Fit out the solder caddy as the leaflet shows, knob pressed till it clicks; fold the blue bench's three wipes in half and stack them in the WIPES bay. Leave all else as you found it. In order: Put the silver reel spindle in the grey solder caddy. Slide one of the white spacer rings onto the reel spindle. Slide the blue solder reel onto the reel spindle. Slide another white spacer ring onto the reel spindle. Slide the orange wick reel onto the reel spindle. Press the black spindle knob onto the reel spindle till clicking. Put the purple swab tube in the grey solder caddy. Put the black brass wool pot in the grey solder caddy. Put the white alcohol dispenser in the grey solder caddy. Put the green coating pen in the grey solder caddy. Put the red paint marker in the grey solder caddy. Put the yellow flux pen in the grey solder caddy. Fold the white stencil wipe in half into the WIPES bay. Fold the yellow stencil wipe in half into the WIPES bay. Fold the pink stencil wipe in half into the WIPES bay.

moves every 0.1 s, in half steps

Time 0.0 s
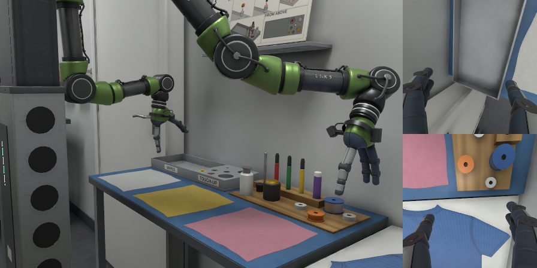C508 R588554448500600500578500563126t500425646i512574647m488574647e516482461 L467554612537588530432548445126t500575645i512426647m488426647e391501550

R497498499 L497500499
E490489
E465464
E432431
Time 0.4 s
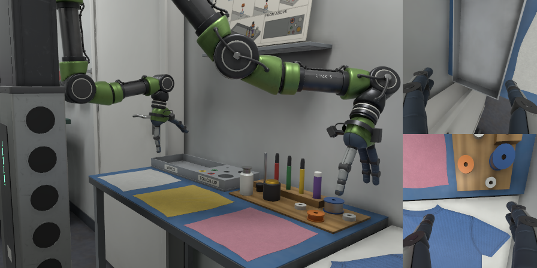C508 R588554447500600500578500563126t500425646i512574647m488574647e516481461 L467554612537588530432548445126t500575645i512426647m488426647e391501550

E406405
E398396
E411409
L497498500 E442441
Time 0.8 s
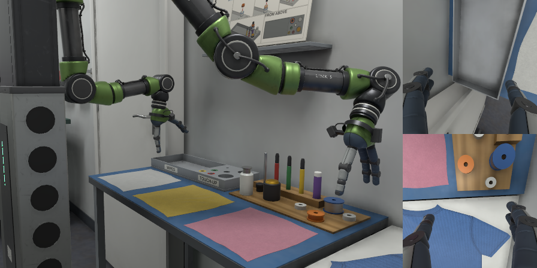C508 R588554447500600500578500563126t500425646i512574647m488574647e516481461 L467554612537588530432548445126t500575645i512426647m488426647e391501550

hold
hold
hold
hold
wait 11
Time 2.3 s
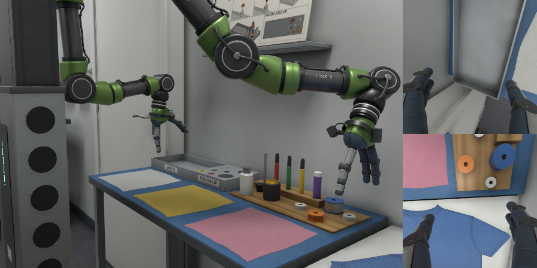C508 R588554447500600500578500563126t500425646i512574647m488574647e516481461 L467553612537588530432548445126t500575645i512426647m488426647e391501550

R493496505500492500500t500504500i500496500m500496500
R490494511500484500500t500512500i500488500m500488500
R486492518500472500500
R485488521500464500500t500511499i500490499m500490499
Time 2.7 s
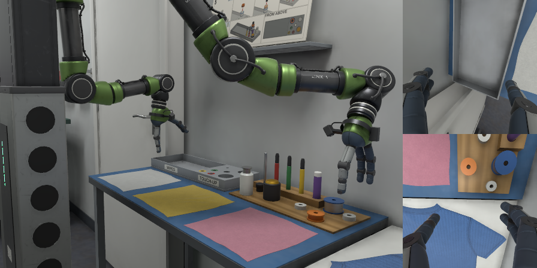C508 R587553449500600500571500571108t500436646i512562647m488562647e514483462 L467553612537588530432548445126t500575645i512426647m488426647e391501550

R481488524500458500500t500511499i500490499m500490499
R481488524501456498500t500511500i500489500m500489500
R480490526501456498500t500512500i500488500m500488500
R480490526498456499500t500513500i500487500m500487500
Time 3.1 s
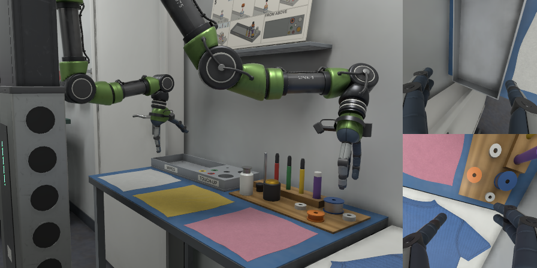C508 R584551453500600501550500586081t500451645i512548647m488548647e507488464 L467554612537588530432548445126t500575645i512426647m488426647e391501550

R482488527498456499500t500512500i500488500m500488500
R480488526500456500500t500512500i500488500m500488500
R481490524500456500500t500512500i500488500m500488500
R481490524500456500500t500508500i500493500m500493500
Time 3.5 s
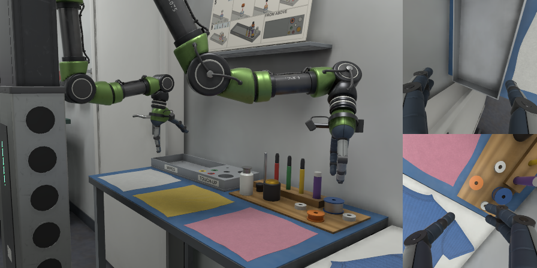C508 R581550458500600500526500597051t500466646i512534647m488534647e500491466 L467554612537588530432548445126t500575645i512426647m488426647e391501550

R481490524500456500500t500511498i500492499m500492499
R481490524500456500500t500503500i500497500m500497500
R482488527500456500500t500509498i500493499m500493499
R481488528500456500500t500522493i500482496m500482496
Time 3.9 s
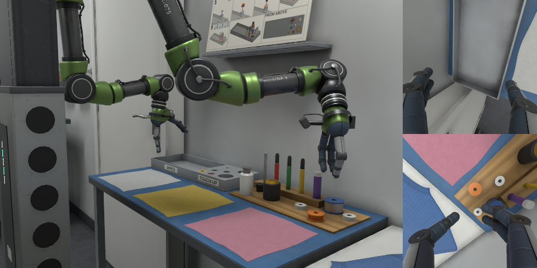C508 R578548462500600500500500600035t500475644i512527646m488527646e493494467 L467554612537588530432548445126t500575645i512426647m488426647e391501550

R478488534501456498500t500503500i500497500m500497500
R476488537501456498500t500491503i500504502m500504502
R473488540500456500500i500508502m500508502
R474488543500456500500
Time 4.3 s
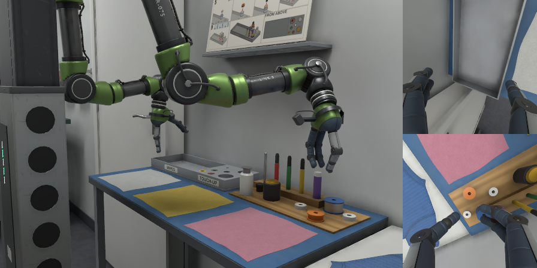C508 R574547468500600500474500597037t500472645i512526647m488526647e486497468 L467554612537588530432548445126t500575645i512426647m488426647e391501550

R474488543500456500500i500502500
R474488543500456500500
R474488543500456500500
R474488543500456500500
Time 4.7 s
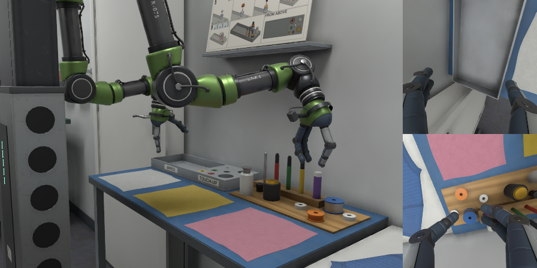C508 R570545476500600499450500587039t500471646i512528646m488527646e480499468 L467554612537588530432548445126t500575645i512426647m488426647e391501550

R475488544501456498500
R474488543501456498500
R474488543502456501500
R475488541500458500500
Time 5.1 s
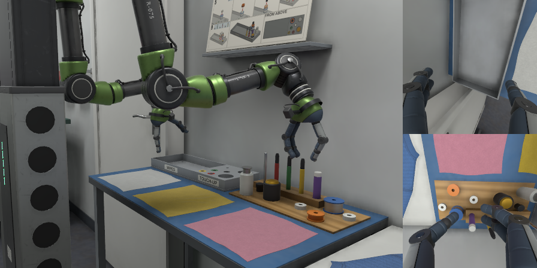C508 R566543483500600500430500571039t500471646i512528646m488527646e474500468 L467554612537588530432548445126t500575645i512426647m488426647e391501550

R480488535500464500500
R482492527500472500500
R490494515502482501500
hold
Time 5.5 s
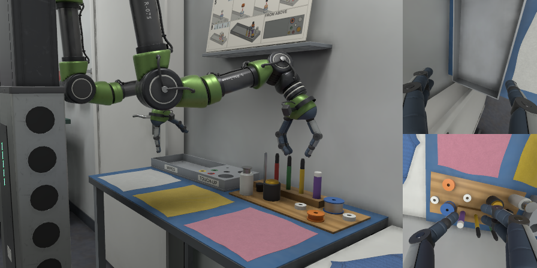C508 R564542488500600500419500559039t500471646i512528646m488527646e470500467 L467554612537588530432548445126t500575645i512426647m488426647e391501550

hold
hold
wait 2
R496498500
hold
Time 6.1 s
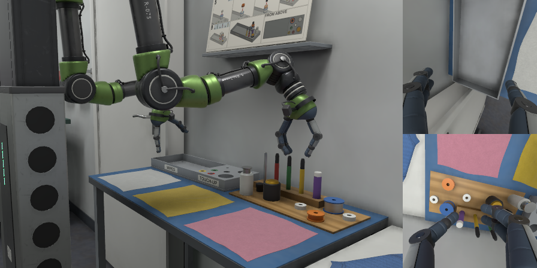C508 R564542488500600500419500559039t500471646i512528646m488527646e470500467 L467554612537588530432548445126t500575645i512426647m488426647e391501550

hold
hold
R494498512500496500500t500505500i500496500m500496500
R490498529501488498500i500495500m500495500
R482500552501480498500t500506500
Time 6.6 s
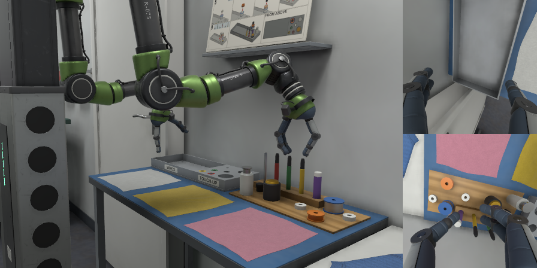C508 R563542490500600500418500557033t500474646i512525646m488525646e470500467 L467554612537588530432548445126t500575645i512426647m488426647e391501550

R478500570500474500500t500504499
R474500581500470500500t500514495i500490497m500490497
R474500586500468500500t500505498i500497499m500497499
R472500585500468500500t500509497i500492498m500493498
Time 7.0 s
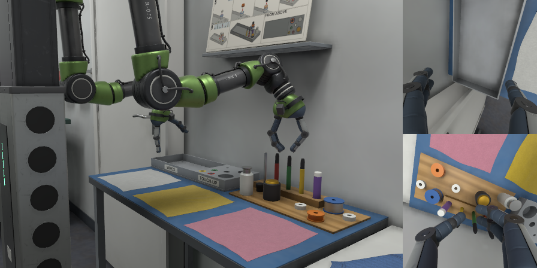C508 R559542502500600500410500543016t500485643i512518645m488518645e469501469 L467554612537588530432548445126t500575645i512426647m488426647e391501550

R473502583500468500500t500493503i500503502m500503502
R475502584501470498500m500504502
R475504584501472498500
R478506583500476500500
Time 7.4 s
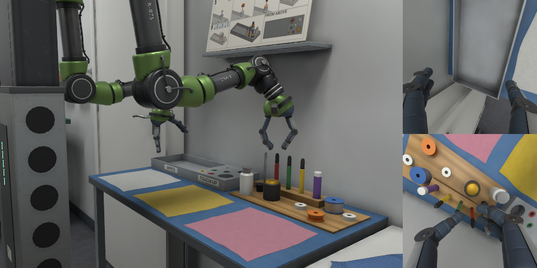C508 R555543517501600499403501526024t500479645i512520647m488520647e469500471 L467554612537588530432548445126t500575645i512426647m488426647e391501550

R479510584502480501500
R483510586502484501500
R482512583502486501500
R486510571500488500500
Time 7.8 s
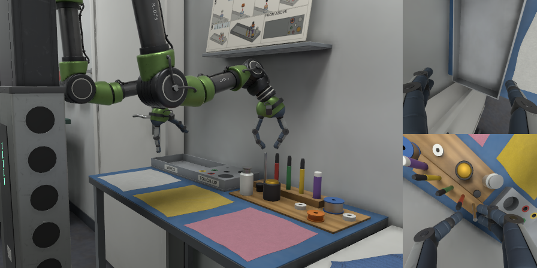C508 R552544531500600500401501515026t500478646i512521647m488521647e472499476 L467554612537588530432548445126t500575645i512426647m488426647e391501550

R486508554500490500500
R492504532
hold
hold
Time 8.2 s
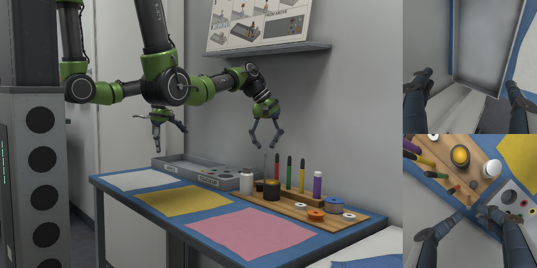C508 R551546539500600499401501511026t500478646i512521647m488521647e474499479 L467554612537588530432548445126t500575645i512426647m488426647e391501550

hold
hold
R498510499
R500520500
R500530500502498501500
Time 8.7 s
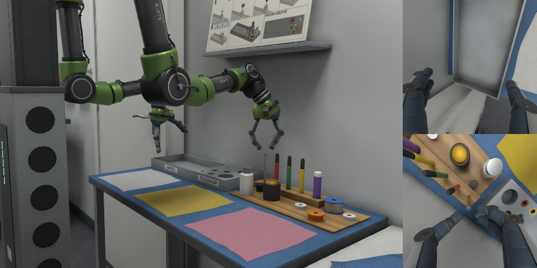C508 R551547539500600499401500511026t500478646i512521647m488521647e474499479 L467554612537588530432548445126t500575645i512426647m488426647e391501550

R502532501
R500534500
R500530500
R500520500
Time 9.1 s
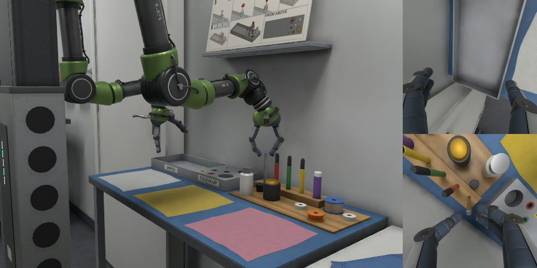C508 R551553539500600500400500510026t500478646i512521647m488521647e474499479 L467554612537588530432548445126t500575645i512426647m488426647e391501550

R500510500
hold
hold
hold
Rt500505500i500495500m500496500
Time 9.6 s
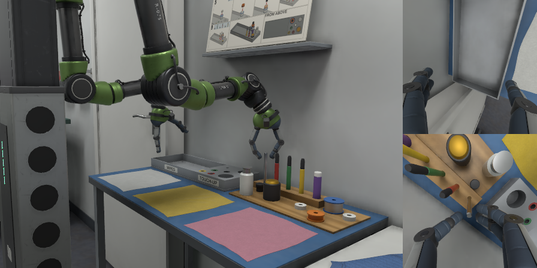C508 R552554539500600500400500510025t500478646i512520647m488521647e474499479 L467554612537588530432548445126t500575645i512426647m488426647e391501550

Rm500495500
Rt500506500i500494500m500495500
Rt500506500i500494500m500495500
Rt500506500i500494500m500495500
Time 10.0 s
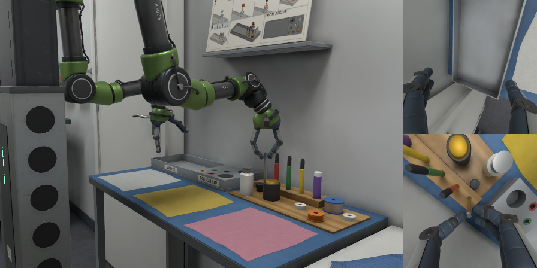C508 R552554539500600500400500510011t500486646i512513647m488515647e474499479 L467554612537588530432548445126t500575645i512426647m488426647e391501550

Rt500506500i500494500m500495500
Rt500506500i500494500m500494500
Rt500503500i500497500m500494500
Rt500500499i500499499m500494500
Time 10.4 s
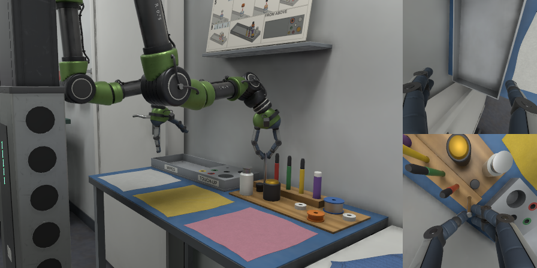C508 R552554539500600500400500510003t500490646i512511648m488508647e474499479 L467554612537588530432548445126t500575645i512426647m488426647e391501550

Rt500503499i500496499m500499500
Rt500507497i500493497m500498498
Rt500511496i500491497m500495497
Rt500512495i500488496m500494497
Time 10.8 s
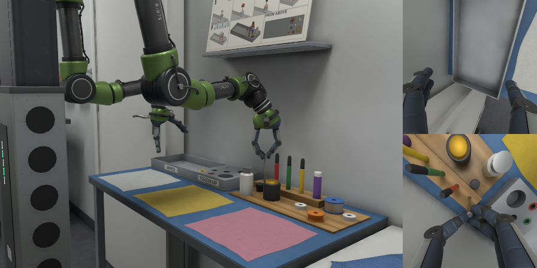C508 R552554539500600500400500510000t500492645i512511648m488504645e474499479 L467554612537588530432548445126t500575645i512426647m488426647e391501550

Ri500488495
hold
Rt500509496i500487494
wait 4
R498492499
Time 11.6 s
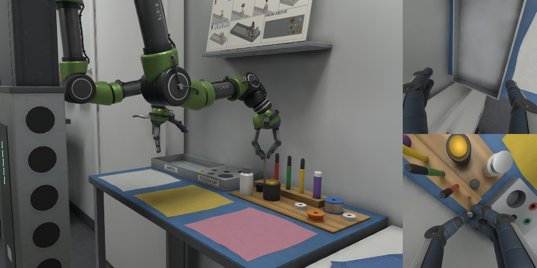C508 R552554539500600500400500510000t500493645i512511647m488503644e474499479 L467554612537588530432548445126t500575645i512426647m488426647e391501550

R498484499
R498474499
R499468497
R499464497
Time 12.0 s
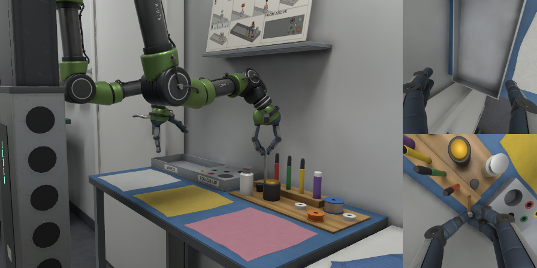C508 R552550539500600500400500510000t500493645i512511647m488503644e474499479 L467554612537588530432548445126t500575645i512426647m488426647e391501550

R499462497
R498460499
R498462499
R498468499
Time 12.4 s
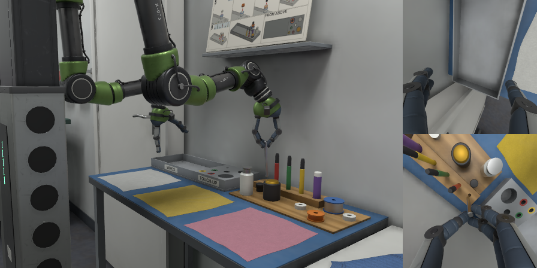C508 R552544539500600500400500510000t500493645i512511647m488503644e474499479 L467554612537588530432548445126t500575645i512426647m488426647e391501550

R498476499
R498484499
hold
hold
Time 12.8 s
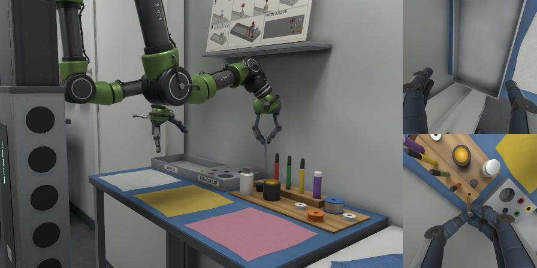C508 R552542539500600500400500510000t500493645i512511647m488503644e474498479 L467554612537588530432548445126t500575645i512426647m488426647e391501550

hold
R492498507500498500500
R482498518500496500500
R472498533499494502500
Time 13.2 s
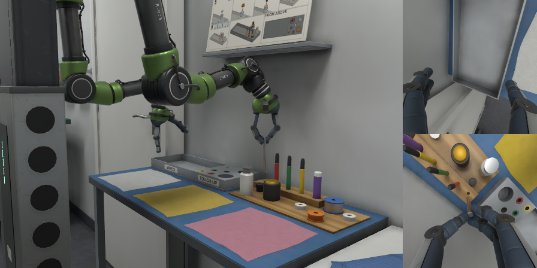C508 R550542541500600500400500508000t500493645i512511647m488503644e474498479 L467554612537588530432548445126t500575645i512426647m488426647e391501550

R464498544499492502500
R460498551498490504500
R456498554498488504500
R456498554498488504500
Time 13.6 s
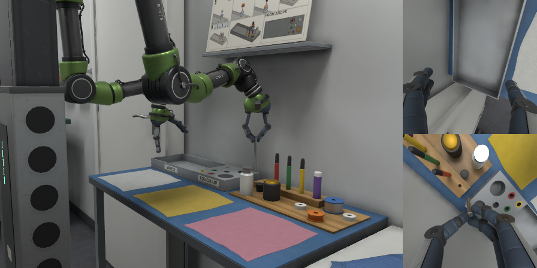C508 R543542550498600499400498503000t500493645i512511647m488503644e474498483 L467554612537588530432548445126t500575645i512426647m488426647e391501550

R455498553498490504500
R457498552499490502500
R457498552499490502500
R457498552498488504500
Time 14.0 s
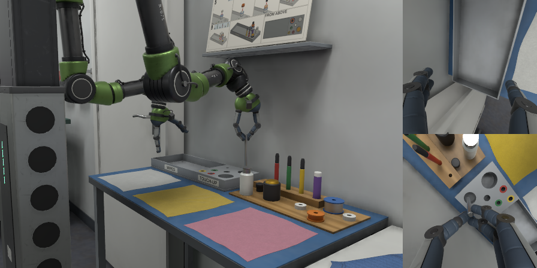C508 R536542559497600498400497496000t500493645i512511647m488503644e474497487 L467554612537588530432548445126t500575645i512426647m488426647e391501550

R456498554498488504500
R456500554498488504500t500508496i500486494
R456498554499490502500
R456498554498490504500
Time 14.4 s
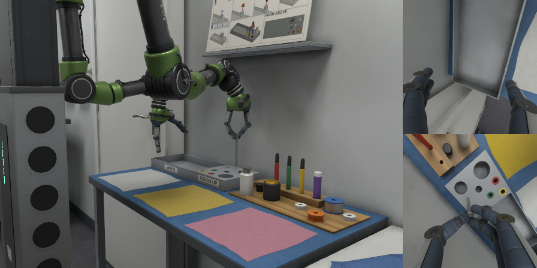C508 R529542569496600496401495490000t500493645i512511647m488503644e474495492 L467554612537588530432548445126t500575645i512426647m488426647e391501550

R458498551498490504500
R464498544499490502500
R472498533499492502500
R483498520
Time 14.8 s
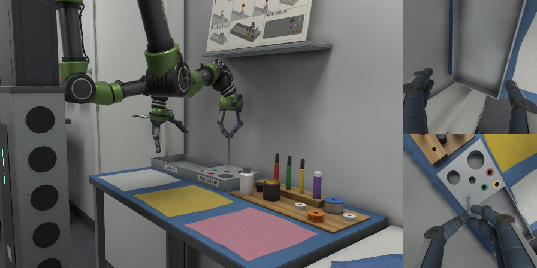C508 R523542576494600495401494485000t500493645i512511647m488503644e474493497 L467554612537588530432548444126t500575645i512426647m488426647e391501550

hold
R496498500
hold
hold
hold
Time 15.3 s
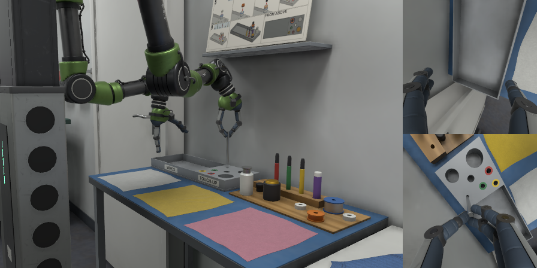C508 R523542577494600494401493484000t500493645i512511647m488503644e474493498 L467554612537588530432548445126t500575645i512426647m488426647e391501550

hold
hold
R502498496
hold
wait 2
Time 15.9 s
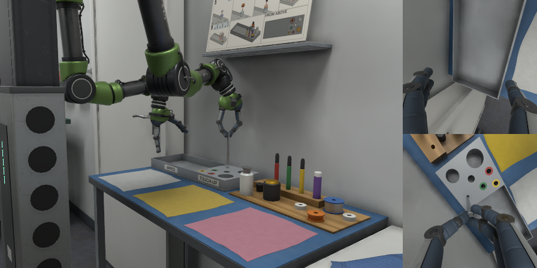C508 R523542577494600494401493484000t500493645i512511647m488503644e474493498 L467554612537588530432548444126t500575645i512426647m488426647e391501550

R499500497
R499504497
R500508496497500501500
R500510496
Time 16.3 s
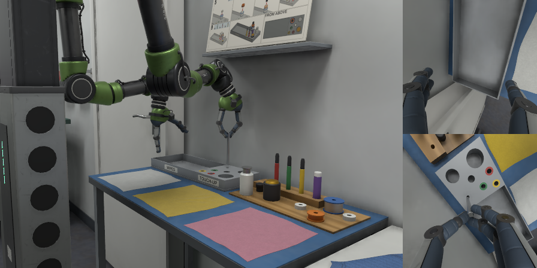C508 R523543576494600494401493484000t500493645i512511647m488503644e474493498 L467554612537588530432548445126t500575645i512426647m488426647e391501550

R500510496497500501500t500507497i500485493
R499512497
R499512497
R499512497
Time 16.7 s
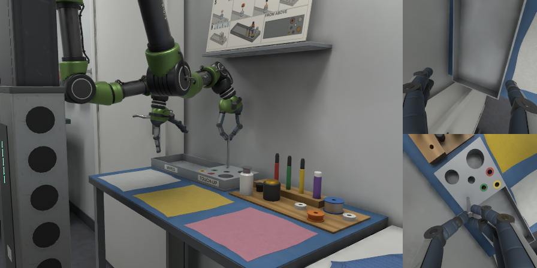C508 R523545576493600493402492484000t500492645i512510647m488502644e474493498 L467554612537588530432548444126t500575645i512426647m488426647e391501550

R499510497
R499512497
R499512497
R499498497
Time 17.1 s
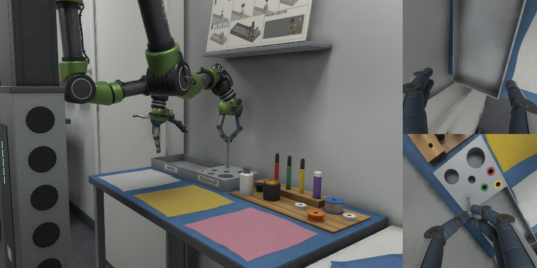C508 R523546576494600493401493484000t500492645i512510647m488502644e474493498 L467554612537588530432548445126t500575645i512426647m488426647e391501550

hold
hold
hold
hold
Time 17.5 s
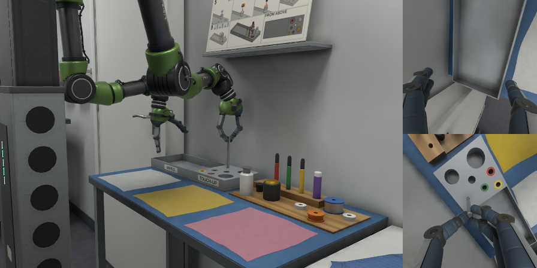C508 R523546576493600493402492484000t500492645i512510647m488502644e474493498 L467554612537588530432548444126t500575645i512426647m488426647e391501550

hold
R498494499
R498492499
R496490500503500499500
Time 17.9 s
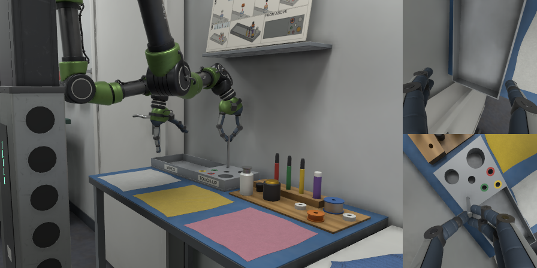C508 R523546576494600493402492484000t500492645i512510647m488502644e474493498 L467554612537588530432548445126t500575645i512426647m488426647e391501550

R494492499504500497500
hold
hold
hold
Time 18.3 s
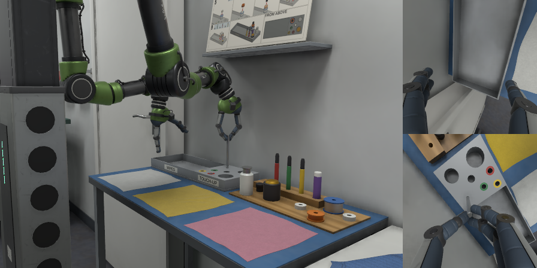C508 R522545576495600494401494484000t500492645i512510647m488502644e474493497 L467554612537588530432548445126t500575645i512426647m488426647e391501550

hold
hold
R498500499
R498502499
R498504499
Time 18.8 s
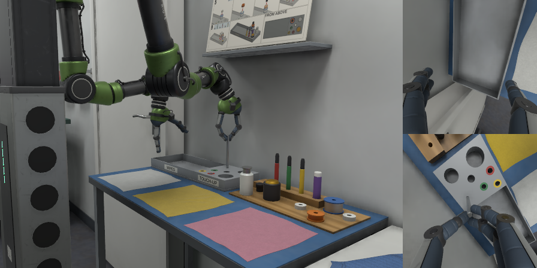C508 R522545576495600494401494484000t500492645i512510647m488502644e474493497 L467554612537588530432548445126t500575645i512426647m488426647e391501550

R499506497
R499506497
R499508497
R501508498
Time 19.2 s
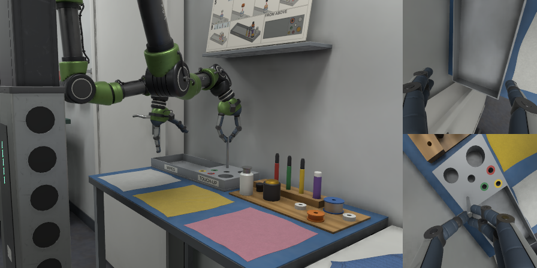C508 R522547576495600494401494484000t500492645i512510647m488502644e473493497 L467554612537588530432548445126t500575645i512426647m488426647e391501550

R499510497
R499510497
R498512499
R498512499
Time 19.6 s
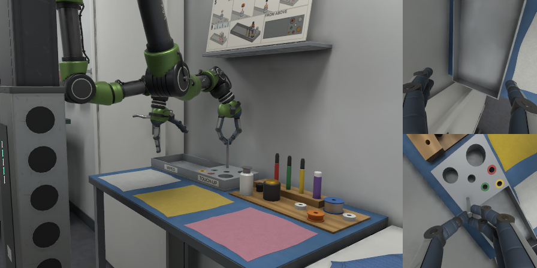C508 R522549576495600494401494484000t500492645i512510647m488502644e473493497 L467554612537588530432548445126t500575645i512426647m488426647e391501550

R498512499
R499512497
R499514497
R499514497
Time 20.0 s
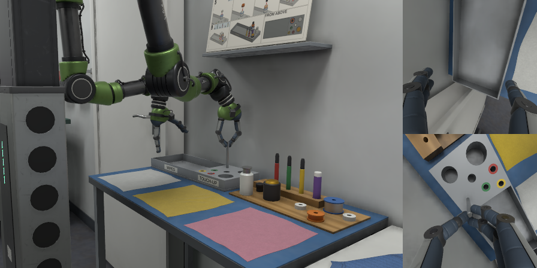C508 R522552576495600494401494484000t500492645i512510647m488502644e473493497 L467554612537588530432548445126t500575645i512426647m488426647e391501550

R499512497
R500510500
R499510497
R499510497
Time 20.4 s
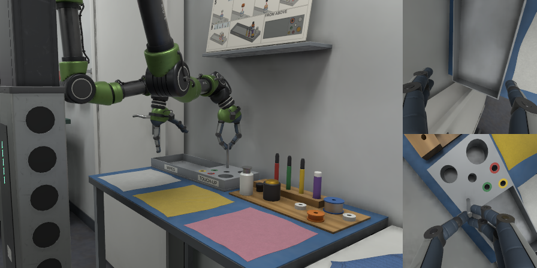C508 R522554577495600494401494484000t500492645i512510647m488502644e474493498 L467554612537588530432548444126t500575645i512426647m488426647e391501550

R499510497
R499510497
R499498497
hold
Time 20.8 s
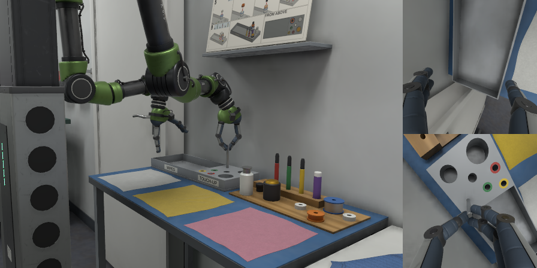C508 R522554577495600494401494484000t500492645i512510647m488502644e474493498 L467554612537588530432548445126t500575645i512426647m488426647e391501550

hold
hold
hold
hold
Rt500506498i500489495
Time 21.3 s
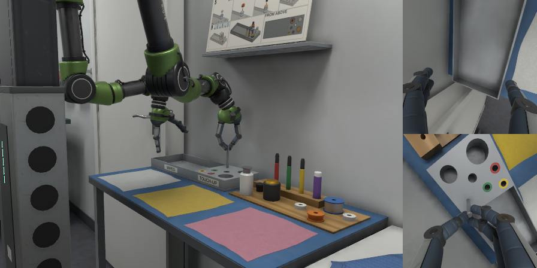C508 R522554576495600494401494484000t500492645i512510647m488502644e474493497 L467554612537588530432548445126t500575645i512426647m488426647e391501550

Rt500502500i500496499m500499500
Rt500499500i500501500m500501500
Rt500498500i500502500m500503500
Rt500497499i500503499m500504500
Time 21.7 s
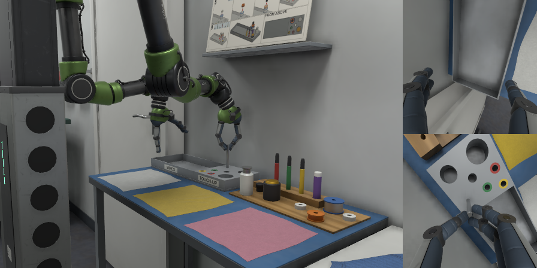C508 R522554576495600494401494484001t500490645i512512647m488504644e474493497 L467554612537588530432548445126t500575645i512426647m488426647e391501550

Rt500496499i500504499m500505500
Rt500488500i500510500m500514502
Ri500508500m500514502
Rm500511502
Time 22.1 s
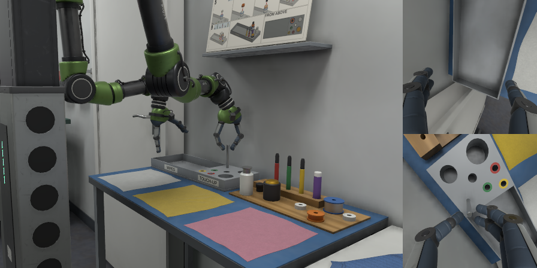C508 R522554576495600494401494484022t500479645i512520647m488517646e474493497 L467554612537588530432548445126t500575645i512426647m488426647e391501550

Rm500506501
hold
hold
Rm500501500
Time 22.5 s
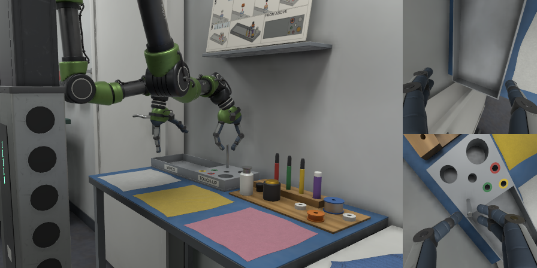C508 R522554576495600494401494484026t500477645i512521647m488520647e474493497 L467554612537588530432548445126t500575645i512426647m488426647e391501550

R498496499t500493500i500507500m500508500
R499490497t500492500i500508500m500509500
R499480497i500507500
R499468493
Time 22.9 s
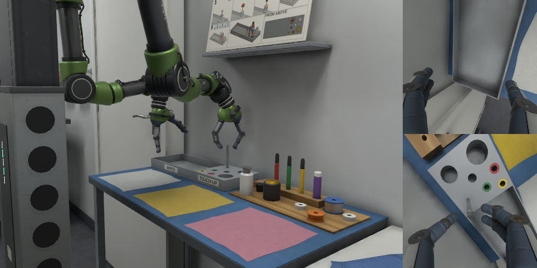C508 R522552576495600494401494484041t500470645i512529647m488529647e473493497 L467554612537588530432548444126t500575645i512426647m488426647e391501550

R500462491503502499500
R499460488507504495500
R500464487509506491500
R498472486509506491500
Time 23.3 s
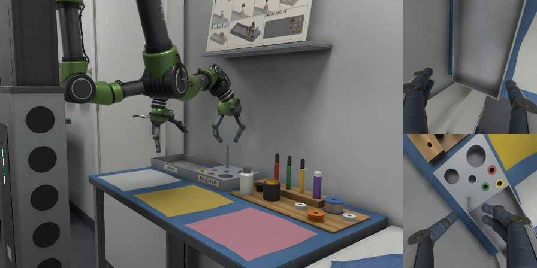C508 R523546575498600498401497486043t500470645i512530647m488529647e472495495 L467554612537588530432548444126t500575645i512426647m488426647e391501550

R499480488506504492500
R499488493
hold
hold
hold
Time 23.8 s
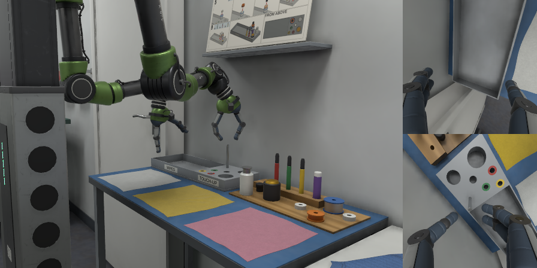C508 R523544574500600500401500488043t500470645i512530647m488529647e471496492 L467554612537588530432548445126t500575645i512426647m488426647e391501550

R506498483500504500500
R515498467500508500500
R527500444500514500500
R535500428500516500500
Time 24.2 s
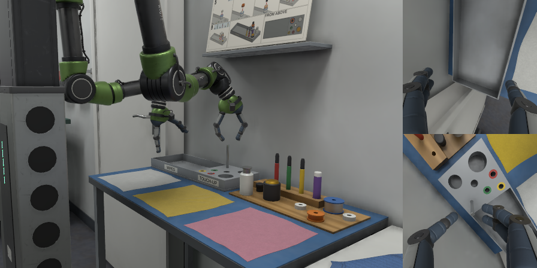C508 R525544570500600500400500491043t500470645i512530647m488529647e471496490 L467554612537588530432548444126t500575645i512426647m488426647e391501550

R541500415500518500500
R543500412500520500500
R543500412500520500500
R542500414500520500500
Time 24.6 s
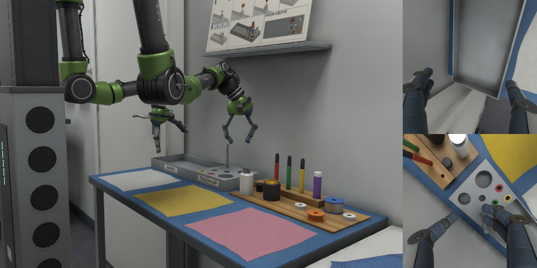C508 R532545556500600501400500503043t500470645i512530647m488529647e470499482 L467554612537588530432548445126t500575645i512426647m488426647e391501550

R542500414500520500500
R543500412500520500500
R543500412500520500500
R543500412498520499500
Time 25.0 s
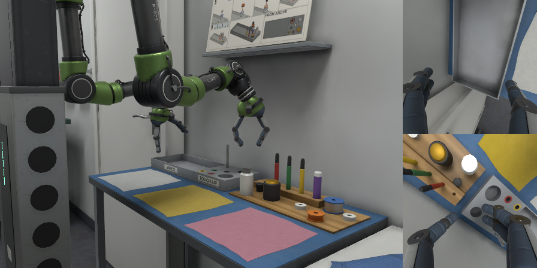C508 R540545541500600501401499514043t500470645i512530647m488529647e469500476 L467554612537588530432548445126t500575645i512426647m488426647e391501550

R542500414498520499500
R542500414498522499500
R542500414500522500500
R542500414500520500500
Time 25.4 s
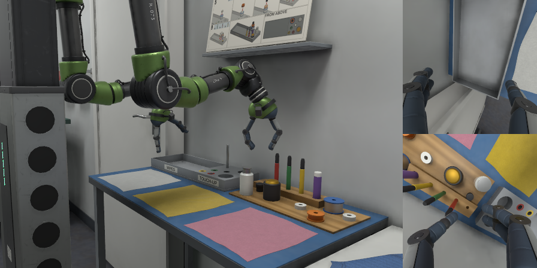C508 R547545527500600501404499527043t500470645i512530647m488529647e468500472 L467554612537588530432548445126t500575645i512426647m488426647e391501550

R542502414498520499500
R542506414498520499500
R542512414498522499500
R541518415500522500500
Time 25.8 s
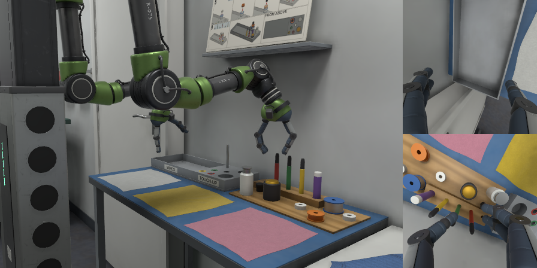C508 R555546512500600501407499538043t500470645i512530647m488529647e468501469 L467554612537588530432548445126t500575645i512426647m488426647e391501550

R541522415500522500500
R540524417498522499500
R539526419498520499500
R538532423498520499500
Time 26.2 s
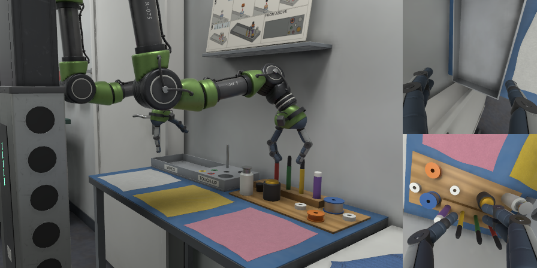C508 R562550498499600500413499549043t500470645i512530647m488529647e469500468 L467554612537588530432548445126t500575645i512426647m488426647e391501550

R528550440500516500500
R519570458500512500500
R512586472498508499500
R510588480499506497500
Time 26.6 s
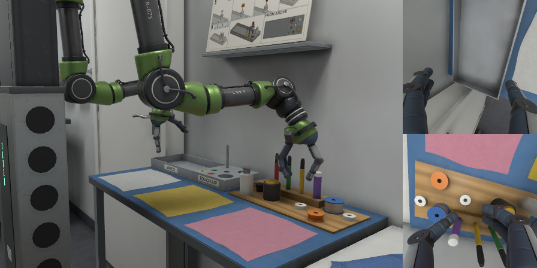C508 R566561490499600500417499556043t500470645i512530647m488529647e472500468 L467554612537588530432548445126t500575645i512426647m488426647e391501550

R508576484499506497500
R505558489
R502534492
hold
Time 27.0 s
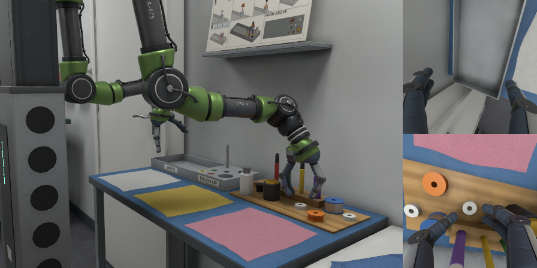C508 R568572487500600500419500559043t500470645i512530647m488529647e474500468 L467554612537588530432548445126t500575645i512426647m488426647e391501550

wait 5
R497498501
hold
hold
hold
hold
R498502499
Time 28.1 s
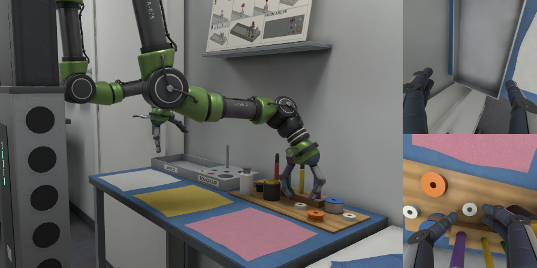C508 R567573487500600500419500559043t500470645i512530647m488529647e474500468 L467554612537588530432548445126t500575645i512426647m488426647e391501550

R498508499
R498512499
R500512500
R498512499
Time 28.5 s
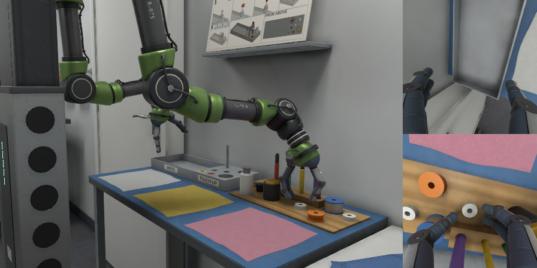C508 R567574487500600500419500559043t500470645i512530647m488529647e474500468 L467554612537588530432548445126t500575645i512426647m488426647e391501550

R500512500
R498512499
R500514500
R498514499
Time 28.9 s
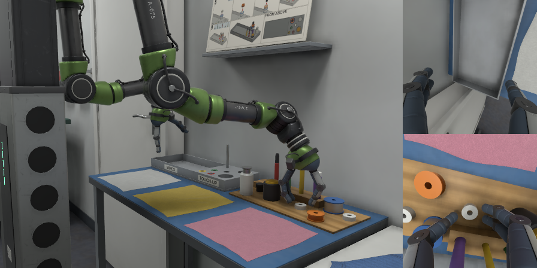C508 R568577488500600500419500559043t500470645i512530647m488529647e475500469 L467554612537588530432548445126t500575645i512426647m488426647e391501550

R500512500
R498512499
hold
R498504499
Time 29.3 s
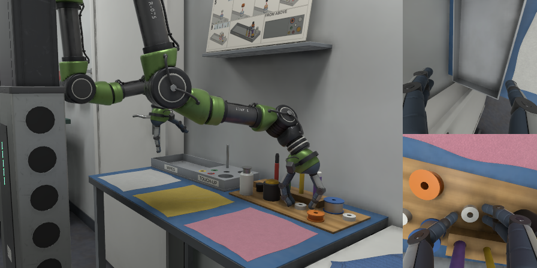C508 R568579488500600500419500559043t500470645i512530647m488529647e475500469 L467554612537588530432548445126t500575645i512426647m488426647e391501550

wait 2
Rt500502500i500497500m500498500
Rt500505500i500495500m500495500
hold
Rt500505500i500495500m500495500
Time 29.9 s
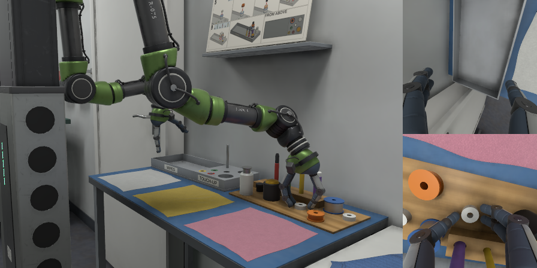C508 R568579488500600500419500559035t500473645i512526647m488526647e475500469 L467554612537588530432548445126t500575645i512426647m488426647e391501550

Rt500505500i500495500m500495500
Rt500505500i500495500m500495500
Rt500505500i500495500m500495500
Rt500505500i500495500m500495500
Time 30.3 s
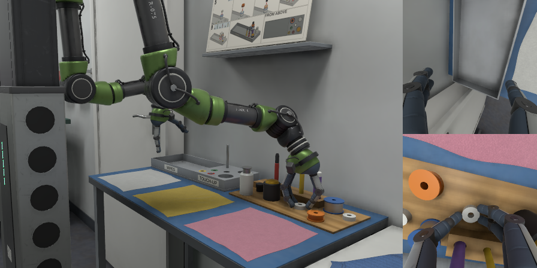C508 R568579488500600500419500559026t500478646i512521647m488520647e475500469 L467554612537588530432548445126t500575645i512426647m488426647e391501550

Rt500499500i500500499m500498500
Rt500504499i500497499m500498499
Rt500507497i500495498m500496498
Rt500510497i500493498m500494498
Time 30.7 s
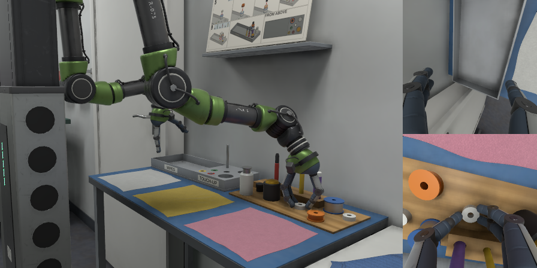C508 R568579488500600500419500559024t500479645i512520646m488519646e475500469 L467554612537588530432548445126t500575645i512426647m488426647e391501550

hold
Rt500505499i500495499m500496499
hold
hold
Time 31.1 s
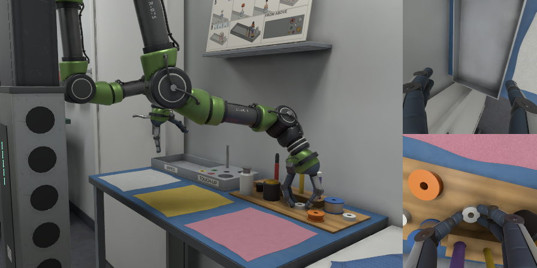C508 R568579488500600500419500559023t500479645i512520647m488519646e475500469 L467554612537588530432548445126t500575645i512426647m488426647e391501550

R498482499
R498464499
R495436504
R492418512500498500500
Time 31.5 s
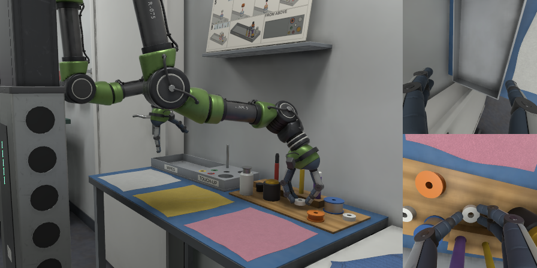C508 R568575488500600500419500559024t500479645i512520647m488519646e474500469 L467554612537588530432548445126t500575645i512426647m488426647e391501550

R486406522500494500500
R483406529500490500500
R480406535500488500500t500507497i500494498m500495498
R478410538500488500500t500508497i500493498m500494498
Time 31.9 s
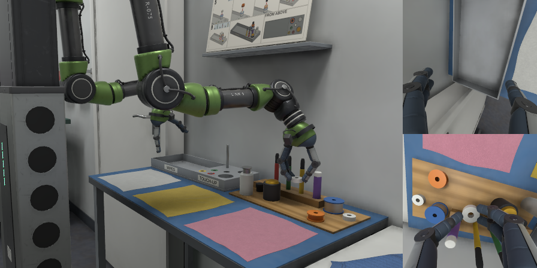C508 R565559492500600500416500555023t500479645i512520647m488519646e471500468 L467554612537588530432548445126t500575645i512426647m488426647e391501550

R471430552500484500500
R462452566499480502500
R455470578499476502500
R453476584500476500500t500505499i500495499m500496499
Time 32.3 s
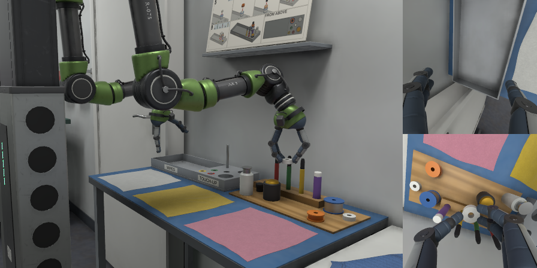C508 R560549502500600499411500545023t500480645i512520647m488519646e469501469 L467554612537588530432548445126t500575645i512426647m488426647e391501550

R452480585502474501500
R452480585502474501500
R453482588502476501500
R453486588500478500500
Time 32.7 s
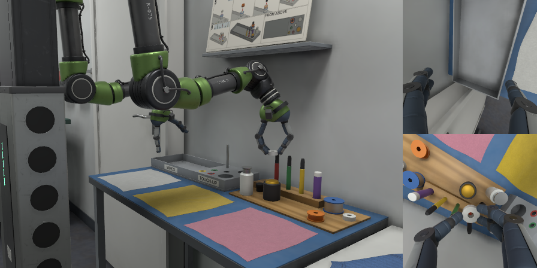C508 R552546517500600500405500532024t500479645i512520647m488519646e468501470 L467554612537588530432548445126t500575645i512426647m488426647e391501550

R453492588500478500500
R453496588502478501500
R454500589502480501500
R454500589502480501500
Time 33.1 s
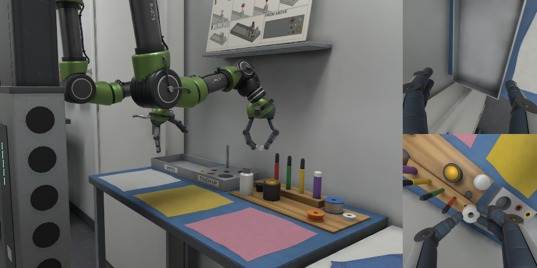C508 R544545532500600499402500519024t500479645i512520647m488519646e468500473 L467554612537588530432548445126t500575645i512426647m488426647e391501550

R454500589502482501500
R454500589502480501500
R454498589502480501500
R454498589500480500500
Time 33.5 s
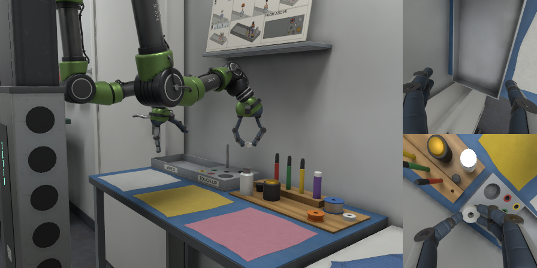C508 R537545548500600500400500508024t500479645i512520647m488519646e470499479 L467554612537588530432548445126t500575645i512426647m488426647e391501550

R454498589500482500500
R454500589500482500500
R454500589502480501500
R453500586502480501500
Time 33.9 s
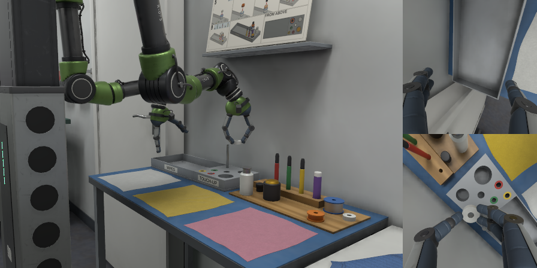C508 R529545563500600499400500497024t500479645i512520647m488519646e471497487 L467554612537588530432548445126t500575645i512426647m488426647e391501550

R460498574502484501500
R469498556502488501500
R481498533
R491498513500496500500
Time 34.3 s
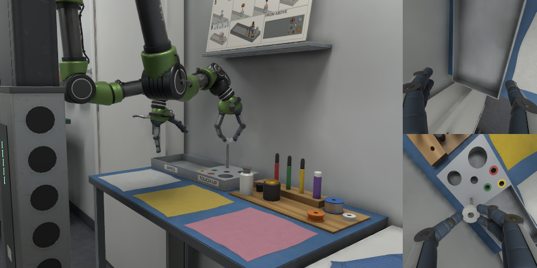C508 R524545574500600500401500489024t500479645i512520647m488519646e472495493 L467554612537588530432548444126t500575645i512426647m488426647e391501550

hold
R501498498
hold
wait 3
R499500497
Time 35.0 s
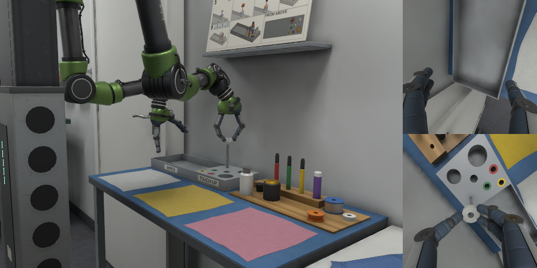C508 R523545575500600499401500488024t500479645i512520647m488519646e472495494 L467554612537588530432548444126t500575645i512426647m488426647e391501550

hold
R500500496
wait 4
R496500498
R496504498
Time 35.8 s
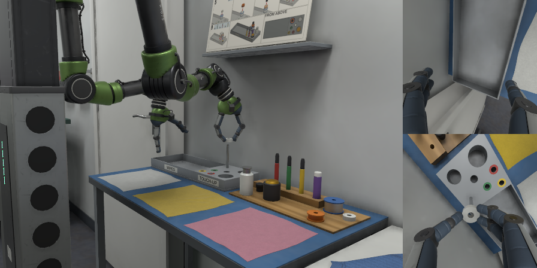C508 R524546575500600499401500488024t500479645i512520647m488519646e472495494 L467554612537588530432548445126t500575645i512426647m488426647e391501550

R496508498
R497510496
R497510496i500494498
R497510496
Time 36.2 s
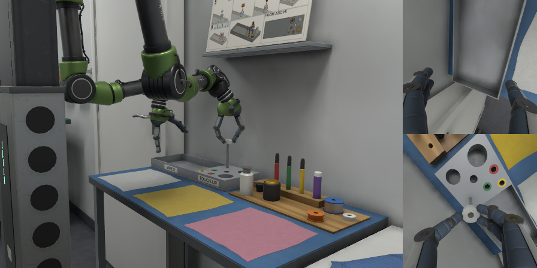C508 R523547575500600499401500488023t500479645i512520647m488519646e472495493 L467554612537588530432548445126t500575645i512426647m488426647e391501550

R499510497
R499510497
R499512497
R498512499
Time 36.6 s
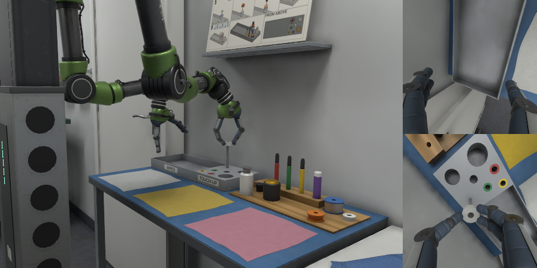C508 R523549575500600499401500488023t500479645i512520647m488519646e471495493 L467554612537588530432548445126t500575645i512426647m488426647e391501550

R498514499
R498512499
R499514497
R499512497
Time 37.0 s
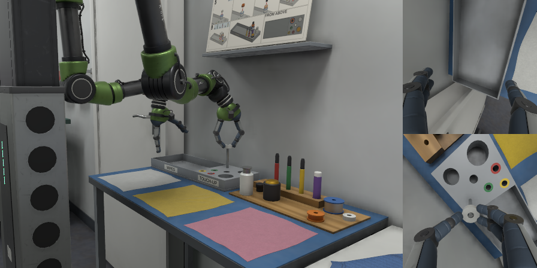C508 R523552575500600499401500488023t500479645i512520647m488519646e471495493 L467554612537588530432548445126t500575645i512426647m488426647e391501550

R499514497
R499512497
R499514497
R499514497
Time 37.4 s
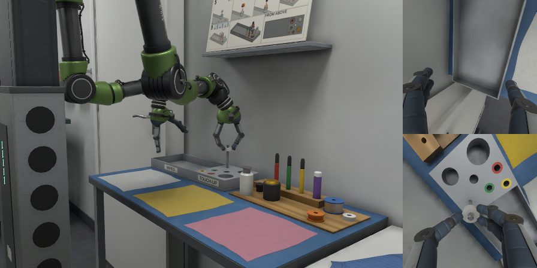C508 R523554575500600499401500488023t500479645i512520647m488519646e471495493 L467554612537588530432548445126t500575645i512426647m488426647e391501550

R499514497
R499512497
R500512500
R500512500
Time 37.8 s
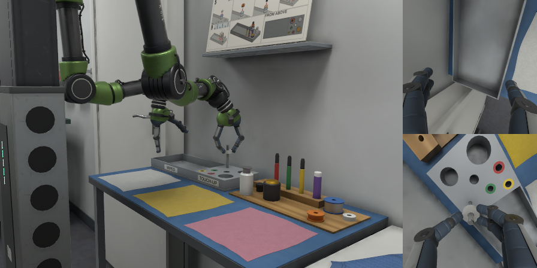C508 R523557574500600499401500488023t500479645i512520647m488519646e471495493 L467554612537588530432548445126t500575645i512426647m488426647e391501550

R498514499
R499514497
R499514497
R499512497
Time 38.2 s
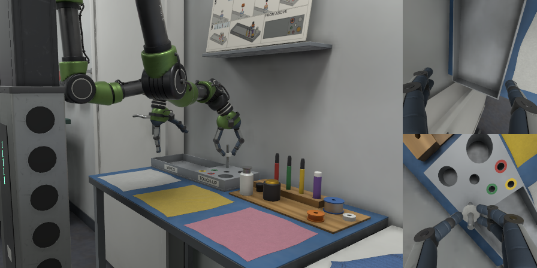C508 R523559575500600499401500488023t500479645i512520647m488519646e472495494 L467554612537588530432548445126t500575645i512426647m488426647e391501550

R498512499
R498512499
R498514499
R499514497
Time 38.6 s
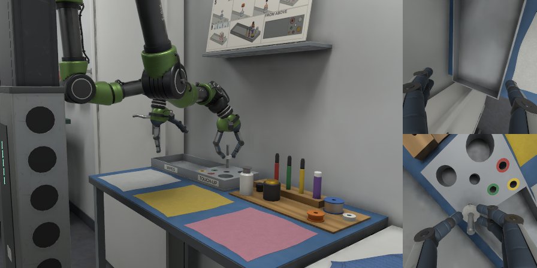C508 R523562575500600499401500488023t500479645i512520647m488519646e472495494 L467554612537588530432548445126t500575645i512426647m488426647e391501550

R499512497
R499512497
R499512497
R501514498
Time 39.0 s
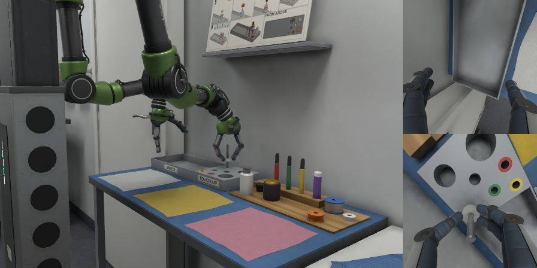C508 R523564575500600499401500488023t500479645i512520647m488519646e472495494 L467554612537588530432548445126t500575645i512426647m488426647e391501550

R500514500
R500514500
R499512497
R499512497
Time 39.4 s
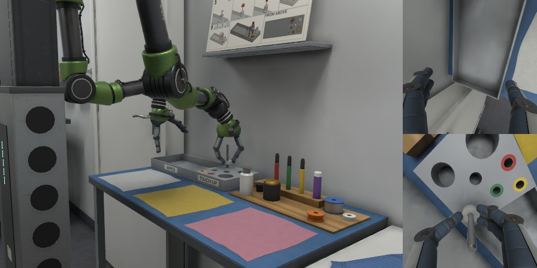C508 R523567575500600499401500488023t500479645i512520647m488519646e472495495 L467554612537588530432548445126t500575645i512426647m488426647e391501550

R499514497
R499514497
R498512499
R498510499
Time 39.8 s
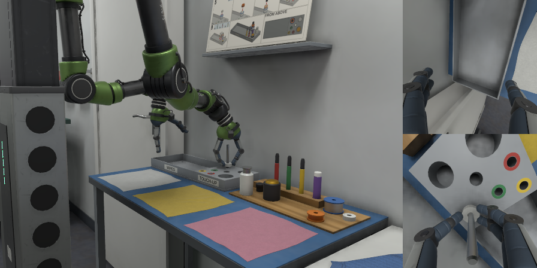C508 R523569575500600499401500488023t500479645i512520647m488519646e472494495 L467554612537588530432548445126t500575645i512426647m488426647e391501550

R499510497
R499508497
R499506497
R499506497
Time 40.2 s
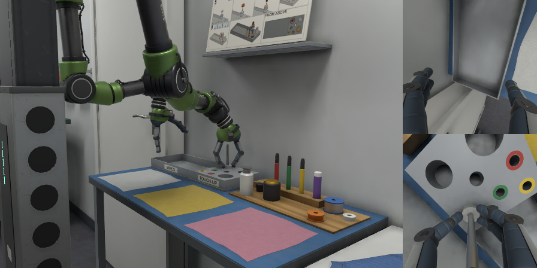C508 R523571575500600499401500488023t500479645i512520647m488519646e472494496 L467554612537588530432548445126t500575645i512426647m488426647e391501550

hold
R499498497t500507498i500493498m500495499
hold
hold
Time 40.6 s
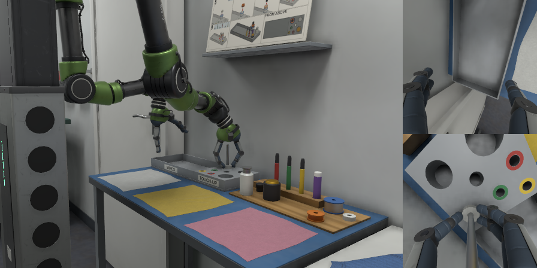C508 R523571575500600499401500488023t500479645i512520646m488519646e472494496 L467554612537588530432548445126t500575645i512426647m488426647e391501550

hold
hold
hold
Rt500504499i500496499m500497499
Rt500501500i500499500m500499500
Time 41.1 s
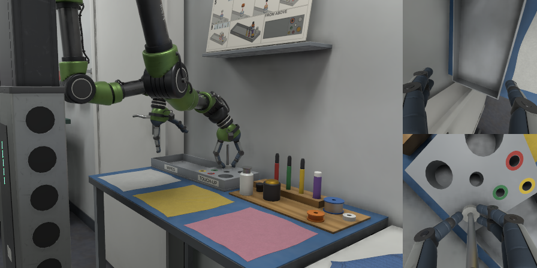C508 R523571575500600499401500488023t500479645i512520646m488519646e472494495 L467554612537588530432548445126t500575645i512426647m488426647e391501550

Rt500499500i500501500m500501500
Rt500497500i500503500m500503500
Rt500496500i500504500m500504500
Rt500494500i500506500m500507500
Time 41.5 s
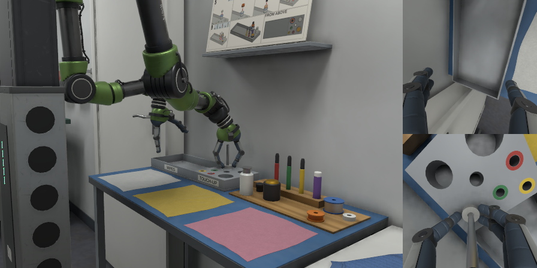C508 R523571575500600499401500488031t500475645i512524647m488522647e472494495 L467554612537588530432548444126t500575645i512426647m488426647e391501550

Rt500495500
hold
hold
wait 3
R498486499t500493500i500507500m500507500
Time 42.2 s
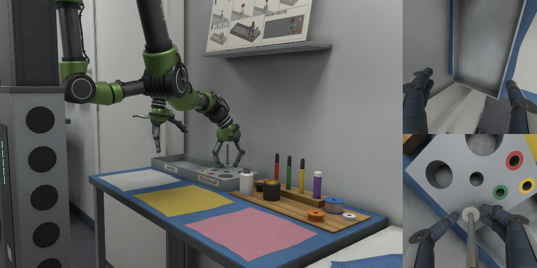C508 R523571575500600499401500488040t500471645i512528647m488527647e472494495 L467554612537588530432548445126t500575645i512426647m488426647e391501550

R498472499t500489500i500511500m500511500
R498450499
R499436497
R499426497
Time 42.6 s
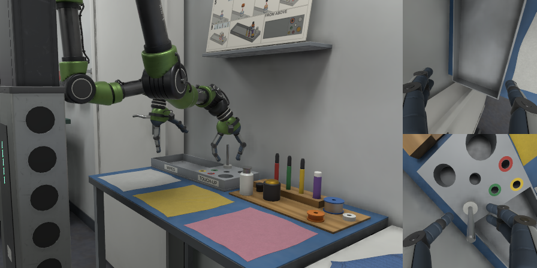C508 R523563575500600500401500488060t500461645i512538647m488537647e472495494 L467554612537588530432548445126t500575645i512426647m488426647e391501550

R499422497
R499420497
R499424497
R499434497
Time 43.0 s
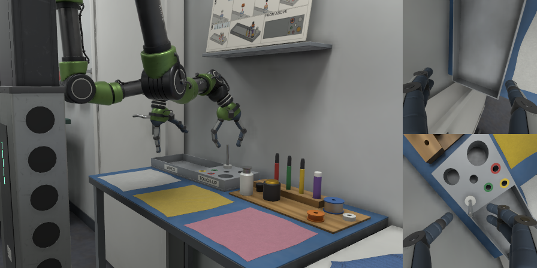C508 R523550575500600500401500488060t500461645i512538647m488538647e471495493 L467554612537588530432548444126t500575645i512426647m488426647e391501550

R501450498
R501468498
hold
hold
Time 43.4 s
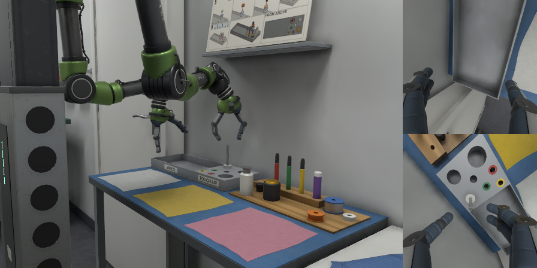C508 R523544575500600500401500488060t500461645i512538647m488538647e472495493 L467554612537588530432548445126t500575645i512426647m488426647e391501550

hold
hold
R506498483t500501500i500499500
R515498467500502500500
R529500443502504501500
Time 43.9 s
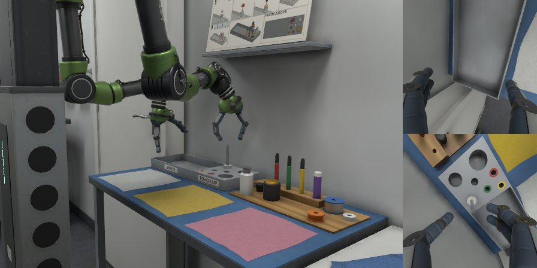C508 R525544572500600499401500489059t500461645i512538647m488538647e472496492 L467554612537588530432548444126t500575645i512426647m488426647e391501550

R540500426502506501500
R547498412501506498500
R549498408501506498500
R549498408500506500500
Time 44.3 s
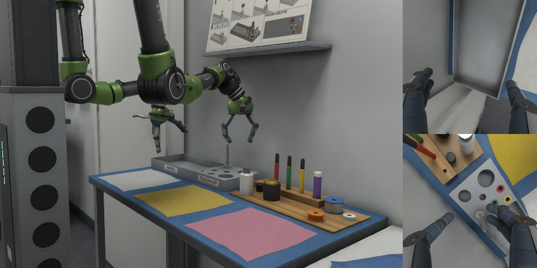C508 R533544558500600500400500492059t500461645i512538647m488538647e471498484 L467554612537588530432548445126t500575645i512426647m488426647e391501550

R548500410500506500500
R548500410500506500500
R548500410498506499500
R548498410498506499500
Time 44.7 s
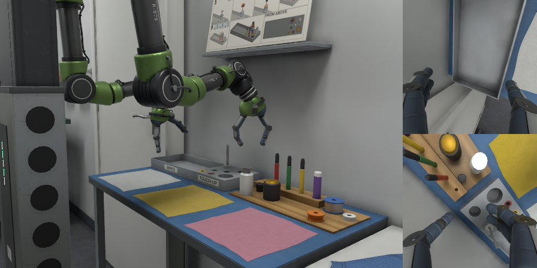C508 R541544543500600500400500496059t500461645i512538647m488538647e469500476 L467554612537588530432548445126t500575645i512426647m488426647e391501550

R549498408498506499500
R548498410501506498500
R548498410501506498500
R548498410500506500500
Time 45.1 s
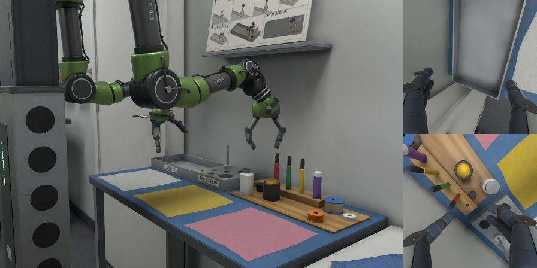C508 R550544527500600501400500499059t500461645i512538647m488538647e468500471 L467554612537588530432548445126t500575645i512426647m488426647e391501550

R548498410500506500500
R548498410500506500500
R548500410498506499500
R550500411498506499500
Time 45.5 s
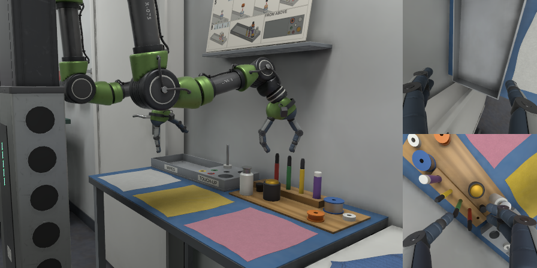C508 R558544512499600501400499503059t500461645i512538647m488538647e468501468 L467554612537588530432548445126t500575645i512426647m488426647e391501550

R552502412
R559508420
R564518427501500498500
R570524435501498498500
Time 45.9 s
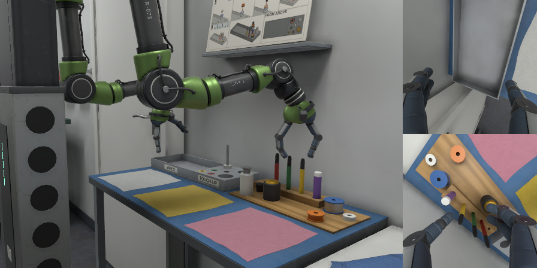C508 R569546499499600501400499504059t500461645i512538647m488538647e471500468 L467554612537588530432548445126t500575645i512426647m488426647e391501550

R571528435501496498500
R573526436498494499500
R573528436
R568532443498496499500
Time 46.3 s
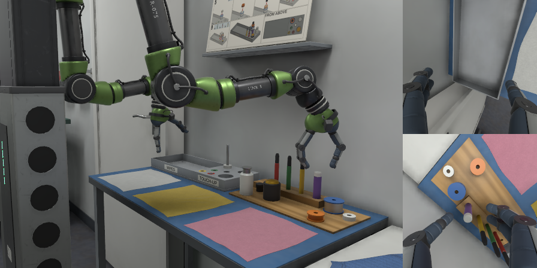C508 R582551488499600500400499501059t500461645i512538647m488538647e479499468 L467554612537588530432548445126t500575645i512426647m488426647e391501550

R560542450501496498500
R541560465501496498500
R523578481501496498500
R508576493
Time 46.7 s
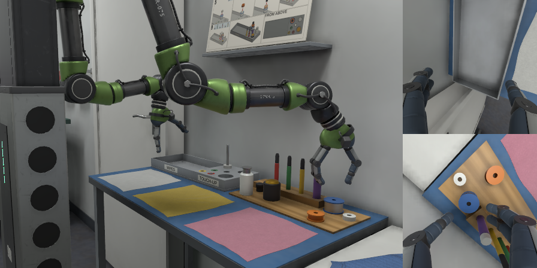C508 R589562483499600501400499499059t500461645i512538647m488538647e486497467 L467554612537588530432548445126t500575645i512426647m488426647e391501550

R504562497
R501536498
hold
hold
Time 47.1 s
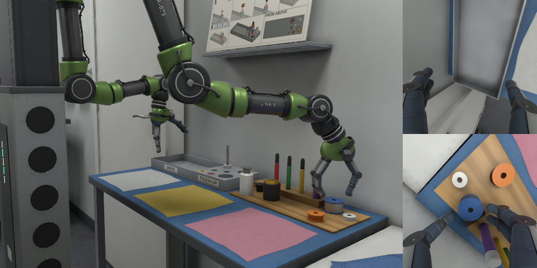C508 R589569482500600501400500498059t500461645i512538647m488538647e488496468 L467554612537588530432548445126t500575645i512426647m488426647e391501550

hold
hold
R497498501
hold
R496498503
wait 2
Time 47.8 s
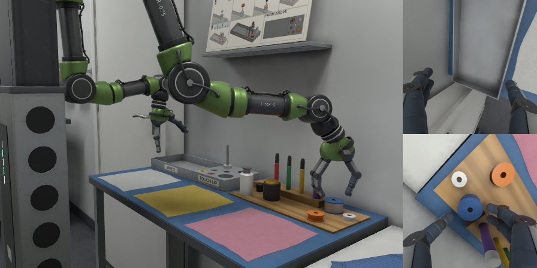C508 R589569483500600501400500498059t500461645i512538647m488538647e488497468 L467554612537588530432548445126t500575645i512426647m488426647e391501550

hold
R497500501
R497504501
R498508499
R498510499
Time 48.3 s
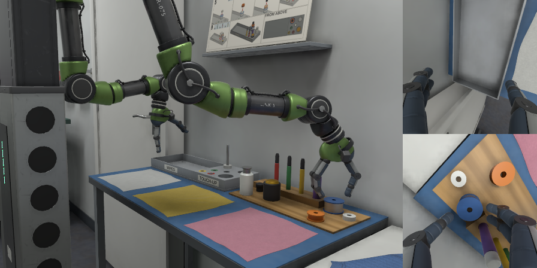C508 R589570483500600501400500498059t500461645i512538647m488538647e488497468 L467554612537588530432548445126t500575645i512426647m488426647e391501550

R498512499
R498512499498498499500
R496512498
R496512498
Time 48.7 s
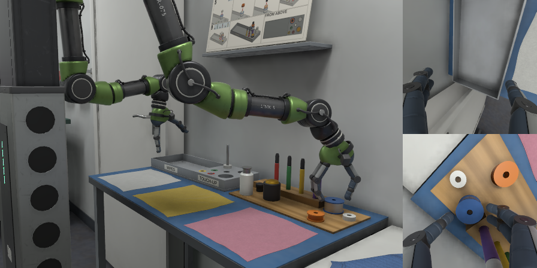C508 R589572483500600500400500498059t500461645i512538647m488538647e488496468 L467554612537588530432548445126t500575645i512426647m488426647e391501550

R498512499
R498514499
R498514499
R498512499
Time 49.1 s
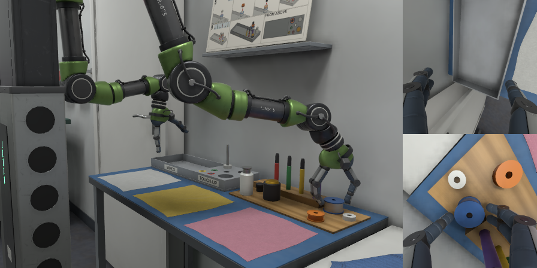C508 R589575483500600500400500498059t500461645i512538647m488538647e489496468 L467554612537588530432548445126t500575645i512426647m488426647e391501550

R498512499
R498510499
hold
R498500499
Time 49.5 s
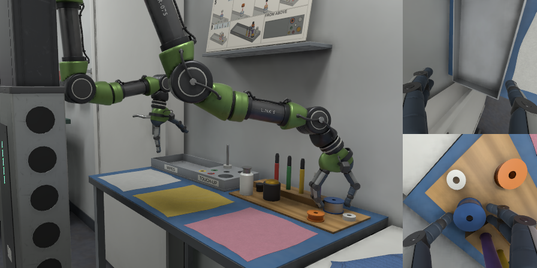C508 R589577483500600500400500498059t500461645i512538647m488538647e489496468 L467554612537588530432548445126t500575645i512426647m488426647e391501550

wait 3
Rt500504500i500496500m500496500
Rt500505500i500495500m500495500
Rt500505500i500495500m500495500
Rt500505500i500495500m500495500
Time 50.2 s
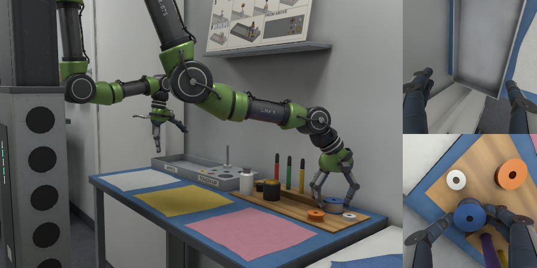C508 R589577483500600500400500498051t500465646i512533647m488534647e489496468 L467554612537588530432548445126t500575645i512426647m488426647e391501550

Rt500499500i500495500m500495500
Rt500499500i500495500m500495500
Ri500500499m500495500
Ri500501500m500495500
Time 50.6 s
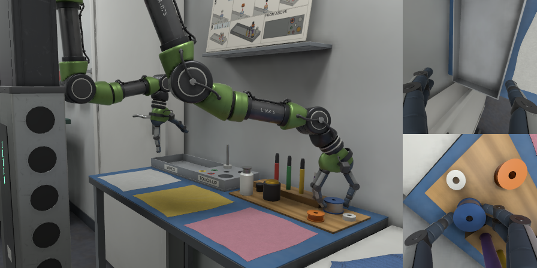C508 R589577483500600500400500498048t500465646i512530647m488529647e489496468 L467554612537588530432548445126t500575645i512426647m488426647e391501550

Rt500504499i500497499m500498499
Rt500509498i500492499m500495498
Rt500514497i500489498m500491498
Rt500514497m500490498
Ri500489498
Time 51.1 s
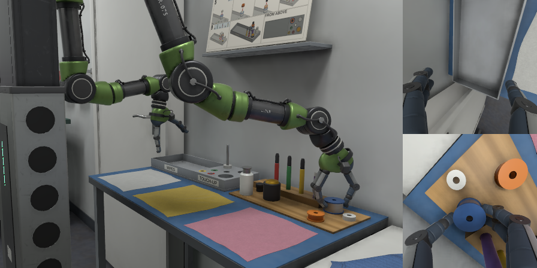C508 R589577483500600500400500498044t500467645i512529646m488528646e489496468 L467554612537588530432548445126t500575645i512426647m488426647e391501550

hold
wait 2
R496482498
R496462498
R492436498
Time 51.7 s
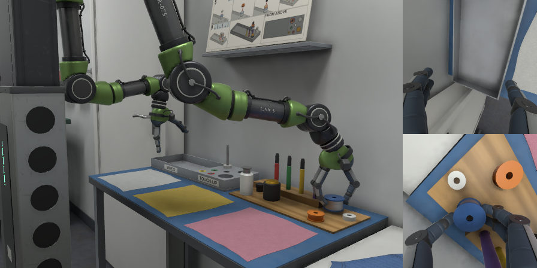C508 R589574482500600500400500497044t500467645i512529647m488528646e488496468 L467554612537588530432548445126t500575645i512426647m488426647e391501550

R486418497500502500500
R475406496
R468404497500504500500
R461406498500506500500
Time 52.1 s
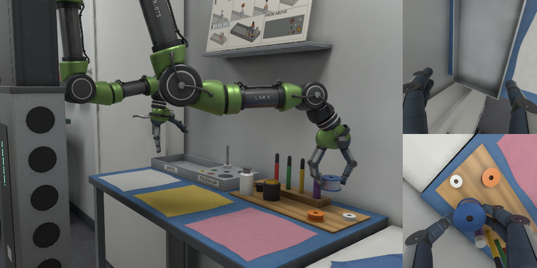C508 R585559482500600500400500499044t500467645i512529647m488528646e483498467 L467554612537588530432548445126t500575645i512426647m488426647e391501550

R457410500500506500500
R451428517
R444450539
R439468557
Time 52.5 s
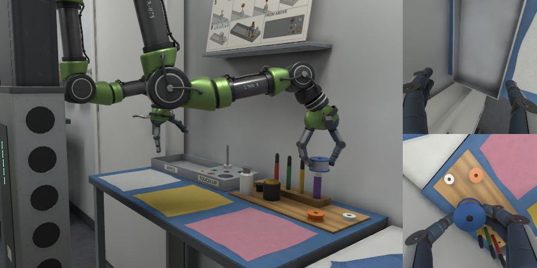C508 R577548486501600500400501501044t500467645i512529647m488528646e476500466 L467553612537588530432548445126t500575645i512426647m488426647e391501550

R436478568
R437482571
R434484572
R434482572
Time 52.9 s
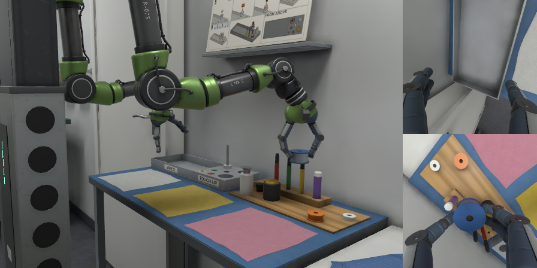C508 R566545498500600500400500501044t500467645i512529647m488528646e469501467 L467554612537588530432548445126t500575645i512426647m488426647e391501550

R434484572
R437486574
R440490577500498500500
R444492579500496500500
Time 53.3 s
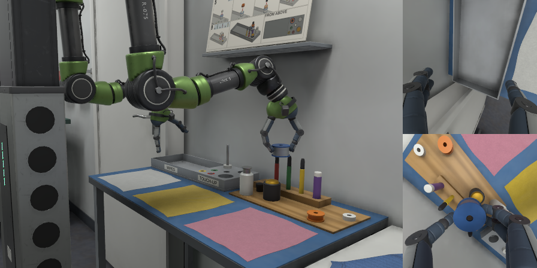C508 R556543510501600499400501501044t500467645i512529647m488528646e465501466 L467554612537588530432548445126t500575645i512426647m488426647e391501550

R445496582500494500500
R445498582502494501500
R445498582502494501500
R447496581502494501500
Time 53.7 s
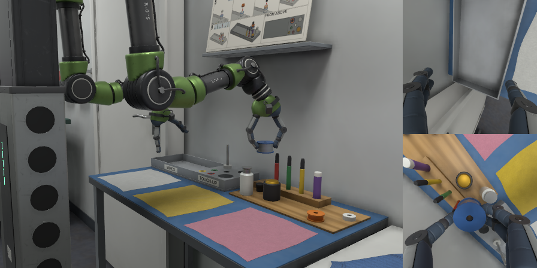C508 R547543524501600500400501497044t500467645i512529647m488528646e464501468 L467554612537588530432548445126t500575645i512426647m488426647e391501550

R447496581500494500500
R447496581500494500500
R446498583500494500500
R450498584502494501500
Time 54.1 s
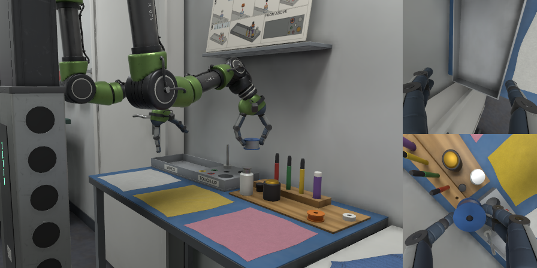C508 R538543539501600499400501494044t500467645i512529647m488528646e466501471 L467554612537588530432548445126t500575645i512426647m488426647e391501550

R453498586
R458498586502496501500
R460498587500496500500
R461498588499494502500
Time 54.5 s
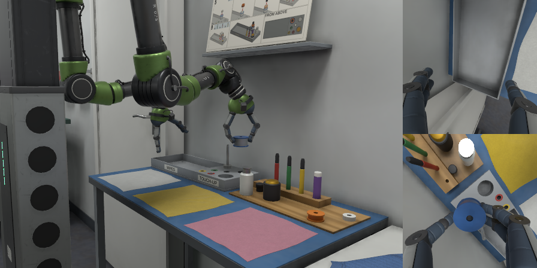C508 R531543554501600500400501491044t500467645i512529647m488528646e468500478 L467554612537588530432548445126t500575645i512426647m488426647e391501550

R461498590
R461498590502496501500
R462498586502496501500
R467496573
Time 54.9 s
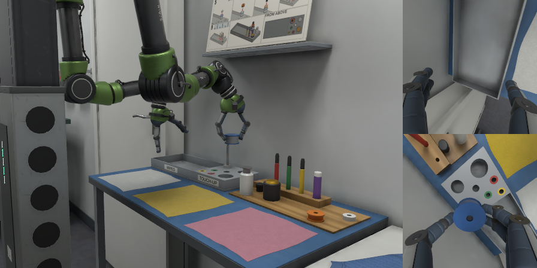C508 R525543569500600500401500489044t500467645i512529647m488528646e471497488 L467554612537588530432548445126t500575645i512426647m488426647e391501550

R473496556
R484496532500498500500
R493496514
hold
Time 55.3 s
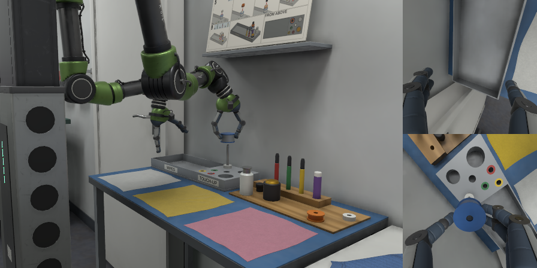C508 R522543575500600499401500488044t500467645i512529647m488528646e471495493 L467554612537588530432548444126t500575645i512426647m488426647e391501550

hold
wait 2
R500498496
hold
hold
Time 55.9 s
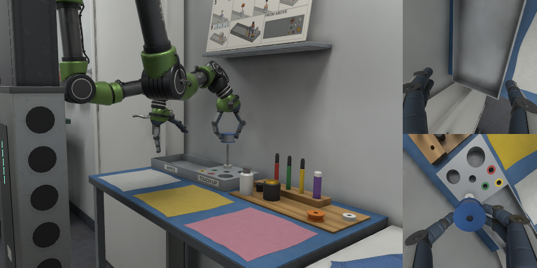C508 R522543575500600499401500488044t500467645i512529647m488528646e471495493 L467554612537588530432548444126t500575645i512426647m488426647e391501550

hold
hold
R499500497t500512498i500488497
R501502498
R502506496
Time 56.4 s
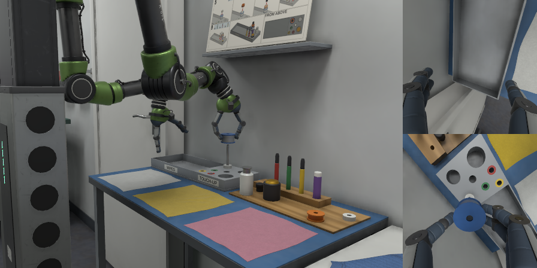C508 R523544575500600499401500488044t500467645i512529647m488528646e471495493 L467554612537588530432548445126t500575645i512426647m488426647e391501550

R500508496
R499508497
R499508497
R499508497
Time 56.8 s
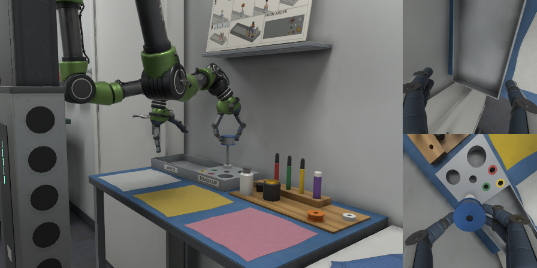C508 R523546574500600499401500488044t500467645i512529647m488528646e471495493 L467554612537588530432548445126t500575645i512426647m488426647e391501550

R499510497
R499510497
R499510497
R499510497
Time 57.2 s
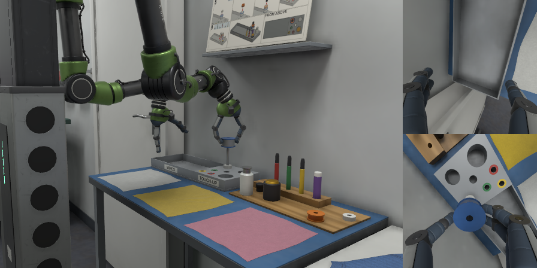C508 R523548574500600499401500488044t500467645i512529647m488528646e471495493 L467554612537588530432548445126t500575645i512426647m488426647e391501550

R499512497
R498512499
R498512499
R498512499
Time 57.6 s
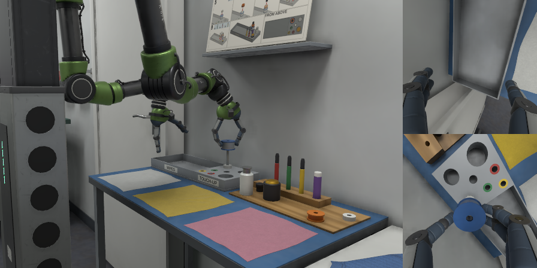C508 R523550575500600499401500488044t500467645i512529647m488528646e471495493 L467554612537588530432548444126t500575645i512426647m488426647e391501550

R499512497
R499512497
R499512497
R499512497
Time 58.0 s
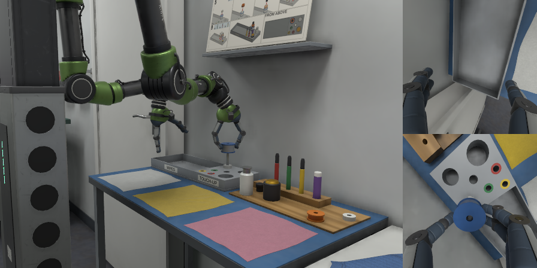C508 R523553574500600499401500488044t500467645i512529647m488528646e471495493 L467554612537588530432548445126t500575645i512426647m488426647e391501550

R499510497
R499512497
R499512497
R499512497
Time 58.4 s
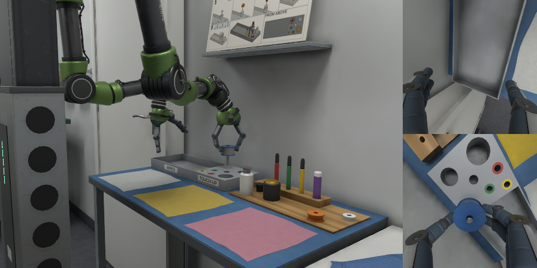C508 R523556574500600499401500488044t500467645i512529647m488528646e471495493 L467554612537588530432548445126t500575645i512426647m488426647e391501550

R498510499
R498512499
R498512499
R499512497
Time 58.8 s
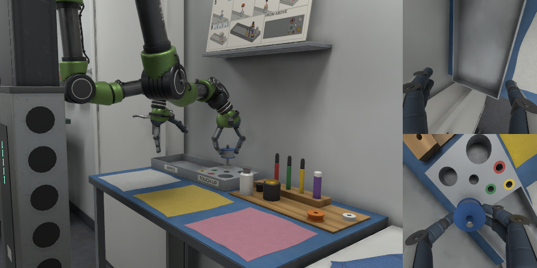C508 R523558574500600499401500488044t500467645i512529647m488528646e471495493 L467554612537588530432548445126t500575645i512426647m488426647e391501550

R499510497
R499512497
R499512497
R498512499
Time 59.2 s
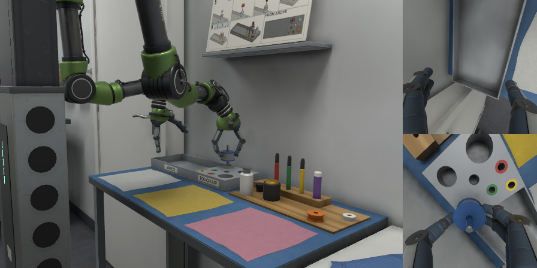C508 R523561574500600499401500488044t500467645i512529647m488528646e471495493 L467554612537588530432548445126t500575645i512426647m488426647e391501550

R498510499
R498512499
R501512498
R501512498
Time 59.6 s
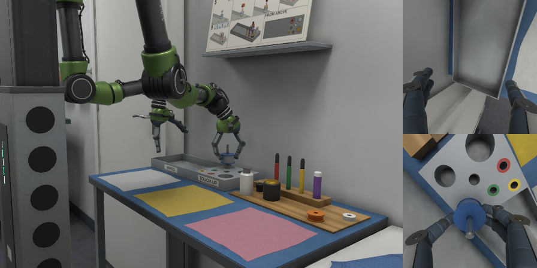C508 R523563574500600499401500488044t500467645i512529647m488528646e472495494 L467554612537588530432548445126t500575645i512426647m488426647e391501550

R501510498
R499510497
R498508499
R498506499
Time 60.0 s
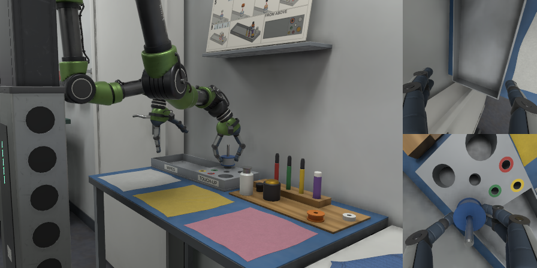C508 R523565574500600499401500488044t500467645i512529647m488528646e472495494 L467554612537588530432548444126t500575645i512426647m488426647e391501550

R498506499
R499506497
hold
R499496497
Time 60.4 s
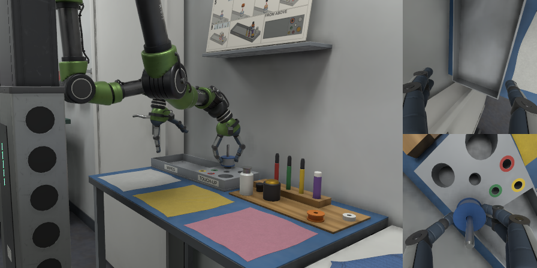C508 R523566575500600500401500488044t500467645i512528646m488527646e472495494 L467554612537588530432548445126t500575645i512426647m488426647e391501550

hold
hold
hold
hold
hold
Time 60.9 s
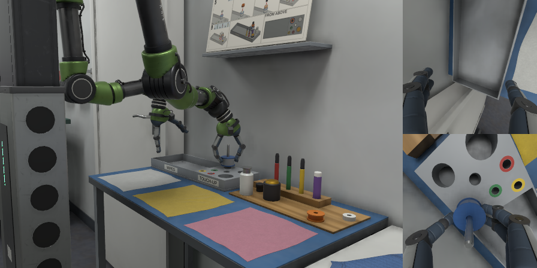C508 R523566575500600499401500488044t500467645i512528646m488527646e472495494 L467554612537588530432548444126t500575645i512426647m488426647e391501550

R499500497t500508499i500493498m500494499
Rt500501500i500499500m500499500
Rt500499500i500501500m500501500
Rt500498500i500502500m500503500
Rt500497500i500503500m500504500
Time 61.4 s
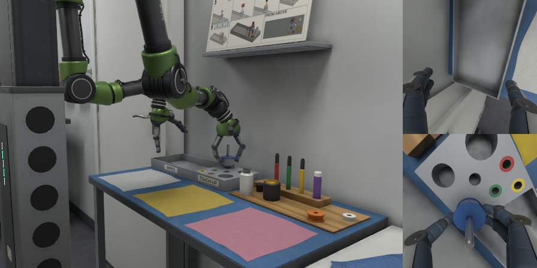C508 R523566574500600499401500488048t500465645i512531647m488530647e472495494 L467554612537588530432548445126t500575645i512426647m488426647e391501550

Rt500494500i500508500m500509500
Rt500493500i500509500m500509500
Rt500497500
Rt500499500
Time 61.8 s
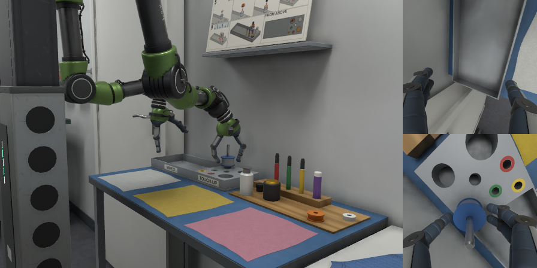C508 R523566574500600499401500488063t500459645i512539647m488539647e472495494 L467554612537588530432548445126t500575645i512426647m488426647e391501550

hold
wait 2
R499484497
R499468497
R498446499
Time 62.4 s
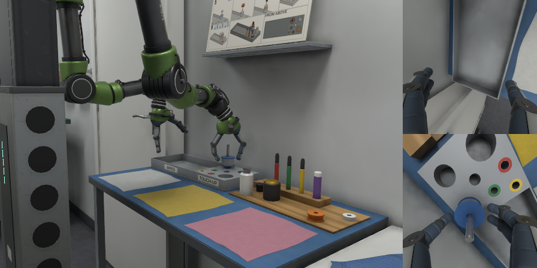C508 R523563574500600500401500488063t500459645i512540647m488539647e472495494 L467554612537588530432548444126t500575645i512426647m488426647e391501550

R498432499
R498422499
R499422497
R499432497
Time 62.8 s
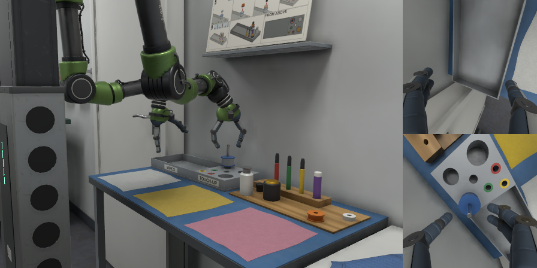C508 R523550575500600500401500488063t500459645i512540647m488539647e471495493 L467554612537588530432548445126t500575645i512426647m488426647e391501550

R499446497
R499466497
hold
hold
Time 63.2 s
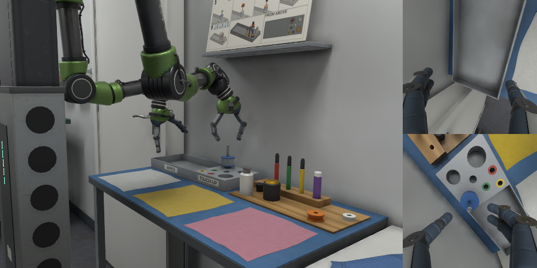C508 R523545574500600500401500488063t500459645i512540647m488539647e471495493 L467554612537588530432548445126t500575645i512426647m488426647e391501550

hold
hold
R506498485500502500500t500508500i500495500m500495500
R515498467500506500500t500510500
R528500445500510500500t500505500i500495500m500495500
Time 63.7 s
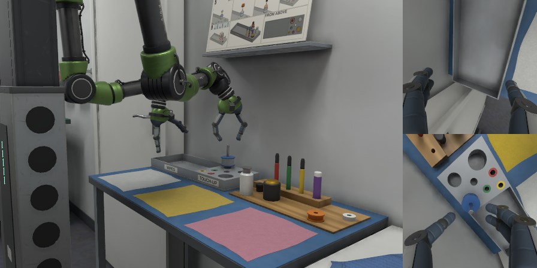C508 R524545572500600499401500490052t500466645i512536647m488535647e471496492 L467554612537588530432548444126t500575645i512426647m488426647e391501550

R537500427501512498500t500504500i500495500m500495500
R543498416501514498500i500495500m500495500
R546498411500514500500i500499500m500499500
R546498411500516500500t500507499i500496499m500496499
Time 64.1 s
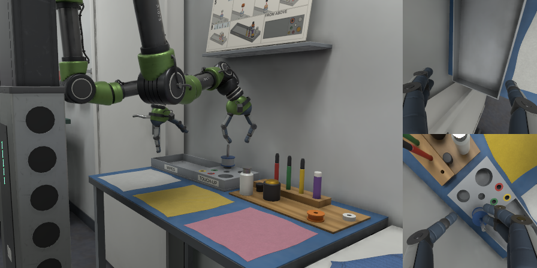C508 R532545558500600500400500498046t500469645i512532647m488532647e471498484 L467554612537588530432548445126t500575645i512426647m488426647e391501550

R546498411500516500500t500502500i500498500m500498500
R545500413500516500500t500499500
R545498413500514500500
R545498413500514500500
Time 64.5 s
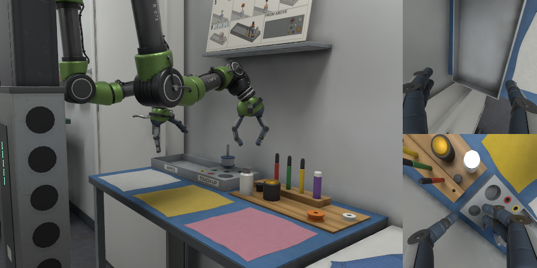C508 R540545543500600500400500507043t500470645i512530647m488530647e469500477 L467554612537588530432548445126t500575645i512426647m488426647e391501550

R546498411501516498500
R546498411499516497500
R546500411498516499500
R545498413498514499500
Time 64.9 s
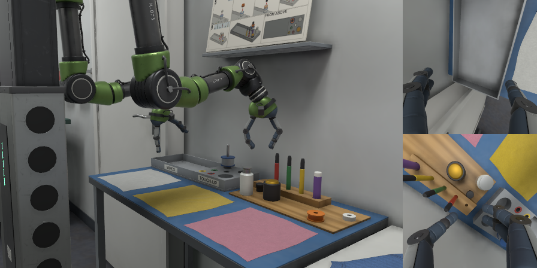C508 R548545528500600500401500516043t500469645i512530647m488530647e468500472 L467554612537588530432548445126t500575645i512426647m488426647e391501550

R545498413500514500500
R545498413500516500500
R545500413500516500500
R547502414499516497500
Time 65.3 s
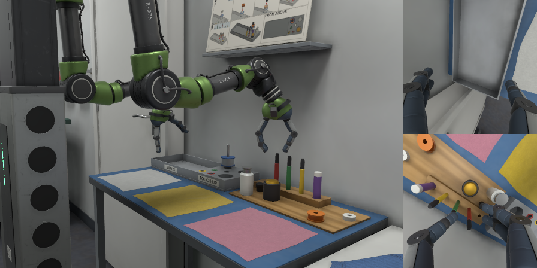C508 R556545514500600501403499525043t500469645i512530647m488530647e468501469 L467554612537588530432548445126t500575645i512426647m488426647e391501550

R549506417499514497500
R553510419498514499500
R557512424500514500500
R559514425500514500500
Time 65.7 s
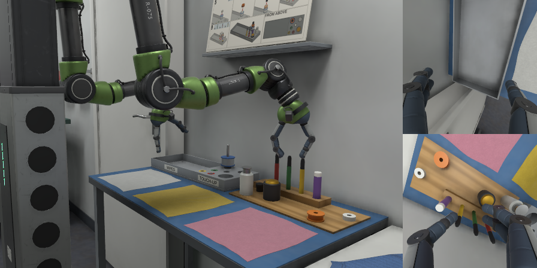C508 R565547500500600501405500533043t500469645i512530647m488530647e470500469 L467554612537588530432548445126t500575645i512426647m488426647e391501550

R559516425500514500500
R559516425498514499500
R559516425498514499500
R559514425499514497500
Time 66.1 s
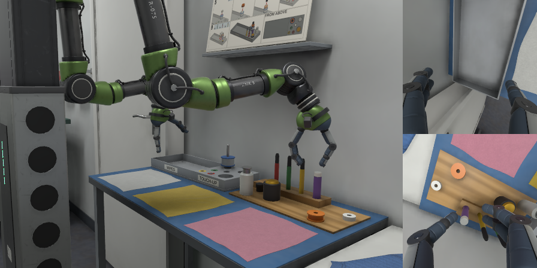C508 R575549488500600500408499540043t500469645i512530647m488530647e476499469 L467554612537588530432548445126t500575645i512426647m488426647e391501550

R559516425501512498500
R557522428501512498500
R552532434498512499500
R545550447498510499500
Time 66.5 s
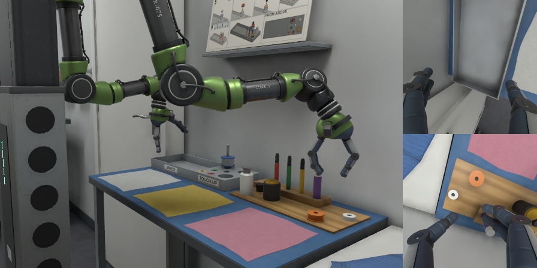C508 R585554476500600501412500547043t500469645i512530647m488530647e483498468 L467554612537588530432548445126t500575645i512426647m488426647e391501550

R538566457498508499500
R535578462500506500500
R532578465501506498500
R527568469
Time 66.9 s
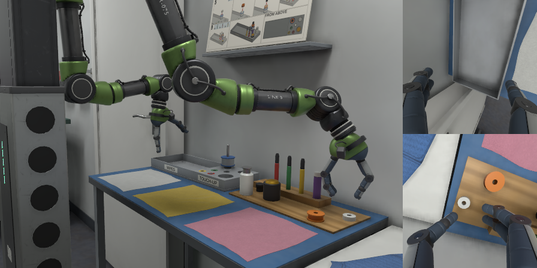C508 R592567469500600501413499550043t500469645i512530647m488530647e491495467 L467554612537588530432548445126t500575645i512426647m488426647e391501550

R519552476499504497500
R512530486
hold
hold
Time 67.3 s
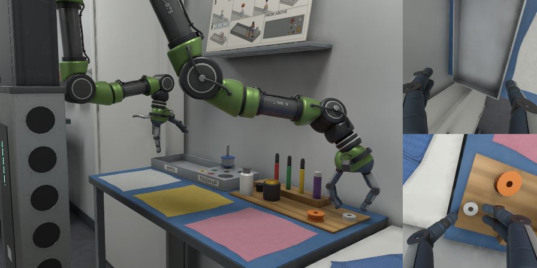C508 R594573467500600500414500551043t500469645i512530647m488530647e495494467 L467554612537588530432548445126t500575645i512426647m488426647e391501550

hold
R498496499500500500500
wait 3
R497498501
hold
R496498503
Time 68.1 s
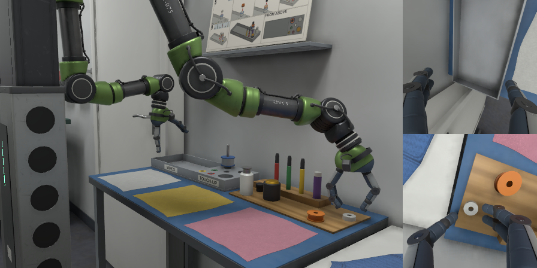C508 R594573467500600500414500551043t500469645i512530647m488530647e496494467 L467554612537588530432548445126t500575645i512426647m488426647e391501550

R496498503
hold
hold
hold
R497500501
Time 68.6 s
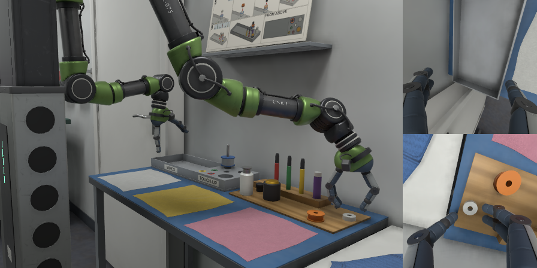C508 R594573467500600500414500551043t500469645i512530647m488530647e495494467 L467554612537588530432548445126t500575645i512426647m488426647e391501550

R497504501
R497508501
R498510499
R496512498
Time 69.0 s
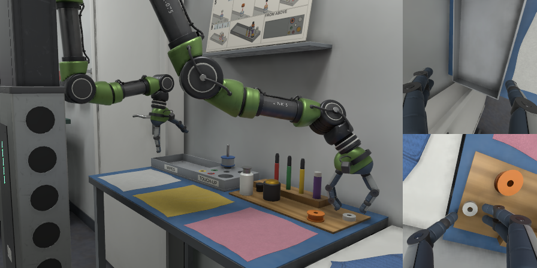C508 R594574467500600500414500551043t500469645i512530647m488530647e496493467 L467554612537588530432548445126t500575645i512426647m488426647e391501550

R496514498
R496514500
R497512501
R497512501
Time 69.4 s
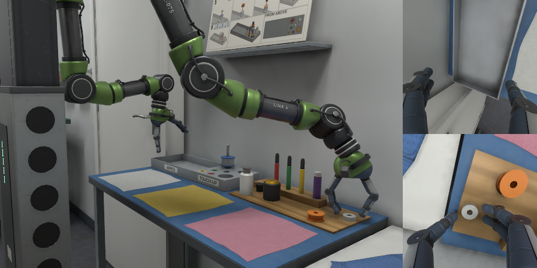C508 R594577467500600500414500551043t500469645i512530647m488530647e497493467 L467554612537588530432548445126t500575645i512426647m488426647e391501550

R498512499
R498512499
R498508499
hold
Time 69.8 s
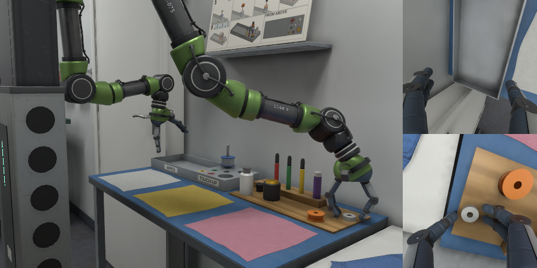C508 R594579467500600500414500551043t500469645i512530647m488530647e498493467 L467554612537588530432548445126t500575645i512426647m488426647e391501550

hold
hold
Rt500504500i500496500m500496500
Rt500505500i500495500m500495500
Ri500495500m500495500
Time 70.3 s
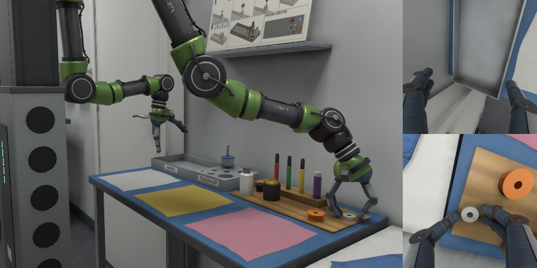C508 R594579467500600500414500551036t500473645i512526647m488526647e498493467 L467554612537588530432548445126t500575645i512426647m488426647e391501550

Rt500504500i500495500m500495500
Rt500504500i500495500m500495500
Rt500504500i500495500m500495500
Rt500504500i500495500m500495500
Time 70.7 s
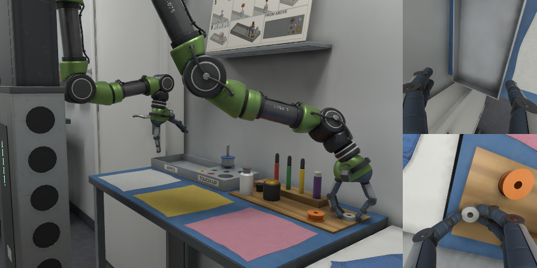C508 R594579467500600500414500551026t500477645i512521647m488520647e498493467 L467554612537588530432548445126t500575645i512426647m488426647e391501550

Rt500504500i500495500m500495500
Rt500499500i500499500m500495500
Rt500503499i500498499m500498499
Rt500507498i500496498m500496498
hold
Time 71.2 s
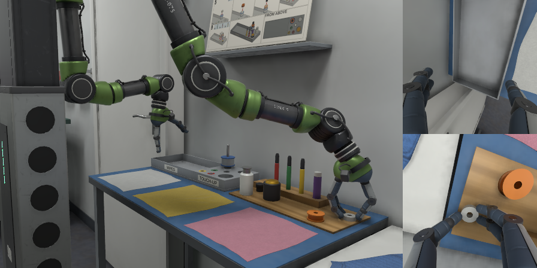C508 R594579467500600500414500551023t500478645i512519646m488518647e498493467 L467554612537588530432548445126t500575645i512426647m488426647e391501550

Ri500495499
hold
hold
hold
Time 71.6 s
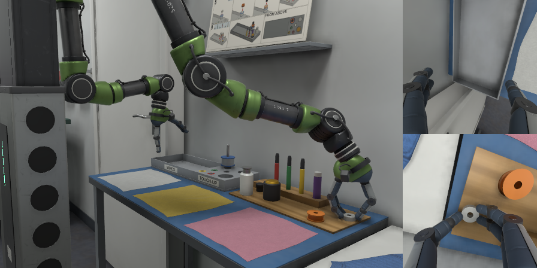C508 R594579467500600500414500551023t500479645i512519647m488518647e498493467 L467554612537588530432548445126t500575645i512426647m488426647e391501550

R498482499
R497462501
R490438506t500506498m500495498
R481422515499498502500
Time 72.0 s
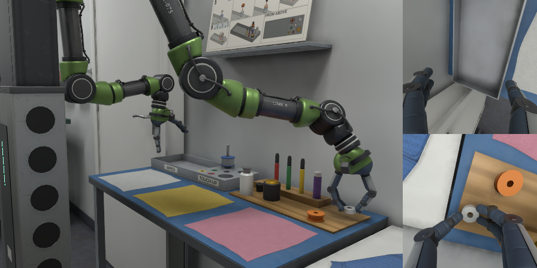C508 R593573468500600500414500551023t500479645i512519647m488518646e495494467 L467554612537588530432548445126t500575645i512426647m488426647e391501550

R468414524499494502500t500507498i500494498
R460412534499492502500m500494499
R454414537500490500500t500508497i500493497m500494498
R451418542500490500500i500493498
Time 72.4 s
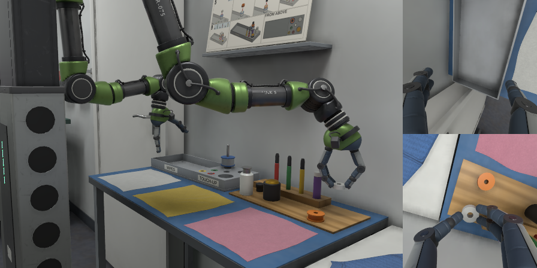C508 R587558473500600500412500547022t500479645i512519646m488518646e487497467 L467554612537588530432548445126t500575645i512426647m488426647e391501550

R448432550500488500500
R445446559499488502500
R440464568501486503500
R439474574502486501500
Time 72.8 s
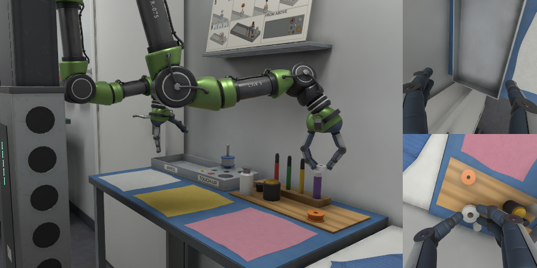C508 R578549484500600500409500541022t500480645i512519647m488518646e479499468 L467554612537588530432548445126t500575645i512426647m488426647e391501550

R437480578502486501500
R438482581500486500500
R438482581500486500500
R438482581500486500500
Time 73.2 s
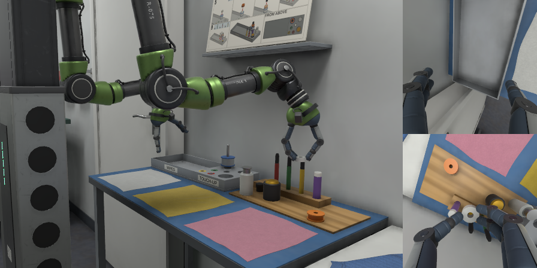C508 R568546497500600499406500533022t500480645i512519647m488518646e473500469 L467554612537588530432548445126t500575645i512426647m488426647e391501550

R440486582502484501500
R441490584502484501500
R446494587502484501500
R446498587501486503500
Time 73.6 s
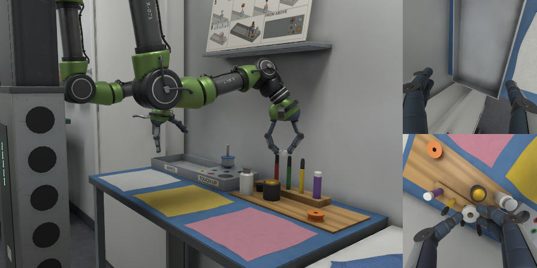C508 R558545512500600500403500524022t500480645i512519647m488518646e469500469 L467554612537588530432548445126t500575645i512426647m488426647e391501550

R450500589502486501500
R450500589500486500500
R450500589500486500500
R450498589500484500500
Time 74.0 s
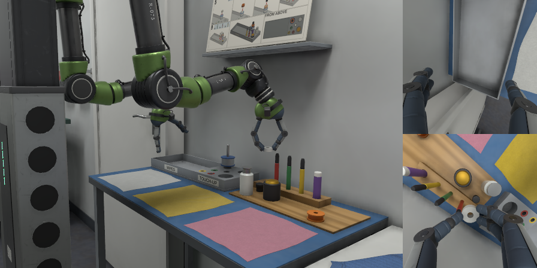C508 R550545527500600499401500516022t500480645i512519647m488518646e469500472 L467554612537588530432548445126t500575645i512426647m488426647e391501550

R450498589502484501500
R448498588502484501500
R448500588502486501500
R450498589502486501500
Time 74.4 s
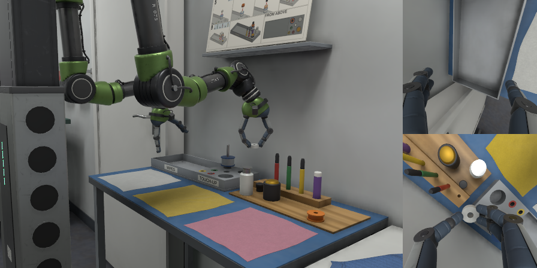C508 R541545542500600500400500507022t500480645i512519647m488518646e470500476 L467554612537588530432548445126t500575645i512426647m488426647e391501550

R450498589502486501500
R450500589500484500500
R450500589500484500500
R450500589500484500500
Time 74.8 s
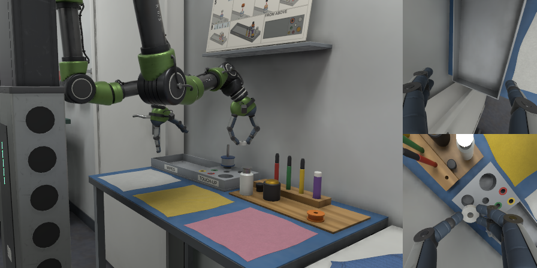C508 R533545558500600499400500498022t500480645i512519647m488518646e471498483 L467554612537588530432548445126t500575645i512426647m488426647e391501550

R450498589502486501500
R449498586502486501500
R456498572502488501500
R466498557502490501500
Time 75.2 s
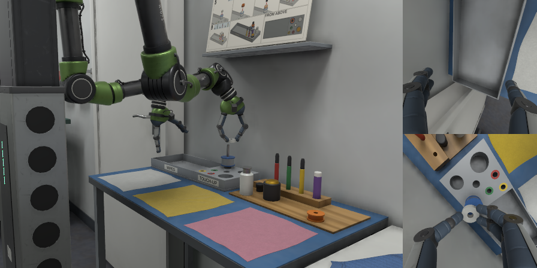C508 R525545572500600499401500490022t500480645i512519647m488518646e472496491 L467554612537588530432548444126t500575645i512426647m488426647e391501550

R481498533
hold
hold
hold
hold
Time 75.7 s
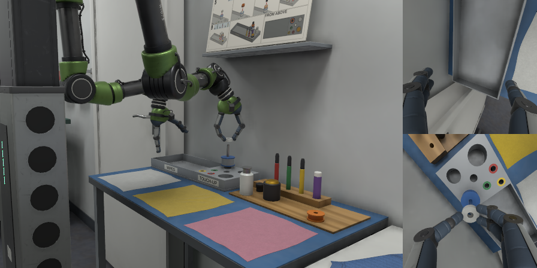C508 R523545575500600500401499488022t500480645i512519647m488518646e472495494 L467554612537588530432548445126t500575645i512426647m488426647e391501550

hold
R500500496
hold
hold
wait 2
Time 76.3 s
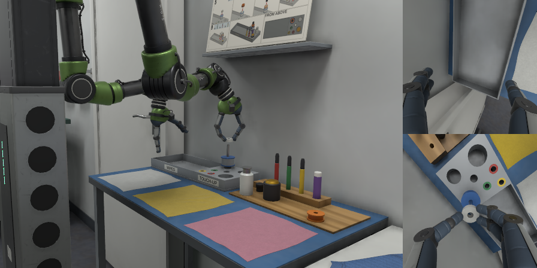C508 R524545575499600500401499488022t500480645i512519647m488518646e472495494 L467554612537588530432548445126t500575645i512426647m488426647e391501550

R499502497
R498504495
R496508494
R496508494
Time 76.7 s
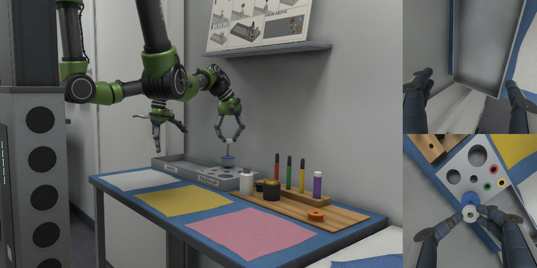C508 R523546574499600500401499488022t500480645i512519647m488518646e472495493 L467554612537588530432548445126t500575645i512426647m488426647e391501550

R497510496
R497510496
R499512497
R499512497
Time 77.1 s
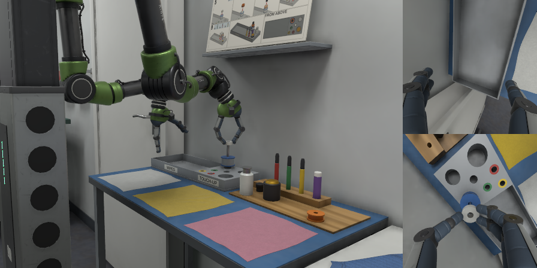C508 R523548574499600500401499488022t500480645i512519647m488518646e471495493 L467554612537588530432548445126t500575645i512426647m488426647e391501550

R499512497t500507498i500492497
R499512497
R499512497
R498512499
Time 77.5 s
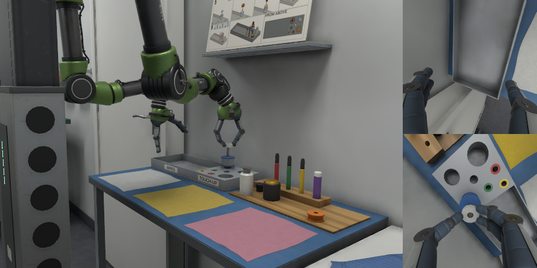C508 R523551574499600500401499488022t500479645i512519646m488518646e471495493 L467554612537588530432548445126t500575645i512426647m488426647e391501550

R498514499
R499514497
R499514497
R499512497
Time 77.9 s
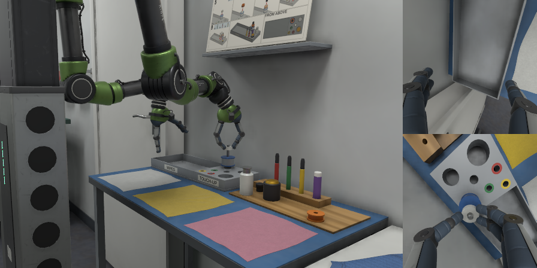C508 R523553574499600500401499488022t500479645i512519646m488518646e471495493 L467554612537588530432548445126t500575645i512426647m488426647e391501550

R499512497
R499512497
R499514497
R499514497
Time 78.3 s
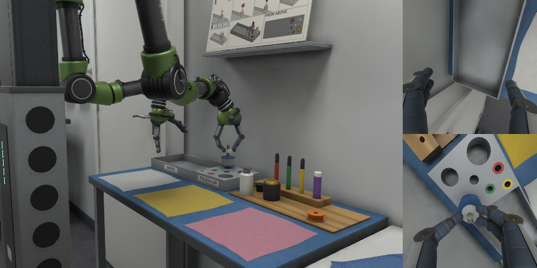C508 R523556574499600500401499488022t500479645i512519646m488518646e471495493 L467554612537588530432548445126t500575645i512426647m488426647e391501550

R500514500
R500512500
R498512499
R499512497
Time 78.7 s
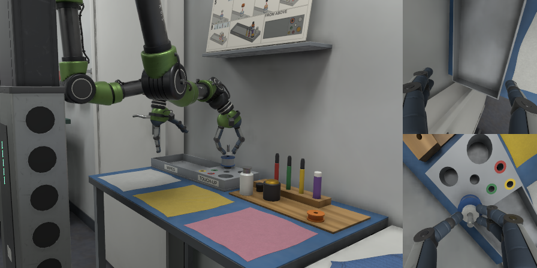C508 R523558574499600500401499488022t500479645i512519646m488518646e472495493 L467554612537588530432548445126t500575645i512426647m488426647e391501550

R499512497
R499510497
R499508497
R499506497
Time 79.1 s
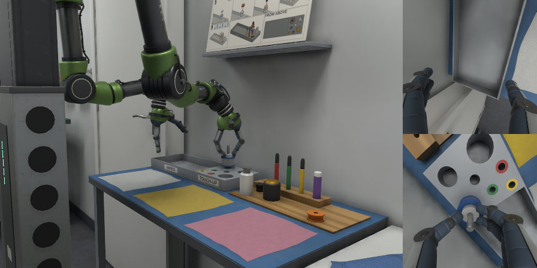C508 R523560574499600500401499488022t500479645i512519646m488518646e472495493 L467554612537588530432548445126t500575645i512426647m488426647e391501550

R499506497
R499506497
R499498497
hold
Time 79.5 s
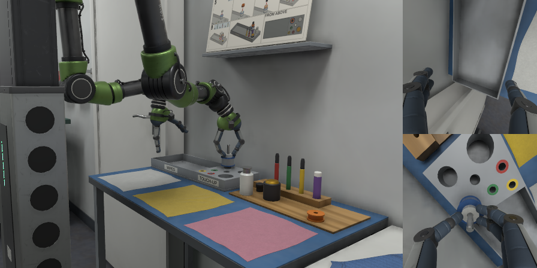C508 R523560574500600500401500488022t500479645i512519646m488518646e472495493 L467554612537588530432548445126t500575645i512426647m488426647e391501550

hold
hold
hold
hold
Rt500505499i500495499m500496499
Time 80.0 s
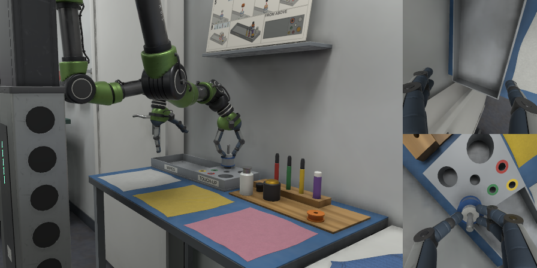C508 R523560574499600500401499488022t500479645i512519646m488518646e472495493 L467554612537588530432548445126t500575645i512426647m488426647e391501550

Rt500502500i500498500m500498500
Rt500499500i500501500m500501500
Rt500498500i500502500m500502500
Rt500497500i500503500m500503500
Rt500496500i500504500m500504500
Rt500493500i500506500m500507500
Rt500495500m500506500
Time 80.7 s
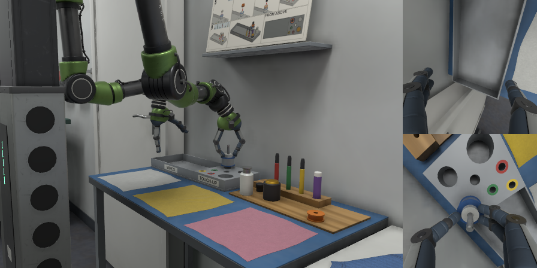C508 R523560574499600500401499488033t500473645i512524646m488523646e472495493 L467554612537588530432548445126t500575645i512426647m488426647e391501550

Rt500498500
hold
Ri500501500
Rm500501500
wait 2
R498480499t500493500i500507500m500508500
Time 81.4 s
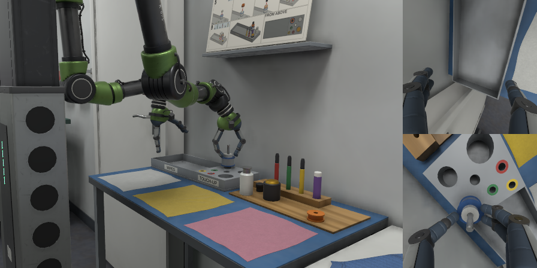C508 R523560574499600500401499488040t500471645i512528646m488528647e472495493 L467554612537588530432548445126t500575645i512426647m488426647e391501550

R498460499
R500444500i500506500m500506500
R499440497
R499440497
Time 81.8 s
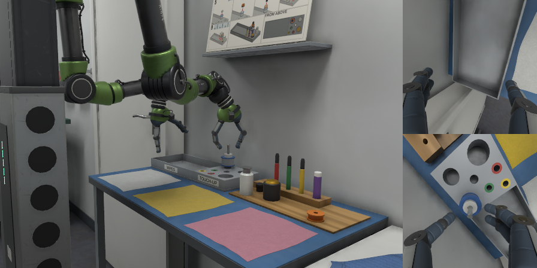C508 R523551574500600500401500488053t500465645i512534646m488535646e471495493 L467554612537588530432548445126t500575645i512426647m488426647e391501550

R499442497
R499460497
R498478499
hold
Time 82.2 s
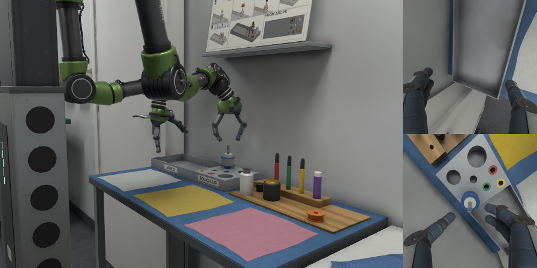C508 R523545574500600500401500488053t500464645i512535646m488535646e472495493 L467554612537588530432548445126t500575645i512426647m488426647e391501550

hold
hold
R506498483500502500500
R514498464500506500500
R523498438500510500500
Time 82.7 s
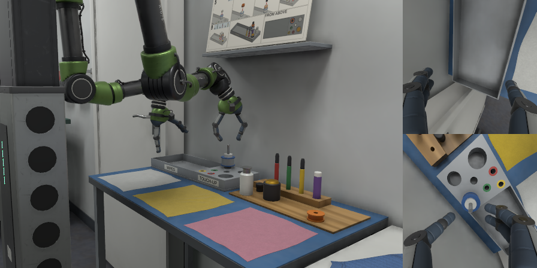C508 R524545572499600500401499489053t500464645i512535646m488535646e471496492 L467554612537588530432548444126t500575645i512426647m488426647e391501550

R529498421500512500500
R533498409499514497500
R535498406499514497500
R536500404498514499500
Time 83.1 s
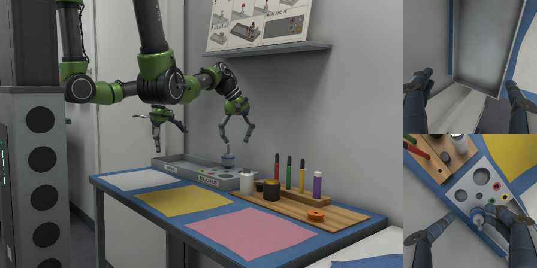C508 R530545558500600500400500497053t500464645i512535646m488535646e470498483 L467554612537588530432548445126t500575645i512426647m488426647e391501550

R538498405500514500500
R537498406500514500500
R535498406500514500500
R535500406498514499500
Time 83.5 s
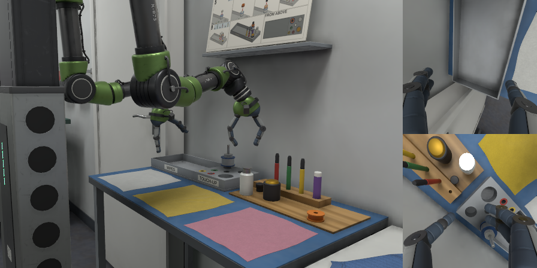C508 R536545543500600500400500505053t500464645i512535646m488535646e467500475 L467554612537588530432548445126t500575645i512426647m488426647e391501550

R536500404498514499500
R536498404499514497500
R535498406501516498500
R535498406500516500500
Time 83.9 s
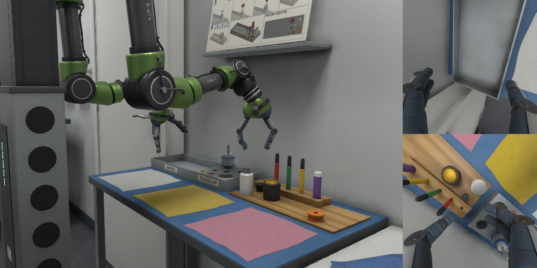C508 R542545527500600500401500514053t500464645i512535646m488535646e464501468 L467554612537588530432548445126t500575645i512426647m488426647e391501550

R535498406500516500500
R537502406498514499500
R536508408498514499500
R539516410498512499500
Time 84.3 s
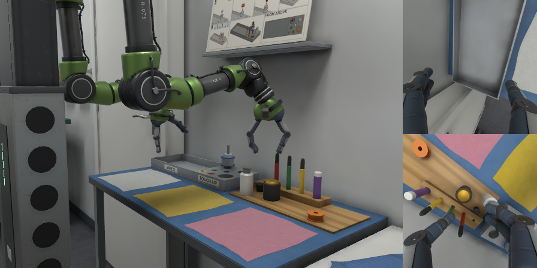C508 R549545511500600500403500522053t500464645i512535646m488535646e462501465 L467554612537588530432548445126t500575645i512426647m488426647e391501550

R539522410498514499500
R541526411498512499500
R540526413501514498500
R542526414501512498500
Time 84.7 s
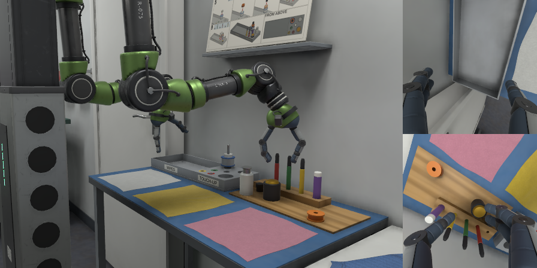C508 R556549496500600500404500530053t500464645i512535646m488535646e461501464 L467554612537588530432548445126t500575645i512426647m488426647e391501550

R542526414501514498500
R542526414498514499500
R542528414498514499500
R539534419498512499500
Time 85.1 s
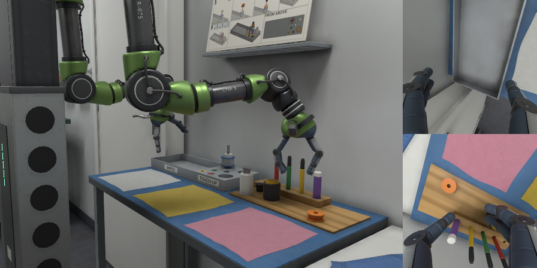C508 R563554481500600500407500537053t500464645i512535646m488535646e464501464 L467554612537588530432548445126t500575645i512426647m488426647e391501550

R537546427498510499500
R531562440498508499500
R528570449498506499500
R520566461501506498500
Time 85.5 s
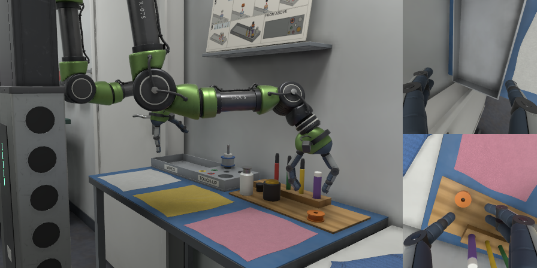C508 R570564470500600500409500542053t500464645i512535646m488535646e468501464 L467554612537588530432548445126t500575645i512426647m488426647e391501550

R516552470
R509532482
hold
R499504497498500499500
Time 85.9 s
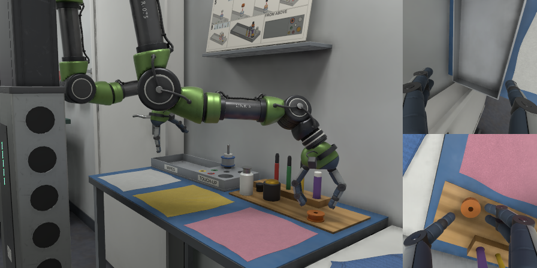C508 R572571466500600500410500544053t500464645i512535646m488535646e471500464 L467554612537588530432548445126t500575645i512426647m488426647e391501550

R497498501
hold
hold
hold
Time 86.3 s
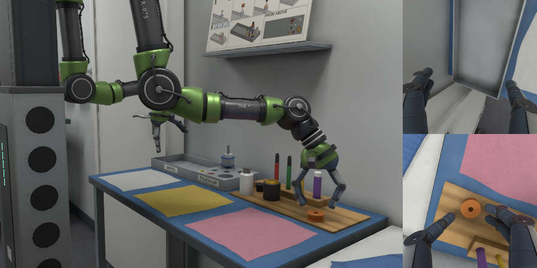C508 R572571467501600500410501544053t500464645i512535646m488535646e471500464 L467554612537588530432548445126t500575645i512426647m488426647e391501550

hold
hold
hold
R497498501
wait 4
R498504499
R496508498
R498512499
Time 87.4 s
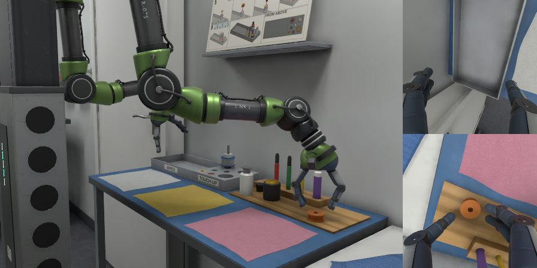C508 R572572467501600500410501544053t500464645i512535646m488535646e471500464 L467554612537588530432548445126t500575645i512426647m488426647e391501550

R498512499
R497514501
R497512501
R497512501
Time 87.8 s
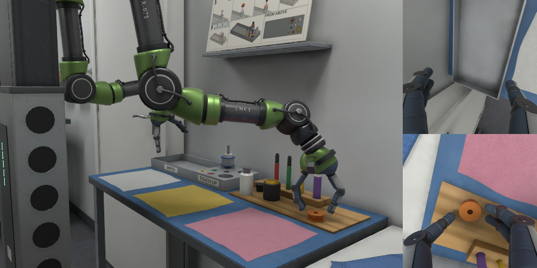C508 R572574467501600500410501544053t500464645i512535646m488535646e471500464 L467554612537588530432548445126t500575645i512426647m488426647e391501550

R498512499502500501500
R498514499
R498512499
R498512499
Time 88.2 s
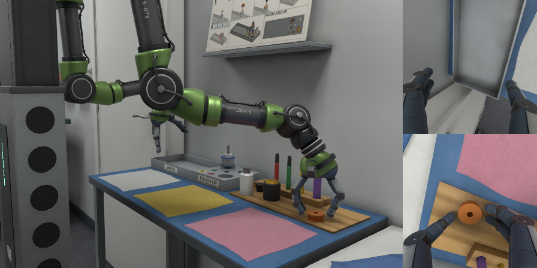C508 R572577467500600500410500544053t500464645i512535646m488535646e472500464 L467554612537588530432548445126t500575645i512426647m488426647e391501550

R498512499
R498512499
R497510501
hold
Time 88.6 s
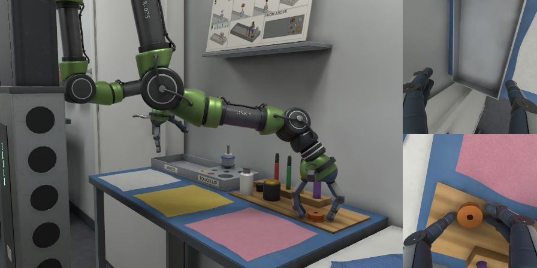C508 R571579467500600500410500544053t500464645i512535646m488535646e473500464 L467554612537588530432548445126t500575645i512426647m488426647e391501550

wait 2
Rt500502500i500498500m500498500
Rt500505500i500495500m500495500
hold
Rt500505500i500495500m500495500
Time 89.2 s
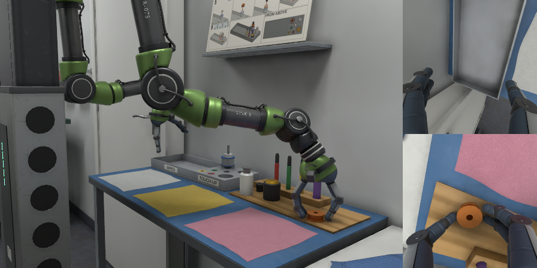C508 R571579467500600500410500544045t500469645i512531647m488531647e473500464 L467554612537588530432548445126t500575645i512426647m488426647e391501550

Rt500505500i500495500m500495500
Rt500505500i500495500m500495500
Rt500505500i500495500m500495500
Rt500499500i500501500m500495500
Rt500502500i500498500m500499500
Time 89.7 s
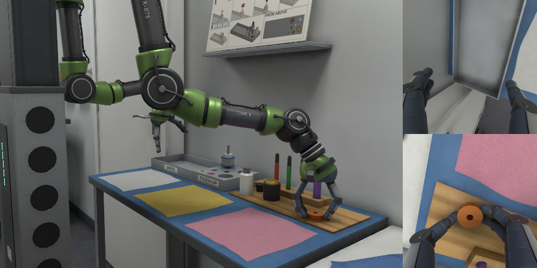C508 R571579467500600500410500544038t500472646i512527647m488526647e473500464 L467554612537588530432548445126t500575645i512426647m488426647e391501550

Rt500506499i500495499m500497499
Rt500507498
Rt500507498m500496499
Ri500495499m500495499
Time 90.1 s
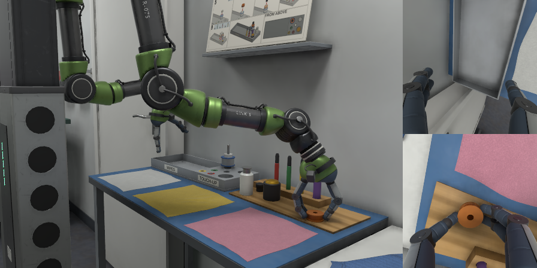C508 R571579467500600500410500544035t500474645i512527647m488526647e473500464 L467554612537588530432548445126t500575645i512426647m488426647e391501550

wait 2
R498482499
R497462501
R495438506
R489422517500498500500
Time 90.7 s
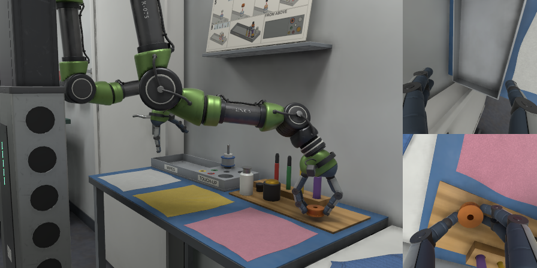C508 R571574467500600500410500544035t500474645i512527647m488526647e471500464 L467554612537588530432548445126t500575645i512426647m488426647e391501550

R480416530500496500500
R474416543499494502500
R471416548499494502500t500507498i500494498
R469420552499492502500t500508498i500493498m500494498
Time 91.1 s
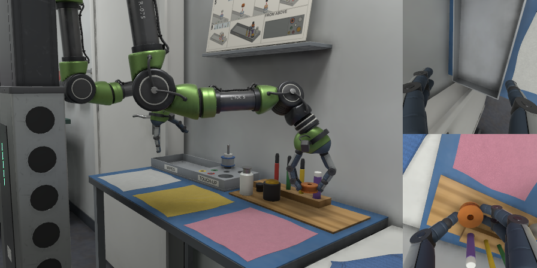C508 R568560473500600500409500541035t500474645i512527647m488526647e467501464 L467554612537588530432548445126t500575645i512426647m488426647e391501550

R466434561500492500500t500509498i500492498m500493498
R462452570500488500500
R457468579500488500500
R454476584502486501500t500505499i500494499m500496499
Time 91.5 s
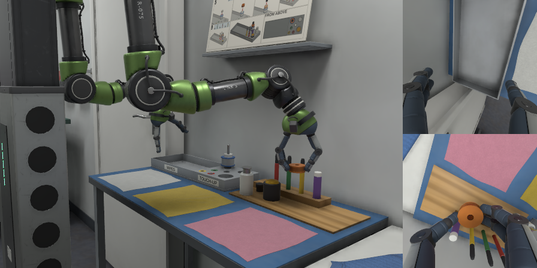C508 R562551485500600499407500536035t500474645i512527646m488526646e463501464 L467554612537588530432548445126t500575645i512426647m488426647e391501550

R453480586502486501500
R453482586502486501500
R453482586500486500500
R453482586500486500500
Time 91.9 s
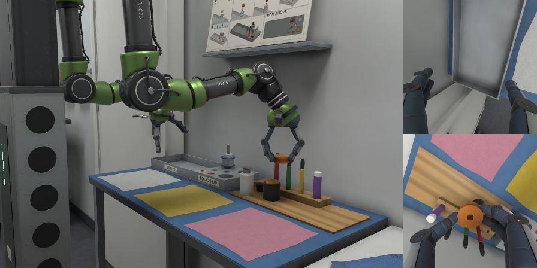C508 R554548500500600500404500528035t500474645i512527647m488526646e461501464 L467554612537588530432548445126t500575645i512426647m488426647e391501550

R453482586500484500500
R454484589502484501500
R456488590502486501500
R458492591502486501500
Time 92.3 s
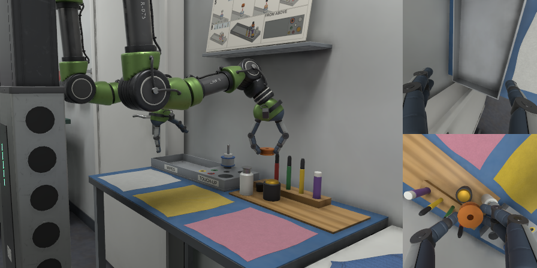C508 R547545515500600499402500519035t500474645i512527647m488526646e462501465 L467554612537588530432548445126t500575645i512426647m488426647e391501550

R461496590502486501500
R462498591502486501500
R462500591500486500500
R463500594500486500500
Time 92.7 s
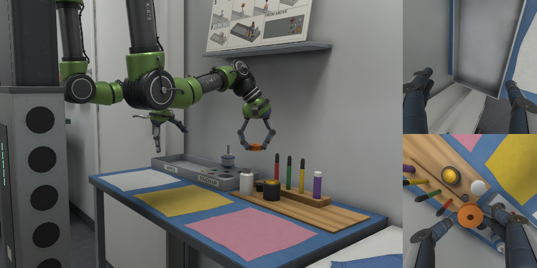C508 R541545530500600500401500511035t500474645i512527647m488526646e465501470 L467554612537588530432548445126t500575645i512426647m488426647e391501550

R463500594502486501500
R461500593502486501500
R462500591502484501500
R462498591500484500500
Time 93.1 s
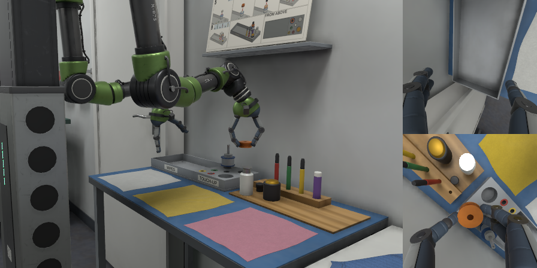C508 R534545546500600500400500503035t500474645i512527647m488526646e468500476 L467554612537588530432548445126t500575645i512426647m488426647e391501550

R462498591500486500500
R461498593502486501500
R461498593502486501500
R463500589502486501500
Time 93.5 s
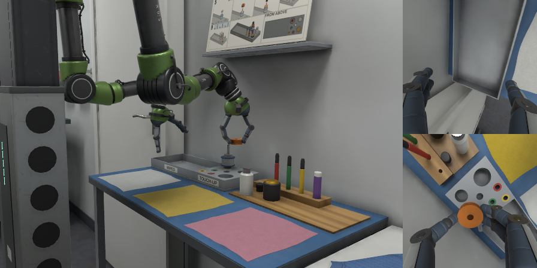C508 R528545562500600500400500494035t500474645i512527647m488526646e470498485 L467554612537588530432548445126t500575645i512426647m488426647e391501550

R468500576500488500500
R474498559500490500500
R484498535
hold
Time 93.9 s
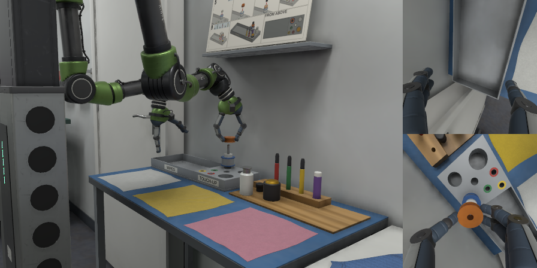C508 R524545574500600499401500488035t500474645i512527647m488526646e472495493 L467554612537588530432548444126t500575645i512426647m488426647e391501550

R497500501502500501500
R499498497
hold
hold
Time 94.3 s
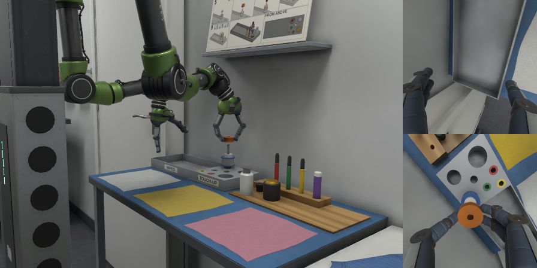C508 R524545574500600500401500488035t500474645i512527647m488526646e472495493 L467554612537588530432548445126t500575645i512426647m488426647e391501550

hold
hold
R500500496
hold
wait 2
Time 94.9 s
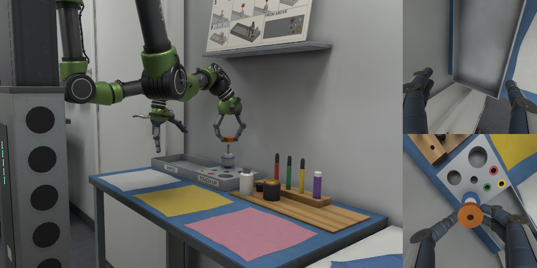C508 R524546574500600500401500488035t500474645i512527647m488526646e472495493 L467554612537588530432548445126t500575645i512426647m488426647e391501550

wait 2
R498502499
R498506499
R498508499
R499510497
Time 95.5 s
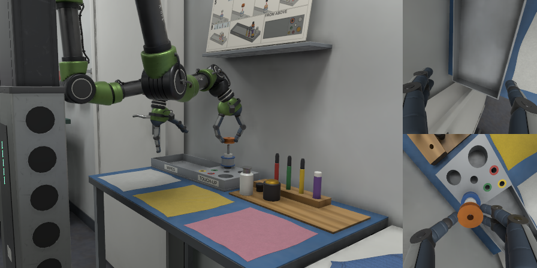C508 R524547574500600500401500488035t500474645i512527647m488526646e472495493 L467554612537588530432548445126t500575645i512426647m488426647e391501550

R499510497
R499510497
R498510499
R498510499
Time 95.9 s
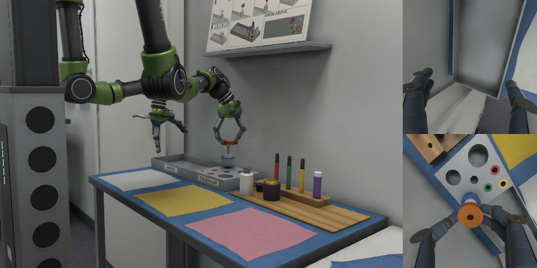C508 R524549574500600500401500488035t500474645i512527647m488526646e472495493 L467554612537588530432548445126t500575645i512426647m488426647e391501550

R498512499
R498512499
R498514499
R499514497
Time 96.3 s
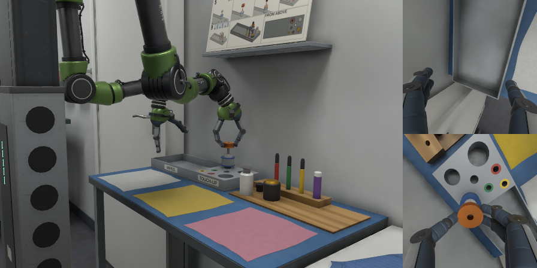C508 R523551574500600500401500488035t500474645i512527647m488526646e472495493 L467554612537588530432548445126t500575645i512426647m488426647e391501550

R499514497
R499512497
R498512499
R498512499
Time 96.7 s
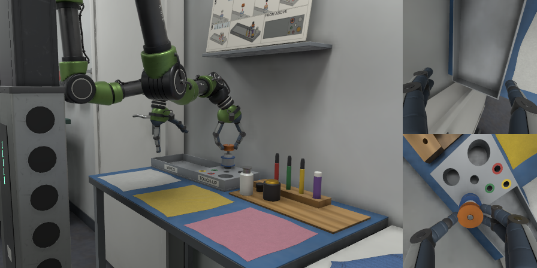C508 R523554574500600500401500488035t500474645i512527647m488526646e471495493 L467554612537588530432548445126t500575645i512426647m488426647e391501550

R498514499
R498514499
R498512499
R498510499
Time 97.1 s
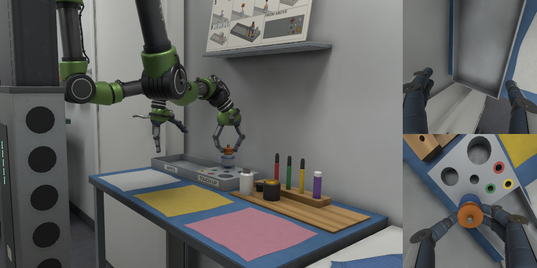C508 R523556574500600500401500488035t500474645i512527647m488526646e472495493 L467554612537588530432548445126t500575645i512426647m488426647e391501550

R499510497
R499508497
R499508497
R499508497
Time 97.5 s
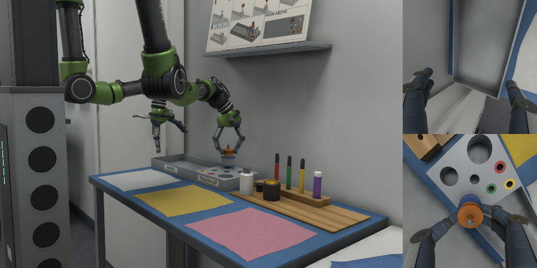C508 R523557574500600500401500488035t500474645i512527647m488526646e472495493 L467554612537588530432548445126t500575645i512426647m488426647e391501550

Rt500507498m500495499
R499498497t500508498i500493498m500494499
hold
hold
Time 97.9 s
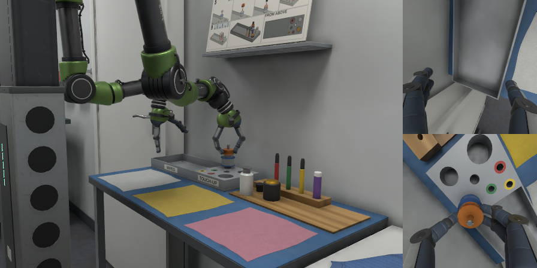C508 R523557574500600500401500488035t500474645i512527646m488525646e472495493 L467554612537588530432548444126t500575645i512426647m488426647e391501550

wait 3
Rt500504499i500496499m500497499
Rt500501500i500499500m500499500
Rt500499500i500501500m500501500
Rt500498500i500503500m500503500
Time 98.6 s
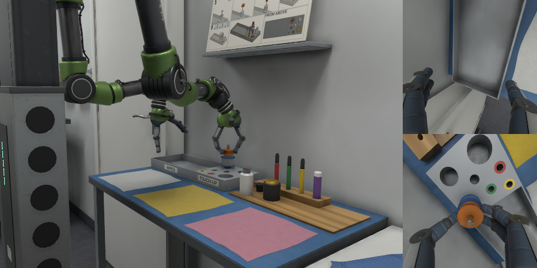C508 R523557574500600500401500488037t500473645i512528647m488526647e472495493 L467554612537588530432548445126t500575645i512426647m488426647e391501550

Rt500496500i500504500m500504500
Rt500493500i500506500m500507500
Rt500493500i500505500m500507500
Rm500505500
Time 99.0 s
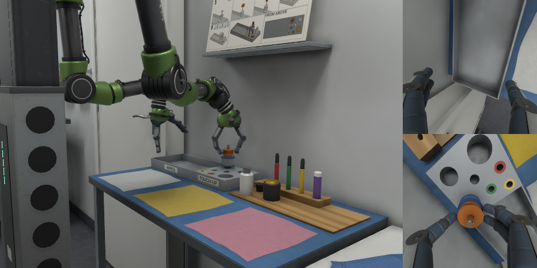C508 R523557574500600500401500488049t500467645i512533647m488533647e472495493 L467554612537588530432548445126t500575645i512426647m488426647e391501550

Ri500502500
hold
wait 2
R499476497
R499452497
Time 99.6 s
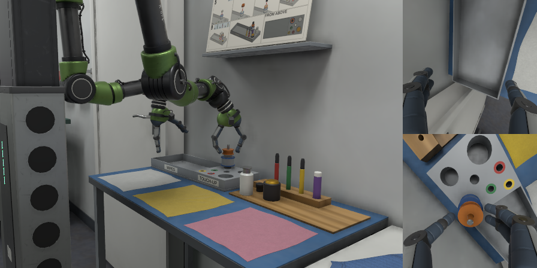C508 R523556574500600500401500488053t500464645i512535646m488535647e472495493 L467554612537588530432548444126t500575645i512426647m488426647e391501550

R498434499
R498432499
R498452499
R499474497
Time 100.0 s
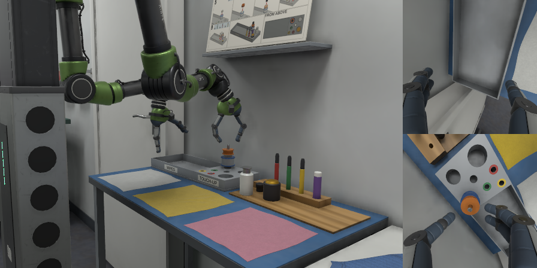C508 R523546574500600500401500488053t500464645i512535646m488535647e471495493 L467554612537588530432548445126t500575645i512426647m488426647e391501550

R499492497
hold
hold
R505498487500504500500t500505500i500495500m500495500
R510498471500510500500
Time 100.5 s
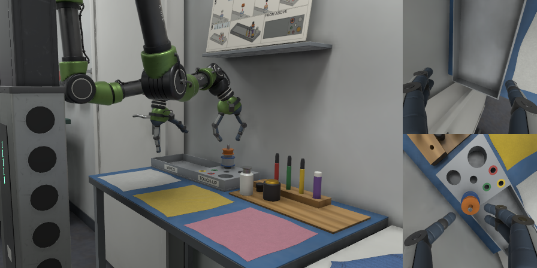C508 R524545574500600500401500489049t500467645i512533647m488533647e472495493 L467554612537588530432548444126t500575645i512426647m488426647e391501550

R518498451500520500500i500495500m500495500
R527498435500526500500t500504500i500495500m500495500
R531498426500530500500t500504500i500495500m500495500
R533498423500532500500t500501500i500499500m500499500
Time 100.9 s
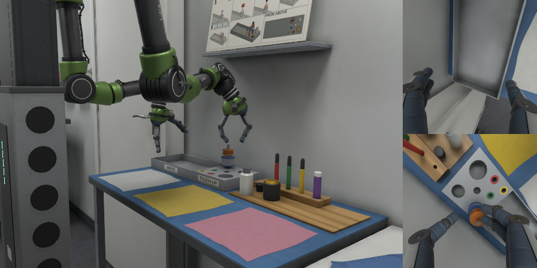C508 R528545563499600500400499504038t500472645i512527647m488527647e471497488 L467554612537588530432548445126t500575645i512426647m488426647e391501550

R530498423500532500500t500504499i500497499m500497499
R530498423500534500500t500502500i500498500m500498500
R530498423501534498500t500502500i500498500m500498500
R530500423501534498500t500505499i500495499m500495499
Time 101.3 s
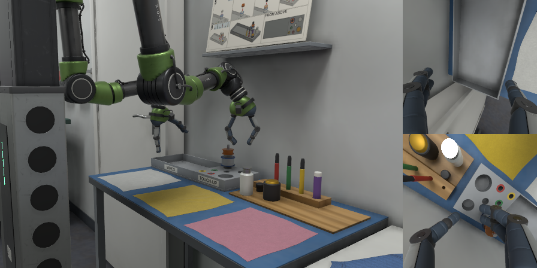C508 R534545550500600501403499523034t500474645i512525646m488525646e471498482 L467554612537588530432548445126t500575645i512426647m488426647e391501550

R530504423502536496500t500501500i500499500m500499500
R532508424504538497500t500499501i500501501m500501501
R532510424506540496500i500502501m500502501
R532512424506540496500
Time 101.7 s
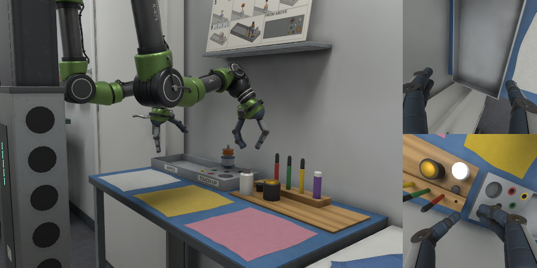C508 R539547538502600504410500544033t500474646i512524647m488525647e469500477 L467554612537588530432548445126t500575645i512426647m488426647e391501550

R529516430506538496500
R528524438504534497500
R520542456504524497500
R513560475501514498500
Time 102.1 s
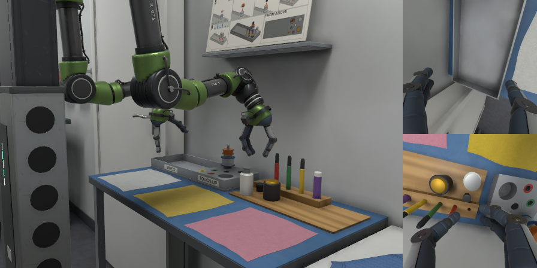C508 R544552528504600506420499560034t500474646i512525647m488525647e468500473 L467554612537588530432548445126t500575645i512426647m488426647e391501550

R509574491
R506576496500504500500
R505566498500504500500
R503552499
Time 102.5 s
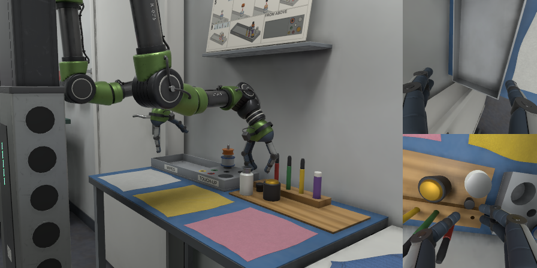C508 R545564528504600505422500562034t500474646i512525647m488525647e469500474 L467554612537588530432548445126t500575645i512426647m488426647e391501550

R501530498
hold
hold
hold
R498500499
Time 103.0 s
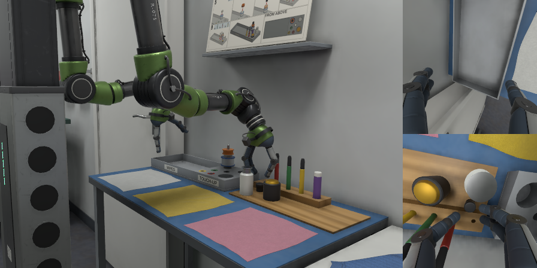C508 R545567528504600506422500562034t500474646i512525647m488525647e469500474 L467554612537588530432548445126t500575645i512426647m488426647e391501550

R498504499
R498508499500502500500
R500512500
R500512500
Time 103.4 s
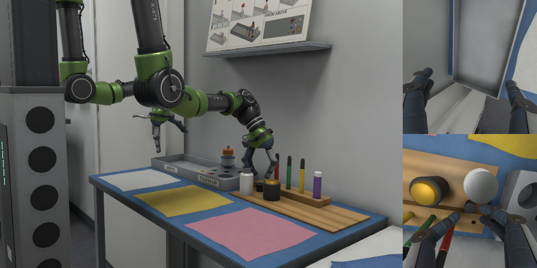C508 R545568528504600505422500563034t500474646i512525647m488525647e470500474 L467554612537588530432548445126t500575645i512426647m488426647e391501550

R498514499500502500500
R499512497
R499512497
R501512498501502498500
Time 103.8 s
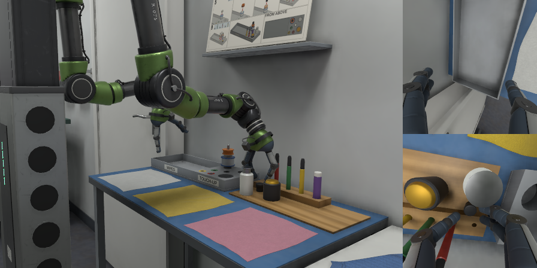C508 R545571528504600505423500564034t500474646i512525647m488525647e470500475 L467554612537588530432548445126t500575645i512426647m488426647e391501550

R500514500
R500514500
R498514499500502500500
R498514499
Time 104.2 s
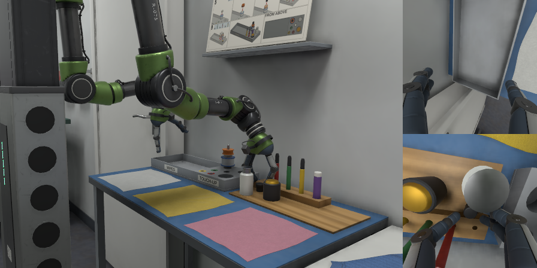C508 R546574528504600505424500565034t500474646i512525647m488525647e471500475 L467554612537588530432548445126t500575645i512426647m488426647e391501550

R498512499
R499512497500502500500
R499514497
R499512497
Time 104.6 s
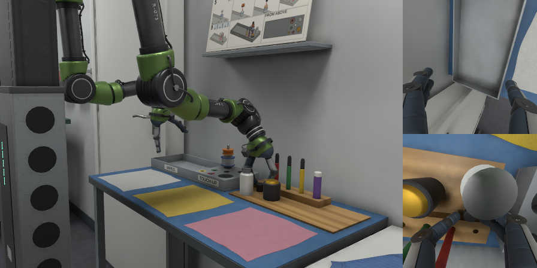C508 R546576528504600505424500565034t500474646i512525647m488525647e471500476 L467554612537588530432548445126t500575645i512426647m488426647e391501550

hold
hold
R498500499
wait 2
Rt500503500i500497500m500497500
Rt500505500i500495500m500495500
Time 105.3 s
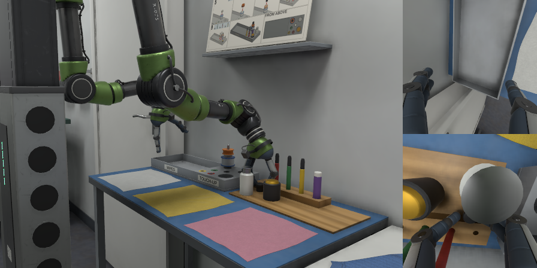C508 R546577528504600505424500565033t500474646i512524647m488524647e471499476 L467554612537588530432548445126t500575645i512426647m488426647e391501550

Rt500505500i500495500m500495500
Rt500505500i500495500m500495500
Rt500505500i500495500m500495500
Rt500505500i500495500m500495500
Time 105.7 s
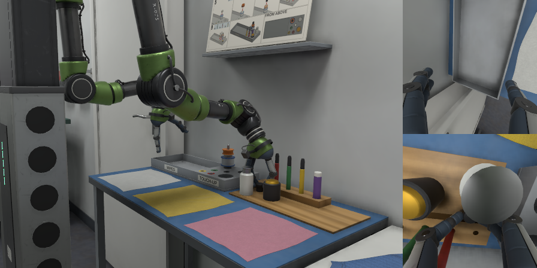C508 R546577528504600505424500565021t500480646i512518647m488519647e471499476 L467554612537588530432548445126t500575645i512426647m488426647e391501550

Rt500500499i500494500m500500499
Rt500510496i500493497m500492497
Rt500522490i500485493m500483493
Rt500527487i500482491m500479492
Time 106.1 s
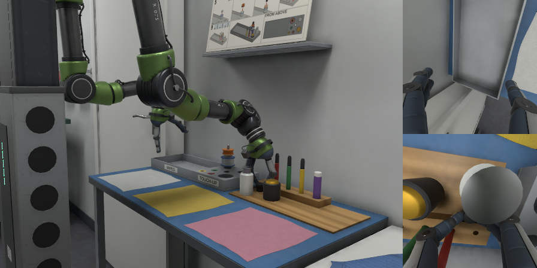C508 R546577528504600505424500565018t500482645i512516646m488518646e471499476 L467554612537588530432548445126t500575645i512426647m488426647e391501550

Rt500522490i500484493m500482493
Rt500520491
hold
hold
R498484499
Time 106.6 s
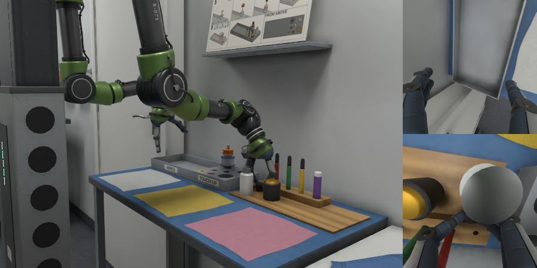C508 R546577528504600505424500565017t500483644i512516646m488518646e471499476 L467554612537588530432548445126t500575645i512426647m488426647e391501550

R498468499
R498446499
R498428499
R498418499
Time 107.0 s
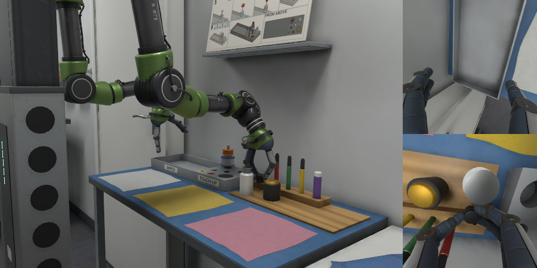C508 R546568528505600505424500565017t500483644i512516646m488518646e470500475 L467554612537588530432548445126t500575645i512426647m488426647e391501550

R498414499
R495416504500496500500t500523490i500481492m500479492
R490418511500492500500t500522490i500482492m500480492
R483420520500488500500t500520491i500483493m500482493
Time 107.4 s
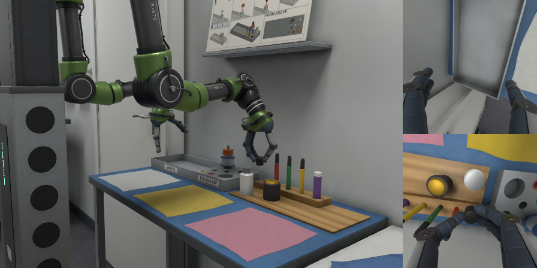C508 R545553529505600506423500563017t500483644i512516646m488518646e469500474 L467554612537588530432548445126t500575645i512426647m488426647e391501550

R479424528498484499500
R475440541498478499500
R471460552500472500500
R467478564500466500500
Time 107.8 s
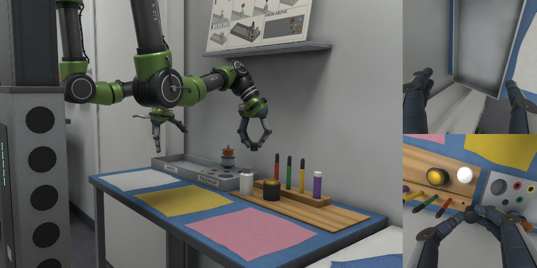C508 R541544536504600506415501552017t500483644i512516646m488518646e469500475 L467554612537588530432548445126t500575645i512426647m488426647e391501550

R465490572500462500500
R463496576500460500500
R463500576500460500500
R462500575502460501500
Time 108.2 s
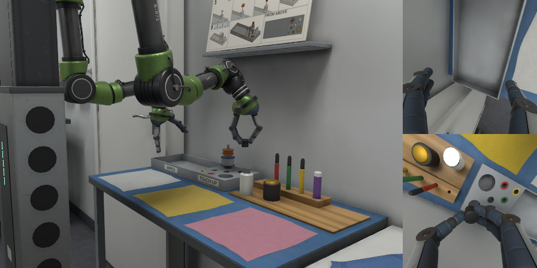C508 R535544549503600506405501532017t500483644i512516646m488518646e469499479 L467554612537588530432548445126t500575645i512426647m488426647e391501550

R463500576502460501500
R463498576502460501500
R463498576500460500500
R463498576500460500500
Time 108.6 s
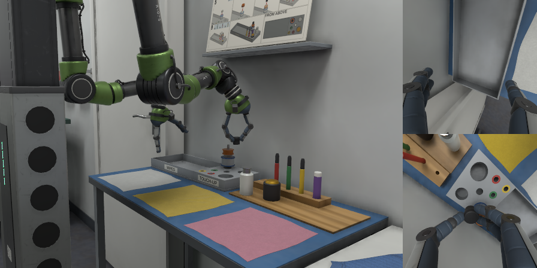C508 R529543562501600506400501508017t500483644i512516646m488518646e470498484 L467554612537588530432548445126t500575645i512426647m488426647e391501550

R464500574500462500500
R470498563502466501500
R475498548502474501500
R484498528502484501500
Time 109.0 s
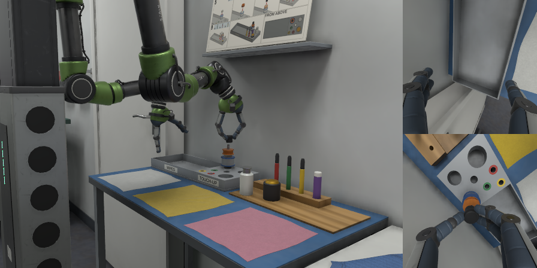C508 R524544573500600506401500489017t500483644i512516646m488518646e471497489 L467554612537588530432548444126t500575645i512426647m488426647e391501550

hold
hold
hold
hold
R501500498501500503500
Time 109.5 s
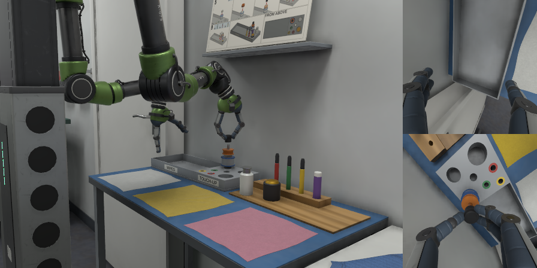C508 R523543574499600507401500488017t500483644i512516646m488518646e471497489 L467554612537588530432548445126t500575645i512426647m488426647e391501550

R504504497501500507500
R504506497500500509500t500519492
R504508497
R501510498
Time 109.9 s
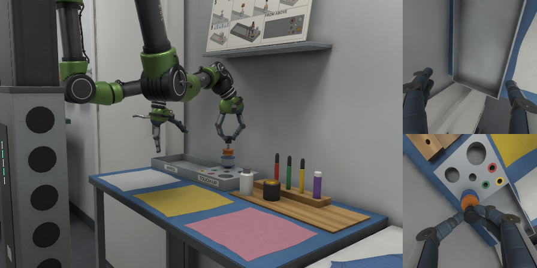C508 R524545574495600506401496488017t500483644i512516646m488518646e472496490 L467554612537588530432548445126t500575645i512426647m488426647e391501550

R499508497
R498508499
R498508499
R498508499
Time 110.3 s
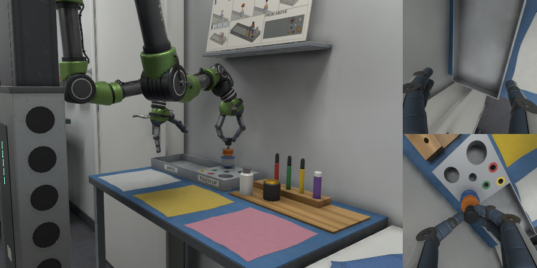C508 R524546574495600507401496488017t500483644i512516646m488518646e472496490 L467554612537588530432548445126t500575645i512426647m488426647e391501550

R499508497
R499508497
R499508497
R499506497
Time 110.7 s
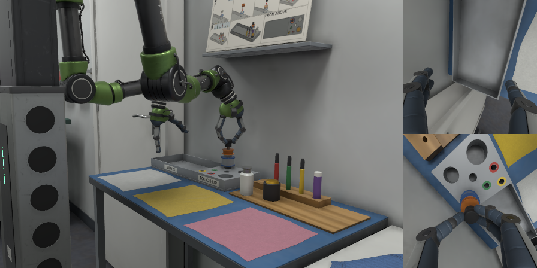C508 R524548574495600506401496488017t500483644i512516646m488518646e472496490 L467554612537588530432548445126t500575645i512426647m488426647e391501550

R499506497
R499506497
R499508497
R498510499t500520492i500481492m500480492
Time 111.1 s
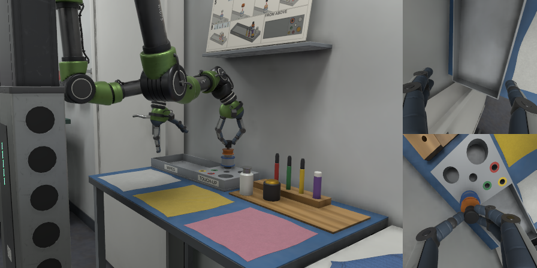C508 R524549574495600507401496488017t500483644i512516646m488518646e472496490 L467554612537588530432548445126t500575645i512426647m488426647e391501550

R499498497t500525489i500478490m500477490
R499498497t500526487i500477489m500476489
hold
hold
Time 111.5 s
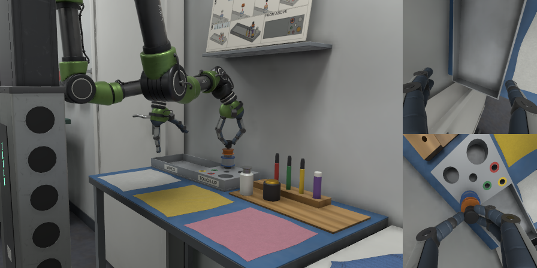C508 R524549574495600507401496488016t500483644i512515646m488517646e472496490 L467554612537588530432548444126t500575645i512426647m488426647e391501550

hold
hold
Rt500524489i500479490m500478490
R498500499t500519493i500483493m500482493
R498502499
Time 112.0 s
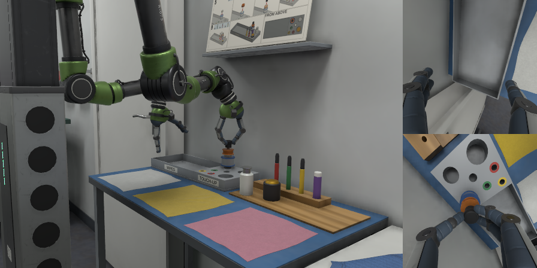C508 R524549574495600507401496488017t500483645i512516646m488517646e472496490 L467554612537588530432548445126t500575645i512426647m488426647e391501550

R498504499t500519492
R499506497t500523490i500481492m500480492
R499508497t500525488i500479490m500477490
R499510497t500528486i500476489m500475489
R499512497
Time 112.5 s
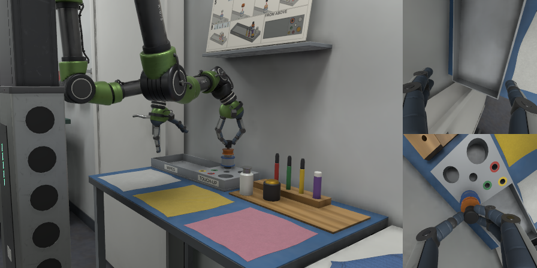C508 R524549574495600507401496487016t500483645i512515646m488517646e472496490 L467554612537588530432548445126t500575645i512426647m488426647e391501550

R499514497
R497516496
hold
R498518495
R498520495
R498522495t500529485i500478490m500476490
R498524495
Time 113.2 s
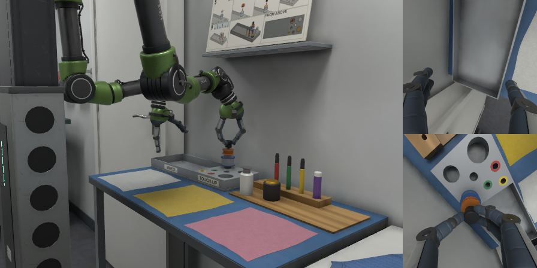C508 R524549574495600507401496487016t500483644i512516646m488517646e472496490 L467553612537588530432548445126t500575645i512426647m488426647e391501550

R498526495
R496528494
R496528494
R496530494
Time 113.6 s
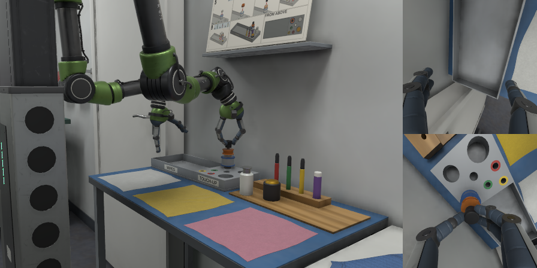C508 R524549574496600508401497487016t500484644i512516646m488518646e472496490 L466553612537588530432548445126t500575645i512426647m488426647e391501550

hold
hold
hold
R498522495
R498514495
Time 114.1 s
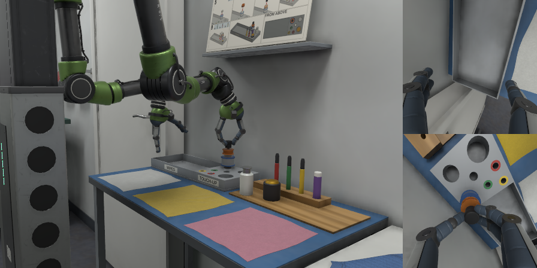C508 R524549574495600508401496487016t500484644i512516645m488518646e472496490 L466553612537588530432548445126t500575645i512426647m488426647e391501550

R498508495
R498502495t500521490i500482493m500481493
R498502495t500508497i500494498m500493498
Rt500499500i500501500m500501500
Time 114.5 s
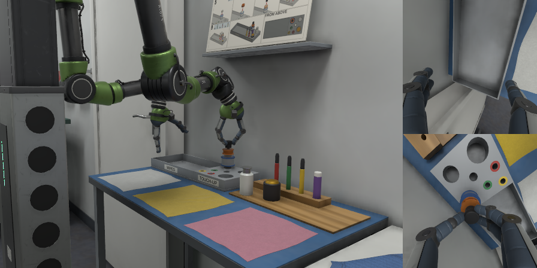C508 R524549574495600507401496488017t500483644i512517646m488518646e472496490 L467554612537588530432548444126t500575645i512426647m488426647e391501550

Rt500498500i500502500m500502500
R497502496500500500500t500497500i500503500m500503500
R497502496t500497500i500504500m500504500
Rt500494500i500506500m500505500
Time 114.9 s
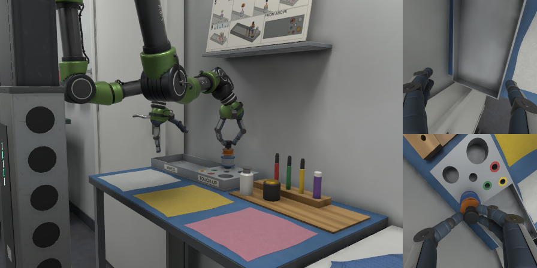C508 R524549574495600507401496488024t500480644i512520646m488522646e472496490 L467553612537588530432548445126t500575645i512426647m488426647e391501550

Rt500495501i500505501
Rt500496501m500502500
hold
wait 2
R499488497
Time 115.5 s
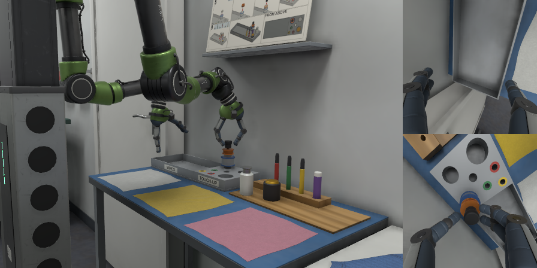C508 R524549574495600507401496488033t500474645i512525647m488525646e472496490 L467553612537588530432548445126t500575645i512426647m488426647e391501550

R499478497
R500470496
R500468496
R500468496
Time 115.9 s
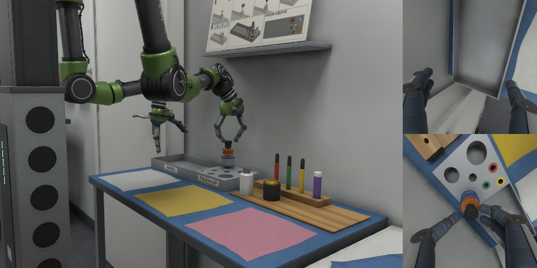C508 R524546574495600507401496488034t500474645i512525647m488525646e472496490 L467554612537588530432548445126t500575645i512426647m488426647e391501550

R499468497
R499478497
R499488497
hold
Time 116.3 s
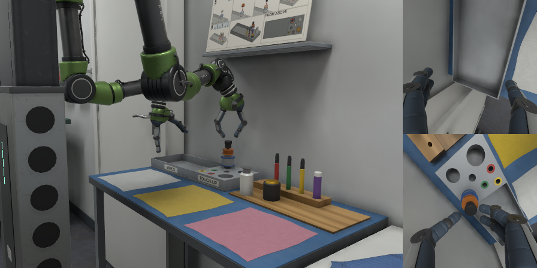C508 R524542573495600507401496488034t500474645i512525647m488525646e472496490 L467554612537588530432548445126t500575645i512426647m488426647e391501550

hold
hold
R506498483500502500500t500501500i500498500m500499500
R516498468498504499500t500506499i500494499m500495499
R529500443496504498500t500502500i500498500m500498500
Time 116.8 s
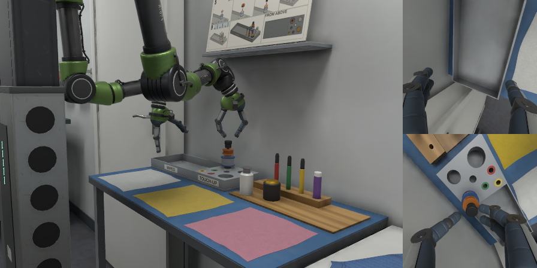C508 R525541571495600506401496488030t500476645i512523647m488524646e472497489 L467554612537588530432548444126t500575645i512426647m488426647e391501550

R538500425495506497500t500499500i500501500
R546500416496506495500t500497501m500501501
R547500412496508495500
R547500412496508495500
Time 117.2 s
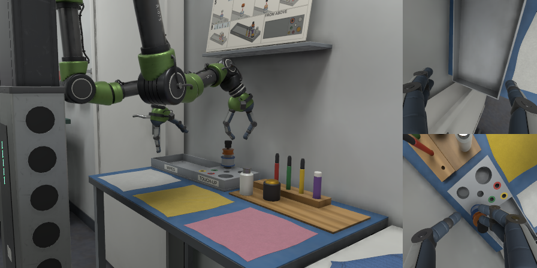C508 R532541559497600504400497492031t500475645i512523647m488524647e471498482 L467554612537588530432548445126t500575645i512426647m488426647e391501550

R547500412495508497500
R547500412495508497500
R547500412495508497500
R551502414496506495500
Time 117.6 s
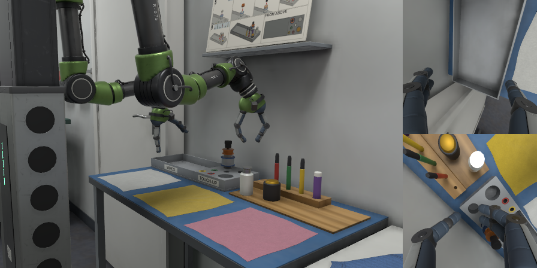C508 R541542544499600502400499497032t500475646i512524647m488524647e470500476 L467554612537588530432548445126t500575645i512426647m488426647e391501550

R555502418497506496500
R561502421
R564502423498504499500
R564502423498504499500
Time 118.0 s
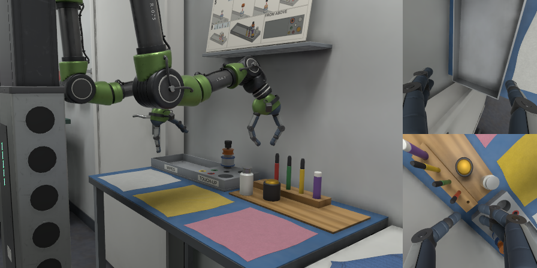C508 R551542530500600501400500500032t500475646i512524647m488524647e470500473 L467554612537588530432548445126t500575645i512426647m488426647e391501550

R565502426
R563504425500504500500
R564502423
R564502423501504498500
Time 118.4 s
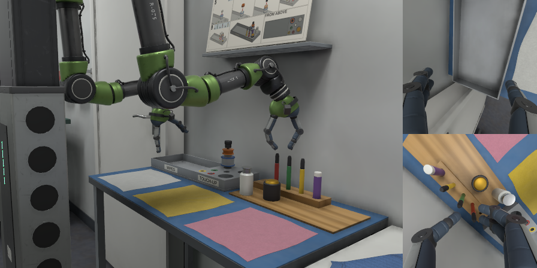C508 R562543517499600500400499502032t500475646i512524647m488524647e473500472 L467554612537588530432548445126t500575645i512426647m488426647e391501550

R566502424499504497500
R565502426
R564504427498504499500
R559516434
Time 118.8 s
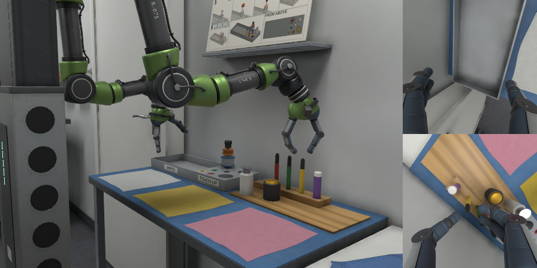C508 R574544505500600500400500504032t500475646i512524647m488524647e477499471 L467554612537588530432548445126t500575645i512426647m488426647e391501550

R553528442
R538540457500502500500
R525540473
R512528486
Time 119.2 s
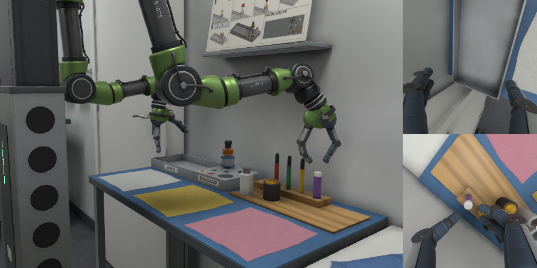C508 R581550497499600500400499505032t500475646i512524647m488524647e482498470 L467554612537588530432548445126t500575645i512426647m488426647e391501550

hold
hold
hold
hold
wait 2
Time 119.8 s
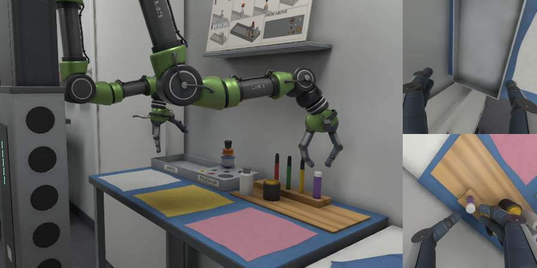C508 R582551496500600500400500505032t500475646i512524647m488524647e482498470 L467554612537588530432548445126t500575645i512426647m488426647e391501550

R497498501
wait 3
R498506499
R498514499
R498528499
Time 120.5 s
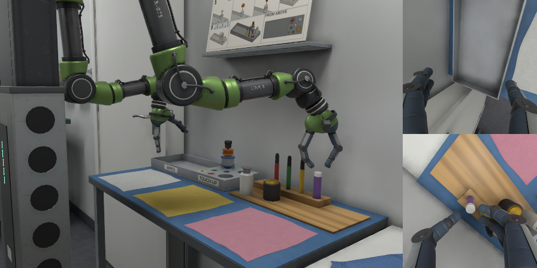C508 R582552496500600500400500505032t500475646i512524647m488524647e482498470 L467554612537588530432548445126t500575645i512426647m488426647e391501550

R498536499501500503500
R498542499
R500542500500500504500
R500536500
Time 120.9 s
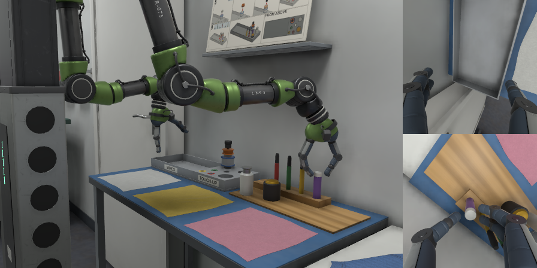C508 R582559496498600500400498505032t500475646i512524647m488524647e483498471 L467554612537588530432548445126t500575645i512426647m488426647e391501550

R498528499
hold
hold
hold
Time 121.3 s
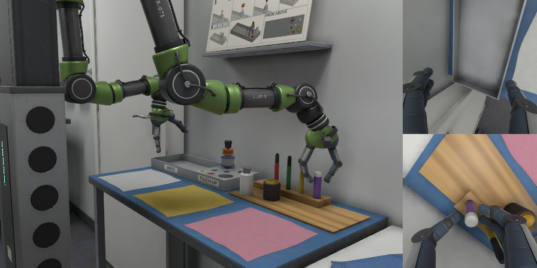C508 R582563496497600500400497505032t500475646i512524647m488524647e484497471 L467554612537588530432548445126t500575645i512426647m488426647e391501550

hold
hold
Rt500505500i500495500m500494500
hold
Rt500505500i500495500m500494500
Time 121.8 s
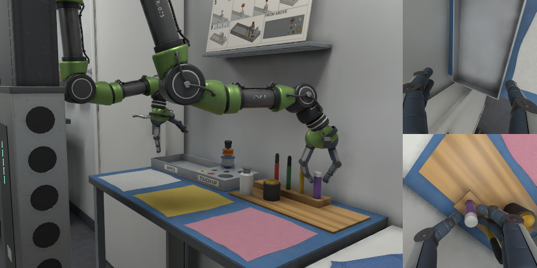C508 R582563496497600500400497505023t500479646i512520647m488519647e484497471 L467554612537588530432548445126t500575645i512426647m488426647e391501550

Rt500505500i500495500m500494500
Rt500505500i500495500m500494500
Rt500505500i500495500m500494500
Rt500501500i500495500m500494500
Rt500503498i500498499m500497498
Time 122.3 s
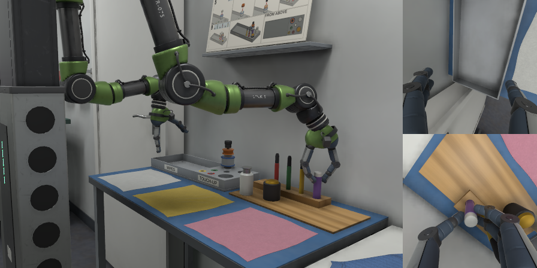C508 R582563496497600500400497505015t500483646i512515647m488514648e484497471 L467554612537588530432548445126t500575645i512426647m488426647e391501550

Rt500507497i500497498m500496497
Rt500511496i500495498m500494497
Rt500509497i500494498
hold
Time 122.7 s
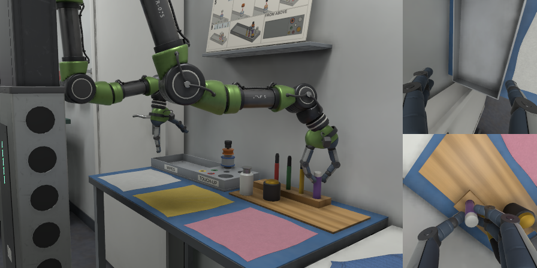C508 R582563496497600500400497505013t500484645i512515647m488514647e484497471 L467554612537588530432548445126t500575645i512426647m488426647e391501550

hold
hold
R498484499
R497466501
R492440498
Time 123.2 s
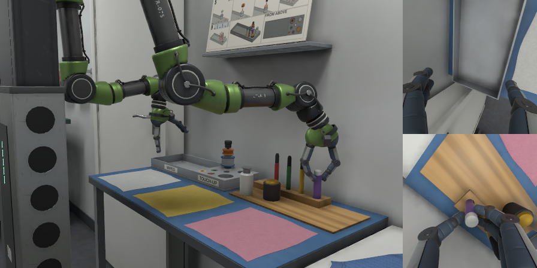C508 R582561496497600500400497505013t500484645i512515647m488514647e484497471 L467554612537588530432548445126t500575645i512426647m488426647e391501550

R484422496
R471414490
R460418491
R445440510
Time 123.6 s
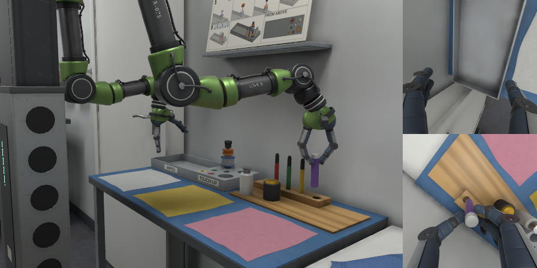C508 R578548495498600500400498505013t500484645i512515647m488514647e480499470 L467554612537588530432548445126t500575645i512426647m488426647e391501550

R435464534
R428484553
R427492564
R428496566
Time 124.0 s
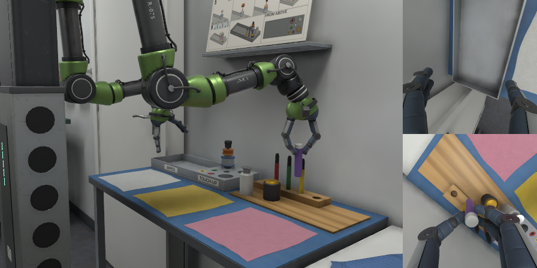C508 R567543502497600500400497505013t500484645i512515647m488514647e473500469 L467554612537588530432548445126t500575645i512426647m488426647e391501550

R431496568
R433498569
R436498573
R437500574501502503500
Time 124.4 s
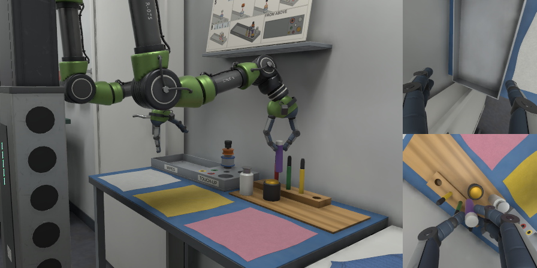C508 R556543514497600500400497505013t500484645i512515647m488514647e468501469 L467554612537588530432548445126t500575645i512426647m488426647e391501550

R439500574
R439500574
R439500574
R439502574
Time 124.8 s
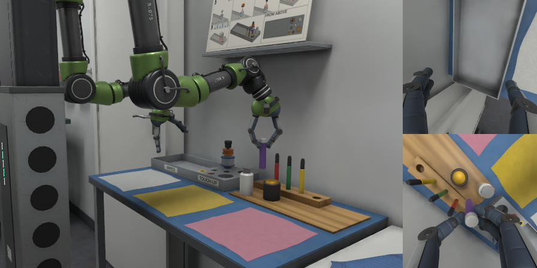C508 R546543527497600500400497506013t500484645i512515647m488514647e467501471 L467554612537588530432548445126t500575645i512426647m488426647e391501550

R437504574502502501500
R440510573
R440518573
R442522574
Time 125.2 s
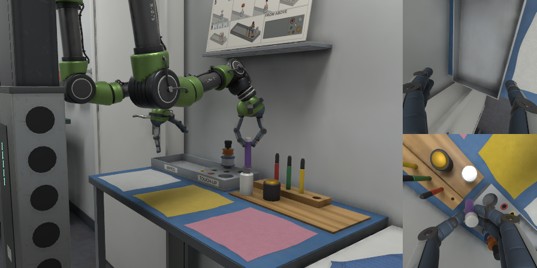C508 R536545540497600500400497507013t500484645i512515647m488514647e467500474 L467554612537588530432548445126t500575645i512426647m488426647e391501550

R442524574i500493497
R441524571
R442522569
R451518560
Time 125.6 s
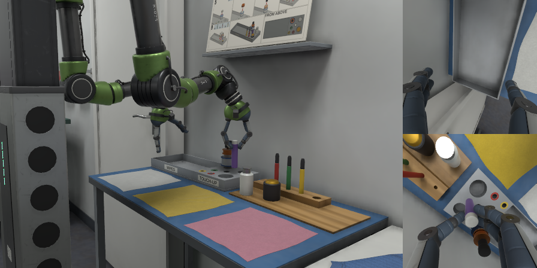C508 R526549553497600500400497507013t500484645i512515646m488514647e468499479 L467554612537588530432548445126t500575645i512426647m488426647e391501550

R463514546
R477508527
hold
hold
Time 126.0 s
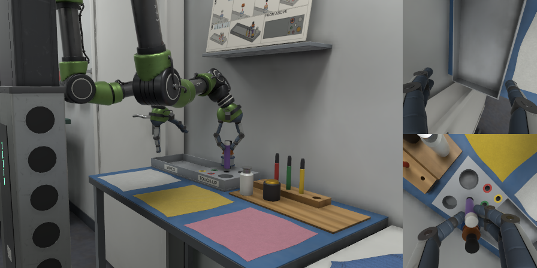C508 R521551559496600500400496507013t500484645i512515646m488514647e468499482 L467554612537588530432548444126t500575645i512426647m488426647e391501550

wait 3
R499500497
hold
hold
R499502497
R499504497
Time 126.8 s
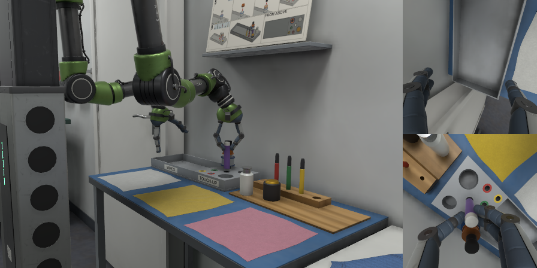C508 R521551559496600500400496507013t500484645i512515646m488514647e468499482 L467554612537588530432548445126t500575645i512426647m488426647e391501550

R498508499
R498510499
R498510499
R498510499
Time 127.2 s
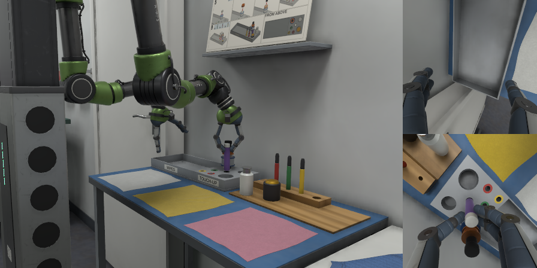C508 R521553559496600500400496507013t500484645i512515646m488514647e468499482 L467554612537588530432548445126t500575645i512426647m488426647e391501550

R498510499
R499510497
R499510497
R499512497
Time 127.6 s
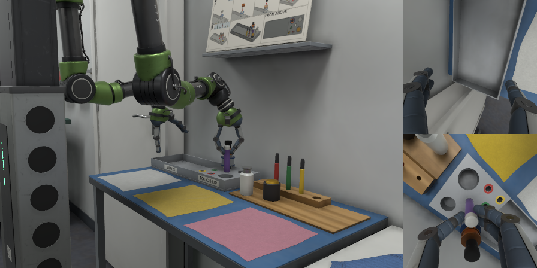C508 R521555559496600501400496507013t500484645i512515646m488513647e468499482 L467554612537588530432548445126t500575645i512426647m488426647e391501550

R499514497
R498514499
R498512499
R498512499
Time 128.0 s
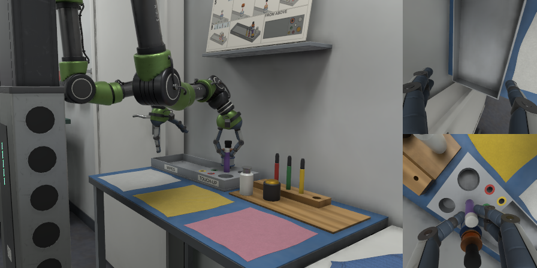C508 R521558559496600500400496507013t500484645i512515646m488513647e468499482 L467554612537588530432548445126t500575645i512426647m488426647e391501550

R499514497
R499514497
R499514497
R498512499
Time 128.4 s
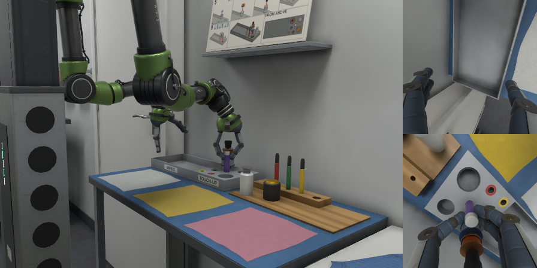C508 R521560559496600500400496507013t500484645i512515646m488513647e468499482 L467554612537588530432548445126t500575645i512426647m488426647e391501550

R500512500
R500510500
R499510497
R499508497
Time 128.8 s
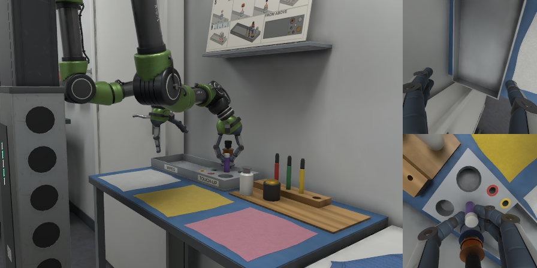C508 R521562559496600500400496507013t500484645i512515646m488514647e468499482 L467554612537588530432548445126t500575645i512426647m488426647e391501550

R499508497
R499508497
R499498497
hold
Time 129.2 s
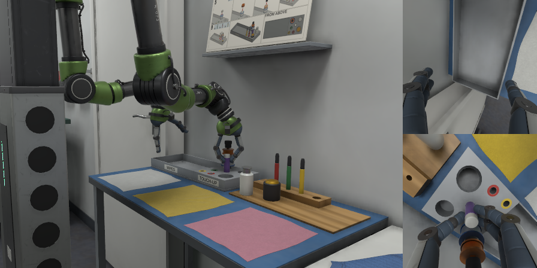C508 R521563559496600501400496507013t500484645i512515646m488513647e468499482 L467554612537588530432548445126t500575645i512426647m488426647e391501550

hold
hold
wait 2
Rt500505498i500495498m500495498
Rt500501500i500499500m500498500
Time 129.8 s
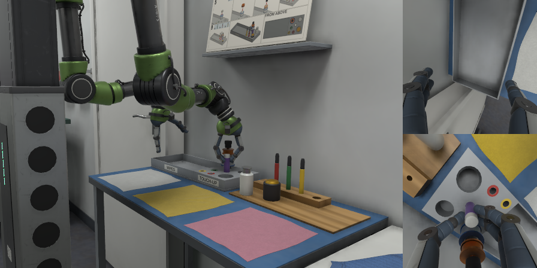C508 R521563559496600500400496507013t500484645i512515646m488513647e468499482 L467554612537588530432548445126t500575645i512426647m488426647e391501550

Rt500499500i500501500m500501500
Rt500498500i500502500m500503500
Rt500497500i500503500m500504500
Rt500496500i500505500m500505500
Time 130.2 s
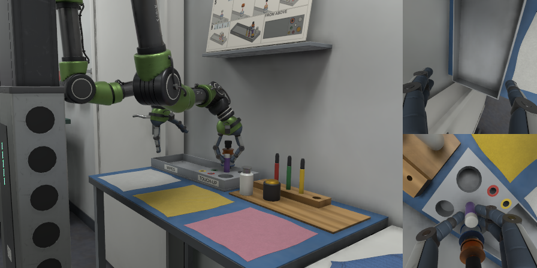C508 R521563559496600500400496507019t500481645i512518646m488517647e468499482 L467554612537588530432548445126t500575645i512426647m488426647e391501550

Rt500493500i500507500m500509500
Rm500507500
hold
hold
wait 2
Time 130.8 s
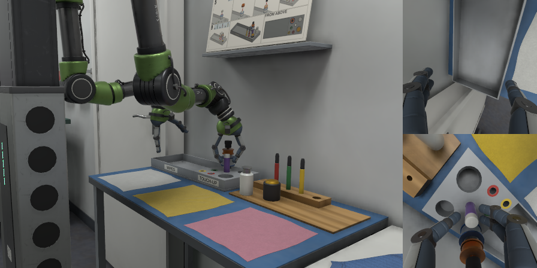C508 R521563559496600500400496507032t500475645i512524646m488524647e468499482 L467554612537588530432548445126t500575645i512426647m488426647e391501550

R498484499
R498468499
R498456499
R499452497
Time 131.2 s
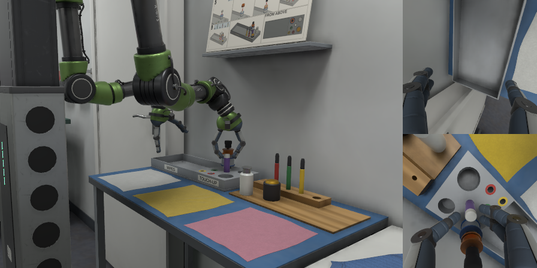C508 R521558559496600501400496507032t500475645i512524646m488524647e468499482 L467554612537588530432548445126t500575645i512426647m488426647e391501550

R499452497
R499454497
R498468499
R500482500
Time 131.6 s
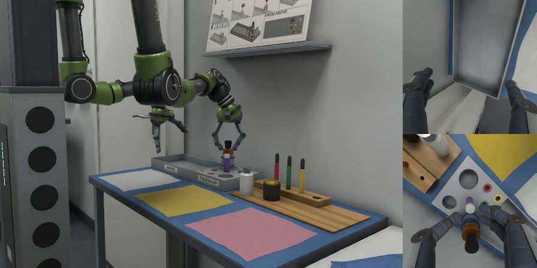C508 R521551559496600501400496507032t500475645i512524646m488524647e468499482 L467554612537588530432548445126t500575645i512426647m488426647e391501550

hold
hold
hold
R504494484501498498500t500495500i500504500m500504499
R509490469501494498500t500487500i500513500m500513499
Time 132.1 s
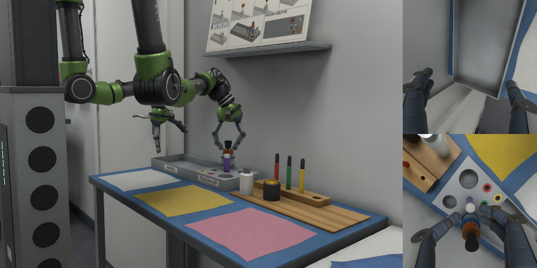C508 R522550559496600501400496507034t500474645i512525646m488525647e468499482 L467554612537588530432548445126t500575645i512426647m488426647e391501550

R518484447499492497500t500486500i500515500m500514500
R525480430500490496500m500511500
R529478418500488496500t500495500
R531478417500488496500
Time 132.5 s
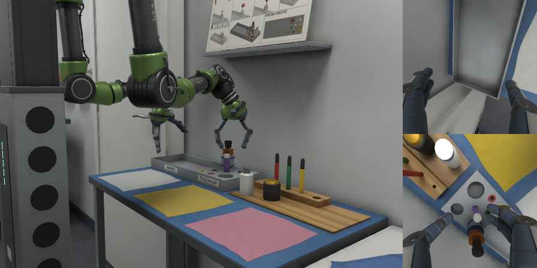C508 R525548548498600501400498501062t500460645i512539646m488539646e465500474 L467554612537588530432548445126t500575645i512426647m488426647e391501550

R538484418499488497500
R545492422499490497500
R549498422498490499500
R551500423500490500500
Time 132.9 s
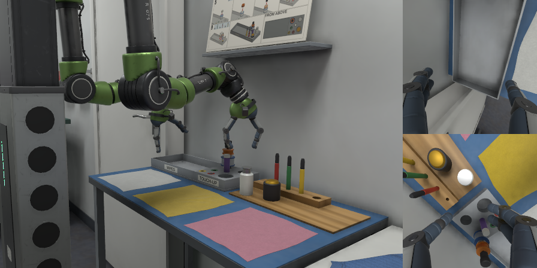C508 R533546535499600500400499495063t500460645i512540646m488540646e462501467 L467554612537588530432548445126t500575645i512426647m488426647e391501550

R551500423500490500500
R551502423500490500500
R551502423500490500500
R550502425500492500500
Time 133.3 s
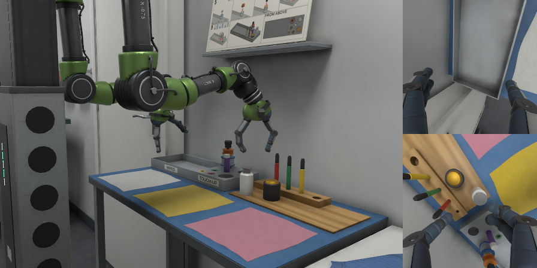C508 R542546522499600500401499489063t500460645i512540646m488540646e460501464 L467554612537588530432548445126t500575645i512426647m488426647e391501550

R548508428500492500500
R545518435498492499500
R535540449
R525560464
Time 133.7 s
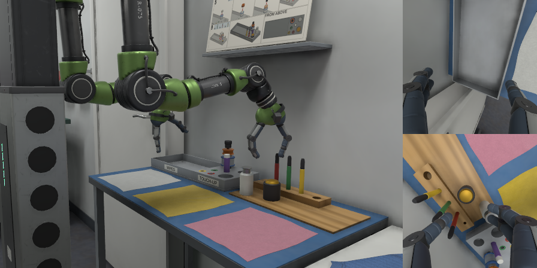C508 R550549511498600500401498484063t500459645i512540646m488540646e459501463 L467554612537588530432548445126t500575645i512426647m488426647e391501550

R516564477500500500500
R511554483
R505532491
hold
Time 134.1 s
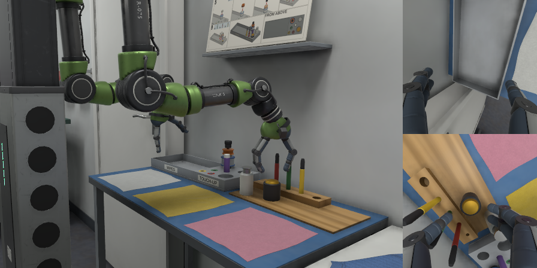C508 R552559508498600500401498484063t500459645i512540646m488540646e460501463 L467554612537588530432548445126t500575645i512426647m488426647e391501550

R499504497
hold
hold
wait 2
R497502501
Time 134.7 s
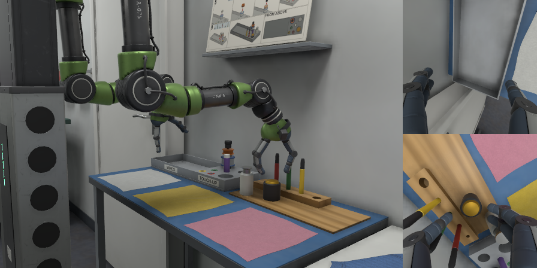C508 R552560507498600500401498484063t500459645i512540646m488540646e460501463 L467554612537588530432548445126t500575645i512426647m488426647e391501550

R497508501
R497512501
R498514499
R498512499
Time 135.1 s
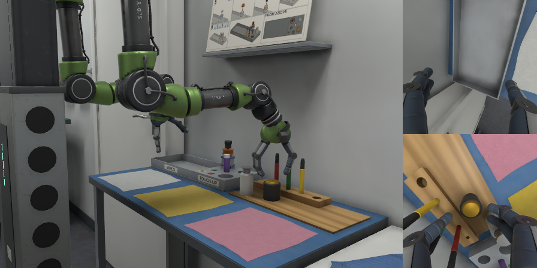C508 R552561508498600500401498484063t500459645i512540646m488540646e460501463 L467554612537588530432548445126t500575645i512426647m488426647e391501550

R496512498
R496514500
R496514500
R497514501
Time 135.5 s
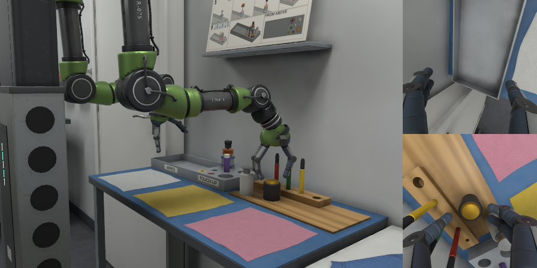C508 R552564508498600500401498484063t500459645i512540646m488540646e460501463 L467554612537588530432548445126t500575645i512426647m488426647e391501550

R498512499
R498514499
R498514499
R498514499
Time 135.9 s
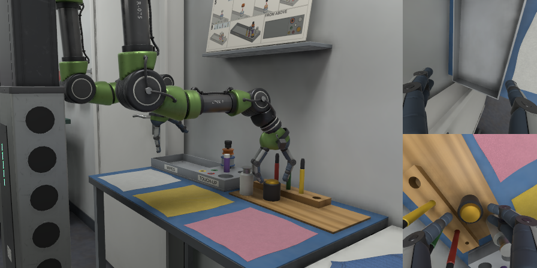C508 R552566508498600500401498484063t500459645i512540646m488540646e460501464 L467554612537588530432548445126t500575645i512426647m488426647e391501550

R497512501
R496512500
R496512500
R498514499
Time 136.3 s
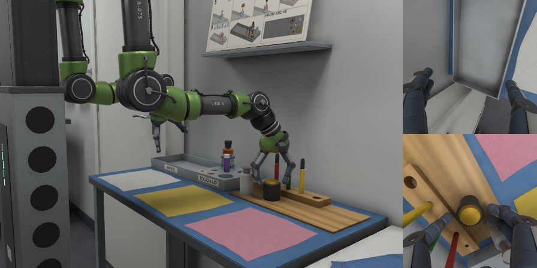C508 R551569508498600500401498484063t500459645i512540646m488540646e460501464 L467554612537588530432548445126t500575645i512426647m488426647e391501550

R498512499
hold
hold
hold
Rt500503500i500497500m500497500
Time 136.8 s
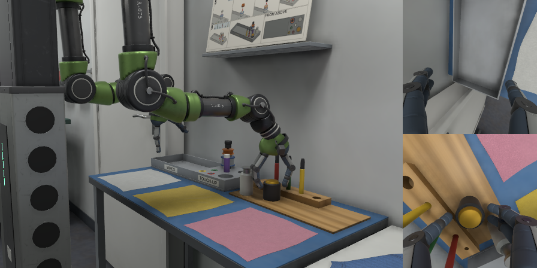C508 R551570508498600500401498484063t500460645i512540646m488540646e460501464 L467554612537588530432548445126t500575645i512426647m488426647e391501550

Rt500505500i500495500m500495500
Rt500505500
Rt500505500i500495500m500495500
Rt500505500i500495500m500495500
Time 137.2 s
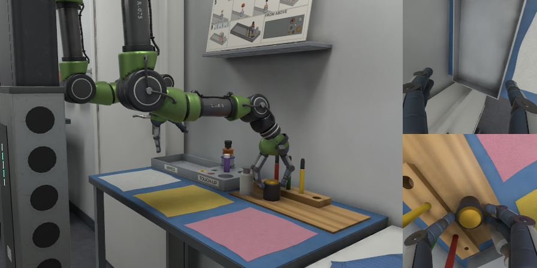C508 R551570508498600500401498484052t500465645i512534646m488534646e460501464 L467554612537588530432548445126t500575645i512426647m488426647e391501550

Rt500505500i500495500m500495500
Rt500505500i500496500m500495500
Rt500499500i500499500m500500501
Rt500505499i500497500m500497500
Rt500510498i500493499m500493499
Rt500514496i500490498m500490497
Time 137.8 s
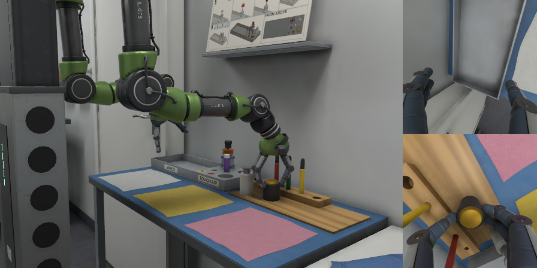C508 R551570508498600500401498484045t500469645i512531646m488531647e460501464 L467554612537588530432548445126t500575645i512426647m488426647e391501550

Rm500490497
Rt500513497i500489498m500489497
Rm500488498
hold
hold
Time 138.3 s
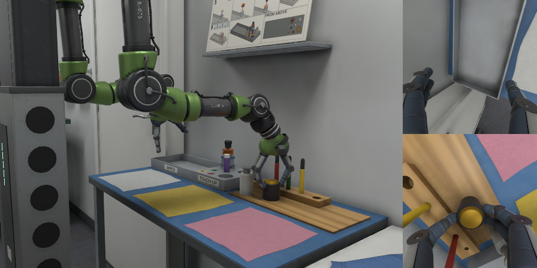C508 R551570508498600500401498484044t500470645i512531646m488531647e460501464 L467554612537588530432548445126t500575645i512426647m488426647e391501550

R498482499
R497464501
R496438503
R496420503
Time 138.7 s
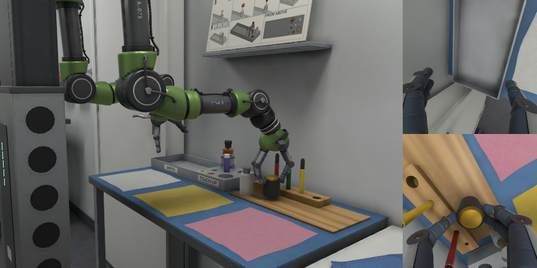C508 R551566508498600500401498484044t500470645i512531646m488531647e459501463 L467554612537588530432548445126t500575645i512426647m488426647e391501550

R496408503
R494406504499500502500
R486416513499502502500
R476430524499506502500
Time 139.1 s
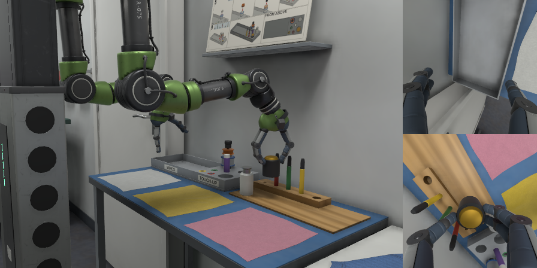C508 R550551509498600500401498484044t500470645i512531646m488531647e459501463 L467554612537588530432548445126t500575645i512426647m488426647e391501550

R461454541500510500500
R448474554500514500500
R438488565500516500500
R435492570500516500500
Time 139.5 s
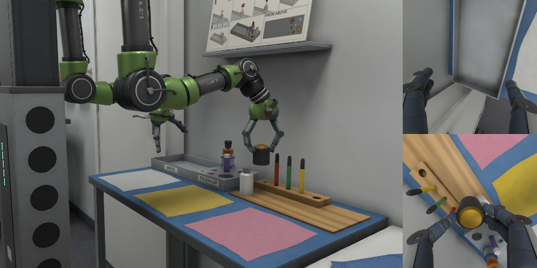C508 R543545517498600500400498491044t500470645i512531646m488531647e459501463 L467554612537588530432548445126t500575645i512426647m488426647e391501550

R435498570500516500500
R435502570500514500500
R435506570499512502500
R435506570499512502500
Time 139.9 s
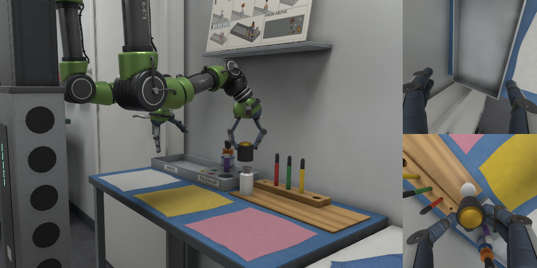C508 R532545530498600499400498500044t500470645i512531646m488531647e460501465 L467554612537588530432548445126t500575645i512426647m488426647e391501550

R435508570502512501500
R438512565502512501500
R450536549
R466558532
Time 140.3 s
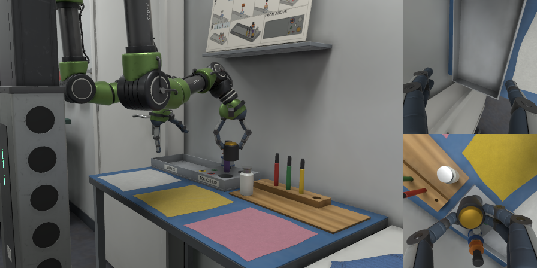C508 R522548541498600500400498506044t500470645i512531646m488531647e462501468 L467554612537588530432548445126t500575645i512426647m488426647e391501550

R478568516
R487558507
R494534504
hold
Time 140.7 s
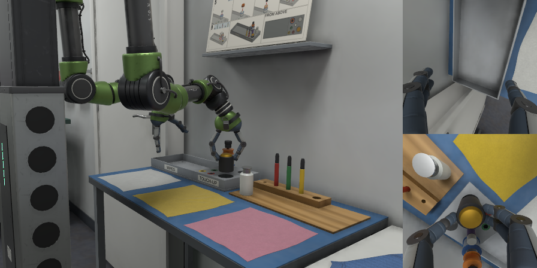C508 R519558543498600500400498507044t500470645i512531646m488531647e462501469 L467554612537588530432548445126t500575645i512426647m488426647e391501550

hold
hold
R499500497
R498502499
R498506499
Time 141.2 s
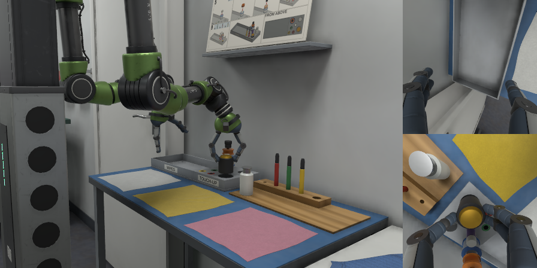C508 R519559543498600500400498507044t500470645i512531646m488531647e462501469 L467554612537588530432548445126t500575645i512426647m488426647e391501550

R498508499
R498510499
R498510499
R498510499
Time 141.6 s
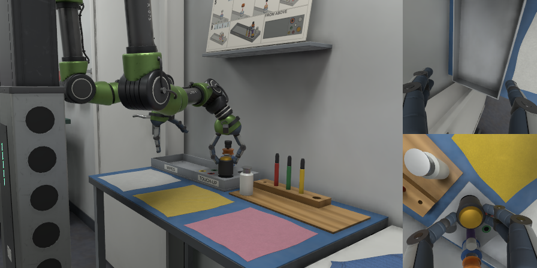C508 R519560544498600500400498507044t500470645i512531646m488531647e462501469 L467554612537588530432548445126t500575645i512426647m488426647e391501550

R498510499
R498510499
R498512499
R498512499
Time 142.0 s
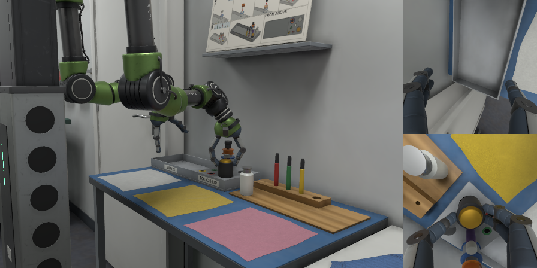C508 R519563544498600500400498507044t500470645i512531646m488531647e462501469 L467554612537588530432548445126t500575645i512426647m488426647e391501550

R499512497
R499512497
R499512497
R498514499
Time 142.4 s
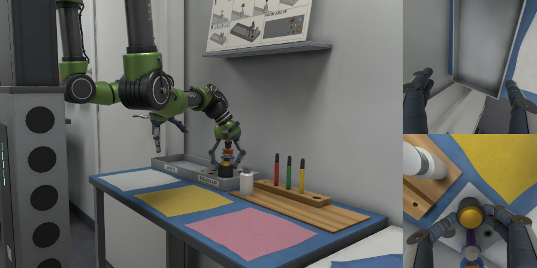C508 R519565544498600500400498507044t500470645i512531646m488531647e462501469 L467554612537588530432548445126t500575645i512426647m488426647e391501550

R498514499
R498514499
R498512499
R499512497
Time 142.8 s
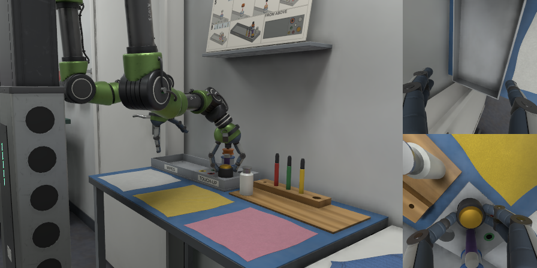C508 R519568544498600500400498507044t500470645i512531646m488531647e462501469 L467554612537588530432548445126t500575645i512426647m488426647e391501550

R499510497
R499510497
R498508499
R498508499
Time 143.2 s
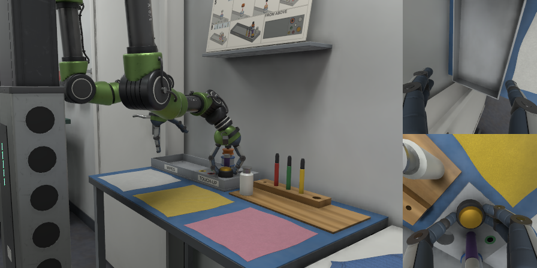C508 R519570544498600500400498507044t500470645i512531646m488531647e462501469 L467554612537588530432548445126t500575645i512426647m488426647e391501550

R498508499
R498508499
R499508497
R499498497
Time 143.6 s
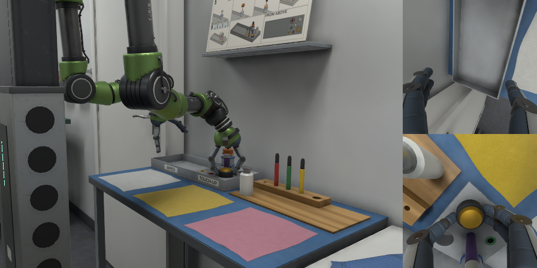C508 R519570544498600500400498507044t500470645i512531646m488531647e462501470 L467554612537588530432548445126t500575645i512426647m488426647e391501550

hold
hold
hold
hold
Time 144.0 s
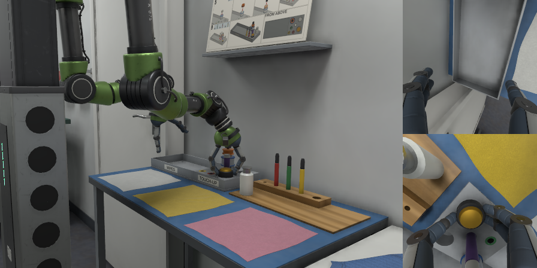C508 R519570544498600500400498507044t500470645i512531646m488531647e462501470 L467554612537588530432548445126t500575645i512426647m488426647e391501550

hold
Rt500506499i500494499m500494499
Rt500501500i500500501m500500501
Rt500499500i500502500m500502500
Rt500498500i500503500m500503500
Rt500496500i500504500m500504500
Rt500493500i500506500m500506500
Ri500504500
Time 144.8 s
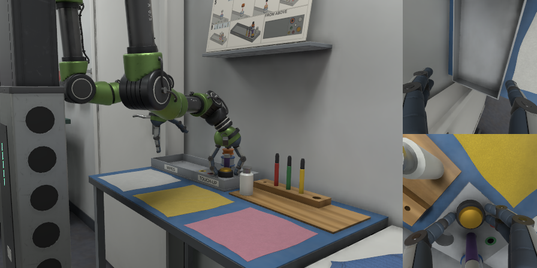C508 R519570544498600500400498507054t500464645i512536647m488536647e462501470 L467554612537588530432548445126t500575645i512426647m488426647e391501550

hold
hold
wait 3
R498480499
R498458499
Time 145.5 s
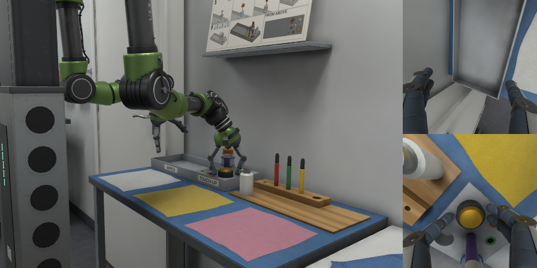C508 R519570544498600500400498507060t500461645i512538647m488539647e462501469 L467554612537588530432548445126t500575645i512426647m488426647e391501550

R498442499
R498438499
R498440499
R498442499
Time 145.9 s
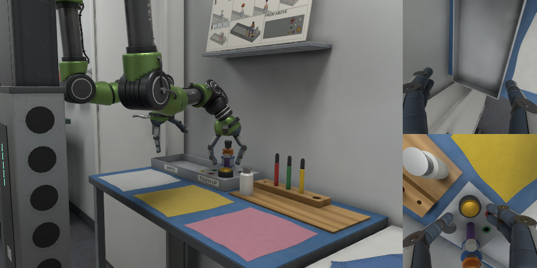C508 R519560544498600500400498507060t500461645i512538647m488539647e462501469 L467554612537588530432548445126t500575645i512426647m488426647e391501550

R499458497
hold
hold
hold
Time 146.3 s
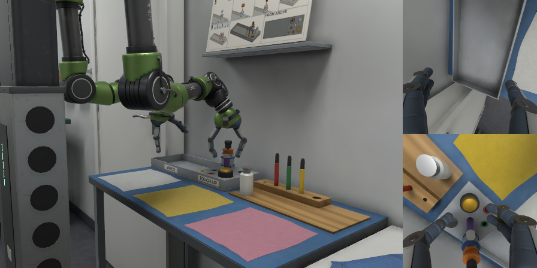C508 R519555544498600500400498507060t500461645i512538647m488539647e462501469 L467554612537588530432548445126t500575645i512426647m488426647e391501550

R500500500
hold
R503500495500498500500t500502500i500499499m500499499
R507498486500494500500t500506499i500495499m500495499
R515498472500488500500t500502500i500498500m500498500
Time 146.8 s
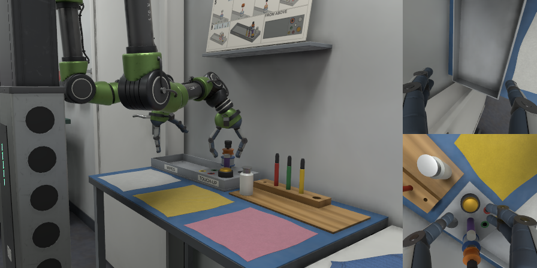C508 R520555543498600500400498506057t500463645i512536646m488537646e462501468 L467554612537588530432548445126t500575645i512426647m488426647e391501550

R524498458500482500500t500507500i500495500m500495500
R529498448500478500500t500499501i500500501m500499501
R533496445501476498500
R534496443500476500500m500501500
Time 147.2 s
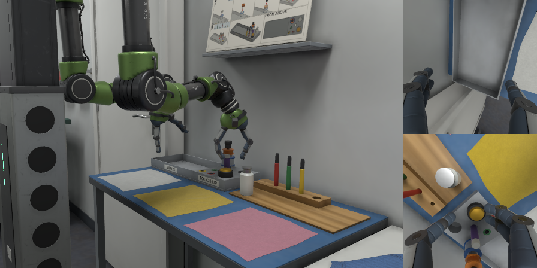C508 R524554536497600499400497494052t500465645i512534647m488535647e459501463 L467554612537588530432548445126t500575645i512426647m488426647e391501550

R534496443500476500500t500499500i500501500
R534496443500476500500
R534498443501476498500
R529498448501478498500
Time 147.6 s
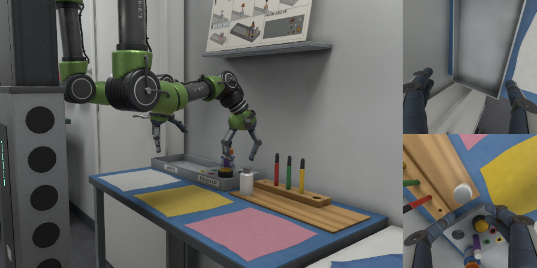C508 R530554526497600499402497480054t500464646i512535647m488535647e456501460 L467554612537588530432548445126t500575645i512426647m488426647e391501550

R524498458501482498500
R516498470500486500500
hold
hold
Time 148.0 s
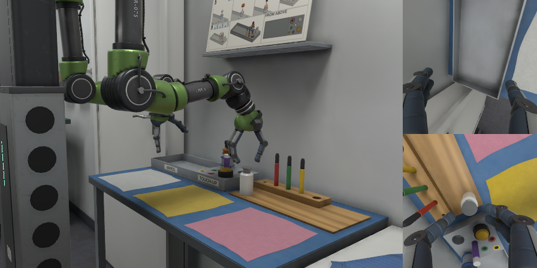C508 R534554520497600499404497471054t500464646i512535647m488535647e453501458 L467554612537588530432548445126t500575645i512426647m488426647e391501550

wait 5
R498500499
hold
hold
hold
R498506499
R498518499
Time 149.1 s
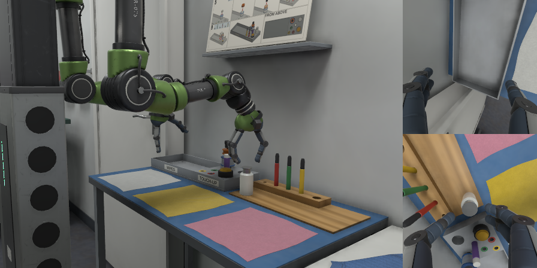C508 R534554520498600499404497471054t500464646i512535647m488535647e453501458 L467554612537588530432548445126t500575645i512426647m488426647e391501550

R498532499
R498542499
R499548497
R499550497
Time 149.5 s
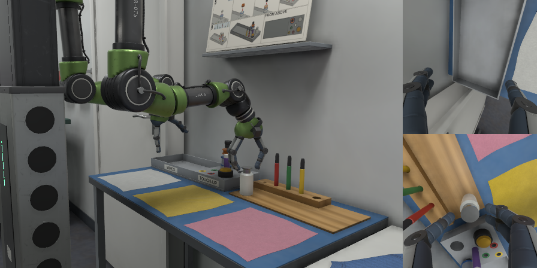C508 R534561520497600499404497471054t500464646i512535647m488535647e454501458 L467554612537588530432548445126t500575645i512426647m488426647e391501550

R499542497
R498532499
R498518499
hold
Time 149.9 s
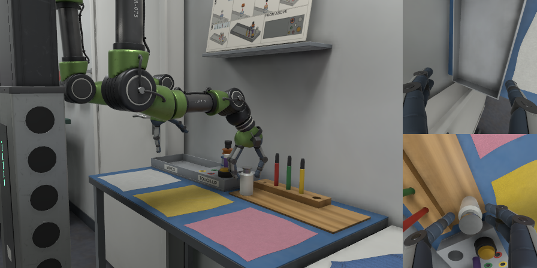C508 R534567520497600499404497471054t500464646i512535647m488535647e454501459 L467554612537588530432548445126t500575645i512426647m488426647e391501550

R498502499
hold
hold
Rt500505500i500495500m500495500
hold
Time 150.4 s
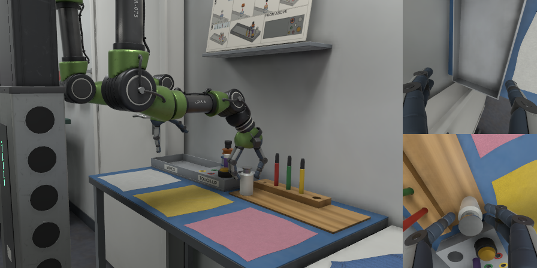C508 R534567520498600499404497471050t500466646i512533647m488533647e454501459 L467554612537588530432548445126t500575645i512426647m488426647e391501550

Rt500505500i500495500m500495500
Rt500505500i500494500m500495500
Rt500505500i500494500m500495500
Rt500505500i500494500m500495500
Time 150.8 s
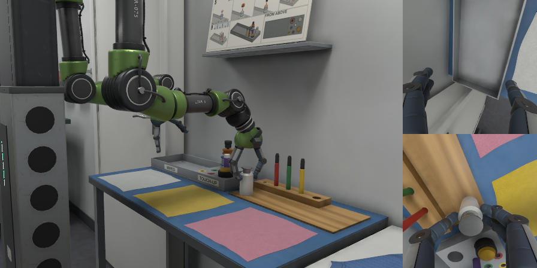C508 R534567520498600499404497471038t500472646i512527647m488527647e454501459 L467554612537588530432548445126t500575645i512426647m488426647e391501550

Rt500505500i500494500m500495500
Rt500500499i500499500m500495500
Rt500503499i500497499m500498499
Rt500507498i500495498m500497499
Rt500510498i500494498m500496499
Rm500495499
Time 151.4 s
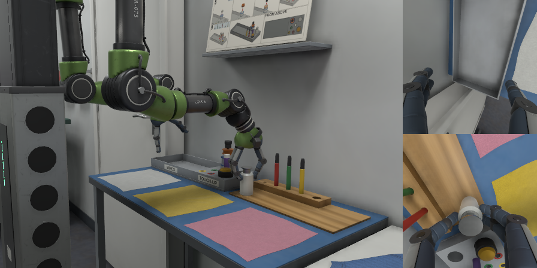C508 R534567520498600499404497471035t500473645i512525647m488525647e454501459 L467554612537588530432548445126t500575645i512426647m488426647e391501550

Ri500493498
Rm500494498
hold
hold
R498486499
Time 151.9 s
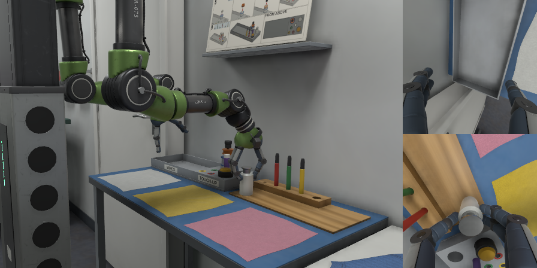C508 R534567520498600499404497471035t500473645i512525647m488525646e454501459 L467554612537588530432548445126t500575645i512426647m488426647e391501550

R498472499i500492498
R498450499
R499438502
R500436513500494500500
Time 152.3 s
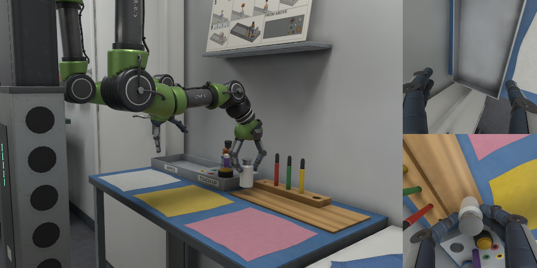C508 R534560520498600499404498471035t500473645i512525647m488525646e453501458 L467554612537588530432548445126t500575645i512426647m488426647e391501550

R501448528498490499500
R503464547498482499500
R505476561500478500500
R505484570500474500500
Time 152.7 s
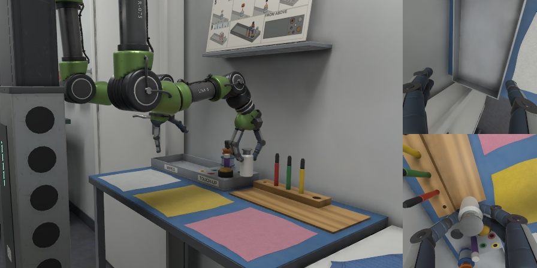C508 R535554529498600499408498461035t500473645i512525647m488525646e457501461 L467554612537588530432548445126t500575645i512426647m488426647e391501550

R505486574503474499500
R505492574501474498500
R502496575500478500500
R500500574500480500500
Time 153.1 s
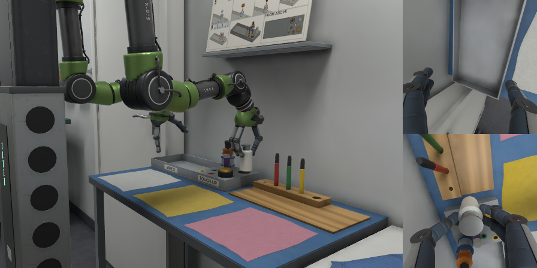C508 R535553541499600498415498448035t500473645i512525647m488525646e463501468 L467554612537588530432548445126t500575645i512426647m488426647e391501550

R500500574502480501500
R501504572502482501500
R502506571500484500500
R502512557500490500500
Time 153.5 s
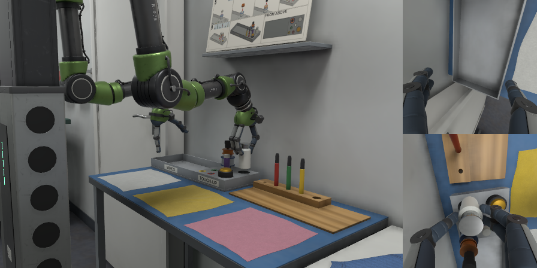C508 R536554554498600498420497440035t500473645i512525647m488525646e469500475 L467554612537588530432548445126t500575645i512426647m488426647e391501550

R501516541
R501514521
hold
hold
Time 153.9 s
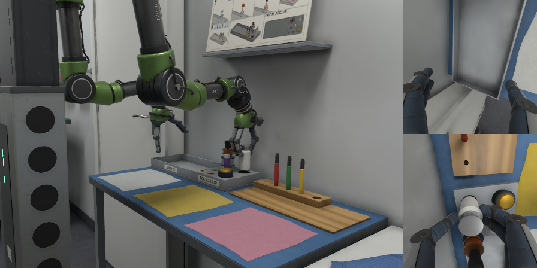C508 R536556558499600498421498439035t500473645i512525647m488525646e471499479 L467554612537588530432548445126t500575645i512426647m488426647e391501550

hold
hold
R498502499
R499506502
R499508502
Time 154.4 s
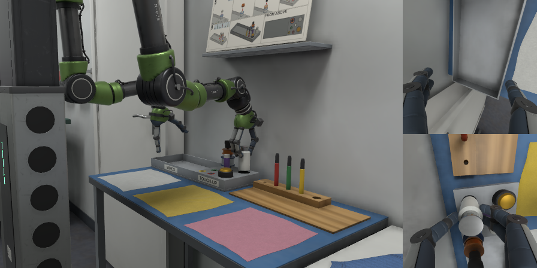C508 R536557558498600498421497439035t500473645i512525647m488525646e471499479 L467554612537588530432548445126t500575645i512426647m488426647e391501550

R499508502
R500508500
R498510499
R498510499
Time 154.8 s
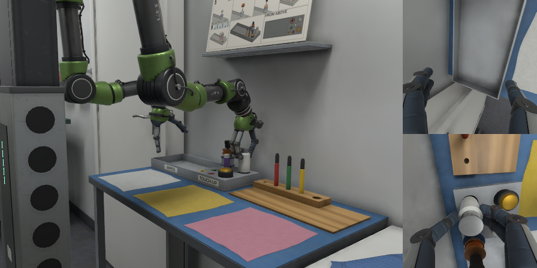C508 R536559559498600498421498439035t500473645i512525647m488525646e471499480 L467554612537588530432548445126t500575645i512426647m488426647e391501550

R498510499
R499510497
R499512497
R499512497
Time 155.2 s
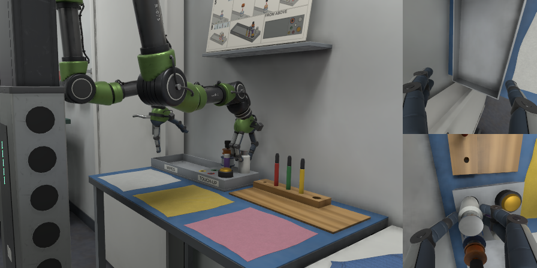C508 R536561559498600498421498439035t500473645i512525647m488525646e471499480 L467554612537588530432548445126t500575645i512426647m488426647e391501550

R498514499
R498512499
R498512499
R498512499
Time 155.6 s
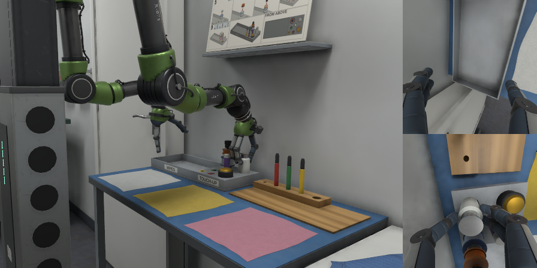C508 R536563559498600498421498439035t500473645i512525647m488525646e471499480 L467554612537588530432548445126t500575645i512426647m488426647e391501550

R498512499
R498512499
R499512497
R499512497
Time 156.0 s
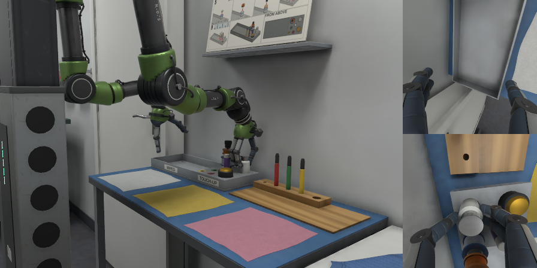C508 R536566559498600498421498439035t500473645i512525647m488525646e471499480 L467554612537588530432548445126t500575645i512426647m488426647e391501550

R501510498
R500508500
R498508499
R498508499
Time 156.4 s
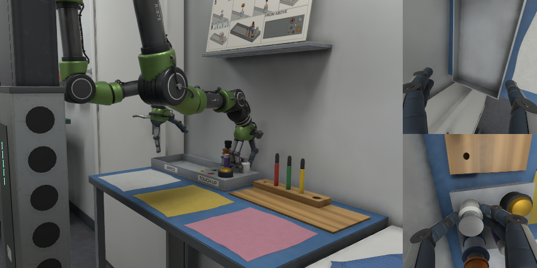C508 R536567559499600498421498439034t500474645i512525647m488525646e472499480 L467553612537588530432548445126t500575645i512426647m488426647e391501550

R498498499
hold
hold
hold
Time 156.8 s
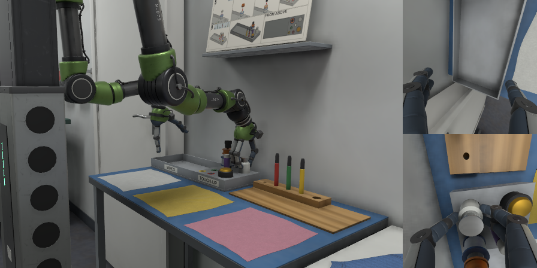C508 R536567559498600498421498439034t500474645i512525647m488525646e472499480 L467554612537588530432548445126t500575645i512426647m488426647e391501550

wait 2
Rt500505499i500496499m500496499
Rt500501500i500499500m500499500
Rt500499500i500501500m500501500
Rt500497500i500503500m500503500
Rt500496500i500504500m500504500
Rt500493500i500507500m500507500
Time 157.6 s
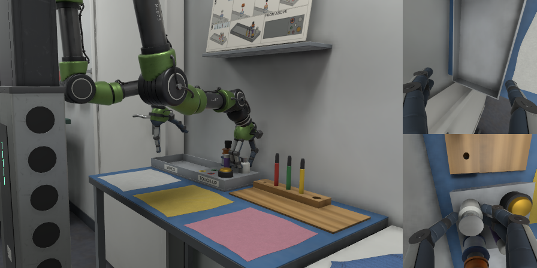C508 R536567559499600498421498439041t500470646i512529647m488528646e472499480 L467554612537588530432548445126t500575645i512426647m488426647e391501550

Rt500495500i500505500
hold
hold
hold
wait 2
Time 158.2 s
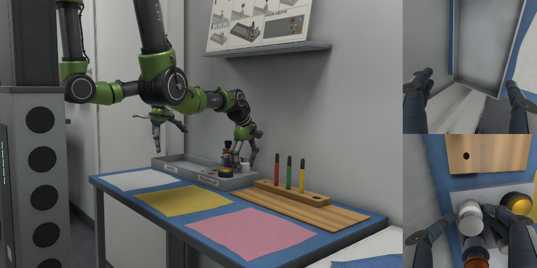C508 R536567559499600498421498439050t500466646i512533647m488533646e472499480 L467554612537588530432548445126t500575645i512426647m488426647e391501550

R499480497
R499460497
R499444497
R499440497
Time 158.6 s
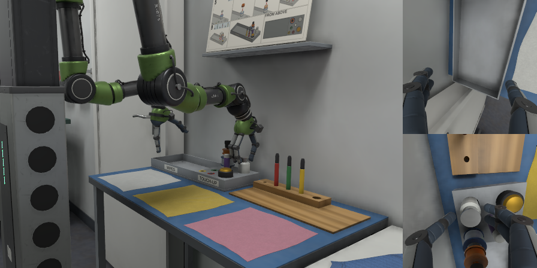C508 R536561559499600498421498439050t500466646i512533647m488533646e471499480 L467554612537588530432548445126t500575645i512426647m488426647e391501550

R499440497
R499444497
R499460497
hold
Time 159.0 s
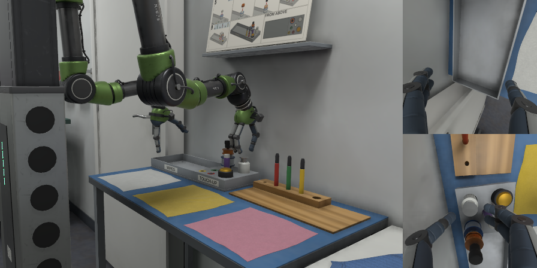C508 R536552558499600498421498439050t500466646i512533647m488533646e471499479 L467554612537588530432548445126t500575645i512426647m488426647e391501550

hold
hold
hold
R505494489501502498500t500508500i500491500m500492500
R512488477501506498500t500502500i500498500m500499500
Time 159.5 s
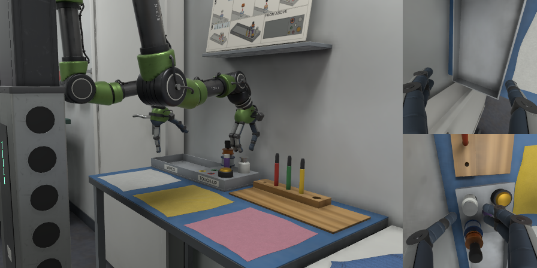C508 R537552558499600498421498439043t500469646i512529647m488530646e471499479 L467554612537588530432548445126t500575645i512426647m488426647e391501550

R522480462503514499500t500505499i500496499m500496500
R529472452503518499500t500505500i500495500m500495500
R535470446503520499500i500495500m500495500
R537468440501522498500t500504500i500495500m500495500
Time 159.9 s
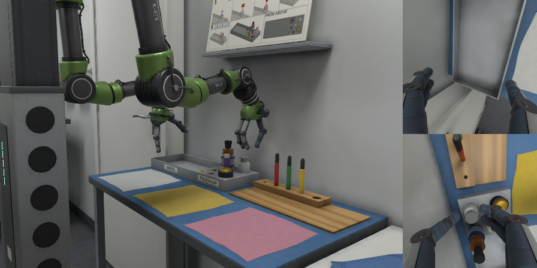C508 R542548550499600500415499447034t500474645i512525647m488526646e470500476 L467554612537588530432548445126t500575645i512426647m488426647e391501550

R539474441501522498500t500501500i500499500m500499500
R540480440498522499500t500505499i500497499m500497499
R542488441497522501500t500501500i500499500m500499500
R544492441496520503500t500504499i500497500m500497500
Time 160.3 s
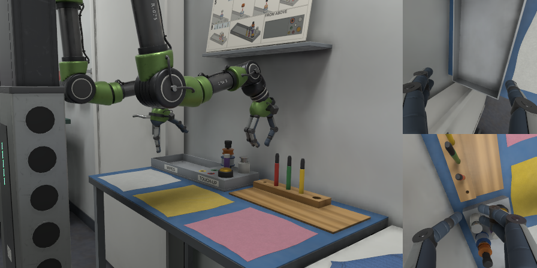C508 R549545540499600500409499459029t500477645i512523646m488523646e471500474 L467554612537588530432548445126t500575645i512426647m488426647e391501550

R545496442496520503500t500501500i500500501m500500501
R546498441495520502500t500499500m500499500
R546500441495522502500t500498501
R546500441495522502500
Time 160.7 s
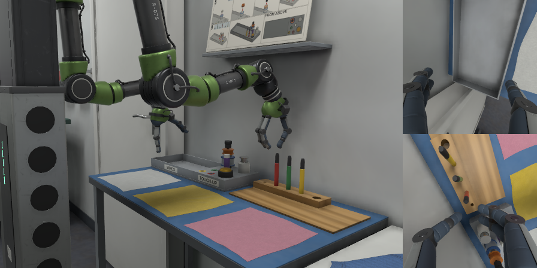C508 R557544530497600497405497470029t500477645i512523647m488522646e473499474 L467554612537588530432548445126t500575645i512426647m488426647e391501550

R546500441495522502500
R544498444496520503500
R538498452496518503500
R529498461496514503500
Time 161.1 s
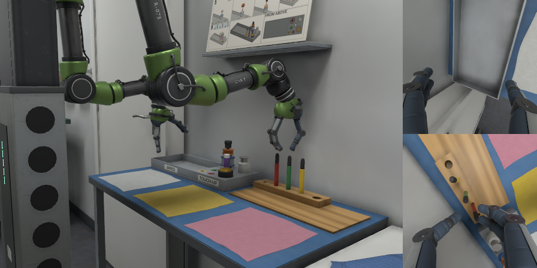C508 R565545521495600496402494482029t500476646i512523647m488522646e477499475 L467554612537588530432548445126t500575645i512426647m488426647e391501550

R515500474
R506498488
hold
hold
R498510499
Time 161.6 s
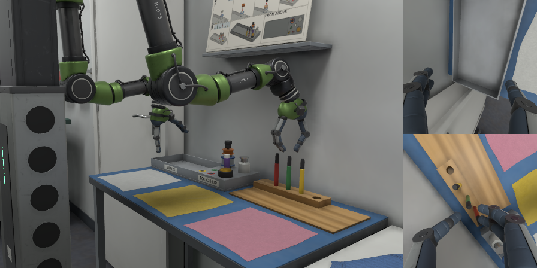C508 R566545519494600495401494484029t500476646i512523647m488522646e478498475 L467554612537588530432548445126t500575645i512426647m488426647e391501550

R498524499
R499534497
R499536497
R499536497
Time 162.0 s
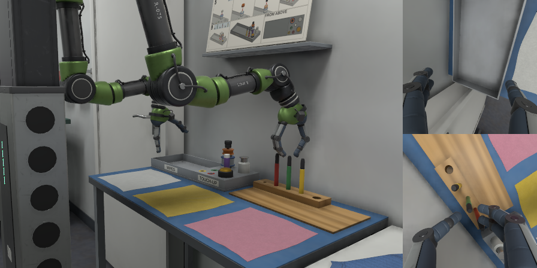C508 R566549519494600495402494484029t500476646i512523647m488522646e478499474 L467554612537588530432548445126t500575645i512426647m488426647e391501550

R499534497
R498524499
R498512499
hold
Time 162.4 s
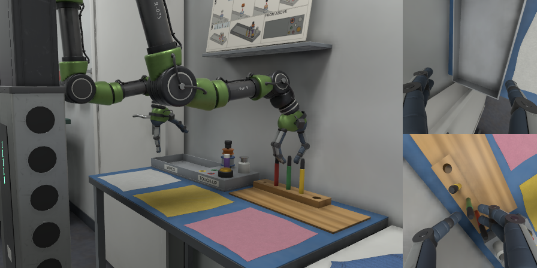C508 R566554519494600495401494484029t500476646i512523647m488522646e478499474 L467554612537588530432548445126t500575645i512426647m488426647e391501550

hold
hold
Rt500505500i500494500m500496501
R497498501
Rt500506500i500494500m500495500
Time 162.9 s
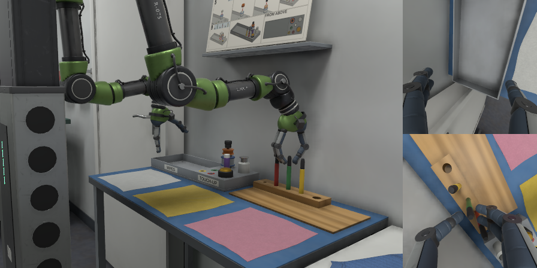C508 R566554519494600495401494484021t500480646i512518647m488519647e478499474 L467554612537588530432548445126t500575645i512426647m488426647e391501550

Rt500506500i500494500m500494500
Rt500506500i500494500m500494500
Rt500506500i500494500m500494500
Rt500506500i500494500m500494500
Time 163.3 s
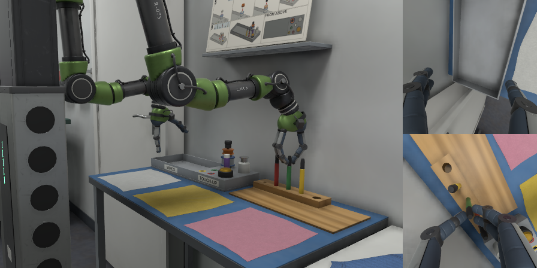C508 R566554519494600495401494484008t500487646i512512647m488513647e478499474 L467554612537588530432548445126t500575645i512426647m488426647e391501550

Rt500506500i500496500m500494500
Rt500500499i500499499m500494500
Rt500502499i500496498m500496499
Rt500506497i500493497m500497498
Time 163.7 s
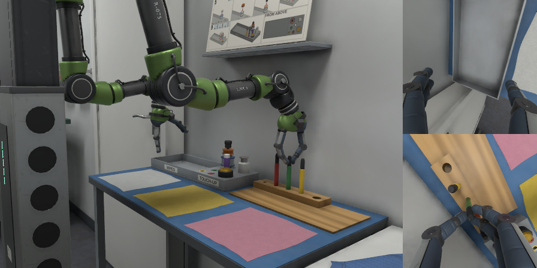C508 R566554519494600495401494484004t500488646i512512647m488507647e478499474 L467554612537588530432548445126t500575645i512426647m488426647e391501550

Rt500510496i500491497m500496497
Rt500512495i500489496m500495497
Rt500510496i500488496
hold
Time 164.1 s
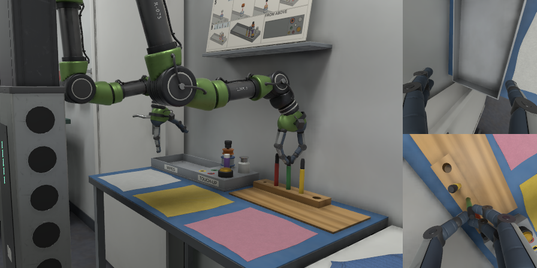C508 R566554519494600495401494484000t500491645i512512648m488502644e478499474 L467554612537588530432548445126t500575645i512426647m488426647e391501550

Ri500487495m500499500
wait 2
R498486499
R498472499
R495452497500502500500
R489440495
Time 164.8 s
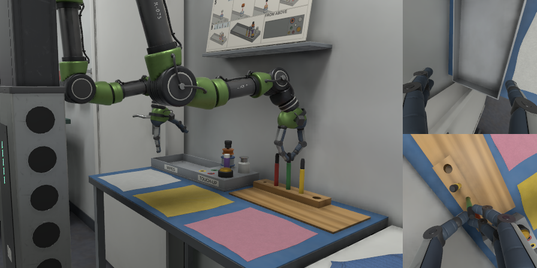C508 R566551519494600495401494484000t500491645i512512648m488502644e478499474 L467554612537588530432548445126t500575645i512426647m488426647e391501550

R474440485500504500500
R459446475500506500500
R447452468498508499500
R443456471498508499500
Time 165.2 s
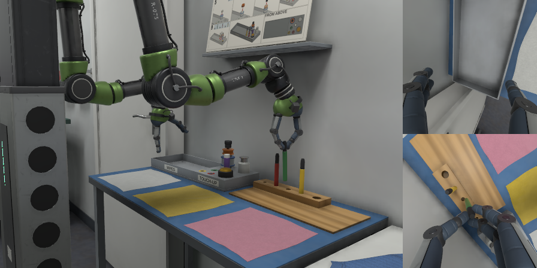C508 R561541515495600495401494487000t500491645i512512648m488502644e473500472 L467554612537588530432548445126t500575645i512426647m488426647e391501550

R441466488500508500500
R441478510500506500500
R439488532500506500500
R438492542499506502500
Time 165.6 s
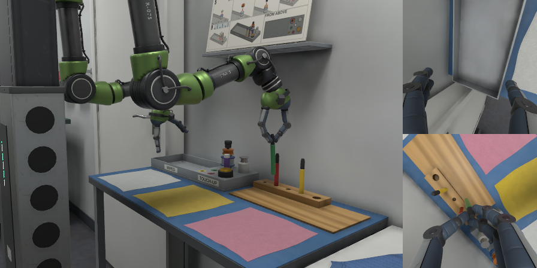C508 R551537516495600495401495491000t500491645i512512648m488502644e467501469 L467553612537588530432548445126t500575645i512426647m488426647e391501550

R436494546499506502500
R438494547500506500500
R436496546500506500500
R436496546
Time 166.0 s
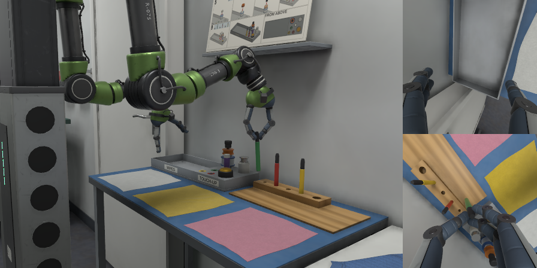C508 R540536524495600495400494495000t500491645i512512648m488502644e465501469 L467554612537588530432548445126t500575645i512426647m488426647e391501550

R440494548502504501500t500508497i500486494
R443496549502506501500
R446498553
R448500557500506500500
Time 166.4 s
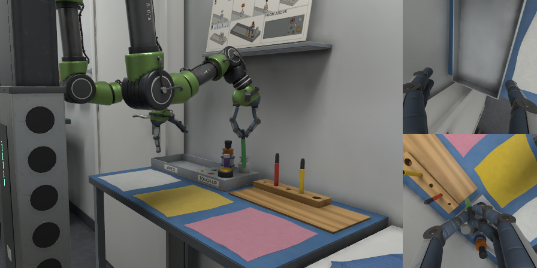C508 R531535532495600495400494498000t500491645i512512648m488502644e464501469 L467554612537588530432548445126t500575645i512426647m488426647e391501550

R449500559499506502500
R449500559500506500500
R449500559500506500500
R450500558500506500500
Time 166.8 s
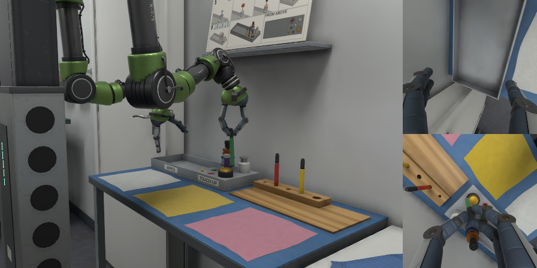C508 R522536543495600495400495501000t500491645i512512648m488502644e465500474 L467554612537588530432548445126t500575645i512426647m488426647e391501550

R450500558502506501500
R452500559502506501500
R457508561
R464514560500504500500
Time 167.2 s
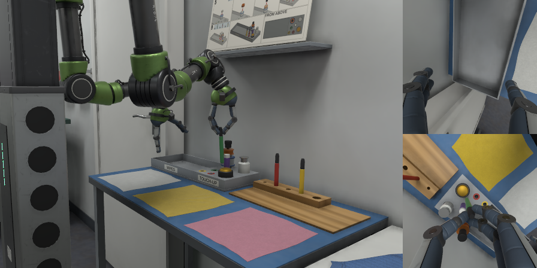C508 R514536553494600496400494505000t500491645i512512648m488502644e466500479 L467554612537588530432548445126t500575645i512426647m488426647e391501550

R475524561
R482530561
R489530553
R492524541
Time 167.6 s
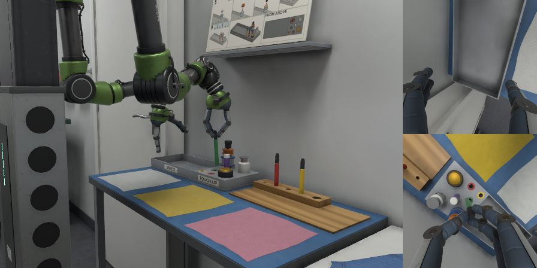C508 R511541564494600495400495506000t500491645i512512648m488502644e467498487 L467554612537588530432548444126t500575645i512426647m488426647e391501550

R494514524
R497506510
hold
hold
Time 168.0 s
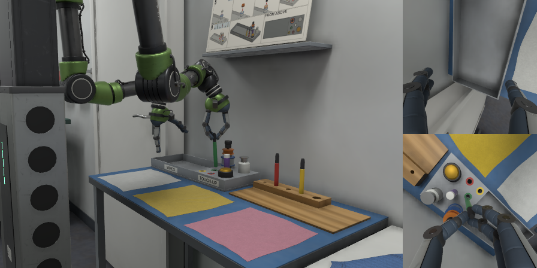C508 R510543567494600495400495506000t500491645i512512648m488502644e468497489 L467554612537588530432548445126t500575645i512426647m488426647e391501550

hold
hold
R500500496500500504500
R500502496499500506500
R503504495498500508500
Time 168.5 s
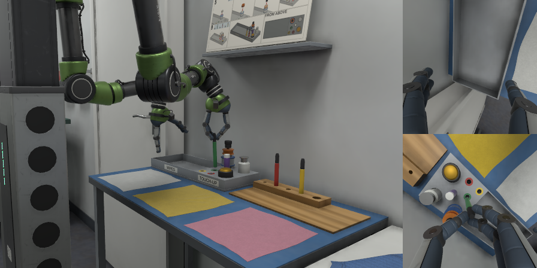C508 R510543567492600495400492506000t500491645i512512648m488502644e468497489 L467554612537588530432548444126t500575645i512426647m488426647e391501550

R503506495497500505500
R503506495497500505500
R501506494497498505500
hold
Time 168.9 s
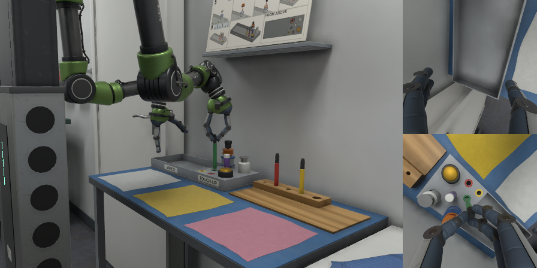C508 R511544566488599493401489506000t500491645i512512648m488502644e469497490 L467554612537588530432548445126t500575645i512426647m488426647e391501550

hold
R499500497499500502500
Rt500507498i500485494
hold
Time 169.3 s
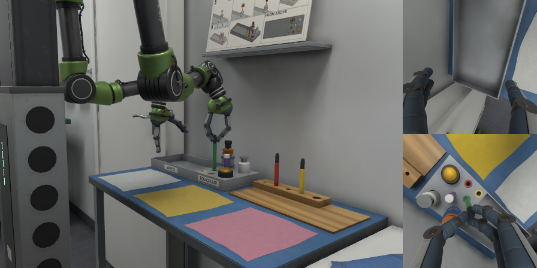C508 R511545566488599493401488505000t500491646i512512648m488502644e469496490 L467554612537588530432548445126t500575645i512426647m488426647e391501550

hold
hold
hold
R498500499
R498504499
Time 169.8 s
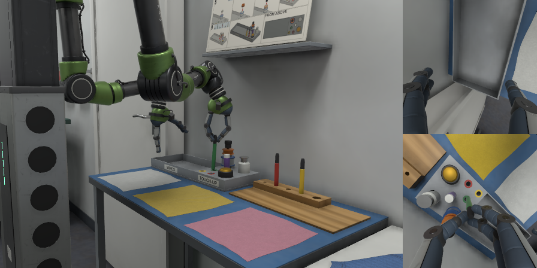C508 R511545566487599493401488505000t500490646i512511648m488502644e469496491 L467554612537588530432548445126t500575645i512426647m488426647e391501550

R498506499
R499508497
R499508497
R499508497
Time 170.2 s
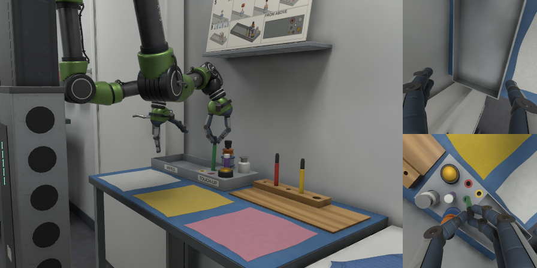C508 R511546566488599493401488505000t500490646i512511648m488502644e469496491 L467554612537588530432548445126t500575645i512426647m488426647e391501550

R499510497
R499498497
hold
hold
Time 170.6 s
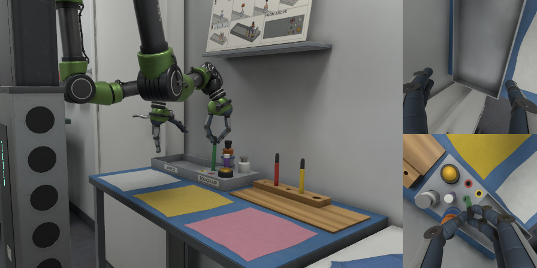C508 R511546566487599493401488505000t500490646i512511647m488502644e469496491 L467554612537588530432548445126t500575645i512426647m488426647e391501550

hold
hold
hold
hold
R497496496
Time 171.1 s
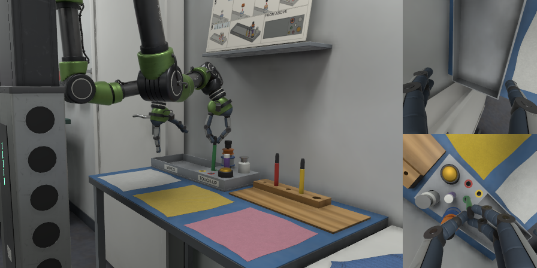C508 R511546566487599493401488505000t500490646i512511647m488502644e469496491 L467554612537588530432548445126t500575645i512426647m488426647e391501550

R497494496501500498500
R497492496505500494500
R495494497508500488500
R495496497508500488500t500509496i500487494
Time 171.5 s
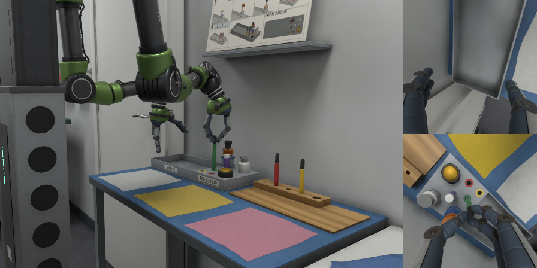C508 R511545566491600496400492505000t500490646i512511647m488502644e468497489 L467554612537588530432548444126t500575645i512426647m488426647e391501550

hold
hold
hold
hold
hold
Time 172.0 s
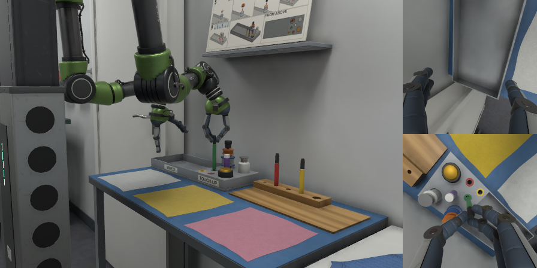C508 R510545566493600497400494505000t500491646i512512647m488502644e467498487 L467554612537588530432548445126t500575645i512426647m488426647e391501550

hold
R500498496
hold
hold
hold
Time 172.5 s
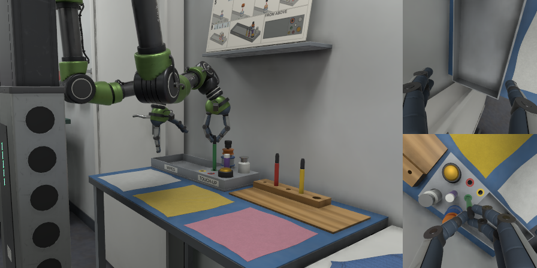C508 R510545566493600497400494505000t500491646i512512647m488502644e467498487 L467554612537588530432548445126t500575645i512426647m488426647e391501550

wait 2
R499500497
R500502496
hold
R499502497
R498502499
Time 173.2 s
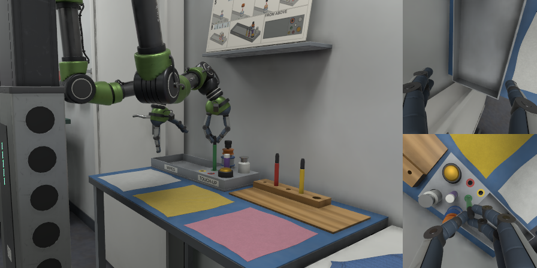C508 R511546565493600497400494505000t500491646i512512647m488502644e467498487 L467554612537588530432548445126t500575645i512426647m488426647e391501550

R498504499
hold
R499504497
R499504497
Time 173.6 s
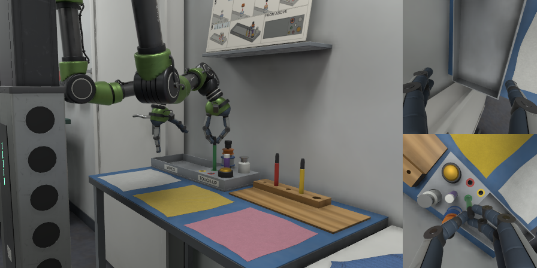C508 R510546565493600497400494505000t500491646i512512647m488502644e467498487 L467554612537588530432548445126t500575645i512426647m488426647e391501550

R499506497
R499506497
R499510497
R499512497
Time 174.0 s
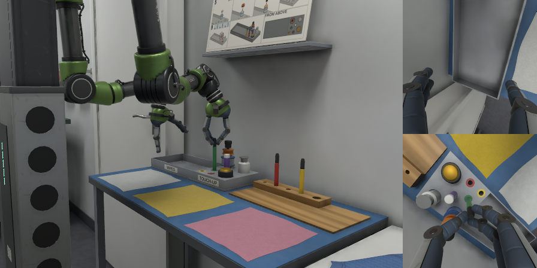C508 R510548565493600497400494505000t500491646i512512647m488502644e467498487 L467554612537588530432548445126t500575645i512426647m488426647e391501550

R499514497
R499512497
R498512499
R498512499
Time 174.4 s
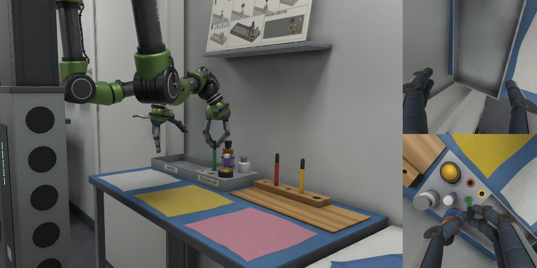C508 R511550565493600497400494505000t500491646i512512647m488502644e467498487 L467554612537588530432548445126t500575645i512426647m488426647e391501550

R498514499
R501514498
R501514498
R501512498
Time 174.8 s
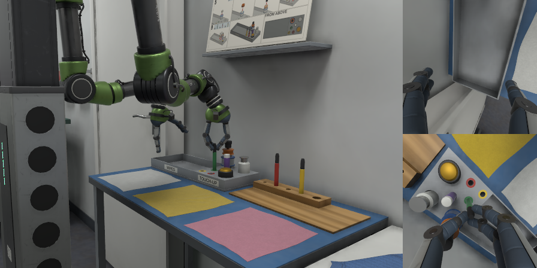C508 R511553565493600497400494505000t500491646i512512647m488502644e467498487 L467554612537588530432548445126t500575645i512426647m488426647e391501550

R499510497
R499508497
R499508497
R499498497
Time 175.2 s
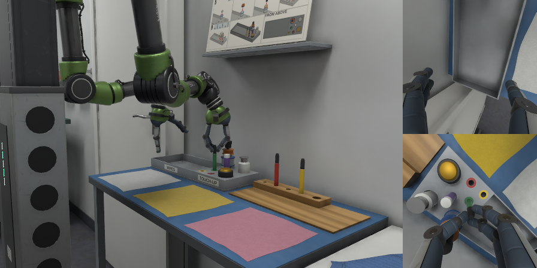C508 R511554565493600497400494505000t500491645i512512647m488502644e467498487 L467554612537588530432548445126t500575645i512426647m488426647e391501550

hold
hold
hold
hold
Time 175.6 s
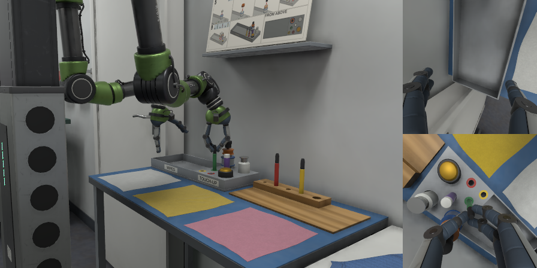C508 R511554565493600497400494505000t500491645i512512647m488502644e467498487 L467554612537588530432548444126t500575645i512426647m488426647e391501550

hold
Rt500506498i500488496
Rt500503499i500495498
R498500499t500499500i500501500m500501500
Rt500498500i500502500m500502500
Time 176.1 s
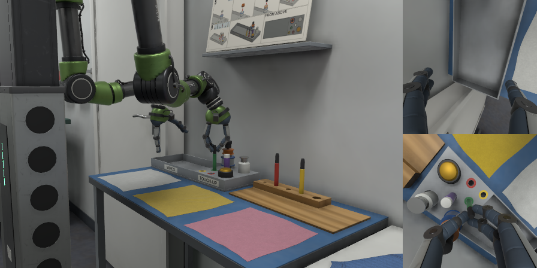C508 R511554565493600497400494505000t500490646i512513648m488502644e467498487 L467554612537588530432548445126t500575645i512426647m488426647e391501550

Rt500497499i500502499m500504500
Rt500496499i500503499m500505500
Rt500489500i500509500m500513502
R499498497t500491500i500507500m500513502
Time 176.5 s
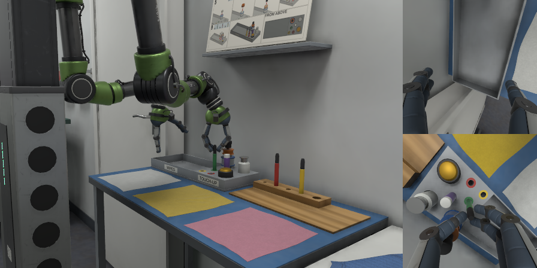C508 R511554565493600497400494505011t500485645i512518647m488508644e467498487 L467554612537588530432548445126t500575645i512426647m488426647e391501550

Ri500503500m500511502
Rt500498500
Rm500504501
hold
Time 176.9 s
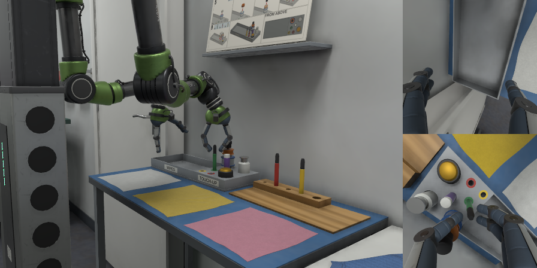C508 R511554565493600497400494505024t500479645i512521647m488519646e467498486 L467554612537588530432548445126t500575645i512426647m488426647e391501550

hold
R499496497
R499486497
R499472497
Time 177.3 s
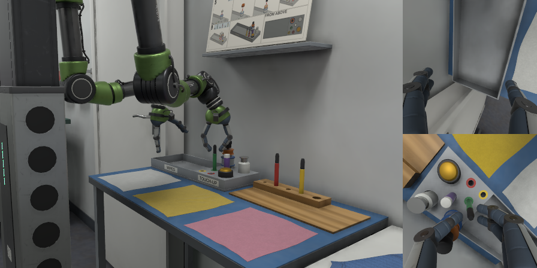C508 R511553565493600497400494505025t500479645i512521647m488520647e467498486 L467554612537588530432548445126t500575645i512426647m488426647e391501550

R498462499
R498458499
R498458499
R499460497
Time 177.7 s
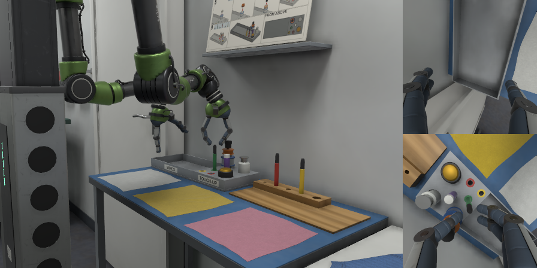C508 R510547565493600497400494505025t500479645i512521647m488520647e467498487 L467554612537588530432548445126t500575645i512426647m488426647e391501550

R499470497
hold
hold
hold
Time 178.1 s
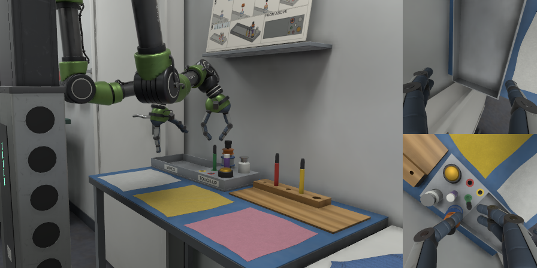C508 R510543565493600497400494505025t500479645i512521647m488520647e467498487 L467554612537588530432548445126t500575645i512426647m488426647e391501550

hold
R508498488t500498500i500501500m500502500
R520498479501498498500
R534498464t500499500m500501500
R547498452502496496500
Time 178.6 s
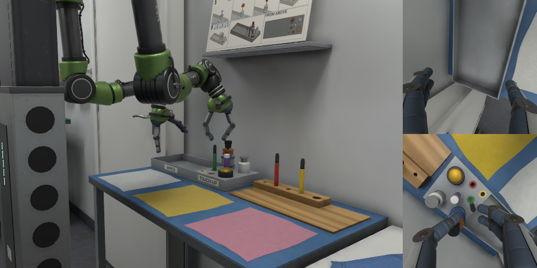C508 R513543563494600497400494504028t500477645i512522647m488522647e467498485 L467554612537588530432548444126t500575645i512426647m488426647e391501550

R553498444502496496500
R556498443500494496500
R556498443499494497500
R556498443499494497500
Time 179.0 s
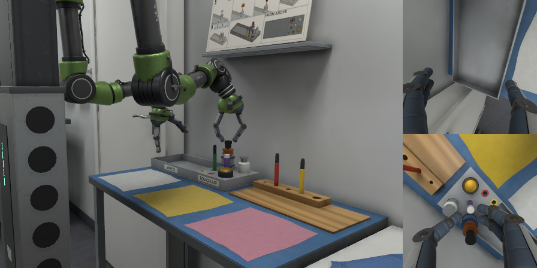C508 R523543554496600497400496501028t500477645i512522647m488522647e467499480 L467554612537588530432548445126t500575645i512426647m488426647e391501550

R556498443502494496500
R557498446502494496500
R560500450501494498500
R564500454501494498500
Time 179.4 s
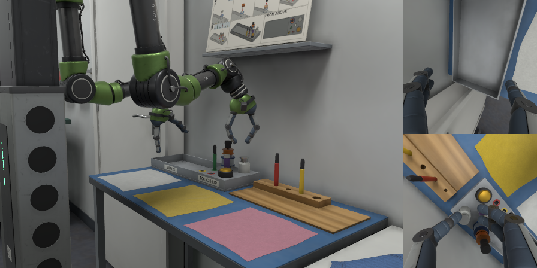C508 R533543545497600498400497498028t500477645i512522647m488522647e468500476 L467554612537588530432548445126t500575645i512426647m488426647e391501550

R566504455500494500500
R567504458501492498500
R567502458498492499500
R567502458499492497500
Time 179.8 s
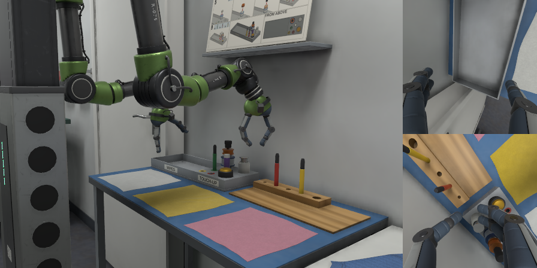C508 R544544537497600498400497493028t500477645i512522647m488522647e470500475 L467554612537588530432548445126t500575645i512426647m488426647e391501550

R567502458501492498500
R564502459501492498500
R554500465500494500500
R541500472
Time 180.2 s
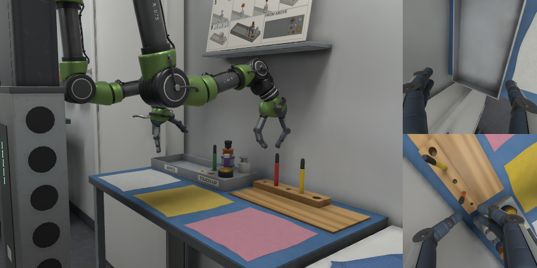C508 R555544531497600498401497489028t500477645i512522647m488522647e473499475 L467554612537588530432548445126t500575645i512426647m488426647e391501550

R524500483500498500500
hold
R502498496
hold
hold
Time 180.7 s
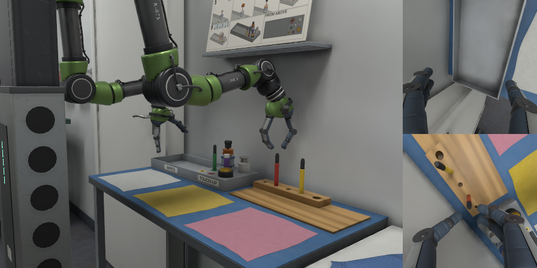C508 R559544529497600498401497488028t500477645i512522647m488522647e475499475 L467554612537588530432548445126t500575645i512426647m488426647e391501550

R498512499
R498526499
R498536499
R500538500
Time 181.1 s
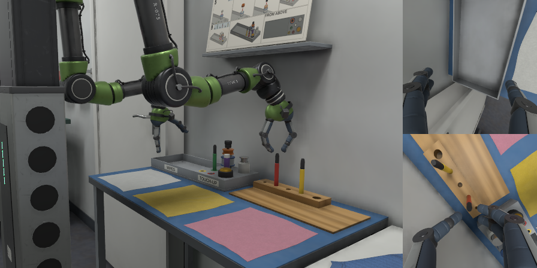C508 R559548529497600498401497488028t500477645i512522647m488522647e475499475 L467554612537588530432548445126t500575645i512426647m488426647e391501550

R500536500499498497500
R498534499
R498524499
R498512499
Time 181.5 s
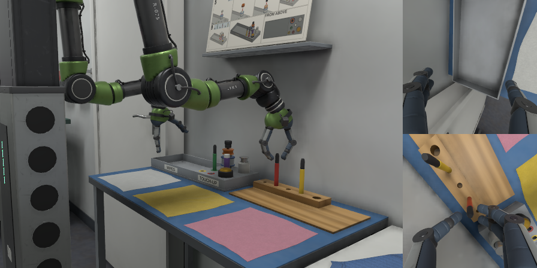C508 R559554529498600497401498487028t500477645i512522647m488522647e474499475 L467554612537588530432548445126t500575645i512426647m488426647e391501550

hold
hold
hold
Rt500505500i500494500m500495500
hold
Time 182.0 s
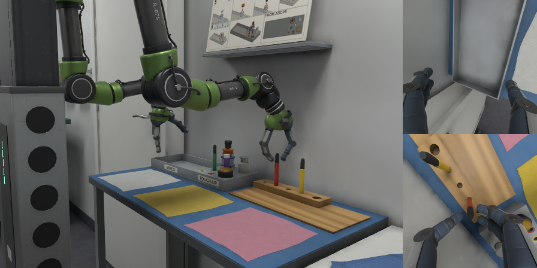C508 R559554529498600497401498487023t500479645i512519647m488520647e474499475 L467554612537588530432548445126t500575645i512426647m488426647e391501550

Rt500505500i500494500m500494500
Rt500505500i500494499m500494499
Rt500505500i500494499m500494499
Rt500505500i500494500m500495500
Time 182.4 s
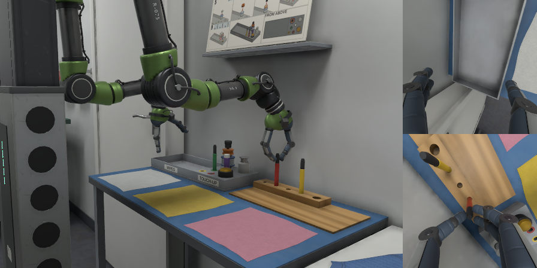C508 R559554529498600497401498487010t500486645i512512646m488513646e474499475 L467554612537588530432548445126t500575645i512426647m488426647e391501550

Rt500505500i500495500m500496500
Rt500500501i500499500m500496500
Rt500499500i500500499m500495500
hold
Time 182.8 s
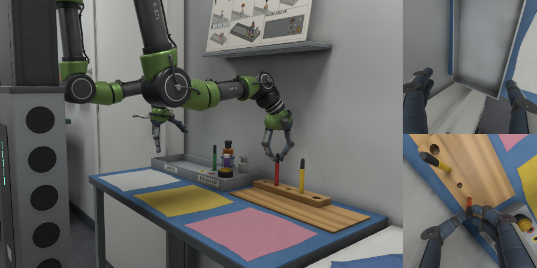C508 R559554529498600497401498487007t500486646i512511647m488508646e474499475 L467554612537588530432548445126t500575645i512426647m488426647e391501550

Rm500495500
Rt500505498i500497499m500499499
Rt500508497i500494498m500498498
hold
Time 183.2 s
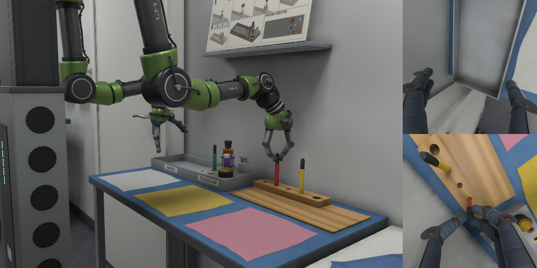C508 R559554529498600497401498487002t500489645i512511646m488505645e474499475 L467554612537588530432548445126t500575645i512426647m488426647e391501550

Ri500493498
hold
hold
Rt500504499
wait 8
R498488499
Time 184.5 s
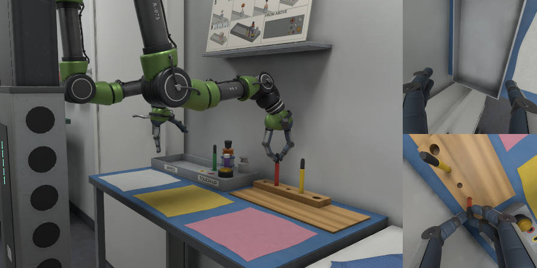C508 R559554529498600497401498487002t500489645i512511647m488504645e474499475 L467554612537588530432548445126t500575645i512426647m488426647e391501550

R498476499
R498466499
R498462499
R498462499
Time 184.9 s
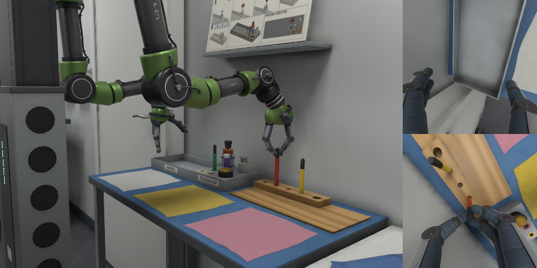C508 R559549529498600497401498487002t500489645i512511647m488504645e474499475 L467554612537588530432548445126t500575645i512426647m488426647e391501550

R498464499
R498476499
R498486499
hold
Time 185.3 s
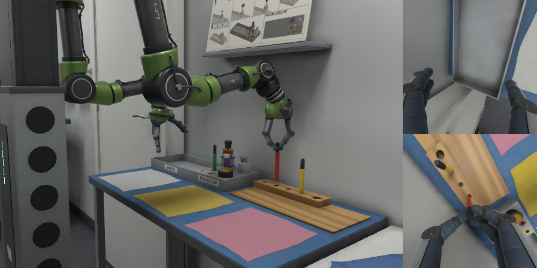C508 R559545529498600497401498487002t500489645i512511647m488504645e475499475 L467554612537588530432548445126t500575645i512426647m488426647e391501550

hold
hold
R489492495499502502500i500492497
R480486490
R465474484499504502500
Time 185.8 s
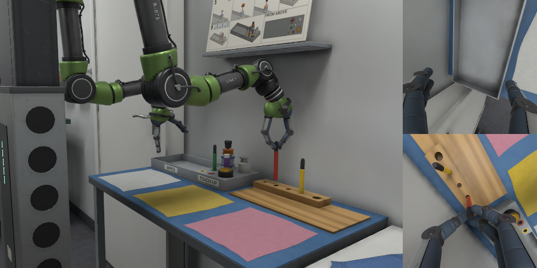C508 R557544528498600497401497488002t500489645i512511647m488504645e474499475 L467554612537588530432548445126t500575645i512426647m488426647e391501550

R455466479499506502500
R447462477498508504500
R444464478498508504500
R441472492498506504500
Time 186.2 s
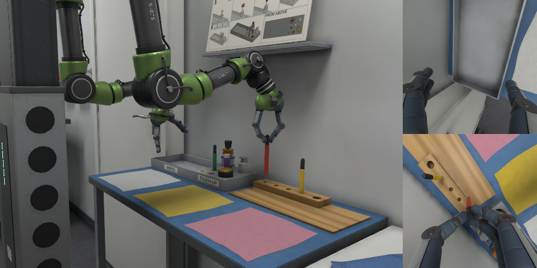C508 R549538525496600496400496492002t500489645i512511647m488504645e469500472 L467554612537588530432548445126t500575645i512426647m488426647e391501550

R439482509499506502500
R436490523499506502500
R436494528500506500500
R437494531500506500500
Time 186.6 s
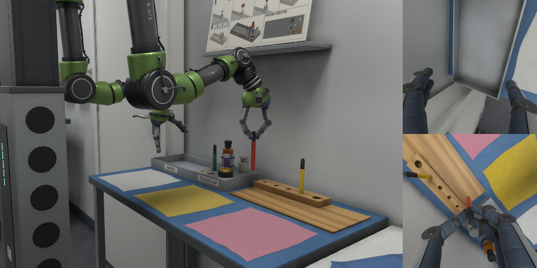C508 R538536528496600496400495496002t500489645i512511647m488504645e465501470 L467554612537588530432548445126t500575645i512426647m488426647e391501550

R435494530
R435494530501506503500
R437494531
R439494532500506500500
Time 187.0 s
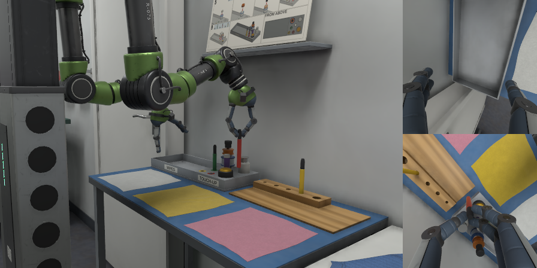C508 R527535534495600497400495499002t500489645i512511647m488504645e463501469 L467554612537588530432548445126t500575645i512426647m488426647e391501550

R441496535500506500500
R445498541
R448500545500504500500
R448502548500504500500
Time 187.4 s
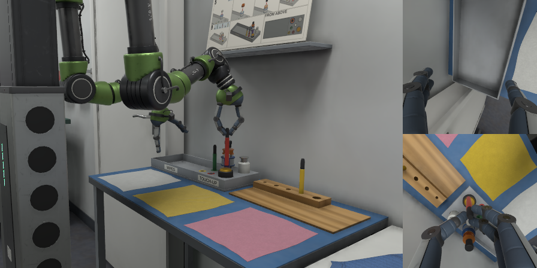C508 R518535541495600496400496502002t500489645i512511647m488504645e463501470 L467554612537588530432548445126t500575645i512426647m488426647e391501550

R450502549500506500500
R450500549
R451504547501504503500
R460520538
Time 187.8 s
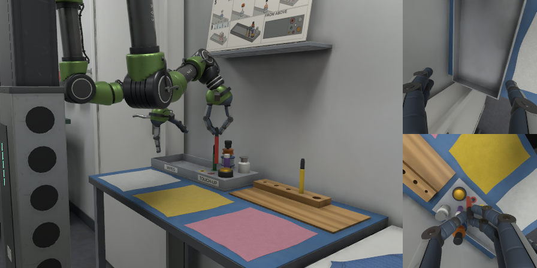C508 R510536550495600497400495504002t500489645i512511647m488504645e463500474 L467554612537588530432548445126t500575645i512426647m488426647e391501550

R472540528
R482546518500502500500
R487540511
R492524507
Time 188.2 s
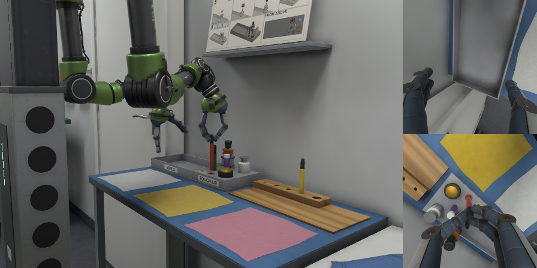C508 R507543553495600496400495505002t500489645i512511647m488504645e463500476 L467554612537588530432548445126t500575645i512426647m488426647e391501550

Rt500504499i500491496
hold
hold
hold
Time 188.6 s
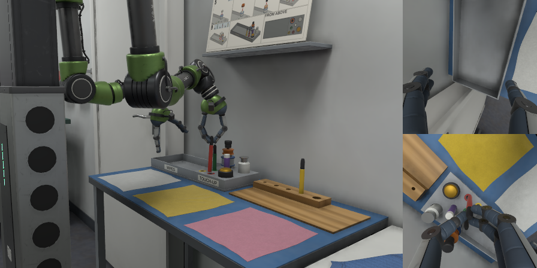C508 R507544553495600496400495506002t500488646i512510646m488504645e463500476 L467554612537588530432548445126t500575645i512426647m488426647e391501550

R499500497
R501502498
R501504498
R500506500
R500506500
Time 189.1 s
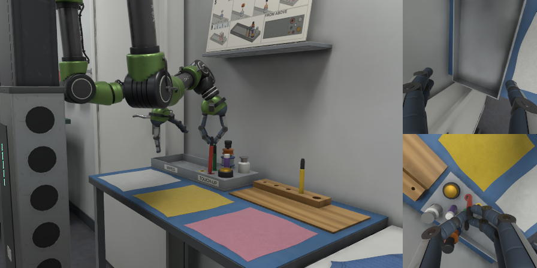C508 R507545553495600497400495505002t500488646i512510646m488504645e463500476 L467554612537588530432548445126t500575645i512426647m488426647e391501550

R498506499
R499504497
R499504497
hold
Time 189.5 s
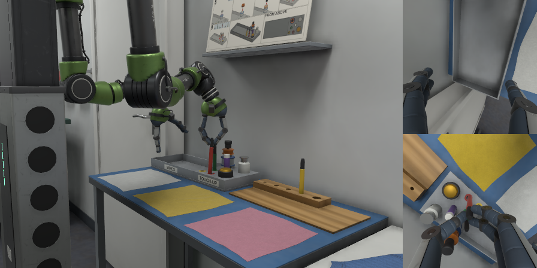C508 R507546554495600497400495505002t500488646i512510646m488504645e463500476 L467554612537588530432548445126t500575645i512426647m488426647e391501550

R499504497
R498504499
R498508499
R499498497
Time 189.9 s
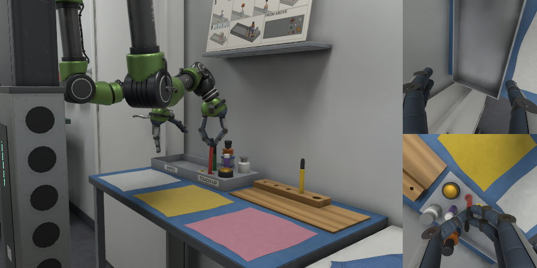C508 R507546554495600497400495505002t500488646i512510646m488504645e463500476 L467554612537588530432548445126t500575645i512426647m488426647e391501550

R499498497
Ri500493497
hold
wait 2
R499496497
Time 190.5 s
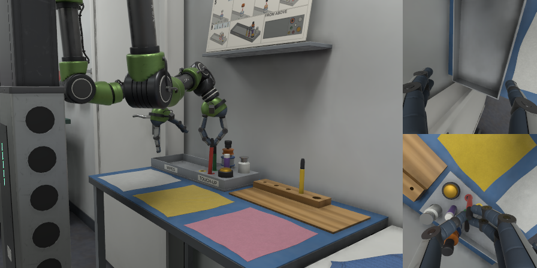C508 R507546554495600497400495505002t500488646i512510646m488504645e463500476 L467554612537588530432548445126t500575645i512426647m488426647e391501550

R499492497501500498500
R495490497505500494500
R493490496508498488500
hold
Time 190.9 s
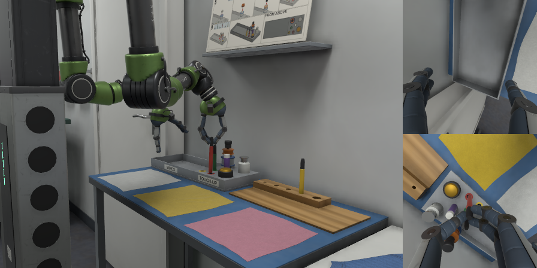C508 R507545553499600499400499505002t500488646i512510646m488504645e462501474 L467554612537588530432548444126t500575645i512426647m488426647e391501550

R497498496504498493500
R498502499
R498504499
R498504499
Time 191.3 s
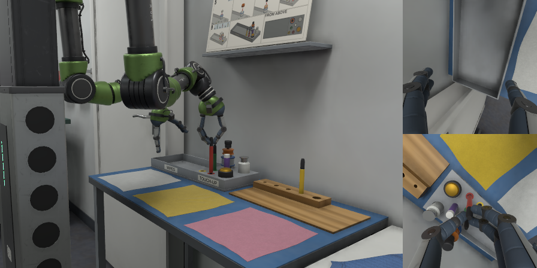C508 R506545553501600500400501504002t500488646i512510646m488504645e462501473 L467554612537588530432548445126t500575645i512426647m488426647e391501550

hold
R499500497
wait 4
R499500497
R499502497
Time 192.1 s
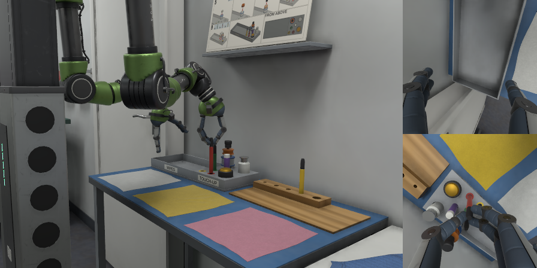C508 R506545553501600500400501504002t500488646i512510646m488504645e462501472 L467554612537588530432548445126t500575645i512426647m488426647e391501550

R499504497
hold
R499504497
hold
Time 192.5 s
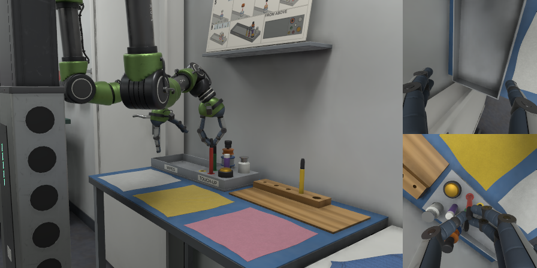C508 R506546553501600500400501504002t500488646i512510646m488504645e462501472 L467554612537588530432548445126t500575645i512426647m488426647e391501550

R499504497
R498504499
R498504499
R498506499
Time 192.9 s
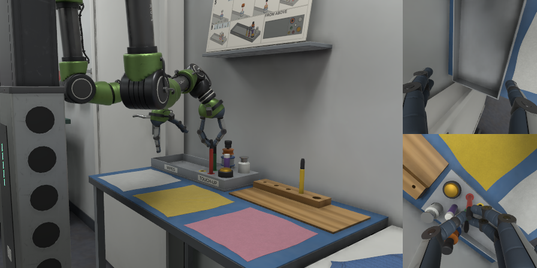C508 R506547553501600500400501504002t500488646i512510646m488504645e462501472 L467554612537588530432548445126t500575645i512426647m488426647e391501550

R499508497
R499510497
R499512497
R499514497
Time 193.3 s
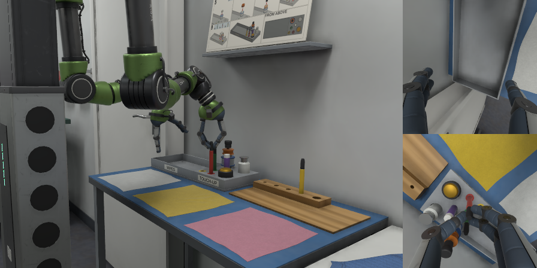C508 R506549553501600500400501504002t500488646i512510646m488504645e462501472 L467554612537588530432548445126t500575645i512426647m488426647e391501550

R499514497
R498514499
R498512499
R498514499
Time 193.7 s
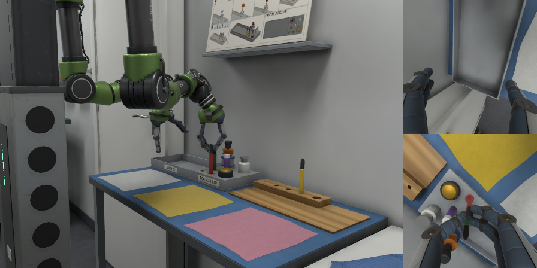C508 R506552553501600500400501504002t500488646i512510646m488504645e461501472 L467554612537588530432548445126t500575645i512426647m488426647e391501550

R499514497t500505498i500494498
R499512497
R499510497
R499508497
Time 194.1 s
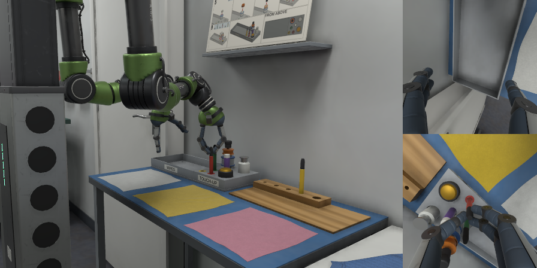C508 R506554553501600500400501504002t500488645i512511646m488504645e461501472 L467554612537588530432548445126t500575645i512426647m488426647e391501550

R498508499
R498508499
R499498497
R499498497
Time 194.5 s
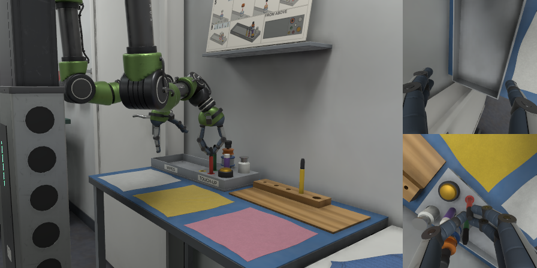C508 R506554553501600500400501504002t500489645i512511646m488504645e461501472 L467554612537588530432548445126t500575645i512426647m488426647e391501550

hold
hold
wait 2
Rt500504499i500494498
Rt500501499i500498499
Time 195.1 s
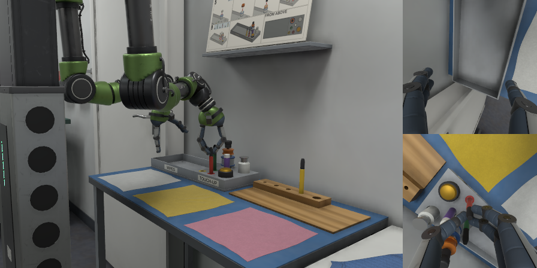C508 R506554553501600500400501504002t500488645i512511646m488504645e461501472 L467554612537588530432548445126t500575645i512426647m488426647e391501550

Rt500499500i500501500m500501500
Rt500498500i500502500m500502500
Rt500497500i500503500m500504500
Rt500496500i500504500m500505500
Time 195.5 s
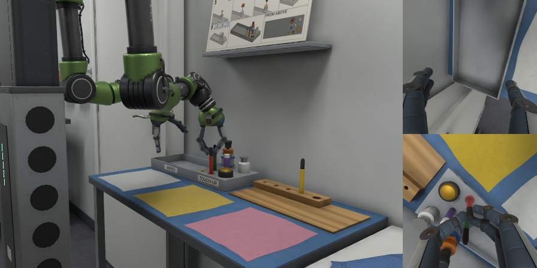C508 R506554553501600500400501504007t500486645i512514646m488507644e461501472 L467554612537588530432548445126t500575645i512426647m488426647e391501550

Rt500492500i500508500m500512501
Ri500506500m500512502
hold
Rm500505501
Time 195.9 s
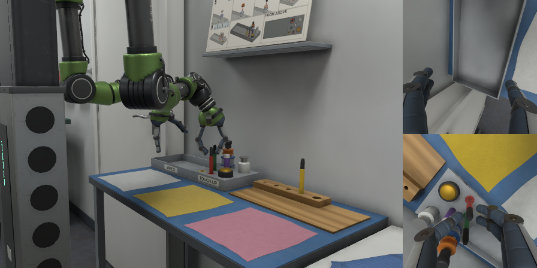C508 R506554553501600500400501504023t500479645i512520646m488518646e461501472 L467554612537588530432548445126t500575645i512426647m488426647e391501550

hold
hold
R499484497m500501500
R499472497
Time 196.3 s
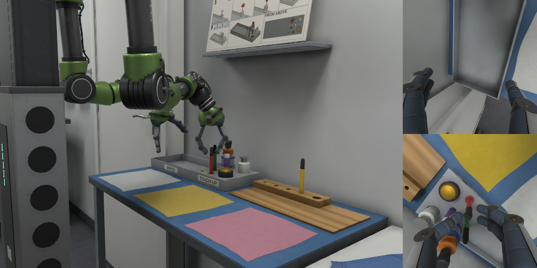C508 R506553553501600500400501504024t500478645i512520646m488520646e461501472 L467554612537588530432548445126t500575645i512426647m488426647e391501550

R498460499
R500458500
R500458500
R501460498
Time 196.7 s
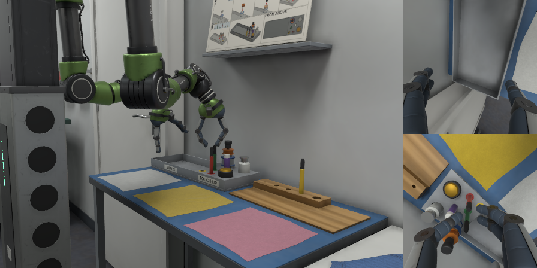C508 R507546553501600500400501504025t500478645i512520646m488520646e462501472 L467554612537588530432548445126t500575645i512426647m488426647e391501550

R499472497
hold
hold
hold
hold
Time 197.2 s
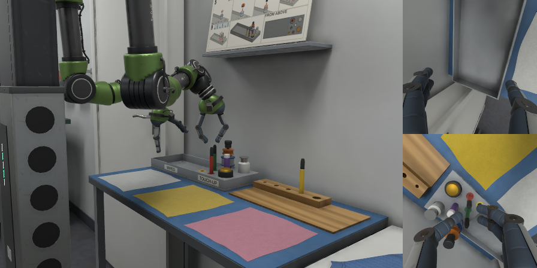C508 R507544553501600500400501504025t500478645i512520646m488520646e462501473 L467554612537588530432548445126t500575645i512426647m488426647e391501550

R511498488t500499500i500502500m500502500
R525496477
R547496461t500499500
R561498451
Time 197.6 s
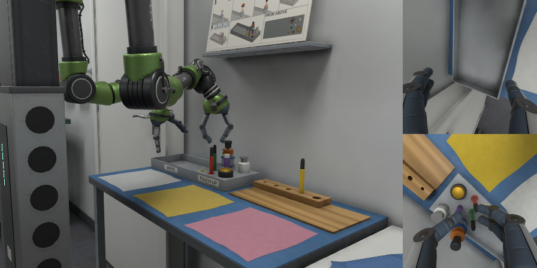C508 R512543549501600500400501504027t500477645i512522646m488522646e462501471 L467554612537588530432548445126t500575645i512426647m488426647e391501550

R569498444
R573498441
R573496441500500500500
R573498441
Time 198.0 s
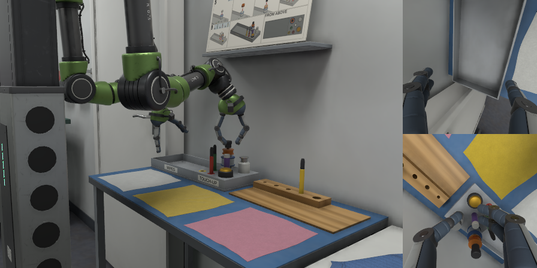C508 R524543540500600500400500504028t500477645i512522646m488522646e462501468 L467554612537588530432548445126t500575645i512426647m488426647e391501550

R573496441
R573498441500498500500
R577498443
R579500446
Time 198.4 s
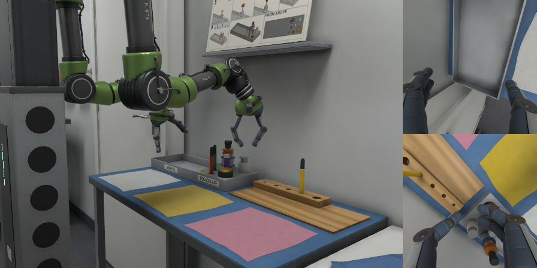C508 R537543530499600500400499503028t500477645i512522646m488522646e462501467 L467554612537588530432548445126t500575645i512426647m488426647e391501550

R580500449
R579502451
R579502451
R579502451
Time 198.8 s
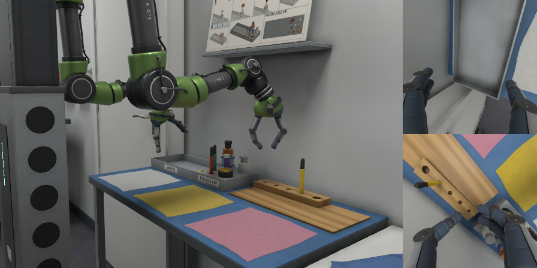C508 R551543522499600500400499503028t500477645i512522646m488522646e466501469 L467554612537588530432548445126t500575645i512426647m488426647e391501550

R580502449499498497500
R579502451
R579502451
R577502452
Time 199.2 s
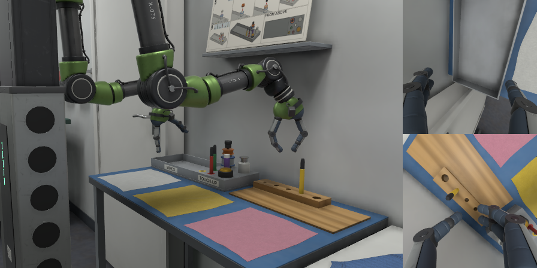C508 R565544514500600500400500502028t500477645i512522646m488522646e472500471 L467554612537588530432548445126t500575645i512426647m488426647e391501550

R567500458
R550500467
R530500482
R514498491
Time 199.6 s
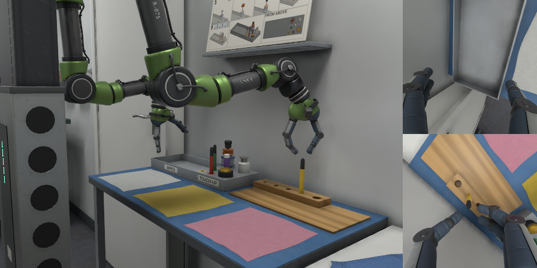C508 R573544509500600500400500502028t500477645i512522646m488522646e478499472 L467554612537588530432548445126t500575645i512426647m488426647e391501550

hold
hold
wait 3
R496498500
hold
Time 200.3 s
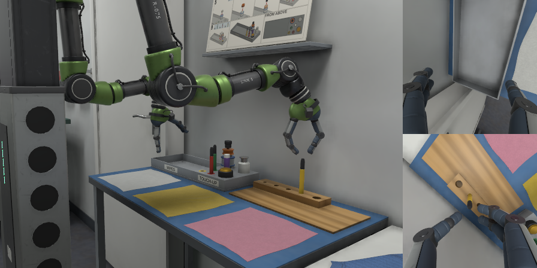C508 R573544508500600500400500502028t500477645i512522646m488522646e478499472 L467554612537588530432548445126t500575645i512426647m488426647e391501550

hold
hold
R498512499500498500500
R497526501
R497536501
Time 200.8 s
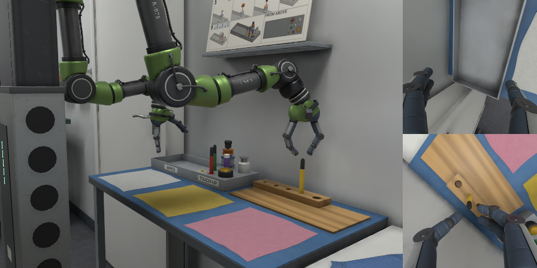C508 R573546509500600500400500502028t500477645i512522646m488522646e478499472 L467554612537588530432548445126t500575645i512426647m488426647e391501550

R497538501
R497536501
R497534501499500502500
R500524500
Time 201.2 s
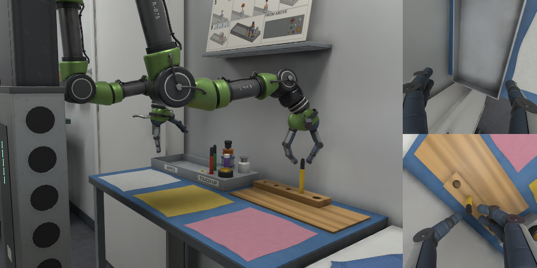C508 R573553509500600500400500502028t500477645i512522646m488522646e477499472 L467554612537588530432548445126t500575645i512426647m488426647e391501550

hold
hold
hold
hold
R499498497t500505500i500495500m500495500
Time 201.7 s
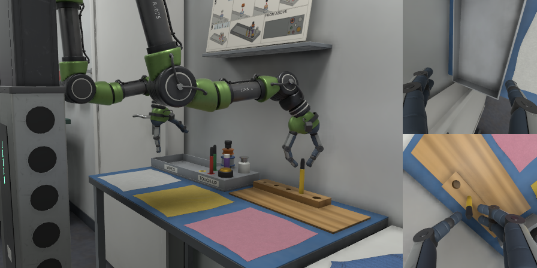C508 R573554509499600500400499502027t500477645i512522646m488522646e478499472 L467554612537588530432548445126t500575645i512426647m488426647e391501550

hold
R502498496t500505500i500495500m500495500
Rt500505500i500495500m500495500
Rt500505500i500495500m500495500
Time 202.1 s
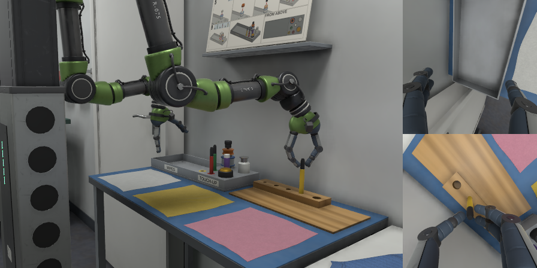C508 R574554509499600500400499502014t500484646i512516647m488516647e478499472 L467554612537588530432548445126t500575645i512426647m488426647e391501550

Rt500505500i500495500m500495500
Rt500505500i500495500m500495500
Rt500505500i500495500m500495500
Rt500500499i500500499m500495500
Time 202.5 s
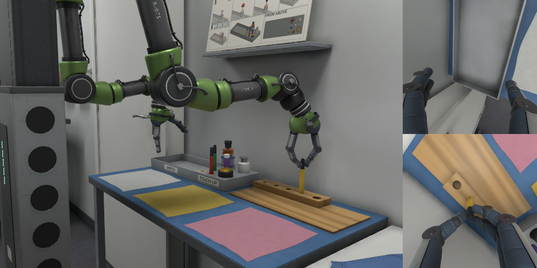C508 R574554509499600500400499502005t500488646i512512647m488510647e478499472 L467554612537588530432548445126t500575645i512426647m488426647e391501550

Rt500499499i500500499m500495500
Rm500495500
Rt500505499i500496499m500499499
Rt500508498i500493498m500498498
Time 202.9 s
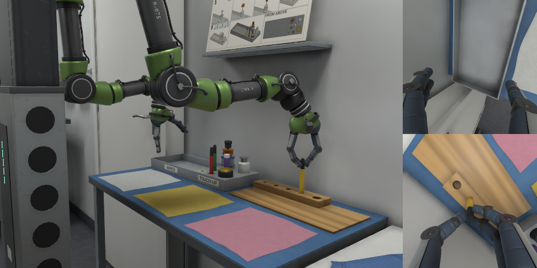C508 R574554509499600500400499502003t500489645i512512647m488505646e478499472 L467554612537588530432548445126t500575645i512426647m488426647e391501550

Rt500508498
Rt500506498i500493498
hold
Rt500504498i500492497
hold
R498496499
R498492499
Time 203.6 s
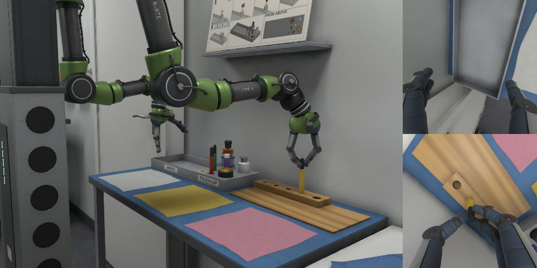C508 R574554509499600500400499502001t500490645i512513647m488504645e478499472 L467554612537588530432548445126t500575645i512426647m488426647e391501550

R498488499
R496484498
R496484498
R496482498
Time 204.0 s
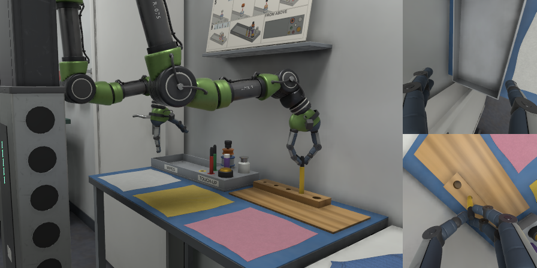C508 R574552508499600500400499502001t500490645i512513647m488504645e478499472 L467554612537588530432548445126t500575645i512426647m488426647e391501550

R498484499
R498484499
R498484499
R498484499
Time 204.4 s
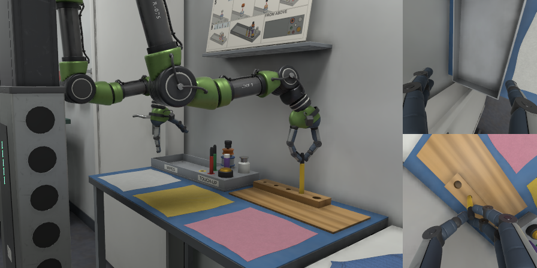C508 R574550508499600500400499502001t500490645i512513647m488504645e478499472 L467554612537588530432548445126t500575645i512426647m488426647e391501550

R497484501
R497484501
R498482499
R498482499
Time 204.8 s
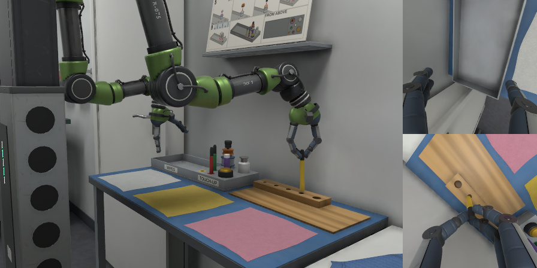C508 R574547509499600500400499502001t500490645i512513647m488504645e478499472 L467554612537588530432548445126t500575645i512426647m488426647e391501550

R498484499
hold
hold
hold
R496498498
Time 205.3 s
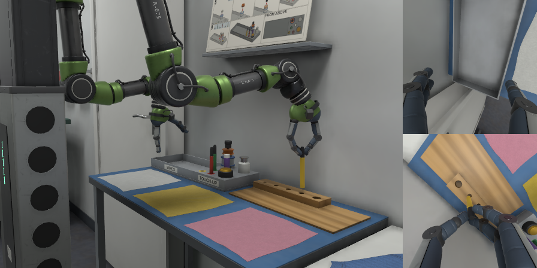C508 R574545509499600500400499502001t500490645i512513647m488504645e478499472 L467554612537588530432548445126t500575645i512426647m488426647e391501550

R487494498
R473492495499502502500
R454488494500506504500
R437486492498510508500
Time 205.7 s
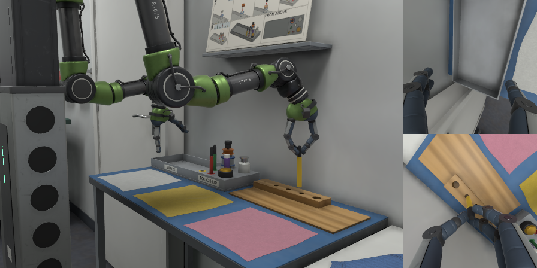C508 R570545508498600499400498503001t500490645i512513647m488504645e476499471 L467554612537588530432548445126t500575645i512426647m488426647e391501550

R428484495498510508500
R426486500498510508500
R427490510500508504500
R427494519501508503500
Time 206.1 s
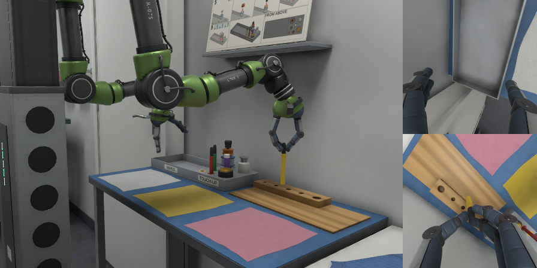C508 R558542508494600499401494509001t500490645i512513647m488504645e469500469 L467554612537588530432548445126t500575645i512426647m488426647e391501550

R426496525499506502500
R427498528499506502500
R427498528500506500500
R427498528500506500500
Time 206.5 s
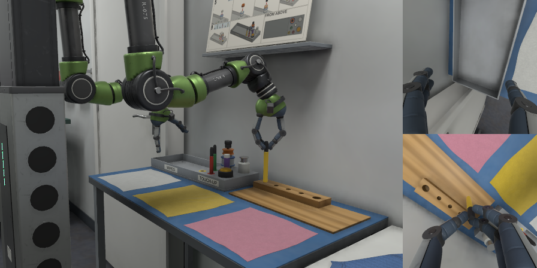C508 R546542513494600499401494512001t500490645i512513647m488504645e463501466 L467554612537588530432548445126t500575645i512426647m488426647e391501550

R427500528500506500500
R427500528
R429500529502506501500
R429498529
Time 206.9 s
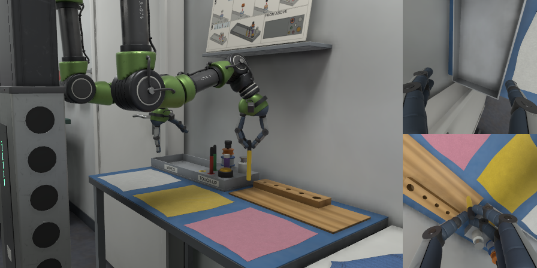C508 R534542518494600499401495515001t500490645i512513647m488504645e458501462 L467554612537588530432548445126t500575645i512426647m488426647e391501550

R429498529501506503500
R432498532499506502500
R435500539499508502500
R442498547500508500500
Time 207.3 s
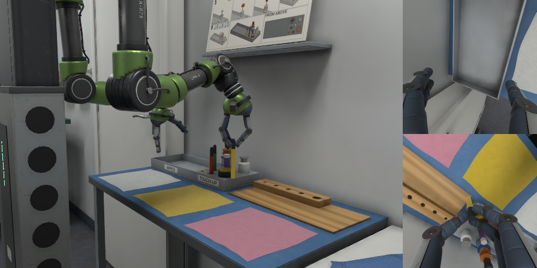C508 R522542523494600499402494519001t500490645i512513647m488504645e456501460 L467554612537588530432548445126t500575645i512426647m488426647e391501550

R444498552500510500500
R446498553500510500500
R445500555502510501500
R447498556502508501500
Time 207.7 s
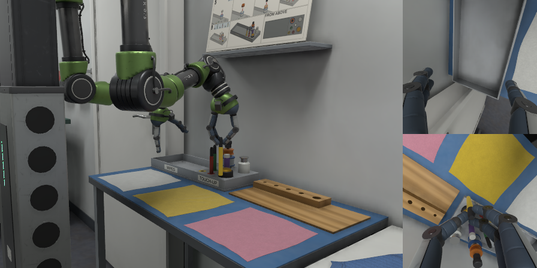C508 R513542532494600499403495525001t500490645i512513647m488504645e458501463 L467554612537588530432548445126t500575645i512426647m488426647e391501550

R447498556502508501500t500504499i500491497
R446500553500508500500
R448498554500510500500
R449500555499510502500
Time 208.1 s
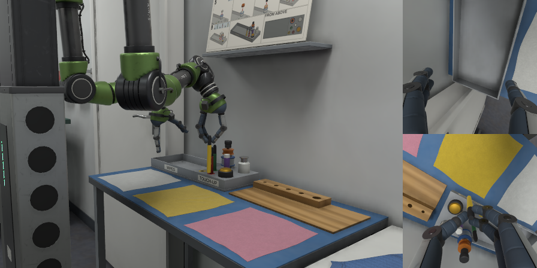C508 R504542542494600500405495530001t500490645i512512647m488504645e460501468 L467554612537588530432548445126t500575645i512426647m488426647e391501550

R457498561501514503500
R469500565501516503500
R482498570502518501500
R492498568500518500500
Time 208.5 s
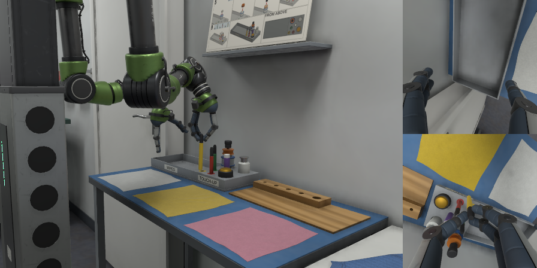C508 R498542553494600501408494538001t500490645i512512647m488504645e463500477 L467554612537588530432548445126t500575645i512426647m488426647e391501550

R503498555500516500500
R510498541500512500500
R510502523
R506506510
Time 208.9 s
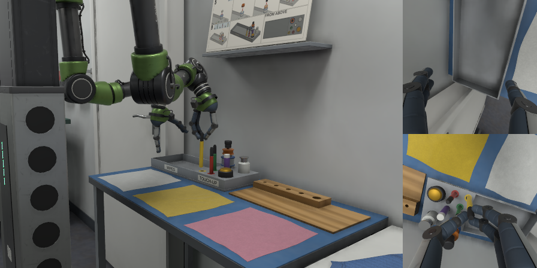C508 R500542562494600501411494545001t500490645i512512647m488504645e465498486 L467554612537588530432548444126t500575645i512426647m488426647e391501550

R502510501
R501510498
R499508497
R499508497
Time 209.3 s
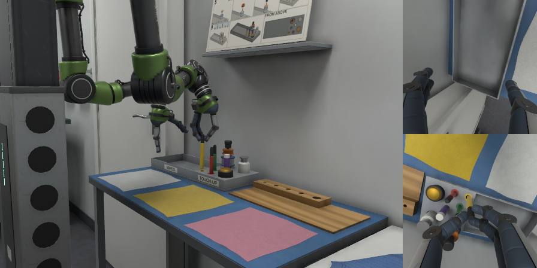C508 R500544562494600501411494545001t500490645i512512647m488504645e465498487 L467554612537588530432548445126t500575645i512426647m488426647e391501550

R499504497
hold
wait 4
R500498496
hold
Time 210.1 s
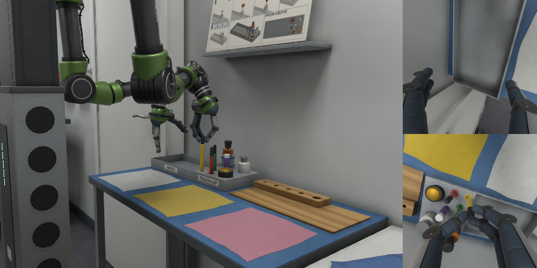C508 R500544562494600501411494545001t500490645i512512647m488504645e465498486 L467554612537588530432548445126t500575645i512426647m488426647e391501550

hold
hold
R500500500501500498500
R500500500500500496500
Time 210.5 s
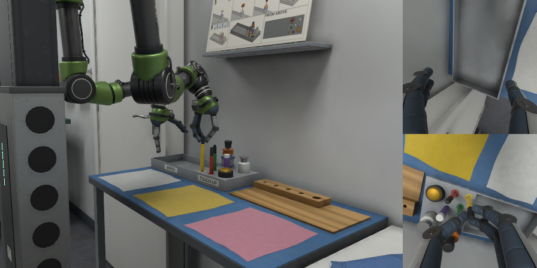C508 R500545562494600501411494545001t500490645i512512647m488504645e465498486 L467554612537588530432548445126t500575645i512426647m488426647e391501550

R500502500
R498502499
R498502499501500498500
R498502499
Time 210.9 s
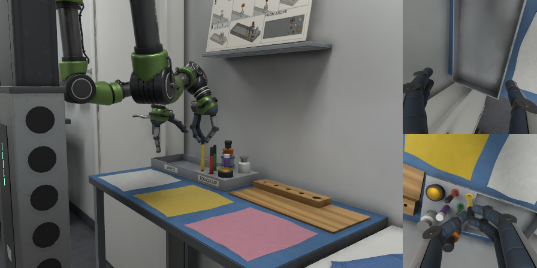C508 R500545562496600501411496545001t500490645i512512647m488504645e465498486 L467554612537588530432548444126t500575645i512426647m488426647e391501550

R499502497
hold
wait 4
R499500497
R499502497
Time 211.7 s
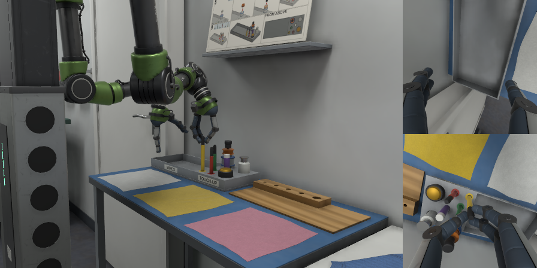C508 R500545562496600501411496545001t500490645i512512647m488504645e465498486 L467554612537588530432548445126t500575645i512426647m488426647e391501550

hold
R499504497
hold
R499504497
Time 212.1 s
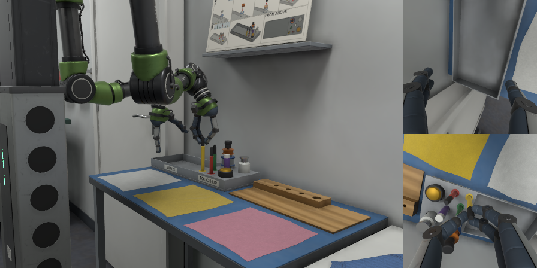C508 R500546562496600501411496545001t500490645i512512647m488504645e465498486 L467554612537588530432548445126t500575645i512426647m488426647e391501550

R498504499
R498504499
R498504499
R499506497
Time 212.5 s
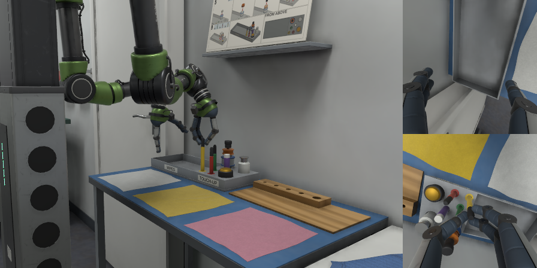C508 R500547562496600501411496545001t500490645i512512647m488504645e465498486 L467554612537588530432548445126t500575645i512426647m488426647e391501550

R499508497
R499510497
R499512497
R499514497
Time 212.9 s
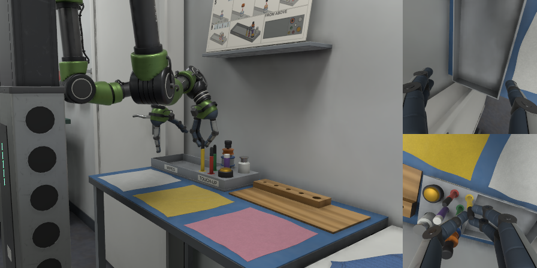C508 R500549562496600501411496545001t500490645i512512647m488504645e464498486 L467554612537588530432548445126t500575645i512426647m488426647e391501550

R499514497
R499514497
R499512497
R498512499
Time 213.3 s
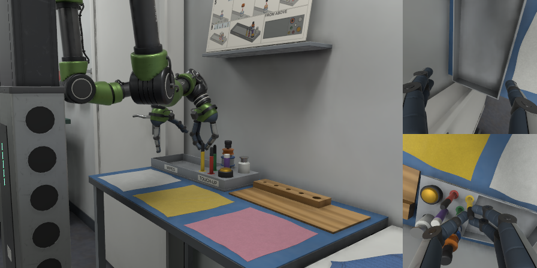C508 R500552562496600501411496545001t500490645i512512647m488504645e464498485 L467554612537588530432548445126t500575645i512426647m488426647e391501550

R498512499
R498510499
R499508497
R499508497
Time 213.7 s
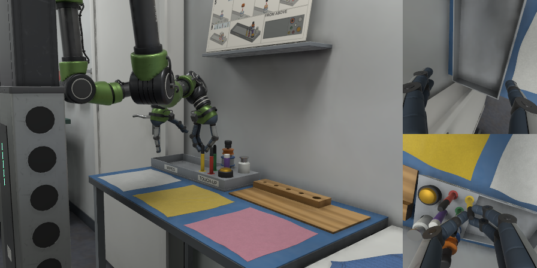C508 R500554562496600501411496545001t500490645i512512647m488504645e464498485 L467554612537588530432548445126t500575645i512426647m488426647e391501550

R499508497
R499508497
R499498497
R499498497
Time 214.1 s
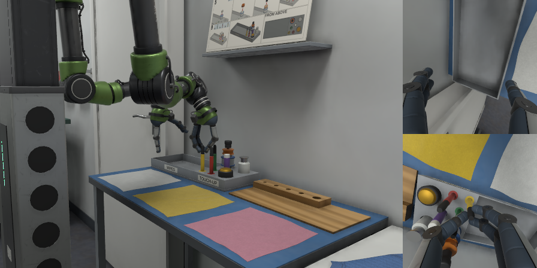C508 R500554562496600501411496545001t500490645i512512647m488504645e464498485 L467554612537588530432548445126t500575645i512426647m488426647e391501550

hold
hold
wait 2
Ri500493497
Rt500502499i500497499
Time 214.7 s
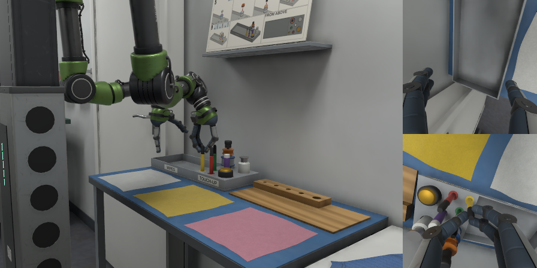C508 R500554562496600501411496545001t500490645i512512647m488504645e464498485 L467554612537588530432548445126t500575645i512426647m488426647e391501550

Rt500499500i500501500
Rt500498500i500502500m500502500
Rt500497500i500503500m500504500
Rt500496500i500504500m500505500
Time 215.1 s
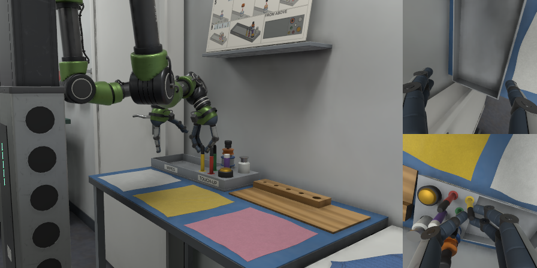C508 R500554562496600501411496545006t500487645i512515647m488507645e464498485 L467554612537588530432548444126t500575645i512426647m488426647e391501550

Rt500492500i500507500m500511501
Ri500504500m500510501
Rm500508501
Rm500505501
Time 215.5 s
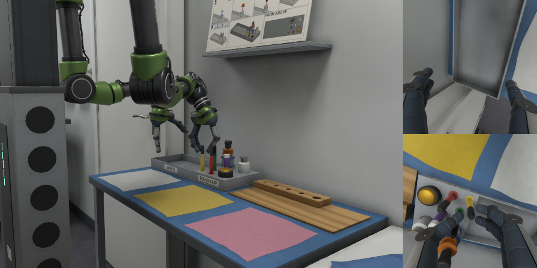C508 R500554562496600501411496545021t500480645i512520647m488517646e464498485 L467554612537588530432548445126t500575645i512426647m488426647e391501550

hold
hold
R498496499
R498486499
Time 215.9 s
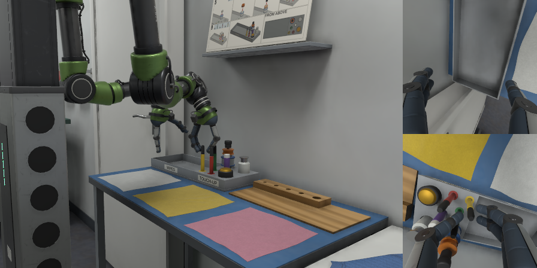C508 R500554562496600501411496545022t500480645i512520647m488519646e464498485 L467554612537588530432548445126t500575645i512426647m488426647e391501550

R498472499
R499462497
R499460497
R498458499
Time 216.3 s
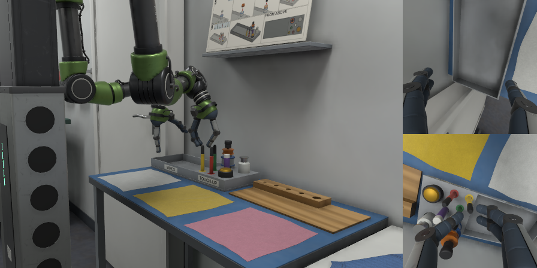C508 R500548562496600501411496545022t500480645i512520647m488519646e464498485 L467554612537588530432548445126t500575645i512426647m488426647e391501550

R498462499
R498472499
hold
hold
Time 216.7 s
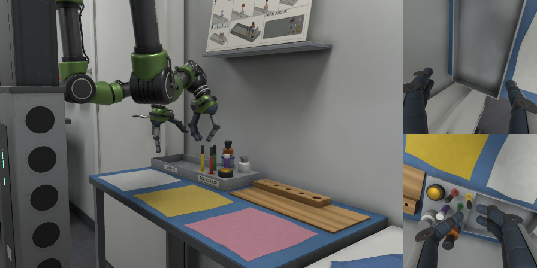C508 R500544562496600501411496545022t500480645i512520647m488519646e465498486 L467554612537588530432548444126t500575645i512426647m488426647e391501550

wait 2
E501508
E503531
E506558
E507576
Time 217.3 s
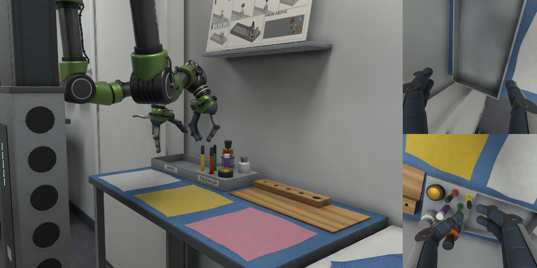C508 R500544562496600501411496545022t500480645i512520647m488519646e465498486 L467554612537588530432548445126t500575645i512426647m488426647e391501550

E507570
E505547
hold
hold
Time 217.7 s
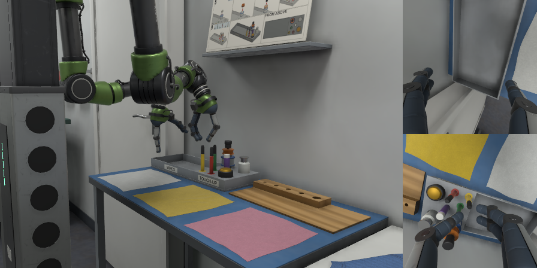C508 R500544562496600501411496545022t500480645i512520647m488519646e465498486 L467554612537588530432548445126t500575645i512426647m488426647e391501550

hold
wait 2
R499498497
R499496497 L499496497
R499486497e502486501 L499486497e502486501
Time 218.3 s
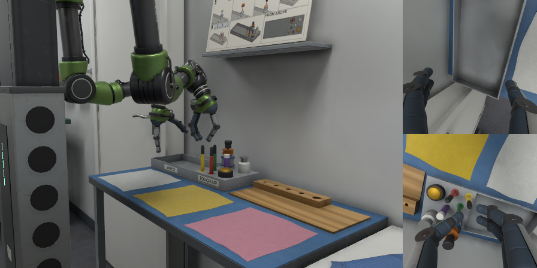C508 R500543562496600501411496545022t500480645i512520647m488519646e465498486 L467553612537588530432548444126t500575645i512426647m488426647e391501550

R499468497e501468503 L499468497e502468501
R499450497e501452503 L498450499e502452501
R499442497e501446503 L498442499e502446501
R499444497e501446503 L499444497e502446501
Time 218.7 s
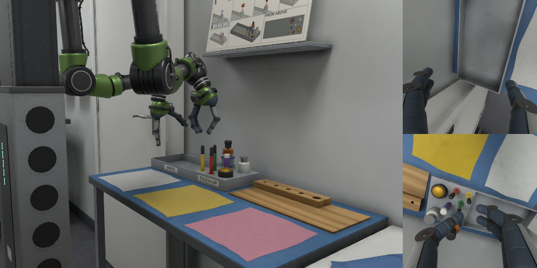C508 R500536562496600501411496545022t500480645i512520647m488519646e465492486 L467545612537588530432548445126t500575645i512426647m488426647e391495550

R499456497e501452503 L499454497e502452501
R498474499e502468501 Le502468501
hold
hold
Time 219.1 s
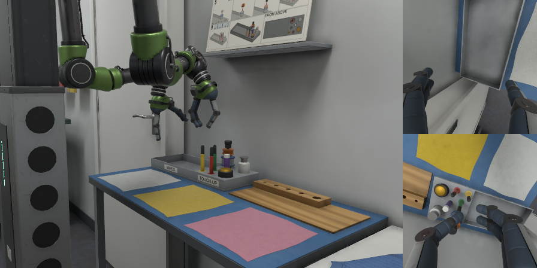C508 R500531562496600501411496545022t500480645i512520647m488519646e465485486 L467541612537588530432548445126t500575645i512426647m488426647e391489550

hold
R494500494502504492500t500496500i500504500m500505500 L495498497t500496500i500504500m500504500
R486504488504506484500t500489500i500511500m500512500 L490500494t500488500i500512500m500512500
R477510480507510479500 L483504490499500502500t500488500i500512500m500512500
R468514475511514481500t500493500m500507500 L477506487t500489500i500511500m500511500
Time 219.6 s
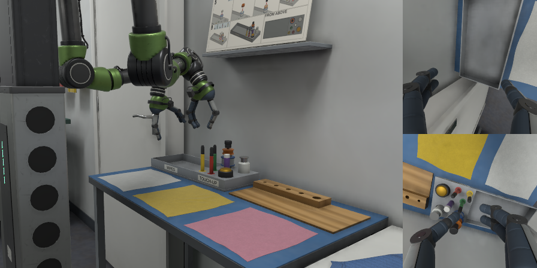C508 R498532561503600503412501548039t500471646i512528647m488528646e463486483 L465542612537588530432547444111t500565646i512437647m488437647e390489550

R466516474514518483500 L473510487498500503500t500489500i500511500m500511500
R464520475516520484500 L473510487498500503500t500489500i500511500m500511500
R465522476517520486500 L473512487498500503500t500489500i500511500m500511500
R467524477516520488500 L473512487498502503500t500489500i500511500m500511500
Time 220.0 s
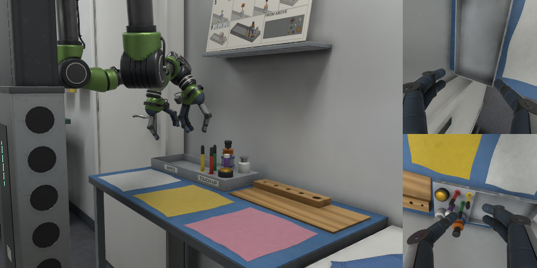C508 R493535557514598511418505557044t500469645i512530647m488530646e460488476 L461543610535589529431546444085t500552646i512450647m488450647e388489547

R468524480515522490500 L473514487498502503500t500489500i500511500m500511500
R468526480514524492500 L474514485497500505500t500489500i500511500m500511500
R467526481513524493500 L474514485497500505500t500489500i500512500m500512500
R469528482514526496500 L472514484497500505500t500497499i500503499m500503499
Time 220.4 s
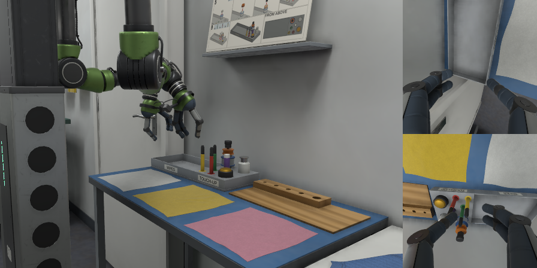C508 R487540554521596517427504568044t500469645i512530647m488530646e459488470 L457546607533590527429543444058t500538646i512463647m488463647e385489545

R469530485513526498500 L472514484495500504500t500482496i500514498m500514498
R469534485512530500500 L474516485t500497500i500502500m500502500
R469536485513530501500 L474516485495500504500t500483496i500514498m500514498
R470538488513532501500 L474516485497502505500t500503502i500499501m500499501
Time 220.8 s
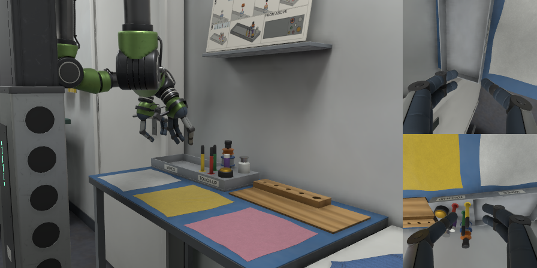C508 R482545552525595520439499579044t500469645i512530647m488530646e458488469 L452549605531592525429540443038t500527644i512472646m488472646e383488543

R469540490514534503500 L473516483497502505500
R470540492514536503500 L473518483497500505500t500508502i500495501m500495501
R470540492515538506500 L475518484497500505500
R472538493515538506500 L475518484497500505500
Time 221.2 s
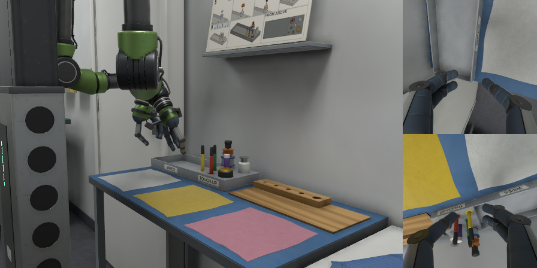C508 R478553551529593522457491590044t500469645i512530647m488530646e458488468 L448552603528593523427537442044t500531646i512470647m488470647e381488542

R471536495514538508500 L475518484497500505500
R471534495514536508500 L473520483494500506500
R471532495510536510500 L474520481494502506500
R472530493510536510500 L474520481494502506500
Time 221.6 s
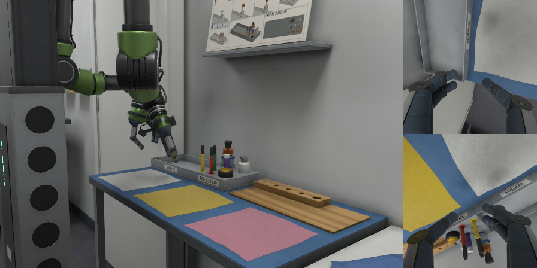C508 R473559550530593523478483596044t500469645i512530647m488530646e458488469 L443556600525595520426532442045t500532646i512470647m488470647e380488540

R472528496508538514500 L474522481496502507500
R472526496507538516500 L474524481496500507500
R473524499506540517500 L472526480496500507500
R474524497504540518500 L471526479494500506500
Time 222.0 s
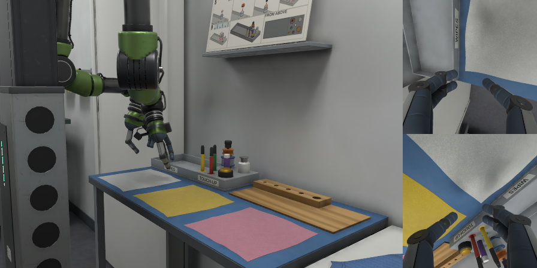C508 R468564550527594521502478597044t500469645i512530647m488530646e458488471 L439560597522596518424528441045t500532646i512470647m488470647e379488539

R473522499504540518500 L471526479493502508500
R474522497502538517500 L473526478493502508500
R476520498502538517500 L475526479495502509500
R479520497501538519500 L477528480495500509500
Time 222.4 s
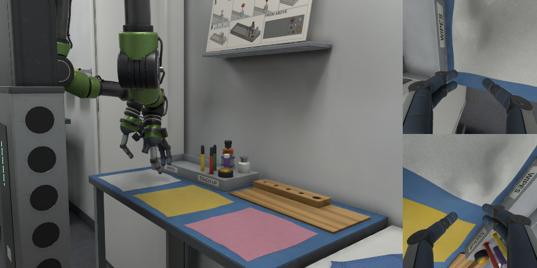C508 R464568550522596517526478594044t500469645i512530647m488530646e458488473 L434565594517597514422522441045t500532646i512470647m488470647e378487538

R479518500500536516500 L478526483493500508500
R480518498498534515500 L479524484493500508500
R482518499498534515500 L483522486493500508500
R483518497498534515500 L485522487493500508500
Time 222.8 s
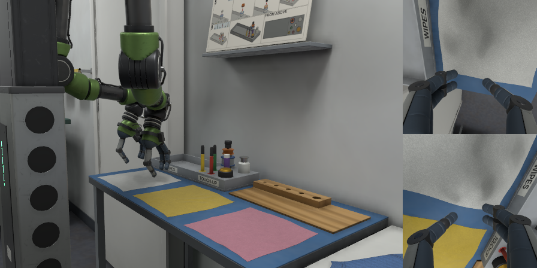C508 R460571550516598512548481586044t500469645i512530647m488530646e459488475 L431569591513599510421517440045t500532646i512470647m488470647e378487538

R483516497497532514500 L486520488493500508500
R483516497496532516500 L486520488493500508500
R485514498494532515500 L486518488493500508500
R488514498494530515500 L488518489492500509500
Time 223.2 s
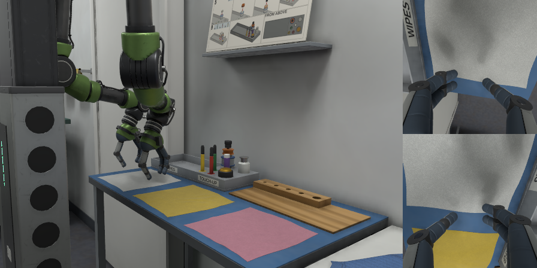C508 R457574550509599507565488575044t500469645i512530647m488530646e459488478 L428573589508599506421511440045t500532646i512470647m488470647e379488539

R489512499492530514500 L490518490494500510500
R490512497492528514500 L491518492494500510500
R491510500494524510500 L492514493493500508500
R494506499495518509500 L494510494
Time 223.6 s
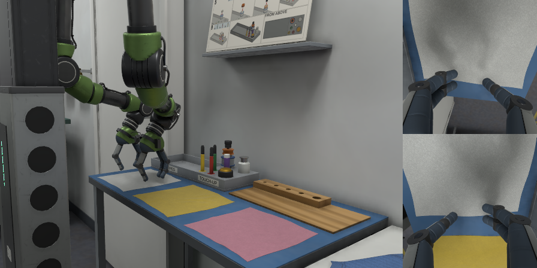C508 R456576549502600502577497564044t500469645i512530647m488530646e460487480 L427576588503600503420504440045t500532646i512470647m488470647e381488541

R495504497
L499502497499500502500
hold
R499500497500500500500
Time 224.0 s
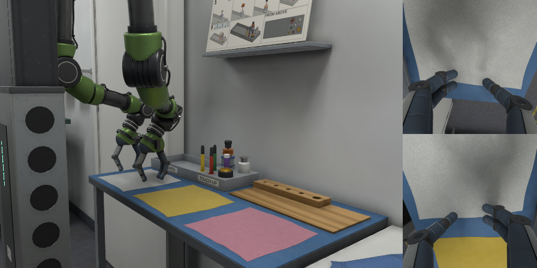C508 R455577549500600500580500560044t500469645i512530647m488530646e460487481 L426577587501600501420502439045t500532646i512470647m488470647e382488542

hold
L499498497
hold
L499500497
R498504499 L499506497
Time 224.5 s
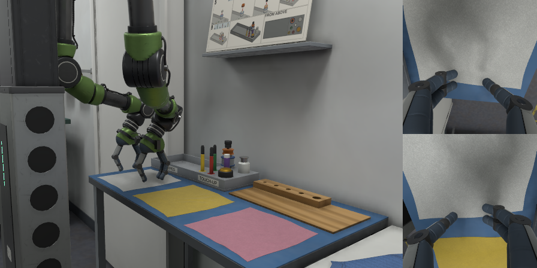C508 R455577549500600500580500560044t500469645i512530647m488530646e460487481 L426577587501600501420502439045t500532646i512470647m488470647e382488542

R498508499 L499512497
R498508499 L497514496499500502500
L500514496
R498502499 L499510497
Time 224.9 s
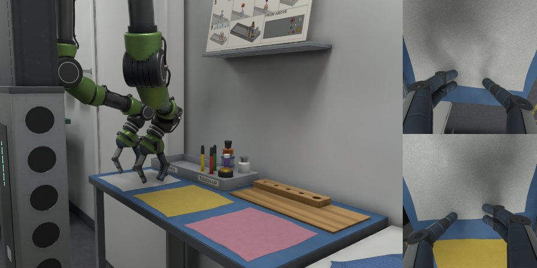C508 R455578549500600500580500560044t500469645i512530647m488530646e461487482 L426579587500600500420501439045t500532646i512470647m488470647e383488543

L499508497
L499506497
R499502497 L499506497
L499506497
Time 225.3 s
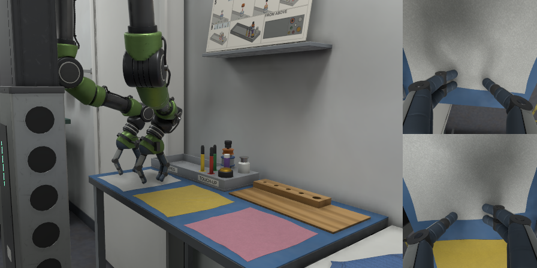C508 R455579549500600500580500560044t500469645i512530647m488530646e461487482 L426581587500600500420501439045t500532646i512470647m488470647e383488543

R501502498 L499506497
L499508497
R500502500
L498506499
R498502499 L498504499
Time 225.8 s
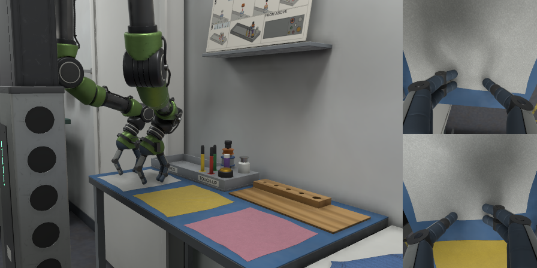C508 R455579549500600500580500560044t500469645i512530647m488530646e461487482 L426581587500600501420500440045t500532645i512470646m488470646e384488544

R498502499
hold
hold
hold
R500502500 Lt500499500
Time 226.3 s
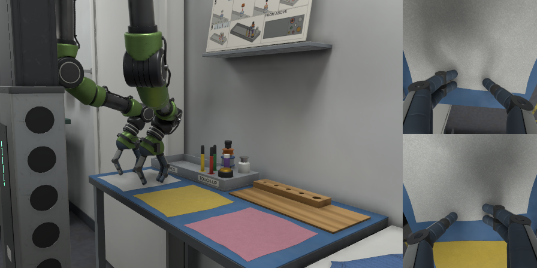C508 R455579549500600500580500560044t500469645i512530647m488530646e461487482 L426581587500600500420500439045t500532645i512470646m488470646e384488544

R501504498
hold
R499502497
R498502499
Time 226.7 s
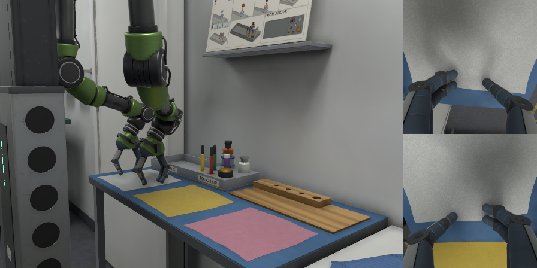C508 R455580549500600500580500560044t500469645i512530647m488530646e461487483 L426581587500600500420500439045t500532645i512470646m488470646e384488544

R498502499
Lt500499501
R498502499
hold
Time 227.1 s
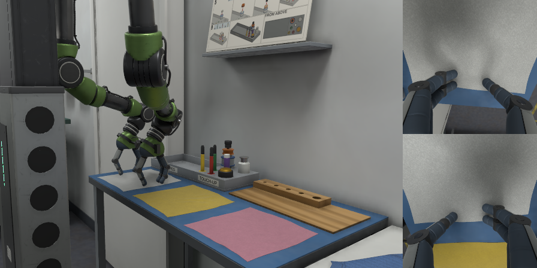C508 R455581549500600500580500560044t500469645i512530647m488530646e461486483 L426581587500600500420500439045t500531646i512470647m488469647e384488544

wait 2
R501502498
Lm500500501
hold
R498500499
Lt500500499
hold
R499504497
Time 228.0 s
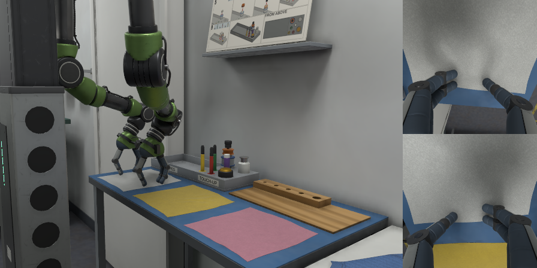C508 R455581549500600500580500560044t500469645i512530647m488530646e461486483 L426581587500600501420501439045t500532645i512470647m488470647e384488544

Lm500499500
Lt500499500
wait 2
Lt500497500i500503500m500502500
Rt500510498i500493499m500493499 Lt500489498i500509499m500508499
Rt500519495i500485497m500486497 Lt500477493i500518495m500518495
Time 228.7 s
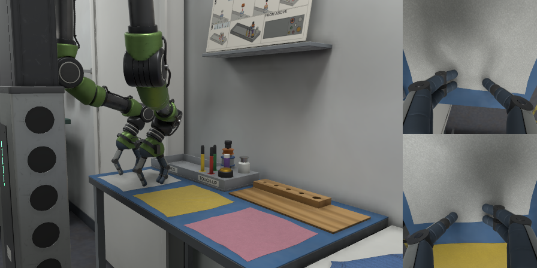C508 R455581550500600501580499560042t500471645i512530646m488530646e461486483 L426581587501600501420501439041t500529645i512471647m488471646e384488543

R498502499t500525491i500479494m500480495 Lt500470488i500525492m500525492
Rt500516495i500483496m500486497 L497504496t500508502i500495501m500496501
R498500499t500485505i500510503m500510503
Rt500479507i500515504 L499498497t500520507
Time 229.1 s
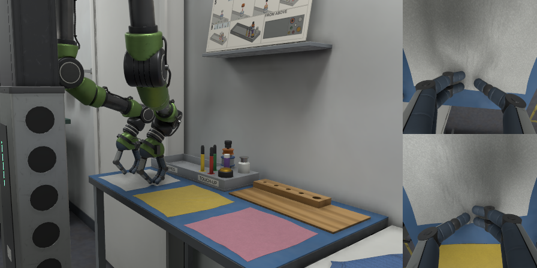C508 R455581550500600500580500560009t500488641i512515644m488515644e461486483 L426581587500600500420501439022t500520642i512481644m488481644e384488543

Ri500513503 Lt500511503i500490503m500489503
Rt500491502i500508502m500509502 Lt500508502i500493502m500492502
Rt500492501i500506501m500508501 Lt500508502i500493502m500493502
Rt500492501i500506501m500508501 Lt500507502
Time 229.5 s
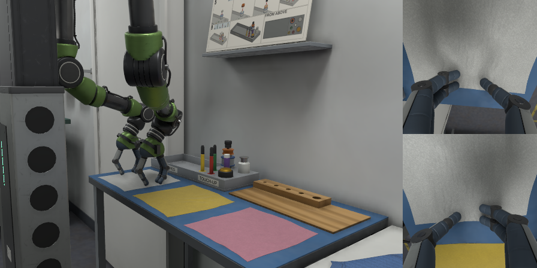C508 R455581550500600501580499560033t500475645i512525646m488525646e461486483 L426581587500600501420501439036t500527645i512474646m488474646e384488544

Rt500492501i500506501m500507501
R498502495t500492501m500506501 Lt500506501i500494501m500494501
Ri500505501 Lt500506501
Rt500492501i500505501m500505501
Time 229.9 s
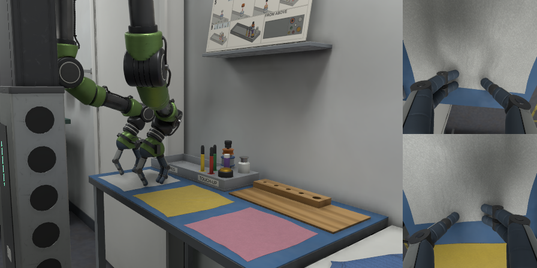C508 R455581550500600501580499560041t500471645i512529646m488529646e461486483 L426581587500600501420501440040t500529645i512472647m488472647e384488544

Rt500496501m500504501
Ri500503501 Lt500501500i500499500m500499500
R499506497m500503501 Lt500488497i500510498m500510498
Rt500497501i500502501m500502501 L497506498t500472489i500522493m500522493
R499504497 Lt500461479i500533487m500533487
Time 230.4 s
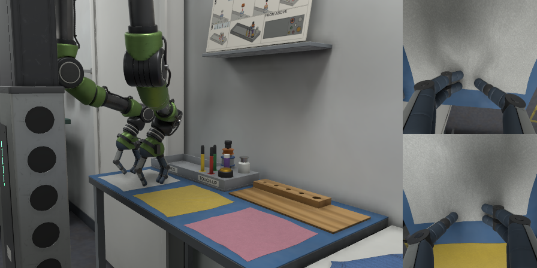C508 R455581550500600500580500560043t500469646i512529647m488530647e461486483 L426581587500600500420501440007t500509639i512486643m488485643e384488544

Ri500501501m500502501 L498502499t500508503i500496502m500497502
Rt500498501m500501501 L500500500t500522510
R498500499
Rt500499501i500501500 Li500489503m500489503
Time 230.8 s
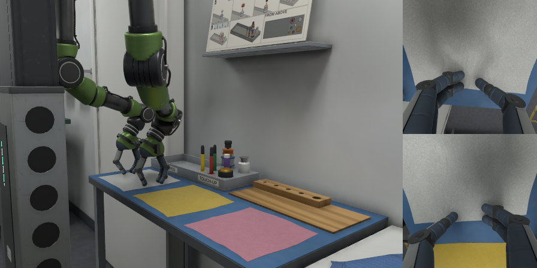C508 R455580550500600500580500560043t500469646i512529647m488530647e461486483 L426581587500600501420501439020t500519644i512481645m488482645e384488544

Lt500508503i500492503m500491503
Rt500499500i500500499 Lt500509502i500492502m500491502
Ri500498499m500499500 L497504496t500510502i500492502m500491502
Lt500502502i500499502m500499502
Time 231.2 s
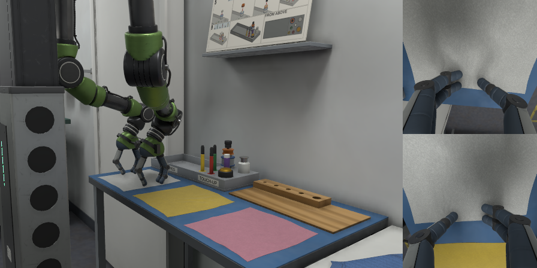C508 R455580550500600500580500560043t500469646i512529646m488529647e461486483 L426581587500600501420501439027t500522644i512478646m488478646e384488544

R499502497t500500499 Lt500498501i500503501m500502501
R499504497 Lt500497501i500504501m500504501
Rt500501500m500499500 Lt500496500i500506500m500505500
Lt500499500m500506500
R499504497t500501500 L497506496i500502499m500507499
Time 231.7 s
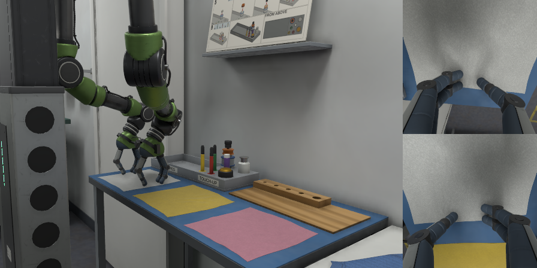C508 R455581550500600500580499560042t500469646i512528646m488529647e461486483 L426581587501600501420501439024t500521646i512479647m488481647e384488543

Rt500502500m500498500 Lm500506499
Lm500506500
hold
Lt500494498i500505499m500505498
Rt500503499m500497499 Lt500478491i500517494m500517493
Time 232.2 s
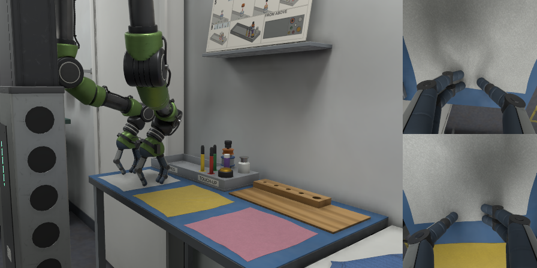C508 R455581550500600500580500560042t500470646i512528646m488529647e461486483 L427581587501600501420501440020t500520645i512482646m488485647e384488543

Lt500466481i500527488m500527486
Lt500468479i500527486m500528484
R499504497 Lt500479487i500519491m500520489
R499498497t500502500m500497500 Lt500513510i500493506m500494506
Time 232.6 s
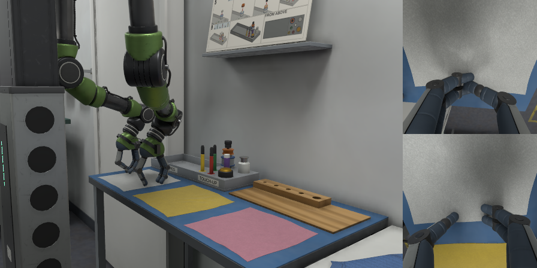C508 R455581550500600500580500560040t500471645i512528646m488529646e461486483 L426581587500600500420501439000t500498635i512499640m488501640e384488543

Lt500513510i500493506
Lt500509508i500496505m500496505
Rt500499500m500500501 Lt500505505i500500503m500500503
Rm500501500 Lt500500502i500502502m500501502
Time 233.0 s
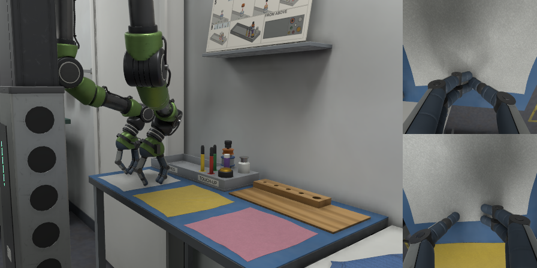C508 R455581550500600500580500560037t500473645i512528646m488526646e461486483 L426581587500600500420501439000t500506644i512496646m488499646e383488543

Rm500502500 Lt500498501i500503501m500501501
Lt500497501i500503501
Rm500501500 Lt500496500i500503500
Lt500496499i500503499m500503499
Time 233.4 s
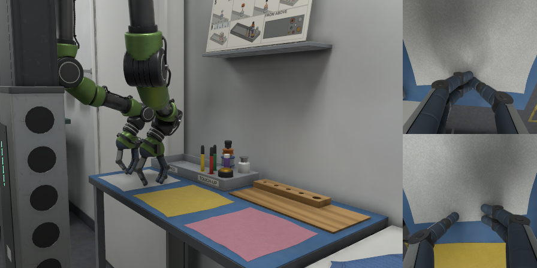C508 R455581550500600500580500560039t500472645i512528646m488528647e461486483 L426581587500600500420501439000t500506646i512497647m488499647e383488543

Lt500481489i500516492m500515492
Lt500469478i500527484m500526484
Lt500465472i500531479m500530479
R498500499
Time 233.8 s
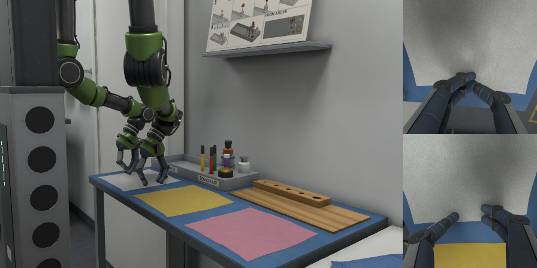C508 R455581550500600500580500560039t500472645i512528646m488528646e461486483 L426581587500600500420501439000t500495640i512506643m488507643e384488544

Lt500476480i500522484m500522484
Lt500481485i500516489m500516489
Li500515490
Lt500515509i500485508m500484508
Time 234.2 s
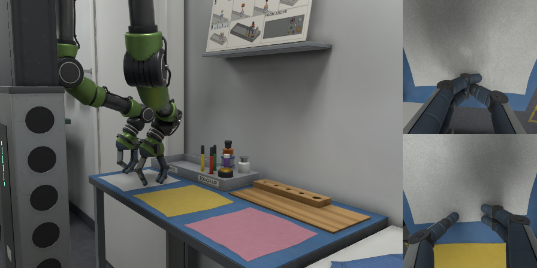C508 R455581550500600500580500560039t500472645i512528646m488528646e461486483 L426581587500600500420501439000t500491637i512511640m488512639e384488543

Li500485507m500484507
hold
Li500490504m500489504
Lt500513506
Li500490505
Lm500489505
hold
Lt500514505
Li500490505m500489505
hold
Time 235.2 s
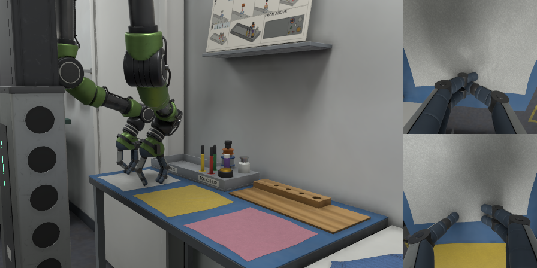C508 R455581550500600500580500560039t500472645i512528646m488528646e461486483 L426581587500600500420501439000t500493638i512506643m488506642e384488543

hold
Lt500513505m500488506
Li500488506
hold
Lt500513505i500488506
Lt500497497i500504498m500504499
Lt500485489i500514491m500514492
Lt500478482i500519485m500519486
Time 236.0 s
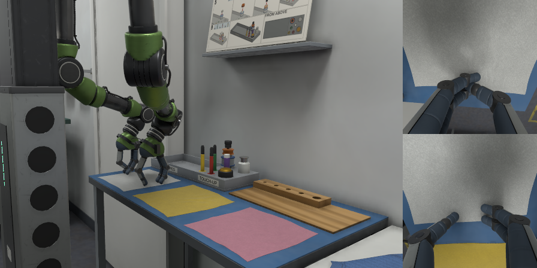C508 R455581550500600500580500560039t500472645i512528646m488528646e461486483 L426581587500600500420501439000t500494637i512511642m488511641e384488543

Lt500479483i500517487m500516488
Lt500480484i500515489
Lt500512507i500484507m500484507
Lt500513508i500483507m500483507
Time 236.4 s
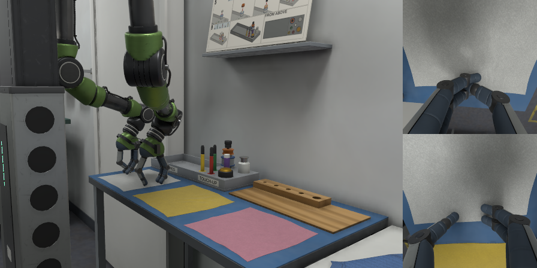C508 R455581550500600500580500560039t500472645i512528646m488528646e461486483 L426581587500600500420501439000t500493638i512508642m488509641e384488543

Rm500501501 Lt500514508i500484507m500484507
Lt500509505i500491504m500490504
Lt500511505i500490505m500489505
Lt500513505i500489505m500488505
Lt500514506i500488506m500488506
Lt500513506
Rm500501500
Lm500488506
Lt500514505
Li500488506m500487506
hold
Lt500513505m500487506
Lm500487506
Lt500512504i500488506m500487506
Rm500501500 Lm500487506
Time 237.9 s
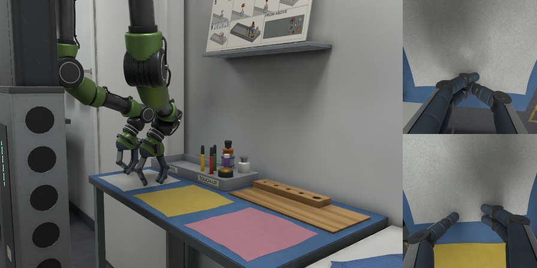C508 R455581550500600500580500560039t500472645i512528646m488528647e461486483 L426581587500600500420501439000t500495637i512508643m488508642e384488543

Lm500487506
Lt500511503m500487506
Lm500487506
Lt500510503i500487506m500487506
R499498497t500491501i500509501m500511500 L499496497t500514505i500482508m500482508
R499494497t500482500i500517500m500522499 L499492497t500533507i500467510m500463511
R499490497t500476500i500524500m500533498 L499488497t500552506i500444509m500447510
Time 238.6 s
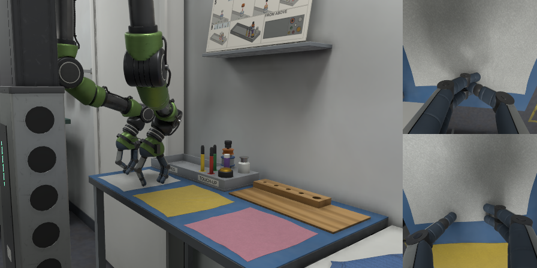C508 R455580550500600500580500560056t500463646i512536647m488537647e461486483 L426581587500600500420501439000t500498636i512510642m488509642e383488543

R498488499t500481500i500519500m500520500 L499486497t500556504i500436508m500440509
R497488498m500507500 L498486495t500553502i500443506
R497490498t500496500 L502492497t500522499i500463496m500462496
R498492499 L502492497i500486496m500484496
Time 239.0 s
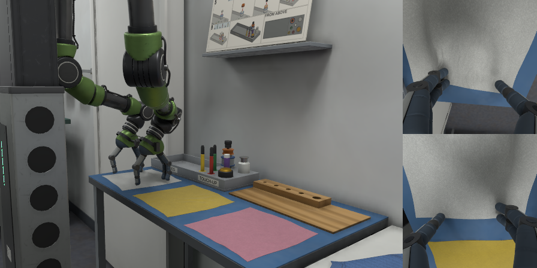C508 R455579550500600500580500560093t500445646i512554647m488556646e460487482 L426579586500600500420501439090t500556641i512448650m488450651e383488543

R498494499m500498500 Lt500501501i500496497m500494497
Lt500499502m500501499
L497498496i500502500
Lt500499502i500501500
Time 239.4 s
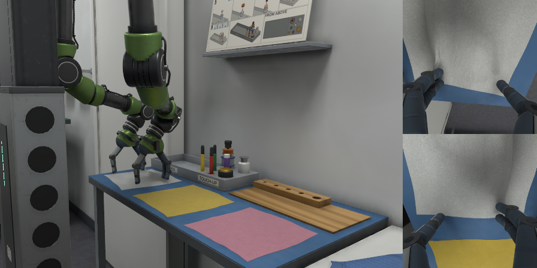C508 R454578550500600500580500560092t500445646i512554647m488554646e460487482 L426578586500600500420501439096t500557643i512444648m488445648e382488542

Lm500501499
Lt500499501i500501499
hold
hold
L499498497
Lt500499501
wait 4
Rt500497500i500503500m500503501
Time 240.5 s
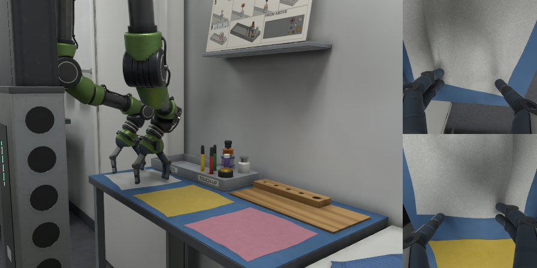C508 R454578550500600500580500560092t500445646i512554647m488554646e460487482 L426578586500600500420501439092t500555646i512446647m488446647e382488542

Rt500490501i500509501m500509501
Rt500484500i500515500m500515500
Rt500484499i500516499m500515499
Rt500490499m500510499
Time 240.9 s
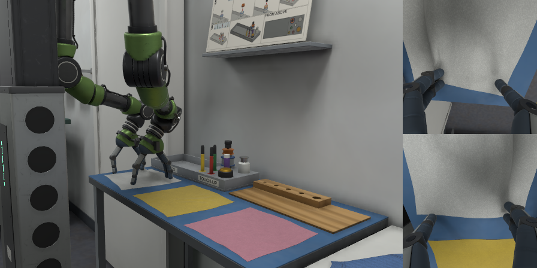C508 R454578550500600500580500560126t500427646i512572647m488571647e460487482 L426578586500600500420501439092t500555646i512446647m488446647e382488542

hold
hold
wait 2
L499506497499502502500
L499512497
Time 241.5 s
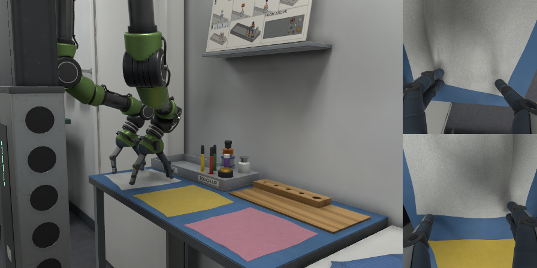C508 R454578550500600500580500560126t500425645i512574646m488574646e460487482 L426579586500600500420500440092t500555646i512446647m488446647e382488542

L499516497
L498514499
L498510499
L498506499
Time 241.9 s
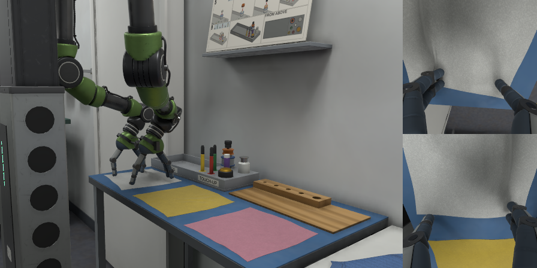C508 R454578550500600500580500560126t500425645i512574646m488574646e460487482 L426581586500600500420500440092t500555646i512446647m488446647e383488543

L499506497
L499504497
L497502496499498502500
L496502495497496501500
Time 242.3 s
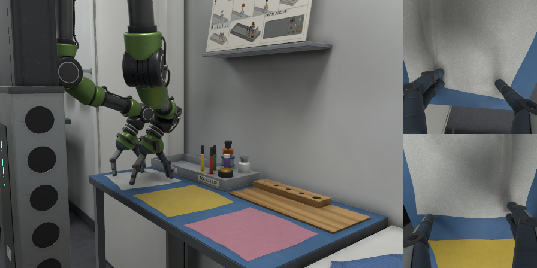C508 R454578550500600500580500560126t500425645i512574646m488574646e460487482 L426581586500600501420501440092t500555646i512446647m488446647e383488543

L491502491497494501500
L488504489499492502500
L485502487499492502500
L484502484499492502500t500501500m500503500
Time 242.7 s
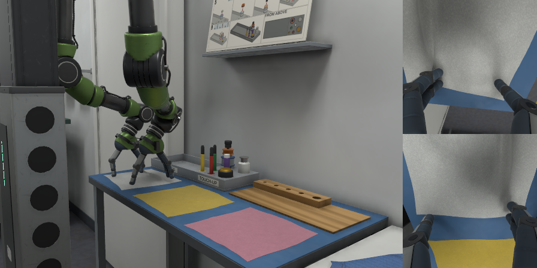C508 R455578550500600500580500560126t500425645i512574646m488574646e460487482 L425581585500600500422500437093t500554646i512444647m488443646e382488542

L484502484499492502500i500502500
L485504485499492502500i500503500m500504500
L485504485499490502500t500502500m500504500
L484504484499490502500i500504500
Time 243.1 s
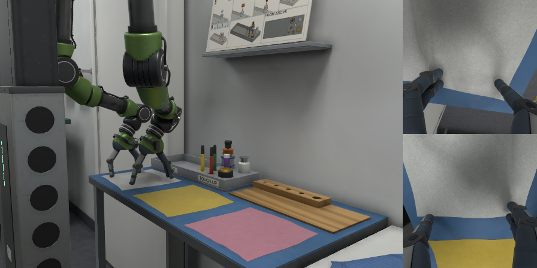C508 R454578550500600500580500560126t500425645i512574646m488574646e460487482 L423581583500600500425500433093t500554646i512444646m488444646e381488541

L482502483499492502500m500504500
L482502483499492502500t500503500m500504501
L485504485i500504501m500504501
L489504487500494500500t500503499m500504501
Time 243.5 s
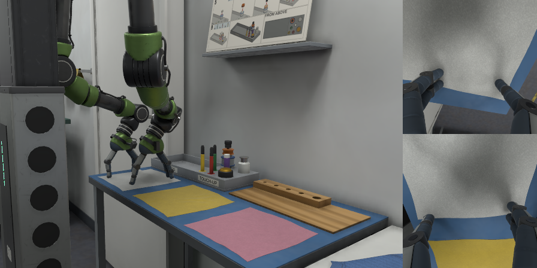C508 R454578550500600500580500560126t500425645i512574646m488574646e460487482 L421581581500600500428500431094t500555646i512445646m488444646e379488539

Li500504501m500505501
Lm500505501
hold
Lm500506501
Li500505501
Lt500501500
Rt500509500i500491500m500491500 L494500494496498503500
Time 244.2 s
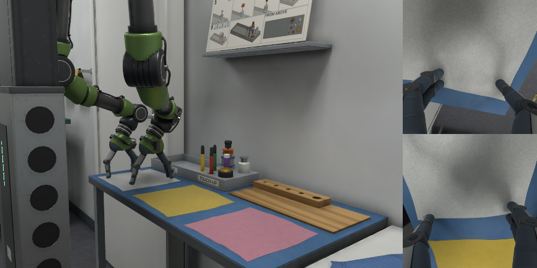C508 R454578550500600500580500560126t500425645i512574646m488574646e460487482 L421581581501600501429501430094t500556645i512445647m488445647e378487538

Rt500512500i500487500m500487500 L494496494
R497498498t500511500i500488500m500488500 L494492494496498503500
R496498500t500511500i500489500m500489500 L497486496t500499500
Rt500505501i500496501m500496501 L500482500497500501500i500499499m500501500
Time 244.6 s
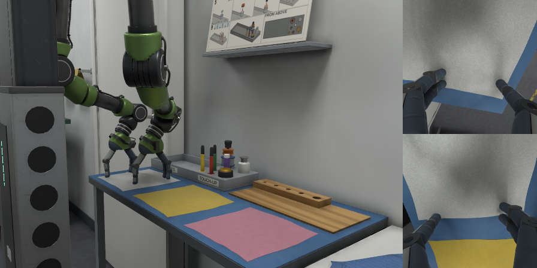C508 R454578550500600500580500560103t500439646i512559647m488559647e460487482 L420580580500600499430499429090t500557645i512449647m488450647e378487538

R497500501t500519501i500485501m500485501 L503482502499502502500i500497499m500497499
R497500501t500503500i500497500m500497500 L508486507500506500500
R497500501t500514500i500489500m500488500 L512492511500510500500i500498500m500497500
Rt500495499i500504499m500504499 L516496516500514500500m500498500
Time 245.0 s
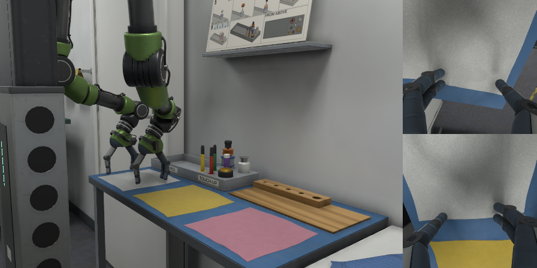C508 R454578550500600500580500560082t500450647i512550647m488549647e460487482 L421578582499600499428499431092t500556645i512447646m488447647e379488538

L519500520500514500500
L517502519500514500500
R498500499 L515504518500512500500
R498502499 L512508511500510500500
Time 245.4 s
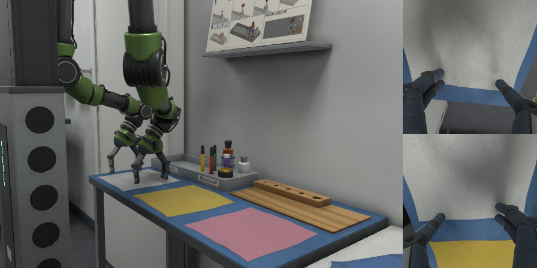C508 R454578550500600500580500560091t500446646i512554647m488553647e460487482 L424578585499600499422498437093t500556645i512446647m488446647e382488542

R499506497 L509510508
R499510497 L505512503
R499510497 L500512500
R498510499 L499510497
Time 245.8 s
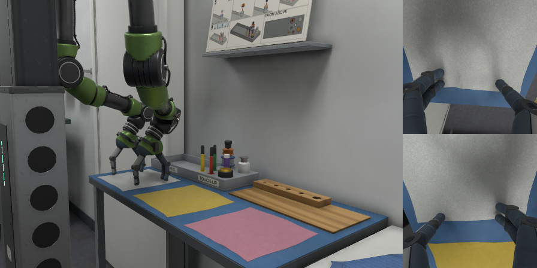C508 R454579550500600500580500560091t500445646i512554647m488554646e460486483 L426580586499600499421498439093t500556645i512446647m488446647e384488543

hold
R499504497
L498502499
hold
R501500498
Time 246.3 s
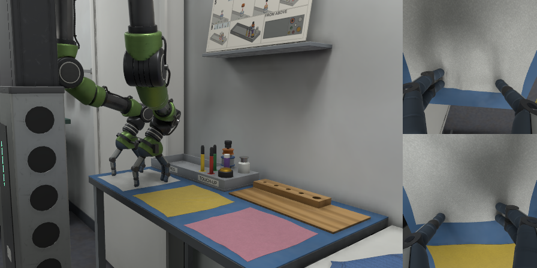C508 R454580550500600500580500560091t500445646i512554647m488554646e460486484 L426581586500600499421499439093t500556645i512446647m488446646e384488543

hold
hold
R498502499
R498504499 Li500499500
R498506499 Lm500499500
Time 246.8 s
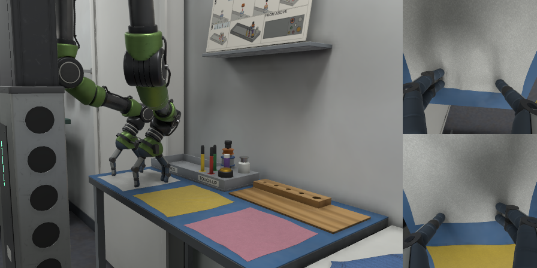C508 R454581550500600500580500560091t500445646i512554647m488554646e460486484 L426581586500600499421499439093t500556645i512446647m488446646e384488543

R499508497
R499506497
Rt500499499
R499504497m500501500
hold
Rt500499500 Lm500499501
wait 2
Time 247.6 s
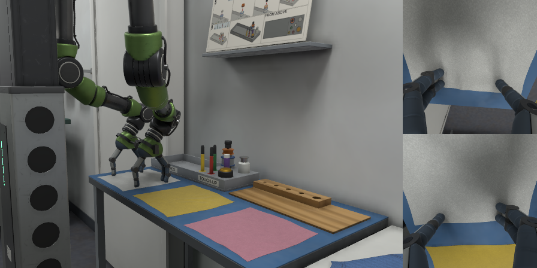C508 R454581550500600501580499560092t500445645i512554646m488554646e460486484 L426581586500600499421499439093t500556645i512446647m488446647e384488543

Rm500501501 L501504498
Lm500499500
L501506498
hold
Rt500509500i500491500m500492500 Lt500490500i500508500m500507500
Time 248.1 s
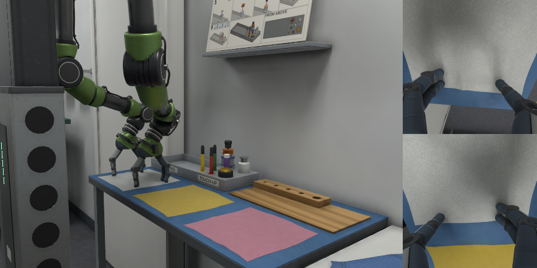C508 R454581550501600501580499560092t500445645i512554647m488554647e460486484 L426581586500600500421500439092t500555645i512446647m488447647e383488543

Rt500513500i500488500m500489500 L498504499t500487500i500512500m500512500
Rt500513500i500488500m500488500 Lt500487500i500512500m500512500
Rt500513500i500488500m500488500 Lt500487500i500512500m500513500
Rt500513500i500488500m500488500 Lt500488500i500512500m500500501
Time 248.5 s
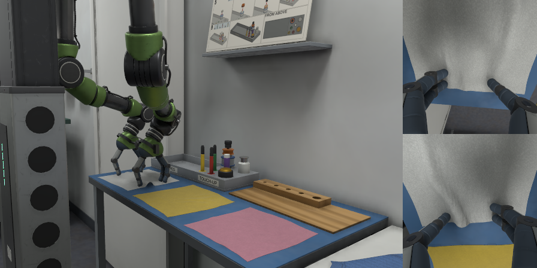C508 R454581551500600501580499560070t500457645i512543646m488547646e460486484 L426581587500600500421500439068t500539645i512454646m488453646e384488543

Rt500512500i500488500m500488500 Lt500495500i500512500m500498500
R497504496t500505500i500494500m500488500 Lt500496500i500512500
Rt500501500i500495500m500489500 L496506495t500499500i500501500m500501500
R499504497t500499500i500495500m500495500 Lt500484496i500513499m500514500
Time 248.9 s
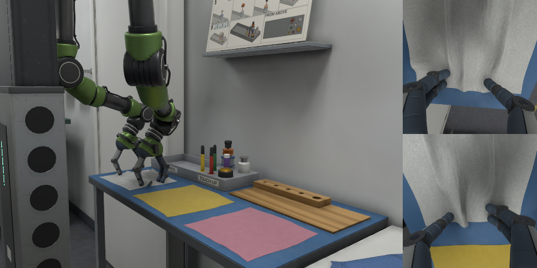C508 R454581551500600501580499560058t500462645i512535647m488539647e460486484 L426581587500600500421500439063t500533645i512457646m488451646e384488543

Rt500501500i500499500m500499500 Lt500469489i500526496m500528497
Rt500517497i500489498m500488498 Lt500461481i500537491m500538493
Rt500533490i500477494m500475495 Lt500471485i500532491m500536492
Rt500542481i500467489m500465490 Lt500486496i500520495m500522495
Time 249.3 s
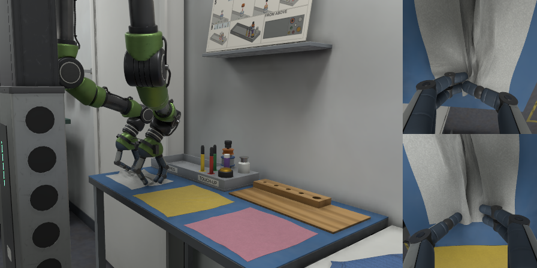C508 R454581550500600500580500560019t500485640i512519643m488523644e460486484 L426582586500600499421499439000t500495630i512488640m488487640e384488544

Rt500529486i500474491m500471491 Lt500498506i500508500m500508500
Rt500478509i500515505m500511504 L499502497t500502507i500505500m500501501
R501500498t500469514i500525509m500523508 L501504498t500504507i500503500m500500501
Rt500470511i500522506 L501500498t500508508i500500501m500497502
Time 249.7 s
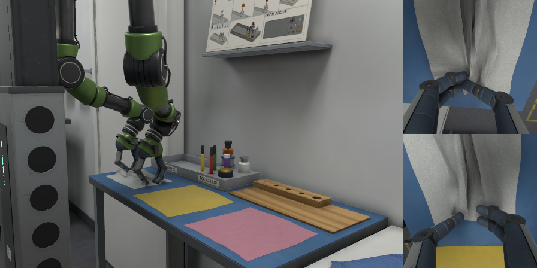C508 R453581550500600500580500560028t500477643i512522645m488523645e460486484 L425582586499600499421499439000t500496636i512488643m488486643e384488544

Ri500512502m500512502 Lt500507506i500501501
R499502497t500490502i500509501m500509501 Lt500503504i500502501m500499501
Rt500491501i500507501m500508501 Lt500499501i500503500m500500501
Ri500506501 Lt500498500
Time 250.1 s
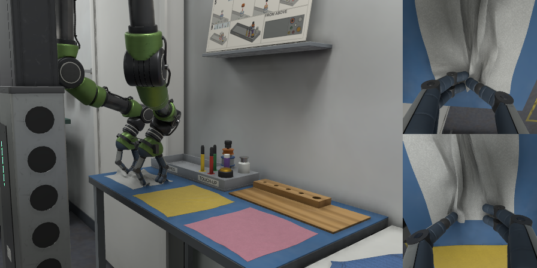C508 R454581551500600500580500560045t500468645i512531646m488531646e460486484 L426581586499600499421499439000t500501642i512489644m488486644e384488544

Rt500493501m500505501 Lt500499500i500501500m500499501
Lt500500501i500500501m500498501
L499502497t500501501i500499501m500497501
Lt500503502i500498501m500496502
Rt500497501m500503501
Li500498501
Rt500498501i500502501m500502501 Lt500504502m500496501
hold
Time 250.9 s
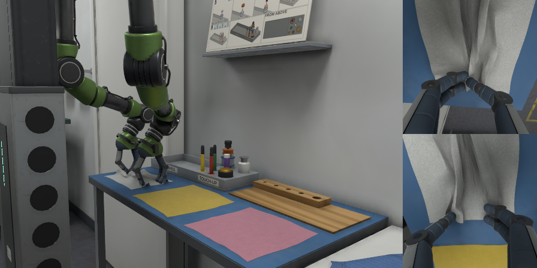C508 R454581550500600500580500560049t500466646i512533647m488532647e460486484 L426581586499600499421499439000t500502643i512488645m488485645e384488544

hold
Rt500499501i500501500 Li500498501
Ri500500499
R499504497t500499500m500501500
Rt500499500i500499500 Lt500504502
Ri500498500 Lm500496501
hold
Rt500500499
hold
R499502497t500501500m500500501
hold
R499504497
Rt500502500
hold
Rm500499500 Li500498501
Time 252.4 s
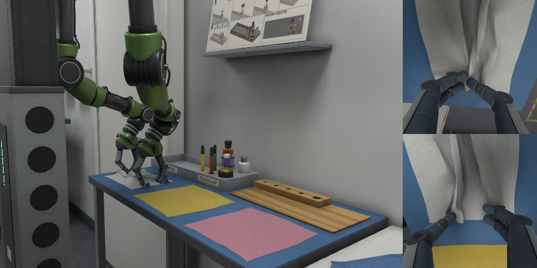C508 R453581550500600500580500560048t500467646i512531646m488532647e460486484 L426581586499600499421499439000t500502643i512488645m488483645e384488544

R499504497
Rt500503500
hold
hold
hold
Rm500498499
Rt500503499
hold
R501502498m500498500
Rt500503500
hold
R499504497t500501500
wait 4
Rt500500501
hold
Ri500501501m500499501
Rt500499500
hold
R499504497i500501500
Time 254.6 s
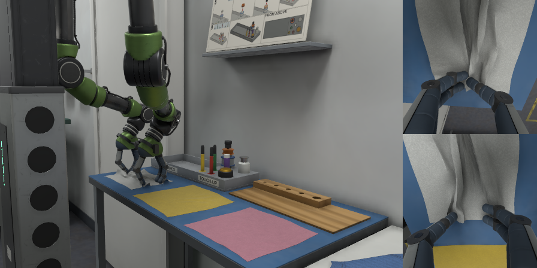C508 R454581551500600500580500560045t500469645i512530647m488530647e460486484 L426581586499600499421499439000t500502643i512488645m488483645e384488544

hold
R500502496m500501500
Rt500499501
R499504497
hold
Rt500498500
hold
hold
Rm500502500
Rt500498500
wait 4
R500502496t500497501
R500500496
Rm500502501
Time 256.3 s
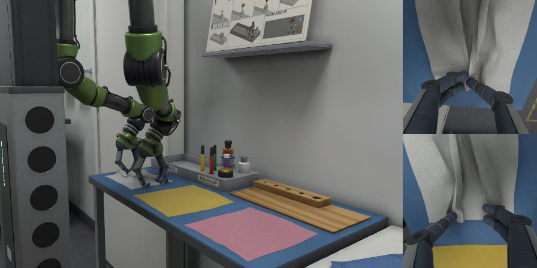C508 R454581551500600500580500560047t500467646i512531647m488532647e461486484 L426581586499600499421498439000t500502643i512488645m488483645e384488544

R497502496
R497502496m500499500
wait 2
Rt500494500i500504500m500504500
Rt500493500m500505500
Rm500505500
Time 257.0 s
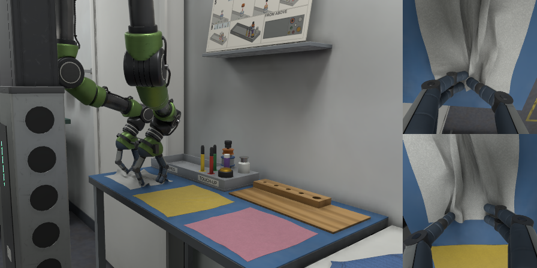C508 R454581550500600500580500560053t500463646i512534647m488533647e460486484 L426581586499600499421498439000t500502643i512488645m488483645e384488544

Rt500495500
Rt500504500i500495500m500496500
hold
Ri500495500m500495500
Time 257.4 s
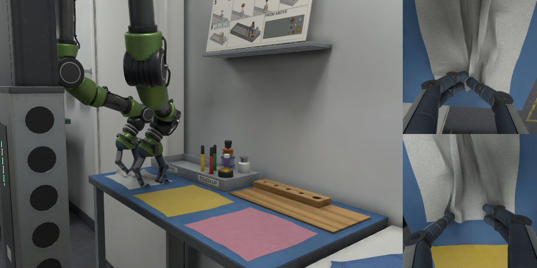C508 R453581550500600500580500560050t500464646i512530647m488532647e460486484 L426581586499600499421499439000t500502643i512488645m488483645e384488544

Rt500505500i500495500m500495500
Rt500505500i500495500m500495500
Rt500505500i500495500m500495500
Rt500505500i500495500m500495500
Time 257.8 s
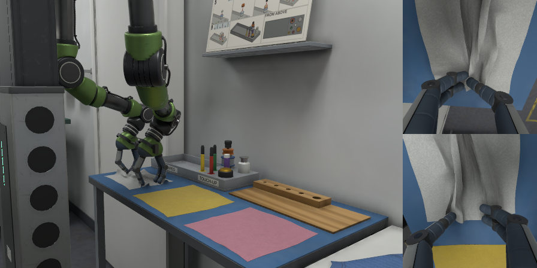C508 R453581550500600500580500560043t500467646i512525647m488528647e460486484 L426581586499600499421499439000t500502643i512488645m488483645e384488544

Rt500506500i500495500m500495500
Ri500495500m500495500
Rt500506500i500495500m500495500
Rt500501500i500495500m500495500
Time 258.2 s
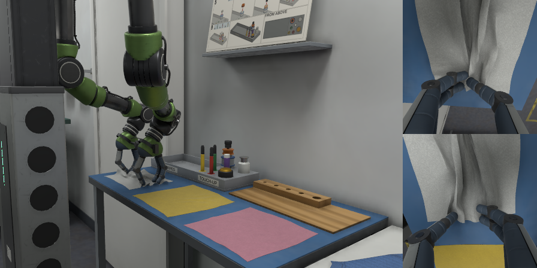C508 R453581550500600500580500560035t500470646i512519647m488523647e460486484 L426581586499600499421499439000t500502643i512488645m488483645e384488544

R501500498i500495500m500494500
Ri500495500m500494500
R501502498i500495500m500494500
Ri500495500m500494500
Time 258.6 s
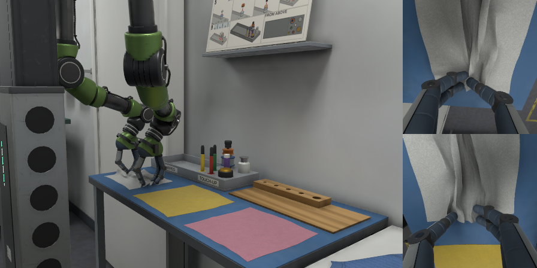C508 R454581550500600500580500560029t500469646i512513647m488517647e460486484 L426581586499600499421499439000t500502643i512488645m488483645e384488544

Ri500495500m500494500
Ri500495500m500494500
Ri500494500m500493499
R497502496i500494500m500498499
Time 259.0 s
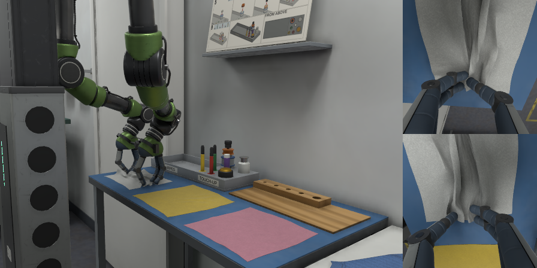C508 R454580551500600500580500560024t500469646i512508647m488513647e460486484 L426581586499600499421498439000t500502643i512488645m488483645e384488544

Ri500494499
Ri500494499
Rt500507498i500495498m500495498
Rt500523492i500485492m500483493
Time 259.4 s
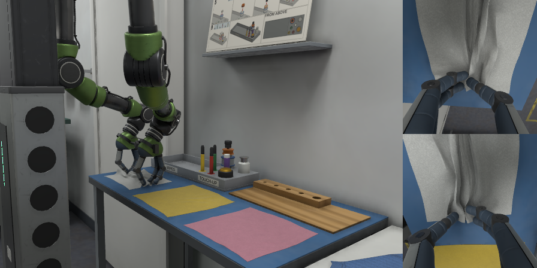C508 R454581550500600500580500560014t500474645i512501645m488510646e460486484 L426581586499600499421499439000t500502643i512488645m488483645e384488544

Rt500536483i500477485m500473486
Rt500534481i500475483m500473485
Ri500476485m500480489
Rt500526485
Rm500481489
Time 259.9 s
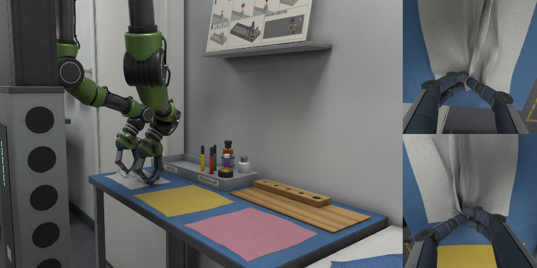C508 R454581550500600500580500560000t500486641i512495643m488497641e460486484 L426581586499600499421498439000t500502643i512488645m488483645e384488544

Rt500527485i500476484
Rt500528484
Rm500481488
hold
hold
hold
Rm500481488
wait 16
Lt500496499i500503499m500503500
Lt500484491i500513495m500513496
L498502499t500473480i500523488m500524489
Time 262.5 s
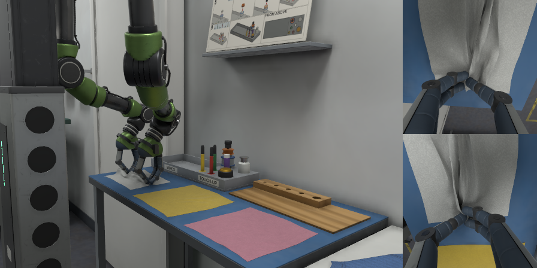C508 R454581550500600500580500560000t500486641i512495644m488496642e460486484 L426581586499600499421499439000t500499642i512489645m488486645e384488544

Lt500472476i500527485m500526487
Lt500473478
L499502497t500474479i500526486
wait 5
R501498498501500498500 L499498497503500499500
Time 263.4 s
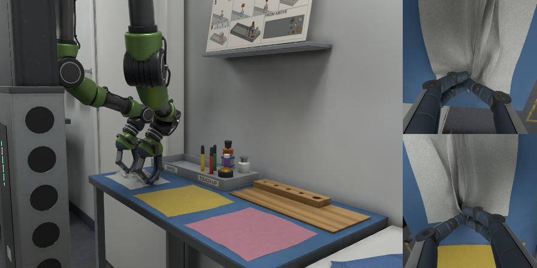C508 R454581550500600500580500560000t500486641i512495644m488496642e460486484 L426581586499600499421499439000t500497640i512490644m488488644e384488544

R501494498 L499496497
R500490500502500497500 L499490497504500497500
R498486499505500496500 L497484496505500496500m500523488
R500480500506500494500 L497480496507500492500
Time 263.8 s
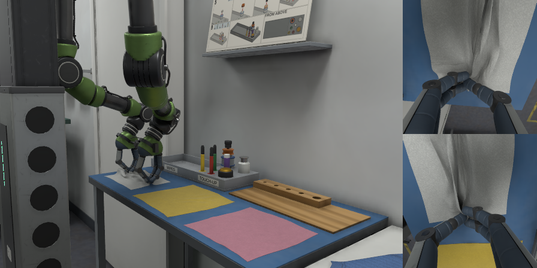C508 R454580551502600501580498560000t500486641i512495644m488496642e460487482 L426580586500600500421501439000t500497640i512490644m488488644e383488542

R501476498507500492500 L496476495508500491500
R501474498508500491500 L497474496508500491500
R501476498508500491500 L497472496508500491500
R500474500507500492500 L497472496508500491500
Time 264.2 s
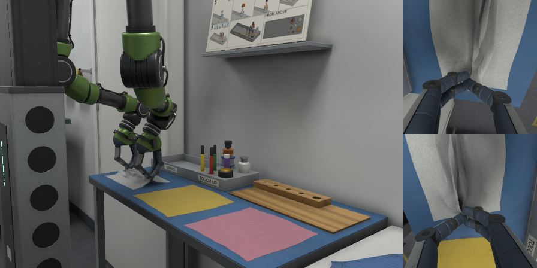C508 R454575551507600505579492560000t500486641i512495644m488496642e459487478 L425576586506600505421507439000t500497640i512490644m488488644e378488538

R502476501507500492500 L497474496508500491500
R502474501507500492500 L497474496508500491500
R502474501508500491500 L497474496508500491500
R501474498508500491500 L497472498508500491500
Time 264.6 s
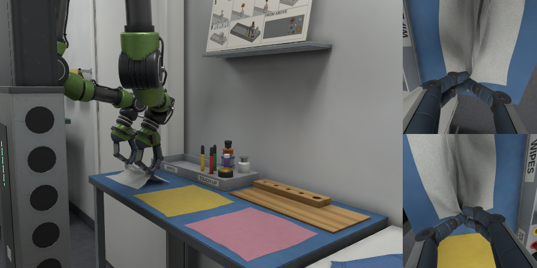C508 R455571551511599509579486560000t500486641i512495644m488496642e459488474 L425572586511599509422514440000t500497640i512490644m488488644e374486534

R501476498508500491500 L497474496507500492500
R500480500 L497478496507500492500
R500484500505500496500 L497484496
L498490499
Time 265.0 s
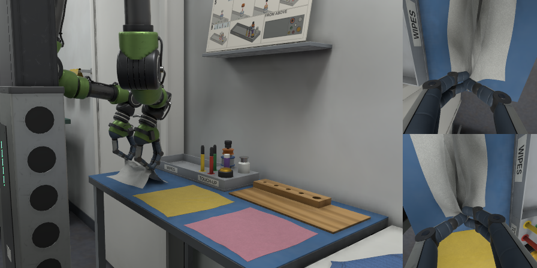C508 R455568551515598512578480559000t500486641i512495644m488496642e459488471 L425568585516598512422520440000t500497640i512490644m488488644e371485531

L500494500
R501498498501500498500 L499498497501500498500
L499498497
hold
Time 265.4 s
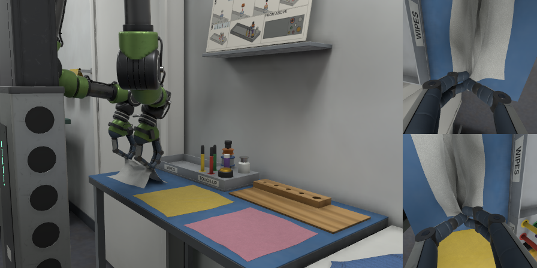C508 R455567551516598513578479559000t500486641i512495644m488496642e459488471 L425567586516598513423521440000t500497640i512490644m488488644e371485530

hold
Lt500475480
R498496499
R498490499501500498500 L498490499503500499500
R498480499503500495500 L499480497505500496500
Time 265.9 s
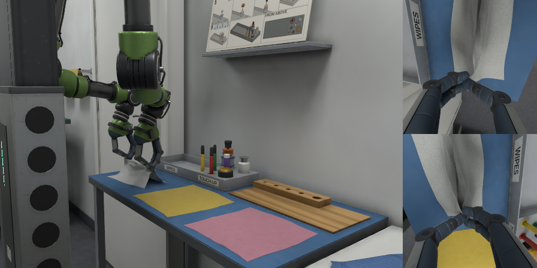C508 R455567552517598513578479559000t500486641i512495644m488496642e459488470 L425567586517598513423521440000t500496640i512490644m488488644e370485530

R501470498506500494500 L499468497506500494500
R502460497508500491500 L501462498508500491500
R504458497508498491500 L501458498508500491500
R504456500509498489500 L501460498510500490500
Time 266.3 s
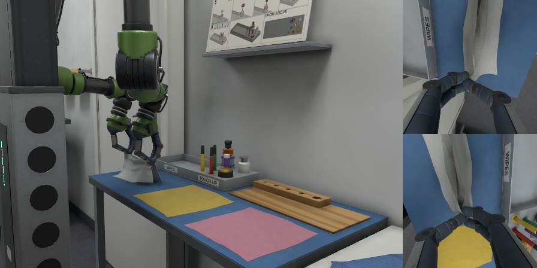C508 R455561551521596517577473558000t500486641i512495644m488496642e458489467 L425561586521596517424527441000t500496640i512490644m488488644e367484527

R505458503508498491500 L500460500509500489500
R506460501508500491500 L500462500508500491500
R508464502508500491500 L502464501508498491500
R509464505508500491500 L503466502508498491500
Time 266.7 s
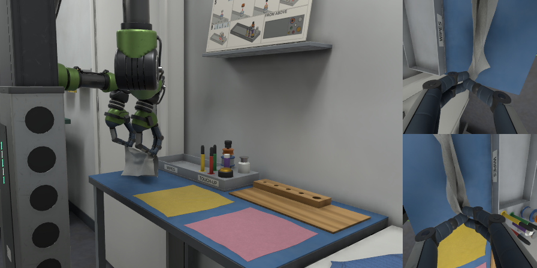C508 R457554552526594521574466558000t500486641i512495644m488496642e458489464 L425555586526594521426534442000t500497640i512490644m488488644e364482523

R512466507506498490500 L509468505508498491500
R513466510506498490500 L511470509508500491500
R516470512506498490500 L515474511507500492500
R518470512507498492500 L518474512507498492500
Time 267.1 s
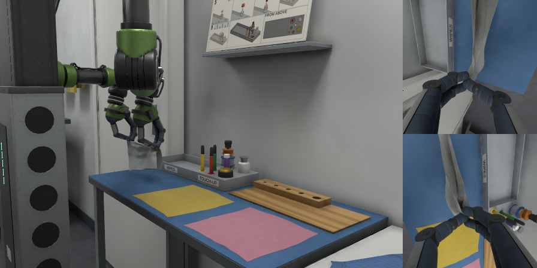C508 R459548554531592525572460557000t500486641i512495644m488496642e458489464 L427549587531591526428540444000t500497640i512490644m488488644e363481522

R520476513507498492500 L520478513505498491500
R518480512 L518482512504498493500
R515486511503500495500 L513488510503500495500
R509488508502500497500 L509492508
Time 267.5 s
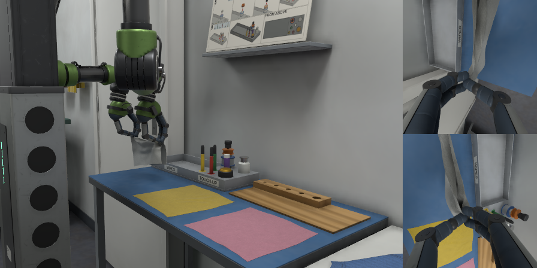C508 R462545556534590528570456556000t500486641i512495643m488496642e458489464 L430546590535590528430545444000t500497640i512490644m488488644e363481522

R505492503502500497500 L505494503
hold
hold
hold
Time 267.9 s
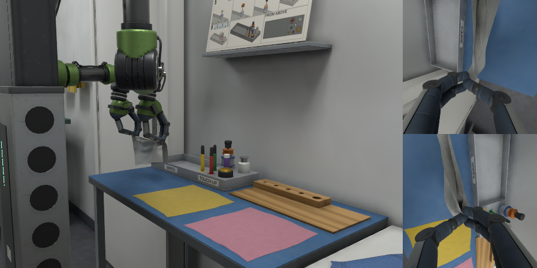C508 R463544557536589529569454556000t500486641i512495643m488496642e458489465 L431546590535589528430545444000t500497640i512490644m488488644e364482523

hold
hold
hold
hold
R503498502 L503498502501498498500
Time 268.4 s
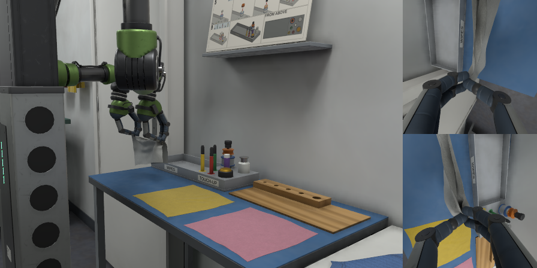C508 R463544557536589529569454556000t500486641i512495643m488496642e458489465 L431546590535589528430545444000t500497640i512490644m488488644e364482523

R509498505 L509498505
R515496511 L515496511
R520494513501500498500 L520494513
R526494519 L526492519501500498500
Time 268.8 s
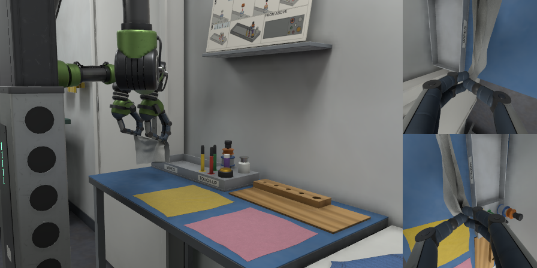C508 R465543559536589529569454556000t500486641i512495643m488496642e458489466 L433545592536589529431546444000t500497640i512490644m488488644e365482525

R530494524 L530492524
R535492527501500498500 L534492528504500497500
R534492528504500497500 L536492529
R535492527 L537492528
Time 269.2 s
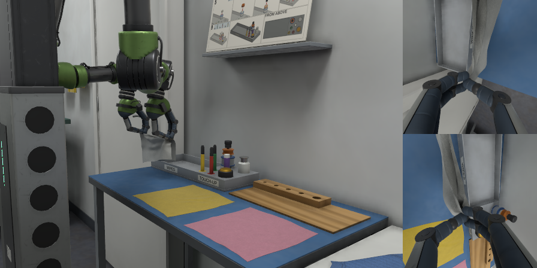C508 R471542563536588529569453556000t500486641i512495643m488496642e459488470 L439544597536588530432547444000t500497640i512490644m488488644e369485529

R535494527 L537492528501500498500
R537494528501500498500 L537492528
R537494528 L537494528501500498500
R537496528501500498500 L537496528501500498500
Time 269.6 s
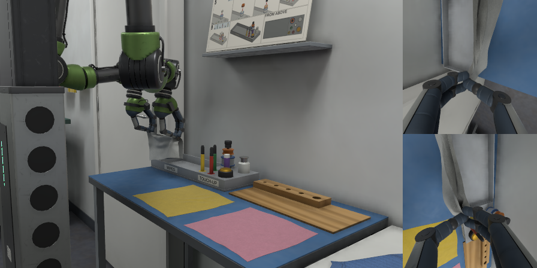C508 R477541568537588530568452555000t500486641i512495643m488496642e460488475 L445543602537588530432548444000t500497640i512490644m488488644e374487535

R537496528 L537496528
R537498528 L536496529
R537496528 L536496529
R539498529 L538498530
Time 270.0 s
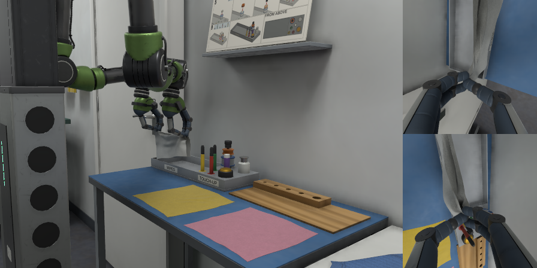C508 R483541573537588530568452555000t500486641i512495643m488496642e461487481 L452543607537588531432548444000t500497640i512490644m488488644e380488540

R540498531 L541498530
R540500531 L541500530
R541500532 L541500532
R541500532 L541500532
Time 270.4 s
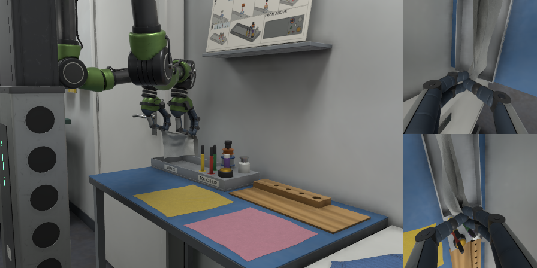C508 R491541579537588530568452555000t500486641i512495643m488496642e464485487 L459543613537588531432548444000t500497640i512490644m488488644e387489546

R541500532 L543500533
R541500532 L541500532
R541502532500500500500 L541500532
R541502530499500502500 L540502531499500502500
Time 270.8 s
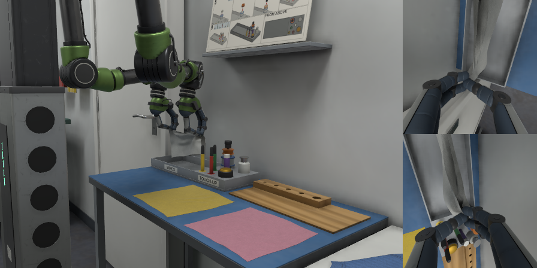C508 R498542585537588530568452555000t500486641i512495643m488496642e467483494 L466543619537588531432548444000t500497640i512490644m488488644e394488553

R539502529 L538502530
R535504527499500502500 L535502527
R535506524 L534504526499500502500
R533508523499500502500 L533508523
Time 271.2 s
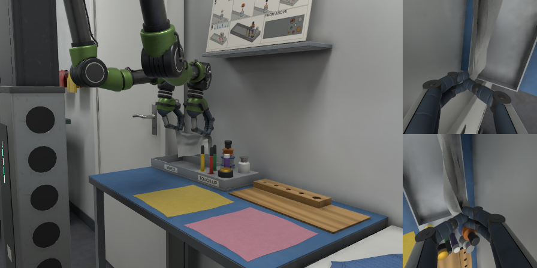C508 R504543590536588529569453556000t500486641i512495643m488496642e470480501 L473544624536588530432547444000t500497640i512490644m488488644e400487559

R531512522498500503500 L531512522498500503500
R529516521497500505500 L529516521497500505500
R528520520494500506500 L526518519497500505500
R522522517 L522520517495500504500
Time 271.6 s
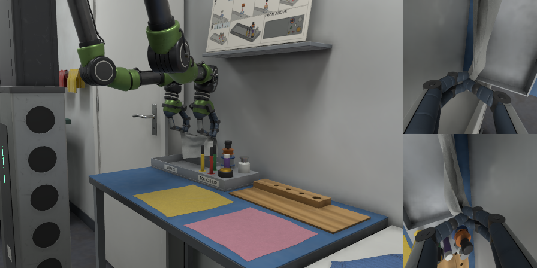C508 R510546594534590528570456557000t500486641i512495643m488496642e474476508 L478547628534590528431544443000t500497640i512490644m488488644e406486564

R518524512494500506500 L518522512495500504500
R512524507497500505500 L511522509494500506500
R510520506497500505500 L509520505
R505518503497500505500 L505518503497500505500
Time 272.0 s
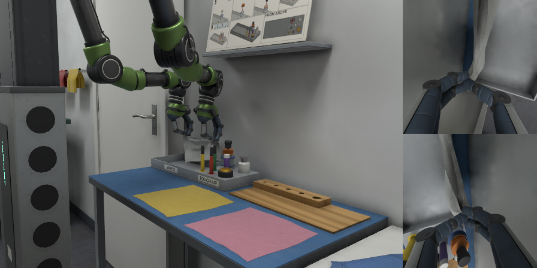C508 R512550596531592525571460558000t500486641i512495644m488496642e477472513 L480551630531591526429541442000t500497640i512490644m488488644e411484568

R503516502 L503516502498500503500
R503512499498500503500 L502512501498500503500
R501510498 L503508499
R501504498499500502500 L501504498499500502500
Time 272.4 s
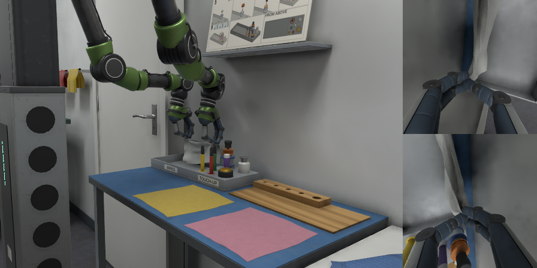C508 R513553597529593524572462558000t500486641i512495644m488496642e479469516 L481554631530592524429538441000t500497640i512490644m488488644e413483570

hold
hold
hold
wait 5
R504498500501500498500 L503498499501500498500
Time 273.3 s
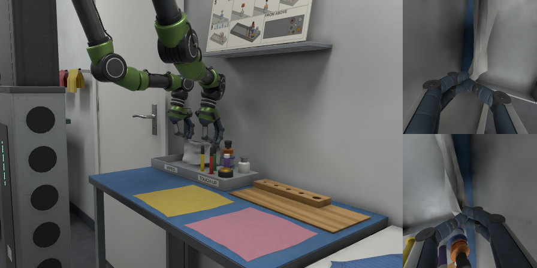C508 R513553597529593524572463558000t500486641i512495644m488496642e479469517 L481554631529593524428538441000t500497640i512490644m488488644e413483570

R508500502502500497500 L508500502502502497500
R510502506505500496500 L511504504
R510506506505500496500 L511508504502502497500
R508510502 L510512503
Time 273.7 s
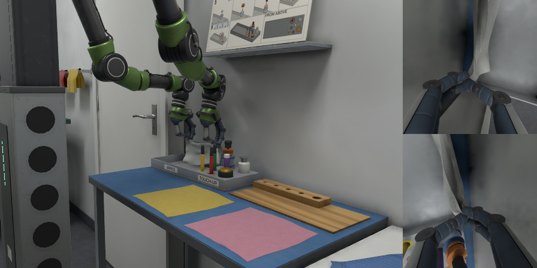C508 R515554598531592525571460558000t500486641i512495644m488496642e480468518 L483555632531592525429540442000t500497640i512490644m488488644e414482571

R503514499 L504514500
R493512492500500500500 L496512495
R485508487499500502500 L488508489499500502500
R479504481498500503500 L479504481
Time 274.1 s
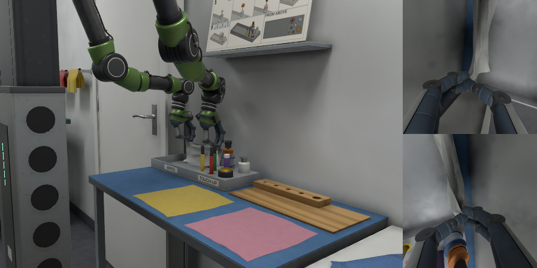C508 R514556598531592525571460558000t500486641i512495644m488496642e480468518 L482557631531592524429539442000t500497640i512490644m488488644e414482571

R476502477497500505500 L475502479498500503500
R476504477 L475502479498500503500
R479506479496500503500 L479504481497500505500
R480508482496500503500 L480506482497500505500
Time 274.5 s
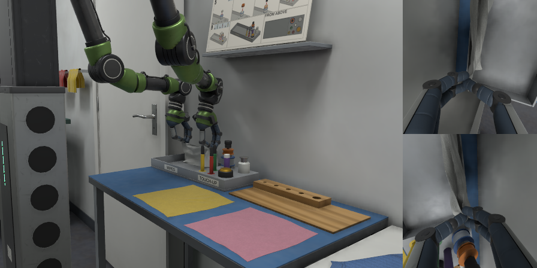C508 R510557594529593523572463558000t500486641i512495644m488496642e478471515 L478558628529593523428537442000t500496640i512490644m488488644e412484569

R482510483496500503500 L482510483497500505500
R482512483498500503500 L482512483497500505500
R482512483498500503500 L482512483495500504500
R482512483498500503500 L482510483495500504500
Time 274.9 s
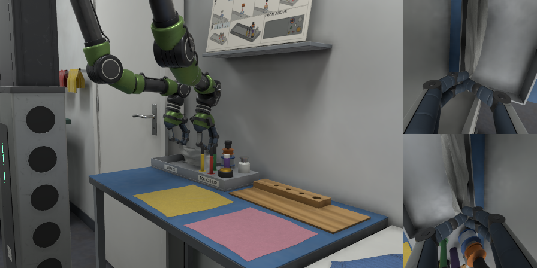C508 R507559592527594522573465559000t500486641i512495644m488496642e477472513 L475560626526594521427534441000t500496640i512490644m488488644e410484568

R482512483498500503500 L484510484494500506500
R482514483497500505500 L484512484496500507500
R484514484 L485512487496500507500
R484514484497500505500 L485514487496500507500
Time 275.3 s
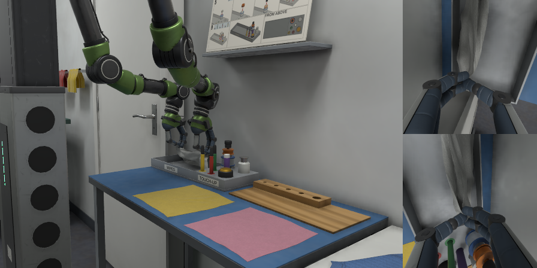C508 R504562590525595520574468560000t500487641i512495644m488496642e476473512 L473563623523596518426529440000t500496640i512490644m488488644e410484567

R484516484 L485514487494500506500
R485516485498500503500 L485514485494500506500
R485516487496500503500 L485514485494500506500
R485514487495500504500 L485514485494500506500
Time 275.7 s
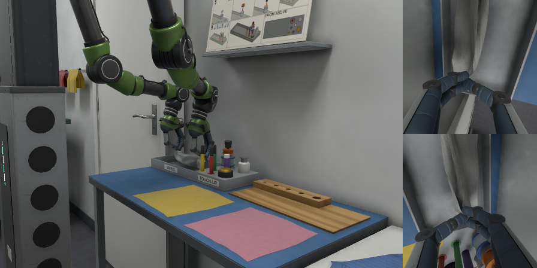C508 R502565587523596518574471560000t500487641i512495644m488496642e476473512 L470565621519597515425524439000t500496640i512490644m488488644e410484567

R485516487 L485516487496500507500
R485516485497498505500 L486516488496500507500
R485518485497498505500 L486516488496500507500
R485518485497500505500 L486518488494500506500
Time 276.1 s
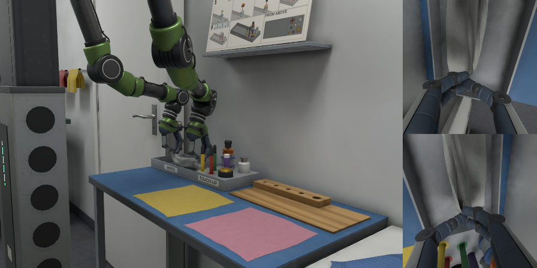C508 R499568585520597516575474561000t500487641i512495644m488496642e475473513 L468568619515598513424520438000t500496640i512490645m488488644e411484568

R486518488497500505500 L486518488494500506500
R486518488497500505500 L486518488493500508500
R486518488495500504500 L488518489493500508500
R487518486495500504500 L488518489494500506500
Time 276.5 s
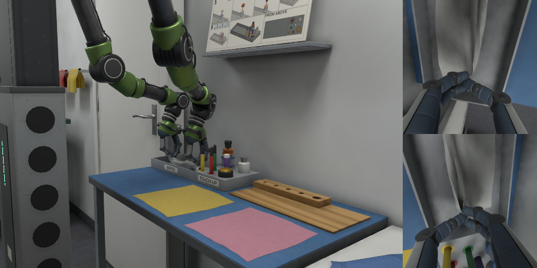C508 R497572584518597514575477562000t500487641i512495644m488496642e476471514 L465572618511599509423514438000t500496640i512490645m488488644e412483569

R487518486495500504500 L488518489494500506500
R488518489497500505500 L488518489496500507500
R486520488497500505500 L490518490496500507500
R488516489 L490518490497500505500
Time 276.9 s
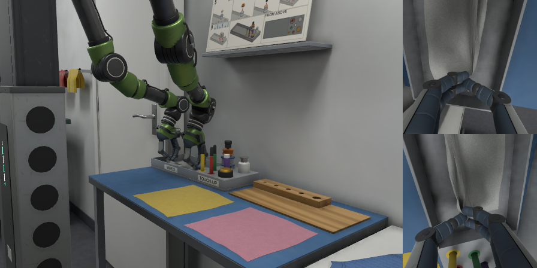C508 R495575582515598512576481562000t500487641i512495644m488496642e477469518 L464575616507600506423510437000t500496640i512490645m488488644e414483571

R491514488498500503500 L493514492495500504500
R494510490 L495510493
R495506493 L496506495498500503500
R497502494499500502500 L496504495
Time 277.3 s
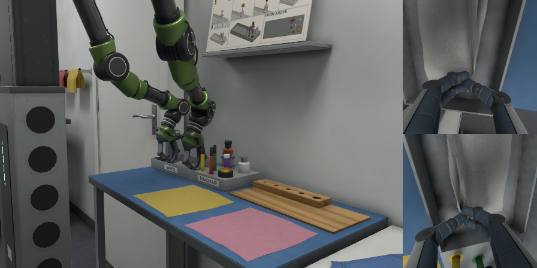C508 R494577581514598511576482562000t500487641i512495644m488496642e478467520 L463577615505600504422507437000t500496640i512490645m488488644e415482572

L497502496
hold
R499498497
hold
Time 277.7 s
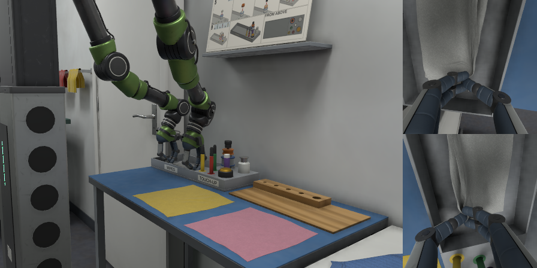C508 R494578581513599511576483562000t500487641i512495644m488496642e478466521 L463578615505600504422507437000t500496640i512490645m488488644e416482572

hold
hold
hold
R500496496 L499498497t500476481
R499494497501502498500t500522489i500484489m500489492 L499496497501500498500t500484488i500520490m500518492
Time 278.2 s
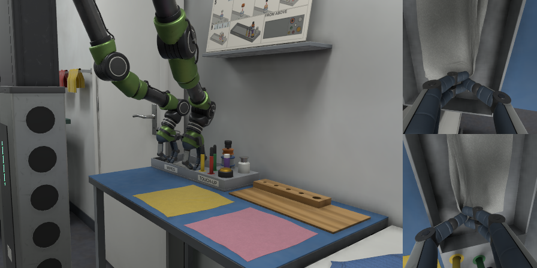C508 R494578581513599511576483562000t500487641i512495644m488496642e478465522 L463578615505600504422507437000t500496640i512490645m488488644e416482572

Rt500509499i500504499m500506501 L501494498t500503500i500506498m500506499
R499492497t500497504i500519502m500519504 Lt500519505i500495501m500496502
R499492497500500500500t500493505i500521503m500520505 L501494498501500498500t500522506i500492502m500493503
R500492496t500491504i500519502m500517503 L500494500t500520505
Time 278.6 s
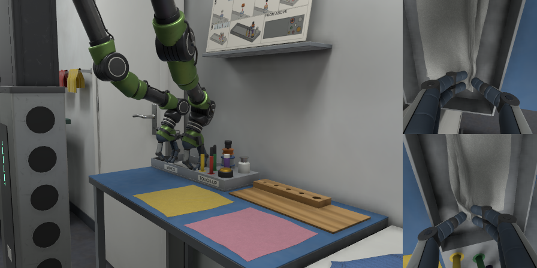C508 R494577581514598511577482562013t500484645i512513646m488514646e477467520 L463577615506600505423508437012t500515645i512485646m488485646e415482572

Rt500496501i500508501m500507501 L500494500t500508502m500496501
R498494495t500499500i500502500 L500494500m500499500
R498492495i500499500m500499500 L499492497501500498500t500499500
R497488496 L499490497
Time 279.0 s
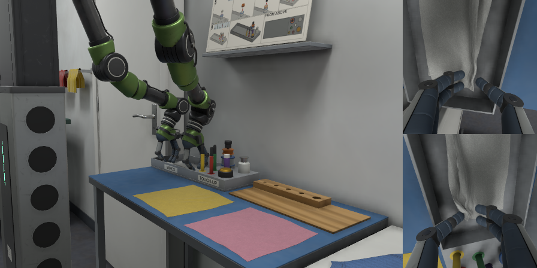C508 R494576581514598511577483562019t500481645i512518646m488518647e477468518 L463576615507600505423508437019t500519646i512483647m488483647e415482571

R497484496 L499486497502500497500
R497480496 L499480497504500497500
R499476497 L497476496504500497500
R497470496 L498470495505500496500
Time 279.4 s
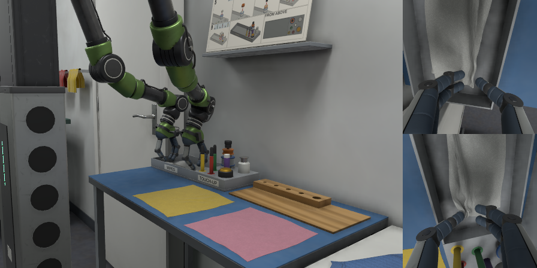C508 R493573581514598511577483562019t500481645i512518646m488517647e476471515 L463573615508599507423511437019t500519646i512483647m488483647e412483569

R498466495 L497466496506500494500
R496464495 L496464495506500494500
R497466494 L494466494504500493500
R494468494 L494468494503500495500
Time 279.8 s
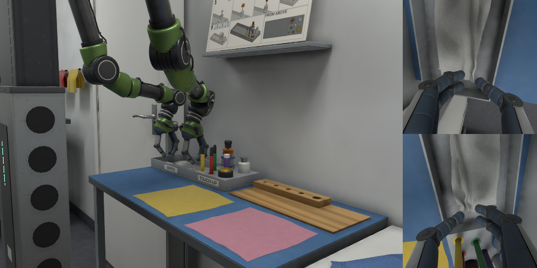C508 R493567580514598511577483562019t500481645i512518646m488517647e474474510 L462567615512599509423515438019t500519646i512483647m488483647e408485565

R496474495 L497474494503500495500
R496480495 L496480495
R498488495 L497488496
hold
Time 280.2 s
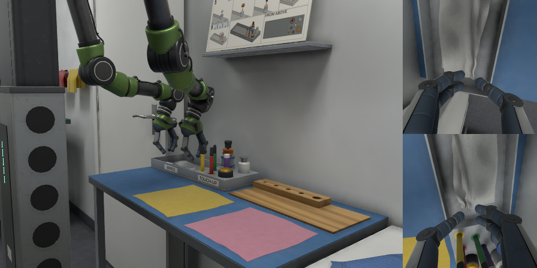C508 R492564580514598511577483562019t500481645i512518646m488517647e473476508 L462564615514598510423517438019t500519646i512483647m488483647e405486563

hold
L499498497
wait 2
Rt500491500i500508500m500509500
R496500495499498502500t500483500i500517500m500517500
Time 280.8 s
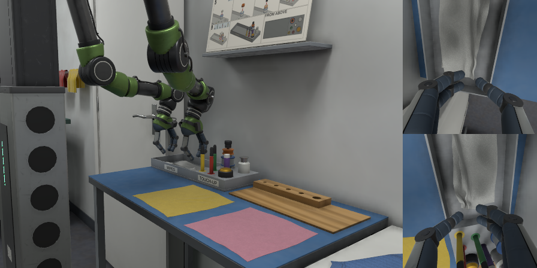C508 R493564580514598511577483562028t500477646i512522647m488522647e473476507 L462564615514599510423517438019t500519646i512483647m488483647e405486563

R494500494t500476500i500524500m500524500
R492502493498500503500t500481500i500520500m500520500
R491502491498500503500t500488500
R491502491498500503500
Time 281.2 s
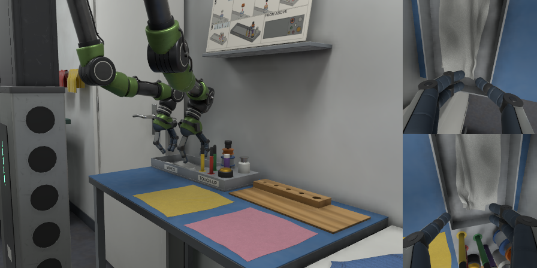C508 R491565579512599510577485562071t500455646i512543647m488543647e473476508 L462564615514599510423517438019t500519646i512483647m488483647e405486563

R491502491498500503500
R493504492496500503500
R493504492496500503500
R494504494
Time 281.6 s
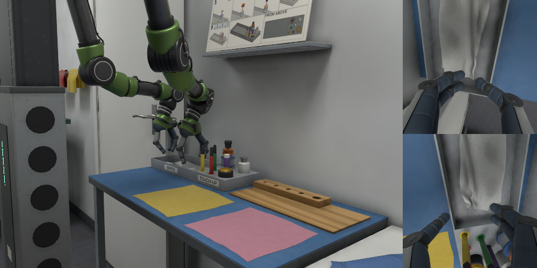C508 R490565578510599508577487563073t500454646i512544647m488544647e473476508 L462564615514599510423517438019t500519646i512483647m488483647e405486563

R494504494498500503500
R494504494
R495504493498500503500
R495506493498500503500
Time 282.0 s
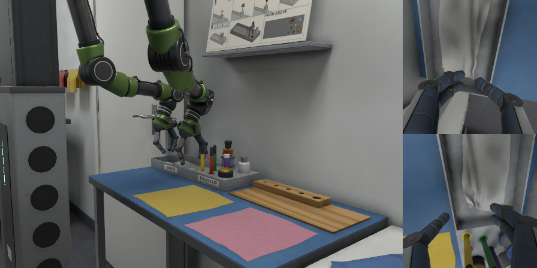C508 R489566577508599507577489563073t500454646i512544647m488544647e473475509 L462564615514599510423517438019t500519646i512483647m488483647e405486563

R495506493
R495508493498500503500
R495508493
R496508495
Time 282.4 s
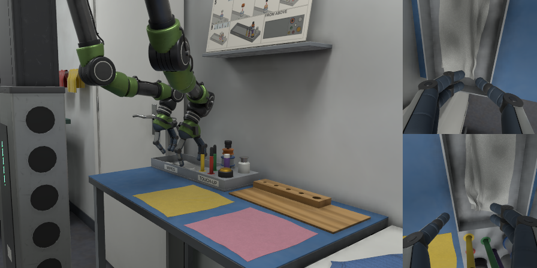C508 R488568577507600506577491563073t500454646i512544647m488544647e474475509 L462564615514599510423517438019t500519646i512483647m488483647e405486563

R497508496499500502500
R497510496498500503500
R499516497
R499522497496500503500
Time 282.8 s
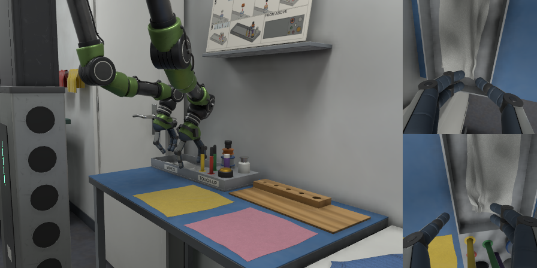C508 R488570576505600505577493563073t500454646i512544647m488544647e475473512 L462564615514599510423517438019t500519646i512483647m488483647e405486563

R499528497
R498528499
R499528497
R497526496
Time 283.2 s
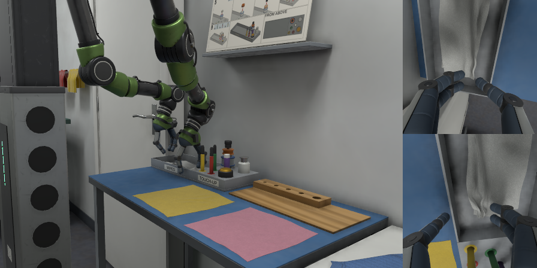C508 R488576577505600503577494563073t500454646i512544647m488545647e477468519 L462564615514599510423517438019t500519646i512483647m488483647e405486563

R497518494e523436566
R496510491e523432566
R494504490e513456542
R491504491
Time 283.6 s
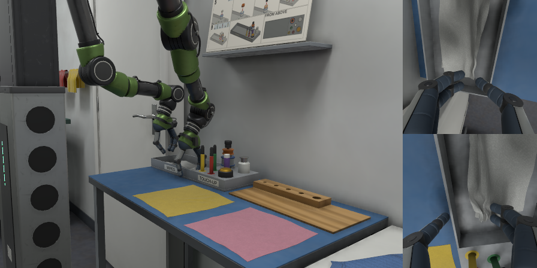C508 R488578576505600503577494563073t500454646i512544647m488545647e480458529 L462564615514599510423517438019t500519646i512483647m488483647e405486563

R490504490e486540464
R486500488e476572429
R485496482
R484494480
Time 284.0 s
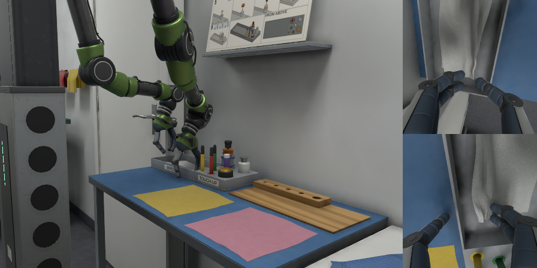C508 R485578575505600503577494563073t500454646i512544647m488545647e477467520 L462564615514599510423517438019t500519646i512483647m488483647e405486563

R485496482
R485498485
R488498489
R489498491
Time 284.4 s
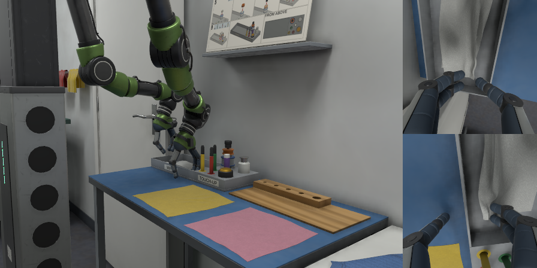C508 R483578573505600503577494563073t500454646i512544647m488545647e474472514 L462564615514599510423517438019t500519646i512483647m488483647e405486563

R491500491
R493498492
hold
hold
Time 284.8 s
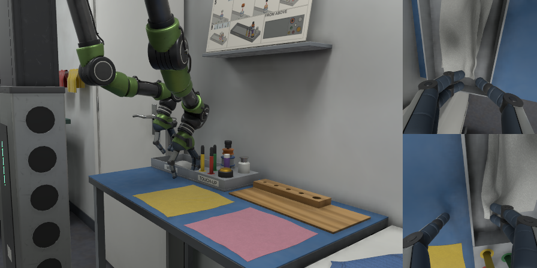C508 R482578572505600503577494563073t500454646i512544647m488545647e473474512 L462564615514599510423517438019t500519646i512483647m488483647e405486563

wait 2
R497500496501500503500
R494502494
R491502491
R490500490
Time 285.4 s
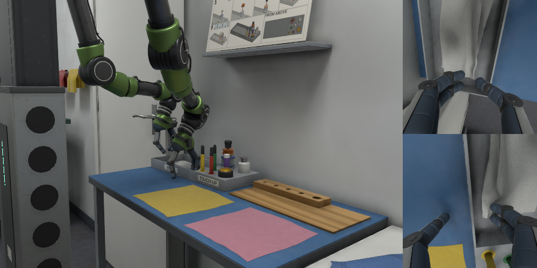C508 R482579571504600504577495563073t500454646i512544647m488545647e473474511 L462564615514599510423517438019t500519646i512483647m488483647e405486563

R489498487
R488498489
R488498489
R491496491
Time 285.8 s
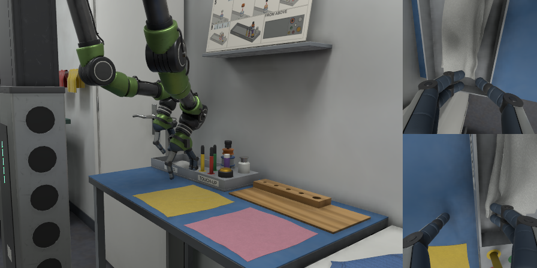C508 R480579570504600503577495563073t500454646i512545647m488545647e471476508 L462564615514599510423517438019t500519646i512483647m488483647e405486563

R495492493
R497488494
R497482496
R497476496
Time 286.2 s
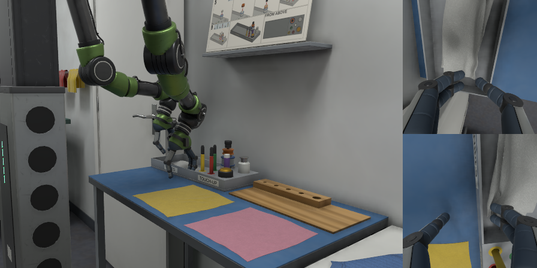C508 R479577569504600503577495563073t500454646i512545647m488545647e470478506 L462564615514599510423517438019t500519646i512483647m488483647e405486563

R498470499
R499468497
R499466497
R499466497
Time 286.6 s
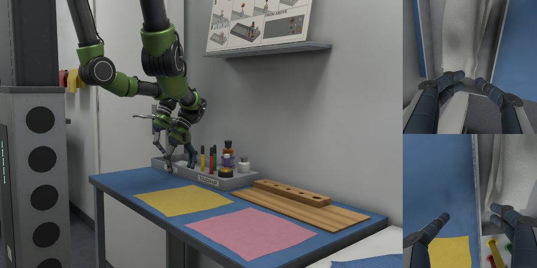C508 R479572569504600504577495563073t500454646i512545647m488545647e469479502 L462564615514599510423517438019t500519646i512483647m488483647e405486563

R499470497
R499478497
R501486498
hold
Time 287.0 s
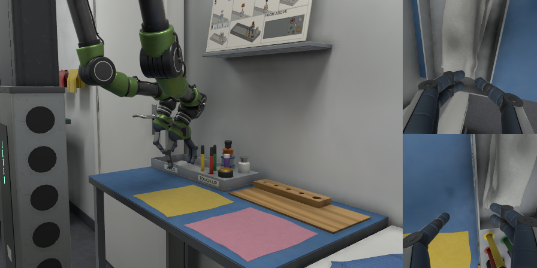C508 R479568569504600504577495563073t500454646i512545647m488545647e469480500 L462564615514599510423517438019t500519646i512483647m488483647e405486563

R499496497
hold
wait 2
R495498493501502498500t500503500i500498500m500498500 L495498493503500499500t500508500i500492500m500492500
R492498486502502497500t500512499i500490500m500491500 L490496485504500497500t500516500i500484500m500483500
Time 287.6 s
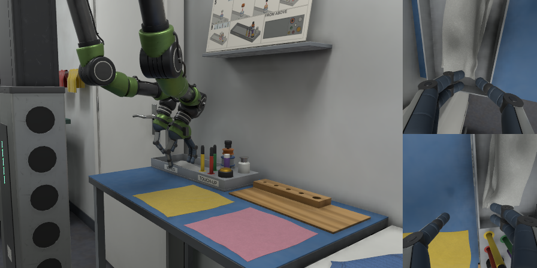C508 R479568569504600504577495563073t500454646i512544647m488544647e469481500 L462564615514598511424517438022t500520646i512481647m488481647e405486563

R489496475503502495500t500504500i500496500m500497500 L482496474505500496500t500523500i500477500m500477500
R485496466504500493500t500499500i500501500m500501500 L477494464505500496500m500482500
R482494455507500492500t500495500m500503500 L471494454505500496500
R482494446508500491500 L470494444505502496500
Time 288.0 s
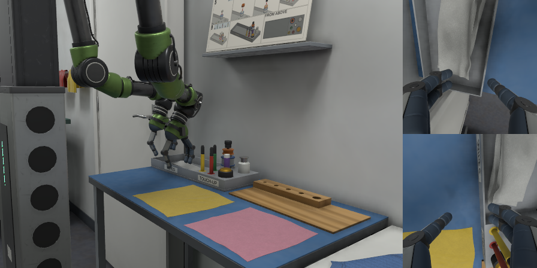C508 R477567564507600506578491562067t500458646i512541647m488542647e466484492 L458564610516598513424521438066t500542646i512460647m488459647e399488557

R483494440508502491500i500501500 L471496438505502496500
R487496438508502491500 L473496434505502496500
R490498437506502494500 L475498433
R492498436505502496500 L478498433
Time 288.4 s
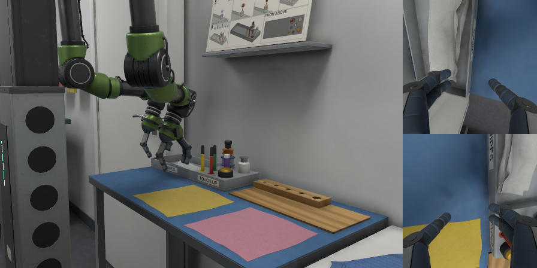C508 R474566554513599510578484561068t500457645i512542647m488542647e462487478 L454563599518597516424524440068t500543646i512458647m488458647e390489549

R498498435 L484500427500502500500
R502500430502502497500 L488502422
R510500425501504498500 L494504416498504503500
R513500420501504498500 L498504414
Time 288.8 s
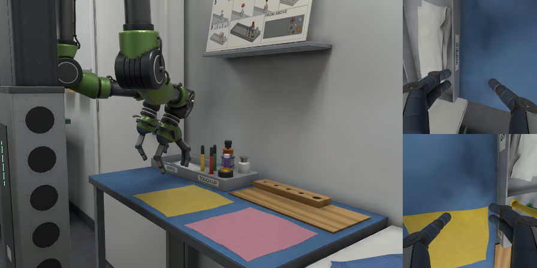C508 R475566543514598511578482560068t500457645i512542647m488542647e459489466 L452564586518597516423524441068t500543646i512458647m488458647e382488545

R517500420503504499500 L504506411497504505500
R519502421 L509506411495504504500
R521502422501504498500 L513508416495504504500
R522504423500504500500 L516508417495504504500
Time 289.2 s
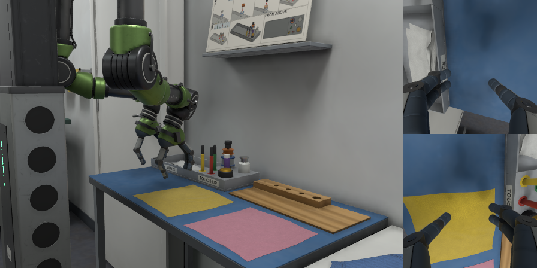C508 R478567530514598512579481558069t500457645i512542647m488542647e455488454 L453565572515598514421521442068t500543646i512458647m488458647e379488545

R524504424 L520510419495504504500
R526506425499502502500 L523512419494504506500
R528508426498504503500 L525514418494502506500
R530510425496504503500 L529516420494502506500
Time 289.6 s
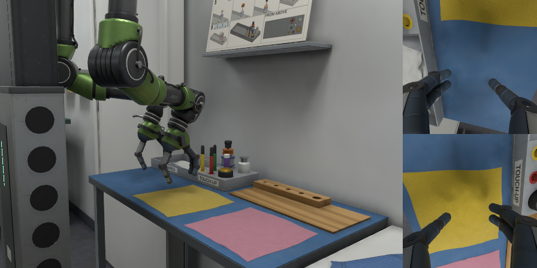C508 R483568517514598512581482557069t500457645i512542647m488542647e450487447 L457567558512599511419517443068t500543646i512458647m488458647e381488547

R529512427495504504500 L530518423494502506500
R530512430495502504500 L532518426494504506500
R529514436495502504500 L529518432493502505500
R531514441495502504500 L529518436492502507500
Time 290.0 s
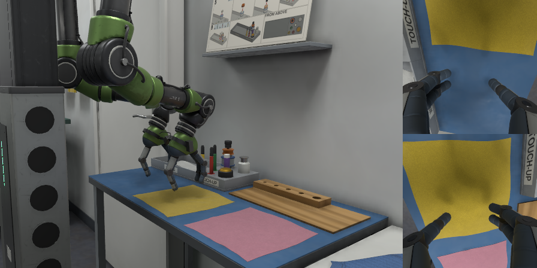C508 R488570505511599509582486555069t500457645i512542647m488542647e445486446 L462570545509599508418512444068t500543646i512458647m488458647e389489548

R527516448494502506500 L529518445492502507500
R526518453492500507500 L527520451493500508500
R526520457491500509500 L524520456494500506500
R524520461491500509500 L522520460494500506500
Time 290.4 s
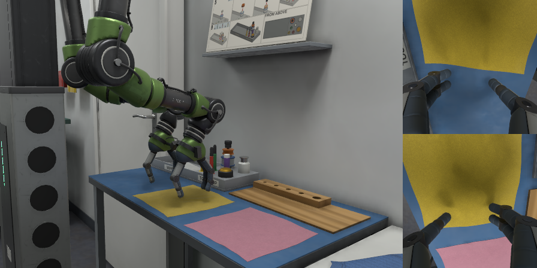C508 R493573496507600506583491556069t500457645i512542647m488542647e443486449 L467574536504600505417506444068t500543646i512458647m488458647e397488548

R520518468492500509500 L521518466494500506500
R516516475493500508500 L517516473494500506500
R512514482494500506500 L512514482495500504500
R508510486493500505500 L508510486496500503500
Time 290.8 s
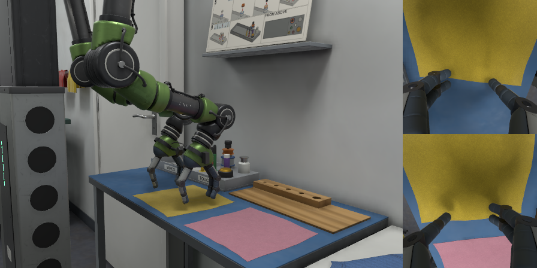C508 R496576492501600502583498556069t500457645i512542647m488542647e445487453 L470577531501600502417502444068t500543646i512458647m488458647e405487547

R504506493 L502506492
hold
R498500499500500500500
hold
hold
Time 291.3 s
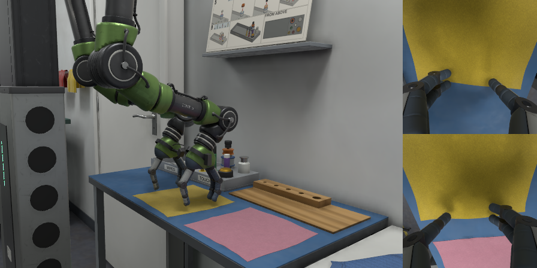C508 R497577491500600500583500556069t500457645i512542647m488542647e447488454 L471577530500600501417501444068t500543646i512458647m488458647e406487547

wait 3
R497500501 L499500502
hold
hold
R497498501
hold
hold
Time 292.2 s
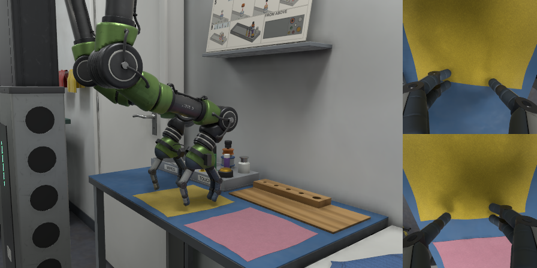C508 R497577491500600500583500556069t500457645i512542647m488542647e447488454 L471578530500600501417501444068t500543646i512458647m488458647e406487547

R500502500 L498502499499500502500
R500506500 L499506497497500501500
R502510501 L500508496
R502512501 L501510494
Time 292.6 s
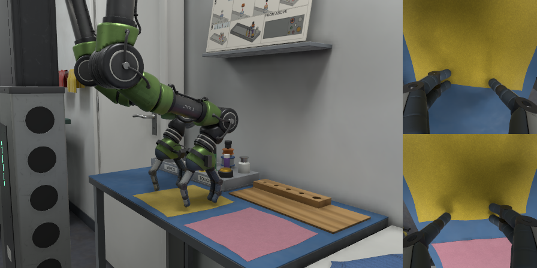C508 R497578491500600500583500556069t500457645i512542647m488542647e447488455 L471579530500600500417500444068t500543646i512458647m488458647e407487547

R502512501 L500510496
R500512500 L499510497
R498510499
L498504499
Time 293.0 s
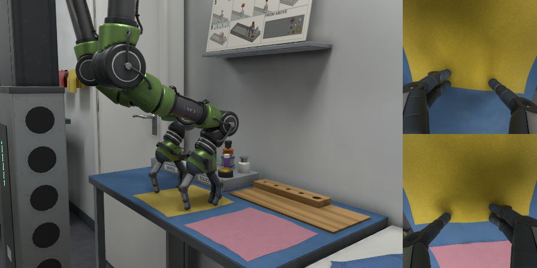C508 R497580491500600500583500556069t500457645i512542647m488542647e448488456 L471580530500600500417500444068t500543646i512458647m488458647e409487547

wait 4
R497502501 L497502501
L497504501
L498506499
L498506499
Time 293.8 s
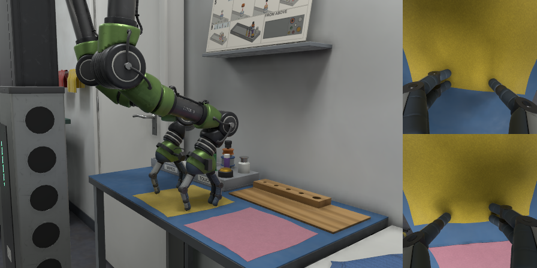C508 R497581491500600500583500556068t500457645i512542647m488542647e449488456 L471581530500600500417500444068t500543646i512458647m488458646e409486547

R498502499 Li500499500
Rt500504500i500496500m500496500 Lt500496500i500504500m500504500
Rt500505500i500495500m500495500 L497504501i500505500m500505500
Rt500505500 Lt500495500
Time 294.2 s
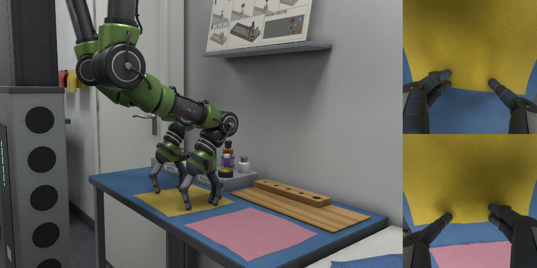C508 R498581491500600500583500556064t500460645i512541647m488541647e449488456 L472581530500600500417500444065t500542646i512460647m488459646e409486547

Rt500505500i500495500m500495500 Lt500495500i500505500m500505500
Rt500505500i500495500m500495500 Lt500495500i500505500m500505500
Rt500505500i500495500m500495500 Lt500495499
Rt500505500i500495500m500499500 Li500501500m500500501
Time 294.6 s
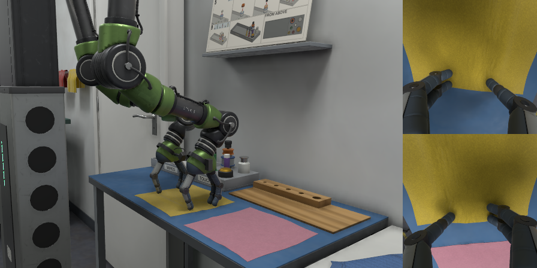C508 R498581491500600500583500556057t500465646i512538647m488539647e449488456 L472581530501600500417500444060t500537645i512461647m488460646e409486547

Rt500505500i500495500m500501500 Lt500495500
R497504498t500505500i500495500 Lt500495500
Rt500505500 Lt500495500
R497502498t500505500i500495500 Lt500495500
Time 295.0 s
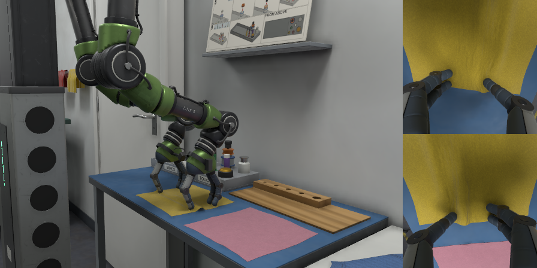C508 R497581491500600500583500556053t500468646i512537647m488540647e449488456 L471581530501600500417501444055t500532645i512461647m488459647e409486547

Rt500505500 Lt500495500
Rt500506500i500495500 Lt500495500
Rt500506500i500495500 Lt500495500
Rt500506500i500495500 Lt500495500
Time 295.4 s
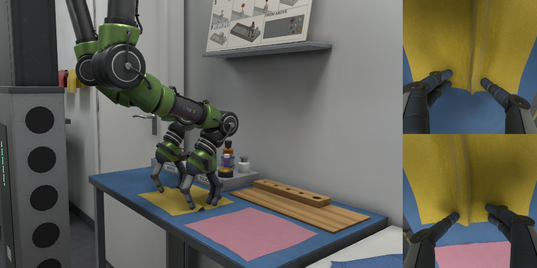C508 R497581491500600500583500556048t500473646i512535647m488540647e449488456 L471581530500600500417500444050t500528645i512461647m488459647e409487547

Rt500506500i500495500 Lt500495500
Rt500503500i500495500 Lt500495500
Rt500501499i500494500 Lt500495500m500501500
Lt500495500m500500499
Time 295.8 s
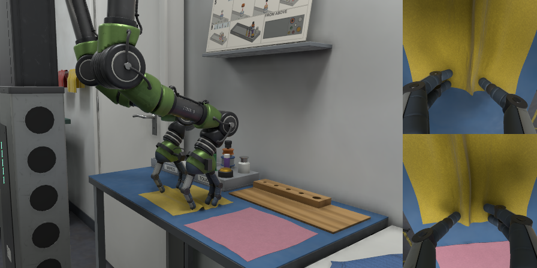C508 R497581491500600500583500556044t500475646i512532647m488540647e449488456 L471581530500600500417500444048t500524646i512461647m488458647e409487547

Ri500494499 Lt500498500i500501500m500501500
Ri500494500 Lt500484494i500513498m500514498
Lt500469485i500526494m500527495
Lt500463477i500534490m500536491
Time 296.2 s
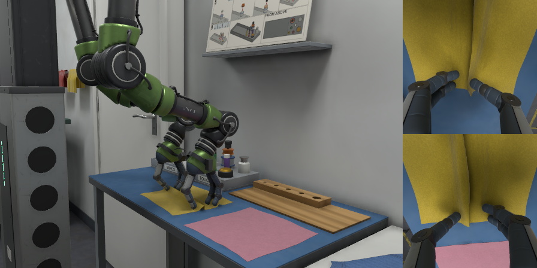C508 R498581491500600500583500556043t500475645i512530647m488540647e449488456 L471581530500600500417500444008t500502637i512479643m488475644e409486547

Ri500494500 Lt500473483i500527491m500531491
R495502497 Lt500485494i500518494m500520494
Rt500506499i500494499m500495500 L498500499t500489498i500518494
Rt500522491i500481494m500481497 L498504499t500488496i500520493m500517494
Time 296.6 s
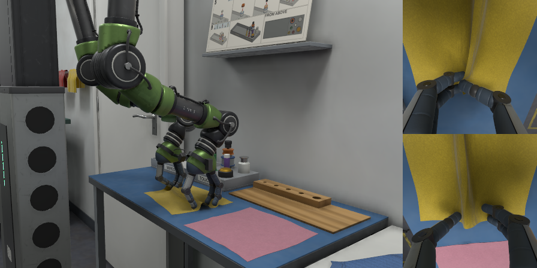C508 R498581491500600500583500556037t500479645i512528647m488537646e448488456 L471581530500600500417500444000t500490633i512485643m488486643e409486547

Rt500534482i500469489m500469493 L498506499t500486493i500522490m500519491
Rt500534480i500469487m500468490 L498506499t500485491i500524489m500521490
Rt500522488i500478491m500476492 L498508499
R500502500t500514494i500479491 L498506499t500485490
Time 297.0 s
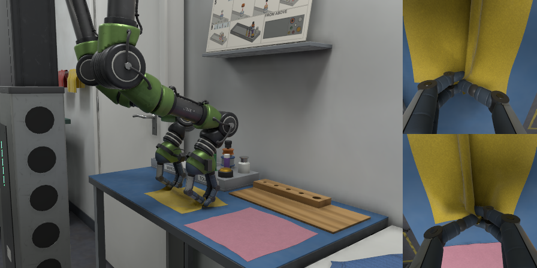C508 R497581491500600500583500556000t500504634i512511642m488512642e449488456 L471581530500600500417500444000t500489634i512485644m488485644e409486547

Rt500514493i500477490 Li500525488m500522489
R500502500t500516491i500476488m500484493 L500504500
Rt500517490i500475487m500483492
R498502499i500474487m500482492
Rt500517489
Ri500472486m500481491
Rt500518488
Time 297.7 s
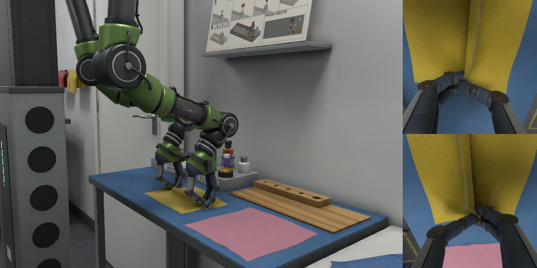C508 R497581491500600500583500556000t500505636i512511645m488513644e449488456 L471581530500600500417500444000t500489634i512485644m488485644e409486547

hold
Rm500480490
Rt500519487
Ri500471485
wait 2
R500502500501498498500 L500500500
R498500499502498497500 L500498500503500499500
R498496499 L498494499i500526488
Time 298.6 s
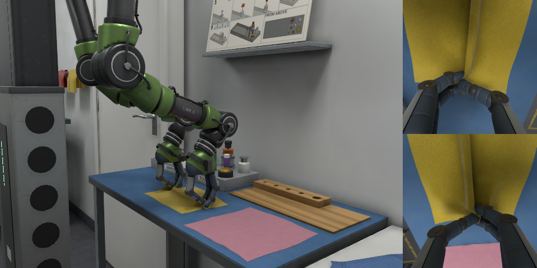C508 R497581491501600501583499556000t500505636i512511645m488513644e448488455 L471581530500600500417500444000t500489634i512484644m488485644e409486547

R498490499503500495500 L498490499504500497500m500523489
R498486499504500493500m500479489 L498486499505500496500t500485489
R498480499507500492500 L496482500506500494500t500484489
R497476498507500492500 L496478500507500492500i500527487m500524488
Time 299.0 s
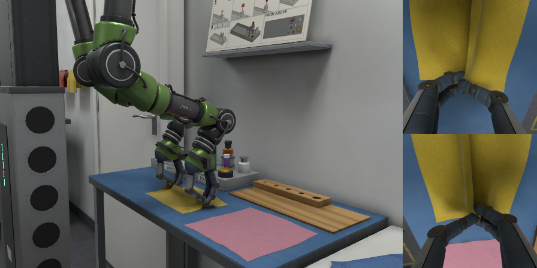C508 R497579491504600503582495556000t500505637i512511645m488513644e446487453 L471579530503600503417504444000t500489635i512484645m488485645e407487546

R497472498507500492500 L496474500507500492500
R497472498508500491500 L498470499505500491500t500484488
R497470498508500491500 L497470498507500492500i500528486
R497468498509500489500 L497468498508500491500
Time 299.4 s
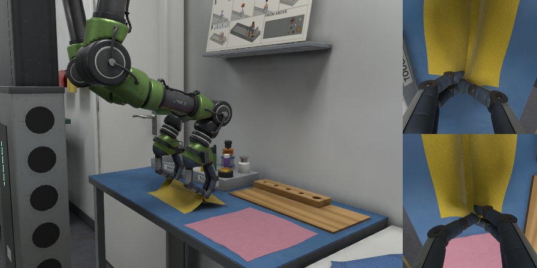C508 R497574491509599508582488556000t500505637i512511645m488513644e441486450 L471574530507600507418510444000t500488635i512484645m488485645e402488547

R496468500509500489500 L497468498508500491500
R497466501509500489500 L496466500508500491500
R497464501509500489500 L497464501509500489500
R497462501509500489500 L496462503509500489500
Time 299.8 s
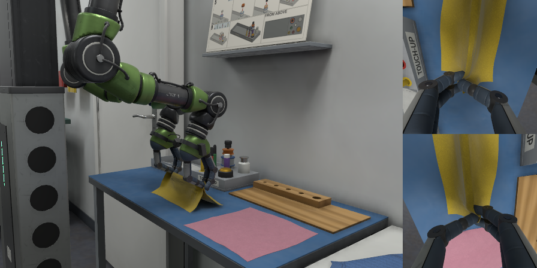C508 R497568491516598513581480555000t500505637i512511645m488513644e436485447 L471568530513598512418518445000t500488635i512484645m488485645e396488547

R498462503509500489500 L498460503509500489500
R497460505509500489500 L495460504509500489500
R498458508509498489500 L497460505509498489500
R496458507509498489500 L494460506509498489500
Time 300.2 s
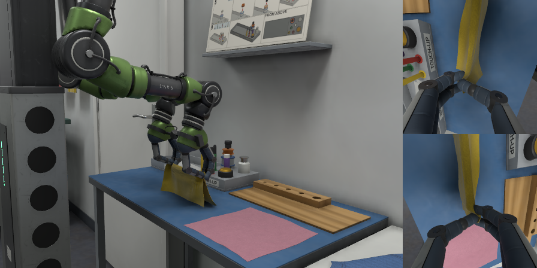C508 R497561492522596517579472554000t500505637i512511645m488513644e431483443 L471561531520597516420525445000t500488635i512484645m488485645e391489548

R497458510509498489500 L496460507509498489500
R497462510509498489500 L495460509509500489500
R496462511509498489500 L494462510509500489500
R492466514508498491500 L492464514509498489500
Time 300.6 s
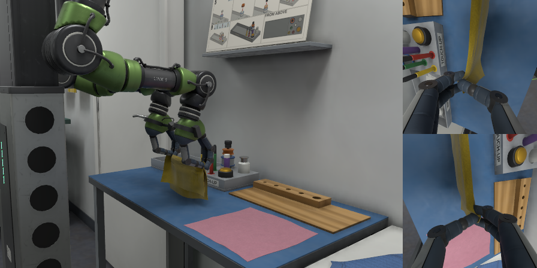C508 R497555494528593522576464554000t500505636i512511645m488513644e428481439 L470555532526594521422533447000t500488635i512484645m488485645e387489549

R492466518508500491500 L488468516508498491500
R488468525508500491500 L486468522508498491500
R483468530508498491500 L482470529508498491500
R480472535508498491500 L479472534507498492500
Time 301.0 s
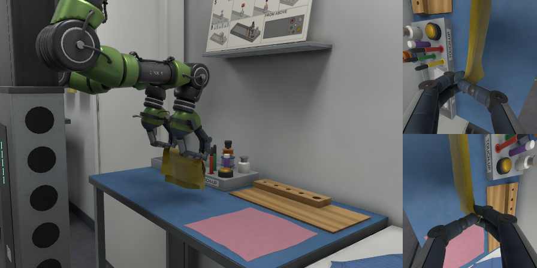C508 R495549498533591526574458553000t500505636i512511645m488513644e428479434 L468549536531592526425540447000t500488635i512484645m488485645e381488550

R478476538507498492500 L477476537505498491500
R478482540506498494500 L476482539504498493500
R476486544 L474486543503498495500
R473490549501498498500 L469490547
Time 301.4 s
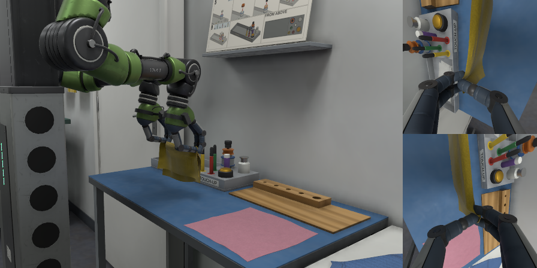C508 R491546505536589529572454552000t500505636i512511645m488513644e433479429 L464546543534590528427544447000t500488635i512484645m488485645e374487551

R467492555501498498500 L465492554502498497500
R461492561501498498500 L461494558
R458494566501498498500 L456494562502498497500
R455494569 L454494566
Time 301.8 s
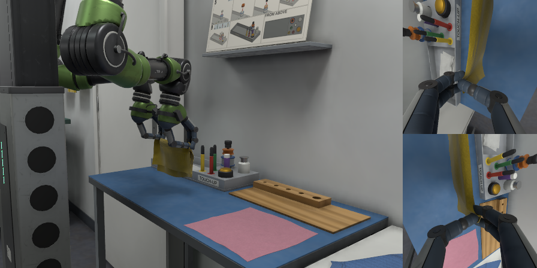C508 R485545516537588529571453553000t500505636i512511645m488513644e444481429 L458545553535589528428545447000t500488635i512484645m488485645e366486550

R455494571500498500500 L450494568504498497500
R455494571500498500500 L452494569
R455496571500496500500 L452496569502498497500
R458496571 L455496569501498498500
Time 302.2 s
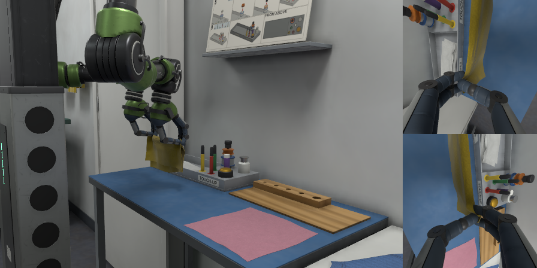C508 R478544528537588530570453554000t500505636i512511645m488513644e453484435 L450544565536589529429546446000t500488635i512484645m488485645e358483544

R462498568500498500500 L457496565
R467496564500498500500 L464496560
R471498560 L466498557500498500500
R475496557500498500500 L471498555
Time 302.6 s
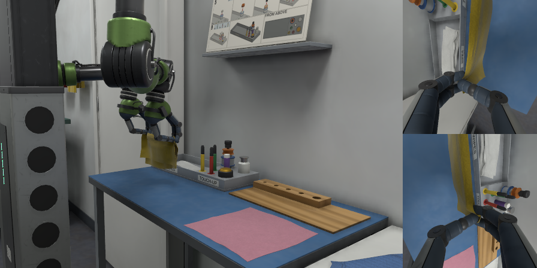C508 R472544539537588530569453555000t500505636i512511645m488513644e457487445 L443544575536589529430546446000t500488635i512484645m488485645e356482536

R478498556 L474498554
R479498557500498500500 L479498555
R482498556 L481498554503498499500
R485498556 L483498555
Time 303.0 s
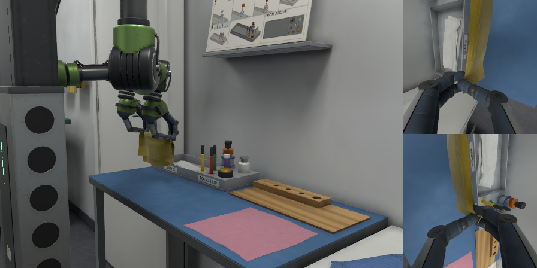C508 R469544549537588530569453555000t500505636i512511645m488513644e458488455 L440544585536588529431547445000t500488635i512484645m488485645e360482530

R487498552 L485498551500498500500
R490498547500498500500 L488498546500498500500
R492498539 L490498538
R495498529 L493498528
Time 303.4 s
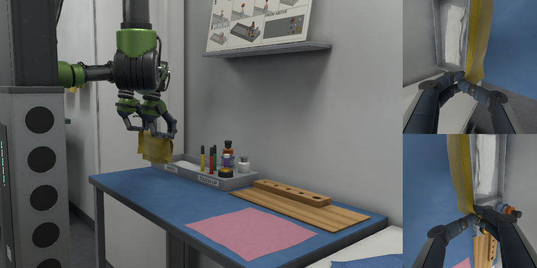C508 R467543557536588530568453556000t500505636i512511645m488513644e459489463 L438543593536588530431547445000t500488635i512484645m488485645e366483528

R495498520 L495498520
hold
R498498503
hold
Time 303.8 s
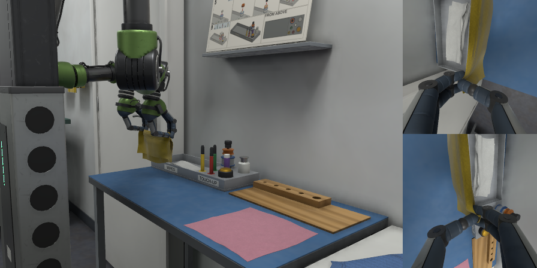C508 R467543559536588530568453556000t500505636i512511645m488513644e459489466 L438543595536588530431547445000t500488635i512484645m488485645e368484528

hold
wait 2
R502500497
hold
hold
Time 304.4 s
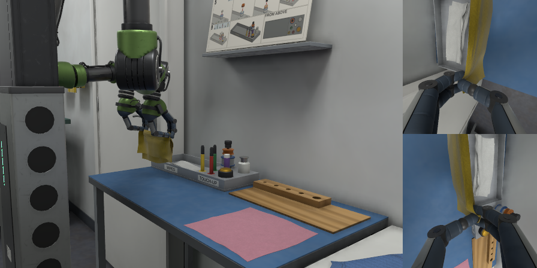C508 R467543559536588530568453556000t500505636i512511645m488513644e459489466 L438543595536588530431547445000t500488635i512484645m488485645e368484528

hold
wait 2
R503498502 L504498500498498499500
R509498505 L510498506
R516498512499502497500 L518498512
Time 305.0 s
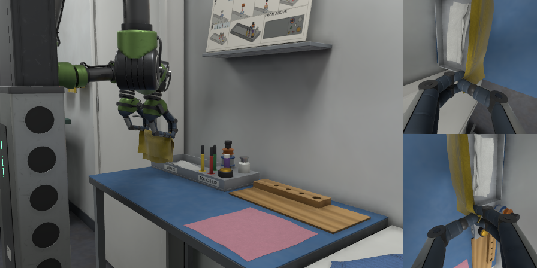C508 R468543560536588530568453556000t500505636i512511645m488513644e459489466 L439543596536588530432547444000t500488635i512484645m488485645e368484529

R524498518 L522498517501500498500
R532496525 L530498524
R538494530 L536496529
R540496531503500499500 L539496533501500498500
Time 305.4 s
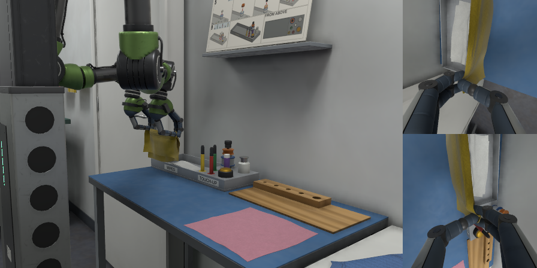C508 R474543564537588529568453556000t500505636i512511645m488513644e459488471 L444543600537588530432548444000t500488635i512484645m488485645e372486533

R540496534 L540498534
R541498532 L541498532
R543496533501500498500 L541498532
R543498533 L540498531
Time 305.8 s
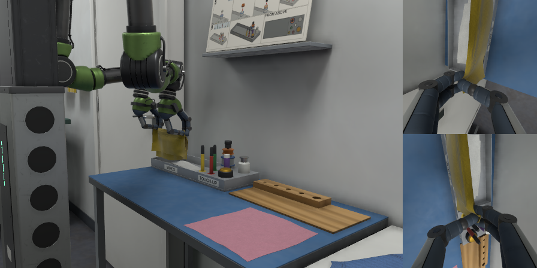C508 R481543570538588530568452555000t500505636i512511645m488513644e460488477 L451543606537588530432548444000t500488635i512484645m488485645e379488539

R543496533 L541498532
R541498532 L541498532
R541498532 L543498533
R543500533 L543500533
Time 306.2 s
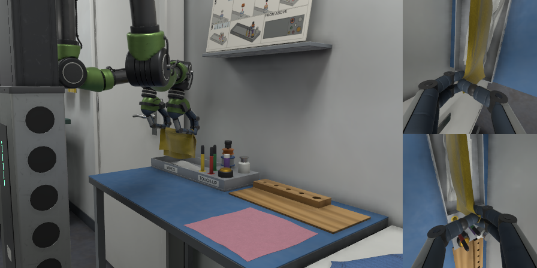C508 R488542576538587530568451555000t500505636i512511645m488513644e462486483 L458543612537588530432548444000t500488635i512484645m488485645e386489545

R545500534 L543500533
R545502534 L544502536
R543502533500500500500 L544502536
R543502533499500502500 L543502533500500500500
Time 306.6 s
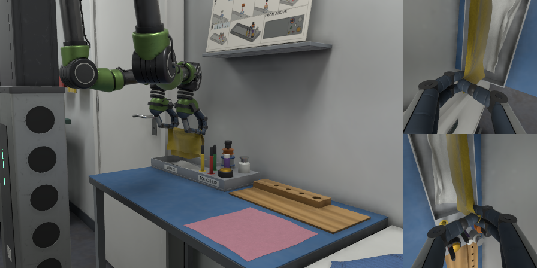C508 R496543582538588530568452555000t500505636i512511645m488513644e465484490 L466544618537588530432548444000t500488635i512484645m488485645e393489552

R541504532 L541502532
R541504530 L538504530499500502500
R537506528499500502500 L536506529
R535508527 L535508527499500502500
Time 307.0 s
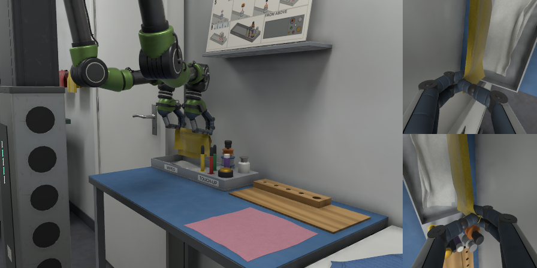C508 R503544588537588529569453556000t500505636i512511645m488513644e469481498 L473545624536588529432547444000t500488635i512484645m488485645e400488558

R534512526499500502500 L534510526499500502500
R531514522498500503500 L531514522498500503500
R529516521498500503500 L528518520498500503500
R524520518498500503500 L524520518498500503500
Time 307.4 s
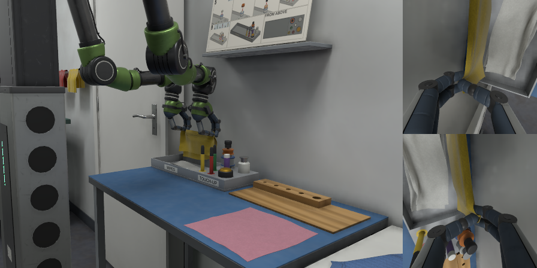C508 R508547592535589528569455556000t500505636i512511645m488513644e473478504 L478548628535589528431545443000t500488635i512484645m488485645e406486564

R520522513496500503500 L519522515496500503500
R515522511496500503500 L515522511495500504500
R510520506498500503500 L511520509
R507518504498500503500 L507518504498500503500
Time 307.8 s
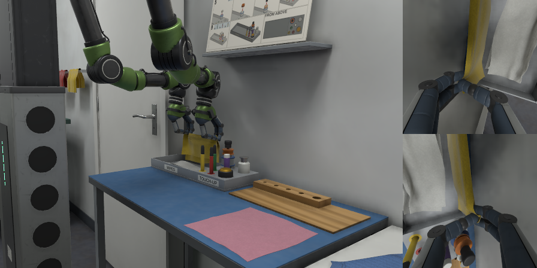C508 R511551595534590526570457557000t500505636i512511645m488513644e475474510 L481552630533591526430542442000t500488635i512484645m488485645e411484568

R504516500498500503500 L505514503
R503512499 L503512499499500502500
R501510498499500502500 L501508498499500502500
L501504498
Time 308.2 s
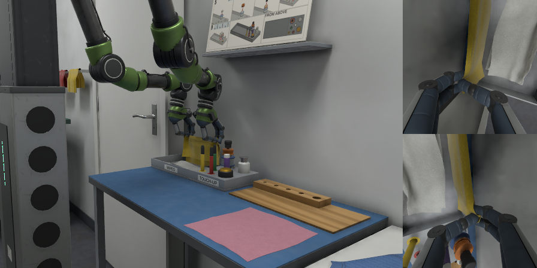C508 R511553595532591525571459557000t500505636i512511645m488513644e477473512 L482554631532591526429541442000t500488635i512484645m488485645e412483569

hold
hold
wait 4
R501502498 L501502498
R503508499 L503508499
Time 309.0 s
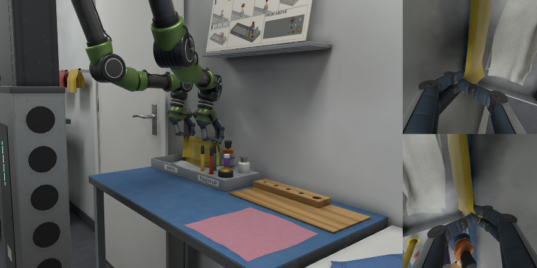C508 R512554595532591525571459558000t500505636i512511645m488513644e477472513 L482554631532591525429541442000t500488635i512484645m488485645e413483570

R503514499 L502514501
R501520498501500503500 L502518501
R501522498 L501522498499502502500
R499524497498500503500 L499522497
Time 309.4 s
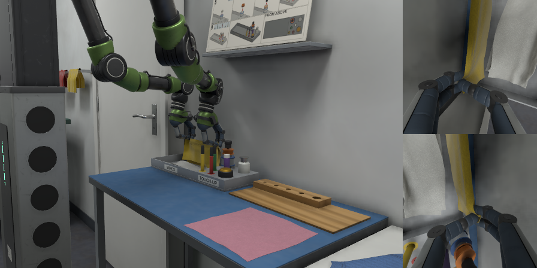C508 R512558595531592525571460557000t500505636i512511645m488513644e478471514 L482558631531592525429540442000t500488635i512484645m488485645e414483571

R496518495 L495518493498500503500
R491514491498498503500 L491512491498500503500
R485508487498498503500 L485506487498500503500
R480506482497500505500 L480504482498500503500
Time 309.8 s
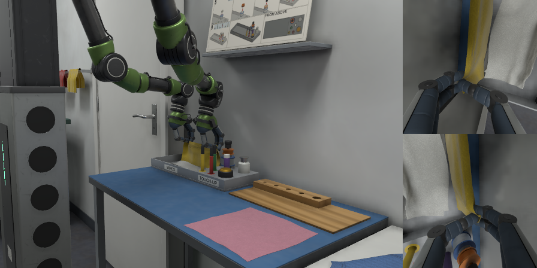C508 R511560594529593524572462559000t500505636i512511645m488513644e478470516 L481560630529593524428538442000t500488635i512484645m488485645e414482571

R479504481 L477504480497500505500
R478504478497500505500 L477506480
R479506479495500504500 L479508481495500504500
R482506483495500504500 L482508483495500504500
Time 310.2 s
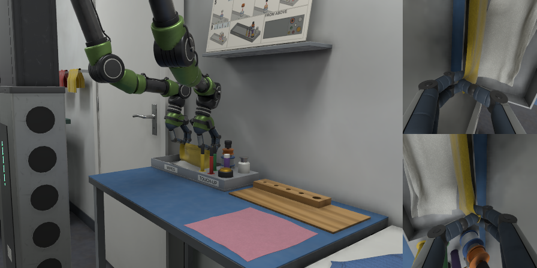C508 R507561591527594522573465559000t500505636i512511645m488513644e477472513 L477562627527594522427535441000t500488635i512484645m488485645e412484569

R482510483495500504500 L484508484495500504500
R482512483497500505500 L482510483497500505500
R482512483497500505500 L482512483497500505500
R482512483497500505500 L482512483496500507500
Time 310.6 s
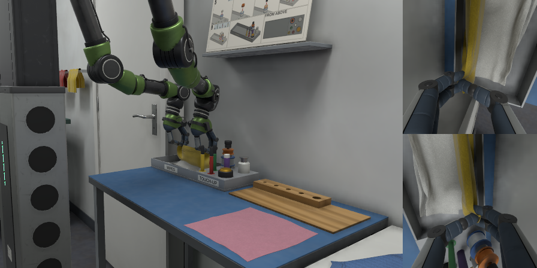C508 R504564589524595520574469560000t500505636i512511645m488513644e476472513 L474564625524595520426531440000t500488635i512484645m488485645e411484568

R484510484495500504500 L484512484494500506500
R484512484 L483512486494500506500
R485512485498500503500 L485512487494500506500
R484514484498500503500 L485512487494500506500
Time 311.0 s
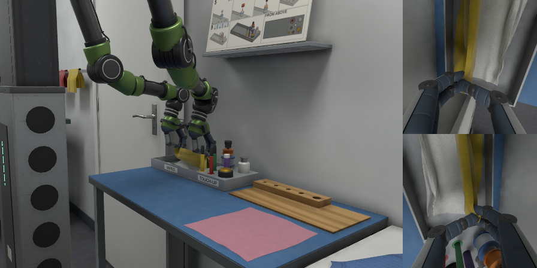C508 R501566587522596518574471561000t500505636i512511645m488513644e476473512 L471566622521596517425527439000t500488635i512484645m488485645e411484568

R484512484497500505500 L485512485494500506500
R484514484 L484512484494500506500
R484514484497500505500 L483514486496500507500
R484514484495500504500 L485514487496500507500
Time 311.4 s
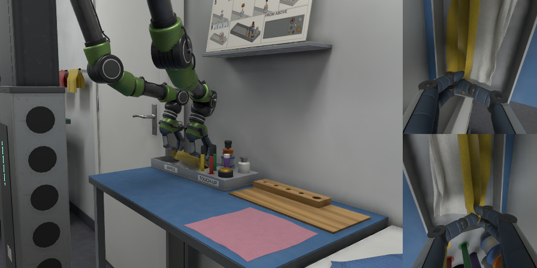C508 R498569584519597516575475561000t500505636i512511645m488513644e475473512 L469569620517598514424522439000t500488635i512484645m488485645e411484568

R485514487495500504500 L485514487496500507500
R485514487495500504500 L485514485494500506500
R485514487497500505500 L485514487494500506500
R485514485496500507500 L485516487494500506500
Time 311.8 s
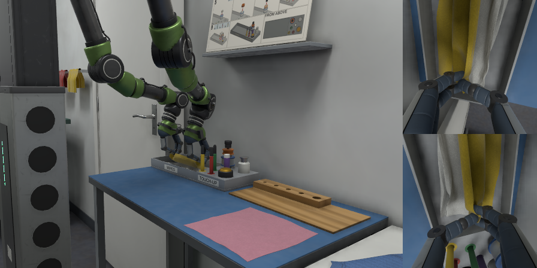C508 R496571582517598514576478562000t500505636i512511645m488513644e475472513 L466571618513599511423517438000t500488635i512484645m488485645e411484569

R485514485496500507500 L485514487493500508500
R485514485494500506500 L485514485493500508500
R485514485494500506500 L487514486495500509500
R485512485494500506500 L486514488496500507500
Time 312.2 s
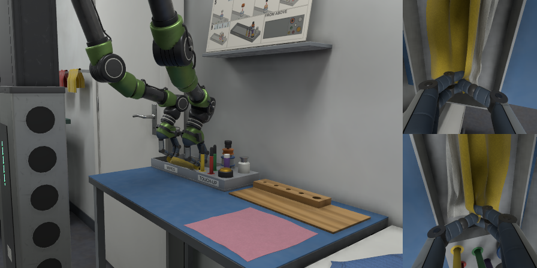C508 R493574580513599511576483562000t500505636i512511645m488513644e476471515 L464574616509599507423511437000t500488635i512484645m488485645e413483570

R486510488496500507500 L486512488496500507500
R486510488496500507500 L488510489495500504500
R490508490497500505500 L490508490
R493504492 L493504492496500503500
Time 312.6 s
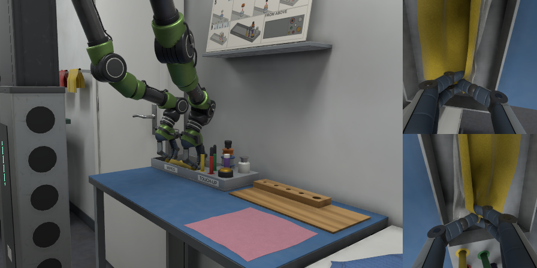C508 R491576579510599508577487563000t500505636i512511645m488513644e477469518 L462576615506600505423508437000t500488635i512484645m488485645e413483570

R495502493499500502500
L497500496499500502500
R498498495
hold
hold
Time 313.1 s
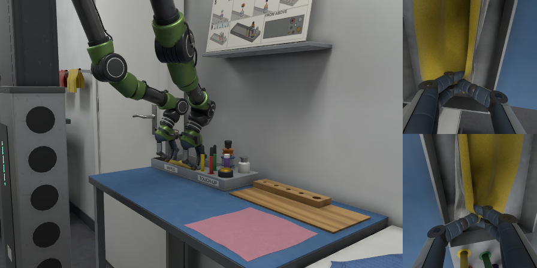C508 R491576579509599508577488563000t500505636i512511645m488513644e477468518 L461577614505600504422507437000t500488635i512484645m488485645e414483571

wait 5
R499496497t500516489i500473486m500481491 L501496498t500487491i500526488m500523489
R499494497t500502500i500486494m500490497 L501496498503500499500t500503501i500516494m500513495
Rt500484507i500501499m500500501 L501494498t500522509i500503500m500502500
R501494498t500477509i500506501m500504502 L501494498t500529510i500498501m500497501
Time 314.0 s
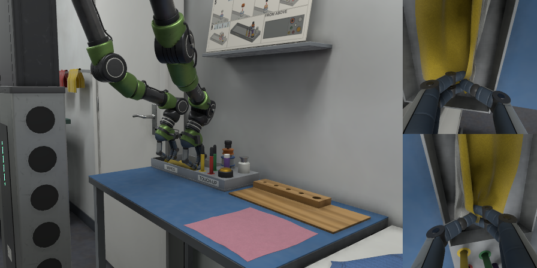C508 R491576578509599508577488563000t500498640i512511645m488513645e477469518 L462576615506600505423508437000t500497638i512487646m488487645e413483570

R501494498t500474509i500507501m500505502 Lt500532511i500496501
R501492498t500486504 L500494500t500518505m500496501
Rt500496501 L500494500501500498500t500505501
R499492497t500501499i500501500 L499494497t500498500m500500501
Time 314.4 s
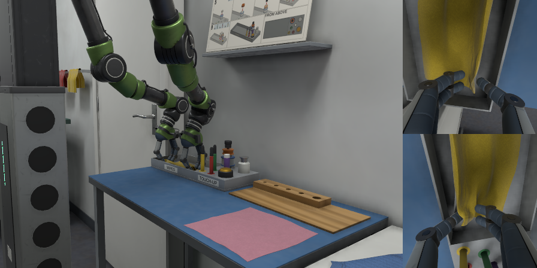C508 R491575579509599508577488563020t500480646i512517647m488517647e477469517 L462575615506600505423508437021t500521646i512483646m488483646e413483570

R499492497501500498500 L497494496
R497490496 L497492496501500498500
R495488493 L496488495
R493486492 L493486492502500497500
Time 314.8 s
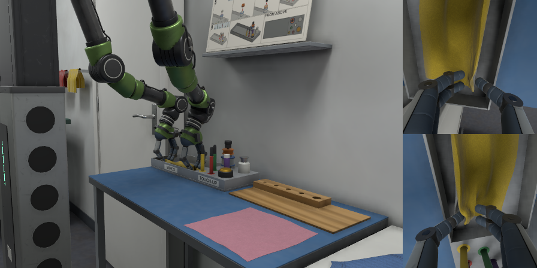C508 R491574578510599508577487563019t500481645i512518647m488517647e476471515 L461574614507600506423509437019t500518646i512483646m488483647e412483569

R491482491501500498500 L493480492
R491478491 L490478490504500497500
R491474491501500498500 L491474491505500496500
R493472492501500498500 L491472491505500496500
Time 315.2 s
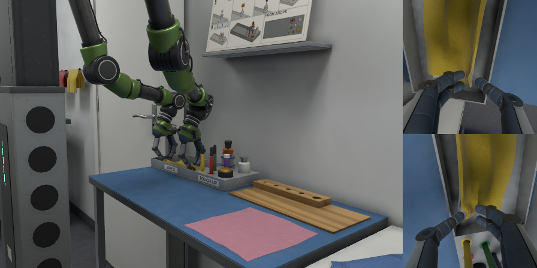C508 R490570577511599509577486563019t500481645i512518647m488517647e474475510 L460571613509599508423512438019t500518646i512483646m488483647e408485566

R495472493502500497500 L493472492503500495500
R495474493 L494474494503500495500
R497478496 L497478496
R497482496 L499484497504500497500
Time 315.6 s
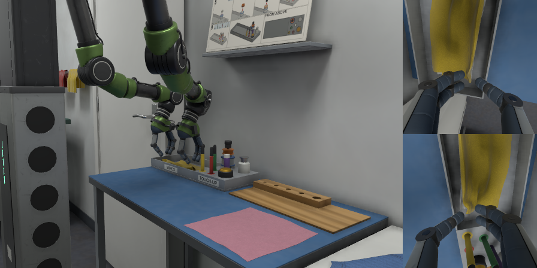C508 R489566577512599509577485562019t500481645i512518647m488517647e472477505 L459567613512599509423515438019t500518646i512483646m488483647e405486563

L499490497
hold
hold
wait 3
R500500500
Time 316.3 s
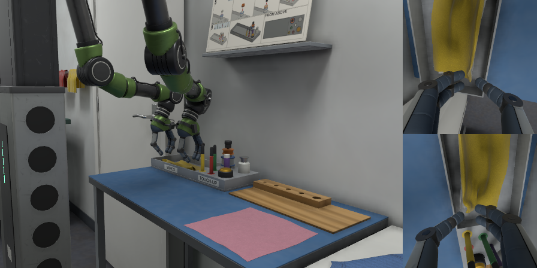C508 R489565577512599509577485562019t500481645i512518647m488517647e471478505 L459566613512599510423516438019t500518646i512483646m488483647e404487562

hold
hold
hold
R499498497 Lt500504500i500496500m500496500
Lt500512500i500488500m500488500
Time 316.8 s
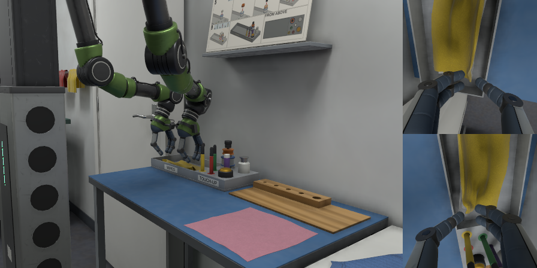C508 R489566577512599509577485562019t500481645i512518647m488517647e472478505 L459566613512599510423516438020t500519646i512482647m488482647e404487562

L499498497498500499500t500520500i500480500m500480500
Lt500524500i500475500m500475500
L499500497t500522500i500477500m500477500
hold
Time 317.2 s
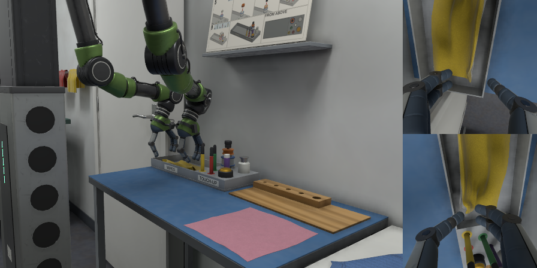C508 R489566577512599509577485562019t500481645i512518647m488517647e472478505 L459566613512599509423515438071t500545646i512457647m488457647e404486562

L500500496t500507499m500492499
L502500497
L500502496
hold
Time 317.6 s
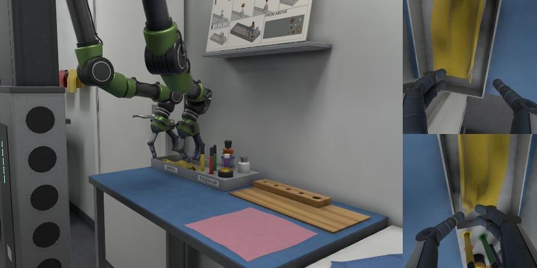C508 R489566577512599509577485562019t500481645i512518647m488517647e472478505 L460566612512599509423515438085t500551645i512449647m488449647e404486562

L499502497
L499502497499500502500
L501502498
L501502498
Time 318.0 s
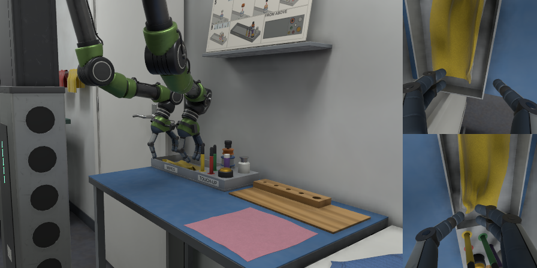C508 R489566577512599509577485562019t500481645i512518647m488517647e472478505 L460567612512599509423515438085t500552645i512449647m488449647e404486562

L499502497
L499504497
L499504497499500502500
L499504497
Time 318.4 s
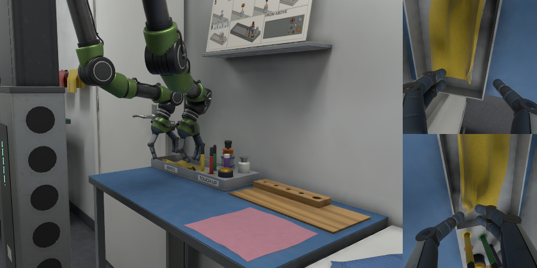C508 R489566577512599509577485562019t500481645i512518647m488517647e472478505 L460568612511599509423514438085t500552645i512449647m488449647e405486563

L499504497498500503500
L499506497498500503500
L501506498498500503500
L501508498498500503500
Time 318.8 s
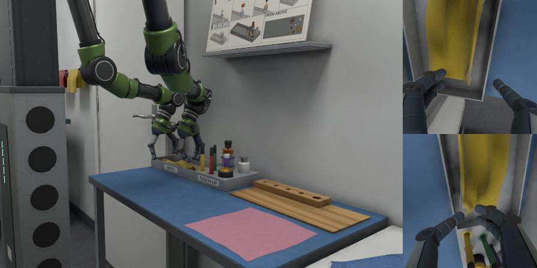C508 R489566577512599509577485562019t500481645i512518647m488517647e472478505 L460569612509599507423512437085t500552645i512449647m488449647e406486564

L501512498495500504500
L499518497493500508500
L500522500493500508500
L500524500493500508500
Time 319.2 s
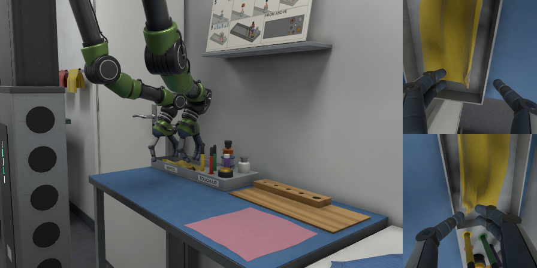C508 R489566577512599509577485562019t500481645i512518647m488517647e472478505 L460572612506600504423507437085t500552645i512449647m488449647e410484567

L501524498493500508500
L501520498493500508500
L499514497496500507500
L499510497
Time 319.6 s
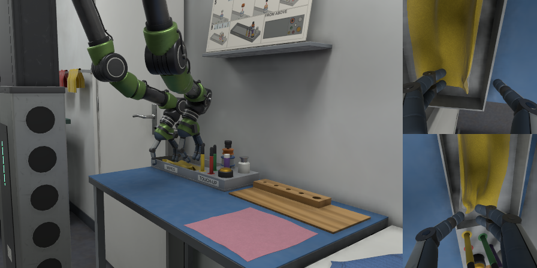C508 R489566577512599509577485562019t500481645i512518647m488517647e472478505 L460576612501600500422501437085t500552645i512449647m488449647e414482571

L499504497499500502500
hold
hold
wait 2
L499500497
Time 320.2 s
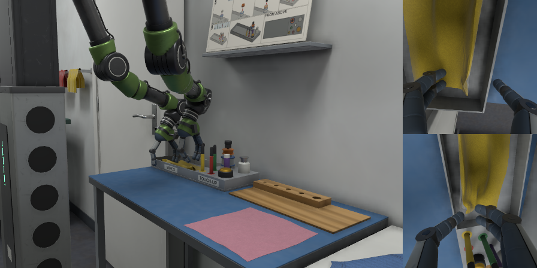C508 R489566577512599509577485562019t500481645i512518647m488517647e472478505 L460577612500600500422500437085t500552645i512449647m488449647e415482572

hold
L499500497
L499500497
hold
L497502496
L496500495
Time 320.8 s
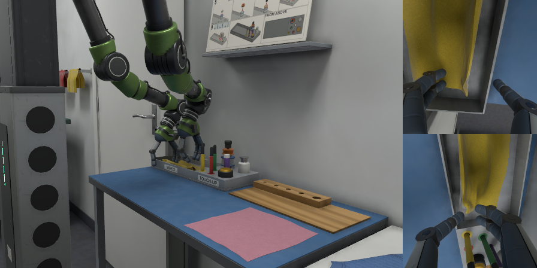C508 R489566577512599509577485562019t500481645i512518647m488517647e472478505 L460577612500600500422500437085t500552645i512449647m488449647e416482572

L494502494
L491500492
L491500491
L490500490
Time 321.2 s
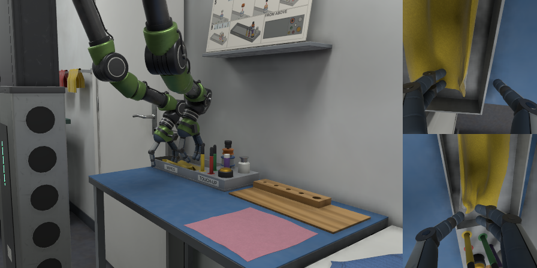C508 R489566577512599509577485562019t500481645i512518647m488517647e472478505 L459578611500600500422500437085t500552645i512449647m488449647e414482571

L491500491
L491500491
L492500493
hold
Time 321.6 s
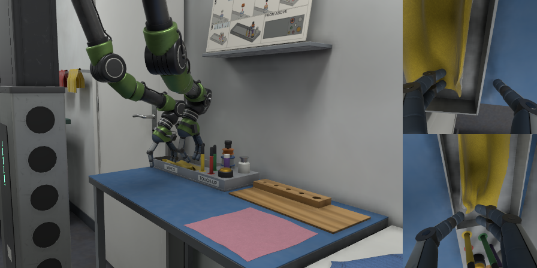C508 R489566577512599509577485562019t500481645i512518647m488517647e472478505 L457578610500600500422500437085t500552645i512449647m488449647e413483570

hold
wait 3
L499500497
L499502497
L499504497
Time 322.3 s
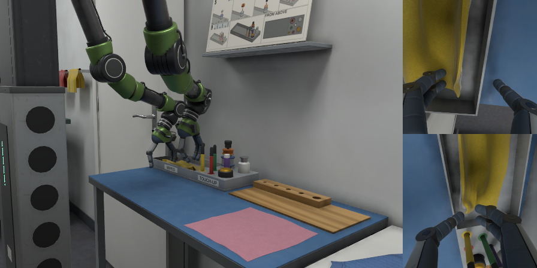C508 R489566577512599509577485562019t500481645i512518647m488517647e472478505 L457578610501600500422500437085t500552645i512449647m488449647e413483570

L499506497
hold
L499504497
L497504496
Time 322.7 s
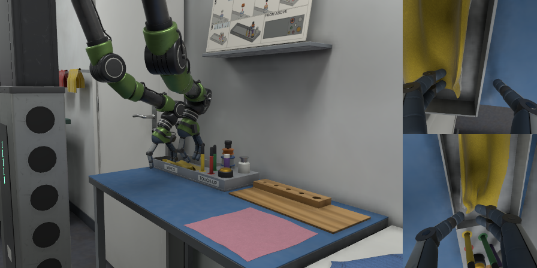C508 R489566577512599509577485562019t500481645i512518647m488517647e472478505 L457579610501600500422501437085t500552645i512449647m488449646e413483570

L496502495
L493500492
L491500491m500500501
L490500490m500501501
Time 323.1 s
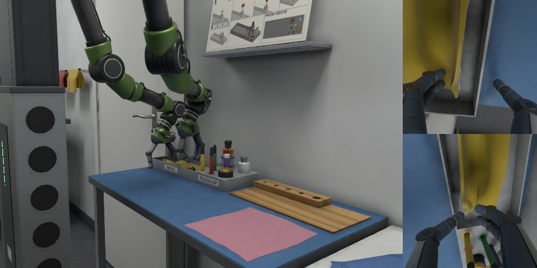C508 R489566577512599509577485562019t500481645i512518647m488517647e472478505 L456579610501600500422501437087t500552645i512448647m488447646e412483569

L488500489
L488500489m500504501
L488500489
Lm500505500
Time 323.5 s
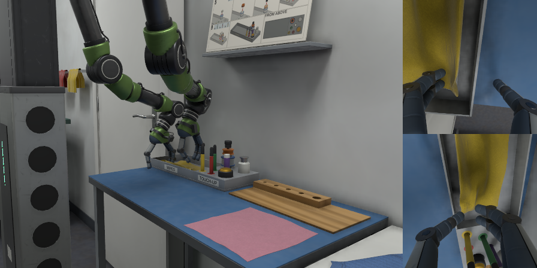C508 R489566577512599509577485562019t500481645i512518647m488517647e472478505 L455579608501600500422501437087t500552645i512449647m488446647e410484568

L494500494m500505500
Lm500505500
Lm500505500
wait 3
L497500496i500501500m500503501
L496500495
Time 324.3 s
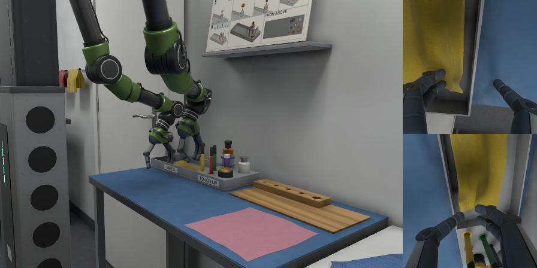C508 R489566577512599509577485562019t500481645i512518647m488517647e472478505 L455579608501600500422501437085t500552645i512449647m488450646e410484567

L494502494499500502500
L491502491
L490502490
L490498490
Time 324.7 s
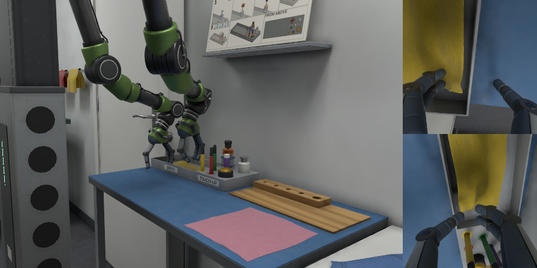C508 R489566577512599509577485562019t500481645i512518647m488517647e472478505 L454579607501600500422501437086t500552645i512449647m488448647e409485566

L492494493
L496488495500500500500
L499480497503500499500m500504500
L499472497505500496500m500501500
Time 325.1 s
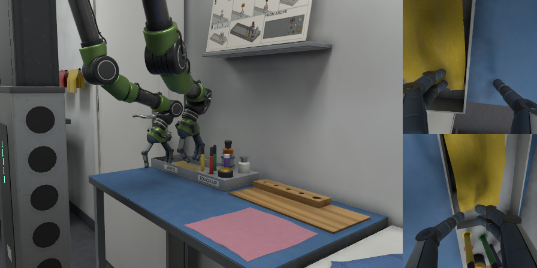C508 R489566577512599509577485562019t500481645i512518647m488517647e472478505 L453577607501600500422501437084t500552645i512449647m488452647e407485565

L497466496507500492500m500498500
L496464495508500491500m500497500
L494462494509500489500
L494464494509500489500
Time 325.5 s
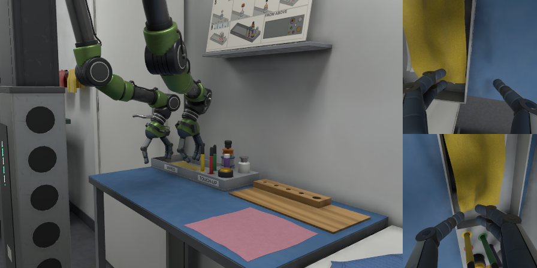C508 R489566577512599509577485562019t500481645i512518647m488517647e472478505 L453571606506600504423507437085t500552645i512449647m488450647e402487560

L495468493509500489500
L497474494508500491500
L497482496506500494500
L497490496
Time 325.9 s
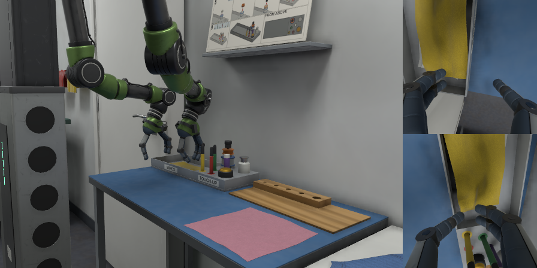C508 R489566577512599509577485562019t500481645i512518647m488517647e472478505 L452567606511599509423514438085t500552645i512449647m488450647e397488556

hold
hold
L499498497
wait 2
R491498491503500499500t500491500i500509500m500509500 L496498495501500498500t500494500i500505500m500507500
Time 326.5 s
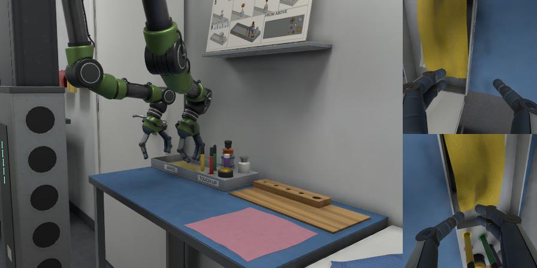C508 R489566577512599509577485562020t500481645i512518647m488518647e472478505 L452566606511599509423515438085t500551645i512449647m488450647e396488555

R483498481t500483500i500517500m500517500 L491498491502498497500m500509500
R473496466503500499500t500479500i500522500m500522500 L486496483505498496500t500494500i500505500m500504499
R465496455503500499500i500516500 L484494475506500494500t500495500i500505500m500504500
R459496443504500497500 L482492467507500492500i500505500
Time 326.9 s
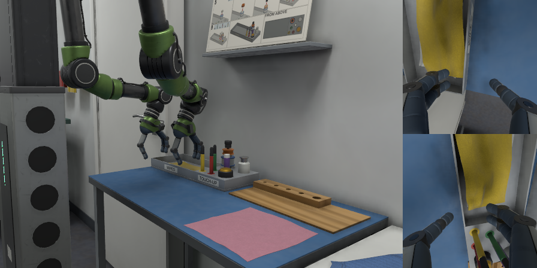C508 R485565572513599511576483562062t500460645i512539647m488539647e469481498 L450566603514598512424518438070t500544645i512456647m488457647e393489552

R456498432 L481494460507500492500t500496500i500503500m500504500
R457498425502500497500 L483494452506500494500t500487499i500509500m500510499
R462498424502500497500 L487496449506500494500t500499500i500502500m500501500
R469500425 L490496448t500503500m500498500
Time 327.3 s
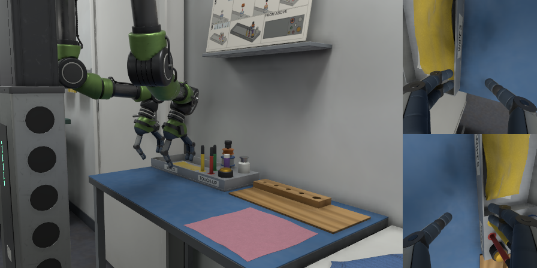C508 R478565560515598512576481562065t500459645i512541647m488541647e464486484 L447565596518597515425523438059t500538645i512461647m488462647e386489546

R475500426 L492498445502500497500
R482500426 L494498442i500498500
R489500425 L499500436
R498502418 L505500430500502500500m500499500
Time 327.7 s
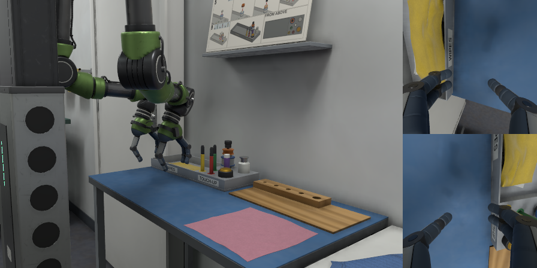C508 R475565547515598512576481562065t500459645i512541647m488541647e460488471 L447565586519597516425524439065t500542645i512459647m488460646e380488542

R504504415500502500500 L510502421499502502500
R511506410 L517502416
R518506411 L521502413496502503500
R522506411500502500500 L524502412496502503500
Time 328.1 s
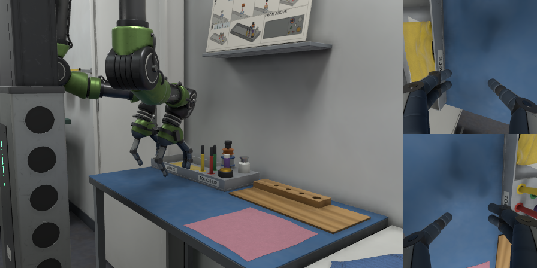C508 R477566533515598513577481561065t500459645i512541647m488541647e457489458 L450565572517597515424523439065t500542645i512459647m488459646e376488543

R523506414 L526502413496502503500
R526506416500502500500 L529502415496502503500
R528506417500502500500 L533504417496502503500
R533506417 L535506417495502504500
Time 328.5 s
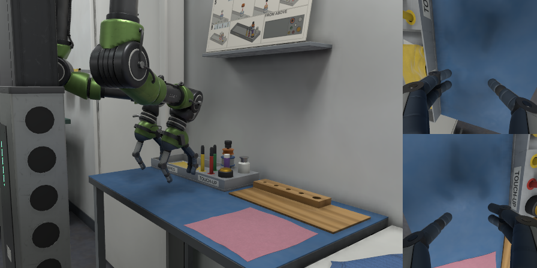C508 R482567518514598513578481560065t500459645i512541647m488541647e452487448 L455566558516598514423521440066t500542645i512459647m488459646e377488546

R535508417500504500500 L538508416495504504500
R537508418497504501500 L538508416
R537508418497504501500 L540508417495504504500
R538508420 L539510419
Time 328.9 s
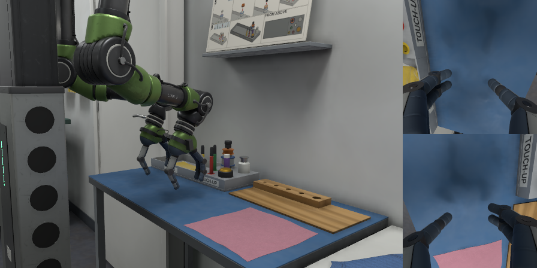C508 R488568504513598512579482559065t500459645i512541647m488541647e444486444 L462568543513598512421518441066t500542645i512459647m488459646e383489548

R539510423497502501500 L541510422495502504500
R540510428497502501500 L539510426495502504500
R537510434496502503500 L536508431
R535508437496502503500 L534508434496502503500
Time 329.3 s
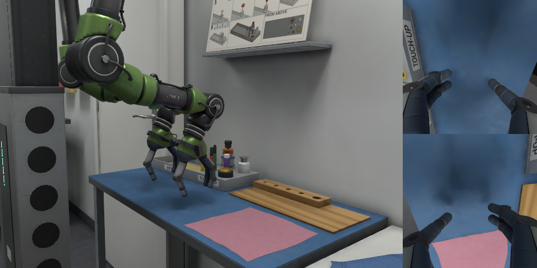C508 R495570492512599511580484558065t500459645i512541647m488541647e438485446 L468569531511599510420515441066t500542645i512459647m488459646e393489548

R535508442496500503500 L531510440496500503500
R533508445496500503500 L532510442496500503500
R533508450495500504500 L531510449496500503500
R528508458 L525508455
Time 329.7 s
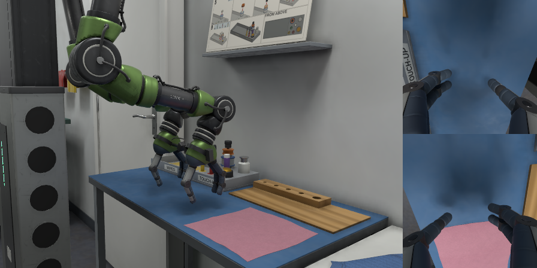C508 R501572483510599509580487558065t500459645i512541647m488541647e436485451 L474571521509599508420512441066t500542645i512459647m488459646e402488546

R524506465496500503500 L521508463
R516504475496500503500 L516506472497500501500
R511502481 L511504481
R506502490
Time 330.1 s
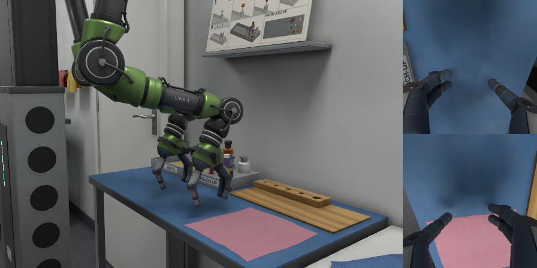C508 R504573479508599508580489559065t500459645i512541647m488541647e438486455 L477572517509599507420511441066t500542645i512459647m488459646e407487544

L500500496
hold
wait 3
R497498501 L497500501
R496498503 L496500503
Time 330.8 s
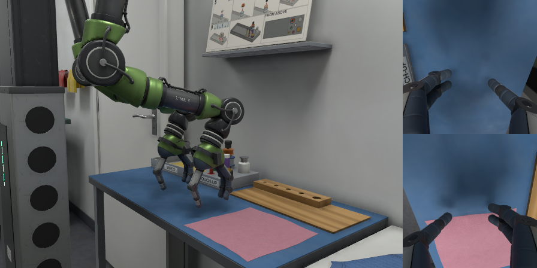C508 R504573478508599507580489559065t500459645i512541647m488541647e438486455 L477573516509599507420511441066t500542645i512459647m488459646e408487544

hold
hold
hold
L494498506t500504500i500496500m500496500
L490496510503500499500t500513500i500488500m500487500
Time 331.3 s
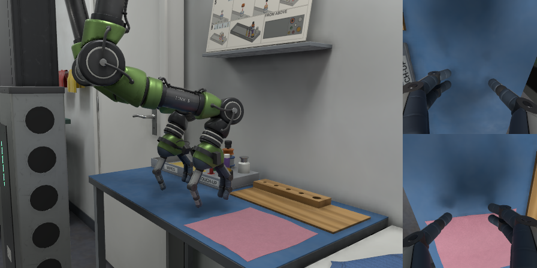C508 R504573479508599507580489559065t500459645i512541647m488541647e438486455 L477572517509599507420511441070t500544645i512457647m488457647e407487544

L484494521t500520500i500480500m500480500
L477494528504500497500t500517500i500483500m500483500
L474492538
L469490547502500497500
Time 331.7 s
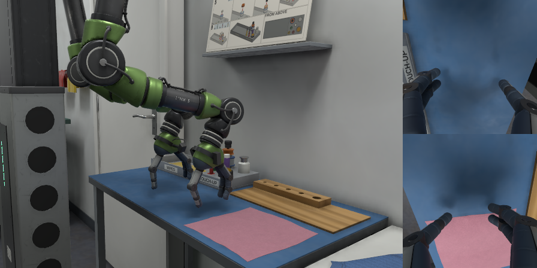C508 R504573479508599507580489559065t500459645i512541647m488541647e438486455 L473572522510599509420513441107t500563645i512439647m488439647e403488545

L468490553503500495500t500501500
L467490555
L469490556505500496500
L469490559505498496500
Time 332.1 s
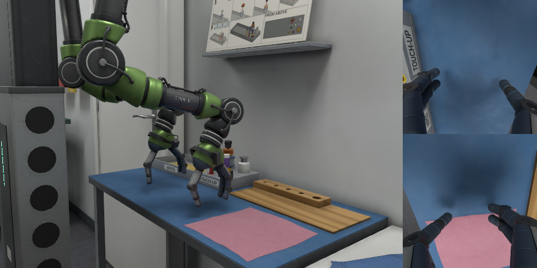C508 R504573479508599507580489559065t500459645i512541647m488541647e438486455 L468570532512599510420516442108t500563645i512438647m488438647e394489548

L469490559
L469492560504498497500
L471492560
L470492561504498497500
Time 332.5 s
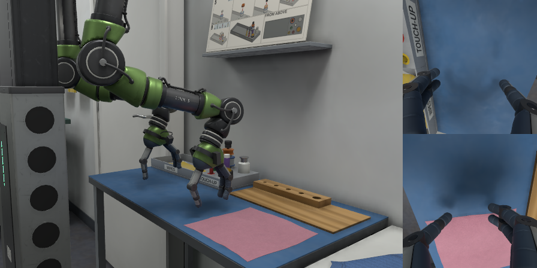C508 R504573479508599507580489559065t500459645i512541647m488541647e438486455 L464568542514598511421518441108t500563645i512438647m488438647e387489549

L473492565
L472492567502498497500
L472490571502498497500
L472492574502498497500
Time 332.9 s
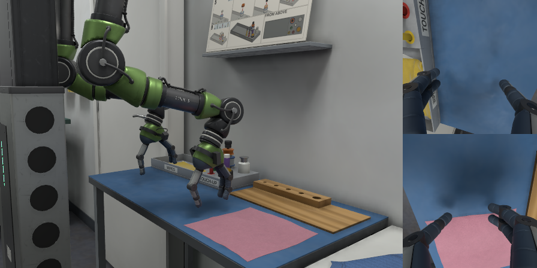C508 R504573479508599507580489559065t500459645i512541647m488541647e438486455 L459567554515598512422520440108t500563645i512438647m488438647e382488548

L474490575504498497500
L476492576504498497500
L479492578
L481492579503498499500
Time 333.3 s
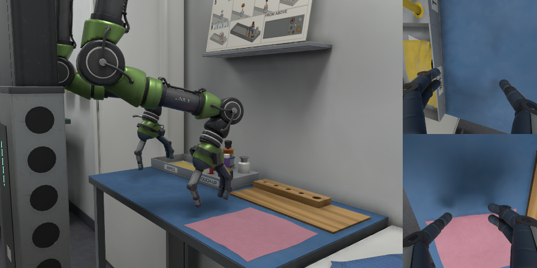C508 R504573479508599507580489559065t500459645i512541647m488541647e438486455 L455566567517598513423521440108t500563645i512438647m488438647e379488546

L482494577501498498500
L485494576
L488496574503498499500
L491498573
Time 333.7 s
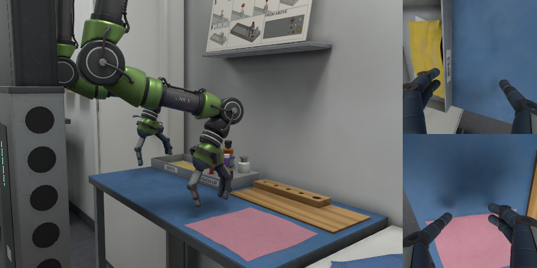C508 R504573479508599507580489559065t500459645i512541647m488541647e438486455 L453565580517597514424522439108t500563645i512438647m488438647e381488545

L494500572502498501500
L498500572499498502500
L503500573
L505502574498500503500
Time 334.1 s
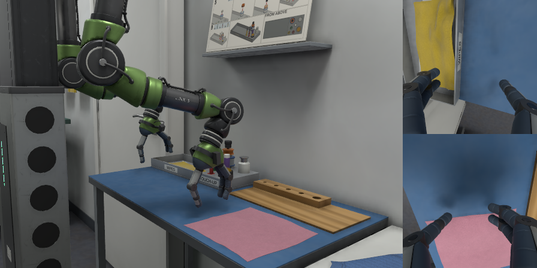C508 R504573479508599507580489559065t500459645i512541647m488541647e438486455 L453565592517598513424521438108t500563645i512438647m488438647e387489547

L508502571497500505500
L512504569497500505500
L512504560496500507500
L512506552496500507500
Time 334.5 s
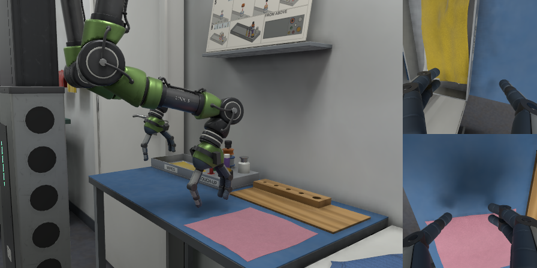C508 R504573479508599507580489559065t500459645i512541647m488541647e438486455 L455566604513599511424517438108t500563645i512438647m488438647e396488554

L511510543495500509500
L510518535494500510500
L510526526491500511500
L510530519491500511500
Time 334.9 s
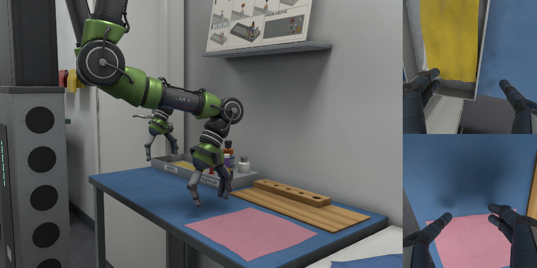C508 R504573479508599507580489559065t500459645i512541647m488541647e438486455 L457570610507600507423510437108t500563645i512438647m488438647e404487562

L508530511491500511500
L503528506492500509500
L499524502493500508500
L498520499494500506500
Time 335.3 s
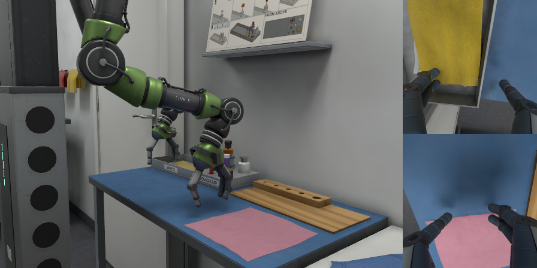C508 R504573479508599507580489559065t500459645i512541647m488541647e438486455 L458575611502600502422503437108t500563645i512438647m488438647e411484568

L498516499
L498512499498500503500
L500508500
L500502500499500502500
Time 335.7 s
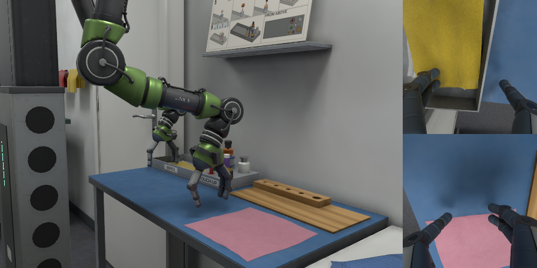C508 R504573479508599507580489559065t500459645i512541647m488541647e438486455 L458577611500600501422500437108t500563645i512438647m488438647e413483570

hold
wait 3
L499500497
L499504497
L498508499
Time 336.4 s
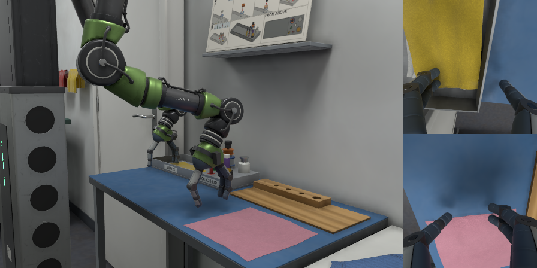C508 R504573479508599507580489559065t500459645i512541647m488541647e438486455 L458577611500600500422500437108t500563645i512438647m488438647e414483570

L498510499
L498508499
L498506499
L498504499
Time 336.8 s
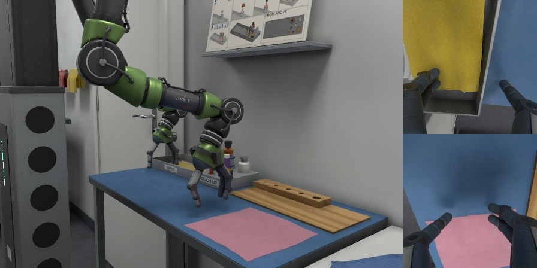C508 R504573479508599507580489559065t500459645i512541647m488541647e438486455 L458579611500600500422500437108t500563645i512438647m488438647e414482571

L498504499
hold
L502502501
L503500504
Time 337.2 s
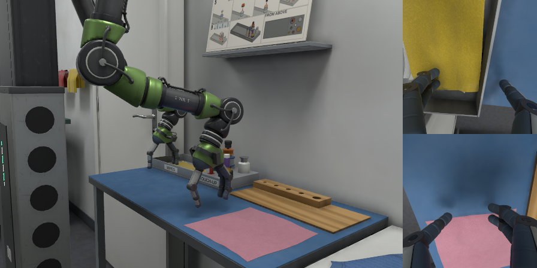C508 R504573479508599507580489559065t500459645i512541647m488541647e438486455 L458579611500600501422501437109t500563645i512438647m488438647e414482571

L506500506
L508500507
L508500507
L508500507
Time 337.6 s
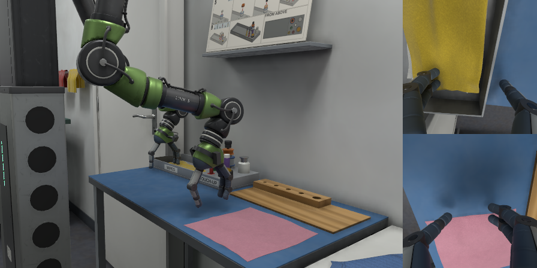C508 R504573479508599507580489559065t500459645i512541647m488541647e438486455 L459579612500600501422500437108t500563645i512438647m488438647e416481572

L508500507
L508500507i500500499
L508500507
L508500507
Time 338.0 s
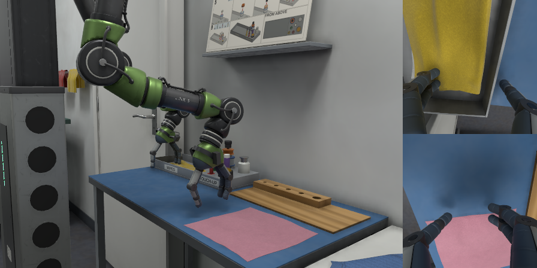C508 R504573479508599507580489559065t500459645i512541647m488541647e438486455 L461579613500600501422500437108t500563645i512438646m488438647e418480574

L506500506
L505500503i500500501
L503500502
hold
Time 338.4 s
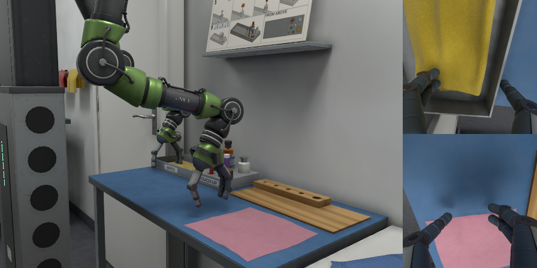C508 R504573479508599507580489559065t500459645i512541647m488541647e438486455 L462579614500600501422500437108t500563645i512438647m488438647e420479575

Lm500499500
Li500499500
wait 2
Lm500499499
L498498499
L498494499i500499499
L497488498497500501500m500499500
L497482498m500500501
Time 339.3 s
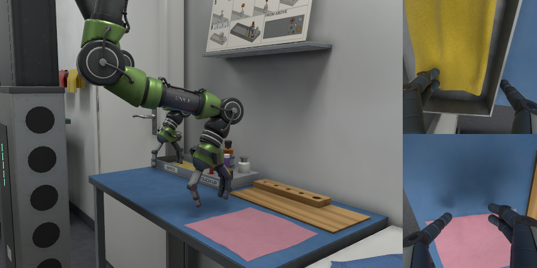C508 R504573479508599507580489559065t500459645i512541647m488541647e438486455 L462578614500600500422500437109t500563645i512438646m488437646e419479575

L496478495500500500500
L494474490502500497500
L494472483i500500501
L491474475503500495500
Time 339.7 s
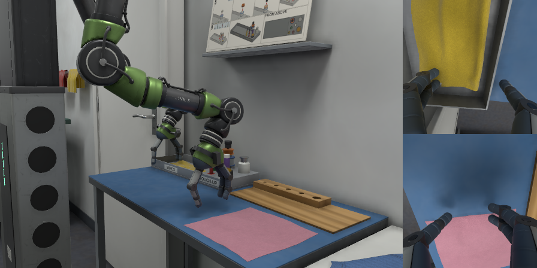C508 R504573479508599507580489559065t500459645i512541647m488541647e438486455 L461574613501600500422501437109t500563645i512437646m488437647e416482572

L492480466505500496500
L490486456505500496500i500501500
L488490448
L488494440
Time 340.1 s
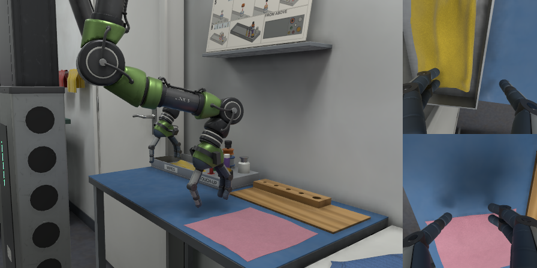C508 R504573479508599507580489559065t500459645i512541647m488541647e438486455 L460571606503600503422504437109t500563645i512438647m488437647e409485565

L489496441501500498500
L490498444
L491500451
L492504457497500501500
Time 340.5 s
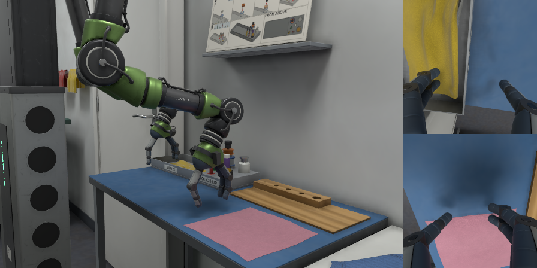C508 R504573479508599507580489559065t500459645i512541647m488541647e438486455 L458571597504600503422505437108t500563645i512438647m488437647e403487559

L494508462
L496508470496500503500
L497508477
L498506483498500503500
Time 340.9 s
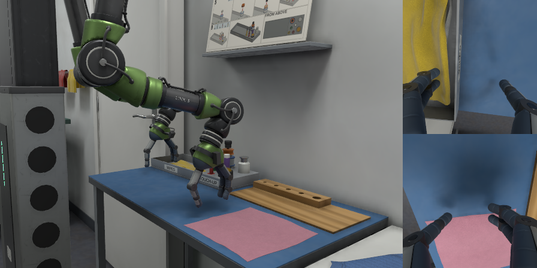C508 R504573479508599507580489559065t500459645i512541647m488541647e438486455 L458572592502600502422503437108t500563645i512438647m488437647e402487557

L497504489
hold
hold
hold
L498504499497500501500
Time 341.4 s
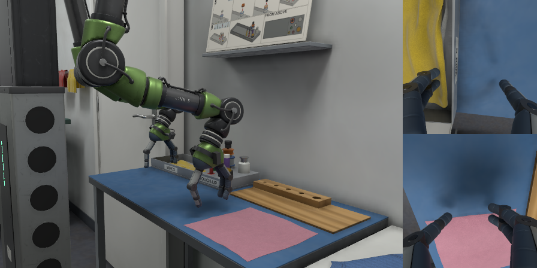C508 R504573479508599507580489559065t500459645i512541647m488541647e438486455 L458573590501600501422502437108t500563645i512438647m488437647e402487557

L498510499496498503500
L498516499
L498520499
L500520500
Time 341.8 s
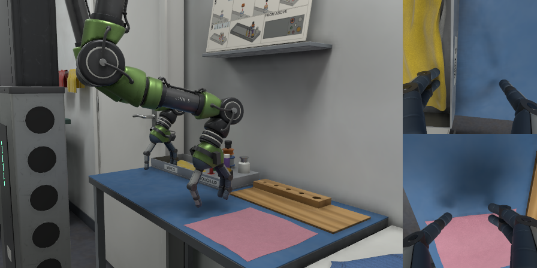C508 R504573479508599507580489559065t500459645i512541647m488541647e438486455 L458575590500600500423500436108t500563645i512438647m488437647e404487558

L498518499
L498512499
L498508499
L498506499
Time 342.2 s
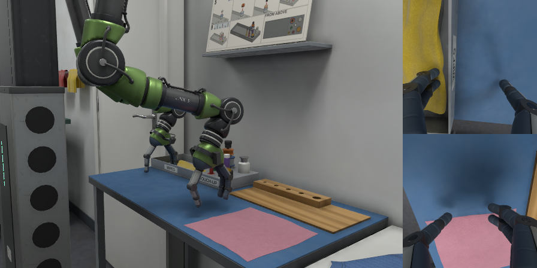C508 R504573479508599507580489559065t500459645i512541647m488541647e438486455 L458578590500600500423500436109t500563645i512437646m488438647e405487559

hold
hold
Lm500501499
hold
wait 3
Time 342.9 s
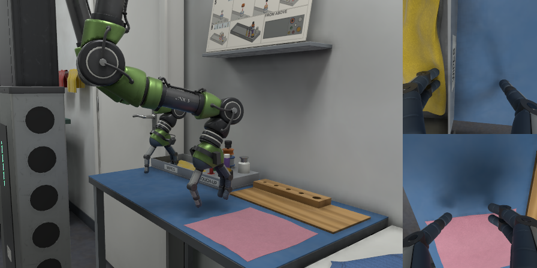C508 R504573479508599507580489559065t500459645i512541647m488541647e438486455 L458578590500600500423500436109t500563645i512437646m488438646e405487559

hold
L498502499i500501500m500500501
hold
L497502496
L496500495
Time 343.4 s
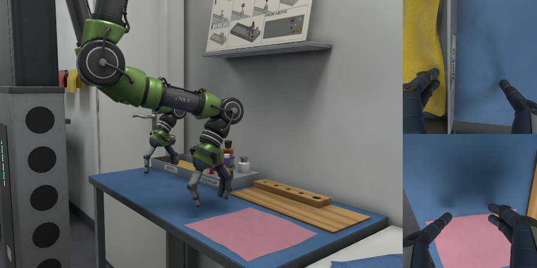C508 R504573479508599507580489559065t500459645i512541647m488541647e438486455 L458579590500600500423500436109t500563645i512438646m488437647e405487559

L492502493i500501501
L491502492
L489502491i500502501
L487502490
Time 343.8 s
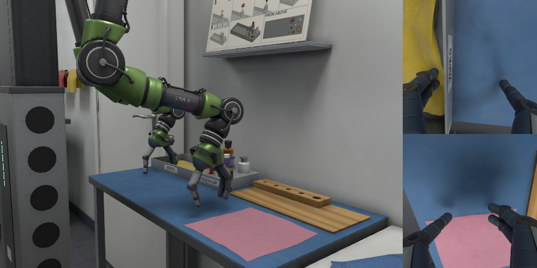C508 R504573479508599507580489559065t500459645i512541647m488541647e438486455 L456579589500600500423500436110t500563645i512436647m488437647e404487558

L487502490m500502500
L487500490
L489500491i500504500
L491500492
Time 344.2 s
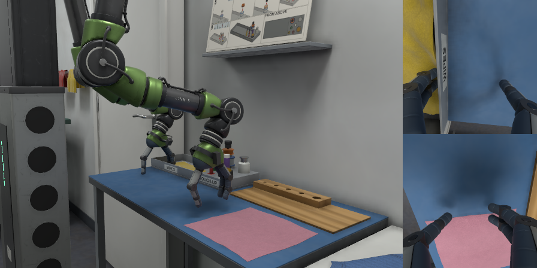C508 R504573479508599507580489559065t500459645i512541647m488541647e438486455 L455579588500600500423500436108t500563645i512438647m488438646e402487557

hold
Lm500502501
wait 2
L500498500500502500500i500500501
L500496500
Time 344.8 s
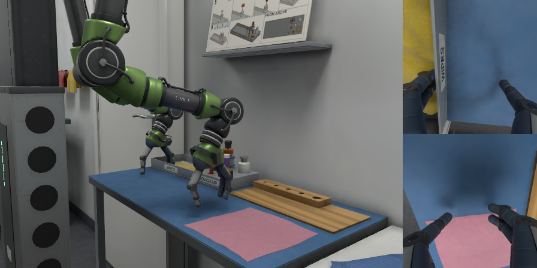C508 R504573479508599507580489559065t500459645i512541647m488541647e438486455 L454579588500600500423500436108t500563645i512440647m488438647e401487556

L500492500i500499500
L500486500i500499500
L500478500m500500499
L498472499502500497500i500499500
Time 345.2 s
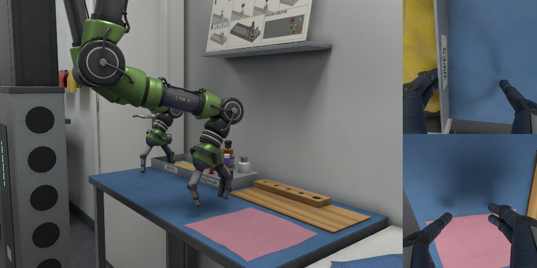C508 R504573479508599507580489559065t500459645i512541647m488541647e438486455 L455577588500600500422500437107t500563645i512439647m488439647e401488556

L498468499507500492500m500499500
L497466496510500487500
L496464491513500485500m500499500
L497464485513500485500t500496500i500503500m500504500
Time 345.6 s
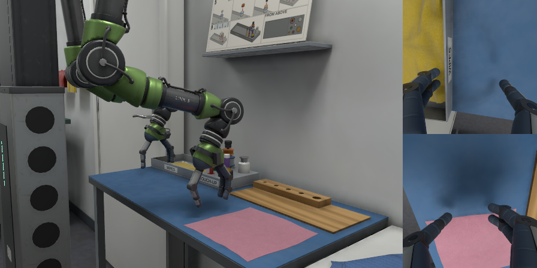C508 R504573479508599507580489559065t500459645i512541647m488541647e438486455 L455571587506600505423508437108t500563645i512438647m488438647e395488552

L499468477512500486500t500488500i500511500m500512500
L500476470510500487500t500488500m500512500
L503484463508502491500t500488500i500511500m500512500
L502490455t500488500i500511500m500511500
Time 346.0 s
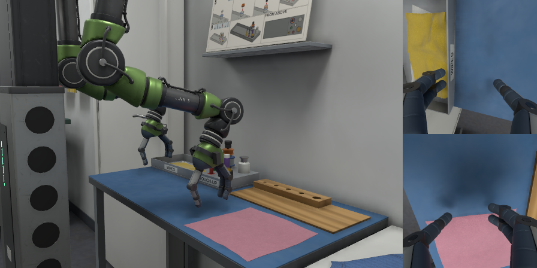C508 R504573479508599507580489559065t500459645i512541647m488541647e438486455 L455567583514598511423518438084t500551645i512449647m488451647e387489548

L506492448503502495500t500495500i500510500m500505500
L506494444502502497500t500495500i500504500m500505500
L507496442t500499500i500500499m500501500
L508498440t500491499i500505499m500507499
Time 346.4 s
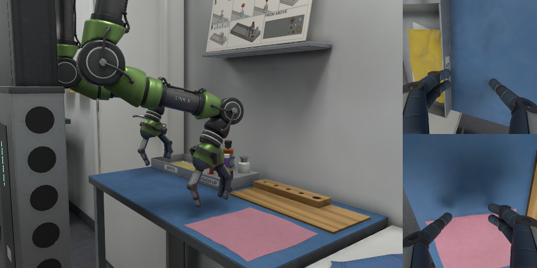C508 R504573479508599507580489559065t500459645i512541647m488541647e438486455 L456566574516598513423520439069t500544646i512457647m488457647e383488546

L510500441500502500500t500499500i500502500m500502500
L512500442t500492500i500507500m500507500
L513502441t500503500i500499500m500499500
L513502441498502499500t500503500m500498500
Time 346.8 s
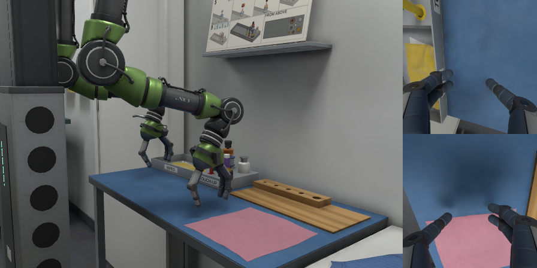C508 R504573479508599507580489559065t500459645i512541647m488541647e438486455 L458566564516598513422520440059t500538645i512462646m488462646e382488547

L511504444497502501500
L510504453
L509504464499502502500
L507502472
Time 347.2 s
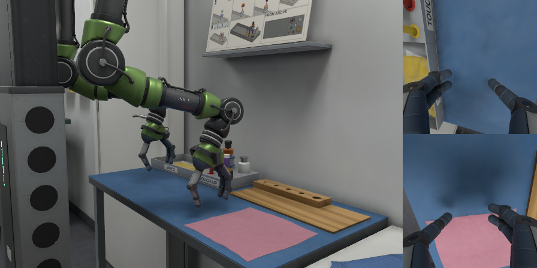C508 R504573479508599507580489559065t500459645i512541647m488541647e438486455 L460567556515598512422519441066t500542645i512459646m488460646e383488548

hold
L500500491
hold
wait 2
L498498503t500508500i500492500m500491500
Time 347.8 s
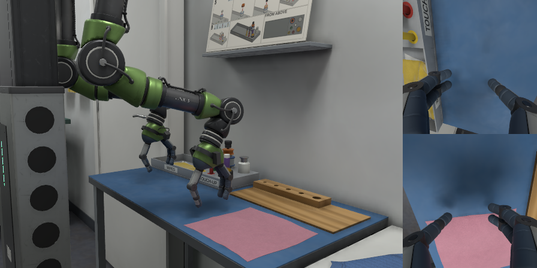C508 R504573479508599507580489559065t500459645i512541647m488541647e438486455 L461567554515598512421519441066t500542645i512459646m488459646e383489548

L500498509498498499500t500515500i500485500m500485500
L500498516t500513500i500487500
L501496523
L501496531500498500500
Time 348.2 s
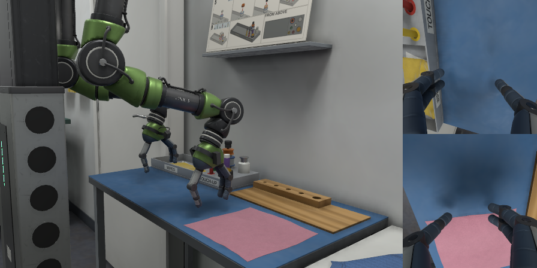C508 R504573479508599507580489559065t500459645i512541647m488541647e438486455 L461567556515598511422519440093t500556646i512445647m488446647e384489548

L502496538500496500500
L502498542
L503498543
L505498544500498500500
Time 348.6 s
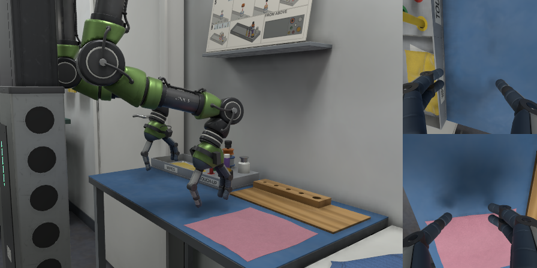C508 R504573479508599507580489559065t500459645i512541647m488541647e438486455 L462566563515598511423519439095t500556645i512445646m488445646e385489548

L507498545
L506498547500498500500
L506500547
L506500547
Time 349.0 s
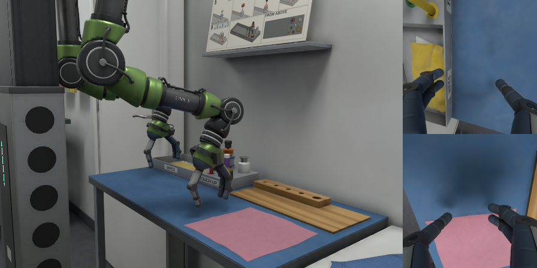C508 R504573479508599507580489559065t500459645i512541647m488541647e438486455 L463566571515598511424518438095t500556645i512445646m488445646e389489548

L507500550
L509502553499500502500
L509504558497500505500
L512506557496500507500
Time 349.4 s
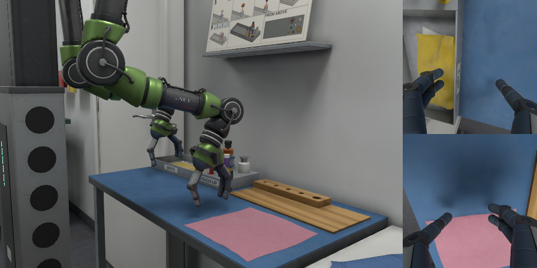C508 R504573479508599507580489559065t500459645i512541647m488541647e438486455 L465567580514599510423517438095t500556645i512445646m488445646e394489551

L513508555496500507500
L511510545496500507500
L510514535493500508500
L509520525492500509500
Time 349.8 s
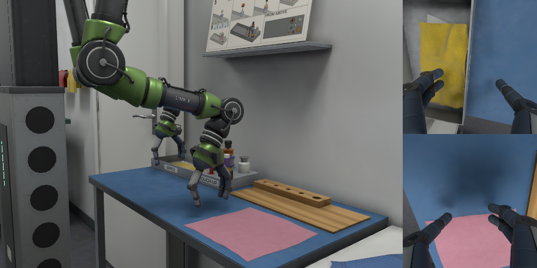C508 R504573479508599507580489559065t500459645i512541647m488541647e438486455 L467569588509599507423512438095t500556645i512445646m488445646e402487556

L507526520492500509500
L505530512492500509500
L502530505492500509500
L499528502493500508500
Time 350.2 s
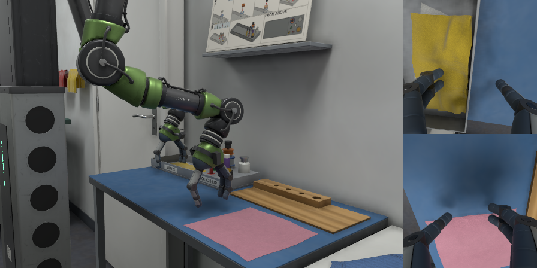C508 R504573479508599507580489559065t500459645i512541647m488541647e438486455 L468574590504600502422504437095t500556645i512445646m488445646e410486560

L500522500496500507500
L498516499497500505500
L498512499
hold
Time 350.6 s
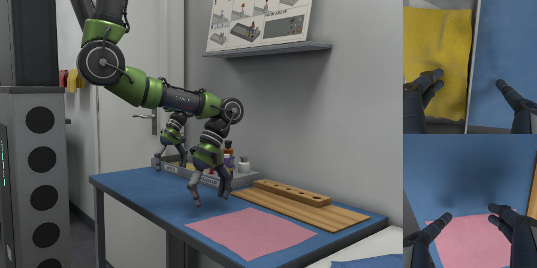C508 R504573479508599507580489559065t500459645i512541647m488541647e438486455 L468577591500600500422500437095t500556645i512445646m488445646e414484563

hold
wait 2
L498500499
L498504499
L498508499
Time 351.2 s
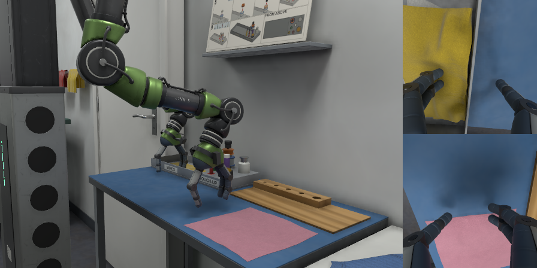C508 R504573479508599507580489559065t500459645i512541647m488541647e438486455 L468578591500600500422500437095t500556645i512445646m488445646e414484563

L498508499
L498508499
hold
hold
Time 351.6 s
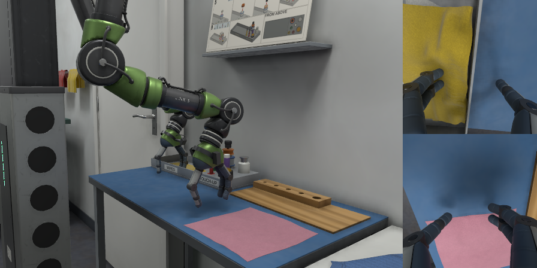C508 R504573479508599507580489559065t500459645i512541647m488541647e438486455 L468579591501600500422501437094t500556645i512445646m488445646e415484563

hold
L500502500
L502502501
L503502504m500499501
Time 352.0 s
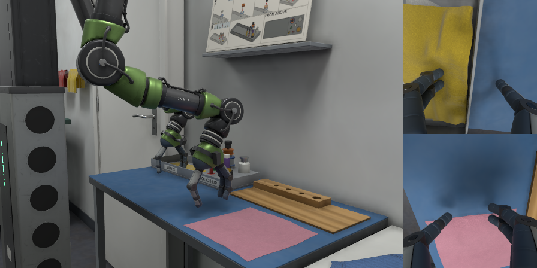C508 R504573479508599507580489559065t500459645i512541647m488541647e438486455 L468579591501600500422501437094t500556645i512445646m488445646e415484563

L506502506
L508502507i500499501m500498501
L509502508m500496500
L511502509m500495500
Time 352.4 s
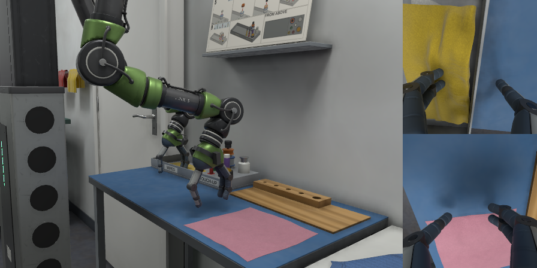C508 R504573479508599507580489559065t500459645i512541647m488541647e438486455 L470579592501600500422501437094t500556645i512445647m488447647e417483564

L510502510i500499500m500495500
L510502510m500496500
L509502509m500497499
L509502508i500497499
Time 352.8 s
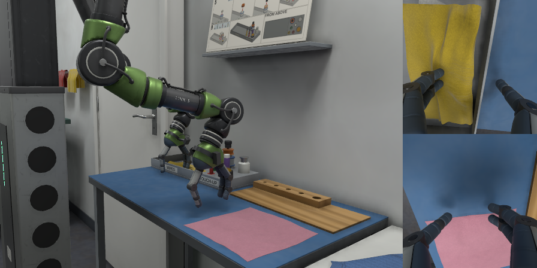C508 R504573479508599507580489559065t500459645i512541647m488541647e438486455 L472579594501600500422501437095t500556645i512446647m488443647e419482566

L508502507
L506500506
L504500505i500497500
hold
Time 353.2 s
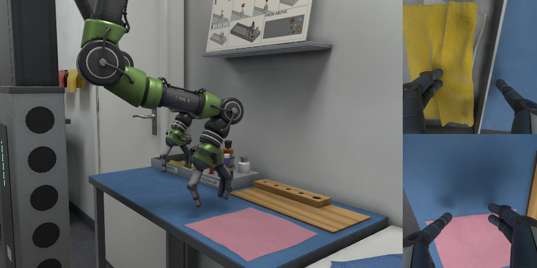C508 R504573479508599507580489559065t500459645i512541647m488541647e438486455 L473579595500600500422500437096t500556645i512444646m488443646e421481567

L502502501m500500501
hold
Lm500501500
L498502499
hold
Li500500501
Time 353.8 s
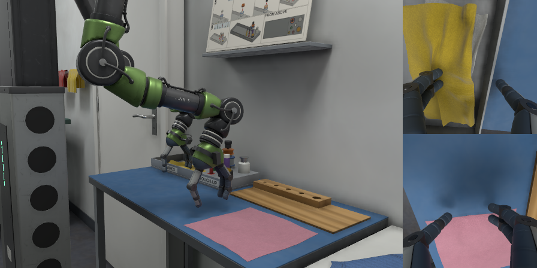C508 R504573479508599507580489559065t500459645i512541647m488541647e438486455 L473579595501600500422501437096t500556645i512443646m488444646e422481568

L498498499
L498496499498498503500
L498490499
L498486499i500500499m500501500
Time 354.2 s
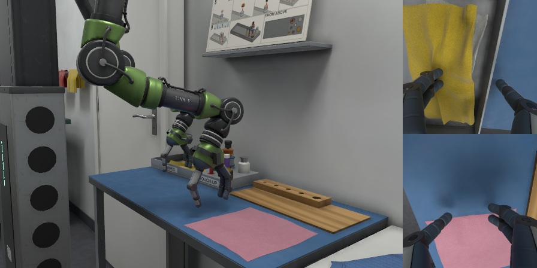C508 R504573479508599507580489559065t500459645i512541647m488541647e438486455 L473578595499600500423499437096t500556645i512443647m488444646e422480568

L498480499500500500500i500501499
L499478497t500505500i500496499m500496500
L500476496501500498500t500513500i500487500m500487500
L506478494502500497500t500517500i500483500m500482500
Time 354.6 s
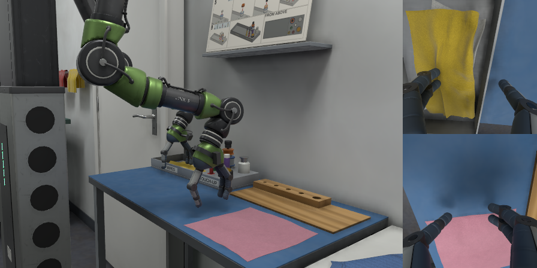C508 R504573479508599507580489559065t500459645i512541647m488541647e438486455 L474574595500600500423500437113t500566646i512435647m488435647e420481567

L511484492t500513500m500487500
L518492489
L524496486
L530496483
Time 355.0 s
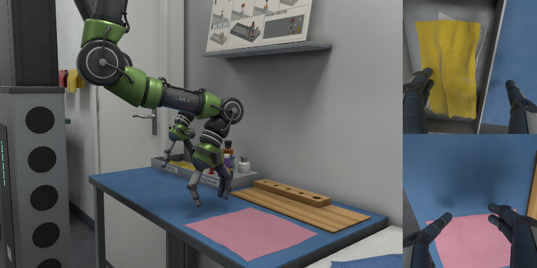C508 R504573479508599507580489559065t500459645i512541647m488541647e438486455 L477573593501600500423501437126t500575646i512426646m488426646e421481566

L532496479
L532496479
L530500483
L529502484499500502500
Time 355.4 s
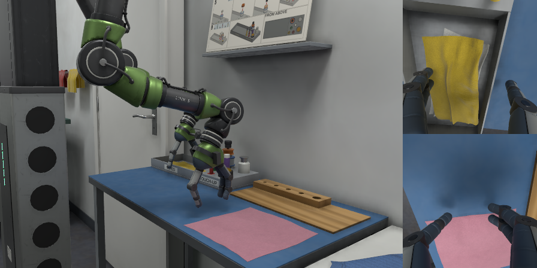C508 R504573479508599507580489559065t500459645i512541647m488541647e438486455 L483573590501600501423501437126t500575646i512426646m488426647e425480566

L528506486
L526508487496500503500
L519512490
L513512493
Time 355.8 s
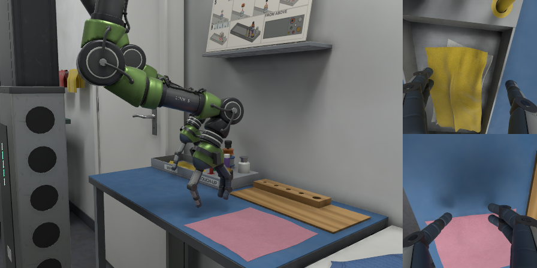C508 R504573479508599507580489559065t500459645i512541647m488541647e438486455 L487575588499600499423499437126t500575646i512426646m488426647e433476568

L506514497
L504516497
L501514498
L498512499
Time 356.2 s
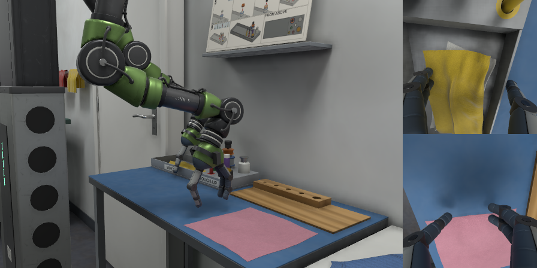C508 R504573479508599507580489559065t500459645i512541647m488541647e438486455 L488577587499600499423499437126t500575646i512426646m488426647e437473570

hold
hold
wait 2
L498500499
L498504499
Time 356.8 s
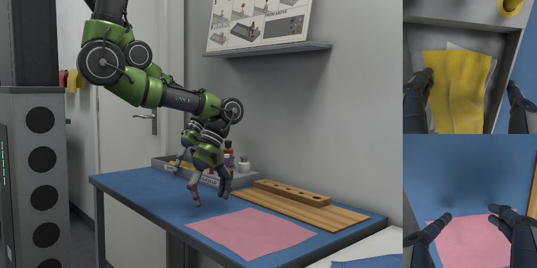C508 R504573479508599507580489559065t500459645i512541647m488541647e438486455 L488578587499600499423499437126t500575646i512426646m488426647e438472570

L498506499
L498506499
L498504499
L498504499
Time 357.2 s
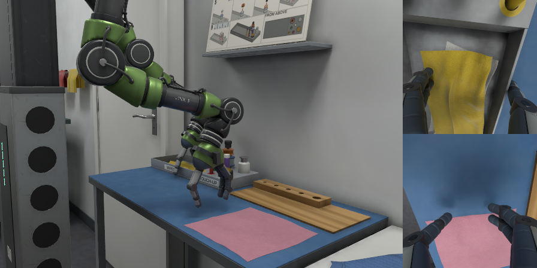C508 R504573479508599507580489559065t500459645i512541647m488541647e438486455 L488579587500600499423499437126t500575646i512426646m488426647e439471571

L498502499
L497500501i500499500
L497498498
L495498497t500499500
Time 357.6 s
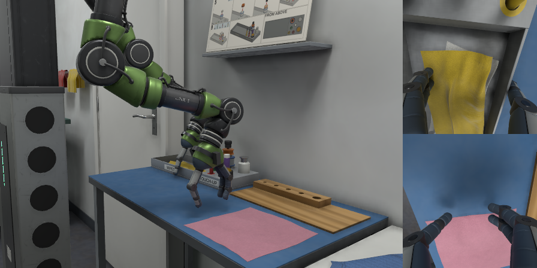C508 R504573479508599507580489559065t500459645i512541647m488541647e438486455 L488579587500600500423500437126t500576645i512427647m488426647e439471571

L491498495
L488498493
L487498490
L485498489
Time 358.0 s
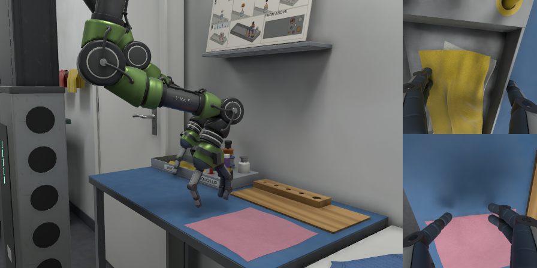C508 R504573479508599507580489559065t500459645i512541647m488541647e438486455 L487579587500600499423499437126t500575646i512425646m488425646e436473570

L485498489
L485500489
L485502489i500501501
L487502490i500502501m500502501
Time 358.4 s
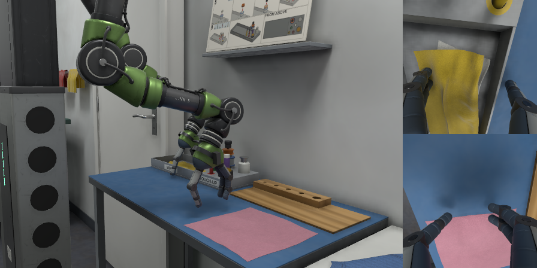C508 R504573479508599507580489559065t500459645i512541647m488541647e438486455 L485579585500600499423499437126t500575646i512424646m488424646e433475568

L487502490
L489502491m500504502
L491502492i500504501
Lm500505502
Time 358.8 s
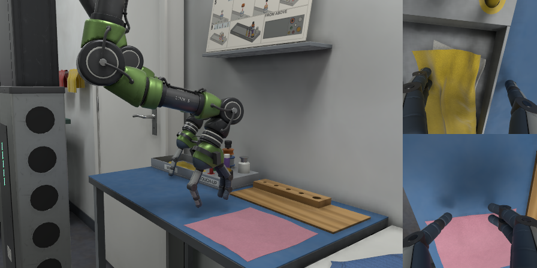C508 R504573479508599507580489559065t500459645i512541647m488541647e438486455 L484579584500600499423500437126t500575646i512424646m488423646e431477566

Li500505501m500506502
Li500505502
Lm500506502
hold
Lm500506502
Li500504502
Li500505502
Lm500505502
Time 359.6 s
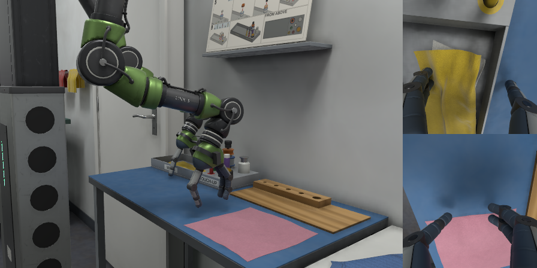C508 R504573479508599507580489559065t500459645i512541647m488541647e438486455 L484579584500600500423500437126t500575646i512426646m488426646e430477566

L495502497
hold
L495498497
L495496497
L495492497499502502500
L497488498t500493500i500508500m500508500
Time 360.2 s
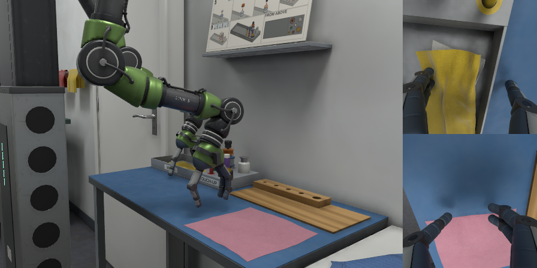C508 R504573479508599507580489559065t500459645i512541647m488541647e438486455 L483578584500600500423500437126t500575646i512428647m488428647e429478566

L498482499t500488500i500511499m500511499
L499478502503500499500t500489500i500509499m500509499
L496474503504500497500t500489499i500509499m500510499
L495472504506500494500t500489500i500511500m500511500
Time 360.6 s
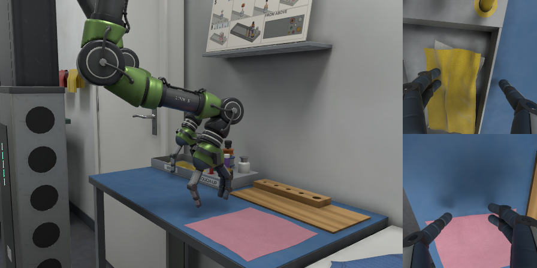C508 R504573479508599507580489559065t500459645i512541647m488541647e438486455 L483575584500600500422500437103t500561646i512441647m488441647e427479565

L493472505508500491500t500489500i500511500m500511500
L491472509510500487500t500488500i500512500m500512500
L488476509509500489500t500489500i500511500m500511500
L490478510509500489500t500489500i500512500m500512500
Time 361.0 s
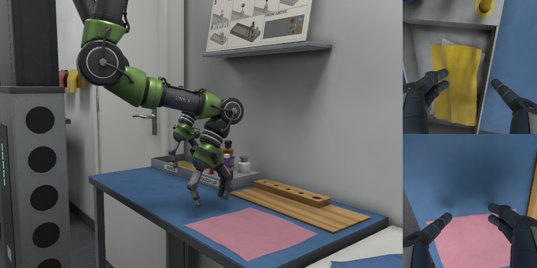C508 R504573479508599507580489559065t500459645i512541647m488541647e438486455 L482571585506600505422508437074t500546646i512455647m488455647e418483561

L489480512508500491500t500488500i500512500m500512500
L489480515507500492500t500488500i500512500m500512500
L488484516506500494500t500496500i500502500m500502500
L489488519505500496500t500490498i500508499m500508499
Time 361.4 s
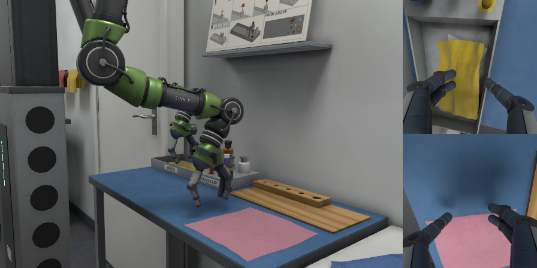C508 R504573479508599507580489559065t500459645i512541647m488541647e438486455 L481568588511599509423514438050t500534646i512467647m488467647e413485559

L490492522t500497500i500503500m500503500
L491496525t500490498i500508499m500508499
L493498528t500477492i500519495m500519495
L494500531t500496499i500504499m500504499
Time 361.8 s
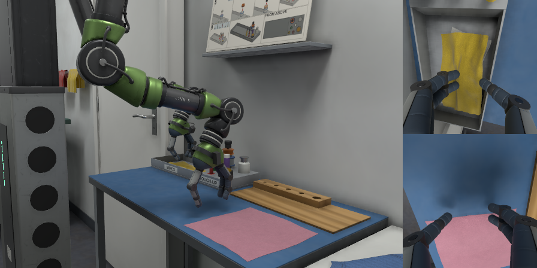C508 R504573479508599507580489559065t500459645i512541647m488541647e438486455 L480567592512599510423516438027t500521643i512477645m488477645e412485560

L498502533t500508502i500495501m500495501
L498502533
L500502532t500507502
L501504531499500502500
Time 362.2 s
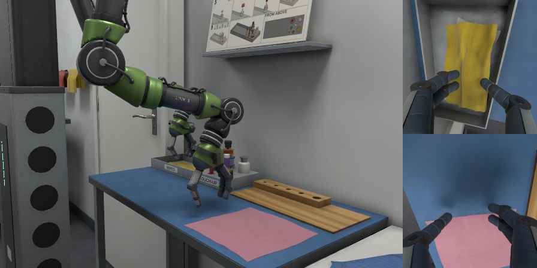C508 R504573479508599507580489559065t500459645i512541647m488541647e438486455 L479567598512599510423516438038t500528645i512473646m488473646e414484563

L503504527
L501506523498500503500
L502508522
L502510517496498503500
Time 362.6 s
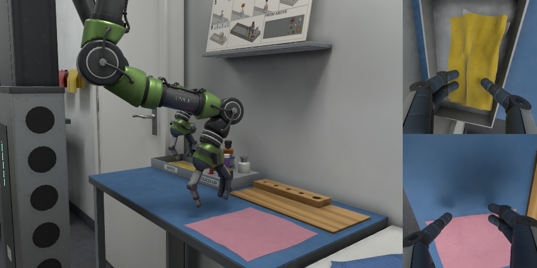C508 R504573479508599507580489559065t500459645i512541647m488541647e438486455 L480568602511599509423514438039t500529645i512472646m488473646e418482566

L503512515496500503500
L503512515496500503500
L502514513498500503500
L501510510498500503500
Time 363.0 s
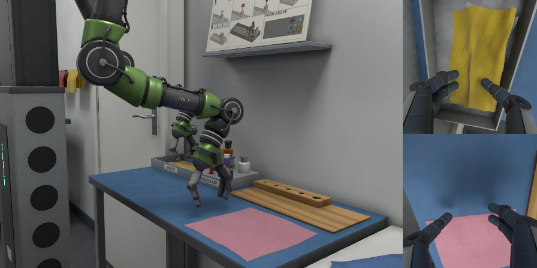C508 R504573479508599507580489559065t500459645i512541647m488541647e438486455 L481571605509599507423511437039t500529645i512472646m488473646e422480569

L502508505
L503504504499500502500
hold
hold
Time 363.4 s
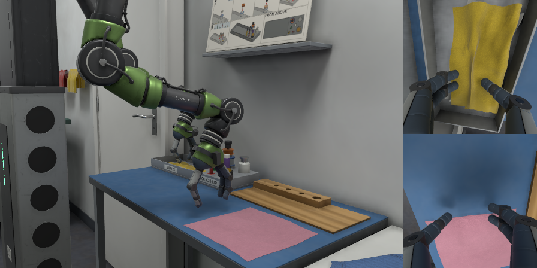C508 R504573479508599507580489559065t500459645i512541647m488541647e438486455 L481572606507600506423510437039t500529645i512472646m488473646e425479571

hold
R495498504t500504500i500497500m500497500 L497498501
R491494511499500497500t500512500i500488500m500488500 L495496502
R484492521500500496500t500512500i500488500m500488500 L493492505501502498500
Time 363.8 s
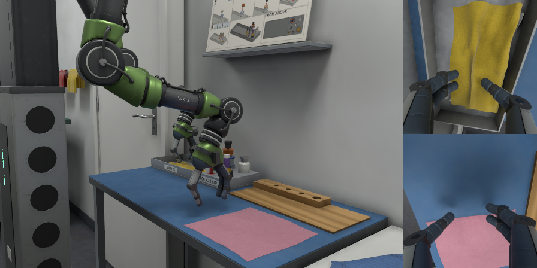C508 R504572480509599507580489559052t500466645i512534647m488535647e438486454 L481572606507600506423510437039t500529645i512472646m488473646e424479571

R478488531t500504500i500497500m500497500 L490488506502504497500
R472486542503498495500t500517496i500487497m500487497 L488486509504506497500
R467484550505498496500t500505499i500495499m500495499 L484484512504506497500
R466484557505498496500t500516495i500486497m500486497 L483484514504506497500
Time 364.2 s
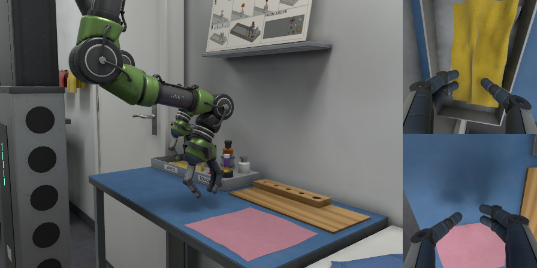C508 R499570487512599508579486559030t500477643i512525645m488525645e437485450 L479570608509599508421512440039t500529645i512472646m488473646e422480570

R464484560505498496500t500494502i500503501m500503501 L482484515504506497500
R465486563505498496500 L482486515504506497500
R462486564t500490503 L484486516504508497500
R463486566504500497500 L483486514504508497500
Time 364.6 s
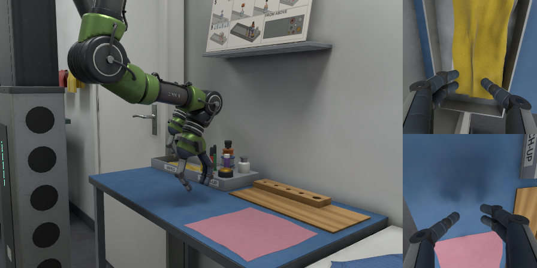C508 R493568498514598510579483559038t500472645i512527646m488527646e440485445 L477567611511599509419514444039t500529645i512472646m488473646e418482569

R462486568504500497500 L482488515503508499500
R461488570504500497500 L482488515503506499500
R460490572504500497500 L484490516503508499500
R460492576 L482492515503508499500
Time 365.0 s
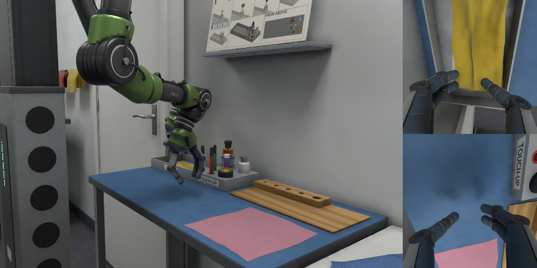C508 R487566510516598511578480559039t500471645i512528646m488528646e446486444 L474566613512599510416516448039t500529645i512472646m488473646e416483568

R459492578503500499500 L481494517502508501500
R460492580503500499500 L479494518500508500500
R459492582503500499500 L478494520502508501500
R458492584 L477494521502510501500
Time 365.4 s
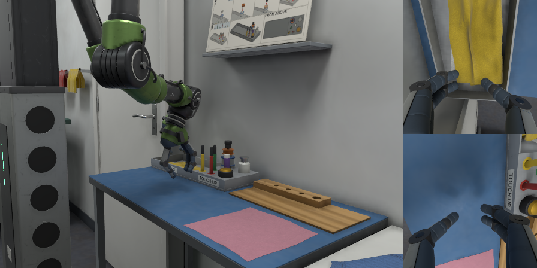C508 R480565524517598512578479559039t500471645i512528646m488528646e452487448 L471565617512599510414516452039t500529645i512472646m488473646e414483568

R460492583503502499500 L476494523502510501500
R463492582503502499500 L475494525502510501500
R467492583504502500500 L473494524502510501500
R471492585504502500500 L476496523502510501500
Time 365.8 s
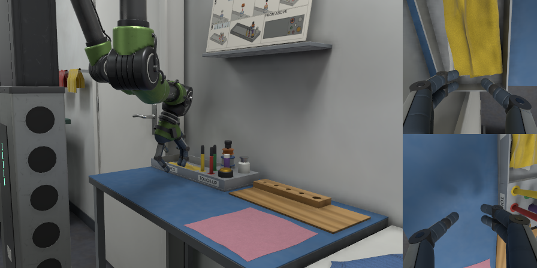C508 R474564539518597513579478557039t500471645i512528646m488528646e457489458 L467564621513599510411516457039t500529645i512472646m488473646e412484568

R474492587504504500500 L477496521501510503500
R479492591503508499500 L479496518501510503500
R487490593504510500500 L481496517502510501500
R495492591504512500500 L486496513
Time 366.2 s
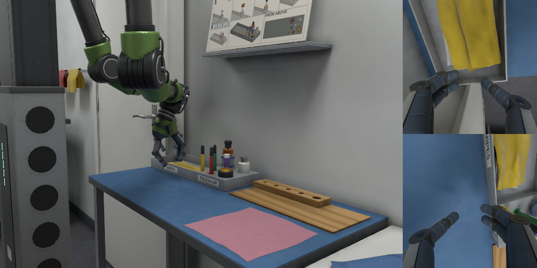C508 R471562554519597514581476553039t500471645i512528646m488528646e460488470 L463564625512599510408515463039t500529645i512472646m488473646e411484569

R503492584503512502500 L488498509502506501500
R514494574503514502500
R525494567503514504500 L496498500502504501500
R535496561503514504500 L499496497500504500500
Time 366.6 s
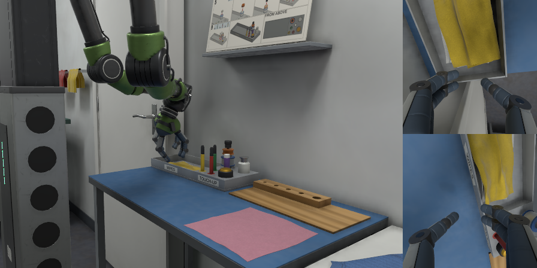C508 R474562568519597514585477546039t500471645i512528646m488528646e462486483 L462564626512599510408515465039t500529645i512472646m488473646e411484569

R540498559502514505500
R545498555501514507500
R545498555501516507500 L501498498500502500500
R545496550498516508500
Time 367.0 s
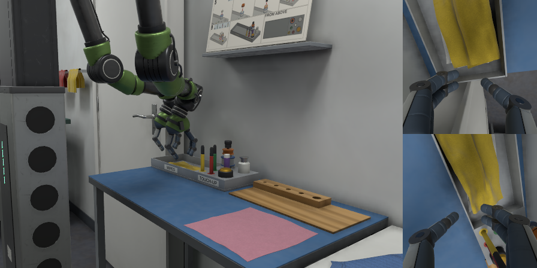C508 R481562577516598513590480539039t500471645i512528646m488528646e466483494 L462563626512599509407515466039t500529645i512472646m488473646e411484569

R543496547498514508500 L499498497501502503500
R538498542498514508500 L499498497501502503500
R534498537499514506500
R532500534499514506500 L499498497500502500500
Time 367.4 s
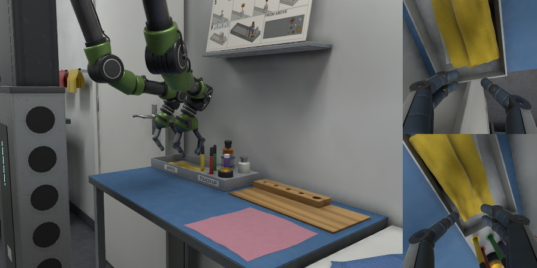C508 R488562585513599510594485531039t500471645i512528646m488528646e472478505 L462563626511599509406514467039t500529645i512472646m488473646e411484569

R529500530497512505500
R521502523497510505500 L500498496
R515502518497508505500 L503498495499500502500
R505502512 L508498491
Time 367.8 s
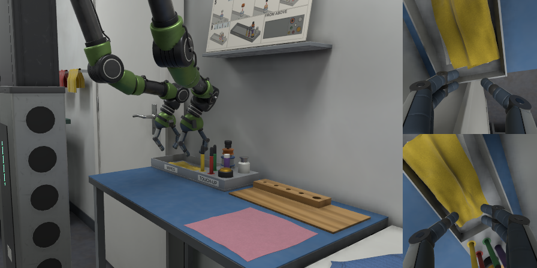C508 R492562589510599507596489526039t500471645i512528646m488528646e476472514 L463563625511599509406513468039t500529645i512472646m488473646e411484569

R502500508498502503500 L510498487499500502500
R497500505 L511498485499500502500
R496500503 L510498487
R496500503 L509500489499500502500
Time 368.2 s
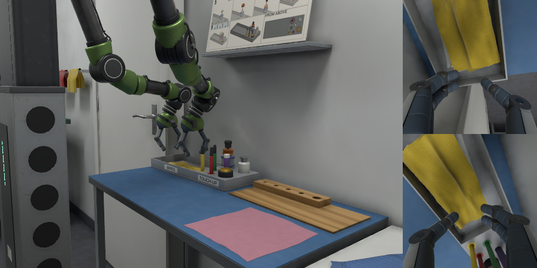C508 R491563591509599506596490525039t500471645i512528646m488528646e477469517 L464563623510599508406512468039t500529645i512472646m488473646e412483569

R496498503 L508500491
hold
hold
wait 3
R500498496 L500496496
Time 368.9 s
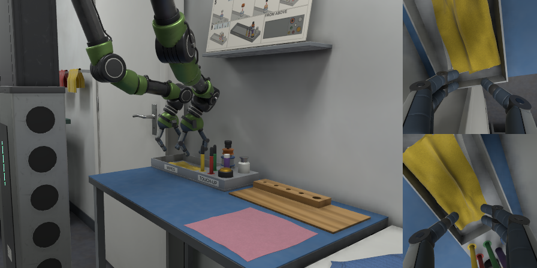C508 R491563591509599506596490526039t500471645i512528646m488528646e477468518 L465564623510599508406512468039t500529645i512472646m488473646e413483569

R499498493
hold
hold
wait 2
R499502497e503500506 L499504497
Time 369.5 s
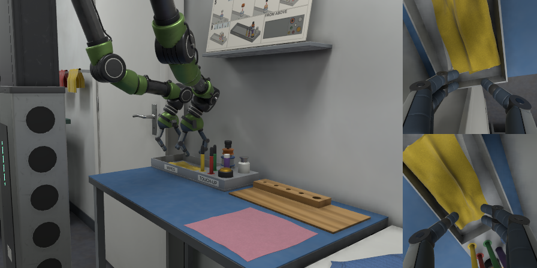C508 R491563591509599506596490525039t500471645i512528646m488528646e477469517 L465563622510599508406512468039t500529645i512472646m488473646e413483569

R499516497e503512506 L499516497e504516505
R499534497e505528507 L499534497e504532505
R499548497e504540509 L499548497e504544505
R499550497e503546506 L499550497e504550505
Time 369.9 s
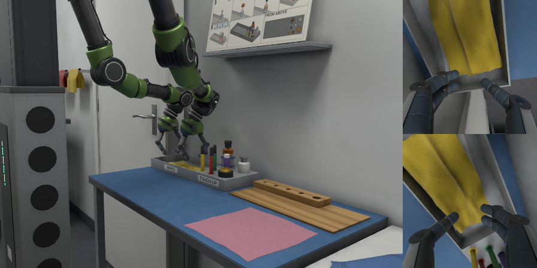C508 R491568591509599506596490526039t500471645i512528646m488528646e478473518 L465568622509599508406512468039t500529645i512472646m488473646e413487569

R501542498e502546501 L499542497e503548502
Re502532501 Le502532501
L499508497
hold
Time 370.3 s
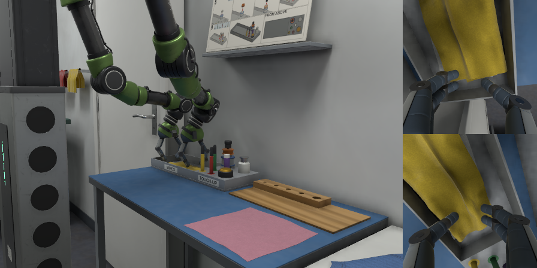C508 R491573591509599506596490525039t500471645i512528646m488528646e477480517 L465574622509599508406512468039t500529645i512472646m488473646e413494569

hold
hold
hold
R499500497499500502500 L502500497497500501500
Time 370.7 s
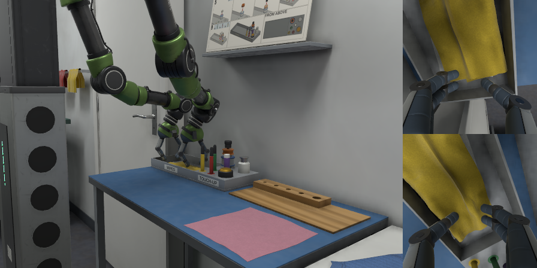C508 R491573591509599506596490526039t500471645i512528646m488528646e477479517 L465574622509599508406512468039t500529645i512472646m488473646e413494569

R500504496501502503500 L506502494
R500506496500504504500 L508504491496502503500
R503510495 L510508487497502505500
R503510495499504502500 L509510489496500507500
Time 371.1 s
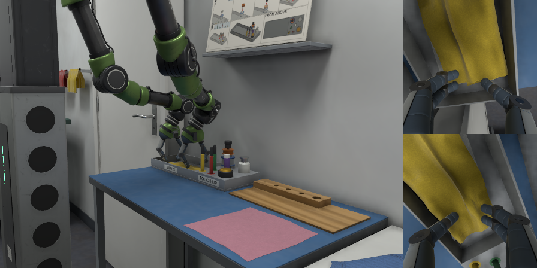C508 R491575591507600506597492524039t500471645i512528646m488528646e478478519 L467575621508600506406509468039t500529645i512472646m488473646e415493570

R503512495499506502500 L509510491496500507500
R502512497498506503500 L508510493494500506500
R501512498498506503500 L506512494493500508500
R499508497498504503500 L502510497494500506500
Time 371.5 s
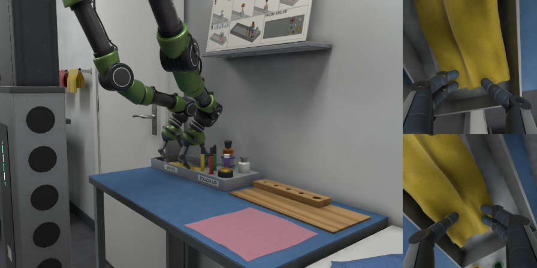C508 R492577591505600505598494521039t500471645i512528646m488528646e480475522 L468577620503600502405504468039t500529645i512472646m488473646e419491573

R500506496498504503500 L499508497494500506500
R500502496 L499502497
hold
hold
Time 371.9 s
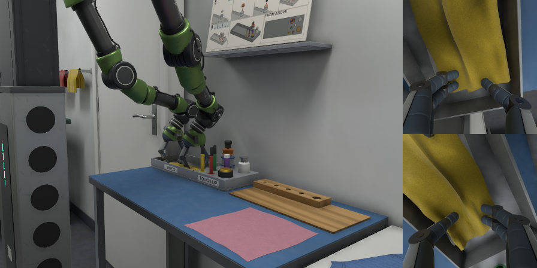C508 R492578591504600504598495519040t500471645i512528646m488528646e482471526 L468578620501600500405501468039t500528645i512472646m488473646e422489575

hold
Lt500501501
hold
Rt500505500i500496500m500496500 Lt500496500i500504500m500504500
Lt500495500
Rt500505500i500496500m500496500 Lt500495500
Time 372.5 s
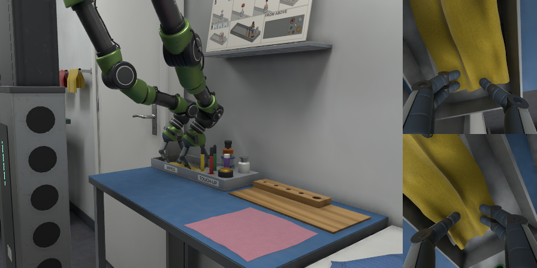C508 R492578591504600504598496519033t500475645i512524646m488525646e482471526 L468578620501600500405501468033t500525646i512475646m488476646e422489575

Rt500505500i500496500m500496500 Lt500495500i500504501m500504501
Rt500505500i500496500m500496500 Lt500495500i500504501m500504501
Rt500505500i500496500m500496500 Lt500495500i500505500m500505500
Rt500505500i500496500m500496500 Lt500495500i500506500m500506500
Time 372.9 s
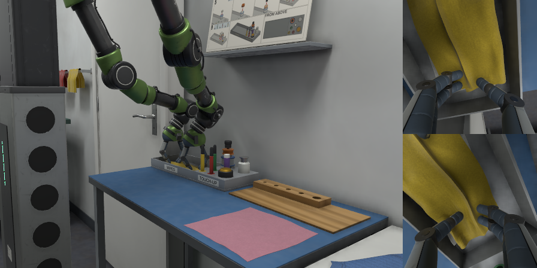C508 R492578591504600504598495519023t500480645i512520646m488520646e482471526 L468578620501600500405501468022t500519646i512480647m488480647e422489575

Rt500505500i500496500m500496500 Lt500495500i500506500m500506500
Rt500505500i500496500m500496500 Lt500495500i500505500m500505500
Rt500505500i500496500m500496500 Lt500495500i500506500m500506500
Rt500505500i500496500m500496500 Lt500494500i500506500m500506500
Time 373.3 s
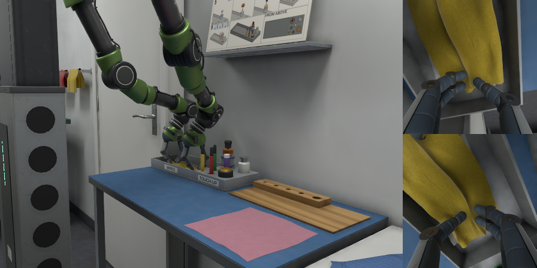C508 R492578591504600504598495519012t500486646i512515646m488516646e482471526 L468578620501600500405501468010t500514646i512487647m488487647e422489575

Rt500505500i500496500m500496500 Lt500494500i500506500m500506500
Rt500505500i500496500m500496500 Lt500494500i500506500m500506500
Rt500505500i500496500m500496500 Lt500494500i500506500m500506500
Rt500505500i500496500m500496500 Lt500494500i500506500m500506500
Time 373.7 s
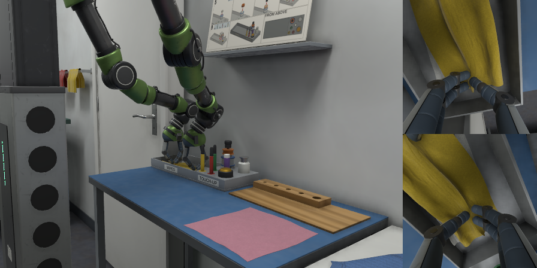C508 R492578591504600504598495519002t500492646i512511646m488511646e482471526 L468578620501600500405501468000t500507646i512492648m488493648e422489575

Rt500505500i500496500m500496500 Lt500494499i500507499m500507499
Rt500506500i500496500m500495500 Lt500497498i500504498m500504498
Ri500495500m500495500 Lt500482490i500516492m500516492
Ri500495500m500495500 Lt500469479i500526485m500526485
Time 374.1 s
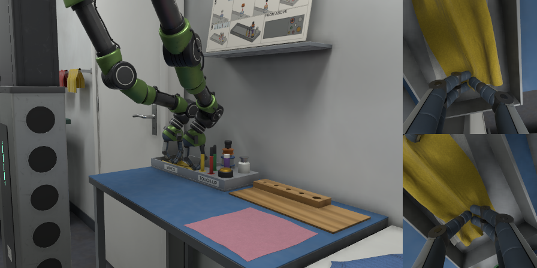C508 R492578591504600504598495519000t500495647i512509648m488508647e482471526 L468578620501600500405501468000t500506646i512494648m488495647e422489575

Rt500502498i500493499m500494499 Lt500461469i500534478m500533478
Rt500503498i500492499m500493499 Lt500462470m500532479
Rt500510495i500493497m500493497 Li500533479
Rt500526485i500482490m500483490 Lt500463471
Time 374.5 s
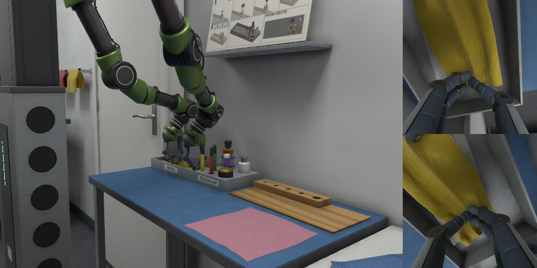C508 R492578591504600504598495519000t500494647i512505648m488505647e482471526 L468578620501600500405501468000t500505645i512494647m488496646e422489575

Rt500537473i500472482m500473482
Rt500540468i500469479m500470480
R498498495i500470480m500472482
Rt500538469 Lm500531480
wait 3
Lt500464472
hold
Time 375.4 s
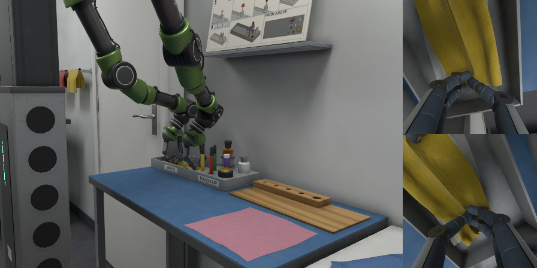C508 R492578591504600504598495519000t500496646i512504646m488503645e482471526 L468578620501600500405501468000t500503644i512494647m488496646e422489575

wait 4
R498496495e499500497 L498498499
R498484495e499490497 L498486499e503484502
R498468495e501472498 L498470499e503468502
R500450496i500471481e499462493 L498452499e502454501
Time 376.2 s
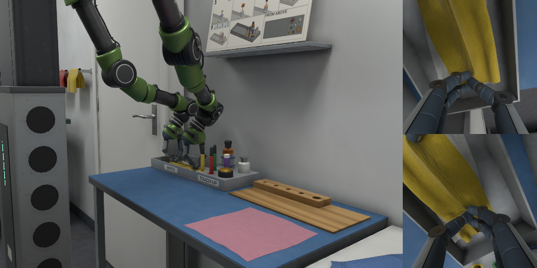C508 R492575591504600504598495519000t500497645i512504646m488502645e482470525 L468575620501600500405501468000t500503644i512494647m488496646e421488575

R499442493e498458492 L498444499e502448501
R499446493e503444504 L499448497e505444503
R499462493e505446512 L499462497e507454504
Re507462513
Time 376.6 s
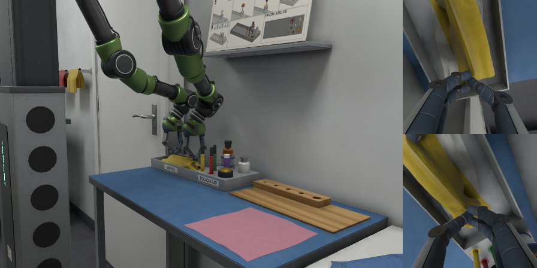C508 R492567590504600504598495519000t500497645i512504646m488502645e482462525 L468567620501600500405502467000t500503644i512494647m488496646e421479575

hold
hold
hold
hold
hold
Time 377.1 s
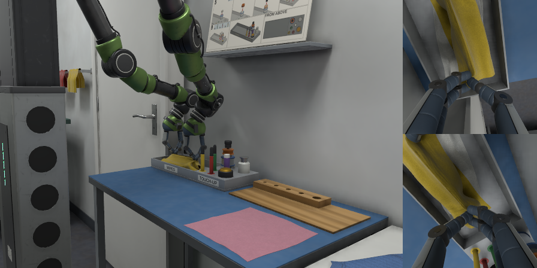C508 R492567591504600504598495519000t500497645i512504646m488502645e482461525 L468567620501600500405501467000t500503644i512494647m488496646e422478575

hold
hold
hold
hold
R500492496502500497500 L498494499504500497500
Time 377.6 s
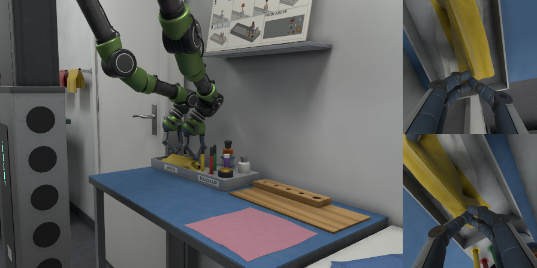C508 R492567591504600504598495519000t500497645i512504646m488502645e482461525 L468567620501600500405501467000t500503644i512494647m488496646e422478575

R500488496503500495500 L497488496506500497500
R497482494504500493500 L497482494508500493500
R498476492505498491500 L495478493510500490500
R498470492509498489500 L495472493512500486500
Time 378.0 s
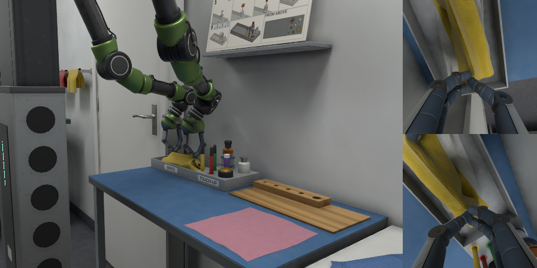C508 R492564590508599506598491520000t500497645i512504646m488502645e479467518 L468564620506600505406507468000t500503644i512494647m488496646e418481572

R498464492511498485500 L495466493513500485500
R498462492513498485500 L495462493514500483500
R498460492512496484500 L495460493515500481500
R497460494512496484500 L495460493515500481500
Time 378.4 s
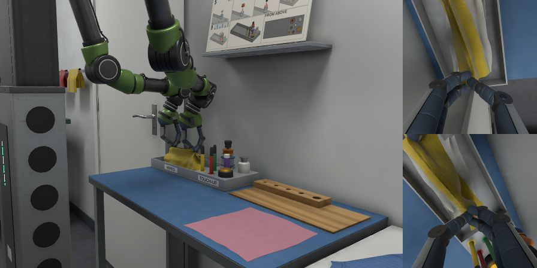C508 R492558590517598513596481521000t500497645i512504646m488502645e474475508 L468558619516598513407519469000t500503644i512494647m488497646e410485565

R497460494512496484500 L495460493514500483500
R497462494514498483500 L497462494516500484500
R497462494514498483500 L497462494516500484500
R497462494514498483500 L497462494515500481500
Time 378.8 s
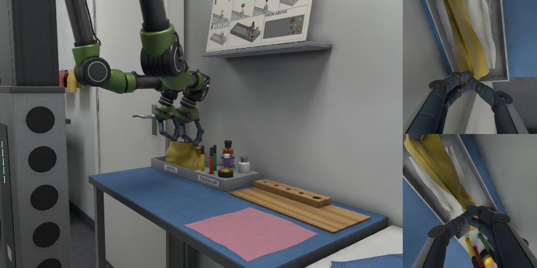C508 R491552589526594521593470520000t500497645i512504646m488502645e470480500 L467552618525594521410531471000t500503644i512494647m488497646e402487559

R497460494512498482500 L496460495514500483500
R497460494512498482500 L496460495514500483500
R496462495512498482500 L496460495513500485500
R496462495512498482500 L496462495513500485500
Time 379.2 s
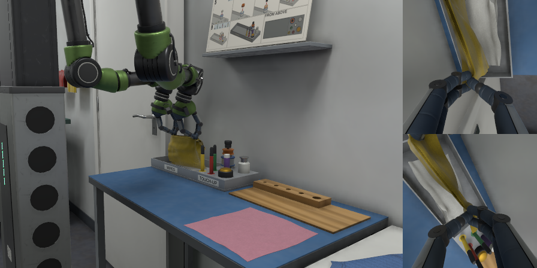C508 R491545589535589528589459519000t500497645i512504646m488502645e466483493 L467545618534589528413542474000t500503644i512494647m488497646e396488554

R497464494512498484500 L496464495513500485500
R497462494511498485500 L496464495512500486500
R497464494510496487500 L497464494512500486500
R498464495510496487500 L497464494510500487500
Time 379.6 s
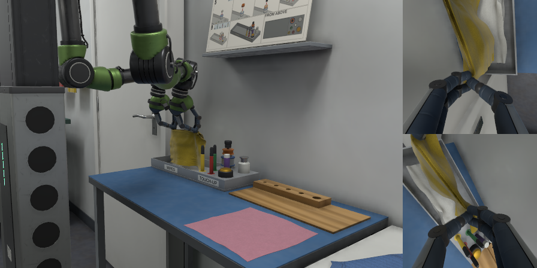C508 R491539589542584534585450518000t500497645i512504646m488502645e464485489 L467539618542584535417551477000t500503644i512494647m488497646e391488550

R498464495508498486500 L498464495510500487500
R497464494508498486500 L497464496509500489500
R497466494507498488500 L497466496510500490500
R497470494506498490500 L496470495509500491500
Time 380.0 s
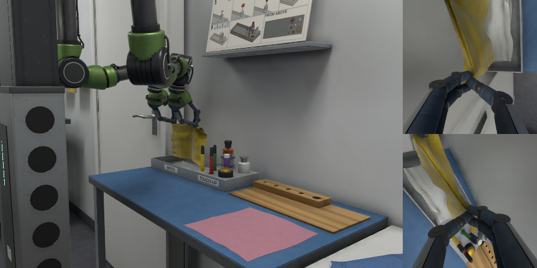C508 R490533588548579538581443516000t500497645i512504646m488502645e463486485 L467533617547579539421557480000t500503644i512494647m488497646e387488547

R497474496507498492500 L496474495507500492500
R497480496 L497478496
R499486497503500495500 L499484497503500495500
R499490497
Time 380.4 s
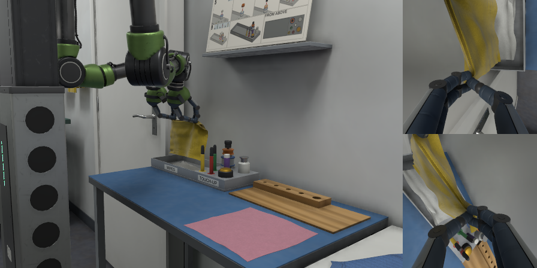C508 R490530588550577540579440516000t500497645i512504646m488502645e462486483 L466530617550577541423560481000t500503644i512494647m488497646e385488545

L498496499
hold
hold
hold
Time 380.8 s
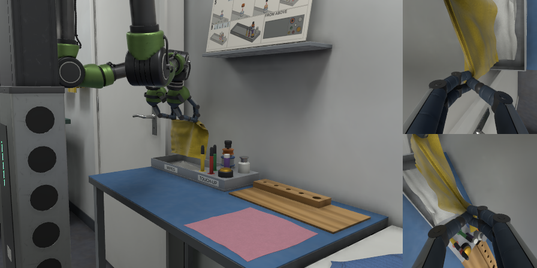C508 R490529588551576540578440515000t500497645i512504646m488502645e462486483 L466530617550576541423561481000t500503644i512494647m488497646e384488545

hold
hold
hold
hold
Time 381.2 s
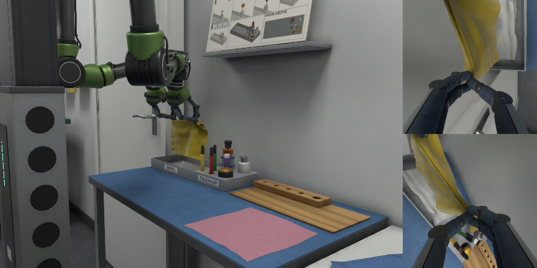C508 R490529588551576540578440515000t500497645i512504646m488502645e462486483 L466530617550576541423561481000t500503644i512494647m488497646e384488545

hold
hold
hold
hold
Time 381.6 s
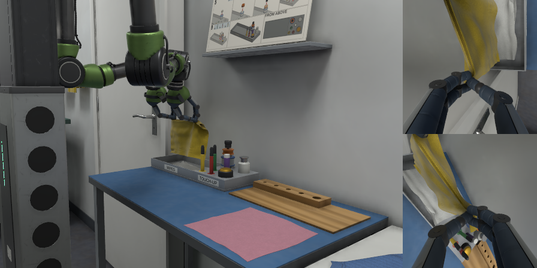C508 R490529588551576540578440515000t500497645i512504646m488502645e462486483 L466530617550576541423561481000t500503644i512494647m488497646e384488545

L497498496502500501500
R495500493502498501500 L494498494
R490498490 L490498490
R484498484 L483498486
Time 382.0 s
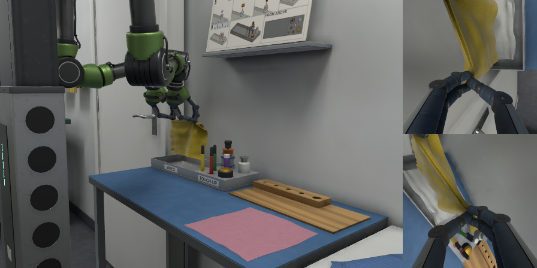C508 R489529587550576541579440516000t500497645i512504646m488502645e462486482 L465530616550576541423560481000t500503644i512494647m488497646e384488544

R478496478499500502500 L477496480499500502500
R472498473 L469496473
R465498469 L464496471
R461498467499500502500 L461496467499500502500
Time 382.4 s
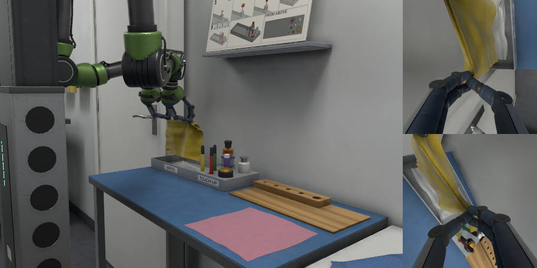C508 R484529583549577541579441516000t500497645i512504646m488502645e461487479 L460529612549577540422560481000t500503644i512494647m488497646e380488541

R460496466498500503500 L460498466498500503500
R460498464 L460498466
R460498466498500503500 L460498466498500503500
R462500465498500503500 L460498466
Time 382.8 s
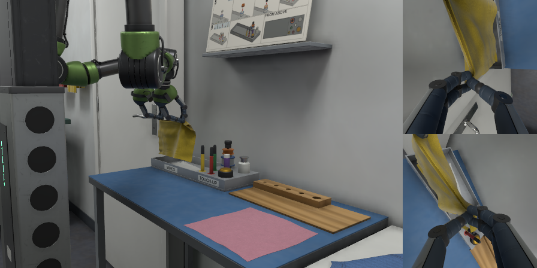C508 R477529578548578540580443517000t500497645i512504646m488502645e459488474 L454529607548578539421558480000t500503644i512494647m488497646e373486537

R461500467496500503500 L460498469498500503500
R461498467496500503500 L459498468498500503500
R460498466 L459498468498500503500
R460498464498500503500 L460500466498500503500
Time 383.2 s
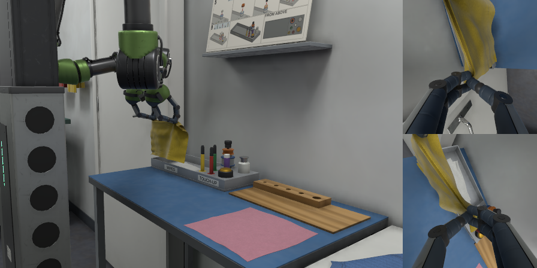C508 R471529572547580538581444518000t500497645i512504646m488502645e459488470 L447529601546580538420556480000t500503644i512494647m488497646e367484532

R460500464498500503500 L460500466498500503500
R460502464497500505500 L460500466498500503500
R461502467 L461500467496500503500
R462504465495500504500 L461502467495500504500
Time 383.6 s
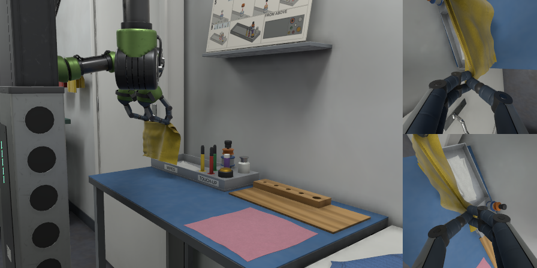C508 R464529567545581537582446519000t500497645i512504646m488502645e458488465 L440529596545581537419554479000t500503644i512494647m488497646e361482528

R461502467 L460504469
R461504467495500504500 L459504468497500505500
R460504466497500505500 L459504468497500505500
R461504467497500505500 L460504466497500505500
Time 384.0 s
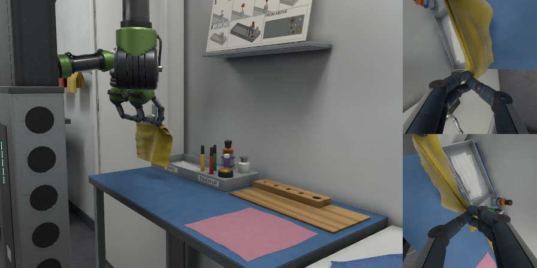C508 R457530561543583535584449520000t500497645i512504646m488502645e459488461 L433530590543583535417552477000t500503644i512494647m488497646e356479524

R462504465497500505500 L461506467497500505500
R462506465495500504500 L461506467497500505500
R461506467494500506500 L460506469497500505500
R461508467 L460506469495500504500
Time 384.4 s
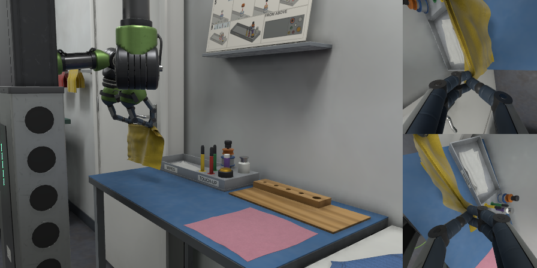C508 R451531556540585533585452521000t500497645i512504646m488502645e459488458 L427531585540585534416549476000t500503644i512494647m488497646e350475521

R461508467496500507500 L460508469494500506500
R462510465496500507500t500538470 L461510467494500506500
R462512465494500506500 L461512467496500507500
R461514467494500506500 L461514467496500507500
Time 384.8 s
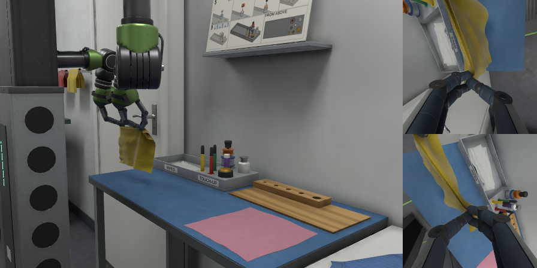C508 R444533550538587531586455522000t500497645i512504646m488502645e461488455 L420533579537588531414545475000t500503644i512494647m488497646e345471517

R463516468494500506500 L462516470496500507500
R466520470494500506500 L463518472494500506500
R469522473493500508500 L468520475494500506500
R476524477493500508500 L473524478493500508500
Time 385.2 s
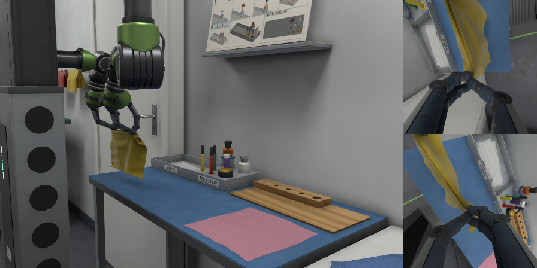C508 R438536546534590528588459524000t500497645i512504646m488502645e462488453 L414536575534590528413541473000t500502644i512494647m488497646e341468515

R480526482493500508500 L480526482493500508500
R485526485495500509500 L485528487493500508500
R488526489495500509500 L487526490494500506500
R493522492 L491520492496500507500
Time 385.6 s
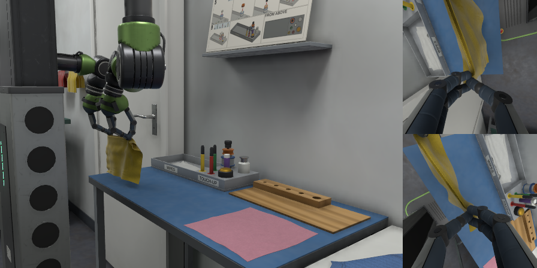C508 R435541543530592525590464525000t500497645i512504646m488502645e462488452 L411541572530592525411537472000t500502644i512494647m488497646e340467515

R495516493495500504500 L494516494
R497510496
hold
L500502500
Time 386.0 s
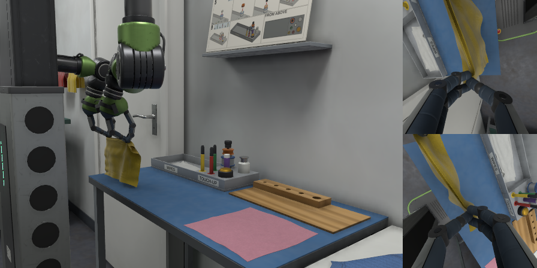C508 R434542543529593524590465525000t500497645i512504646m488502645e462488452 L410542572529593524411535472000t500502644i512494647m488497646e340468516

hold
hold
hold
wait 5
R504504500 L503504502498502499500
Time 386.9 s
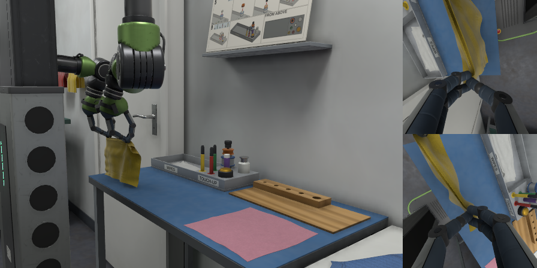C508 R434542543529593524590465525000t500497645i512504646m488502645e462488452 L410542572529593524411535472000t500502644i512494647m488497646e340468516

R505508503 L505508503
R509512505 L508512507
R509514508 L509516508
R514516512 L515518511
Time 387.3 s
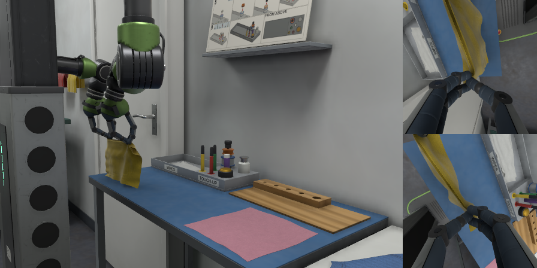C508 R435544543529593524590465525000t500497645i512504646m488502645e462488453 L411544572529593523411535472000t500502644i512494647m488497646e342469515

R519518515 L519518515
R524518518 L524516518
R526516519 L525514521
R528514520 L526514519
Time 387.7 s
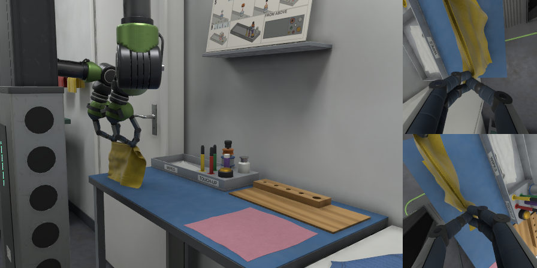C508 R439547546529593524590465525000t500497645i512504646m488502645e461488454 L415547575529593523411535472000t500502644i512494647m488497646e346472517

R526514519 L525514521
R526514519 L526514519
R524516518 L524516518
R524516518 L524518518
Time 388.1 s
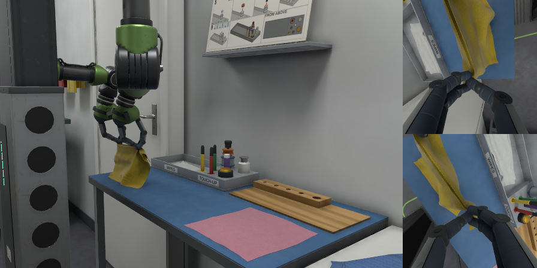C508 R443549550529593524590465525000t500497645i512504646m488502645e460488457 L419549579529593523411535472000t500502644i512494647m488497646e351475520

R522518517 L522520517
R522520517 L521520519
R522522517 L521520516
R522520517 L522520517
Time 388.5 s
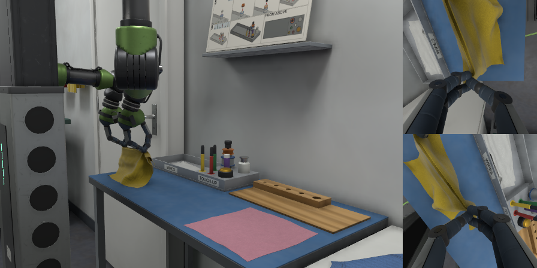C508 R447553553529593524590465525000t500497645i512504646m488502645e459488459 L423553582529593523411535472000t500502644i512494647m488497646e355478523

R521520516 L522520517
R522520514 L522520517
R522520514 L521520516
R522520517 L521520516
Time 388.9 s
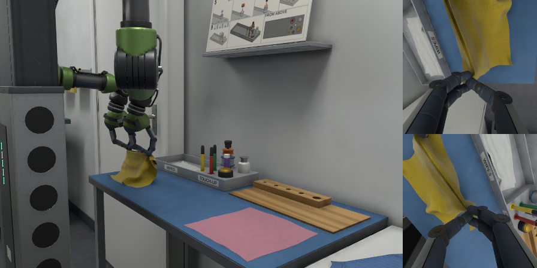C508 R451557556529593524590465525000t500497645i512504646m488502645e459488462 L427557585529593523411535472000t500502644i512494647m488497646e359481526

R522520517 L521520516
R521520516 L521520516
R522520514 L521520516
R521520516 L521520516
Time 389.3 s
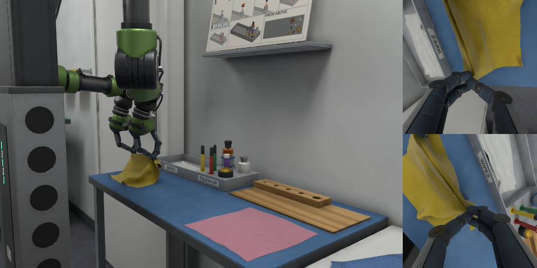C508 R454560559529593524590465525000t500497645i512504646m488502645e458488465 L431560588529593523411535472000t500502644i512494647m488497646e363483529

R521520516 L521520516
R521520516 L521520516
R522520514 L522520517
R521520516 L521520516
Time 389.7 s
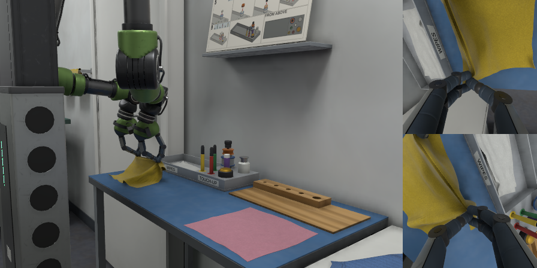C508 R458564562529593524590465525000t500497645i512504646m488502645e458488469 L434564591529593523411535472000t500502644i512494647m488497646e367484532

R522520514 L521520516
R522520517 L522520517
R524518518 L524518518
R524518518 L524518518500500500500
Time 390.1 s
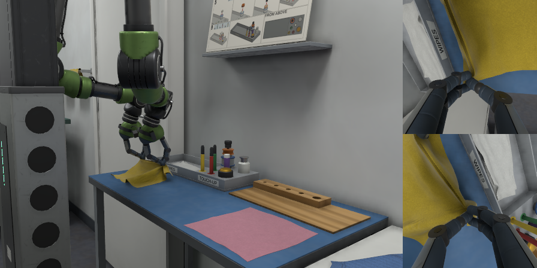C508 R462567565529593524590465525000t500497645i512504646m488502645e459488473 L438568594529593523411535472000t500502644i512494647m488497646e372486535

R523518515 L522518517
R521518516 L521520516
R518520512 L517520514
R515524511 L515524511
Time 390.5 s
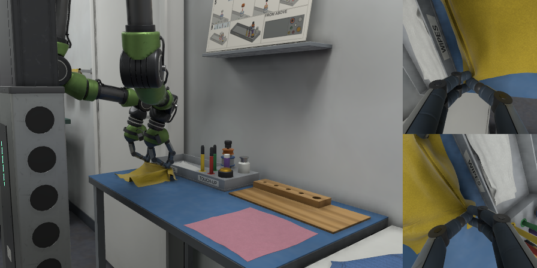C508 R466571568529593524590465525000t500497645i512504646m488502645e460487477 L442571597529593523411535472000t500502644i512494647m488497646e376487539

R510528506 L509528508
R505528503 L505528503
R499524497 L499524497
R494518494 L494518494
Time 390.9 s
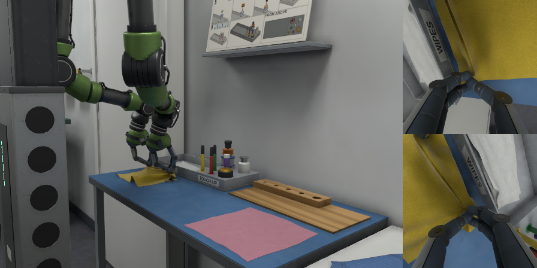C508 R467575570529593524590465525000t500497645i512504646m488502645e460487480 L443576598529593523411535472000t500502644i512494647m488497646e379487541

R491516491 L491514491
R490512490 L489510491
R491508491 L491508492
L494504494
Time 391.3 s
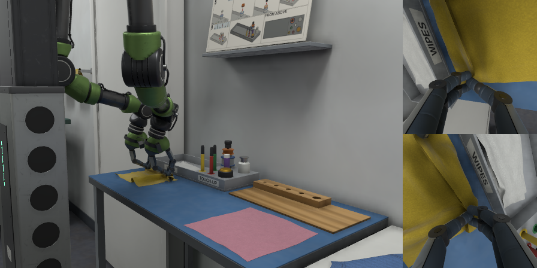C508 R466578568529593524590465525000t500497645i512504646m488502645e460487480 L442578597529593523411535472000t500502644i512494647m488497646e378487540

hold
R499500497
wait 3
Rt500537470 Lt500466474m500530481
R499496497t500527481i500481488m500482489 L499498497500498500500t500476483i500523486m500520487
Rt500504495i500499497m500501498 L499496497t500498496i500503495m500501496
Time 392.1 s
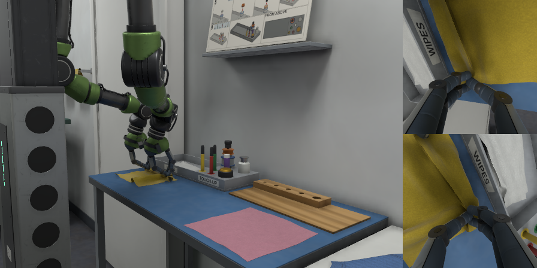C508 R466578568529593524590465525000t500497645i512504646m488503645e460487480 L442578597529593523411535472000t500502644i512494647m488497646e378487540

R498496499t500486500i500513500m500514501 Lt500515501i500489499m500486500
R498496499t500483500i500515501m500516501 L498496499t500519503i500487500m500484501
Rt500481502i500516502m500514502 L498496499t500519503i500487501m500485501
R499494497t500492501i500507501m500506501 L498494499t500508502i500494501m500493501
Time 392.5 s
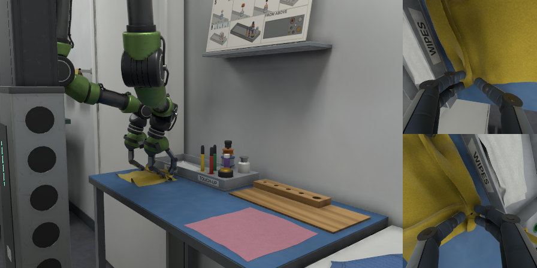C508 R465578568529593524590465525019t500481645i512518646m488517646e460487480 L442578597529593523411535471020t500519645i512482646m488482646e378487540

R499494497t500499500i500501500 L499492497t500501500i500499500m500499500
R499488497 L497488496t500498500
R497484496t500504499i500497499m500497499 L496484495t500504500i500495500m500496500
R495480493499500502500t500499500i500501500m500502500 L494480494499498502500t500513500i500487500m500487500
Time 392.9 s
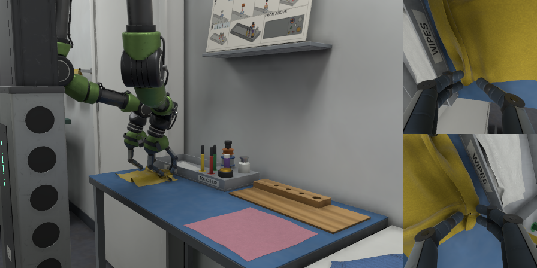C508 R465576568529593524590465525021t500480645i512519646m488518646e460487479 L441576597529593523411535471024t500521646i512480647m488480646e377487540

R493476487496498503500t500490500i500510500m500510500 L492476493498496503500t500514500i500486500m500486500
R494472483493494505500t500484501i500515501m500516501 L488472493494494506500
R496468479490492506500i500513500m500514500 L486468492492492507500i500495500m500495500
R497468477488488509500i500508500 L483468493488490509500
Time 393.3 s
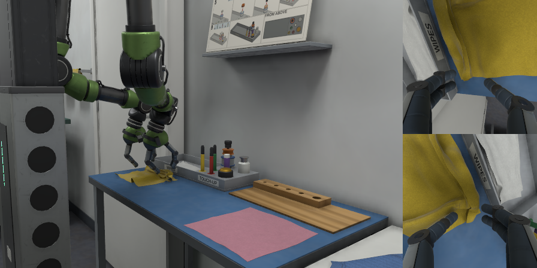C508 R464572566526594521590468529046t500467646i512531647m488531647e460487477 L440572596526594522411532468051t500535646i512467647m488467647e377487539

R498468476488488509500t500497500 L482468492485488510500
R498472476487488511500 L483472493485488510500
R497476477488488509500 L483476493488488509500
R496482479489490508500 L485480494491490509500
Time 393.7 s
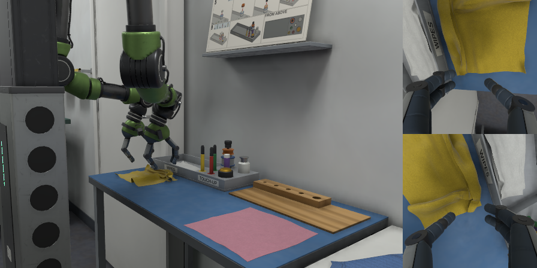C508 R464567562519597516590476537052t500465646i512534647m488535646e460487476 L437567595519597515412524459052t500535646i512466647m488466647e378487539

R495486484493492505500 L488486493494492506500
L491492495
hold
hold
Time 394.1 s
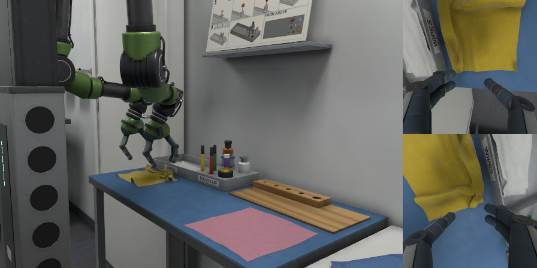C508 R463565560516598513589480541053t500465646i512534647m488535646e460487476 L435566594516598513413520456052t500535646i512466647m488466647e378487539

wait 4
R500500500
hold
hold
hold
R496502495499500502500t500497500i500504500m500503500 L495502493499500502500t500503500i500496500m500496500
R491506492495500504500 L489506487496500503500
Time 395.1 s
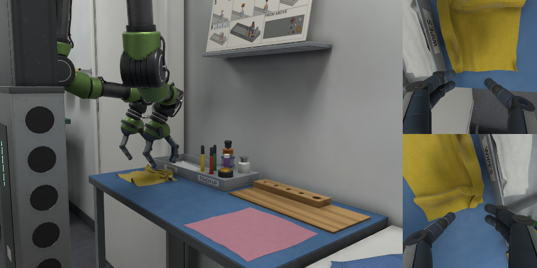C508 R463566560516598513589480541054t500464646i512535647m488535646e460487476 L435566594516598513413520456053t500536646i512465647m488465647e378487539

R485512489494498506500t500497500i500503500 L482512479495500504500t500503500
R482518488493496508500 L476518473495498504500
R481522485492496509500 L474522472494498506500
R479524484492496509500 L476524473494498506500
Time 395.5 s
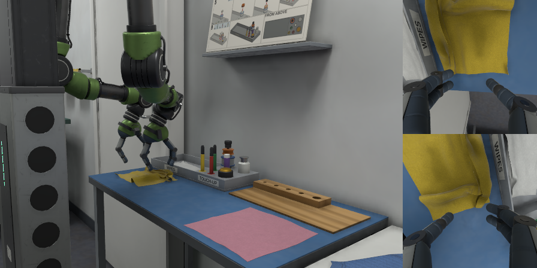C508 R461569558512599510589485543059t500461646i512537647m488537646e460487478 L431569590513599510412516455059t500539646i512463647m488463647e377487538

R483524486492496509500 L480524475493498508500
R484524488492496509500 L482524479493498508500
R486526492492496509500 L486524481493498508500
R486526492493498508500 L489524482493498508500
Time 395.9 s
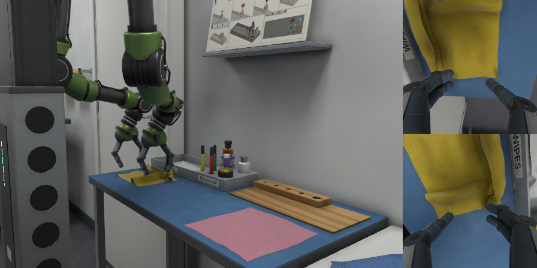C508 R458573556506600505589492546059t500461646i512537647m488537646e461487481 L428573586509599507412511453059t500539646i512463647m488463647e377487538

R488528493493498508500 L491526483492498509500
R488526493494496506500 L492526486492498509500
R490524497494496506500 L493524487492498509500
R492522498 L496522491493498508500
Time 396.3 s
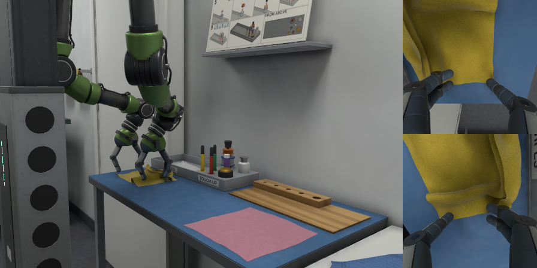C508 R456578556502600501588498548059t500461646i512538647m488537646e461486485 L427578584503600502413504452059t500539646i512463647m488463647e379487541

R494518499498498503500 L498518492494500506500
R495512497498498503500 L498512495
R497508498 L500506496498500503500
hold
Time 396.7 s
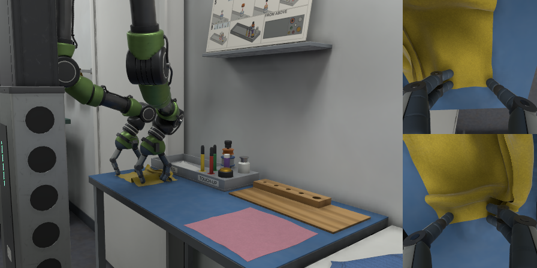C508 R455580556500600500587500549059t500461646i512538647m488537646e461485488 L427580583500600500413500451059t500539646i512463647m488463647e381488542

L501500498
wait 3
R499498497
L499500497
R499502497 L499502497
L499504497
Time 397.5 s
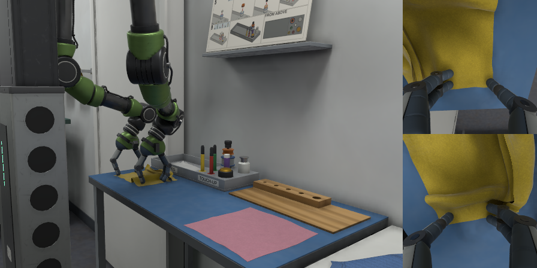C508 R455581556500600500587500549059t500461646i512538647m488537646e461485488 L427581583499600500413499451059t500539646i512463647m488463647e382488543

L498506499
R499500497
R498500495 L496506495
R498500492 L492504493
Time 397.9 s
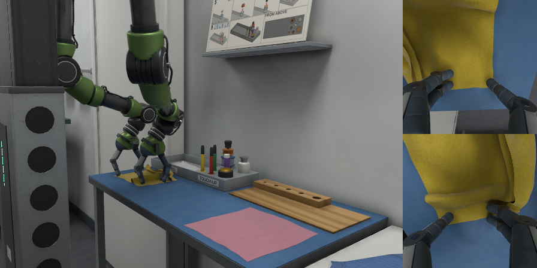C508 R455581555500600500587500549059t500461646i512538646m488537646e461485488 L427581583500600500413500451059t500539646i512462646m488462646e382488543

R495500488 L489504491
R493502484 L485504489
R489502478 L481502485
R489500475 L478504483t500502500
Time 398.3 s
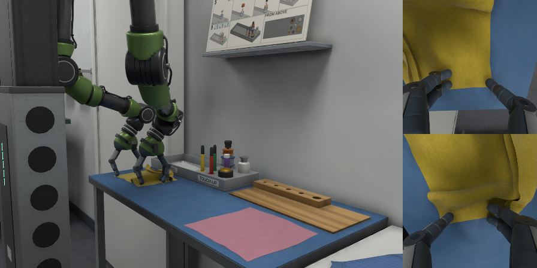C508 R454581553500600500587500549059t500462646i512539647m488538646e461485486 L425581582500600500413500451060t500537646i512460647m488460647e380488542

R488500473 L477504480i500503500m500503500
R487502474i500498500 L477504480t500503500i500504500
R489502475 L477504480m500504500
R489502475t500499499 L478504483i500505500
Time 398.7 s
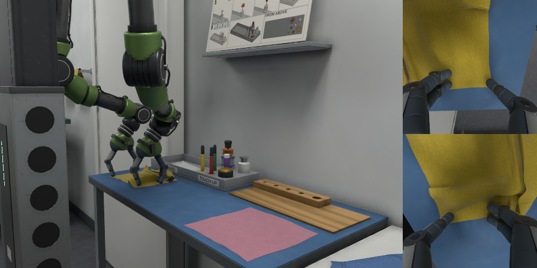C508 R452581550500600500587500549059t500462646i512539647m488538646e460486482 L422581580500600500413500451062t500538645i512460647m488460647e378487539

R489502475 L478502483t500501500i500502500m500502500
R487500474i500497500 L476504482t500495500i500505500m500505500
R487500474 L476504482t500490498i500508499m500508499
R489502475t500500501m500499501 L476504482t500488498i500510499m500510499
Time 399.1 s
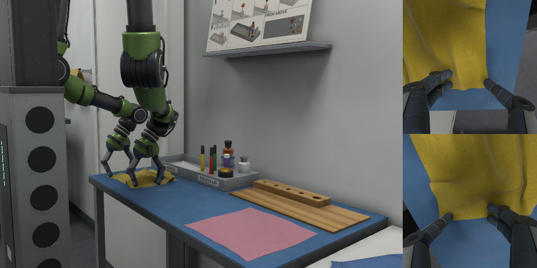C508 R450581546500600500587500549060t500461645i512539647m488538646e460487477 L419581578500600500413500451052t500532644i512462646m488462646e375487537

R489502475 L476502482t500493499
R490502476i500497500 L478502483
R490502476i500499500m500497500 L481502485t500499501m500504500
R491502479i500501500 L485502487t500500501i500504500
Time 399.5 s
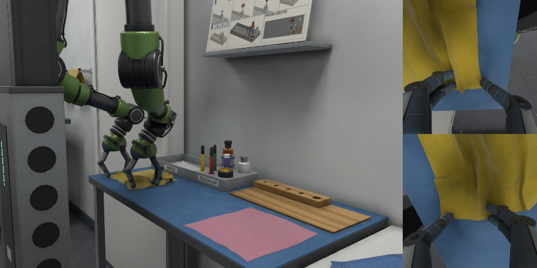C508 R449581543500600500587500549060t500462646i512536647m488541647e459488474 L416581576500600500413500451043t500527644i512466646m488468646e373486535

R493502484m500495500 L488504489t500501501
R495500488 L490504490
Rm500495499 Li500503500m500502500
Rm500495499 Lt500507501i500501501m500499501
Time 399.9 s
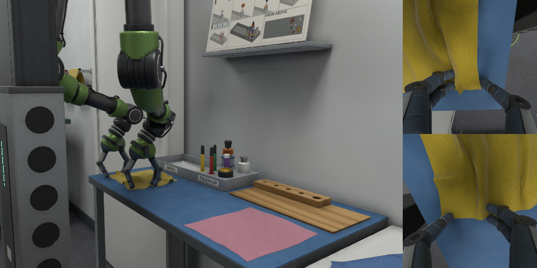C508 R448581541500600500587500549059t500461646i512537647m488537647e459488472 L415581575500600500413500451044t500527645i512466646m488468646e372486534

Rm500496499 Lt500514501i500496501m500493501
Rm500499500 Lt500515501m500493501
Rm500501500 L496504495t500513499i500496500m500493500
Rm500502500 Lt500508499m500493500
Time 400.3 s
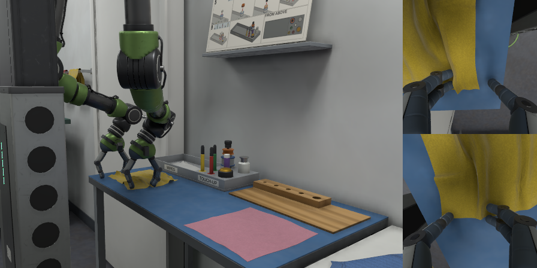C508 R448581541500600500587500549058t500461646i512538647m488536646e459488472 L414581574500600500413500451063t500543645i512462646m488464646e371485534

R500496500 L499500497t500501500
R500492500501500498500 L501494498500502500500t500496501m500494501
R500486500504498497500 L503486499501500498500t500495501
R500482500 L502478501t500496500i500500501m500499500
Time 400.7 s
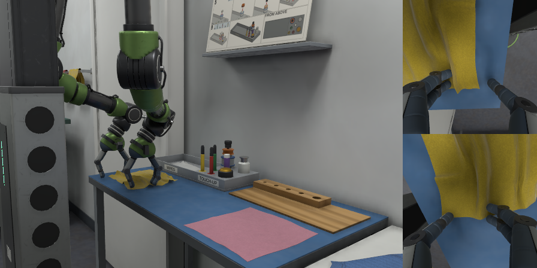C508 R448579541501600501587499549059t500461646i512538647m488537646e459488471 L415580575501600500413501451064t500541646i512461647m488458647e371485533

R499482502503496499500 L503480502501496498500i500501500m500503500
R501488503501496498500 L506484506m500504500
R502492505501494498500 L515492511500494500500m500503500
R504496509500494500500 L523494515500494500500i500501500
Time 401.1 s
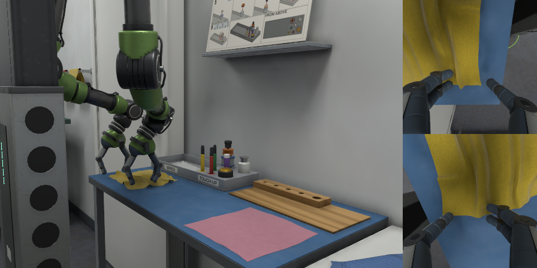C508 R448577542502600502586498551059t500461646i512538647m488537646e459488470 L416577576501600501414501449060t500539646i512462647m488462647e371485533

R506498510500494500500 L526496519500494500500
R508498511500494500500 L524498518500494500500
R506500510499492502500 L522502517500492500500
R504504509499490502500 L522506514499490502500
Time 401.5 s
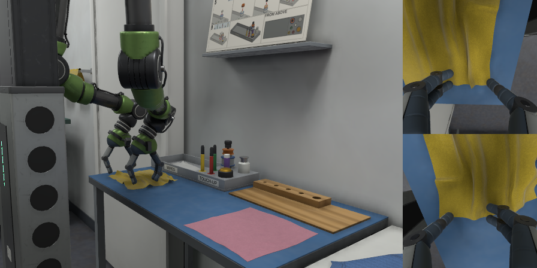C508 R449577544501600501584499555059t500461646i512538647m488537646e459488473 L421577579501600500416501445060t500539646i512462647m488462647e375486536

R503508506 L515510511
R503512504497496501500 L510514506499494502500
R500514500497498501500 L503516502
R499514497 L502514501
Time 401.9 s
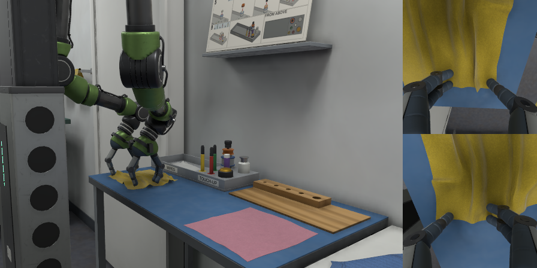C508 R450579545500600500582500557059t500461646i512538647m488537646e459487476 L422580581500600500418500443060t500539646i512462647m488462647e378487539

R499510497 L498512499
R498508499 L499508497
L499504497
hold
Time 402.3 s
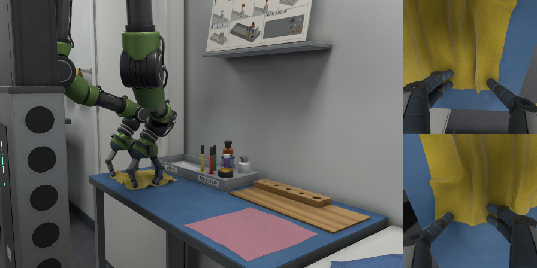C508 R450581545500600500582500557059t500461646i512538647m488537646e459487478 L422581581500600500418500443060t500539646i512463647m488462647e379487540

R501500498
hold
hold
Li500499500
L499504497t500499500m500501500
R499502497
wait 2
R499502497t500498500i500503501m500503501 L497502496t500502500i500496500m500498500
R497502496t500497500 L496502495i500495500m500497500
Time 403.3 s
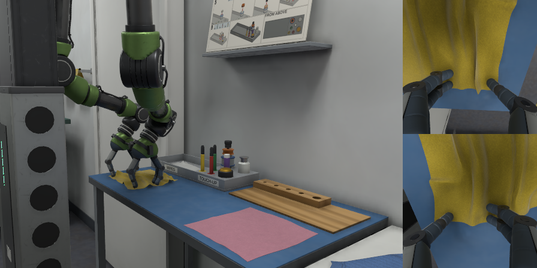C508 R450581545500600500582500557060t500461646i512538647m488537646e459487477 L422581581500600500418500443061t500539645i512462646m488461646e379487540

R496502495t500495500i500505501m500506501 L492502493t500506500i500492500m500494500
R494502494t500497500i500506500m500506500 L491502491t500507500i500492500m500494500
R494500494t500497500i500507500m500508500 L491502491t500509500i500491500m500492500
R495500493i500507500m500508500 L493502492t500508500i500492500m500493501
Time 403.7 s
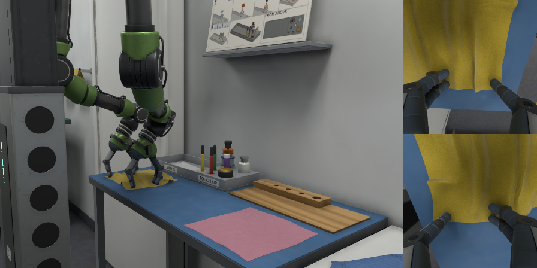C508 R449581544501600500582500557069t500457646i512543647m488543647e459487477 L421581579500600500418500442075t500547645i512455646m488455646e378487539

R496500495t500497500i500508500m500508500 L495502493t500509500i500490500m500491501
R494502494m500506500 L495502493
R494502494t500496500i500507500m500507500 L495502493t500503500m500489500
R494500494i500505500 L493502492t500499500i500501500
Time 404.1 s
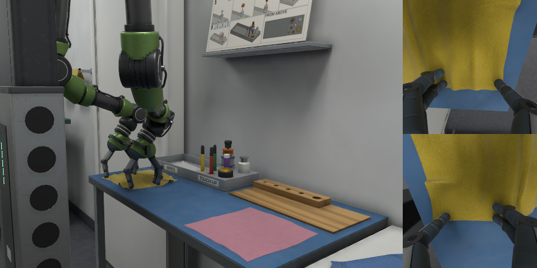C508 R448581543500600500582500557078t500454646i512549647m488550647e459487476 L420581579500600500418500442088t500554646i512446646m488450647e376487538

R494500494t500494499i500506499m500506499 L493502492t500502500i500499500m500487499
R496502495t500495499m500504499 L492502493t500502500
R496500495t500495500i500502500m500504500 L494502494t500505500i500496500m500488498
R495500493t500498500i500498500m500499500 L494502494i500497500m500490498
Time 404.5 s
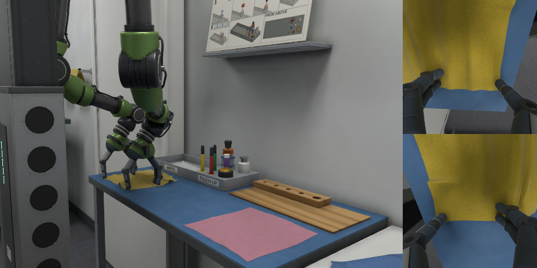C508 R447581543500600500582500557089t500448645i512554646m488554646e459487475 L419581578500600500418500443098t500556646i512445646m488438646e375487537

Rm500498500 L494502494m500497500
R496502495t500502500i500499500m500499500 L494502494t500502500i500498500m500505501
Rt500507501i500495501m500495501 Lm500508501
R497502496t500510500i500492501m500492501
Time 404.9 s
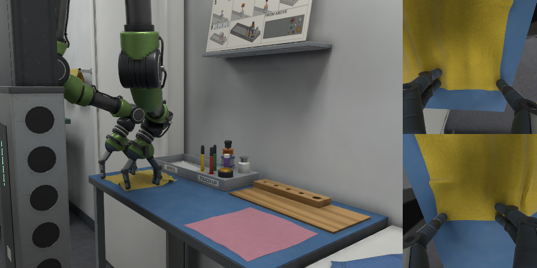C508 R447581542500600500582500557084t500451646i512552646m488553646e459488475 L418581577500600500418500443099t500558646i512442646m488440646e375486536

Rt500507500i500494501m500494501 Li500500501
Ri500495500m500495500 Lm500503501
Rt500502500i500495500m500495500 Lm500503501
Rt500501500 Lm500503501
Li500501500
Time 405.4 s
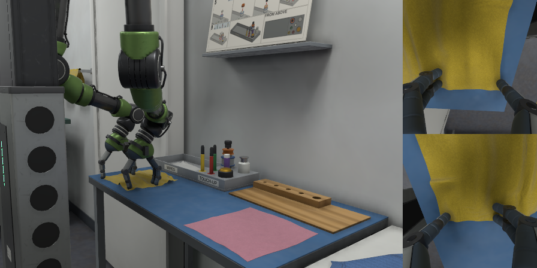C508 R447581542500600500582500557076t500456645i512548647m488549646e459488474 L418581577500600500418500443098t500558646i512443647m488442647e375486536

Lt500497500i500502500m500504500
R499502497 Lt500492501i500506501m500507501
R499500497m500497500 L497498496t500487501i500509501m500511501
R499496497i500497500 L497494496t500491501i500508501m500508501
R499492497 L497490496t500496500
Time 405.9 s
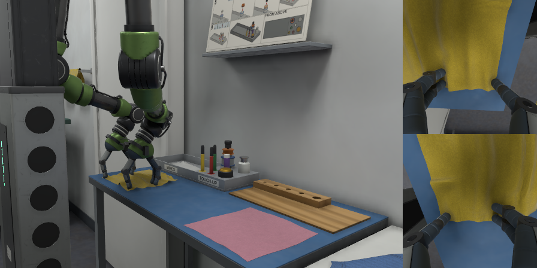C508 R447581542500600500582500557073t500456645i512546647m488547646e459488474 L418580577500600500418500443081t500548647i512449648m488450647e375486536

R499488497502500501500i500498500 L499484497501500498500i500502500m500502500
R499484497503500499500t500492500i500505500m500504500 L501478498505500496500t500510501i500492501m500492501
R499482497 L504472500507500492500t500521500i500481500m500481500
R501480498502500497500 L507468504508500491500t500525499i500478499m500480500
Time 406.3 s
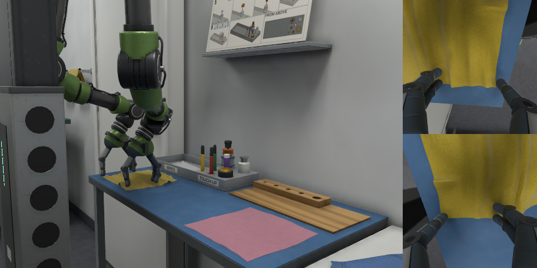C508 R447578542501600501582499557083t500450645i512550647m488550647e459488472 L419577577503600502418504443109t500563647i512437648m488437648e373486534

R502480497505500496500 L512466511509500489500t500517498i500485498m500484498
R505480496505500496500 L515466515510498487500
R506480497505500496500 L519470520510498487500m500497499
R507482499503500495500 L523474520509496489500
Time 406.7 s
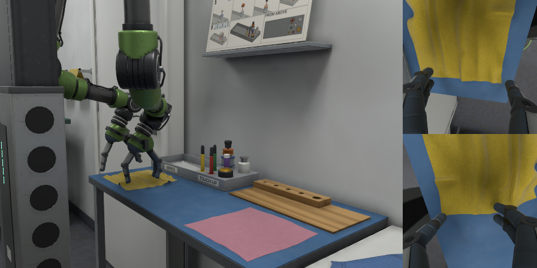C508 R448575542503600503582496557085t500448645i512551647m488550646e459488469 L421571580510599508419512442126t500575646i512427647m488426647e370485532

R507486499503500495500 L526480524508498491500
R507492499 L531482527507498492500
R509494500 L535484531506498494500
R508496502 L538486535506496494500
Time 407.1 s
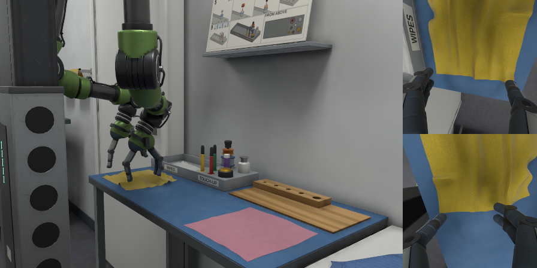C508 R449573542505600504582493557085t500448645i512551647m488550646e459488468 L427568585514598511421518442126t500575646i512427647m488426647e372485533

R508496502 L541488537503496495500
R508496502 L543490538503496495500
R508498502500498500500 L545492539
R508498502 L545496539502498497500
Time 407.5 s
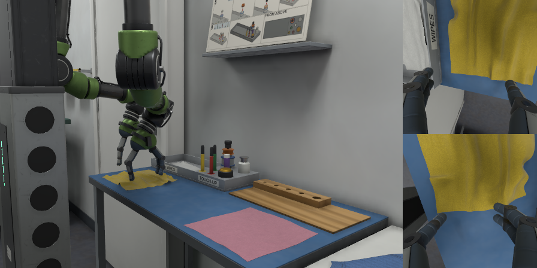C508 R451573543505600504582493558085t500448645i512551647m488550646e459488468 L434567592516598513422521441126t500575646i512427647m488426646e377487537

R509498500 L546498540499498497500
R509496500 L547498543497498498500
R510496503 L551500544495498497500
R510498503 L552502545494498499500
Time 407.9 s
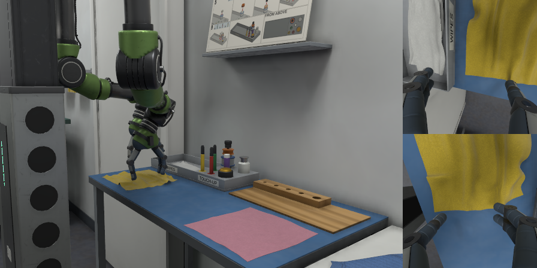C508 R452572543505600504581494558085t500448645i512551647m488550646e459488469 L443567599518598511423521439126t500575646i512427647m488426646e385488545

R510498503 L554502546493498501500
R510498503 L552502545493498501500
R510498503500498500500 L550504542493500501500
R510498503 L544506536490500501500
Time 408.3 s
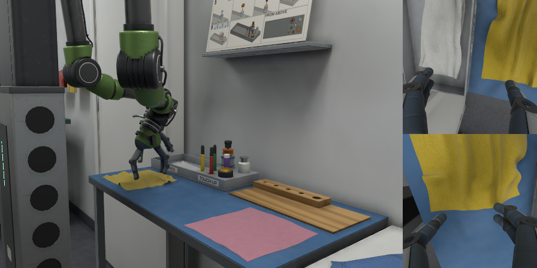C508 R454572544505600504581494558085t500448645i512551647m488550646e459488470 L452568607517598507424518438126t500575646i512427647m488426646e395488554

R510498503 L539506533490500501500
R510498506 L533510528489500503500
R510498506 L526514524488500505500
R510498506500498500500 L521518519486502508500
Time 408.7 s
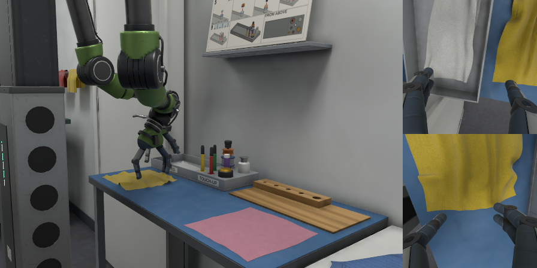C508 R456572545505600504581494559085t500448645i512551647m488550646e459488471 L457570612515599500423512437126t500575646i512427647m488426646e404486563

R511500504 L517522514486502508500
R512500507 L511524509488502509500
R512500507 L506524506489502508500
R510498506501498498500 L502520501492500507500
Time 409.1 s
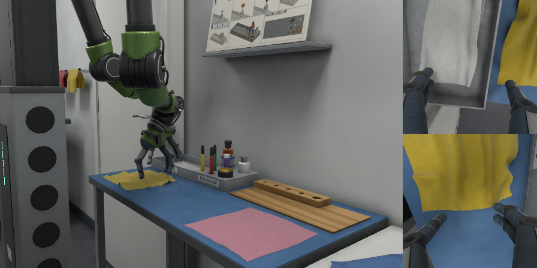C508 R458572547504600504580494559085t500448645i512551647m488550646e460488473 L459575614510599492422503437126t500575646i512427647m488426646e412482572

R509498505 L500518500495500504500
R507498504 L499516497498500503500
R507498504 L499514497498500503500
L501510498
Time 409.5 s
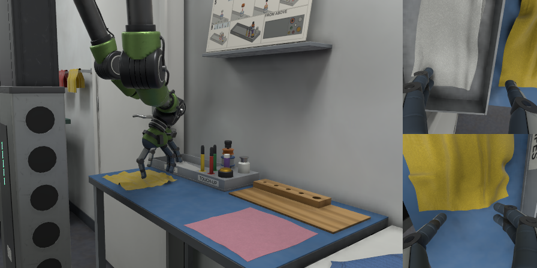C508 R460572548505600505580493560085t500448645i512551647m488550646e460488474 L459578614507599490422500437126t500575646i512427647m488426646e416480576

R504500500
L499502497
L498500499
hold
hold
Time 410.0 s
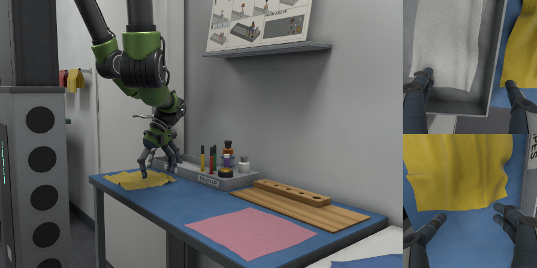C508 R460572548505600504580493560085t500448645i512551647m488550646e460488475 L459578614507599490422499437126t500575646i512427647m488426646e417480577

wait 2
L498500499
L498502499
L498502499
L498502499
hold
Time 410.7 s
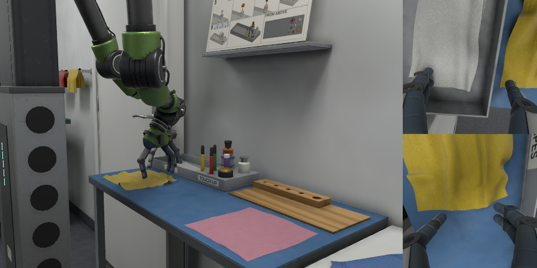C508 R460572548505600505580493560085t500448645i512551647m488550646e460488475 L459579614507599490422500437126t500575646i512427647m488426646e417479577

hold
L502500501
L505500503
L507500504
L509500505m500499500
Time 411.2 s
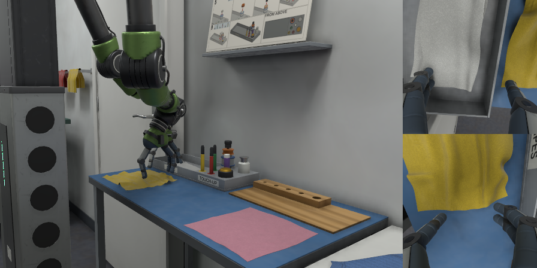C508 R460572548505600505580493560085t500448645i512551647m488550646e460488475 L460579614508599491422500437126t500575646i512427647m488428647e417479578

L510500506
L512500507m500498500
L512498507
L511500504
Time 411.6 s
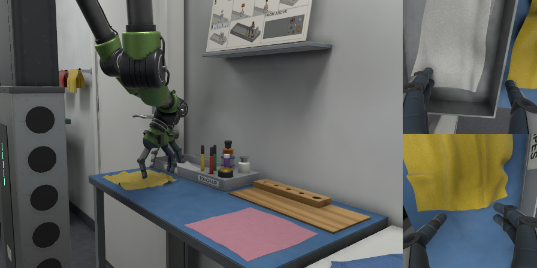C508 R460572548505600504580493560085t500448645i512551647m488550646e460488475 L462579616507599491422500437126t500575646i512427647m488427647e420477580

L510500503m500498499
L510498503m500497499
L508498502m500497498
Lm500497498
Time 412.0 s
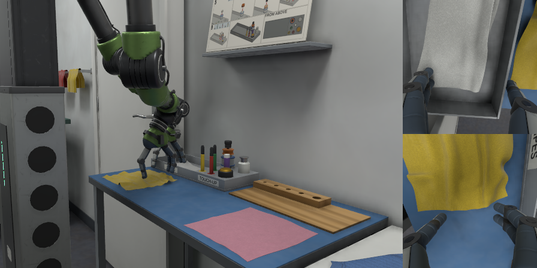C508 R460572548505600505580493560085t500448645i512551647m488550646e460488475 L463579617507599491422500437126t500575646i512427647m488426647e422476582

hold
Lm500497499
L498498499
Lm500499500
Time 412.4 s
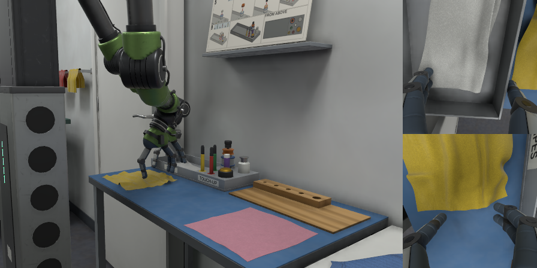C508 R460572548505600504580493560085t500448645i512551647m488550646e460488475 L464579617507599490422499437126t500575646i512427647m488424646e423475582

Lm500502501
hold
L499498497
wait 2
L499496497
L499492497
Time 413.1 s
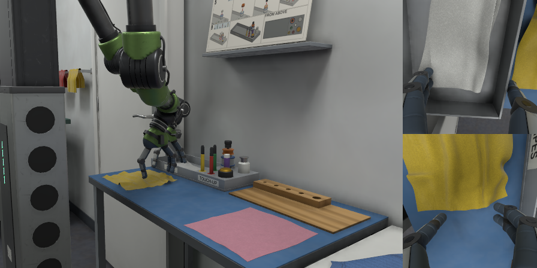C508 R460572548505600504580493560085t500448645i512551647m488550646e460488475 L464579617507599490422499437126t500575646i512427647m488425646e423475582

L497486496
L494482494503502502500
L490482490
L484484484505500503500
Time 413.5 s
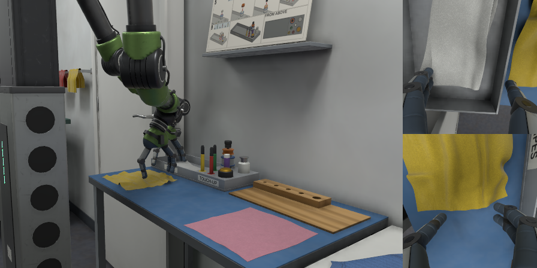C508 R460572548505600504580493560085t500448645i512551647m488550646e460488475 L463576617506599491422499438126t500575646i512427647m488425646e420477580

L479488481505500503500
L474494476504500505500
L472498475504500505500
L474502476505500503500
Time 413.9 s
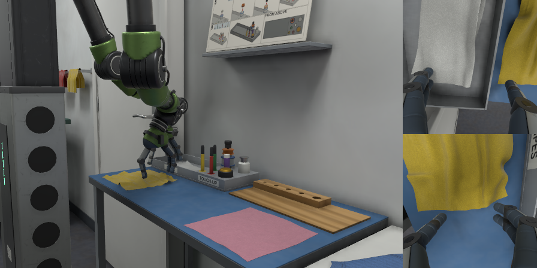C508 R460572548505600504580493560085t500448645i512551647m488550646e460488475 L459575613504600494422499437126t500575646i512427647m488425646e415481574

L479508481
L483512486502500501500
L489514491
L494514494
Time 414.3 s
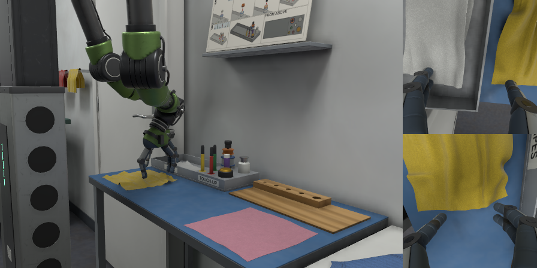C508 R460572548505600504580493560085t500448645i512551647m488550646e460488475 L456577611503600495422500437126t500575646i512427647m488425646e412483571

L497510496
hold
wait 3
L499500497
L499502497
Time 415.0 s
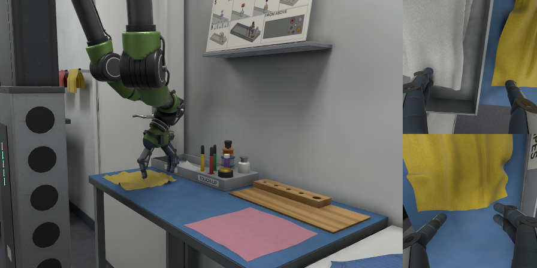C508 R460572548505600504580493560085t500448645i512551647m488550646e460488475 L456578611503600495422500437126t500575646i512427647m488425646e413482571

L499504497
L498504499
L498504499m500501500
hold
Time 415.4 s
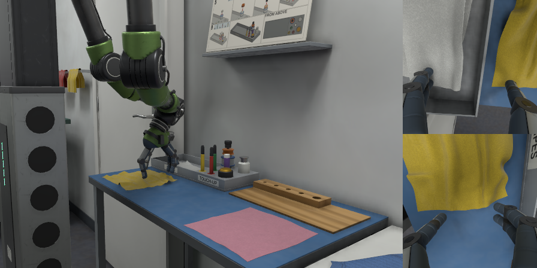C508 R460572548505600504580493560085t500448645i512551647m488550646e460488475 L456579611504600496422500437126t500575646i512427647m488425646e413482571

L501502498
L503500502
L507500504m500502501
L509500505
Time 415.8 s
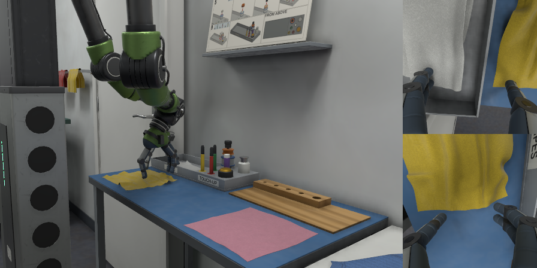C508 R460572548505600505580493560085t500448645i512551647m488550646e460488475 L457579611504600496422500437126t500575646i512427647m488427646e413482572

L510500506
L512502507
L512500507m500499500
L513500505
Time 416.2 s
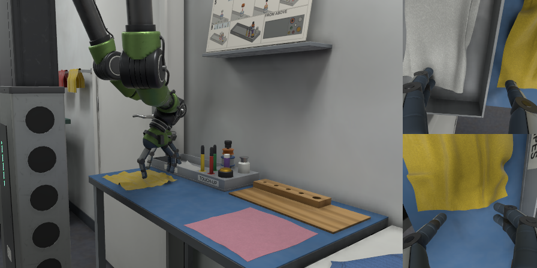C508 R460572548505600505580493560085t500448645i512551647m488550646e460488475 L458579612504600496422501437126t500575646i512427647m488429647e415481574

L513500505m500497500
L512502507
L510500506m500498500
L507500504m500499499
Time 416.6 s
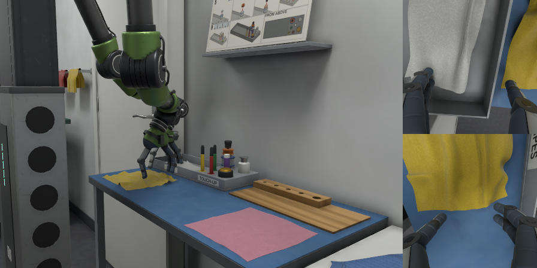C508 R460572548505600505580493560085t500448645i512551647m488550646e460488475 L460579614504600496422501437126t500575646i512427647m488427648e417480575

hold
hold
Lm500497499
Lm500497499
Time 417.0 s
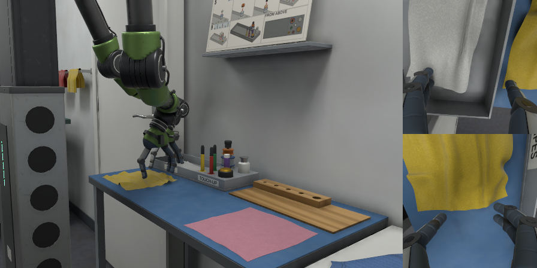C508 R460572548505600504580493560085t500448645i512551647m488550646e460488475 L461579614504600496422500437126t500575646i512427647m488426647e418479576

Lm500497499
hold
hold
R498498499500498500500 L499494497
Ri500499500m500499500 L499486497m500500499
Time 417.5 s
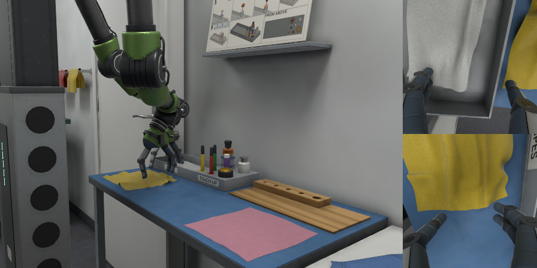C508 R460572548505600504579493560085t500448645i512551647m488550646e460488475 L461579614504600496422500437126t500575646i512426647m488424646e418479576

L499478497500500500500m500501500
R498500499t500501500 L499470497504500497500m500502501
R497500501 L496460495509500491500
R497500501499500502500m500499500 L490454490514498487500t500497500i500503500m500505501
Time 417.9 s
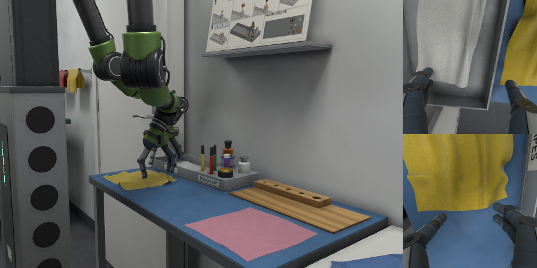C508 R460572548505600504579493561084t500449645i512550647m488550646e460488475 L461574614506600498422504437126t500575646i512427647m488426647e415481573

R497500501t500505500i500496500m500496500 L484454484515498485500t500491503i500507502m500508502
R497500501499498502500t500502500i500498500m500498500 L478460478514498487500t500497500i500503500m500502500
Rt500506500i500495500m500495500 L470470472513498489500t500497500i500502500m500501500
R497500501t500500501i500499500m500499500 L464478466510500494500t500490502i500508502m500507502
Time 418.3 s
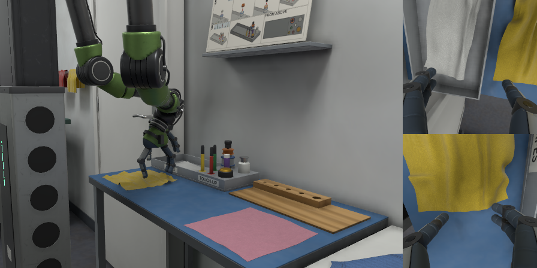C508 R459572549504600504579495561076t500453645i512546647m488546646e460487476 L457567611513599507424515437120t500568647i512432647m488431648e404486562

Rt500499500 L460488464508500498500t500500499i500501499m500501499
R497500501t500499500 L460494464503500502500t500499499i500502499m500506499
R497500501 L460498464503500504500t500501498i500500498m500500498
R497500501500498500500i500499500m500499500 L460500464500500504500t500494499i500503499m500502499
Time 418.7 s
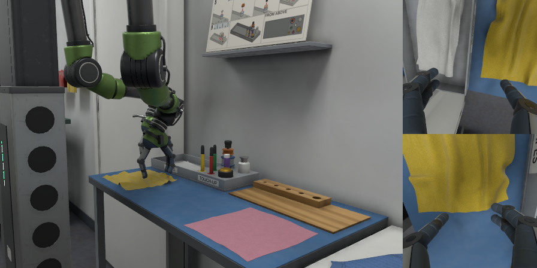C508 R459572549504600504579495561077t500452646i512546647m488546646e460487477 L450566605513599509423516438112t500565646i512436647m488436647e396488555

R497500501 L460502464499500506500t500497499i500504499m500504499
R497500501499498502500 L460502464t500496500i500505500
R497500501t500505500i500497500m500496500 L460502464497500505500t500496500i500505500m500505500
R497500501t500502500i500499500m500499500 L460506464t500495500i500506500m500506500
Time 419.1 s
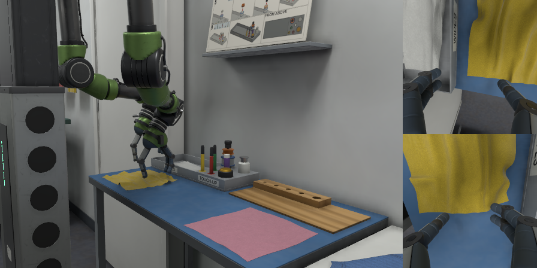C508 R459572549503600503578495562072t500455646i512545647m488544646e460487478 L444567599510599508423513437101t500559646i512442646m488442646e390488550

Rt500506500i500495500m500495500 L462508465498500503500t500496500i500506500m500506500
R497500501t500501500i500499500m500499500 L460510464497500505500t500496500i500506500m500506500
R497500501498498499500t500499500m500501500 L462510465495500504500t500495500i500506500m500506500
Rt500499500m500501500 L462512465495500504500t500492500i500506500m500506500
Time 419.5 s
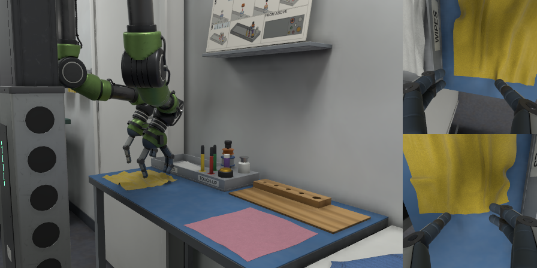C508 R458573550503600503578496563070t500456646i512543647m488543646e460487478 L437568593507600506423510437088t500554646i512449646m488449646e386488545

R499500502499498502500 L464514466495500504500t500495500i500506500m500506500
R499500502i500499500 L464516466496500507500t500495500i500506500m500506500
L468514471496500507500t500495500i500505500m500505500
R498500499 L473514474494500506500i500504500m500504500
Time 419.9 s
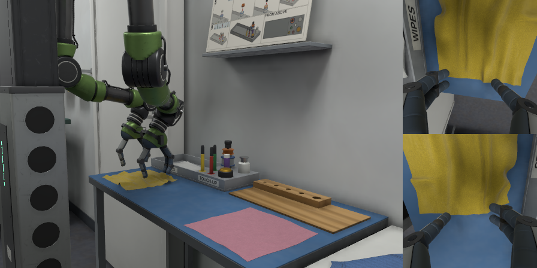C508 R458573550502600502577497563070t500456646i512543647m488543646e461487479 L431571588504600504422505437074t500547646i512455646m488456646e382488542

R498500499 L479510479t500499500i500502500m500502500
L485508485496500503500t500490499i500509500m500509500
L491506491499500502500t500497500i500501500m500501500
Lt500492499i500505500m500505500
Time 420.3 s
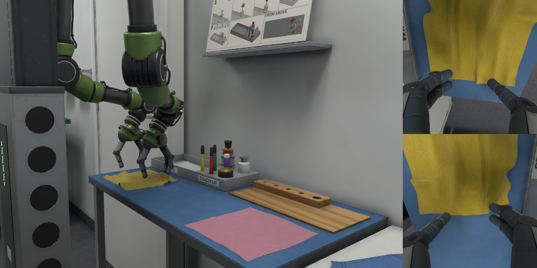C508 R458573550502600503577497563070t500456646i512542647m488543646e461487479 L429573586502600502422503437064t500541645i512460646m488460646e381488541

Lt500503500i500497500m500497500
Lt500503500
hold
hold
R498506499498500499500 L498504499
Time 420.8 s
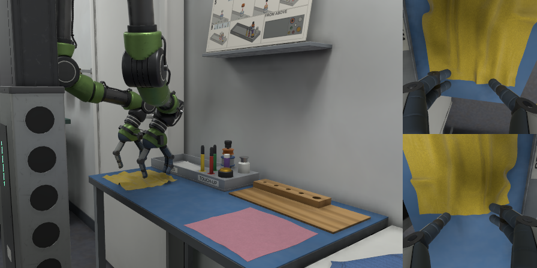C508 R458573550502600503577497563070t500456646i512542647m488543646e461487479 L429573586502600502422503437068t500543645i512458646m488458646e381488541

R498512499497500501500 L498510499499500502500
R500522500 L498520499
R501528498496500503500 L500526500498500503500
R502530497 L500528500
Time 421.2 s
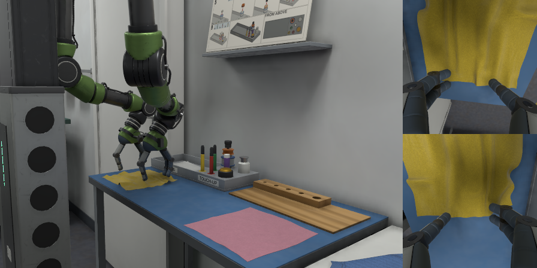C508 R458576550502600501577498563070t500456646i512542647m488543646e461486482 L429576586501600501422502437068t500543645i512458646m488458646e382488543

R501526498498500503500 L500526500
R501520498 L499520497499500502500
R499516497499500502500 L499514497
hold
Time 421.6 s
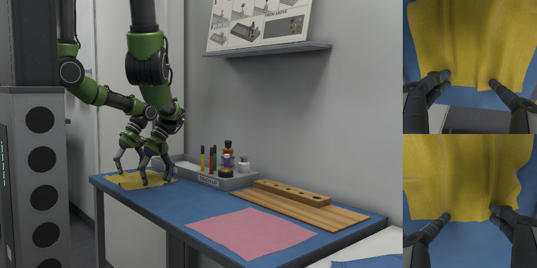C508 R458580550500600500577500563070t500456646i512542647m488543646e462486485 L429580586500600500422500437068t500543645i512458646m488458646e384488544

R499504497
hold
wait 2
L498502499
R499502497 L498504499
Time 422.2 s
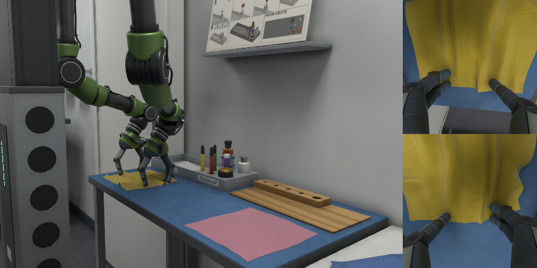C508 R458581550500600499577500563070t500456646i512542647m488543646e462485486 L429580586500600500422500437068t500543645i512458646m488458646e385488545

hold
Ri500501500m500499500 L499504497
L501504498
L499506497
L499506497
R501504498t500504500i500496500m500495500 Lt500495500i500504500m500504500
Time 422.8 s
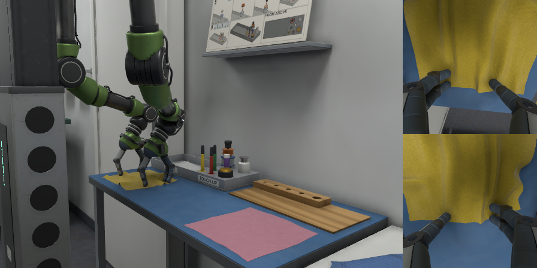C508 R458581550500600500577500563069t500456646i512543646m488543646e462485486 L429581586500600501422500437068t500544645i512458646m488458646e385488545

Rt500505500i500495500 L499504497i500505500m500505500
R499502497i500495500
R499502497t500505500i500495500m500495500 Lt500499500
Rt500505500i500495500m500495500 Li500505500m500505500
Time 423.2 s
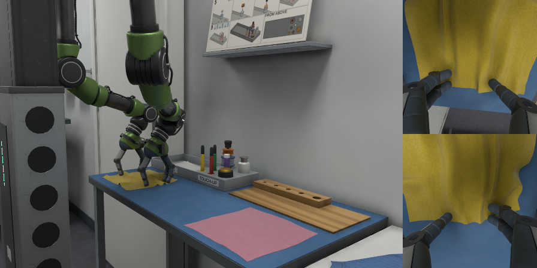C508 R459581551500600500577500563064t500459646i512540646m488540646e462485486 L429581586500600501422500437066t500543645i512460646m488460646e385488545

Rt500505500i500495500m500495500 L497502496
Rt500505500i500495500m500495500 Lt500492500i500506500m500506500
Rt500505500i500495500m500495500 L496504495t500474495i500518497m500518497
R497502496t500505500i500495500m500495500 Lt500459487i500530493m500530493
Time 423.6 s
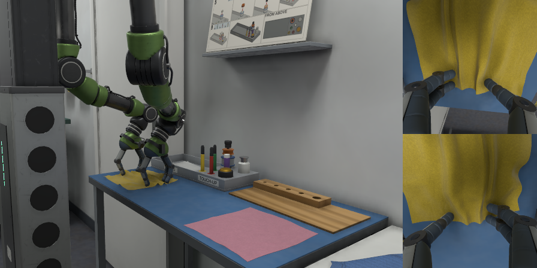C508 R459581551500600500578500563057t500462646i512538647m488535647e462485486 L429581586500600501422500437039t500527643i512471645m488471645e385488545

Rt500505500i500495500m500495500 Lt500459483i500534490m500534490
Rt500505500i500495500m500495500 Lt500471486i500528491m500528491
R499502497t500505500i500495500m500495500 L501500498t500484494i500520494m500520494
Rt500506500i500495500m500495500 L501502498t500487496i500517494m500518494
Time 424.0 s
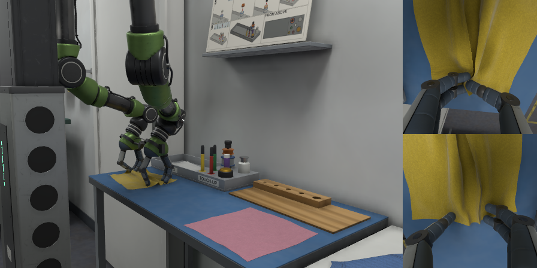C508 R458581550500600499577500563050t500466646i512535647m488531647e462485486 L429581586500600500422500437000t500502635i512493641m488492641e385488545

Ri500495500m500495500 L501504498t500485494i500518493m500519492
Rt500506500i500495500m500495500 L500506500t500483492i500520491m500521490
Rt500506500i500495500m500495500 Lt500482490i500520490
Rt500506500i500495500m500495500 Li500521489m500522488
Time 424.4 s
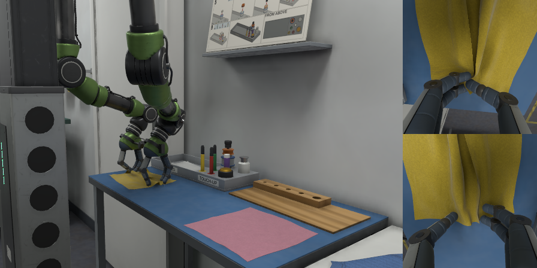C508 R458581550500600499577500563041t500470646i512530647m488525647e462485486 L429581586500600500422500437000t500502637i512494643m488493643e385488545

Rt500503499i500495500m500495500 L500504500t500481489m500523488
Rt500501499i500495500m500495500
Ri500494500m500495500 Lt500480488i500522488
Rm500495500 Lm500523487
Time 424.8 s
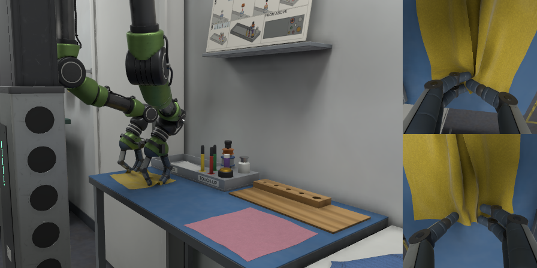C508 R459581551500600500578500563035t500471645i512526647m488520647e462485486 L429581586500600500422500437000t500502637i512494643m488493644e385488545

Ri500494500m500495500 L498504499
Ri500494500m500494500
Ri500494499m500494499 L497504501
R497504496i500498499m500494500
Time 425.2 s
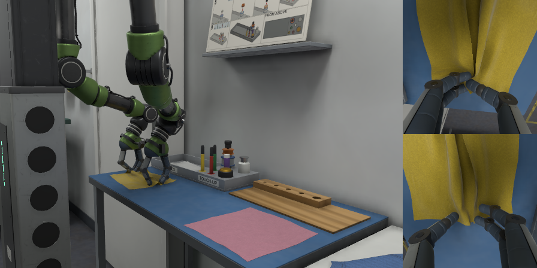C508 R459581551501600500578500563031t500471645i512524647m488514646e462485486 L429581586500600500422500437000t500502637i512494643m488493644e385488545

Rm500495500
R497504496m500495500
Rm500494500
Rt500507499i500495499m500494498
Rt500523492i500482495m500482492
R496504495t500536482i500472488m500472484
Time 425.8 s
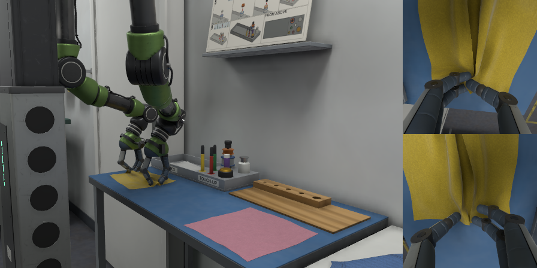C508 R459581550501600499577500563015t500480643i512517645m488506645e462485486 L429581586500600500422500437000t500502637i512494643m488493644e385488545

Rt500534480i500472486m500472483 L498502499
Rt500524486i500480491m500477487
Ri500484493 L500504500i500523487
R499502497t500522488i500484493m500475486 Lm500524486
R499504497t500523487i500483492m500474485
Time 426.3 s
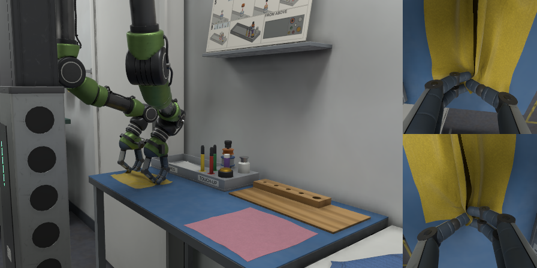C508 R458581550500600500577500563000t500492639i512504641m488501644e462485486 L429581586500600500422500437000t500502637i512494644m488493644e385488545

Ri500483491m500474484 Lt500479487
R499504497t500524486
R499502497i500482490m500473483
hold
hold
R499504497
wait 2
R499496497503500499500 L497498501501500498500
R499490497504500497500 L496490500502500497500
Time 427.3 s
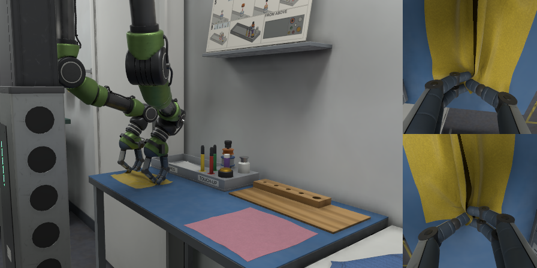C508 R459581550501600500577500563000t500492639i512504642m488500645e462485486 L429581586500600500422500437000t500501638i512494644m488493644e385488545

R499478497506500494500t500525485 L494480499504500493500
R498466499508500491500m500473482 L495468497508500491500
R497456496512500486500i500481490m500472482 L496456495513500485500t500479486i500524486m500525486
R497448496517500482500 L494448494515500481500
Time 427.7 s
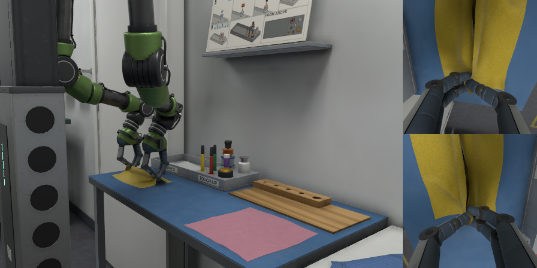C508 R459575551506600505577492563000t500493639i512504642m488500645e460487480 L429575586507600505423508437000t500501638i512494644m488494644e380488541

R497442496518500480500 L494444494516500479500
R499440497515502481500 L495442497515500481500
R498440499514502483500t500525484i500480489m500472481 L497442498514500483500
R498442499513500485500 L498442499513500485500
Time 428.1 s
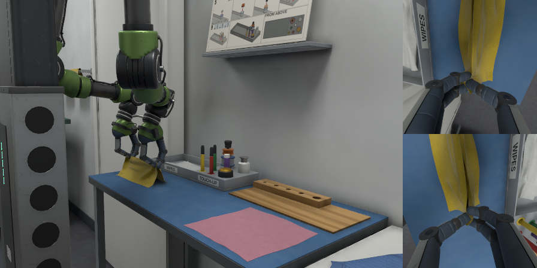C508 R459565551517597514576478561000t500493640i512503642m488500645e459488470 L428566586518597514424522438000t500501638i512494644m488494644e372485533

R498442499511500485500 L498442499512500486500
R498442499510500487500 L500442500512500486500
R500440500510500487500 L500442500512500486500
R502442501512500486500 L501442503512500486500
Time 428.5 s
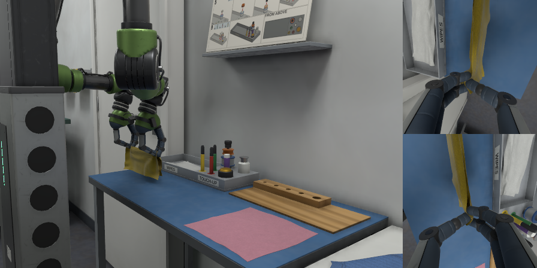C508 R459555551525595520574468560000t500493640i512503642m488500645e459488465 L428556586525595520427533440000t500501638i512494644m488494644e366483527

R506442506512500486500 L506442506512500486500
R510444510513500485500 L510444510511500485500t500478485
R516450516511500485500 L516450516511500485500
R523458520510500487500 L522460522510500487500
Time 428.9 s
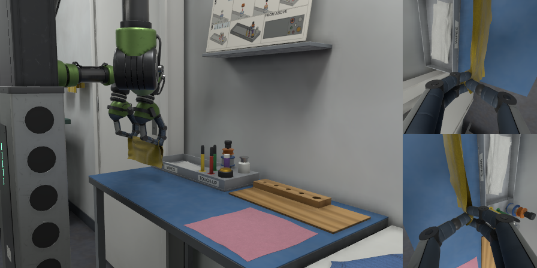C508 R461546553533591527571458557000t500493640i512503642m488500645e459488462 L430546588533591526430542443000t500501638i512494644m488494644e364481523

R526470524 L526470524508500491500
R528480523506500494500 L528480523506500494500
R525488521503500495500 L525486521
R521494516 L521492516504500497500
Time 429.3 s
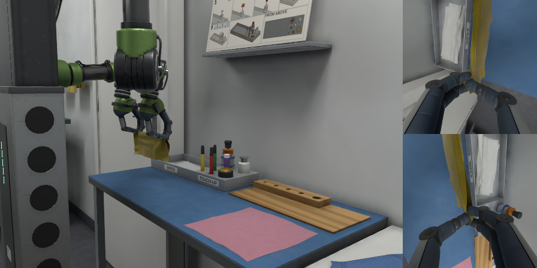C508 R465542557536589529569454556000t500493640i512503642m488500645e458488464 L435543593536589529431546444000t500501638i512494644m488494644e365482525

hold
R505498503 L505498503
hold
hold
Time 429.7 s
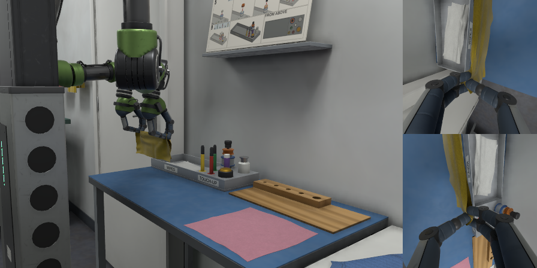C508 R467542558536588529569453556000t500493640i512503642m488500645e459488466 L436543594537588530432547444000t500501638i512494644m488494644e366483526

hold
hold
hold
L498502499
hold
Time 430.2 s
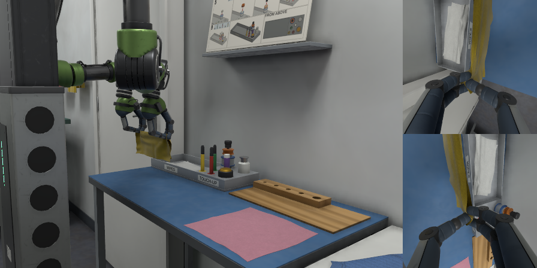C508 R467542558536588529569453556000t500493640i512503642m488500645e458488465 L436543594537588530432547444000t500501638i512494644m488494644e366483526

hold
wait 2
R505498503 L505498503
R511498509 L512498507
R519498515 L522496514
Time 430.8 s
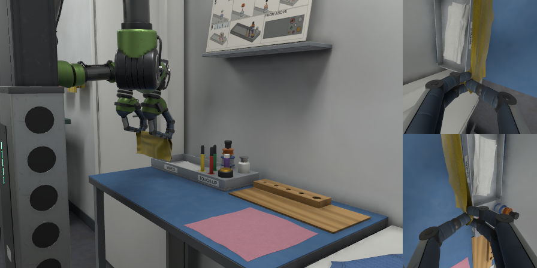C508 R468542559536588529569453556000t500493640i512503642m488500645e459488466 L437543594537588530432547444000t500501638i512494644m488494644e367483527

R526498519 L528496520
R533498528 L534496528
R541496532 L541496532
R544496536 L546496537
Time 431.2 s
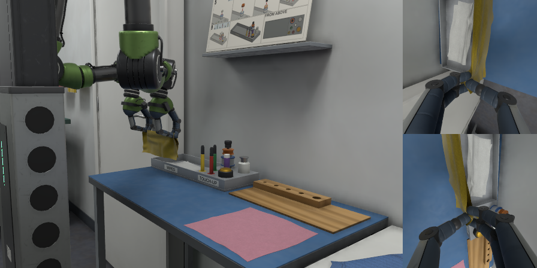C508 R474542564536588529569453556000t500493640i512503642m488500645e459488471 L443542599537588530432547444000t500501638i512494644m488494644e372485532

R546498537501500498500 L547496538
R546498537 L546498537
R546498537 L547498535
R547498535 L547498535500500500500
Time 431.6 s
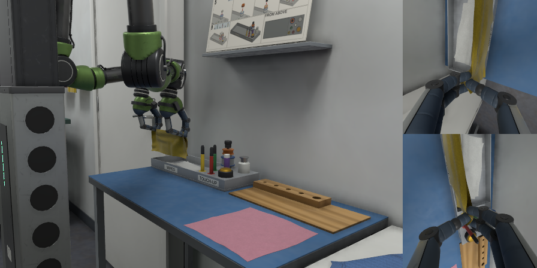C508 R482541571537588530568453556000t500493640i512503642m488500645e461487478 L452542606537588530431547444000t500501638i512494644m488494644e379487539

R547498535 L547498535
R547498535 L546498537
R547498535 L546498537
R546498537 L546498537
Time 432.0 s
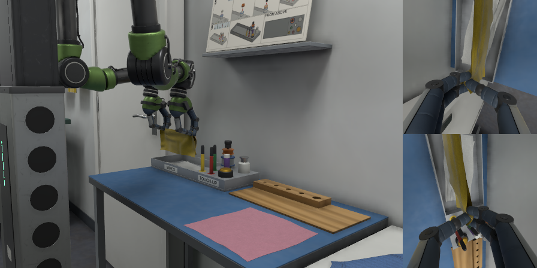C508 R490541577537588529568453556000t500493640i512503642m488500645e463486485 L460542613536588529431547444000t500501638i512494644m488494644e387488547

R546498537 L546498537
R546498537 L546498537
R546498537 L547500535
R547500535 L547502535
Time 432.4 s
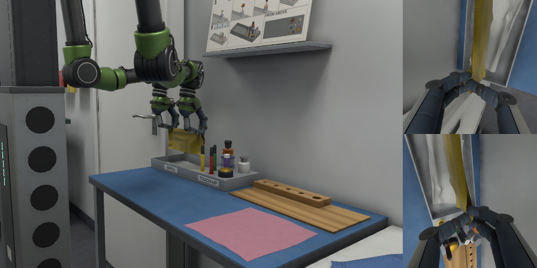C508 R498541584537588529568453556000t500493640i512503642m488500645e466483493 L468543619536588529431547444000t500501638i512494644m488494644e395488554

R547504535 L547504535
R545506534 L546506537
R545508534 L546508537500500500500
R543516533499500502500 L545514534499500502500
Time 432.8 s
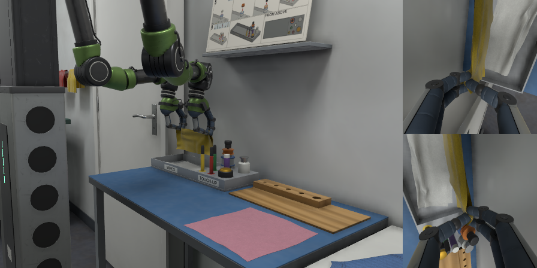C508 R506543590537588529568453556000t500493640i512503642m488500645e470480500 L476544626536588529431547444000t500501638i512494644m488494644e402487560

R541522532497500505500 L543522533496500503500
R535528527 L537528528495500504500
R529532521497500505500 L528530523495500504500
R522534514497500505500 L522532514497500505500
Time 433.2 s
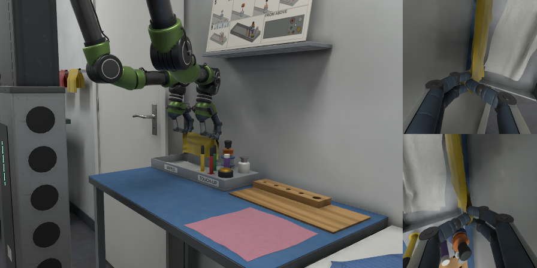C508 R512548595534590528570456557000t500493640i512503642m488500645e475475509 L482549631534590527430543443000t500501638i512494644m488494644e410484568

R516532509497500505500 L516532509497500505500
R509528505m500472481 L509528505
R505524503499500502500 L505522503
R503518502499500502500 L502518501
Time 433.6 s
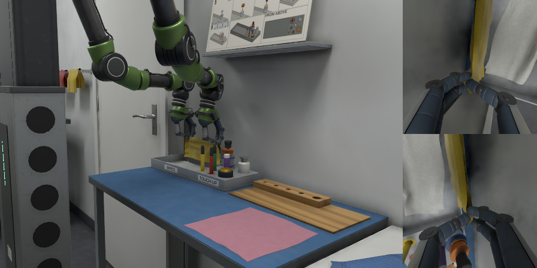C508 R513553597532591526571458557000t500493639i512503642m488500646e478471514 L484554632532591526429541442000t500501638i512494644m488494644e414482571

R502512501 L503514499500500500500
R501506498
L501502498
hold
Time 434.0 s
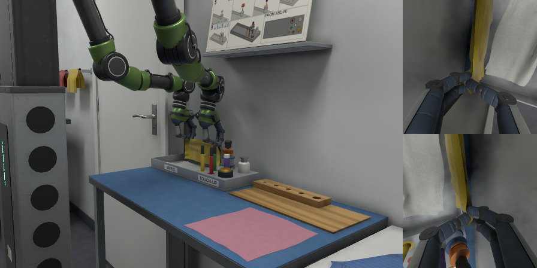C508 R514555597532591526571459557000t500493639i512503642m488500646e479470515 L484556633532591526429541442000t500501638i512494644m488494644e415482572

hold
R499498497
hold
hold
L499496497
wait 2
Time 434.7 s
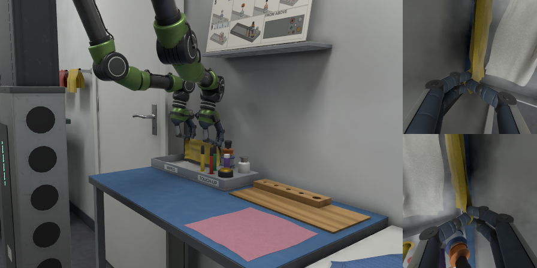C508 R514555597532591526571459557000t500493639i512503642m488500646e479470515 L484555633532591526429541442000t500501638i512494644m488494644e415482571

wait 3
R499502497 L499504497499500502500
R499508497497500501500 L499508497
R499514497 L499514497
R497516496 L497516496498500503500
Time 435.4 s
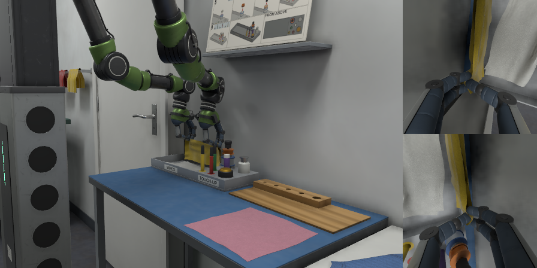C508 R514556597532591525571460558000t500493639i512503642m488500646e479468517 L484557632531592525429540442000t500501638i512494644m488494644e416481572

R493516492499498502500 L493516492498500503500
R487514486498498503500 L488512489497500505500
R479510479497500505500 L480508482497500505500
R474508476497500505500 L476506477497500505500
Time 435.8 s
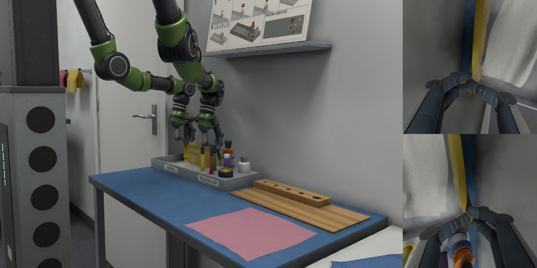C508 R512559596530592524571462559000t500493639i512503642m488500646e479468517 L482559631529593523428537441000t500501638i512494644m488494644e416481572

R472508475497500505500 L472508475495500504500
R475510479497500505500m500471480 L474510476495500504500
R476512477495500504500 L477512480494500506500
R478514478495500504500 L477512480496500507500
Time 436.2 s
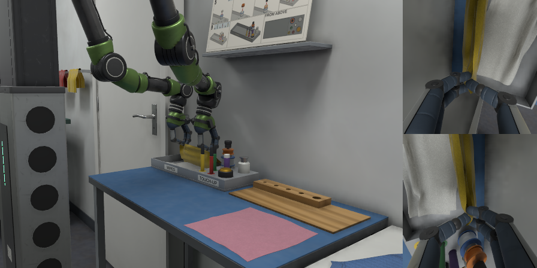C508 R508561592527594522573465559000t500493639i512503642m488500646e477471514 L478561627526594521427533440000t500501638i512494644m488494644e413482570

R479514479495500504500 L477514480496500507500
R479516481497500505500 L477514480496500507500
R479516481497500505500 L479514481495500504500
R478518478497500505500 L479516481495500504500
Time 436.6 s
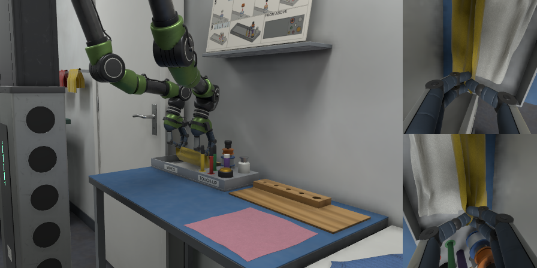C508 R504564589525595520573468560000t500493639i512503642m488500646e476472513 L474564625522596518426529440000t500501638i512494644m488494644e412483569

R479518479495500504500 L479518481495500504500
R479518479495500504500 L480518482496500507500
R480518482497500505500 L480518482496500507500
R480518482497500505500 L480518482497500505500
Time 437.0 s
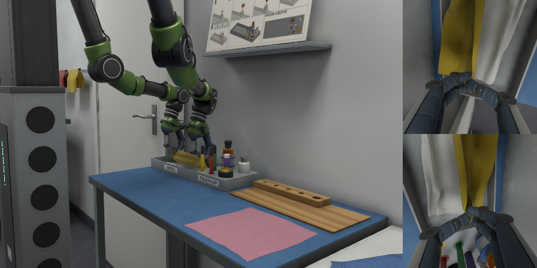C508 R500567586522596518574472561000t500493639i512503642m488500646e476472512 L471567622519597516425525439000t500501638i512494644m488494644e411483568

R480520482497500505500 L480520482495500504500
R480520482495500504500 L480520482495500504500
R480520482495500504500 L482520483495500504500
R480518482495500504500 L482520483497500505500
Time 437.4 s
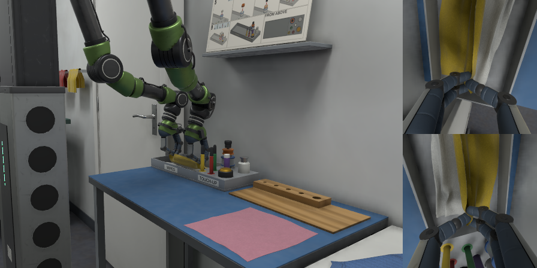C508 R497571583519597515575475561000t500493639i512503642m488500646e475472513 L467571619517598513424521438000t500501638i512494644m488494644e411484568

R482518483497500505500 L484518484497500505500
R484516484497500505500 L485516485
R487514486497500505500 L486512488498500503500
R488510489 L488512489
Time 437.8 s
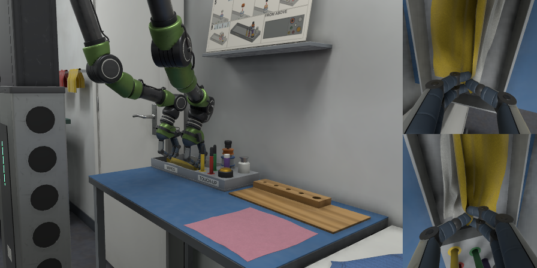C508 R494574581517598513576479562000t500493639i512503642m488500646e475472514 L465574617514598512424518438000t500501638i512494644m488494644e410484567

R490508490498500503500 L491508491
L494506494499500502500
R497502494 L496502495
hold
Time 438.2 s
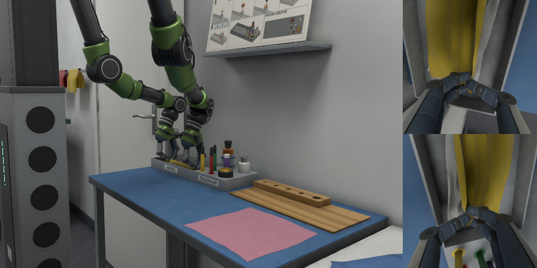C508 R493575580515598512576480562000t500494639i512503642m488500646e475471514 L464576616513599511423517438000t500501638i512494644m488494644e410484567

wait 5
R499496497
hold
hold
R498498495
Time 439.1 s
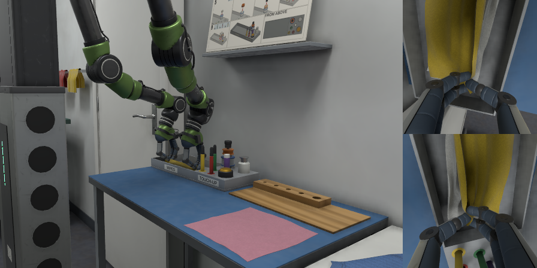C508 R493575580515598512576480562000t500494639i512503642m488500646e475471514 L464576616513599511423517438000t500501638i512494644m488494644e410484567

hold
hold
R499498497
R501496498 L501496498
R503490502501500498500 L503490502501500498500
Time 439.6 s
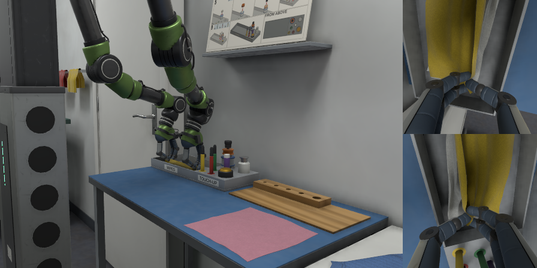C508 R493575580515598512576480562000t500494639i512503642m488500646e475472514 L464576616513599511423517438000t500501638i512494644m488494644e410484567

R509484505502500497500 L509484505502500497500
R515476511506500494500 L513476510503500495500
R517472514506500494500 L516472512504500493500
R521468516507500492500 L518468512506500494500
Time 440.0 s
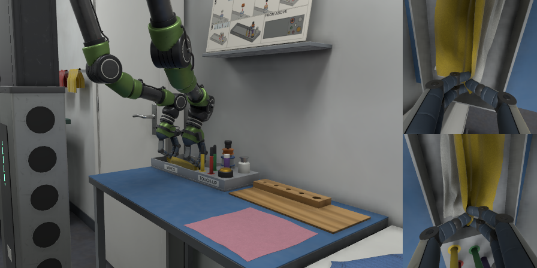C508 R495572582518597514575477562000t500494639i512503642m488500646e475473512 L466572617515598512424520438000t500501638i512494644m488494644e410484567

R521468516507500492500 L520468513507500492500
R523468515507500492500 L520470513507500492500
R523470515506500494500 L519470515508500491500
R522470517506500494500 L521472516508500491500
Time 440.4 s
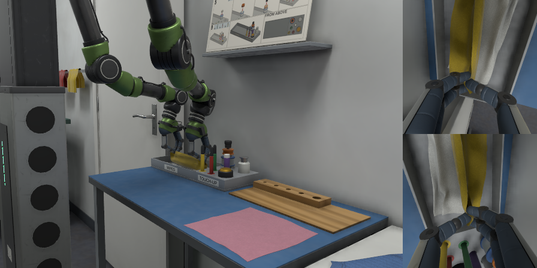C508 R499567585522596518574472561000t500493639i512503642m488500646e475474510 L469567620520597516425525439000t500501638i512494644m488494644e409484567

R522472517507500492500 L522474517508500491500
R524472518507500492500 L524476518507500492500
R524476518505500491500 L524476518507500492500
R522478517505500491500 L521480516507500492500
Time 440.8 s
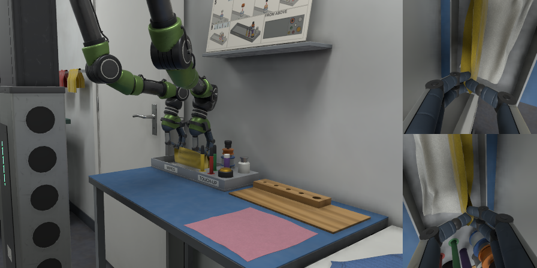C508 R503563588526594521573467560000t500493639i512503642m488500646e475474511 L473563624524595520426531440000t500501638i512494644m488494644e410484567

R518484512506500494500 L518484512506500494500
R514488508505500496500 L513488510505500496500
R509492505 L510492506
R505494503502500497500 L505494503502500497500
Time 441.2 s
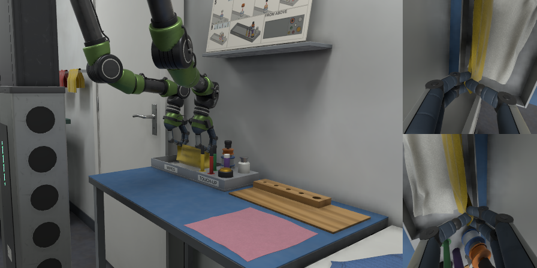C508 R506560591528593523572463559000t500493639i512503642m488500646e476473511 L476561626527594522427535441000t500501638i512494644m488494644e411484568

hold
L499498497
hold
hold
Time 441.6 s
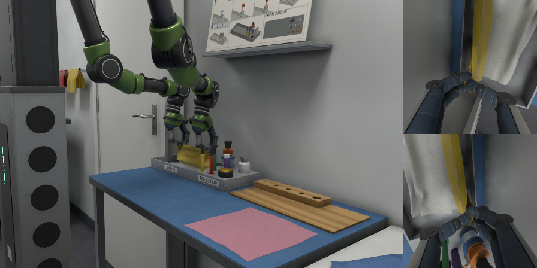C508 R507560591529593523572462559000t500493639i512503642m488500646e476473511 L476561626528593522428536441000t500501638i512494644m488494644e410484568

R501490498 L501488498502500501500
R501478498 L503478499
R503462499502500501500 L503462499504500497500
R502452497503500499500 L501452498505500496500
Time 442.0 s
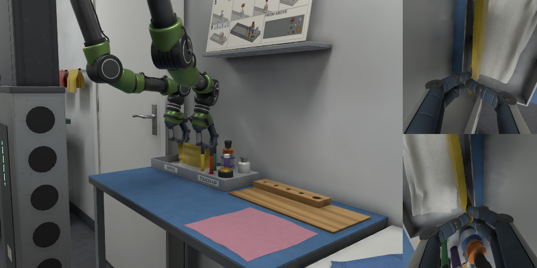C508 R507557592529593524572462558000t500493639i512503642m488500646e475474510 L477558627528593523428536441000t500501638i512494644m488494644e410484567

R497444494505500496500 L494444494506500494500
R490442490506500494500 L490442490506500494500
R482448483507500492500 L484446484507500492500
R476454477507500492500 L477454480507500492500
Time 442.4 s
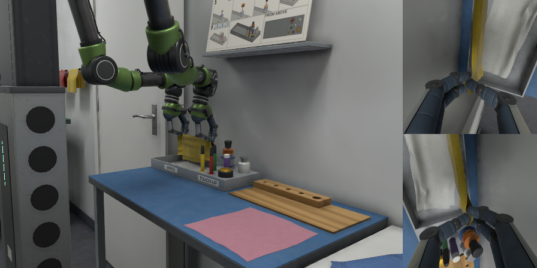C508 R506548590532591526571459557000t500493639i512503642m488500646e473477505 L476549626532591526429541442000t500501638i512494644m488494644e406486564

R468462471 L469462473506500494500
R461468467503500495500 L461468467505500496500
R460476466 L458474465505500496500
R459482463 L457480462
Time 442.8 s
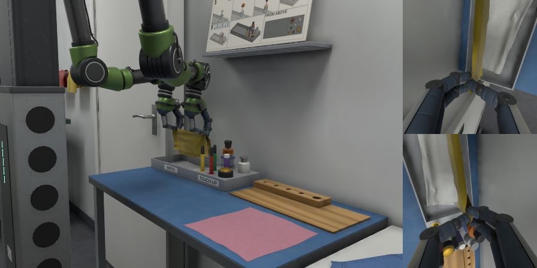C508 R500543586534589528569455556000t500493639i512503642m488500646e468481497 L470543621534589529431545444000t500501638i512494644m488494644e399487557

R457486462 L457486462502500497500
R455488461 L455490461502500497500
R455492461 L454492463
R457494462 L454494463
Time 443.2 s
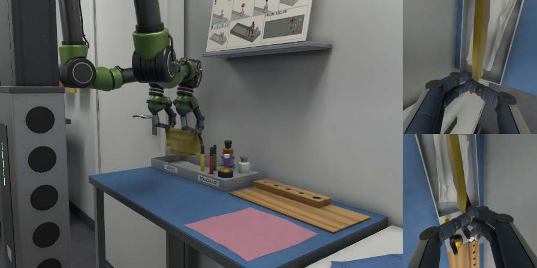C508 R493540580535589528569455556000t500493639i512503642m488500646e465484490 L463541615536588530431547444000t500501638i512494644m488494644e391488550

R460496466 L458496465503500499500
R463498468 L463498468
R469498473 L469498473
R473498478 L473498478
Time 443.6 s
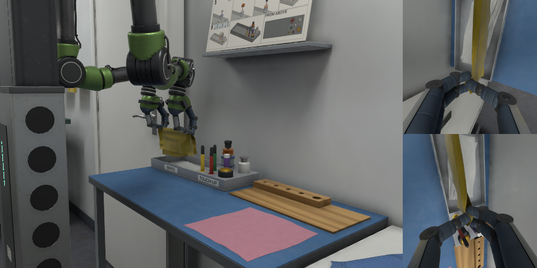C508 R486540574535589528569455556000t500493639i512503642m488500646e463486484 L456541610536588531432548445000t500501638i512494644m488494644e384488544

R480500482 L480498482
R485500485 L485498487
L491498491
R494498494
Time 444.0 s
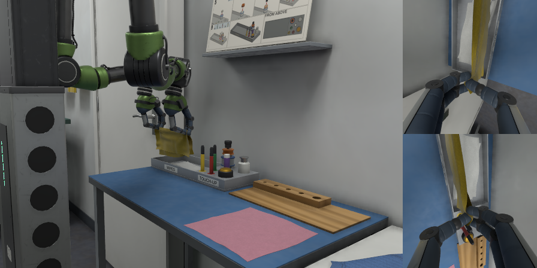C508 R484540572535589528569455556000t500493639i512503642m488500646e462486481 L453541607536588531432548445000t500501638i512494644m488494644e381488542

hold
hold
hold
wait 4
R499506497e500506500 L499506497e500506500
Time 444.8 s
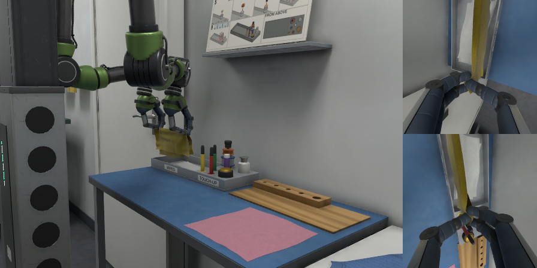C508 R483540572535589528569455556000t500493639i512503642m488500646e462486481 L453541607536588531432548445000t500501638i512494644m488494644e381488542

R499522497e500522500 L498520499e500522500
R499538497e500540500 L498538499e500540500
R501550498e500552500 L498550499e500552500
R501548498e500550500 L499548497e500550500
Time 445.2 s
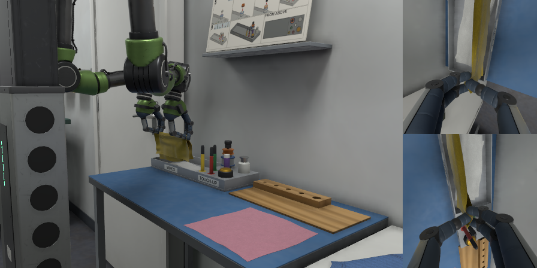C508 R483546572535589528569455556000t500493639i512503642m488500646e462492481 L453546607536588531432548445000t500501638i512494644m488494644e381493542

R501534498e500538500 L499534497e500538500
hold
hold
hold
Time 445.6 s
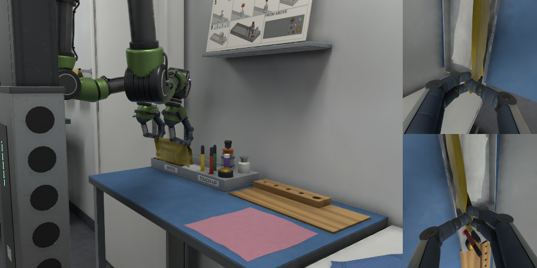C508 R484550572535589528569455556000t500493639i512503642m488500646e462497481 L453551607536588531432548445000t500501638i512494644m488494644e381498542

hold
hold
R502504501 L502504501497500501500
R504510505499500502500 L506508506
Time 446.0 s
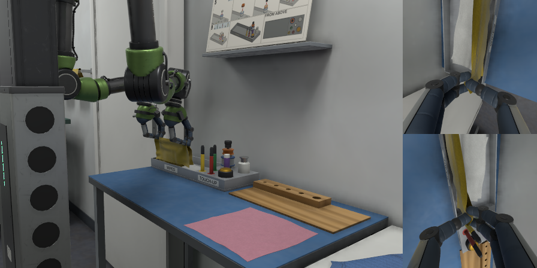C508 R484550572535589528569455556000t500493639i512503642m488500646e462496481 L453551607536588530431547444000t500501638i512494644m488494644e381498542

R509516509495500504500 L511516509495500504500
R514522512494500506500 L515520513495500504500
R519522515494500506500 L519522515494500506500
R519524515496500507500 L521522516494500506500
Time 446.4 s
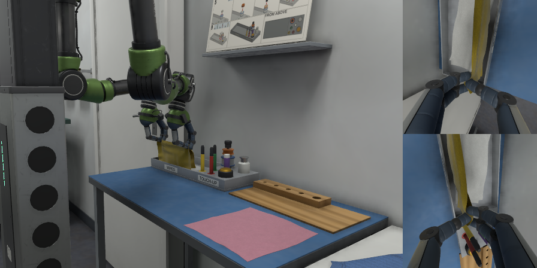C508 R486554574532591525571459558000t500493639i512503642m488500646e463495485 L456555610534590527430543443000t500501638i512494644m488494644e385498545

R519522515496500507500 L522522514494500506500
R519524515496500507500 L522522514496500507500
R522522514494500506500 L520522513496500507500
R521522516494498506500 L521522516496502507500
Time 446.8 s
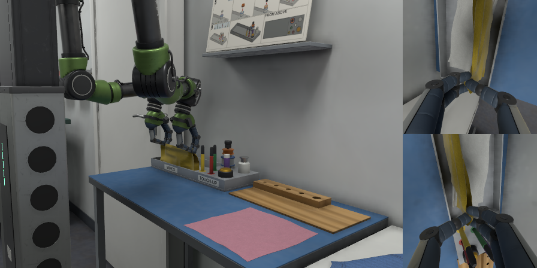C508 R489558577528593523572464559000t500493639i512503642m488500646e465494490 L460559612530592525428539442000t500501638i512494644m488494644e391498550

R521522516 L521522516494502506500
R521524516497500505500 L521522516494500506500
R521524516497500505500 L522522514494500506500
R520522513496500507500 L520522513494500506500
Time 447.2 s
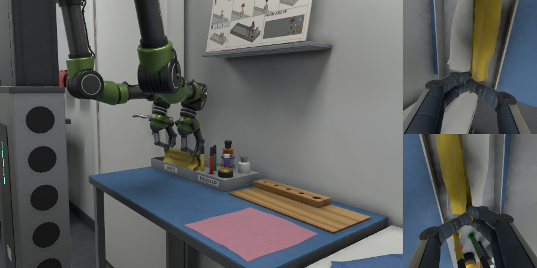C508 R493563581525595521573468560000t500493639i512503642m488500646e468492496 L463563616526594521427534441000t500501638i512494644m488494644e397498556

R518522512495500504500 L520524513494500506500
R518524512495500504500 L519524515494500506500
R518526512495500504500 L519524515496500507500
R517526514497500505500 L520524513495500509500
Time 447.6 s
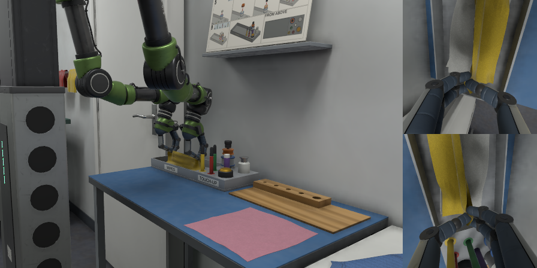C508 R496567583522596518574472561000t500493639i512503642m488500646e471488503 L467567618523596518426529440000t500501638i512494644m488494644e403496561

R517526514497500505500 L520524513493500508500
R518524512497500505500 L520524513493500508500
R520524513497500505500 L518526512493500508500
R518524512497500505500 L518524512494500506500i500524486
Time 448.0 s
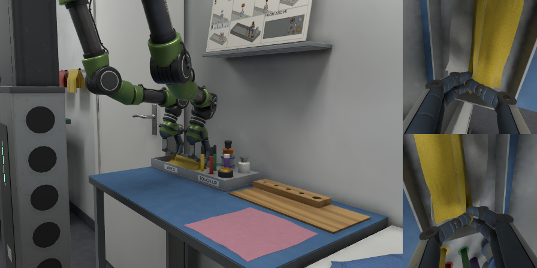C508 R499572586519597516575475561000t500493639i512503642m488500646e475484510 L470572621518597514424523439000t500501638i512494644m488494644e409494567

R516522512497500505500 L516522512494500506500
R515518511 L515518511
R512516507496500503500 L513516510498500503500
R510512506 L510512506498500503500
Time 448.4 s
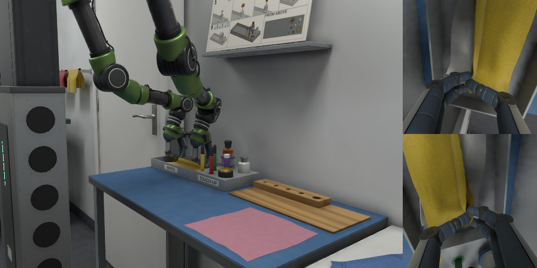C508 R502575588517598514576478562000t500494639i512503642m488500646e479478517 L473576623516598512424520438000t500501638i512494644m488494644e415492572

R507508504 L509508505
R506506501 L505506503
hold
hold
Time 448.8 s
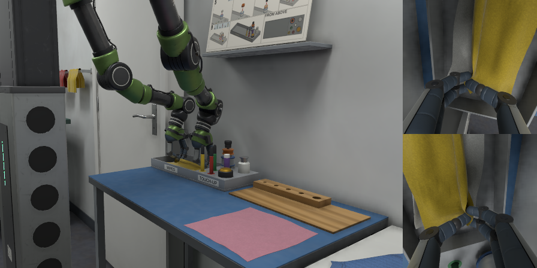C508 R503577589517598513576478562000t500494639i512503642m488500646e481474522 L474577624515598511424518438000t500501638i512494644m488494644e418490574

hold
hold
R501496498503500499500 L501498498503500499500
R503496502504500497500 L501498498504500497500
R505496503506500494500 L503498499506500494500
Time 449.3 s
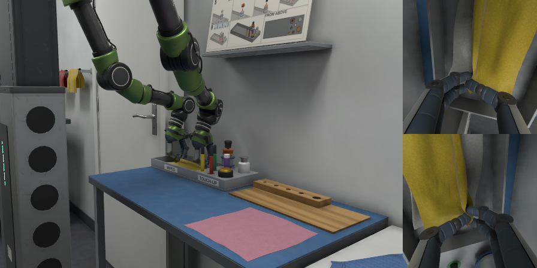C508 R504577589518597515575477561000t500494639i512503642m488500646e481474522 L474577624515598513424520438000t500501638i512494644m488494644e417490574

R507496504506500494500t500524485 L503498499506500494500t500479486
R504496500506500494500t500517491i500487493m500481487 L503496499506500494500t500486492i500517491m500517490
R504494500t500503501i500501501m500499497 L500494500505500496500t500501502i500503498m500503498
R503494499503500495500t500492506i500510504m500513500 L500494500t500513507i500493502m500493502
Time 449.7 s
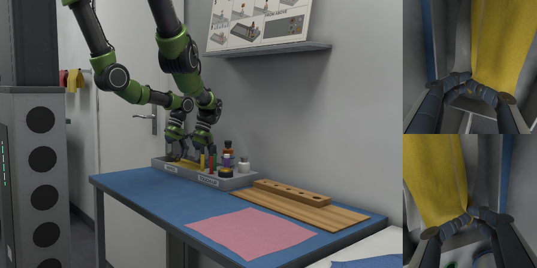C508 R505576590521596517575473561000t500494640i512506644m488503646e480476520 L474577624518597515424524439000t500502639i512493645m488493645e416491572

Rt500490506i500511504m500514500 L500494500502500497500t500516507i500491502m500491502
R501496498502500497500t500488506i500510503m500513501 L503496499502500497500t500516507i500492502m500492502
R501494498504500497500t500495502i500505501m500506501 L503496499503500495500t500506502i500496501m500496501
R503494499505500496500t500499500i500501500 L504494500506500494500t500501500m500499500
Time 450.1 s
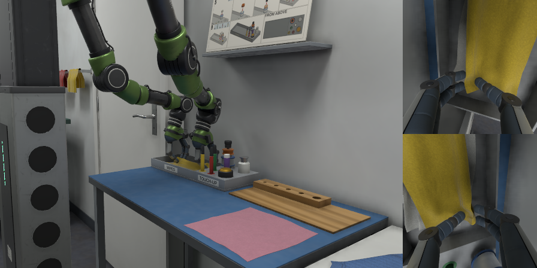C508 R505576590523596519574471560015t500483646i512516647m488516647e479477518 L475576625521596517425526439015t500517646i512485647m488485647e415492571

R503496499507500492500t500501499m500499500 L505494503507500492500t500498499
R504498500508500491500 L509496505510500490500
R506498501510500487500 L509498508512500486500
R509496505511500488500 L511498509513500485500
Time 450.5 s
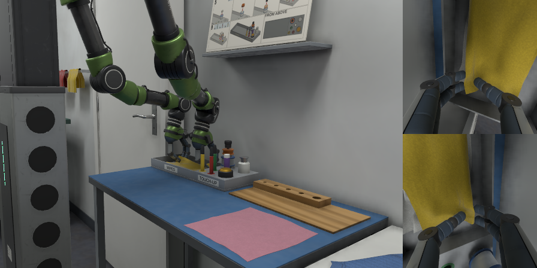C508 R506575591528593523572464559014t500484645i512515647m488515647e477480515 L476576626527594522427535441014t500516645i512485647m488485646e413493569

R507498504511500488500 L511496509513500485500
R507496504510500490500 L512496507511500485500
R505496503509500489500 L509496505510500487500
R506492501 L507492504
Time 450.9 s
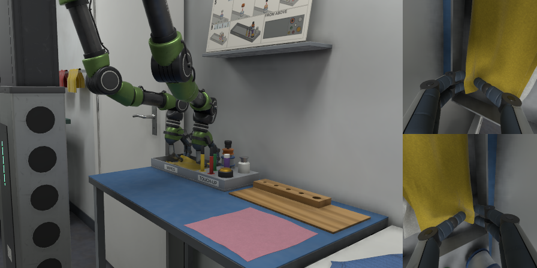C508 R508575592534590528570456557014t500484645i512515647m488515647e475483511 L479575628534590528430544443014t500516645i512485647m488485646e410494567

R504488500 L505488503
R503480499 L502480501
R501474498 L501474498
R497468496 L499468497
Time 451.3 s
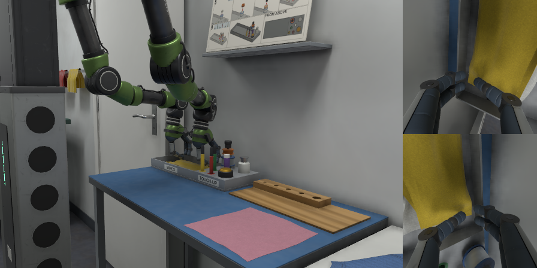C508 R508572593535589529569455557014t500484645i512515647m488515647e475484510 L479572628535589528431545444013t500516645i512485647m488485646e409494566

R496464495 L497464494
R494464494 L495464493
R493468492 L494466494
R494474494 L494474494
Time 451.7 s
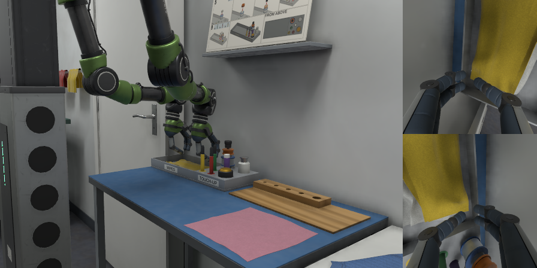C508 R507566592535589529569455557014t500484645i512515647m488515647e473486507 L478566628535589528431545444013t500516645i512485647m488485646e407495565

R496482495 L496482495
R497490496 L497490496
R499494497
hold
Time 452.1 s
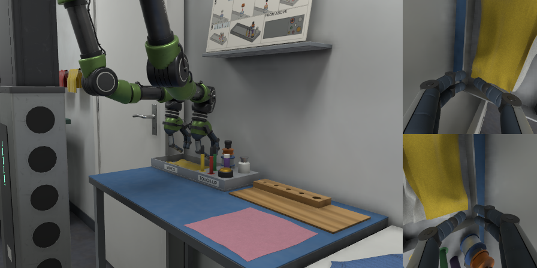C508 R507565592535589529569455557014t500484645i512515647m488515647e473487506 L478565627535589528431545444013t500516645i512485647m488485646e407495564

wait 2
R499494497 L499492497
R499480497e501480503 L499480497e502482501
R499462497e501462503 L499462497e503464502
R499448497e503448504 L499448497e503448502
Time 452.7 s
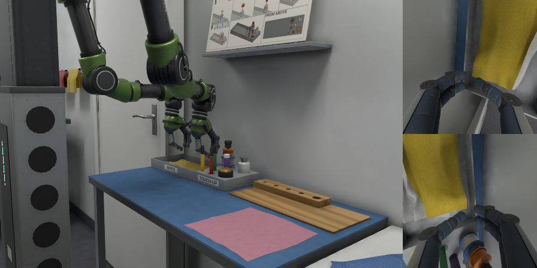C508 R507562592535589528569455557014t500484645i512515647m488515647e473485505 L478562627535589528431545444013t500516645i512485647m488485646e407493564

R499448497e503444504 L499448497e503444502
R499460497e503454504 L499458497e503456502
hold
hold
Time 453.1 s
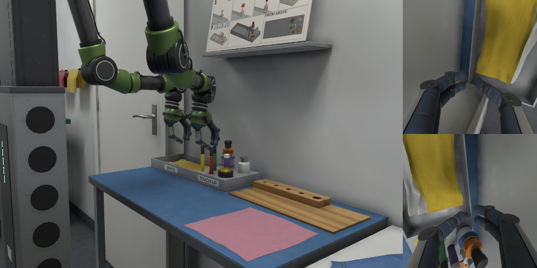C508 R507555592535589529569455557014t500484645i512515647m488515647e473477506 L478555627535589528431545444013t500516645i512485647m488485646e407485564

hold
R492496493 L492496493
R483496486500502500500 L483496486
R471496474499502502500 L470496476499500502500
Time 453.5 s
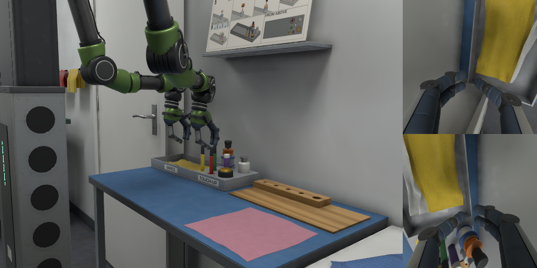C508 R506555591535589528569455556014t500484645i512515647m488515647e472477505 L477555627535589528431545444013t500516645i512485647m488485646e406486563

R463496468498500503500 L460496469498500503500
R452498459498500503500 L451496461
R444498453498500503500 L443496454498500503500
R438498447496500503500 L437498449497500505500
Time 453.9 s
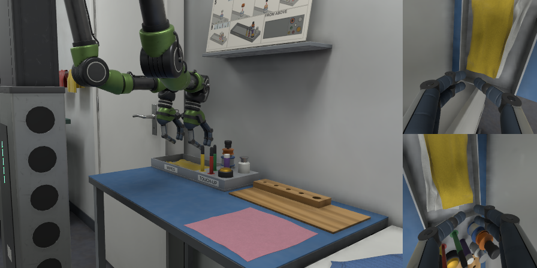C508 R499554585533590527570457557014t500484645i512515647m488515647e469481498 L470554621533590527430543443013t500516645i512485647m488485646e399487558

R436498446495500504500t500497500i500503500m500503500 L434498447t500503500i500497500m500497500
R435498445 L435498445495500504500
R434500442498500503500t500496500i500504500m500504500 L436500443t500504500i500496500m500496500
R435500441498500503500t500496500i500504500m500505500 L436500442496498503500t500505500i500496500m500495500
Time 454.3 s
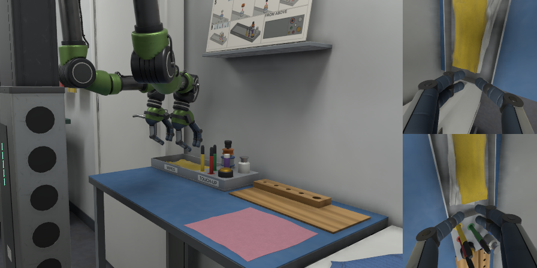C508 R488554576532591525571459558020t500481645i512518647m488517647e464485488 L459554612531592525429540442019t500519645i512482647m488482646e390488550

R437500440498500503500t500496500i500504500 L436500442498498503500i500496500
R440502439498500503500t500495500i500505500m500505500 L438500442498500503500t500505500i500495500m500495500
R443502438498500503500m500504500 L443502443498500503500t500504500i500496500m500496500
R448504434497500505500t500494500i500506500m500506500 L447504438498500503500t500506500i500494500m500494500
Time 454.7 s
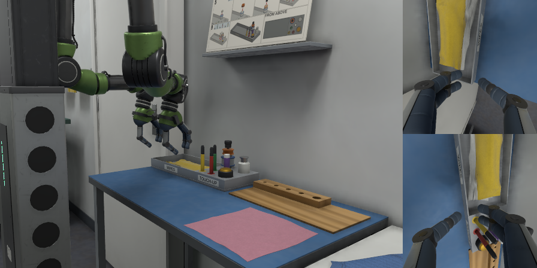C508 R477555566530592524572461558030t500476645i512523647m488523647e461487478 L448555602530592524428538442030t500524645i512477647m488477646e381488541

R455506429495500504500t500496500i500504500m500504500 L456506432497500505500t500504500i500496500m500496500
R464510420495500504500t500494500i500506500m500506500 L465510423497500505500t500506500i500494500m500494500
R473512414495500504500t500497500i500504500m500504500 L475512417495500504500t500504500
R484514413497500505500t500494500i500506500m500507500 L487514417495500504500t500506500i500494500m500494500
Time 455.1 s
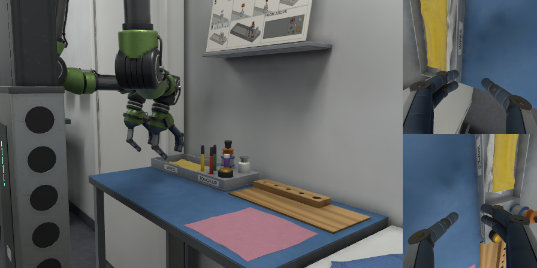C508 R471556553528594522573465559042t500470646i512529647m488529647e459488466 L441556590527594523427535441043t500531645i512471647m488471647e372486535

R495514415497500505500t500497500i500504500m500504500 L496514417495500504500t500504500i500496500
R506514419497500505500t500493500i500507500m500507500 L507514422495500504500t500506500i500494500m500494500
R513514423495500504500t500496500i500504500m500503500 L514514425495502504500t500504500i500496500m500496500
R521514425495500504500t500493500i500507500m500507500 L523514426495502504500t500506500i500493500m500493500
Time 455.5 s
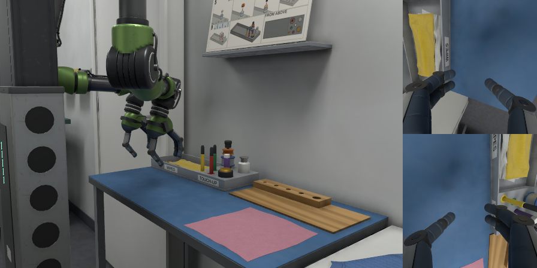C508 R471559539525595520574468560054t500464646i512535647m488535647e457488454 L442559577524595521427532440054t500537645i512465647m488465647e366485537

R529516424495502504500t500496500i500504500m500504500 L528514426495502504500t500504500i500496500m500496500
R532516422497502505500t500494500i500506500m500506500 L535514426495502504500t500506500i500494500m500494500
R536514424497502505500 L538514425495500504500t500504500
R537514422495502504500 L541514422495502504500
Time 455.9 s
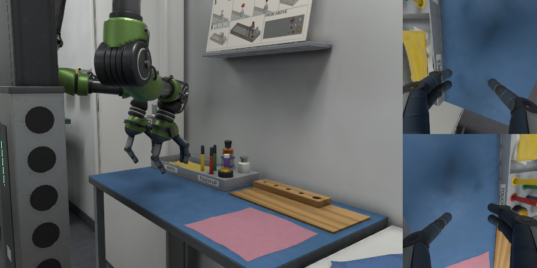C508 R476561527522596518575472560066t500457646i512541647m488541647e454487445 L447561564522596519425529440066t500543645i512459647m488459647e367486543

R539514423495502504500t500499500 L541514422495502504500
R540516424495502504500 L542516425494502506500
R539516426495502504500 L541516427494502506500
R537516427494502506500 L540514428494502506500
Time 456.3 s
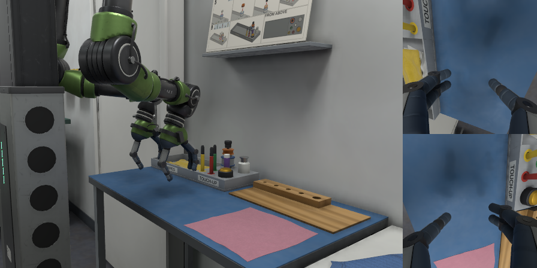C508 R483564514519597516577476559068t500457646i512542647m488542647e447485441 L454564552519597516424525440068t500543645i512458647m488458647e374487547

R537514429494502506500 L540514428494502506500
R537516429494502506500 L542514429494502506500
R537516429494502506500 L542516429492502507500
R539516430494502506500 L544516430493502508500
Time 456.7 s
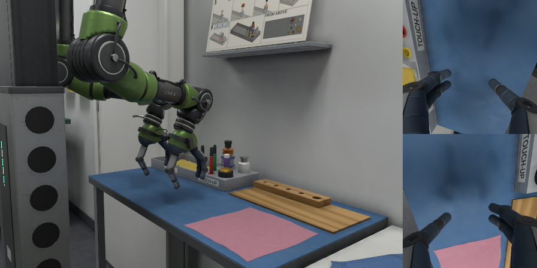C508 R489567501515598513578480559068t500457646i512542647m488542647e441484442 L461567539515598513422520440068t500543645i512458647m488458647e383488549

R541514431494502506500 L543516432493502508500
R543516432494502506500 L544514433494502506500
R542516434493502505500 L544514433494502506500
R540514440493502505500 L543514439494502506500
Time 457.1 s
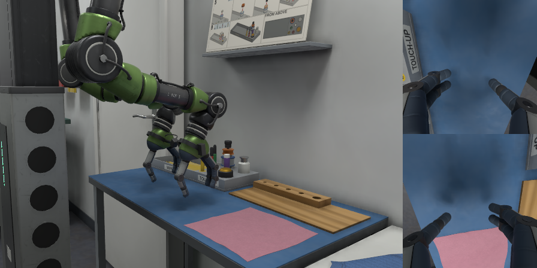C508 R496570490511599510579485559068t500457646i512542647m488542647e437485448 L469570528511599510421515441068t500543645i512458647m488458647e395488547

R537512447 L539512446495502504500
R532510456496502503500 L533510454495502504500
R525508464 L526508462
R520506472497502501500 L521506471
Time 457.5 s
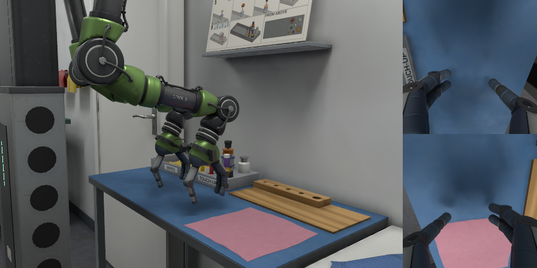C508 R502572482509599508580488558068t500457646i512542647m488542647e438486453 L475572519508599508420511441068t500543645i512458647m488458647e405487545

R514504478 L513504480497500501500
L507500488
L501500494
hold
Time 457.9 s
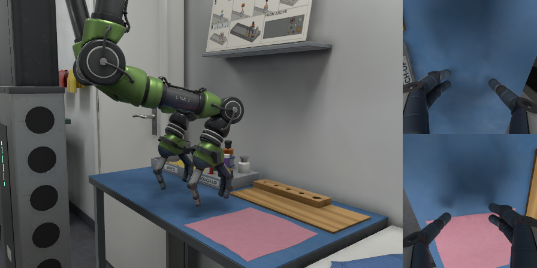C508 R504572479508599507581489558068t500457646i512542647m488542647e439486455 L477572517508599507420510441068t500543645i512458647m488458647e408486543

hold
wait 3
R496500503 L498500503
hold
hold
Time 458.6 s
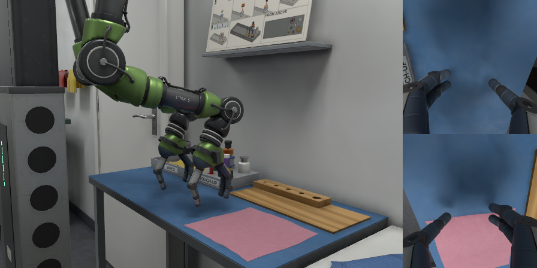C508 R504572479508599507581489558068t500457646i512542647m488542647e439486455 L477572517508599507420510441068t500543645i512458647m488458647e408486544

hold
hold
B500497500
B500489500
B500477500
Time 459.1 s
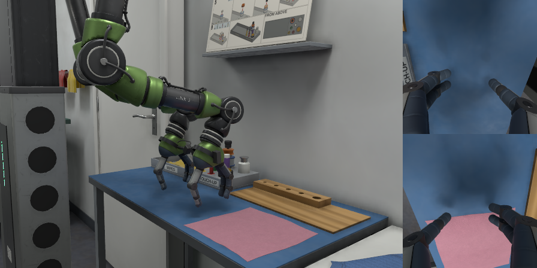C508 R505572478509599506581489558068t500457646i512542647m488542647e440486453 L478572516508599506420510441068t500543645i512458647m488458647e409486542

B500465500
B500456500
B500448500
B500443500
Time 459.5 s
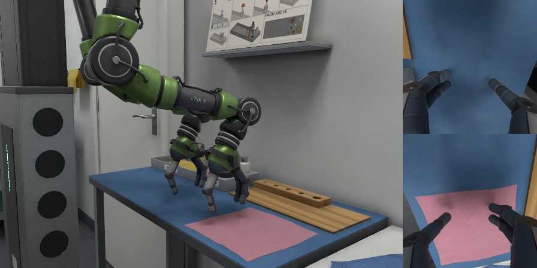C508 R516572465509599507581489558068t500457646i512542647m488542647e451486440 L489572502508599507420510441068t500543645i512458647m488458647e421486529

B500441500
R497498501 B500443500
B500447500
B500453501
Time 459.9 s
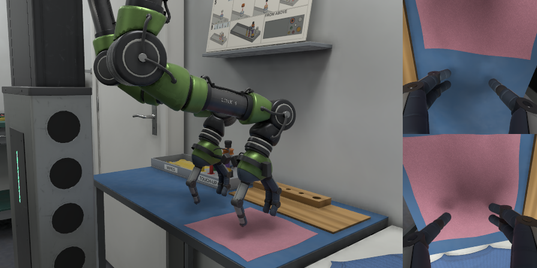C508 R532573445508599507581489558068t500457646i512542647m488542647e466486421 L505573483508599507420510441068t500543645i512458647m488458647e436486510

B500461501
B500471500
B500483499
hold
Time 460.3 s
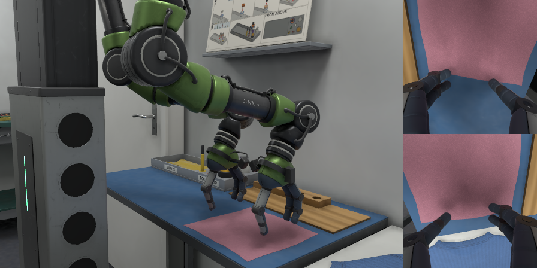C508 R540573435508599507581489558068t500457646i512542647m488542647e474486411 L513573473507599507420510441068t500543645i512458647m488458647e444486500

hold
hold
hold
hold
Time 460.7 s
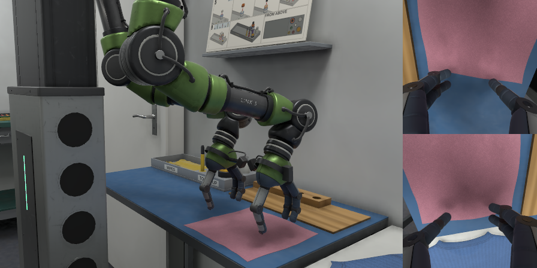C508 R539572436509599507581489558068t500457646i512542647m488542647e474486411 L512572474508599506420510441068t500543645i512458647m488458647e444486500

hold
hold
hold
hold
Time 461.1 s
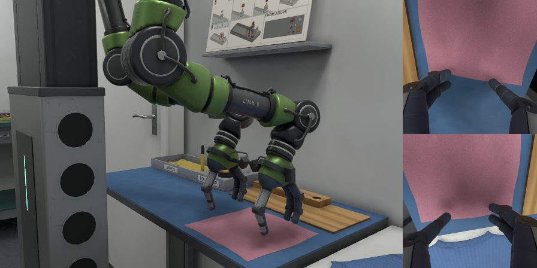C508 R540573435508599507581489558068t500457646i512542647m488542647e474486411 L513573473508599507420510441068t500543645i512458647m488458647e444486500

hold
R497502501499500502500 L497504501
R499508497498500503500 L499508497496502503500
R503516495495500504500 L503516495495502504500
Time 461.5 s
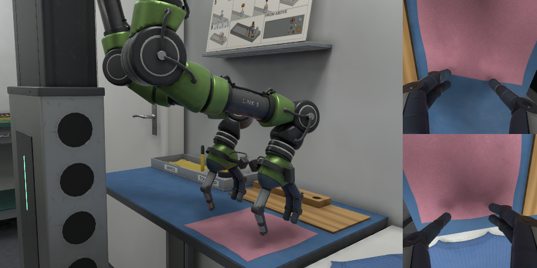C508 R540573436508600506581490558068t500457646i512542647m488542647e475486411 L513573473507600506420510441068t500543645i512458647m488458647e444486500

R504522493494500506500 L504522493494502506500
R505526491493500508500 L504526493494500506500
R505526491493500508500 L504524493493500508500
R503522495494500506500 L500522496494500506500
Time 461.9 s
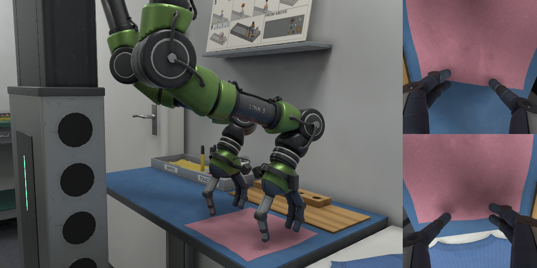C508 R541577434504600503581495558068t500457646i512542647m488542647e479487413 L514577472504600503419505442068t500543645i512458647m488458647e450485499

R502520497494500506500 L499518497494500506500
R500514500 L497516498
R498510499496500503500 L498510499498500503500
hold
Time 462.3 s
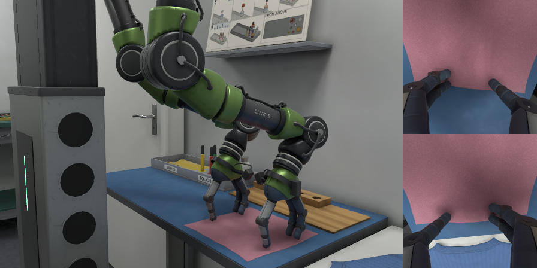C508 R541580434501600500581499558068t500457646i512542647m488542647e483488414 L514580471501600500419501441068t500543645i512458647m488458647e454483498

R498502499
hold
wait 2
R497500501 L498500499
L498504499
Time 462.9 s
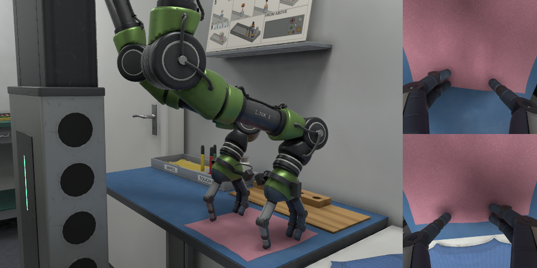C508 R541581434501600500581500558068t500457646i512542647m488542647e483488415 L514580471500600500419500441068t500543645i512458647m488458647e454483498

R497502501 L498506499
L497506501
L497506501
hold
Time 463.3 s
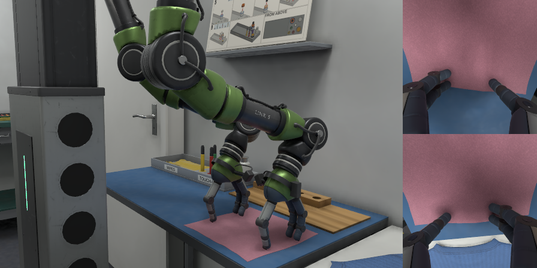C508 R541581434501600500581499558068t500457646i512542647m488542647e483488415 L514581471500600500419501441068t500543645i512458646m488458646e455483498

Rm500501500 Li500499500
R497502501 L497504501
Rt500505500i500495500m500495500 Lt500495500i500505500m500505500
hold
Rt500505500i500495500m500495500
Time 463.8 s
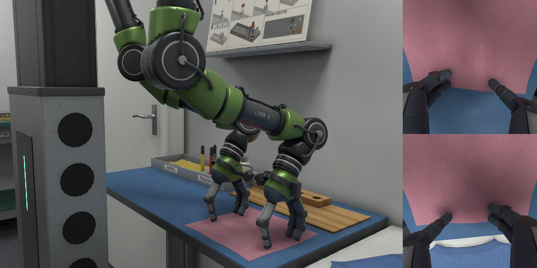C508 R541581434501600500581499558064t500460646i512541647m488540647e483488415 L514581472500600500419501441066t500542645i512459646m488459646e455483498

Rt500505500i500495500m500495500 Lt500495500i500505500m500505500
R497502498t500505500i500495500m500495500 Lt500495500
Rt500505500i500499500m500495500 Lt500495500i500505500m500501500
Rt500505500m500495500 Lt500495500i500505500
Rt500505500i500501500m500495500 Lt500495500
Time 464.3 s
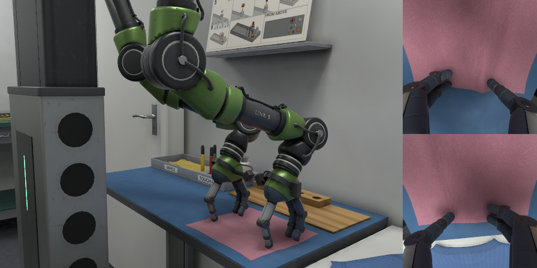C508 R541581434501600500581499558058t500464646i512539647m488538647e483488415 L514581472500600500419500441063t500540645i512461646m488460646e455483498

Rt500505500 Lt500495500i500505500
Rt500505500m500495500 Lt500493499m500506500
Rt500505500 Lt500476494i500519497m500519497
Rt500506500m500495500 Lt500462486i500531492m500531493
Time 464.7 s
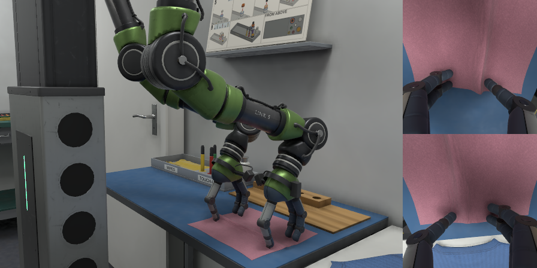C508 R541581434501600500581500559054t500467646i512540647m488537647e483488415 L514581472501600500419501441048t500530644i512464646m488465646e455483498

Lt500462482i500536489m500534490
Rt500506500m500495500 Lt500473486i500528490m500527490
Rt500506500m500500499 L498500499t500486495i500519494m500519494
R498502499t500506500 L498502499t500489497i500516495m500515495
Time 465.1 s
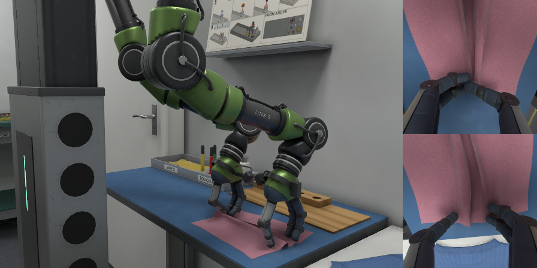C508 R541581434500600500581500559050t500471646i512540647m488536647e483488415 L514581471500600500419500441000t500499633i512493640m488492640e455483498

Rt500507499m500501500 L497504501t500487495i500516494m500517494
Rt500507499 L500504500t500486493i500516493m500515493
Rt500507499 L500504500t500485492i500517492m500516493
Rt500505500 L498506499t500485491i500517492m500516492
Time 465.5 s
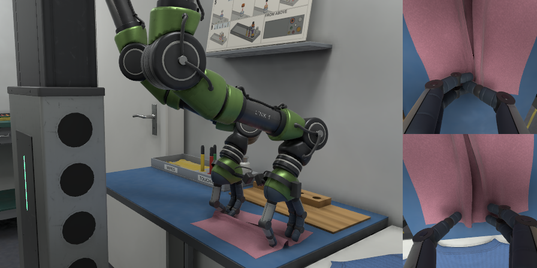C508 R541581434500600500581500559043t500477645i512539646m488536646e483488415 L514582471500600500419500441000t500496635i512498641m488497641e456483498

Rt500505500 L497506501t500484490i500517491m500517491
Rt500505500 L496508500t500484490i500517491m500517491
Rt500505500 Li500518491
Rt500506500 L496506500t500484489m500517491
Rt500506500
Rt500507499 Lt500483489m500517491
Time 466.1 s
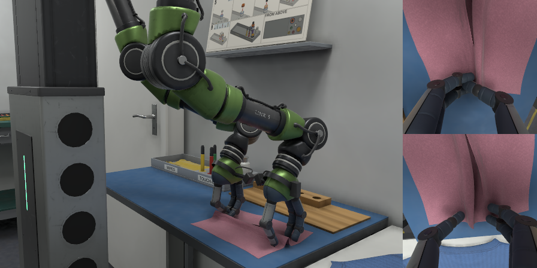C508 R541581433500600499581500558039t500482646i512540647m488536647e483488415 L514582472500600500419500441000t500495636i512499641m488498641e456483498

R501504503t500507499 L494504499
Rt500507499 Lm500518491
R502502501t500506500 Lt500483488i500518490m500518490
R500500500t500506500 L496506500t500483488i500519490m500519490
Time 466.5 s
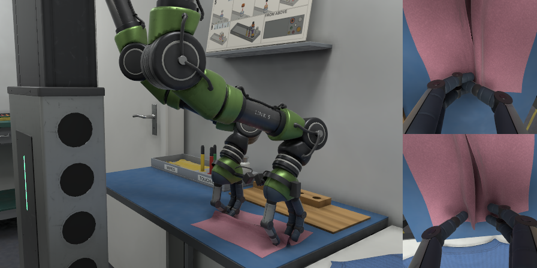C508 R541581433500600499581500558032t500488646i512540647m488536647e483488415 L514582472500600500419501441000t500495636i512499641m488498641e456483498

Rt500506499
R498500499500500500500t500507499 L498500499t500511509i500495505m500495505
Rt500506500 Lt500511509i500496505m500496505
Rt500505500 Lt500509507i500497504m500497504
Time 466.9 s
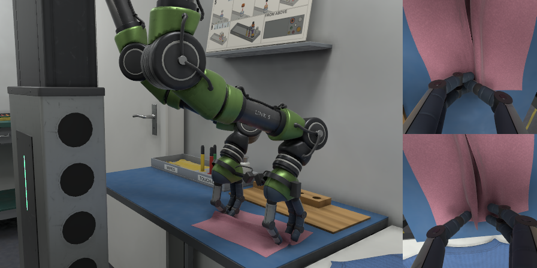C508 R541581433500600499581500558026t500495646i512540647m488536647e483488415 L514581471500600500419500441000t500499640i512499644m488498644e456483498

Rt500502499i500497500m500497500 Lt500505505i500499503m500500503
Rt500502498i500495500m500495500 Lt500504504i500501502m500501502
Rt500511493i500488498m500488498 Lt500503504m500502502
Rt500524484i500477495m500477494 Lt500499500i500504498m500504498
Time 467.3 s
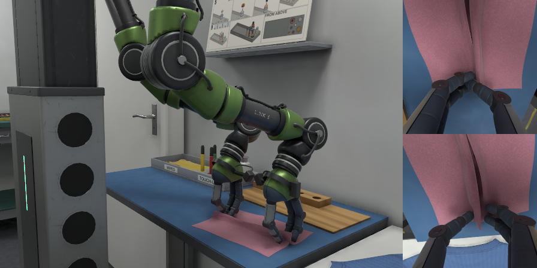C508 R541581433500600499581500558015t500501643i512534646m488531646e483488415 L514581472500600500419500441000t500499643i512500646m488499646e455483498

Rt500532474i500468490m500468489 Lt500484490i500515491m500516491
Rt500523481i500474491m500474490 Lt500473479i500526483m500526483
Rt500517486i500479492m500476491 Lt500471476i500528481m500528481
Rt500517487 Lt500473478i500527482
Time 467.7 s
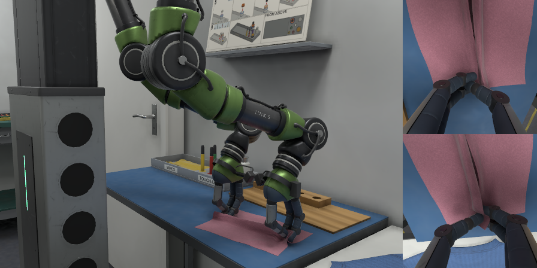C508 R541581433500600499581500558000t500514635i512521643m488521644e483488415 L515582472500600500419500441000t500491638i512508641m488507642e456483498

Rm500475491 Lt500480484i500519487m500520487
Rt500517486i500479492 Li500516489m500516489
Ri500478492
Rm500474490
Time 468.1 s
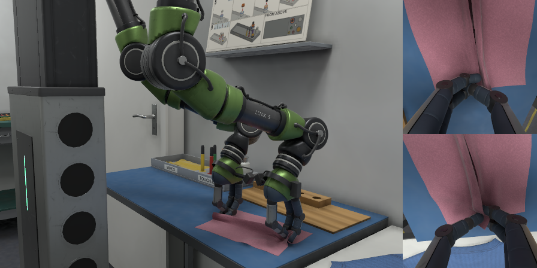C508 R541581433500600499581500558000t500514636i512521644m488521645e483488414 L514582471500600500419500441000t500490637i512510640m488510640e456483498

Ri500478491
hold
Rm500474489
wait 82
L497492501
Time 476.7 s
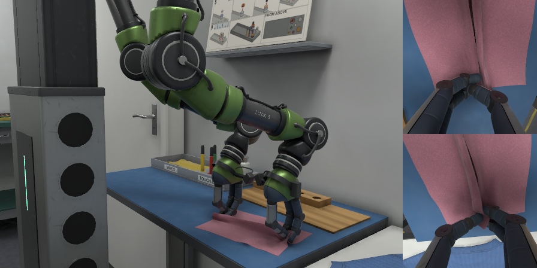C508 R541581433500600499581500558000t500514636i512521644m488521645e483488415 L514582471500600500419500441000t500490637i512510640m488510640e456483498

L497486501
L497476501501500498500
L498470499502498497500t500482485i500515490
L497466498503498495500t500493494i500504497m500504496
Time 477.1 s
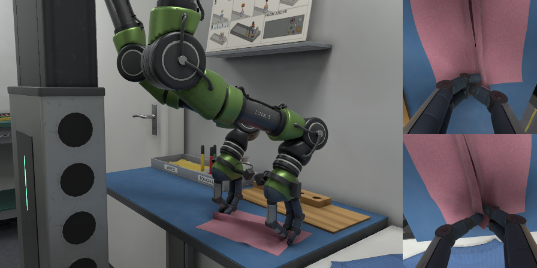C508 R541581433500600499581500558000t500514636i512521644m488521645e483488414 L515579472501600501419501441000t500490637i512510640m488510640e453484498

L495466497503498495500t500518505i500481505m500481505
L495468497503498495500t500536508i500470506m500470506
L491472495503496495500i500465507m500465507
L491478491t500534509
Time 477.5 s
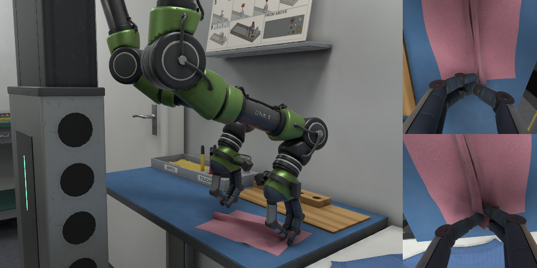C508 R541581433500600499581500558000t500514636i512521644m488521645e483488415 L514574471504600502420504440000t500501638i512499641m488499641e448485499

L489486487501496498500t500528507i500473507
L488492484500494500500i500490501
L486496483500494500500
L485500485
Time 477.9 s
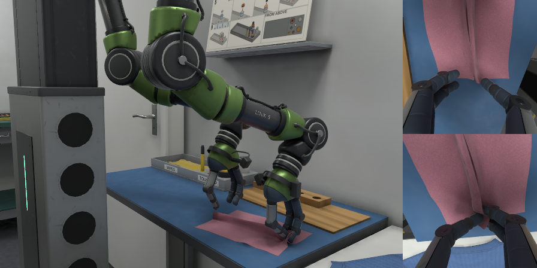C508 R541581433500600499581500558000t500514636i512521644m488521645e483488415 L512572469504600503422505438039t500529645i512472647m488473647e445486499

L485504485
L486506488
L490506490m500500499
L492504493
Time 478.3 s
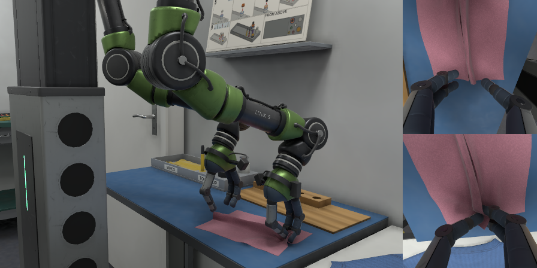C508 R541581433500600499581500558000t500514636i512521644m488521645e483488415 L510573467504600503422505437040t500529645i512472647m488472647e444486499

L494502494
hold
hold
hold
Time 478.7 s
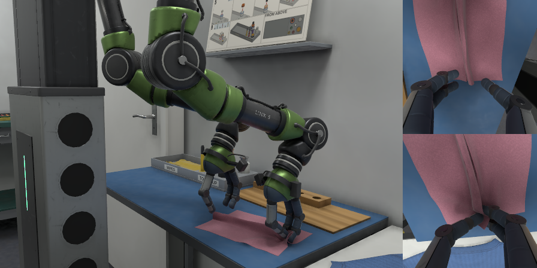C508 R541581433500600499581500558000t500514636i512521644m488521645e483488415 L510573466504600503422505437040t500529645i512472647m488473646e444486499

L500506500500498500500
L501512503500496500500
L501522503499494502500
L501526503499492502500
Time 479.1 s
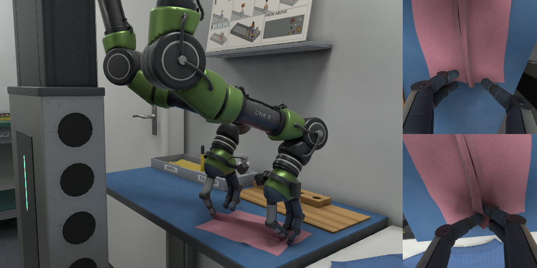C508 R541581433500600499581500558000t500514636i512521644m488521645e483488415 L510576466504600503424505435040t500529645i512472647m488472646e445486499

L502528501498492503500
L502526501497492501500
L502520501497494501500
L497514501
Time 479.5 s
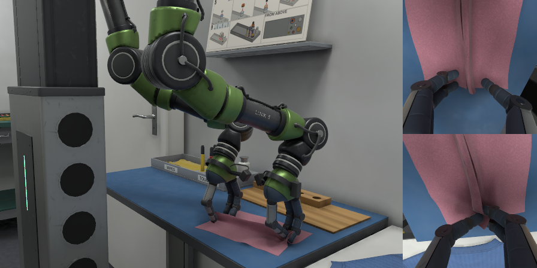C508 R541581433500600499581500558000t500514636i512521644m488521645e483488415 L511580466502600502427503432040t500529645i512472647m488472646e448485498

L497508501
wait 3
Lt500500501
L498502499
L498504499
hold
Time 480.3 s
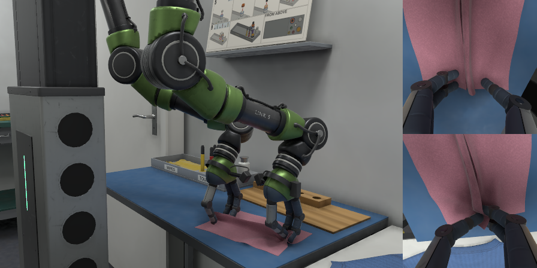C508 R541581433500600499581500558000t500514636i512521644m488521645e483488415 L511581466502600501427502432039t500529645i512472647m488472646e449485498

hold
L500502500
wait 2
Lt500495500i500506499m500504500
hold
Li500506500m500504501
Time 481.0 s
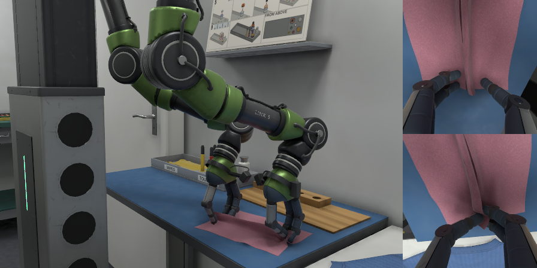C508 R541581433500600499581500558000t500514636i512521644m488521645e483488415 L511580466502600501427502432035t500528646i512477646m488476646e449485498

L499504502t500500499i500505500m500504500
Li500505500m500505500
Li500505500m500505500
Lt500501500i500505500m500505500
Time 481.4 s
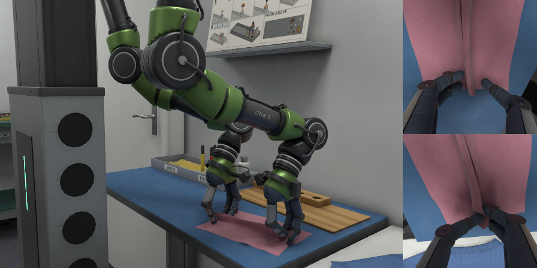C508 R541581433500600499581500558000t500514636i512521644m488521645e483488415 L511581466502600501427502432030t500529645i512482647m488481647e449485498

Li500505500m500505500
Lt500501501i500505500m500505500
Li500505500m500505500
Li500505500m500505500
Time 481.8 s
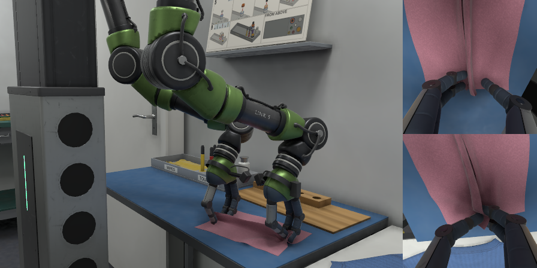C508 R541581433500600499581500558000t500514636i512521644m488521645e483488415 L511581466502600501427502432025t500529645i512488647m488486647e449485498

L498504499i500505500m500505500
Li500506500m500505500
Li500506500m500505500
Li500506500m500506500
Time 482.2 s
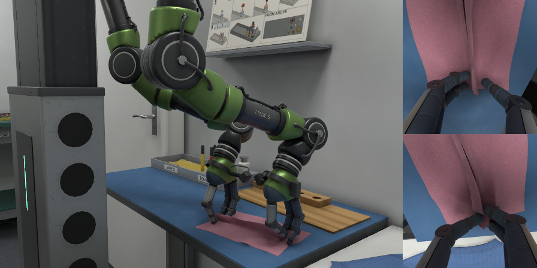C508 R541581433500600499581500558000t500514636i512521644m488521645e483488415 L511581466502600501427503432021t500530645i512492648m488492647e449485498

Li500502499m500506500
L497504498m500506500
L497502498t500499500i500503499m500501500
Lt500484495i500514494m500511494
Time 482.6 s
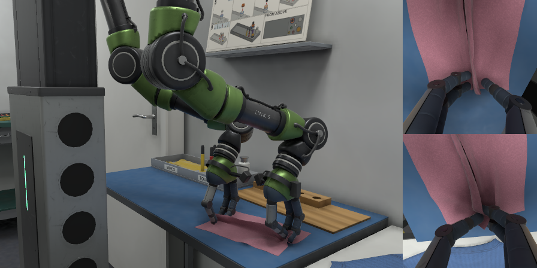C508 R541581433500600499581500558000t500514636i512521644m488521645e483488415 L511581466502600502427503432017t500529645i512495647m488496647e449485498

Lt500469487i500524487m500522486
L498502499t500462479i500529481m500528480
L497502501t500471484i500522486m500523485
L497504501t500473485
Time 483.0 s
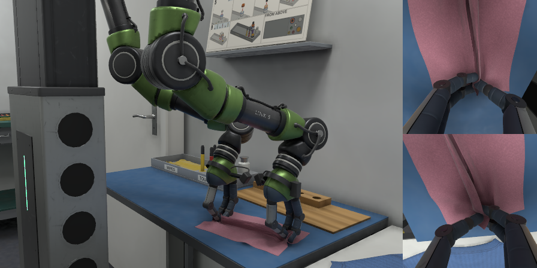C508 R541581433500600499581500559000t500514636i512521644m488521645e483488414 L511581466502600502427503432000t500516641i512506642m488504642e449485498

L497504501
L497506501t500472484i500521486m500523485
L497506501
Li500521486
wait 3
L496504500
L496502500
hold
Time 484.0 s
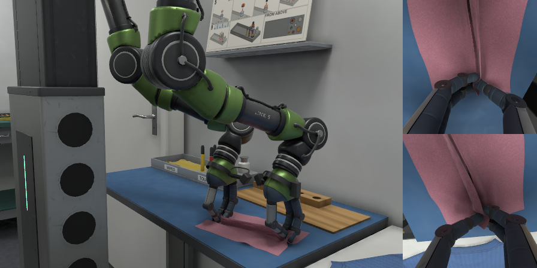C508 R541581433500600499581500559000t500514636i512521644m488521645e483488415 L511582466502600502427503432000t500516641i512506642m488505643e449485498

hold
Lt500471484
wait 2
L496500500
R497496501 L496496500
R497494501 L492488498
R497492498 L491482495
R495492497i500478491 L488478493i500521485m500523484
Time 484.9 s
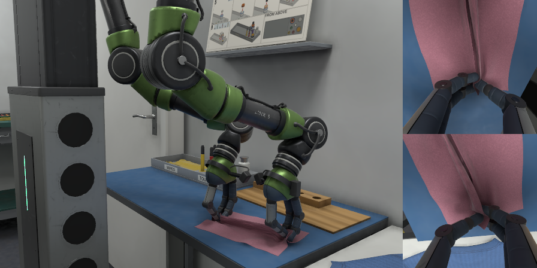C508 R541580433500600499581500559000t500514636i512521644m488521645e483488414 L511580466502600502427503432000t500516641i512507642m488505643e448485498

R493492496 L486478492
L487480490
R495494497 L489482491
R495496497 L490488494
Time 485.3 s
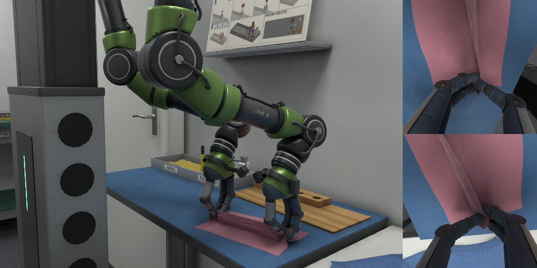C508 R540579433500600499581500559000t500514636i512520644m488521645e482487414 L509577464502600502427503432000t500516641i512507642m488505643e445486498

R495496497 L491490495
hold
hold
hold
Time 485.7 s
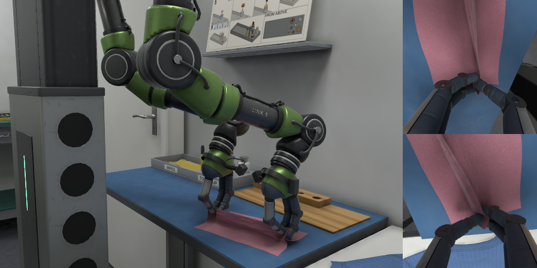C508 R540579433500600499581500559000t500514636i512520644m488521645e481487414 L508575464502600502427503432000t500516641i512506642m488505643e444486499

hold
Lt500474486i500517488m500519487
Lt500488496i500498499m500499498
Lt500506503i500474504m500476503
Lt500513504i500467504m500470504
Lt500517504i500469503m500469503
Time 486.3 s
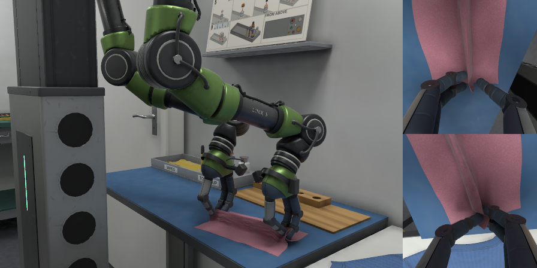C508 R540579433500600499581500559000t500514636i512520644m488521645e481487414 L508576464502600502427503432025t500524645i512482646m488482646e443486499

Lt500509502i500484501m500484501
Li500495500m500494500
hold
hold
L498498499
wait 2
L500498500
hold
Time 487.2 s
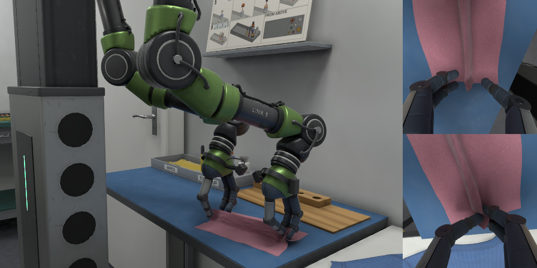C508 R540579433500600499581500558000t500514636i512520644m488521645e481487414 L508575464502600502427503432040t500529646i512472646m488472646e444486499

L501498503
L503498504
L503498506
L503500506
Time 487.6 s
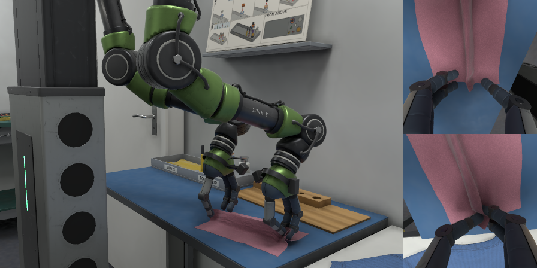C508 R540579433500600499581500558000t500514636i512520644m488521645e481487414 L509575464502600502427503432040t500529646i512472646m488472646e444486499

L503500506
L504502505
L503502504
L503502504
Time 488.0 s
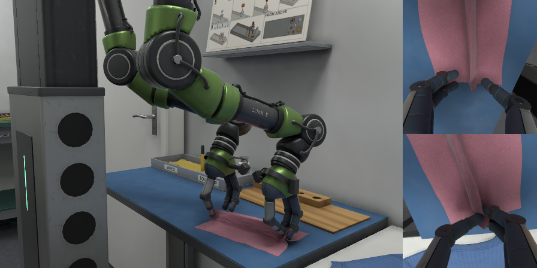C508 R540579433500600499581500558000t500514636i512520644m488521645e481487414 L510575465502600502427503432040t500529646i512472646m488472646e445486499

hold
L501502503
hold
L499500502
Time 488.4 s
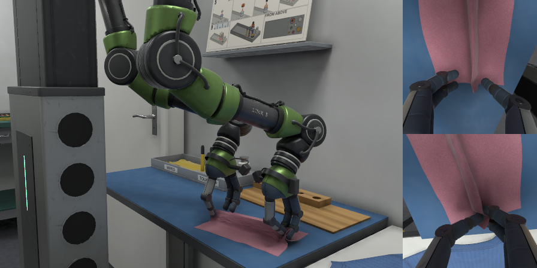C508 R540579433500600499581500558000t500514636i512520644m488521645e481487414 L510576466502600502427503432040t500529646i512472646m488472646e446486499

hold
hold
L497502498t500495500i500505500m500505500
L495506497499498502500
L491512495t500494500i500505500m500505500
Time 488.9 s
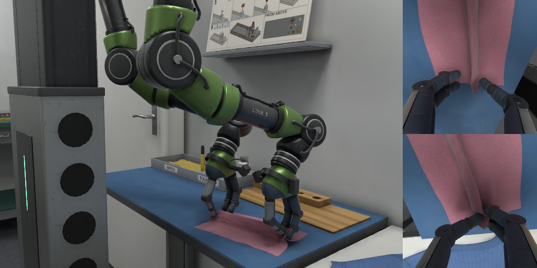C508 R540579433500600499581500558000t500514636i512520644m488521645e481487414 L510577465502600502427502432032t500525646i512476646m488476646e446486499

L491516495498500503500t500494500i500505500m500505500
L491518495t500496500i500505500m500505500
L493516496t500491497i500507498m500507498
L493514496499500502500t500499500i500502500m500502500
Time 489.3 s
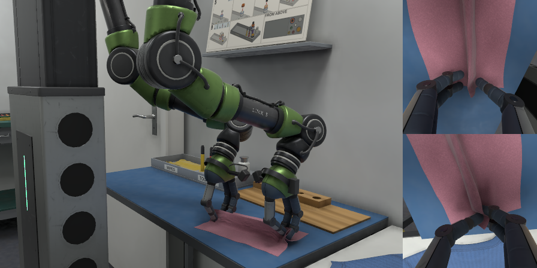C508 R540579433500600499581500558000t500514636i512520644m488521645e481487414 L509580465500600501427501432018t500517644i512482646m488482646e447485498

hold
hold
L497502501
hold
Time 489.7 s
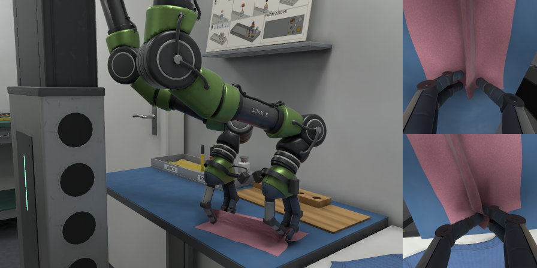C508 R540579433500600499581500558000t500514636i512520644m488521645e481487414 L509580465500600501427500432021t500520646i512481646m488481646e448485498

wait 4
L498502499
hold
L498504499
Lt500501500
Lt500496500i500504500m500504500
L499502502
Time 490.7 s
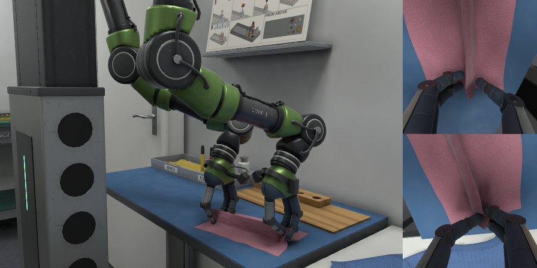C508 R540579433500600499581500558000t500514636i512520644m488521645e481487414 L509581464499600500427500432019t500519646i512483646m488482647e449485498

L501502503t500495500i500505500m500505500
Lt500501500i500505500m500505500
L504502505i500505500m500505500
L505502507i500505500m500505500
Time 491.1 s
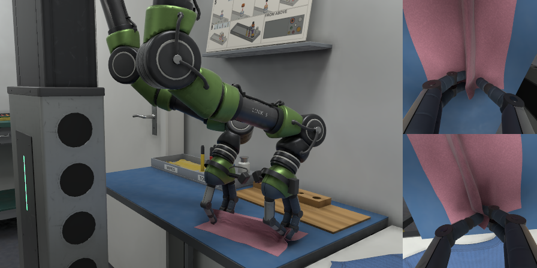C508 R540579433500600499581500558000t500514636i512520644m488521645e481487414 L509581465499600500427500432015t500520646i512488647m488488647e449485498

L505502507i500505500m500505500
L503502506i500505500m500505500
L504502505i500505500m500505500
L504502505t500498499i500505500m500505500
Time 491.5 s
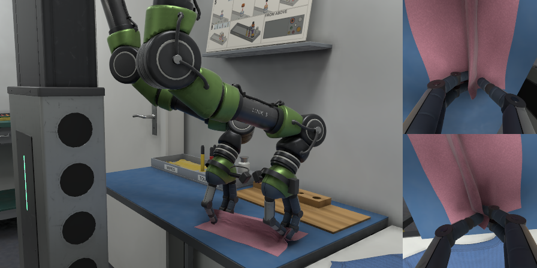C508 R540579433500600499581500558000t500514636i512520644m488521645e481487414 L510581465499600500427500432011t500522646i512494647m488494647e449485498

L504502505i500505500m500505500
Li500505500m500506500
L501502503t500484495i500510495m500510495
Lt500470485i500520487m500521487
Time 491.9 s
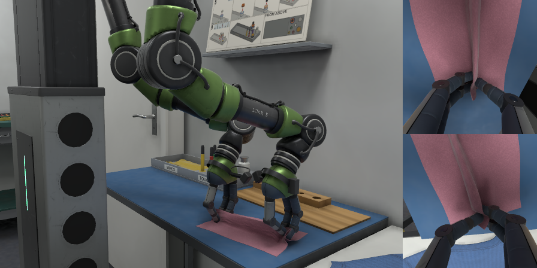C508 R540579433500600499581500558000t500514636i512520644m488521645e481487414 L511581466500600500427500432000t500515644i512501645m488501645e450485498

Lt500463477i500527481m500527481
hold
L497500501t500468479
L497502501
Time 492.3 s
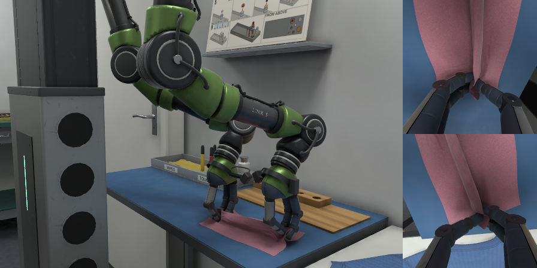C508 R540579433500600499581500558000t500514636i512520644m488521645e481487414 L511581466500600501427500432000t500513643i512502644m488501644e450485498

hold
hold
hold
R498490499504500497500 L499490502501500498500
R498480499506498494500 L500480504502502497500
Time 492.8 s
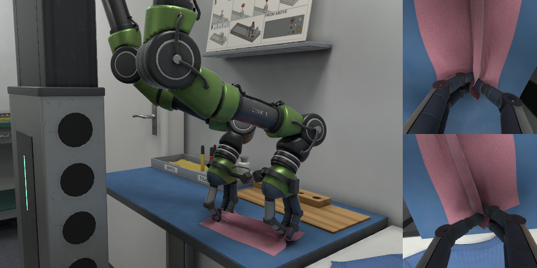C508 R540578433501600500581499559000t500514636i512520644m488521645e481487414 L511581466500600501427501432000t500513643i512502644m488501644e450485498

R498468499508498491500 L503466506503502495500
R498458499510498487500 L507456508505504491500
R503446504511498485500 L513444514508504491500
R507436508513496485500 L517436519510504487500
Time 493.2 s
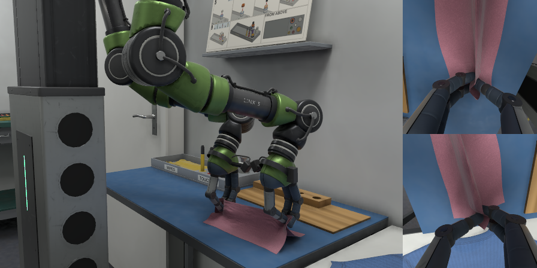C508 R540571433508600506580490559000t500514636i512520644m488521645e474486412 L513573468505600504426506433000t500513643i512503644m488501644e446486499

R510434515513496485500 L522432526511504488500
R513434521513496485500 L524434532512506486500
R514436528512496484500 L524434539512506486500
R512438536511496485500 L518436545512506486500
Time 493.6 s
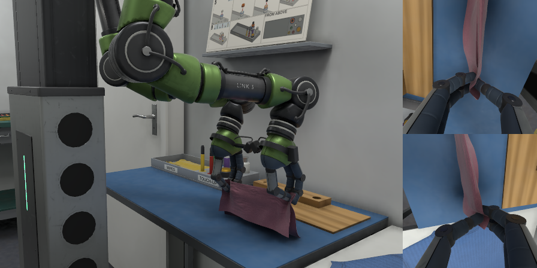C508 R543560437517598514577479560000t500514636i512520644m488521645e469484409 L517562474513599510425516436000t500513643i512503644m488501644e442487500

R505444544510496487500 L513442551512504486500
R499452550508496491500 L506450554511502488500
R492462555507498492500 L496462560510502490500
R485470560507500492500 L489468565509500491500
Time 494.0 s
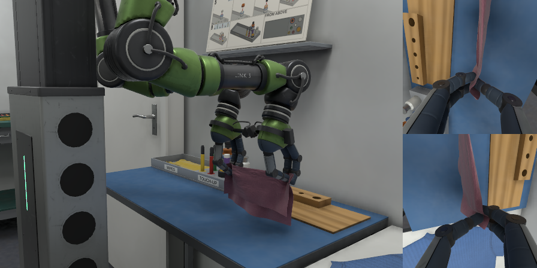C508 R543552446522596518574472561000t500514636i512520644m488521645e469484406 L519553483520597515425525439000t500513643i512503644m488501644e437487502

R477476565506500494500 L481474572507500492500
R472478571506500494500 L474478575507500492500
R468482574505500496500 L467482575506500494500
R464486576505500496500 L464486576506500494500
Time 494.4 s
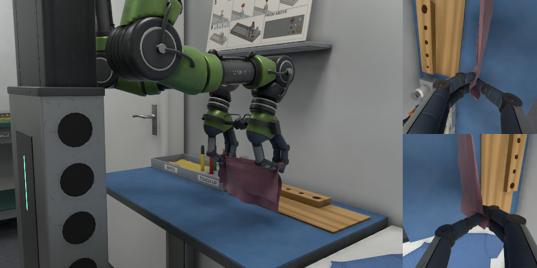C508 R539548458525595520573467560000t500514636i512520644m488521645e472484401 L514550496524595518426530440000t500513643i512503644m488501644e429488504

R462490573505500496500 L462490573506500494500
R461492570505500496500 L461492570506500494500
R459494569 L460492567
R459494569504500497500 L460494567505500496500
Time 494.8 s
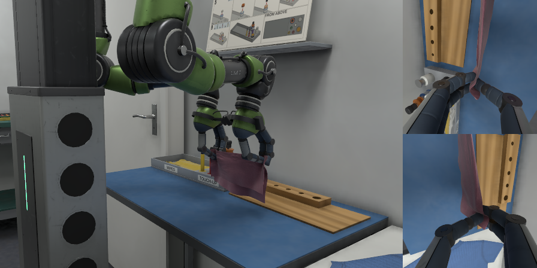C508 R533547470528594522573465559000t500514636i512520644m488521645e478485398 L508548508527594521427534440000t500513643i512503644m488501644e421488505

R459494569504500497500 L459494569505500496500i500524484
R457496568504500497500 L457496568505500496500
R457496568504500497500 L456496567505500496500
R454498566 L454496566
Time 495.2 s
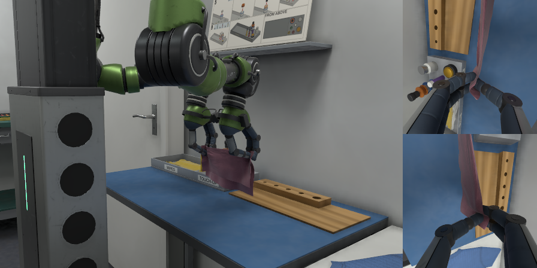C508 R526546482529593523572462558000t500514636i512520644m488521645e485486400 L501548520529593522428537441000t500513643i512503644m488501644e414488503

R457496565504500497500 L454498566504500497500
R455498564 L454498566504498497500
R455498564 L452500565504498497500
R453500563 L453498563504500497500
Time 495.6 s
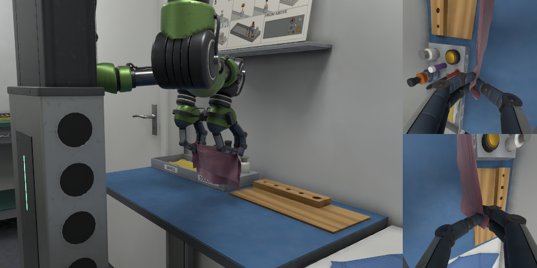C508 R518546493531592524572461558000t500514636i512520644m488521645e490487406 L494548531531592524429539441000t500513643i512503644m488501644e409487499

R453500563501500498500 L453498563504500497500
R453500563 L453500563505500498500
R453498563503498499500 L453500563
R454498561 L451500562
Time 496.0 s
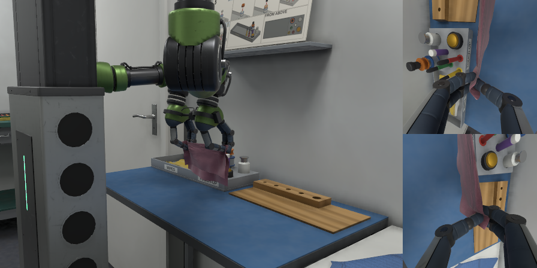C508 R510546504531592525571460558000t500514636i512520644m488521645e493488414 L486548542532591525429540442000t500513643i512503644m488501644e407486495

R456498558 L456498558504500497500
R460500551 L460498551
R467500543 L467498543
R472500534500500500500 L472500534
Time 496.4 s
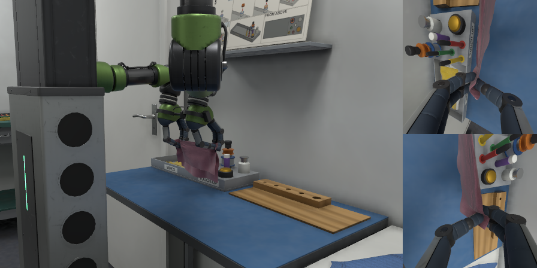C508 R504546513531592525571460558000t500514636i512520644m488521645e494488422 L480547551533591526430542443000t500513643i512503644m488501644e408486491

R478498527 L476500526
R483498518 L483500518
R490498510 L490498510
hold
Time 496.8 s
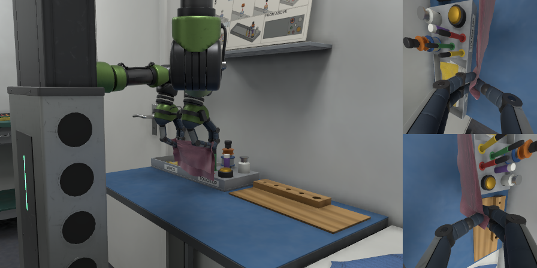C508 R501546516531592525571460558000t500514636i512520644m488521645e494488426 L477548554533591526429542443000t500513643i512503644m488501644e409486490

hold
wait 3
R500500496
L500498496
hold
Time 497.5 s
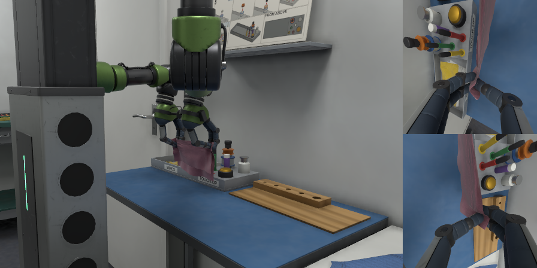C508 R501546516531592525571460558000t500514636i512520644m488521645e494488426 L477547554533591526430542443000t500513643i512503644m488501644e409486490

R502498497
hold
hold
R499500497
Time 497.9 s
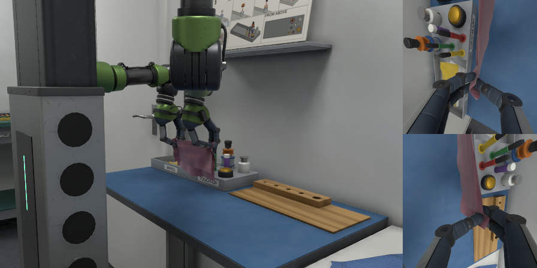C508 R502546516531592525571460558000t500514636i512520644m488521645e494488426 L477547554533591526429542443000t500513643i512503644m488501644e409486490

hold
B500502500
B500509500
B500521500
B500533500
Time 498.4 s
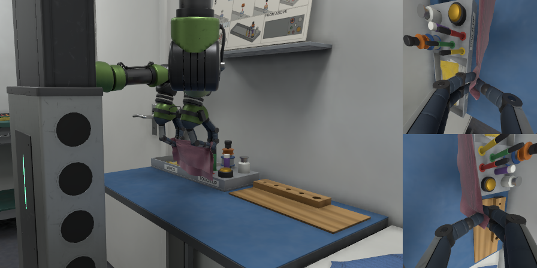C508 R500546518531592526571460558000t500514636i512520644m488521645e492488429 L475547556532591527429542443000t500513643i512503644m488501644e406486493

B500544500
B500552500
L494502506 B500558500
B500559499
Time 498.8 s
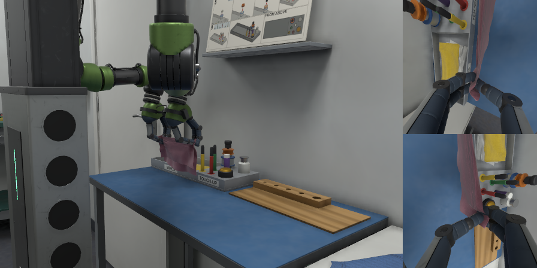C508 R486546535531592525571460558000t500514636i512520644m488521645e479488445 L461548573533591526430542443000t500513643i512503644m488501644e393486509

B500558499
B500554500
B500548500
B500539500
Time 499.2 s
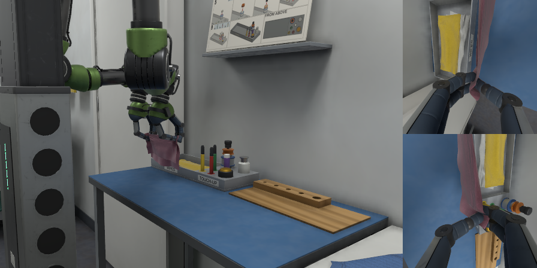C508 R471546554531592525571460558000t500514636i512520644m488521645e464488463 L447548592533591526429542443000t500513643i512503644m488501644e379486527

B500528500
B500516500
hold
hold
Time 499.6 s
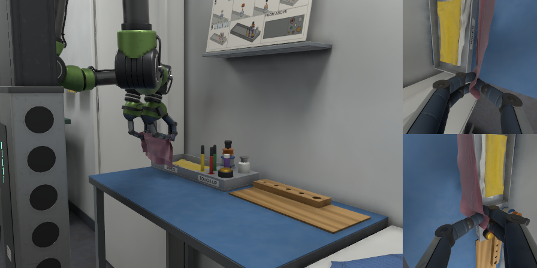C508 R466546560531592525571460558000t500514636i512520644m488521645e459488469 L442548598533591526429542443000t500513643i512503644m488501644e373486534

hold
hold
R495498502501500498500
hold
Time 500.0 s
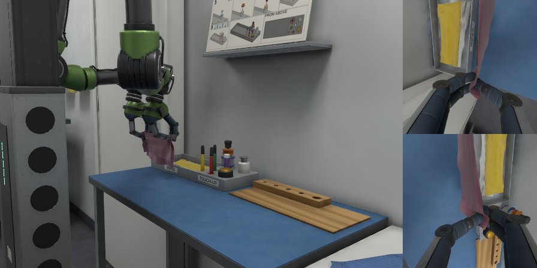C508 R467546559531591526571460558000t500514636i512520644m488521645e459488469 L443547597532591527429542443000t500513643i512503644m488501644e374486533

hold
R498500499
hold
hold
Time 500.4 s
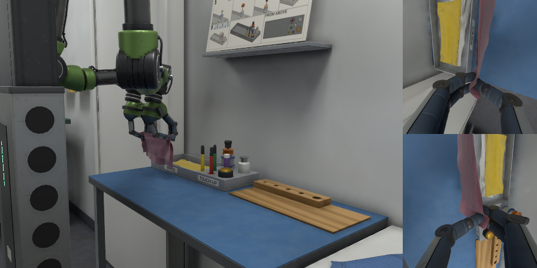C508 R466546559532591526571459558000t500514636i512520644m488521645e459488469 L442548598533591526429542443000t500513643i512503644m488501644e374486533

hold
hold
R498500499 L498500499
R498508499e500510500 L498508499e500510500
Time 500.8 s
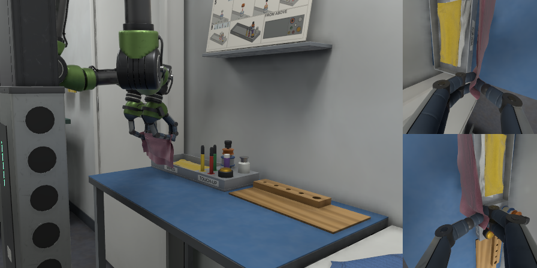C508 R466546559532591526571459558000t500514636i512520644m488521645e459488469 L442548597533591526429542443000t500513643i512503644m488501644e374486533

R499522497e500524500 L498522499e500524500
R499538497e500540500 L499536497e500540500
R499542497e500544500 L499540497e500544500
R499532497e500536500 L499532497e500536500
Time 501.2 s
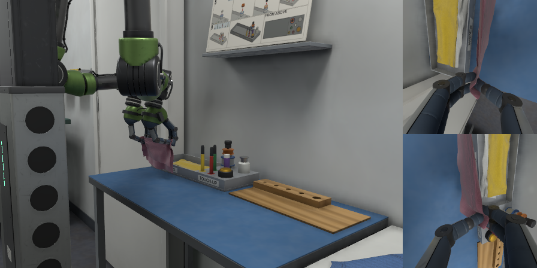C508 R466552559532591526571459558000t500514636i512520644m488521645e459493469 L442553597533591526429542443000t500513643i512503644m488501644e374491533

hold
hold
hold
hold
R502500501 L502500501
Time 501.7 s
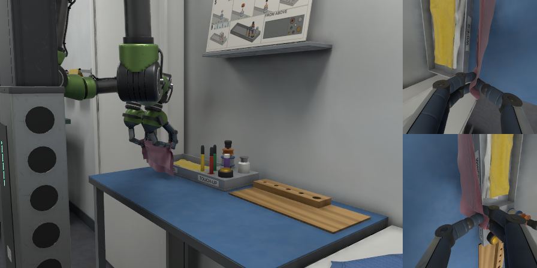C508 R466554559532591526571459558000t500514636i512520644m488521645e459496469 L442555597533591526429542443000t500513643i512503644m488501644e374493533

R507500504 L507500504
R513500510499500502500 L511500509
R518502512 L516500511
R523502517 L521502516499500502500
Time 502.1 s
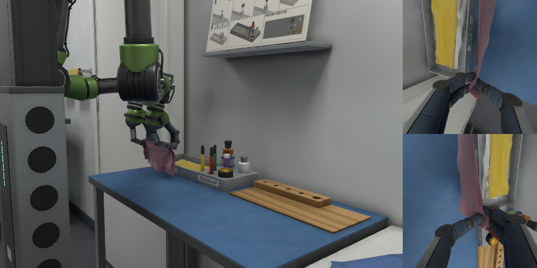C508 R468554561531592525571460558000t500514636i512520644m488521645e459496471 L444555599533591526429542443000t500513643i512503644m488501644e375494535

R525504521499500502500 L523502520
R527504522498500503500 L527504522
R529504523 L527504522499500502500
R527506522498500503500 L527506522498500503500
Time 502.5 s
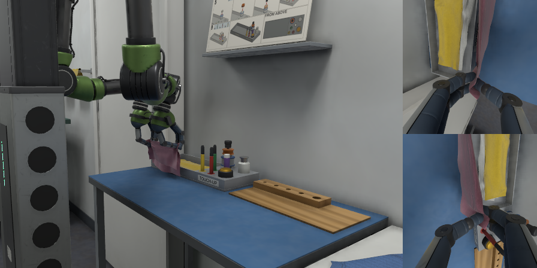C508 R473555565530592524572462558000t500514636i512520644m488521645e460495475 L448556603532591526429541443000t500513643i512503644m488501644e380495539

R528508520 L527506522
R527508522497500501500 L525508521496500503500
R528510520497500501500 L527508522496500503500
R529512523498500503500 L525512521495498504500
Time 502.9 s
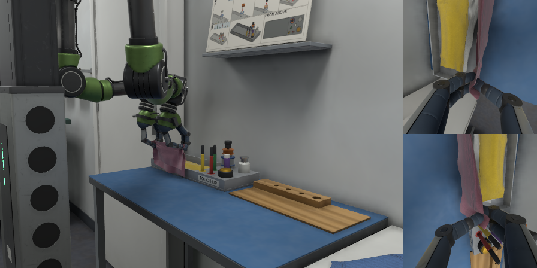C508 R477557569529593523572463559000t500514636i512520644m488521645e462494481 L453558606530592524428538442000t500513643i512503644m488501644e385496544

R528514520498500503500 L526514519497500505500
R529516521498500503500 L526516519496500507500
R528520520496500503500 L524516518496500507500
R529520523497500505500 L524516518494500506500
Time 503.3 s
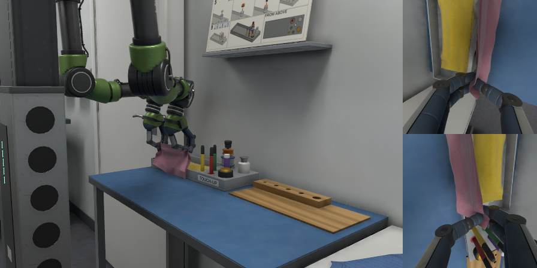C508 R482560573526594521573466559000t500514636i512520644m488521645e464493487 L457560610526594522427534441000t500513643i512503644m488501644e392496550

R529522523 L524518518494500506500
R527522522498500503500 L524518518494500506500
R528522520496500503500 L524518518
R528524520496500503500 L524518518495500504500
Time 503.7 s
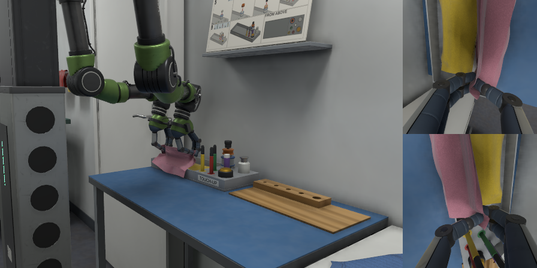C508 R487564577524595520574469560000t500514636i512520644m488521645e466490493 L461564613523595519426530440000t500513643i512503644m488501644e398495556

R528524520498500503500 L523518517494500506500
R526526519497500505500 L523520517493500508500
R524526518 L523520517495500509500
R524524518497500505500 L523522517495500509500
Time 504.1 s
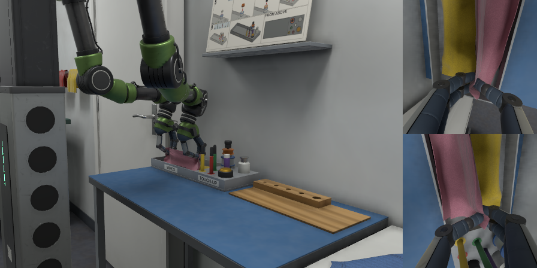C508 R492568580522596518574472561000t500514636i512520644m488521645e470487501 L465567617519597515425525439000t500513643i512503644m488501644e405494562

R524524518 L523522517493500508500
R524524518498500503500 L523522517494500506500
R524524518496500503500 L523520517494500506500
R523522517 L521518516494500506500
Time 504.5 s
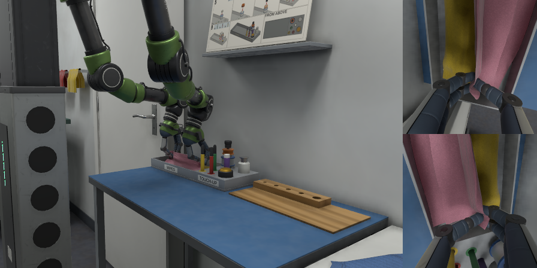C508 R496573584519597516575475561000t500514636i512520644m488521645e474482509 L469572620515598512424519438000t500513643i512503644m488501644e412491568

R522518514 L519516515496500507500
R516514511499500502500 L516512511497500505500
R514508508 L514508508498500503500
R510504506 L509506505
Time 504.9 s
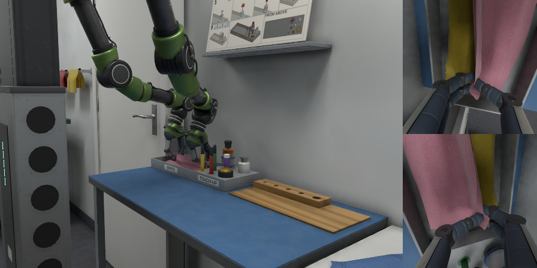C508 R499576587519597515575476561000t500514636i512520644m488521645e477477517 L472574622512599510423515438000t500513642i512503644m488501644e418488573

R506502501 L507504504499500502500
hold
R501500498
hold
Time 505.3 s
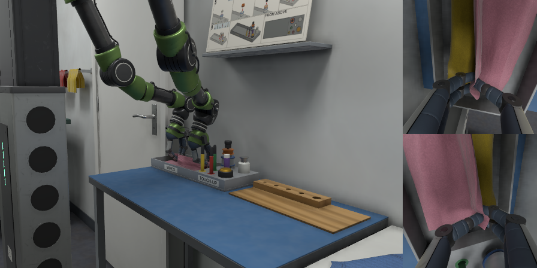C508 R500577587518597515575476562000t500514636i512520644m488521645e478475519 L473575623511599509423514437000t500513642i512503644m488501644e420487575

hold
hold
hold
R501498498501502498500 L501498498
R505498503504502497500
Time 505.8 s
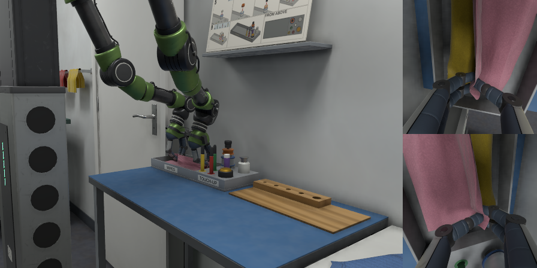C508 R500577588519597515575476561000t500514636i512520644m488521645e479474519 L473575623511599509423514437000t500513642i512503644m488501644e420487575

R509496505506500494500 L502498501501500498500
R512496507507500492500 L503498502
R510498506507500492500 L503498502
R510498508507500492500 L503496502501500498500
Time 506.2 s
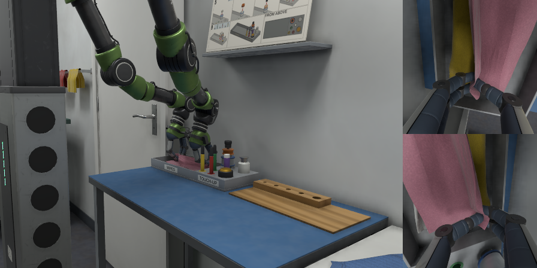C508 R502577589523596518574471560000t500514636i512520644m488521645e478475518 L474575624512599509423515437000t500513642i512503644m488501644e421486576

R507498504
hold
L499498497
R497498494 L497498496
R493498492498500503500 L494498494
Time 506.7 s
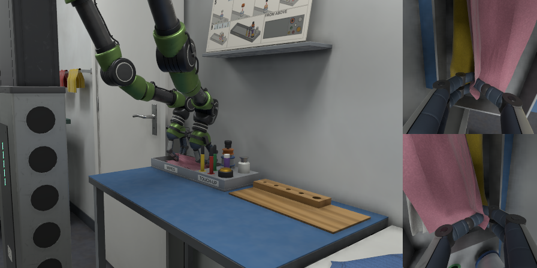C508 R503577590524595520574469560000t500514636i512520644m488521645e478475518 L474575624512599510424515437000t500513642i512503644m488501644e420486576

R489498487497500505500 L493498492
R487496486495500504500 L491500491499500502500
R486498483495500504500 L491500491
R485498485494500506500 L491498491
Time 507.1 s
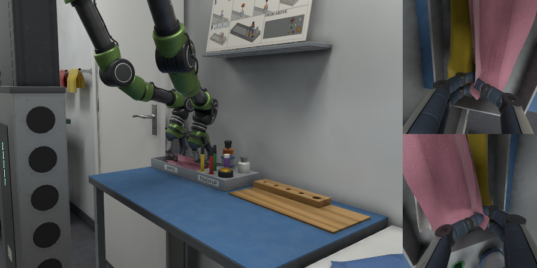C508 R501576588522596518574472561000t500514636i512520644m488521645e477476517 L473575623512599509423515437000t500513642i512503644m488501644e420487575

R485498485 L490498492
R487496486497500505500 L492498493
R489498487497500505500 L494498494
hold
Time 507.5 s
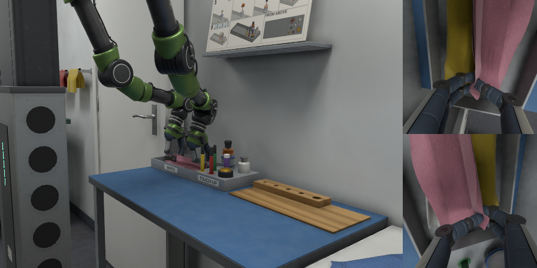C508 R499576586519597515575476561000t500514636i512520644m488521645e477477516 L472575622511599509423514437000t500513642i512503644m488501644e418488574

L497498496499500502500
hold
hold
hold
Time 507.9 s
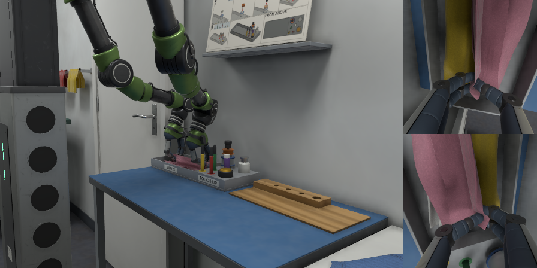C508 R499577586518597515576477561000t500514636i512520644m488521645e477477516 L472575622511599508423514437000t500513642i512503644m488501644e419487574

R496494495501500498500 L497494496501502498500
R494488494 L495490493
R490482490502500497500 L491484491504502497500
R487476486 L488480489505500496500
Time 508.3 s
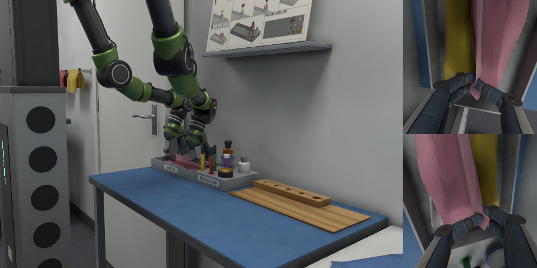C508 R498575586519597515575476561000t500514636i512520644m488521645e476479514 L471574622511599509423515438000t500513642i512503644m488501644e417488573

R485472485503500495500 L487478486506500494500
R485472485 L485476485504500493500
R485472485505502496500 L485476485504500493500
R485474485 L484478487506500494500
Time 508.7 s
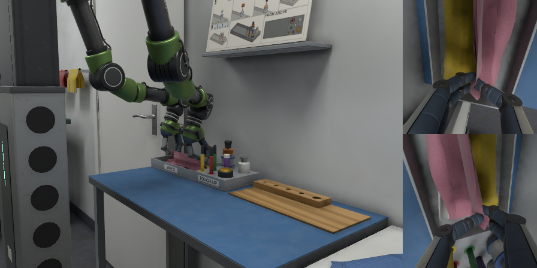C508 R496571584521596517575473561000t500514636i512520644m488521645e473484507 L469570620515598512424519438000t500513642i512503644m488501644e411491568

R484474487504500497500 L483480486506500494500
R484476484502500497500 L483480486506500494500
R484476484503500495500 L482480483506500494500
R484478484503500495500 L482482483507500492500
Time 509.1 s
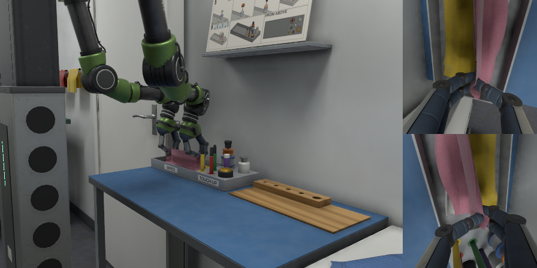C508 R493567582523596518574471560000t500514636i512520644m488521645e470487501 L466567618519597515424524439000t500513643i512503644m488501644e406493563

R485480485505500496500 L484484484506500494500
R486484488 L484486487506500494500
R488488489 L490490490
R490490492501500498500 L490492492502500497500
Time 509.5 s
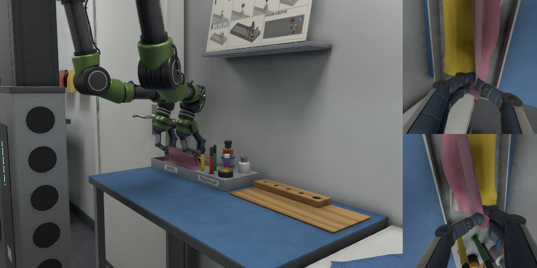C508 R491564580525595520574468559000t500514636i512520644m488521645e468489497 L464565615522596518425528440000t500513643i512503644m488501644e401495559

hold
L497498496501500498500
L499498497
hold
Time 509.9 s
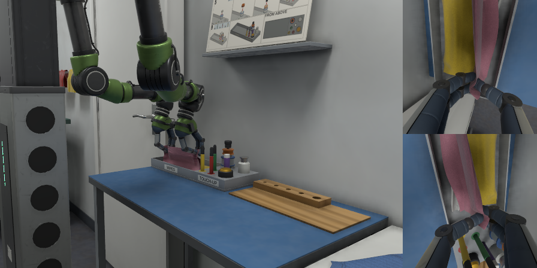C508 R490563579525595520574468559000t500514636i512520644m488521645e467489496 L464564615523596518426529440000t500513643i512503644m488501644e400495558

hold
hold
R503502499 L502502501499500502500
R507506504 L505504503
R512512507499500502500 L510508508497498505500
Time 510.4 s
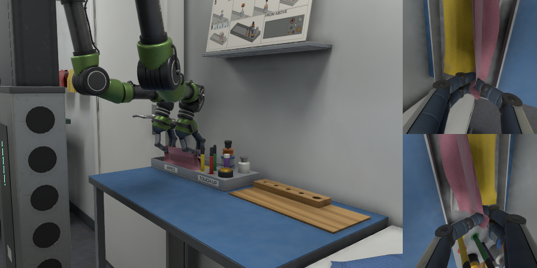C508 R491564580525595520574467559000t500514636i512520644m488521645e468489496 L464565616522596518425528440000t500513643i512503644m488501644e401495558

R515516511498500503500 L511512509496498507500
R516518511497500505500 L513514510493500508500
R518520512 L513516510493500508500
R516522511498500503500 L513516510494500506500
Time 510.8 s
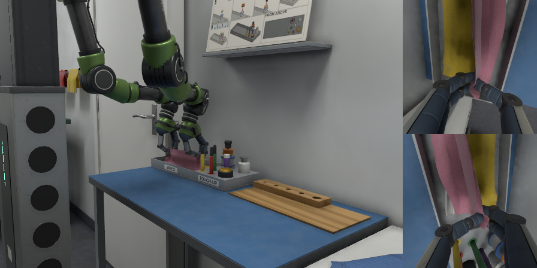C508 R494567582523595519574470560000t500514636i512520644m488521645e470487501 L466568617518597514425523438000t500513643i512503644m488501644e406493563

R516522511498500503500 L513518510494500506500
R515522511497500505500 L514518508494500506500
R515522511 L512518507496500507500
R515522511496500503500 L511518509496500507500
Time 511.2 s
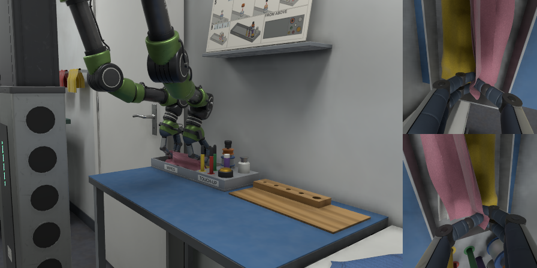C508 R496572584521596517575473560000t500514636i512520644m488521645e473483507 L468571619514598512424518438000t500513642i512503644m488501644e411491567

R516524509496500503500 L511516509497500505500
R514520508495500504500 L510516508495500504500
R510516506 L509512505
R507512504498500503500 L507510504
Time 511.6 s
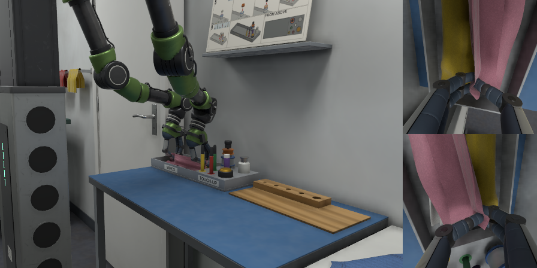C508 R499575586519597515575476561000t500514636i512520644m488521645e476478515 L470574621512599509423515437000t500513642i512503644m488501644e415489571

R504508500 L505506503499500502500
R504504497
hold
hold
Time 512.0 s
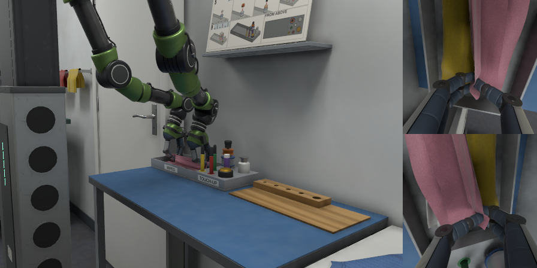C508 R499576586518597514576477561000t500514636i512520644m488521645e478476517 L471575621511599509423514437000t500513642i512503644m488501644e417488573

R499498497 L499498497
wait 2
R499496497t500514488i500479492m500476490 Lt500471482i500521486m500522485
Rt500498500i500485497m500482496 L499496497500502500500t500482492i500507495m500508494
R499494497t500478508i500492501m500490501 Lt500497501i500489502m500491501
Rt500472509i500495502m500495502 Lt500503503i500483503m500485502
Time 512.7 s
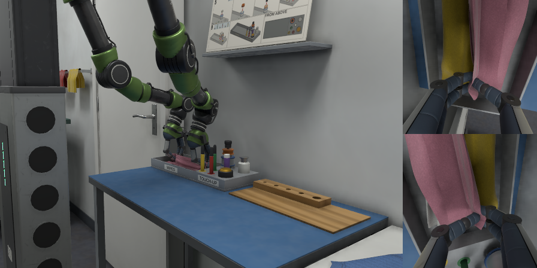C508 R499576587518597514576477561000t500503640i512515646m488515646e478476517 L471575621511599509423514438000t500511643i512497645m488496645e417488573

R499494497t500471509m500497501 L499496497t500505503i500483502m500485502
R499494497t500483504 Li500489501
R501494498t500495501 Li500497501m500496501
R503494499t500501500m500501500 L499496497
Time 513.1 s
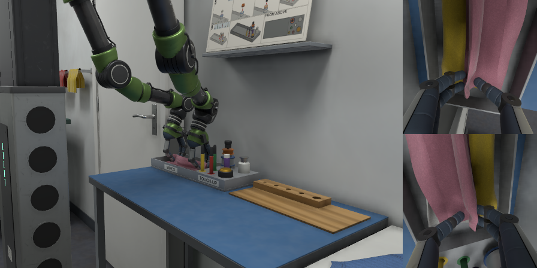C508 R499575587518597514576477561015t500482646i512514647m488514647e478476517 L471575621511599509423514438014t500516646i512484647m488484647e417488573

R504494500501500498500m500501500 L499496497501500498500i500501500m500501500
R506496501
R506496501504500497500t500501500
R506496501 L499496497
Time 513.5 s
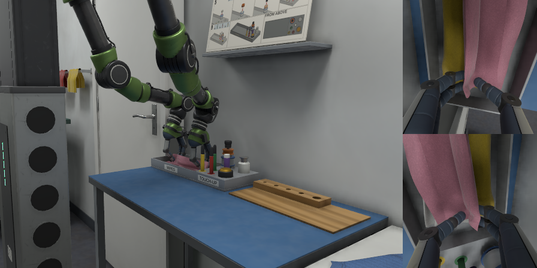C508 R500575587519597515575476561013t500484646i512514647m488515647e478476517 L471574621512599509423515438014t500516646i512485647m488485647e417489572

R506496501 L501496498503500499500
R505496503501500498500
R505496503
R503498502501500498500
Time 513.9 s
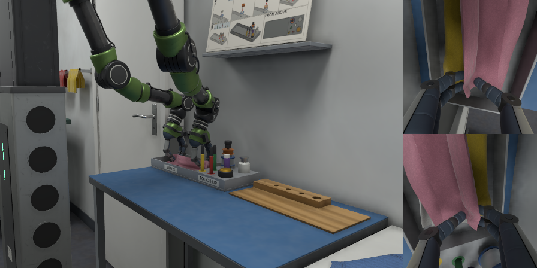C508 R502575588520597516575475561013t500484646i512514647m488515647e478475518 L471574621512599510423515438014t500516646i512485647m488485647e416489572

R503498499
hold
R501496498
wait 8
R501494498504500497500 L500496500502498497500
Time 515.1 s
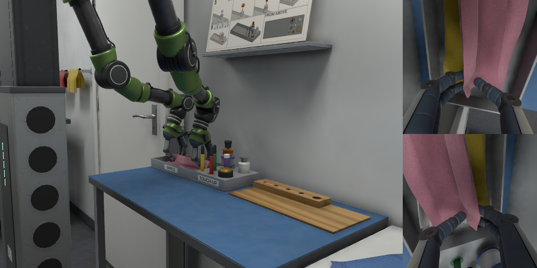C508 R502575589520597516575474561013t500484646i512514647m488515647e479475518 L471574621512599510423515438014t500516646i512485647m488485647e416489572

R503490499506500494500 L503492502503498495500
R506488501508500490500 L507488504504498493500
R510486503509500489500 L510486506507500492500
R514486508509500489500 L513488510508500490500
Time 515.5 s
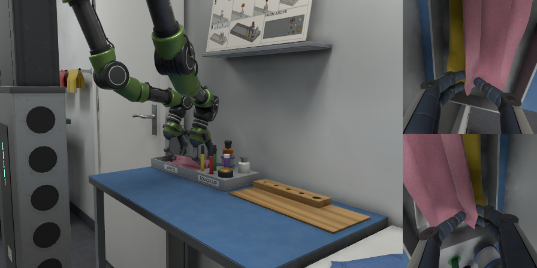C508 R503573590524595520574469560013t500484646i512514647m488515647e477478514 L472573622515598512424519438014t500516646i512485647m488485647e415489571

R516488509509500489500 L516490511509500489500
R516488511508500490500 L517492514509500489500
R515492511508500490500 L516492513510500490500
R515494511508500490500 L516494511511500488500
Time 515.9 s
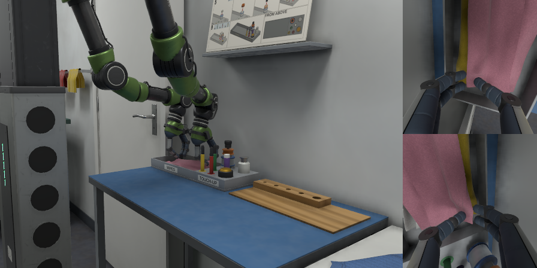C508 R506571592530592524572462558013t500484646i512514647m488515647e476479513 L475571625521596517426527439014t500516646i512485647m488485647e414490570

R515496511507500492500 L515494511511500488500
R513496510507500492500 L516496511510500487500
R513494510506500494500 L515494511510500487500
R510490506506500494500 L513490510509500489500
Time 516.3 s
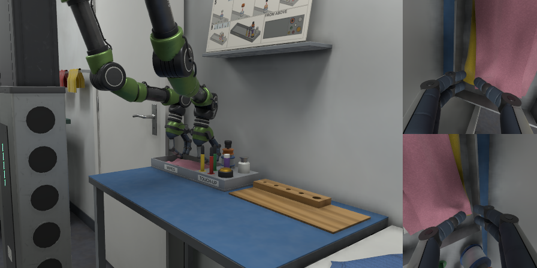C508 R509571594534590527570456557013t500484646i512514647m488515647e476479513 L478571627528593522428536441014t500516646i512485647m488485647e413491569

R509484505 L510482506508500490500
R504478500 L505478503506500494500
R501474498501500498500 L501476498505500496500
R497472496 L499474497
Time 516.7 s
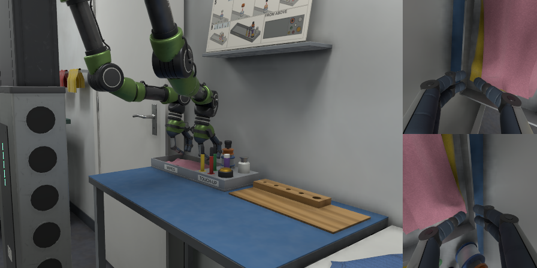C508 R510568595535589529569455556013t500484646i512514647m488515647e476480511 L480568628532591526430541442014t500516646i512485647m488485647e411491567

R496472495 L497472496
R495472493 L497474496501500498500
R495474493 L496476495
R495476493499500502500 L495478493
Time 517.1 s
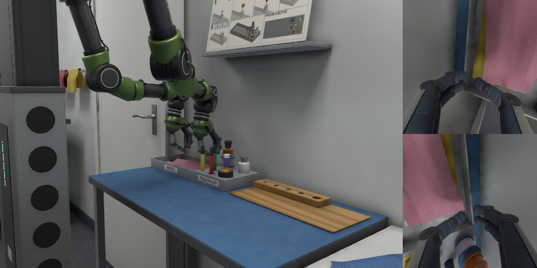C508 R509563594536589529569454556013t500484646i512514647m488515647e475482509 L479564628533591526430542443014t500516646i512485647m488485647e409492566

R494480494 L495480493
R494484494 L494484494
R494490494499500502500 L496488495
R496492495
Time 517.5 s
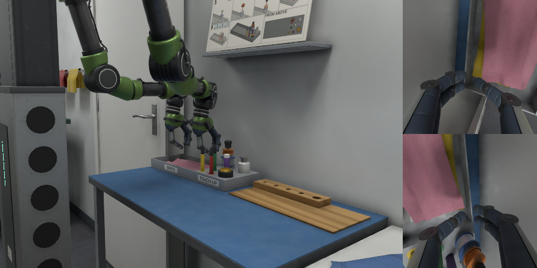C508 R508561594535589528569455556013t500484646i512514647m488515647e474483508 L478561627533591526430542443014t500516646i512485647m488485647e408492565

hold
L499498497
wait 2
R495494493 L494494494
R490490490 L490488490
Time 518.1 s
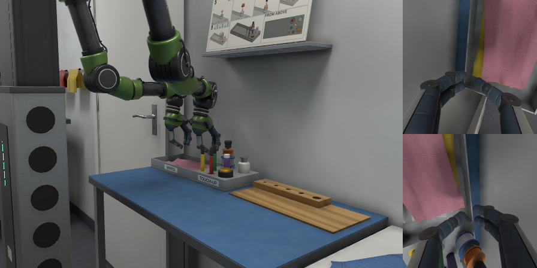C508 R508560593534590528570456556013t500484646i512514647m488515647e474483507 L478560627533591526430542443014t500516646i512485647m488485647e408493565

R479482484 L481482485503500499500
R473476478t500497500i500504500m500503500 L473478478t500504500i500496500m500496500
R464472471t500488500i500512500m500512500 L465474473t500513500i500488500m500488500
R458470465499500502500t500497500i500503500m500503500 L458470468501500498500t500503500i500497500m500496500
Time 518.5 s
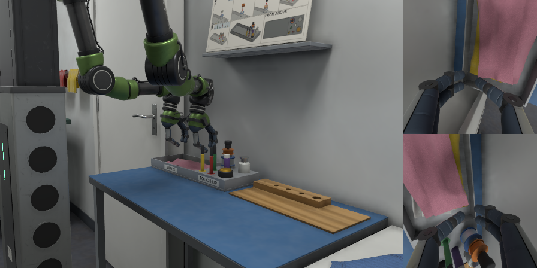C508 R504557590534590528570456556021t500480646i512518647m488519647e471486503 L474557624533590527430543443023t500521646i512481647m488481647e404494561

R453472460t500492500i500508500m500508500 L453472465501500498500t500508500i500492500m500492500
R452474459t500487500i500514500m500513500 L449474465t500513500i500486500m500486500
R451476457t500478500i500522500m500522500 L447478464503500499500t500522500i500478500m500478500
R448480457t500475499i500526499m500526499 L446480465t500525500i500474500m500474500
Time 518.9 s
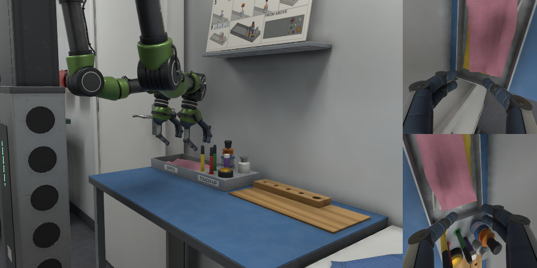C508 R496552584534590528570456557051t500465646i512533647m488533647e467490495 L466553619534590528431544443052t500536646i512466647m488466647e396496554

R447482455t500473499i500527499m500527499 L445484463501500498500t500527500i500473500m500473500
R446486454t500473499i500528499m500527499 L444486464501500498500t500527499i500473499m500473499
R446488454t500477500i500524500m500523500 L444488464t500520500i500480500m500480500
R447490452t500485500m500515500 L443488466t500514499i500485499m500486499
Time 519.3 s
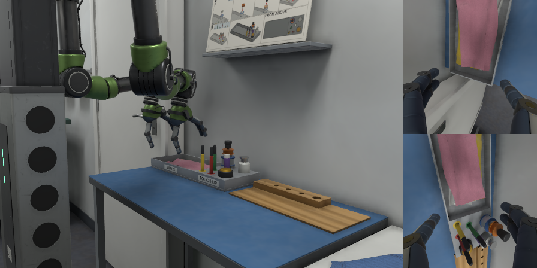C508 R487550577534590528570456557119t500432646i512568647m488567647e464493486 L457550613535589529431545444118t500568646i512433647m488433647e388496546

R446492449 L443490466501500498500
R447492447m500502500 L442492468
R447494443 L442492468m500499500
R451494440 L441494470503500499500
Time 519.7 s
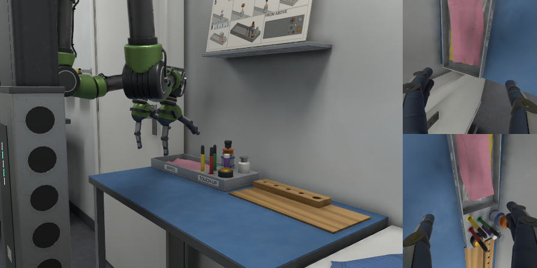C508 R478548568534590528570456557126t500425646i512574647m488574647e461495477 L447549608536589529431546444126t500575645i512426646m488426646e380495538

R454496438 L441494470
R461498439 L440496471504500497500
R471498438 L444496473
R480500438 L448498478
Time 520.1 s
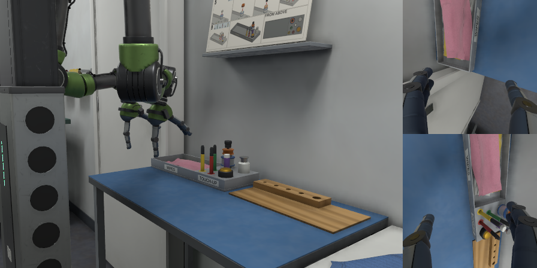C508 R471548558534590528570456557126t500425646i512574647m488574647e459496467 L437548603537588530432548445126t500575645i512426646m488426647e374493529

R488500443 L458498481
R494500449 L465500485501500498500
R497500460 L473500487
R499500469 L480500491
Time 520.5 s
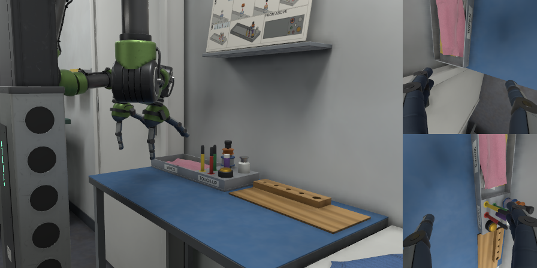C508 R469548549534590528570457557126t500425646i512574647m488574647e459496458 L431548601538587530432549445126t500575645i512426646m488426647e372491523

R498498483 L487498495
hold
hold
hold
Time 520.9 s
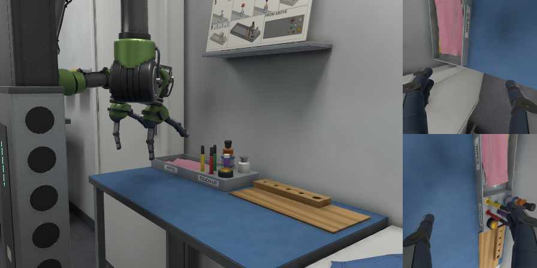C508 R469548547534590528570457557126t500425646i512574647m488574647e459496456 L429548600538587531432549445126t500575645i512426646m488426647e371490522

R501500498
hold
hold
hold
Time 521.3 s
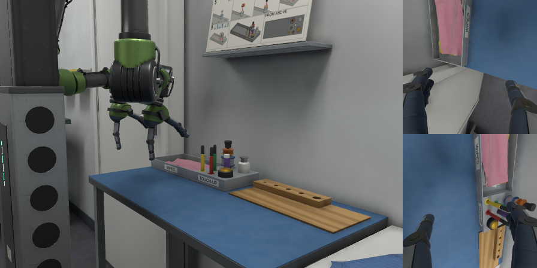C508 R469548547534590528570457557126t500425646i512574647m488574647e458496456 L429548600538587531432549445126t500575645i512426646m488426647e371490522

hold
hold
hold
hold
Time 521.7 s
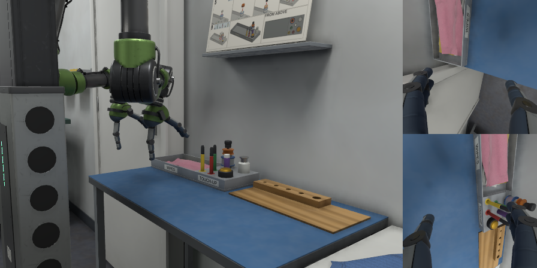C508 R469548547534590528570457557126t500425646i512574647m488574647e458496456 L429548600538587531432549445126t500575645i512426646m488426647e371490522

done
